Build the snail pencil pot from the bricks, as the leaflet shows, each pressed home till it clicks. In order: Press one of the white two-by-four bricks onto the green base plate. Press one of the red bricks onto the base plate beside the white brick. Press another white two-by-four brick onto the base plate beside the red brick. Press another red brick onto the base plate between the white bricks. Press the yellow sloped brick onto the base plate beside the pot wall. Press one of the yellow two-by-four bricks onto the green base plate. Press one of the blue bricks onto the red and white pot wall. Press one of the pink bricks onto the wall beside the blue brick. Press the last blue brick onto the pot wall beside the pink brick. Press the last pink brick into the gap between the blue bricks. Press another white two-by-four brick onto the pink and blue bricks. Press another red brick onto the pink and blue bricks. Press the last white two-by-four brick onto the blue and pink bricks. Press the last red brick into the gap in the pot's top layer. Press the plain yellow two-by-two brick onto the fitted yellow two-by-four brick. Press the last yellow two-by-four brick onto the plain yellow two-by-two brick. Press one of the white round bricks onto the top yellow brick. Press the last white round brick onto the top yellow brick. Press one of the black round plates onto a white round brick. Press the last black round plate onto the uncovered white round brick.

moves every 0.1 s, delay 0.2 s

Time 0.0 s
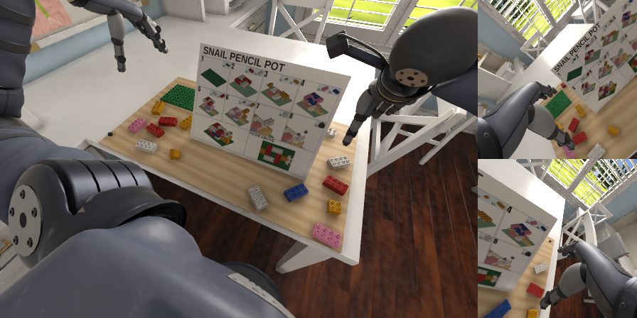C553 R565570327500600500561500579096t515488623i521606624m504606625r487607622l472604602e610533254 L442552366500600500439500421096t515512623i521394624m504394625r487393622l472396602e386559309

hold
R500498500 L500498500
R500493500e500493500 L500493500e500493500
R500486500e500486500 L500486500e500486499
R500480499e500480500 L500480499e500480500
R500476499e500478500 L500475499e501478502
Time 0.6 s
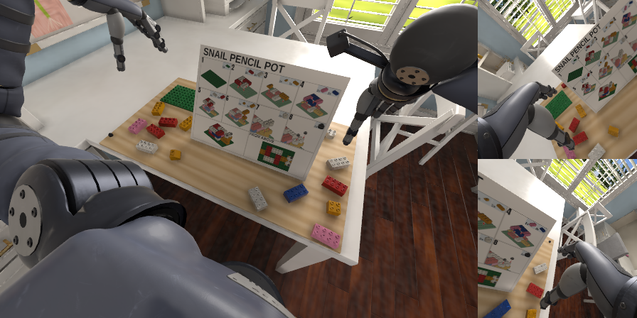C553 R565570327500600500561500579096t515488623i521606624m504606625r487607622l472604602e610534254 L442552366500600500439500421096t515512623i521394624m504394625r487393622l472396602e386560309

R500474499e500476500 L500474500e501477503
R500476500e500477500 L500476500e500477501
R500479500e500479500 L500479500e500479500
R500479500e500479500 L500479500e500479500
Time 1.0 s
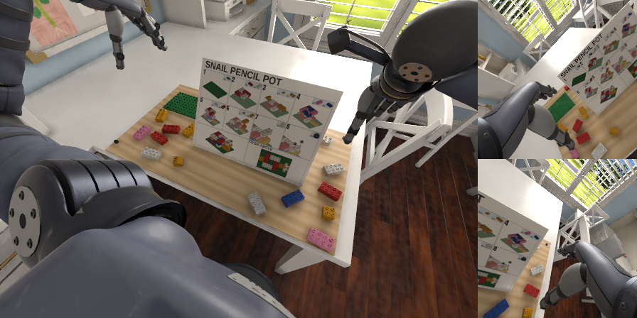C553 R565569327500600500561500579096t515488623i521606624m504606625r487607622l472604602e610534254 L442551366500600500439500421096t515512623i521394624m504394625r487393622l472396602e387560310

R500479500e500479500 L500479500e500479500
R500479500e500479500 L501479499e500479500
R500479500e500479500 L501479499e500479500
R500480500e500480500 L500480500e499479499
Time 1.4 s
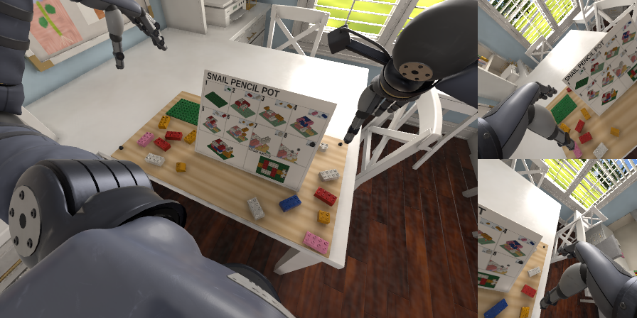C553 R565568327500600500561500579096t515488623i521606624m504606625r487607622l472604602e610534254 L442551366500600500439500421096t515512623i521394624m504394625r487393622l472396602e387560310

R500481499e500481500 L500481500e500481499
R501482499e501481500 L500481500e500481499
R501485500e501482500 L500485500e498482496
R500491500e500488500 L500491499e498488495
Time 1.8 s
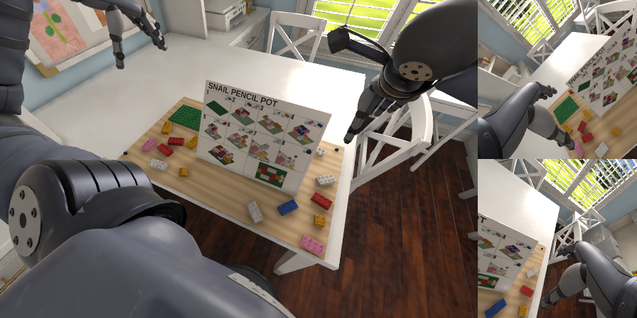C553 R565569327500600500561500579096t515488623i521606624m504606625r487607622l472604602e610534254 L443551366500600500439500421096t515512623i521394624m504394625r487393622l472396602e387560310

Le499495498
hold
hold
hold
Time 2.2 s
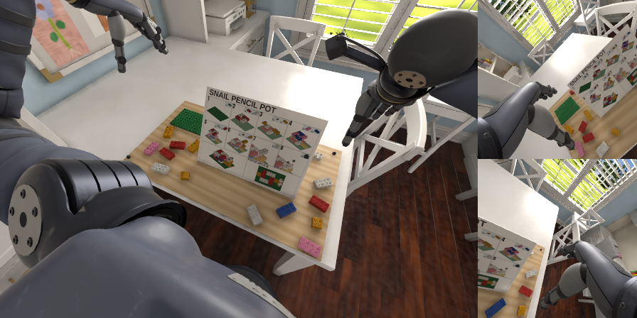C553 R565571327500600500561500579096t515488623i521606624m504606625r487607622l472604602e610534254 L442553366500600500439500421096t515512623i521394624m504394625r487393622l472396602e386559308

hold
hold
Li499500500m500513500r500505501
Li496500500m500539491r500528499l501515506
Li495500500m501556468r501560478l505546502
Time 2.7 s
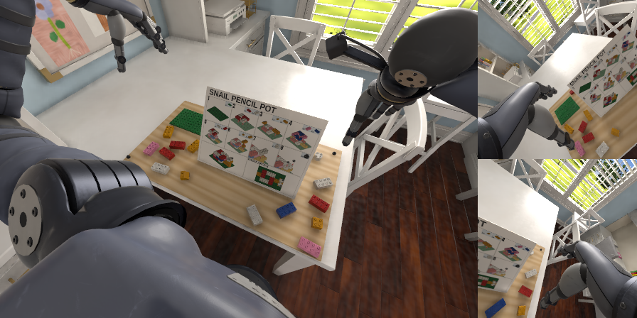C553 R565570327500600500561500579096t515488623i521606624m504606625r487607622l472604602e610534254 L442552366500600500439500421096t515512623i521394624m504394625r487393622l472396602e386559308

Li496500500m502545454r502558452l507563477
L500500500m502522461r504533448l506546454
Lr502507467l503517460
Ll501500479
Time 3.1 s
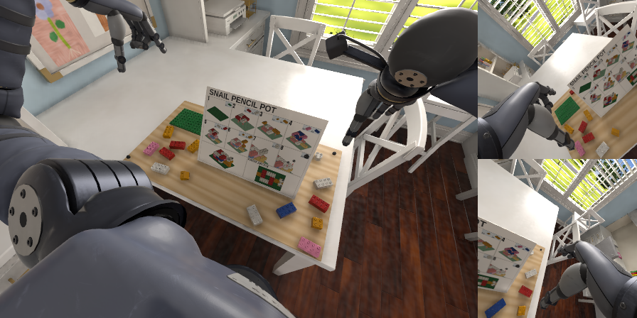C553 R565570327500600500561500579096t515488623i521606624m504606625r487607622l472604602e610533254 L442552366500600500439500421072t515512623i516395624m505454587r490459587l477455593e386559308

Lm500500498
L503502498t500494501i499511501l501500497
L510508492499502499500t500488501i499517501
L517518486499503498500t500487501i500515501
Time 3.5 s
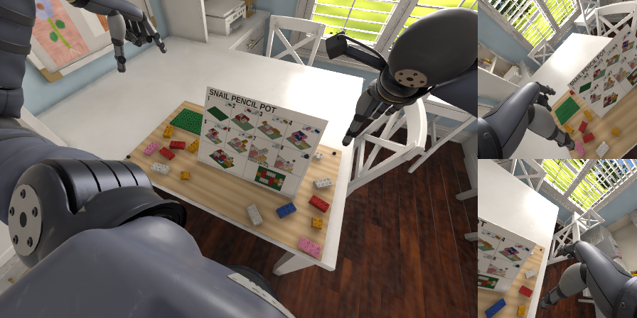C553 R565570327500600500561500579096t515488623i521606624m504606625r487607622l472604602e610533254 L443553366500600500439500421071t515512623i516395624m506456575r490460566l479461561e386559308

L523530481499504496500t500487500i500513500e498520488
L527540478498506495500t500488500i500513500
L529545476498507495500t500487500i500506500
L529547475498509495500t500489500i500505500
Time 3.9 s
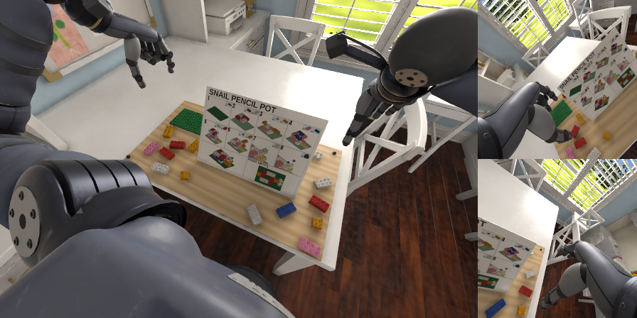C553 R565570327500600500561500579096t515488623i521606624m504606625r487607622l472604602e610533254 L451563360504600498435501424045t515496624i515416625m506456575r490460566l479461560e385564305

L528547474497511493500t500494500i501507500m500500499l500500499e501528477
L527548473497512493500t500501500i500502500m500500499e503529477
L526548473496514493500t500497500i500505500
L525547472496516493500t500498500i500498500m500500501
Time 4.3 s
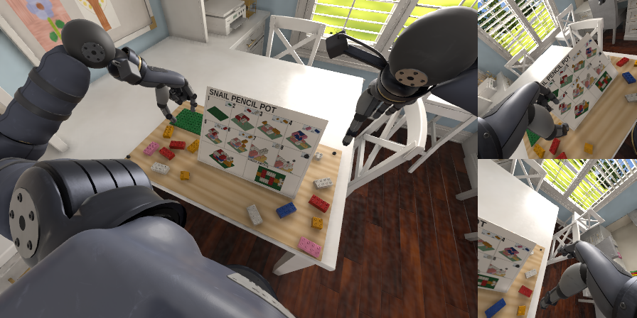C553 R565570327500600500561500579096t515488623i521606624m504606625r487607622l472604602e610533254 L464584348512599493425504434028t515484624i516425625m506456574r490460566l479461560e384575296

L526546471496516494500t500498500i500498500
L527546470496515495500
L529544470496513497500
L532542470496511499500
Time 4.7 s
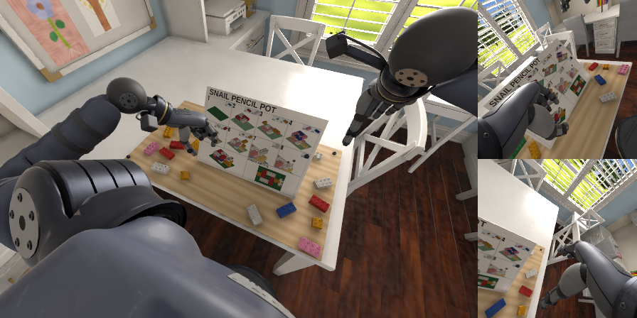C553 R565570327500600500561500579096t515488623i521606624m504606625r487607622l472604602e610533254 L476605335518597483412508453028t515483624i515424625m506456575r490460566l479461559e385583287

L536539471497508501500
L535534474498505502500
L529526479499502502500
L525520483500499502500
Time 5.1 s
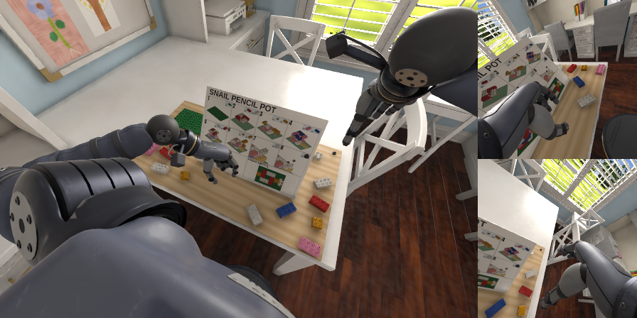C553 R565570327500600500561500579096t515488623i521606624m504606625r487607622l472604602e610533254 L491623321516596475406507467028t515483624i515423625m506456575r490460566l479461559e387583293

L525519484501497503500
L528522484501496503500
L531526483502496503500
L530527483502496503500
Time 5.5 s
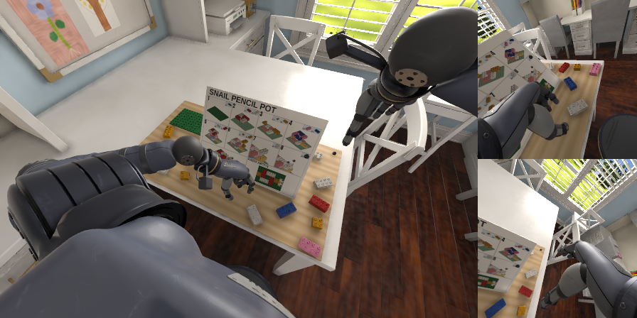C553 R565570327500600500561500579096t515488623i521606624m504606625r487607622l472604602e610533254 L503632313512596475406503465028t515483624i515423625m506456575r490460566l479461559e394589302

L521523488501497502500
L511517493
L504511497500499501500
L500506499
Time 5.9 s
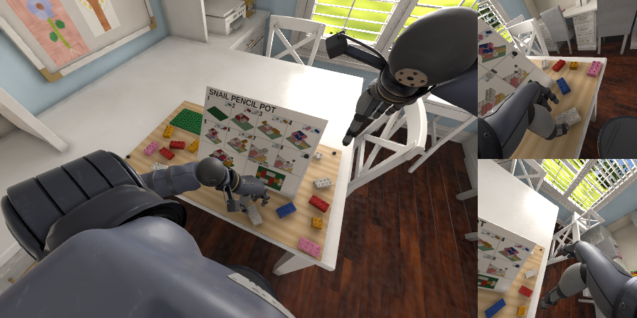C553 R565570327500600500561500579096t515488623i521606624m504606625r487607622l472604602e610533254 L513643308510597477408500461028t515483624i515423625m506456575r490460566l479461559e407607297

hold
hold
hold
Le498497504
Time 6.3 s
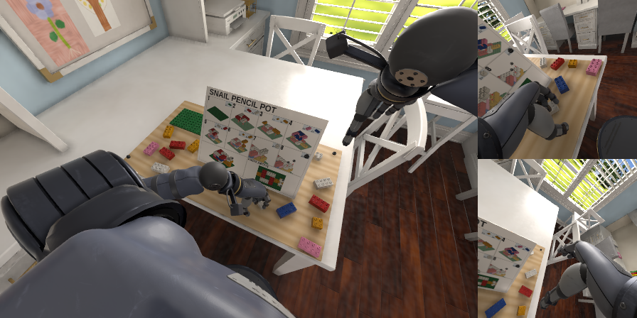C553 R565570327500600500561500579096t515488623i521606624m504606625r487607622l472604602e610533254 L514645307509597477408500460028t515483624i515423625m506456575r490460566l479461559e409609296

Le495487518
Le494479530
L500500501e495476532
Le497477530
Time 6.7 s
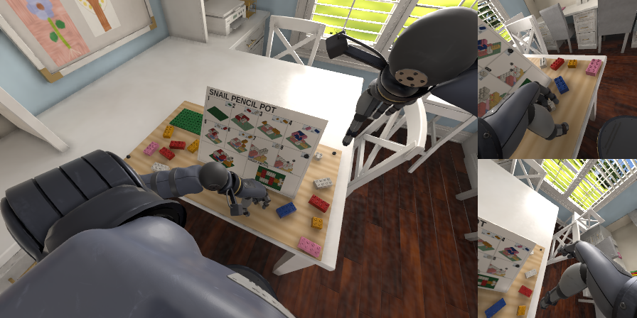C553 R565570327500600500561500579096t515488623i521606624m504606625r487607622l472604602e610533254 L514645307509597478408500460028t515483624i515423625m506456575r490460566l479461559e408607299

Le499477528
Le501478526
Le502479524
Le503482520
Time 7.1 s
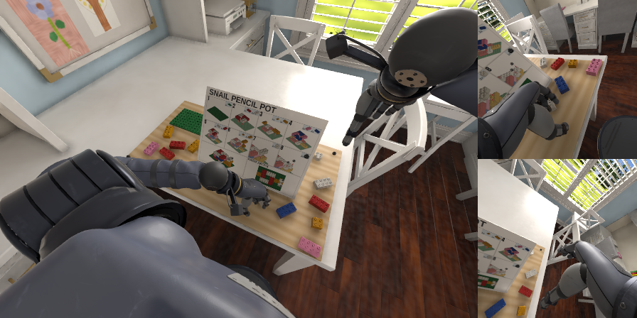C553 R565570327500600500561500579096t515488623i521606624m504606625r487607622l472604602e610534254 L514645307509597478408500460028t515483624i515423625m506456575r490460566l479461559e406597312

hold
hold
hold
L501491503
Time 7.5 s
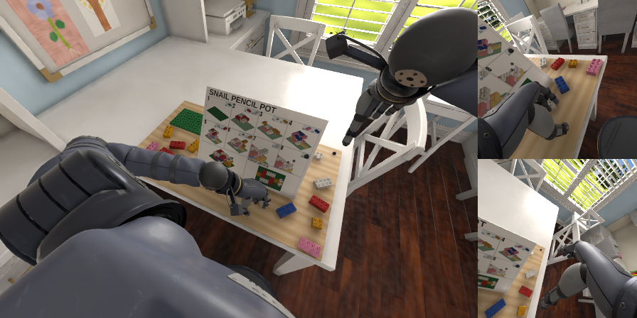C553 R565570327500600500561500579096t515488623i521606624m504606625r487607622l472604602e610533254 L514645307509597478408500460028t515483624i515423625m506456575r490460566l479461559e407590320

L503483508
L507486521501499500500
L512494532500498500500
L513501534500496499500
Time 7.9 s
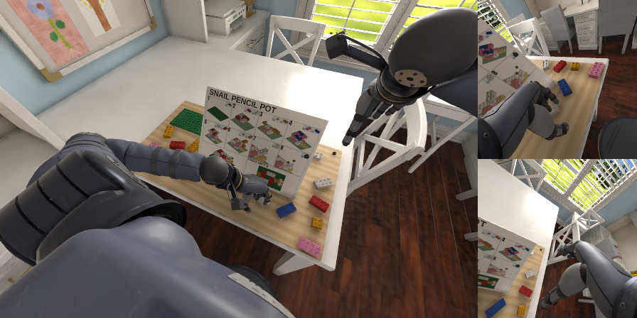C553 R565570327500600500561500579096t515488623i521606624m504606625r487607622l472604602e610533254 L515641310510597478408500460028t515483624i515423625m506456575r490460566l479461559e408588322

L511507530500494499500
L506512518500495500500
L502513507
L500508501
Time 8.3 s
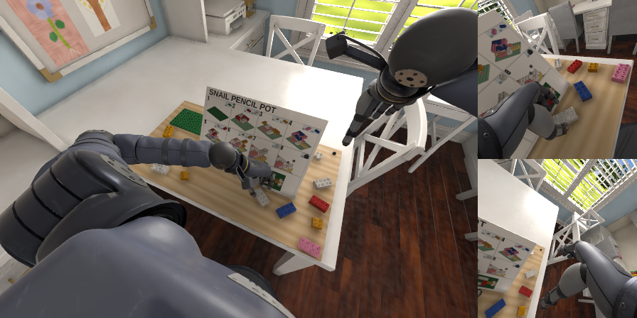C553 R565570327500600500561500579096t515488623i521606624m504606625r487607622l472604602e610533253 L520642323512597478411500454028t515483624i515423625m506456575r490460566l479461559e412589325

hold
hold
L501507498
L502513497
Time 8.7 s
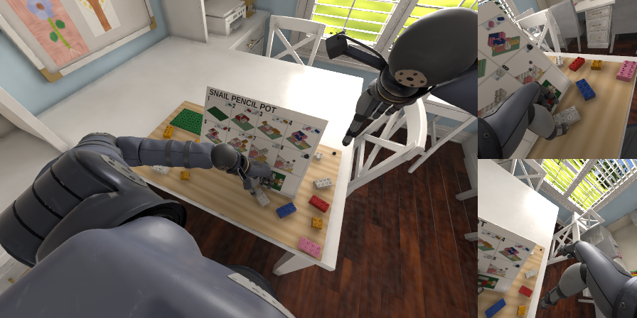C553 R565570327500600500561500579096t515488623i521606624m504606625r487607622l472604602e610533254 L520645324512597479412500453028t515483624i515423625m506456575r490460566l479461559e413591324

L502514498
L501513499
L500512499
L500510500
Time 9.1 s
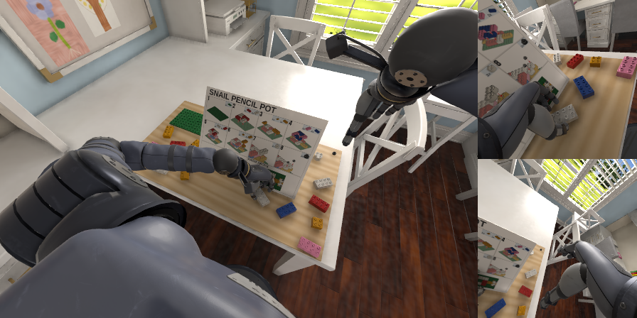C553 R565570327500600500561500579096t515488623i521606624m504606625r487607622l472604602e610533254 L521650324512597479412500453028t515483624i515423625m506456575r490460566l479461559e413593323

L500508500
L500506500
L500503500
hold
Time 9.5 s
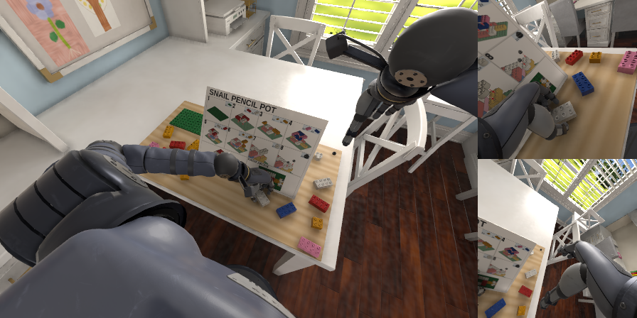C553 R565570327500600500561500579096t515488623i521606624m504606625r487607622l472604602e610533254 L521655324512597479412500453028t515483624i515423625m506456575r490460566l479461559e414595322

hold
L500501500
L500502500
L500503499
L500504500
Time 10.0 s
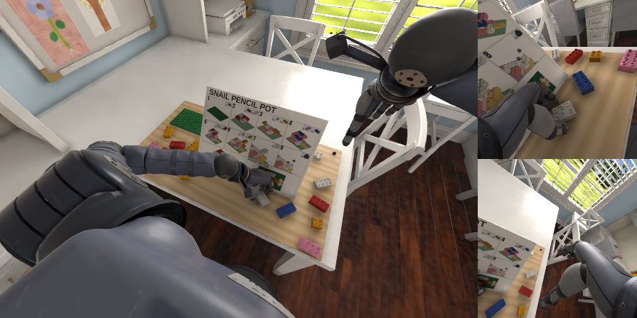C553 R565570327500600500561500579096t515488623i521606624m504606625r487607622l472604602e610533254 L521655324512597479412500453028t515483624i515423625m506456575r490460566l479461559e414595322

L500505500
L500500500
hold
hold
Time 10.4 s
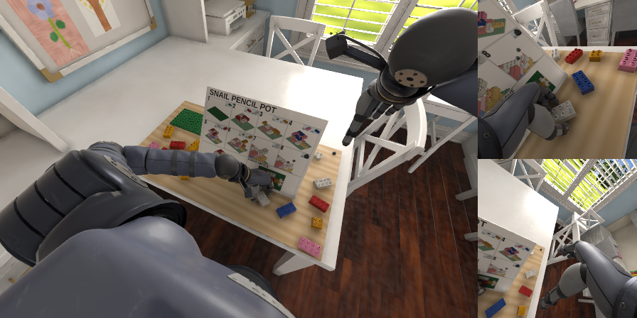C553 R565570327500600500561500579096t515488623i521606624m504606625r487607622l472604602e610533254 L521656324511597479412500453028t515483624i515423625m506456575r490460566l479461559e415596322

hold
hold
hold
L500497499500499500500
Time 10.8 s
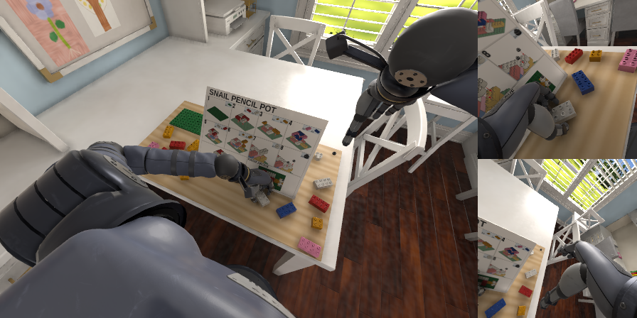C553 R565570327500600500561500579096t515488623i521606624m504606625r487607622l472604602e610533254 L521656324512597479412500453028t515483624i515423625m506456575r490460566l479461559e414596321

L500495499
L500496500
L500498500
hold
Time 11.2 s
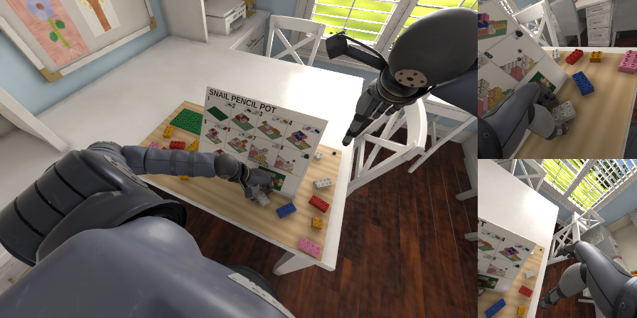C553 R565570327500600500561500579096t515488623i521606624m504606625r487607622l472604602e610533254 L521655323512597479412500452028t515483624i515423625m506456575r490460566l479461559e414596321

Lt500496500i500504500
Lt500488500i500512500
Lt500488500i500512500
Lt500489500i500511500
Lt500498499i500504499m500500499
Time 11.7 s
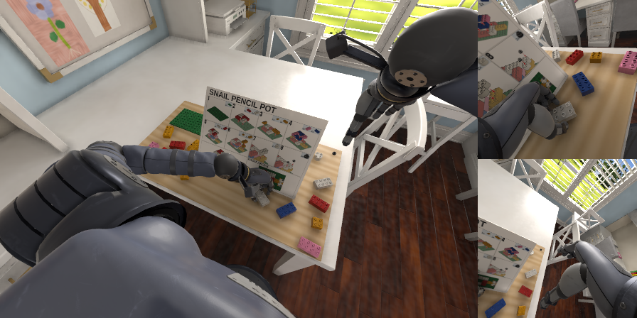C553 R565570327500600500561500579096t515488623i521606624m504606625r487607622l472604602e610533254 L521654324512597479412500452022t515479625i515428626m506456575r490460566l479461559e414595321

Lt501491497i502510497m500500497r500500498l500499498
Lt502484495i503517494r500500497l501500497
Lt501482495m500500497l501500497
L500499500t502480495i502518495m500500497r500500497l501500497
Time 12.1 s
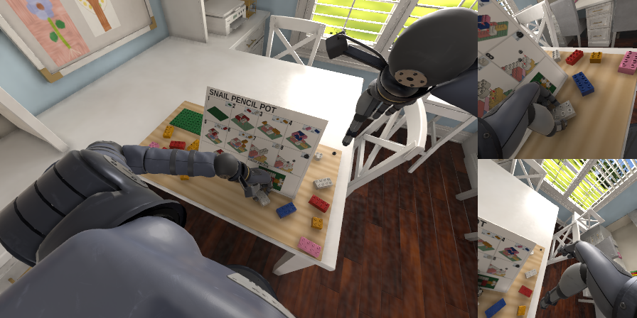C553 R565570327500600500561500579096t515488623i521606624m504606625r487607622l472604602e610533254 L521654324512597479412500452016t515475625i515433626m506456574r490460566l479461559e414595322

L500496500m500500497r500500497
L500492500m500500497l500500498
L500487500i502519494m500500497r499500497l500500498
L500483500
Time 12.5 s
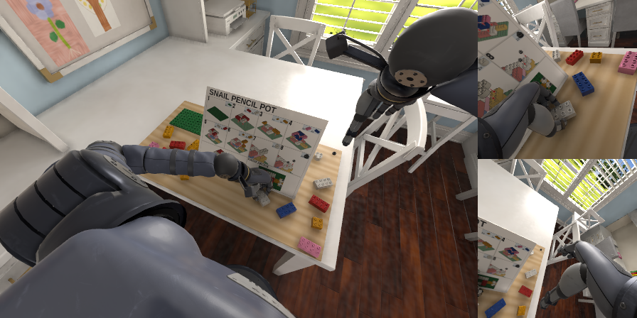C553 R565570327500600500561500579096t515488623i521606624m504606625r487607622l472604602e610533254 L521654324512597479412500452014t515474624i516433626m506456570r491460562l479461555e414595322

L500482499m500500497r500499497l500499498
L500484499
L500491500m500500497
Lm500499498r499499499l500499499
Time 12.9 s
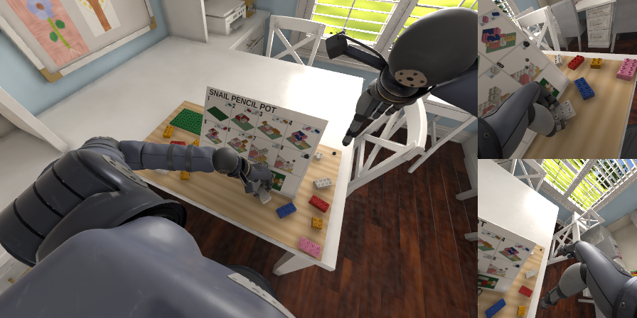C553 R565570327500600500561500579096t515488623i521606624m504606625r487607622l472604602e610533254 L521647323512597479412500452014t515474624i515433625m507456566r490460559l479460553e413593323

hold
hold
L499486500r500499499l500499499
L497471500500499501500
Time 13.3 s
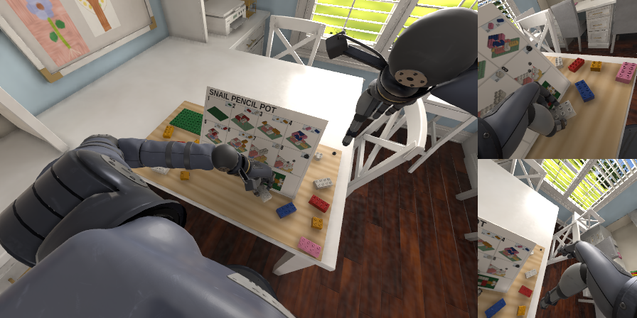C553 R565570327500600500561500579096t515488623i521606624m504606625r487607622l472604602e610533254 L521645324512597479412500452015t515474624i515433625m507455563r490459557l478459551e413592324

L491459502501497501500
L483454505500495500500
L469457509500492500500
L457465513500488500500
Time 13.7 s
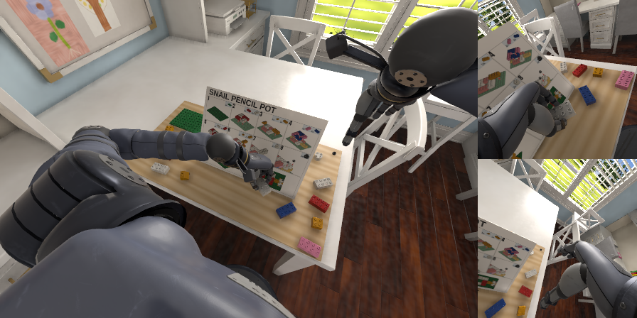C553 R565570327500600500561500579096t515488623i521606624m504606625r487607622l472604602e610533254 L518631324512597480414500450015t515474624i515433625m507455563r490458556l478458551e411587326

L452478515499486500500
L452489516499486500500e478400485
L451497520500484501500e489411480
L448502524500481501500t501481495r500499500
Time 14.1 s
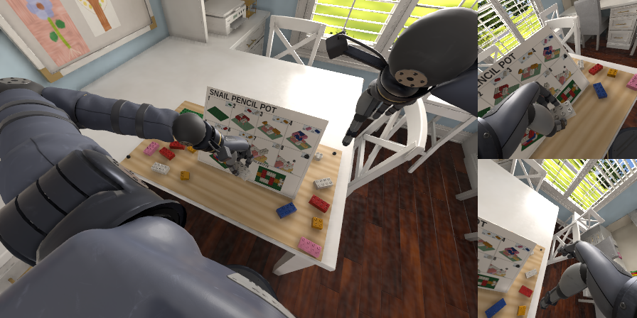C553 R565570327500600500561500579096t515488623i521606624m504606625r487607622l472604602e611533254 L500618330515597482424500435015t515474624i515433625m507455563r490458556l478458551e397555324

L447505527500479501500
L447506530500477501500
L449506534500475501500
L452505537500474501500
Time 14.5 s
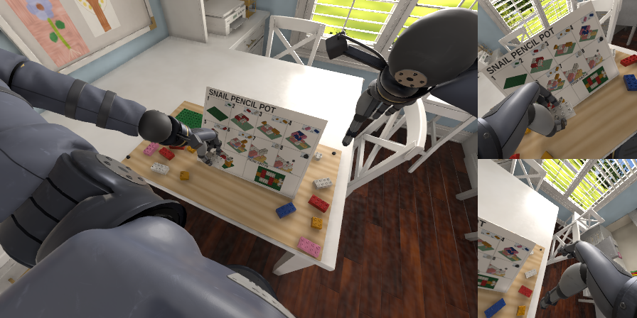C553 R565570327500600500561500579096t515488623i521606624m504606625r487607622l472604602e610534254 L477619341519597487447499415015t515474624i515433625m507455563r490457556l478458551e392525314

L458503542500472501500
L463500545500471501500
L467498548501470501500
L471496551501469501500
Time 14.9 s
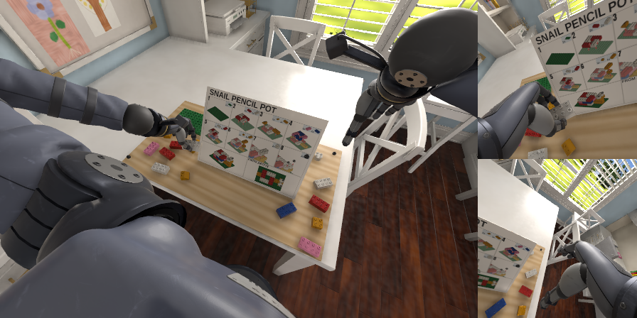C553 R565570327500600500561500579096t515488623i521606624m504606625r487607622l472604602e610534254 L457621359522597496485499401015t515474624i515433625m507455563r490457556l478458551e390521307

L476494554501469501500
L479493555501470501500
L483492556501470500500
L487492557501470500500
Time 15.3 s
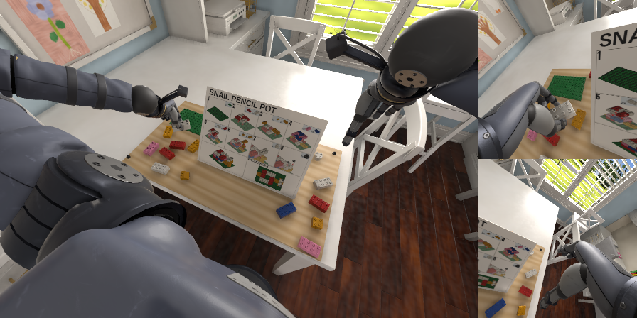C553 R565570327500600500561500579096t515488623i521606624m504606625r487607622l472604602e610533254 L444619383521597507532500405015t515474624i515433625m507455563r490457556l478458551e390527311

L489494558501471501500
L491496558501473500500
L492505557501475500500
L494516555501478500500
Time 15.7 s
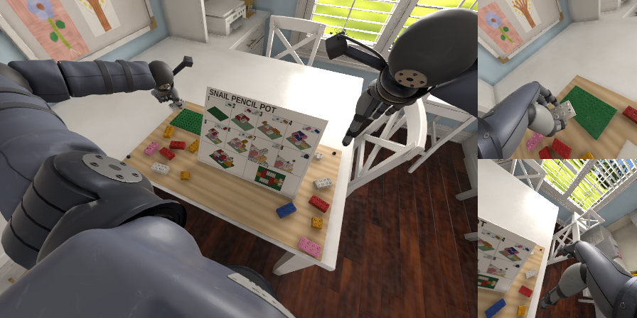C553 R565570327500600500561500579096t515488623i521606624m504606625r487607622l472604602e610533254 L438616408516597516569500428015t515474624i515433625m507455563r490457556l478458551e394545322

L497532545501484500500
L499545533501490500500
L500551521501495501500
L501552512
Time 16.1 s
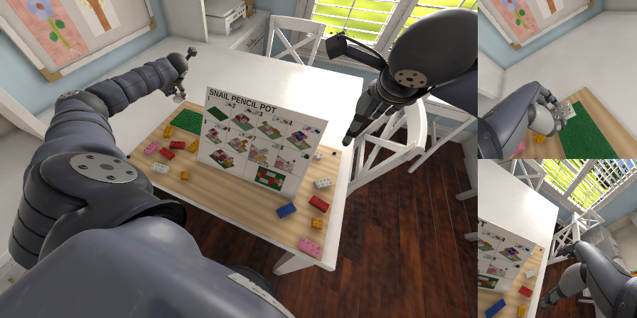C553 R565570327500600500561500579096t515488623i521606624m504606625r487607622l472604602e610533253 L434625430512597521587499451015t515474624i515433625m507455563r490457556l478458551e411568334

L501545505
L501534502
L501520500
L501508499
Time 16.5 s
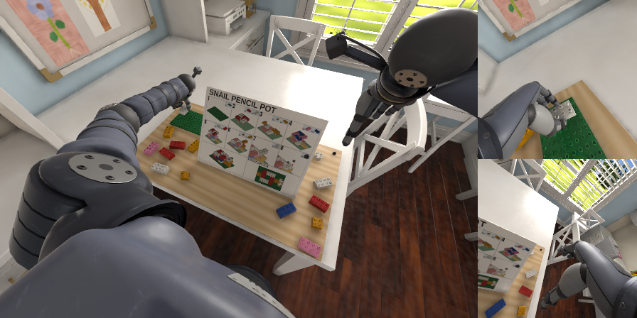C553 R565570327500600500561500579096t515488623i521606624m504606625r487607622l472604602e610533254 L434646435511597521589500454015t515474624i515433625m507455563r490457556l478458551e424580338

hold
hold
hold
L499502500
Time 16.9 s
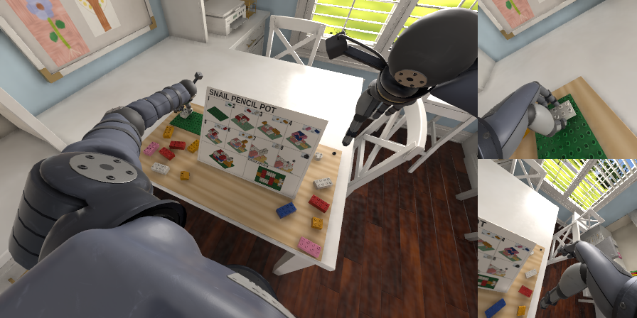C553 R565570327500600500561500579096t515488623i521606624m504606625r487607622l472604602e610533254 L434649435511597522589501453015t515474624i515433625m507455563r490457556l478458551e426582338

L497504499500499500500
L498504498
L499502499
L500502500
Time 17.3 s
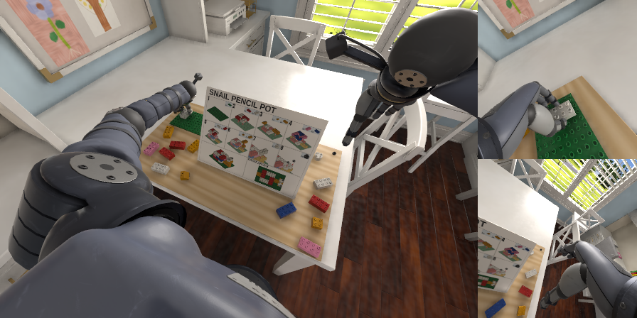C553 R565570327500600500561500579096t515488623i521606624m504606625r487607622l472604602e610533254 L433651435510597522589501454015t515474624i515433625m507455563r490457556l478458551e426583338

hold
L501502500
L500502500
L500502500
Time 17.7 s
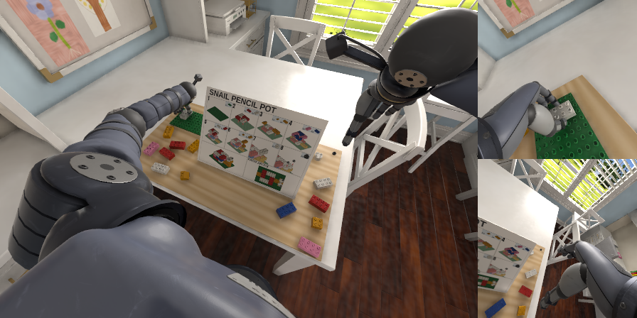C553 R565570327500600500561500579096t515488623i521606624m504606625r487607622l472604602e610533254 L433652435510597522589501454015t515474624i515433625m507455563r490457556l478458551e427583338

L500503500t500481494
L500504499
L500505500
L500505500
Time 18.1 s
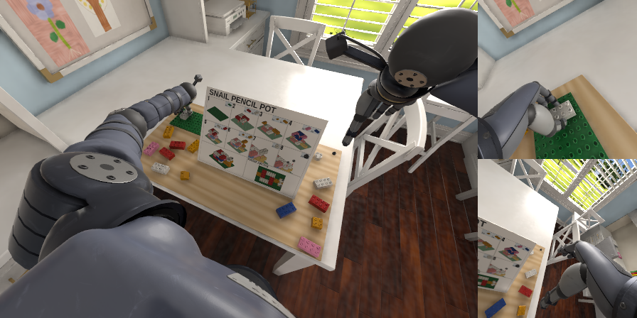C553 R565570327500600500561500579096t515488623i521606624m504606625r487607622l472604602e610534254 L433652435511597522589501454015t515474624i515433625m507455563r490457556l478458551e427583339

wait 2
L501506500t501478493i504523492
L501509500t503466487i506533485l500500501
L501512499t504464485i507535483
L501515499
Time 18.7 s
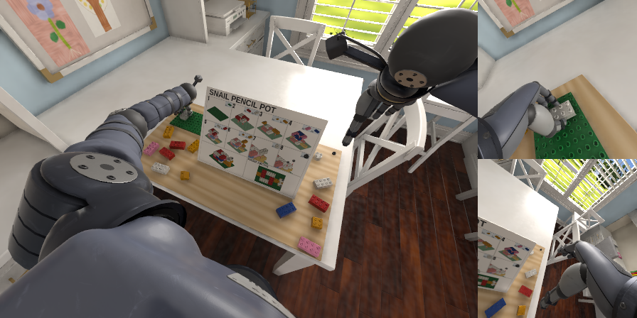C553 R565570327500600500561500579096t515488623i521606624m504606625r487607622l472604602e610534254 L433653435510597522589501454014t514474624i515433625m507455563r490457556l478458551e428584339

L502519500t503464485i506535484
L502521500t504464485l501500500
L502519500
hold
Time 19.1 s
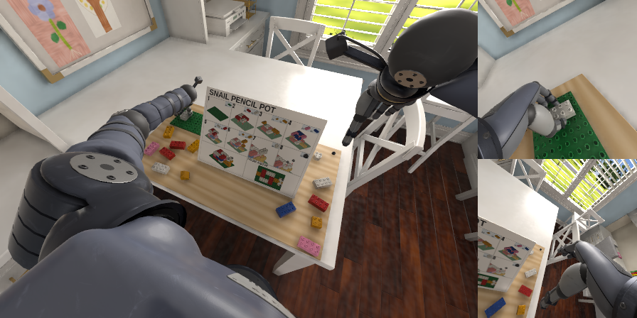C553 R565570327500600500561500579096t515488623i521606624m504606625r487607622l472604602e610534255 L433654436510597523589501455013t515473624i515433625m507455563r490457556l478458551e429585340

hold
L501519500
R500500505 L501518500
R505493501 L501510500499500500500
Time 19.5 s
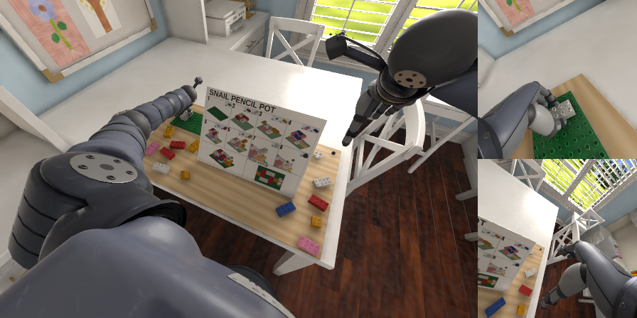C553 R565570327500600500561500579096t515488623i521606624m504606625r487607622l472604602e610534256 L433654436511597523589501454013t515473624i515433625m507455563r490457556l478458551e429585340

R511485495499501500500 L500503500500500500500t503472490i505528489e493496499
R523485483500502500500 L500501501t501490498i502510498
R535489471500504500500 L501500501t499500500i499499500
R544493464500505500500 L502499499t497501500i495498500
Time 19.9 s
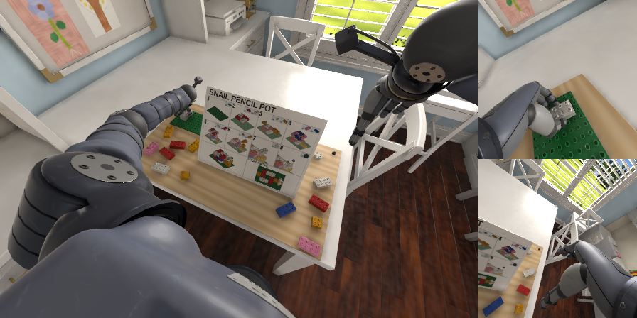C553 R568567324500600500561500579096t515488623i521606624m504606625r487607622l472604602e612532251 L433653435511597524589501454014t516473624i517433625m507455563r490457556l478458551e427584338

R547495461500506500500 L501499499t499503499i498497499
R546496461500507500500 L500497499t500504499i499497499
R544496462499507500500 L499493500t500506500i499495500m500501505r500501502l501502502
R544496462499506500500 L499488500t499504501m500502507r500502506l500501502
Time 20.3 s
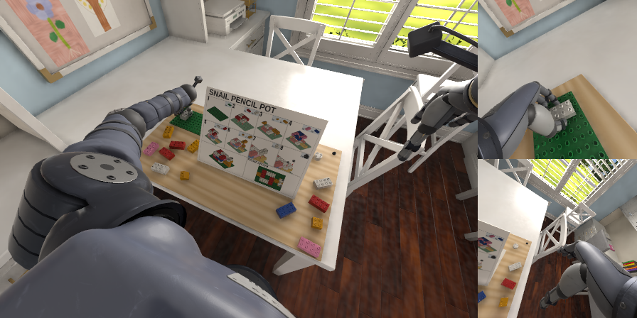C553 R585563309500600501567500574096t515488623i521606624m504606625r487607622l472604602e622532232 L433653435511597523589501454018t515475624i516430625m507455563r490457556l478458551e427583338

R544497462500505500500 L500483499t500505501i500496501m500501507r500501504l500502505
R541501465500504500500 L501477497i500498500m500500506l500501504
R535505470499503500500 L503472493t500502500r500500502
R523509480 L506468481499501501500l500500502
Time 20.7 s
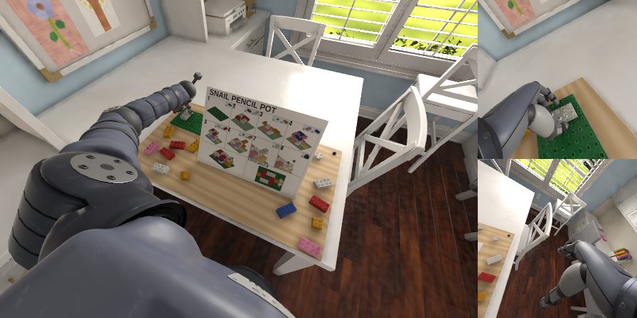C553 R605562292500600501574500568096t515488623i521606624m504606625r487607622l472604602e629536209 L434648435511597523589501454025t515481624i515425626m507457570r490459561l478460554e424581338

R512512490 L511465469497503502500m500500501r500500502
R504508497 L515466460495507502500r500500502l500500502
L518470454494511502500r500500502
L521472451494515502500r500500502
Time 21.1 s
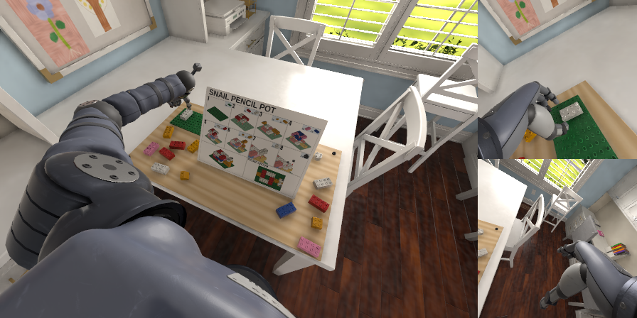C553 R616565283499600500575501566096t515488623i521606624m504606625r487607622l472604602e630540196 L436634427509597522588502452028t515483624i515424625m507457573r490459563l478460557e414574335

L523473450493519502500l501500501
L524473451493521501500r500501501
L525473452493521501500r500501501
L527472454493522502500
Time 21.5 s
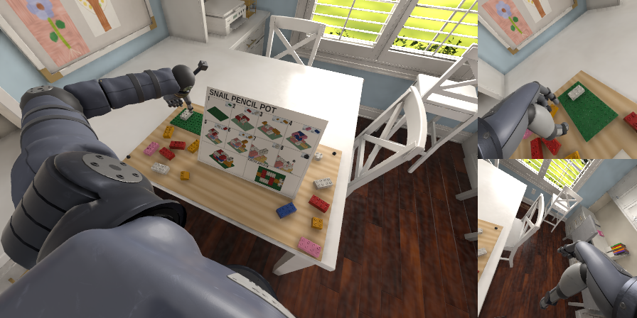C553 R616566283500600500575500566096t515488623i521606624m504606625r487607622l472604602e630540195 L445621405509599512575501434028t515483624i515424625m507457574r490459565l478460559e401560328

L529472455494523501500
L532473456495524501500
L535475456495525501500
L538478458496525500500
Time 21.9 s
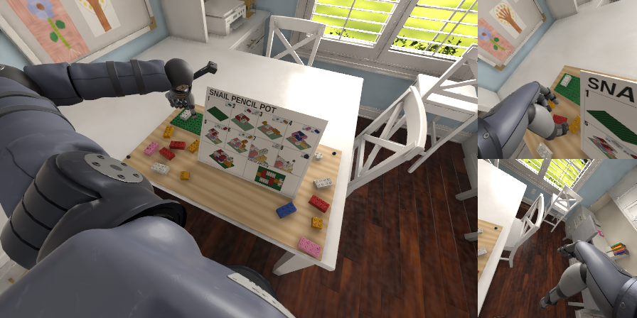C553 R616566283500600500575500566096t515488623i521606624m504606625r487607622l472604602e630540196 L457609384509600500550496414028t515483624i515424625m507457574r490460566l479461559e395547323

L541482459497524500500
L544486460498523500500
L547491462499523500500e522537522
L550497465499521500500e535544528
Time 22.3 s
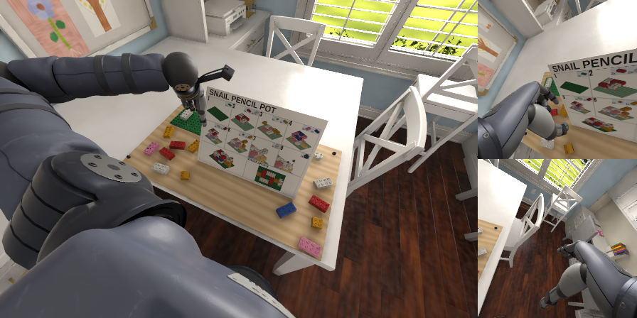C553 R616566283500600500575500566096t515488623i521606624m504606625r487607622l472604602e630540196 L473599365506600493516492402028t515483624i515424625m507457574r490460566l479461559e396547324

L552502467500520500500
L553508469501518500500
L553513471501516500500
L553516473501515500500
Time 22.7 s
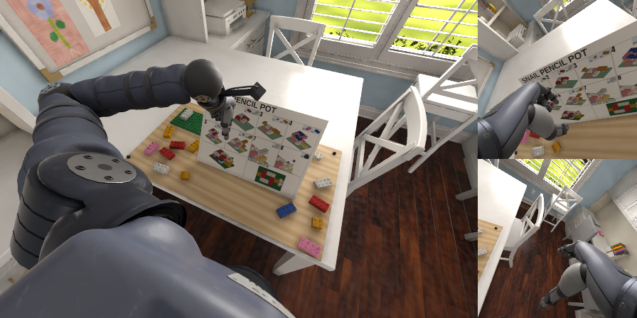C553 R616566283500600500575500566096t515488623i521606624m504606625r487607622l472604602e630540196 L495597349502600491483491402028t515483624i515424625m507457574r490460566l479461560e411566335

R500500499 L552519475502513500500
L552523477502512499500e552524505
L552525478502511499500
L551526479502510500500
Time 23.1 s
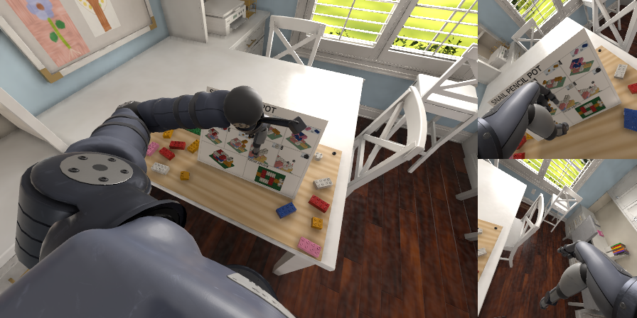C553 R616566283500600500575500566096t515488623i521606624m504606625r487607622l472604602e630540195 L518604337500600493461493408028t515483624i515424625m507457574r490460566l479461560e436582342

L550528481502510500500
L549530482502509499500
L548532482502507499500
L547535484502506499500e535513486
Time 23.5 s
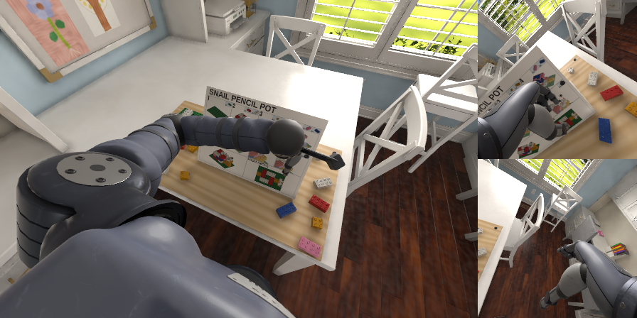C553 R616565283500600500575500566096t515488623i521606624m504606625r487607622l472604602e630540195 L541616328499600496447496415028t515483624i515424625m507457574r490460566l479461560e458591341

L545537486502505499500e532511485
L539537488501503498500e527512484
L532536490501501498500e522512484
L520530494
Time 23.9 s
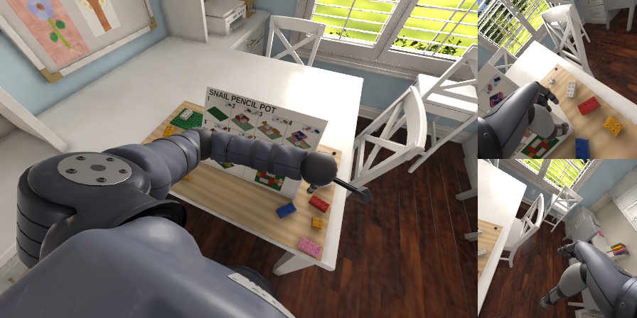C553 R616566283500600500575500566096t515488623i521606624m504606625r487607622l472604602e630540195 L562631321498600499439499421028t515483624i515424625m507457574r490460566l479461560e474597335

L510523498
L503513500
hold
L499501501500500500500
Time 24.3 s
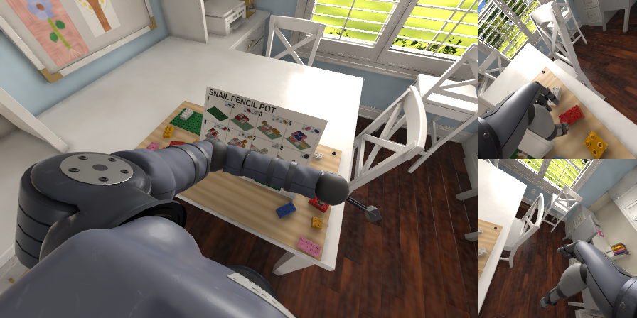C553 R616566283500600500575500566096t515488623i521606624m504606625r487607622l472604602e629540196 L572644318500600500438500422028t515483624i515424625m507457574r490460566l479461560e481602329

hold
hold
L499505501
L499511502
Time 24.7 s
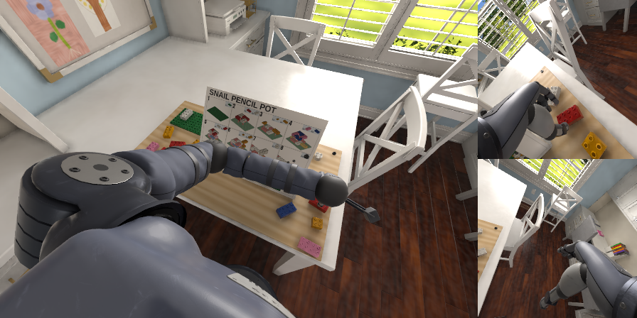C553 R616566283500600500575500566096t515488623i521606624m504606625r487607622l472604602e630540195 L572645318500600500438500422028t515483624i515424625m507457574r490460566l479461560e481602329

L499514501
L500513500500501500500
L500512500
L500510500
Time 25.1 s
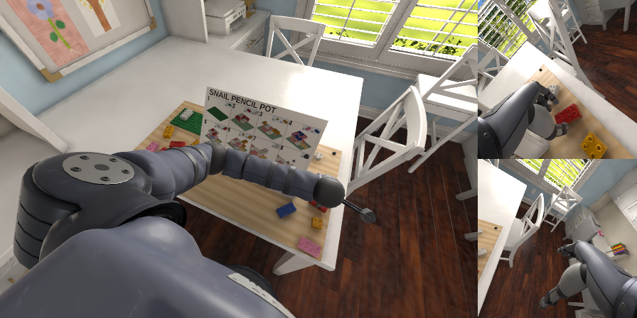C553 R616566283500600500575500566096t515488623i521606624m504606625r487607622l472604602e630540195 L572649318500600500438500422028t515483624i515424625m507457574r490460566l479461560e480603328

L500508500
L500506500
hold
hold
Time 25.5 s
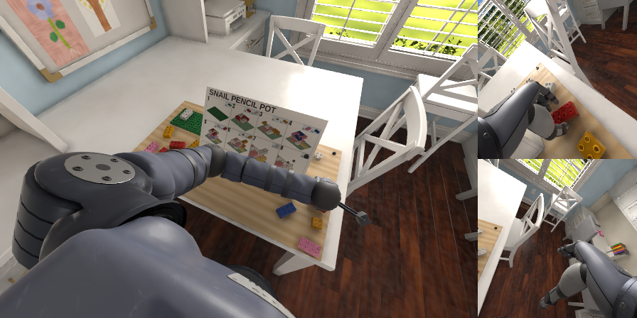C553 R616566283500600500575500566096t515488623i521606624m504606625r487607622l472604602e630540195 L572654318500600500437500422028t515483624i515424625m507457574r490460566l479461560e480605327

Lt500496500i500504500
Lt500488500i500512500
Lt500488500i500512500
Lt500489500i501511500
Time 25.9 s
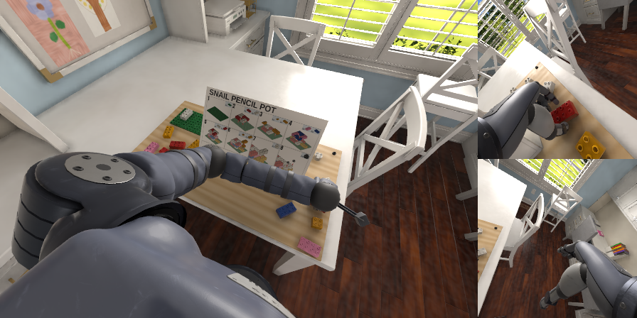C553 R616566283500600500575500566096t515488623i521606624m504606625r487607622l472604602e630540195 L572654318500600500437500422025t515481624i515426625m507457574r490460566l479461560e480605326

Lt500498499i501504499
Lt501491497i502511497m500500498r500500498l500500498
Lt501484495i502517494m500500497r500500497
Lt501481495i502518494m500500497r500500497l501500497
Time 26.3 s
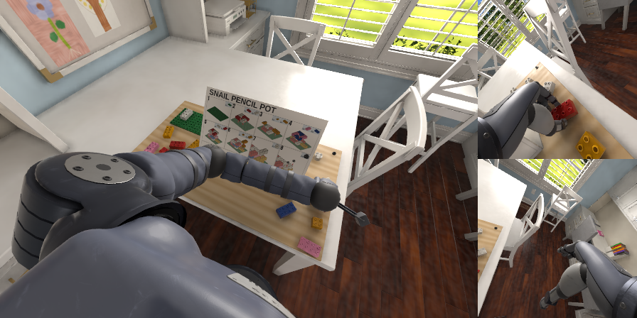C553 R616566283500600500575500566096t515488623i521606624m504606625r487607622l472604602e630540195 L572654318500600500437500422016t515476625i515433626m507457574r490460566l479461559e480605327

Lt502480495i503519494m500500497r500500497
L500497500m500500497r500500497l501500498
L500493500m500500497r500500497l500500498
R500500500 L500487500m500500497r500500497l500500498
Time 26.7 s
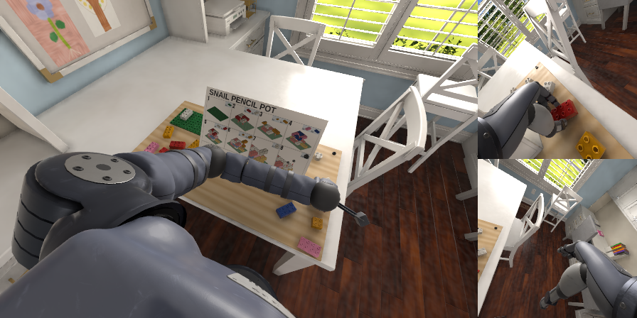C553 R616566283500600500575500566096t515488623i521606624m504606625r487607622l472604602e630540195 L572654318500600500437500422015t515475624i516434625m507456570r490460562l479460556e480605326

L500483500e502493506
L500482500i502518494m500500497r500499497l500499498e503493506
L500484500e502495505
L500491500e501497502
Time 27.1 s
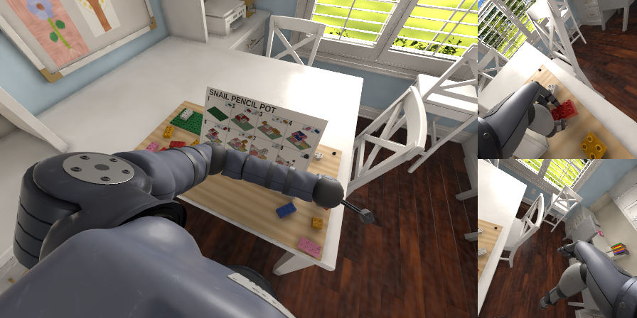C553 R616566283500600500575500566096t515488623i521606624m504606625r487607622l472604602e630540195 L572648318500600501437500422014t515475624i516434625m507456566r490460559l479460554e480603328

L500497500m500499498r499499499l500499498
hold
hold
L499485500r500499499
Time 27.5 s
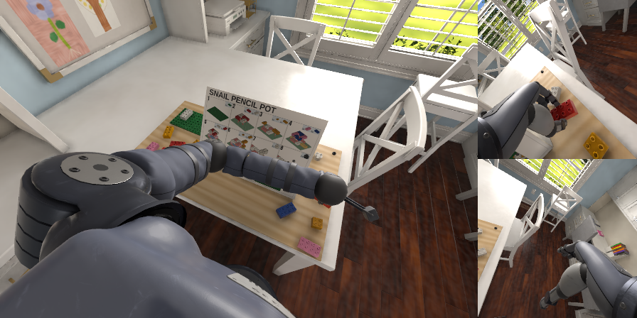C553 R617566283500600500575500566096t515488623i521606624m504606625r487607622l472604602e630540195 L572645318500600500437500422015t515475624i516434625m507456564r490459557l479459552e481602329

L496469501
L491457504
L484450508e494481518
L473450514e484479521
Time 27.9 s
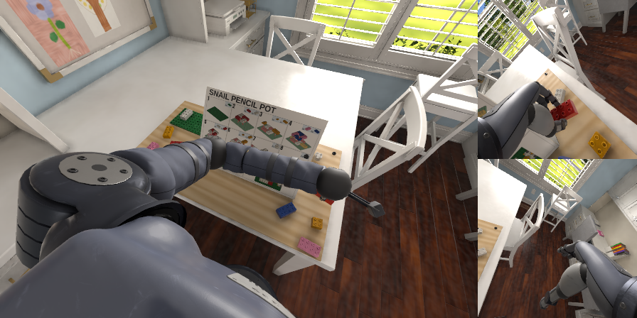C553 R616566283500600500575500566096t515488623i521606624m504606625r487607622l472604602e630540195 L571636319500600500437500422015t515475624i516434625m507455563r490458556l478459551e481600330

L463456519500500500500e472482520
L455465523501500499500e460484519
L450472526e451484516
L448479528501499500500e443484512
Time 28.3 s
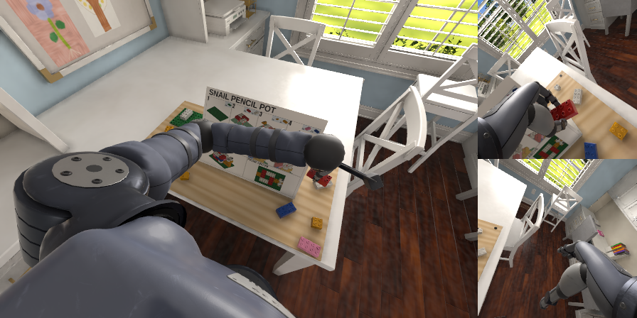C553 R616566283500600500575501566096t515488623i521606624m504606625r487607622l472604602e629540195 L558615325501600501437501422015t515475624i516434625m507455563r490458556l478459551e474592339

L447484529501499500500e437482507
L446488529e433480501
L446489530501500499500e430474494
L447489531501499499500e429469488
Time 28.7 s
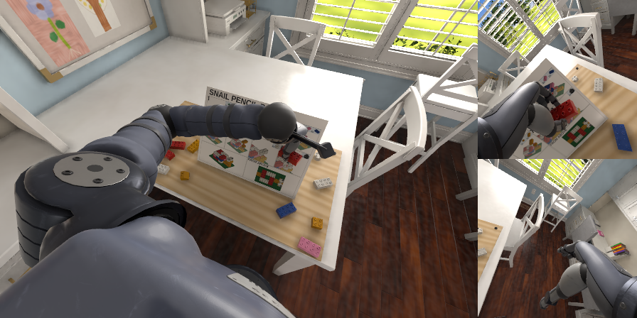C553 R617566283500600500575500566096t515488623i521606624m504606625r487607622l472604602e630540195 L535607338502600503438503422015t515475624i516434625m507455563r490458556l478459551e449585344

L447488532e432462482
L449486532501499499500e436455476
L450484533
L451481534501498500500
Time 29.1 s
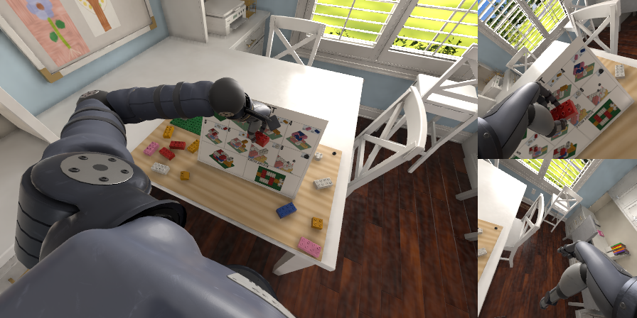C553 R617566283500600500575500566096t515488623i521606624m504606625r487607622l472604602e630540195 L512602352503600504438505421015t515475624i516434625m507455563r490458556l478459551e419571339

L453478536501497500500t503480494r500499500
L455476537501497499500
L457476538
L458476540500497500500
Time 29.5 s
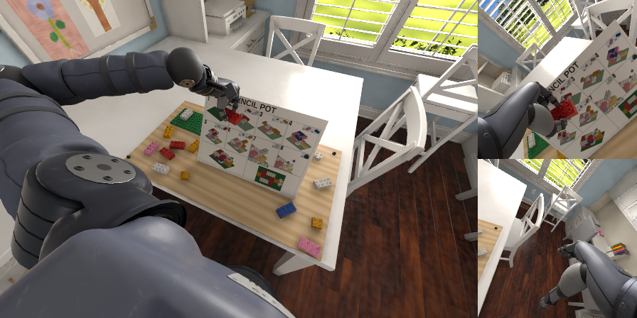C553 R617566283500600500575500566096t515488623i521606624m504606625r487607622l472604602e630540195 L490593367504600506441507420015t516475624i516434625m507455563r490457556l478459551e397550325

L459477542500496500500
L461481544499496500500e498498496
L463486547499495500500e502507504
L465497549499495501500e506513511
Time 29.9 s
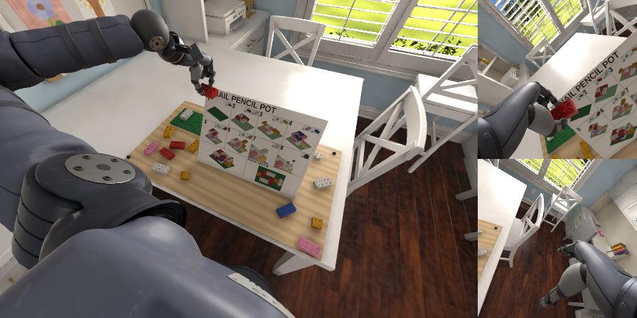C553 R617566283500600500575500566096t515488623i521606624m504606625r487607622l472604602e630540195 L472583385504600506445507417015t516474624i516434625m507455563r490457556l478459551e390538316

L467509550499495502500
L472523549498494502500
L477534545498494502500
L482544540499496502500
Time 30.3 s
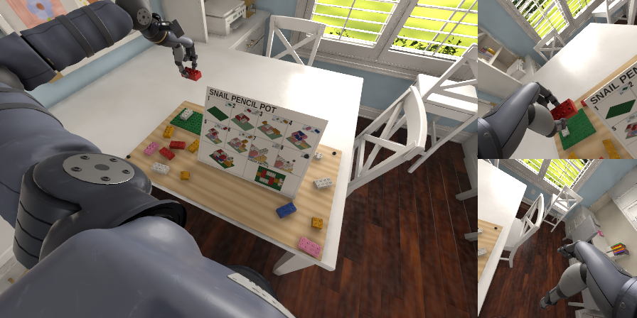C553 R617566283500600500575500566096t515488623i521606624m504606625r487607622l472604602e630540195 L456583407503600504451505413015t517474624i516434625m507455563r490457556l478459551e393543320

L485550534499496501500
L488555528500497501500
L491558524500497502500
L494561519
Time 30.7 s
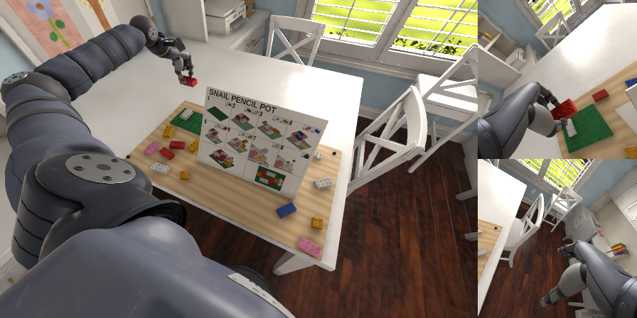C553 R617566283500600500575500566096t515488623i521606624m504606625r487607622l472604602e630540195 L448602423502600500457501410015t517474624i516434625m507455563r490457556l478459551e401555329

L496561514500499501500e520525510
L498560509500499501500
L499555506t501481495
L500545503
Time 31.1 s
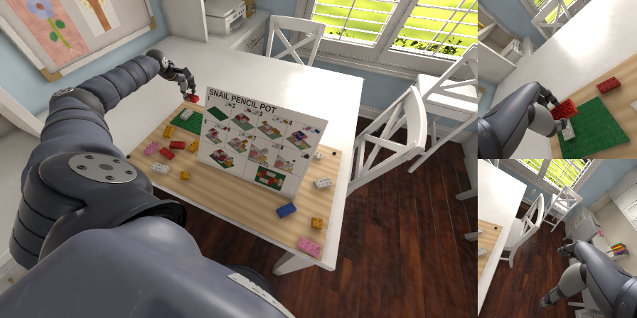C553 R617566283500600500575500566096t515488623i521606624m504606625r487607622l472604602e630540195 L445628431501600499459500409015t517474624i516434625m507455563r490457556l478459551e410567334

L501531501
L500516499
L500505499
hold
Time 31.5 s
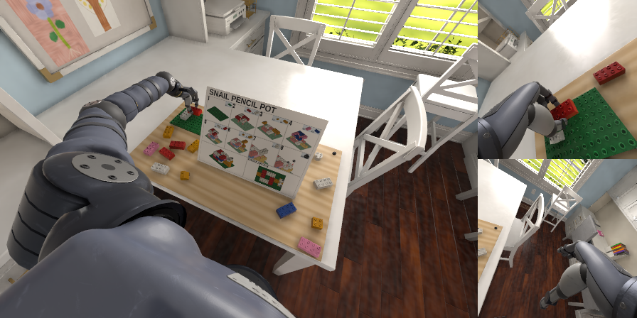C553 R617566283500600500575500566096t515488623i521606624m504606625r487607622l472604602e630540195 L445646432500600499460500409015t516474624i516434625m507455563r490457556l478459551e418576336

hold
L502499503500503500500
L503500505500505500500
L503505503500504500500
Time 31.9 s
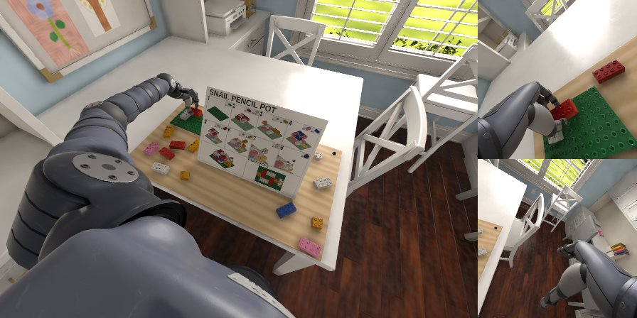C553 R617566283500600500575500566096t515488623i521606624m504606625r487607622l472604602e630540195 L445646433500600500459500409015t516474624i516434625m507455563r490457556l478459551e418577336

L501509500
L500509500
L499509500
L499506500
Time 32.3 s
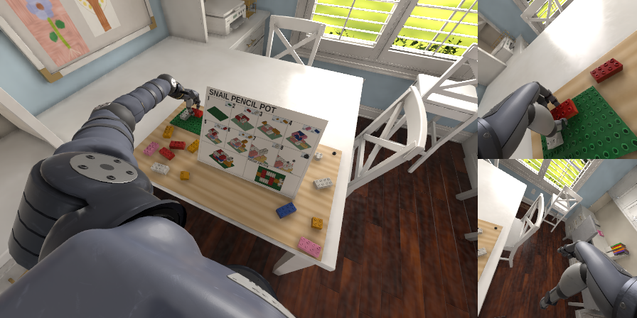C553 R617566283500600500575500566096t515488623i521606624m504606625r487607622l472604602e630540195 L446649434500600500455500411015t516474624i516434625m507455563r490457556l478459551e422579338

L499504500
L499503500
L500502500
L500501500
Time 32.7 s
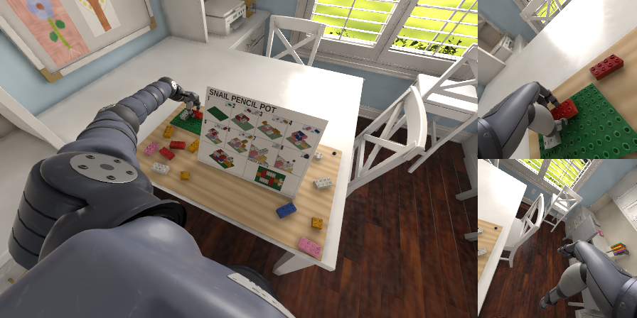C553 R617566283500600500575500566096t515488623i521606624m504606625r487607622l472604602e630540195 L445651434500600500455500411015t516474624i516434625m507455563r490457556l478459551e424580338

L500502500
L499504500
L500505500
L500506500
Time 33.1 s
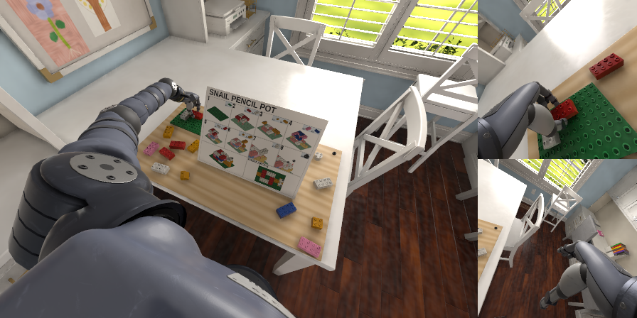C553 R617566283500600500575500566096t515488623i521606624m504606625r487607622l472604602e630540195 L445652434500600500455500411015t516474624i516434625m507455563r490457556l478459551e424581338

hold
hold
L500507500t501477493i503522493
L500509500t502465486i505532486
L499512499t503463484i506535484
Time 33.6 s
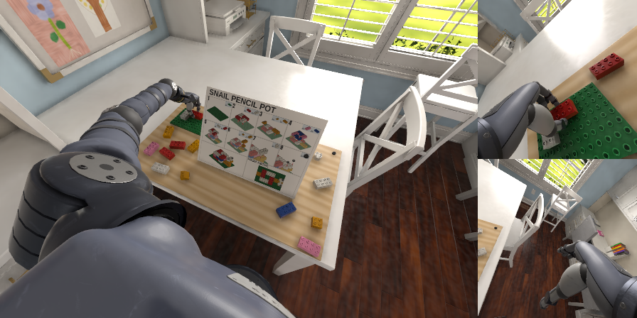C553 R617566283500600500575500566096t515488623i521606624m504606625r487607622l472604602e630540196 L445652434500600500455500411015t516475624i516434625m507455563r490457556l478459551e425581339

L499516499t503463484
L499519499
L499520499t503464485i506536483
L499519499
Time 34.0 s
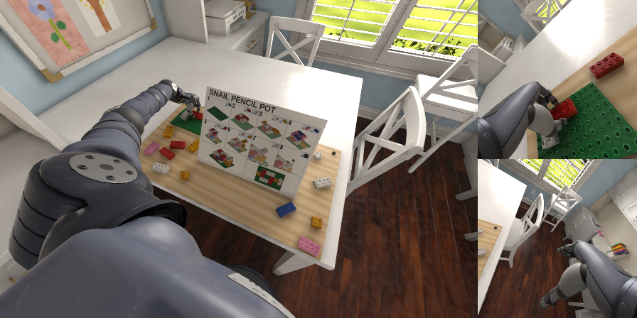C553 R616566283500600500575500566096t515488623i521606624m504606625r487607622l472604602e629540197 L445653435501600501455501411014t516473624i515434625m507455563r490457556l478459551e426582340

hold
hold
L500510500499500500500
L500503500500500500500t502472490i504528489
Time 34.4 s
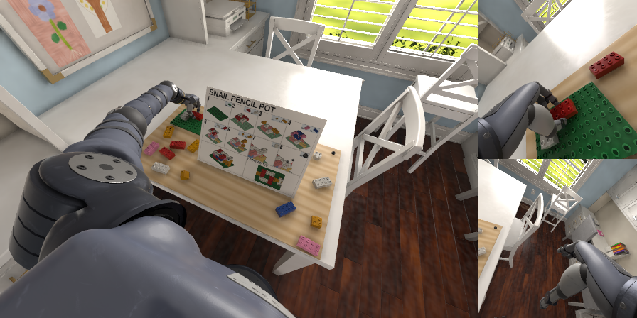C553 R616566283500600500575500566096t515488623i521606624m504606625r487607622l472604602e629540197 L445654436501600502455502411014t516474624i516434625m507455563r490457556l478459551e427583341

L500501500t501490498i501510498
L500500500500500500500t500501500i500499500
L501500499t499501500i499498500
L501499499t499502500i499497500
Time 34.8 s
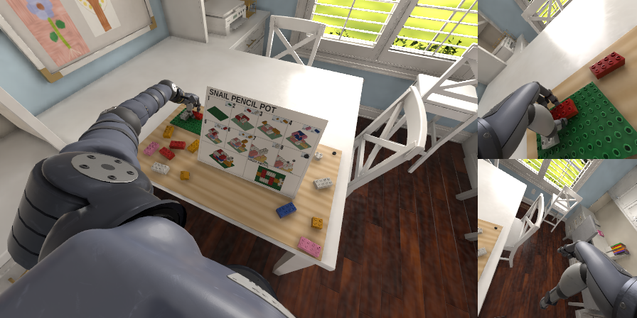C553 R617566283500600500575500566096t515488623i521606624m504606625r487607622l472604602e630540195 L445653434501600501456502410015t517475624i517434625m507455563r490457556l478459551e424582338

L500497500t500503500i500496500
L500494500t500505500i500495500m500501505r500501502l500500503
L500488500t499504500m500500506r500502506l500501503
L499483499t499502500i499498500m500500506r500501504l501502506
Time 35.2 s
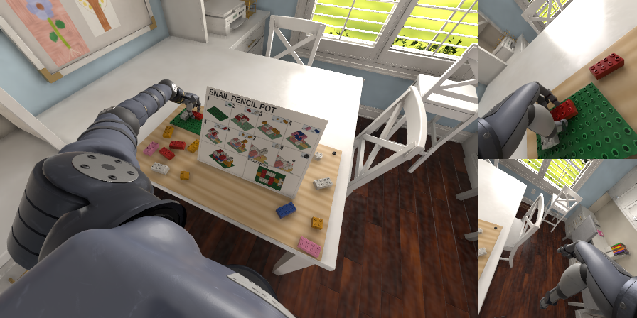C553 R616566283500600500575500566096t515488623i521606624m504606625r487607622l472604602e630540195 L445652434501600501456502410020t516477624i516430626m507455563r490457556l478459551e423581337

L500476498t499500500m499500506l500501504e486485499
L501468497m499501505r500500502l500500503
L501457494500501500500l500500502
L502449489500502500500m500500502r500500502
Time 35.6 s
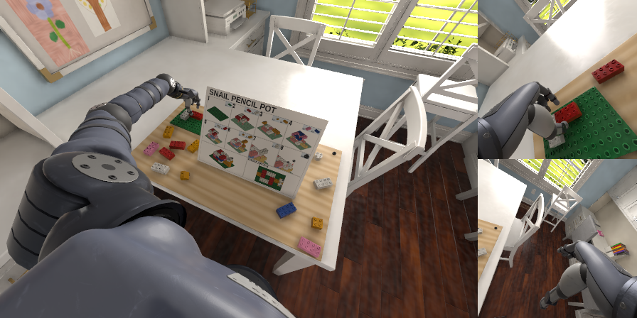C553 R617566283500600500575500566096t515488623i521606624m504606625r487607622l472604602e630540195 L445645433501600502456502410025t515481624i515426626m507456570r490459561l479460556e419577337

L503445483500503500500r500500502
L504445476501504500500r500500502l500500501
L506447470501505501500r500500502
L508450464500506501500
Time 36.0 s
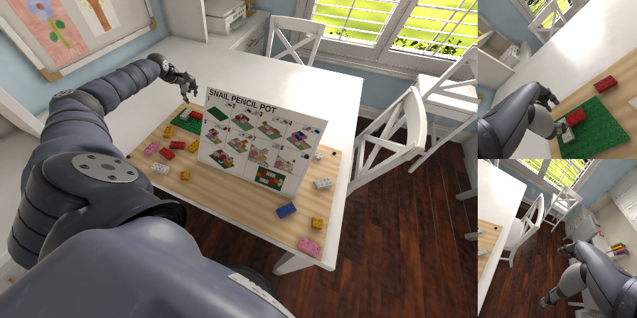C553 R617566283500600500575501566096t515488623i521606624m504606625r487607622l472604602e630540195 L447624429500600502453502412024t515481624i515426626m506457574r490459563l478460558e408566333

L511454460500508501500r500501501l501501501
L513458456501509501500r500501501
L515463453500510501500e483463475
L517467450500512501500e486470475
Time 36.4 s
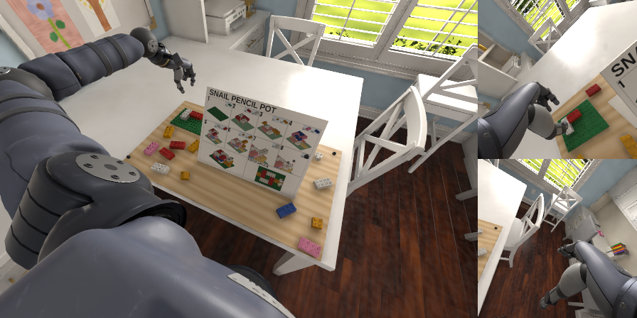C553 R617566283500600500575501566096t515488623i521606624m504606625r487607622l472604602e630540195 L450602414498600504445503416024t515481624i515426626m506457574r490459565l478461559e396548324

L522473449500515502500
L526478449500518502500
L531484451500521502500
L536489452499524502500
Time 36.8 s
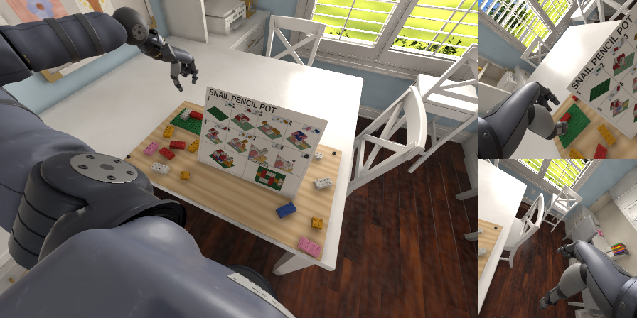C553 R617566283500600500575500566096t515488623i521606624m504606625r487607622l472604602e630540196 L457587392496600506431502428024t515481624i515426626m506457574r490460566l479461560e389534313

L542493455498528502500
L545495458497530501500
L546492460496531500500
L545487460496530500500
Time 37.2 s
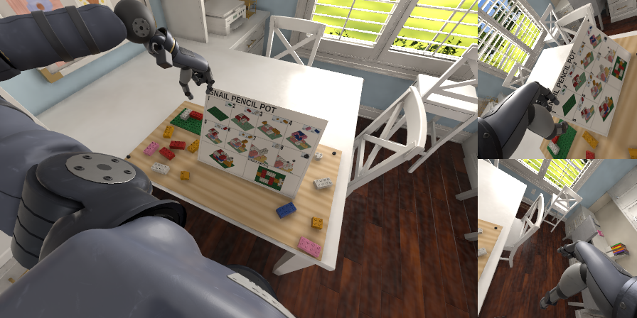C553 R617566283500600500575500566096t515488623i521606624m504606625r487607622l472604602e630540196 L473582371494600507410498456024t515481624i515426626m506457574r490460566l479461560e389533312

L543482460496528499500
L540482460496526498500
L537497460496522498500
L532516463497518499500
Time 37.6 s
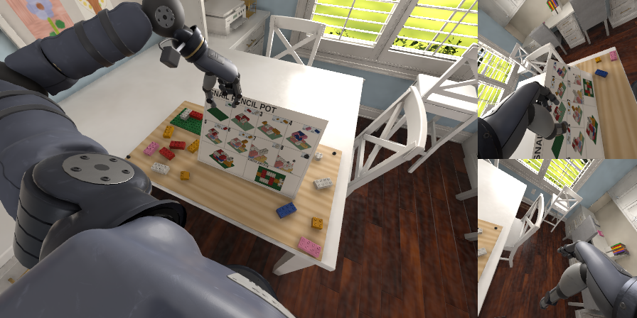C553 R617566283500600500575500566096t515488623i521606624m504606625r487607622l472604602e630540195 L492577353497600504400497500024t515481624i515426626m506457574r490460566l479461560e399551327

L520534475498511499500
L509545488498505499500
L502541495499501499500e490503492
L500530498e492498494
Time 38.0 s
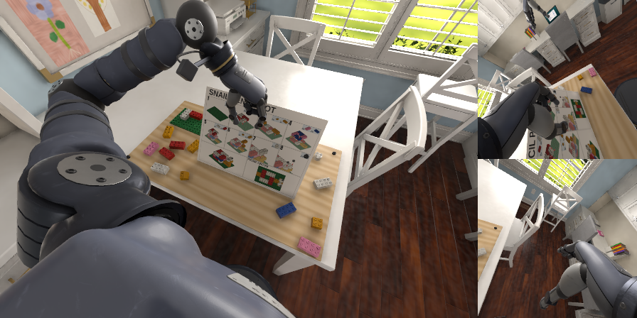C553 R616566283500600500575501566096t515488623i521606624m504606625r487607622l472604602e629540195 L505582338499600501404499527024t515481624i515426626m506457574r490460566l479461560e411563336

L500516500e494499496
L501505500
hold
hold
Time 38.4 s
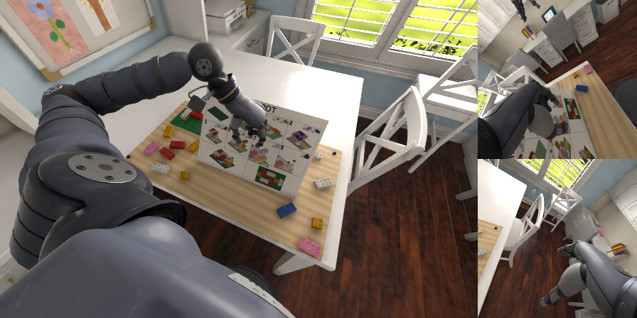C553 R617566283500600500575500566096t515488623i521606624m504606625r487607622l472604602e630540195 L507596336500600500404500528024t515481624i515426626m506457574r490460566l479461560e408564334

hold
B500500504
B500500512
B500500522
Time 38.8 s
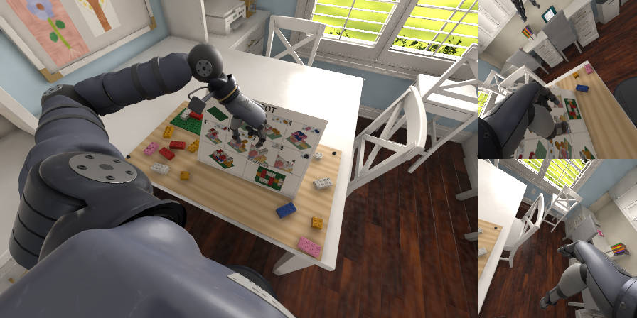C553 R617566283500600500575500566096t515488623i521606624m504606625r487607622l472604602e630540195 L507596336500600500404500527024t515481624i515426626m506457574r490460566l479461560e408564334

R499500501 L499500500 B500500531
B500500539
B500500546
B500500553
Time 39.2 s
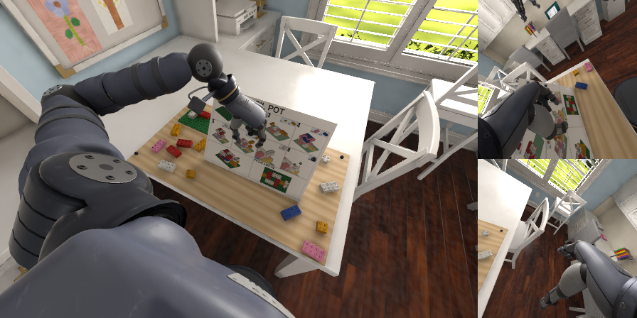C553 R616566283500600500575500566096t515488623i521606624m504606625r487607622l472604602e629540196 L506596336500600500404500527024t515481624i515426626m506457574r490460566l479461560e408564334

L499500500 B500500559
R499500501 B500500565
L499500500 B500500569
B500500573
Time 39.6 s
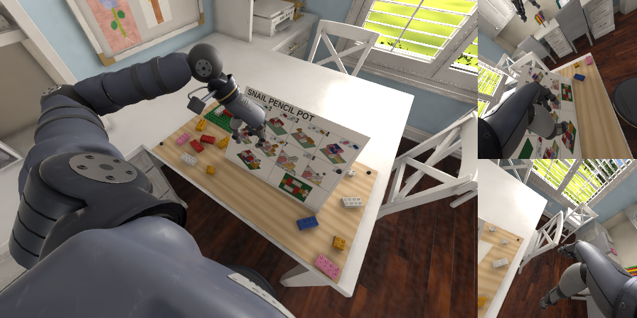C553 R616566283500600500575501566096t515488623i521606624m504606625r487607622l472604602e630540196 L506596336500600500404500527024t515481624i515426626m506457574r490460566l479461560e408564334

B500500577
L499500500 B500500579
B500500580
B500500580
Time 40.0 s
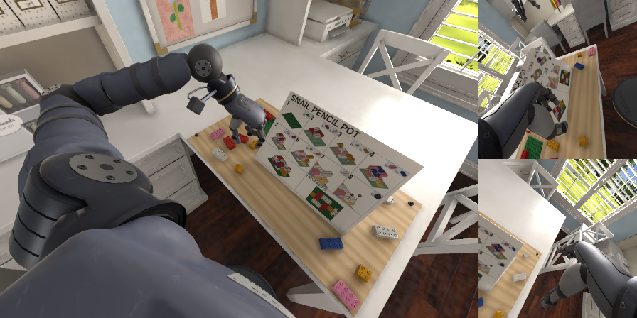C553 R616566283500600500575501566096t515488623i521606624m504606625r487607622l472604602e630540196 L506596336500600500404500527024t515481624i515426626m506457574r490460566l479461560e408564333

B500500580
B500500579
B500500576
B500500572
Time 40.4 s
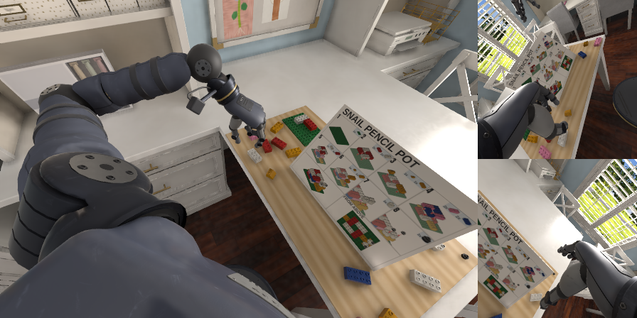C553 R616566283500600500575501566096t515488623i521606624m504606625r487607622l472604602e630540196 L506596336500600500404500527024t515481624i515426626m506457574r490460566l479461560e407564333

B500500567
B500500562
B500500556
B500500549
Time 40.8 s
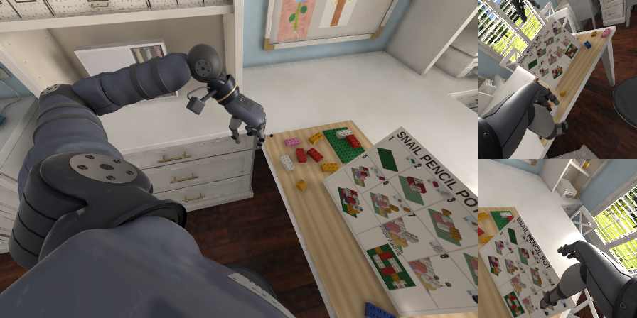C553 R616566283500600499575501566096t515488623i521606624m504606625r487607622l472604602e630540196 L506596336500600500404500527024t515481624i515426626m506457574r490460566l479461560e408564333

R501500499 L501500499 B500500542
B500500534
B500500526
L501499500 B500500518
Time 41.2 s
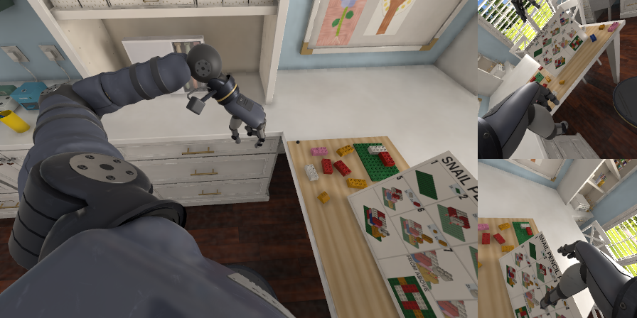C553 R616566283500600499575500566096t515488623i521606624m504606625r487607622l472604602e630540196 L506596336500600500404500527024t515481624i515426626m506457574r490460566l479461560e408564333

R501500498 L502499500 B500500509
B503500501
B511500495
B522500491
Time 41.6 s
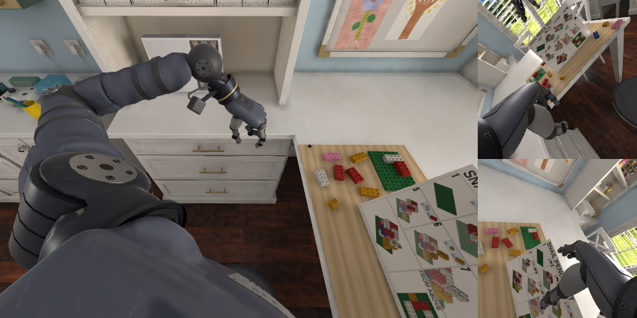C553 R617566283500600499575500566096t515488623i521606624m504606625r487607622l472604602e630540195 L507596336500600500404500527024t515481624i515426626m506457574r490460566l479461560e408564334

R503502503500500500500 B532500487
B542499484
R503502504 B550499481
L502501501 B557499480
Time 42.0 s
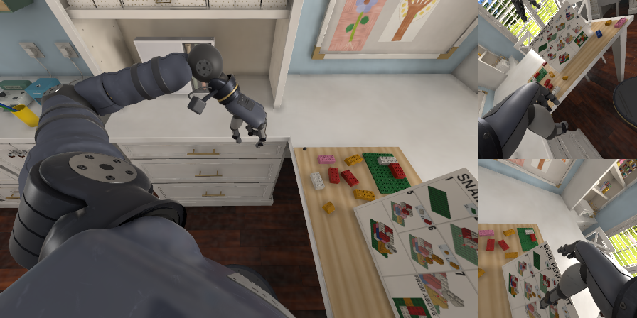C553 R617565283500600500575500566096t515488623i521606624m504606625r487607622l472604602e631540196 L507595337500600500404500527024t515481624i515426626m506457574r490460566l479461560e409564335

R501500500 B561499478
B564499476
B566499476
B565498476
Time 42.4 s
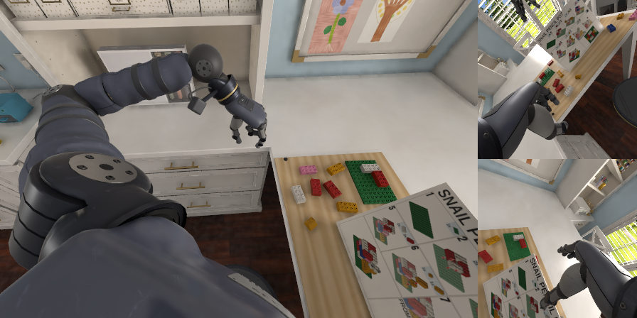C553 R617566283500600500575500566096t515488623i521606624m504606625r487607622l472604602e630540195 L507596336500600500404500527024t515481624i515426626m506457574r490460566l479461560e408564334

B562498476
B558499480
B553499483
B545499484
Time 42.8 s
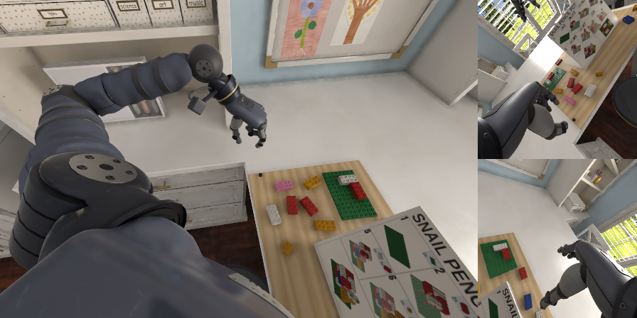C553 R616566283500600500575500566096t515488623i521606624m504606625r487607622l472604602e629540195 L507596336500600500404500527024t515481624i515426626m506457574r490460566l479461560e408564333

B536499487
B526500492
B515500495
hold
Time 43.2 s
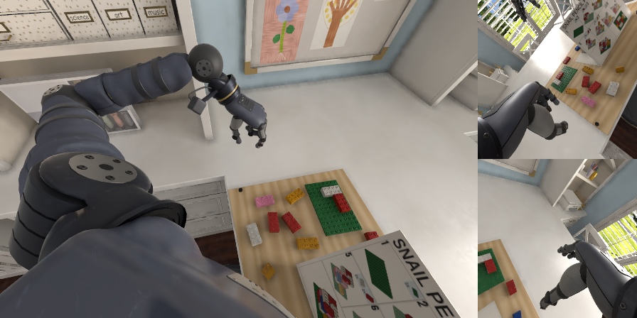C553 R616566283500600500575500566096t515488623i521606624m504606625r487607622l472604602e629540194 L506596336500600500404500527024t515481624i515426626m506457574r490460566l479461560e407564333

hold
hold
hold
hold
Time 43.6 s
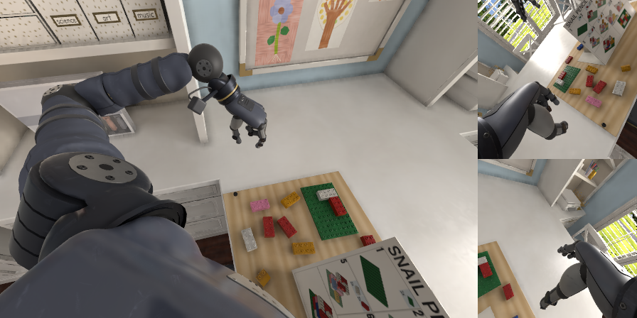C553 R616566283500600500575500566096t515488623i521606624m504606625r487607622l472604602e630540195 L507596336500600500404500527024t515481624i515426626m506457574r490460566l479461560e408564334

hold
Le498495500
Le498486501
Le498485501
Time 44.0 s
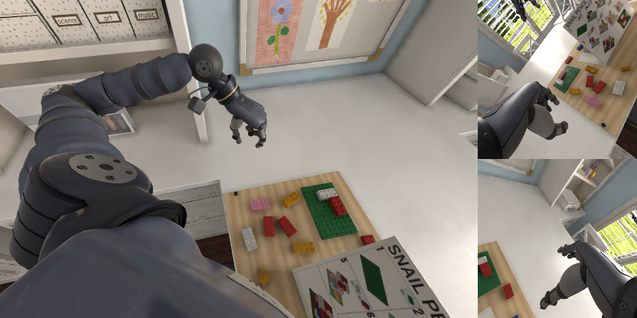C553 R616566283500600500575500566096t515488623i521606624m504606625r487607622l472604602e629540195 L507596336500600500404500527024t515481624i515426626m506457574r490460566l479461560e408564333

Le496486500
Le497487500
Le497488500
Le498490500
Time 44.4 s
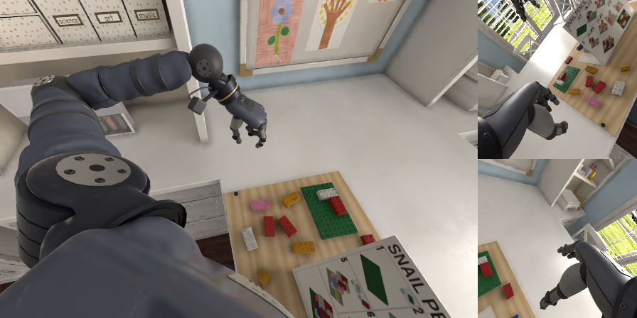C553 R617566283500600500575500566096t515488623i521606624m504606625r487607622l472604602e630540195 L507596336500600500404500527024t515481624i515426626m506457574r490460566l479461560e407559334

Le498491500
Le500490501
Le500490501
hold
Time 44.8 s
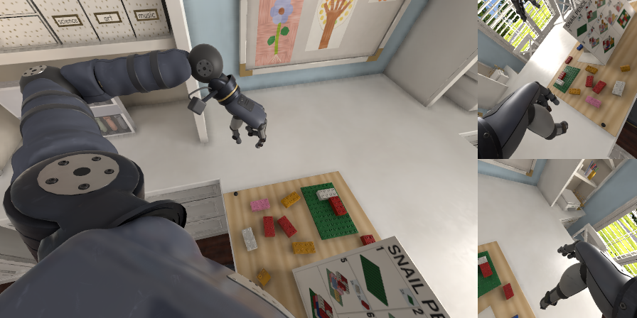C553 R616566283500600500575500566096t515488623i521606624m504606625r487607622l472604602e630540195 L507596336500600500404500527024t515481624i515426626m506457574r490460566l479461560e406554334

Re500501500 Le499491500
hold
Re500500499 Le500491500
Re500499499 Le500490500
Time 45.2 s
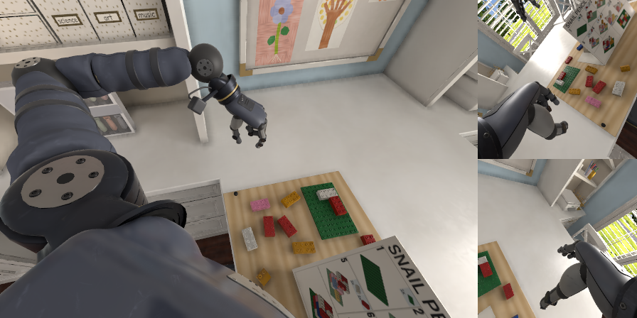C553 R616566283500600500575500566096t515488623i521606624m504606625r487607622l472604602e630540195 L507596336500600500404500527024t515481624i515426626m506457574r490460566l479461560e406550334

hold
Re500500499 Le500494500
hold
hold
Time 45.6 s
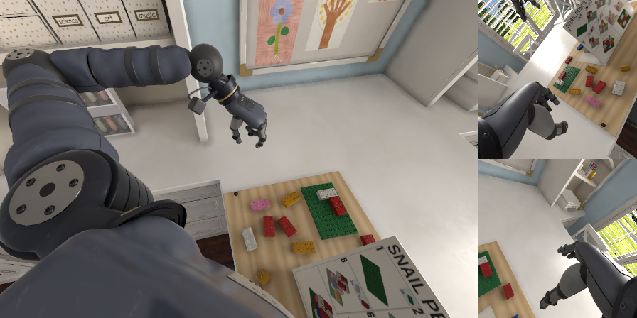C553 R616566283500600500575500566096t515488623i521606624m504606625r487607622l472604602e630540195 L507596336500600500404500527024t515481624i515426626m506457574r490460566l479461560e406547334

hold
hold
L499497493500505500500t500503500i500497500
L499496485500511500500
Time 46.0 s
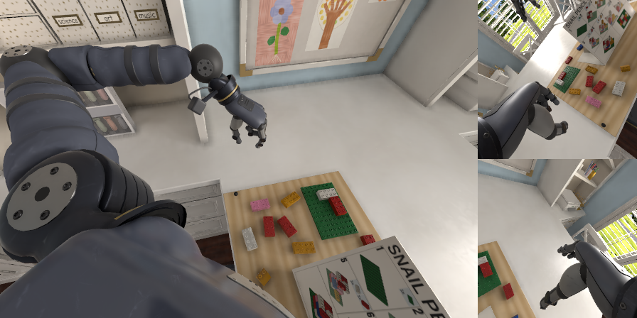C553 R616566283500600500575500566096t515488623i521606624m504606625r487607622l472604602e630540195 L507596336500600500404500527024t515481624i515426626m506457574r490460566l479461560e406546334

L500504480500519500500t500502500i500498500
L501514478500527500500
L502519479500530500500
L502519481500530500500e523501515
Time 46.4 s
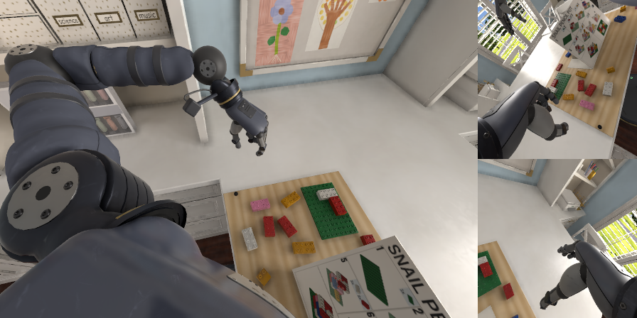C553 R617566283500600500575500566096t515488623i521606624m504606625r487607622l472604602e630540195 L506597330500600500412500548028t515483624i515423626m506457574r490460566l479461560e408546335

L501518482500530500500e525501515
L501517482500531500500e526500515
L501516483500531500500
L501515485500530500500
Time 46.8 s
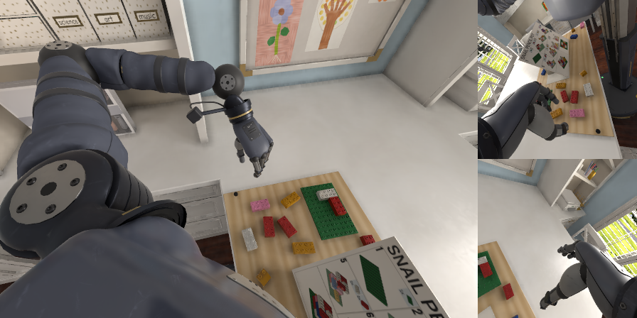C553 R616566283500600500575500566096t515488623i521606624m504606625r487607622l472604602e630540195 L507606321500600500443500582028t515483624i515423626m506457574r490460566l479461560e417547341

L501514486500530500500
L501514487500530500500
L501514487500530500500
L501513486500530500500e536502509
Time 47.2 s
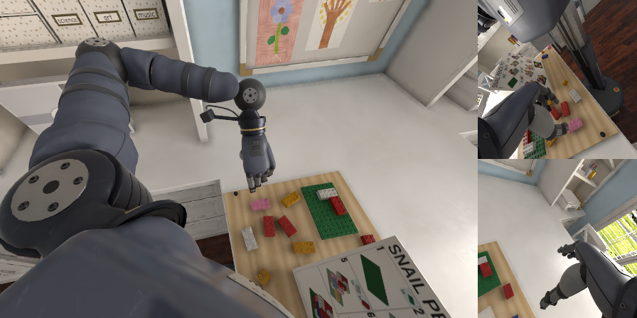C553 R616565283500600500575500566096t515488623i521606624m504606625r487607622l472604602e630540195 L507612314500600500487500599028t515483624i515423626m506457574r490460566l479461560e430548348

L501513486500530500500
L501514486500530500500
L501515485500530501500
L501515485500530501500
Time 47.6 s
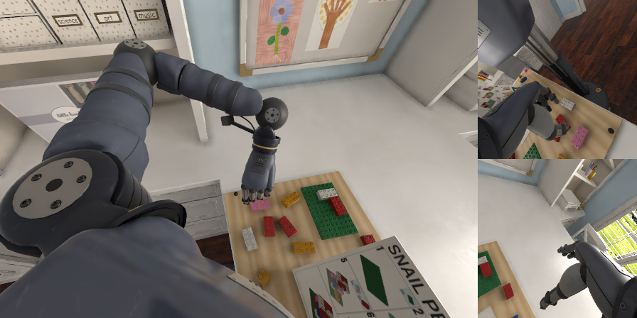C553 R616566283500600500575500566096t515488623i521606624m504606625r487607622l472604602e630540195 L508618308501600500533500594028t515483624i515423626m506457574r490460566l479461560e445550352

L501517483500531500500e540506500
L501519481500530500500
L502521479500530500500
L501525476500529500500
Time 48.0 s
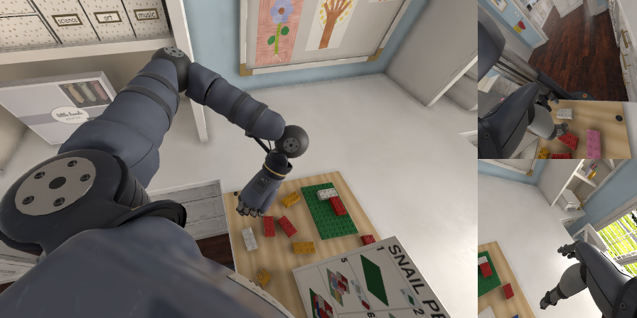C553 R616566283500600500575500566096t515488623i521606624m504606625r487607622l472604602e630540195 L508625301500600500572500569028t515483624i515423626m506457574r490460566l479461560e462554352

L501530475500524500500
L501532476500518500500
L501527483500510499500e523516489
L500520492
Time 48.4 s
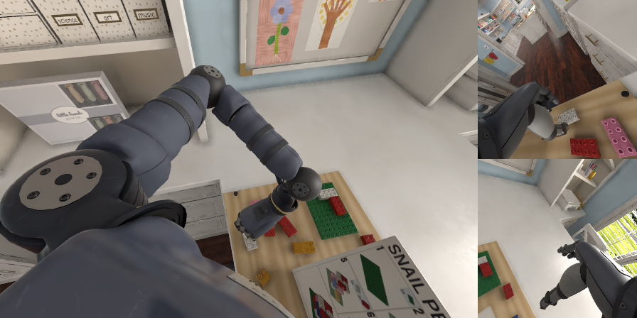C553 R616566283500600500575500566096t515488623i521606624m504606625r487607622l472604602e630540195 L509637291500600500594501535028t515483624i515423626m506457574r490460566l479461560e481562349

L500511497500500500500
hold
hold
hold
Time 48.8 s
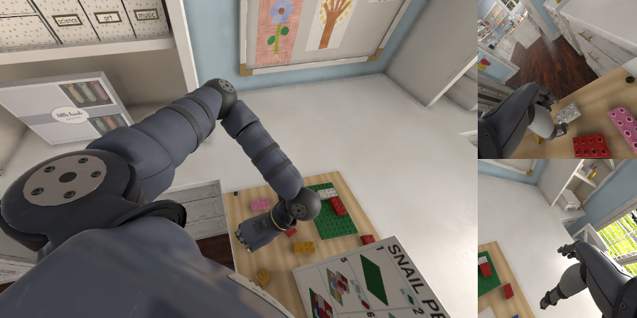C553 R616566283500600500575500566096t515488623i521606624m504606625r487607622l472604602e630540195 L509645287500600500596500530028t515483624i515423626m506457574r490460566l479461560e487568345

L498505499
L496511498500499500500
L496513498
L498513498
L499512499
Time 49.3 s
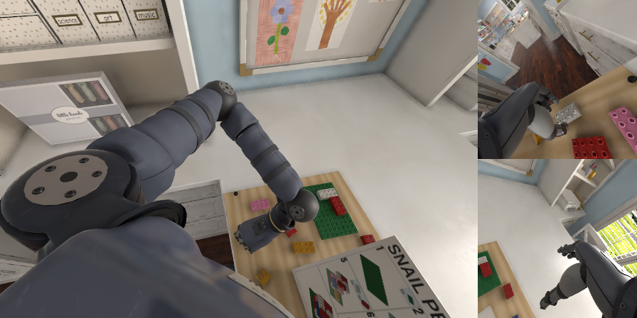C553 R616566283500600500575500566096t515488623i521606624m504606625r487607622l472604602e630540195 L508647287500600500595500530028t515483624i515423626m506457574r490460566l479461560e487569345

L500510500
L500508500
L499506500
hold
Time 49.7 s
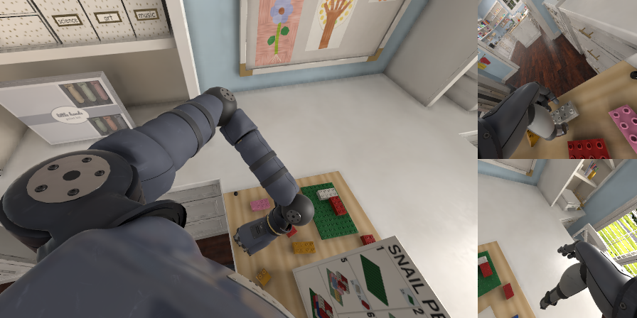C553 R616566283500600500575500566096t515488623i521606624m504606625r487607622l472604602e630540195 L508653286500600500595500531028t515483624i515423626m506457574r490460566l479461560e487572344

hold
Lt500495500i500505500
Lt500488500i500513500
Lt500488500i500513500
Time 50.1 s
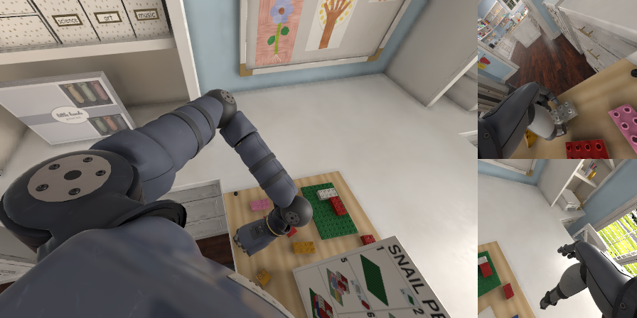C553 R616566283500600500575500566096t515488623i521606624m504606625r487607622l472604602e630540195 L508654286500600500595500531028t515483624i515423626m506457574r490460566l479461560e487573344

Lt500489500
L500500500t501498499i501505498
Lt501492497i502512496m500500498r500500498l500499498
Lt502485495i503519494m500500497r500500497l501500497
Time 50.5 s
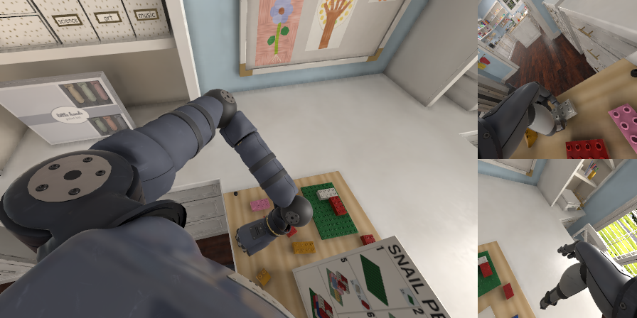C553 R616566283500600500575500566096t515488623i521606624m504606625r487607622l472604602e630540195 L508654286500600500595500531015t515474625i515432626m506457574r490460566l479461560e487573344

Lt501481495m500500497l501500497
Li502517495m500500497r500500497l501500497
L500497500m500500497r500500497
L500492500t502481495m500500497r500500497l500500498
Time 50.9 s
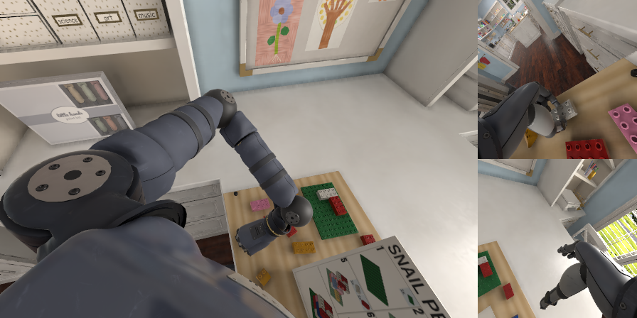C553 R616566283500600500575500566096t515488623i521606624m504606625r487607622l472604602e630540195 L508654286500600500595500531015t515475624i516434625m506456571r490460563l479461557e487573344

L500487500m500500497r500500497l500500498
L500483499
L500482499m500500497r500499497l500499498
L500485500
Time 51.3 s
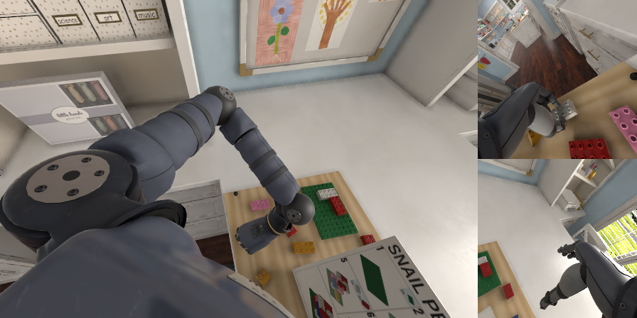C553 R616566283500600500575500566096t515488623i521606624m504606625r487607622l472604602e630540195 L508650286500600500595500531015t515475624i515434625m506456567r491460559l479461554e487572344

L499491500i503518495m500500497l500499498
Lm500499498r499499499
hold
hold
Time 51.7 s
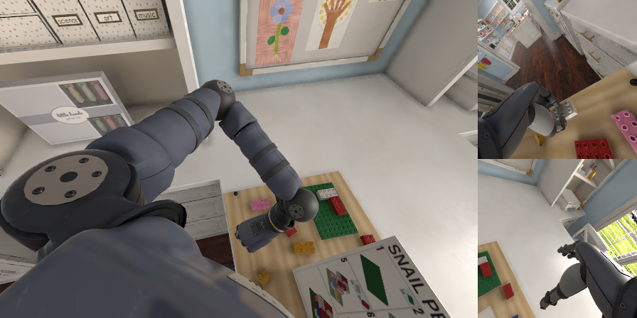C553 R616566283500600500575500566096t515488623i521606624m504606625r487607622l472604602e630540195 L508645286500600500595500531015t515475624i516434625m506456564r491459557l479460552e486569345

L508492502500497500500i502518494m500499499r500498499l500499499
L517486506500494500500e503488502
L530487510500486500500
L540493513500478500500
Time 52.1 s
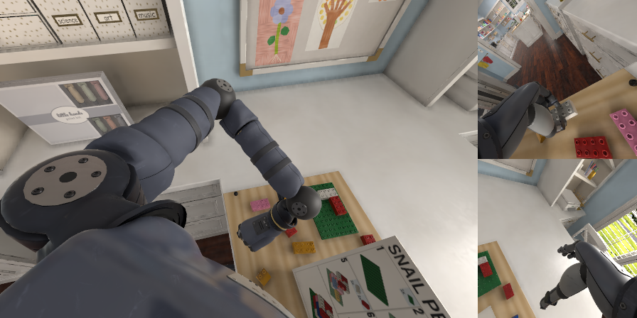C553 R617566283500600500575500566096t515488623i521606624m504606625r487607622l472604602e630540195 L510642287500600500594500534015t515475624i516434625m506455563r490458556l478459551e486568346

L544497515500473500500
L542499515500471500500
L538500513500471499500e499502500
L534501512500470499500e499501500
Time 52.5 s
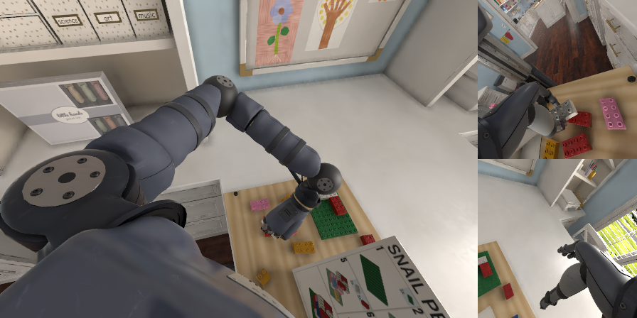C553 R616566283500600500575500566096t515488623i521606624m504606625r487607622l472604602e630540195 L527639293499600500577501564016t515475624i515434625m506455563r490457556l478458551e488566345

L533501511500470499500e499502500
L532501511500470499500
L533501512500471500500
L536500513500471500500
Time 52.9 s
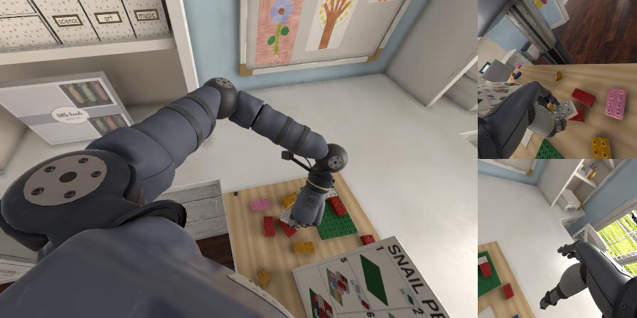C553 R616566283500600500575500566096t515488623i521606624m504606625r487607622l472604602e630540195 L543640298500600500541500591016t515475624i515434625m506455563r490457556l478458551e488567345

L542501514501471499500
L546502515501472499500e515502493
L545505514500478499500e521502490
L540508513500486499500
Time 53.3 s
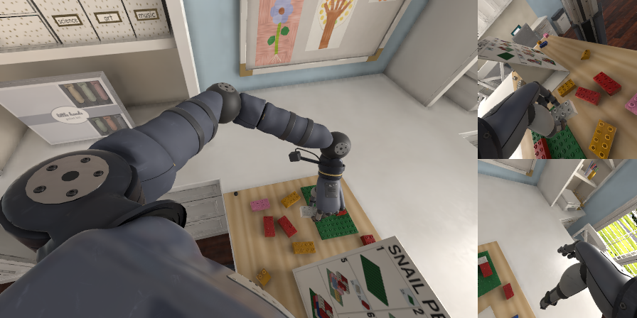C553 R617566283500600500575500566096t515488623i521606624m504606625r487607622l472604602e630540195 L560640304499600500497500600016t515475624i515434625m506455563r490457556l478458551e490569344

L527512509501493499500
L514513504
L504509501
hold
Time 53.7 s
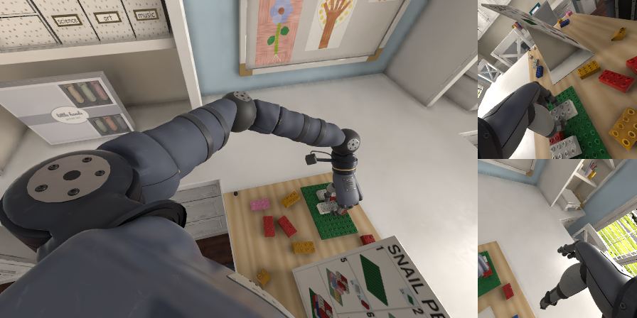C553 R616566283500600500575500566096t515488623i521606624m504606625r487607622l472604602e629540195 L575644309500600500478500598016t515475624i515434625m506455563r490457556l478458551e498572339

hold
hold
L501500497
L501501495500501500500
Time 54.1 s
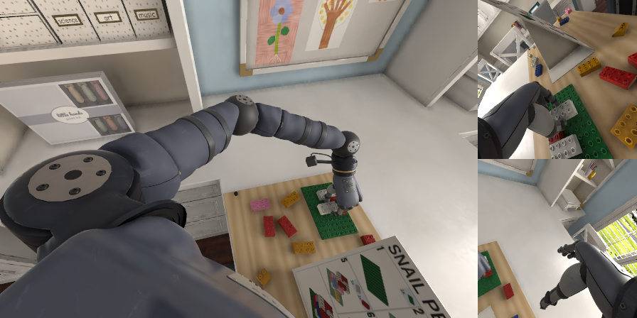C553 R617566283500600500575500566096t515488623i521606624m504606625r487607622l472604602e630540195 L576646309500600500478500598016t515475624i515434625m506455563r490457556l478458551e500573337

L500505495
L499509498
L499511500
L500510501
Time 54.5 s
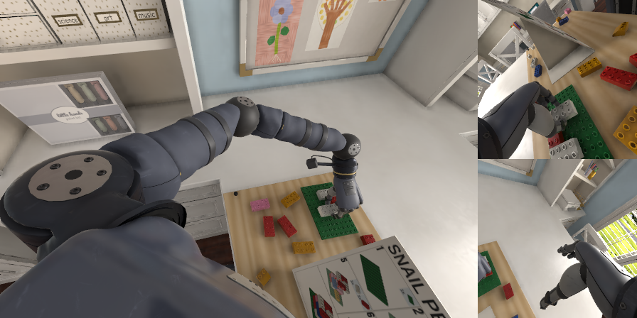C553 R616566283500600500575500566096t515488623i521606624m504606625r487607622l472604602e630540195 L576647308500600500479500598016t515475624i515434625m506455563r490457556l478458551e500574337

L501507501
L502504500
L501502499
L500501499
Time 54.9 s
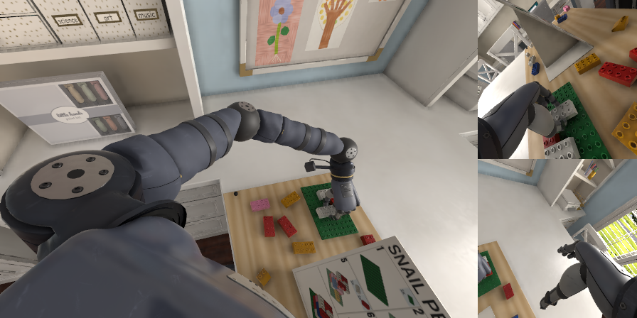C553 R616566283500600500575500566096t515488623i521606624m504606625r487607622l472604602e630540195 L576651308500600500479500598016t515475624i515434625m506455563r490457556l478458551e501576335

L500502500
L500503500
L500504500
L500505501
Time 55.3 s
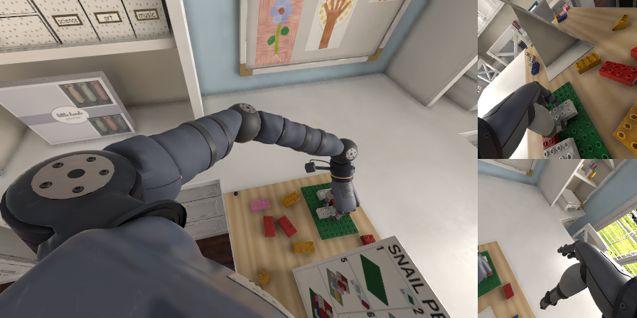C553 R616566283500600500575500566096t515488623i521606624m504606625r487607622l472604602e630540195 L576652308500600500479500598015t515475624i515434625m506455563r490457556l478458551e501577335

L500505501
hold
hold
L500502500
L500499500
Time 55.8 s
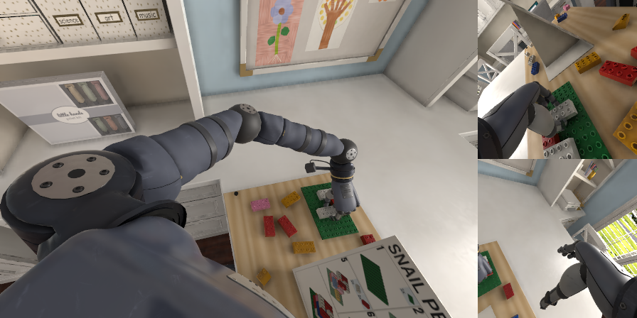C553 R617566283500600500575500566096t515488623i521606624m504606625r487607622l472604602e630540196 L577652308500600500479500598015t515475624i515434625m506455563r490457556l478458551e502577335

L500498501
L499499501
hold
L499501500
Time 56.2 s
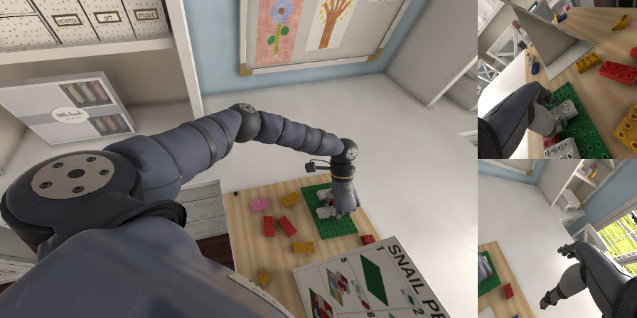C553 R616566283500600500575500566096t515488623i521606624m504606625r487607622l472604602e630540195 L576651308500600500479500598015t515475624i515434625m506455563r490457556l478458551e501577335

L500502500
L500502500
L500503500
L500505500e502499499
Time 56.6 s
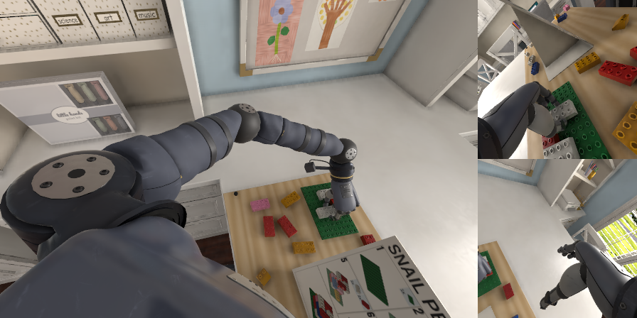C553 R617566283500600500575500566096t515488623i521606624m504606625r487607622l472604602e630540195 L576652308500600500479500598015t515475624i515434625m506455563r490457556l478458551e501577335

L500505500
hold
hold
L500506500t504477493i503520493
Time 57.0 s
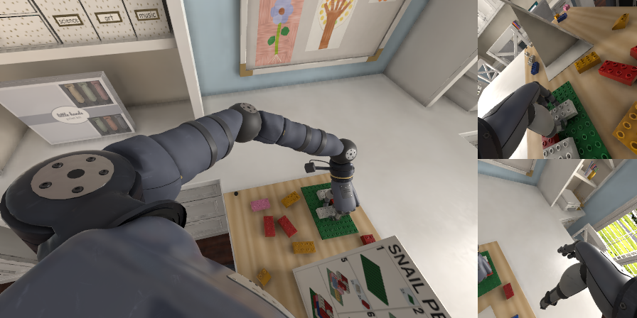C553 R617566283500600500575500566096t515488623i521606624m504606625r487607622l472604602e630540196 L577652308500600500479500598015t515475624i515434625m506455563r490457556l478458551e502577335

L500508501t505466487i505531487m500501501l500500501
L499510501t505463485i506533485
L499512501t505463484i506535484
L499515501m500500499
L499516501t504464485i507536483
hold
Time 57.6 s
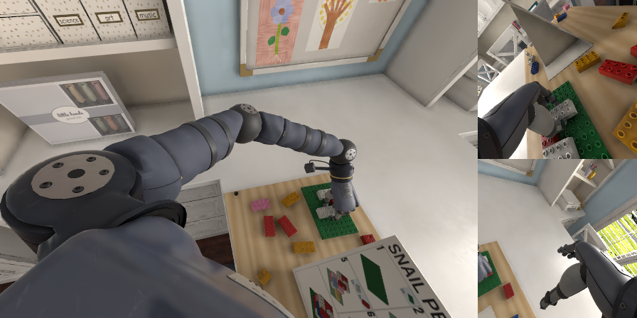C553 R617566283500600500575500566096t515488623i521606624m504606625r487607622l472604602e630540196 L577653309501600500479500598014t515474624i515435625m506455563r490457556l478458551e502577335

hold
hold
L500508501
L500502500500500500500t503472490i505527489
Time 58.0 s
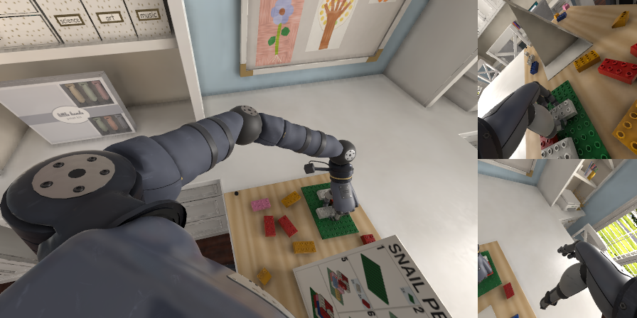C553 R617566283500600500575500566096t515488623i521606624m504606625r487607622l472604602e631540196 L577654309501600500479500598014t515475624i515435625m506455562r490457556l478458551e503578335

L500501500t501490498i502510498
L500500500t500501500i500499500
Lt500502500i500498500
L500500500t500503500i500497500
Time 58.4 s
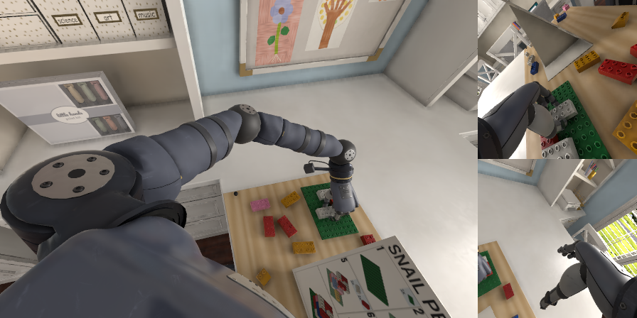C553 R616566283500600500575500566096t515488623i521606624m504606625r487607622l472604602e630540195 L576653308501600500480500598016t515476624i515434625m506455562r490457556l478458551e501578334

L500497500t500503500i500497500
L500493500t500504500i500495500m500501505r500502503l500501501
L500488501t500502500m500501506l501502505
L499484500500499500500t500503500i500495500m500500506r500502507l500501504
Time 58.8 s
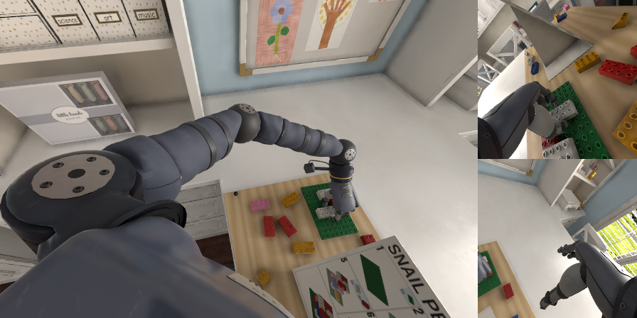C553 R616566283500600500575500566096t515488623i521606624m504606625r487607622l472604602e630540195 L576652308501600500479500598021t515479624i515430625m506455562r490457556l478458551e501577335

L494481498500495500500i500496500m500500506r500500504l501501503e489486512
L489480496500489500500m500500506r500500503l500500502
L483486494500480500500i500498500r500500502
L480492492500472500500l500500502
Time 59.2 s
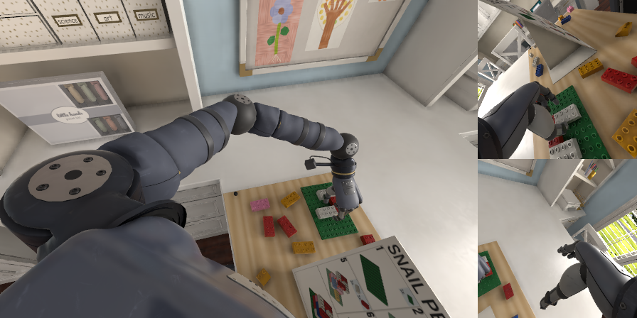C553 R616566283500600500575500566096t515488623i521606624m504606625r487607622l472604602e629540195 L575645308501600500474500597027t515482624i515425625m506456571r490459562l478460556e498573338

L481495492500470500500r500500502e470482517
L484497493499472500500r500500502l501500502e478478513
L487499494499475500500
L490500495500478500500r500501501
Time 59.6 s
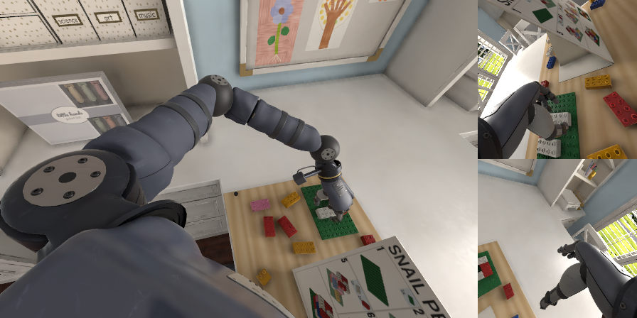C553 R617566283500600500575500566096t515488623i521606624m504606625r487607622l472604602e630540195 L567641304501600501438499579028t515483624i515423625m506456574r490459565l478460558e485566346

L492499496500481501500l500501501
L492499497499483501500
L492500497499483500500
L492500496500481500500
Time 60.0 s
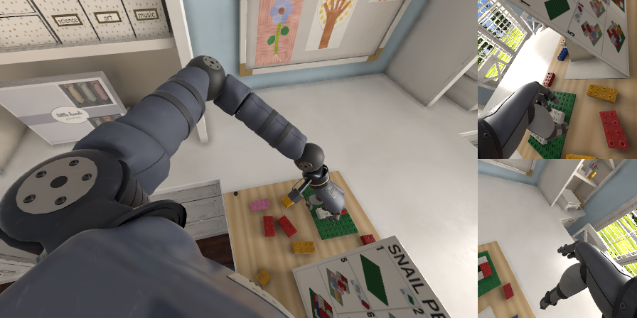C553 R616566283500600500575500566096t515488623i521606624m504606625r487607622l472604602e630540195 L562641303500600501417499555028t515483624i515423625m506456574r490460566l479461560e481557349

L491500496500478500500
L489499496500474500500
L488499496500471500500
L487499495500469500500
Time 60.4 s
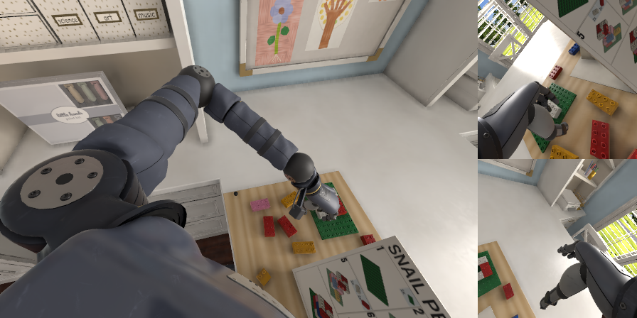C553 R616566283500600500575500566096t515488623i521606624m504606625r487607622l472604602e630540195 L558641301500600500404500528028t515483624i515423625m506456574r490460566l478461560e474563350

L485498494500468500500
L482499493500468500500e498526490
L478501491500469500500
L476504489500472500500
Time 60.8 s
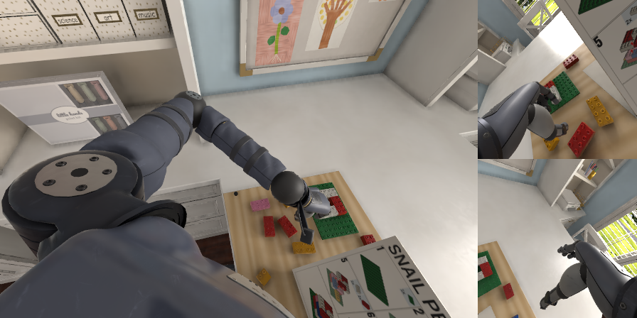C553 R616566283500600500575500566096t515488623i521606624m504606625r487607622l472604602e630540195 L552640298500600500402500480028t515483624i515423625m506456574r490460566l478461560e468577347

L481511491501483500500
L489515495501494500500
L495511498500499501500
hold
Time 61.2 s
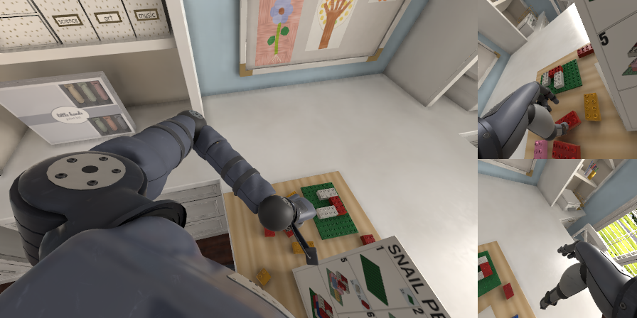C553 R616566283500600500575500566096t515488623i521606624m504606625r487607622l472604602e630540195 L543643295501600500414501449028t515483624i515423625m506456574r490460566l478461560e467588342

hold
hold
L500505500
L499511500500499500500e500503498
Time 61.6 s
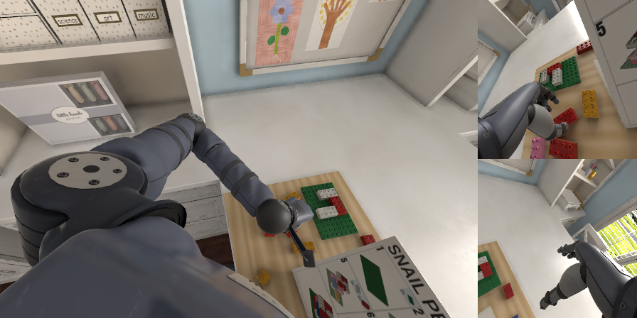C553 R616566283500600500575500566096t515488623i521606624m504606625r487607622l472604602e630540195 L543645294500600500414500449028t515483624i515423625m506456574r490460566l478461560e466590341

L499514500500498500500e500505497
L500514500500498500500e500506496
L500512501
L500510500
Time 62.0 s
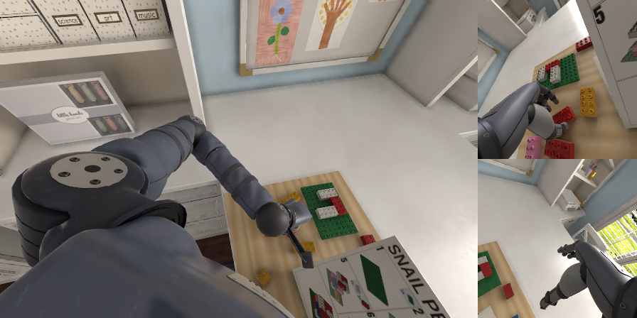C553 R616566283500600500575500566096t515488623i521606624m504606625r487607622l472604602e630540195 L542650294500600500415500448028t515483624i515423625m506456574r490460566l478461560e466591341

L499508500
L499506500
hold
L500501500
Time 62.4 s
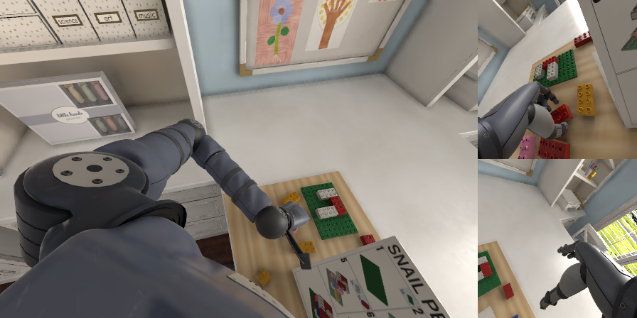C553 R616566283500600500575500566096t515488623i521606624m504606625r487607622l472604602e630540195 L542654294500600500415500447028t515483624i515423625m506456574r490460566l478461560e465593339

Lt500496500i500504500
Lt500488500i500512500
hold
Lt500490500i500511500
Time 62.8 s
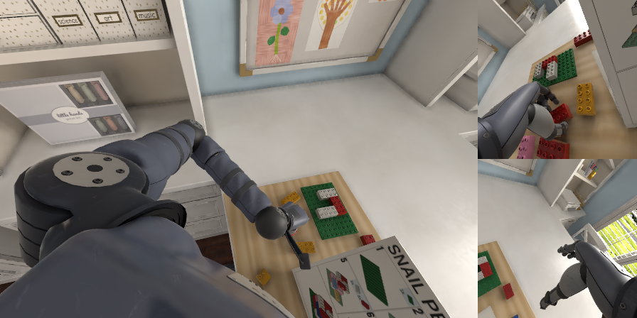C553 R616566283500600500575500566096t515488623i521606624m504606625r487607622l472604602e630540195 L542654294500600500415500447025t515481624i515425625m506456574r490460566l478461560e465594339

Lt501499499i501503499
Lt501492498i502510497m500500498r500499498l501499498
Lt502485495i503516494m500500497r500500497
Lt501483495i502516495m500500497r500500497l501500497
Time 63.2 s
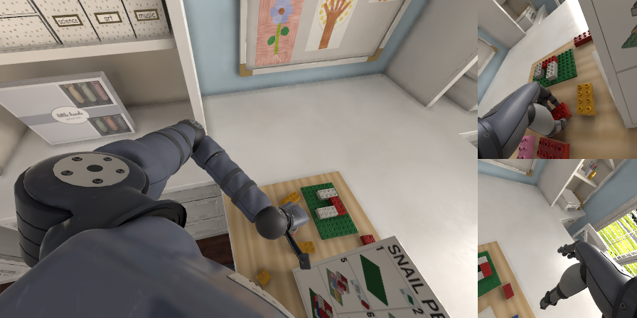C553 R616566283500600500575500566096t515488623i521606624m504606625r487607622l472604602e630540195 L542654294500600500415500447016t515475624i515432626m506456574r490460566l478461560e465594339

L500499500t502481495i502517495m500500497r500500497l501500497
L500496500m500500497r500500497
L500493500m500500497r500500497l500500498
L500487500m500500497r500500497l500500498
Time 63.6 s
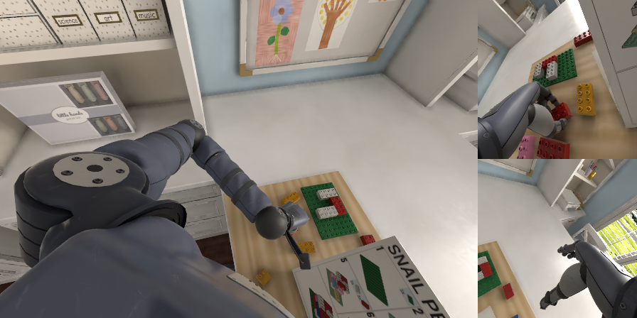C553 R616566283500600500575500566096t515488623i521606624m504606625r487607622l472604602e630540195 L542654294500600500415500447014t515474624i516433625m506456570r490460562l479461556e465594339

L500483500
L500483500m500500497r500499497l500499498e504492505
L500485500
L500490500m500500497l500499498
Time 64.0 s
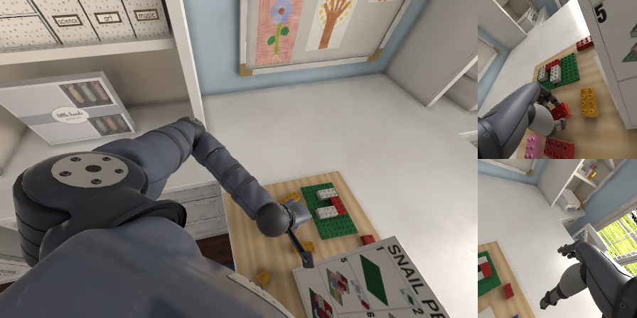C553 R616566283500600500575500566096t515488623i521606624m504606625r487607622l472604602e630540195 L542648294500600500415500447014t515474624i516433625m507456567r491460559l479461554e465592340

Lm500499498r499499499
hold
hold
L504492503500501500500r500498499l500499499
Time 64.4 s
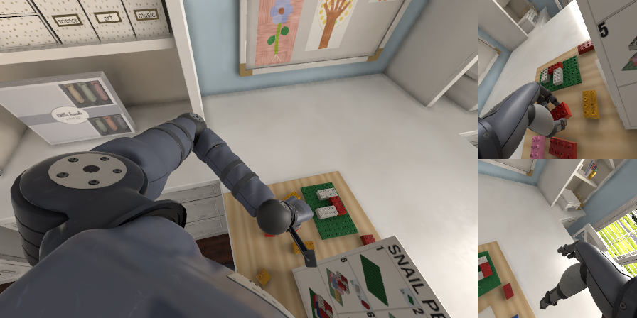C553 R616566283500600500575500566096t515488623i521606624m504606625r487607622l472604602e630540195 L542645294500600500415500447015t515474624i516433625m507456563r490459557l479459552e466590341

L510484508500503500500
L521487518500509500500
L532495527500515500500e504475511
L539499532500520500500e507471512
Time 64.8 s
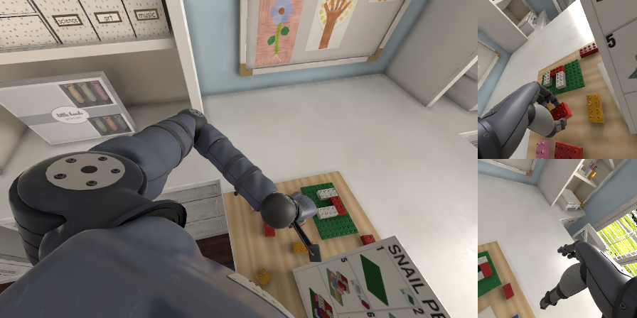C553 R617566283500600500575500566096t515488623i521606624m504606625r487607622l472604602e630540195 L546641297500600500413500451015t515474624i516433625m507455563r490457556l478458551e467587343

L541501534500523500500
L537505530500518499500
L530508525500512499500
L518512515
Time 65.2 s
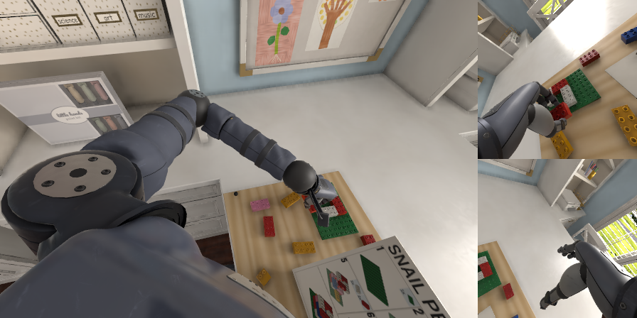C553 R616566283500600500575500566096t515488623i521606624m504606625r487607622l472604602e630540195 L562640311499600500402499478015t515474624i516433625m507455563r490457556l478458551e470576347

L508514507
L502510502
L500503500
hold
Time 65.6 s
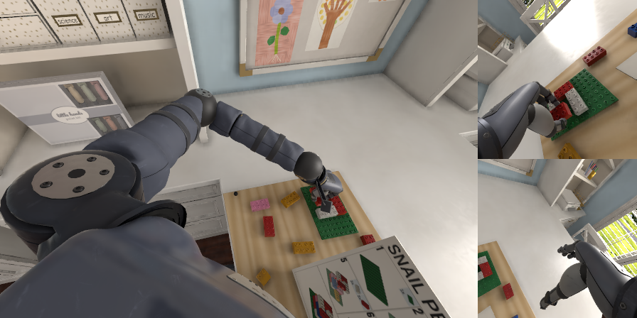C553 R616566283500600500575500566096t515488623i521606624m504606625r487607622l472604602e630540195 L569646317499600500401499485015t515474624i516433625m507455563r490457556l478458551e474575347

hold
L501500499500501500500
L501501499
L501505499
L500509499
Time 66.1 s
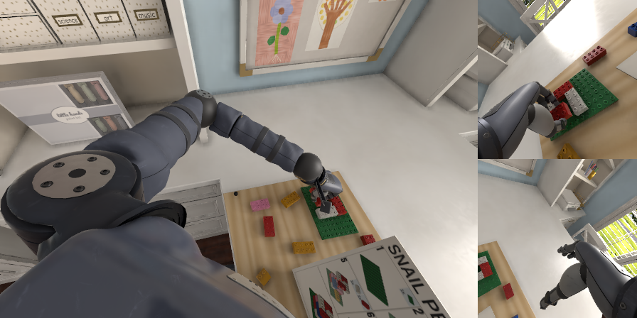C553 R616566283500600500575500566096t515488623i521606624m504606625r487607622l472604602e630540195 L570646317500600500401500486015t515474624i516433625m507455563r490457556l478458551e475576346

L500510500
L500509500e502502499
L500507499
L501504499
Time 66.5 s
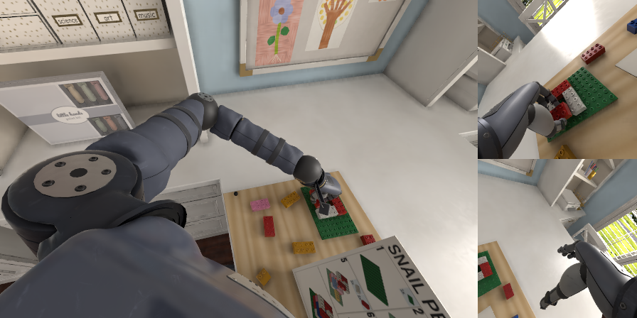C553 R616566283500600500575500566096t515488623i521606624m504606625r487607622l472604602e630540195 L570649317500600500401500486015t515474624i516433625m507455563r490457556l478458551e475578346

L501502499
L501501500
L500502500
L500502500
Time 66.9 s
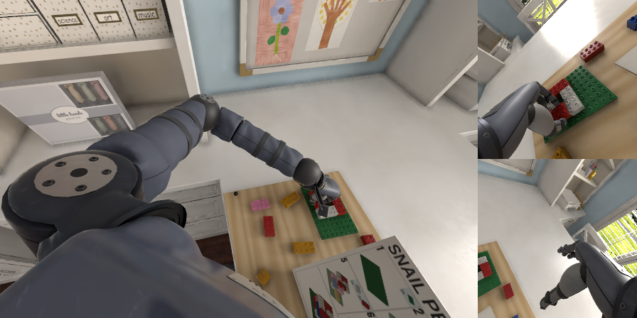C553 R616566283500600500575500566096t515488623i521606624m504606625r487607622l472604602e630540195 L570651316500600500401500486015t515474624i516433625m507455563r490457556l478458551e476578345

L500503500
L500505500
hold
hold
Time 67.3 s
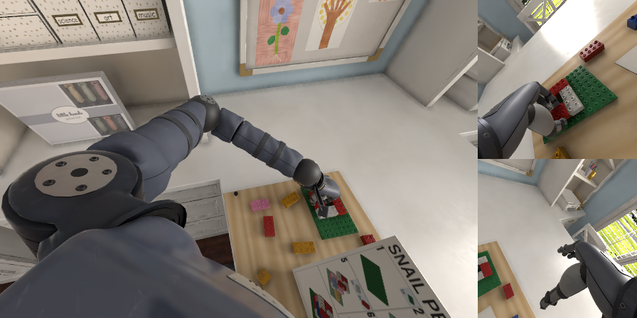C553 R617566283500600500575500566096t515488623i521606624m504606625r487607622l472604602e630540195 L570652316500600500401500486015t515474624i515433625m507455563r490457556l478458551e476579345

hold
L500502500t501491498i501509498
L500500500t500499500i500499500
L500500500t500501500i500499500
L500499500t500502500i500497500
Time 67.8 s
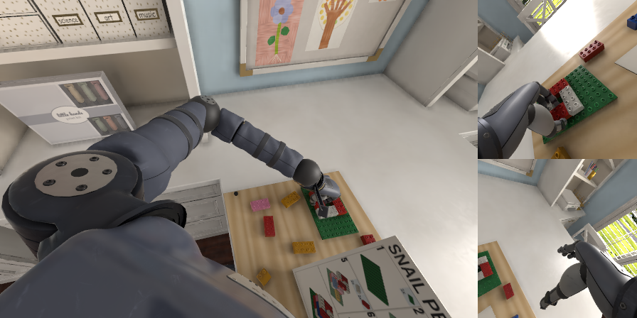C553 R617566283500600500575500566096t515488623i521606624m504606625r487607622l472604602e630540195 L571652316500600500401500486015t515475624i515433625m507455563r490457556l478458551e477579345

L500495500t500503500i500497500
L500490500t500503500i500497500
L500487500
L499486501t500495500i500503500m500501511r500503510l501503509
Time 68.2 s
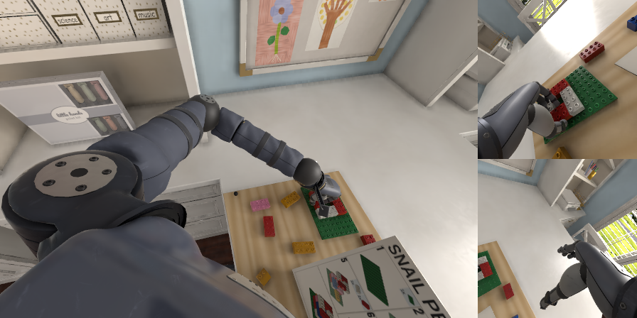C553 R616566283500600500575500566096t515488623i521606624m504606625r487607622l472604602e630540195 L570651316500600500401500486020t515478624i515429625m507455563r490457556l478458551e476578345

L499491507t500488500i500511500
L500498512t500488500i500511500
L501500510t500497499i500503499
Lt501486496i502513496m500500499r500500499l500499499
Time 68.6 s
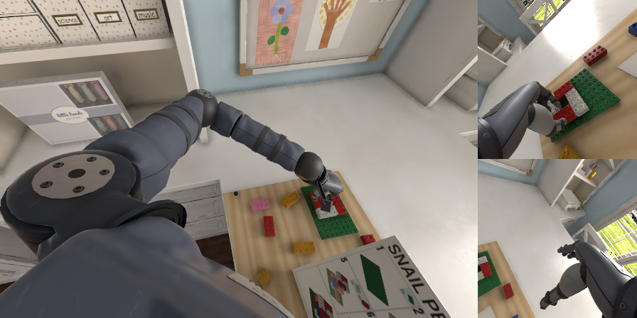C553 R616566283500600500575500566096t515488623i521606624m504606625r487607622l472604602e630540195 L570646318500600500401500486010t515471624i515435625m507457573r490460565l479461559e475575347

L500500500t500498500i500503500m500500501r500500501l500499500
Lt501491498i502509498m500500498r500500499l500500499
Lt499505502i499496502m500500501r500500501l500500501
Lt500500501i500501500
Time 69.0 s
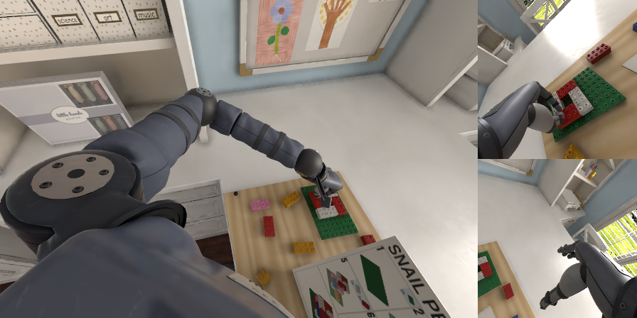C553 R616566283500600500575500566096t515488623i521606624m504606625r487607622l472604602e630540195 L570646320500600500401500486000t515463623i516444624m507456574r490460566l479461559e475575347

Lt501487495i502512495m500500499r500500498l500500499
Lt500498500i500501500m499500500r500499500l501500500
Lt501488495i501510496m500500498r500500498l500500499
Lt500504502i499495502m500500501r500500501l500500501
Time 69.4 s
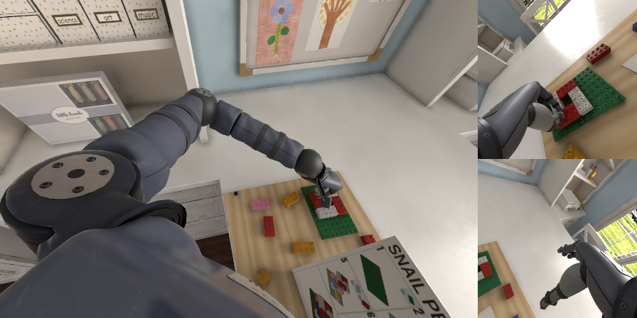C553 R616566283500600500575500566096t515488623i521606624m504606625r487607622l472604602e630540195 L570646320500600500401500486000t516459622i517448623m507456573r490460565l478461559e475575347

Lt500502501i499497501
Lt500504502i499496502
Lt501493498i501506498m500500499l500500499
Lt500502501i500499501m500500501l501500500
L500502500m500500501
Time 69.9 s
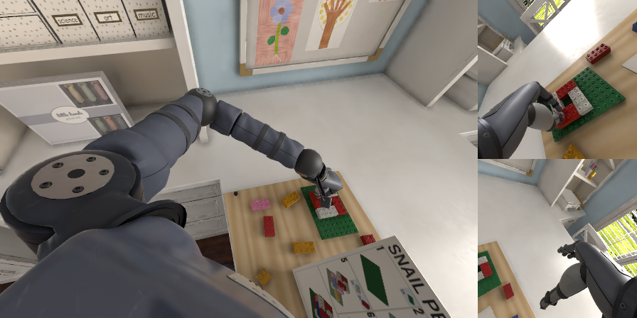C553 R616566283500600500575500566096t515488623i521606624m504606625r487607622l472604602e630540195 L570646320500600500401500486000t515461624i516444625m506456574r490460566l478461560e475575347

L500505500l500500501
L499508500
L498509500
L498511500e500503499
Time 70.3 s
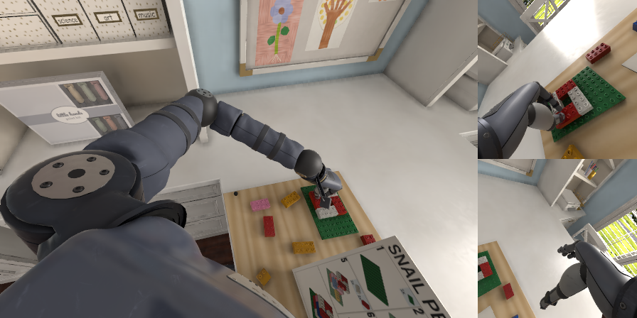C553 R616566283500600500575500566096t515488623i521606624m504606625r487607622l472604602e630540195 L570647320500600500401500486000t515463625i516443626m506456574r490460566l479461559e475575347

L498513500500500500500t501500500
L498515501
L498517502
L498518502t503499500
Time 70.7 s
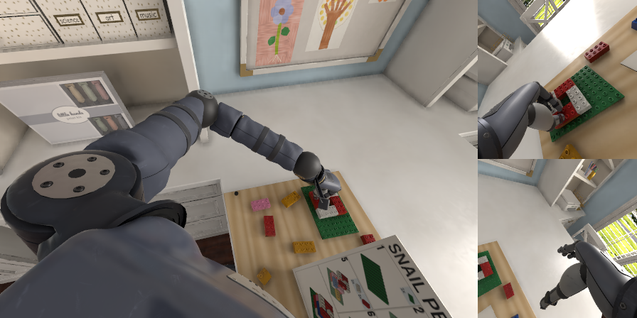C553 R617565283500600500575500566096t515488623i521606624m504606625r487607622l472604602e630540196 L571649320501600501401501487000t513464625i516443626m506456574r490460566l478461560e476576347

hold
Lt504499500
hold
L498518502
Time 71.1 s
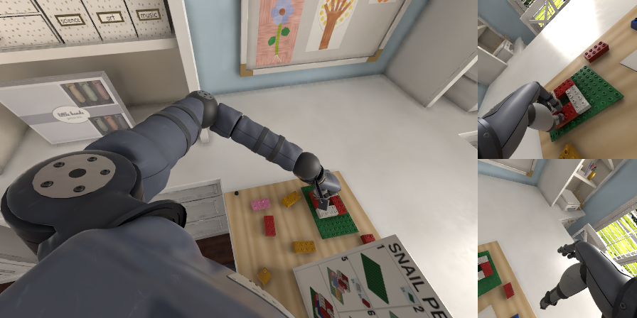C553 R617565283500600500575500566096t515488623i521606624m504606625r487607622l472604602e631540196 L571649320501600501401501487000t513463624i516443626m506456575r490460566l478461560e476576347

L497521502t505499500i500501499
L497524502t505499501
L497524502
Lt503500500i501505498m500500499l501500499
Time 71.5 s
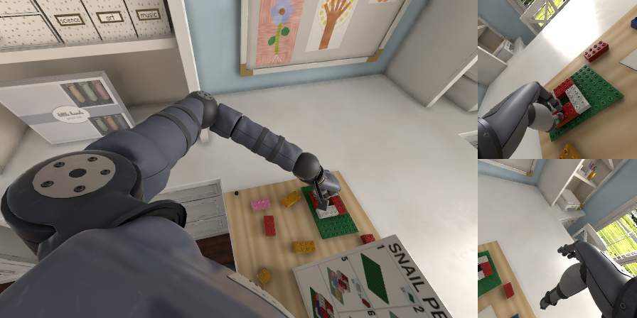C553 R617565283500600500575500566096t515488623i521606624m504606625r487607622l472604602e631540196 L571649320501600501401501487000t513461623i516443625m506456575r490460566l478461560e476577347

Lt503493498i502513496m500500497r500500498l501500497
Lt504486495i504521492r500500497
L498522502t504478491i505527487m500500497r500500497l501500497
L497515500t503484492i504523488m500500497r500500497l500500497
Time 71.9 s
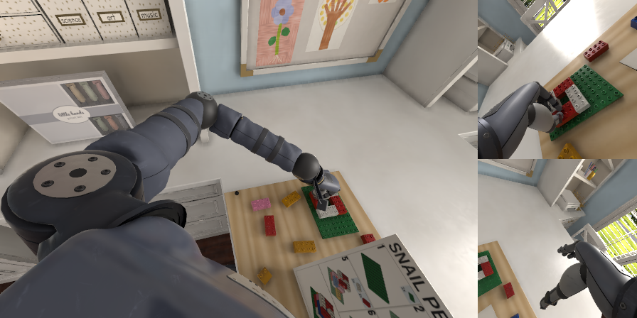C553 R617565283500600500575500566096t515488623i521606624m504606625r487607622l472604602e631540196 L571649321501600501401502487000t514458622i516444625m506456573r490460564l479461558e476577347

L495508498t503484493i502518491l500500498
L496503499t503490496i502512495m500500499r500500499l501500500
L498498500t501502500i500501499m500500502r500500502l500500502
L499491499t500510503i498493501m500500505r500499504l500501503
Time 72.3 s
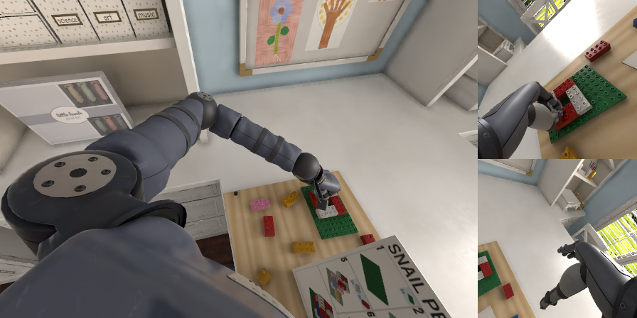C553 R616565283500600500575500566096t515488623i521606624m504606625r487607622l472604602e630540196 L571650320501600500401501486000t514456621i517448624m506456569r490460561l479461555e475577346

L499484498500501500500t500511503i497492501l500500502
L494481494500504500500t500517502i498484501m500500502r500500502l500500502e497485505
L488482488500509500500t500519501i499481501r500500502
L481487479500518500500t500515500l500500502
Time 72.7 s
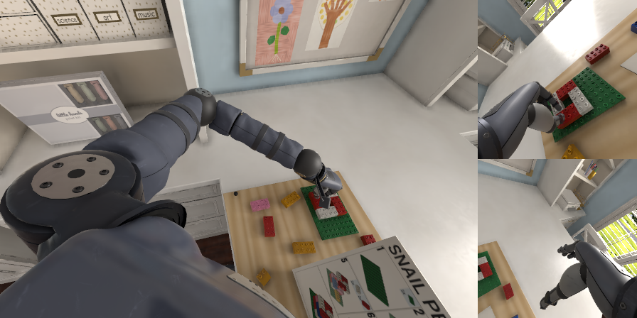C553 R616565283500600500575500566096t515488623i521606624m504606625r487607622l472604602e630540195 L570645319501600500401501488002t515466624i516440625m507456574r490459565l479461558e474575347

L477492474500526500500l500500501
L476496474500530501500
L477499475500531501500e502473505
L481500478499529500500
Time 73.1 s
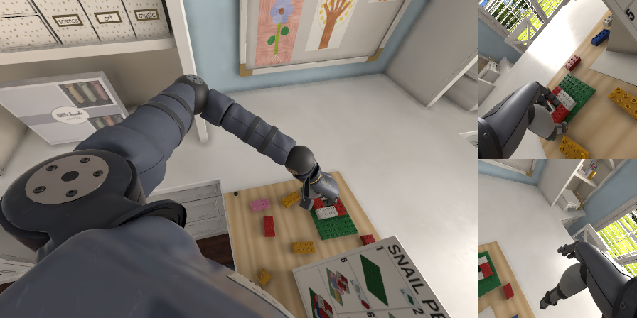C553 R616566283500600500575500566096t515488623i521606624m504606625r487607622l472604602e630540195 L561640310501600501402500518028t515482624i515423626m507456574r490459566l479461560e470568350

L484500481499527500500
L486500484500526500500
L486500485500525500500
L486500485500527501500
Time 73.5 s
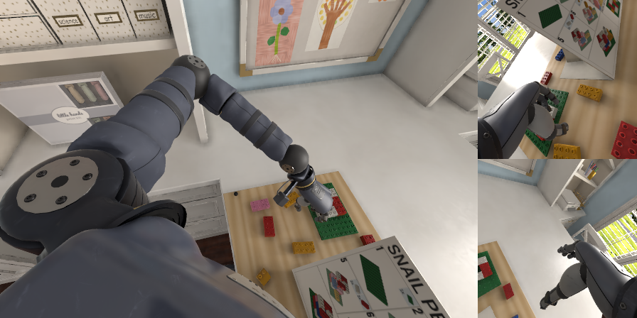C553 R616566283500600500575500566096t515488623i521606624m504606625r487607622l472604602e630540195 L553640301501600501418500558028t515483624i515423626m507456574r490459566l479461560e472557351

L486500484500529501500
L485500483499531500500
L485500483499531500500
L485500483500531500500
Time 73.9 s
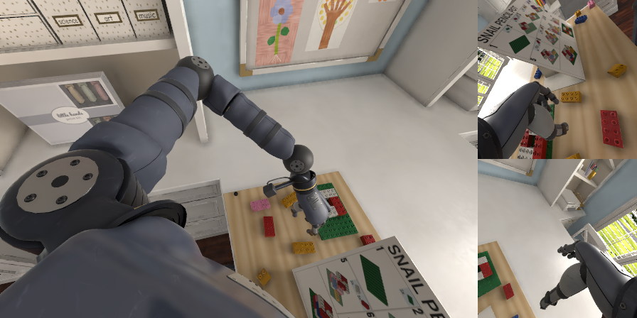C553 R616566283500600500575500566096t515488623i521606624m504606625r487607622l472604602e630540195 L547640294500600501449500586028t515483624i515423626m507456574r490459566l479461560e474558351

L485500483500531500500e518504495
L484500482500531500500
L484500481500531500500
L482500479500531501500
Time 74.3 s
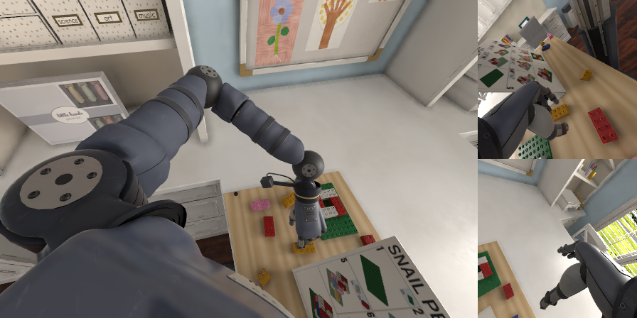C553 R617566283500600500575500566096t515488623i521606624m504606625r487607622l472604602e630540195 L540640286501600500494500600028t515483624i515423626m507456574r490459566l479461560e479562349

L480500478501531501500e525501491
L477501475501531500500e526499490
L475501472500530500500e526501488
L473504470500526501500e525504487
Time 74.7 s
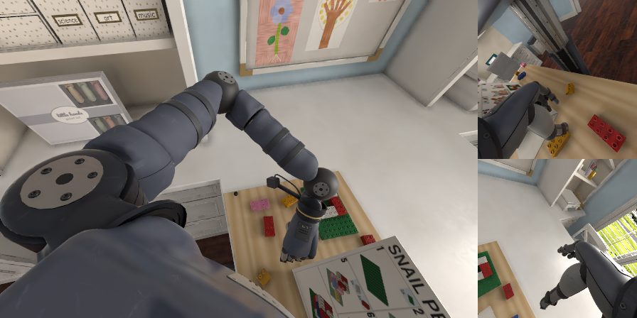C553 R616566283500600500575500566096t515488623i521606624m504606625r487607622l472604602e630540195 L532639277500600500541500591028t515483624i515423626m507456574r490459566l479461560e488563346

L473507470500521500500e523509485
L479511478500512500500e514511489
L488513487e506509494
L495508495
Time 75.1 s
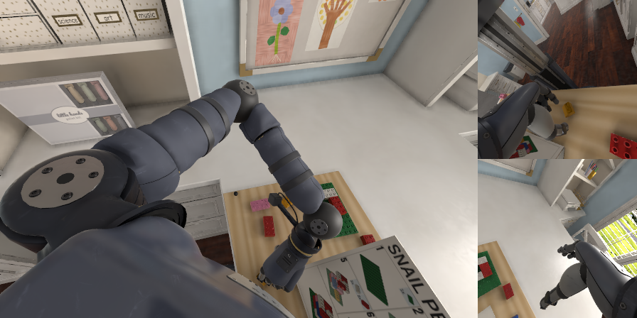C553 R616566283500600500575500566096t515488623i521606624m504606625r487607622l472604602e630540195 L520642264500600500571499570028t515483624i515423626m507456574r490459566l479461560e499565340

hold
L500501500
hold
L500500500
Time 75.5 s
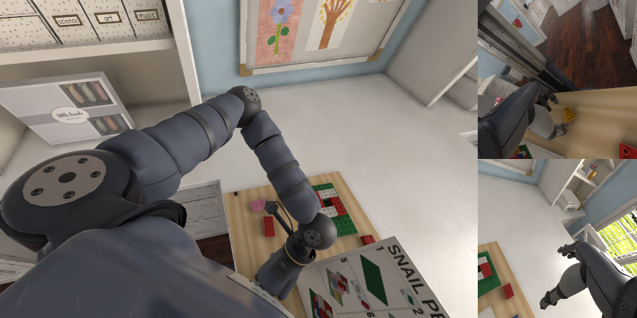C553 R616566283500600500575500566096t515488623i521606624m504606625r487607622l472604602e630540195 L518645262500600500572500570028t515483624i515423626m507456574r490459566l479461560e501568338

hold
L499503499
L498508497500501500500
L498512496e498516496
L499513497500501500500e494520497
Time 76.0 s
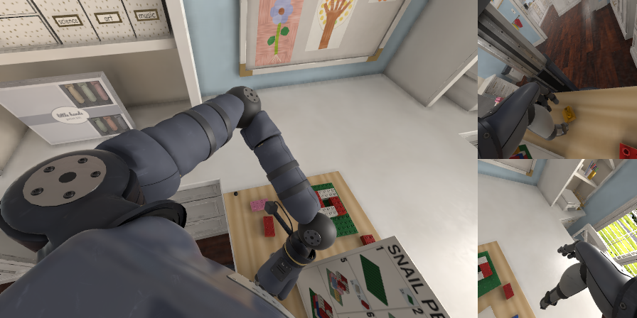C553 R616566283500600500575500566096t515488623i521606624m504606625r487607622l472604602e630540195 L518646262500600500572500570028t515483624i515423626m507456574r490459566l479461560e501568338

L499512499e496515497
L500511500
L500509500
L500507500
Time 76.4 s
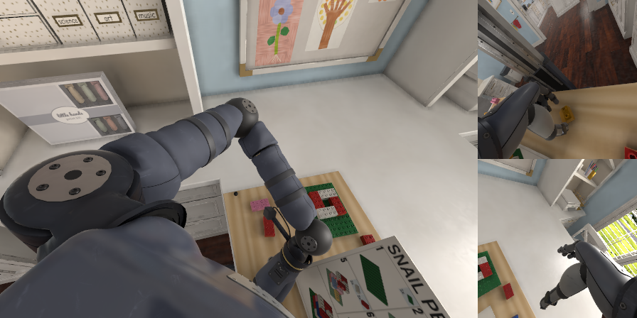C553 R616566283500600500575500566096t515488623i521606624m504606625r487607622l472604602e630540195 L518651260500600500573500569028t515483624i515423626m507456574r490459566l479461560e500575337

L500505500
hold
hold
Lt500495500i500505500
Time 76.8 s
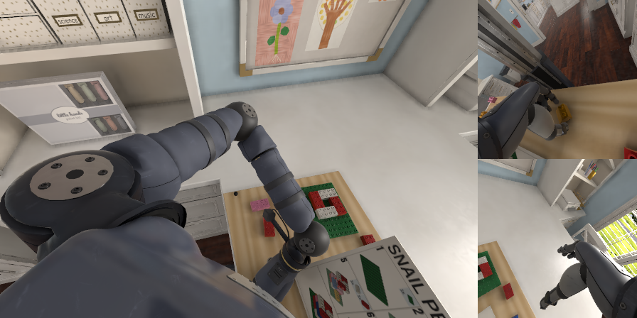C553 R616566283500600500575500566096t515488623i521606624m504606625r487607622l472604602e630540195 L518654260500600500573500569028t515483624i515423626m507456574r490459566l479461560e500577336

Lt500487500i500513500
Li500513500
Lt500489500i500507499
Lt501498499i501506498
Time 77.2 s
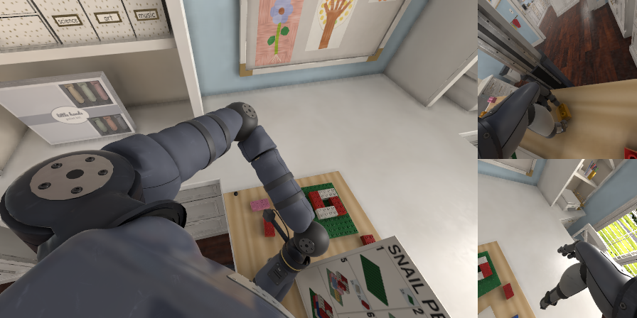C553 R616566283500600500575500566096t515488623i521606624m504606625r487607622l472604602e630540195 L518654260500600500573500569017t515476625i515431626m507456574r490459566l479461560e500577336

Lt501491497i502513496m500500498r500500498l500500498
Lt502484495i503520494m500500497r500500497l501500497
Lt502480494i503519494m500500497
Lm500500497r500500497l501499497
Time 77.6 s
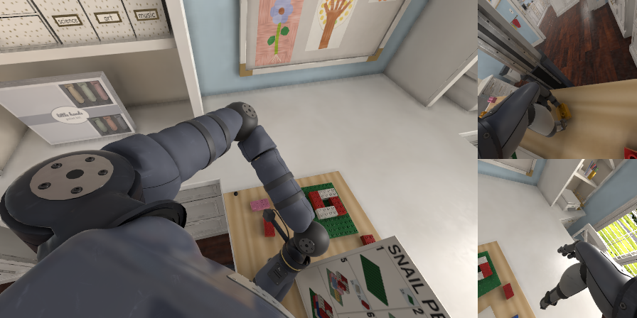C553 R616566283500600500575500566096t515488623i521606624m504606625r487607622l472604602e630540195 L518654260500600500573500569015t515476624i515434625m507456573r490459565l479461559e500577336

L500497500m500500497r499500497
L500492500m500500497l500500498
L500487500t501482495m500500497r500500497l500500498
L500483500
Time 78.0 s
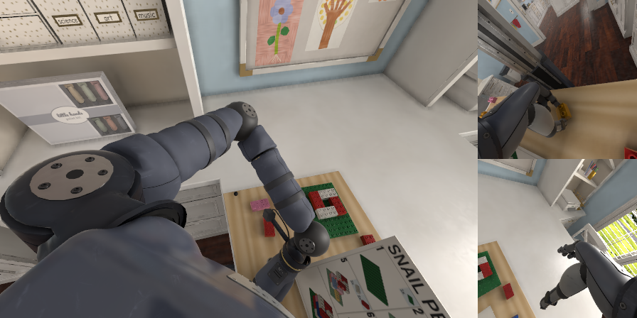C553 R616566283500600500575500566096t515488623i521606624m504606625r487607622l472604602e630540195 L518653260500600500573500569015t515475624i515434625m507456569r490459561l479460555e500577336

L499482500t501481495m500500497r500499497l500499498
L499485500
L500491500m500500497r500499498l500499498
hold
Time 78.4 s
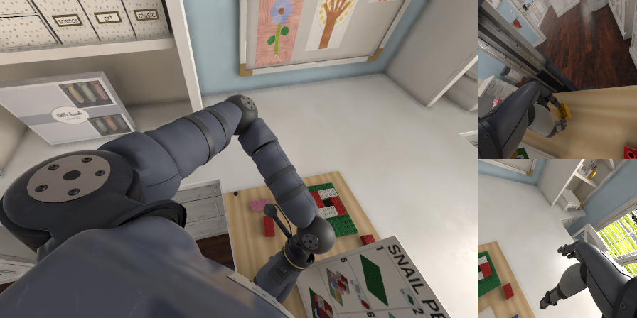C553 R616566283500600500575500566096t515488623i521606624m504606625r487607622l472604602e630540195 L518646260500600500573500569015t515475624i515434625m507456565r490459558l479460553e499573338

hold
Lt502481495m500499499r499499499l500499499
L500499500
L505493507500497500500
L512487515500492500500
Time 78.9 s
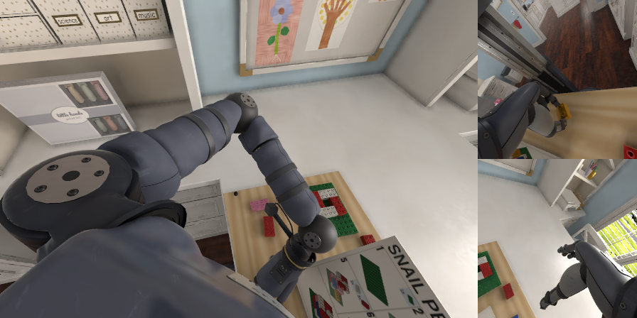C553 R616566283500600500575500566096t515488623i521606624m504606625r487607622l472604602e630540195 L518645260500600500573500569015t515475624i515434625m507455563r490458557l478458551e499572338

L520488525500482500500e479488515
L526493532499473500500e472489517
L527497534500469500500
L525499532500468500500
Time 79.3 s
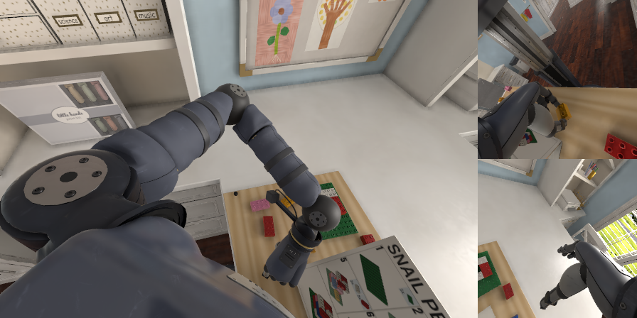C553 R616566283500600500575500566096t515488623i521606624m504606625r487607622l472604602e630540195 L524640269500600500558500582015t515475624i515434625m507455562r490458556l478458551e494569342

L522500529500468500500
L521500526500469500500
L520500524500469500500e480496506
L518501523501468500500e481493506
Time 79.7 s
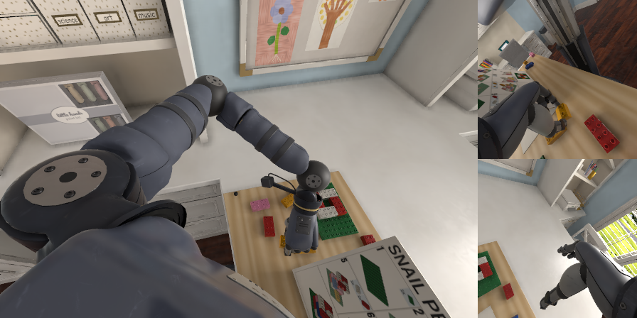C553 R616566283500600500575500566096t515488623i521606624m504606625r487607622l472604602e630540195 L535640282499600500512500599015t515475624i515434625m507455562r490458556l478458551e482567347

L517501523501468499500e482494505
L517500521500469499500e484495504
L517500520500469500500e486493504
L516500520500469500500e491491503
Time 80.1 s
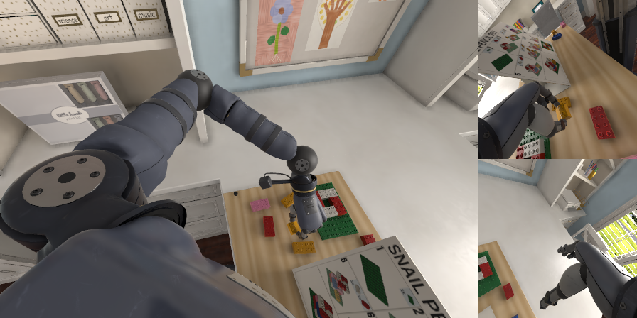C553 R616566283500600500575500566096t515488623i521606624m504606625r487607622l472604602e630540195 L543640293499600500464500593015t515475624i515434625m507455562r490458556l478458551e473565350

L516500520500469500500
L516500520501470500500
L516500520501471500500
L517501520500472499500
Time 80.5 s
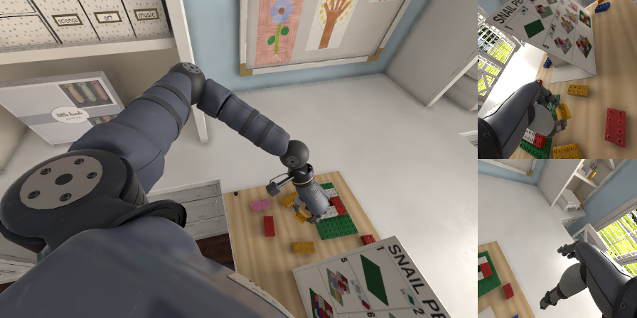C553 R616566283500600500575500566096t515488623i521606624m504606625r487607622l472604602e630540195 L551640302499600499426500567015t515475624i515434625m507455562r490458556l478458551e469561351

L519501524500471499500
L521501528500469500500
L525501532500468500500
L529502536501468500500
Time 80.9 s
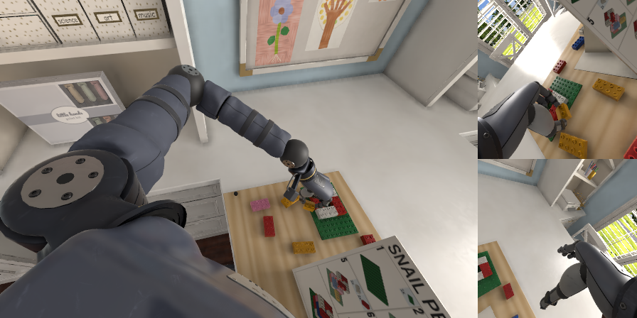C553 R616566283500600500575500566096t515488623i521606624m504606625r487607622l472604602e630540195 L559640312500600500404500529015t515475624i515434625m507455562r490458556l478458551e468563351

L531505537501473500500
L529508535500480500500e520508494
L521512525500489500500t503480495i502518495r500499499
L512512514
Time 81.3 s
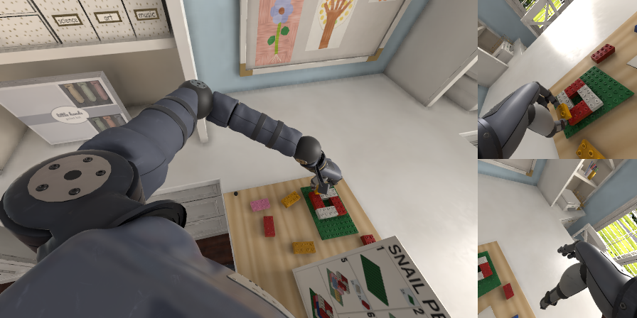C553 R616566283500600500575500566096t515488623i521606624m504606625r487607622l472604602e630540195 L571642327500600499401500486015t515475624i515434625m507455562r490458556l478458551e472570349

L504508505
hold
hold
L500500500t501482495i503520494
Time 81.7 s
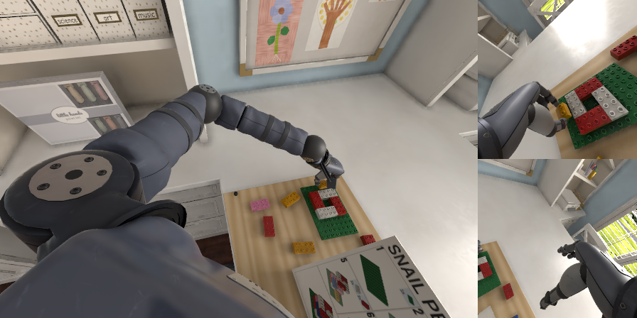C553 R616566283500600500575500566096t515488623i521606624m504606625r487607622l472604602e630540195 L576646333500600499402499480015t516474624i515433626m507455562r490457556l478458551e478572347

hold
L498500501500503500500
L497501501500505500500
L497504501500504500500
L498508500
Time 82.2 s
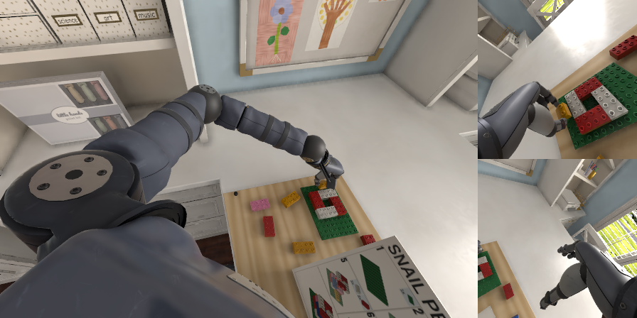C553 R616566283500600500575500566096t515488623i521606624m504606625r487607622l472604602e630540195 L576646333500600499402500482015t516474624i515433626m507455562r490457556l478458551e477572347

L499511500
L500510499
L501506499
L501504499t500482495
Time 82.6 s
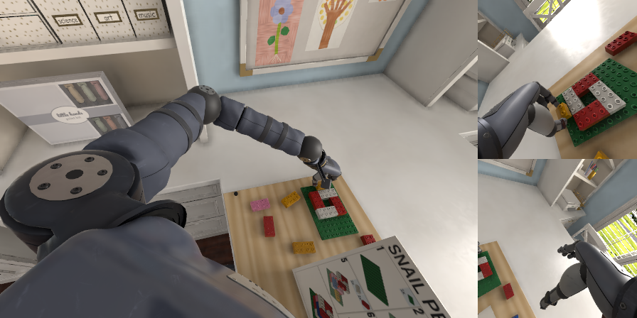C553 R617566283500600500575500566096t515488623i521606624m504606625r487607622l472604602e630540195 L575649333500600499401500485015t516474624i515433626m507455562r490457556l478458551e477573347

L500503499
hold
L500501499
L500502499
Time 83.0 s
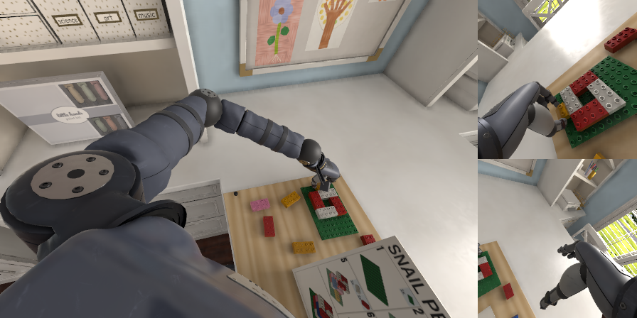C553 R616566283500600500575500566096t515488623i521606624m504606625r487607622l472604602e630540195 L575652333500600499401500485015t515474624i515433626m507455562r490457556l478458551e478575346

L500504500
L500506500
L499508500
L499510501
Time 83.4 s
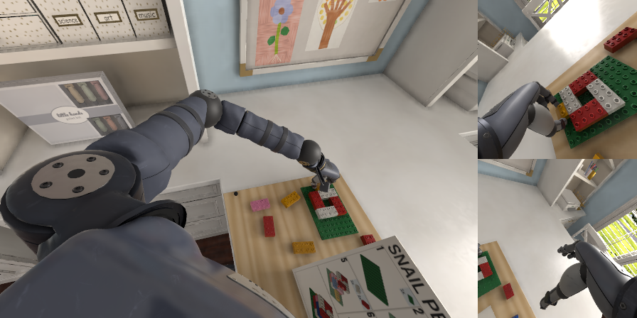C553 R617566283500600500575500566096t515488623i521606624m504606625r487607622l472604602e630540195 L575652333500600499401500485015t515474624i515433626m507455562r490457556l478458551e478575346

hold
L499507501
hold
hold
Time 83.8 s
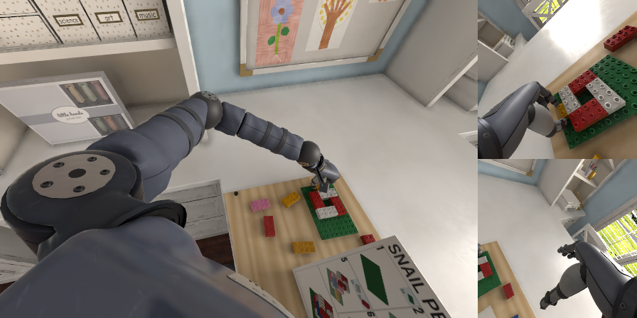C553 R617566283500600500575500566096t515488623i521606624m504606625r487607622l472604602e630540196 L576653333500600500401500485015t516474624i515434626m507455562r490457556l478458551e478576346

L499505501t499482495
L500503500500500500500t499486496i502515496
L500502500t500495499i501505499
L500501500t500501500i500499500
L500500500t500502500i500498500
Lt500503500i500497500
L500497500t500503500i500496500
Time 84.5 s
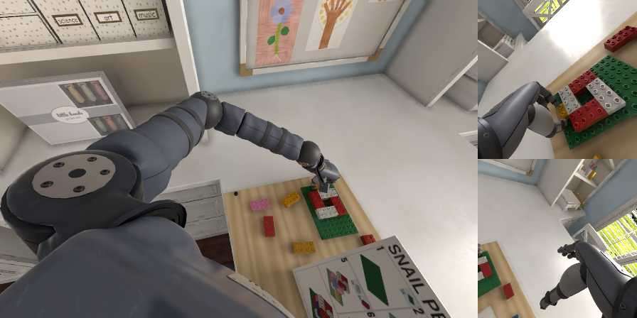C553 R617566283500600500575500566096t515488623i521606624m504606625r487607622l472604602e630540195 L575653333500600499401500485018t515476624i515432626m507455562r490457556l478458551e478576346

L499493500t500504500i500494500m500501505r500502504l500502504
L499488501t500502500i500496500m500501506r500501504l500501503
L499484500500501500500t500502500i501497500m500500506r500502507l501502505e499488504
L496480498499504500500t500503500i501497500m499500506r500500504l501501502e495484506
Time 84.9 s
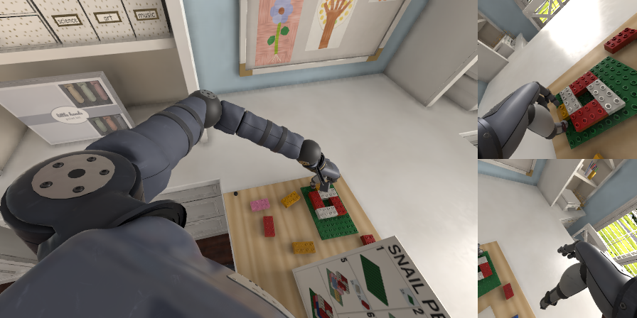C553 R616566283500600500575500566096t515488623i521606624m504606625r487607622l472604602e630540195 L575651333500600499401500485024t515480624i515427626m507456565r490458558l478459553e477576346

L490480496498507500500m499500505r500500503l500500502e490484507
L485486494497513500500i500498500m500501504r500500502l500500502e488483507
L483492493496519500500r500500502
L484495493496520500500m500500501r500500502
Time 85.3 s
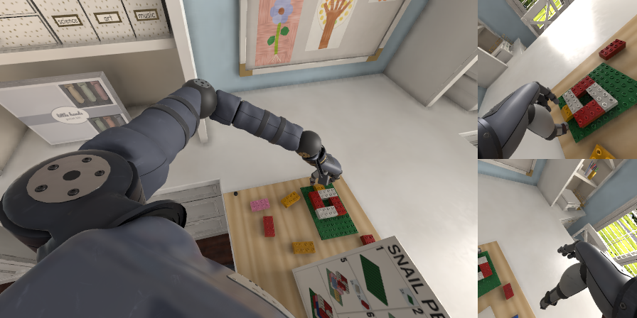C553 R616566283500600500575500566096t515488623i521606624m504606625r487607622l472604602e630540195 L572643331500600498400500494028t515483624i516423626m506456573r490459563l478460556e474570348

L486498495496519501500l501500502
L488499495496519501500r500501501
L489499495495520501500r500501501
L488499494495523502500
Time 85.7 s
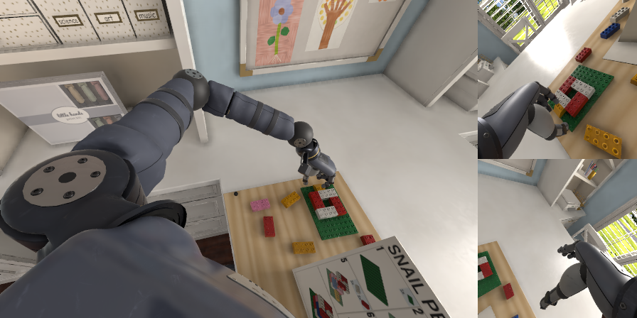C553 R616566283500600500575500566096t515488623i521606624m504606625r487607622l472604602e630540195 L566641329498600492403500523028t515483624i515423626m506456574r490459565l479461558e470565350

L486498493495526503500
L484498492495528503500
L482499491495529504500
L478501489496528504500e511502498
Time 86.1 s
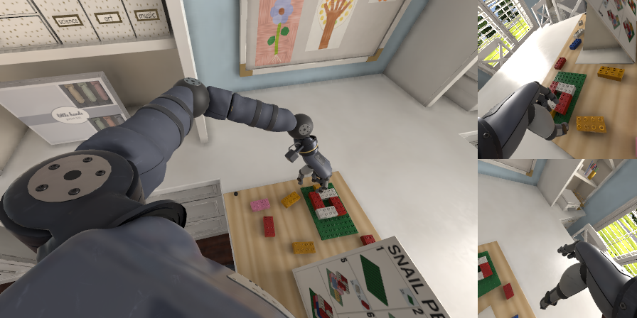C553 R617566283500600500575500566096t515488623i521606624m504606625r487607622l472604602e630540195 L560641326491599487417500556028t515483624i515423626m506456574r490460566l479461559e470570349

L476504488497524504500
L482510492498514503500
L490514495499505501500
L496510498
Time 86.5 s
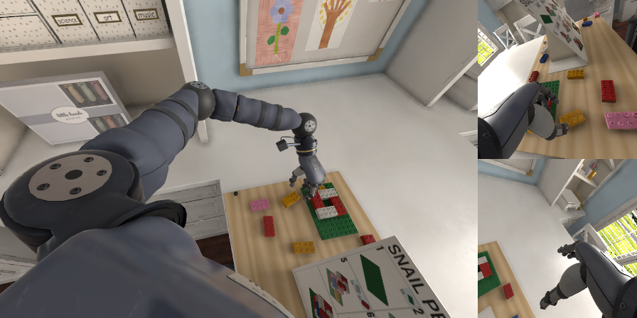C553 R616566283500600500575500566096t515488623i521606624m504606625r487607622l472604602e629540195 L550641321481597487444500583028t515483624i515423626m506456574r490460566l479461559e473571348

hold
hold
hold
L499506501
L498511502
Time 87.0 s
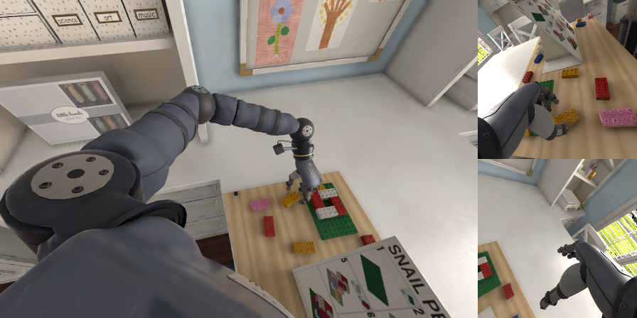C553 R616566283500600500575500566096t515488623i521606624m504606625r487607622l472604602e630540195 L548645320480597487445500584028t515483624i515423626m506456574r490460566l479461559e473574347

L499514502
L500513502
L500512500
L500510500
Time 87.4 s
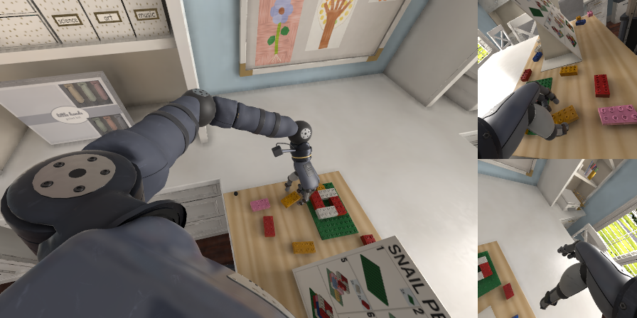C553 R616566283500600500575500566096t515488623i521606624m504606625r487607622l472604602e630540195 L548649321480597486445500584028t515483624i515423626m506456574r490460566l479461559e474576347

L500508500
L500506500
hold
L500501500
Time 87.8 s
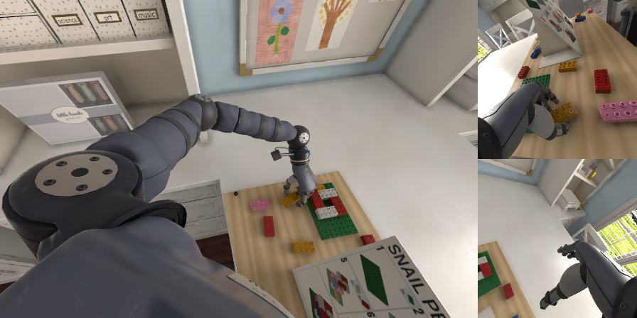C553 R616566283500600500575500566096t515488623i521606624m504606625r487607622l472604602e630540195 L548653321480597486445500584028t515483624i515423626m506456574r490460566l479461559e474579346

Lt500496500i500505500
L500500500500500501500t500488500i500512500
Lt500488500i500513500
Lt500489500
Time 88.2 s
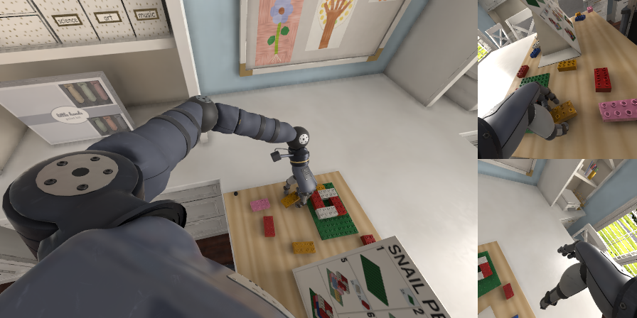C553 R616566283500600500575500566096t515488623i521606624m504606625r487607622l472604602e630540195 L548654321480597487445500584027t515483624i515424626m506456574r490460566l479461559e474579345

Lt500499499i500505498
L499500500t500492497i501511496m500500498r500500498l500500499
Lt501484495i502518494m500500497r500500497l500500497
Lt502480495i503517495m500500497
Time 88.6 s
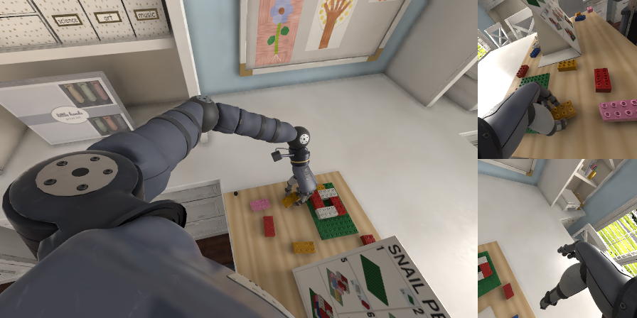C553 R616566283500600500575500566096t515488623i521606624m504606625r487607622l472604602e630540195 L548654321479597487445500584016t515475625i515432626m506456574r490460566l479461559e475579345

L500499500i503517495m500500497r500500497l501499498
L500496500t502481495m500500497r500500497l501499498
L500492500m500500497l501499498
L500487499m500500497r500500497l500500498e498490504
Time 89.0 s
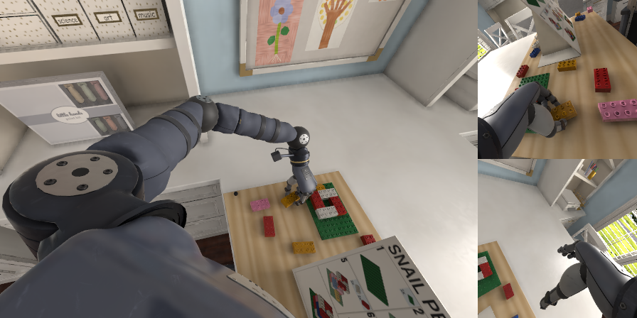C553 R616566283500600500575500566096t515488623i521606624m504606625r487607622l472604602e630540195 L548654321479597487445500584015t515475624i516434625m506456571r490460563l479460556e475579345

L500483499
L500482500m500500497r500499497l500500498
L500485500
L500491500m500500497r500499498l500499498
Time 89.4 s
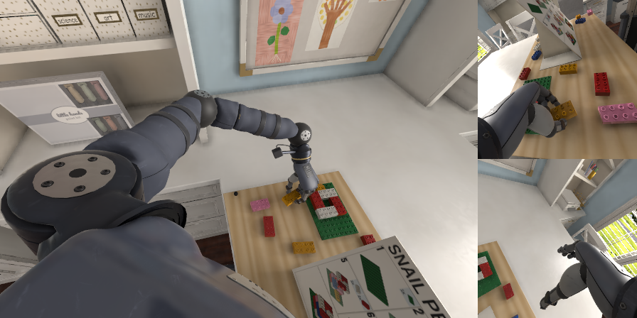C553 R616566283500600500575500566096t515488623i521606624m504606625r487607622l472604602e630540195 L548649321479597487445500584015t515475624i516434625m506456567r490460559l479460554e474575347

L500497500
hold
Lm500499499r500499499
L501499499500499500500
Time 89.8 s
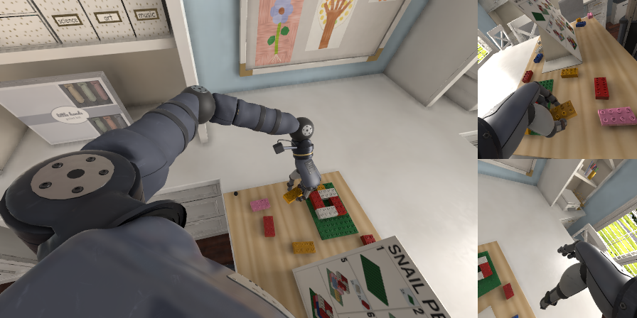C553 R616566283500600500575500566096t515488623i521606624m504606625r487607622l472604602e630540195 L548645321479597487445500584015t515475624i516434625m506456563r490459557l478459551e473574348

L506491496500496500500
L514484491500490500500
L523487485500480500500
L528494481501472499500e501493502
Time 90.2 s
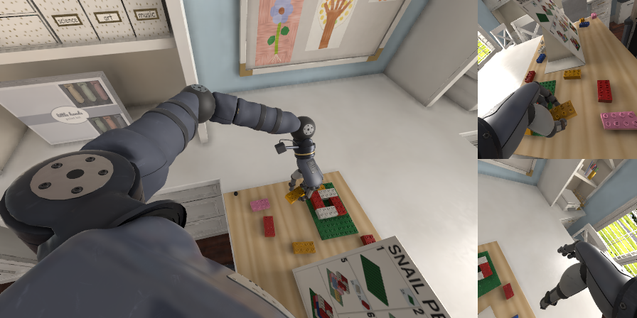C553 R616566283500600500575500566096t515488623i521606624m504606625r487607622l472604602e630540195 L550642320480597486441500581015t515475624i516434625m506455563r490458556l478459551e473573348

L527499481500469499500e502491502
L523500484500469500500
L519501487500472500500
L515501489500476499500
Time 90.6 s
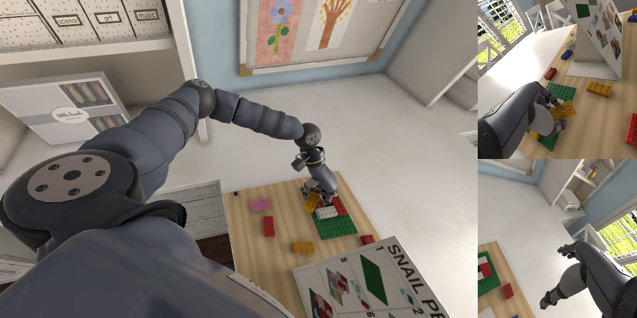C553 R616566283500600500575500566096t515488623i521606624m504606625r487607622l472604602e630540195 L561640312487597479414499550015t515475624i516434625m506455563r490458556l478459551e474570349

L513500490500479499500
L513500491500481500500
L514500489500482500500
L517501488500481500500
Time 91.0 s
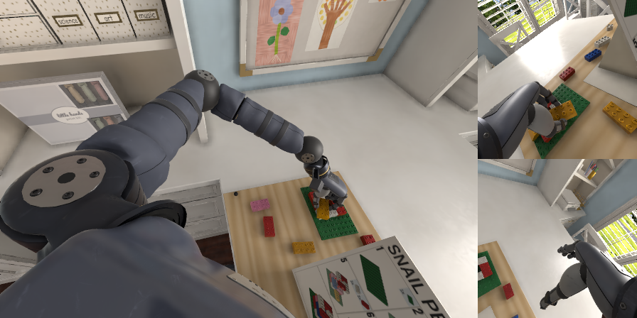C553 R616566283500600500575500566096t515488623i521606624m504606625r487607622l472604602e630540195 L569640307496597476402500518015t515475624i516434625m506455563r490458556l478459551e477565349

L523504484500479500500
L527507482500479500500
L522512486500486499500
L513515492e512515490
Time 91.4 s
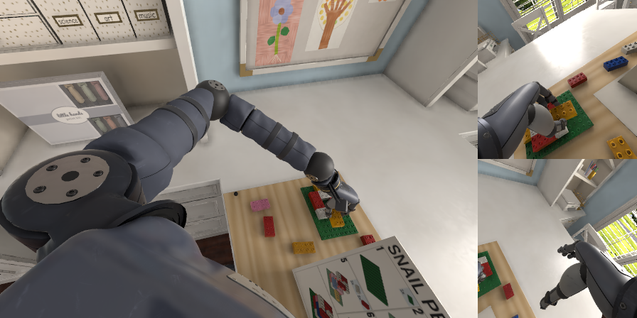C553 R617566283500600500575500566096t515488623i521606624m504606625r487607622l472604602e630540195 L578642301502597476401499489015t515475624i516434625m506455563r490458556l478459551e483569346

L505510497
hold
hold
L499500500
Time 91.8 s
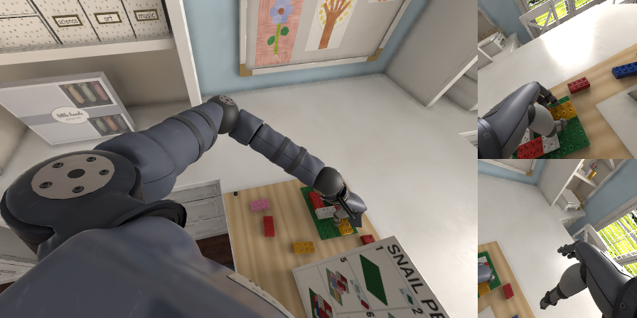C553 R616566283500600500575500566096t515488623i521606624m504606625r487607622l472604602e629540195 L583646297505597476402500480015t515475624i516434625m506455563r490458556l478459551e488577342

hold
L498500499
L496501500
L497505500
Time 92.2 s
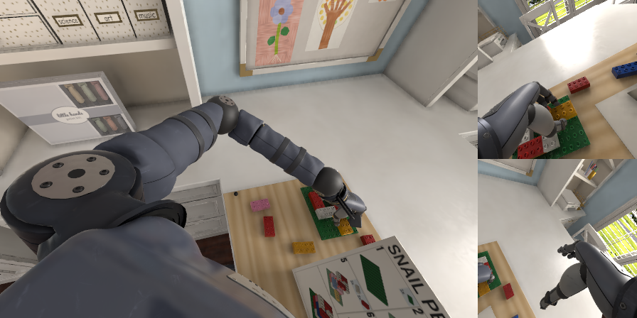C553 R616566283500600500575500566096t515488623i521606624m504606625r487607622l472604602e630540195 L583646297505597476402500480015t515475624i516434625m506455563r490458556l478459551e488577342

L498508500
L500510500
L500510500
L500507500
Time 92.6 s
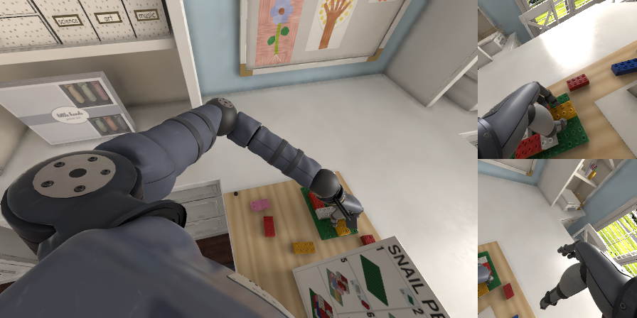C553 R617566283500600500575500566096t515488623i521606624m504606625r487607622l472604602e630540195 L582649297505597476402500480015t515475624i516434625m506455563r490458556l478459551e487578342

L500504502
L499502501
L499502500
L500502500
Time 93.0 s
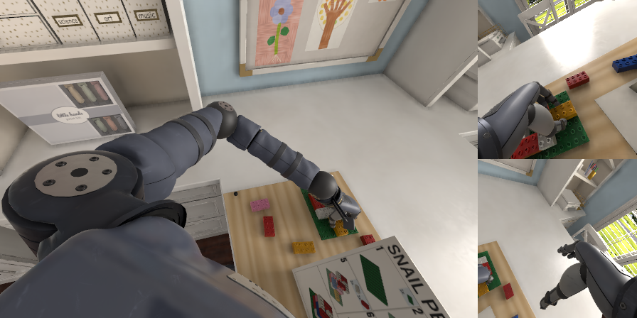C553 R616566283500600500575500566096t515488623i521606624m504606625r487607622l472604602e630540195 L582652298505597476402500480015t515475624i516434625m506455563r490458556l478459551e487580341

L500502500
L500503500t503481495r499499499
L500505500
hold
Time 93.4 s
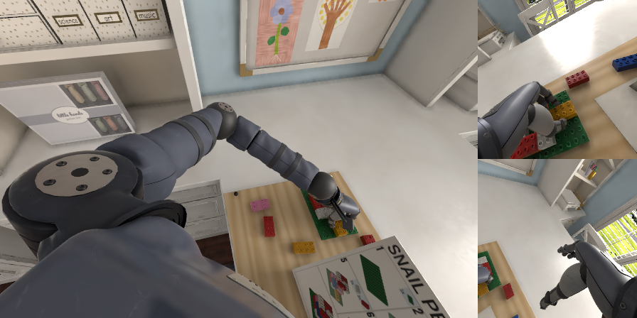C553 R617566283500600500575500566096t515488623i521606624m504606625r487607622l472604602e630540195 L582652298505597476402500480015t515475624i516434625m506455563r490458556l478459551e487581341

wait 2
L500505500t503477493i503521493
L500507500t504466487i505531487m500500501r500500501
L499510500t505463485i506534485
L499512500t505463484r500499500
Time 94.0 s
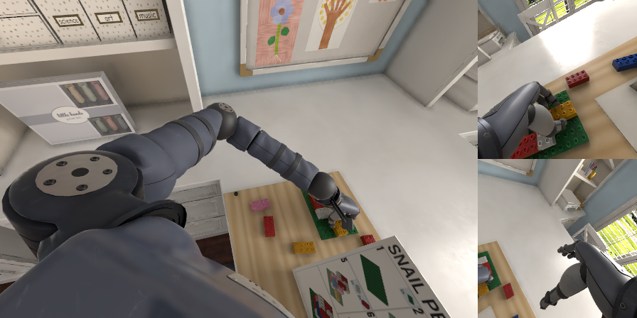C553 R617566283500600500575500566096t515488623i521606624m504606625r487607622l472604602e630540195 L582653298505597476402501481015t515475624i516434625m506455563r490457556l478459551e488581341

L499515500i507534484m500500499
L499517500t504464485i507536483
hold
hold
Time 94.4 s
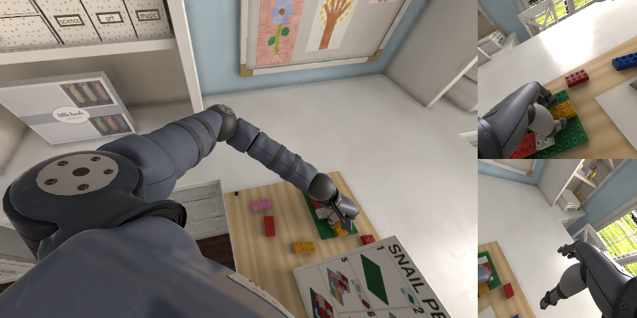C553 R617566283500600500575500566096t515488623i521606624m504606625r487607622l472604602e630540196 L582654298506597476402501481014t516474624i515434625m506455563r490457556l478459551e488582341

Rm500499500
Ri498500500m500485500r500492501l500499501
Ri496500500m500453485r500462496l502480507
Ri495500500m501445465r502437471l505448498
Rm502459453r502447450l507438471
Ri498500500m502483465r502475452l505460452
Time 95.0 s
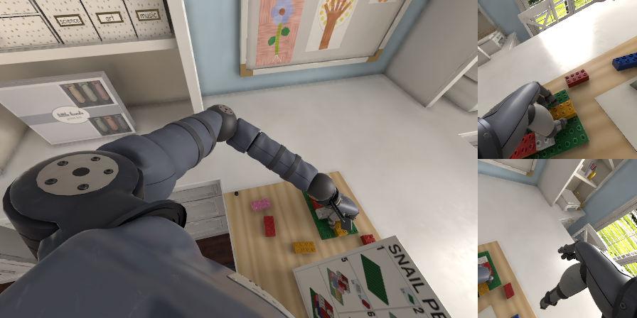C553 R617566283500600500575500566092t515488623i519606624m504585623r487592623l472599605e631540196 L582654298506597476402501481014t516474624i515434625m506455562r490457556l478459551e488582340

Rr501496474l502487464
Rl500500483
Rr500500498
R501499498502503501500t500508501i500492501m500500499r500500498l500501497 L499511500
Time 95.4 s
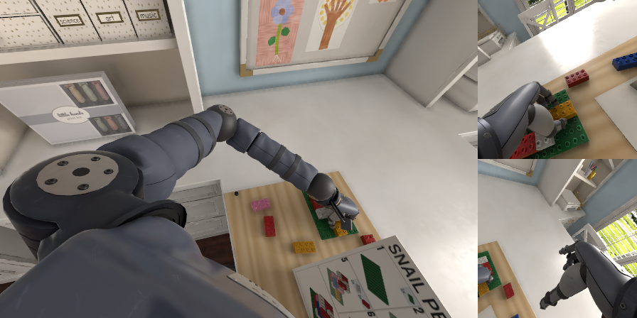C553 R617566283500600500575500566072t515488623i516605624m506544576r490540569l479538565e631540196 L582654298506597476402501481014t516474624i515434625m506455562r490457556l478459551e488582340

R499496492507509502500t500512501i500489501 L499505500
R499506484511516503500t500513501i500488501 L499502500500500500500t501481495i503519494
R501525476514522504500t500513500i500487500 L499501500t501500500i500501500
R503536474513526505500t500513500i500486500 L499500499t500501500i500499500
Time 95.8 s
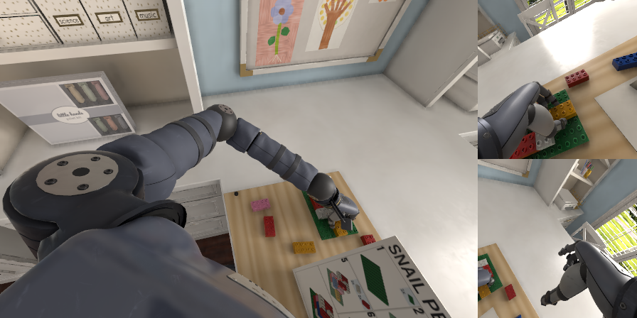C553 R616565281499600505579498561061t515495624i515597625m506543574r490540566l478539560e630540193 L582654298506597476402501481014t516474624i515434625m506455562r490457556l478459551e487582340

R504536477509529507500t500513500i500488500 Lt500502500i500498500
R506533482505531508500t500505500i500496500 L500499500t500503500i500498500e502497501
R507531485503531509500t501515499i501485499m500500498r500501498l501500498 L500496501t500505500i500496500m500501503r500501502l500501501e502494502
R507530486502531509500t500502500i500497500m499500500r500501500l501500500 L500491501t500504500i500495500m500501507r500502506l500501504
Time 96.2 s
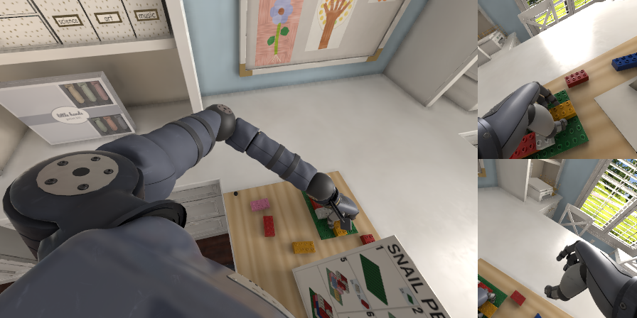C553 R616578272497597524597497526036t515511624i515581625m506543574r490540566l478539560e628546182 L581653298506597476402501481018t515476624i515431625m506455562r490457556l478459551e486582341

R508529486501531509500t499499500m500500501r500500501 L500486500i500497500m500502507r500501504l500501503
R508527486500531510500t499497500m500500501l500500501 L498481500501500500500m500501507r500503504l501501505
R507527486500531510500i499502500 L495478502501502500500m500500505r500502504l501501504
R506527487499531510500t500501500 L487474505503506501500r500501505l501501504
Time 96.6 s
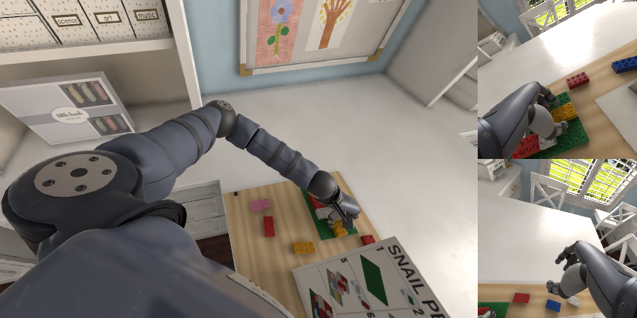C553 R620591265497596529597510479027t515517624i516575625m506543574r490540566l479539559e628551183 L581650298506597476402501481024t515480624i515426625m506457568r490458561l478460554e487579341

R506526488499531510500 L478467509506511501500r500500502
R505525489498531509500e501505505 L470463512508516501500m500499501r500499502e482454517
R504524489497531509500 L464461513510521501500
R503523489498531509500 L461461514511522501500m500500501
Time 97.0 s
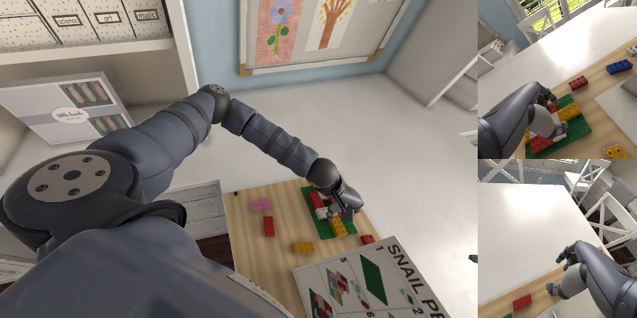C553 R623603259496595530574523437029t515517624i515577625m506543574r490540566l479539560e628555185 L576638300503598481401501489024t515481624i515426625m506457573r490460565l479461559e482569346

R503524489498531509500 L461461514510520500500
R502523490497531509500 L461461514508515500500
R501523491496531509500 L460462515504509500500
R499522492496531508500 L460462516501504500500e450472497
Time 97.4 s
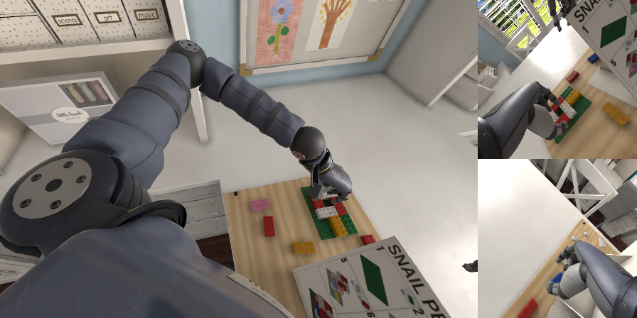C553 R624614254497596529533528410029t515517624i515577625m506543574r490540566l479539560e628558186 L559620307500600496402501520024t515481624i515426625m506457574r490460566l479461559e469548352

R497521493496531508500 L460462517
R496520494496531507500 L462465516
R494519494495531507500 L466471514
R493519495495531506500 L473481511
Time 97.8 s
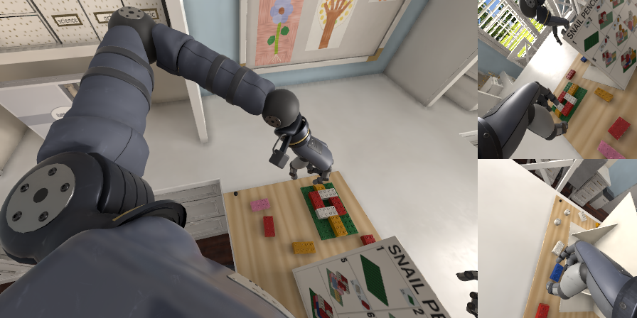C553 R624624250497597524483523404029t515517624i515577625m506543574r490540566l479539560e628562187 L542603314501600500404501528024t515481624i515426625m506457574r490459566l479461559e447536351

R491518496495531505500 L481495508
R489517497495532505500 L490503505
R488516498495532505500
R486515498494531504500e498501493
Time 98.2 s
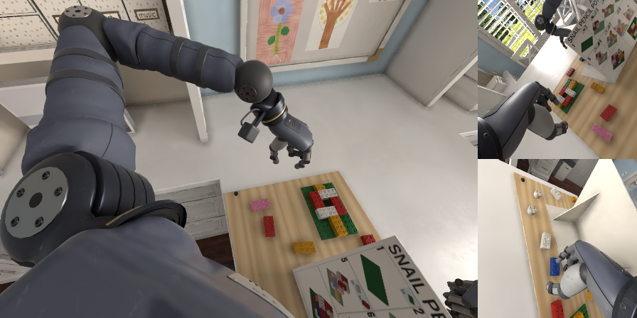C553 R621632248498598517439513422029t515517624i515577625m506543574r490540566l479539560e627565186 L530595319501600500404501528024t515481624i515426625m506457574r490459566l479461559e431536347

R484514499494531503500 L500500500
R481513500494532502500
R479513500494532502500
R480511501495529501500
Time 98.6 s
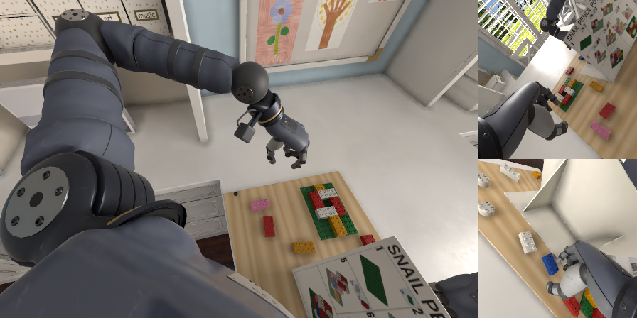C553 R615639247499600509409503459029t515517624i515577625m506543574r490540566l479539560e626567183 L529596319500600500404500528024t515481624i515426625m506457574r490459566l479461559e430536347

R482510502496525500500
R487507502497517500500
R494503500499508500500
hold
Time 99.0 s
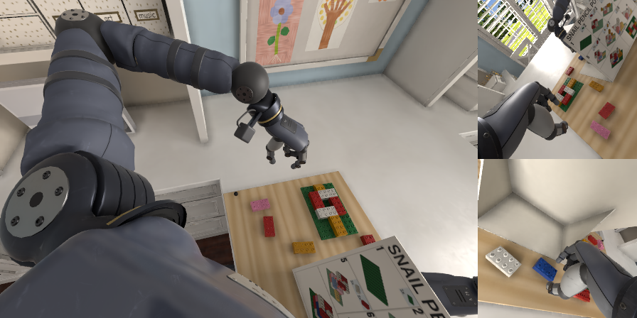C553 R606644248500600501400500503029t515517624i515577625m506543574r490540566l479539560e625568178 L529596319500600500404500528024t515481624i515426625m506457574r490459566l479461559e430536347

R500500500
hold
R500503499
R499508498
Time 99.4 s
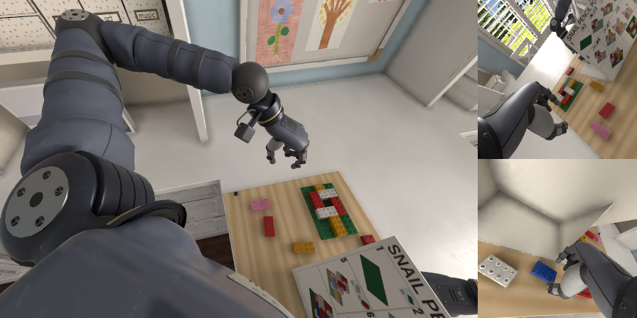C553 R604645248500600500400500510029t515517624i515577625m506543574r490540566l479539560e624568177 L529596319500600500404500528024t515481624i515426625m506457574r490459566l479461559e430536347

R498512497
R499513498
R500513499
R500511499
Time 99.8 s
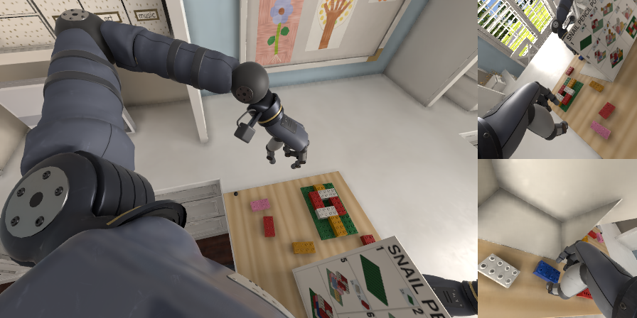C553 R604649247500600500400500510029t515517624i515577625m506543574r490540566l479539560e624569177 L529596319500600500404500528024t515481624i515426625m506457574r490459566l479461559e430536347

R500509500
R500507500
R500505500
hold
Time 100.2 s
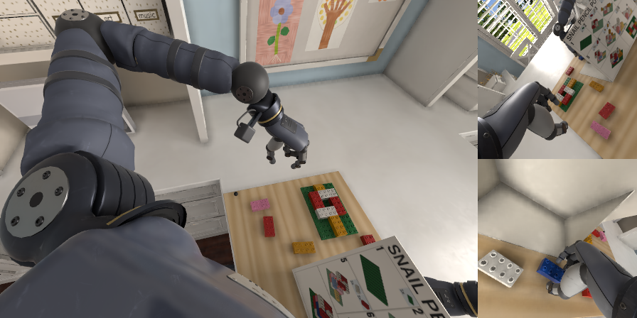C553 R604654247500600500400500510029t515517624i515577625m506543574r490540566l479539560e624571178 L529596319500600500404500528024t515481624i515426625m506457574r490459566l479461559e430536347

hold
Rt500504500i500496500
Rt500512500i500488500
Rt500512500i500488500
Rt500511500i500488500
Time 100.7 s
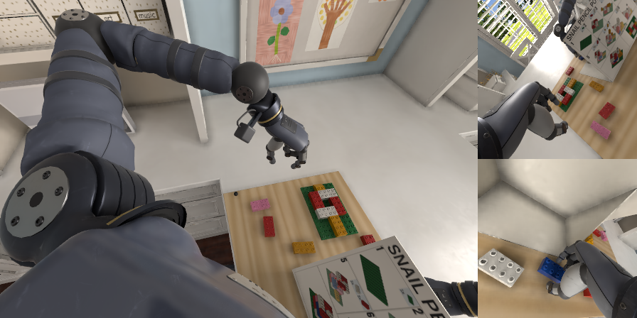C553 R604655247500600500400500510027t515518624i515576625m506543574r490540566l479539560e624571179 L529596319500600500404500528024t515481624i515426625m506457574r490459566l479461559e430536347

Rt501502499i501497499r500500499
Rt501509497i502490497m500500497r500500497l500500498
R500500500t502516495i503484494l501500497
Rt501517495i502484495m500500497r500500497
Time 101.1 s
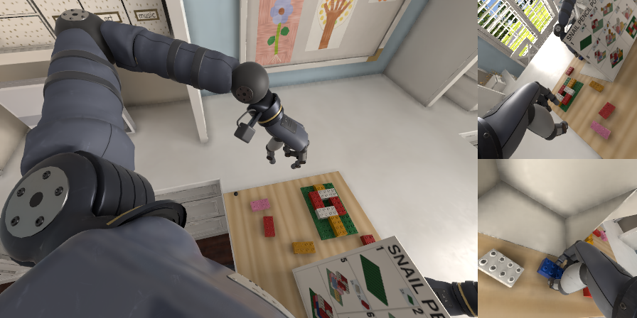C553 R604654247500600500400500510016t515525625i515568626m506543574r490540566l479539560e624571179 L529596319500600500404500528024t515481624i515426625m506457574r490459566l479461559e430536347

Rt501519495i502482495m500500497r500500497l501501497
R499496500m500500497r500500497
R500492500m500500497r500500497l500500498
R500487500m500500497r500500497l500500498
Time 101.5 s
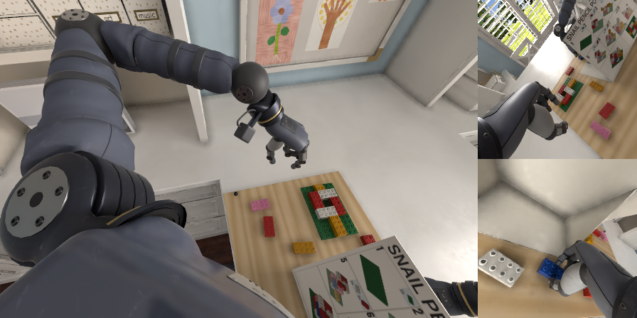C553 R604655246500600500400500510015t515526624i515567625m506544570r490540562l479539556e624571178 L529596319500600500404500528024t515481624i515426625m506457574r490459566l479461559e430536347

R500483500
R500483500m500500497r500501497l500501498
R500485500
R499491500
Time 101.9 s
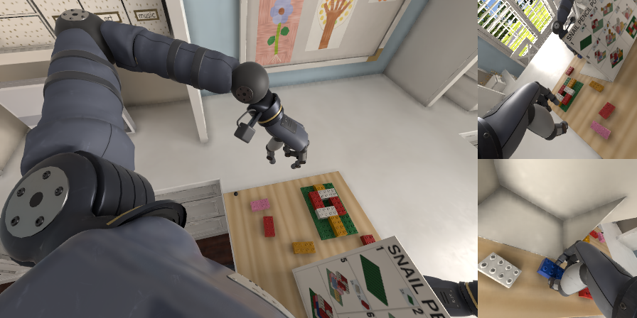C553 R604649247500600500400500509015t515526624i515567625m506544567r490540559l479540554e624569177 L529596319500600500404500528024t515481624i515426625m506457574r490459566l479461559e430536347

R500497500m500501498r500501499l500501498
hold
R500500500
R499499501500500501500r499502499
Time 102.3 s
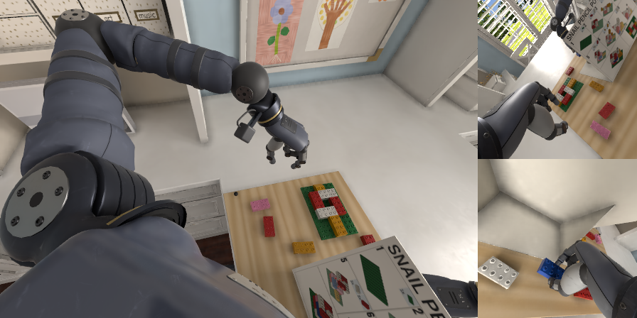C553 R604645247500600500400500510015t515526624i515567625m506544564r490541557l478541552e624567176 L529596319500600500404500528024t515481624i515426625m506457574r490459566l479461559e430536347

R496493510502500503500
R493487521505501505500
R489484536509501508500
R486484548512501510500
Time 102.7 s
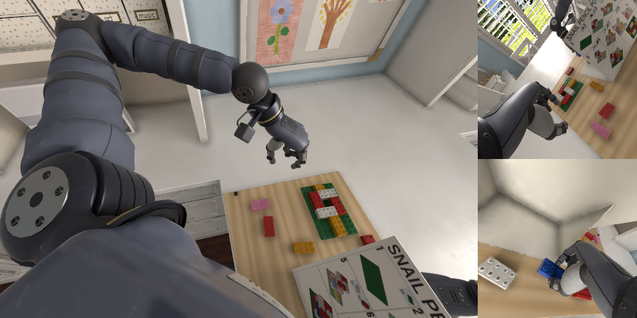C553 R603644248498600501400498510015t515526624i515567625m506545563r490543556l478542551e624568177 L529596319500600500404500528024t515481624i515426625m506457574r490459566l479461559e430536347

R484487556512501510500
R484492559511499509500e502517541
R483497560507496505500
R481502560502493499500
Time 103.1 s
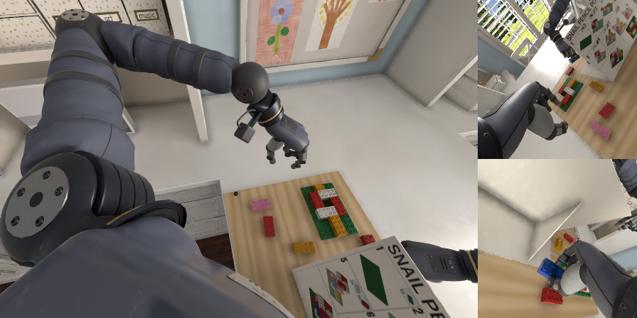C553 R597637269485597517402483510015t515526624i515567625m506545563r490543556l478542551e625573187 L529596319500600500404500528024t515481624i515426625m506457574r490459566l479461559e430536347

R473507558497490493500
R466511554493488489500
R461514544490488487500
R461515534489490487500
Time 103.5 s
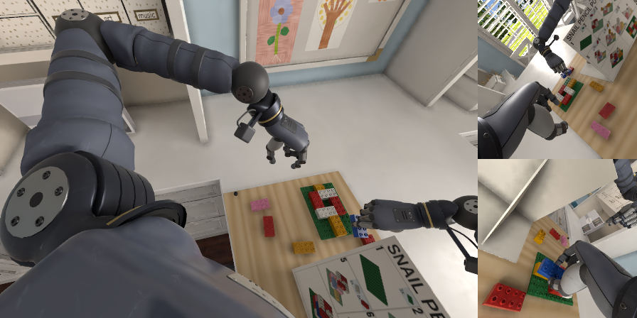C553 R587638295482597518402482499015t515526624i515567625m506545563r490543556l478542551e623579214 L529596319500600500404500528024t515481624i515426625m506457574r490459566l479461559e429536347

R469512522492492490500
R480509513495495494500
R491505505
hold
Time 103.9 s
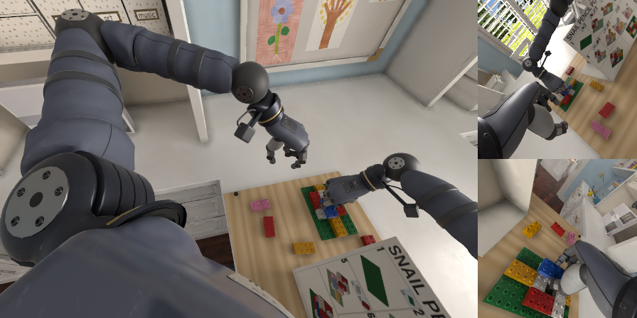C553 R573644310498600502401498484015t515526624i515567625m506545563r490543556l478542551e613579242 L529596319500600500404500528024t515481624i515426625m506457574r490459566l479461559e430536346

hold
hold
R500503500
R500505501
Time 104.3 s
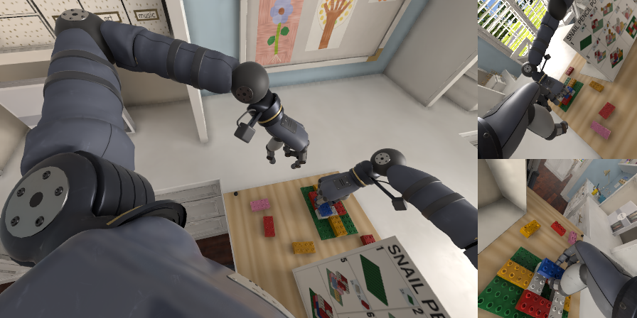C553 R570645311500600500402500483015t515526624i515567625m506545563r490543556l478542551e610580245 L529596319500600500404500528024t515481624i515426625m506457574r490459566l479461559e430536347

R500504501
R500502500
R500502499
R500502500
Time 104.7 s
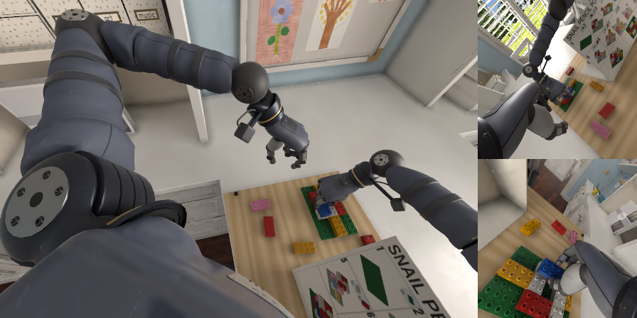C553 R570647312500600500402500483015t515526624i515567625m506545563r490543556l478542551e610580245 L529596319500600500404500528024t515481624i515426625m506457574r490459566l479461559e430536347

R500503500
R500505500
hold
hold
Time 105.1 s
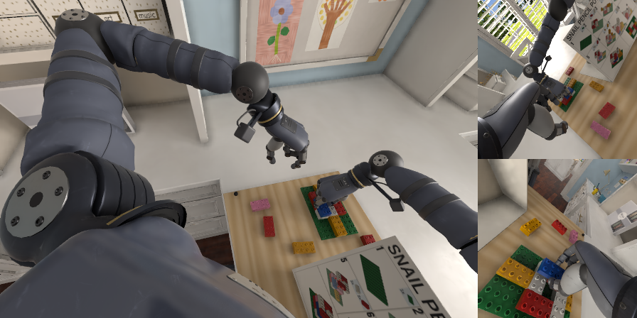C553 R570648312500600500401500483015t515526624i515567625m506545563r490543556l478542551e610581246 L529596319500600500404500528024t515481624i515426625m506457574r490459566l479461559e430536347

hold
R500506499t503528490i505473490l500500501
R501507499t504536485i506466484
R501510499t504536485i505465484
R501512498499499500500t503536485i504464483l501500500
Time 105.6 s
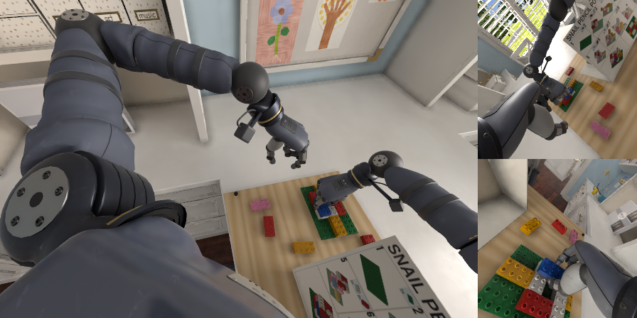C553 R570648312500600501401500483014t516526624i517567625m506545563r490543556l478542551e610581246 L529596319500600500404500528024t515481624i515426625m506457574r490459566l479461559e430536347

R501515498
R501516499
R501515499
hold
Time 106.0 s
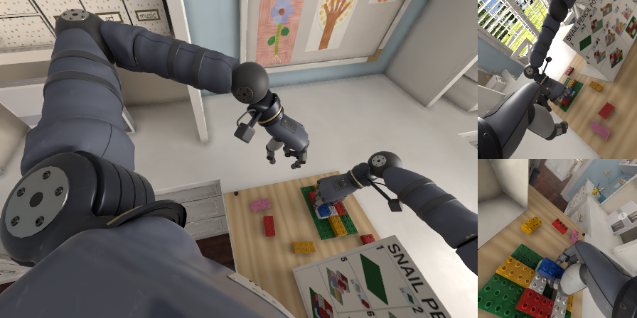C553 R571649313499600500402499482014t515527624i516566625m506545563r490543556l478542551e609582247 L529596319500600500404500528024t515481624i515426625m506457574r490459566l479461559e430536347

hold
R501508499 L499504502500506500500t500503501i500497500
R500503500500500500500t503528490i504473489 L496510500500513500500
R500502500t501510498i501490498 L494521500500519500500t500502500
R500501500t500499500i500501500 L493532498500523500500
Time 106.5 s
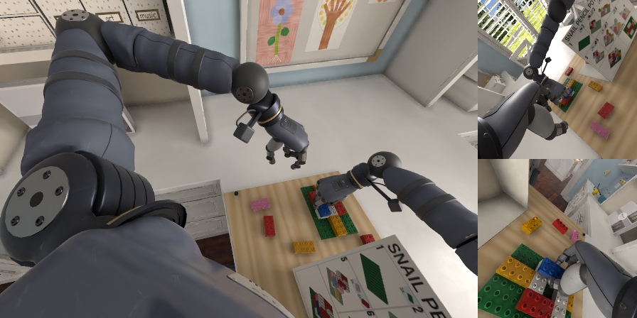C553 R571649312499600501402500482014t515526624i516566625m506545563r490543556l478542551e609582247 L528597319500600500405500531025t515481624i515426625m506457574r490459566l479461559e430537347

Rt500498500i501502500 L493535498500526500500e513515505
R500500500t501498500i501503500 L494534498500529500500
R500497500t500497500i500504500 L494533498500530500500
R500493500t500495500i500506500m500499505r500498503l500498504 L494534497500530500500
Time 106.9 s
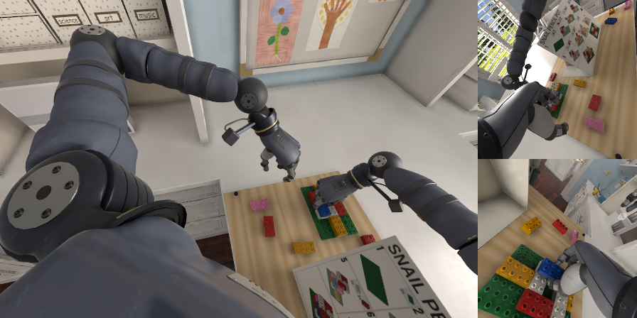C553 R570649312499600501402500482018t515524624i515568625m506545563r490543556l478542551e610581246 L525609318500600500421500561028t515483624i515423625m506457574r490459566l479461559e432543348

R500488500t500496500i500503500m500498507r500499503l500499503 L493539497500529500500
R502485499t500498500i500502500m500499508r500498507l501498506 L491544497500528500500e524521504
R508485493500504500500m500500506r500500504l501500503 L492544497500521500500e521517503
R517486486500509500500t500501500m500501504r500500502l500500503 L494541497501513500500
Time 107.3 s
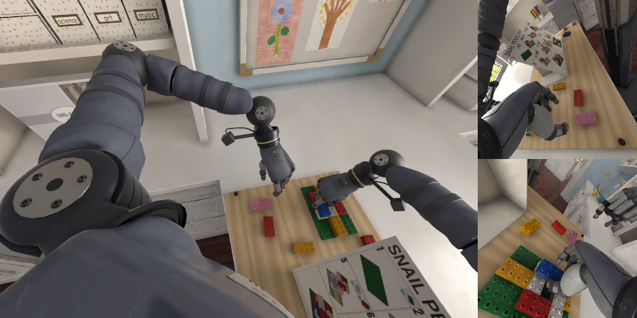C553 R570646312499600501402499482024t515519624i516573625m506543567r490542558l478540554e610580245 L522625317500600500455500589028t515483624i515423625m506457574r490459566l479461559e441552351

R530485477500516500500r500500502l500500502 L496532498501506500500
R540483471500522500500 L499521499
R546483469499526501500m500500501r500500502 L499510499
R549484471499528501500r500500502l501500501
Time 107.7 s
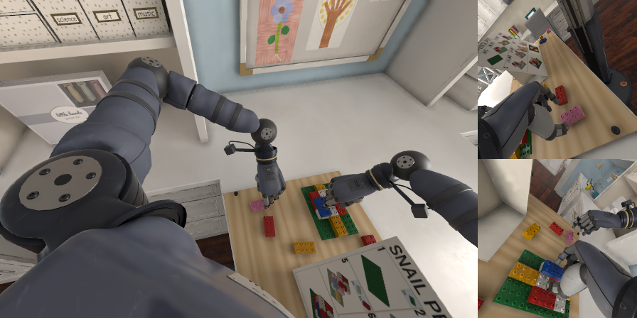C553 R578639306500600501400500496024t515520624i516574625m506544573r490541563l478540558e618576235 L519641315500600500476500597028t515483624i515423625m506457574r490459566l479461559e448559351

R551486473500529500500
R553487475500530500500r500499501e509484449 L500500500
R554489475499529500500r500499501e505483453
R553490474499528500500e502485457
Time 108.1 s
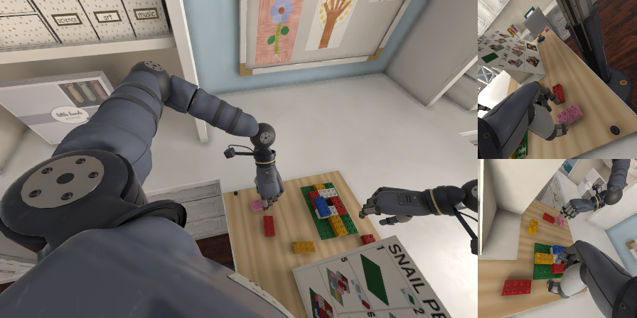C553 R599631294500600501407499537024t515520624i516574625m506544574r490541565l479539559e627571210 L519644316500600500476500597028t515483624i515423625m506457574r490459566l479461559e448561351

R551492471500527500500e499487457
R549492468500524500500
R542494466500518499500
R533496467500512499500
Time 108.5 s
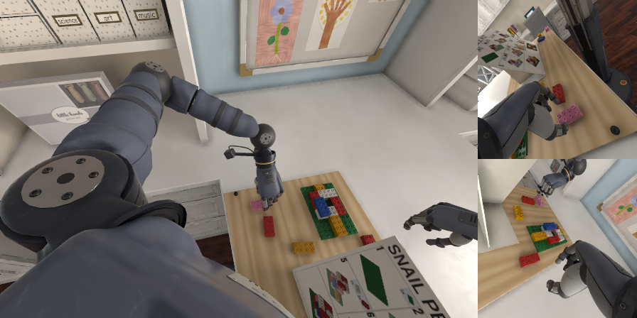C553 R623627282499600500432499573024t515520624i516574625m506544574r490540566l479539559e628564190 L519645316500600500476500597028t515483624i515423625m506457574r490459566l479461559e448561351

R522499474500506500500
R514502483
R506502492
hold
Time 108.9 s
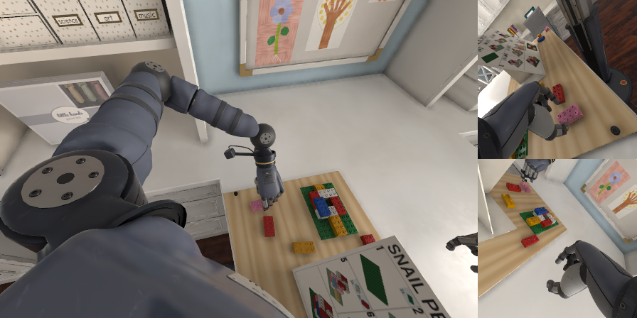C553 R638626268500600501448499586024t515520624i516574625m506544574r490540566l479539559e626561177 L519645316500600500476500597028t515483624i515423625m506457574r490459566l479461559e448561351

hold
hold
L499506499
L499512499
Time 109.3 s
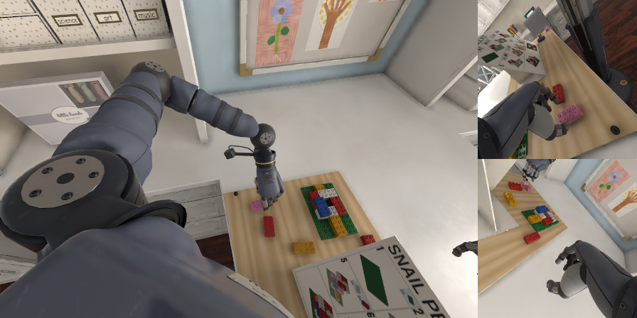C553 R640626266500600500448500586024t515520624i516574625m506544574r490540566l479539559e625560176 L519645316500600500476500597028t515483624i515423625m506457574r490459566l479461559e448561351

L500514500500501500500
L500514500
L500512500
L500510500
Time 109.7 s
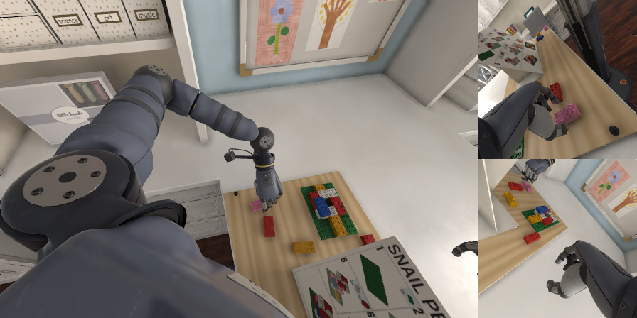C553 R640626266500600500448500585024t515520624i516574625m506544574r490540566l479539559e625560176 L519649316500600500477500597028t515483624i515423625m506457574r490459566l479461559e449563351

L499508500
L499506500
L500503500
hold
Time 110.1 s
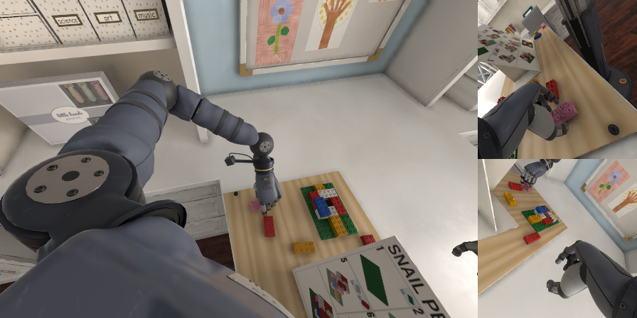C553 R640626266500600500448500585024t515520624i516574625m506544574r490540566l479539559e625560176 L519654315500600500477500597028t515483624i515423625m506457574r490459566l479461559e450566350

hold
Lt500491500i500508500
Lt500488500i500512500
Lt500488500i500512500
Lt500491500i500506500
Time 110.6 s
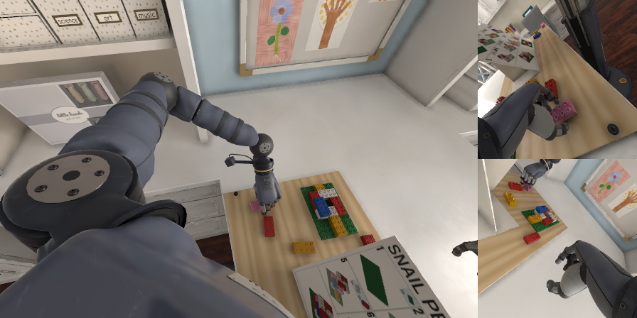C553 R640626266500600500448500585024t515520624i516574625m506544574r490540566l479539559e625560176 L519654315500600500477500597026t515482624i515425626m506457574r490459566l479461559e450567350

Lt500498499i500505498r500500499
Lt501491497i502512496m500500497r500500497l500500498
Lt502484495i503519494l501500497
Lt502481495m500500497r500500497
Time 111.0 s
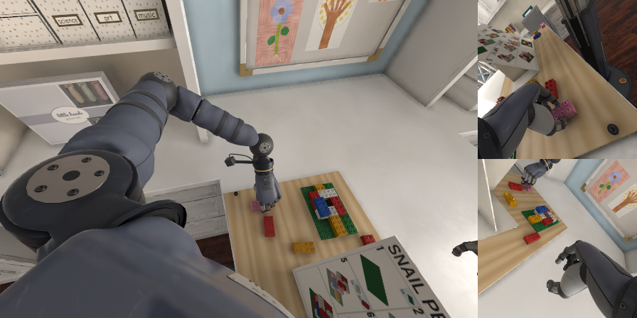C553 R640626266500600500448500585024t515520624i516574625m506544574r490540566l479539559e625560176 L519654315500600500477500597015t515475625i515432626m506457574r490460566l479461559e450566350

L500498500i502518495m500500497r500500497l501499497
L500495500t501481495m500500497r500500497
L500490500m500500497r500500497l500500498
L500485500m500500497r500500497l500500498
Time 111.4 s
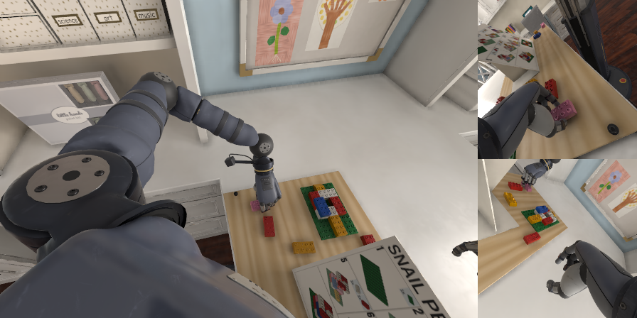C553 R640626266500600500448500585024t515520624i516574625m506544574r490540566l479539559e625560176 L519654315500600500477500597015t515475624i515434625m506457571r490460562l479461556e450566350

L500482500e496488502
L500482500m500500497r500499497l500499498e497488502
L500487500
hold
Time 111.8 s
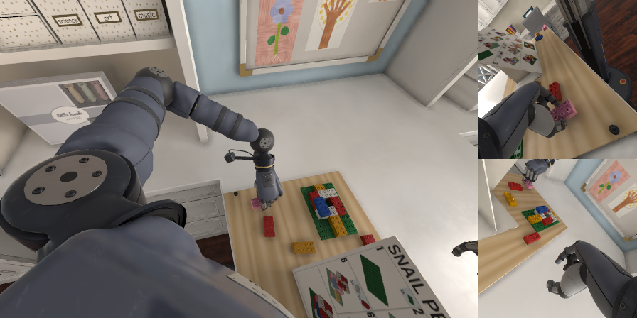C553 R640626266500600500448500585024t515520624i516574625m506544574r490540566l479539559e625560176 L519648315500600500477500597015t515475624i515434625m507456567r490460559l479460553e449563351

Lm500499498r500499499l500499499
hold
hold
L507491499m500499499r499499499
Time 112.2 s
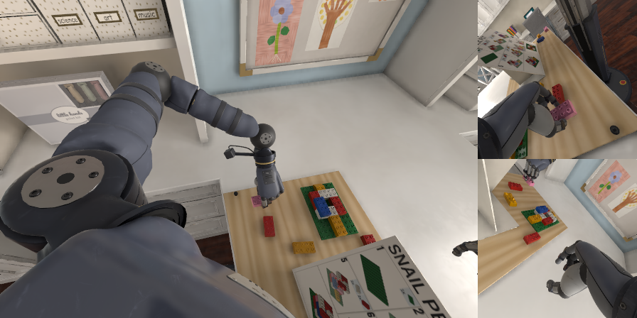C553 R640626266500600500448500585024t515520624i516574625m506544574r490540566l479539559e625560176 L519645316500600500477500597015t515475624i515434625m507456564r490458557l478459551e448561351

L516484498
L531485497
L545489496e539498502
L554493495e549500499
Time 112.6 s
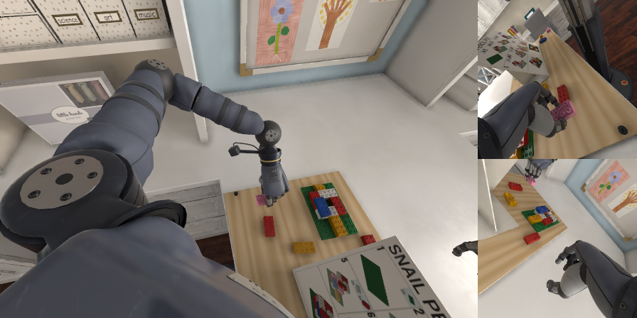C553 R640626266500600500448500585024t515520624i516574625m506544574r490540566l479539559e626560176 L524640315500600500477500597015t515475624i515434625m507455563r490458556l478459551e451560352

L557495495e554505494
L557497494500501500500e553506490
L557497494500502499500e554505486
L557497494500503499500e553506481
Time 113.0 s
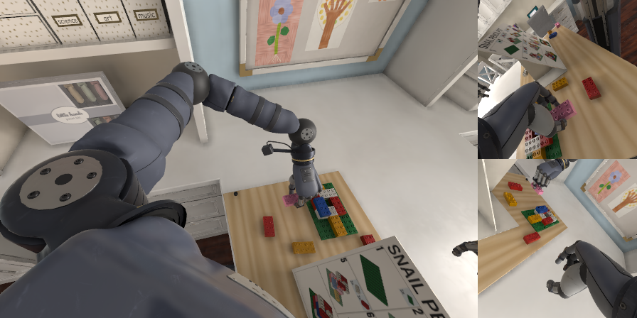C553 R640626266500600500448500585024t515520624i516574625m506544574r490540566l479539559e625560176 L548638313499600500477500597015t515475624i515434625m507455562r490458556l478459551e471561351

L556497495500503499500e551507477
L550501495e549509474
L543505496500502500500e540509472
L528510498e529509477
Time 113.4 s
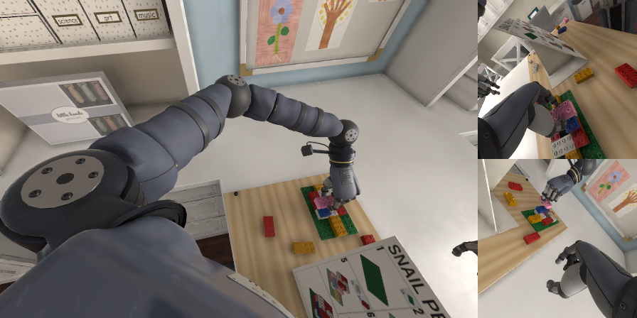C553 R640626266500600500448500585024t515520624i516574625m506544574r490540566l479539559e625560176 L573637310500600499482501598015t515475624i515434625m507455562r490458556l478459551e495564343

L514512499501500499500
L504508500
L500503501
hold
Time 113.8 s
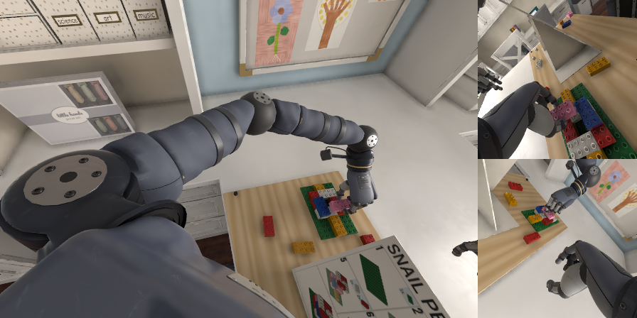C553 R639626266500600500448500585024t515520624i516574625m506544574r490540566l479539559e625560176 L583641309500600500483500599015t515475624i515434625m507455562r490458556l478459551e508568333

hold
L501500500
L501501500
L500504499
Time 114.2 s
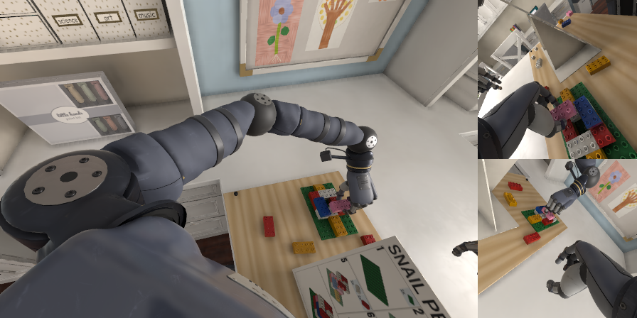C553 R640626266500600500448500585024t515520624i516574625m506544574r490540566l479539559e625560176 L584641309500600500483500598015t515475624i515434625m507455562r490458556l478459551e509568333

L500508499
L500510500
L499510500
L499507500
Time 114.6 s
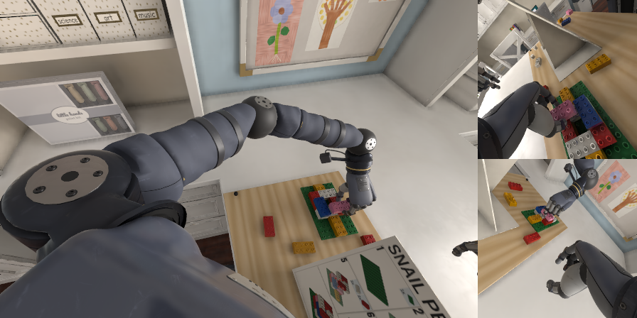C553 R640626266500600500448500585024t515520624i516574625m506544574r490540566l479539559e625560176 L584644309500600500483500598015t515475624i515434625m507455562r490458556l478459551e510570332

L499504500
L499502500
L499502500
L499502500
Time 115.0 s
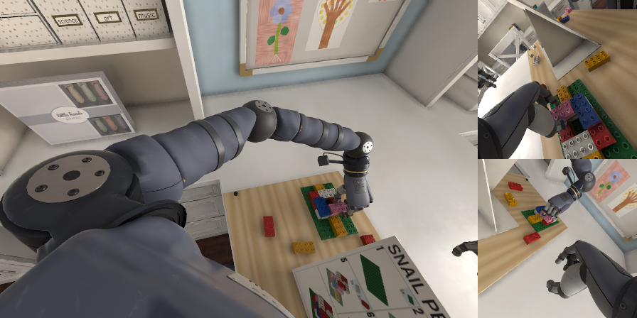C553 R640626266500600500448500585024t515520624i516574625m506544574r490540566l479539559e625560176 L584647309500600500483500598015t515475624i515434625m507455562r490458556l478459551e510572331

L499502500
L500503500
L500505500
hold
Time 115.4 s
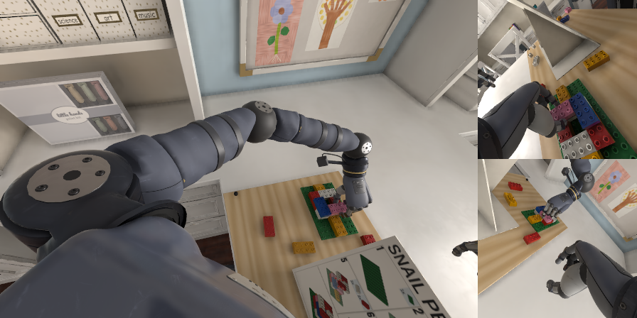C553 R640626266500600500448500585024t515520624i516574625m506544574r490540566l479539559e625560176 L583647309500600500483500598015t515475624i515434625m507455562r490458556l478459551e510572331

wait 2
L500506500t503471490i505526490m500500501r500499500
L500507500t504464485i506534485
L500510500t504463484i506534484
L499513500i505535483
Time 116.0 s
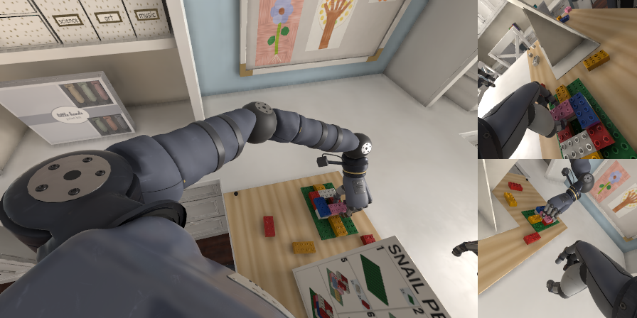C553 R640626266500600500448500585024t515520624i516574625m506544574r490540566l479539559e626560176 L584648309500600500482500598015t515474624i516434625m507455563r490457556l478459551e510573330

L499515500i506536483m500500499
L499516501
hold
hold
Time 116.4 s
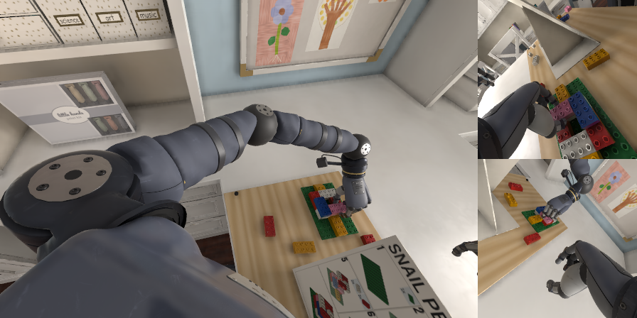C553 R640626266500600500448500585024t515520624i516574625m506544574r490540566l479539559e626560177 L584649310501600500482500598014t515474624i515434625m507455563r490457556l478458551e511574330

R502489502 L500508501
R502474502 L500502500500500500500t503472490i505528489
R502460501 L500501500t501490498i502510498
R501451501 L500500500t500501500i500499500
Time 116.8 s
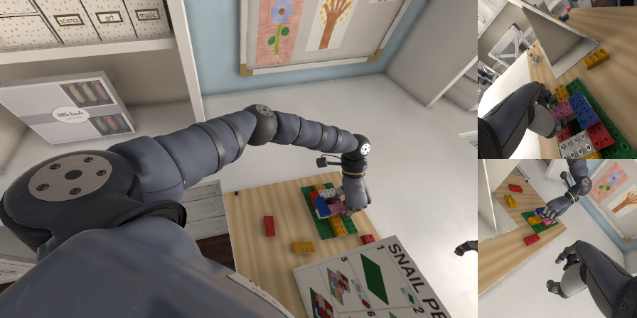C553 R640622266500600500448500585024t515520624i516574625m506544574r490540566l479539559e626560176 L584649310501600500483500598014t515474624i515435625m507455562r490457556l478458551e510574330

R499445500 Lt499502500i498498500
R499442499 L500500500t499502500i499497500
R500441500 L500497500t500503500i500497500e501494501
R500441501 L500493501t500504500i500495500m500501505r500502503l500500503
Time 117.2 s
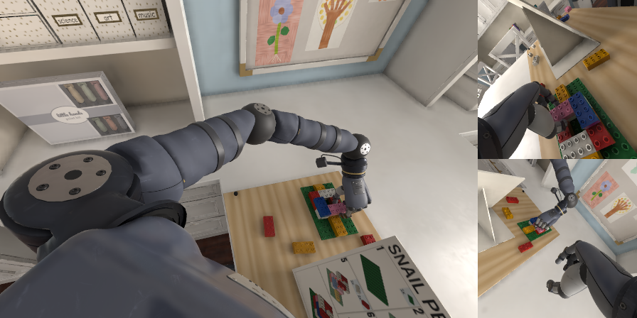C553 R640600266500600500448500585024t515520624i516574625m506544574r490540566l479539559e625555174 L583648309501600500482500598019t515477624i515432625m507455562r490457556l478458551e509574330

R500441501 L500488501m500502507r500501503l500501503
R499442500 L499484500t500501500m500501508r500502506l501502506
R499441500e504484517 L495479501500499500500m500500506
R499442500e504481518 L490475502500497500500m500500504r500500502l500500503
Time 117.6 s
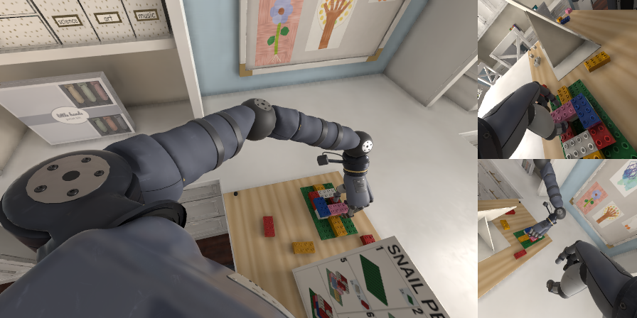C553 R640574266500600500448500586024t515520624i516574625m506544574r490540566l479539559e626550177 L583645309501600500483500598024t515481624i515427625m507456568r490458559l478459554e509571331

R499447500 L480470504500491500500r500500502l500500502
R499456501 L469465506500485500500m499500502r500500502e457473532
R498476501 L461462508499479500500e446467532
L458463507499474500500m500500501r500500502l501500501e441465527
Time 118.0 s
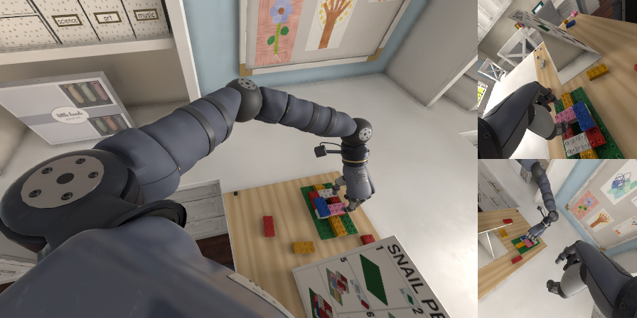C553 R639549266500600500448499586024t515520624i516574625m506544574r490540566l479539559e628542184 L577633311501600501473500596024t515480624i515426625m507457573r490459563l478460558e501564339

Re500501500 L460466506500471501500e442463519
R501501499 L463469505499471501500e447462511
L465470505499471501500r500501501e448461505
L465470505499472501500e452462499
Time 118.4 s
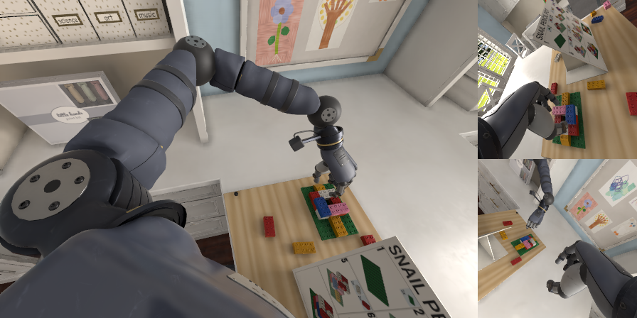C553 R639546266500600500448500586024t515520624i516574625m506544574r490540566l479539559e629540187 L560617314501600501437500578024t515480624i515426625m506457574r490459565l479461559e476548351

L462468506499473501500
L459467506499475501500
L461470506500480500500
L465476505500486501500
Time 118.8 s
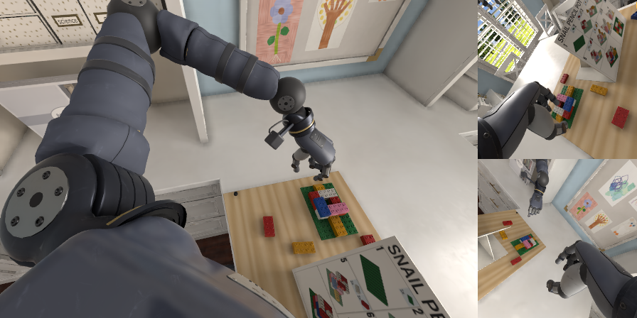C553 R639546266500600500448500586024t515520624i516574625m506544574r490540566l479539559e628540187 L543603317500600500411500545024t515480624i515426625m506457574r490460566l479461559e453531351

L474490504499492501500
L485502504
L494504503
L499502501
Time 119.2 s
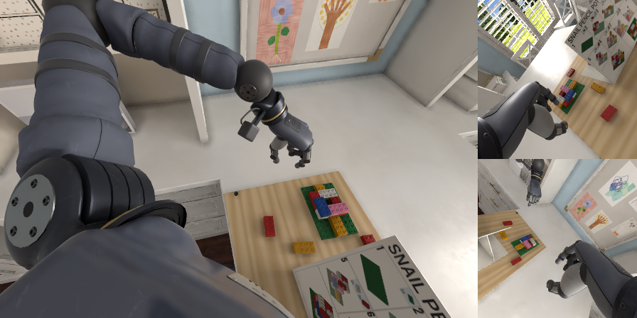C553 R640546266500600500448500586024t515520624i516574625m506544574r490540566l479539559e629540187 L530595319501600500404501528024t515480624i515426625m506457574r490460566l479461559e433527346

hold
hold
hold
hold
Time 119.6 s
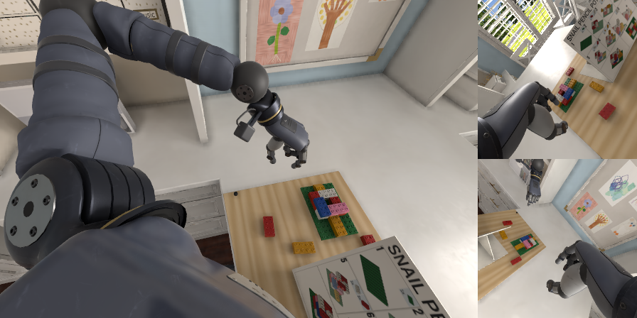C553 R639546266500600500448500586024t515520624i516574625m506544574r490540566l479539559e628540187 L529596319500600499404501528024t515480624i515426625m506457574r490460566l479461559e431528345

B497500500
B490500500
B480500500
L497498497501500500500 B469500501
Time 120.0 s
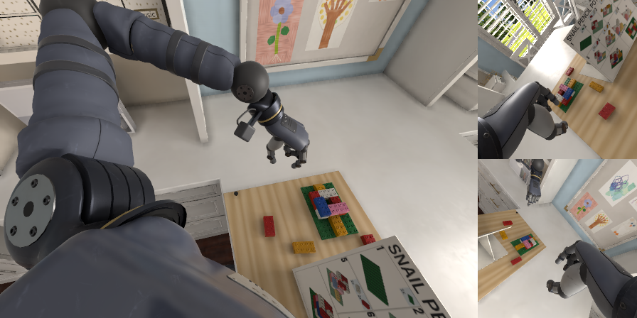C553 R639546266500600500448500586024t515520624i516574625m506544574r490540566l479539559e628540187 L529596319500600499404500528024t515480624i515426625m506457574r490460566l479461559e431528345

B459500501
B450500501
L498499497 B444500501
B439500501
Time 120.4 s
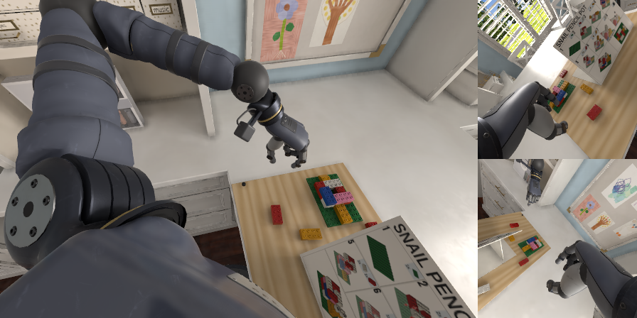C553 R639546266500600500448500586024t515520624i516574625m506544574r490540566l479539559e630540189 L529596319500600500404500528024t515480624i515426625m506457574r490460566l479461559e432528347

B436500501
B435500501
B436500501
B438500500
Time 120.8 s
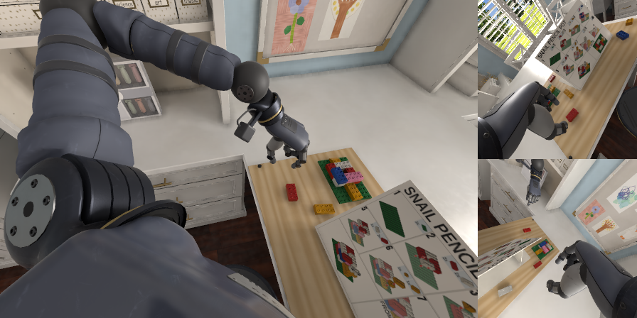C553 R639546266500600500448500586024t515520624i516574625m506544574r490540566l479539559e631540189 L529596319500600500404500528024t515480624i515426625m506457574r490460566l479461559e433528348

B442500500
B448500500
B455500500
B464500500
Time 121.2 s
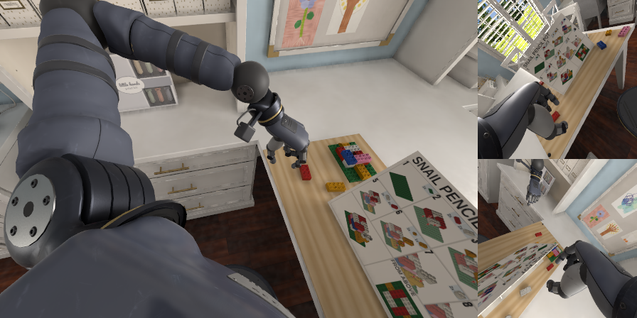C553 R640546266500600500448500586024t515520624i516574625m506544574r490540566l479539559e631540190 L529596319500600500404500528024t515480624i515426625m506457574r490460566l479461559e433528348

B474500500
B485500500
hold
B500500494
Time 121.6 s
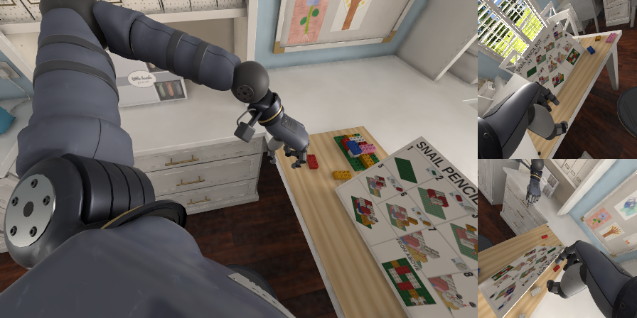C553 R640546266500600501448500586024t515520624i516574625m506544574r490540566l479539559e630540188 L529596319500600500404500528024t515480624i515426625m506457574r490460566l479461559e432528347

B501500484
B500500474
R500499496 L500499497 B500500466
B500500458
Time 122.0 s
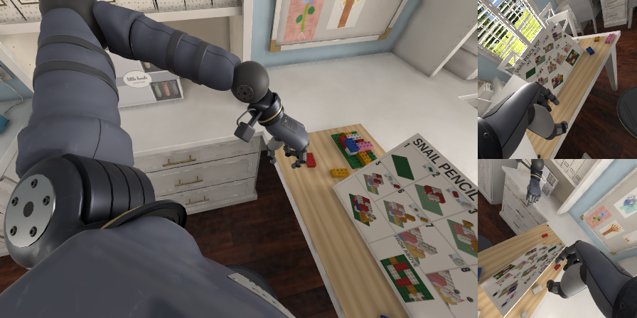C553 R639546266500600500448500586024t515520624i516574625m506544574r490540566l479539559e629540187 L529596319500600500404500528024t515480624i515426625m506457574r490460566l479461559e430528344

B500500450
R501501500 B500500443
L501500501 B500500437
R500500499 L501500499 B500500432
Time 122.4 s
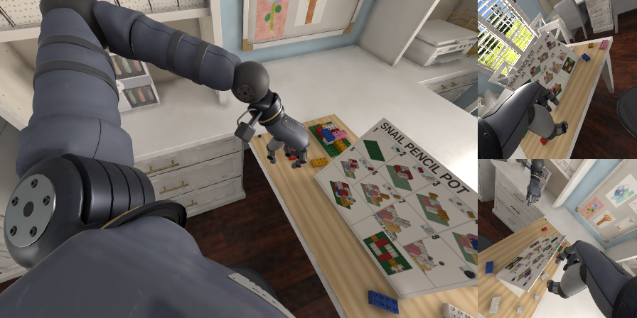C553 R640546266500600500448500586024t515520624i516574625m506544574r490540566l479539559e629540190 L529596319500600500404500528024t515480624i515426625m506457574r490460566l479461559e429528344

B500500427
B500500424
B500500421
B500500420
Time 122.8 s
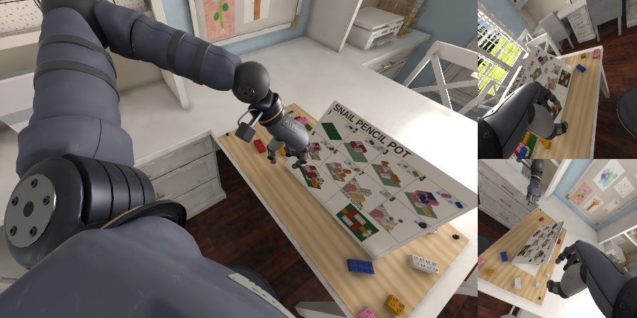C553 R640546265500600500448500586024t515520624i516574625m506544574r490540566l479539559e629540190 L529596319500600500404500528024t515480624i515426625m506457574r490460566l479461559e428528344

B500500420
B500500421
B500500423
B500500426
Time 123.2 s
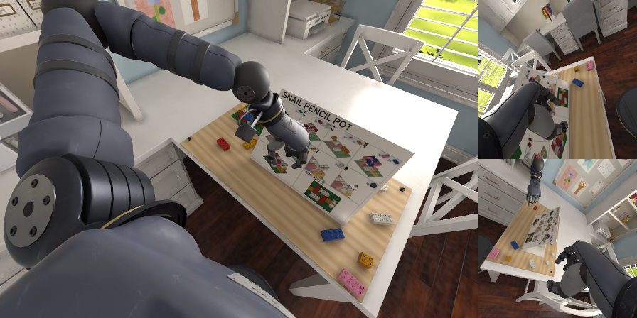C553 R640546265500600500448500586024t515520624i516574625m506544574r490540566l479539559e629540190 L529596319500600500404500528024t515480624i515426625m506457574r490460566l479461559e428528344

B500500430
B500500435
B500500441
B500500448
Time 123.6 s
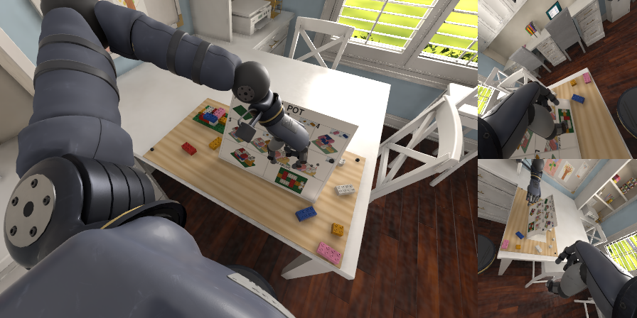C553 R640546266500600500448500586024t515520624i516574625m506544574r490540566l479539559e629540190 L529596319500600500404500528024t515480624i515426625m506457574r490460566l479461559e428528344

B500500456
L499500501 B500500464
R499500501 B500500473
B500500482
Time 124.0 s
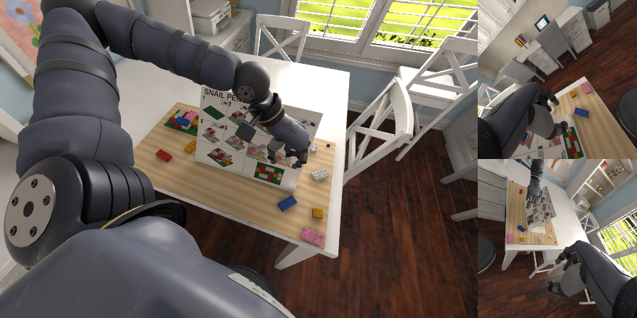C553 R640546266500600500448500586024t515520624i516574625m506544574r490540566l479539559e629540188 L529596319500600500404500528024t515480624i515426625m506457574r490460566l479461559e430528345

R499499502 B500500491
R499499502 L498500501
hold
hold
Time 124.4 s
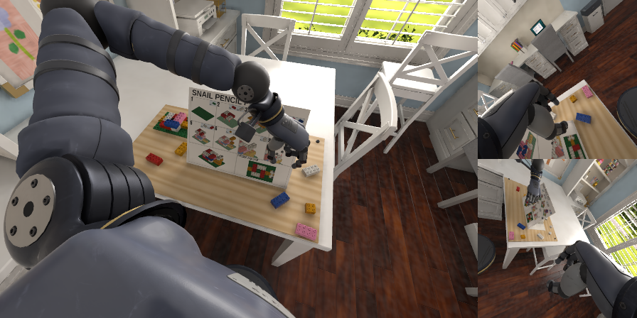C553 R640546266500600500448500586024t515520624i516574625m506544574r490540566l479539559e628540187 L529596319500600500404500528024t515480624i515426625m506457574r490460566l479461559e431528346

hold
hold
L503504500500504500500t500503500i500497500
L505511501500510500500
L507527501500516500500
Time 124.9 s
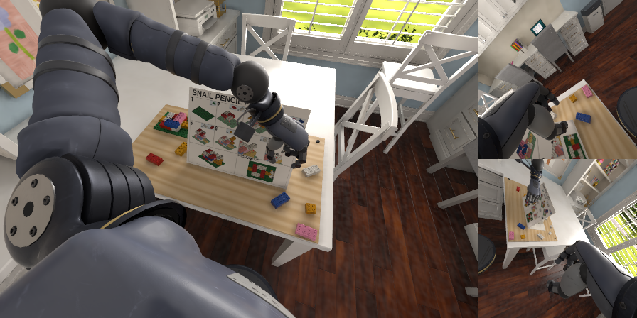C553 R640546266500600500448500586024t515520624i516574625m506544574r490540566l479539559e629540187 L529596319500600500404500528024t515480624i515426625m506457574r490460566l479461559e431528345

L509540501500520500500
L509545501500523500500
L508545502500526500500e527529510
L508548501500526500500e531532507
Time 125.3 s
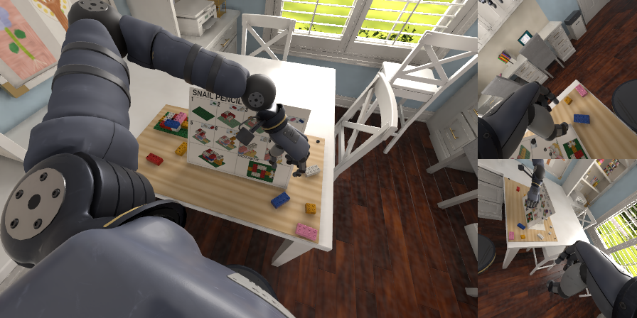C553 R640546266500600500448500586024t515520624i516574625m506544574r490540566l479539559e629540187 L532607320500600500413500549028t515483624i515423625m506457574r490460566l479461559e438535349

Re501505503 L509552501500525499500e533535505
L508550501500518499500e528533502
Re499494497 L507544501501511499500
L503535500501505500500
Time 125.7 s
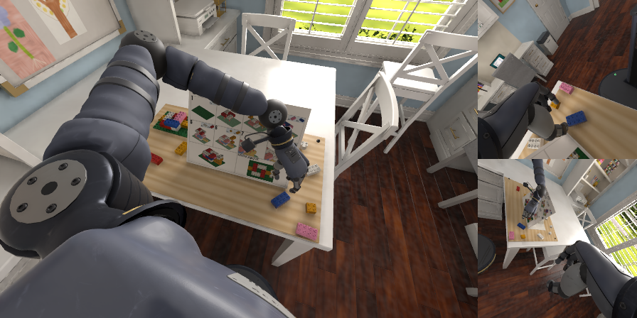C553 R640546266500600500448500586024t515520624i516574625m506544574r490540566l479539559e629541187 L536628320499600499438500578028t515483624i515423625m506457574r490460566l479461559e452549353

L501522500
L500510500
hold
L500500500
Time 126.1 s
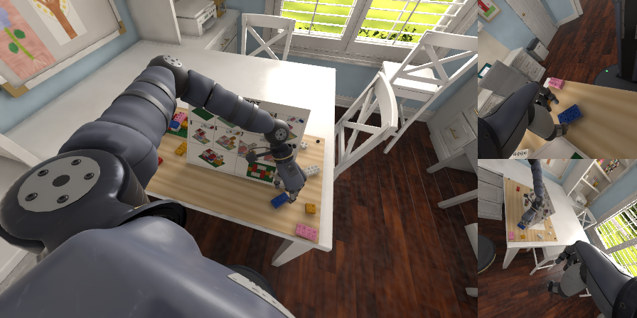C553 R640546266500600500448500586024t515520624i516574625m506544574r490540566l479539559e628540187 L538644320499600500446500584028t515483624i515423625m506457574r490460566l479461559e459559352

hold
L500501500
L500505500
L500510500
L500513500
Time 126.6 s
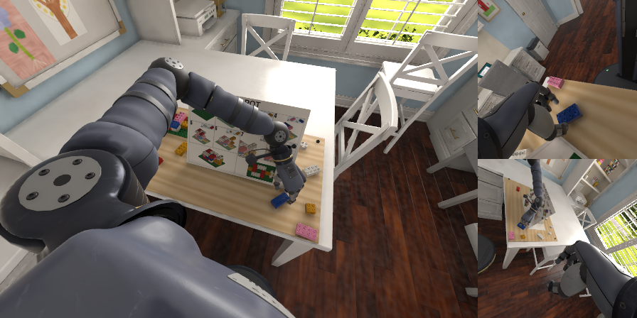C553 R640546266500600500448500586024t515520624i516574625m506544574r490540566l479539559e628540187 L538645320500600500446500584028t515483624i515423625m506457574r490460566l479461559e459559352

L500514500
L500512500
L499510500
L500508500
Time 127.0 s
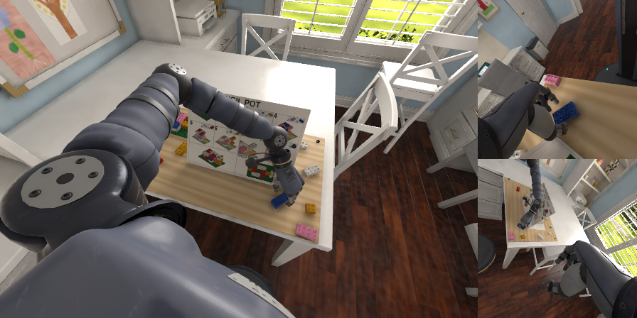C553 R640546266500600500448500586024t515520624i516574625m506544574r490540566l479539559e628540187 L538650320500600500446500584028t515483624i515423625m506457574r490460566l479461559e460563352

L500506500
hold
hold
Lt500495500i500504500
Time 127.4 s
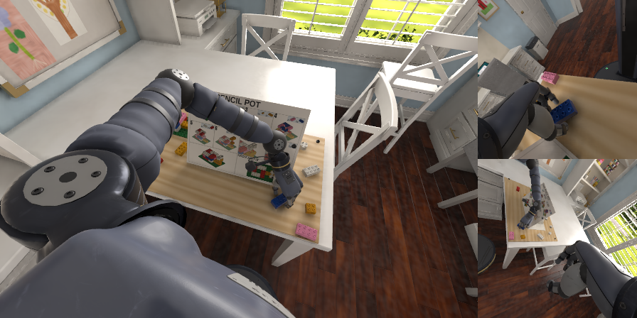C553 R640546266500600500448500586024t515520624i516574625m506544574r490540566l479539559e628540187 L538654320500600500446500584028t515483624i515423625m506457574r490460566l479461559e461565351

Lt500488500i500512500
Lt500488500i500512500
Lt500490500i501511500
Lt501499500i501504499
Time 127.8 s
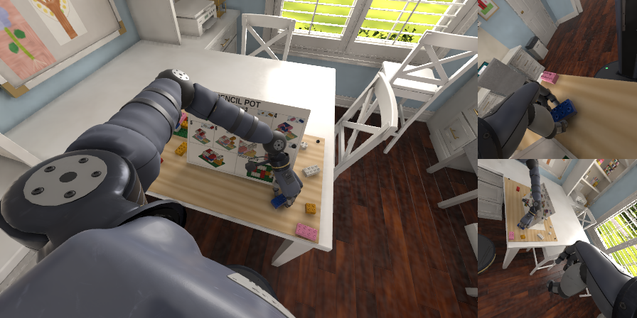C553 R640546266500600500448500586024t515520624i516574625m506544574r490540566l479539559e628540187 L538654320500600500446500584017t515476624i515430626m506457574r490460566l479461559e461565351

Lt501492498i502511497m500500498r500499498l500500499
Lt502485495i503517494m500500497r500500497l500500497
Lt501482494i502518494m500500497r500500497
Lt501480494i502519494m500500497r500500497l501500497
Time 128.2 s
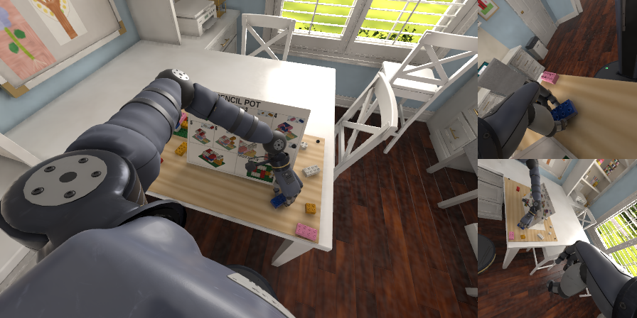C553 R640546266500600500448500586024t515520624i516574625m506544574r490540566l479539559e628540187 L538654320500600500446500584015t515475625i515433626m507456573r490460565l479460559e461565351

L500497500m500500497r500500497
L500493499m500500497r500500497l501499498
L500487500t502481495m500500497r500500497l500500498e498489502
L500483500e497488502
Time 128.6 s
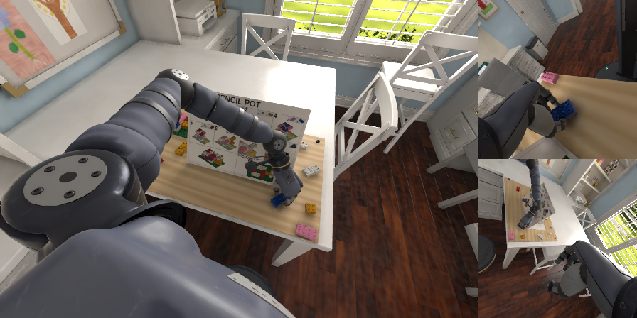C553 R640546266500600500448500586024t515520624i516574625m506544574r490540566l479539559e628540187 L538653320500600500446500584014t515475624i515434625m507456569r490460561l479460555e460565351

L500482500m500500497r500499497l500500498e496488502
L499484500e497489502
L500490500m500500497l500499498
hold
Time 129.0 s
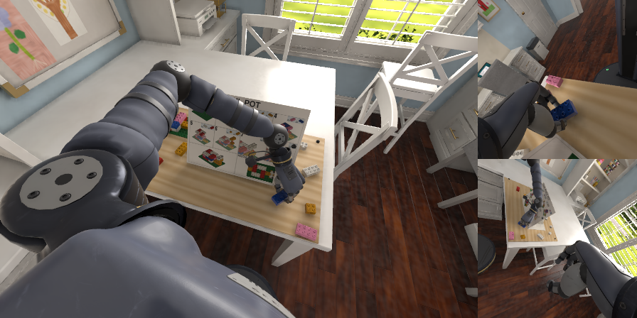C553 R640546266500600500448500586024t515520624i516574625m506544574r490540566l479539559e628540187 L538646320500600500445500584015t515475624i515434625m507456566r490460558l479460553e459561352

Lm500499498r500499499l500499499
hold
L499498499
L498486500r499499499
L496471502500499500500
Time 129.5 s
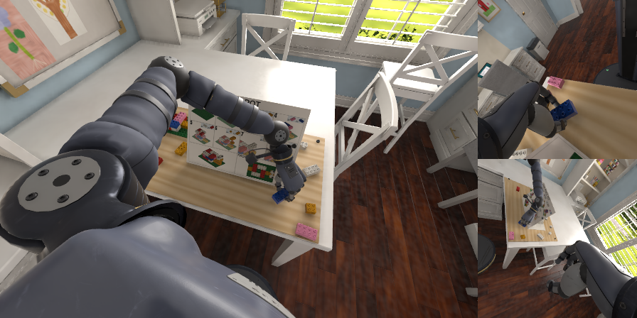C553 R640546266500600500448500586024t515520624i516574625m506544574r490540566l479539559e628540187 L538644320500600500445500584015t515475624i515434625m507455563r490459557l478459551e459558352

L490458505500497500500
L482452507500495500500e469473499
Re499498498 L470455512500491500500e455473495
L459462518500488500500e442481488
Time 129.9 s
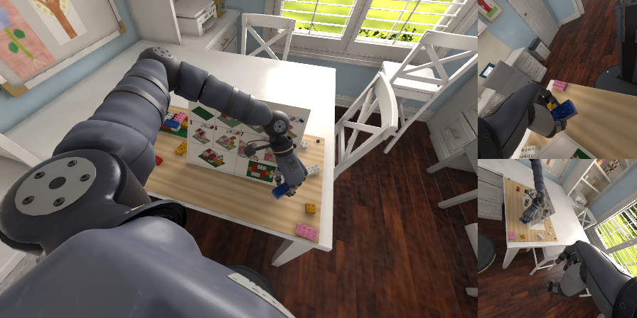C553 R639546266500600500448500586024t515520624i516574625m506544574r490540566l479539559e628540187 L535633321500600500444500583015t515475624i515434625m507455563r490458556l478459551e453553352

L450472522499486500500e436489481
Re501502502 L446480524499484501500
L445490525500482501500
L445495526500481501500
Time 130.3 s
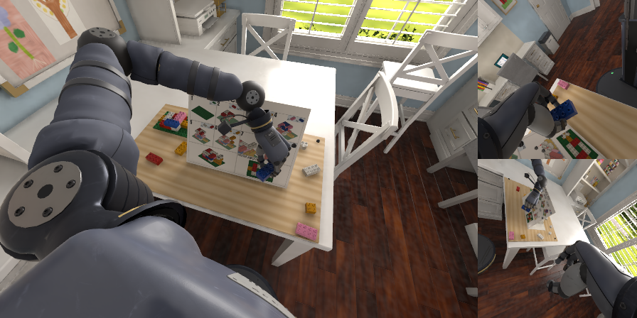C553 R640546266500600500448500586024t515520624i516574625m506544574r490540566l479539559e628539186 L519616329500600500431500572015t515475624i515434625m507455563r490458556l478459551e429544347

L445497527500480501500
L444499528500478501500
L445500529501477501500
L446499530501476501500
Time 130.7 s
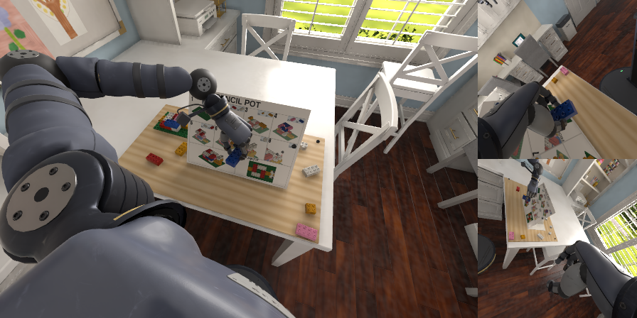C553 R640546266500600500448500586024t515520624i516574625m506544574r490540566l479539559e629540187 L494613340500600500413500549015t515475624i515434625m507455563r490458556l478459551e402548330

L447497531500474501500e473513457
L448495533500472501500e479514461
L450494535500470501500e485510468
L451492536501469500500e489506473
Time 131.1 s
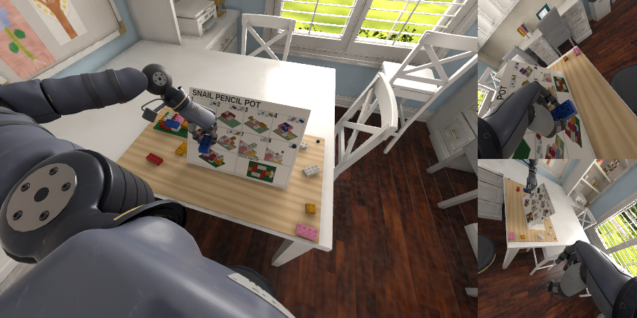C553 R640546266500600500448500586024t515520624i516574625m506544574r490540566l479539559e629540187 L470612353499600500401499513015t515475624i515434625m507455563r490458556l478459551e386553310

L454491538501469500500e493504481
L458490541500468501500e496501490
L462489545500468501500
L465490548501469500500
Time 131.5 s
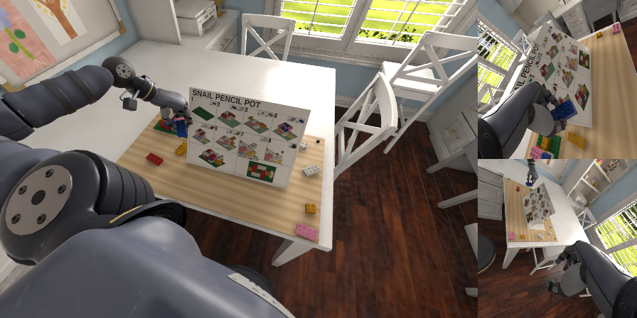C553 R640546266500600500448500586024t515520624i516574625m506544574r490540566l479539559e629540187 L448609369500600500406500466015t515475624i515434625m507455563r490458556l478459551e381557298

L469491552501471500500
L472493555501472500500
L476498557501475500500
L480505558500479501500
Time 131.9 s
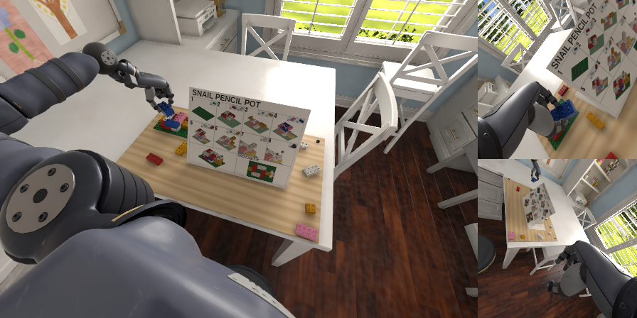C553 R640546266500600500448500586024t515520624i516574625m506544574r490540566l479539559e629540187 L432604390500600500432500427015t515475624i515434625m507455563r490458556l478459551e382555301

L485516556500483501500
L489528552501487500500
L492541543501492500500
L495550533501496501500
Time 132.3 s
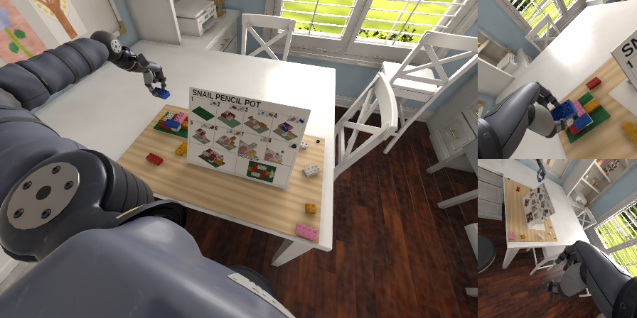C553 R640546266500600500448500586024t515520624i516574625m506544574r490540566l479539559e629540187 L422607414501600499460499409015t515475624i515434625m507455563r490458556l478459551e391550317

L498554521
L500553512
L501545506e525517519
L501533503e518516511
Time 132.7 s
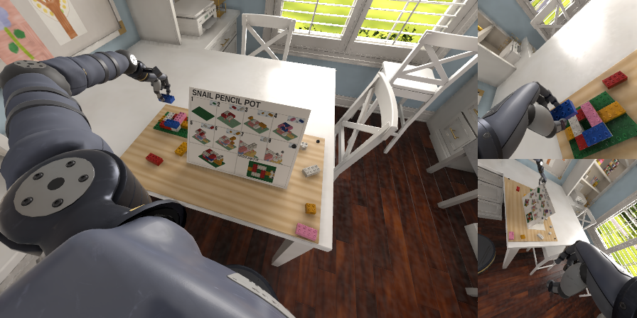C553 R640546266500600500448500586024t515520624i516574625m506544574r490540566l479539559e629540187 L418627429501600499468500405015t515475624i515434625m507455563r490458556l478459551e404552332

L501517501
hold
hold
hold
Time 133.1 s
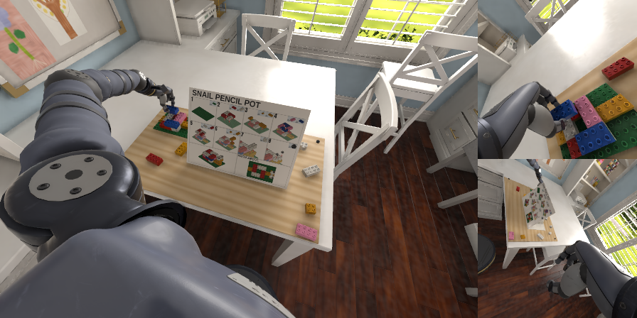C553 R640546266500600500448500586024t515520624i516574625m506544574r490540566l479539559e629540186 L418642430500600500467500406015t515475624i515434625m507455563r490458556l478459551e412559338

hold
hold
hold
L501500500
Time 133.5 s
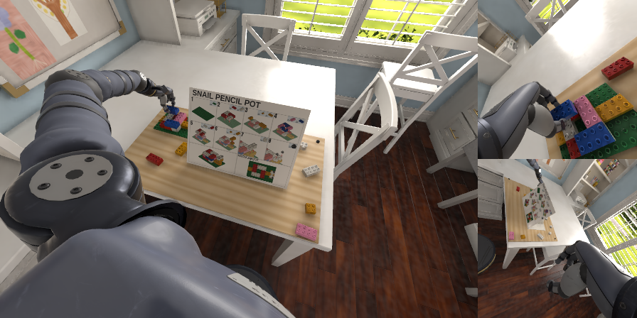C553 R640546266500600500448500586024t515520624i516574625m506544574r490540566l479539559e629540187 L419642431500600500467500406015t515475624i515434625m507455563r490458556l478459551e412559338

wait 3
L500499502
L499500503500501500500
L499504501
L499508500
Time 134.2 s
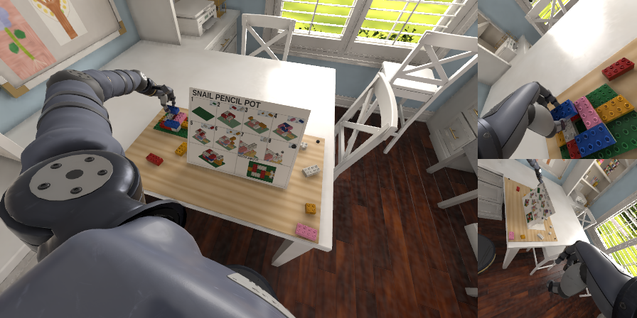C553 R640546266500600500448500586024t515520624i516574625m506544574r490540566l479539559e629540187 L419642431500600500467500406015t515475624i515434625m507455563r490458556l478459551e413559338

L499510500
L500510499e502511500
L501507499
L501504499
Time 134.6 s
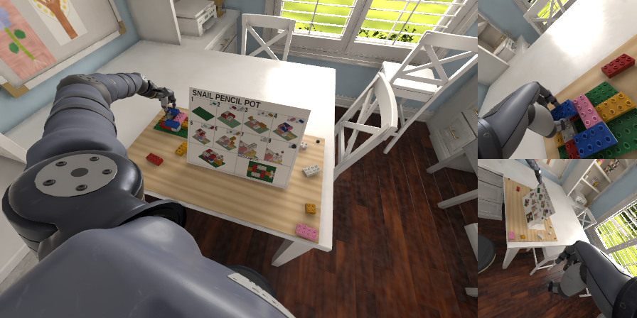C553 R640546266500600500448500586024t515520624i516574625m506544574r490540566l479539559e629540187 L419645431500600500466500406015t515475624i515434625m507455563r490458556l478459551e415562339

L501501500
L501501500
L500502500
L500502500e500505500
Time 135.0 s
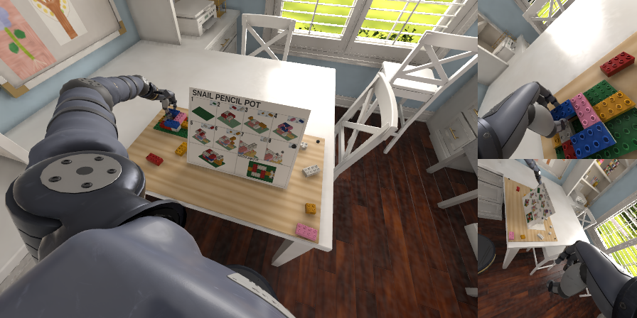C553 R640546266500600500448500586024t515520624i516574625m506544574r490540566l479539559e629540187 L419647431500600500466500406015t515475624i515434625m507455563r490458556l478459551e415564339

L500503500e500506499
L500505500
L500506500
L500507500
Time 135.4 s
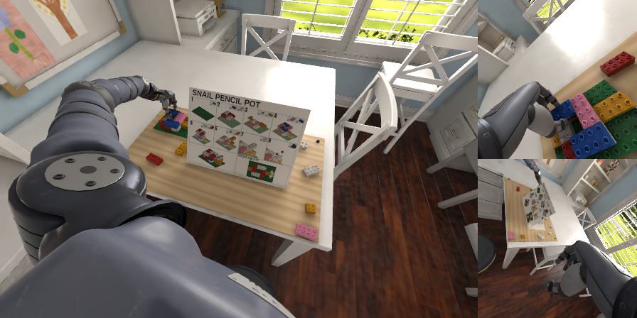C553 R640546266500600500448500586024t515520624i516574625m506544574r490540566l479539559e628540187 L419647432500600500466500406015t515475624i515434625m507455563r490458556l478459551e415565339

hold
hold
L500502500
L500499500500500500500
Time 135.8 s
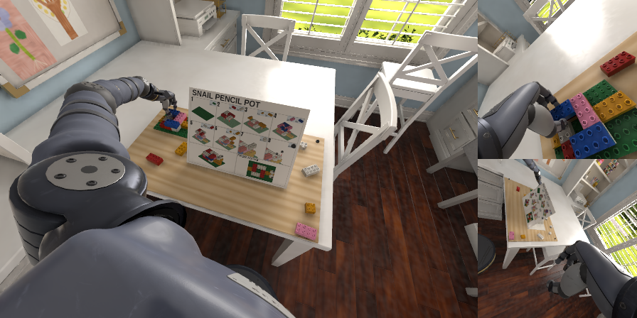C553 R639546266500600500448500586024t515520624i516574625m506544574r490540566l479539559e628540188 L419647432500600500467500406015t515475624i515434625m507455563r490458556l478459551e415566339

L499498500
L499498499
hold
L500501499
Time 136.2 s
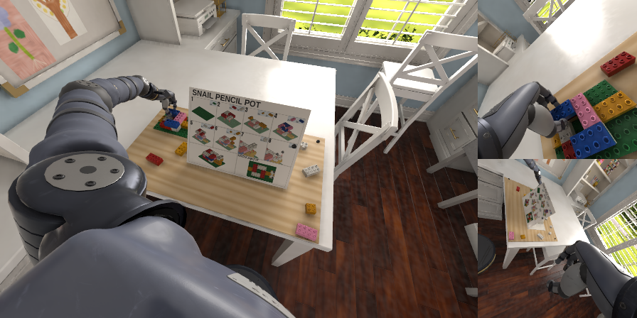C553 R640546266500600500448500586024t515520624i516574625m506544574r490540566l479539559e629540187 L419647431500600500467500406015t515475624i515434625m507455563r490458556l478459551e414565338

hold
L500502500
L500503500
L500504500
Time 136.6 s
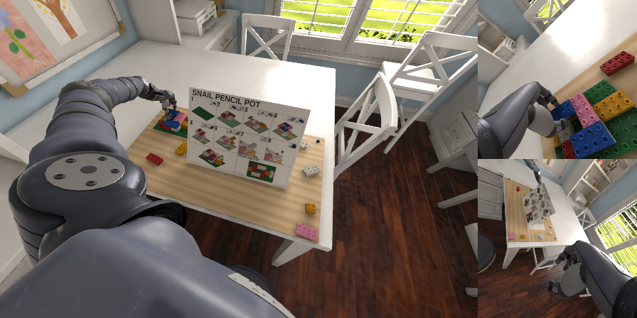C553 R640546266500600500448500586024t515520624i516574625m506544574r490540566l479539559e629540187 L419647431500600500467500406015t515475624i515434625m507455563r490458556l478459551e414565338

L500505500
L500506500
hold
L500506500
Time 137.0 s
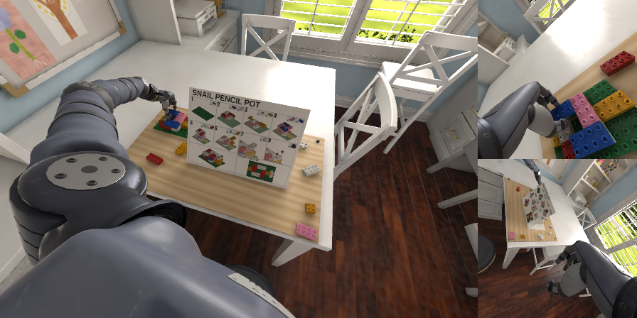C553 R639546266500600500448500586024t515520624i516574625m506544574r490540566l479539559e628540187 L418647431500600501467501406015t515475624i515434625m507455563r490458556l478459551e414566339

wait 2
L500508500t503471490i505527490r500499500
L500510500t504463485i507534485
L501513500t504463484i506535484
L501516499
L500519500t504464485i507536483
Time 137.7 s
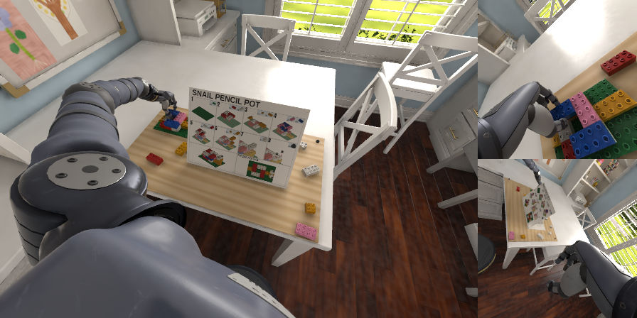C553 R639546266500600500448500586024t515520624i516574625m506544574r490540566l479539559e628540188 L418648432500600501467501406014t516474624i517434625m507455563r490457556l478459551e415566339

L500522500
L500520500
hold
hold
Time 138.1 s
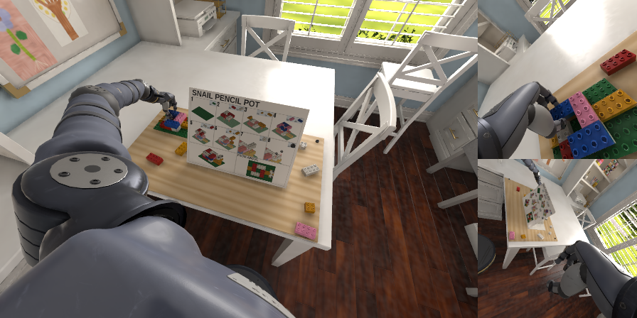C553 R639546266500600501448499586024t515520624i516574625m506544574r490540566l479539559e628540188 L418649433501600502468502405014t515474623i515434625m507455563r490457556l478459551e416568340

hold
L500510500499501500500
L500502500500500500500t503472491i505528489
L500501500t501490498i501510498
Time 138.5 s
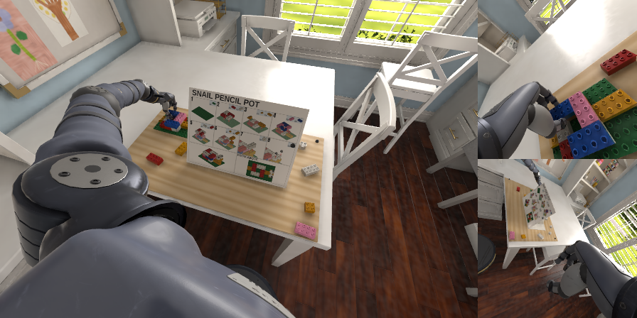C553 R639546266500600501448499586024t515520624i516574625m506544574r490540566l479539559e628540189 L418649433501600502468502405014t515473623i515434625m507455563r490457556l478459551e416568341

L500500500t500500499i500499500
L500499499t500501499i500498500
Lt500502500i500497500
L499497500t500503500i500497500
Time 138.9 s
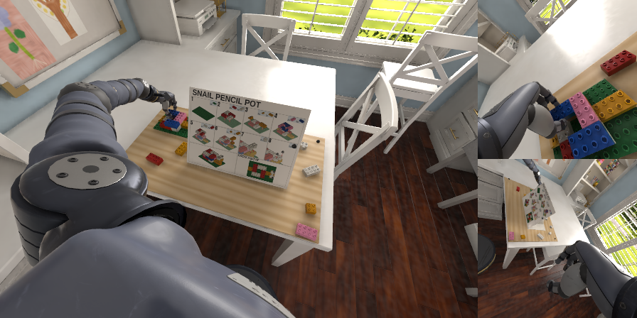C553 R640546266500600500448500586024t515520624i516574625m506544574r490540566l479539559e629540187 L419648431501600502468502405017t515476624i515432625m507455563r490457556l478459551e414565337

L499493500t500505501i500495500m500501505r500502503l500500503
L500488500t500503501m500502507r500503504l500501503
L501484498t500504501i500496500m500502507r500500505l501502506
L502479493i500497500m499500506r500500503
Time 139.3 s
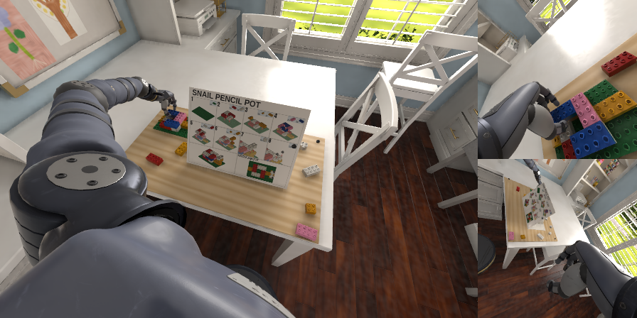C553 R640546266500600500448500586024t515520624i516574625m506544574r490540566l479539559e629540187 L419646431501600502468502405023t515480624i515428625m507456565r490458558l478459553e413564337

L504477485m499499504r500500502l500500503
L506475473m500499503r500500502l500500502
L509474462499501500500r500500502
L512473454499501501500r500500502
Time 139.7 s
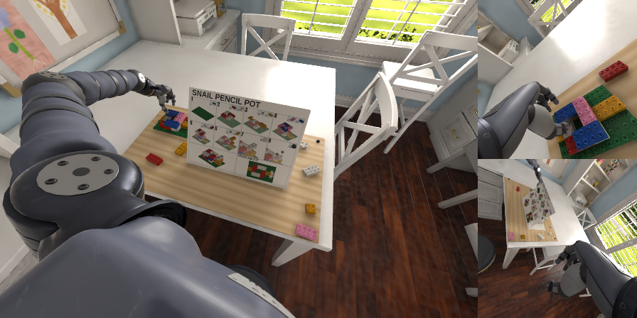C553 R640546266500600500448500586024t515520624i516574625m506544574r490540566l479539559e628540187 L420637426500600502468502405027t514482625i515424625m506457573r490459562l478460558e405557333

L514473449r500500502l501500501
L517474447499500500500
L519475447498501500500r500501501
L521476448498501501500r500501501
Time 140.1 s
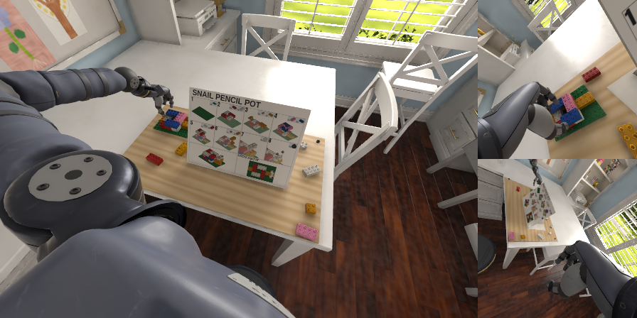C553 R640546266500600500448500586024t515520624i516574625m506544574r490540566l479539559e629540187 L425625406499600502467502406027t514483625i515424625m507457574r490459565l479461559e390548317

L524477448498501501500
L529478451498501501500
L534479455497501501500
L543483462
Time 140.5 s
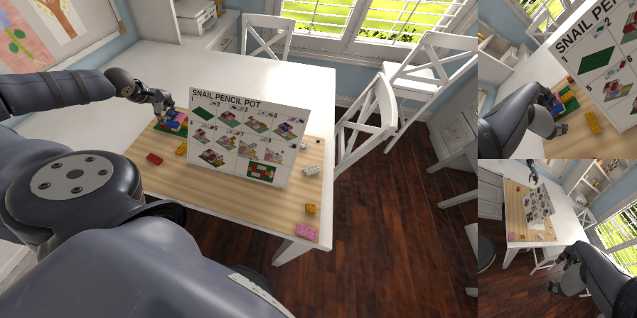C553 R640546266500600500448500586024t515520624i516574625m506544574r490540566l479539559e629540187 L435614383498600501466500406027t514483625i515424625m507457574r490460566l479461559e382541301

L550489470497502501500
L556496476497503500500
L557501479498503500500
L556506478
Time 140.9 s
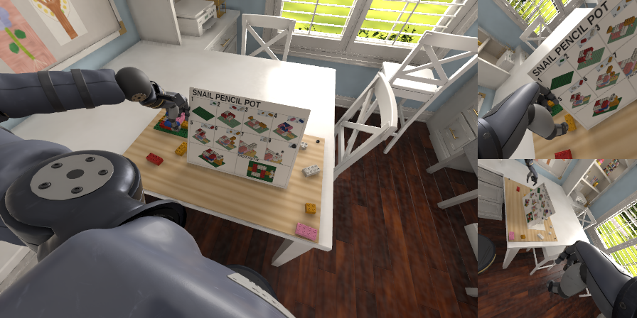C553 R640546266500600500448500586024t515520624i516574625m506544574r490540566l479539559e629540187 L455608367497600498464497407027t514483625i515424625m507457574r490460566l479461559e382540300

L555509475499501500500
L554510472500501499500
L552511469
L550513467
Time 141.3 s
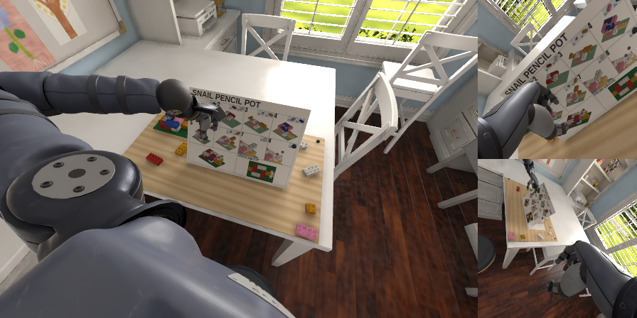C553 R640546266500600500448500586024t515520624i516574625m506544574r490540566l479539559e629540187 L479610357497600497462496408027t514483625i515424625m507457574r490460566l479461559e391546317

L548514465e554524543
L547514464501500499500e560525538
L547513464
L546515461
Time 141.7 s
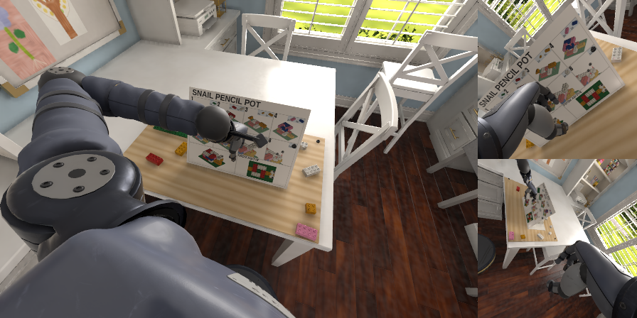C553 R640546266500600500448500586024t515520624i516574625m506544574r490540566l479539559e629540187 L501616342498600498461497408027t514483625i515424625m507457574r490460566l479461559e411557337

L546515461500499500500
L545516461e575531506
L544517460501500499500e573528497
L544517460e569527489
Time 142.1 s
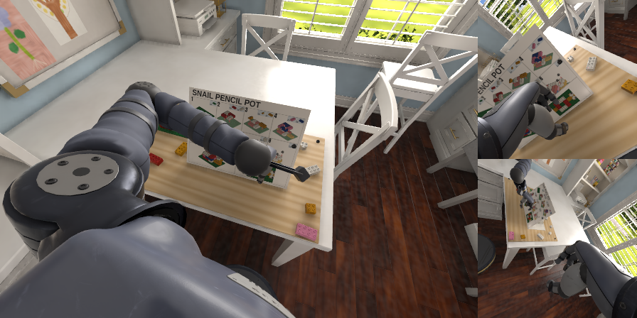C553 R640546266500600500448500586024t515520624i516574625m506544574r490540566l479539559e629540187 L522623325498600498463498407027t514483625i515424625m507457574r490460566l479461559e442571348

L543518460e565526482
L542520460e559524477
L541521461500500499500e553522472
L536523465e544519471
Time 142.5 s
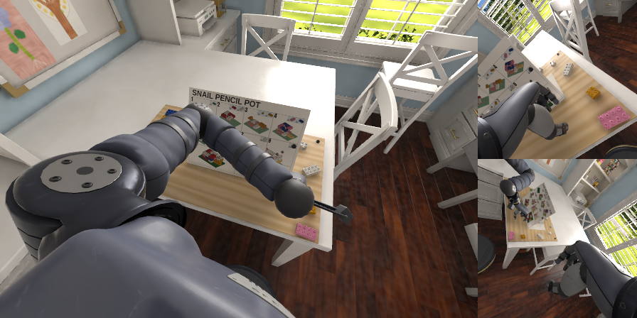C553 R640546266500600500448500586024t515520624i516574625m506544574r490540566l479539559e629540187 L541631308499600499463499407027t514483625i515424625m507457574r490460566l479461559e472583344

L530524470e534516473
L520522479500500499500
L511517489
L504510496
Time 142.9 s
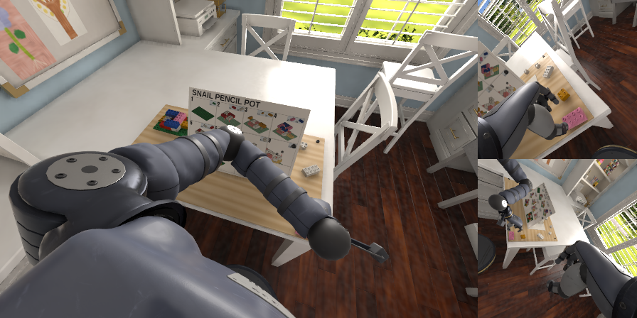C553 R639546266500600500448500586024t515520624i516574625m506544574r490540566l479539559e628540187 L556641293499600500463500407027t514483625i515424625m507457574r490460566l479461559e492592332

hold
hold
L500500500
L500501500
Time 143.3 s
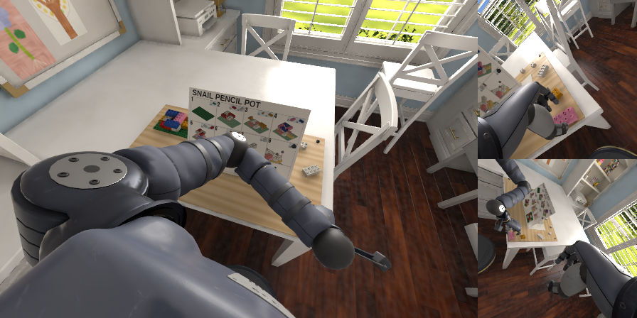C553 R640546266500600500448500586024t515520624i516574625m506544574r490540566l479539559e629540187 L558645291500600500463500407027t514483625i515424625m507457574r490460566l479461559e495595328

L500506500
L500511500
L500514500
L501514500
L500512500
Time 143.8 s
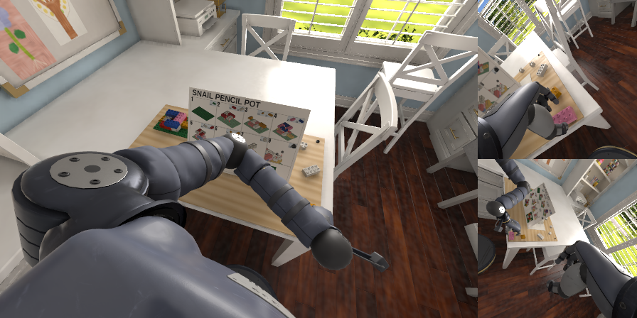C553 R640546266500600500448500586024t515520624i516574625m506544574r490540566l479539559e628540187 L558647292500600500463500407027t514483625i515424625m507457574r490460566l479461559e494596328

L500510499
L500508500
L500506500e501499500
hold
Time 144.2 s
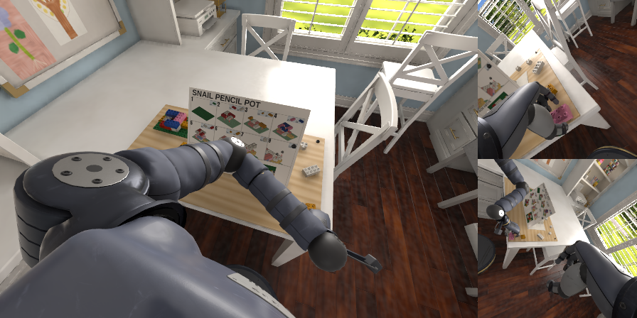C553 R640546266500600500448500586024t515520624i516574625m506544574r490540566l479539559e628540187 L558653291500600500463500407027t514483625i515424625m507457574r490460566l479461559e493598326

hold
hold
Lt500491500i500509500
Lt500487500i500512500
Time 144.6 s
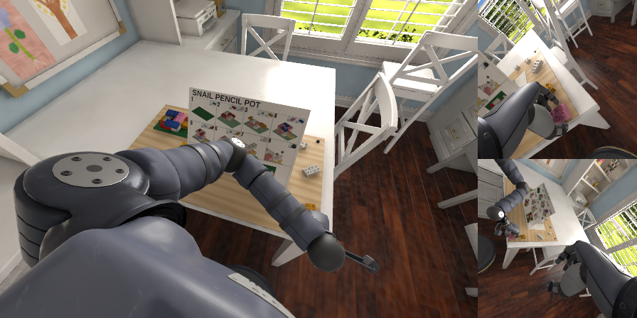C553 R640546266500600500448500586024t515520624i516574625m506544574r490540566l479539559e629540187 L558654291500600500463500407027t514483625i515424625m507457574r490460566l479461559e494598326

Lt501487500i501513500
Lt501498499i501503499
Lt501492497i502509497m500500499r500500499l500500499
Lt501485495i502515495m500500497r500500497l500500497
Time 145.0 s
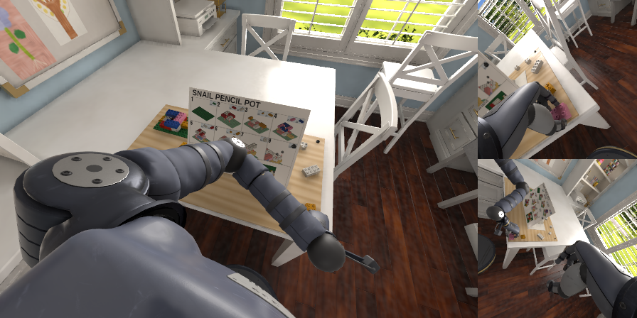C553 R640546266500600500448500586024t515520624i516574625m506544574r490540566l479539559e629540187 L559654291500600500463500407015t515475625i515432626m507457574r490460566l479461559e494598326

Lt501481495i502517495
Li502517495m500500497r500500497
L499498500m500500497r500500497l501499498
L499495500t502482495m500500497l501499498
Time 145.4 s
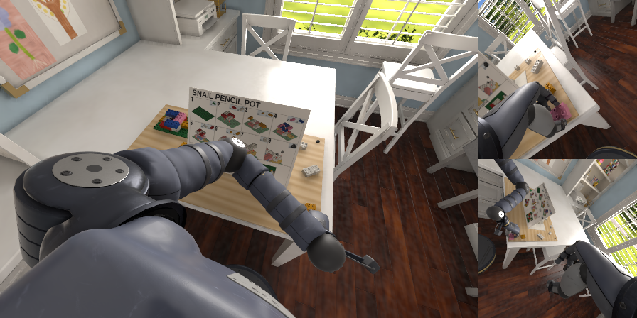C553 R640546266500600500448500586024t515520624i516574625m506544574r490540566l479539559e628540187 L558654291500600500463500407014t515474624i515433625m507456571r490460563l479461557e494598326

L500490500m500500497r500500497l501499498
L500485500m500500497l500500498
L500482500m500500497r500499497l500500498
L500483500
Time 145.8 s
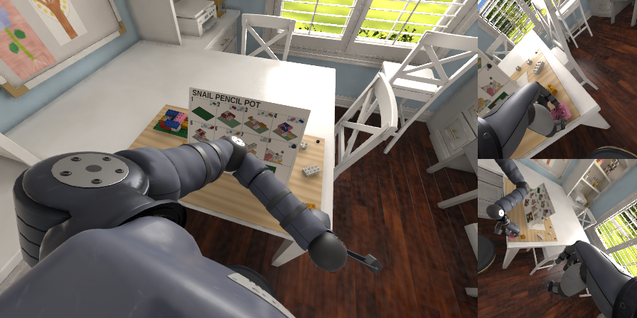C553 R640546266500600500448500586024t515520624i516574625m506544574r490540566l479539559e629540187 L558651291500600500463500407014t515474624i515433625m507456567r490460560l479460554e494597327

L500488501m500499497r500499498l500499498
L500494500
hold
Lr500499499l500499499
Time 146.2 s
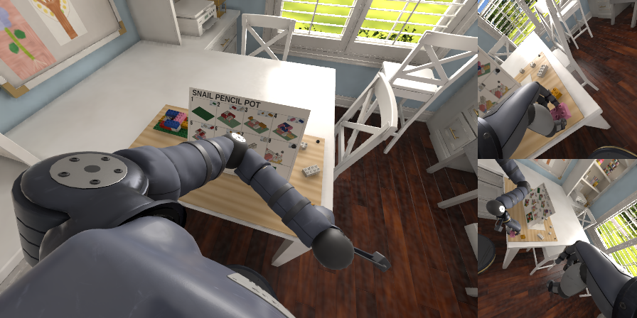C553 R640546266500600500448500586024t515520624i516574625m506544574r490540566l479539559e629540187 L558645292500600500463500407014t515474624i515433625m507456564r490459557l478459552e495595328

hold
hold
Lr499498500
L499500500
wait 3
L495489505
L489477512e492487515
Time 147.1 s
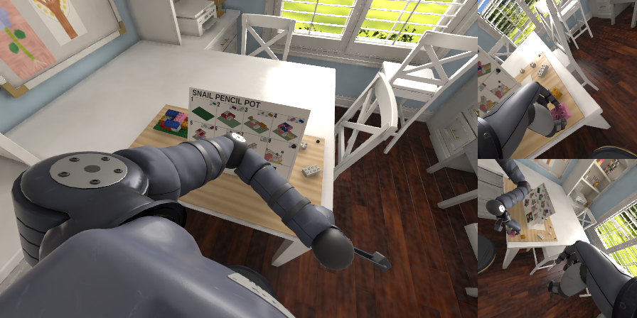C553 R640546266500600500448500586024t515520624i516574625m506544574r490540566l479539559e629540187 L558645291500600500463500407015t515474624i515433625m507455563r490457556l478458551e495595328

L481469522500499499500e483482523
L475465531500498499500e473478528
L470464537499497499500e469461534
L468464540499496499500e467443537
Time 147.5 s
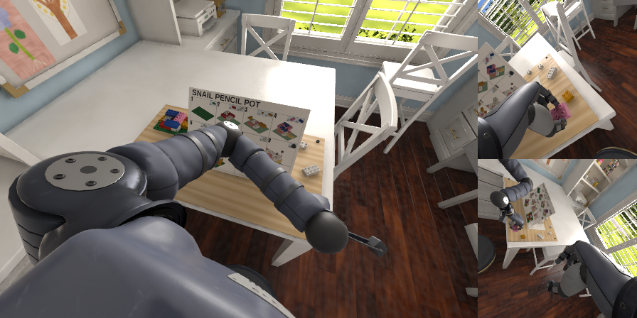C553 R640546266500600500448500586024t515520624i516574625m506544574r490540566l479539559e628540187 L552634299501600500464500407015t515474624i515433625m507455563r490457556l478458551e490590334

L467465541499495499500e462434533
L467466541499495499500e452445524
L467467542498494499500e443461514
L467467543498493499500
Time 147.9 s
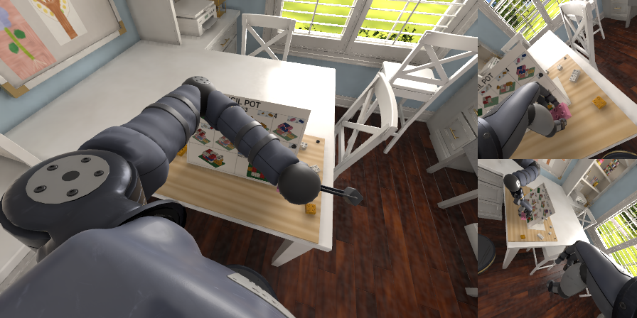C553 R639546266500600500448500586024t515520624i516574625m506544574r490540566l479539559e628540187 L538619316504600499470500405015t515474624i515433625m507455563r490457556l478458551e475568348

L468468544499493499500
L468469544499493499500
L469469545499492499500
L469470546498492499500
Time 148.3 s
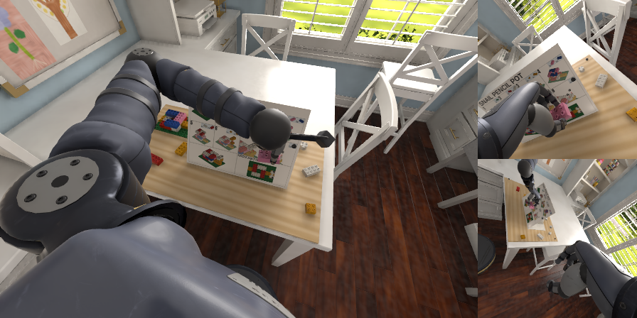C553 R640546266500600500448500586024t515520624i516574625m506544574r490540566l479539559e629540187 L524604335506600497480498402015t515474624i515433625m507455563r490457556l478458551e449554352

Re500501500 L470471546498491499500e457486485
L470472547499490499500e466487485
L472473549498489499500
L473474551498487499500
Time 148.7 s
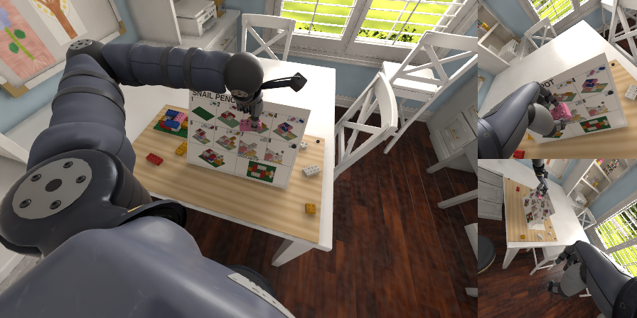C553 R640546266500600500448500586024t515520624i516574625m506544574r490540566l479539559e629540187 L510591355508599495493495400015t515474624i515433625m507455563r490457556l478458551e426548346

L476477553498485500500
L478480555497482500500
L481485557497479500500
L482493558497475501500e521494510
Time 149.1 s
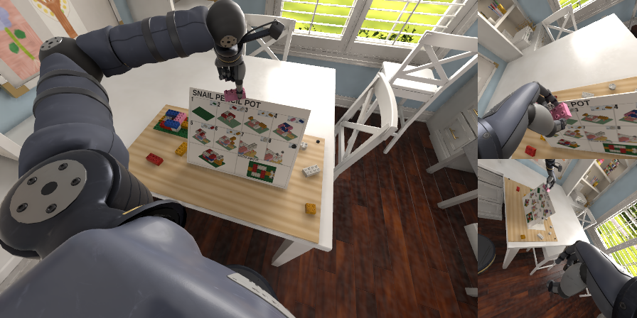C553 R640546266500600500448500586024t515520624i516574625m506544574r490540566l479539559e629541187 L499580378511599493514491401015t515474624i515433625m507455563r490457556l478458551e418545342

L481505556498471502500e524496511
L478516551498469504500e526501511
L470527541499471505500e519506508
L462534532500474505500e508508503
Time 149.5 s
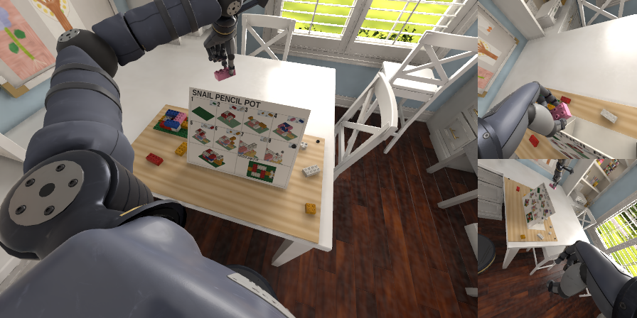C553 R640546266500600500448500586024t515520624i516574625m506544574r490540566l479539559e629541187 L490579403513599492551486415015t515474624i515433625m507455563r490457556l478458551e425544346

L455536523501478504500
L451534517501482504500
L449533512501485504500
L448533510501488504500
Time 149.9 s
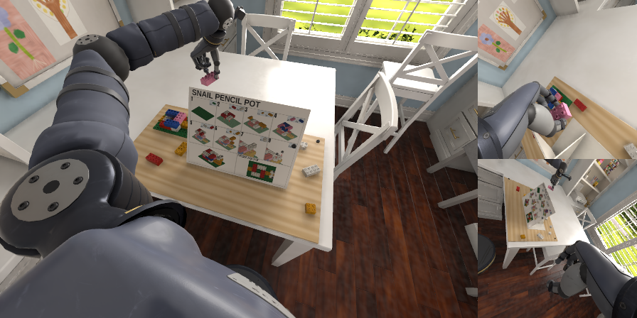C553 R640546266500600500448500586024t515520624i516574625m506544574r490540566l479539559e628540187 L472593416509599495579489440015t515474624i515433625m507455563r490457556l478458551e429546348

L448533508501490503500
L448532507502490503500
L448533506502491503500
L448534504501493502500
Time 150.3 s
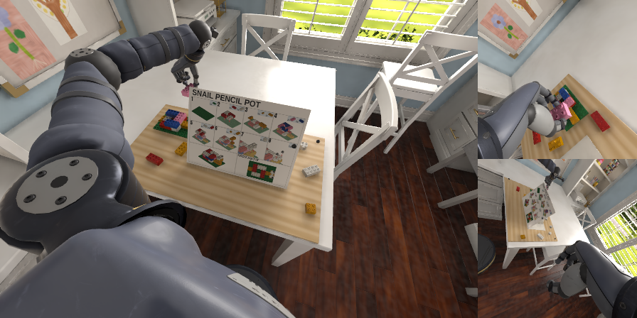C553 R640546266500600500448500586024t515520624i516574625m506544574r490540566l479539559e629540187 L449608421505600497589494455015t515474624i515433625m507455563r490457556l478458551e423552345

L449536504501494502500
L452537503502496502500
L458538502501497502500
L466537502501498501500
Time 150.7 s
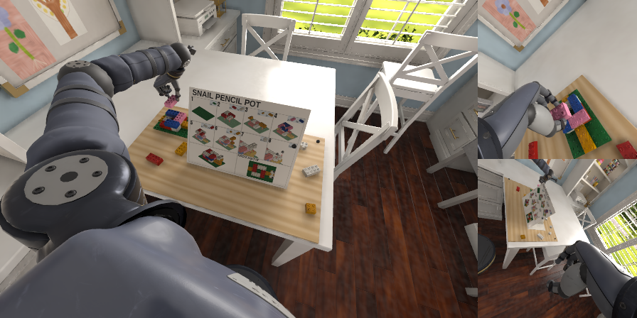C553 R640546266500600500448500586024t515520624i516574625m506544574r490540566l479539559e629540187 L426624423502600499594498465015t515474624i515433625m507455563r490457556l478458551e418556342

L479531502
L489523500
L496512500
hold
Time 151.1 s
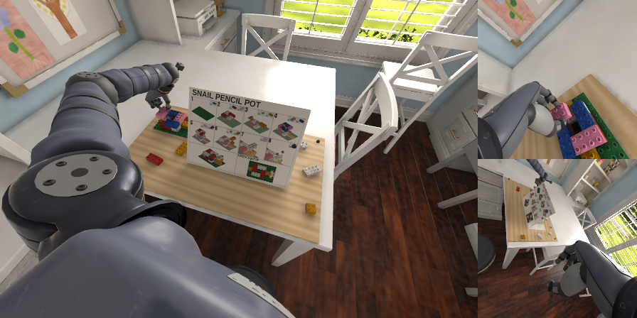C553 R640546266500600500448500586024t515520624i516574625m506544574r490540566l479539559e629540187 L413639424501600500594499467015t515474624i515433625m507455563r490457556l478458551e418561341

hold
hold
L500500499
L500503500
L500507500
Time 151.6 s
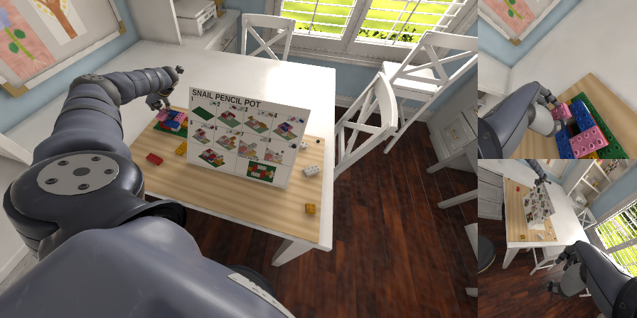C553 R640546266500600500448500586024t515520624i516574625m506544574r490540566l479539559e629540187 L412641424501600500594500467015t515474624i515433625m507455563r490457556l478458551e419563341

L501509501500501500500
L501509501e505500501
L501508500
L502505500
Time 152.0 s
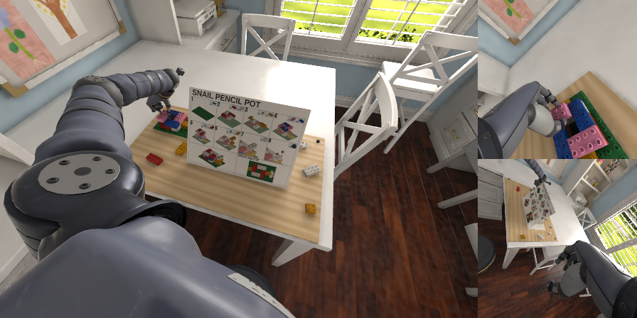C553 R640546266500600500448500586024t515520624i516574625m506544574r490540566l479539559e629540187 L412643424500600500594500466015t515474624i515433625m507455563r490457556l478458551e420564342

L501503500
L501502501
L501502501
L501502500
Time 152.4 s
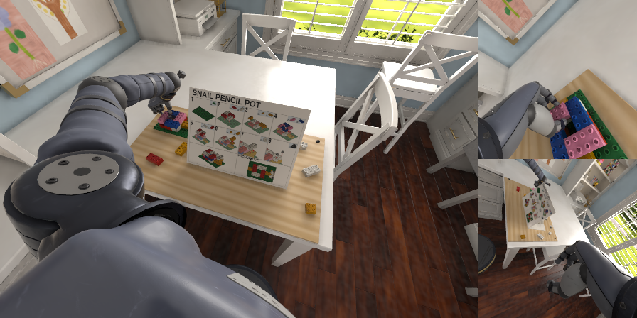C553 R640546266500600500448500586024t515520624i516574625m506544574r490540566l479539559e629540187 L413646424500600500594500466014t515474624i515433625m507455563r490457556l478458551e422565342

L501504500
L501506500
L501505500
hold
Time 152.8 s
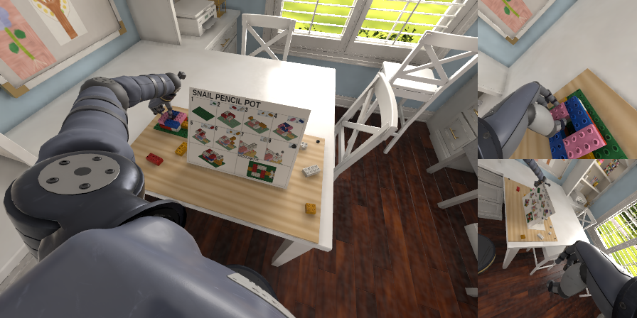C553 R640546266500600500448500586024t515520624i516574625m506544574r490540566l479539559e629540187 L413647424500600500594500466014t515474624i515433625m507455563r490457556l478458551e422566343

hold
hold
L501501500500500500500
L501498500
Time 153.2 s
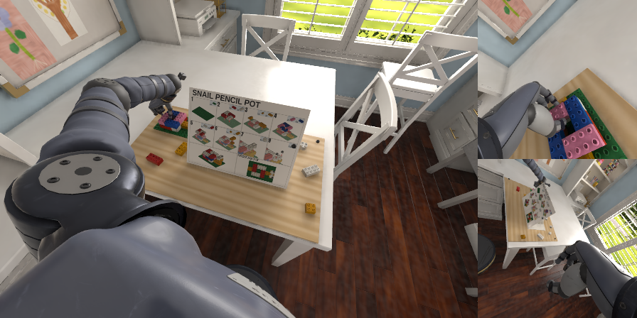C553 R640546266500600500448500586024t515520624i516574625m506544574r490540566l479539559e629541187 L413648424500600501594500466014t514473624i515433625m507455563r490457556l478458551e423566343

L500498500
L500498500501499500500
L499499500
L499500500500499500500
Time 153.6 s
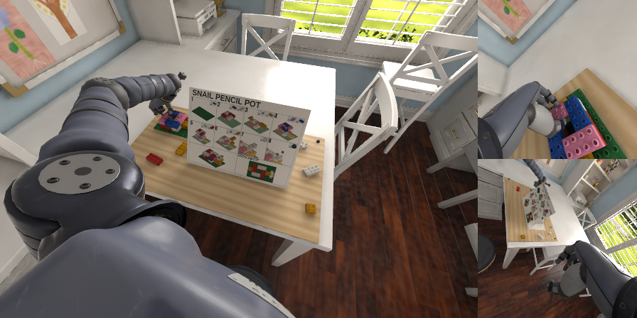C553 R640546266500600500448500586024t515520624i516574625m506544574r490540566l479539559e629540187 L413647424500600500594500466014t515474624i515433625m507455563r490457556l478458551e422566342

L500501500
L500502500
L500504500
L500506500
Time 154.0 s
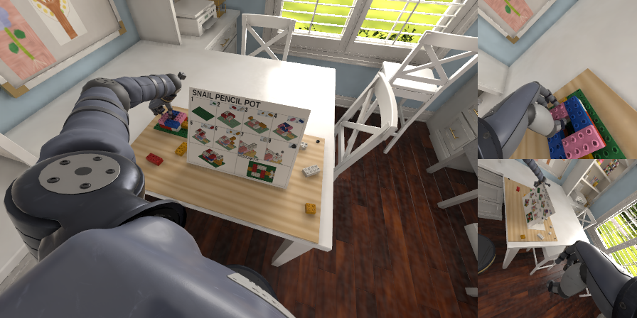C553 R640546266500600500448500586024t515520624i516574625m506544574r490540566l479539559e629540187 L413647424500600501594500467014t514473624i515433625m507455563r490457556l478458551e423566343

L500506500
L500506500
hold
hold
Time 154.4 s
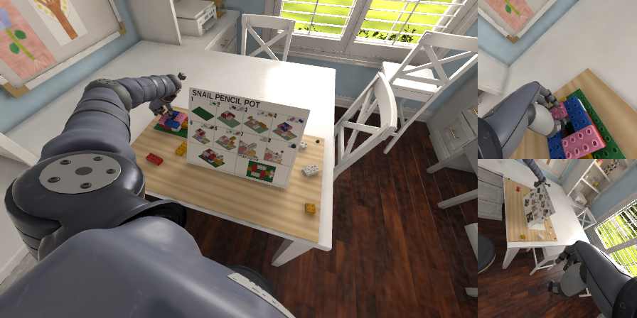C553 R639546266500600500448500586024t515520624i516574625m506544574r490540566l479539559e628541188 L413648425500600502595500467014t514473624i515433625m507455563r490457556l478458551e423567343

L500504500500500500500t503479494i503522493
L501502500i503521494
L501502501t501493499i501507499
L500501500500500500500t500501500i500499500
L500500500t500502500i500498500
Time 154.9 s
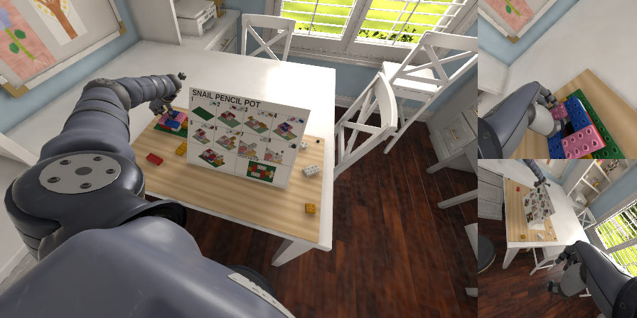C553 R640546266500600500448500586024t515520624i516574625m506544574r490540566l479539559e629541187 L413648425500600502595500467014t514473624i515432625m507455563r490457556l478458551e423566343

L500500500t500503500i500497500
L500496500t500504500i500497500
L500490500i500497500
L500486500t501503500m500501504r500501502l500501501
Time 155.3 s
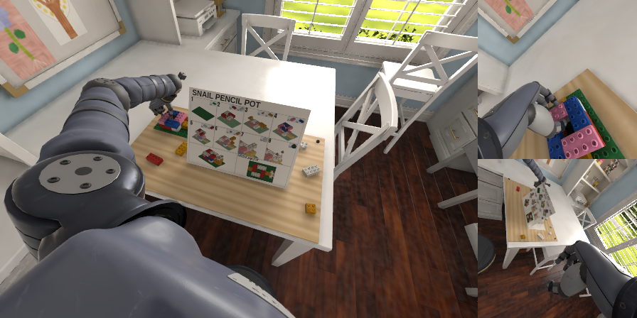C553 R640546266500600500448500586024t515520624i516574625m506544574r490540566l479539559e629540187 L413647424500600502595501467019t514476624i514429625m507455563r490457556l478458551e423566342

L499486498t501495500i500505500m499501511r500503510l501503509
L497491493t501488500i501512500
L496497489i501512500
L496500492t500498499i500504499
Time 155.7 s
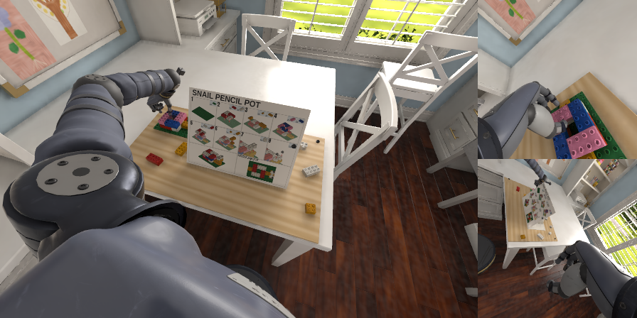C553 R640546266500600500448500586024t515520624i516574625m506544574r490540566l479539559e629540187 L413642424500600502595501467018t515476624i515430625m506457570r490459562l478460556e420563342

Lt501487496i502514495m500500499r500500498l500500499
Lt500498500i500503500m500500501r501500500l501500500
Lt500500501
Lt499502502i499498502r500500501l500500501
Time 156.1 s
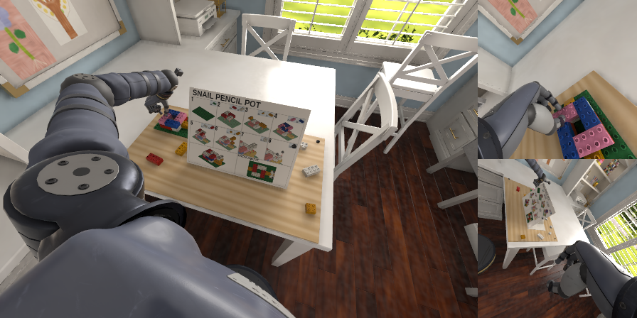C553 R640546266500600500448500586024t515520624i516574625m506544574r490540566l479539559e629540187 L412642421500600502595501467000t515464622i516444623m506456573r490460565l479461559e416562340

Lt500499501
Lt501495499i501505499m500500499l500500499
Lt502485495i503515495m500500497r500500497l500500498
Lt500496499i500503499m500500499r500501500l501500500
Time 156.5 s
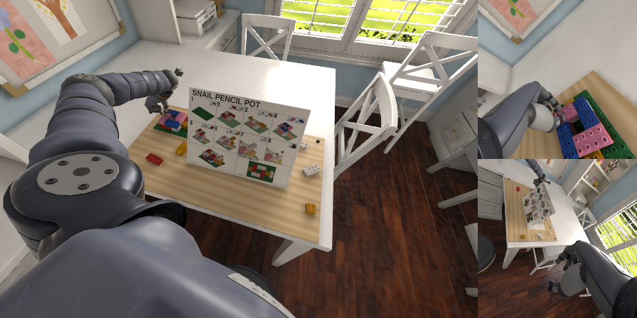C553 R640546266500600500448500586024t515520624i516574625m506544574r490540566l479539559e629540187 L412642421500600502595501467000t515465624i516443625m506457574r490460566l479461560e416562340

Lt500491497i501507497m500500498r500500498l500500499
L500502500t499504502i499495502m500500502r500500502l500500501
L500505500t500501500i500499500m500500501r500499500l500499500
L500508499t500504501i499496501m500500502r500500502l500500501
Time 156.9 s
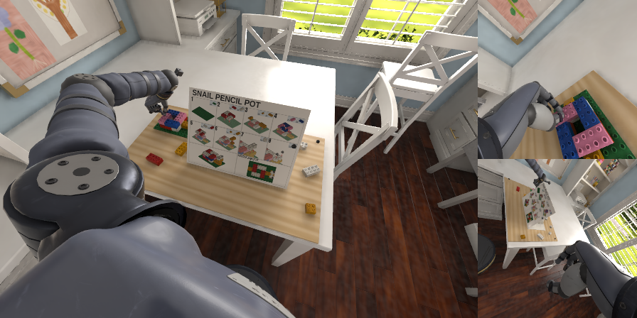C553 R640546266500600500448500586024t515520624i516574625m506544574r490540566l479539559e629540187 L412642421500600502595501467000t515459623i517448624m506456572r490460564l479461559e416562340

L501510499r500500501
L502512499t500502501
L502515499t500497499i500499500
L502518499t501491497i501506498m500500497r500500497l501500498
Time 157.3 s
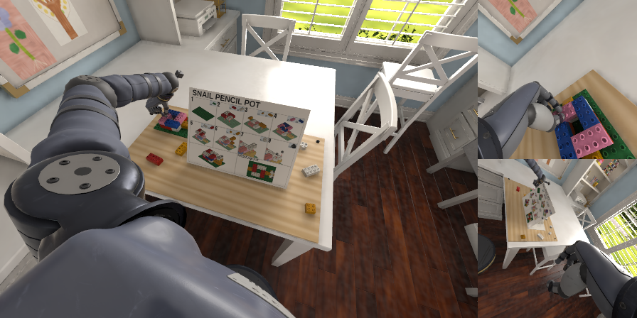C553 R639546266500600500448500586024t515520624i516574625m506544574r490540566l479539559e628541188 L411644422500600503595501468000t515463624i517446624m506456574r490460566l478461559e417563341

L504520499t502485495i502511496
L505522499t502481493i503516494m500500497r500500497l501500497
L505524500t502477491i503517493m500500497r500500497
L500521501t502484493i501514493m500500497r500500497l501500497
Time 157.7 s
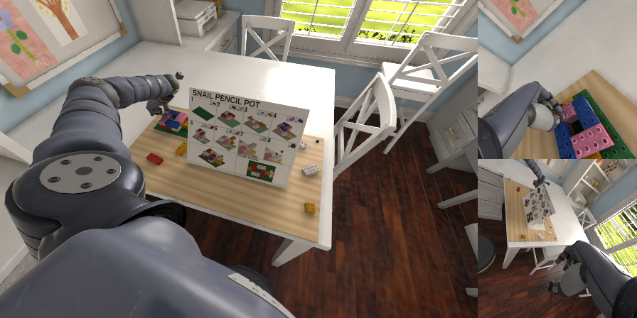C553 R639546266500600501448499586024t515520624i516574625m506544574r490540566l479539559e628541189 L412645422500600504595501468000t516460623i518450623m506456572r490460564l479461558e417564342

Lt502488495i500512494m500500497r500500497
Lt501493498i498507497m500500497r500500497l500500498
Lm500500497l500499498
Lt501496499i498504499m500500497r500499498
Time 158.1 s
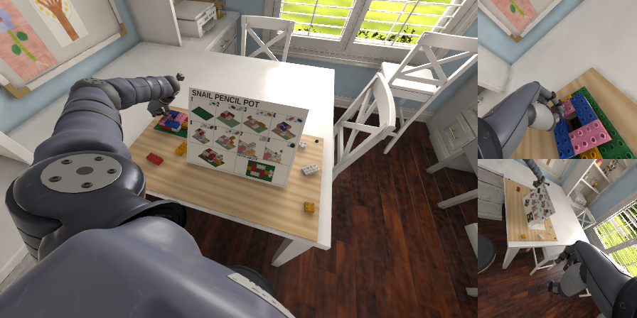C553 R639547266500600501448499586024t515520624i516574625m506544574r490540566l479539559e628541189 L412646423500600504595501468000t516457622i521449623m506456568r490460560l480461555e417565343

L498516500t502500500i499500500m500500499r500498500l500499500
L497511500i499501500m500500501
L496506501t502501501i499498501m500500502r499500502l500500501
L496501501t502505502i499494502m500500502r499500503l500500503
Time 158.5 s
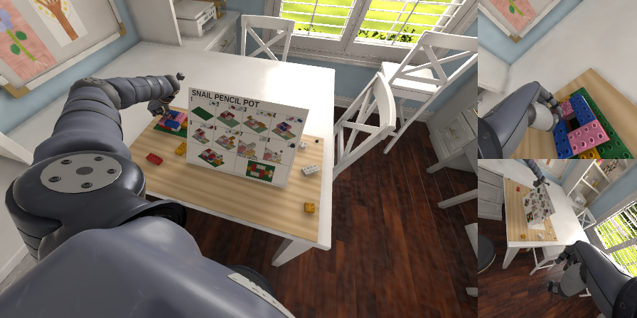C553 R639547266500600501448499586024t515520624i516574625m506544574r490540566l479539559e628541188 L412646422500600504595501468000t514458622i517449623m506456565r491459559l479460553e417565342

L497494500t501508502i498490503m500500507r500500504l500501503
L498486500t502508502i498487503r500500504
L501478500t501514501i498479502m500500505r500500502l500500502
L506471501500501500500t500517500i499481500m500500502r500500502l500500502
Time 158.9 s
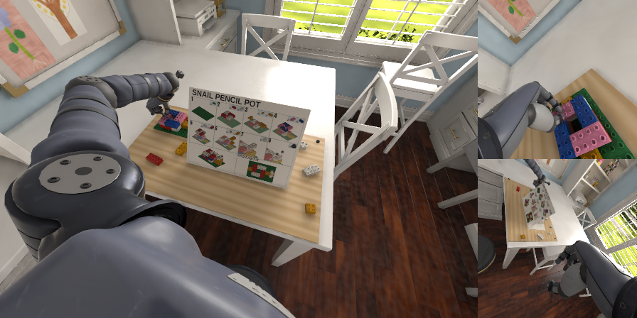C553 R640546266500600500448500586024t515520624i516574625m506544574r490540566l479539559e629540187 L412643421500600502594500467000t515465624i516443625m506457571r490459562l478460556e417563340

L515461502500502500500i500487500e495485500
L523453503500503500500e497483501
L532451503499503500500i500499500r500501501l501500501
L537452502499503500500
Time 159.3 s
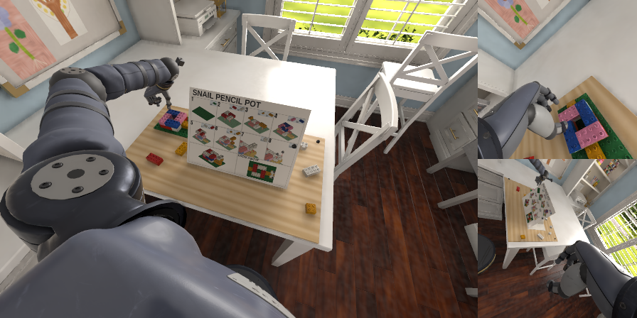C553 R640546266500600500448500586024t515520624i516574625m506544574r490540566l479539559e629540187 L417628422500600502594501465026t515481624i515424626m506456574r490459565l478460558e414558339

L541455501499504500500
L544459500499505500500
L550463499499505500500
L554468498499505500500e525490514
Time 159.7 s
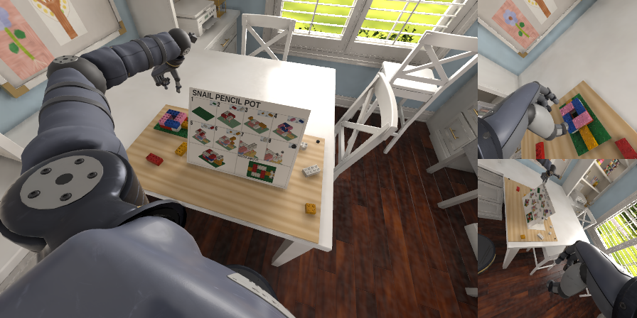C553 R640546266500600500448500586024t515520624i516574625m506544574r490540566l479539559e629540187 L433608423500600501592500460028t515483624i515423626m506456574r490460566l479460559e416553341

L556475496499505500500
L558481494499505500500
L560488493499506500500
L561493492499506500500
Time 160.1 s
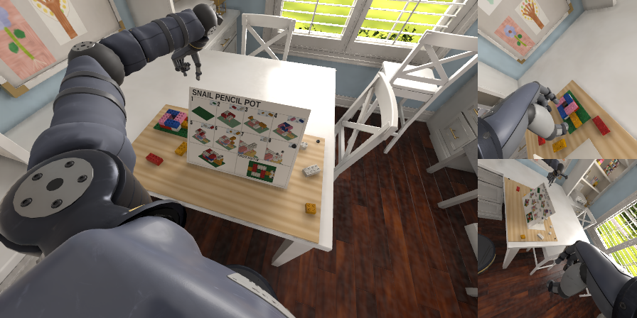C553 R640546266500600500448500586024t515520624i516574625m506544574r490540566l479539559e629540187 L457594421500600500588500453028t515483624i515423626m506456574r490460566l479460559e426549346

L561498490499506500500e538498510
L560503489499506500500e539499508
L560506489500506499500e539501506
L560509488500506499500e540503503
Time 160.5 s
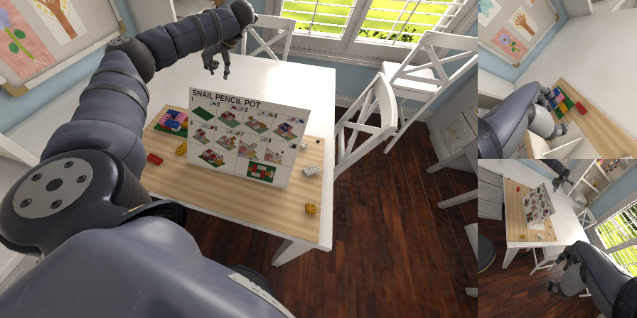C553 R639546266500600500448500586024t515520624i516574625m506544574r490540566l479539559e629541187 L484592417500600498584499445028t515483624i515423626m506456574r490460566l479460559e442549351

L559511487500506500500e543504501
L559514485499506500500e544505498
L558515484500506500500
L557516484500507500500
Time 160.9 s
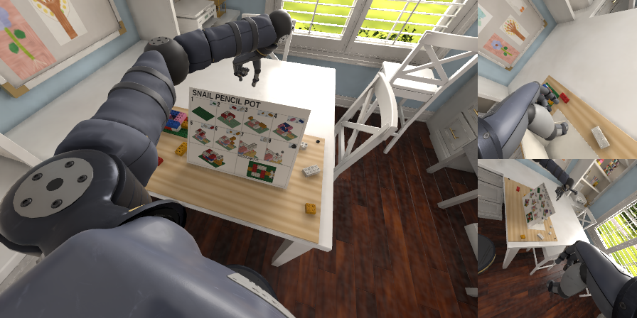C553 R640546266500600500448500586024t515520624i516574625m506544574r490540566l479539559e629540187 L511596412500600498578499438028t515483624i515423626m506456574r490460566l479460559e461549353

L556519483500507499500
L555520482500507499500
L554521480500507500500
L554522479500508499500
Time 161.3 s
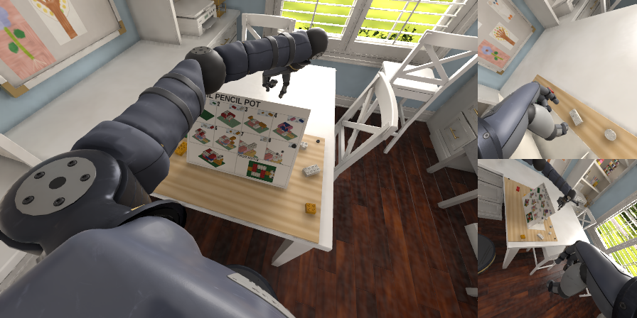C553 R640546266500600500448500586024t515520624i516574625m506544574r490540566l479539559e629540187 L536604404500600497571498430028t515483624i515423626m506456574r490460566l479460559e481553350

L552524476501509499500e543508476
L550525474501509500500e544508471
L547526471501509500500
L544527466501510499500
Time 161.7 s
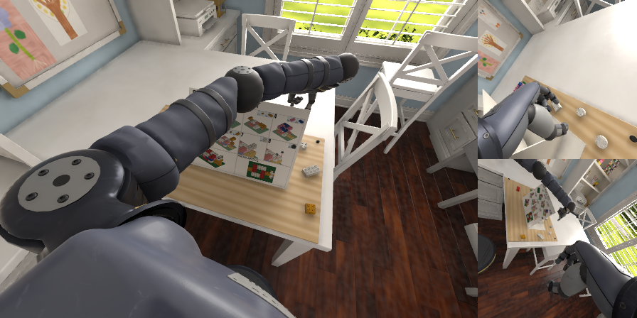C553 R639547266500600500448500585024t515520624i516574625m506544574r490540566l479539559e628541187 L560615394500600498562498422028t515483624i515423626m506456574r490460566l479460559e501558340

L536526460501511499500
L526528454501512500500
L511527451501511500500
L498526450501510499500e479514515
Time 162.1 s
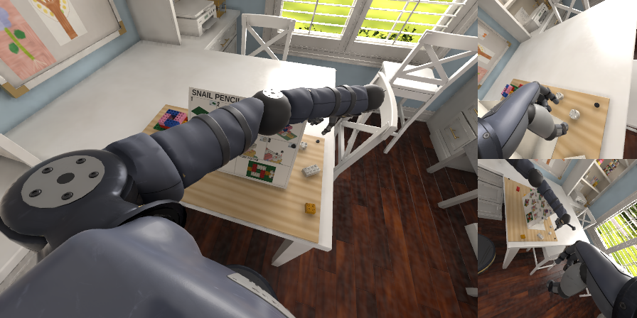C553 R639546266500600500448500586024t515520624i516574625m506544574r490540566l479539559e628540187 L577626378499600499549499413028t515483624i515423626m506456574r490460566l479460559e515563328

L488526455500508499500
L482526461500505500500
L485524474
L491520487
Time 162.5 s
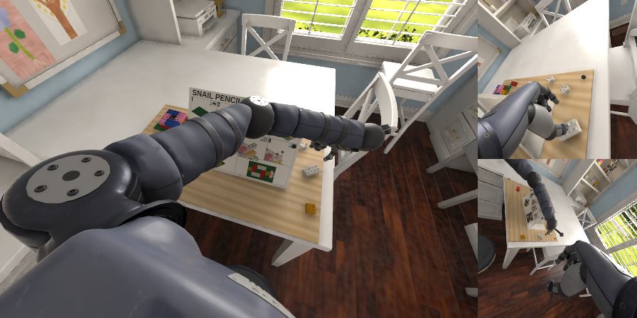C553 R640546266500600500448500586024t515520624i516574625m506544574r490540566l479539559e629540187 L577638357500600500536500407028t515483624i515423626m506456574r490460566l479460559e508571332

L496512496
hold
L499501500500501500500
hold
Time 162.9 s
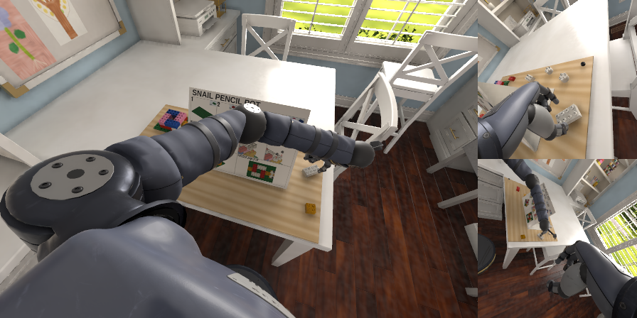C553 R640546266500600500448500586024t515520624i516574625m506544574r490540566l479539559e629540187 L573645352500600501535501407028t515483624i515423626m506456574r490460566l479460559e504576333

hold
L500505501
L500510501
L499513500
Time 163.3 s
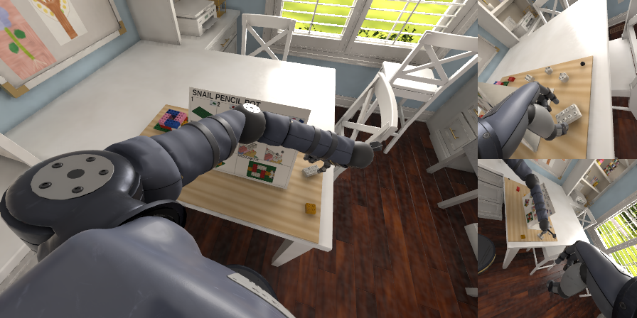C553 R640546266500600500448500586024t515520624i516574625m506544574r490540566l479539559e629540187 L573646352500600501535501406028t515483624i515423626m506456574r490460566l479460559e504576333

L499512501500499500500
L500511500
L500510499
L500508500
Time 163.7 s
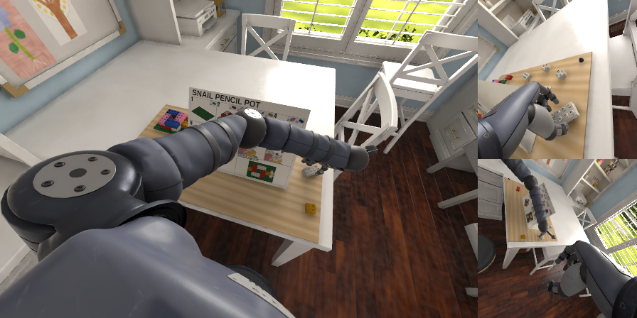C553 R640546266500600500448500586024t515520624i516574625m506544574r490540566l479539559e629540187 L573651352500600500535500406028t515483624i515423626m506456574r490460566l479460559e504579332

L500506500
hold
hold
Lt500496500i500505500
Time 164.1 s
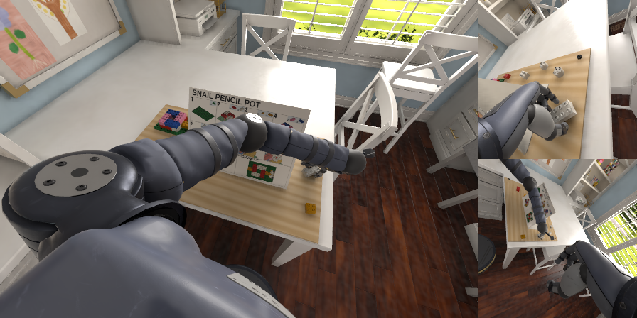C553 R640546266500600500448500586024t515520624i516574625m506544574r490540566l479539559e629540187 L573654352500600500535500406028t515483624i515423626m506456574r490460566l479460559e505581330

Lt500488500i500513500
Lt500488500i500513500
Lt500489500i500507499
Lt501498499i501505498
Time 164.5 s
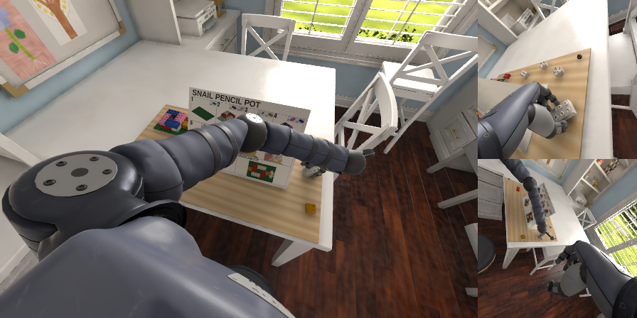C553 R640546266500600500448500586024t515520624i516574625m506544574r490540566l479539559e629540187 L573654352500600500535500406017t515476624i515431626m506456574r490460566l479460559e505581330

Lt501492497i502512496m500500498r500500498l500500499
Lt502485495i503519494m500500497r500500497l500500497
Lt502481495m500500497r500500497
Li502517495m500500497r500500497l501500498
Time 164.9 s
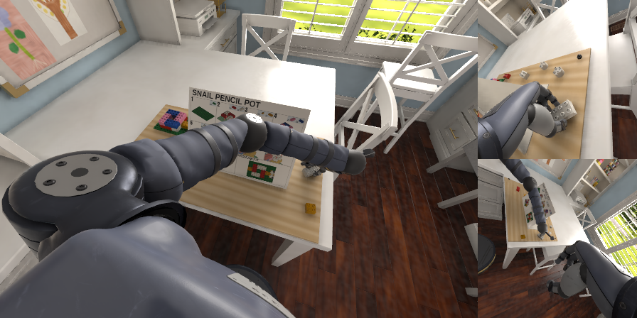C553 R640546266500600500448500586024t515520624i516574625m506544574r490540566l479539559e629540187 L573654352500600500535500406016t515476624i515434625m506456573r490460565l479460559e505581330

L500497500m500500497r500500497l501499498
L500492500m500500497r500500497l501499498
L500486500m500500497r500500497l500500498
L500483500m500500497r500499497l500500498e498490506
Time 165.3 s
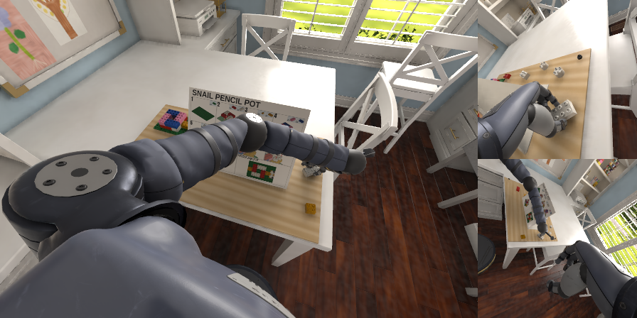C553 R640546266500600500448500586024t515520624i516574625m506544574r490540566l479539559e629540187 L573653352500600500535500406015t515475624i515434625m506456569r490460561l479460555e505581330

L500482500e499489506
L500485500m500500497r500499498l500499498e499490505
L499491500
L499497500
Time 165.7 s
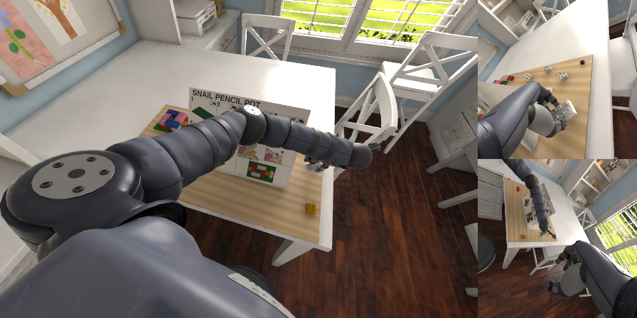C553 R640546266500600500448500586024t515520624i516574625m506544574r490540566l479539559e629540187 L573646352500600501535500406015t515475624i515434625m507456566r490459558l479460553e504577333

Lm500499498r499499499l500499499
hold
L501498501
L503489506499501500500t501482495r500499499
L505479514499502500500
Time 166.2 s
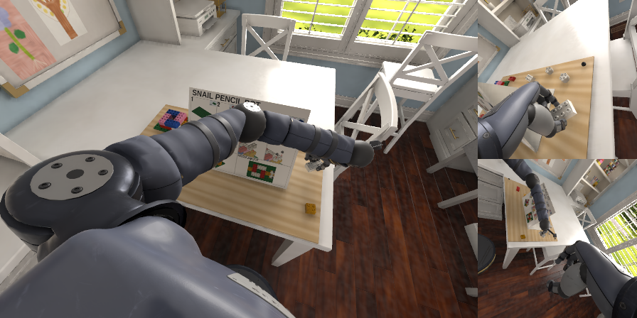C553 R640546266500600500448500586024t515520624i516574625m506544574r490540566l479539559e629540187 L573645352500600500535500406015t515475624i515434625m507455563r490458556l478458551e504576333

L509475530499503501500
L511476544499506501500
L508478554499509501500
L502481559499510500500
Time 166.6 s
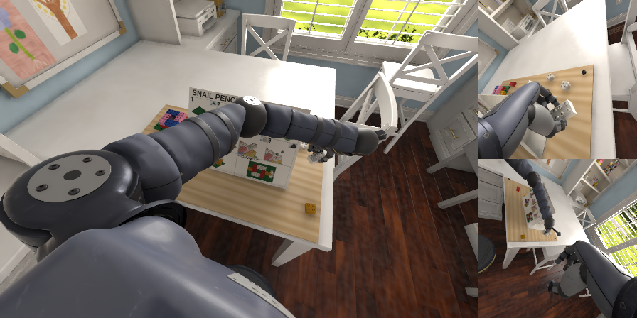C553 R640546266500600500448500586024t515520624i516574625m506544574r490540566l479539559e629541187 L575637359499600499533499406015t515475624i515434625m507455562r490457556l478458551e505571335

L491481559498512500500
L480480557499513500500e483485517
L469478551499513500500e469484523
L460477543499512500500e457486526
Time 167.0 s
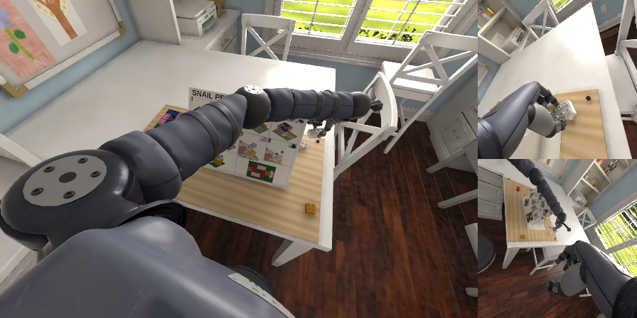C553 R639546266500600500448500586024t515520624i516574625m506544574r490540566l479539559e628541187 L576628384497600496518497402015t515475624i515434625m507455562r490457556l478458551e505565336

L453477536499510500500e449488525
L449477530499509500500e446487522
L447477525499509499500
L445478521499508499500
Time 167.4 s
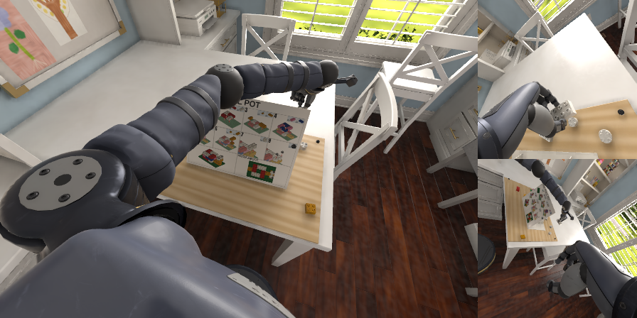C553 R640546266500600500448500586024t515520624i516574625m506544574r490540566l479539559e629541187 L559619403496600495500495400015t515475624i515434625m507455562r490457556l478458551e488559347

L443479518500507500500
L442481516500507500500
L441484514499507500500e447492499
L440485513499506500500e447491494
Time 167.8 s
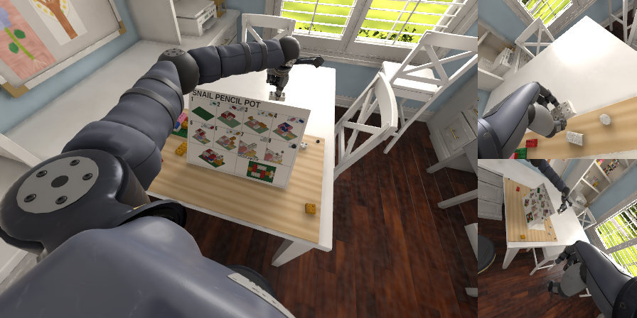C553 R640546266500600500448500586024t515520624i516574625m506544574r490540566l479539559e629540187 L535609413496600495487495401015t515475624i515434625m507455562r490457556l478458551e462554352

L439487511500505499500e450494492
L439489509500505499500e451496488
L438492508500504500500
L438495507500504500500
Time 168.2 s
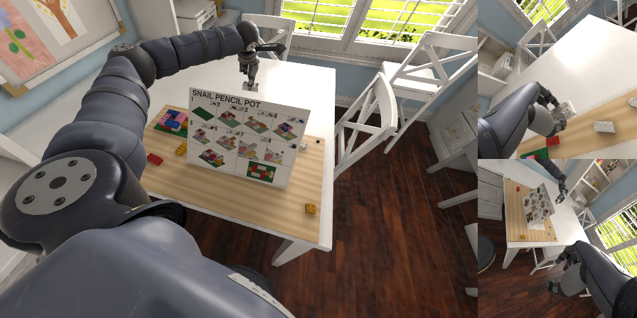C553 R640546266500600500448500586024t515520624i516574625m506544574r490540566l479539559e629541187 L509602419496600495478495403015t515475624i515434625m507455562r490457556l478458551e439551350

L437500505500504499500
L437504503500503499500
L438510501500503500500
L439515500500502500500
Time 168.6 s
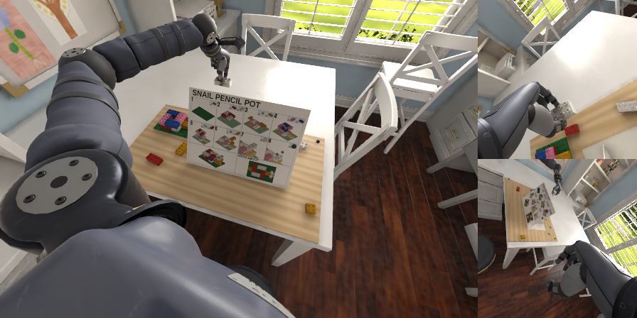C553 R640546266500600500448500586024t515520624i516574625m506544574r490540566l479539559e629541187 L481600422497600496472495404015t515475624i515434625m507455562r490457556l478458551e419551343

L441521499501502499500
L443526497501502499500
L445531495501501499500
L448535495501501499500
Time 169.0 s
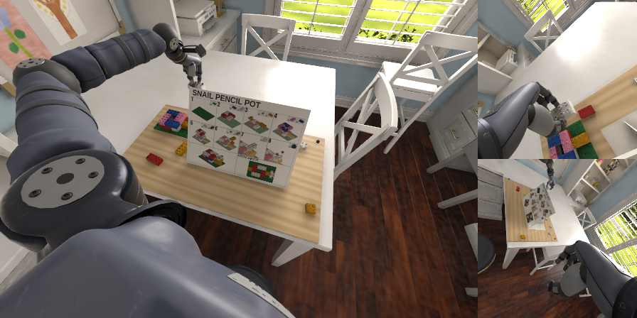C553 R640546266500600500448500586024t515520624i516574625m506544574r490540566l479539559e629541187 L454607422498600497468496405015t515475624i515434625m507455562r490457556l478458551e405551333

L451538494501501499500
L455541493501501499500
L460541492
L467538493
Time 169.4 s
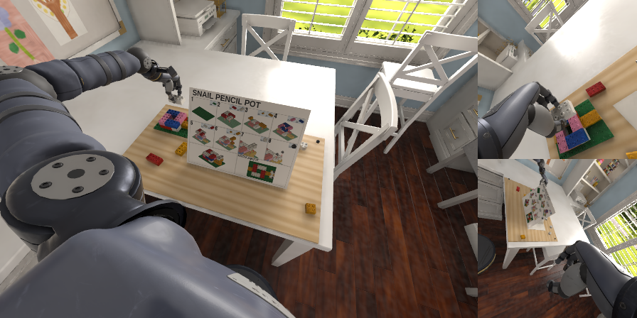C553 R640546266500600500448500586024t515520624i516574625m506544574r490540566l479539559e629541187 L431622420499600498466498406015t515475624i515434625m507455562r490457556l478458551e398551326

L477529495501500500500
L486519496
L494510498
L499503499
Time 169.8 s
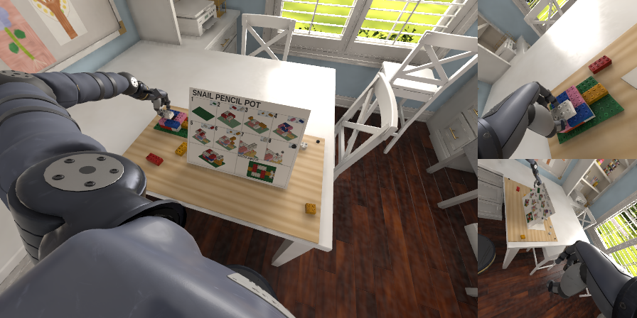C553 R640546266500600500448500586024t515520624i516574625m506544574r490540566l479539559e629541187 L416638417500600499466499406015t515475624i515434625m507455562r490457556l478458551e398553326

hold
hold
hold
hold
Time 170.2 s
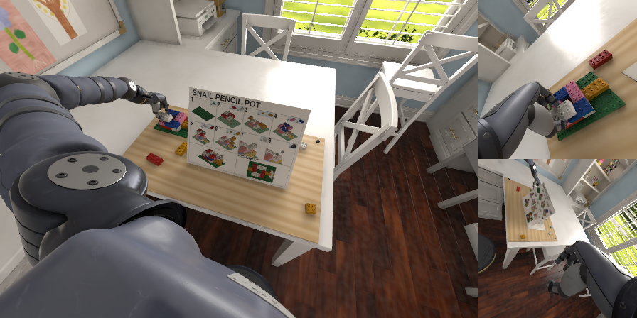C553 R640546266500600500448500586024t515520624i516574625m506544574r490540566l479539559e629541187 L414641416500600500466500406015t515475624i515434625m507455562r490457556l478458551e398553326

hold
L501499500
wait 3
L499502498
L498504497500499500500
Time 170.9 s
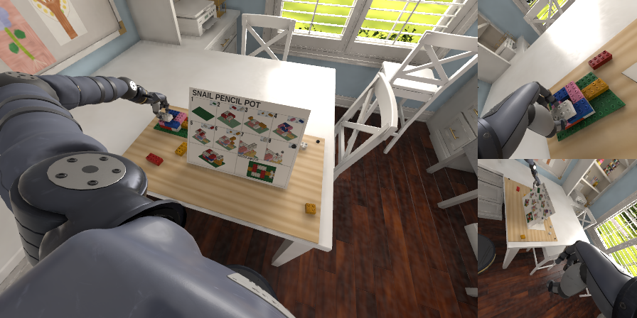C553 R640546266500600500448500586024t515520624i516574625m506544574r490540566l479539559e629541187 L415640416500600500466500406015t515475624i515434625m507455562r490457556l478458551e398553326

L499504498
L500502500
L500502500
L500502500
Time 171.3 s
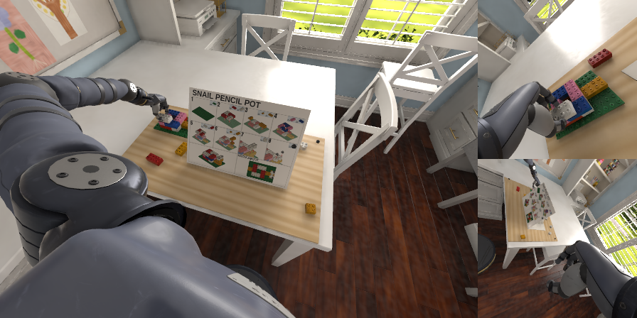C553 R640546266500600500448500586024t515520624i516574625m506544574r490540566l479539559e629541187 L414642416500600500466500406015t515475624i515434625m507455562r490457556l478458551e398553326

L500502500
L500502500
L500503500
L500505500
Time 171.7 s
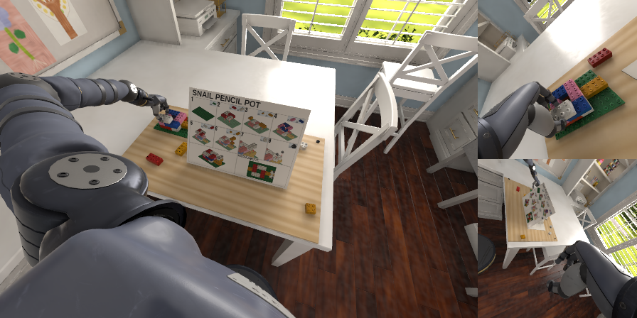C553 R640546266500600500448500586024t515520624i516574625m506544574r490540566l479539559e629541187 L414643416500600500466500406015t515475624i515434625m507455562r490457556l478458551e398554326

L500505500
hold
L500505500
hold
Lt501478493i504521493m500500501
L500506500t503467487i506532487r500500501
L500508499t503465485i506534485r500499500
L500511499t503464485i506535484
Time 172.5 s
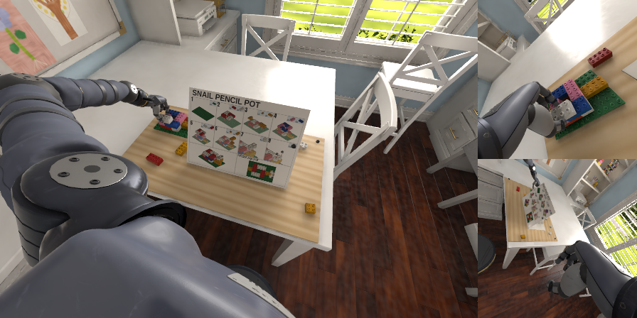C553 R639546266500600500448500586024t515520624i516574625m506544574r490540566l479539559e628541187 L414643416500600500467500406015t515474624i515434625m507455562r490457556l478458551e398554327

L500514499
L500516499t505466486i507536483
L500519499
L500519499
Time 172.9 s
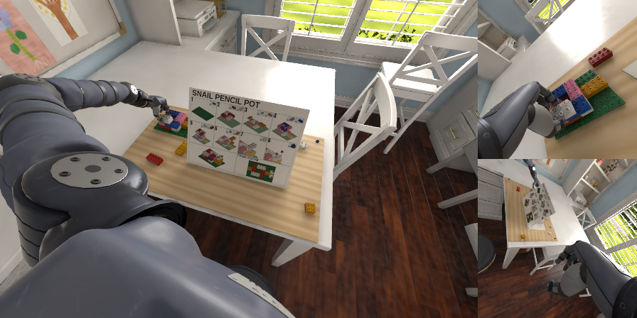C553 R639546266500600500448499586024t515520624i516574625m506544574r490540566l479539559e628541188 L414643417500600501467501406014t514473623i515433625m507455563r490457556l478458551e398555328

hold
hold
L500509499499501500500
L500503500t503473491i505528490
L500502500499500500500t501491498i502510498
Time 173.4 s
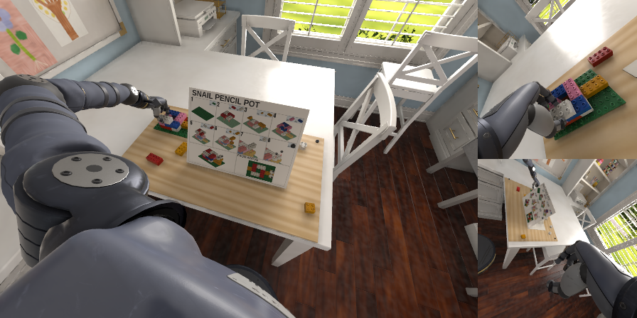C553 R639546266500600501448499586024t515520624i516574625m506544574r490540566l479539559e628541188 L414644417500600502467502406014t515474623i515434625m507455563r490457556l478458551e398555329

L500501500t500501500i500499500
L500501499t500501500i500498500
L500500499500500500500t500502500i500497500
L500497500t500503500i500497500
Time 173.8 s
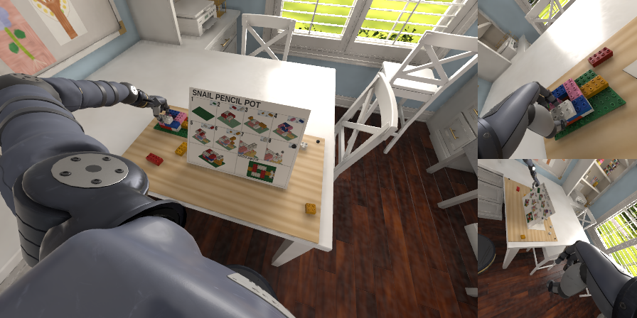C553 R640546266500600500448500586024t515520624i516574625m506544574r490540566l479539559e629540187 L414644416500600501467501406016t515476624i515433625m507455563r490457556l478458551e398554326

L500493500t500504500i500495500m500501505r500502503l501502502
L500488500i500496500m500502507r500501503l500501503
L500483500t500504500i500496500m500501507r500502506l501502506
L503478502500500499500i500497500m500500506r500501504l500501504
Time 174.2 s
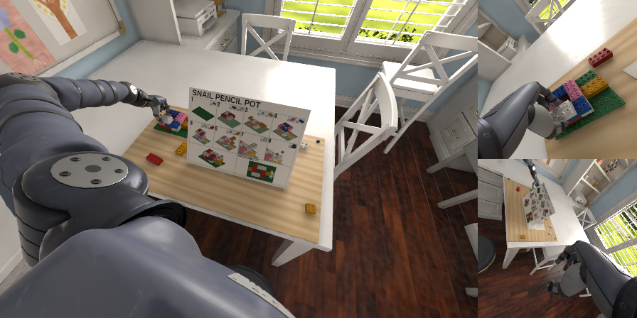C553 R640546266500600500448500586024t515520624i516574625m506544574r490540566l479539559e629540187 L414643416500600501467501406021t515479624i515429625m507456564r490457557l478458551e398553326

L509475505499499498500i500497500
L524482514496498494500r500500502l500500502
L540493523494497490500m500500501r500500502
L549506529493497489500r500500502e535517532
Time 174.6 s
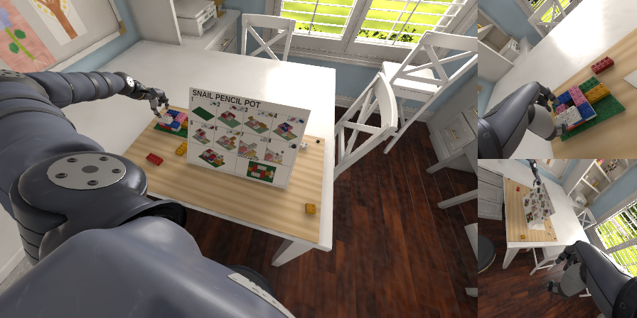C553 R640546266500600500448500586024t515520624i516574625m506544574r490540566l479539559e629541187 L416633417502600501468501405027t515482624i515424625m507457573r490459562l478460557e396551324

L552514530493498489500r500500502l500500501
L555515527496501490500
L554518517498503493500
L550516502501505497500r500501501l501500501
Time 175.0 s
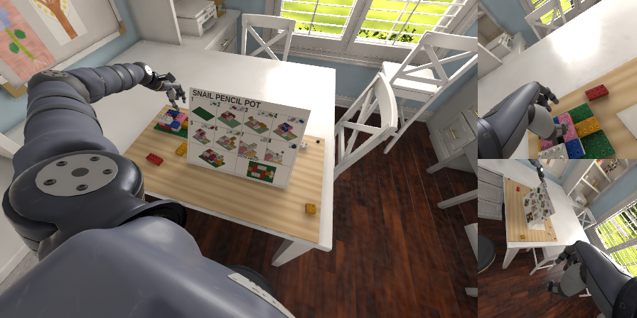C553 R640546266500600500448500586024t515520624i516574625m506544574r490540566l479539559e629541187 L436634428518598491471497404027t515483624i515423625m507457574r490459564l478460558e410558336

L543515489503507500500
L528513486504506501500
L514513489502504501500
L505508495
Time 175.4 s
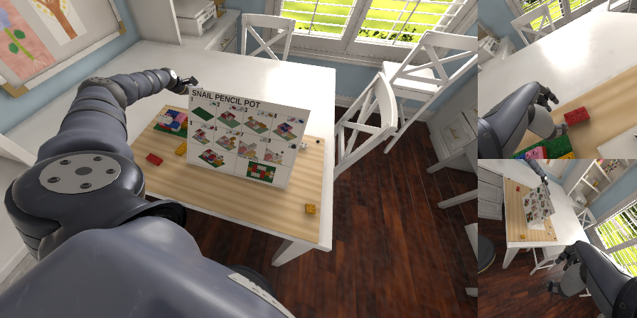C553 R639546266500600500448500586024t515520624i516574625m506544574r490540566l479539559e628541187 L459642430523597489463498407027t515483624i515423625m507457574r490460566l479461559e421565342

L502503499
Le500496500
hold
hold
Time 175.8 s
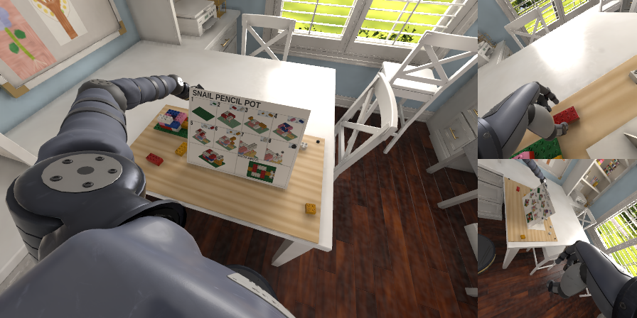C553 R640546266500600500448500586024t515520624i516574625m506544574r490540566l479539559e629541187 L463645427522597490460499408028t515483624i515423625m507457574r490460566l479461560e421566341

L501505500
L501512500
L501514500501500500500
L501513500
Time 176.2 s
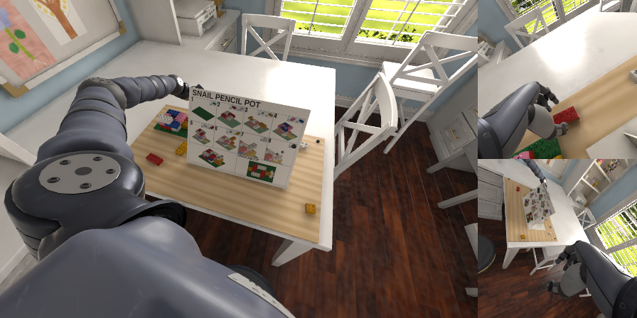C553 R640546266500600500448500586024t515520624i516574625m506544574r490540566l479539559e629541187 L463646428522597490460499408028t515483624i515423625m507457574r490460566l479461560e421566342

L500512499
L500510500
L500508500
L500506500
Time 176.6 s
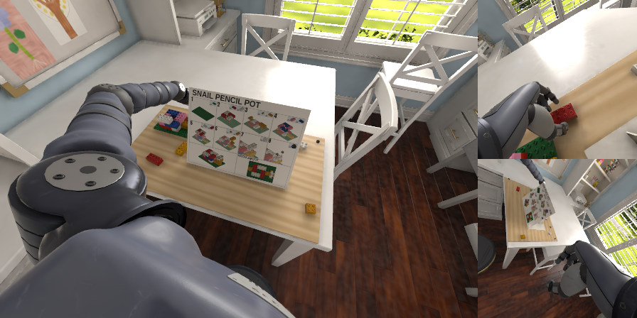C553 R640546266500600500448500586024t515520624i516574625m506544574r490540566l479539559e629540187 L463652427522597491460500408028t515483624i515423625m507457574r490460566l479461560e424570342

hold
hold
Lt500496500i500504500
Lt500489500i500512500
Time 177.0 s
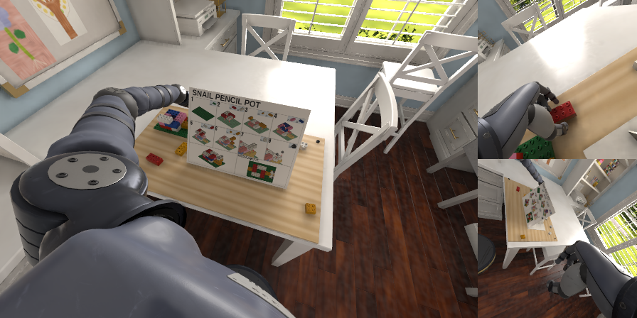C553 R640546266500600500448500586024t515520624i516574625m506544574r490540566l479539559e629540187 L463654427522597491460500408028t515483624i515423625m507457574r490460566l479461560e425572342

L500500500t500489500
Lt500490500i500511500
Lt501500500i501503499
Lt501493498i502509497m500500498r500499498l500500498
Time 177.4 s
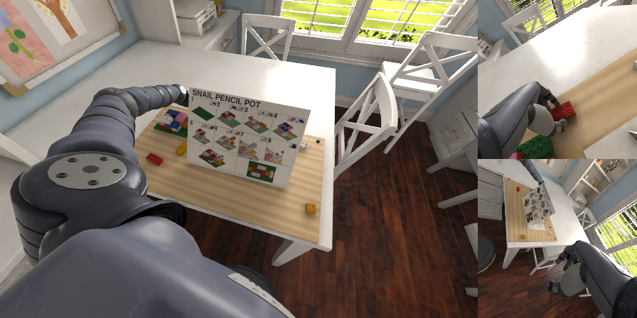C553 R640546266500600500448500586024t515520624i516574625m506544574r490540566l479539559e629540187 L463654427522597491460500408016t515475624i515431626m507457574r490460566l479461560e425572342

Lt502485496i503516495m500500497r500500497
Lt501482495i502516495m500500497r500500497l500500497
Lt502481495i502517495m500500497r500500497
L500496500m500500497r500500497l501499498
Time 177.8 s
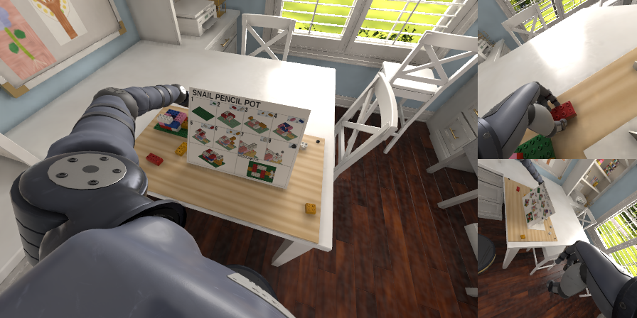C553 R640546266500600500448500586024t515520624i516574625m506544574r490540566l479539559e629540187 L463654427522597491460500408015t515475624i516433625m507457572r490460564l479460558e425572342

L500492500m500500497r500500497l501499498
L500487500m500500497r500500497l500499498
L500483500
L500482500m500500497r500499497l500500498
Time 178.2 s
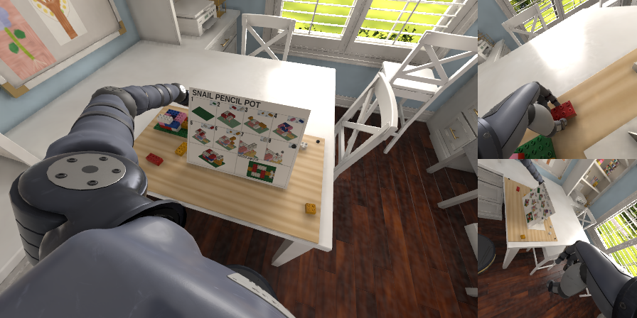C553 R640546266500600500448500586024t515520624i516574625m506544574r490540566l479539559e629540187 L463653427522597491460500408014t515474624i516433625m507456568r490460561l479460555e424571342

L499484499
L500490499m500500497l500499498
L500497500
Lm500499499r499499499l500499498
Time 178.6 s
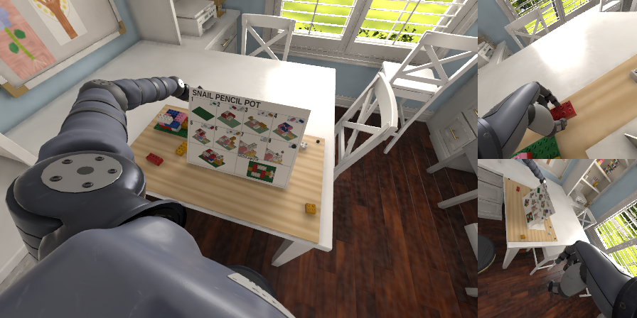C553 R640546266500600500448500586024t515520624i516574625m506544574r490540566l479539559e629540187 L463646427522597491460500408014t515474624i516433625m507456565r491459558l479459553e421566342

hold
L499498500
L497488503499498499500m500499499r500498499
L494477509499494500500
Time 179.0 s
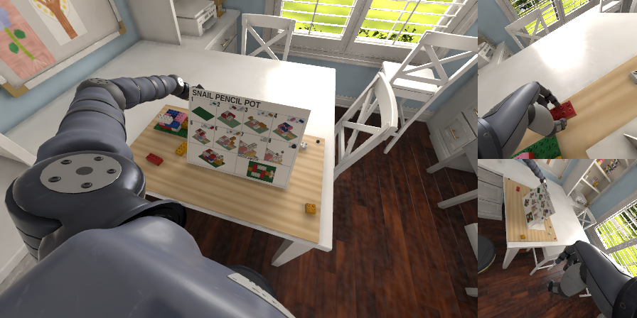C553 R640546266500600500448500586024t515520624i516574625m506544574r490540566l479539559e629540187 L463645427522597491460500408015t515474624i516433625m507456563r490458556l478458551e420565341

L485472519498484501500e502482506
L476472526496475502500
L471478526496471503500
L471487520497470503500
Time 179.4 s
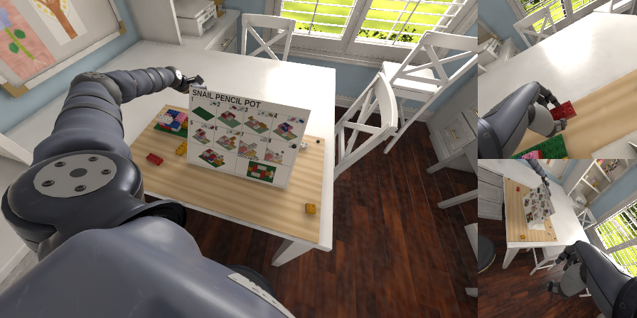C553 R640546266500600500448500586024t515520624i516574625m506544574r490540566l479539559e629540187 L460637432523597491472498404015t515474624i516433625m507455562r490457556l478458550e420561342

L471492513498471503500
L470494507499471503500
L470496501500471503500
L470498497501470503500
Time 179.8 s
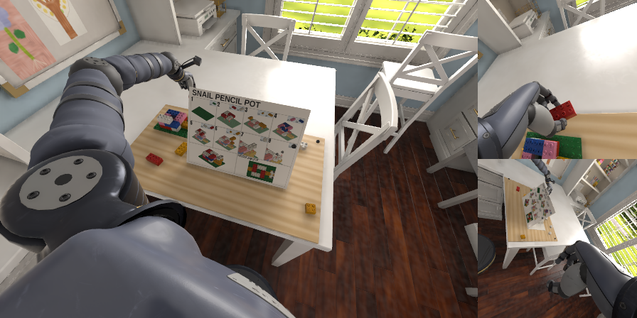C553 R640546266500600500448500586024t515520624i516574625m506544574r490540566l479539559e629540187 L447630441522598496515493401015t515474624i516433625m507455562r490457556l478458550e423555344

L469499493501469502500e495490498
L469499490502468502500
L469500486503467501500
L469502482504468500500
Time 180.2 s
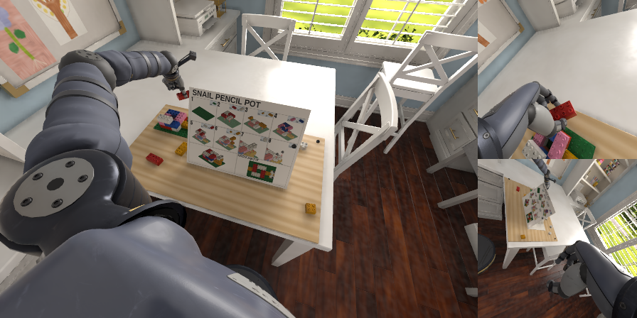C553 R640546266500600500448500586024t515520624i516574625m506544574r490540566l479539559e629540187 L433628440517598506557495418015t515474624i516433625m507455562r490457556l478458550e421551344

L470507478504471500500
L473512477504475499500
L483517483503485499500
L492519492
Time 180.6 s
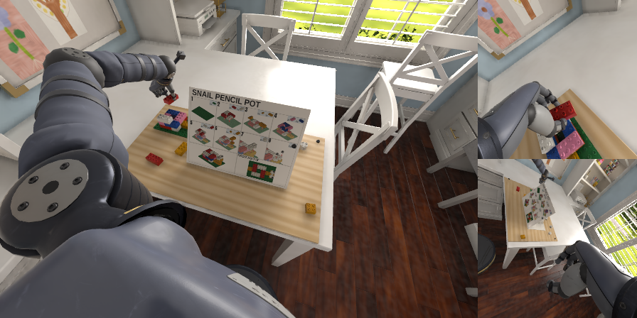C553 R640546266500600500448500586024t515520624i516574625m506544574r490540566l479539559e629540187 L419629433510598518588499453015t515474624i516433625m507455562r490457556l478458550e416550341

L498513498500499500500
hold
hold
hold
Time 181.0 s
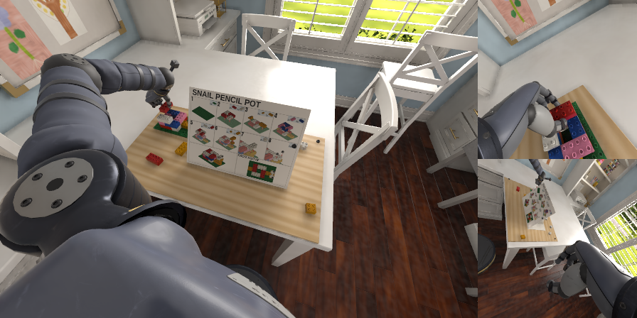C553 R640546266500600500448500586024t515520624i516574625m506544574r490540566l479539559e629540187 L414636429508597522594500466015t515474624i516433625m507455562r490457556l478458550e415552340

L500503499
L500508499
L500510499
L500508499
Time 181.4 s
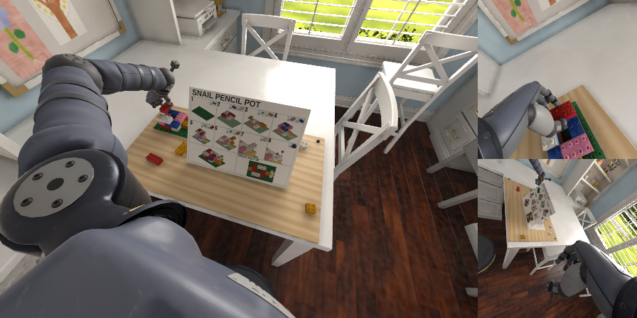C553 R640546266500600500448500586024t515520624i516574625m506544574r490540566l479539559e629540187 L414637429508597522594500466015t515474624i516433625m507455562r490457556l478458550e415552341

L499506499
L499504499
L500502499
L500501499
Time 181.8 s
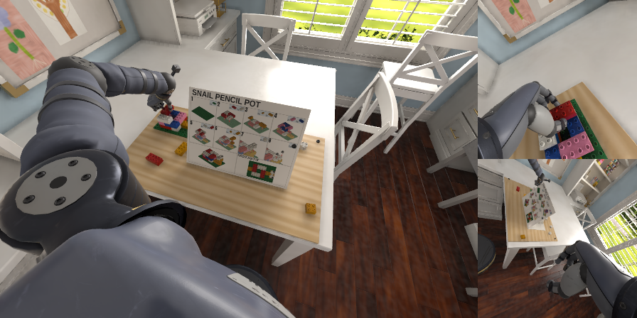C553 R640546266500600500448500586024t515520624i516574625m506544574r490540566l479539559e629540187 L414641428508597522594500466015t515474624i516433625m507455562r490457556l478458550e416554341

L500502499
L500503500
L500504500
L500504500
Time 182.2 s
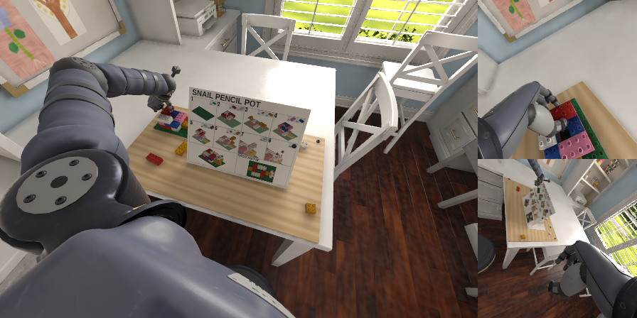C553 R640546266500600500448500586024t515520624i516574625m506544574r490540566l479539559e629540187 L414642428509597522594500466015t515474624i516433625m507455562r490457556l478458550e416554341

L500504500
L500504500
hold
hold
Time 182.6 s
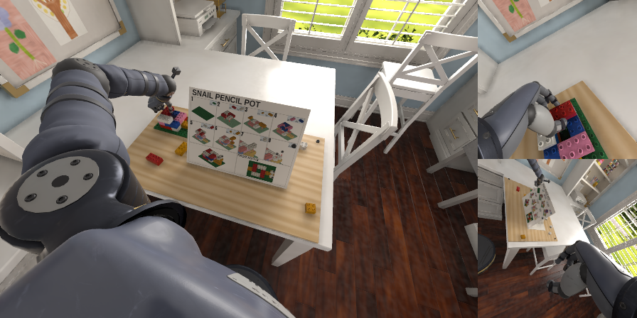C553 R640546266500600500448500586024t515520624i516574625m506544574r490540566l479539559e628540188 L414642428508597523594500466015t516474624i516433625m507455562r490457556l478458550e417555342

L500505500t502472490i504526490m500500501r500500501l500500501
L500507500t503465485i505534485
L501510500t503464485i505534485
L501513500i505535484r500500499
L501516500
L501518500
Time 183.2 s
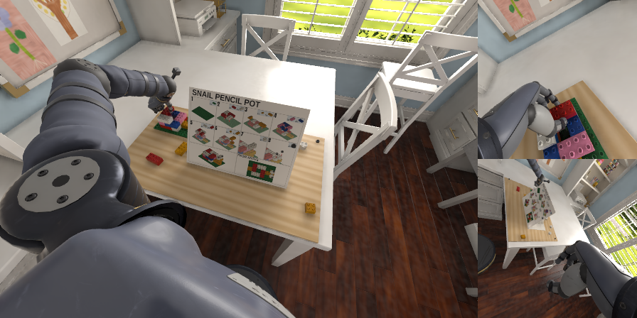C553 R639546266500600500448500586024t515520624i516574625m506544574r490540566l479539559e628540188 L414643429508597523594500466014t516473624i517433625m507455563r490457557l478458551e417555342

L501516500
hold
hold
hold
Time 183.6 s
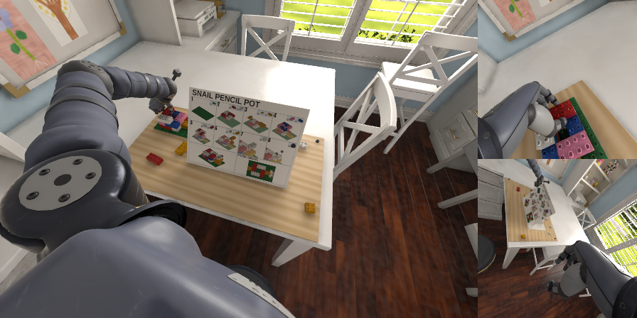C553 R639546266500600501448499586024t515520624i516574625m506544574r490540566l479539559e628541189 L414644429508597524594500466013t516472623i515433625m507455563r490457556l478458551e418556343

L500508500499500499500
L500502499500500499500t502474491i504528490
L500501499t501491498i502510498
L501500499t501500500i500499500
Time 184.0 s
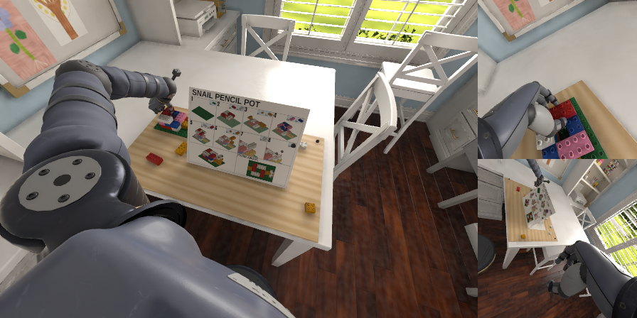C553 R640546266500600500448500586024t515520624i516574625m506544574r490540566l479539559e628540188 L414643429509597524594500466014t516472624i515433625m507455563r490457556l478458551e417555342

L501499499t501502500i501498500
Lt500503500i500497500
L500497500t500504500i500497500
L500493500t500505500i500496500m500501505r500502504l501502503
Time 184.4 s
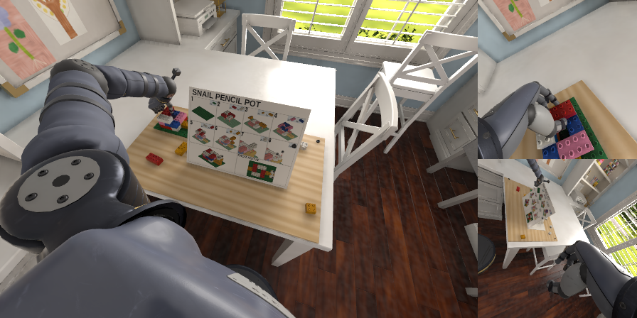C553 R640546266500600500448500586024t515520624i516574625m506544574r490540566l479539559e629540187 L415643428509597524594500466017t516475624i515429625m507455563r490457556l478458551e416555341

L499488500t500504500m500500506l500501503
L500483499i500499500m500500506r500502507l500501504
L501476499t499501500m500500505r500500504
L501468498i500501500m500501504r500500504
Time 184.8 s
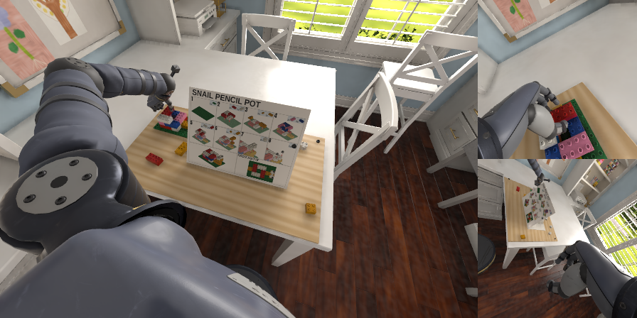C553 R640546266500600500448500586024t515520624i516574625m506544574r490540566l479539559e629540187 L414639428509597524594500466024t516479624i515425625m507455568r490459559l478459554e415554340

L504458495500501500500m499501504l500500502
L508450492500503501500r500500502
L513447487499508501500m500500501r500500502
L518447481499513500500r500501502l501501502
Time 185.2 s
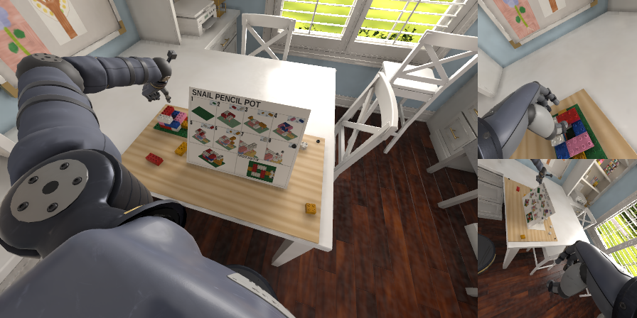C553 R640546266500600500448500586024t515520624i516574625m506544574r490540566l479539559e629540187 L416623426509597524594500465024t515480624i515426625m506456574r490459564l478460557e408550335

L523450476499518500500l501501502
L528455472498523501500
L531461470498527502500
L532466469498530502500
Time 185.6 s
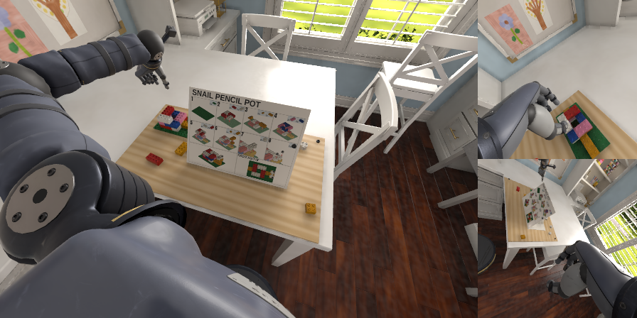C553 R640546266500600500448500586024t515520624i516574625m506544574r490540566l479539559e629540187 L425600417513597520584500445024t515480624i515426625m506456574r490460566l479461559e397548326

L532471469498532502500
L530475471498532502500e491509485
L528478473498532502500e493510488
L527480475498532502500
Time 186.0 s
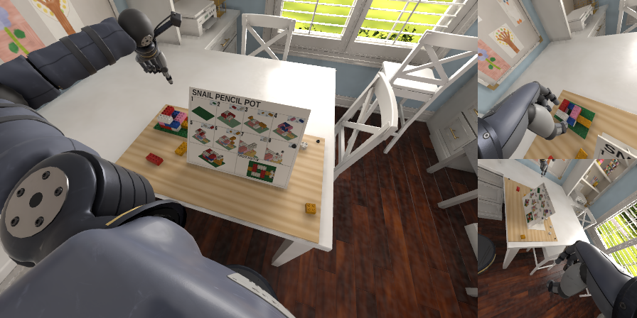C553 R640546266500600500448500586024t515520624i516574625m506544574r490540566l479539559e629540187 L439586403517598511551501414024t515480624i515426625m506456574r490460566l479461559e390551317

L526481477499532502500
L524482477499532502500
L523482478500532502500
L523482479500532502500
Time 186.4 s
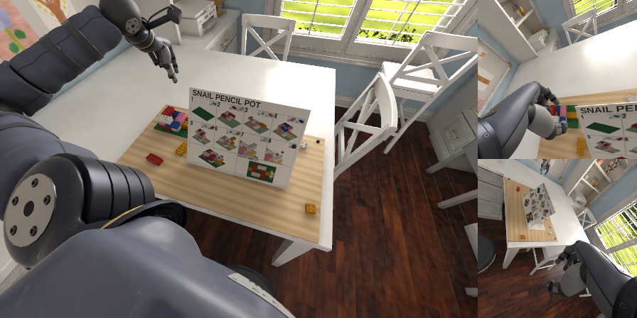C553 R640546266500600500448500586024t515520624i516574625m506544574r490540566l479539559e629541187 L450577392516599502505501400024t515480624i515426625m506456574r490460566l479461559e388554313

L523483479500532502500
L522483479501531502500
L522483478501531502500
L523482478501532502500
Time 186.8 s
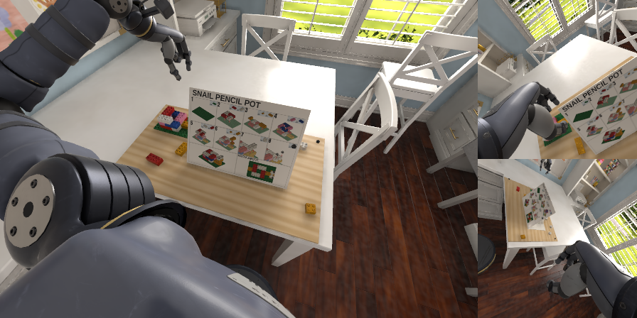C553 R640546266500600500448500586024t515520624i516574625m506544574r490540566l479539559e629541187 L460570382511599495457500409024t515480624i515426625m506456574r490460566l479461559e388554314

L524482477502532502500
L524481476502531502500
L526480475502531501500
L528479473502531501500
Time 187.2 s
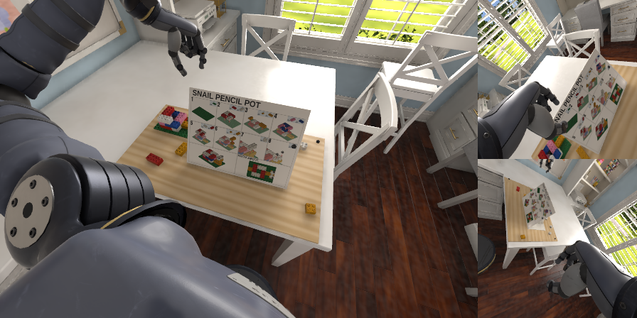C553 R640546266500600500448500586024t515520624i516574625m506544574r490540566l479539559e629541187 L470562372505600494420501440024t515480624i515426625m506456574r490460566l479461559e391550318

L530477470502531501500
L532476467502531500500
L536477463502531500500e522477519
L539482461502529500500
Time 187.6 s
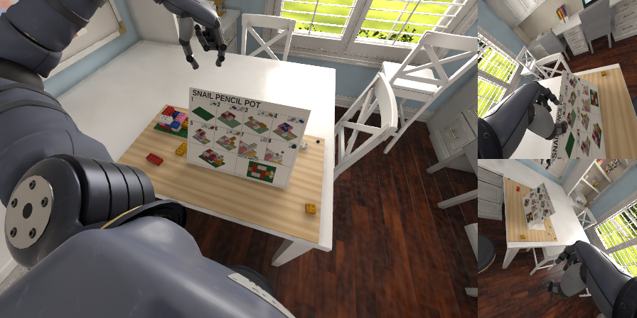C553 R640546266500600500448500586024t515520624i516574625m506544574r490540566l479539559e629541187 L483552359501600497401500484024t515480624i515426625m506456574r490460566l479461559e397544326

L540496460502523500500
L538514463501517500500
L526531474500509499500
L514542485
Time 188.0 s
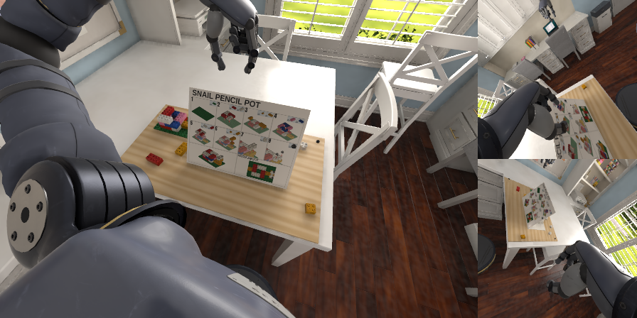C553 R640546266500600500448500586024t515520624i516574625m506544574r490540566l479539559e629541187 L500547342500600500403499523024t515480624i515426625m506456574r490460566l479461559e408535334

L505540494
L501530498
L500516499
hold
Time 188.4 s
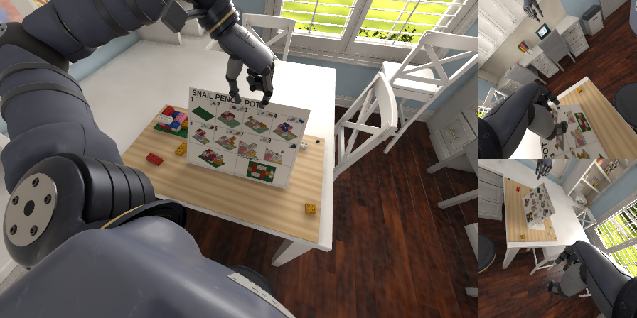C553 R640546266500600500448500586024t515520624i516574625m506544574r490540566l479539559e629541187 L506563336500600500404500528024t515480624i515426625m506456574r490460566l479461559e409537335

L501500500
hold
hold
hold
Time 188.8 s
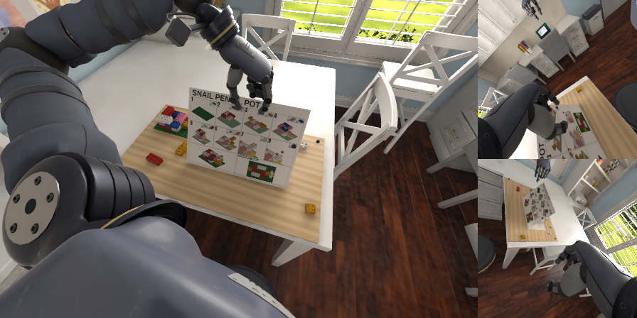C553 R639546266500600500448500586024t515520624i516574625m506544574r490540566l479539559e628541187 L506566336500600500404500528024t515480624i515426625m506456574r490460566l479461559e408539335

L499500501
L499500501
L499500500
hold
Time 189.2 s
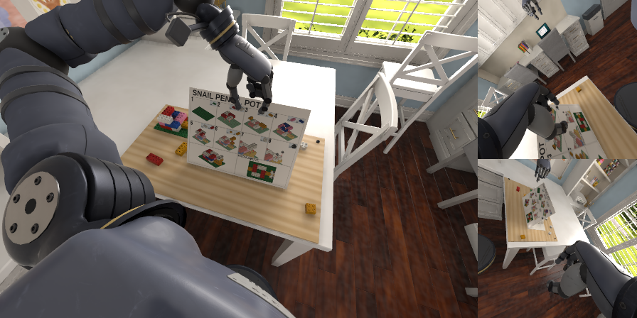C553 R640546266500600500448500586024t515520624i516574625m506544574r490540566l479539559e629541187 L506566336501600500404501528024t515480624i515426625m506456574r490460566l479461559e408539335

hold
hold
R500498500 L500498500e500494499
R500492500e500491500 L500492500e500489499
R500484500e500484500 L500484500e500484500
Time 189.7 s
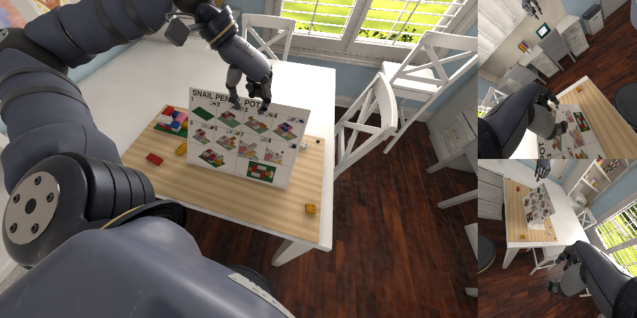C553 R640546266500600500448500586024t515520624i516574625m506544574r490540566l479539559e629541187 L506566336500600500404501528024t515480624i515426625m506456574r490460566l479461559e408539335

R500478500e500479500 L500478499e501479500
R499475500e500478502 L499475500e501478501
R499475499e500478502 L499475500e501478501
R500477500e500478500 L500477500e501478500
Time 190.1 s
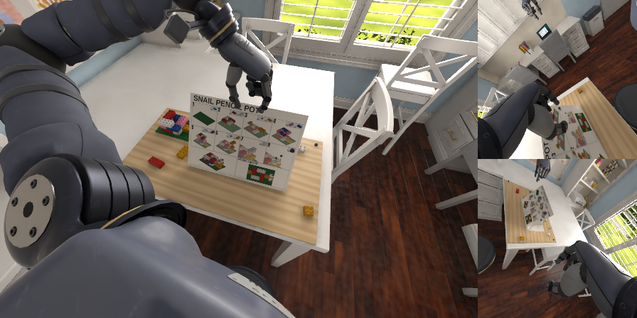C553 R640545266500600500448500586024t515520624i516574625m506544574r490540566l479539559e629541187 L506565336501600500404501528024t515480624i515426625m506456574r490460566l479461559e408539335

R500481500e500480499 L500481500e500480500
R500481500e500480500 L500481500e500480500
R500482500e500481499 L500482500e500480500
R500488500e500484497 L500488500e499482499
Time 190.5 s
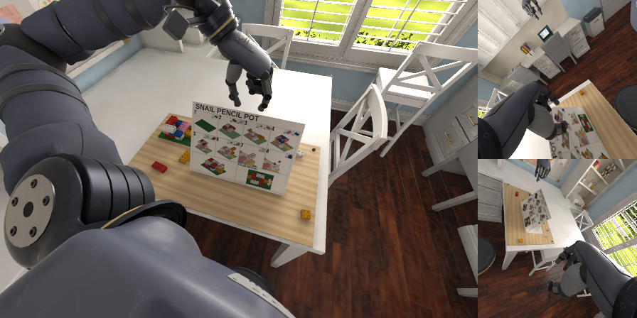C553 R639544266500600500448500586024t515520624i516574625m506544574r490540566l479539559e629541188 L506564336501600500404501528024t515480624i515426625m506456574r490460566l479461559e408539335

Le498492499
hold
hold
R500498500
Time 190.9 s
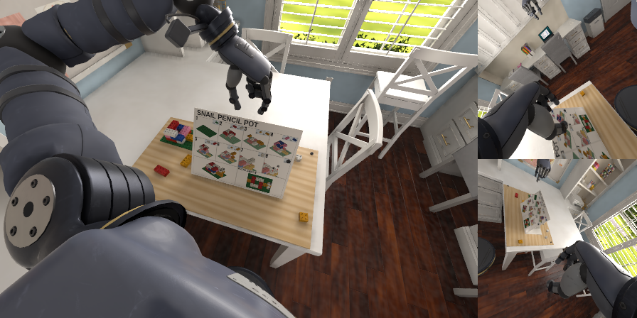C553 R640547266500600500448500585024t515520624i516574625m506544574r490540566l479539559e629540187 L506566337501600500404501528024t515480624i515426625m506456574r490460566l479461559e408538335

hold
hold
B500500506
R500500500 B500500515
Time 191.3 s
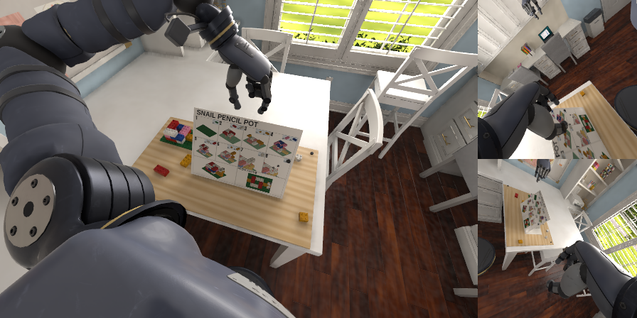C553 R639546266500600500448500586024t515520624i516574625m506544574r490540566l479539559e628540187 L506566337500600500404501528024t515480624i515426625m506456574r490460566l479461559e408538335

B500500525
R499500502 L498500501 B500500534
B500500543
B500500550
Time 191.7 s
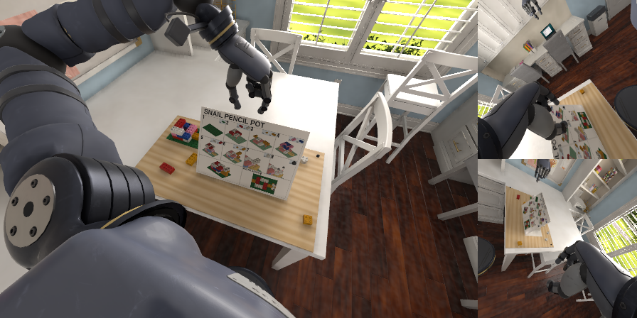C553 R639546266500600500448500586024t515520624i516574625m506544574r490540566l479539559e628540185 L506566337500600500404500528024t515480624i515426625m506456574r490460566l479461559e409538336

R499499501 B500500556
B500500563
B500500569
L499500500 B500500573
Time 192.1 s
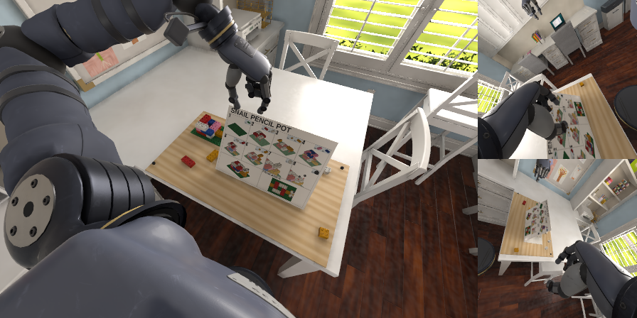C553 R640546266500600500448500586024t515520624i516574625m506544574r490540566l479539559e628540184 L506566336501600500404501528024t515480624i515426625m506456574r490460566l479461559e410538337

R498499501 B500500575
B500500578
B500500580
L499499499 B500500580
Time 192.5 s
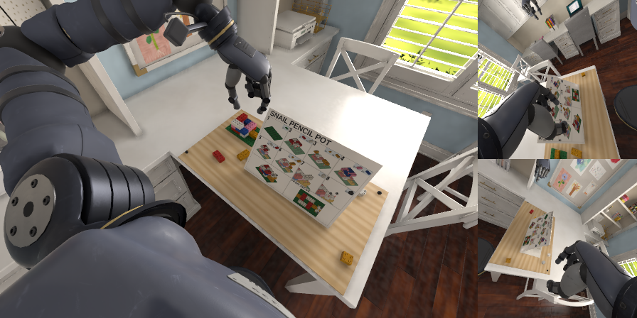C553 R639546266500600500448500586024t515520624i516574625m506544574r490540566l479539559e627540183 L505566336501600500404501528024t515480624i515426625m506456574r490460566l479461559e411538337

B500500579
B500500577
B500500574
B500500569
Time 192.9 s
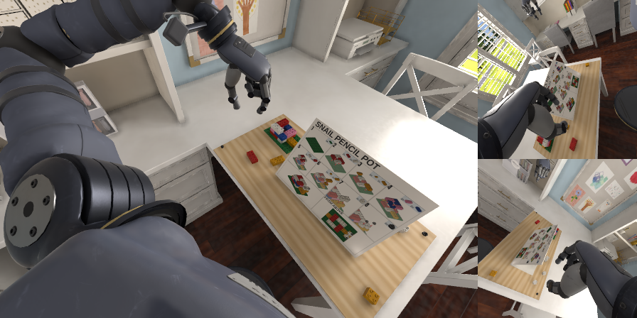C553 R639546267500600500448500586024t515520624i516574625m506544574r490540566l479539559e628540183 L505566336501600500404501528024t515480624i515426625m506456574r490460566l479461559e411538337

R500500499 B500500564
B500500558
B500500551
L501500499 B500500544
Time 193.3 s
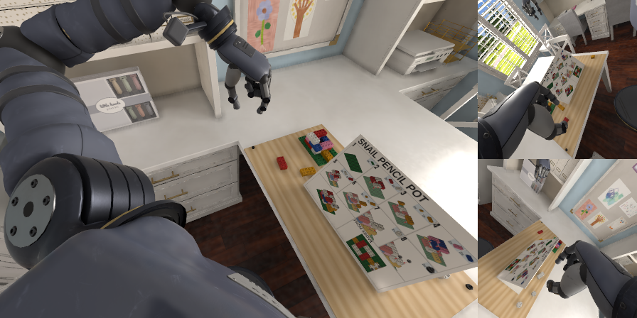C553 R639546266500600500448500586024t515520624i516574625m506544574r490540566l479539559e628540184 L505566336501600500404501528024t515480624i515426625m506456574r490460566l479461559e410538336

R501500498 B500500536
B500500527
B500500517
R501500498 L502499499 B500500508
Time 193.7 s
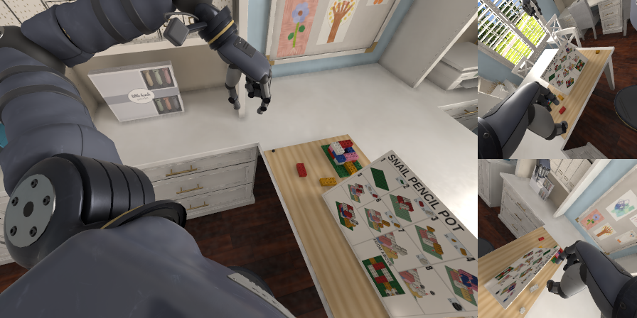C553 R639546266500600500448500586024t515520624i516574625m506544574r490540566l479539559e628540186 L505566336501600500404501528024t515480624i515426625m506456574r490460566l479461559e409538335

B503500502
B512500499
B523500499
B533500499
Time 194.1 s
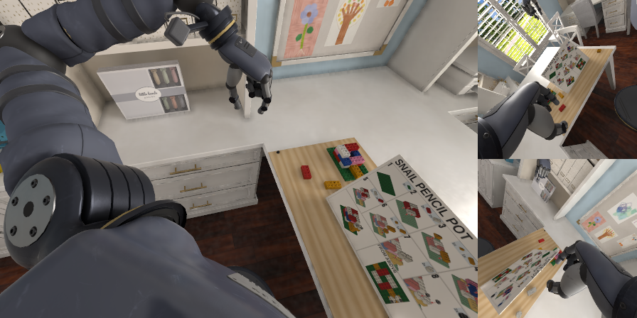C553 R640546266500600500448500586024t515520624i516574625m506544574r490540566l479539559e629540187 L506565336501600500404501528024t515480624i515426625m506456574r490460566l479461559e408538335

L504503507 B541500500
B549500500
B556500500
B561500500
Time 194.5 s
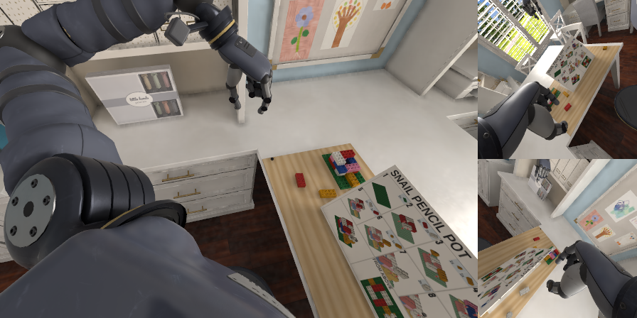C553 R640546266500600500448500586024t515520624i516574625m506544574r490540566l479539559e627540185 L506566336501600500404501528024t515480624i515426625m506456574r490460566l479461559e406538333

B564500501
B565500501
B565500500
B563500500
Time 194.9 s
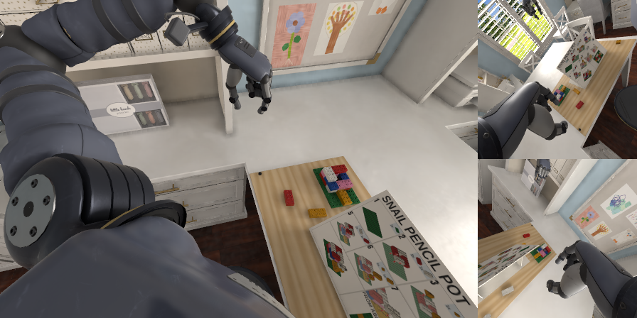C553 R640546266500600500448500586024t515520624i516574625m506544574r490540566l479539559e627540184 L506566336501600500404501528024t515480624i515426625m506456574r490460566l479461559e406538332

B558500500
B553500500
B546500500
B537500500
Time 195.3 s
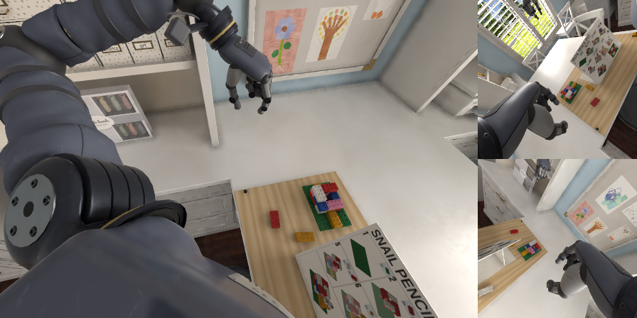C553 R639546266500600500448500586024t515520624i516574625m506544574r490540566l479539559e626540184 L506566336500600499404500528024t515480624i515426625m506456574r490460566l479461559e405538331

B528500500
B518500500
B508500501
hold
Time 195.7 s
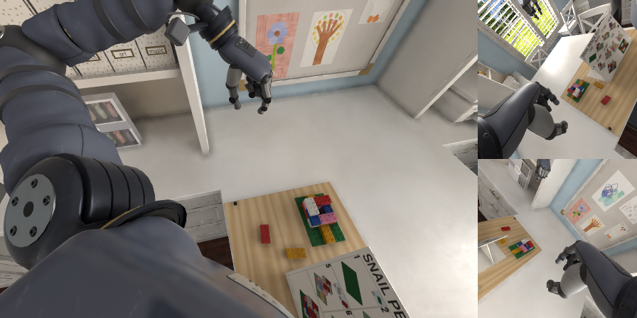C553 R639546266500600500448500586024t515520624i516574625m506544574r490540566l479539559e627540185 L506566336500600499404500528024t515480624i515426625m506456574r490460566l479461559e406538333

hold
hold
hold
hold
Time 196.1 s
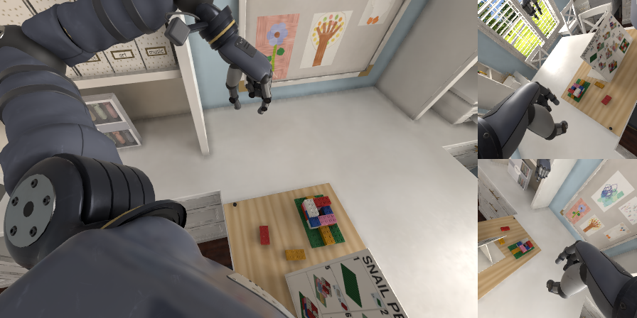C553 R640546266500600500448500586024t515520624i516574625m506544574r490540566l479539559e629540187 L506566336501600500404501528024t515480624i515426625m506456574r490460566l479461559e408538335

hold
hold
hold
R495506493t500497500i500503500
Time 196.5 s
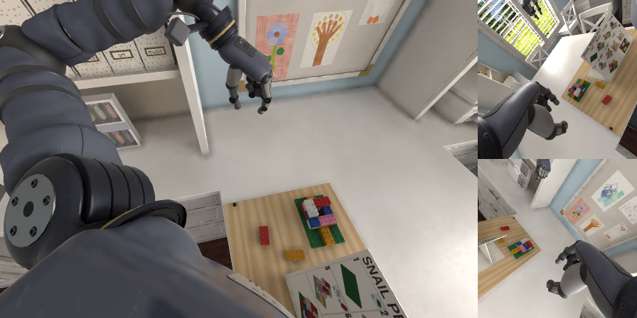C553 R639546266500600500448500586024t515520624i516574625m506544574r490540566l479539559e628540186 L506566336500600500404501528024t515480624i515426625m506456574r490460566l479461559e407538334

R492517487
R490533482
R488546480
R486553478
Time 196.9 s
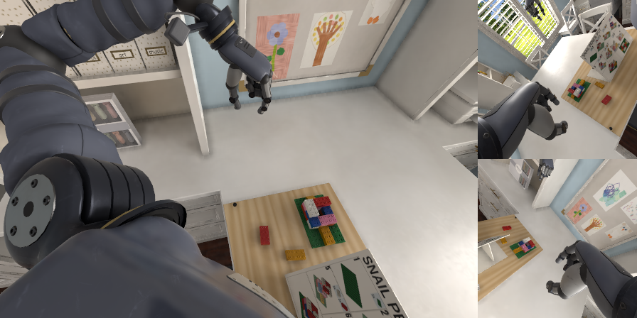C553 R637551262500600500448500586028t515518624i516576625m506544574r490540566l479539559e628542182 L506566336501600500404501528024t515480624i515426625m506456574r490460566l479461559e408538334

R486556477
R486557478
R485557479
R486558479500496500500
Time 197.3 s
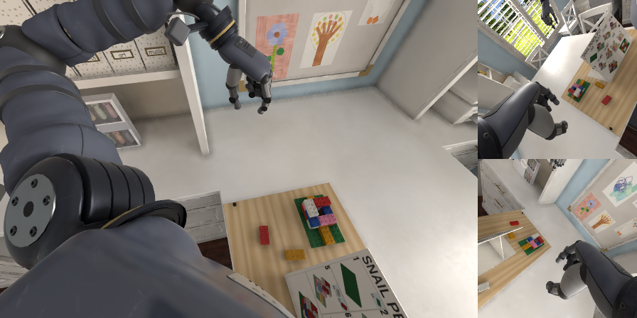C553 R631575253500600500448500586028t515517624i516577625m506544574r490540566l479539559e622548165 L506566336501600500404501528024t515480624i515426625m506456574r490460566l479461559e408538335

R486558478500492500500
R487557478500486500500
R487557478500481500500
R487557479500477500500
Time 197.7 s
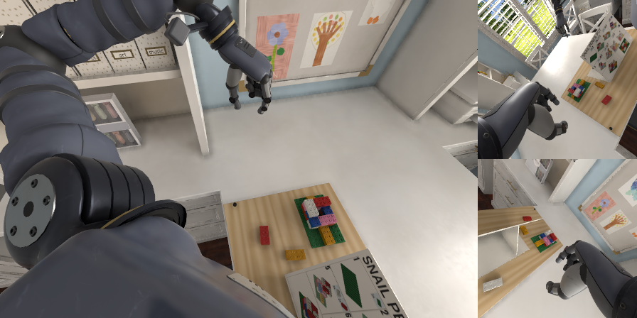C553 R625601243500600500441500581028t515517624i516577625m506544574r490540566l479539559e615548153 L506566336501600500404501528024t515480624i515426625m506456574r490460566l479461559e408538335

R487558479500475500500
R486558479500474500500
R486557479500475499500
R487557479500477499500
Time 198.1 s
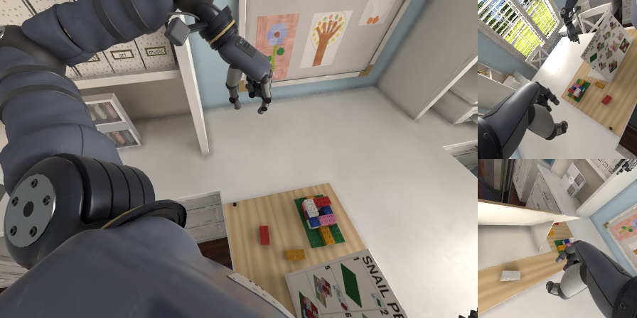C553 R619627233500600500417500555028t515517624i516577625m506544574r490540566l479539559e615549154 L506566336501600500404501528024t515480624i515426625m506456574r490460566l479461559e408538335

R487557479500479500500
R488553482500483500500e509516519
R491547485500488499500
R495536491500493499500
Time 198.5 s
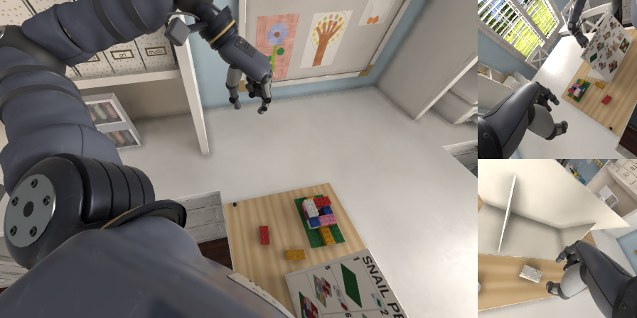C553 R613652224499600500403499524028t515517624i516577625m506544574r490540566l479539559e619557161 L506566336501600500404501528024t515480624i515426625m506456574r490460566l479461559e408538335

R496525494
R498512498
hold
hold
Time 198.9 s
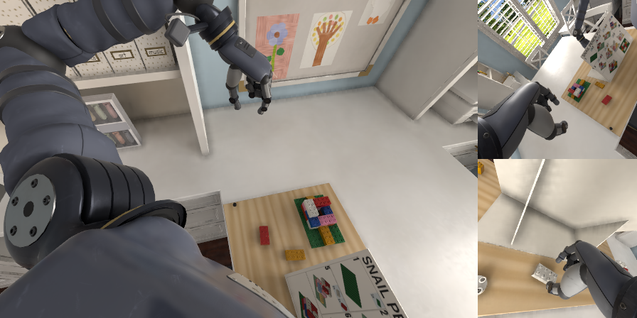C553 R611667220500600500401500515028t515517624i516577625m506544574r490540566l479539559e621563167 L506566336501600500404501528024t515480624i515426625m506456574r490460566l479461559e408538334

hold
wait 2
R501505501
R502511501
R501514501
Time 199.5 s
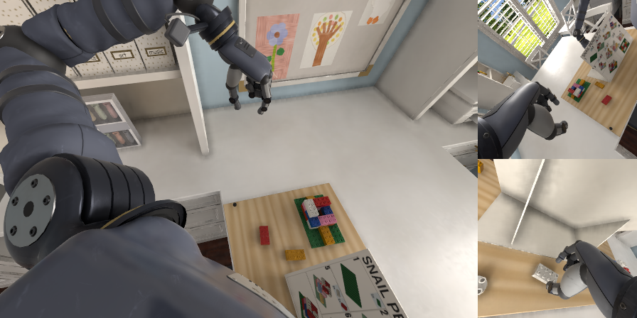C553 R611667220500600500401500516028t515517624i516577625m506544574r490540566l479539559e621563167 L506566336501600500404501528024t515480624i515426625m506456574r490460566l479461559e408538335

R501514501
R501513500
R500510500
R500508500
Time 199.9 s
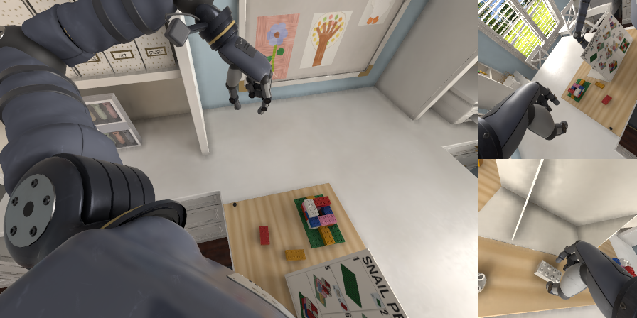C553 R611673221500600500401500516028t515517624i516577625m506544574r490540566l479539559e622567170 L506566336501600500404501528024t515480624i515426625m506456574r490460566l479461559e408538335

R500506499
hold
hold
Rt500505500i500497500
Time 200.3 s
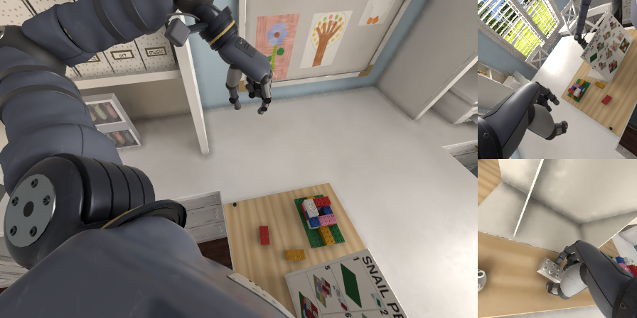C553 R611676221500600500401500516028t515517624i516577625m506544574r490540566l479539559e622569172 L506566336501600500404501528024t515480624i515426625m506456574r490460566l479461559e408538335

Rt500513500i500489500
Ri500489500
Rt500511500i500489500
Rt500502499i500498499
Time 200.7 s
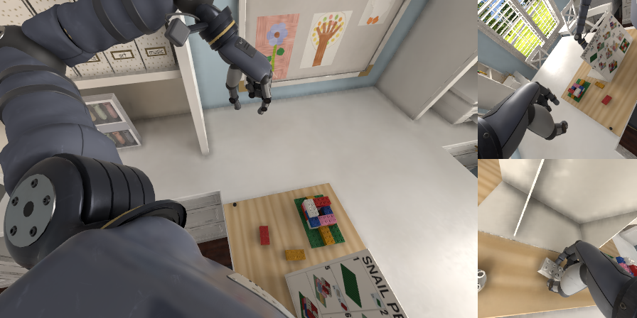C553 R611677221500600500401500516017t515525624i515570625m506544574r490540566l479539559e622569172 L506566336501600500404501528024t515480624i515426625m506456574r490460566l479461559e408538335

Rt500508497i501491497m500500497r500500498l500500498
Rt501516495i502484495r500500497
Rt501517495m500500497r500500497l501500497
Rt502518495i503483495m500500497r500500497
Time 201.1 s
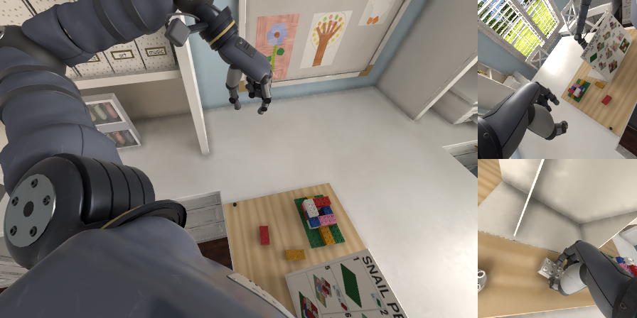C553 R611676221500600500401500516015t515526624i515568625m506544573r490540565l479539558e622569172 L506566336501600500404501528024t515480624i515426625m506456574r490460566l479461559e408538335

R500497500m500500497r500500497l501501498
R499493500i502483495m500500497r500500497l500500498
R500487500m500500497r500500497l500500498
R500483500
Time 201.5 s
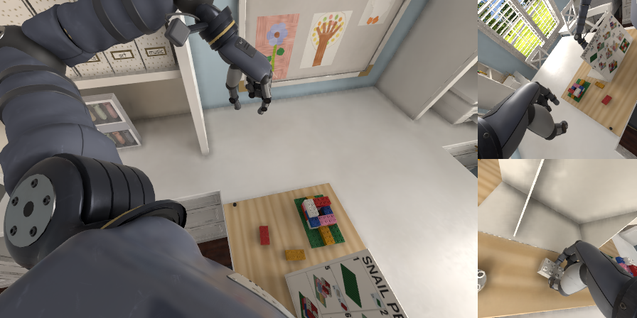C553 R611676221500600500401500516014t515527624i516568625m507544569r490540561l479540555e622569172 L506566336501600500404501528024t515480624i515426625m506456574r490460566l479461559e408538335

R500482500m500500497r500501497l500501498
R500484500
R500491500m500500497l500501498
hold
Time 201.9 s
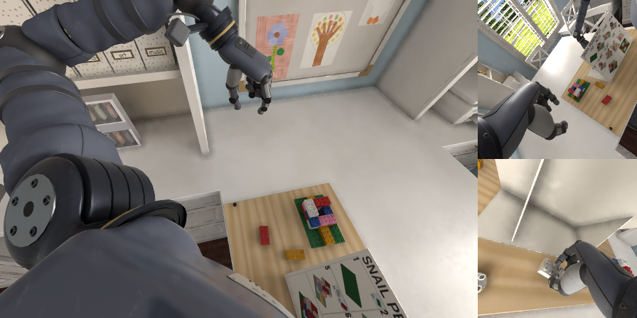C553 R611668221501600500401501516014t515527624i515568625m507544565r490540558l478540553e622565169 L506566336501600500404501528024t515480624i515426625m506456574r490460566l479461559e408538335

R500500500m500501498r500501499l500501499
hold
R499499501
R497492508r500501499
R495485517
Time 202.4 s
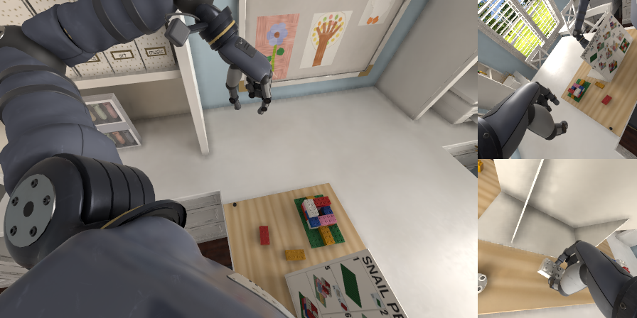C553 R611667221500600500401500516015t515527624i515568625m507545562r490541557l478542551e621564168 L506566336501600500404501528024t515480624i515426625m506456574r490460566l479461559e408538335

R491484532500498500500
R487487545500496501500
R486490553500495500500
R485493557500494500500e510513544
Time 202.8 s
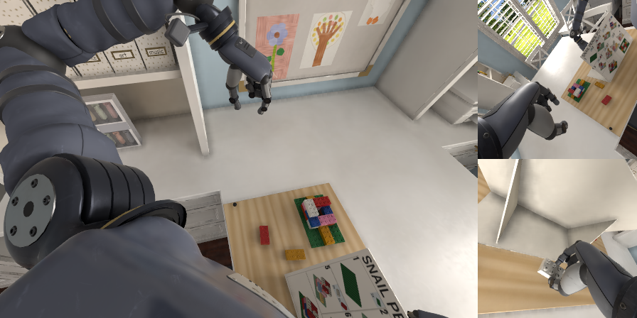C553 R608661232500600500401500513015t515527624i515568625m507545562r490542556l478542551e623564170 L506566336501600500404501528024t515480624i515426625m506456574r490460566l479461559e408538335

R484494558500493500500
R483494557500492500500
R483494557500492500500
R484494556500491500500
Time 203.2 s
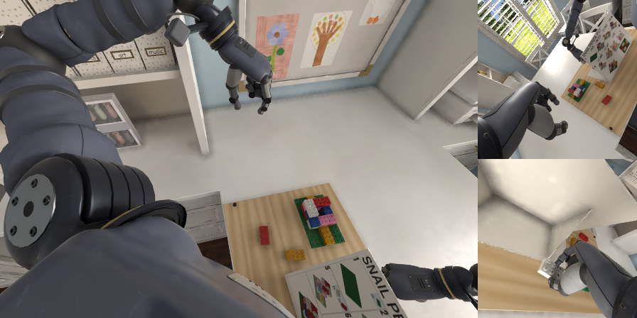C553 R601658256500600500400500504015t515527624i515568625m507545562r490542556l478542551e626570189 L506566336500600500404501528024t515480624i515426625m506456574r490460566l479461559e408538334

R484494557501492500500
R484495557501493500500
R484495557500494500500
R483496556500495500500
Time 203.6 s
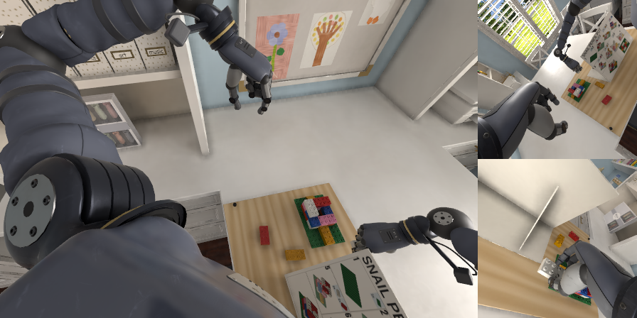C553 R594656281500600500400500491015t515527624i515568625m507545562r490542556l478542551e625575213 L506566336500600500404501528024t515480624i515426625m506456574r490460566l479461559e408538335

R485499551501496500500
R487504543501497499500
R491508529
R496510516
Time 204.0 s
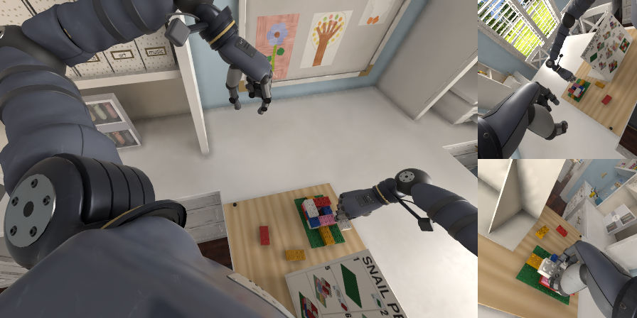C553 R587655305499600500401499484015t515527624i515568625m507545562r490542556l478542551e616578238 L506566336501600500404501528024t515480624i515426625m506456574r490460566l479461559e408538334

R499508506
hold
hold
hold
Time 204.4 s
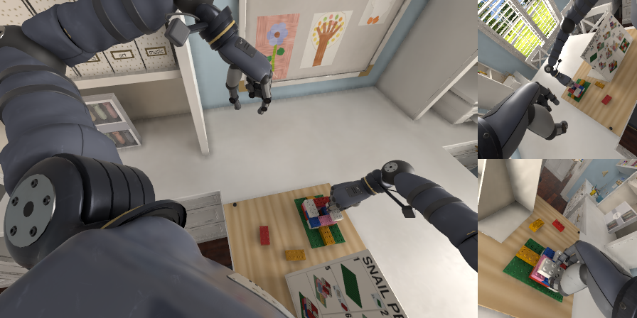C553 R585658312500600500401500483015t515527624i515568625m507545562r490542556l478542551e608581247 L506566336501600500404501528024t515480624i515426625m506456574r490460566l479461559e408538334

R500504500
R500509500
R500511500
R501510500
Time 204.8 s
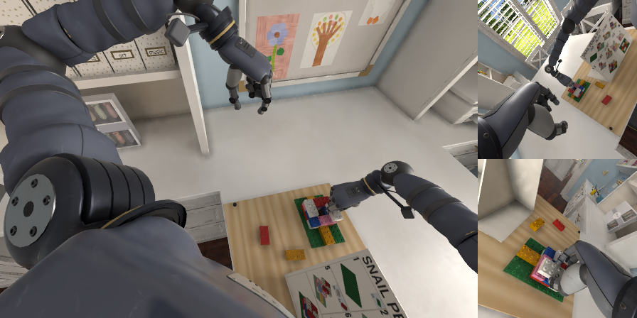C553 R585660312500600500401500483015t515527624i515568625m507545562r490542556l478542551e608581248 L506566336501600500404501528024t515480624i515426625m506456574r490460566l479461559e408538335

R500508501
R500505501
R500502501
R500501500
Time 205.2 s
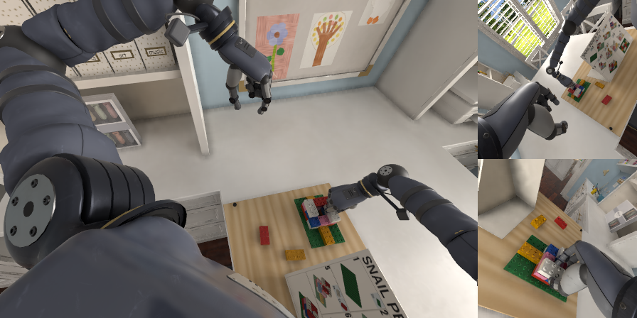C553 R585664312500600500401500483015t515527624i515568625m507545562r490542556l478542551e606583249 L506566336501600500404501528024t515480624i515426625m506456574r490460566l479461559e408538335

R500502500
R500502500
R500503500
R500504500
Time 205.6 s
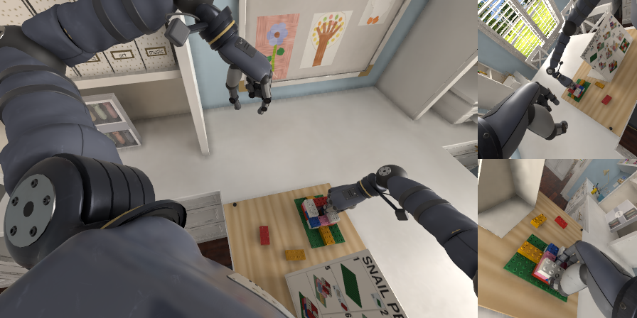C553 R585665312500600500401500483015t515527624i515568625m507545562r490542556l478542551e605584249 L506566336501600500404501528024t515480624i515426625m506456574r490460566l479461559e408538335

R500504499
hold
hold
R500503500t502527490i504474491m500500501
R499502500t504535485i506467486
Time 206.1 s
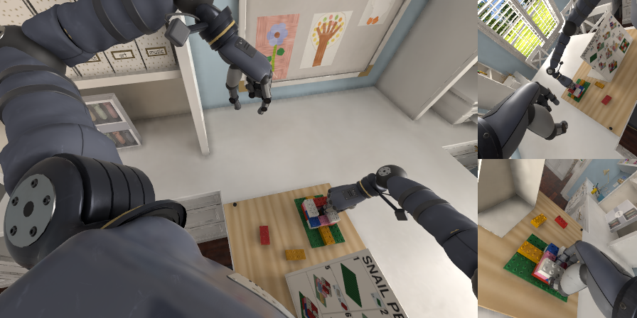C553 R586665312500600500401500483015t515527624i515568625m507545562r490542556l478542551e605584250 L506566336501600500404501528024t515480624i515426625m506456574r490460566l479461559e408538335

Rt503536485i506466485r499501500
R498502500t504535485
Rm500500499
hold
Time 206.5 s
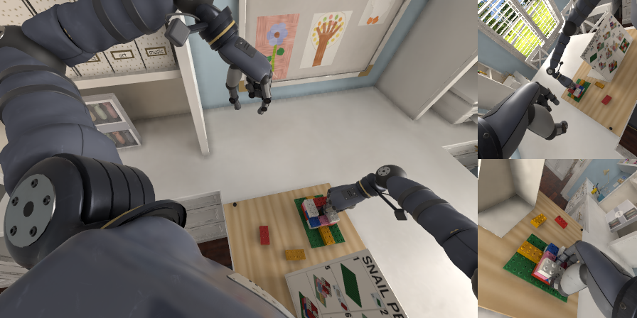C553 R585665312500600500401500483014t515528624i516567625m507545563r490543556l478542551e605584250 L506566336501600500404501528024t515480624i515426625m506456574r490460566l479461559e408538335

R499502499
R500503499
hold
R500504499
R500506499
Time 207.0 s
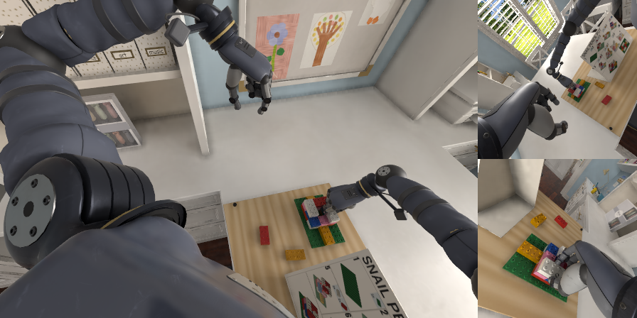C553 R585665313500600500401500484013t516528624i517568625m507545562r490543556l478542551e605584250 L506566336501600500404501528024t515480624i515426625m506456574r490460566l479461559e408538335

R500508499
R500510499
R501513499
R501515499
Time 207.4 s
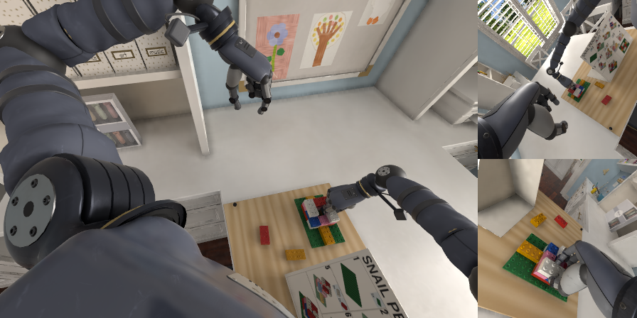C553 R586665313500600501401500484013t516528624i517568625m507545562r490543556l478542551e605584251 L506566336501600500404501528024t515480624i515426625m506456574r490460566l479461559e408538335

R501516498
hold
hold
hold
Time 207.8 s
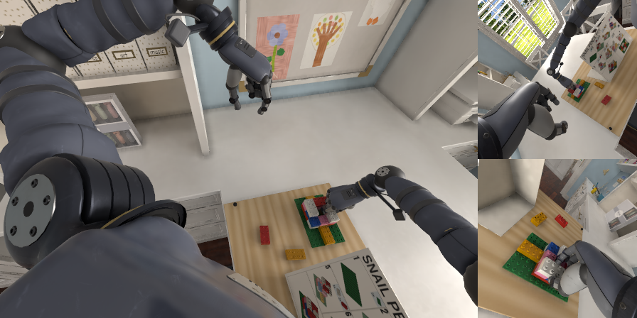C553 R586666313500600501401500484013t516528624i517567625m507545562r490543556l478542551e604585252 L506566337501600500404501528024t515480624i515426625m506456574r490460566l479461559e408538335

R501508499500500500500 L505507497500499500500t500503500i500497500
R500502500t502527490i503473490 L507515491500498500500
R500501500t501510498i501490498 L509530486500497500500
R500500500t500499500i500501500 L510544482500496500500
Rt500498500i500502500 L509551479500496500500
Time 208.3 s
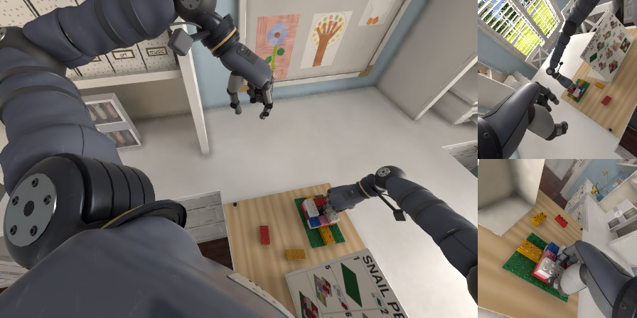C553 R586666313500600501401500484014t516528624i517567625m507545562r490543556l478542551e604585250 L507569334501600500404501526027t515482624i515424625m506456574r490460566l479461559e408539335

R500499500t500497500i500503500 L508554478500495500500
R500497500t500497500i500503500 L509555479500494500500
R501493500t499494500i499505500m500499505r500498503l501498502 L510555479500493500500e513507510
R501488500t499495500i499502500m500499506r501497504l500499503e507492498 L510554479500493500500e518508513
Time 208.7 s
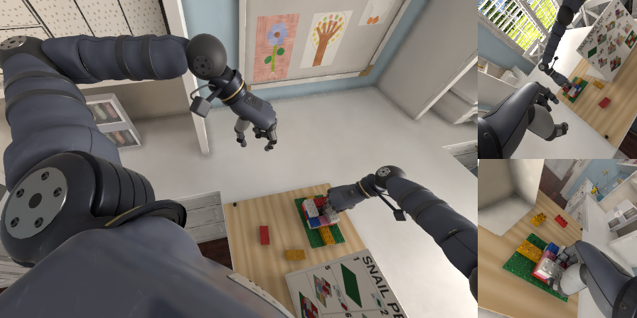C553 R585666313500600501401500484018t516525624i517570625m507545562r490543556l478542551e605585250 L511590325500600500402500520028t515483624i515423625m506456574r490460566l479461559e408543336

R501484499i499500500m500500506r500500505l501498506e505493499 L509552480501493500500e522513515
R505482495500502500500t500499500i499499500m500500506r500500503e512489490 L508552480501493500500e525520515
R511482488500505500500i499500500m500500506r500500502l500500503e520488482 L508553480500494499500e527528514
R524482479500511500500t500501500r500500502l500500502 L509553480500494499500
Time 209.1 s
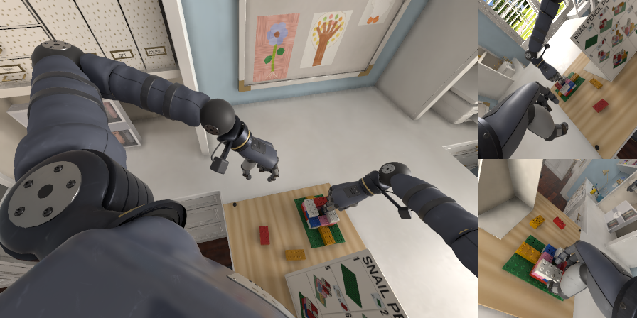C553 R585661313500600501401500483025t515519624i516574625m507544568r490541560l478540555e607582248 L515615316499600500400499510028t515483624i515423625m506456574r490460566l479461559e416548341

R534484471500518501500r500500502l500500502 L510554480501495500500
R540487466500525501500r500500502 L511555480501496500500
R540490464500529501500r500500502 L510555480501496499500
R537492466500530501500 L507551482501497499500e519542493
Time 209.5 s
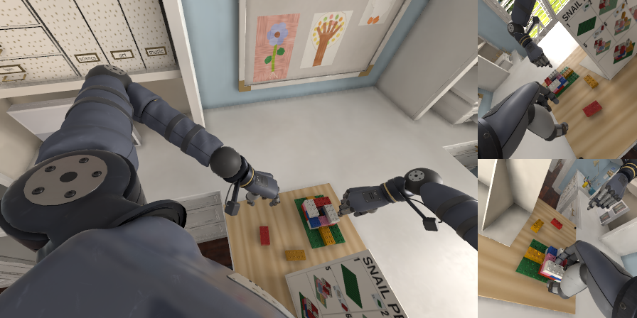C553 R595653304500600501400500500024t515520624i515574625m507544574r490541563l478539558e618577234 L519638307499600499400499501028t515483624i515423625m506456574r490460566l479461559e429563346

R533492470499530500500 L505544487e517533492
R532492471499530500500r500499501 L503534493e510523493
R534493470500530500500 L501523497
R538493467500529500500 L500512499
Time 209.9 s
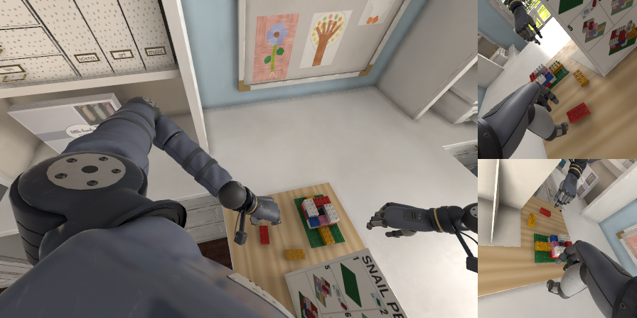C553 R612649290500600501410500544024t515520624i515574625m507544574r490541565l478539559e626572210 L522660299500600500400500497028t515483624i515423625m506456574r490460566l479461559e438581344

R541492464500526501500
R539495466500520501500
R534500471500513500500
R523506481500507500500
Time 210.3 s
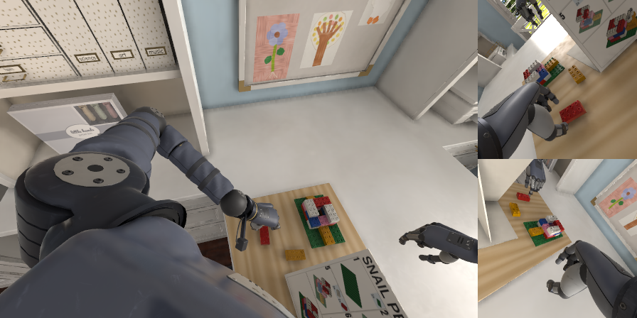C553 R628645275500600500438500578024t515520624i515574625m507544574r490540566l478539559e627566188 L523667298500600500400500497028t515483624i515423625m506456574r490460566l479461559e439585342

R512511490 L500500501
R505508496499500499500
hold
hold
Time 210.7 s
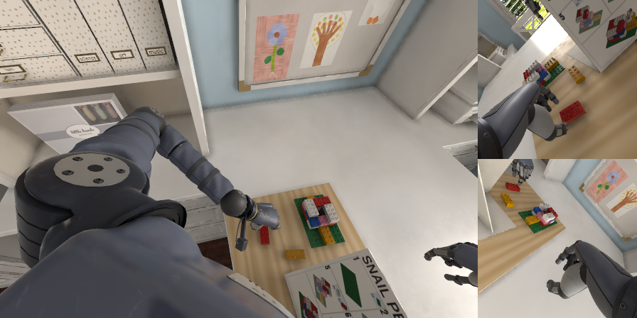C553 R639647266499600501449499586024t515520624i515574625m507544574r490540566l478539559e626565182 L523667298500600500400500497028t515483624i515423625m506456574r490460566l479461559e439585342

hold
hold
L502506500
L503512500
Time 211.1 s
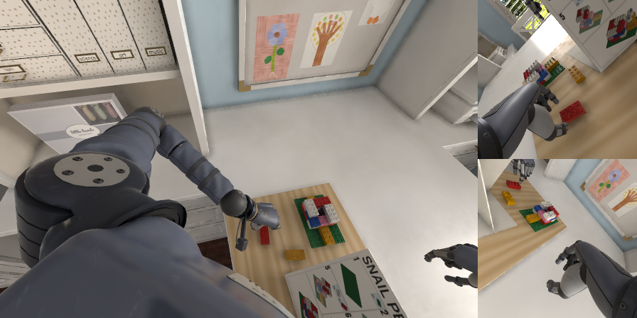C553 R639648266500600500448500586024t515520624i515574625m507544574r490540566l478539559e626566182 L523667298500600500400500497028t515483624i515423625m506456574r490460566l479461559e439585342

L502514500
L501513500
L501512500
L500510500
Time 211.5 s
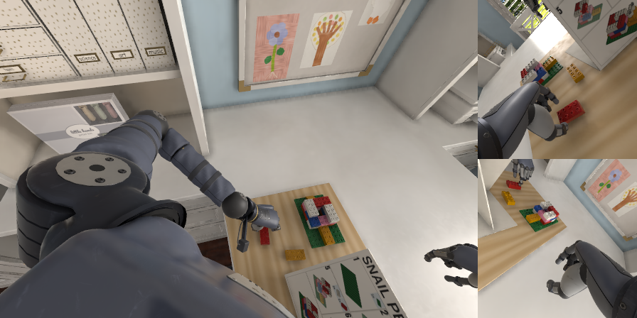C553 R639648266500600500448500586024t515520624i515574625m507544574r490540566l478539559e626566182 L523671298500600500400500497028t515483624i515423625m506456574r490460566l479461559e440587341

L500508500
L500506500
hold
L500501500
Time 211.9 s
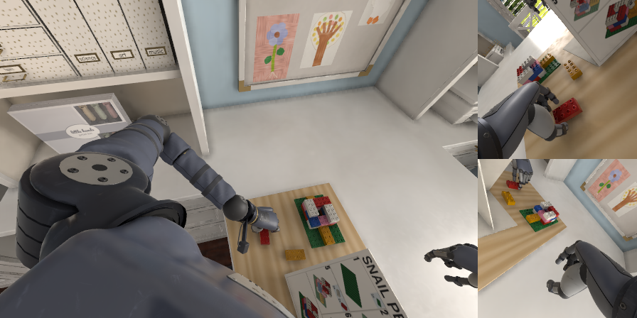C553 R639648266500600500448500586024t515520624i515574625m507544574r490540566l478539559e626566182 L524676298500600500400500497028t515483624i515423625m506456574r490460566l479461559e441590339

Lt500496501i500504500
Lt500488500i500512500
Lt500488500i500512500
Lt500489500i500511500
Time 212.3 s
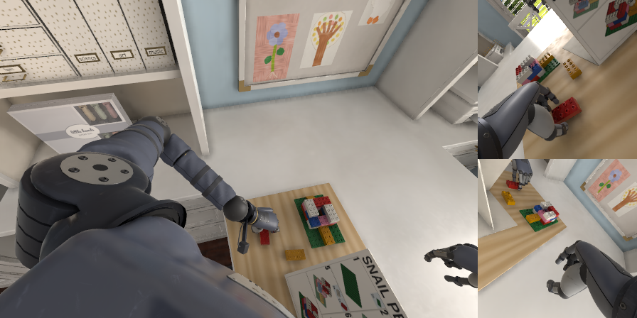C553 R639648266500600500448500586024t515520624i515574625m507544574r490540566l478539559e626566182 L524677298500600500400500497027t515482624i515424625m506456574r490460566l479461559e441590339

Lt501497499i501504499r500500499
Lt502490497i502511496m500500497r500500497l500500498
Lt502483495i503517494
Lt501482495m500500497r500500497l501500497
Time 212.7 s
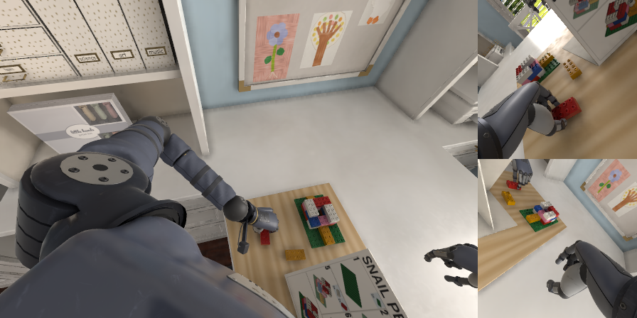C553 R639648266500600500448500586024t515520624i515574625m507544574r490540566l478539559e626566182 L524676298500600500400500497016t515475625i515432626m507456574r490460566l479461559e441590339

Lt501481495i502517495m500500497r500500497
L500496500m500500497r500500497l501499498
L500492500m500500497r500500497l500500498
L500487500m500500497r500500497l500500498
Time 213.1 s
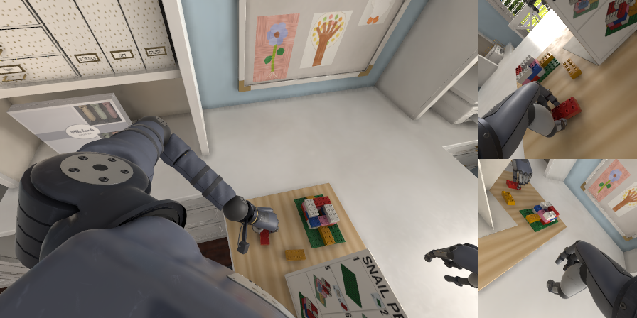C553 R639648266500600500448500586024t515520624i515574625m507544574r490540566l478539559e626566182 L524676298500600500400500497014t515474624i515433625m507456570r490460562l479461556e441590339

L499483500e500490506
L499483500m500500497r500499497l500499498
L500485500
L500491500
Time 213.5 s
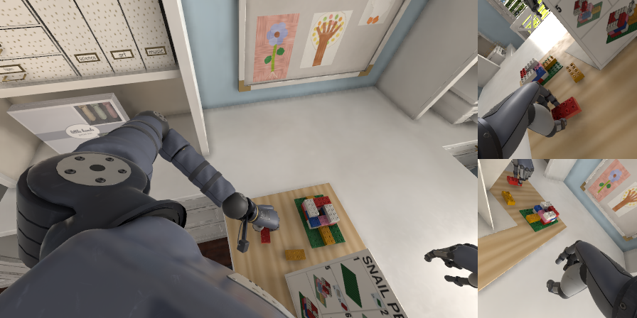C553 R639648266500600500448500586024t515520624i515574625m507544574r490540566l478539559e626565182 L524670298500600500400500497014t515474624i515433625m507456566r491460559l479460554e441587341

L500497500m500499498r499499499l500499499
hold
hold
Lr500498499l500500499
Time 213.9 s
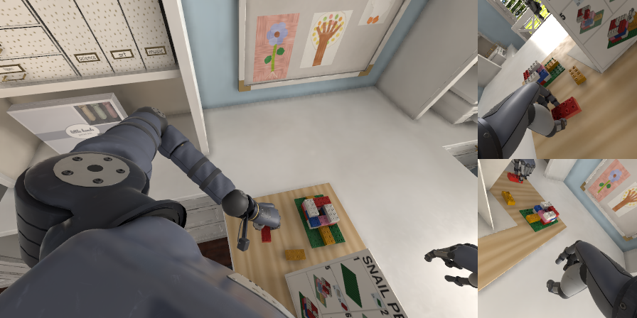C553 R639648266500600500448500586024t515520624i515574625m507544574r490540566l478539559e626565182 L524667298500600500400500497015t515474624i515433625m507455563r490459557l478459552e440585342

hold
L500500499
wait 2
L500500500
hold
L500498500
L502488500
L507477501500502500500
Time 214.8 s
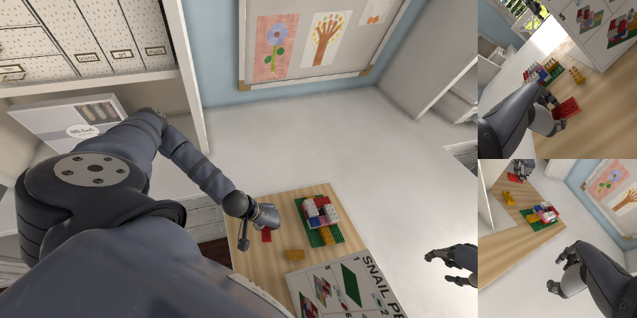C553 R639648266500600500448500586024t515520624i515574625m507544574r490540566l478539559e626565182 L524667298500600500400500497015t515474624i515433625m507455563r490457556l478459551e440585342

L520472504500511500500
L532474505500520501500e540465520
R501501500 L537482505500526501500e553456520
L536489505499528500500e559451514
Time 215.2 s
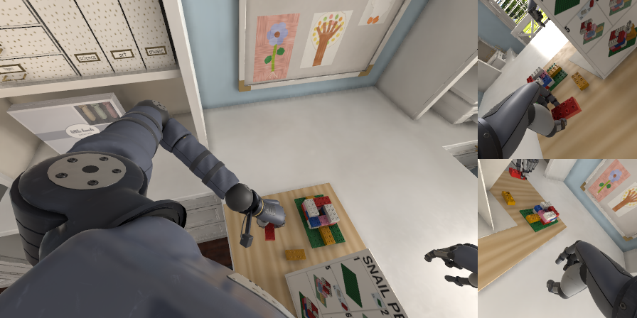C553 R639648266500600500448500586024t515520624i515574625m507544574r490540566l478539559e627565182 L528658299500600500400500504015t515474624i515433625m507455563r490457556l478459551e444580345

L529494504499524500500
L520496503500519500500
L513497502500515500500
L510497502500512500500
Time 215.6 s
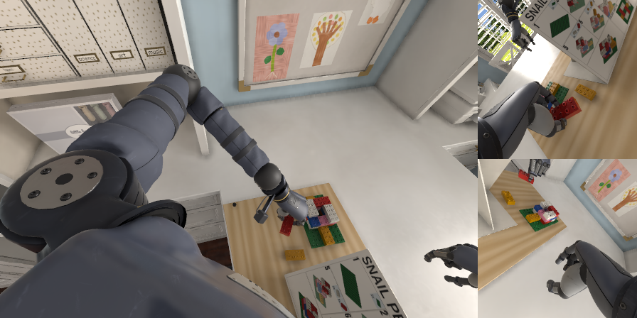C553 R639648265500600500448500586024t515520624i515574625m507544574r490540566l478539559e626566182 L542653300500600500409500542015t515474624i515433625m507455563r490457556l478459551e468560351

L508498502500509500500
L506499501500507500500
L506499501500505499500
L505499501500504499500e514491493
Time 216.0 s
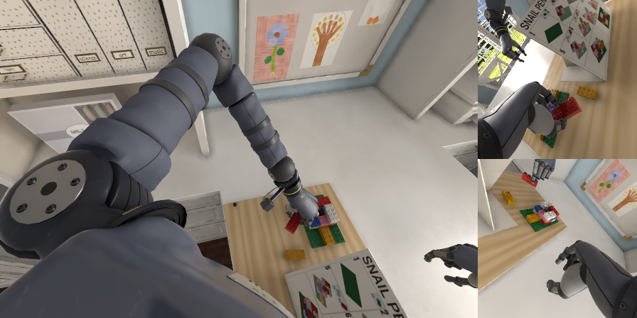C553 R639648266500600500448500586024t515520624i515574625m507544574r490540566l478539559e626566182 L548652302500600500419500559015t515474624i515433625m507455563r490457556l478459551e487545348

L503499500500505500500e513494493
L505498500500507500500e506498497
L506499501500508501500e503502499
L507500502500509501500e505502498
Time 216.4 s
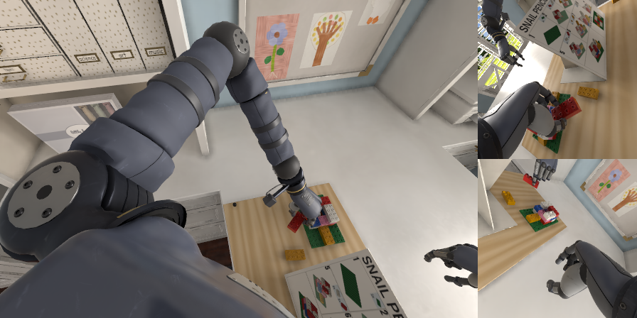C553 R639648266500600500448500586024t515520624i515574625m507544574r490540566l478539559e626566182 L550652302501600500424501565015t515474624i515433625m507455563r490457556l478459551e494540344

L508500503500510501500e508501496
L515498502500516501500e513501493
L524496503500523500500e518510491
L533496504500528500500e521520489
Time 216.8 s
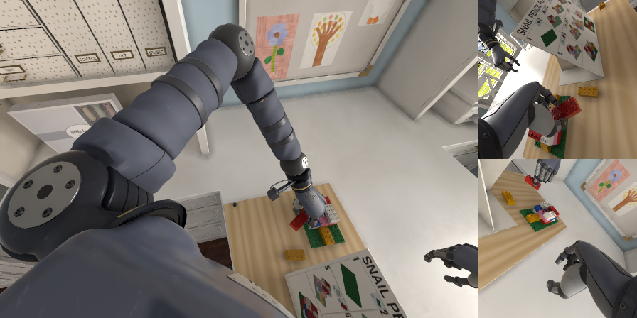C553 R639648265500600500448500586024t515520624i515574625m507544574r490540566l478539559e626566182 L553651302500600500433500574015t515474624i515433625m507455563r490457556l478459551e496540343

Re500501500 L539497506500529500500e524530486
L539506506500523500500e525539482
L535516506500515500500e522545479
L522521504500508500500e514541482
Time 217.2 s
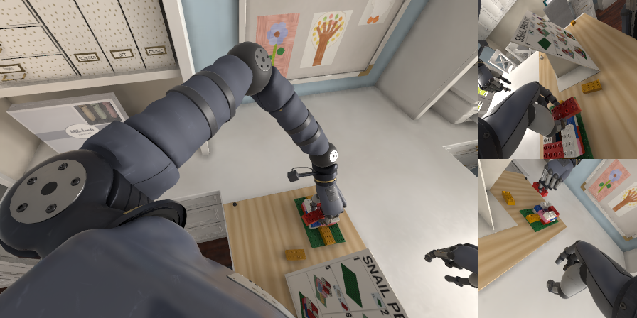C553 R639648266500600500448500586024t515520624i515574625m507544574r490540566l478539559e626565182 L567649304500600500467500594015t515474624i515433625m507455563r490457556l478459551e505548338

L508520502e504529490
L501512501e501514496
Le499504500
L500500501
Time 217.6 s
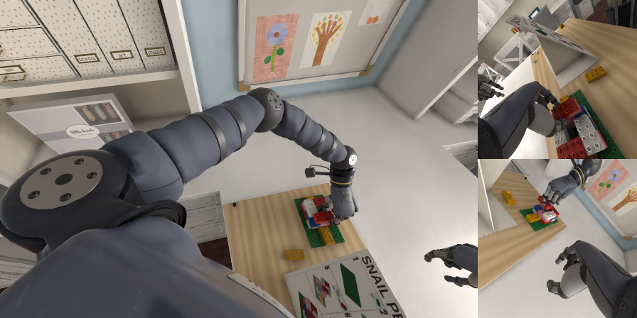C553 R639648266500600500448500586024t515520624i515574625m507544574r490540566l478539559e626566182 L577658306499600500482500598015t515474624i515433625m507455563r490457556l478459551e511565331

hold
hold
L499500499
L499501499500499500500
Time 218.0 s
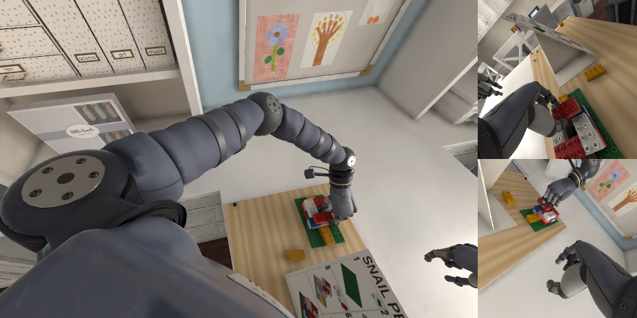C553 R639648265500600500448500586024t515520624i515574625m507544574r490540566l478539559e626566182 L577659306500600500481500598015t515474624i515433625m507455563r490457556l478459551e512567331

L499504499e498507500
L499508500e497512499
L500510501e498513497
L500510500e500512496
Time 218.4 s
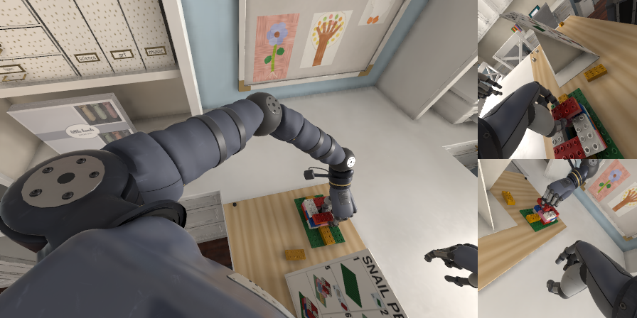C553 R639648265500600500448500586024t515520624i515574625m507544574r490540566l478539559e626566182 L577660306500600500481500598015t515474624i515433625m507455563r490457556l478459551e511568331

L501507500e499510497
L501504501e499508498
L500502502
L500502501
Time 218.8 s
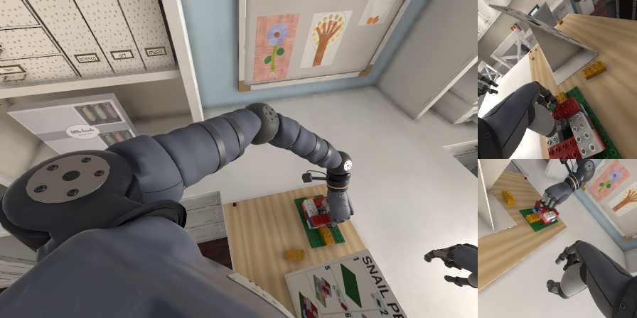C553 R639648265500600500448500586024t515520624i515574625m507544574r490540566l478539559e626566182 L577664306500600500481500598015t515474624i515433625m507455563r490457556l478459551e510573329

L500502500
L500502499
L500504500
L500505500
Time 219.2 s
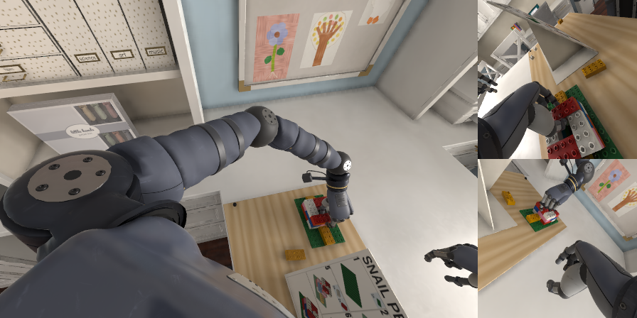C553 R639648265500600500448500586024t515520624i515574625m507544574r490540566l478539559e626566182 L577665306500600500480500598015t515474624i515433625m507455563r490457556l478459551e511574329

hold
hold
hold
L500503499
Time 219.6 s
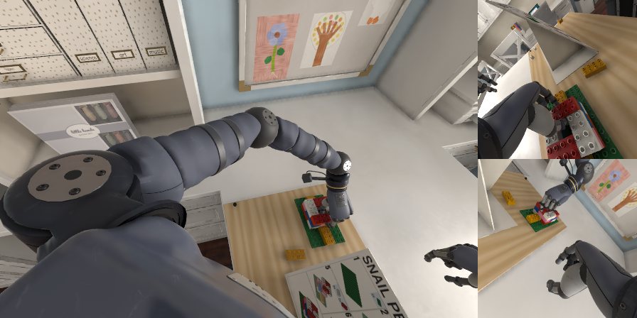C553 R639648266500600500448500586024t515520624i515574625m507544574r490540566l478539559e626566182 L578665307500600500480500598015t515474624i515433625m507455563r490457556l478459551e511575329

L500502499
L500502498
hold
L500502498
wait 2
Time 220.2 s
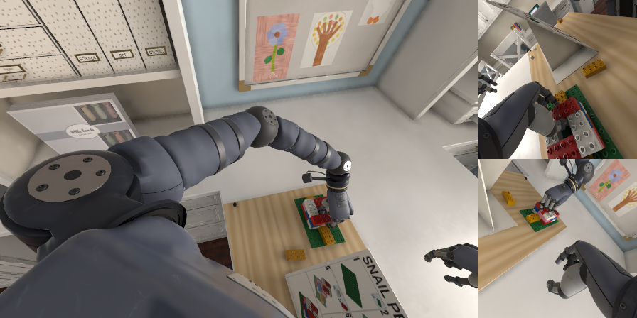C553 R639648265500600500448500586024t515520624i515574625m507544574r490540566l478539559e626566182 L577665306500600500480500598015t515474624i515434625m507455563r490457556l478459551e511574329

L500503499
L500504499
L500505499
hold
L500505499500500500500
hold
Lt501481494
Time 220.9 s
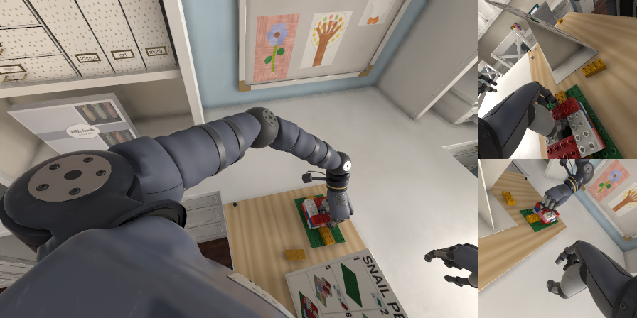C553 R640648266500600500448500586024t515520624i515574625m507544574r490540566l478539559e626566182 L578665307500600500480500598015t515474624i515434625m507455563r490457556l478459551e511575329

Lt501476492i503520494
L500503500t503465486i505531487
L500502500500500500500t502472490i504526491
L501501500t501491498i501509498
L500500499t500502500i499499500
Lt500503500i500498500
L501499500t500503500i500497500
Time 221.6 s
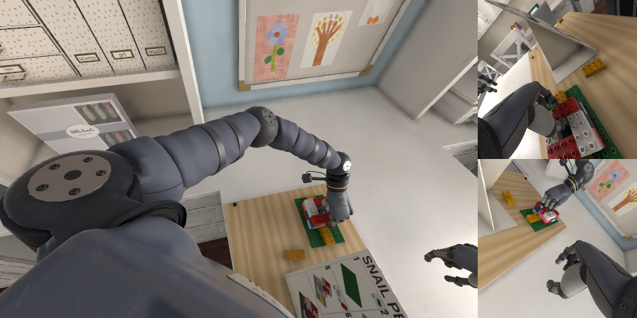C553 R639648266500600500448500586024t515520624i515574625m507544574r490540566l478539559e626566182 L577665307500600500480500598015t515474624i515433625m507455563r490457556l478459551e511574329

L500495500t500503500i500496500
L500490500
L499487500m500501502r500501501l500501501
L498486500t500495500i500504500m499501512r500503510l501502509
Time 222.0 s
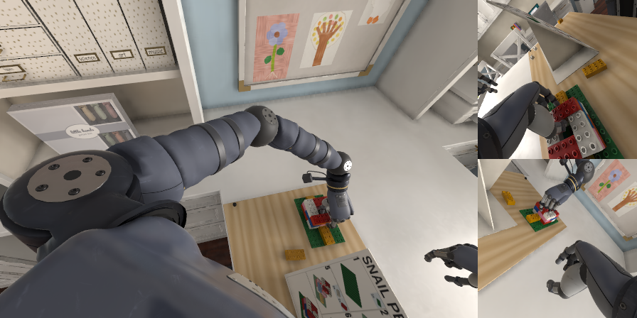C553 R639648265500600500448500586024t515520624i515574625m507544574r490540566l478539559e626566182 L577664306500600500480500598021t515478624i515430625m507455563r490457556l478459551e510574329

L494491499t500488500i500511500
L490497498i500511500m500500508
L492500498t500495500i500505500
Lt501492498i501509497m500500499r500500499l500500499
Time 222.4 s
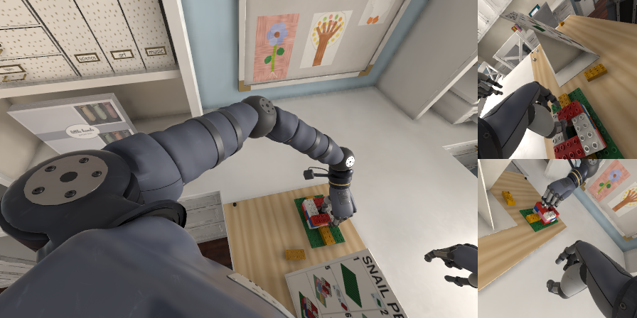C553 R639648266500600500448500586024t515520624i515574625m507544574r490540566l478539559e626566182 L576659306500600500480500598015t515474624i515432625m506457572r490460564l479461558e509569332

Lt500499500i500503500m499500500r500500501l500501500
Lt500498501i500502501m499500500r500500501
Lt500500501i500500501m500500501r500500501l500500501
Lt500497500
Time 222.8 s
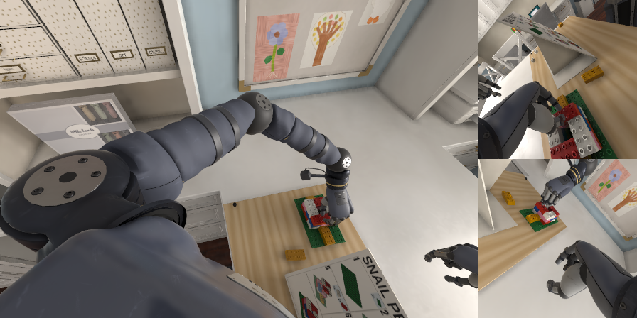C553 R639648265500600500448500586024t515520624i515574625m507544574r490540566l478539559e626566182 L574659306500600500480500598001t515465623i516443624m506456574r490460565l479461559e507569334

Lt501491497i502509497m501500499r500500499l500499499
Lt500498500i500501500m501500500r500499500l501500500
Lt501494498i501506498m500500499r500500499l501500499
Lt501487495i502512495m500500497r500500497l500500497
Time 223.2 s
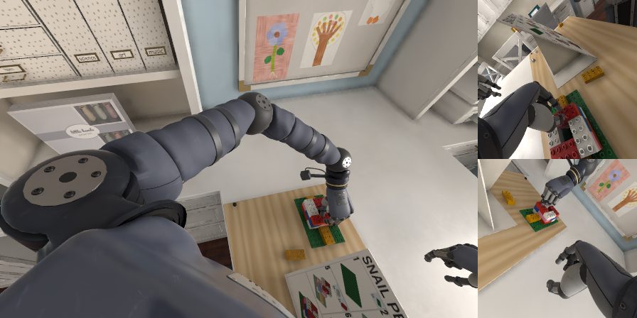C553 R639648265500600500448500586024t515520624i515574625m507544574r490540566l478539559e626566182 L574659306500600500480500598000t515463624i517445625m506456574r490460566l478461560e507569334

Lt499503501i499497501m499500500r500500501l500500501
Lt499501501i499498501m500500499r500500499l500500499
L500502500m500500499r500499499l500500499
L500505500t500502501i500497501m500500501r500500501l500500501
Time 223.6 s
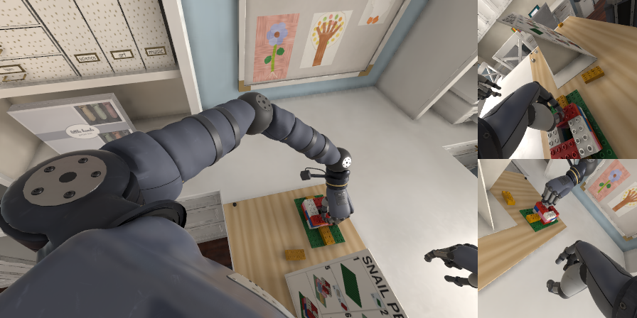C553 R639648266500600500448500586024t515520624i515574625m507544574r490540566l478539559e626566182 L574659306500600500480500598000t515460623i517447624m506457573r490460565l479461559e507569334

L500508501
L500510502
L499511502m500500501
L499514502i499500500
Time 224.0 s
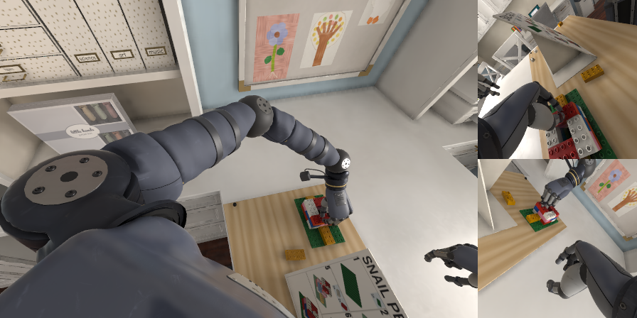C553 R639648266500600500448500586024t515520624i515574625m507544574r490540566l478539559e626566182 L575661306500600500480500598000t515461624i517444625m506456574r490460566l479461560e508570333

L499517502t500504501
L500518502
Lt500506502
Lt500507502i500503499
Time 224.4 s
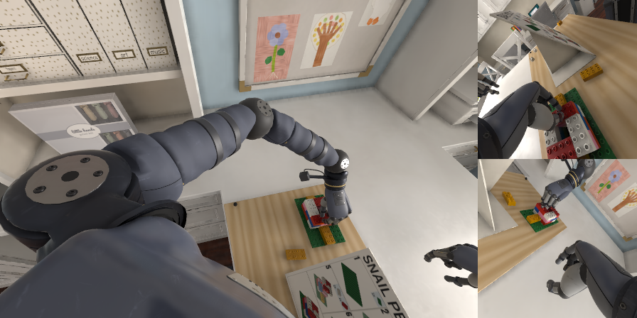C553 R640648266500600500448500586024t515520624i515574625m507544574r490540566l478539559e627566183 L575662307501600501480500598000t515459623i516441626m506456574r490460566l479461560e509571333

Lt500508503i500504499
Lt500509503i500505499
R503499502 Lt501503501i501507498r500500499l500500499
R503488502 L501513501t501497499i502512496m500500497r500500497l500500498
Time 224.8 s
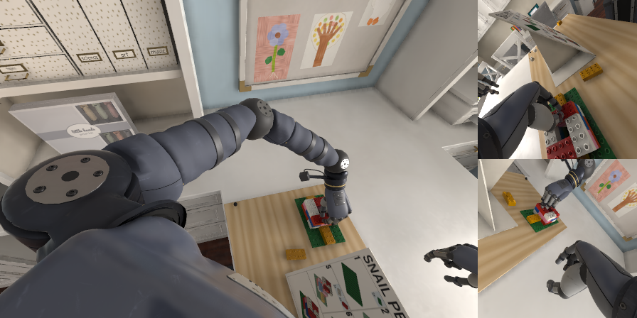C553 R640648266500600500448500586024t515520624i515574625m507544574r490540566l478539559e627566183 L576662307501600501480499598000t515459622i516441626m506456574r490460566l479461560e509572333

R503475502 L501509500t501494498i502514495m500500498r500500498l501500498
R503460502 L501505499t501497499i501510496
R501448502 L501501499t500503501i500503498m500500501r500500501l500500501
R500441501 L500491501t500510503i499494501m500500502r500500502
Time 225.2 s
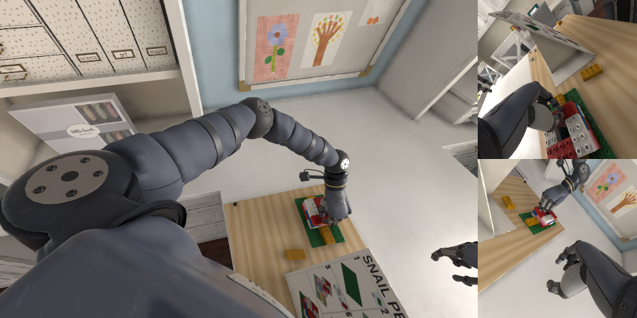C553 R639640266500600500448500586024t515520624i515574625m507544574r490540566l478539559e627563180 L575662306500600501480500598000t515457622i516444625m506456572r490460564l479461558e508571333

R498438501e499481491 L500483501i499493501
R498437500e499480492 L499477500
R498438500 L499472499
R499444500 L500462499
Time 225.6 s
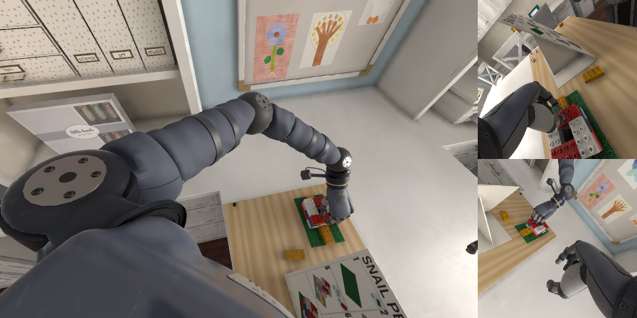C553 R639613266500600500448500586024t515520624i515574625m507544574r490540566l478539559e625555175 L575657306500600500480500598002t515466624i516441625m506456574r490460566l478461559e507569334

R500452500500499501500 L500452500
R500469500 L500445501
R499486500 L500442500
R499496500 L500441499
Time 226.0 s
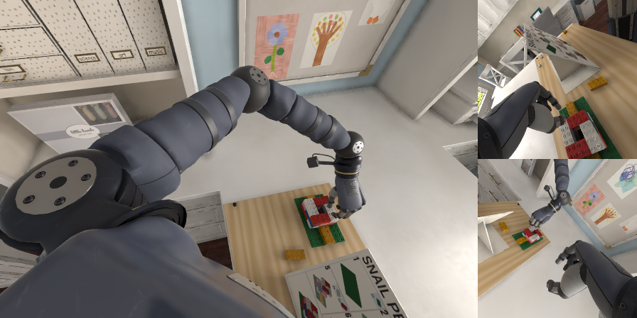C553 R639590266500600500448500585024t515520624i515574625m507544574r490540566l478539559e625550174 L574639306500600500480500598004t515467625i516439625m506456574r490460566l478461559e504557338

L500442500
L500447500
L499456500
L500474500
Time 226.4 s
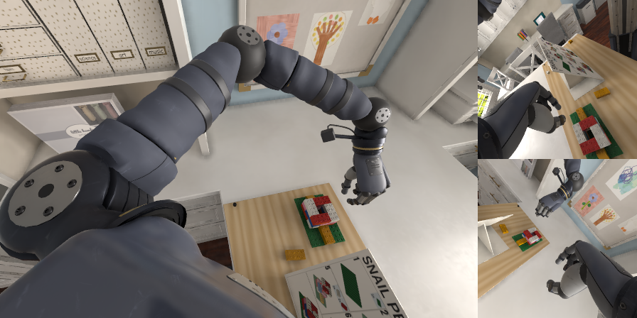C553 R639588265500600500448500585024t515520624i515574625m507544574r490540566l478539559e626549174 L575613306501600501480500598004t515467625i516439625m506456574r490460566l478461559e501540341

L500490500
R500500501 L500497500
hold
hold
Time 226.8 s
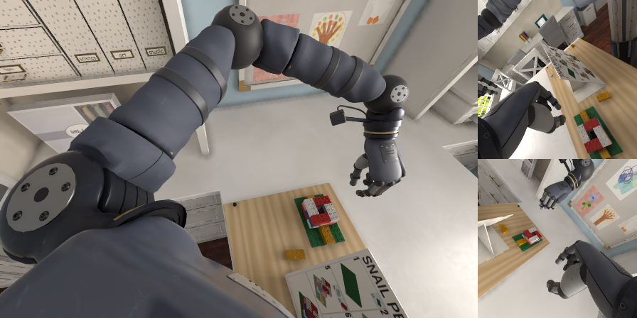C553 R639588266500600500448500585024t515520624i515574625m507544574r490540566l478539559e626549174 L574603306500600500480500598004t515467625i516439625m506456574r490460566l478461559e499533341

L500501500
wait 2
B500500495
B500500482
R500500499 B500500467
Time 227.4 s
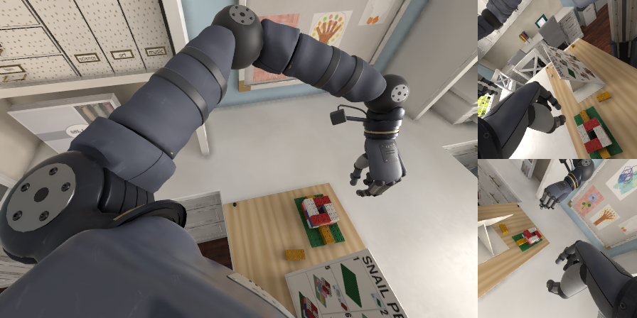C553 R639588266500600500448500585024t515520624i515574625m507544574r490540566l478539559e626549174 L575603306500600500480500598004t515467625i516439625m506456574r490460566l478461559e499533341

R501500497 B500500461
B500500469
B500500486
R498500503 B498500494
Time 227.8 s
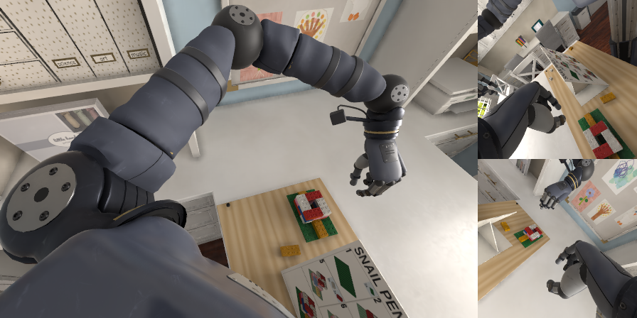C553 R639588265500600500448500585024t515520624i515574625m507544574r490540566l478539559e626549174 L575603306500600500480500598004t515467625i516439625m506456574r490460566l478461559e499533340

B495500490
B492500479
R499499496 B488500470
B485501461
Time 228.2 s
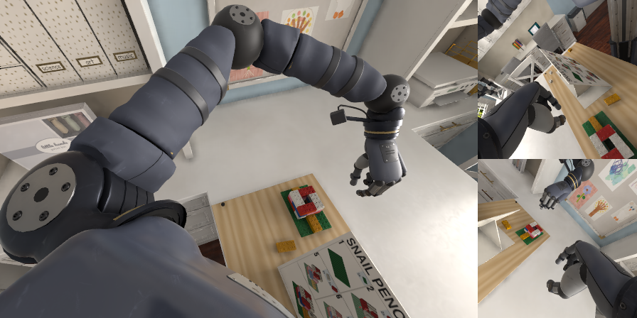C553 R639588266500600500448500585024t515520624i515574625m507544574r490540566l478539559e625549174 L574603305500600500480500598004t515467625i516439625m506456574r490460566l478461559e498533340

L502499493 B482501453
B479501447
R498499500 B477501442
L497499502 B475501436
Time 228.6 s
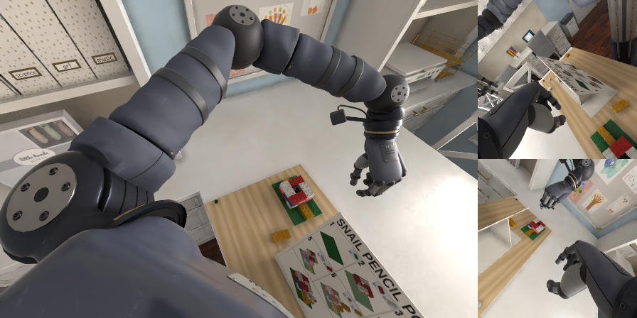C553 R639588265500600500448500585024t515520624i515574625m507544574r490540566l478539559e625549174 L575603305500600500480500598004t515467625i516439625m506456574r490460566l478461559e498533341

B473502431
R500500498500501500500 L500499498 B472502427
R501500497 B471502424
B469502422
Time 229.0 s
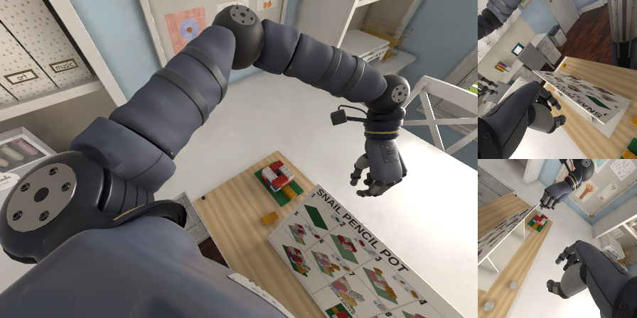C553 R639588265500600500448500585024t515520624i515574625m507544574r490540566l478539559e626549173 L575603305500600500480500598004t515467625i516439625m506456574r490460566l478461559e499533340

R498499500 B468502420
B468503420
B469503420
B470503423
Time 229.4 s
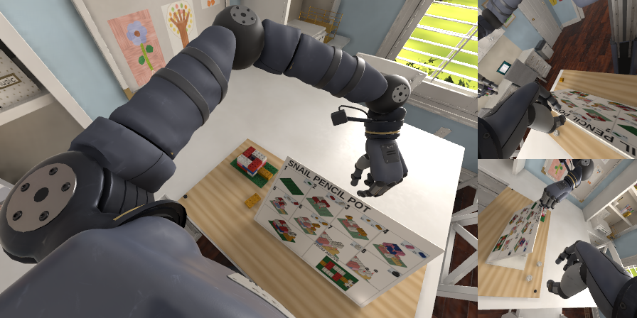C553 R639589265499600500449500586024t515520624i515574625m507544574r490540566l478539559e624549174 L575603305500600500480500598004t515467625i516439625m506456574r490460566l478461559e498533341

B470502426
B471502429
B473502431
B475502435
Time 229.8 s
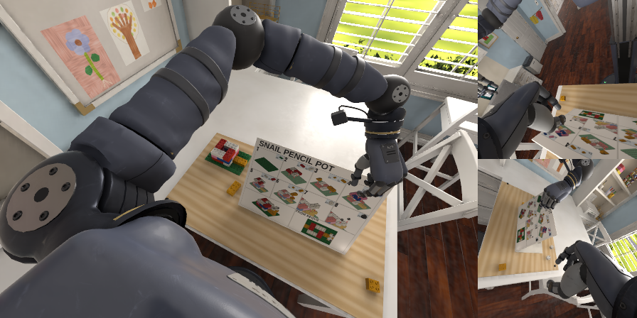C553 R639588265500600500449500586024t515520624i515574625m507544574r490540566l478539559e625549174 L575603305500600500480500598004t515467625i516439625m506456574r490460566l478461559e499533341

B477502442
L499500501 B480502449
B483501456
R499500503 B485501463
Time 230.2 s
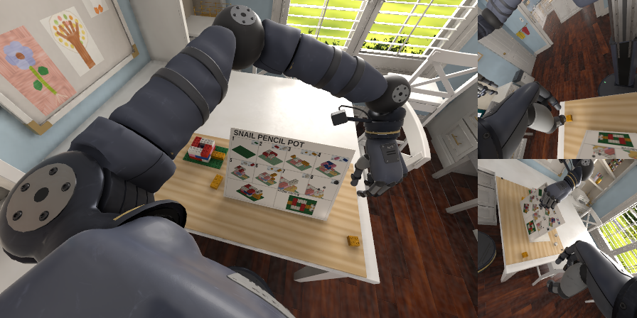C553 R639588265500600500449500586024t515520624i515574625m507544574r490540566l478539559e625549174 L575603305500600500480500598004t515467625i516439625m506456574r490460566l478461559e499533341

R499500504 B488501470
L499500502 B491501477
L499500502 B495501486
R500500502500499500500 B498501494
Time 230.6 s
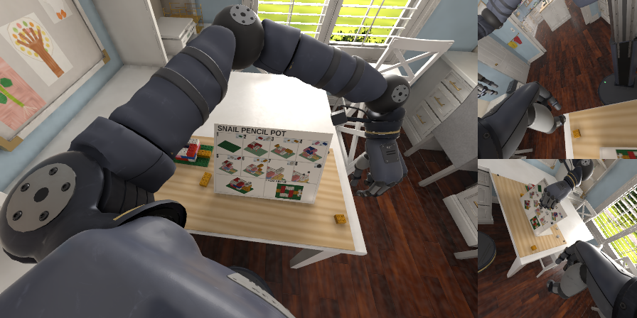C553 R639588265500600500449500586024t515520624i515574625m507544574r490540566l478539559e625549174 L575603305500600500480500598004t515467625i516439625m506456574r490460566l478461559e499533341

hold
hold
hold
hold
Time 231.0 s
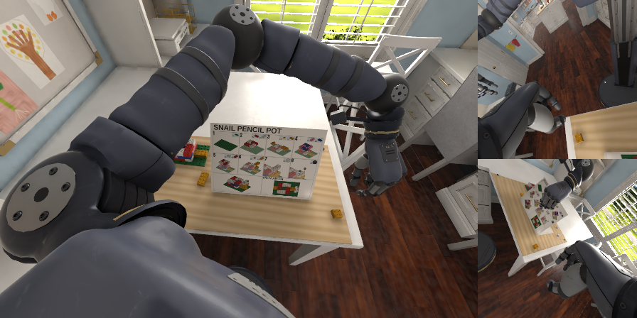C553 R639588266500600500448500585024t515520624i515574625m507544574r490540566l478539559e626549174 L575603306500600500480500598004t515467625i516439625m506456574r490460566l478461559e499533341

hold
L498485500t500509500i500492500 B500500500
L494471503500500499500t500516500i500484500
L481468509500498495500
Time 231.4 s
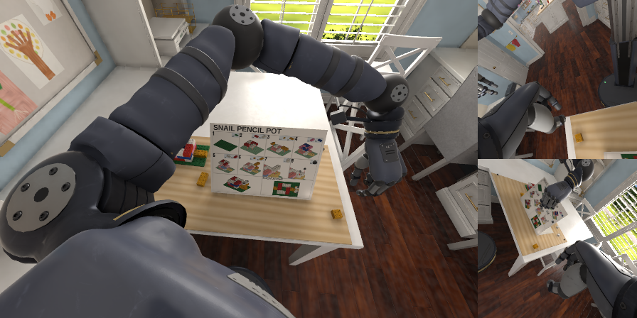C553 R639588266500600500448500585024t515520624i515574625m507544574r490540566l478539559e626549174 L575603306500600500480500598004t515467625i516439625m506456574r490460566l478461559e499533341

L466476514499496492500
L455499518498493489500
L451525520498491488500
L453541519497490488500
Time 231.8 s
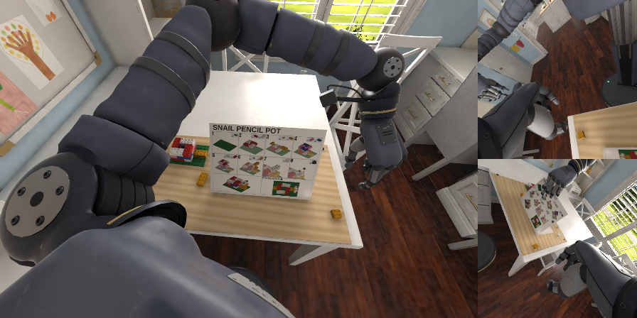C553 R639588266499600500448499585024t515520624i515574625m507544574r490540566l478539559e625549174 L567591309507600500477501597027t515482625i516424625m506456574r490460566l478461559e485526345

L458547516497490488500
L463551514496490489500
L466552512496490489500
L467554510495489489500
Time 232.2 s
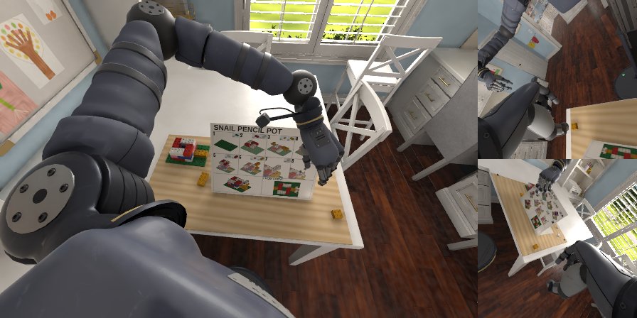C553 R639588265500600500448500585024t515520624i515574625m507544574r490540566l478539559e626549174 L548606317526597499464511593028t515483625i516423625m506456574r490460566l478461559e456537352

L469555508494487488500
L473557505492485488500e462546483
L480557501490483489500e473544482
L492554495488480491500e484546482
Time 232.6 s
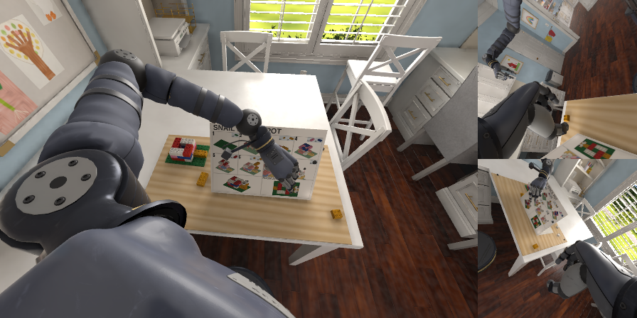C553 R639588265500600500448500585024t515520624i515574625m507544574r490540566l478539559e625549174 L534630321543590497452525584028t515483625i516423625m506456574r490460566l478461559e434557349

L504548490487478494500e492549480
L522536484486476499500e503548481
L538522481485474505500
L552504482486475511500
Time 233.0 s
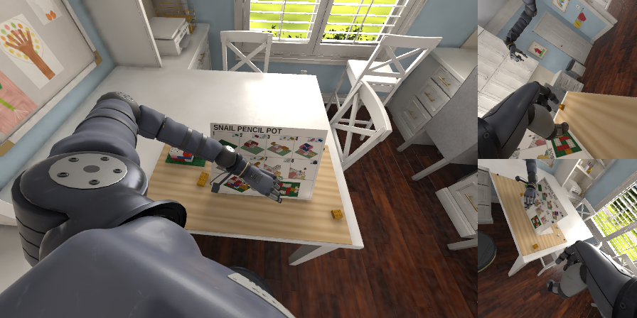C553 R639588265500600500448500585024t515520624i515574625m507544574r490540566l478539559e626549174 L530653320555583497434546560028t515483625i516423625m506456574r490460566l478461559e426577340

L561488486489478514500
L565477491492481516500
L563473496495484517500
L562473500497487517500
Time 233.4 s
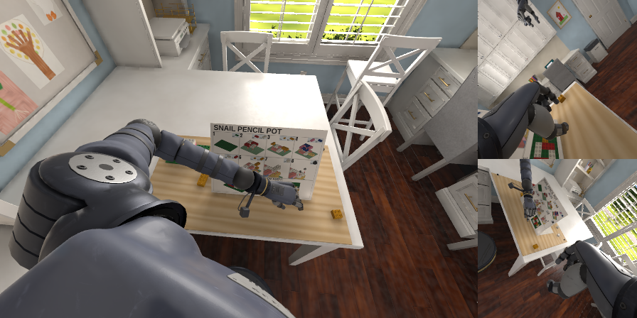C553 R639588265500600500448500585024t515520624i515574625m507544574r490540566l478539559e626549174 L550657313543590498412543522028t515483625i516423625m506456574r490460566l478461559e438592337

L562478503499488517500
L561491505500491517500
L557508505501495516500
L543528505501497511500
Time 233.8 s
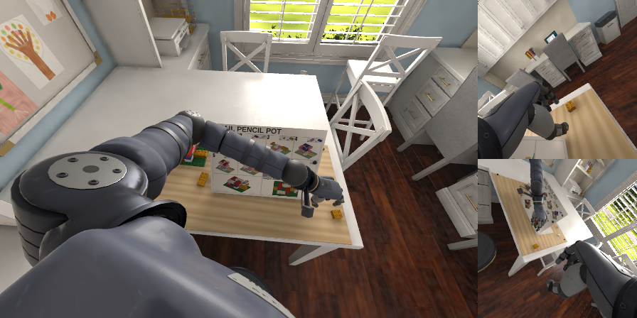C553 R639588265500600500448500585024t515520624i515574625m507544574r490540566l478539559e625549174 L577647313519598499402519499028t515483625i516423625m506456574r490460566l478461559e470587342

L526542503501499506500
L510543502
L502533502
L499519502
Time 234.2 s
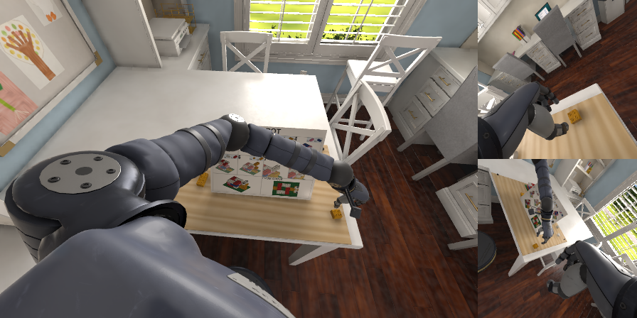C553 R639589266500600500448500585024t515520624i515574625m507544574r490540566l478539559e625549174 L595658315500600500400500494028t515483625i516423625m506456574r490460566l478461559e496586333

L499507501500500500500
hold
hold
L500506500
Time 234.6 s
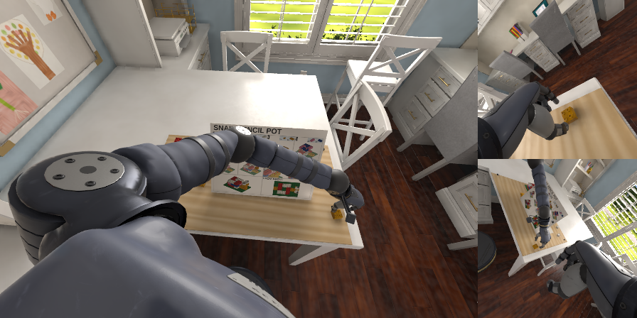C553 R639588265500600500448500585024t515520624i515574625m507544574r490540566l478539559e626549174 L596667315500600500400500495028t515483625i516423625m506456574r490460566l478461559e499590329

L501512500
L501514499
L501513499500499499500
L500513500
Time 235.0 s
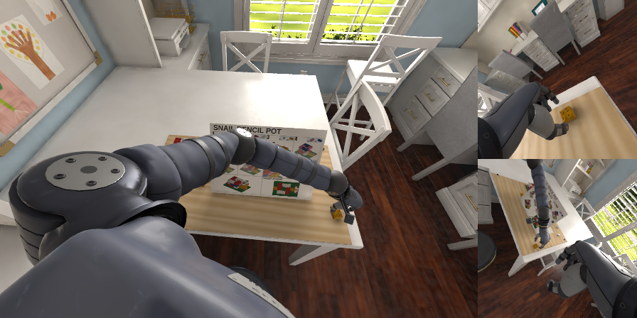C553 R639588265500600500448500585024t515520624i515574625m507544574r490540566l478539559e626549174 L596670315500600500400500495028t515483625i516423625m506456574r490460566l478461559e499592328

L500511500
L500508500e504500498
L499506500e503499499
Le501500500
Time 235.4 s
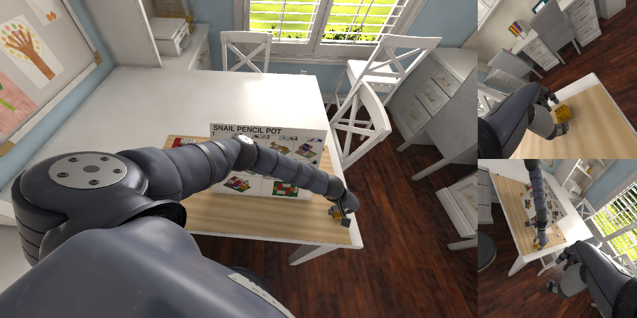C553 R639588265500600500448500585024t515520624i515574625m507544574r490540566l478539559e625549174 L597675315500600500400500494028t515483625i516423625m506456574r490460566l478461559e500594325

hold
hold
L500500501t500495500i500503500
Lt500487500i500511500
Lt500487500i500511500
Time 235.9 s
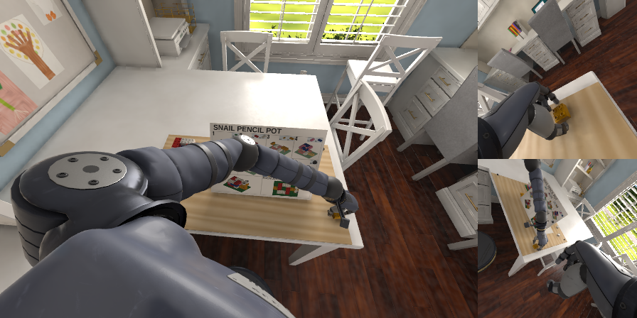C553 R639588265500600500448500585024t515520624i515574625m507544574r490540566l478539559e626549174 L597676315500600500400500494028t515483625i516423625m506456574r490460566l478461559e501594325

Lt500489500i500511500
Lt500497499i500503499
Lt501490496i501510497m500500497r500500498l501500498
Lt502483494i503516495r500500497
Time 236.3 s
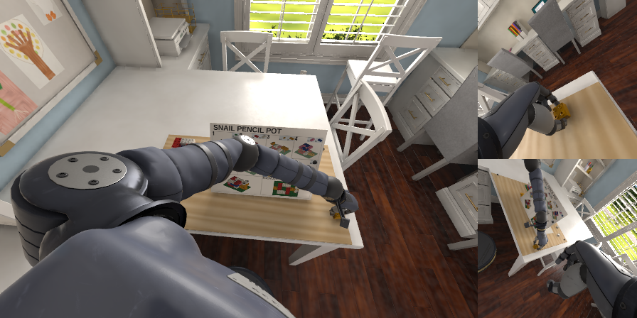C553 R639588265500600500448500585024t515520624i515574625m507544574r490540566l478539559e626549174 L597677315501600500400501494015t515474625i515431626m506456574r490460566l478461559e501594325

Lt502482494i503517495m500500497l501499497
L500499500t501482495i502518495m500500497r500500497
L500496500m500500497r500500497l500500498
L500492500m500500497r500500497l500500498
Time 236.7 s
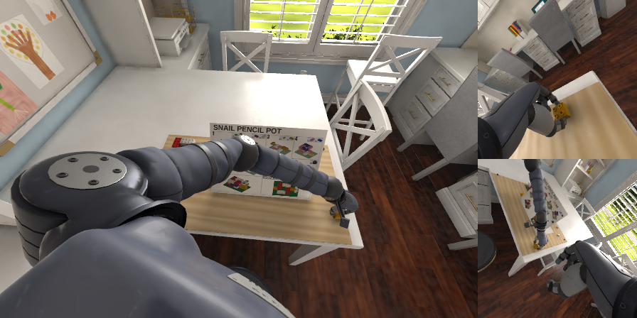C553 R639588265500600500448500585024t515520624i515574625m507544574r490540566l478539559e625549174 L597677315500600500400500494014t515473624i516432625m506456571r490460563l479461557e501594325

L500487500t502482495m500500497r500500497l500500498
L500483499
L499482499m500500497r500499497l500499498
L499484500
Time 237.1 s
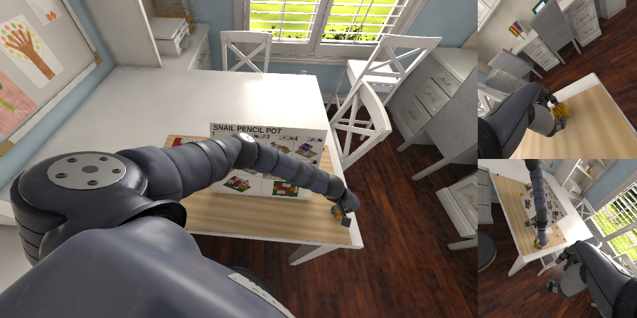C553 R639588265500600500448500585024t515520624i515574625m507544574r490540566l478539559e626549174 L597673315501600500400501494014t515473624i515432625m506456567r490460560l479460554e500593326

L500491501m500500497l500499498
Lm500499498r499499499
L500500500
hold
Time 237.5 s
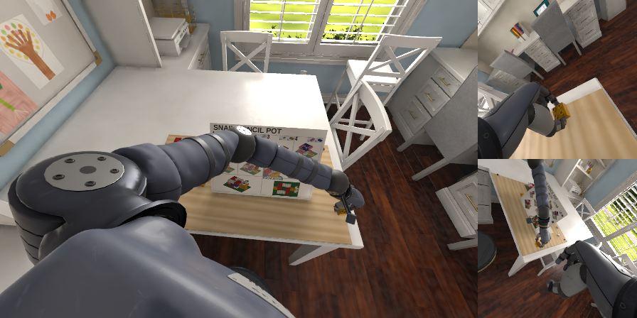C553 R639588265500600500448500585024t515520624i515574625m507544574r490540566l478539559e626549174 L597667315501600500400501494014t515473624i515432625m506456564r491459557l479459552e499590329

L499498500r500499499l500499499
L496488503
L492476507
L485464514498501500500
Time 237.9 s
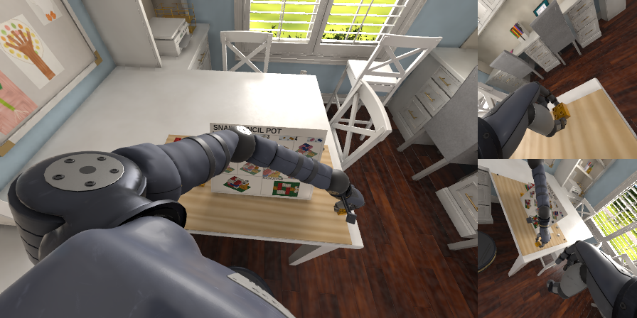C553 R639588265500600500448500585024t515520624i515574625m507544574r490540566l478539559e625549174 L596666315500600500400500494014t515473624i515432625m506455563r490458556l478458551e499590329

L478457520496501500500e475474528
L474453526496501500500
L471453528496501500500
L470454530495501500500
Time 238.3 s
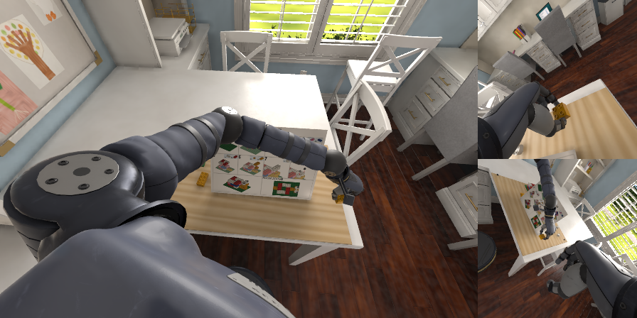C553 R639588265500600500448500585024t515520624i515574625m507544574r490540566l478539559e625549174 L589650322501600497400501495014t515473624i515432625m506455563r490458556l478458551e490582338

L470455531495501500500
L469456532495501501500
L468457533495501501500
L468458534495502500500e467479508
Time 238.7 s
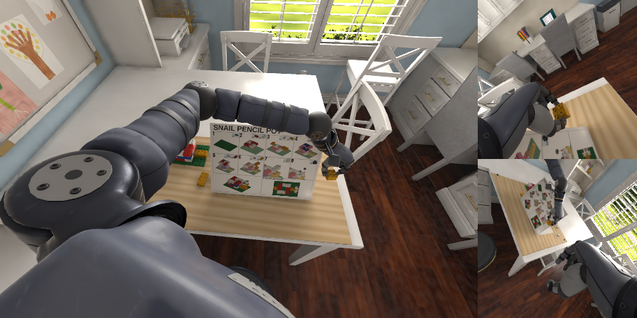C553 R639588265500600500448500585024t515520624i515574625m507544574r490540566l478539559e626549174 L576630335501600491400501496014t515473624i515432625m506455563r490458556l478458551e475571348

L468460535495502500500e468482505
L468462537494502500500e472485503
L467465539494502500500
L467469542495502500500
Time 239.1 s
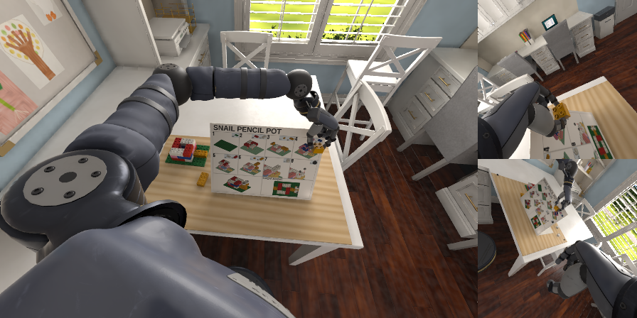C553 R639588265500600500448500585024t515520624i515574625m507544574r490540566l478539559e626549174 L562612350501599483400501498014t515473624i515432625m506455563r490458556l478458551e460562352

L466474543495502500500
L463483545496503499500
L460493545498503499500e488497499
L458507541500503500500e487499498
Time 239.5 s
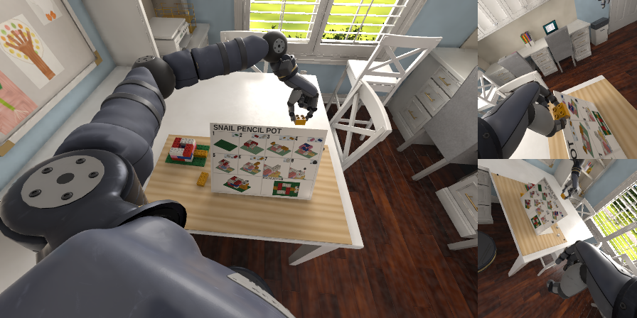C553 R639588265500600500448500585024t515520624i515574625m507544574r490540566l478539559e626549174 L547598368501597476400502501014t515473624i515432625m506455563r490458556l478458551e451558352

L456518535502503500500
L454529526503503500500
L454534520505503500500
L453537513505502500500
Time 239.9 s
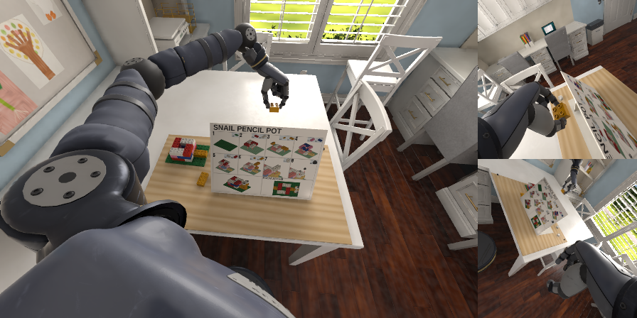C553 R639588265500600500448500585024t515520624i515574625m507544574r490540566l478539559e626549174 L528603385501597476400503506014t515473624i515432625m506455563r490458556l478458551e444559351

L453538508505502500500
L453539504505502500500e470506488
L453539502505501500500
L453540501505501500500
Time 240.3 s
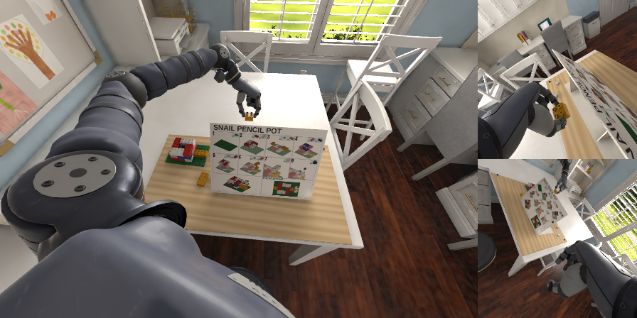C553 R639588265500600500448500585024t515520624i515574625m507544574r490540566l478539559e626549174 L507620391501599483401503510014t515473624i515432625m506455563r490458556l478458551e433564347

L454540499505501500500
L454540498505501501500
L454540497505501501500
L455541497504501500500
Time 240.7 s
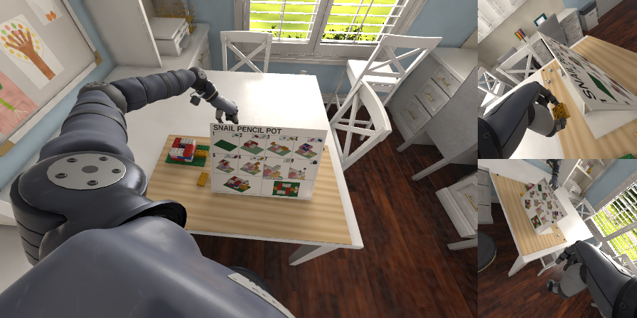C553 R639588265500600500448500585024t515520624i515574625m507544574r490540566l478539559e626549174 L486638391501600491401502511014t515473624i515432625m506455563r490458556l478458551e421567341

L456541496504500500500
L461539496504500500500
L466536496503500500500t501483495i503519494r500499500e497508495
L477529497502500500500
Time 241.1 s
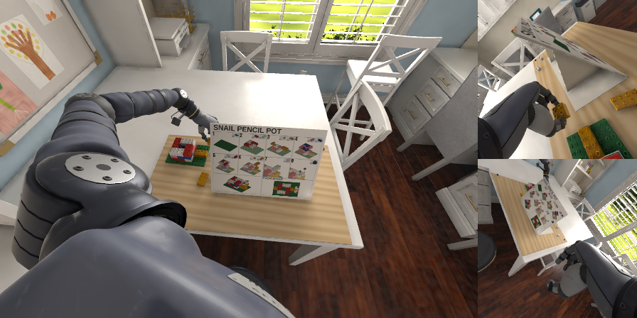C553 R639588265500600500448500585024t515520624i515574625m507544574r490540566l478539559e626549174 L466656390500600497401501512014t515473624i515432625m506455563r490458556l478458551e414571336

L487520499
L495511499
L499503499
hold
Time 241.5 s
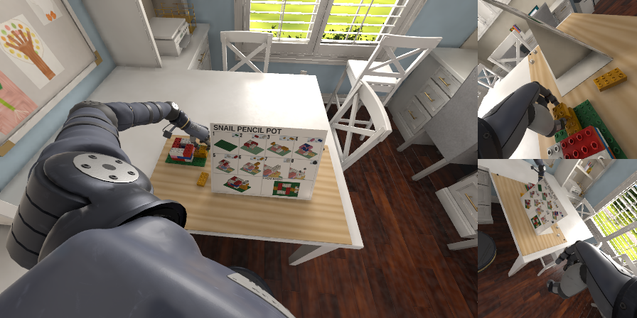C553 R639588265500600500448500585024t515520624i515574625m507544574r490540566l478539559e626549174 L458667389501600500401501512014t515473624i515432625m506455563r490457556l478458551e414575334

hold
hold
hold
L499502500
L498505499
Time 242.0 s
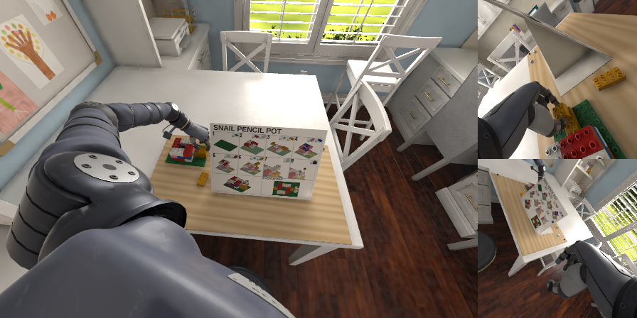C553 R639588265500600500448500585024t515520624i515574625m507544574r490540566l478539559e626549174 L457667389500600500401500512014t515473624i515432625m506455563r490457556l478458551e414575334

L498504499
L499502500
L500502500
L500503500
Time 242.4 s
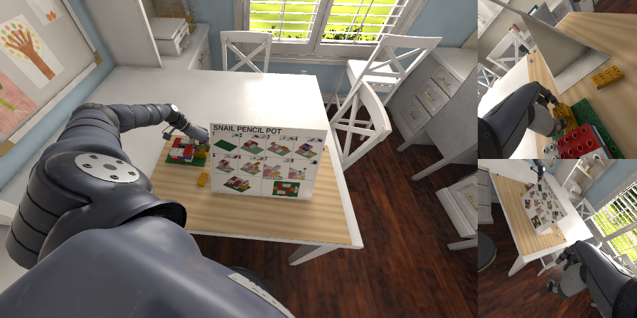C553 R639588265500600500448500585024t515520624i515574625m507544574r490540566l478539559e626549174 L457669389500600500401500512014t515473624i515432625m506455563r490457556l478458551e414576334

L500504500
L500505500
L500507500
L500509500
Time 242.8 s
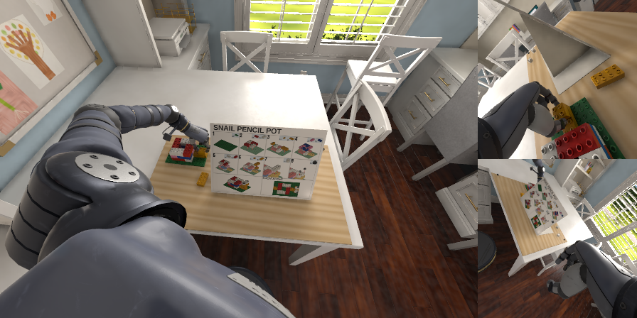C553 R639588266500600500448500585024t515520624i515574625m507544574r490540566l478539559e626549174 L457670389501600500401501512014t515473624i516433625m506455563r490457556l478458551e414577334

L500509500
Li502516495
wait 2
L499503500500500501500
L500499500
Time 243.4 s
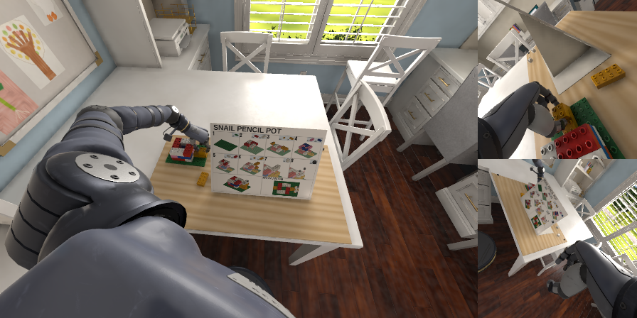C553 R639588266500600500448500585024t515520624i515574625m507544574r490540566l478539559e625549175 L457670390501600500401501512015t515474624i515434624m506455563r490457556l478458551e415578335

L500498500500499500500t502480495i502516496
L501498500
L501499500
L501501500
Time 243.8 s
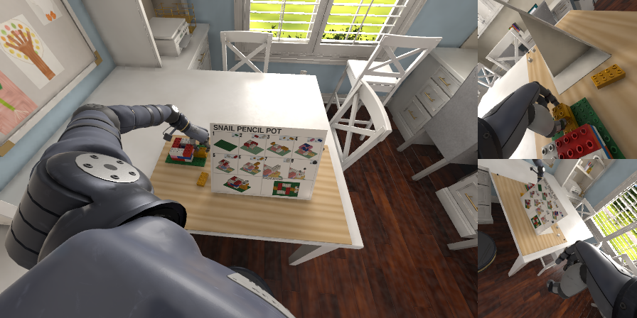C553 R639588265500600500448500585024t515520624i515574625m507544574r490540566l478539559e626549174 L457670389500600501401500511015t514474624i515433624m506455563r490457556l478458551e414577333

Lt502483495i503519494
L500502500
L500504500
L500505500
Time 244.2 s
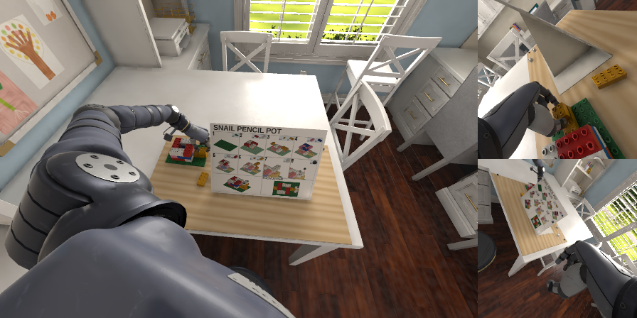C553 R639588266500600500448500585024t515520624i515574625m507544574r490540566l478539559e626549174 L457670389500600501401500511014t515473624i515432625m506455563r490457556l478458551e414577334

L499507499
L499508499i503517495
L499508500
hold
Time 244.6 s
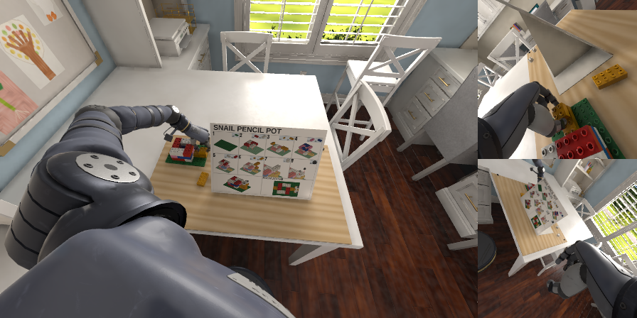C553 R639588266500600500448500585024t515520624i515574625m507544574r490540566l478539559e626549175 L457670390501600501401501511014t515473624i515433624m506455563r490457556l478458551e415578335

hold
L499503499500500500500
L499499499
L499499499500501500500
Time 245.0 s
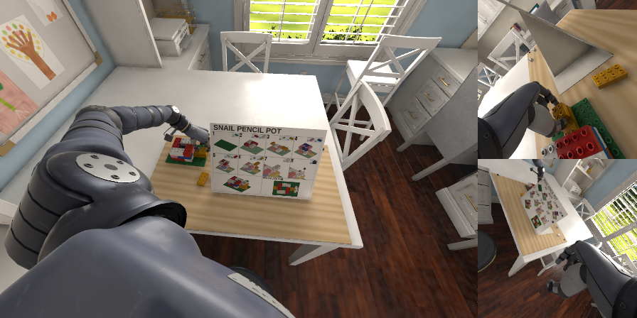C553 R639588266500600500448500585024t515520624i515574625m507544574r490540566l478539559e625549175 L457670390501600501401501511014t515474624i515433624m506455563r490457556l478458551e415578335

L498498499500502500500
L499499499
L499500500
L500502500
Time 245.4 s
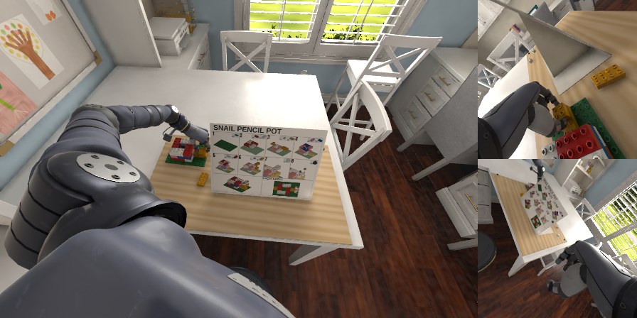C553 R639588265500600500448500585024t515520624i515574625m507544574r490540566l478539559e626549174 L457670389501600501401501512015t515474624i515433625m506455563r490457556l478458551e414577333

hold
L500504500
L500505500
L500506500
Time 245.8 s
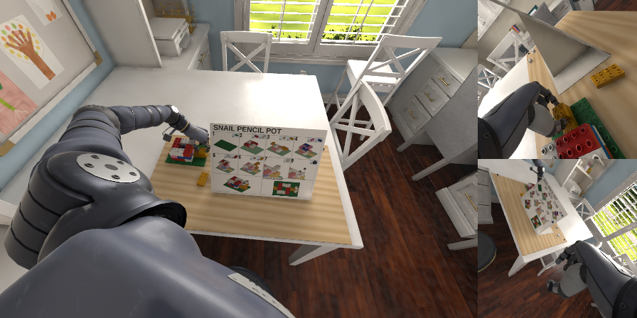C553 R639588266500600500448500585024t515520624i515574625m507544574r490540566l478539559e626549174 L457670389501600501401501513014t515474624i515433624m506455563r490457556l478458551e414577334

L500508500
L500508500
hold
hold
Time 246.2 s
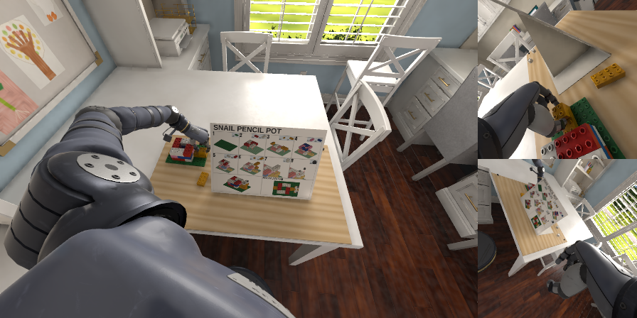C553 R639588266500600500448500585024t515520624i515574625m507544574r490540566l478539559e625549175 L457670390501600501401501512015t515474624i515433624m506455563r490457556l478458551e415578335

L500503500
L500499500
L500498500500499500500
L501499500501498500500t502480495i502516496
hold
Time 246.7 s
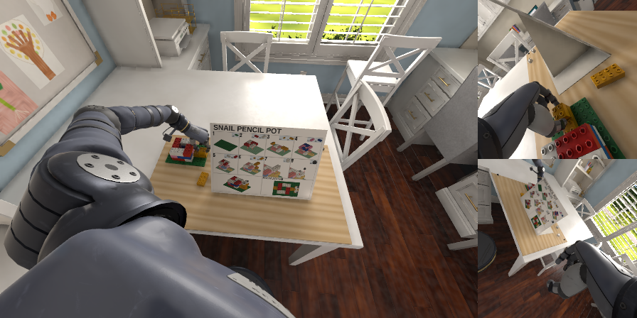C553 R639588266500600500448500585024t515520624i515574625m507544574r490540566l478539559e626549174 L457670389501600501401501513015t515474624i515433624m506455563r490457556l478458551e414577334

L500500499
L500501500
L501503501
L501504500
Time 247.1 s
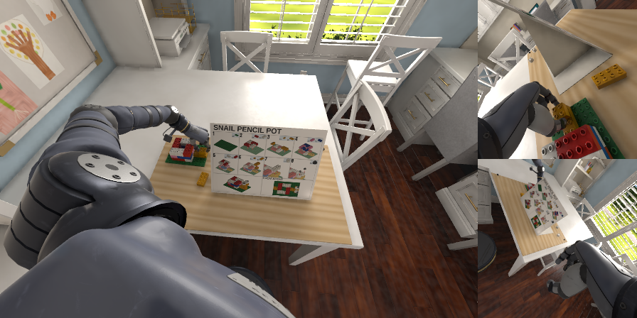C553 R639588266500600500448500585024t515520624i515574625m507544574r490540566l478539559e626549174 L457670389501600502401500511014t515473624i515432625m506455563r490457556l478458551e413577333

L501505500
L500506500
L500507500
L501508500
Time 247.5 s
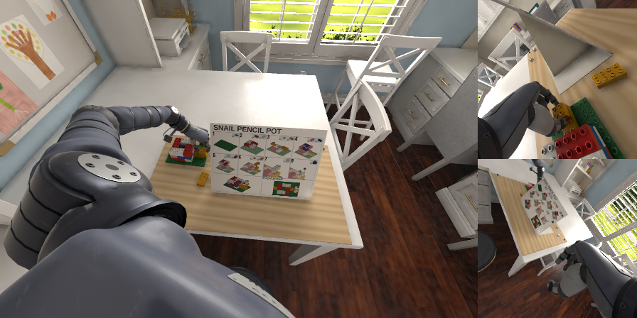C553 R639588266500600500448500585024t515520624i515574625m507544574r490540566l478539559e626549174 L457670389501600502401501511014t515473624i515432625m506455563r490457556l478458551e414577334

hold
hold
L500505500
Lt503478493i503521493l500500501
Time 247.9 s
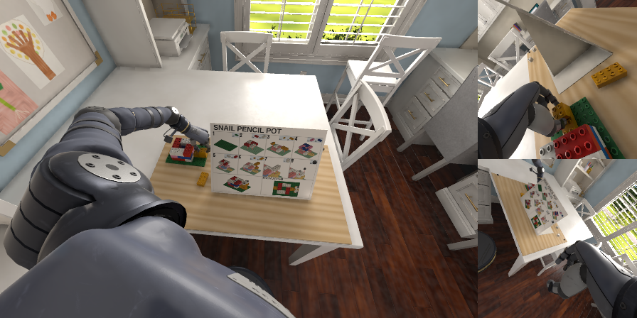C553 R639588266500600500448500585024t515520624i515574625m507544574r490540566l478539559e626549175 L457671389501600502401501511014t515473624i515432625m506455563r490457556l478458551e414578334

L500506500t504467487i505532487
L500507500t505464485i506534485
L500509499t505463484i506535484
L500511499l501500500
L500513499
L501515500
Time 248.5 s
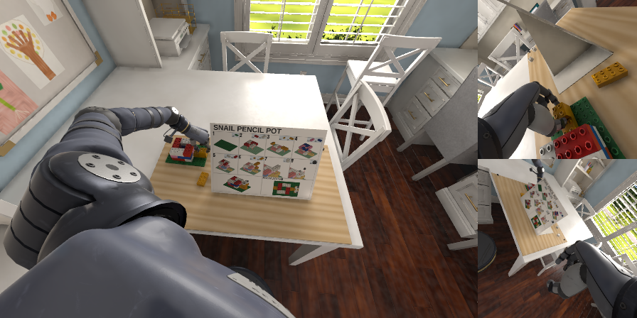C553 R639588266500600500448500585024t515520624i515574625m507544574r490540566l478539559e626549175 L457671390501600503401501511013t515473624i516433625m506455563r490457556l478458551e414578334

hold
hold
L500508500
L500502500500500500500t504471489i505527490
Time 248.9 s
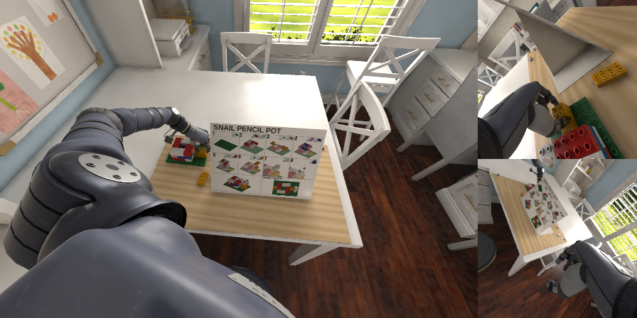C553 R639588266500600501448499585024t515520624i515574625m507544574r490540566l478539559e625549176 L457671391501600503401501510013t514473624i515433624m506455563r490457556l478458551e415579335

L500500500t501490498i501509498
L500500499500500500500t499501500i499499500
L500499498t499502500i499498500
Lt499502500i499497500e500496501
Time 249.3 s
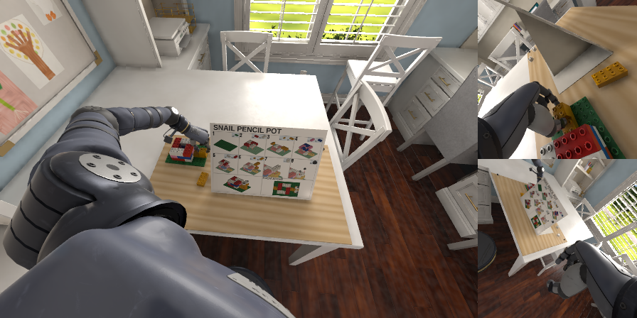C553 R639588265500600500448500585024t515520624i515574625m507544574r490540566l478539559e626549174 L457671389501600503401500510014t515473624i517433625m506455563r490457556l478458551e413577332

L500497500t500503500i500497500
L500493501t501506499i500495500m500501505r500502503l501502502
L500488501t501504500i500498501m500502507r500503504l500501503
L500484500i500499500m500502507r500502506l500502505
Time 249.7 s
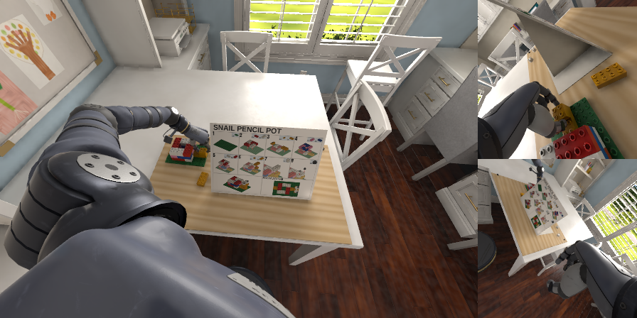C553 R639588266500600500448500585024t515520624i515574625m507544574r490540566l478539559e626549174 L457670389501600503401500511019t514477624i515429625m506455563r490457556l478458551e413576333

L498478501500500501500m500500506l500501503
L498472504m500499504r500500502
L502462510498497503500i500499500m500499503r500500502l500500502
L508455514497494505500r500500502
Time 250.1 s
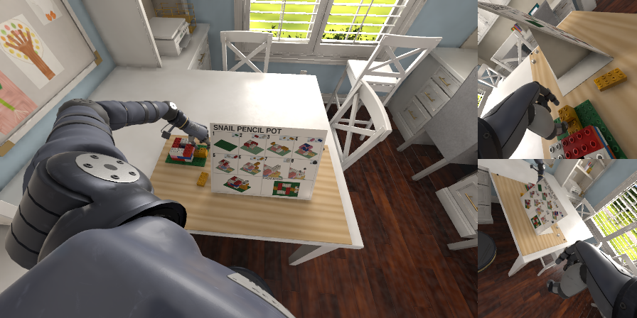C553 R639588265500600500448500585024t515520624i515574625m507544574r490540566l478539559e626549174 L457663389500600503401500511024t515481624i515427625m506457571r490460562l478460556e410572333

L521453512497489506500t500499500r500500502
L533455508498485506500r500500502l500500502
L541457503499484505500r500500502
L545460499499484503500l501500501
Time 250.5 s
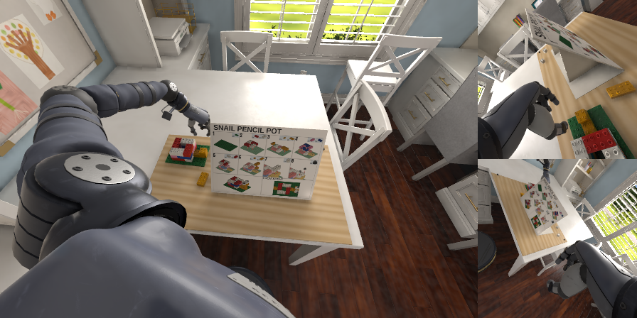C553 R639588265500600500448500585024t515520624i515574625m507544574r490540566l478539559e626549174 L461644394493600500400493501024t515481624i515426625m506457574r490460564l478460558e408564333

L548463496500484502500l501501501e509490509
L548465493500484502500e512493510
L549466490501484501500e514498510
L549469486501484501500e516497511
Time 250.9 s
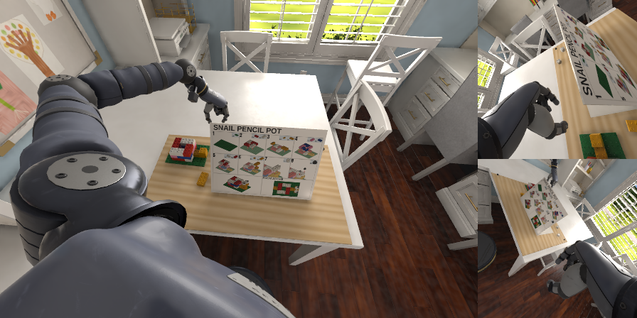C553 R639588265500600500448500585024t515520624i515574625m507544574r490540566l478539559e626549174 L480626394488599497403487478024t515480624i515426625m506456574r490460566l479461559e410559336

L549470481501483501500e520497513
L548472476502483500500
L546478470502483500500
L542484464502482499500
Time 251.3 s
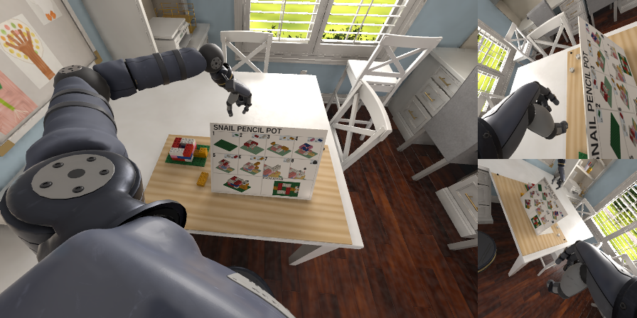C553 R639588265500600500448500585024t515520624i515574625m507544574r490540566l478539559e626549174 L502612388487599496412486455024t515480624i515426625m506456574r490460566l479461560e417558341

L535492456502482498500
L527499449502483498500
L517508445502485498500
L509515443502486498500
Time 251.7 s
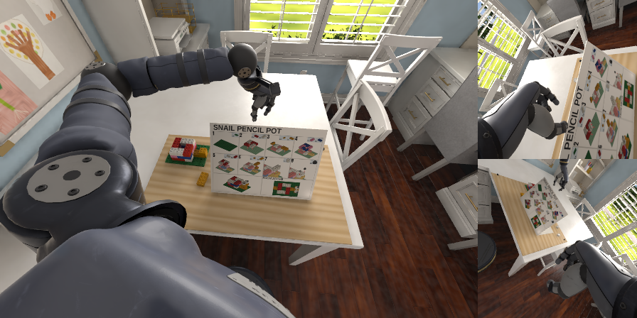C553 R639588265500600500448500585024t515520624i515574625m507544574r490540566l478539559e625549174 L520605372489599496427489433024t515480624i515426625m506456574r490460566l479461560e427559346

L502520443501488498500
L498524445501490498500e516516502
L494527447501491498500
L492529448501492498500
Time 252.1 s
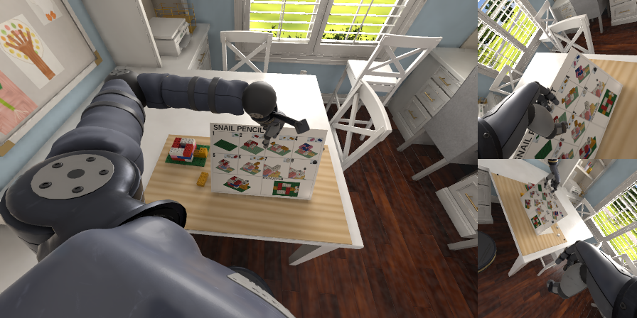C553 R639588266500600500448500585024t515520624i515574625m507544574r490540566l478539559e626549174 L525610347493600498442494419024t515480624i515426625m506456574r490460566l479461560e435565348

L490531449500494498500
L488532450500495498500
L487534452501496499500e519535488
L487536454501497499500e518535486
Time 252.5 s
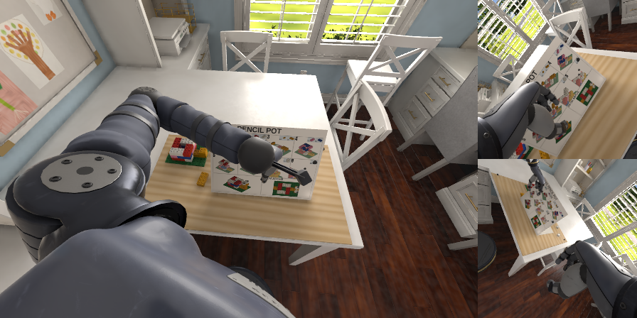C553 R639588265500600500448500585024t515520624i515574625m507544574r490540566l478539559e626549174 L522623324497600499452497413024t515480624i515426625m506456574r490460566l479461560e443576346

L487537461
L489535468500500499500
L492529479500500499500
L495522489
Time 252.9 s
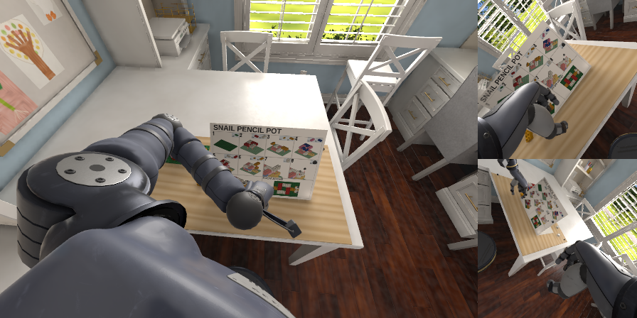C553 R639588265500600500448500585024t515520624i515574625m507544574r490540566l478539559e625549174 L516639304499600500456499410024t515480624i515426625m506456574r490460566l479461560e450592340

L498512496
hold
hold
hold
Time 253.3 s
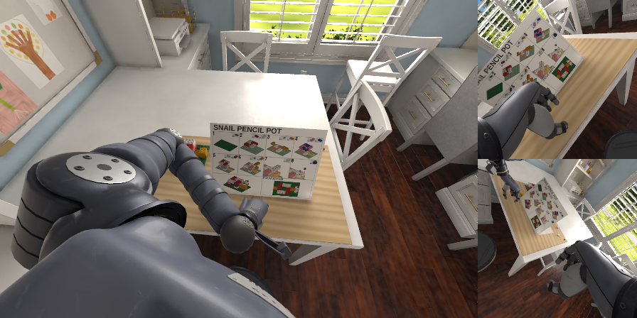C553 R639588265500600500448500585024t515520624i515574625m507544574r490540566l478539559e626549174 L514648298500600500456500410024t515480624i515426625m506456574r490460566l479461560e449598336

B500500504
B500500513
B500500528
R499500502 B500500542
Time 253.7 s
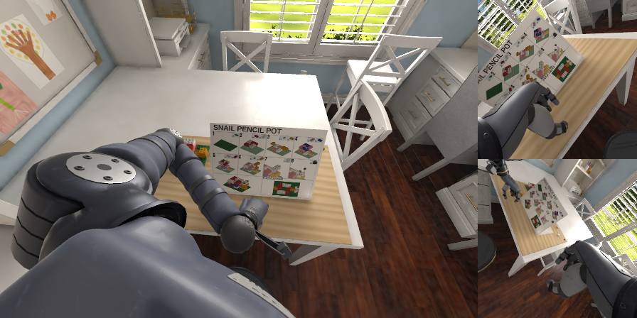C553 R639588266500600500448500585024t515520624i515574625m507544574r490540566l478539559e625549174 L514648298500600500456500410024t515480624i515426625m506456574r490460566l479461560e449598336

R498500503 B500500553
R498500503 B500500562
L498500501 B500500568
B500500572
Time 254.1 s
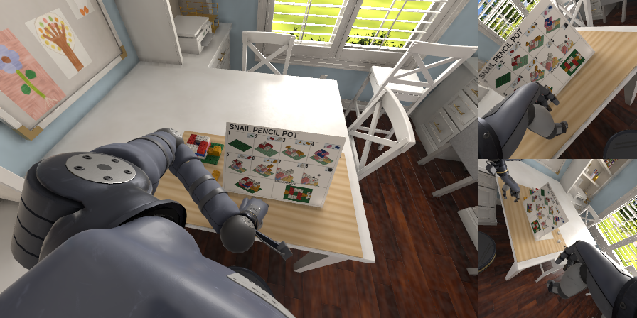C553 R639588266500600500448499585024t515520624i515574625m507544574r490540566l478539559e625549174 L514648298500600500456500410024t515480624i515426625m506456574r490460566l479461560e449598336

R499499500 B500500572
B500500570
B500500564
B500500556
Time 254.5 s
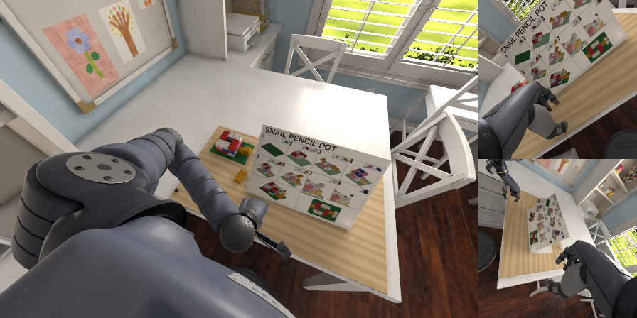C553 R638588266500600500448500585024t515520624i515574625m507544574r490540566l478539559e626549174 L514648298500600500456500410024t515480624i515426625m506456574r490460566l479461560e449598336

R501500498 B500500545
L501500499 B500500532
B500500518
R501500498 B501500508
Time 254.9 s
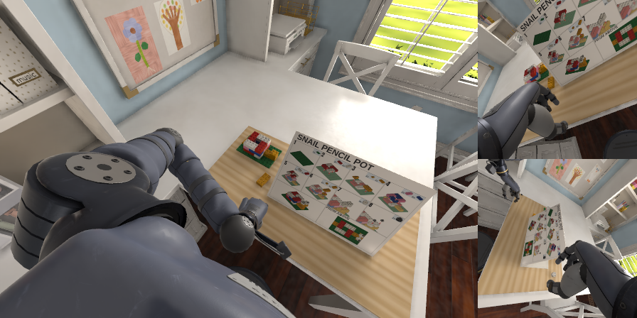C553 R639588266500600500448500585024t515520624i515574625m507544574r490540566l478539559e626549174 L514648298500600500456500410024t515480624i515426625m506456574r490460566l479461560e449598335

R501500498 B507500511
B516500524
B525501539
R501502508 B533502551
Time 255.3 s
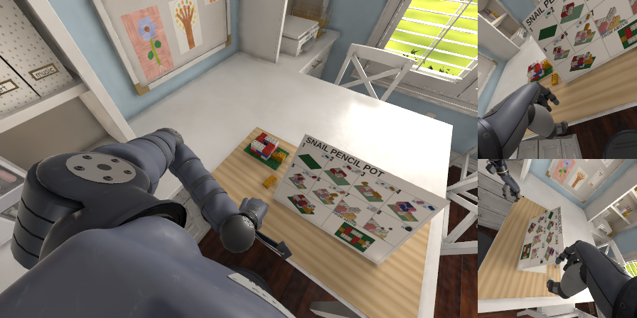C553 R639588266500600500448500585024t515520624i515574625m507544574r490540566l478539559e626549175 L514648299500600500456500410024t515480624i515426625m506456574r490460566l479461560e450598337

B539502560
B543503566
R499500501 B545503571
B546503571
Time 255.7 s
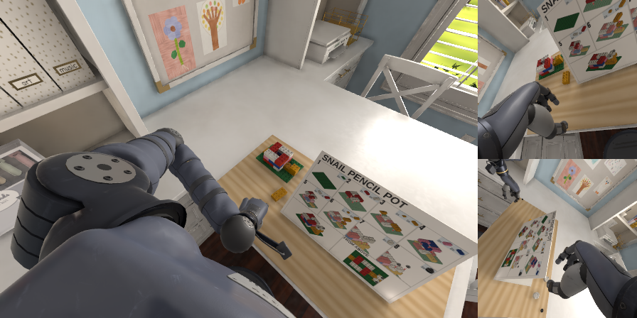C553 R639588266500600500448499585024t515520624i515574625m507544574r490540566l478539559e625549174 L514648298500600500456500410024t515480624i515426625m506456574r490460566l479461560e449598336

R498499500 B545503568
B541503564
B536502556
B529502544
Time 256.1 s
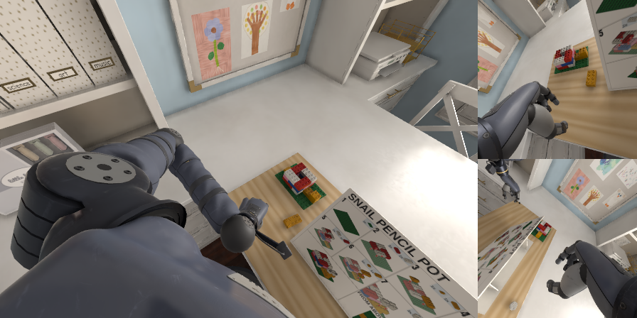C553 R639588266500600500448500585024t515520624i515574625m507544574r490540566l478539559e626549175 L514648298500600500456500410024t515480624i515426625m506456574r490460566l479461560e449598336

R498498495 B521501532
B512501518
hold
R499499495
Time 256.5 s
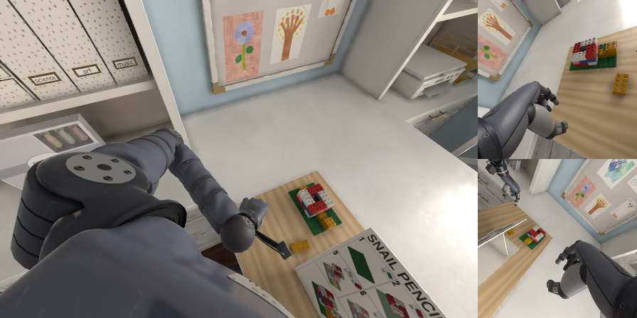C553 R638589266499600499448500585024t515520624i515574625m507544574r490540566l478539559e625549173 L514649298499600499456499410024t515480624i515426625m506456574r490460566l479461560e448598334

hold
hold
hold
hold
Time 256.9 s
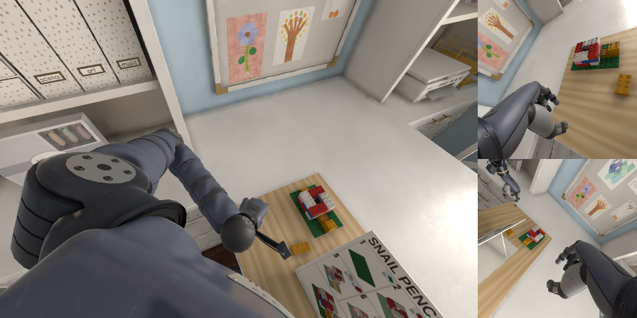C553 R639588266500600500448500585024t515520624i515574625m507544574r490540566l478539559e626549175 L514648298500600500456500410024t515480624i515426625m506456574r490460566l479461560e449598336

hold
hold
hold
hold
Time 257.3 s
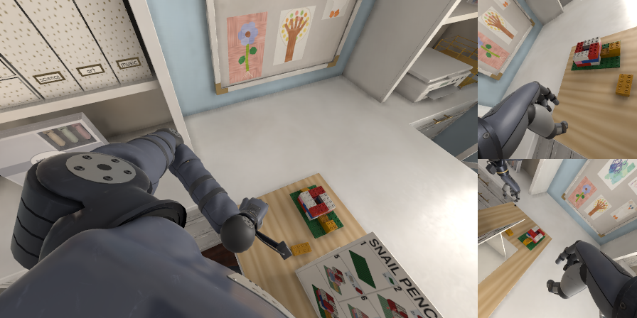C553 R639588265500600500448500585024t515520624i515574625m507544574r490540566l478539559e625549174 L514649298500600500456500410024t515480624i515426625m506456574r490460566l479461560e449598335

L508494498500503500500t500507500i500493500
L519491494500508500500t500516500i500485500
L531500489500517500500t500518500i500483500
L540511486500526500500e526494505
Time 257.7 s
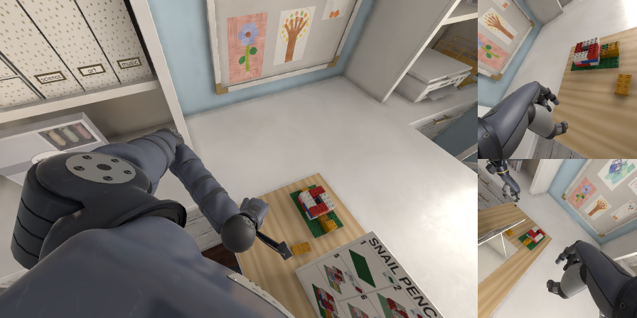C553 R639588266500600500448500585024t515520624i515574625m507544574r490540566l478539559e626549174 L515647298500600500454500411026t515481624i515424625m506456574r490460566l479461560e451598336

L540516485500530500500e524489508
L538516487500531499500e521487508
L538517487499532499500e522487507
L539519486499531500500e526489504
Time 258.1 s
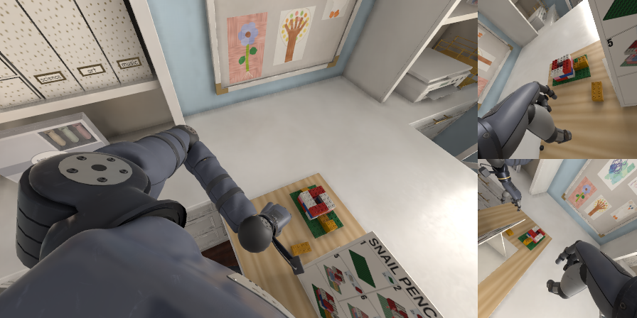C553 R639588266500600500448500585024t515520624i515574625m507544574r490540566l478539559e625549174 L531651292499600500427500432051t515499624i515408625m506456574r490460566l479461560e461596338

L539522486500525500500e529495498
L537524487500518499500e528501493
L526523491499510499500
L513519496
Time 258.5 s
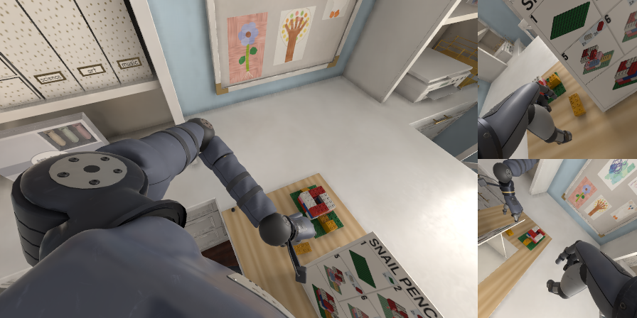C553 R639588266500600500448500585024t515520624i515574625m507544574r490540566l478539559e626549174 L548659286499600501405499470052t515499624i515408625m506456574r490460566l479461560e474592338

L503511498
hold
L499500500
hold
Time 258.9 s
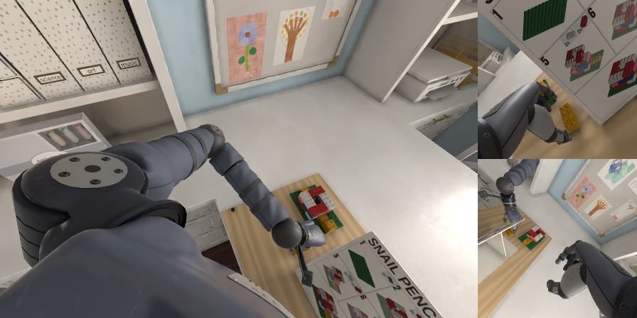C553 R639589266500600500448500585024t515520624i515574625m507544574r490540566l478539559e625549174 L555667284500600500402500478052t515499624i515408625m506456574r490460566l479461560e478595336

L501501500
L500506500
L499511500
L499514501
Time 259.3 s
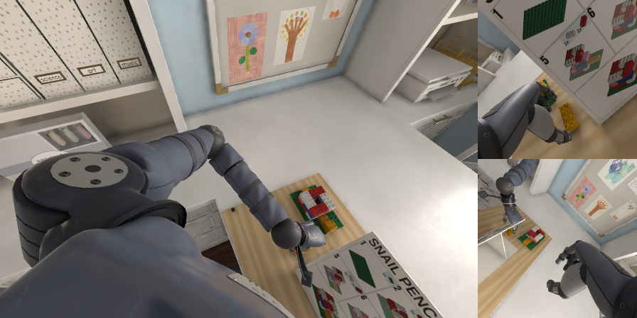C553 R639588266500600500448500585024t515520624i515574625m507544574r490540566l478539559e625549174 L555667284500600500402500478052t515499624i515408625m506456574r490460566l479461560e478595335

L500513500
L500512500
L500510500e502503498
L500508500
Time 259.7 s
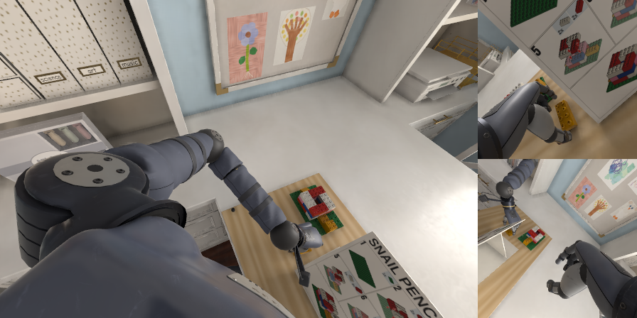C553 R639588266500600500448500585024t515520624i515574625m507544574r490540566l478539559e626549174 L556673284500600500402500478052t515499624i515408625m506456574r490460566l479461560e478598334

L500506500
hold
hold
Lt500496500i500505500
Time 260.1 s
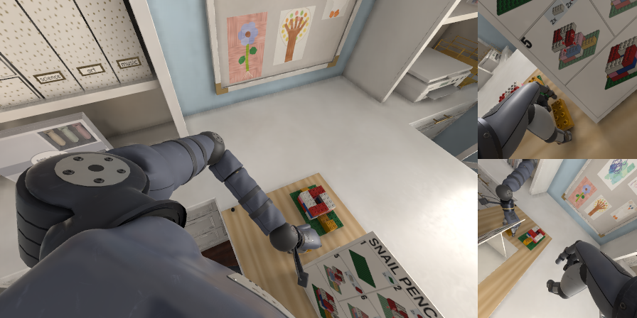C553 R639588266500600500448500585024t515520624i515574625m507544574r490540566l478539559e625549174 L555676284500600500402500478052t515499624i515408625m506456574r490460566l479461560e478599333

Lt500488500i500513500
Lt500488500i500513500
Lt500489500i500506500
Lt500498500i500504500
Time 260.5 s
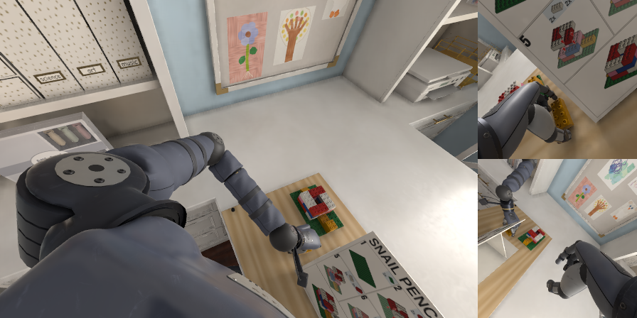C553 R639588266500600500448500585024t515520624i515574625m507544574r490540566l478539559e626549174 L555676284500600500402500478045t515495624i515413625m506456574r490460566l479461560e478599333

Lt501491500i501511500m500500498r500500498l500499498
Lt501484499i502519498m500500497r500500497l501500497
Lt501481499i502519498m500500497r500500497l501500497
Lt501480498i502519497m500500497r500500497l501500497
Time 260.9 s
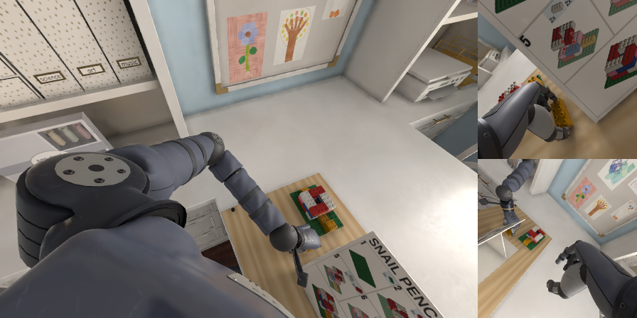C553 R639588266500600500448500585024t515520624i515574625m507544574r490540566l478539559e626549174 L555676284500600500402500478040t515492625i515418625m506456573r490460565l479461559e478599333

L500497500m500500497r500500497
L500493500m500500497r500500497l500500498
L500488500m500500497r500500497l500500498
L500484500
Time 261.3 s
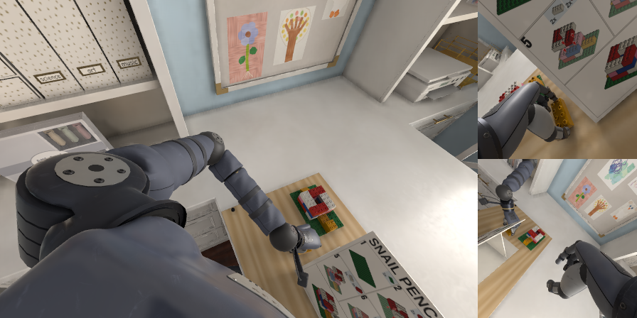C553 R639588266500600500448500585024t515520624i515574625m507544574r490540566l478539559e626549174 L555675284500600500402500478039t515491625i515418625m506456569r490460561l479461555e478599333

L500483500t502480498m500500497r500499497l500499498
L500483500e503490506
L500489500m500500497l500499498
Lm500499498r499499499
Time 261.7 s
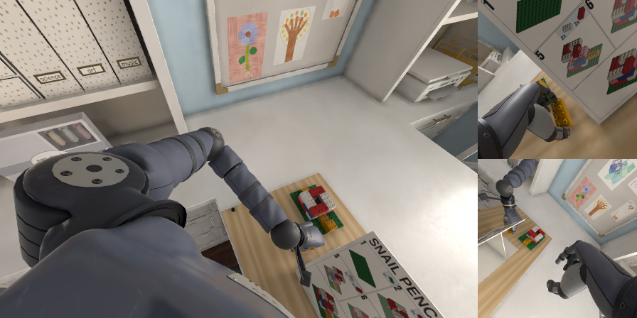C553 R639588266500600500448500585024t515520624i515574625m507544574r490540566l478539559e626549174 L556669284500600500402500478039t515491625i515418625m507456566r491460558l479460553e478596335

hold
hold
L499491504r500499499l500499499
L496482510
L490485524
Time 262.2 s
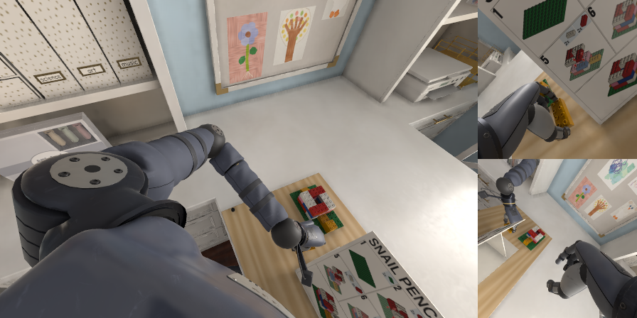C553 R639588266500600500448500585024t515520624i515574625m507544574r490540566l478539559e626549174 L555667284500600500402500478039t515491625i515418625m506455563r490459557l479459551e479594336

L485494536
L483502539500501500500e473481515
L485507535
L491511522
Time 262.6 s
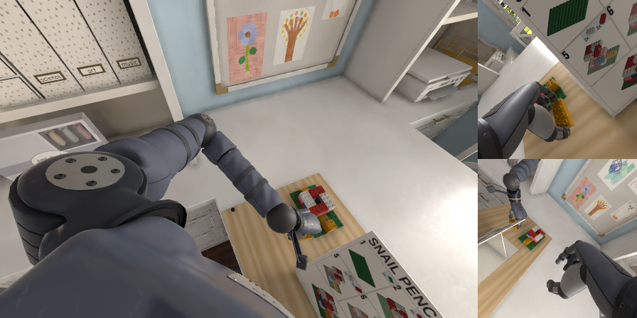C553 R639588266500600500448500585024t515520624i515574625m507544574r490540566l478539559e625549174 L552662293500600500402500478039t515491625i515418625m506455563r490458556l478458551e471588342

L497515508
L499516501
L500514500
L500513500
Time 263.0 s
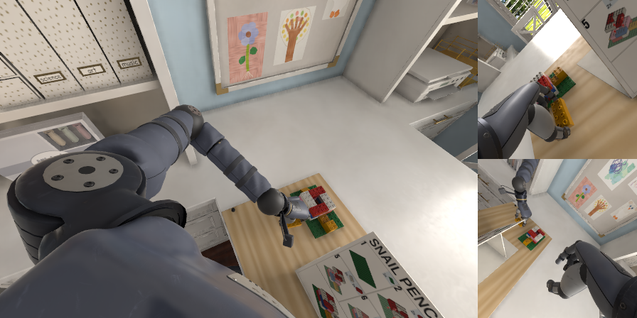C553 R639588265500600500448500585024t515520624i515574625m507544574r490540566l478539559e626549174 L548666303500600500402500479039t515491625i515418625m506455563r490458556l478458551e464586344

L500513500
L499512500
L500510500
L501507500e504502499
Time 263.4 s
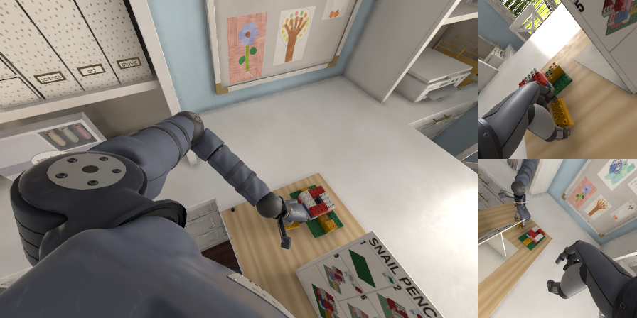C553 R639588266500600500448500585024t515520624i515574625m507544574r490540566l478539559e626549174 L548673303500600500402500479039t515491625i515418625m506455563r490458556l478458551e464589342

L500506500t501485499i501514499r500499500
Lt500495500i500505500
Lt500501500i500499500r500501500
Lt500502500i500498500r500501500
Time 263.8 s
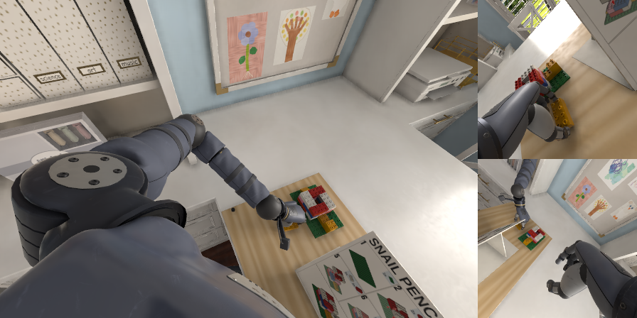C553 R639588266500600500448500585024t515520624i515574625m507544574r490540566l478539559e625549174 L547676304500600500402500479039t515491625i515418625m506455563r490458556l478458551e465591341

Lt500503500i500497500
Lt500504500i500496500
Lt500507500i500492500m500501505r500500503l501502502
Lt500504500m500502507r500501503l500502505
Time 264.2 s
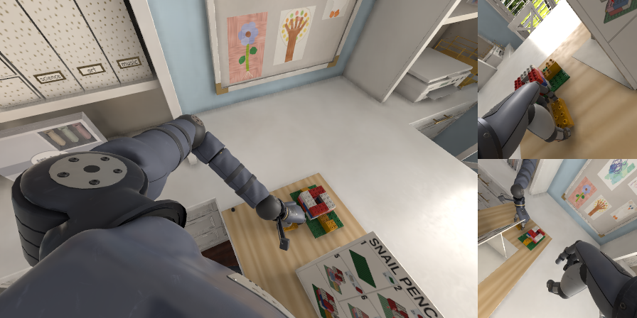C553 R639588266500600500448500585024t515520624i515574625m507544574r490540566l478539559e626549174 L547676304500600500402500479043t515494625i515415625m506455563r490458556l478458551e465591341

Lm500501507r500501507
Lm500500506
Ll500499503
Lr500500502
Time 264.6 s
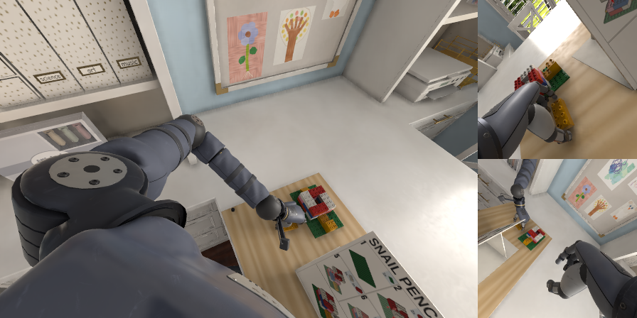C553 R639588266500600500448500585024t515520624i515574625m507544574r490540566l478539559e626549174 L547676304500600500402500479051t515499625i515408625m506457570r490459560l478460555e465591341

Lm500500501r500500502l501500502
L500495500r500500502
L500489500l500500501
L500480500l500501501
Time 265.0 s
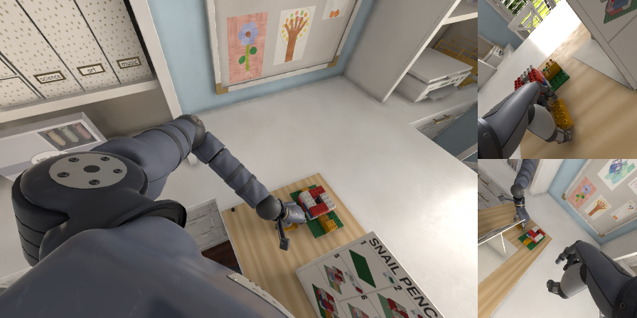C553 R639588266500600500448500585024t515520624i515574625m507544574r490540566l478539559e626549174 L547676304500600500402500479052t515499625i515408625m506457573r490460564l478460558e465591341

L500474500
L500482500
hold
Ll500500501
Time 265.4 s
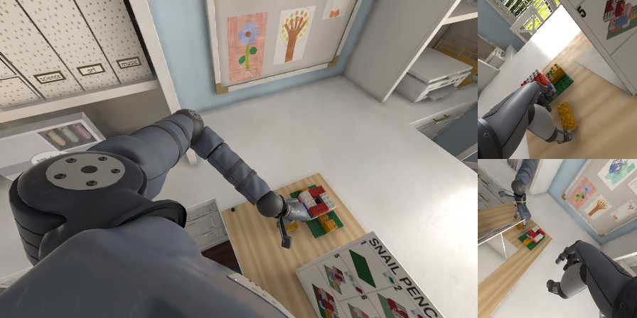C553 R639588266500600500448500585024t515520624i515574625m507544574r490540566l478539559e626549174 L547668304500600500402500479052t515499625i515408625m506457574r490460566l478461559e464587343

hold
L500498500t500497500i500504500
L499487500500501500500t500489500i500512500e502490504
L500476500500504500500i500512500
L500475500500514500500t500490500i500511500
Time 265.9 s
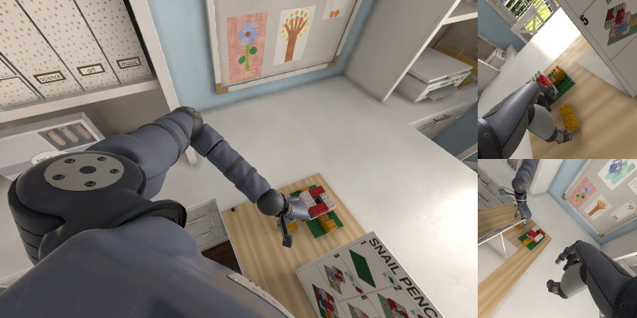C553 R639588266500600500448500585024t515520624i515574625m507544574r490540566l478539559e626549174 L548666303500600500402500479051t515498625i515408625m506457574r490460566l478461560e464586344

L499480500500525500500t500493500i500505500
L500488500500531501500t500498500i500503500e513457513
L500495500500531501500t500498500e524455509
L501499501499526500500i500503500e528459504
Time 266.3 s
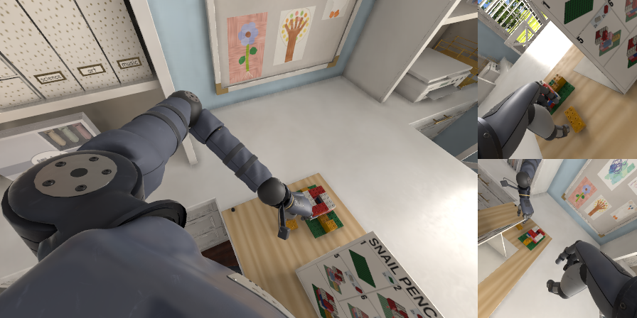C553 R639588266500600500448500585024t515520624i515574625m507544574r490540566l478539559e626549174 L547657304500600500400500500031t515486625i515422626m506457574r490460566l478461560e464575348

L501500500499522500500t500493499i500509499m500500499r500500499l501500498
L500500500500518500500t500499500i500499500m500500501r500500501l501500500
L500499500500515500500i500497500r500500501
L499500500500513500500t500502500r500500501
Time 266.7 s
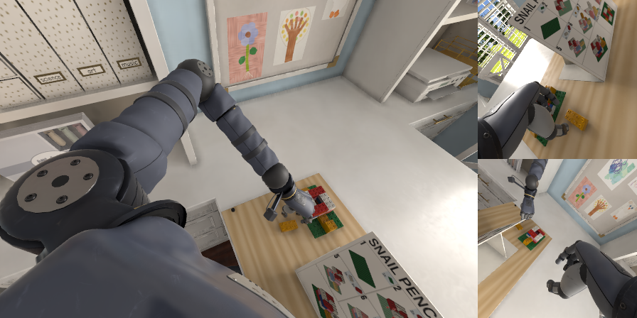C553 R639588266500600500448500585024t515520624i515574625m507544574r490540566l478539559e625549174 L547656303500600500408500540026t515483625i515426625m506457574r490460566l478461560e476557350

L500500500500512500500
L501500500500510500500
L500500500500508500500
L500499499499507500500e509494496
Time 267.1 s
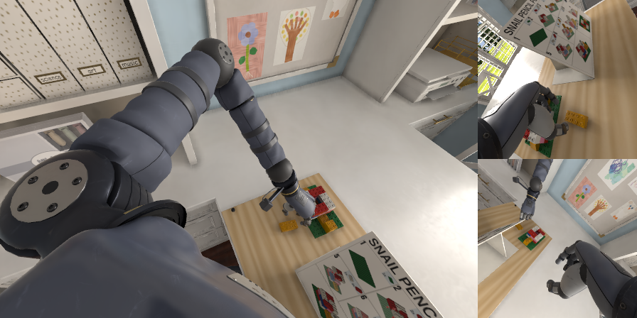C553 R639588266500600500448500585024t515520624i515574625m507544574r490540566l478539559e626549174 L548656303500600500419500558028t515483624i515424625m506457575r490460566l479461560e487547348

L500499500500507500500e502500499
L499500501500511501500e502502499
L498500501500518501500
L499500501501525501500
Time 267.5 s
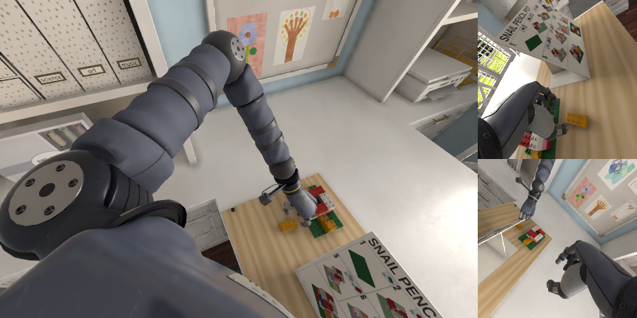C553 R639588266500600500448500585024t515520624i515574625m507544574r490540566l478539559e625549174 L548656304501600500426501567028t515483624i515423625m506457575r490460566l479461560e491544346

L500501499500529500500e511505495
L501507499500529500500e506518498
Re500498500 L500518500500525500500e505530498
L499524501500517500500e504534497
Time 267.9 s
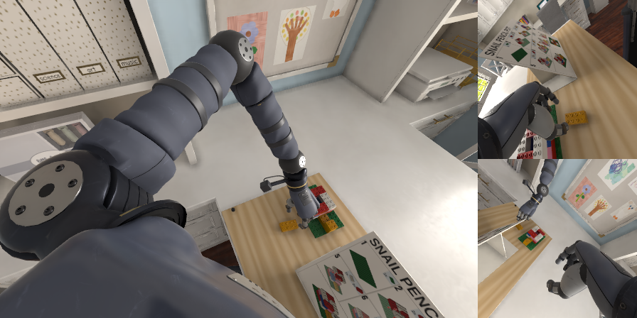C553 R639588266500600500448500585024t515520624i515574625m507544574r490540566l478539559e626549174 L547655304500600500454500589028t515483624i515423625m506457575r490460566l479461560e495544344

L499525500e499530498
L499518500e497521499
Le498510500
L501501499500500500500
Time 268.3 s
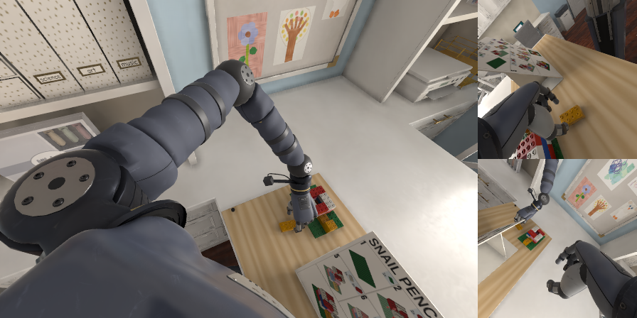C553 R639588266500600500448500585024t515520624i515574625m507544574r490540566l478539559e626548174 L547665304500600500479500598028t515483624i515423625m506457575r490460566l479461560e496557343

hold
L500499500
L499502501
L499508500
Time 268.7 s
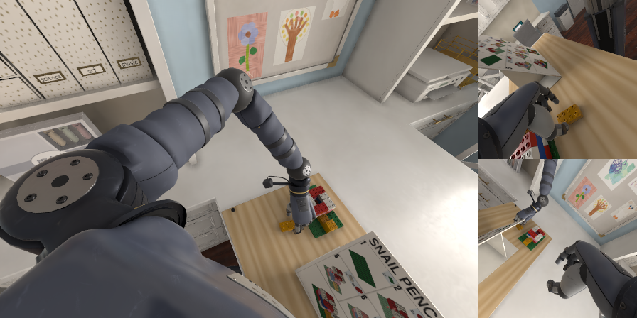C553 R639588266500600500448500585024t515520624i515574625m507544574r490540566l478539559e626548174 L547667304500600500479500598028t515483624i515423625m506457575r490460566l479461560e496560343

L500513500e496515499
L500513500e495517499
L499512500e497515498
L500511500e497513498
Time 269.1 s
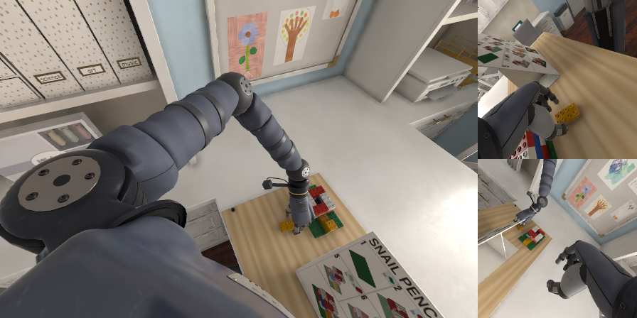C553 R639588266500600500448500585024t515520624i515574625m507544574r490540566l478539559e626548174 L547670304500600500479500598028t515483624i515423625m506457575r490460566l479461560e495563343

L500510500e497512498
L500507500e497509499
L500504500
L500502500
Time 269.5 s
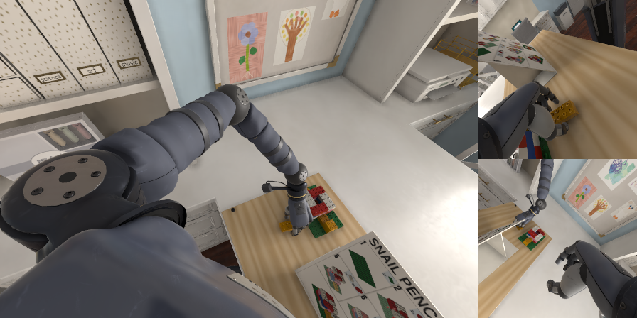C553 R639588266500600500448500585024t515520624i515574625m507544574r490540566l478539559e626548174 L547675304500600500479500598028t515483624i515423625m506457575r490460566l479461560e494570342

hold
hold
Lt500491500i500508500
Lt500487500i500512500
Lt500488500i500512500
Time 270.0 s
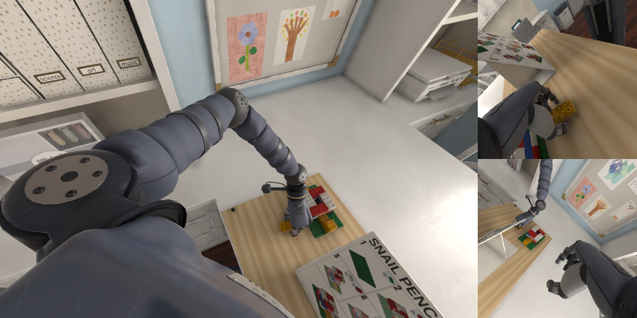C553 R639588266500600500448500585024t515520624i515574625m507544574r490540566l478539559e626548174 L547676304500600500479500598028t515483624i515423625m506457575r490460566l479461560e494571341

Lt500499500i500502500
Lt500494498i501508498m500500498r500500498l500500499
Lt501486496i502514496m500500497r500500497l500500497
Lt502482494i503517494m500500497
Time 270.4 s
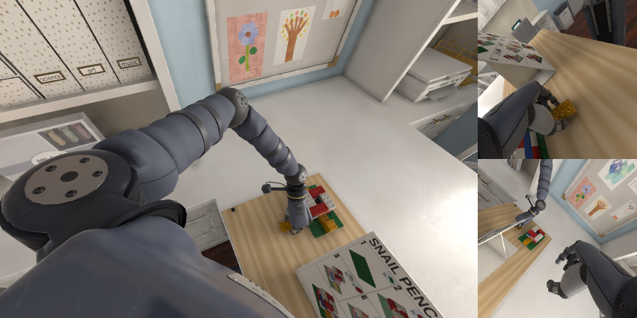C553 R639588266500600500448500585024t515520624i515574625m507544574r490540566l478539559e626548174 L547676304500600500479500598016t515475625i515431626m507457575r490460566l479461560e494571341

Lt502483495m500500497r500500497l501500497
L499498500t502481495i503519494m500500497r500500497l501499497
L499495500i502518495m500500497
L500490500m500500497r500500497l500500498e493497504
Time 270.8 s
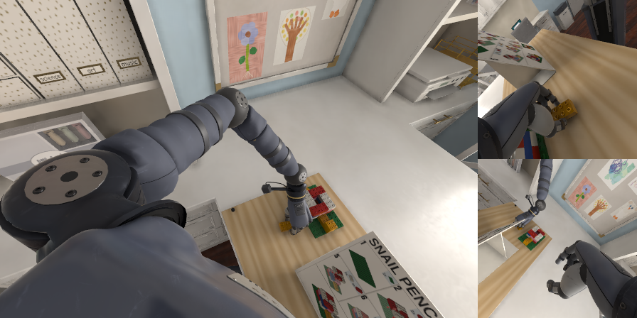C553 R639588266500600500448500585024t515520624i515574625m507544574r490540566l478539559e625548174 L547676304500600500479500598014t515474624i516433625m507457571r490460563l479461556e494571341

L500484500m500500497l500500498e491493506
L500482500i502519494m500500497r499500497l500500498
L500483501
L500488500m500500497r500499498l500499498
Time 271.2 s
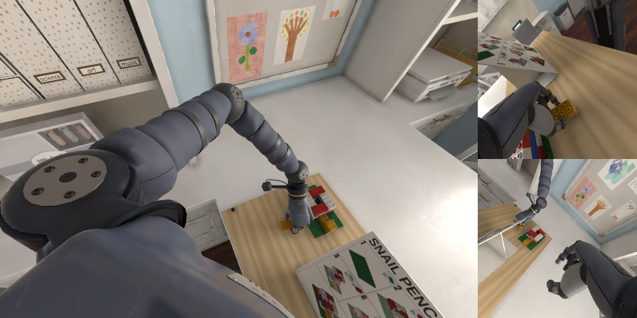C553 R639588266500600500448500585024t515520624i515574625m507544574r490540566l478539559e626548174 L547671303500600500479500598014t515473624i516432625m507457567r491460559l479460553e491569343

L500494500
hold
Lm500499499r499499499l500499499
hold
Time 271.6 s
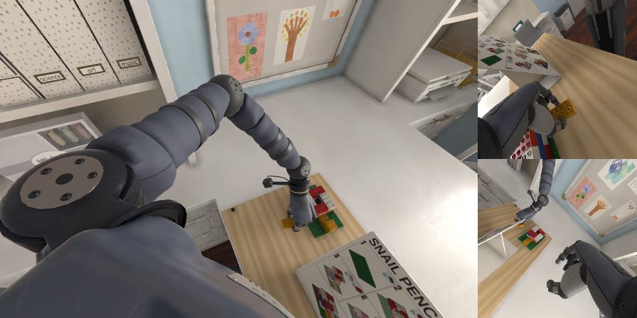C553 R639588266500600500448500585024t515520624i515574625m507544574r490540566l478539559e625548174 L547667304500600500479500598014t515473624i516433625m507457563r491459557l479459551e491565345

L500495499
L502484499m500499500r500498499
L510476500500498500500
L521472499500495500500
L534476498500492500500
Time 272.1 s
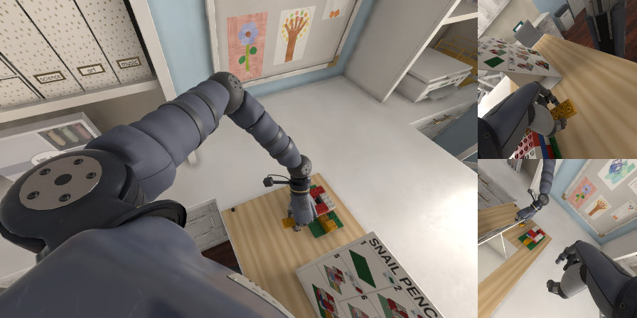C553 R639588266500600500448500585024t515520624i515574625m507544574r490540566l478539559e626548174 L548663303500600500479500598014t515473624i516433625m507455563r490458556l478458551e491562345

L547485498500489500500e521501489
L553492497500490500500e523516485
L553495497e527522480
L546503498500499499500
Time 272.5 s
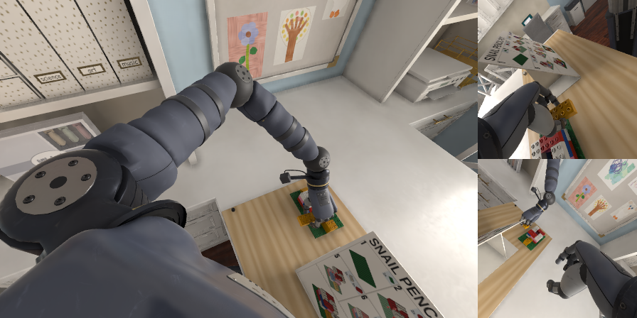C553 R639588266500600500448500585024t515520624i515574625m507544574r490540566l478539559e626548174 L562654303500600500467500595015t515473624i516433625m507455563r490457556l478458550e497558343

L534516499
L520523499
L509521500
L502515501
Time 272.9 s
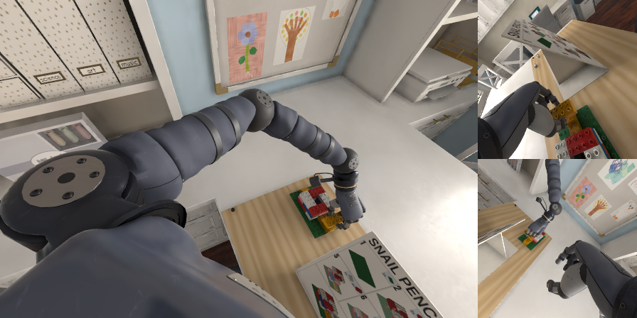C553 R639588266500600500448500585024t515520624i515574625m507544574r490540566l478539559e625548174 L582656302500600500463500593015t515473624i516433625m507455563r490457556l478458550e509568333

hold
hold
L500500500
hold
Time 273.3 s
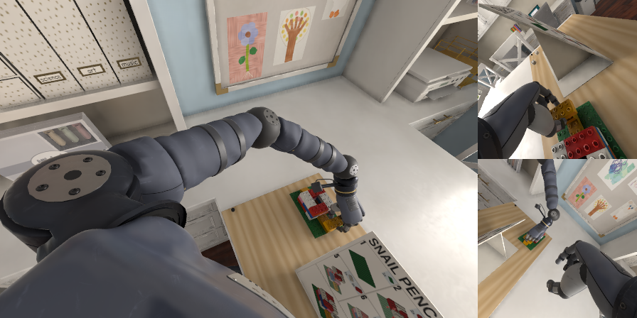C553 R639588266500600500448500585024t515520624i515574625m507544574r490540566l478539559e626548174 L584663302500600500463500593015t515473624i516433625m507455563r490457556l478458550e511574328

hold
L500502500
L500504500
L500504500e498508498
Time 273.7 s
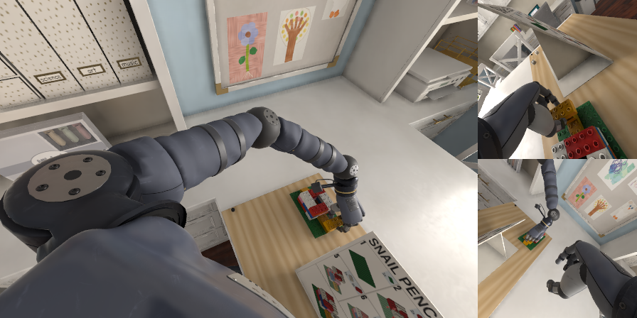C553 R639588266500600500448500585024t515520624i515574625m507544574r490540566l478539559e625548174 L584663302500600500463500593015t515473624i516433625m507455563r490457556l478458550e511574328

L500503500e497508499
hold
L500502500
L500504500t503482495
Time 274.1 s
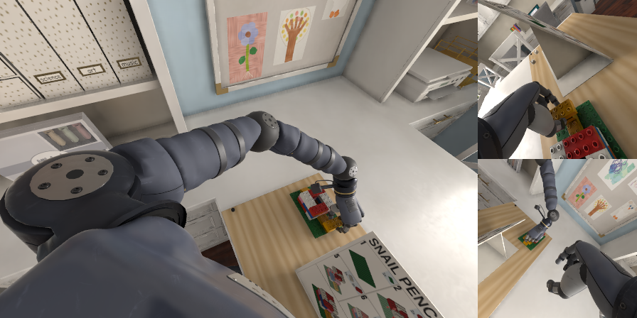C553 R639588266500600500448500585024t515520624i515574625m507544574r490540566l478539559e626548174 L585664302500600500463500593015t515473624i516433625m507455563r490457556l478458550e511577327

L500505499
L500507499e497510496
L499508500
L499507500
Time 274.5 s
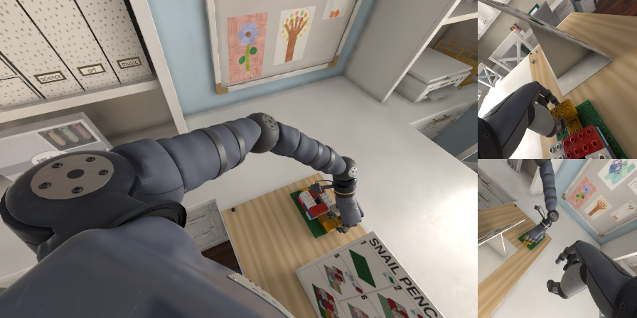C553 R639588266500600500448500585024t515520624i515574625m507544574r490540566l478539559e626548174 L585665302501600500463500593015t516474624i516433625m507455563r490457556l478458550e512577327

hold
hold
R502504492t500497500i500503500 L500504500
R504510483 L500502500t502486497i501514497e497505500
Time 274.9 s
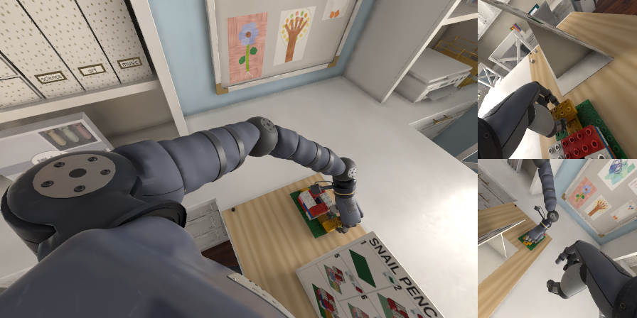C553 R639588266500600500448500585024t515520624i515574625m507544574r490540566l478539559e626548174 L585666302501600500463500593015t516474624i516433625m507455563r490457556l478458550e511580326

R505524474 L500501499t500495499i500505499
R506537468 L500500499t500501500i500499500
R506546465 Lt500502500i500498500
R505549465500499500500 L500500500t500503500i500497500
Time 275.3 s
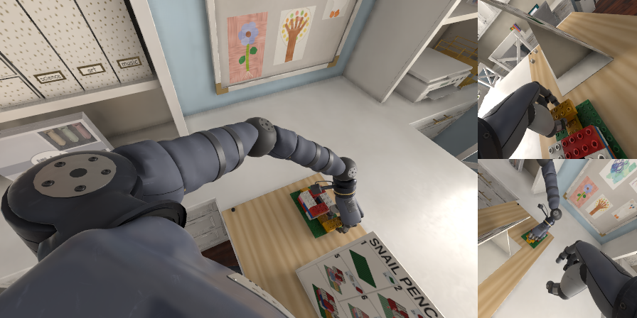C553 R640593259500600500448500585028t515518624i515576625m507544574r490540566l478539559e623549168 L585665302500600500463500593015t516474624i515433625m507455563r490457556l478458550e510580326

R505549466500493500500 L500497500t500503500i500496500
R505547467500486500500 L500493500i500498500
R504541472500478500500 L500488501t500502500m500500501
R504535477500471499500 L500484501i500499500m500501505r500501502l500501501
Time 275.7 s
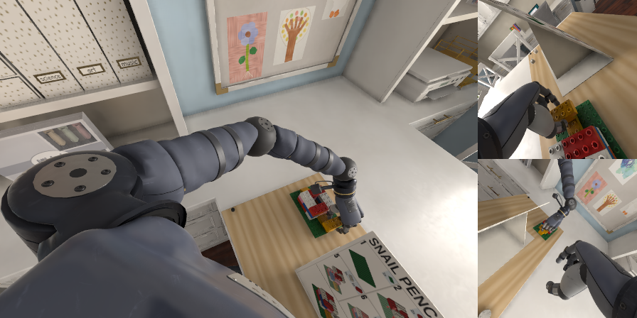C553 R642614243499600500444500583028t515517624i515577625m507544574r490540566l478539559e619551160 L585665302500600500463500593021t516478624i516429625m507455563r490457556l478458550e510580327

R503530480500468499500 L500478501i500498500m500502507r500502506l500502505
R502527482499468499500 L499472500m500502508r500502504l500502504
R502525482499468500500 L499460500m500500506r500502506l501501506
R502525482500468500500 L500450500r500501505
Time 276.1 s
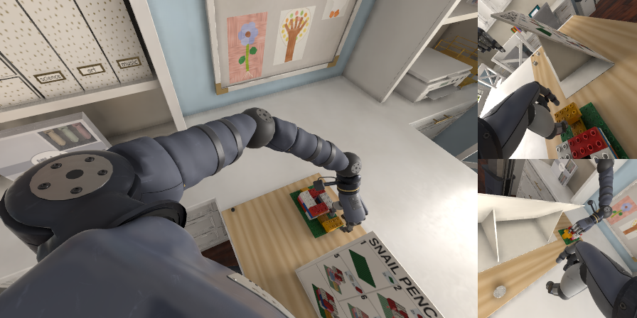C553 R644631232500600501416499554028t515517624i515577625m507544574r490540566l478539559e621554165 L585658302500600500463500593023t515480624i516427625m507456567r490458558l478460552e509575330

R502526482500468499500 L500444500m500499502l501500504
R503528481500468499500 L500442500r500500502
R503530480500468500500 L499442500r500500501
R503532480500469500500e503509516 L500441500r500500501
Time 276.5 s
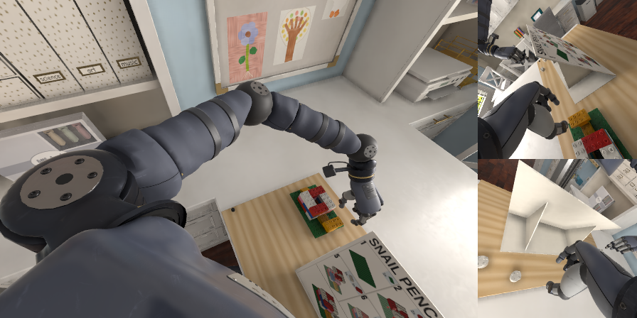C553 R645642224500600500400500509028t515517624i515577625m507544574r490540566l478539559e624560173 L585637302501600501463500593023t515480624i516426625m507456573r490460565l479461558e506561336

R503535479499472499500 L500441500
R503535481500476499500 L499441500
R501530486500486500500 L499442500
R501522492500495500500 L500442500
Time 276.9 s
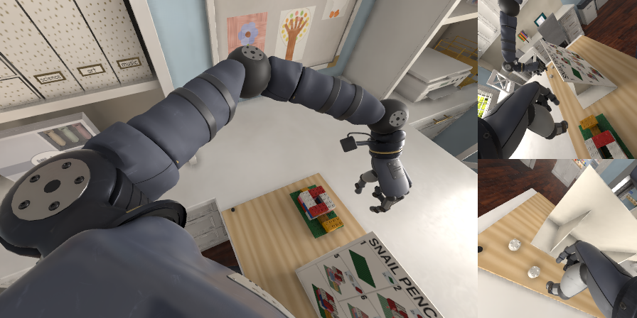C553 R646657215500600500407500463028t515517624i515577625m507544574r490540566l478539559e626565180 L585611302501600500463500593023t515480624i516426625m507456574r490460566l479461559e503546339

R501512497500499499500 L500447500
R500503499 L500457500
L499476500
L499494500
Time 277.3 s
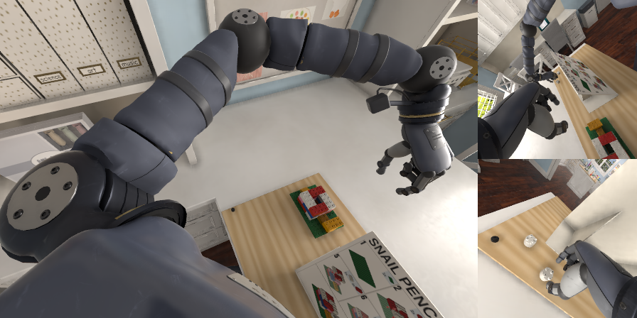C553 R647667210500600500413500451028t515517624i515577625m507544574r490540566l478539559e625570184 L585586302501600500463500593023t515480624i516426625m507456574r490460566l479461559e502533339

hold
hold
hold
hold
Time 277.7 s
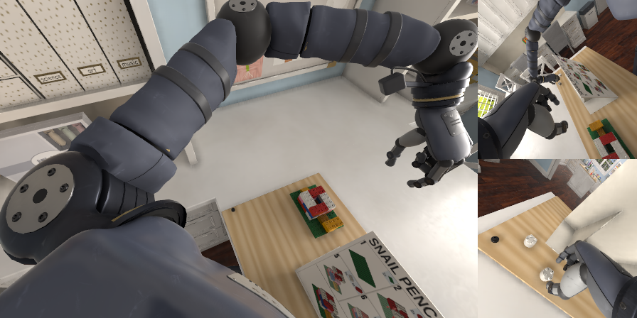C553 R647667210500600500413500451028t515517624i515577625m507544574r490540566l478539559e626569183 L585580302500600500463500593023t515480624i516426625m507456574r490460566l479461559e502530338

R499506500
R498511501 L500500500
R498513502
R500513501
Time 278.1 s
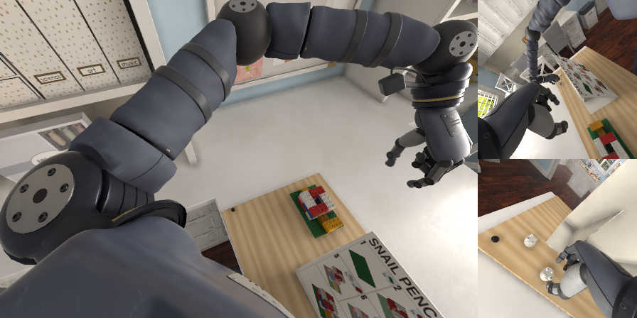C553 R647668210500600500413500451028t515517624i515577625m507544574r490540566l478539559e625570184 L585580302500600500463500593023t515480624i516426625m507456574r490460566l479461559e502530338

R500512500
R499511500
R500508500
R500505500
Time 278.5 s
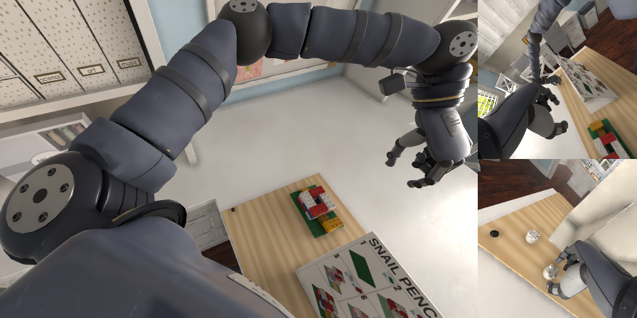C553 R647674211500600500413500451028t515517624i515577625m507544574r490540566l478539559e625573187 L585580302500600500463500593023t515480624i516426625m507456574r490460566l479461559e502530338

R500503500
hold
hold
Rt500504500i500496500
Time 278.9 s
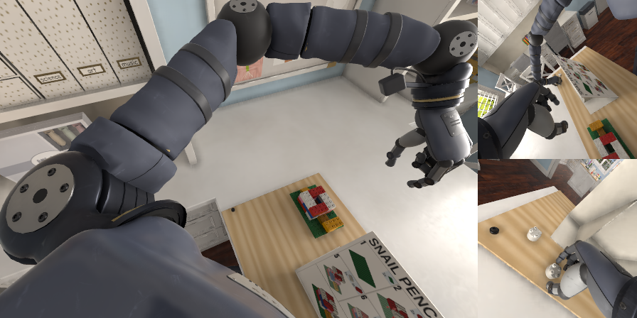C553 R647676211500600500413500451028t515517624i515577625m507544574r490540566l478539559e625575188 L585580302500600500463500593023t515480624i516426625m507456574r490460566l479461559e502530338

Rt500512500i500489500
Ri500489500
Rt500510500i501489500
Rt500501499i501497499
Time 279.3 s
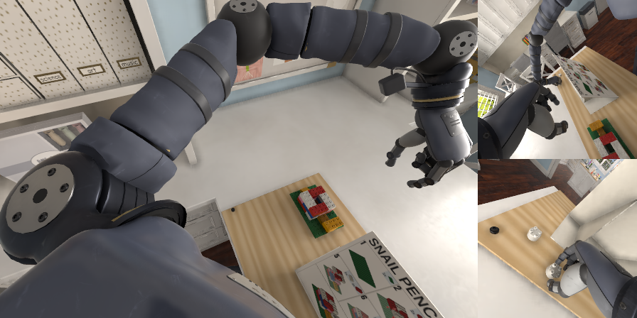C553 R647676211500600500413500451018t515524624i515570625m507544574r490540566l478539559e625575188 L585580302500600500463500593023t515480624i516426625m507456574r490460566l479461559e502530338

Rt501508497i502491497m500500498r500500498l501500498
Rt501515495i502485495m500500497r500500497
Rt502517495i502485495m500500497r500500497l501500497
R499499500t502517495i502484495m500500497r500500497
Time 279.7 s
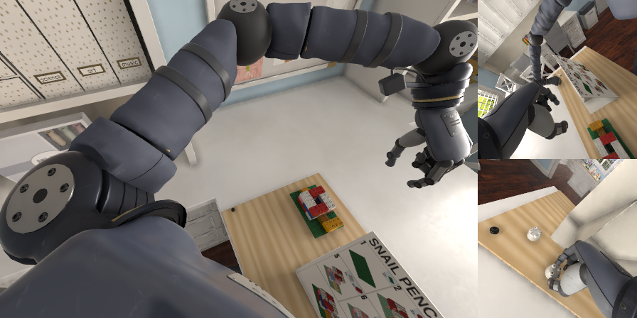C553 R647676211500600500413500451016t515525624i516567625m507544573r490540565l479539558e625575188 L585580302500600500463500593023t515480624i516426625m507456574r490460566l479461559e502530338

R499496500m500500497r500500497l500500498
R500492500t501517496m500500497r500500497l500500498
R500487500m500500497r500500497l500501498
R500483500
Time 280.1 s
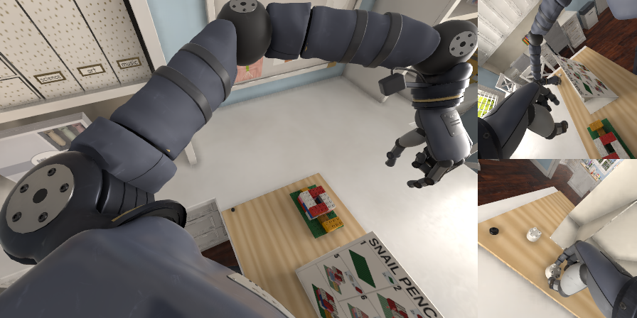C553 R646675211500600500413500451015t516526623i516567625m507544569r490540561l479540555e625575188 L585580302500600500463500593023t515480624i516426625m507456574r490460566l479461559e502530338

R500482500m500500497r500501497l500501498
R499485500
R500491500t502517495m500500497l500501498
hold
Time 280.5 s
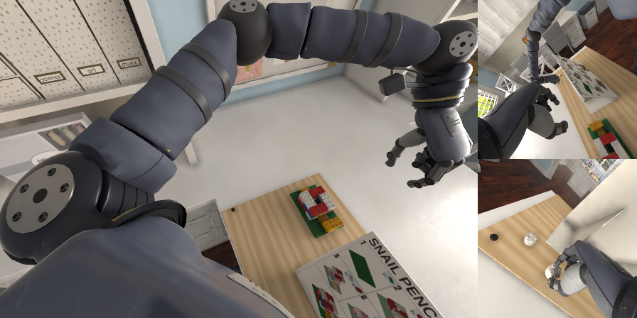C553 R647668211500600500413500451015t515526624i516567625m507544565r490540558l479541553e625571184 L585580302500600500463500593023t515480624i516426625m507456574r490460566l479461559e502530338

Rm500501498r500501499l500501499
hold
R499498500
R499487501r499502499
R497474503
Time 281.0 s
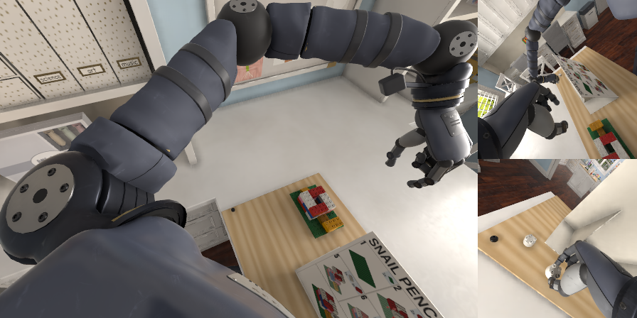C553 R647667211500600500413500451015t515526624i516567625m507545563r490541556l478542551e625569183 L585580302500600500463500593023t515480624i516426625m507456574r490460566l479461559e502530338

R491463511500501500500
R485459520500502501500
R477466532500504501500
R469478542500505500500
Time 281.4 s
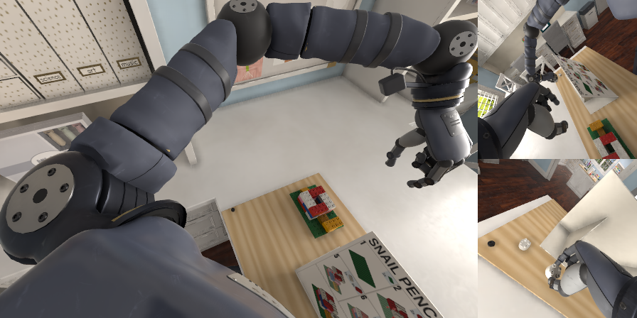C553 R645657213500600500413500451015t515526624i516567625m507545562r490543556l478542551e625564179 L585580302500600500463500593023t515480624i516426625m507456574r490460566l479461559e501530338

R466489548500506500500e505501518
R465497549500507501500e506504525
R464502549500506501500
R464503548500506500500
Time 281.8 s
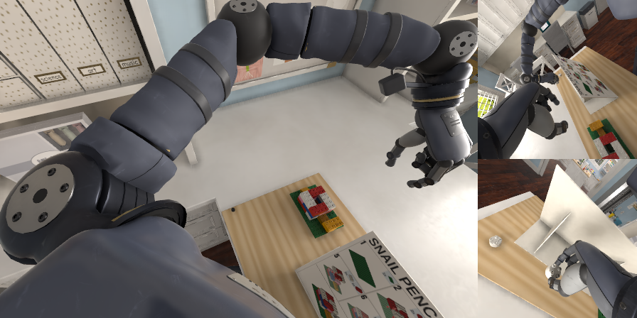C553 R633646230501600500409501458015t515526624i516567625m507545562r490543556l478542551e627562181 L585580302500600500463500593023t515480624i516426625m507456574r490460566l479461559e502530338

R464503548500505500500
R464503548500504501500
R464503548
R464503548501501500500
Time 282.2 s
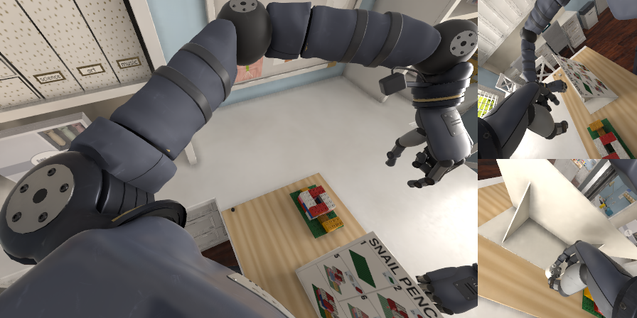C553 R617647252500600499406500466015t515526624i516567625m507545562r490543556l478542551e628566194 L585580302500600500463500593023t515480624i516426625m507456574r490460566l479461559e502530338

R465503548t503517496
R465503548e491508546
R464504548
R465506547
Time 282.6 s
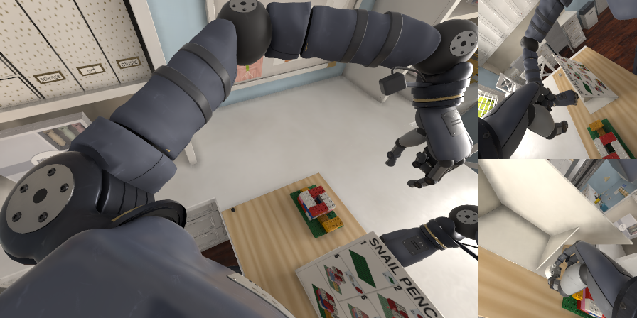C553 R601648273500600500405500468015t516526624i516567625m507545562r490543556l478542551e626572212 L585580302500600500463500593023t515480624i516426625m507456574r490460566l479461559e502530338

R469510543
R474514536
R482516523
R491515511
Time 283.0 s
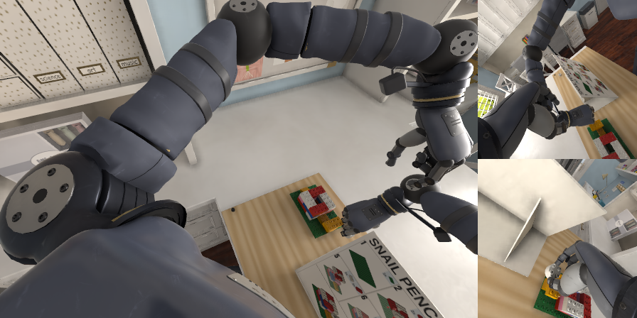C553 R586651293500600500405500468015t517526624i516567625m507545562r490543556l478542551e619576233 L585580302500600500463500593023t515480624i516426625m507456574r490460566l479461559e502530338

R497510503
hold
hold
hold
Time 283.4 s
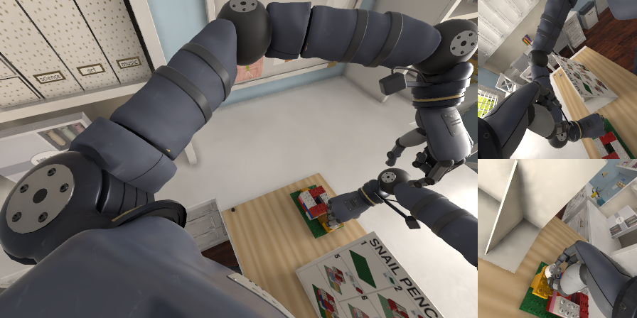C553 R580657300500600500405500468015t517526624i516567625m507545562r490543556l478542551e613580240 L585580302500600500463500593023t515480624i516426625m507456574r490460566l479461559e502530338

hold
hold
R500501501500498500500
R499502502500496500500
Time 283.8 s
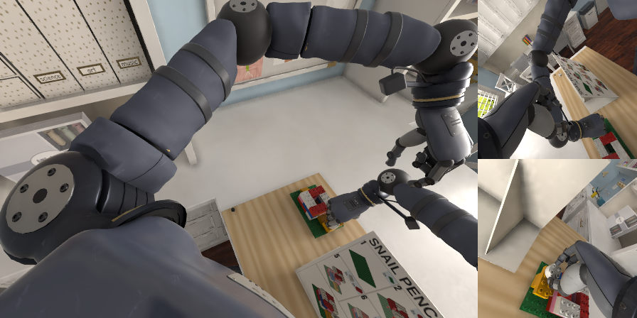C553 R580658300500600500405500468015t517526624i516567625m507545562r490543556l478542551e613580240 L585580302500600500463500593023t515480624i516426625m507456574r490460566l479461559e502530338

R499503502500497500500
hold
R500502500
R500502499
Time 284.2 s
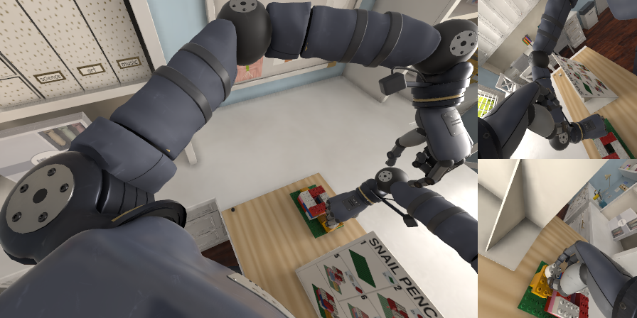C553 R580658301500600500407500464015t517526624i516567625m507545562r490543556l478542551e612580242 L585580302500600500463500593023t515480624i516426625m507456574r490460566l479461559e502530338

R500502499
R500502500t501517495i502484496
R500503500
R500505500
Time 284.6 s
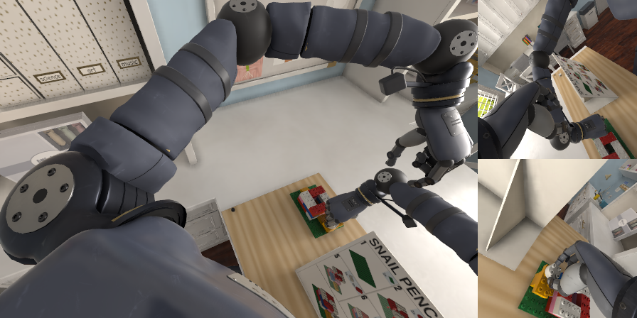C553 R580659301500600500407500464015t517526624i516567625m507545562r490543556l478542551e612581242 L585580302500600500463500593023t515480624i516426625m507456574r490460566l479461559e502530338

R500506500
R500507500
R500507499
R500506499
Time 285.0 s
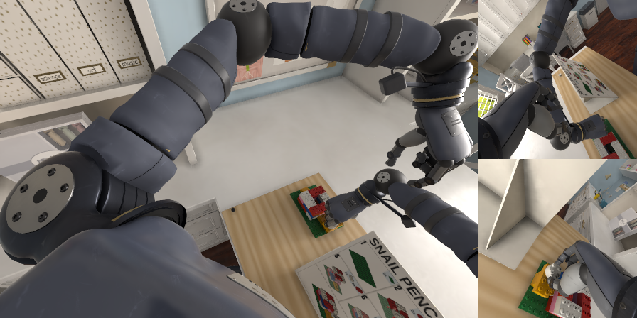C553 R581660301500600500407500464015t516527624i516568625m507545562r490543556l478542551e612581243 L585580302500600500463500593023t515480624i516426625m507456574r490460566l479461559e502530338

hold
hold
R500506499t502525491i504474490m500500501r500500501
R500507500t503533486i506466485
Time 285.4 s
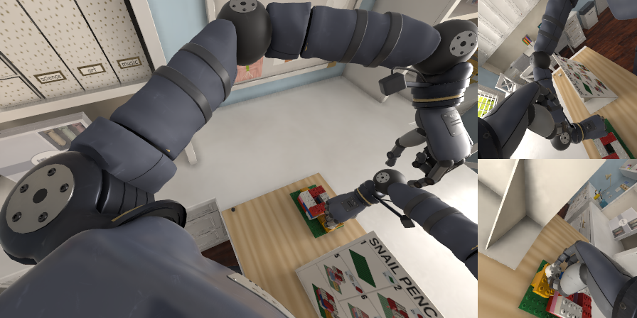C553 R580661301500600500407500464015t516527624i515568625m507545562r490543556l478542551e611582243 L585580302500600500463500593023t515480624i516426625m507456574r490460566l479461559e502530338

R500508500t502534486
R500509499t503535486i506466485
R500511500m500500499r500500499
R500513500
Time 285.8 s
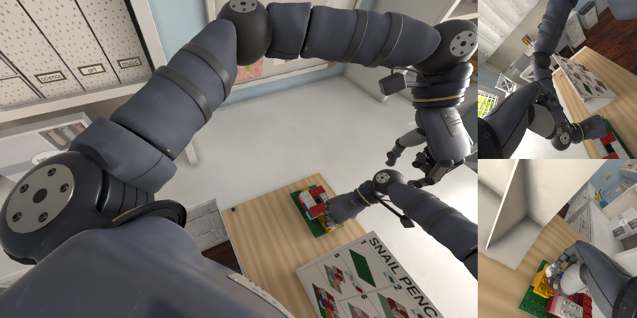C553 R581661301500600500407500464014t516527623i515567625m507545563r490543556l478542551e611582243 L585580302500600500463500593023t515480624i516426625m507456574r490460566l479461559e502530339

hold
hold
hold
R500506500 L495494509500498500500
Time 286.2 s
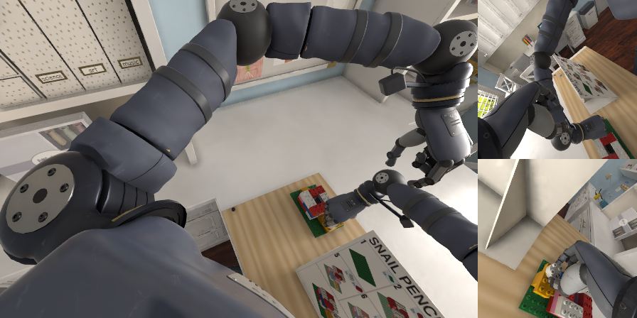C553 R581661302500600501407500464014t516527624i515567624m507545562r490543556l478542551e611582244 L585580302501600500463500593023t515480624i516426625m507456574r490460566l479461559e502530339

R500502500500500500500t502527490i505473490 L485488516500496500500
R500501500t501510498i502490498 L472490526499492500500
R500500500t500499500i499500500 L462496534499487500500
R500500500t500498500i499502500 L455501538500482500500
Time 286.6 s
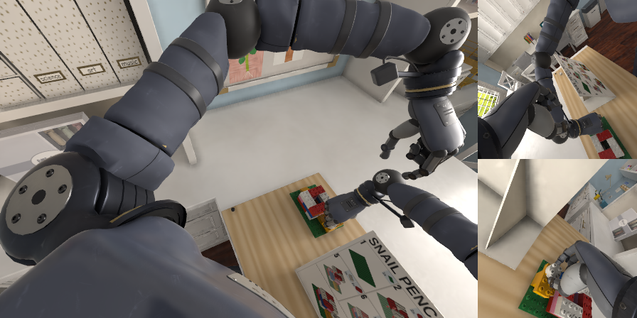C553 R580661301499600501407500464014t516527624i516567625m507545562r490543556l478542551e611582243 L580576306501600500459500591023t515480624i516426625m507456574r490460566l479461559e497528340

R500499500t500497500i499503500 L453504539500479500500
R500496500t500496500i500503500 L453506539500476501500
R500493500t499495500i500504500m500499505r500498504l501498503 L454506539500474501500e435494503
R500489500i500502500m500499506r500499504l500499503 L454506539500474500500
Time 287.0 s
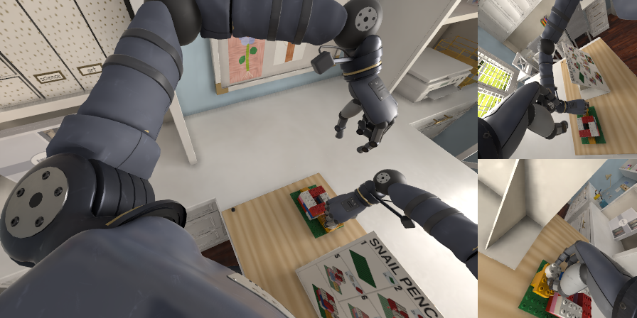C553 R580660301500600501407500464019t516524624i515570625m507545562r490543556l478542551e612582242 L561577323501600500435500576023t515480624i516426625m507456574r490460566l479461559e472526349

R501485498t499495500i500504500m500500507r500498507l501498505 L454506539500475500500
R507484493m499500506l500499503 L453506539500478501500
R516487486m499500505r500500504 L454507539500482501500
R527493476499501500500m500499504r500500502l500500502 L460510535500487501500
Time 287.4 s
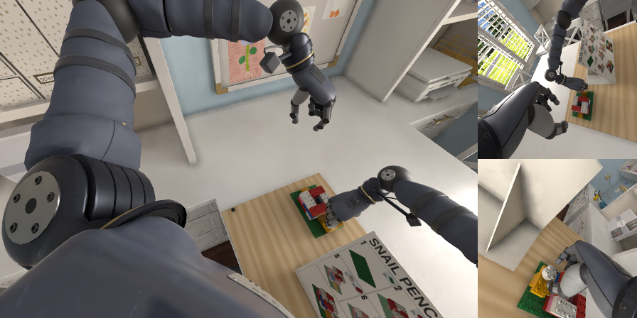C553 R581655300500600501407500464026t515518624i515575625m507544569r490541562l478540555e613579241 L540580341501600500411501545023t515480624i516426625m507456574r490460566l479461559e444526348

R536499467497501499500m500500502r500500502 L466513530500492501500
R540504460496501498500 L477515520500496501500
R540506457495501498500r500500501l501500502 L488514511
R539506455494501498500r500500501 L496509504
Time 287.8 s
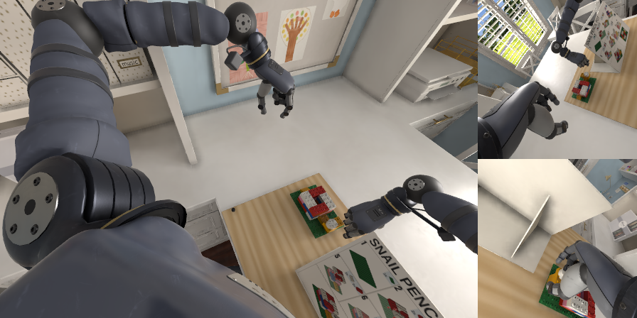C553 R594653289501600498406500465028t515517624i515576625m506543574r490540565l478540558e620576232 L523585355500600499404500528023t515480624i516426625m507456574r490460566l479461559e426532344

R538506455495502498500
R535506453495502498500
R532506451494501498500
R530505449494501498500
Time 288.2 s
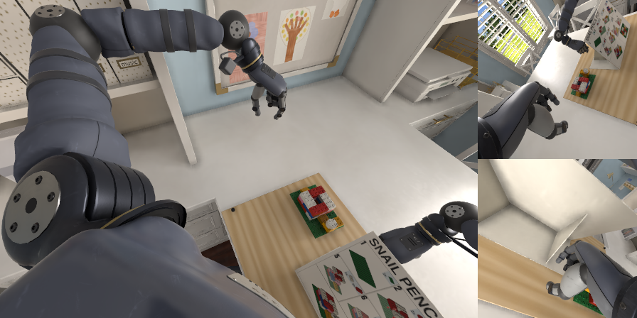C553 R611655269504599491405501468028t515517624i515576625m506544574r490540566l479539559e625574217 L521588357500600499404500528023t515480624i516426625m507456574r490460566l479461559e423534343

R529505449495501498500
R527504448496501499500e503490470
R525504447496500499500
R524503446497500499500
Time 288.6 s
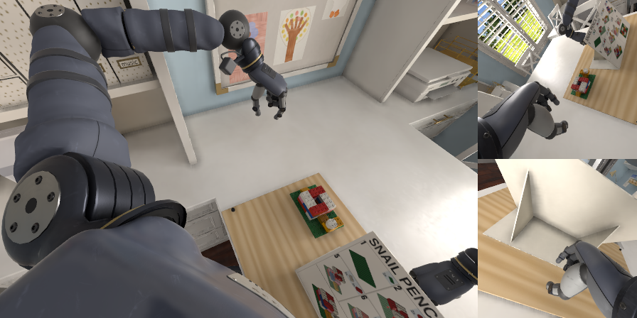C553 R624658246506598483405501469028t515517624i515576625m506544574r490540566l479539559e627571203 L521588357500600500404500528023t515480624i516426625m507456574r490460566l479461559e423534344

R522503445
R521503444
R519504443499500500500
R517504444498500499500
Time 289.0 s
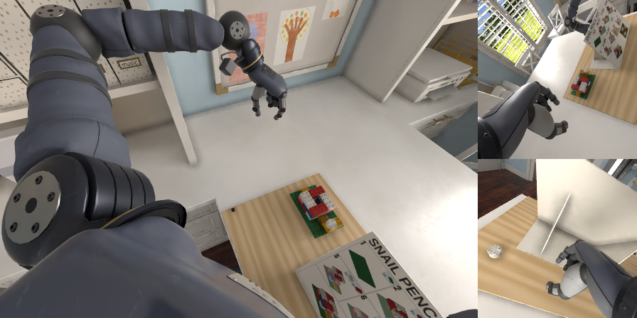C553 R635659221507598480405500469028t515517624i515576625m506544574r490540566l479539559e627567188 L521588357500600500404500528023t515480624i516426625m507456574r490460566l479461559e423534343

R516505445498499499500
R513508449
R510510456499500500500
R507512471499500500500
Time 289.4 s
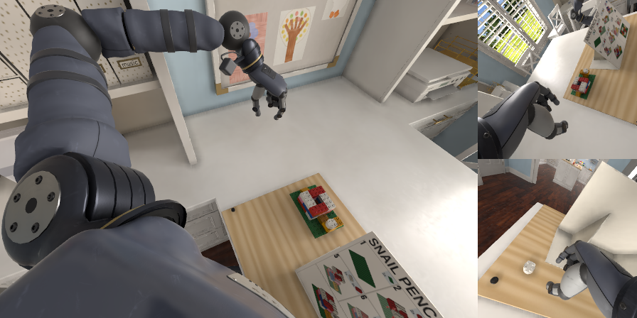C553 R642661197508597478405500469028t515517624i515576625m506544574r490540566l479539559e625564176 L521588357500600500404500528023t515480624i516426625m507456574r490460566l479461559e423534344

R503513485
R501509494
hold
hold
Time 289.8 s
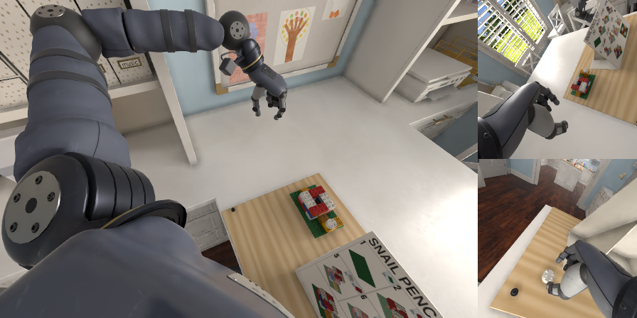C553 R645667185507597477405500469028t515517624i515576625m506544574r490540566l479539559e623565172 L521588357500600500404500528023t515480624i516426625m507456574r490460566l479461559e423534344

hold
R499506501
R499512501500499500500
R500514501
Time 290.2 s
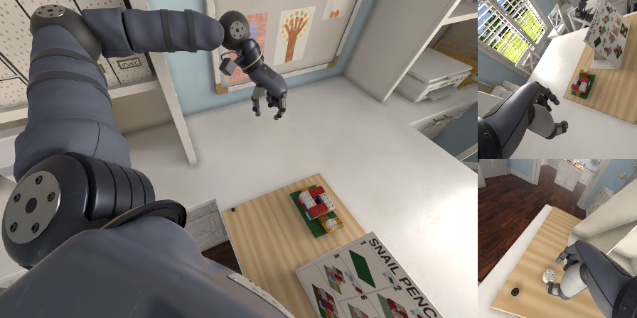C553 R645667185508597477405500469028t515517624i515576625m506544574r490540566l479539559e623565173 L521588357500600500404500528023t515480624i516426625m507456574r490460566l479461559e423534344

R500513501
R500512500
R500510500
R500508499
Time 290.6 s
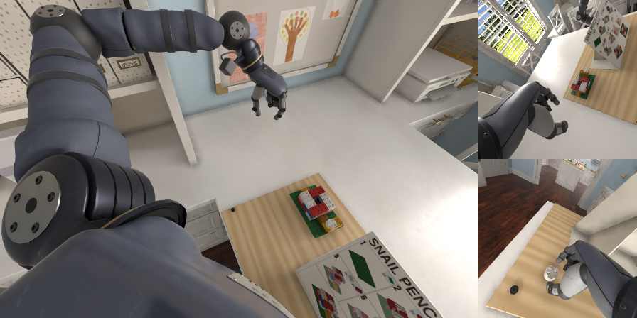C553 R645673185508597477405500468028t515517624i515576625m506544574r490540566l479539559e623569176 L521588357500600500404500528023t515480624i516426625m507456574r490460566l479461559e423534343

R500506500
hold
hold
R500500500t500504500i500496500
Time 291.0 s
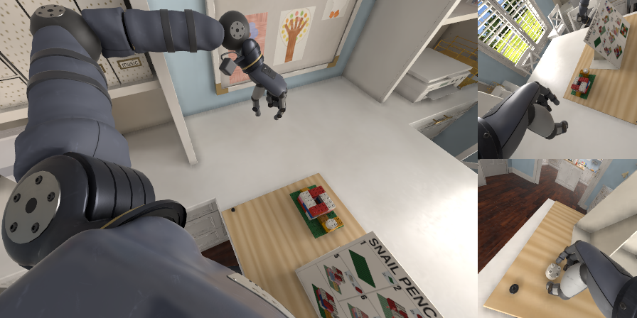C553 R645677186508597477405500468028t515517624i515576625m506544574r490540566l479539559e623572178 L521588357500600500404500528023t515480624i516426625m507456574r490460566l479461559e423534344

Rt500512500i500489500
Ri500489500
Rt500510500i500489500
Rt500500499i500498499
Rt501507498i502491497m500500498r500500498l500500498
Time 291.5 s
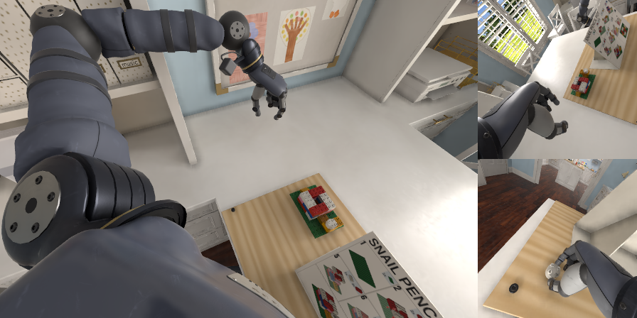C553 R645677186508597477405500468016t515525624i515569625m506544574r490540566l479539559e623572178 L521588357500600500404500528023t515480624i516426625m507456574r490460566l479461559e423534344

Rt502515496i503485495m500500497r500500497
Rt502517495i503485495m500500497l501500497
Rt502518495i502484495m500500497r500500497
R499496500m500500497r500500497l501501498
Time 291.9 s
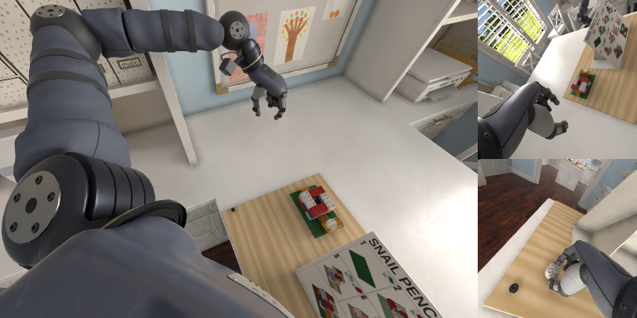C553 R645677186508597477405500468015t515525624i516566625m506544572r490540565l479540558e623572178 L521588357500600500404500528023t515480624i516426625m507456574r490460566l479461559e423534344

R499492500m500500497r500500497l500500498
R500487500m500500497r500500497l500500498
R500483500
R500482499m500500497r500501497l500501498
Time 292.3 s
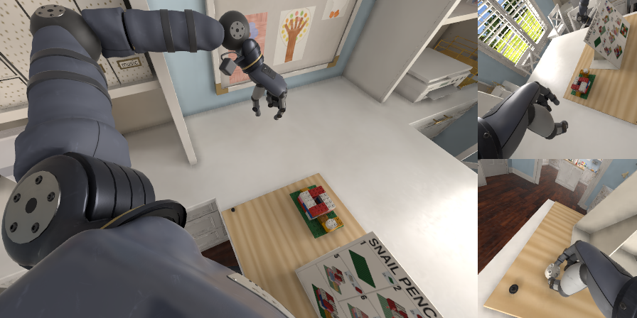C553 R645675186508597477405500468014t515526624i516566625m506544568r490540561l479540555e623571177 L521588357500600500404500528023t515480624i516426625m507456574r490460566l479461559e423534344

R500485500
R500491500m500500497r500501498l500501498
hold
Rm500501498r500501499l500501499
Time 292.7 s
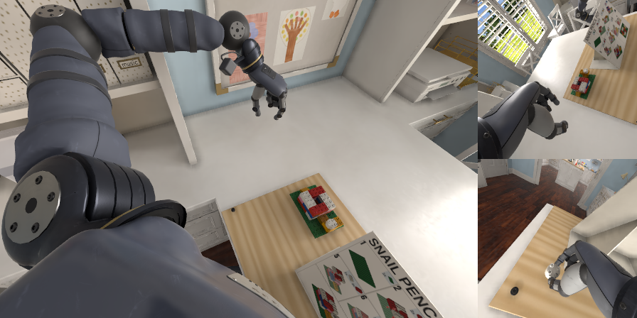C553 R645668186508597477405500468014t515526624i516566625m506544565r490541558l479541553e623566173 L521588357500600500404500528023t515480624i516426625m507456574r490460566l479461559e423534344

hold
R499500502
R495498512500497500500r499501499
R491496525500494500500
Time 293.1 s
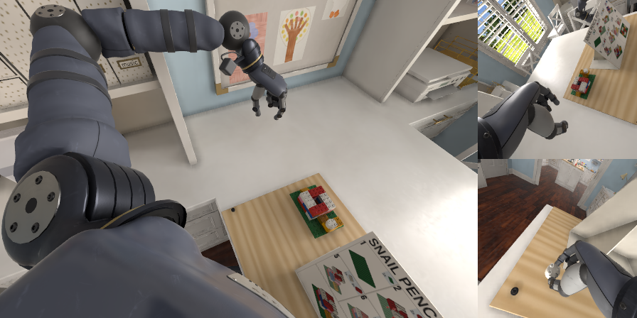C553 R645667186508597477405500468015t515526624i516566625m506545563r490542557l478542551e623566173 L521588357500600500404500528023t515480624i516426625m507456574r490460566l479461559e423534344

R487495540500491500500e505500515
R483495551500488500500e507502523
R481496557499486500500e507506531
R480497559499484500500e506509536
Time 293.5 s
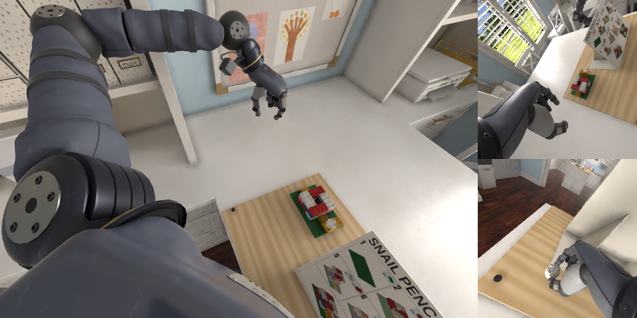C553 R640665199510597479409500458015t515526624i516566625m506545562r490543556l478542551e624566176 L521588357500600500404500528023t515480624i516426625m507456574r490460566l479461559e423534344

R480496559500482500500e505509540
R481496559501480500500
R481497560501477500500
R480497559500474500500
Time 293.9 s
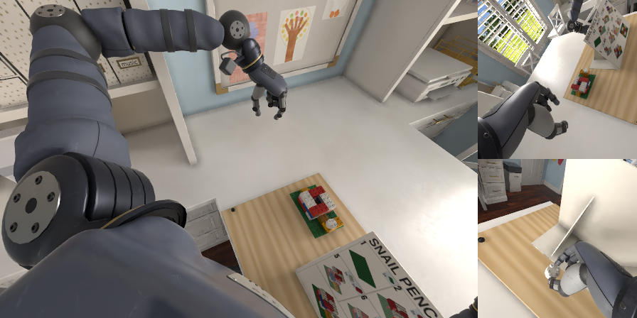C553 R632663225516597481423500436015t515526624i516566625m506545562r490543556l478542551e627569192 L521588357500600500404500528023t515480624i516426625m507456574r490460566l479461559e423534343

R479496559500472500500
R477495558500471499500
R474494556500471499500
R471493554500471500500
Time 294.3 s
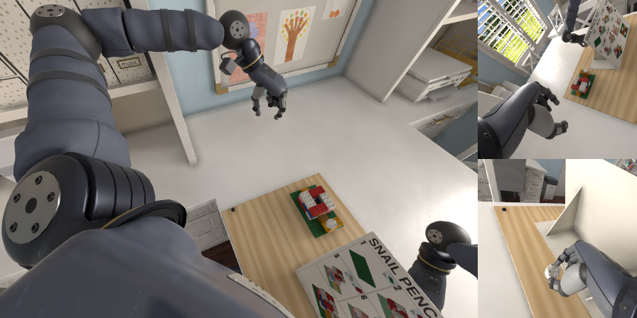C553 R623662252521597489455500411015t515526624i516566625m506545562r490543556l478542551e626573214 L521588357500600500404500528023t515480624i516426625m507456574r490460566l479461559e423534343

R469492552500473500500
R466491550500476500500
R463491549500478500500
R463490548500479500500
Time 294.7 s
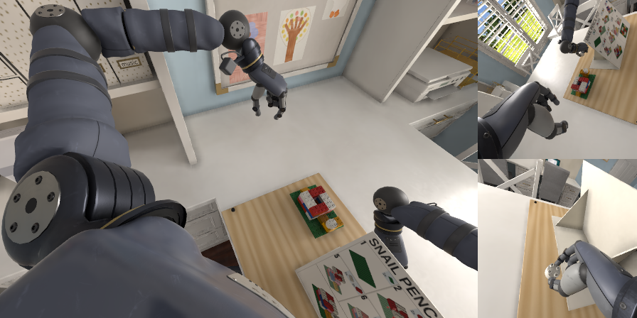C553 R610659276524597499496500400015t515526624i516566625m506545562r490543556l478542551e618574236 L521588357500600500404500528023t515480624i516426625m507456574r490460566l479461559e423534344

R464491543500482500500
R468493537500485500500
R476496527500489500500
R484498517501493500500
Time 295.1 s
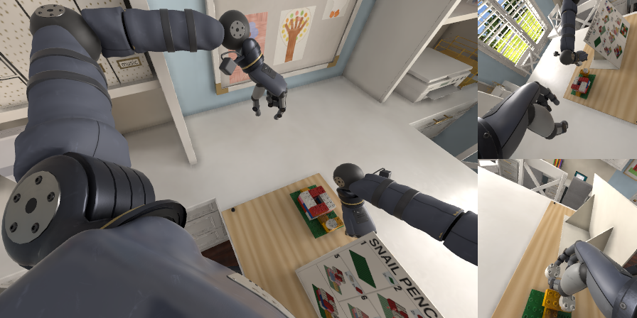C553 R594655296524597506526499403015t515526624i516566625m506545562r490543556l478542551e606574254 L521588357500600500404500528023t515480624i516426625m507456574r490460566l479461559e423534343

R492499508501497500500
hold
hold
L500500500
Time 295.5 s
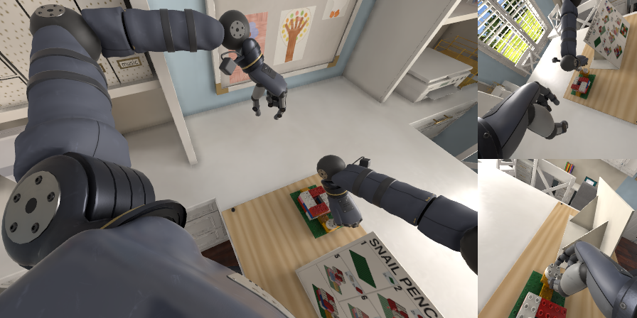C553 R588654303523597508534500406015t515526624i516566625m506545562r490543556l478542551e599574261 L521588357500600500404500528023t515480624i516426625m507456574r490460566l479461559e423534343

hold
R500500499
R499501498
R499504499500499500500
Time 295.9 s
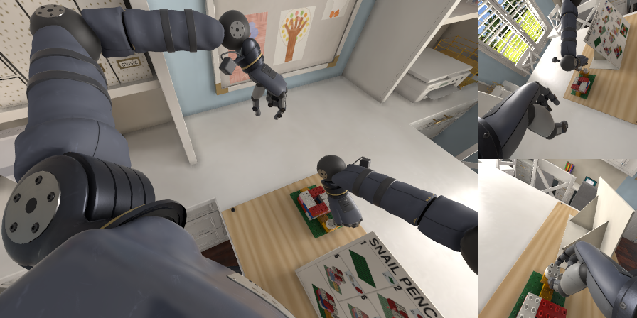C553 R588654303523597508534500406015t515526624i516566625m506545562r490543556l478542551e599574261 L521588357500600500404500528023t515480624i516426625m507456574r490460566l479461559e423534343

R500508499
R500510499
R500510500
R499507500
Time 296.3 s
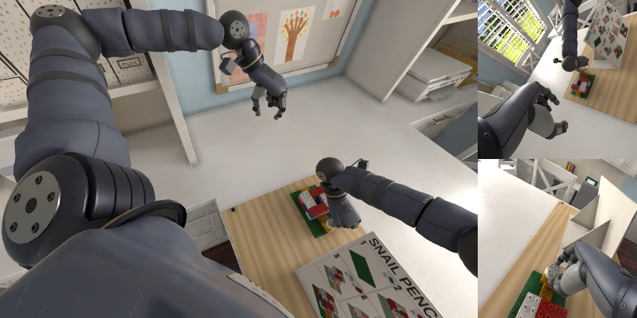C553 R588656303523597508535500406015t515526624i516566625m506545562r490543556l478542551e598575261 L521588357500600500404500528023t515480624i516426625m507456574r490460566l479461559e423534344

R498504499
R499502499
R500502500
R500502500
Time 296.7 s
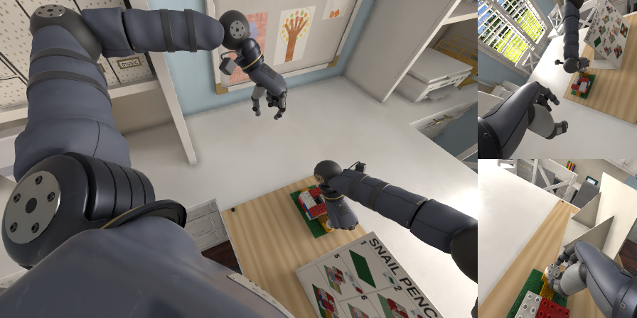C553 R587659303523597508535500406015t515526624i516566625m506545562r490543556l478542551e597577261 L521588357500600500404500528023t515480624i516426625m507456574r490460566l479461559e423534343

R500502500
R500503500
R500506500
R500508499
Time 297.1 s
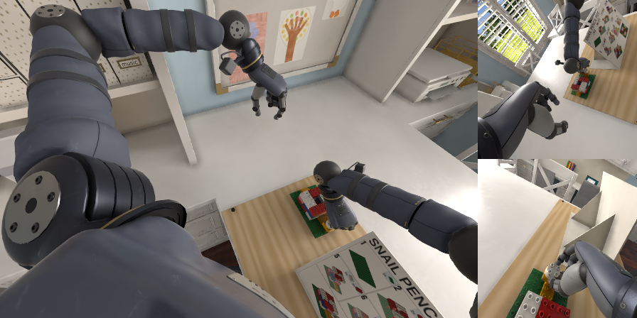C553 R587660303523597508535500406015t515526624i516567625m506545562r490543556l478542551e597577262 L521588357500600500404500528023t515480624i516426625m507456574r490460566l479461559e423534344

R500509499
hold
hold
R500506500
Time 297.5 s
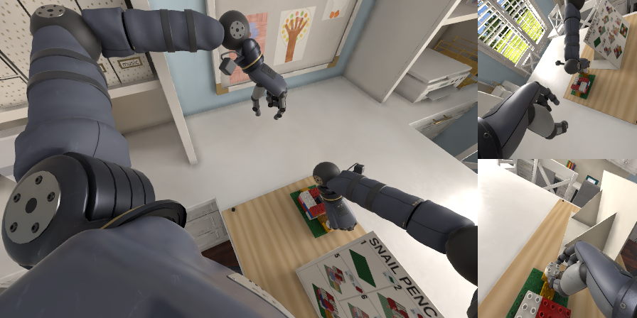C553 R587661303523597509535500406014t516527623i516567625m506545562r490543556l478542551e597578262 L521588357500600500404500528023t515480624i516426625m507456574r490460566l479461559e424534344

hold
R500505500
R501502500
R500499500
R498499501500501500500
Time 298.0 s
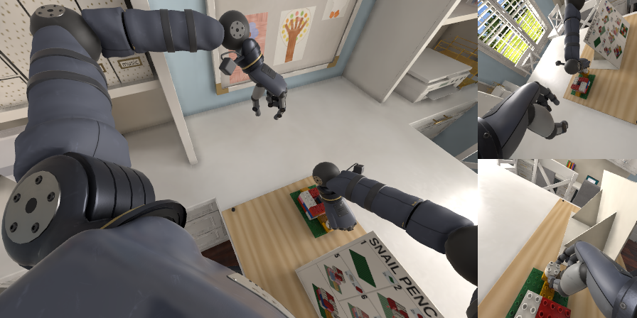C553 R587661303523597509535500406014t516527623i516567625m506545562r490543556l478542551e597578262 L521588357500600500404500528023t515480624i516426625m507456574r490460566l479461559e424534344

R497499501500503500500
R497500500t501510498i501489498
Rt501505499i501493499
R499501500
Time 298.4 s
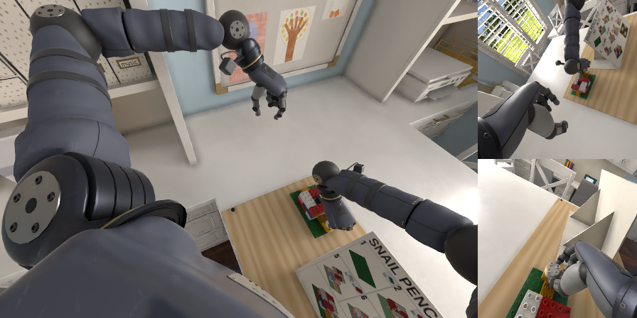C553 R586660303523597508533500406014t516527623i515567625m506545562r490543556l478542551e596578262 L521588357500600500404500528023t515480624i516426625m507456574r490460566l479461559e423534343

R499503500
R500504500t500507499i500492498
R500504500t500509498i501490497
R500505500t500511498i501488497
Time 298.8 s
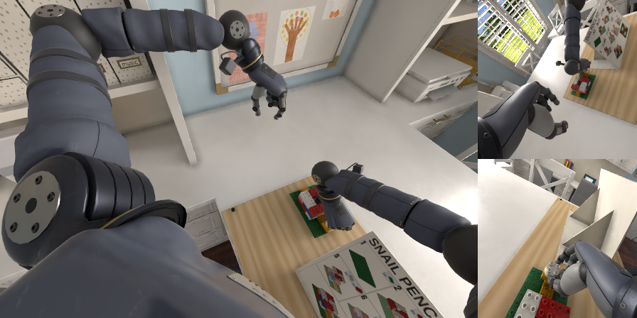C553 R586661303523597508533500406015t516527624i516567625m506545562r490543556l478542551e596578262 L521588357500600500404500528023t515480624i516426625m507456574r490460566l479461559e423534344

R500506500t501513497i502487497
Rt501515496i502485496
Rt501516495i503483495
R501504501
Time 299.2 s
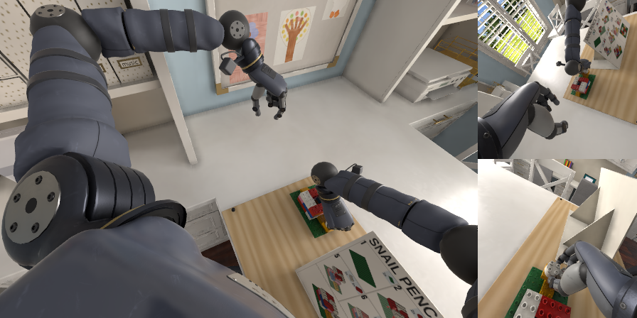C553 R586662303523597508533500406013t516527624i515566625m506545562r490543556l478542551e595579262 L521588357500600500404500528023t515480624i516426625m507456574r490460566l479461559e424534344

hold
Rt500514496
hold
R501501500
R501499500
R501499501
R501499500
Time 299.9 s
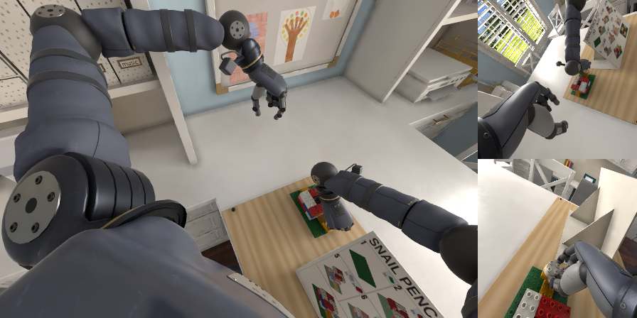C553 R586662303523597508533500406013t516528623i515566625m506545562r490543556l478542551e595579262 L521588357500600500404500528023t515480624i516426625m507456574r490460566l479461559e424534344

Rt499509498i501489497
R500500500t499505499i501493499
R500501500
R500503500
R500504500
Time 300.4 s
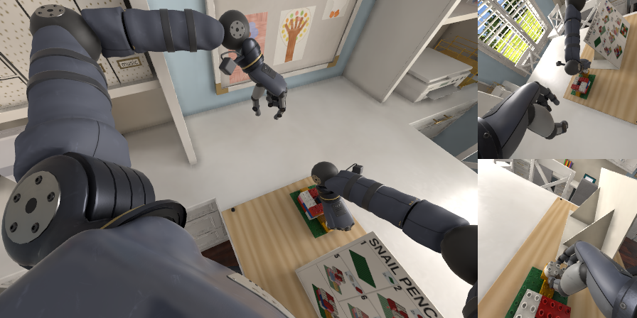C553 R586662303523597508533500405014t516527624i515567625m506545562r490543556l478542551e595579262 L521588357500600500404500528023t515480624i516426625m507456574r490460566l479461559e423534344

R500505500t499507499i501491498
R500506500t500509498i502489497
R500506500t501511497i502488496
Rt502512497i502487496
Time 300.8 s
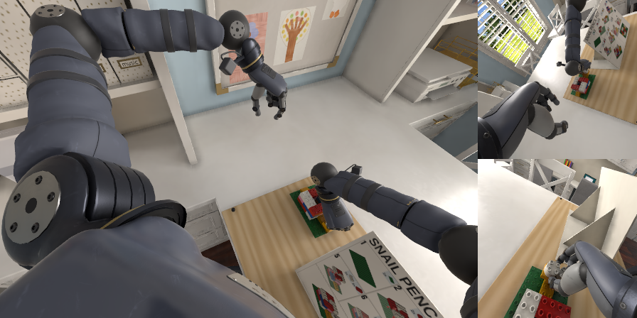C553 R586663303523597508533500406013t515528624i515566625m506545562r490543556l478542551e595579262 L521588357500600500404500528023t515480624i516426625m507456574r490460566l479461559e424534344

Rt502513497i502486496
Rt502514496
Rt502515496i502484495
R502503501t503519494i503480493m500500501
R502504501t504530488i505469487
R502505500t505532486i506467485
R502508500i506466484
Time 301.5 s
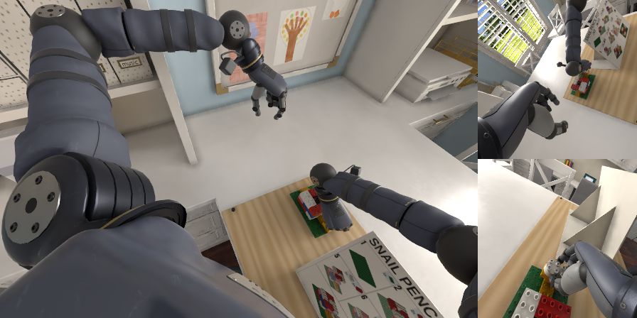C553 R585663303523597508533500406010t514530623i516564624m506545563r490543556l478542551e595580263 L521588357500600500404500528023t515480624i516426625m507456574r490460566l479461559e424534344

R502511501t505531486
R502513501
R502515501m500500499 L502501502500500500500
R502516501
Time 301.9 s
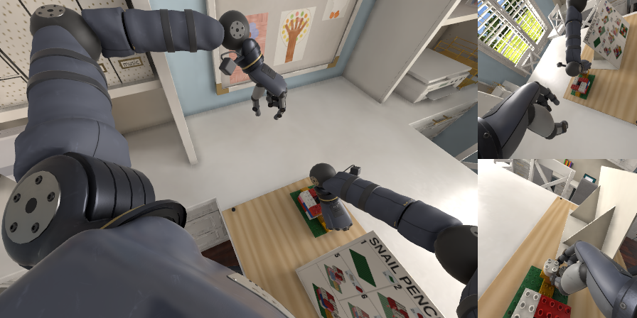C553 R586664303524597508533500405006t514533623i516563624m506545563r490543556l478542551e595580263 L521588357500600500404500528023t515480624i516426625m507456574r490460566l479461559e424534344

hold
hold
R502509500500500501500
R501502500t505529488
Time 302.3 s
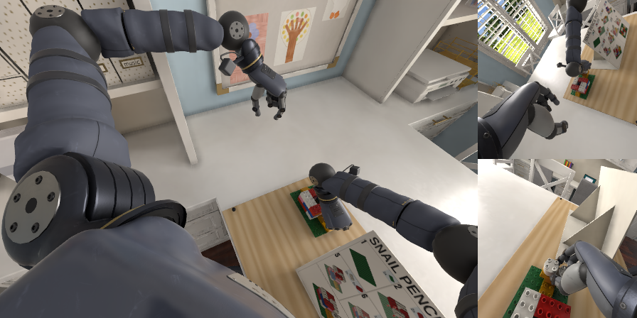C553 R586664304525597508533499406006t514533622i516563625m506545562r490543556l478542551e595580264 L521588357500600500404500528023t515480624i516426625m507456574r490460566l479461559e424534345

R501500500500500500500t503520493i503477490m500500503r500500502l501499501
R501499500t502501500i500495498m500499506r500499504l500499503
Rt502488502i500509501m500499511r500499506l501497506
R500499500t503485502i500511501r500499504l501498506
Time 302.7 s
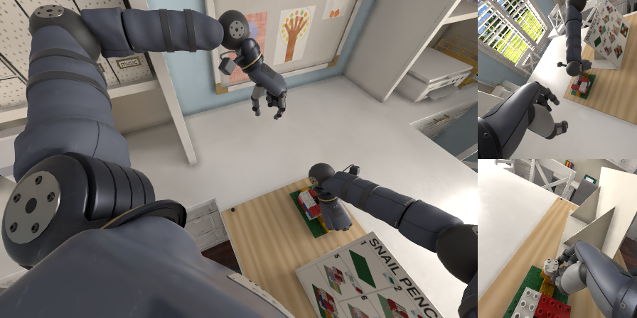C553 R585663303525597508533499406006t513534623i515563625m506544564r490542557l478541552e594579262 L520588357500600500404500528023t515480624i516426625m507456574r490460566l479461559e423534343

R501496500t503484502i500512501m500500505
R501491500t501494500i500505500m500500502r500500502l500500502
R501487500t500499500i500501500r500500502l500500502
R501485500t499509500i499495500r500499503
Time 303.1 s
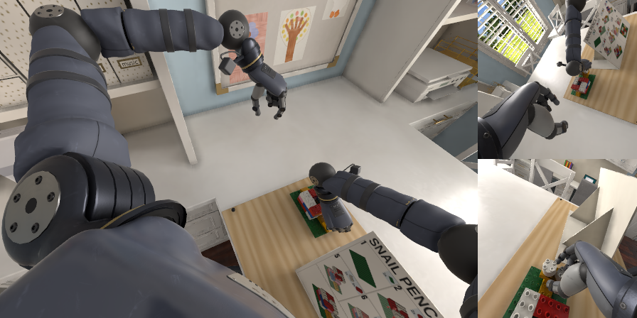C553 R585661303525597508533500406026t516518625i515575626m506543573r490541562l479539558e595579263 L521588357500600500404500528023t515480624i516426625m507456574r490460566l479461559e423534343

R504486501t499514500i500487500
R508488502t499513500i500487500
R507493501t500503499i500494499
Rt501510497i501489497m500500499r500500499l500500499
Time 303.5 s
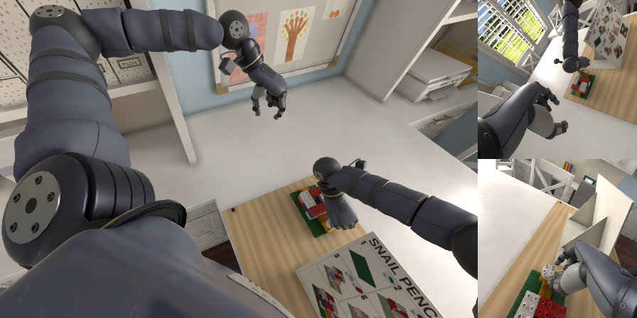C553 R587655303525597508533500406012t515528625i515567626m506543574r490540565l479539560e597575262 L521588357500600500404500528023t515480624i516426625m507456574r490460566l479461559e423534344

Rt500502500i500496500m500501500r500500501l501500500
Rr500500501
Rt500500501i500499501m500500501
Rt500502499i500496499
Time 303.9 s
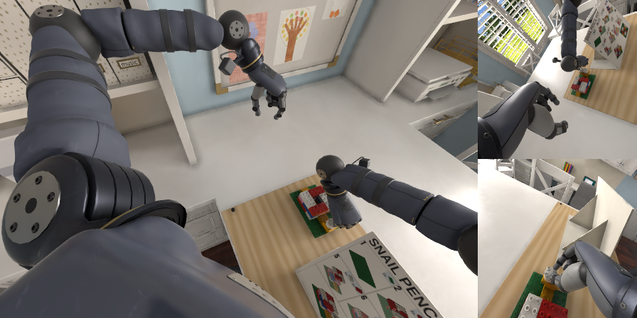C553 R588654303525597508533500406001t515535624i516558625m506544574r490540566l479539560e598574262 L521588357500600500404500528023t515480624i516426625m507456574r490460566l479461559e423534343

R500500500t501512496i502487495m500500498r500501498l500500498
Rt500502500i500500501m499500500r500501500l499500500
R500502500t500504499i500496499m500500499r500500499l500500499
R500505500t500499500i500501500m500500497r500500497l500500498
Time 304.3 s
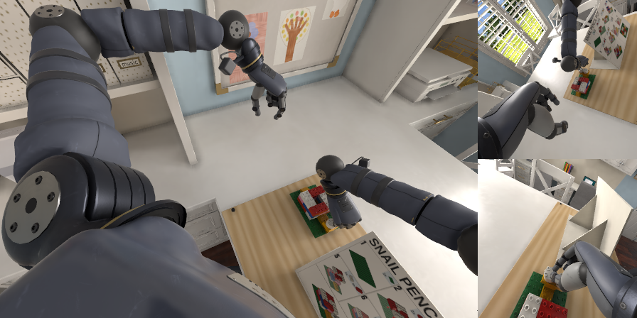C553 R588654303525597508533499406000t515539622i517551623m506544573r490541565l479539559e598574262 L521588357500600500404500528023t515480624i516426625m507456574r490460566l479461559e423534343

R500508500t500498501i500503500m500500501r500500501l501500500
R499509501r500500502
R499509501i499503501m500500502r500500502
R500510500l500500501
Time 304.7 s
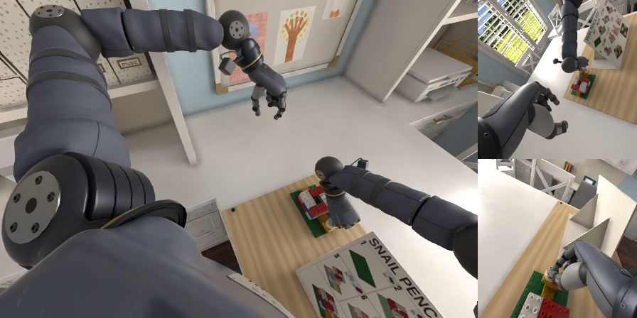C553 R588656304525597508533500406000t515538623i517554624m506544573r490540565l479539558e597575262 L521588357500600500404500528023t515480624i516426625m507456574r490460566l479461559e423534343

Rt501505499i501493498m500500498r500500499l500500499
Rt501510496i502485494m500500497r500500497l500500497
Rt501511496m500500497l501500497
Rt498493502i499504501m500500502r500500501l500500502
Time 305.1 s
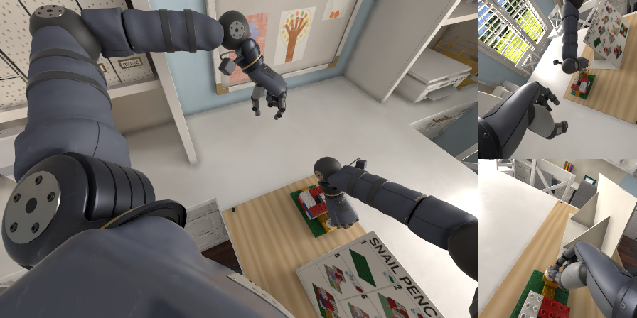C553 R588657305525596509533500406000t516542622i517554624m506544573r490540565l479539559e597576263 L521588357500600500404500528023t515480624i516426625m507456574r490460566l479461559e424534344

Rt498491503m500500502l500500502
R502506497t498490504m500500502
R502505497t498490504m500500501r500500501l500500501
Rt498489503
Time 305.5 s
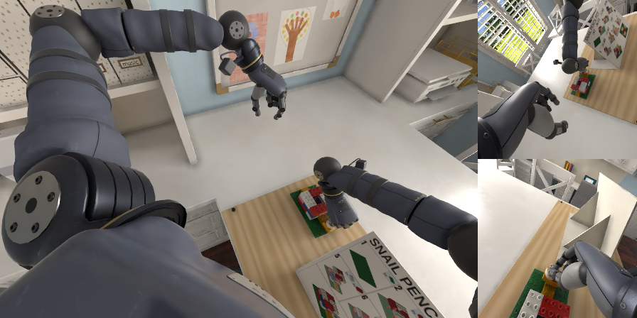C553 R588657305525596509533500406000t516542622i516555625m506544573r490540565l479539559e597576263 L521588357500600500404500528023t515480624i516426625m507456574r490460566l479461559e424534344

Rt498490503i500502501
R501501501500500500500t498489503i500502501 B500500500
hold
Rt499497500
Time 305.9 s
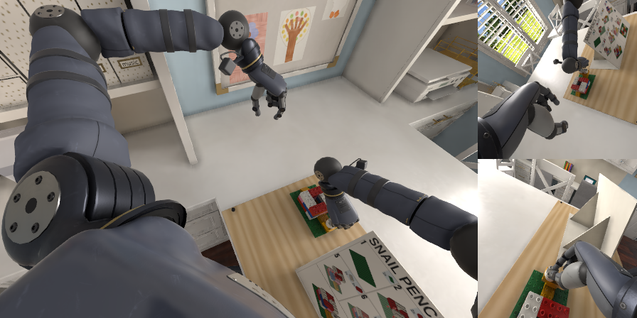C553 R588656304525596509533500406000t516539624i516556625m506544574r490540566l478539560e597576263 L521588357500600500404500528023t515480624i516426625m507456574r490460566l479461559e423534344

Rt501505499i500499500
Rt501506498
hold
R500502500
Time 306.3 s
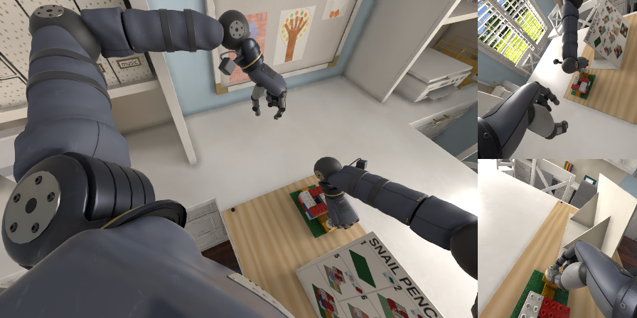C553 R587657304525596509533500406002t514534626i516557626m506544574r490540566l478539560e597576262 L521588357500600500404500528023t515480624i516426625m507456574r490460566l479461559e423534343

R499505499499500501500t500499500i499501500
Rt500496500i499504499
R500503499i499506499
R501495499
R500487499t499500500i499503500
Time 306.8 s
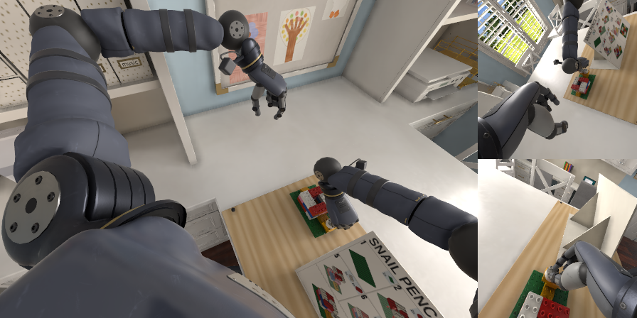C553 R587657304525597508533499406000t515535624i516557625m506544574r490540566l478539560e596576263 L521588357500600500404500528023t515480624i516426625m507456574r490460566l479461559e423534344

R498486499499500505500t501508498i501495499m500500499l501500499
R496492499496499511500t502522492i503481493m500500497r500500497l501501498
R495497499495499515500t500500501i500499501m500499500r499500500l500501500
R494499499495499516500t500499501i500502501m500500501r500500501
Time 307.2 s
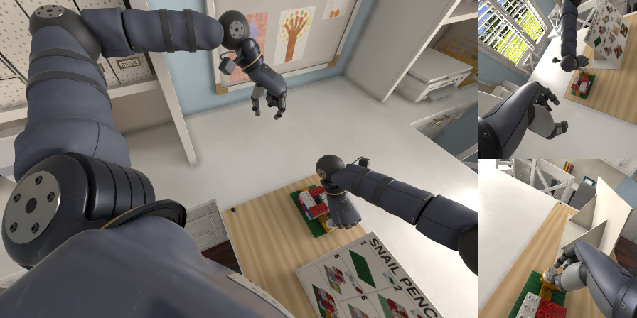C553 R587653303521597507533500406002t515535624i516560624m506544574r490540566l479539560e599574261 L521588357500600500404500528023t515480624i516426625m507456574r490460566l479461559e423534343

R496501499496499512500t501513495i502489495m500500499r500500499l500500499
R499504499t500496501i500502501m500500501r500500501l500499501
R499504499m500500501
R499502500i499504502r500500501
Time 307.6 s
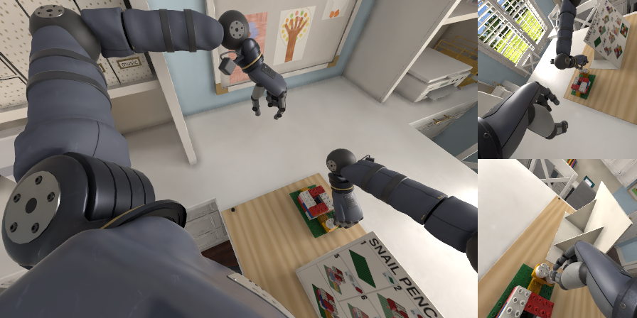C553 R584653302500600500535500406000t516542623i517554623m506544573r490540565l478540559e600574260 L521588357500600500404500528023t515480624i516426625m507456574r490460566l479461559e423534343

hold
Rt499500500
Rt500504499i500498499l501500499
Rt500501500i500500501l501500500
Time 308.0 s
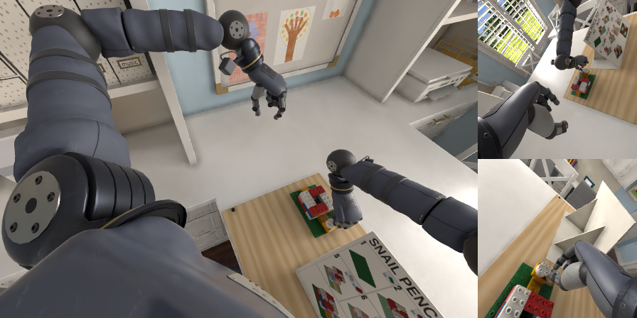C553 R584654303500600500535500406000t515537624i516558625m506544574r490540566l478539560e600575260 L521588357500600500404500528023t515480624i516426625m507456574r490460566l479461559e423534343

R500502499t501504499i501497499l501500499
R500506499t501510497i502491497m500500497r500500498l500501498
R500509500t500499500i500499500m499500500r500500501l500501500
R500510500i499503501m500500501r500500501l500500501
R500510500r500500501
R500512500t500496501i499503501
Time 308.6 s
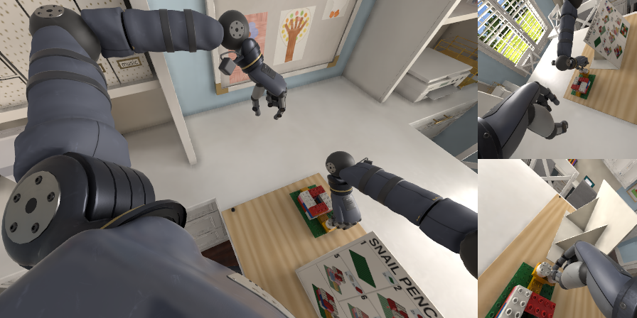C553 R584656302500600500535500406000t515542623i517554624m506544573r490540565l479539558e599576260 L521588357500600500404500528023t515480624i516426625m507456574r490460566l479461559e423534343

R500513500i499504502
Rt500501500i500499500m500500499r500500499l500500499
R500510500t501507498i501493497m500500497r500500497l500500497
R500506500t501510497i501491496l501500497
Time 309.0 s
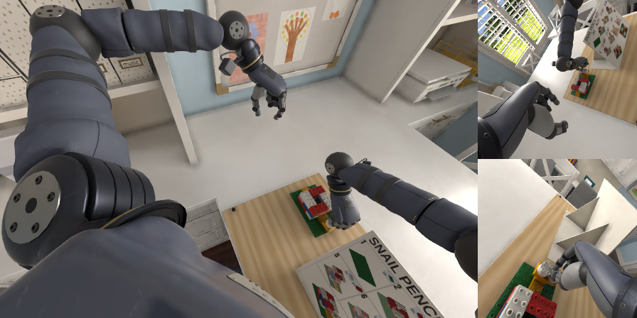C553 R585657303501600500535500406000t515540623i516554624m506544575r490540566l479539560e599577262 L521588357500600500404500528023t515480624i516426625m507456574r490460566l479461559e424534344

R500504499t500496502i499504502m500499500r500500499l501500500
R500503498t500494503i499504502m500500502r500500502l500500502
Rt500492503l500500502
Rt500491502
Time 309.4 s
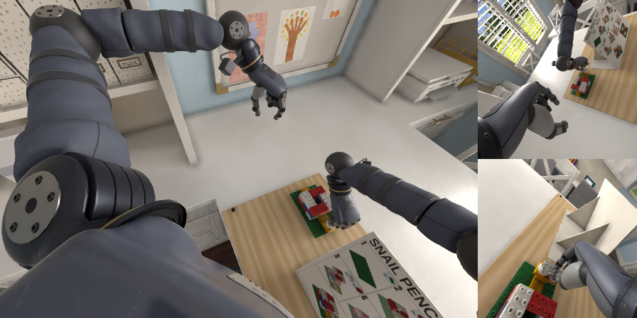C553 R584657303500600500535500406000t515543622i516554625m506544572r490540564l479539557e599576260 L521588357500600500404500528023t515480624i516426625m507456574r490460566l479461559e423534343

Rt500491502i499504501
Ri499505501
R500501501t500492502
Ri499505501
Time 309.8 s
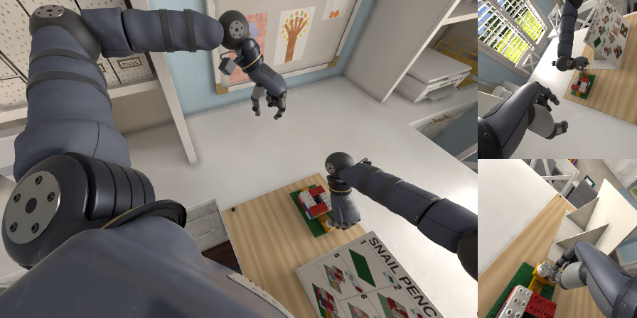C553 R584657303500600500535500406000t515539624i516554625m506544574r490540566l479539559e599576261 L521588357500600500404500528023t515480624i516426625m507456574r490460566l479461559e423534344

Rt500501499i499505501
R501501499t500504499
Rt500504499
hold
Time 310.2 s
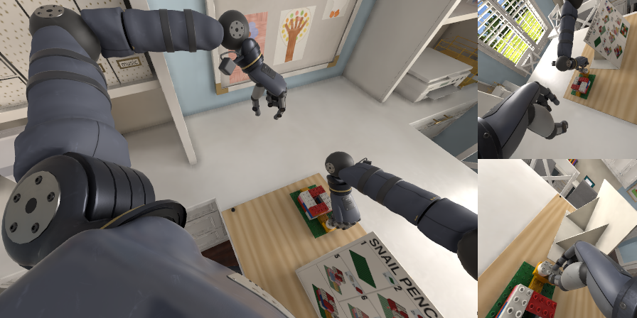C553 R584657303500600500535500406003t515532626i516556625m506544574r490540566l479539559e599576260 L521588357500600500404500528023t515480624i516426625m507456574r490460566l479461559e423534343

R500499499
R501498499t500499500i499505501
R501497499
R500496499i500499500
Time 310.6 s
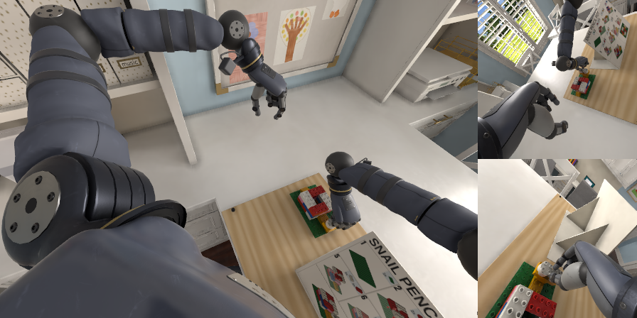C553 R584656302500600500535500406000t515536625i516558626m506544574r490540566l479539559e599576260 L521588357500600500404500528023t515480624i516426625m507456574r490460566l479461559e423534343

R500491499
R500485500
R500479500
R500476500
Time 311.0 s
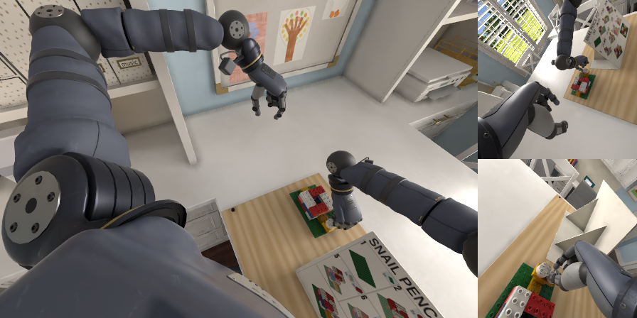C553 R584654302500600500535500406002t515535625i515560626m506544574r490540566l479539559e600575260 L521588357500600500404500528023t515480624i516426625m507456574r490460566l479461559e423534343

R500483500e505486500
hold
R499500499500500500500
hold
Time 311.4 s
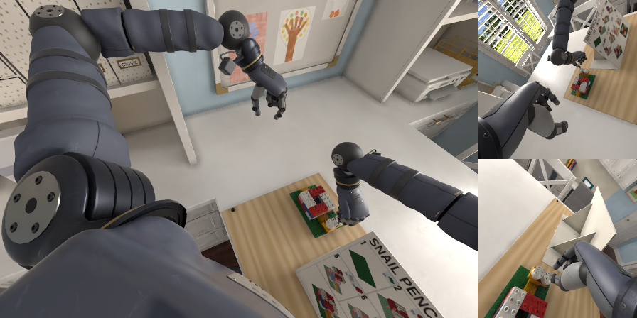C553 R584645302500600500535500406002t515535625i516559626m506544574r490540566l479539559e603569260 L521588357500600500404500528023t515480624i516426625m507456574r490460566l479461559e423534343

hold
R501500500
Rt500496501i500505501
Rt500483502i499520502
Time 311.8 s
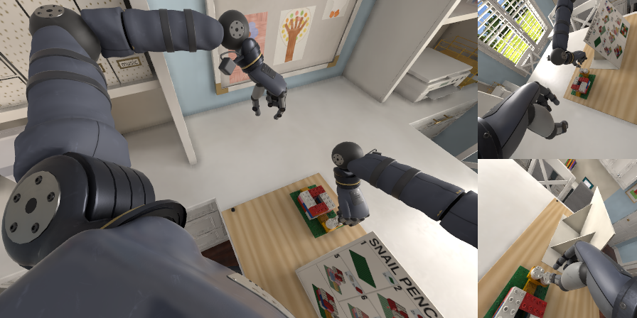C553 R584645302500600500535500406002t515535625i516559626m506544574r490540566l479539559e603569260 L521588357500600500404500528023t515480624i516426625m507456574r490460566l479461559e423534343

Rt500466501i499536500
Rt500461498i500539497
Rt500469496i500527495
hold
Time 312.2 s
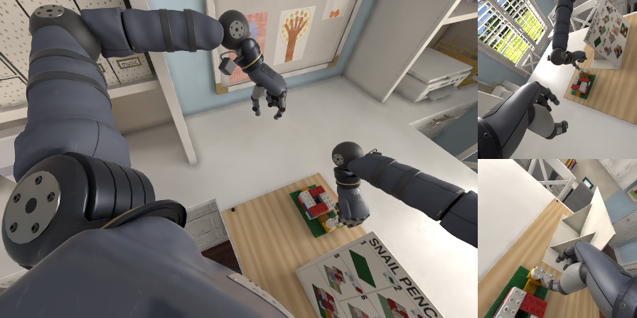C553 R584645302500600500535500406039t515511627i515587628m506544574r490540566l479539559e603569260 L521588357500600500404500528023t515480624i516426625m507456574r490460566l479461559e423534343

Ri500504499
hold
Rt500502501i500498501
R506500495500503500500t500514501i500488502
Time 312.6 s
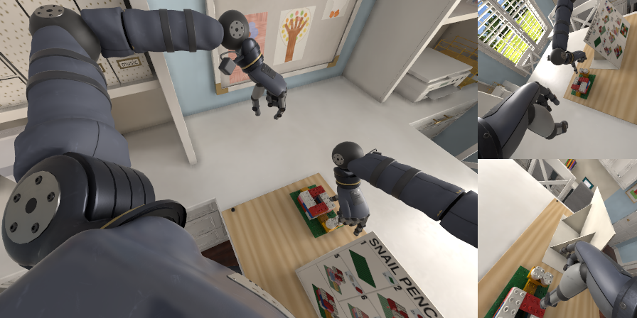C553 R584645302500600500535500406072t515488623i515606623m506544574r490540566l479539559e603569260 L521588357500600500404500528023t515480624i516426625m507456574r490460566l479461559e423534343

R515501488500508500500t500516500
R526504478500515500500t500513498i500488500e520492481
R535509469500523501500t500509492i500489491e526492472
R540512463500527501500t501511485i500488486e528501463
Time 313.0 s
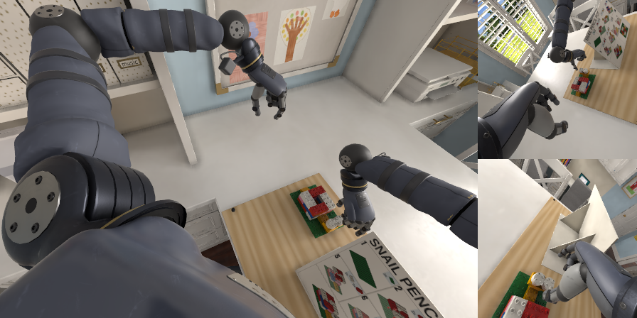C553 R589646299500600500527500404052t515502624i515595625m506544574r490540566l479539559e606569257 L521588357500600500404500528023t515480624i516426625m507456574r490460566l479461559e423534343

R542514460500528501500t501510486i501489484
R542514459500528501500t501511490i502490490
R541515458500528500500t501511496i502490496
R539514456499526500500t501507498
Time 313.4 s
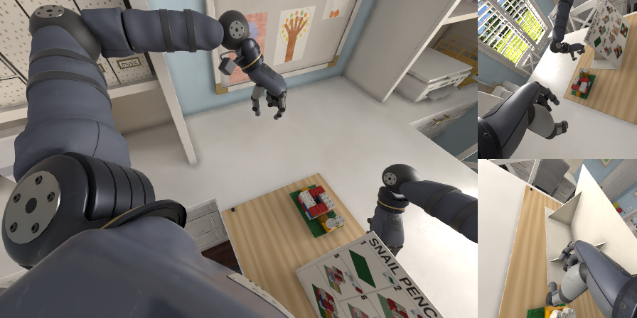C553 R606651283499600501486500401031t516515609i516578610m506544574r490540566l479539559e617568242 L521588357500600500404500528023t515480624i516426625m507456574r490460566l479461559e423534343

R537513454500523501500t500503499i500495500
R535512452500519501500i500497500
R533511450500514500500
R529510449500508500500t500502500
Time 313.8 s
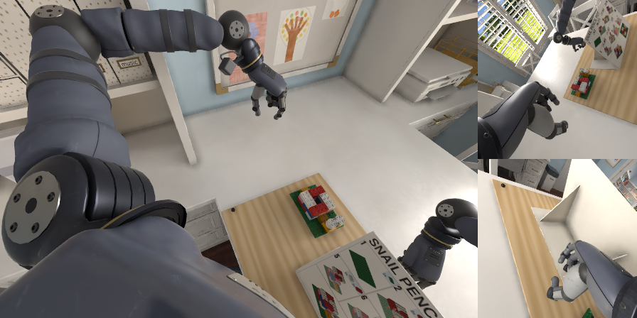C553 R623657263499600501450500413018t517524606i517569608m506544574r490540566l479539559e625570222 L521588357500600500404500528023t515480624i516426625m507456574r490460566l479461559e423534343

R526509446t500501500i500497499
R523507445t500506498i501492497m500500497r500501498l500501498
R521506444t500502500i500498500m500499500r500501500l500500501
R520506443t501500501i500503501m500500501r500500501l500500501
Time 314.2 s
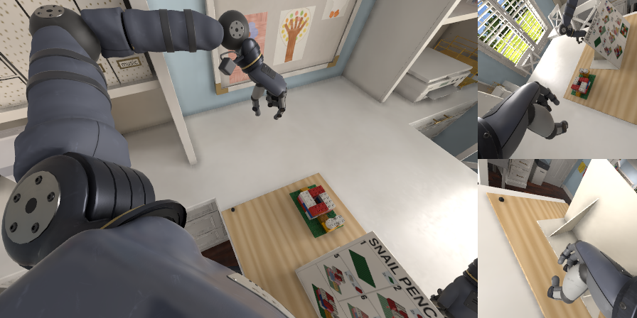C553 R636662239498600501441499419015t517525606i517566607m506544574r490540566l479539559e628569204 L521588357500600500404500528023t515480624i516426625m507456574r490460566l479461559e423534343

R520506443
R520507444500500499500
R522507445
R523508445
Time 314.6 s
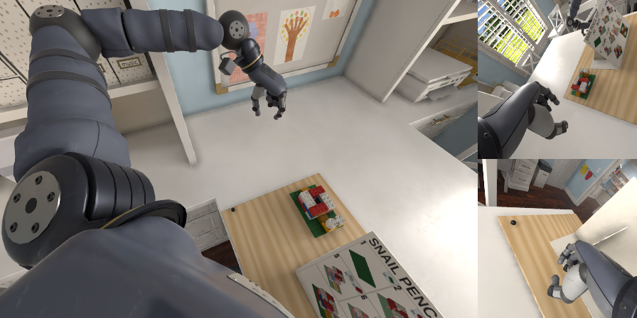C553 R645665214498600501442500419015t517526607i518567608m506544574r490540566l478539560e627567188 L521588357500600500404500528023t515480624i516426625m507456574r490460566l479461559e423534344

R524510446
R524511450499500499500
R523510456
R518510467
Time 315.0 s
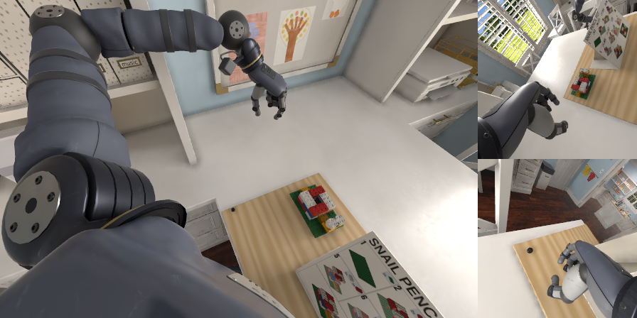C553 R656669190499600501441500419015t518526607i518568608m506544574r490540566l478539560e625566178 L521588357500600500404500528023t515480624i516426625m507456574r490460566l479461559e423534343

R512509478500499499500
R506506489
R502502496
hold
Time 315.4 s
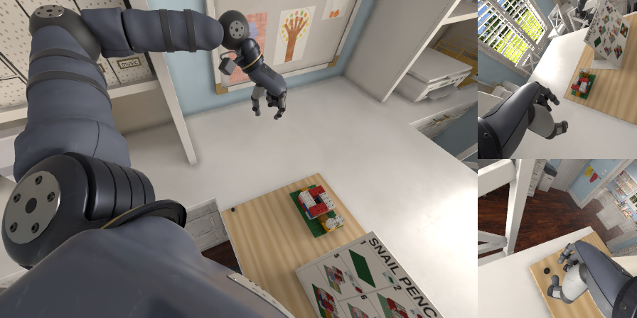C553 R662673177500600500442500419015t518526607i518568608m506544574r490540566l478539560e624569178 L521588357500600500404500528023t515480624i516426625m507456574r490460566l479461559e423534344

hold
R500505500
R500511499
R500514499
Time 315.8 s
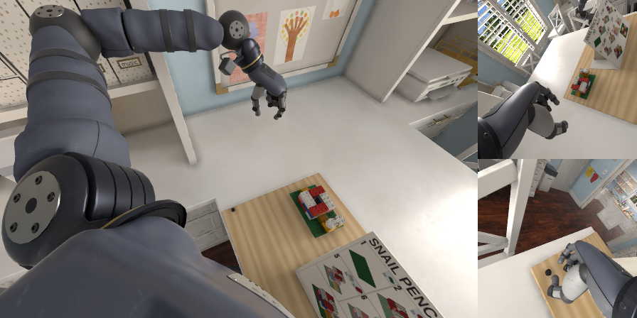C553 R663673176500600500442500418015t518526607i518568608m506544574r490540566l478539560e624570178 L521588357500600500404500528023t515480624i516426625m507456574r490460566l479461559e423534343

R500513500
R499512500
R500510500
R500508500
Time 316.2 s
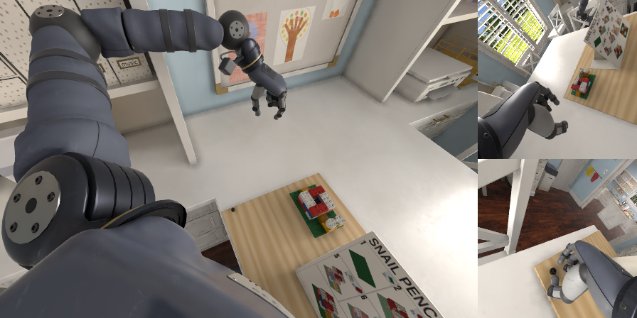C553 R663679176500600500442500418015t518526607i518568608m506544574r490540566l478539560e623574181 L521588357500600500404500528023t515480624i516426625m507456574r490460566l479461559e423534343

R500506500
R500504500
R500503500
hold
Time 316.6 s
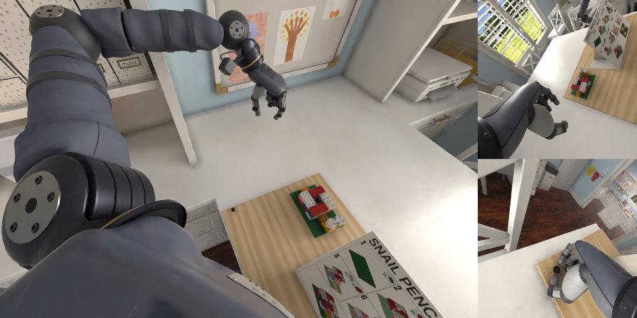C553 R663683176500600500442500418015t518526607i518568608m506544574r490540566l478539560e623578184 L521588357500600500404500528023t515480624i516426625m507456574r490460566l479461559e423534343

hold
R500501500i499500501
Rt500504500i500496501
Rt500505500
Ri501495501
Rt500503500i501495500
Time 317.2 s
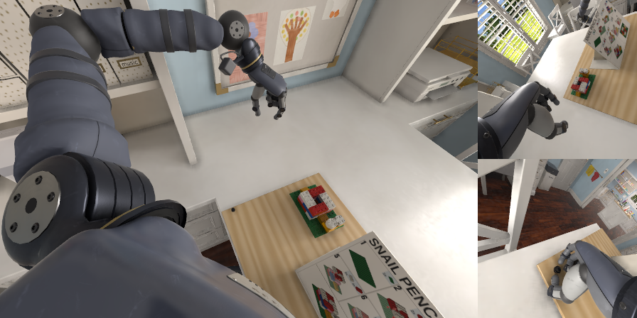C553 R663683176500600500442500418014t518527607i517567607m506544574r490540566l478539560e623579184 L521588357500600500404500528023t515480624i516426625m507456574r490460566l479461559e423534343

Ri501495500
Rt500502500i500495500
Rt500502500i500495500
Rt500503500i500495500
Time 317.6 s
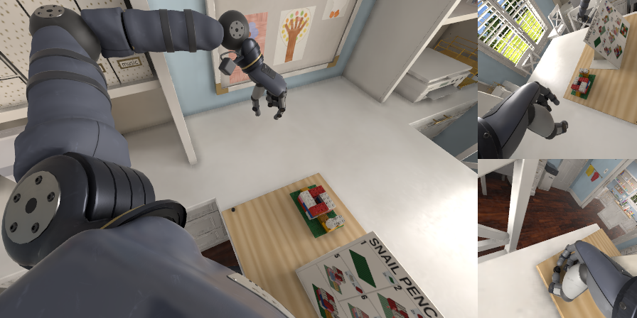C553 R663683176500600500442500419007t518532607i518562608m506544574r490540566l478539560e623579184 L521588357500600500404500528023t515480624i516426625m507456574r490460566l479461559e423534343

Rt500500499i500499499r500500499
Rt501502498i501497498m500500497r500500497l500500498
Rl501500497
R500499501t500503499i500496499m500500497r500500497
R500496501t500503499m500500497r500500497l501501497
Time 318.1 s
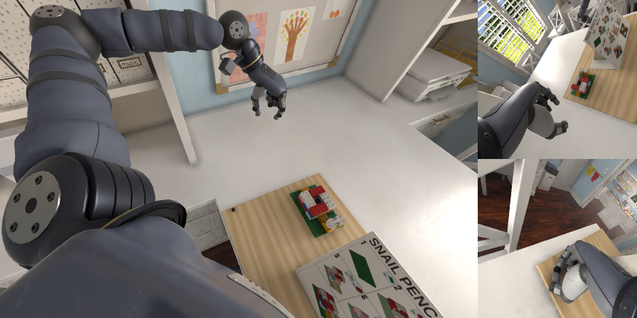C553 R663683176500600500442500418005t518532606i518560607m506544574r490540565l478539559e623579184 L521588357500600500404500528023t515480624i516426625m507456574r490460566l479461559e423534344

R500493500i501496499m500500497r500500497
R500490499t500504498m500500497r500500497l500500498
R500487499t500504498i501496498m500500497r500500497l500500498
R500486500
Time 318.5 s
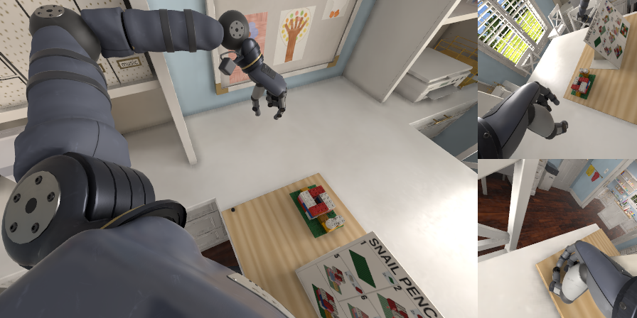C553 R663681176500600500442500418004t518533606i518559608m507544569r490540561l479540555e623577183 L521588357500600500404500528023t515480624i516426625m507456574r490460566l479461559e423534343

R500485500m500500497r500501498l500501498
R500486500
R500492500
Rm500501499r499502499
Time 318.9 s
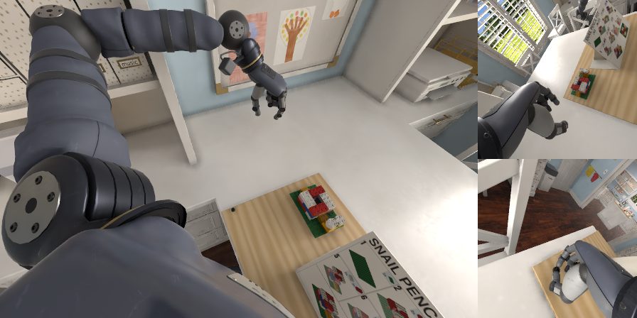C553 R663675176500600500442500418004t518533606i519559608m507544566r490540558l479540553e624572179 L521588357500600500404500528023t515480624i516426625m507456574r490460566l479461559e423534343

R500500500
hold
R499499501
R495493507
R490486516
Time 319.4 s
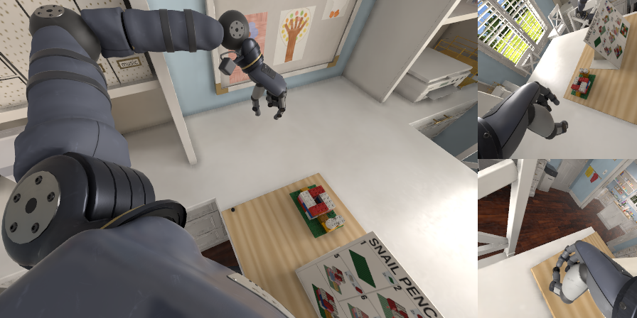C553 R663673176500600500442500418004t518533606i519559608m507545564r490543557l478541552e624570178 L521588357500600500404500528023t515480624i516426625m507456574r490460566l479461559e423534343

R483485529e503486497
R477487540
R474489547
R472491550
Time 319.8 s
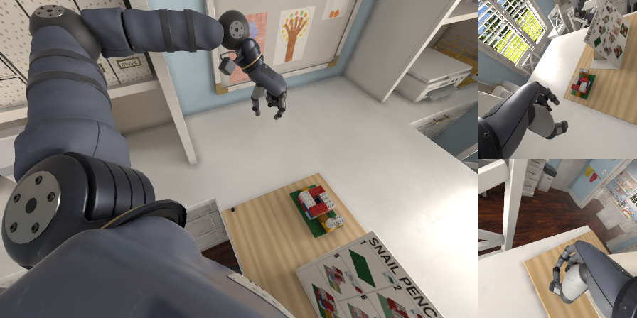C553 R658669184500600500442501418004t518533606i519559608m507545564r490543557l478541552e624565176 L521588357500600500404500528023t515480624i516426625m507456574r490460566l479461559e423534344

R471492551
R471493551500501501500
R471494551
R471494551
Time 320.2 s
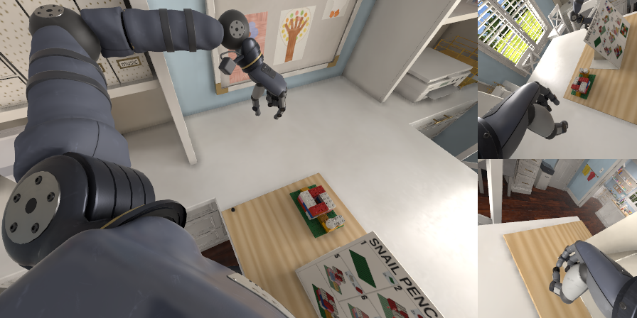C553 R646664205501600500442500418004t518533606i519559608m507545564r490543557l478541552e626564179 L521588357500600500404500528023t515480624i516426625m507456574r490460566l479461559e423534343

R471494551501499500500e504504529
R471494551e503503532
R471494550501498499500
R470494550502497499500
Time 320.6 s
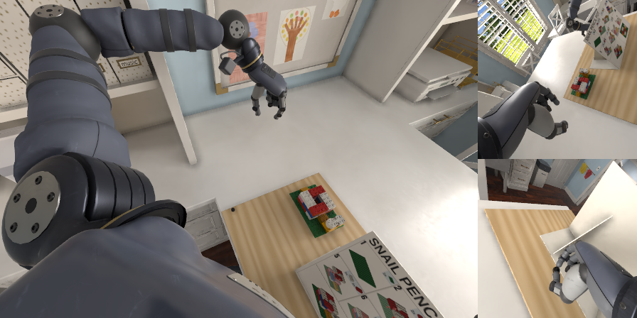C553 R633662228500600500442500418004t518533606i519559608m507545564r490543557l478541552e628567191 L521588357500600500404500528023t515480624i516426625m507456574r490460566l479461559e423534343

R470494550503496499500
R471494550504496498500
R471494550504495498500
R471494550504495498500
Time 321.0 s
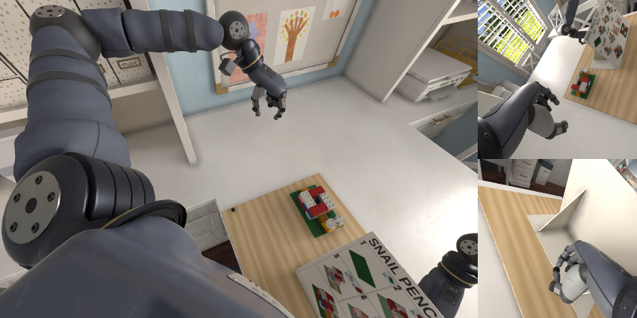C553 R620659250502600503446504416004t518533606i519559608m507545564r490543557l478541552e627570206 L521588357500600500404500528023t515480624i516426625m507456574r490460566l479461559e423534343

R471494550504495498500
R471495550504495498500
R470496550504496498500e484502544
R471497550504496499500
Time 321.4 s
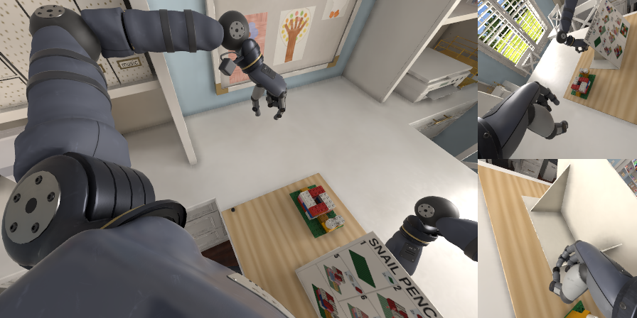C553 R608657273505599509452510413004t518533606i519559608m507545564r490543557l478541552e624572223 L521588357500600500404500528023t515480624i516426625m507456574r490460566l479461559e423534343

R474499545503497499500
R478503538502498499500
R484507526
R491509515501499500500
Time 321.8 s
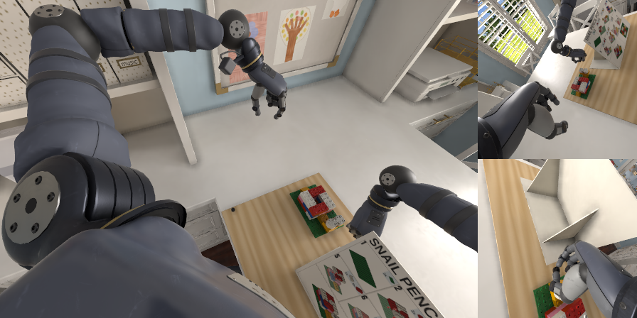C553 R595655294507599514458515411004t518533606i519559608m507545564r490543557l478541552e615573242 L521588357500600500404500528023t515480624i516426625m507456574r490460566l479461559e423534343

R497506506
hold
hold
R500500500
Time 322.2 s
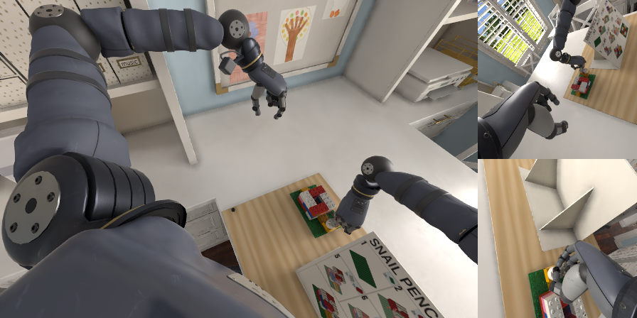C553 R590658303507599515459516410004t518533606i519559608m507545564r490543557l478541552e609576250 L521588357500600500404500528023t515480624i516426625m507456574r490460566l479461559e423534343

hold
hold
R500502500
R501504499
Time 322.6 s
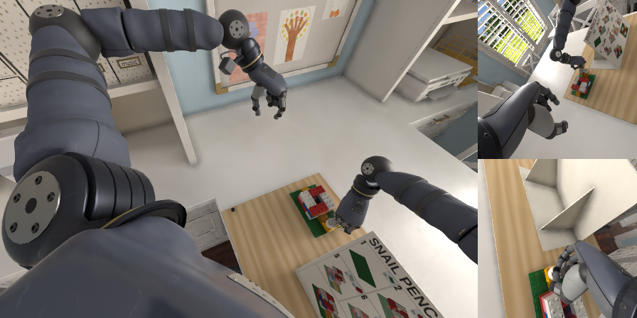C553 R590658303507599515459517410004t518533606i519559608m507545564r490543557l478541552e609576250 L521588357500600500404500528023t515480624i516426625m507456574r490460566l479461559e423534343

R501504499
R500503500
R500502500
R500502500
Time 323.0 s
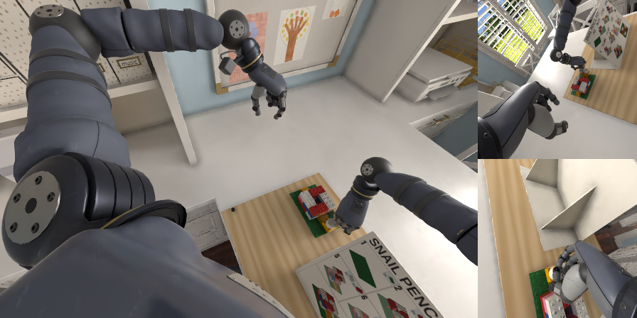C553 R590659303507599515459517410004t518533606i519559608m507545564r490543557l478541552e608576250 L521588357500600500404500528023t515480624i516426625m507456574r490460566l479461559e423534343

hold
R500501500
hold
hold
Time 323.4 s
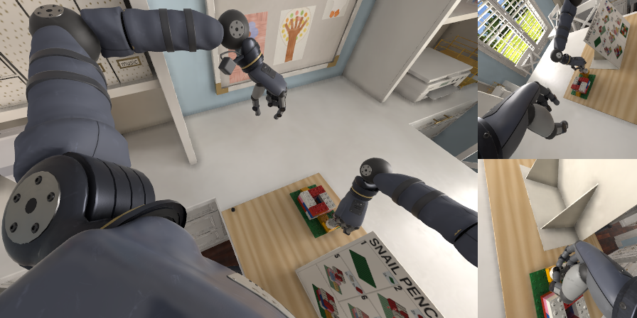C553 R590660303507599515459516410004t518533606i519559608m507545564r490543557l478541552e608577250 L521588357500600500404500528023t515480624i516426625m507456574r490460566l479461559e423534343

Rt500503499i500495497
hold
hold
R500499500
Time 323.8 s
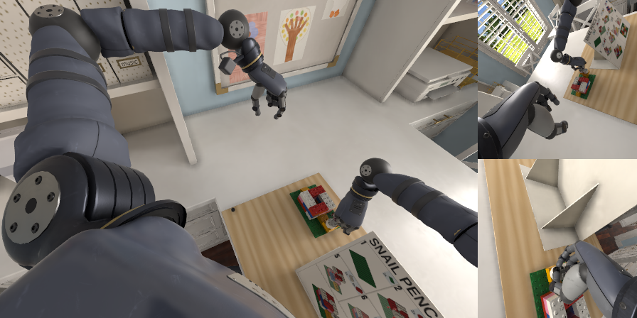C553 R590660303507599515459517410004t518533606i518559608m507545564r490543557l478541552e608577250 L521588357500600500404500528023t515480624i516426625m507456574r490460566l479461559e423534343

R500498500
R499497500
R499498499
hold
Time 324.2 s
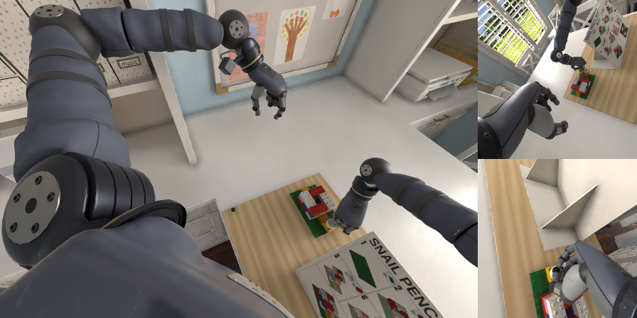C553 R590660303507599515459517410004t518532607i518558607m507545564r490543557l478541552e608577250 L521588357500600500404500528023t515480624i516426625m507456574r490460566l479461559e423534343

R499501499
hold
R500502500
hold
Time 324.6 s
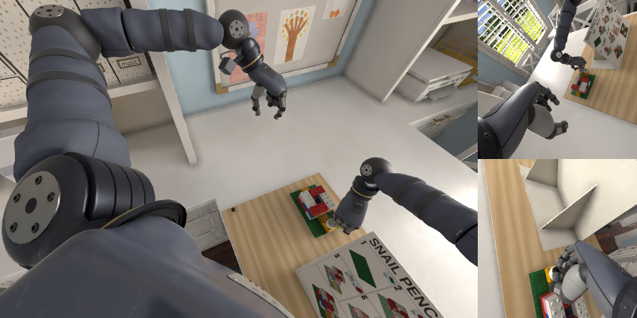C553 R590660303507599515459517410004t518532607i518558607m507545564r490543557l478541552e608577250 L521588357500600500404500528023t515480624i516426625m507456574r490460566l479461559e423534343

R500501500i500497499
hold
hold
hold
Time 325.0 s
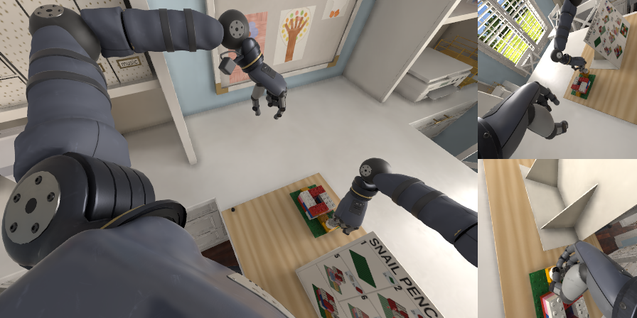C553 R590660303507599515459517410004t518533607i518558607m507545564r490543557l478541552e608577250 L521588357500600500404500528023t515480624i516426625m507456574r490460566l479461559e423534343

R500500501t500501500i500499500
R500499501t500499500i500501500
R500498500t500497500i500502500
R500496500t500496501i499504500
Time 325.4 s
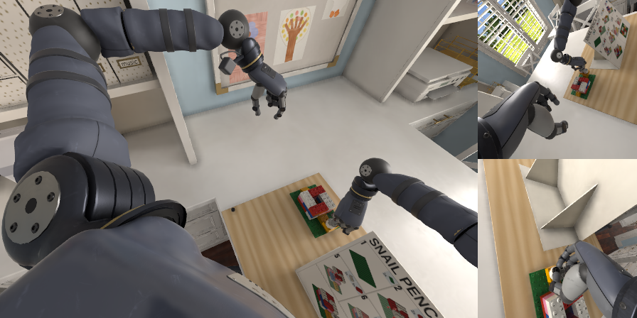C553 R590660303507599515459517410004t518533607i518558607m507545564r490543557l478541552e608577250 L521588357500600500404500528023t515480624i516426625m507456574r490460566l479461559e423534343

R500495500t500501500i500501500m500499502r500499502l500500501
R499493500496500502500t500503499m500499505r500500503l500499504
R498492500492500504500t500505499i500497501m500499510r500498509l501498507
R499496502490500504500t500503498i500498499r500498507
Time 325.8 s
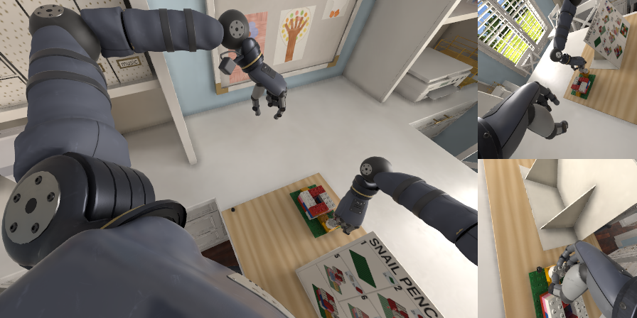C553 R590659303507599515459517410008t518530608i518561607m507545564r490542558l478541552e608576250 L521588357500600500404500528023t515480624i516426625m507456574r490460566l479461559e423534343

R501501502490500504500t500507497i501494497m500500502r500499502l501500501
Rt500503500i501495500m500500501r500500501l500500501
R500501500t500502501
R500501499500500500500i500497502
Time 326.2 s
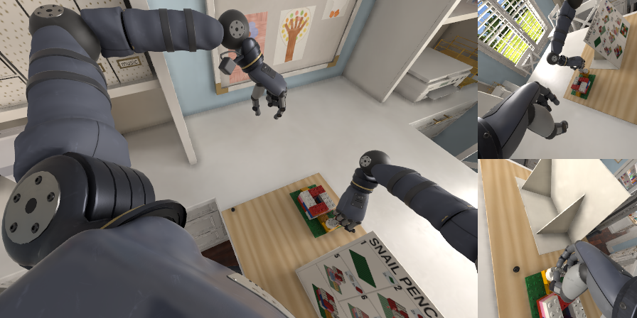C553 R590657303501600501458502409000t518535605i519558606m507543573r490540565l479539559e603577256 L521588357500600500404500528023t515480624i516426625m507456574r490460566l479461559e423534343

R500502499t500502500i500496500
R500503499t500503500i500497500
R500505500t500504500
R500504500t500504500
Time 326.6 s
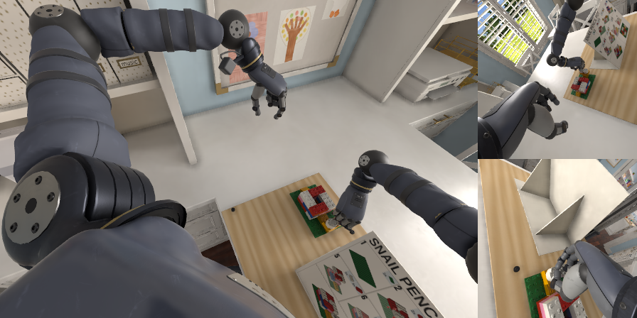C553 R589658303500600500458500409000t518538606i519553608m507543574r490540566l479539559e601578257 L521588357500600500404500528023t515480624i516426625m507456574r490460566l479461559e423534344

R499503500t500503498i501496498
Rt500502498i501496498m500500498r500500498l501501498
R500502499m500500497r500500497l501500497
Rm500500497r500500497l501500497
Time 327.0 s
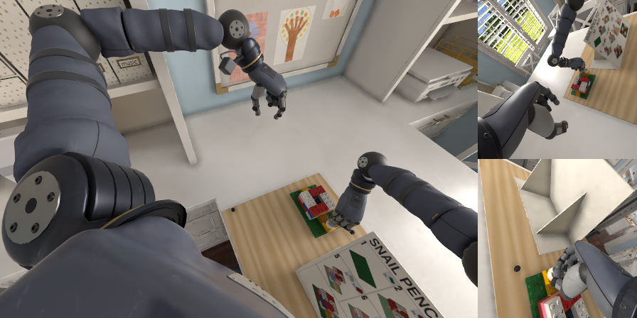C553 R589660303500600500458500409000t518540607i519552608m507543574r490540566l479539560e601579257 L521588357500600500404500528023t515480624i516426625m507456574r490460566l479461559e423534343

Rm500500497r500500497l500500498
Rr500501498
Rm500501498l500501499
Rt500502499i500498499r500501499
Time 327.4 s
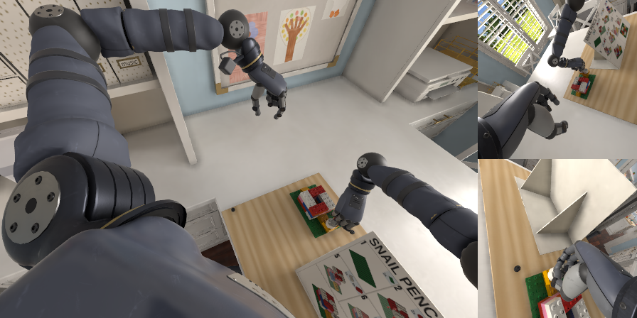C553 R589660303500600500458500409000t517540606i520551608m507543569r490541562l479539556e601579257 L521588357500600500404500528023t515480624i516426625m507456574r490460566l479461559e423534343

R500501500
R499502500
Rt500501499
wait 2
R501496500
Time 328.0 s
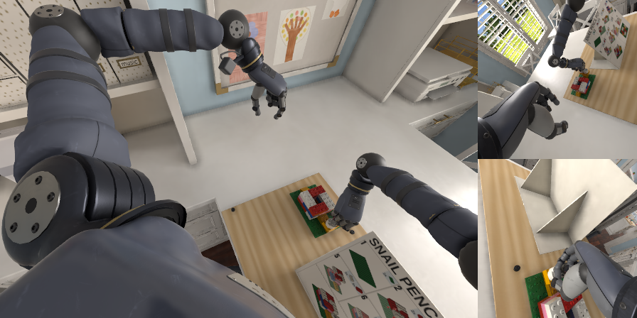C553 R589661303500600500458500409000t517539606i519551608m507544568r490541561l479540555e600579257 L521588357500600500404500528023t515480624i516426625m507456574r490460566l479461559e423534343

R501492500i501499499
R501493500t500498500i500503500m500499501r500500501l500500501
Rt500492501i499511500m500500502r500500502l500499502
R500496500t500488501i498516500m499500505r500501503l500499504
R500493500t500489500i498513500m499500505r500500502l501499503
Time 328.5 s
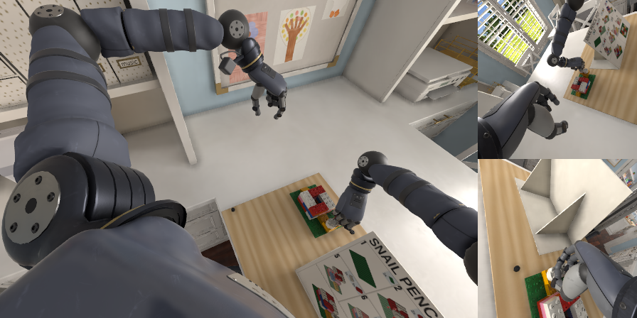C553 R589658303500600500459500409000t517539606i520552608m507544569r490541561l479540555e601578257 L521588357500600500404500528023t515480624i516426625m507456574r490460566l479461559e423534343

R500489500t500494500r500500502
R500488499
R500492499r500499501
Rr500499501
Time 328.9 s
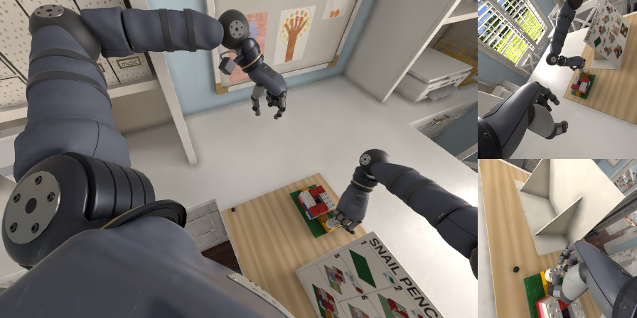C553 R589655303500600500458500409014t517527606i517567608m506544574r490541564l479539559e603577256 L521588357500600500404500528023t515480624i516426625m507456574r490460566l479461559e423534343

hold
hold
R494490501499493500500r500500501
R486481502499486500500
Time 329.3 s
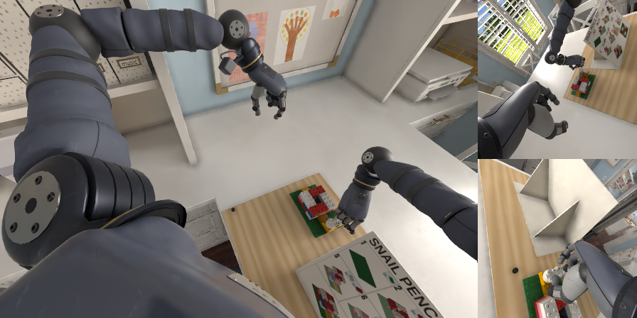C553 R589653303500600500458500409015t517526607i517568608m506544574r490541565l479539559e604576256 L521588357500600500404500528023t515480624i516426625m507456574r490460566l479461559e423534343

R481480505499478499500
R478485506499471499500
R480489507499469500500
R485493507498469500500
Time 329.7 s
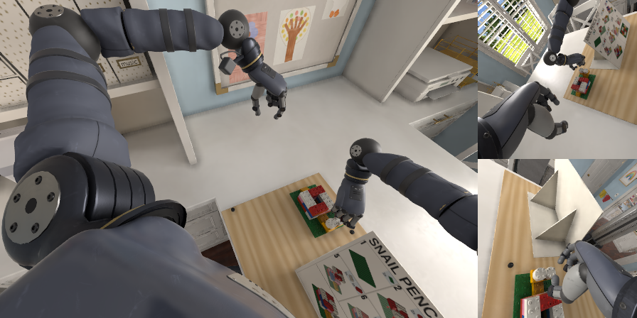C553 R583646304501600499483499401015t517526607i517568608m506544574r490541566l479539559e602572259 L521588357500600500404500528023t515480624i516426625m507456574r490460566l479461559e423534344

R491496507498469500500
R494499508498469500500
R498501508498469501500
R502503508499469501500
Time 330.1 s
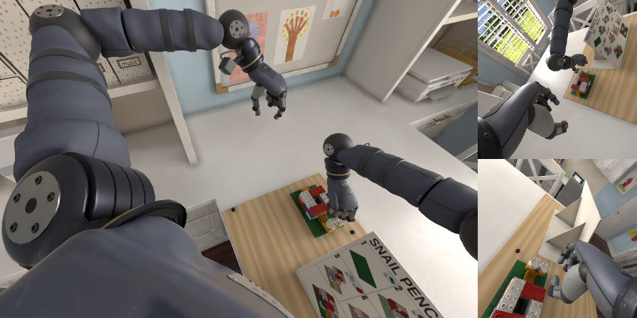C553 R578644307501600497531497405015t517526607i517568608m506544574r490541566l479539559e596568265 L521588357500600500404500528023t515480624i516426625m507456574r490460566l479461559e423534343

R507504509499469501500
R511506510499469501500
R515508509499469501500
R518508509499469501500
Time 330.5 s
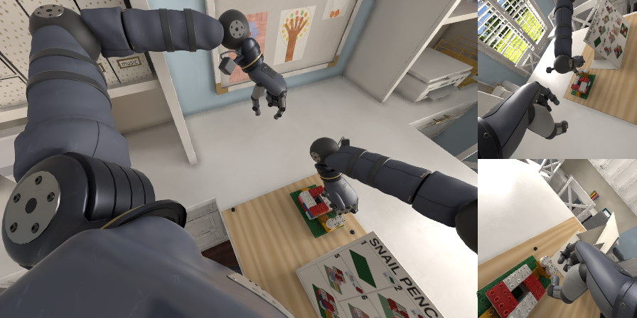C553 R579645311501600496572496430015t517526607i517568608m506544574r490541566l479539559e594565268 L521588357500600500404500528023t515480624i516426625m507456574r490460566l479461559e423534343

R520509509499468501500
R521510508499468501500
R522511508500469501500e518501485
R524511508500469502500e523510478
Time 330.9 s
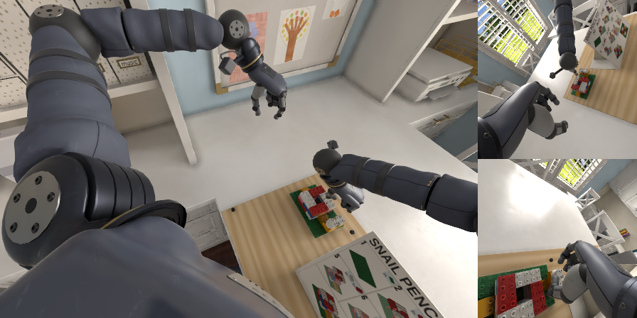C553 R587650315502600494596496472015t517526607i517568608m506544574r490541566l479539559e597562267 L521588357500600500404500528023t515480624i516426625m507456574r490460566l479461559e423534343

R525512507499469502500e522507478
R526512506500469501500e520499480
R525512504500469501500
R524511503500469502500
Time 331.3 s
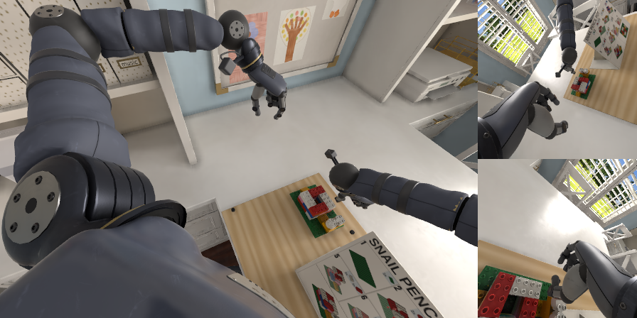C553 R598655319503600494598499520015t517526607i517568608m506544574r490541566l479539559e605564259 L521588357500600500404500528023t515480624i516426625m507456574r490460566l479461559e423534343

R523510502500469502500
R522510500501469502500
R519510497501469502500e517501475
R516508494500469502500e517505471
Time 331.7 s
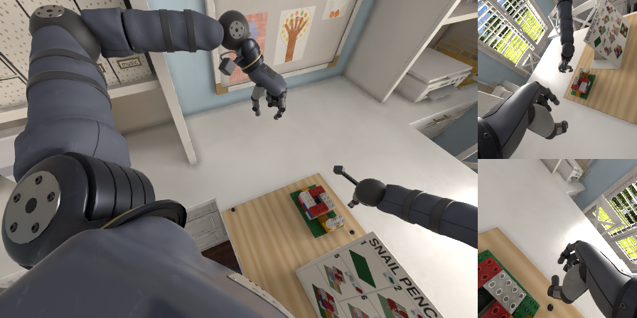C553 R608660320503600495578501563015t517526607i517568608m506544574r490541566l479539559e613561250 L521588357500600500404500528023t515480624i516426625m507456574r490460566l479461559e423534343

R512507490500469502500e516508468
R508505487501469502500e514508469
R503504483501470502500e512505470
R499503480502472502500e510500475
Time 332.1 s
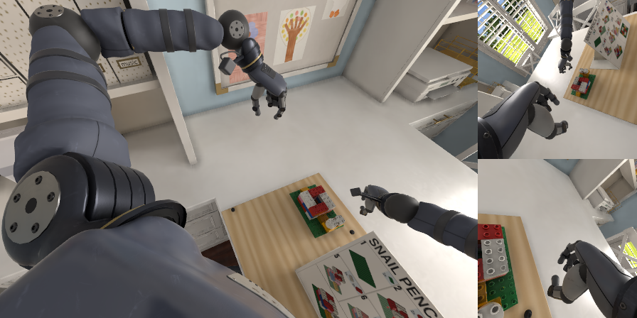C553 R614663317502600496540503592015t517526607i517568608m506544574r490541566l479539559e620563238 L521588357500600500404500528023t515480624i516426625m507456574r490460566l479461559e423534343

R494503479502475502500e508496481
R491503478501479501500e505491491
R487507476501483501500e504494491
R485513474501487501500e503503488
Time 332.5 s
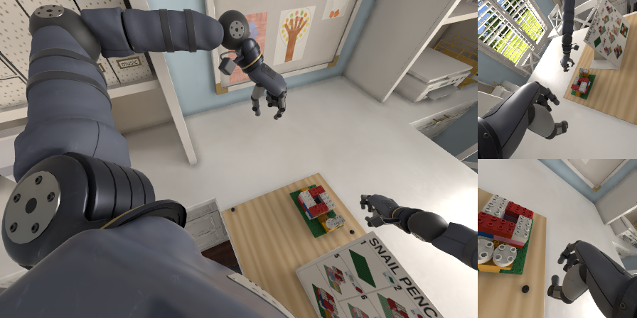C553 R613665309501600499500501600015t517526607i517568608m506544574r490541566l479539559e625563228 L521588357500600500404500528023t515480624i516426625m507456574r490460566l479461559e423534344

R487518479500492501500e501512489
R494518489e499515492
R498512496500500500500e498512498
hold
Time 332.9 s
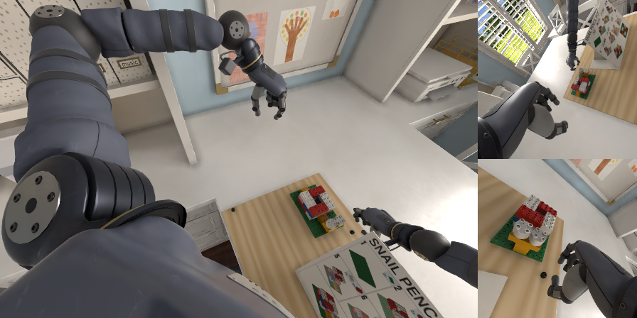C553 R608671299500600500483500599015t517526607i517568608m506544574r490541566l479539559e626564223 L521588357500600500404500528023t515480624i516426625m507456574r490460566l479461559e423534344

R499500501
hold
hold
R500505499
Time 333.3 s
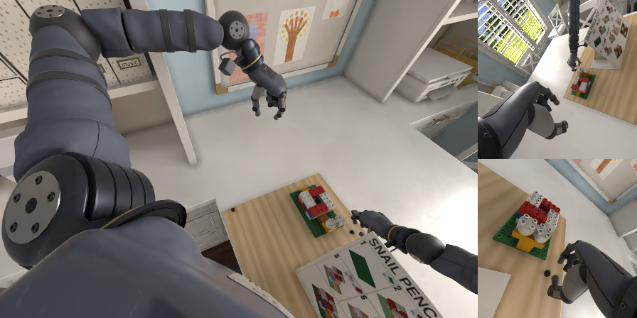C553 R607673299500600500484500599015t517526607i517568608m506544574r490541566l479539559e626567222 L521588357500600500404500528023t515480624i516426625m507456574r490460566l479461559e423534343

R499512499
R498514499
R499513500
R500512500
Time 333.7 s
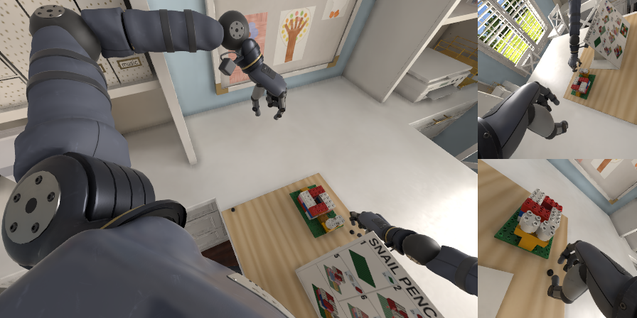C553 R607676299500600500484500599015t517526607i517568608m506544574r490541566l479539559e625569222 L521588357500600500404500528023t515480624i516426625m507456574r490460566l479461559e423534344

R500510500
R500508500
R500506499
R500504499
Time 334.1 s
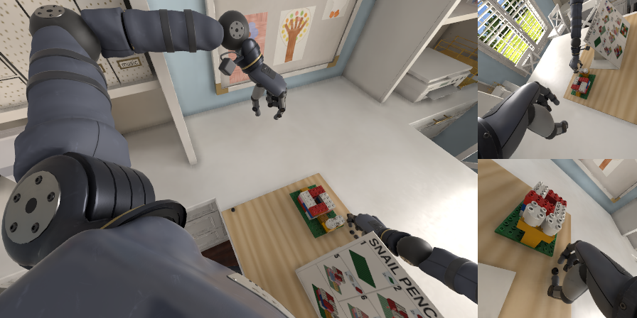C553 R607681299500600500484500599015t517526607i517568608m506544574r490541566l479539559e623574223 L521588357500600500404500528023t515480624i516426625m507456574r490460566l479461559e423534343

R500503500
R500502500
hold
hold
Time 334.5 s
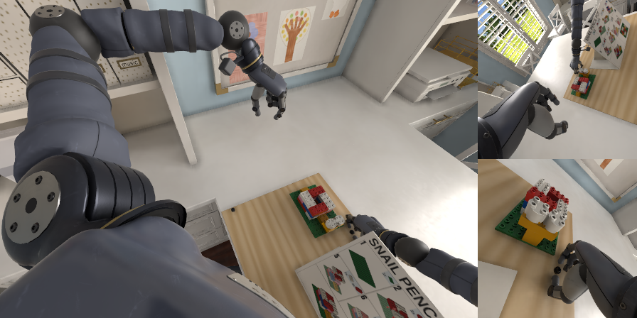C553 R607683299500600500484500599015t517526607i517568608m506544574r490541566l479539559e623575223 L521588357500600500404500528023t515480624i516426625m507456574r490460566l479461559e423534343

hold
R500501500
Rt500504500i500496500
Rt500505499i500495500
hold
Rt500503500i500495500
Ri500495500
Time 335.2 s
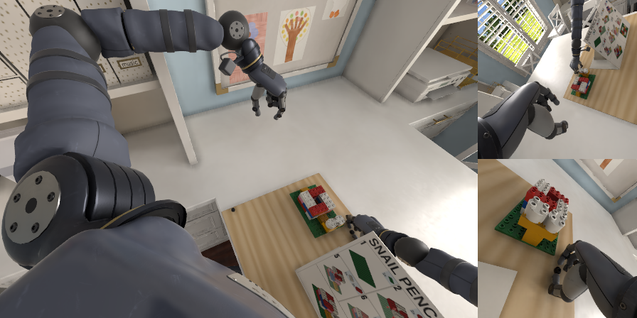C553 R607683299500600500484500599010t517530606i518565608m506543574r490541566l479539559e623576223 L521588357500600500404500528023t515480624i516426625m507456574r490460566l479461559e423534343

hold
Rt500502500i500495500
Rt500503500
Rt500500499i500499500
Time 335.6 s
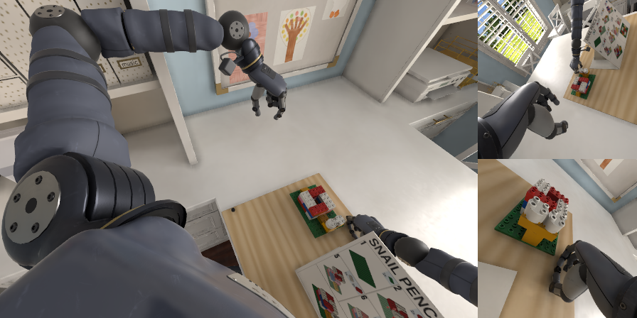C553 R607683299500600500484500599006t517532607i518561608m506543574r490541566l479539559e623576223 L521588357500600500404500528023t515480624i516426625m507456574r490460566l479461559e423534343

Rt501501498i501498498m500500499r500500499
Rt501502498i501496498m500500497r500500497l500500498
R500499499
R500496500t500503499m500500497r500500497l501500497
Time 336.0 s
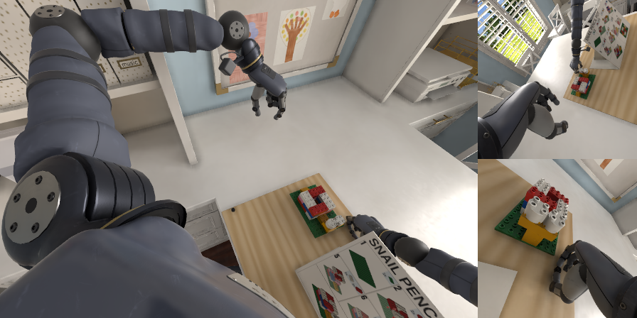C553 R607683299500600500484500599004t518533606i518560607m506543573r490541566l479539559e623576223 L521588357500600500404500528023t515480624i516426625m507456574r490460566l479461559e423534343

R500492500i500496498m500500497r500500497
R500489500m500500497r500500497l501501497
R500487501m500500497r500500497
R500486500
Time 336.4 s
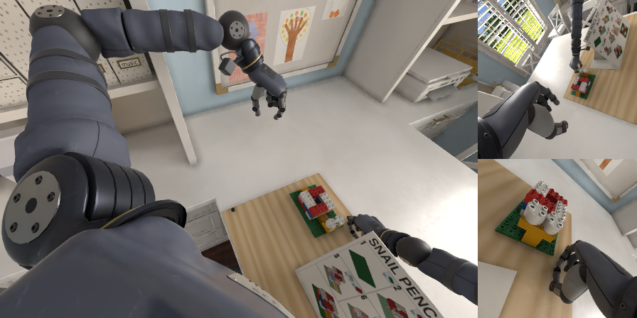C553 R607681298500600500484500599004t518533606i518559608m506544569r490540562l480539556e623574223 L521588357500600500404500528023t515480624i516426625m507456574r490460566l479461559e423534343

R500485500i501496499m500500497r500501498l500501498
R500486500
R500491500
Rm500501499r499501499l500501499
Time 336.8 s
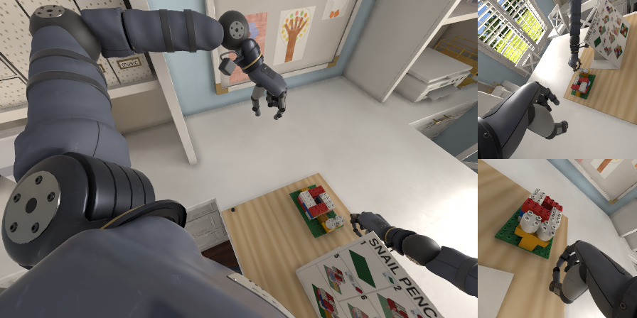C553 R607675299500600500484500599003t518533606i518559608m506544566r491541559l479540553e625570221 L521588357500600500404500528023t515480624i516426625m507456574r490460566l479461559e423534343

hold
hold
R508495509499505501500
R516489519498511503500
R523484528496518505500
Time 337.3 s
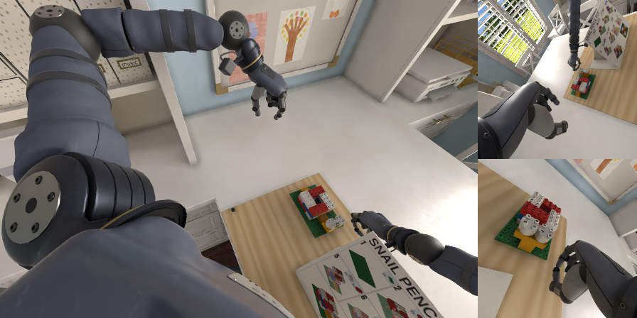C553 R607673298500600500484500599004t518533606i519559608m506544564r490542558l479541552e626568221 L521588357500600500404500528023t515480624i516426625m507456574r490460566l479461559e423534343

R530481533494524506500e491476537
R531479535493528505500e492490525
R528481531492530505500e494506511
R525483524492531505500e494512509
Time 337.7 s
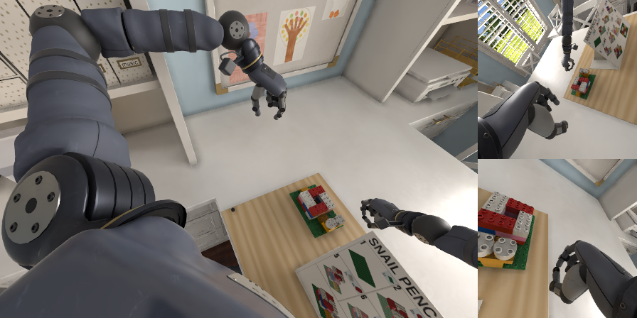C553 R616667309493600495510506599004t518533606i519559608m506544564r490542558l479541552e623560234 L521588357500600500404500528023t515480624i516426625m507456574r490460566l479461559e423534344

R522483519492530504500
R517485515491530503500
R512486512491530502500
R508487508491530501500
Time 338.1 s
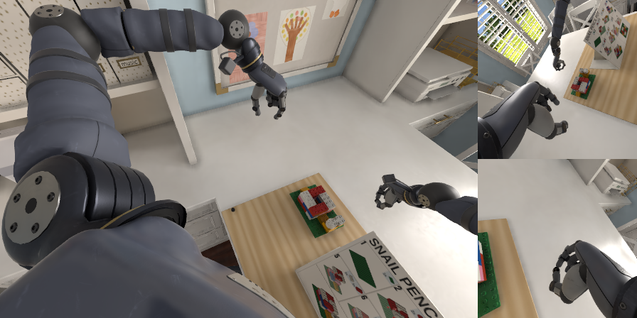C553 R627659321481598488552520583004t518533606i519559608m506544564r490542558l479541552e620562239 L521588357500600500404500528023t515480624i516426625m507456574r490460566l479461559e423534344

R506488504491530501500
R503489500491530500500
R501489497491530499500
R498490495491531499500
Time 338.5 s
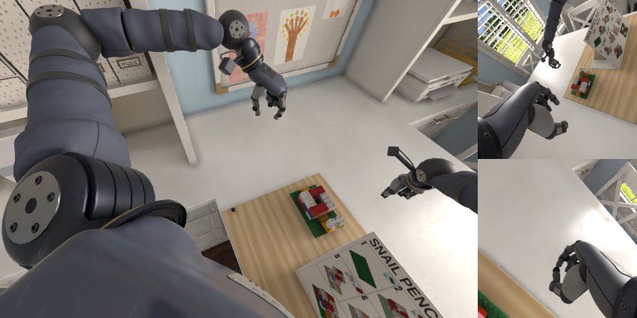C553 R631653324472595486582531548004t518533606i519559608m506544564r490542558l479541552e615560248 L521588357500600500404500528023t515480624i516426625m507456574r490460566l479461559e423534343

R496492493492531499500
R493493492492530498500
R491494491492530497500e488505511
R490495489493530496500
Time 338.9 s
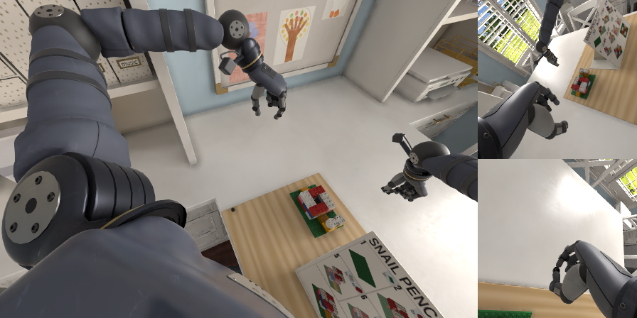C553 R630649322467594488594533501004t518533606i519559608m506545564r490542558l479541552e609559256 L521588357500600500404500528023t515480624i516426625m507456574r490460566l479461559e423534343

R489496488493531496500
R487497488494531496500
R484498487495531496500
R481499487496530495500
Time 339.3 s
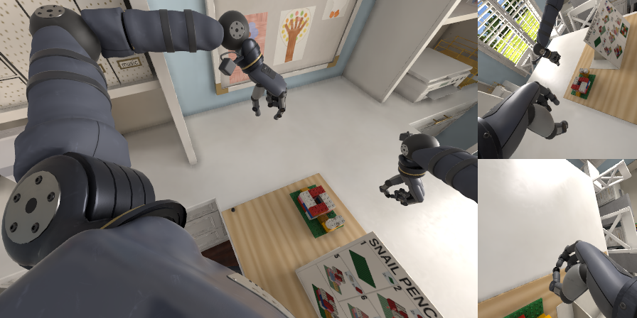C553 R626646318468595494585526454004t518533606i519559608m506544564r490542558l479541552e605560260 L521588357500600500404500528023t515480624i516426625m507456574r490460566l479461559e423534343

R480500488496530494500
R479502487497531494500
R477504487498531494500
R475505488499531494500
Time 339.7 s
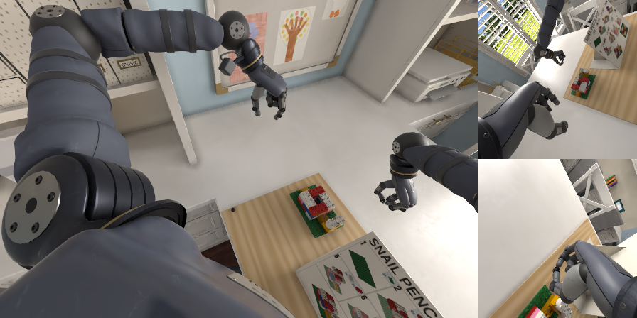C553 R619646313475597501557516419004t518533606i519559608m506545564r490542558l479541552e603561261 L521588357500600500404500528023t515480624i516426625m507456574r490460566l479461559e423534343

R473506489500532494500
R472508488500532494500
R470510489501531494500
R468514489502530493500
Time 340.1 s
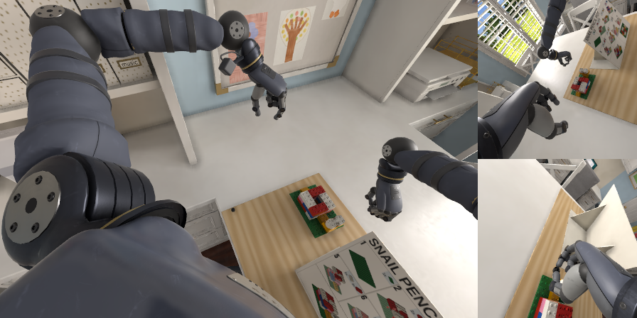C553 R608648308487599509514511402004t518533606i519559608m506544564r490542558l479541552e606562259 L521588357500600500404500528023t515480624i516426625m507456574r490460566l479461559e423534343

R469517489503529494500
R476517492502522496500
R485515496501513498500
R493509498501506499500
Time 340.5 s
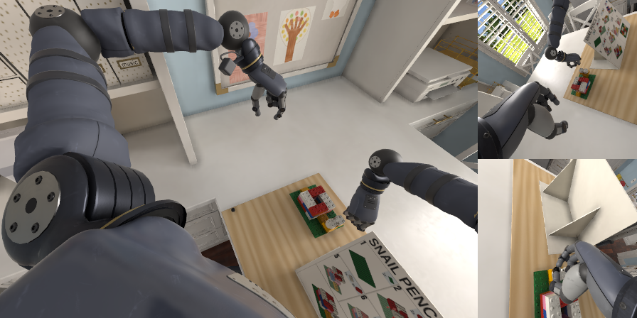C553 R595654303503599515470515406004t518533606i519559608m506544564r490542558l479541552e609565255 L521588357500600500404500528023t515480624i516426625m507456574r490460566l479461559e423534343

hold
hold
R500500500t500503499i501496497r500501499
hold
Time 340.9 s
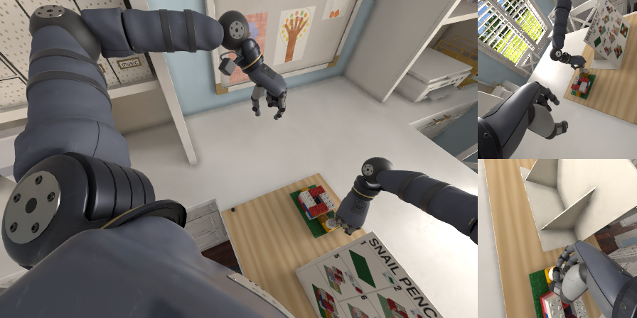C553 R591659302507599515459517410004t518533606i519559608m506545564r490542558l479541552e609567254 L521588357500600500404500528023t515480624i516426625m507456574r490460566l479461559e423534343

R499502501
R499504501
R499504500
R500503500
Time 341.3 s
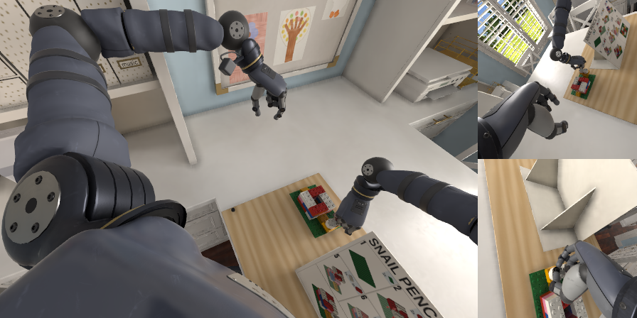C553 R591659302507599516459517410004t518533607i519559607m506545564r490543557l479542552e609568254 L521588357500600500404500528023t515480624i516426625m507456574r490460566l479461559e423534343

R500502500
R500502499
hold
R500502500
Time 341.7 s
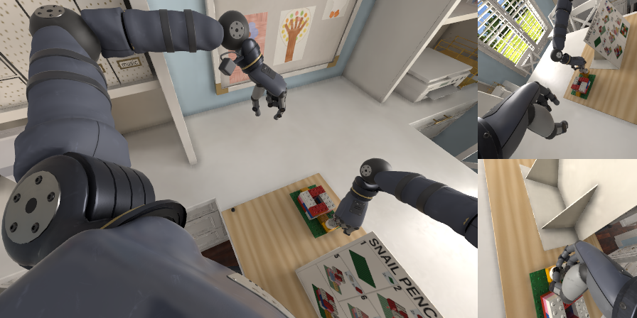C553 R590660303507599515459517410004t518533607i519559607m506545564r490543557l479541552e608569254 L521588357500600500404500528023t515480624i516426625m507456574r490460566l479461559e423534343

hold
R500501500i499497500
hold
hold
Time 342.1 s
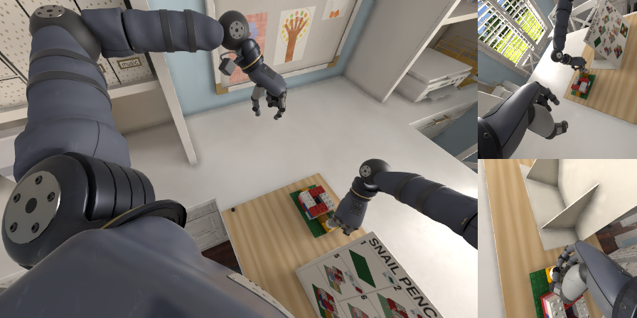C553 R590661303507599515459517410004t518532607i519558606m506545564r490543557l479541552e608569254 L521588357500600500404500528023t515480624i516426625m507456574r490460566l479461559e423534343

hold
R499500500
hold
hold
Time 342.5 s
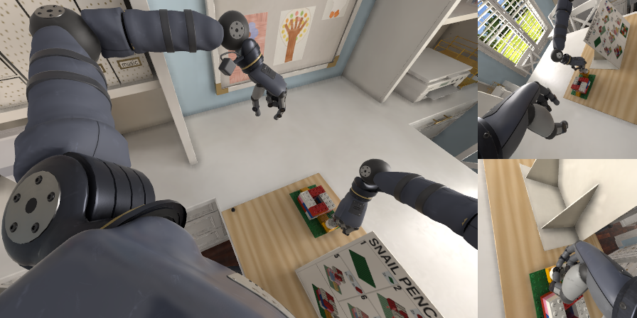C553 R590661302507599516459517410004t518533607i518559608m506545564r490543557l479541552e608569254 L521588357500600500404500528023t515480624i516426625m507456574r490460566l479461559e423534343

Re499496503
R500499500i500497499
Rt500501500i500499500
Rt500499500i500501500
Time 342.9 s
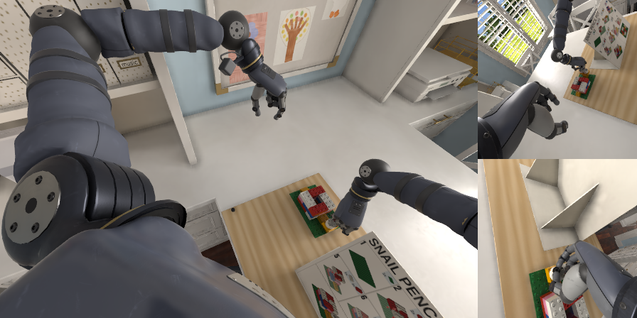C553 R590661302507599516459517410004t518533607i518559608m506544564r490543557l479541552e608568255 L521588357500600500404500528023t515480624i516426625m507456574r490460566l479461559e423534343

Rt500497501i500502500
Rt500496500i499504500
Rt500496500i499506500m500499503r500500502l500499502
Rt500498499m500499506l500500503
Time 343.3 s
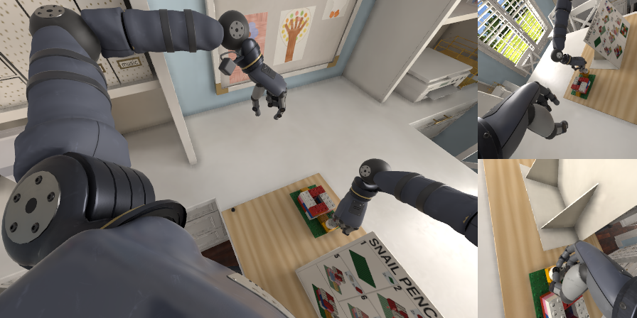C553 R590661302507599516459517410005t518532607i518559608m506545564r490543557l479541552e608568255 L521588357500600500404500528023t515480624i516426625m507456574r490460566l479461559e423534343

Rm500499507r500497504l500499503
Rm500500506r500499503
Rl501498504
R500499500r500500502
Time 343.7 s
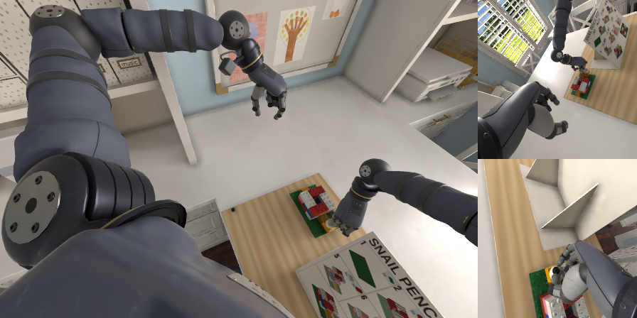C553 R590661302507599516459517410011t518528607i517565608m506543570r490542560l478541554e608568255 L521588357500600500404500528023t515480624i516426625m507456574r490460566l479461559e423534343

R500496500m500500501r500500502
R500493500m500500501r500500502l500500502
R499492501496500502500r500500502
R499493502492500503500
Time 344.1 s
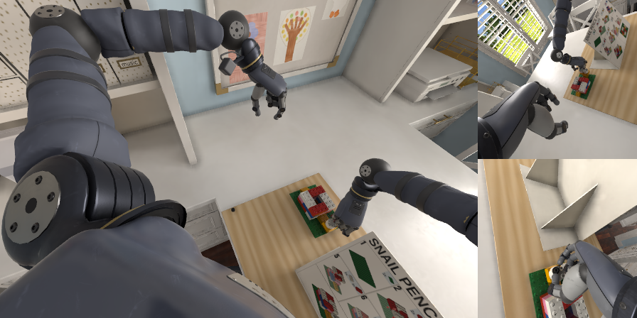C553 R590660302507599516459517410011t518528606i517566608m506543573r490541563l479539558e608567255 L521588357500600500404500528023t515480624i516426625m507456574r490460566l479461559e423534343

R499496501494500502500r500499501
R499498501498500501500r500499501
hold
R500500499
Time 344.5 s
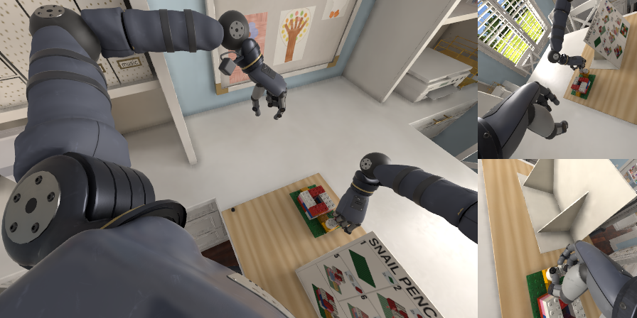C553 R590657303504600508459509409011t518528606i517566608m506543574r490541565l479539559e606567257 L521588357500600500404500528023t515480624i516426625m507456574r490460566l479461559e423534343

hold
hold
R502501500495500502500t500505500i501495500
R503501501492500503500
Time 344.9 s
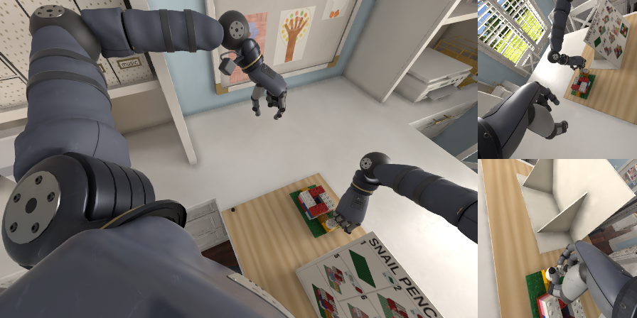C553 R589657303503600508459509409011t518528606i517566608m506543574r490540566l479539560e606567258 L521588357500600500404500528023t515480624i516426625m507456574r490460566l479461559e423534344

R501500501494500503500i501495500
R501500500i501495500
Ri500495500
R500501499t500502500i500495500
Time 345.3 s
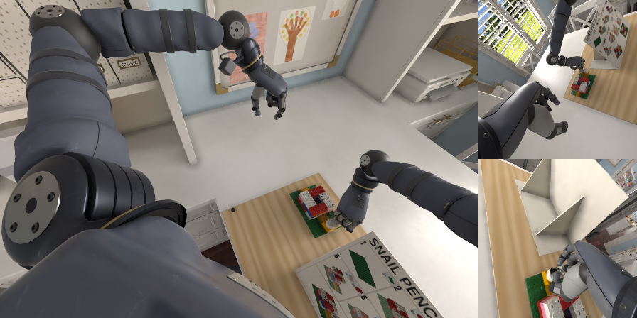C553 R590657302500600500459500409004t518533606i518561608m506543574r490540566l479539560e602570260 L521588357500600500404500528023t515480624i516426625m507456574r490460566l479461559e423534343

R500502499t500503500i500495500
R500503500t500503500i501494499
Rt500503500
R500502500t499503500
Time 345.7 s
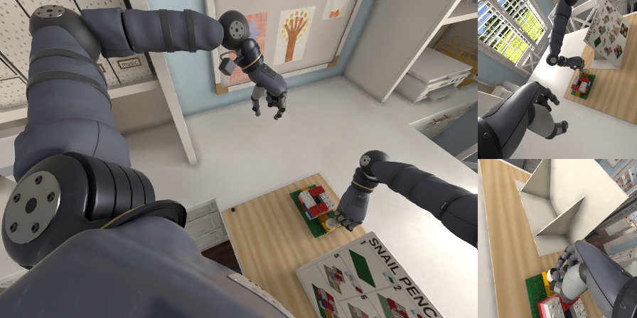C553 R590658303500600500458500409000t518535607i519555609m506543574r490540566l479539560e601571261 L521588357500600500404500528023t515480624i516426625m507456574r490460566l479461559e423534344

R500502500t500503500i500499500
R500502500t500504500
Rt500505500
Rt501503498i501496498
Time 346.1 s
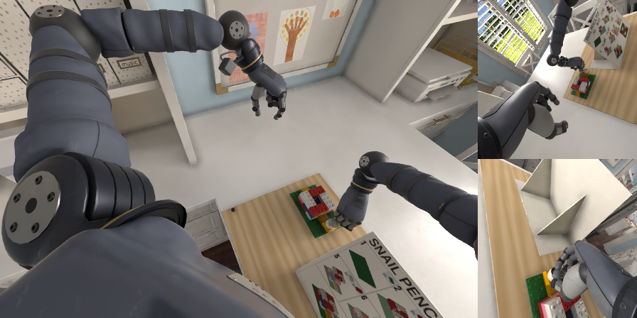C553 R590659302500600500459500409000t517538607i519551608m506543574r490540566l479539560e601571260 L521588357500600500404500528023t515480624i516426625m507456574r490460566l479461559e423534343

Rt502510494i502490494m500500498r500501498l500500498
Rt502516489i503485489m500500497r500500497l501500497
Rt502517489i503485489m500500497r500500497
R499500499m500500497r500500497l501501497
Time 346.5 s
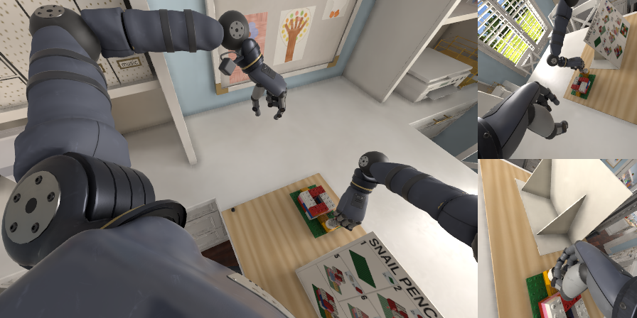C553 R590659303500600500459500409000t518540606i520550607m506543573r490540565l479539558e601572261 L521588357500600500404500528023t515480624i516426625m507456574r490460566l479461559e423534343

R499501499m500500497r500500497
R499501500m500500497r500500497l500500498
R499501500t502515490i503487490m500500497r500500497l500500498
R498501499t502510494i502492494m500500497l500500498
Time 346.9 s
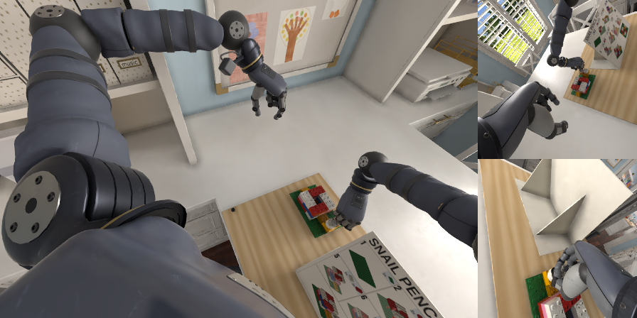C553 R590659303500600500458500409000t517541606i519550607m506543569r490540561l479540555e601571261 L521588357500600500404500528023t515480624i516426625m507456574r490460566l479461559e423534343

R498501499t502514490i503487490m500500497r500501497l500501498
R498501499t503516489i504486489m500500497l500501498
hold
R499501500m500501498r499501499l500501499
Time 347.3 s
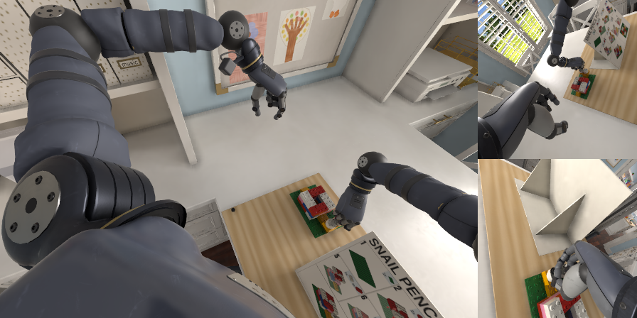C553 R589659302500600500458500409000t517541606i519550607m506543565r490541557l479540552e601571261 L521588357500600500404500528023t515480624i516426625m507456574r490460566l479461559e423534343

Rl500501499
Rm500501499r500502499
Rr500502499
hold
Rt502512492i503490493m500501498r500501498l500501499
R499502500t501507495i501494496m500501497l500501498
R499503500t501501498i501499499r500501498
R499504500t500500499i501500500m500500501r500500501l500499501
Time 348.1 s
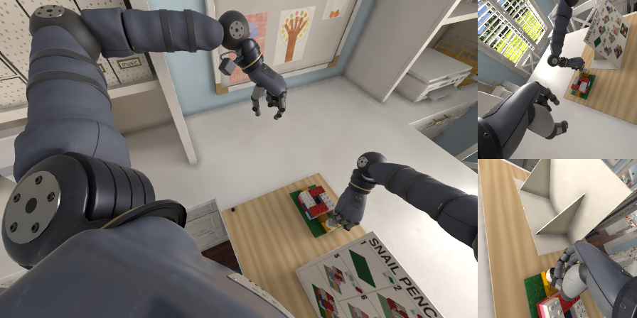C553 R589659302500600500458500409000t517541606i519550607m506545561r490544555l478542550e601572261 L521588357500600500404500528023t515480624i516426625m507456574r490460566l479461559e423534343

R500504500i500501500m500499504r500499503l501499503
R500504500t501506497i501495497m500499506r500498505l501498504
Rt502513493i502489493m500499504
R500504500t502515491i502486491m500500501r499500500l501500500
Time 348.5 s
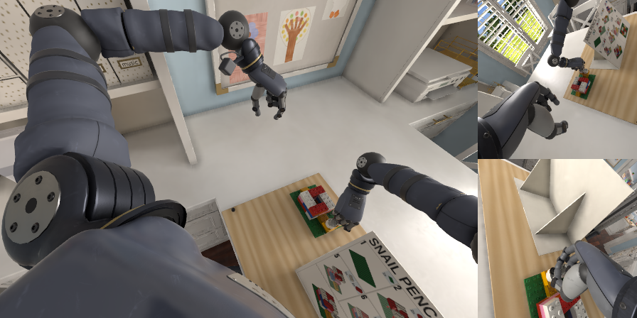C553 R589660303500600500458500409000t518540604i520551606m506545563r490543556l478542551e601572261 L521588357500600500404500528023t515480624i516426625m507456574r490460566l479461559e423534344

Rt502516492m500500498l500501499
Ri503486492r500501498
Rl500500499
R499503500l500500499
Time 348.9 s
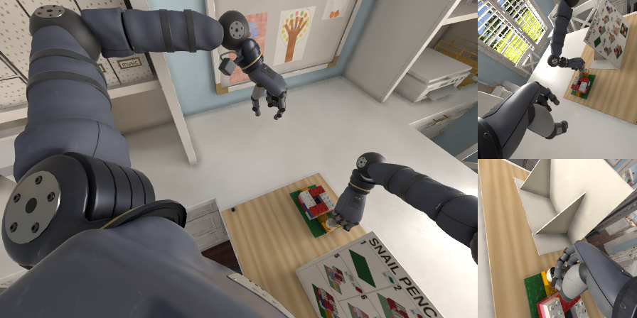C553 R589660303500600500458500409000t518540604i520551605m506545564r490542557l478541552e601572261 L521588357500600500404500528023t515480624i516426625m507456574r490460566l479461559e423534344

R499502500t503516491r500500499
R498502500i503486491m500501499
hold
R498501499
R498501499
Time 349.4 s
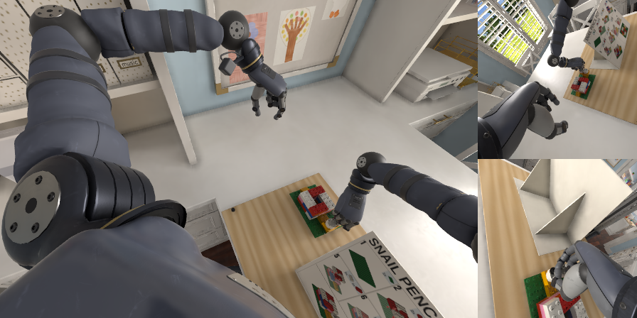C553 R589659302500600500458500409000t517541605i520550606m506545563r490543556l478542551e601572261 L521588357500600500404500528023t515480624i516426625m507456574r490460566l479461559e423534344

hold
hold
R500499500t502513493i502488493
R500498500t502511494i502490494
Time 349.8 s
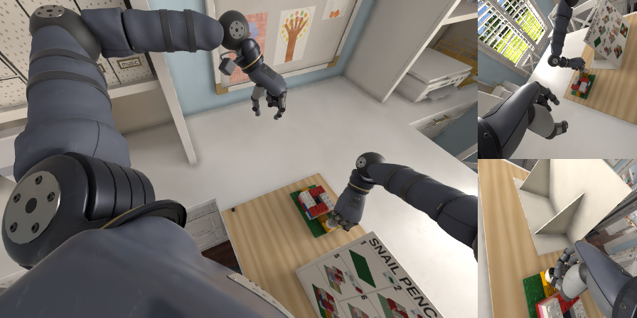C553 R588659302500600500459500409000t517541606i520550607m506545563r490543556l478542551e601572261 L521588357500600500404500528023t515480624i516426625m507456574r490460566l479461559e423534343

R501497500t501506496i501496496m500499503r500499502l501500501
R503497500t500496499i499507499m500498507r500499504l501499503
R504498501t500489501i498514501m500499507r500498508l501497506
R504499501t500489501i498514501m500499508l501498507
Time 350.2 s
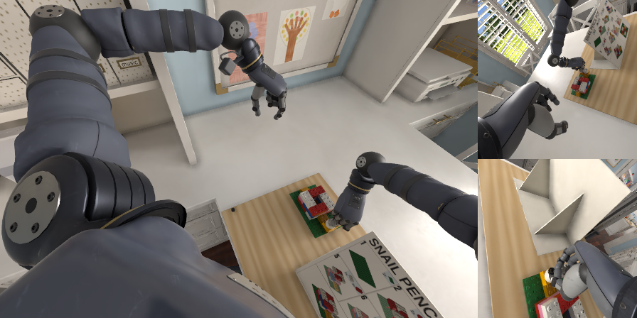C553 R588659302500600500459500409000t517541606i520550607m506545563r490542556l478542551e601571260 L521588357500600500404500528023t515480624i516426625m507456574r490460566l479461559e423534343

R502501500t500491501m500499504l500499505
Ri499503500m500500504r500500502
R500503500r500500502l500500501
R500505500
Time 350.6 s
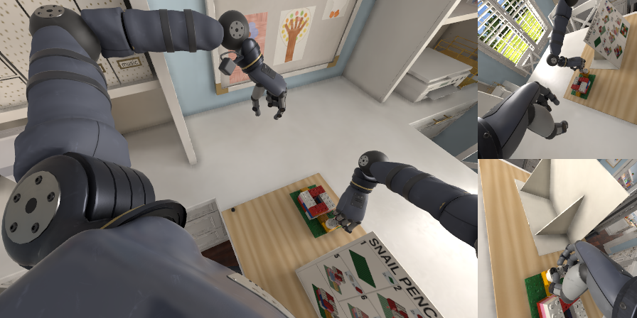C553 R590658303500600500458500409009t517530606i518565607m506543573r490540564l479539558e601571261 L521588357500600500404500528023t515480624i516426625m507456574r490460566l479461559e423534343

R500505500
R500504500
R500504500
R500503500
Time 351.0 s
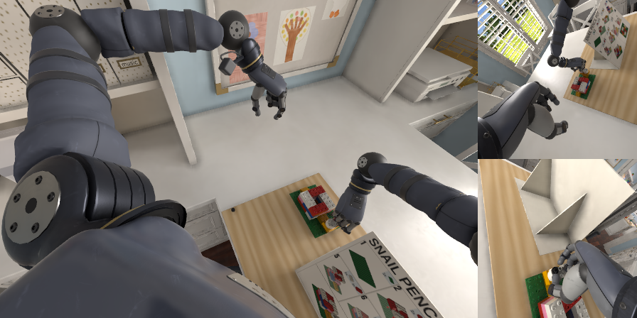C553 R590660303500600500458500409012t517528606i517566608m506543574r490540566l479539559e600572261 L521588357500600500404500528023t515480624i516426625m507456574r490460566l479461559e423534343

hold
hold
Rt500504500i500496500
Rt500505500
Ri501495500
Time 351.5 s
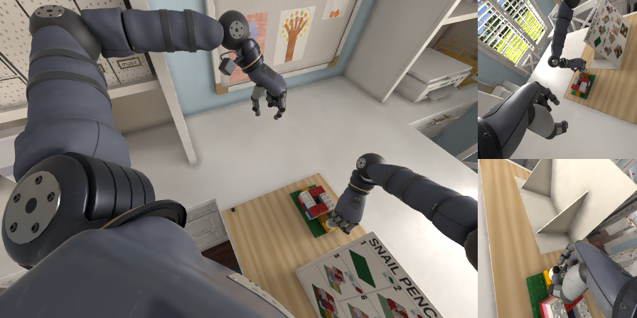C553 R590661303500600500459500409012t517528606i517566608m507543574r490540566l479539559e600573261 L521588357500600500404500528023t515480624i516426625m507456574r490460566l479461559e423534343

Ri501495500
Rt500501500i501495500
Rt500497500i499500500
Rt500500499i500498499m500500499r500500499
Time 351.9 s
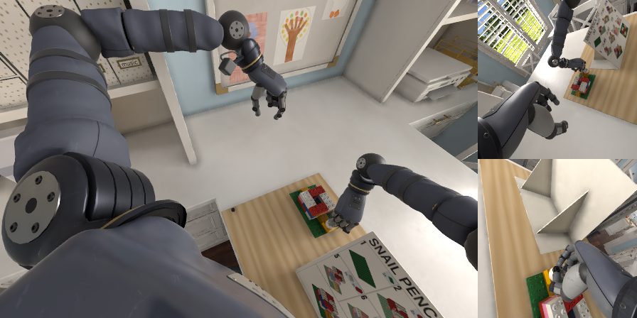C553 R590661303500600500459500409004t517533606i518560608m507543574r490540566l479539559e600573261 L521588357500600500404500528023t515480624i516426625m507456574r490460566l479461559e423534343

Rt500502498i500497498m500500497r500500497l501500497
hold
Rt501503499i501496498m500500497r500500497
Rm500500497r500500497l500500497
Rm500500497
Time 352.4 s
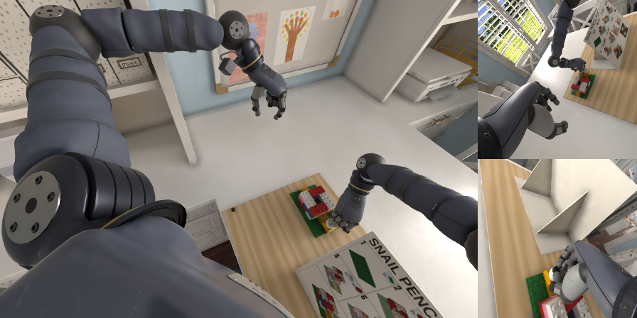C553 R590661303500600500458500409003t517533606i518559608m507544572r490540564l479539557e600573261 L521588357500600500404500528023t515480624i516426625m507456574r490460566l479461559e423534343

Rm500500497r500500497l500501498
Rt500502499m500500497l500501498
hold
R500501499501500499500m500500497r500501498l500501499
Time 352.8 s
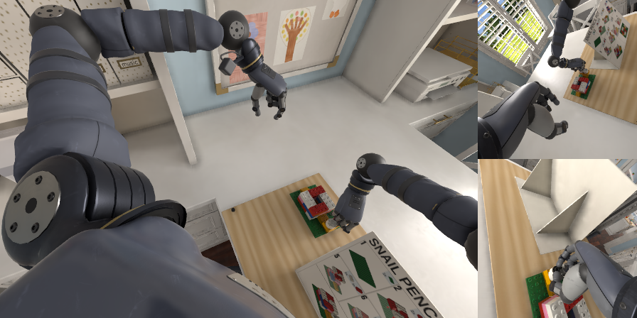C553 R590661303500600500459500409003t518533606i519559608m507544568r490540560l479539554e600573261 L521588357500600500404500528023t515480624i516426625m507456574r490460566l479461559e423534343

R500500499501500496500
R500500499502500493500
R499500500502500491500m500501499r499501499l500501499
R499500500502500491500
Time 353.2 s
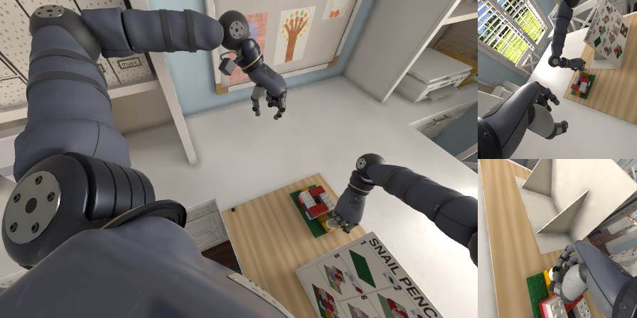C553 R590661303503600501459502409003t518533606i519559608m507544565r490541558l478541553e600572261 L521588357500600500404500528023t515480624i516426625m507456574r490460566l479461559e423534343

R499500500502500495500
R500500500
hold
hold
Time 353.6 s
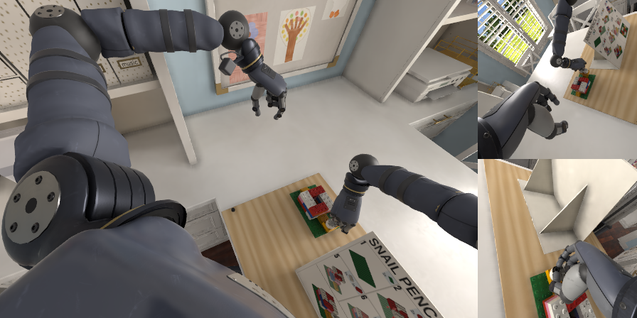C553 R590661303514599504459509409004t518533606i519559607m507545564r490542557l478542552e601570261 L521588357500600500404500528023t515480624i516426625m507456574r490460566l479461559e423534343

R500500500501500497500
R499500500502500494500i500497499
Rt500501500i500499500
R500500500500500499500t500499500i500501500
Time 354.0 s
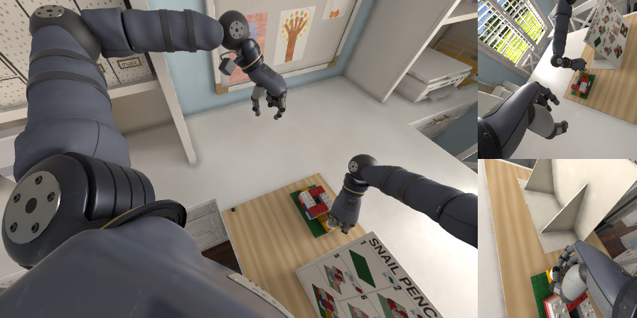C553 R590661303517598505460512409004t518533606i519559607m507545564r490542557l478542552e601569261 L521588357500600500404500528023t515480624i516426625m507456574r490460566l479461559e423534343

Rt500497501i500502500
Rt500496501i500504500
Rt500496500i500504500
Ri500504500m500499504r500499502l500499501
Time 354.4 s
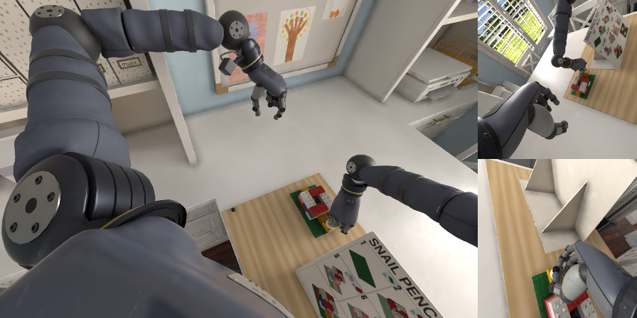C553 R590661303519598506460513409006t518531607i518560608m507545564r490542557l478542552e601569261 L521588357500600500404500528023t515480624i516426625m507456574r490460566l479461559e423534343

Ri499503500m500499507r500499504l501498505
Rm500499507l500499504
Rm500500506
R500498500r500500502l500500502
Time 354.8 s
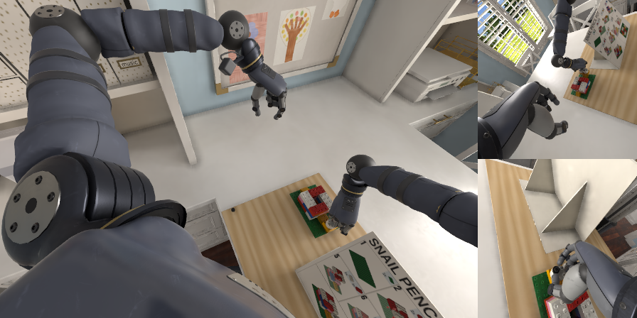C553 R590661303519598506460513409011t518528607i518565608m507543569r490541560l478540555e601569261 L521588357500600500404500528023t515480624i516426625m507456574r490460566l479461559e423534343

R500495500
R500493500r500500502
R500492499499500505500r500500502l501500502
R500492500497500511500r500500502
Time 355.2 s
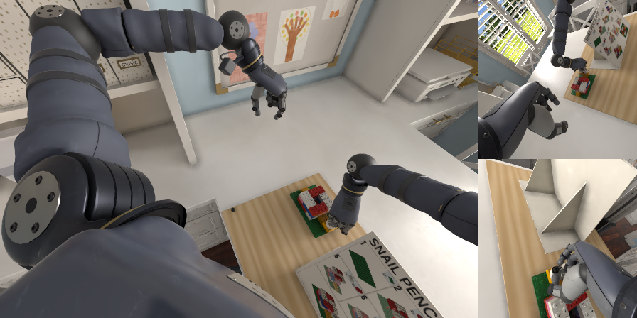C553 R590660303519598506460513409011t518528607i517566608m507543573r490541563l478540557e602568261 L521588357500600500404500528023t515480624i516426625m507456574r490460566l479461559e423534343

R502495500496500513500m500500501r500500502
R502499500497500512500l500499501
R501501500498500507500r500499501
R500500500
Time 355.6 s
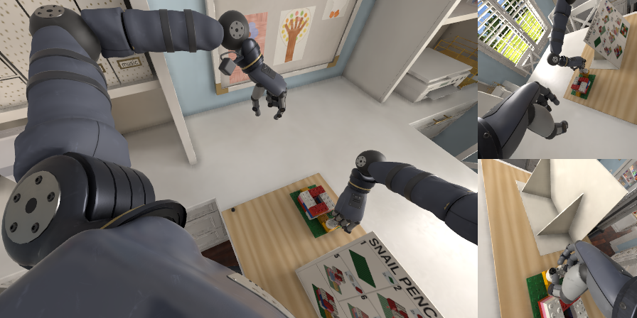C553 R590657303504600501459503409012t518528607i517566608m507543574r490541565l479540559e602569260 L521588357500600500404500528023t515480624i516426625m507456574r490460566l479461559e423534343

hold
hold
Rt500504500i501496500
Rt500505500i501495500
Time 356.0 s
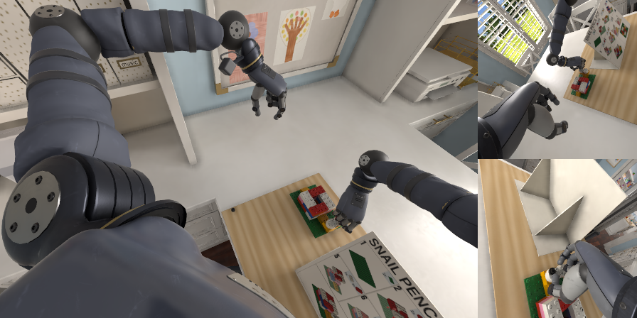C553 R590657303500600500459500409012t518528607i517566608m507543574r490540566l478539560e602570260 L521588357500600500404500528023t515480624i516426625m507456574r490460566l479461559e423534343

R500501500i501495500
Ri500497500
hold
Rt500498499i500498499
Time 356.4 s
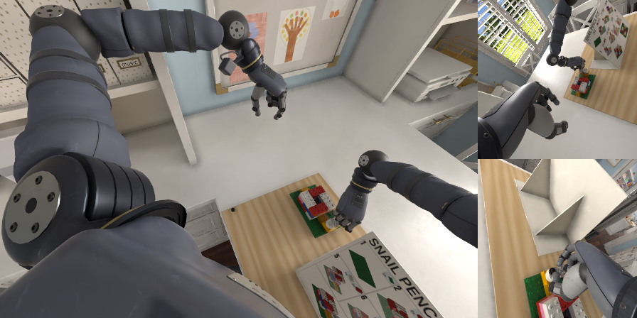C553 R589658303500600500459500409005t518533607i518561608m507543574r490540566l478539560e602570260 L521588357500600500404500528023t515480624i516426625m507456574r490460566l479461559e423534343

Rt500504497i501494497m500500498r500501498l501501498
Rt500500499i500498499m499500500r500501500l501500500
Rt500505498i501496498m500500498r500500499l501500499
Rt499502502i500497502m500500501r500500501l500500501
R500501499t500503502
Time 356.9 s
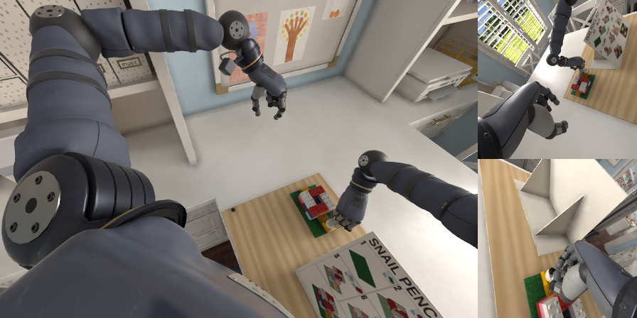C553 R589658303500600500459500409000t518535605i519556606m506543573r490541565l479539559e602570260 L521588357500600500404500528023t515480624i516426625m507456574r490460566l479461559e423534343

Rt500502502i500497502r500500501
Rt500503500i500497500
Rt500504500
Rt500505500
Rt500502498i500497498
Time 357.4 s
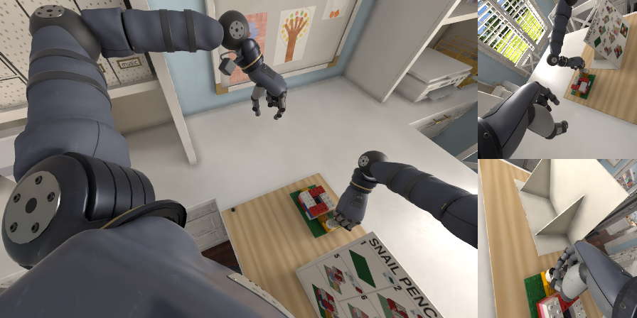C553 R589658302500600500459500409000t518538607i519552608m507543574r490540566l479539560e602571260 L521588357500600500404500528023t515480624i516426625m507456574r490460566l479461559e423534343

R500501500t500504497i501494497m500500497r500500497l501500497
R500502500t501501498i501496498
R500503500t500502499m500500497r500500497
R500504500m500500497r500500497l500500498
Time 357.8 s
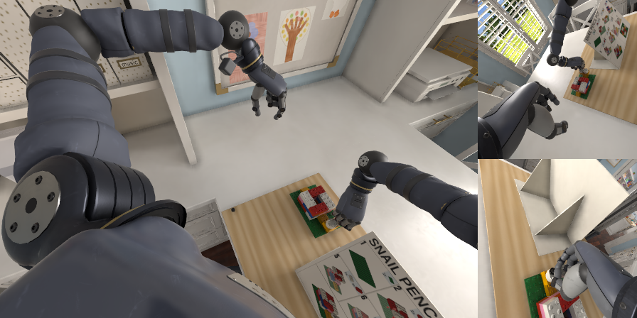C553 R589658302500600500459500409000t517540606i519551608m507543572r490540564l479539558e602571260 L521588357500600500404500528023t515480624i516426625m507456574r490460566l479461559e423534343

R500504500r500501498l500501498
R500504500i500498499
R500504500t501508496i501493496
R500503500t502514492i502487492m500501498r500501499l500500499
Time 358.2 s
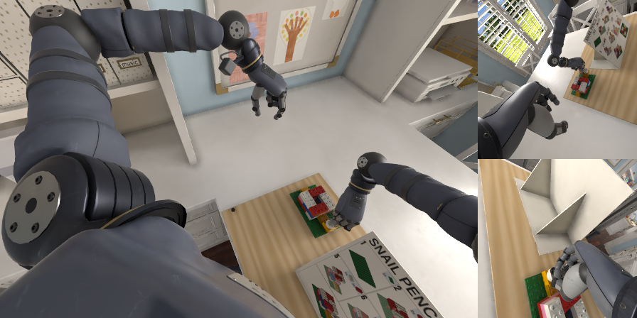C553 R590660303500600500458500409000t517540606i520551607m507543569r490541561l479540555e601572261 L521588357500600500404500528023t515480624i516426625m507456574r490460566l479461559e423534343

R500504500t503517490i503485490m500500497r500501497l500501498
Rm500500497
Rt503516490m500500497r500501497l500501498
Rl500501498
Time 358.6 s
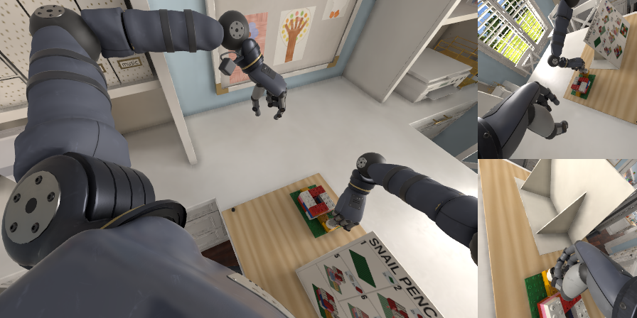C553 R590660303501600500459500409000t517541606i520550607m507544566r490542559l478541554e601572261 L521588357500600500404500528023t515480624i516426625m507456574r490460566l479461559e423534344

Rm500501498r500501498
hold
Rm500501499 Lt499504501i499495501
Lt499513502i499485502
Lt500524501i500475500
Lt500526498i500475497
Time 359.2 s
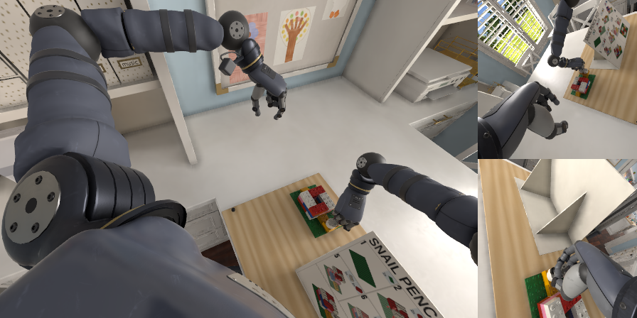C553 R590660303501600500459500409000t517541606i520550607m507545563r490543556l478542551e601572261 L521588357500600500404500528025t515481625i515425626m507456574r490460566l479461559e423534344

Lt501519497
Li500493498
Rt503515490i503486490 Lt500504499
Ri503487490
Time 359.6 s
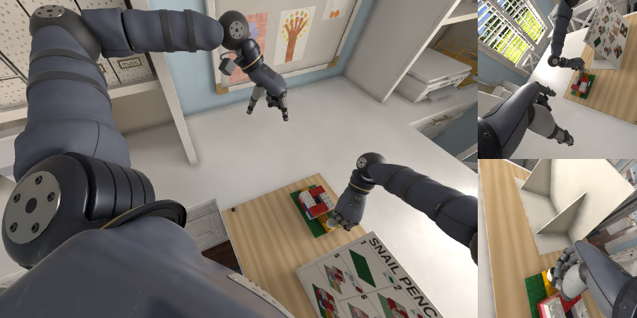C553 R590660303501600500459500409000t517541606i520550607m507545563r490543556l478542551e601572261 L521588357500600500404500528067t515509624i515397624m507456574r490460566l479461559e423534344

R500503500 L502501499t499496501i500504501
R501501500i503486490 L506508493499503501500t500487502i500511502
R501499500 L511518484499506502500t500487501i500512501
R501498500t502509494i502493494m500500502r500499502l501499501 L515531477498509502500t500489500i500513495
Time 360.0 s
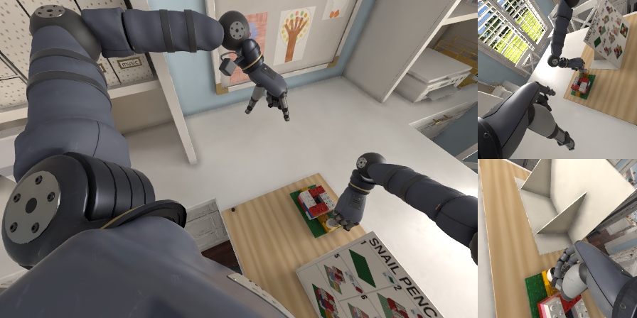C553 R590660303501600500459500409000t517541606i519550607m507545563r490543556l478542551e601572261 L521589356500600500404500529068t515510624i515398625m507456574r490460566l479461559e423534344

R501497500t501498500i499505499m500499503r500497504l500499503 L517541472498512502500i500511490
R500496500t500489501i498514501m499499509r500498508l500498504 L514549470497516502500i501513483
R499493500t500488501i498514502l501498507 L510554471497518502500t500500497i501511487
R500489500t500490501 L503557477497521502500t501494493i502510493
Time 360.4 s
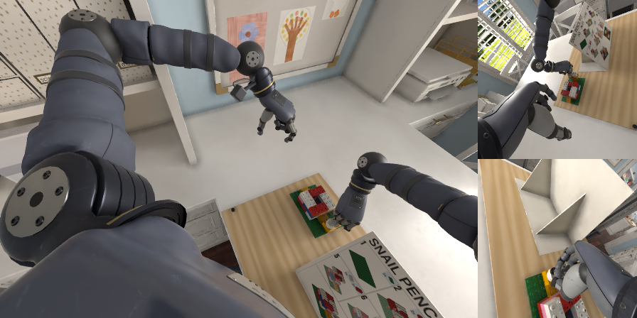C553 R590659302500600500459500409000t518540605i519553606m507544566r490541559l478541553e601572260 L527604345496600497410498544045t515496625i515416618m507456574r490460566l479461559e431537347

R501485500m500500503r500500502 L496559482497523501500t501489485i501510499
R502479498500502500500r500500502l500500501 L486558486497525499500t501489484i501505500
R504473497500506500500 L476556488498526498500t500491489i500504500
R508465493500515500500m500500501 L468552487500525497500t500491495e501526498
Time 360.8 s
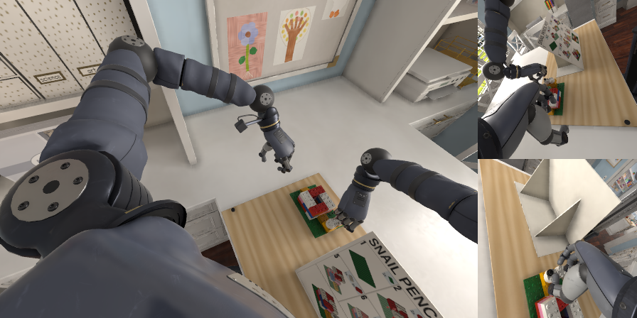C553 R590654302500600500458500409011t518529606i517565608m506544573r490540565l479539559e603569260 L527629336492600494430499571029t516487614i517430608m507456574r490460566l479461559e443548351

R511460490500524501500 L463548484501523496500t500493499e495519497
R514461489500529501500 L460545481502521496500t500499499i500504498r500500499
R514465490500531501500 L460542479502519496500i500500499r500500501
R512469492500531501500e521480468 L463539479502515496500t501497500i500499500r500500501
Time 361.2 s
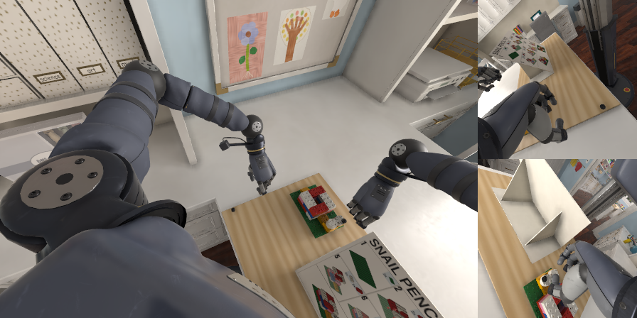C553 R594638299500600501435501424012t518528607i517566608m506544574r490540566l479539559e613560252 L513652329495600496460502592018t516477607i517432608m507456574r490460566l479461559e445560351

R510473493500531500500e518482469 L468535481502511497500
R509475493499531500500 L478528487501508498500t501496500
R510477493500531501500 L488521493501504499500t500498499i500503499r500500499
R510478493500531501500 L496511497t500499500i500500501
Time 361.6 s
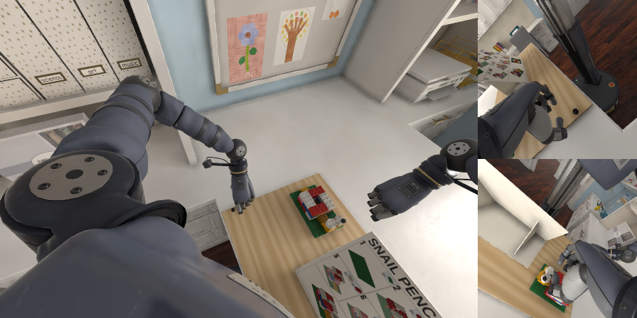C553 R599625296501600500407501462012t518528607i517566608m506544574r490540566l479539559e622553237 L498670321500600499480501598016t517475607i517432607m507456574r490460567l479461559e440568348

R510478493500531500500 Li500500501
R509478493500531500500 Li500499500
R508477493500531501500
R509475494500531501500 L499500500500501500500
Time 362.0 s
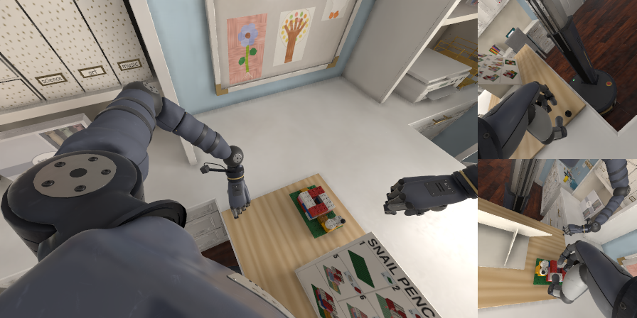C553 R603616293501600500400501509012t518528607i517566608m506544574r490540566l479539559e628547221 L496674320500600500482500598014t517474606i517433608m507456574r490460566l479461559e439571347

R510474493500531500500
R512472492500531500500
R513469490500531500500
R514466489500529500500
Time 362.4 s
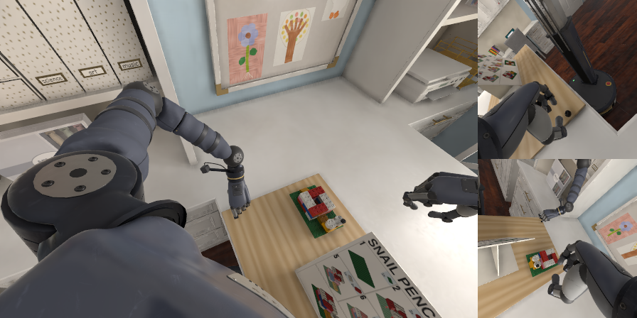C553 R608604290500600500416500554012t518528607i517566608m506544574r490540566l479539560e630542205 L496674320500600500483500599014t517474606i517433607m507456574r490460566l479461559e440571347

R514466489500526500500
R512478491500517501500e495492480
R510492494500508501500e496494489
R506499497e499500497
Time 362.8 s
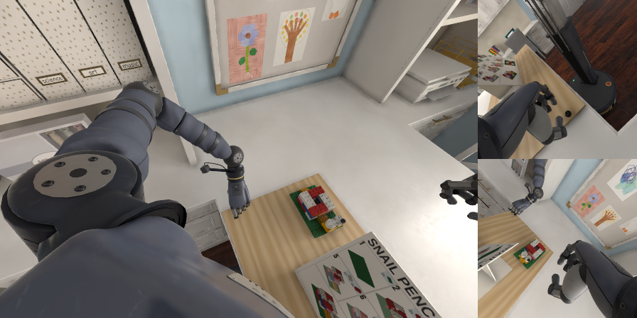C553 R614590286500600501445500583012t518528607i517566608m506544574r490540566l479539559e629536190 L496674320500600500483500599014t517474606i517433607m507456574r490460566l479461559e440571348

hold
R500501500
L500500499
L499500499
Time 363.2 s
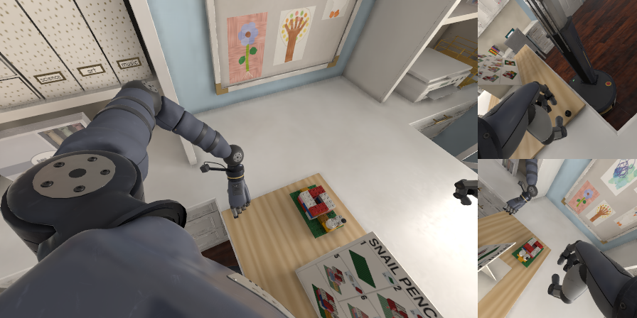C553 R616589284500600500448499585012t518528607i517566608m506544574r490540566l479539560e628534186 L496673320500600500483500599014t517474606i517433607m507456574r490460566l479461559e439570347

L498506499
L496511500
L497513500
L498513500
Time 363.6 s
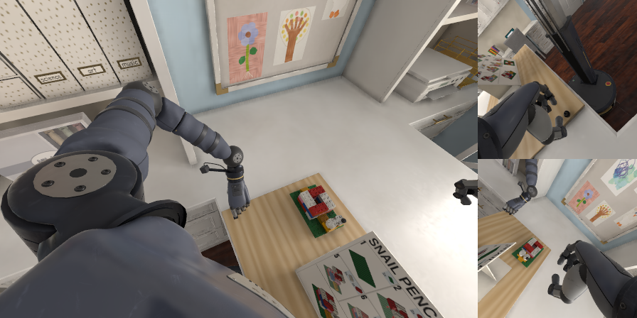C553 R616588284500600500448499585012t518528607i517566608m506544574r490540566l479539560e628534186 L495675320500600500483500599014t517474606i517433607m507456574r490460566l479461559e440571348

L499513500
L500510499
L500508499
L500506500
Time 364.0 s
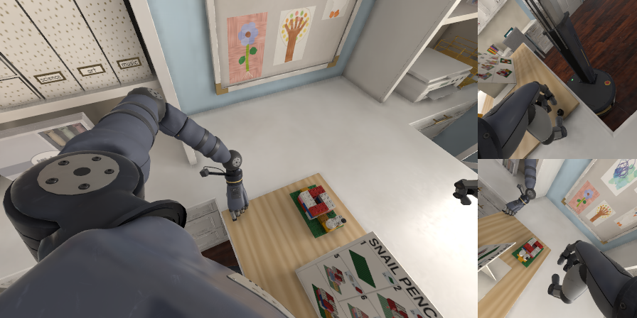C553 R616588284500600500448499585012t518528607i517566608m506544574r490540566l479539560e628534186 L494680320500600500483500599014t517474606i517433607m507456574r490460566l479461559e441574347

L500504501
L500503500
hold
hold
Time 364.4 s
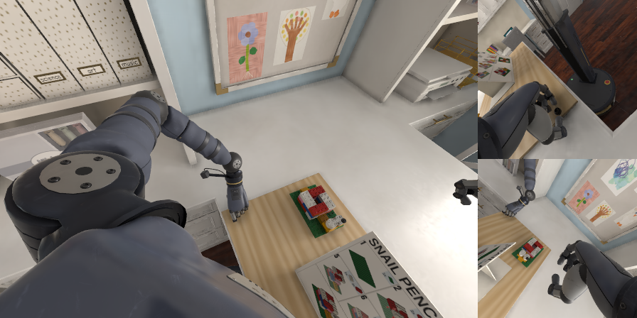C553 R616588284500600500448499585012t518528607i517566608m506544574r490540566l479539560e628534186 L494683320500600500483500599014t517474606i517433607m507456574r490460566l479461559e442576346

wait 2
Lt500496500i500503501
Lt500495500i500504501
Li500504501
Li501505500
Lt501498500i501505500
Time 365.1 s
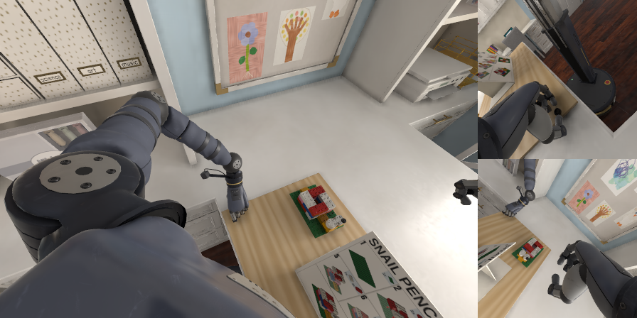C553 R616588284500600500448499585012t518528607i517566608m506544574r490540566l479539559e628534186 L495683319500600500483500599010t517471607i517435608m507456574r490460566l479461559e442576346

Li501505500
Lt500498500i500505500
Lt500501499i500501499
Lt500499498i500502498m500500499r500500499l500500499
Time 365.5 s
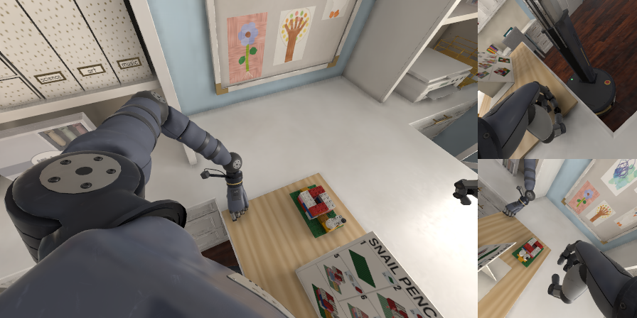C553 R616588284500600500448499585012t518528607i517566608m506544574r490540566l479539559e628534186 L495683320500600500483500599005t518468607i518439608m507456574r490460566l479461559e442576346

Lt501497498i501503498m500500497r500500497l500500497
hold
L500498500m500500497r500500497l501500497
L500495500i500504499m500500497r500500497
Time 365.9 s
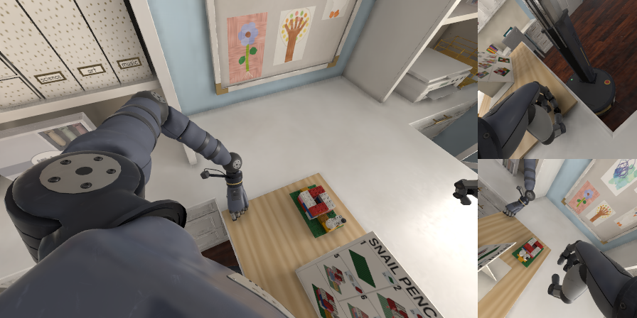C553 R616588284500600500448499585012t518528607i517566608m506544574r490540566l479539560e628534186 L494683320500600500483500599004t518468605i518441607m507456573r490460565l479461558e442576346

L500492500t499497499m500500497l501499498
L499490500m500500497r500500497l500500498
L499488500
L500486500i501504498m500500497r500499498l500499498
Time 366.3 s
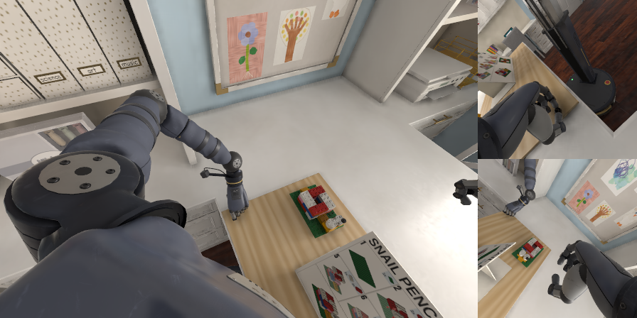C553 R616588284500600500448499585012t518528607i517566608m506544574r490540566l479539559e628534186 L495681320500600500483500599004t518467606i518441608m507456569r490460561l479460555e441575347

L500486500
L500487500
L500492499r499499499
L501497500
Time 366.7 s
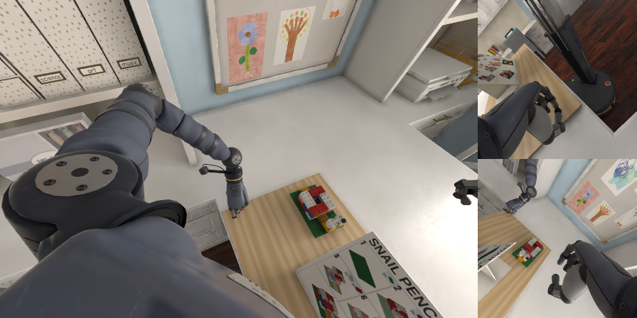C553 R616588284500600500448499585012t518528607i517566608m506544574r490540566l479539560e628534186 L494675320500600500483500599003t517467606i518441608m507456565r490459559l479459553e439571347

hold
hold
L495491498499494496500
L490484495498487490500
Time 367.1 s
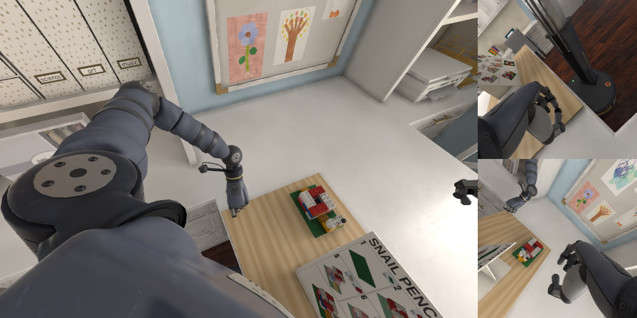C553 R616588284500600500448499585012t518528607i517566608m506544574r490540566l479539560e628534186 L495673320500600500483500599003t517467606i518441608m507456565r490459558l479459552e438570347

L489489490497482485500
L491497487495477482500
L499500486494474482500
L509500485493473484500
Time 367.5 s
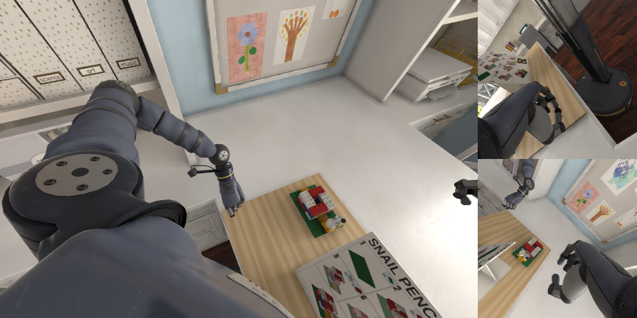C553 R616589284500600500448499585012t518528607i517566608m506544574r490540566l479539559e627534186 L492669317514599498467506594003t517467606i518441608m507456565r490459558l479459552e424568343

L520498482491472486500
L530496480489472489500
L541492478488472492500
L550488475488473495500
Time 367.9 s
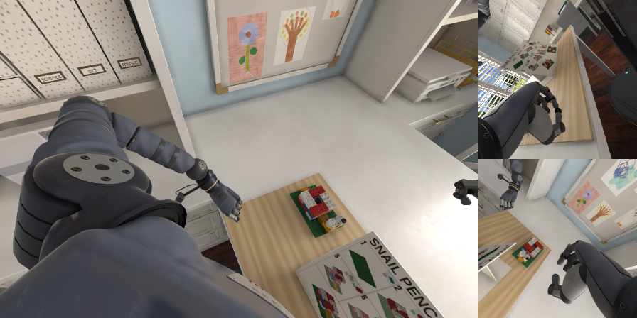C553 R616588284500600500448499585012t518528607i517566608m506544574r490540566l479539559e628534186 L497668310538593498436527572003t517467606i518441608m507456565r490459558l479459552e411573333

L554486475489477498500
L558485477491480501500
L561485480493484505500e532544490
L563485483494487508500
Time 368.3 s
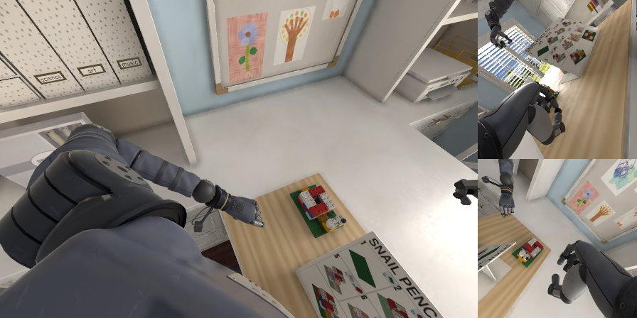C553 R616588284500600500448499585012t518528607i517566608m506544574r490540566l479539560e628534186 L517663301545590499417542536003t517467606i518441608m507456565r490459558l479459552e411588325

L564486486496491511500
L564488490499495515500
L564491497502500520500
L563494503504505523500
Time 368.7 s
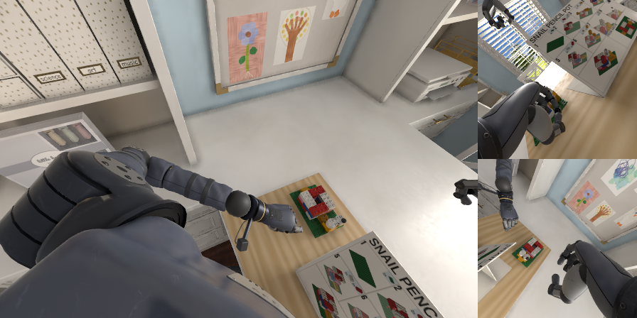C553 R616588284500600500448500585012t518528607i517566608m506544574r490540566l479539560e628534186 L544657293534594499407534515003t517467606i518441608m507456565r490459558l479459552e431605324

L557499509505512523500
L547503513505517522500
L532505513503516516500
L519506510501512510500
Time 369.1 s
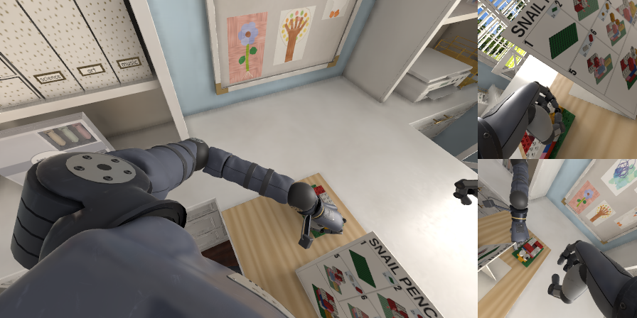C553 R616588284500600500448500585012t518528607i517566608m506544574r490540566l479539560e627534186 L569656294502600503403501523003t517467606i518441608m507456565r490459558l479459552e472602332

L507505506500506505500
L501502503500502501500
hold
L500501500
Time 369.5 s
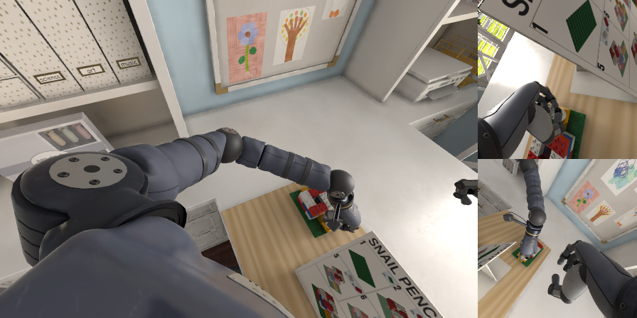C553 R616588284500600500448499585012t518528607i517566608m506544574r490540566l479539559e627534186 L579658299484599507410483541003t517467606i518441608m507456565r490459558l479459552e491594331

hold
hold
hold
Le498506497
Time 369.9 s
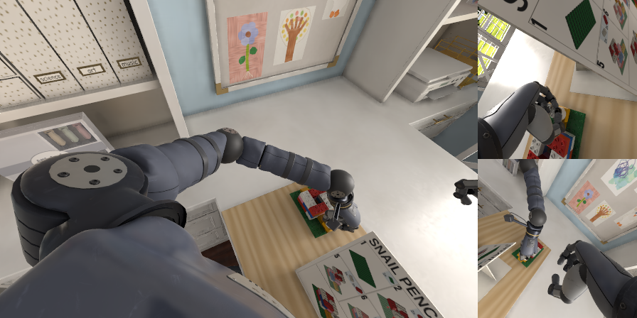C553 R616588284500600500448499585012t518528607i517566608m506544574r490540566l479539560e628534186 L579658299485599507410483541003t517467606i518441608m507456565r490459558l479459552e491594331

Le497510494
hold
hold
hold
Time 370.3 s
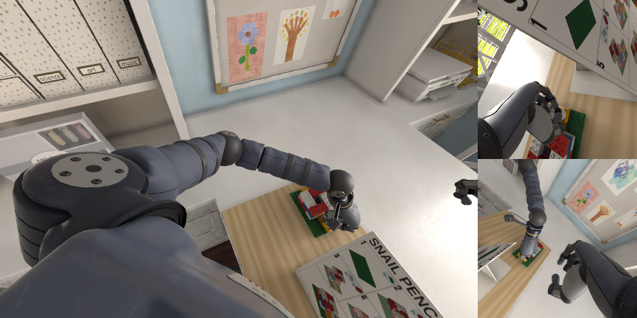C553 R616588284500600500448499585012t518528607i517566608m506544574r490540566l479539559e628534186 L579658299485599507410483541003t517467606i518441608m507456565r490459558l479459552e490596330

L502501500
L503502501t501498499r500499499
L502503500
L500503500
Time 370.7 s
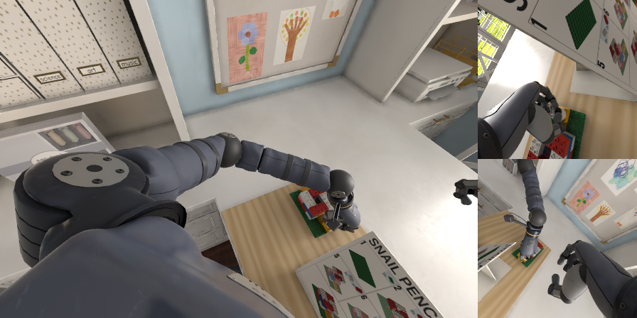C553 R616588284500600500448499585012t518528607i517566608m506544574r490540566l479539560e628534186 L579659299485599507410483541003t517467606i518441608m507456565r490459558l479459552e491596329

L499503500
hold
L500502500
L500502500
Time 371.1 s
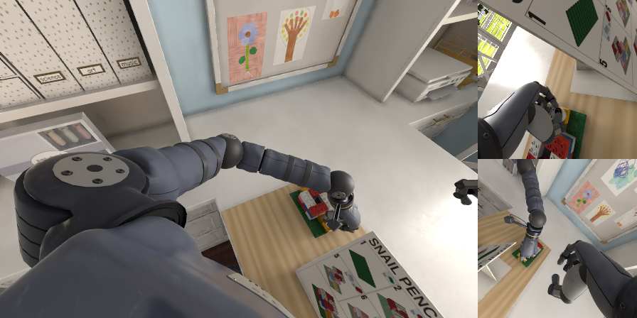C553 R616588284500600500448499585012t518528607i517566608m506544574r490540566l479539560e628534186 L580660299485599507410483541004t518467606i519441608m507456565r490458557l479459552e491597329

L500502500
hold
hold
hold
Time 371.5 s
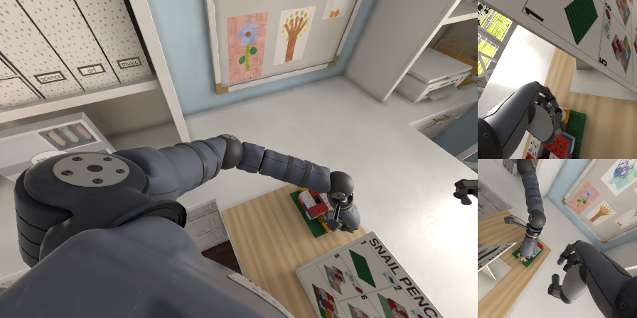C553 R616588284500600500448499585012t518528607i517566608m506544574r490540566l479539560e628534186 L580661299485599507410483541003t518467607i519441607m507456565r490458557l479459552e491597329

Li500503499
L500500500t500499500i500501500
Lt500501500i500499500
Lt500503501i500498500
Lt500504500i500496500
Lt500505501i500495500
Lt499502499i499496500m500501504r500501504l500502502
Li499497500m500500506l501503503
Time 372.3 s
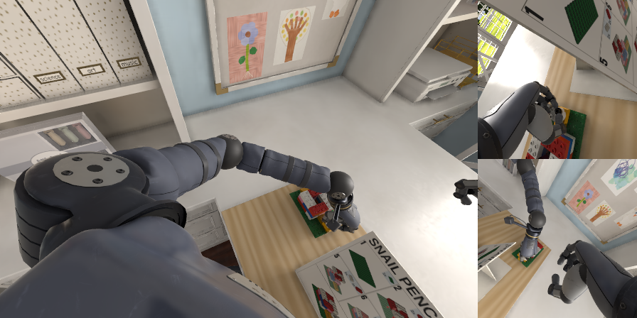C553 R616588284500600500448499585012t518528607i517566608m506544574r490540566l479539560e628534186 L580661299485599507410483541007t518470607i518439608m507456565r490458557l479459552e491597329

Lm500500506l500501505
L500499500m499500505r500500502
L500497500r500500502l500500503
L500495500m500500502r500500502
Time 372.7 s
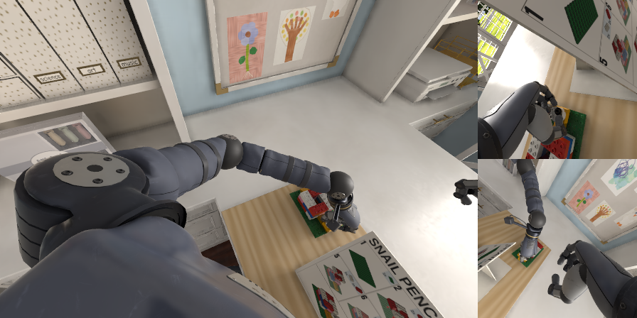C553 R616588284500600500448499585012t518528607i517566608m506544574r490540566l479539560e628534186 L580661299485599507410483541011t517472606i517435608m507456570r490459561l479461556e491597329

L500494500r500500502l501500502
L500493500498500496500r500500502
L501493501496500492500m500500501r500500502
L500495501497500494500
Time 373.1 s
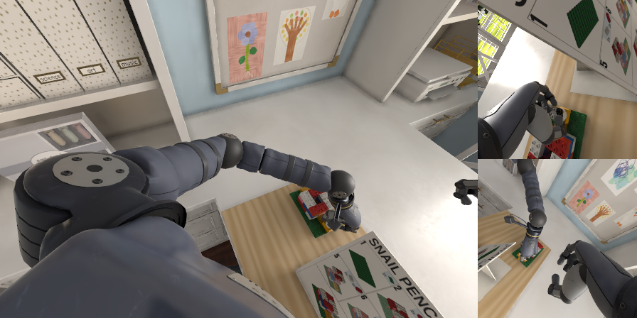C553 R616588284500600500448499585012t518528607i517566608m506544574r490540566l479539559e628534186 L580659299485599507410483541011t517472606i517434608m506457573r490459564l479461559e491596329

Lr500501501
L500500499
hold
hold
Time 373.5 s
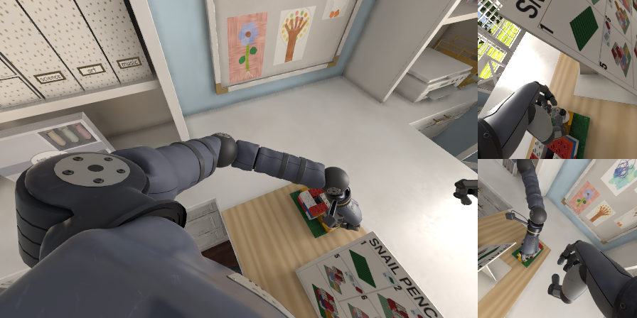C553 R616588284500600500448500585012t518528607i517566608m506544574r490540566l479539560e628534186 L581657299492600503409492541011t517472606i517434608m506457574r490459565l479461560e488597330

hold
L499501500498500496500t500495500i500505500
L498501500497499492500
L498501501498499494500i500505500
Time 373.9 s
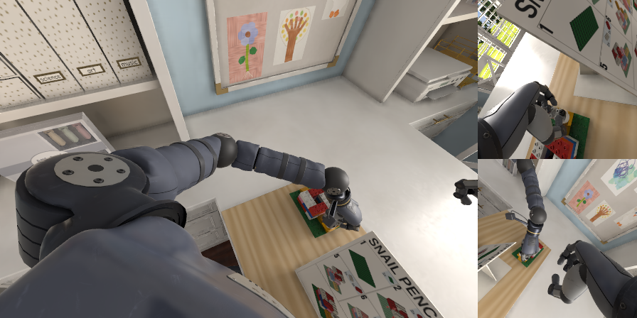C553 R616588284500600500448499585012t518528607i517566608m506544574r490540566l479539560e627534186 L581657299492600503409491541011t517472606i517434608m506457574r490460566l479461560e487597330

Li500505500
L500501500t500499500i500505500
Lt500498500i500505500
Lt500497500i501505500
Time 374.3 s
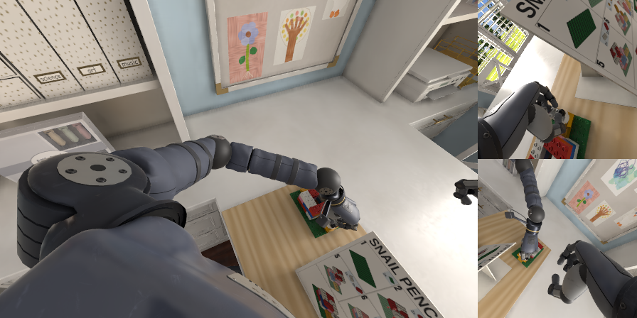C553 R616588284500600500448500585012t518528607i517566608m506544574r490540566l479539560e628534186 L581657299500600500409500541004t517467606i518440608m506457574r490460566l479461560e484599330

Lt500497500i501505500
Lt500497500i500505500
Lt500497500
Lt500497500i500501499
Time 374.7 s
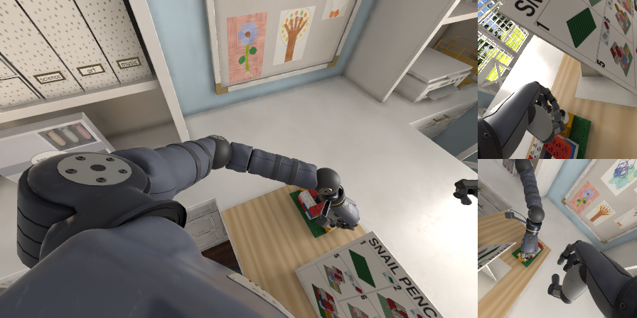C553 R616588284500600500448499585012t518528607i517566608m506544574r490540566l479539559e627534186 L580658299500600500409500541000t517464606i519446608m506457574r490460566l479461560e483600330

Lt500496500
Lt500495500
L500501500t500500499
Lt501499498i501504498m500500498r500500499l500500499
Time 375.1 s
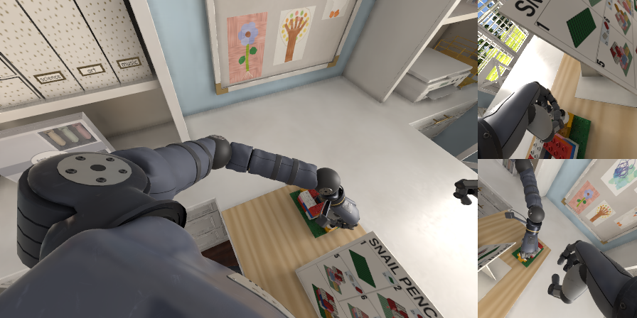C553 R616588284500600500448499585012t518528607i517566608m506544574r490540566l479539559e628534186 L581658299500600500409500541000t517461607i519448608m506457574r490460566l479461560e483599330

L500502500t501499498m500500497r500500497l500500498
L500504500m500500497l500500497
L500505500i500502499m500500497r500500497
L500504500m500500497r500499498l500499498
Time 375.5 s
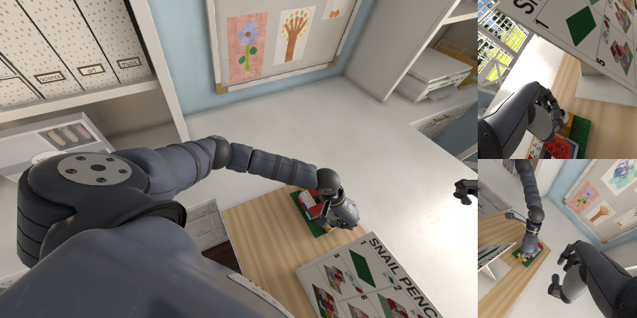C553 R616588284500600500448499585012t518528607i517566608m506544574r490540566l479539560e628534186 L581658299500600500409500541000t518461606i520449607m507457572r490460564l479461558e483600330

L500504500t501492496i501507496
L500504500t502486492i503512492m500500498r500499498l500499498
L500504500t503483490i503515489m500500497r500500497l501499498
Lt503484490i502514490m500500497r500500497l501499498
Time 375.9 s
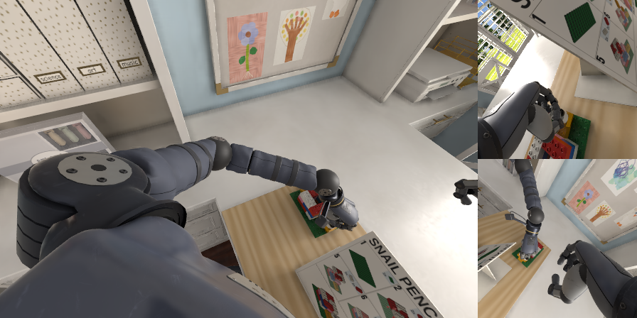C553 R616588284500600500448499585012t518528607i517566608m506544574r490540566l479539559e628534187 L581659299500600500409500541000t518461605i521450607m507457569r490459561l478460556e484600330

Lm500500497r500499497l500499498
Lm500500497l500500498
Lm500499498r500499498l500499498
Lm500499498
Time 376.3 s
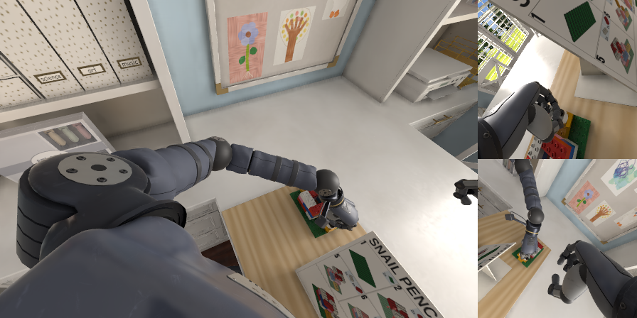C553 R616588284500600500448499585012t518528607i517566608m506544574r490540566l479539559e628534187 L581660299500600500409500541000t517460605i520451607m507456565r490458558l478459553e484600330

L499500500m500499499r499499499
L499498500i503513491
L500498500t502490494i501507494m500500502r500500501l501501501
L500497500t501502499i499494499m500501506r500502506l501501503
L499495499t500510501i498485501m500500508r500502505l501502504
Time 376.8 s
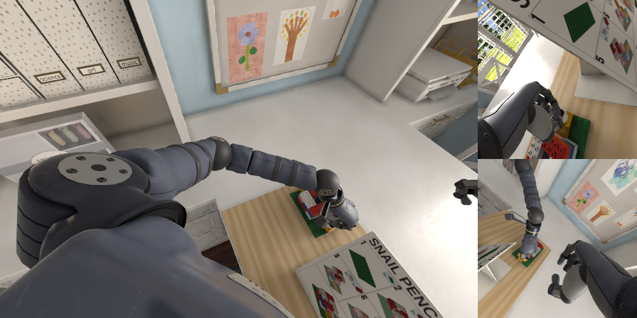C553 R616588284500600500448499585012t518528607i517566608m506544574r490540566l479539559e628534186 L581659299500600500409500541000t517460606i520451607m507455563r490457556l478458551e483600330

L499493500t500512502i498485502r500501507l501502506
L500489500i498490502m500500502
L500485501t500504500m500501504r500500504l500501504
L497481504t499509500i498491500
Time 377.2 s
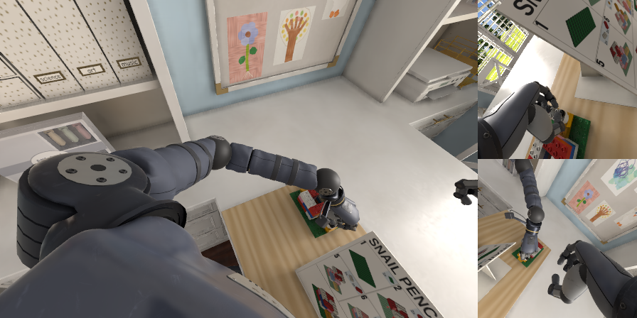C553 R616588284500600500448499585012t518528607i517566608m506544574r490540566l479539559e628534186 L581657299500600500409500541006t517468606i518438607m507456571r490460562l479460556e483600330

L492477508499498500500t498514502i498486501l500500501
L484472517500492500500
L477468526500486500500t499507501
L471468532500480500500
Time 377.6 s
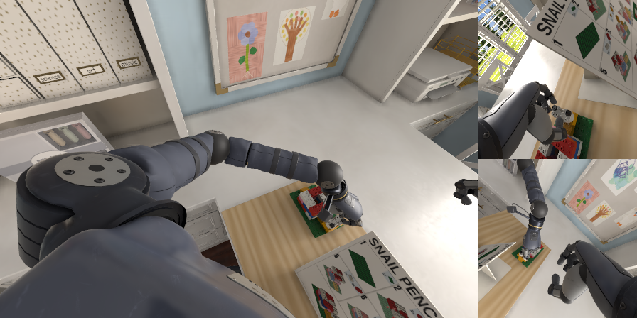C553 R616588284500600500448499585012t518528607i517566608m506544574r490540566l479539560e627534186 L579649301500600500408500540022t516479607i516427608m507457574r490460566l479461560e481597333

L468468535500476500500
L468469535500473500500
L469470534500471501500e469488509
L469470534499473501500e471485509
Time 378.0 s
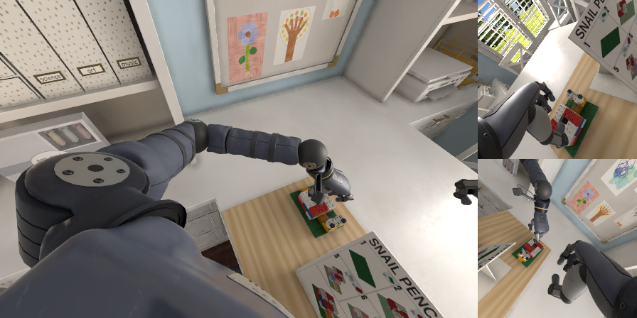C553 R616588284500600500448499585012t518528607i517566608m506544574r490540566l479539560e628534186 L567635314500600500401500512032t515485608i516421609m507457574r490460566l479461560e467592340

L470469535500476500500
L471474533500481501500
L474481530500487501500
L481493521500493500500
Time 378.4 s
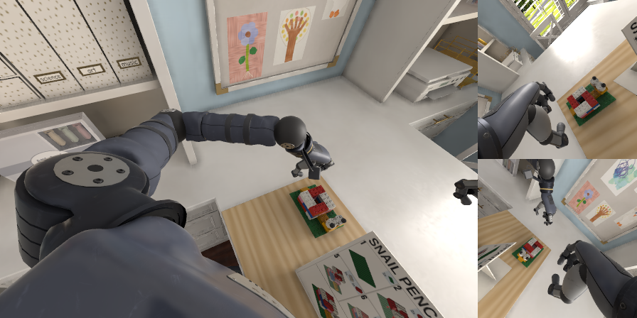C553 R616588284500600500448499585012t518528607i517566608m506544574r490540566l479539559e628534186 L553621329501600500404501471032t515485608i516421609m507457574r490460566l479461560e453587343

L489504512
L496506505
hold
hold
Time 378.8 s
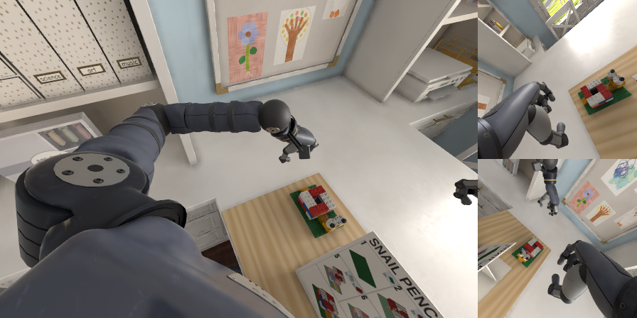C553 R616588284500600500448499585012t518528607i517566608m506544574r490540566l479539560e628534186 L545617339501600500409500459032t515485608i516421609m507457574r490460566l479461560e444583344

hold
hold
hold
hold
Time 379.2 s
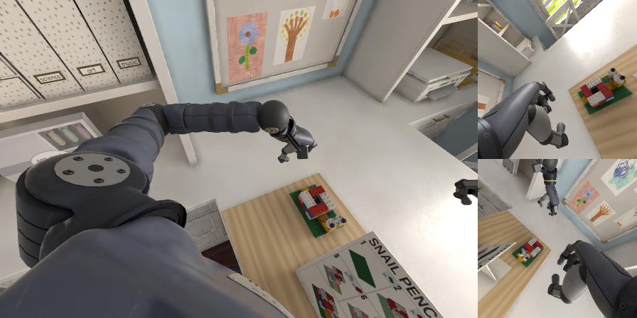C553 R616588284500600500448499585012t518528607i517566608m506544574r490540566l479539559e627534186 L545618339500600500409500459032t515485608i516421609m507457574r490460566l479461560e443583344

hold
hold
hold
hold
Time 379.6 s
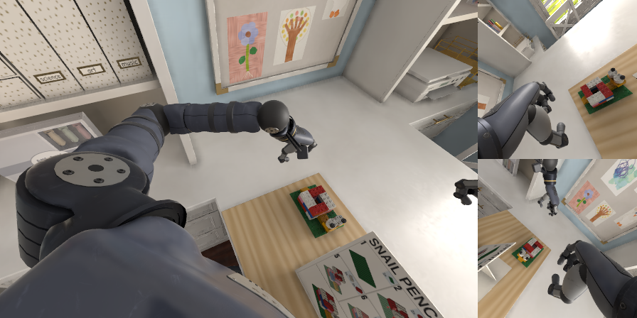C553 R616588284500600500448499585012t518528607i517566608m506544574r490540566l479539559e628534186 L545618339500600500409500459032t515485608i516421609m507457574r490460566l479461560e444583344

hold
hold
hold
hold
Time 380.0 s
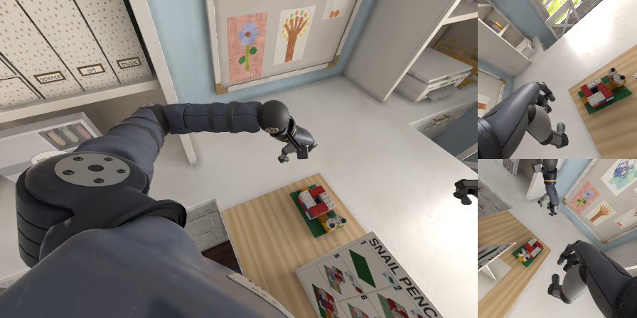C553 R616588284500600500448499585012t518528607i517566608m506544574r490540566l479539559e628534186 L545618339500600500409500459032t515485608i516421609m507457574r490460566l479461560e444583344

done
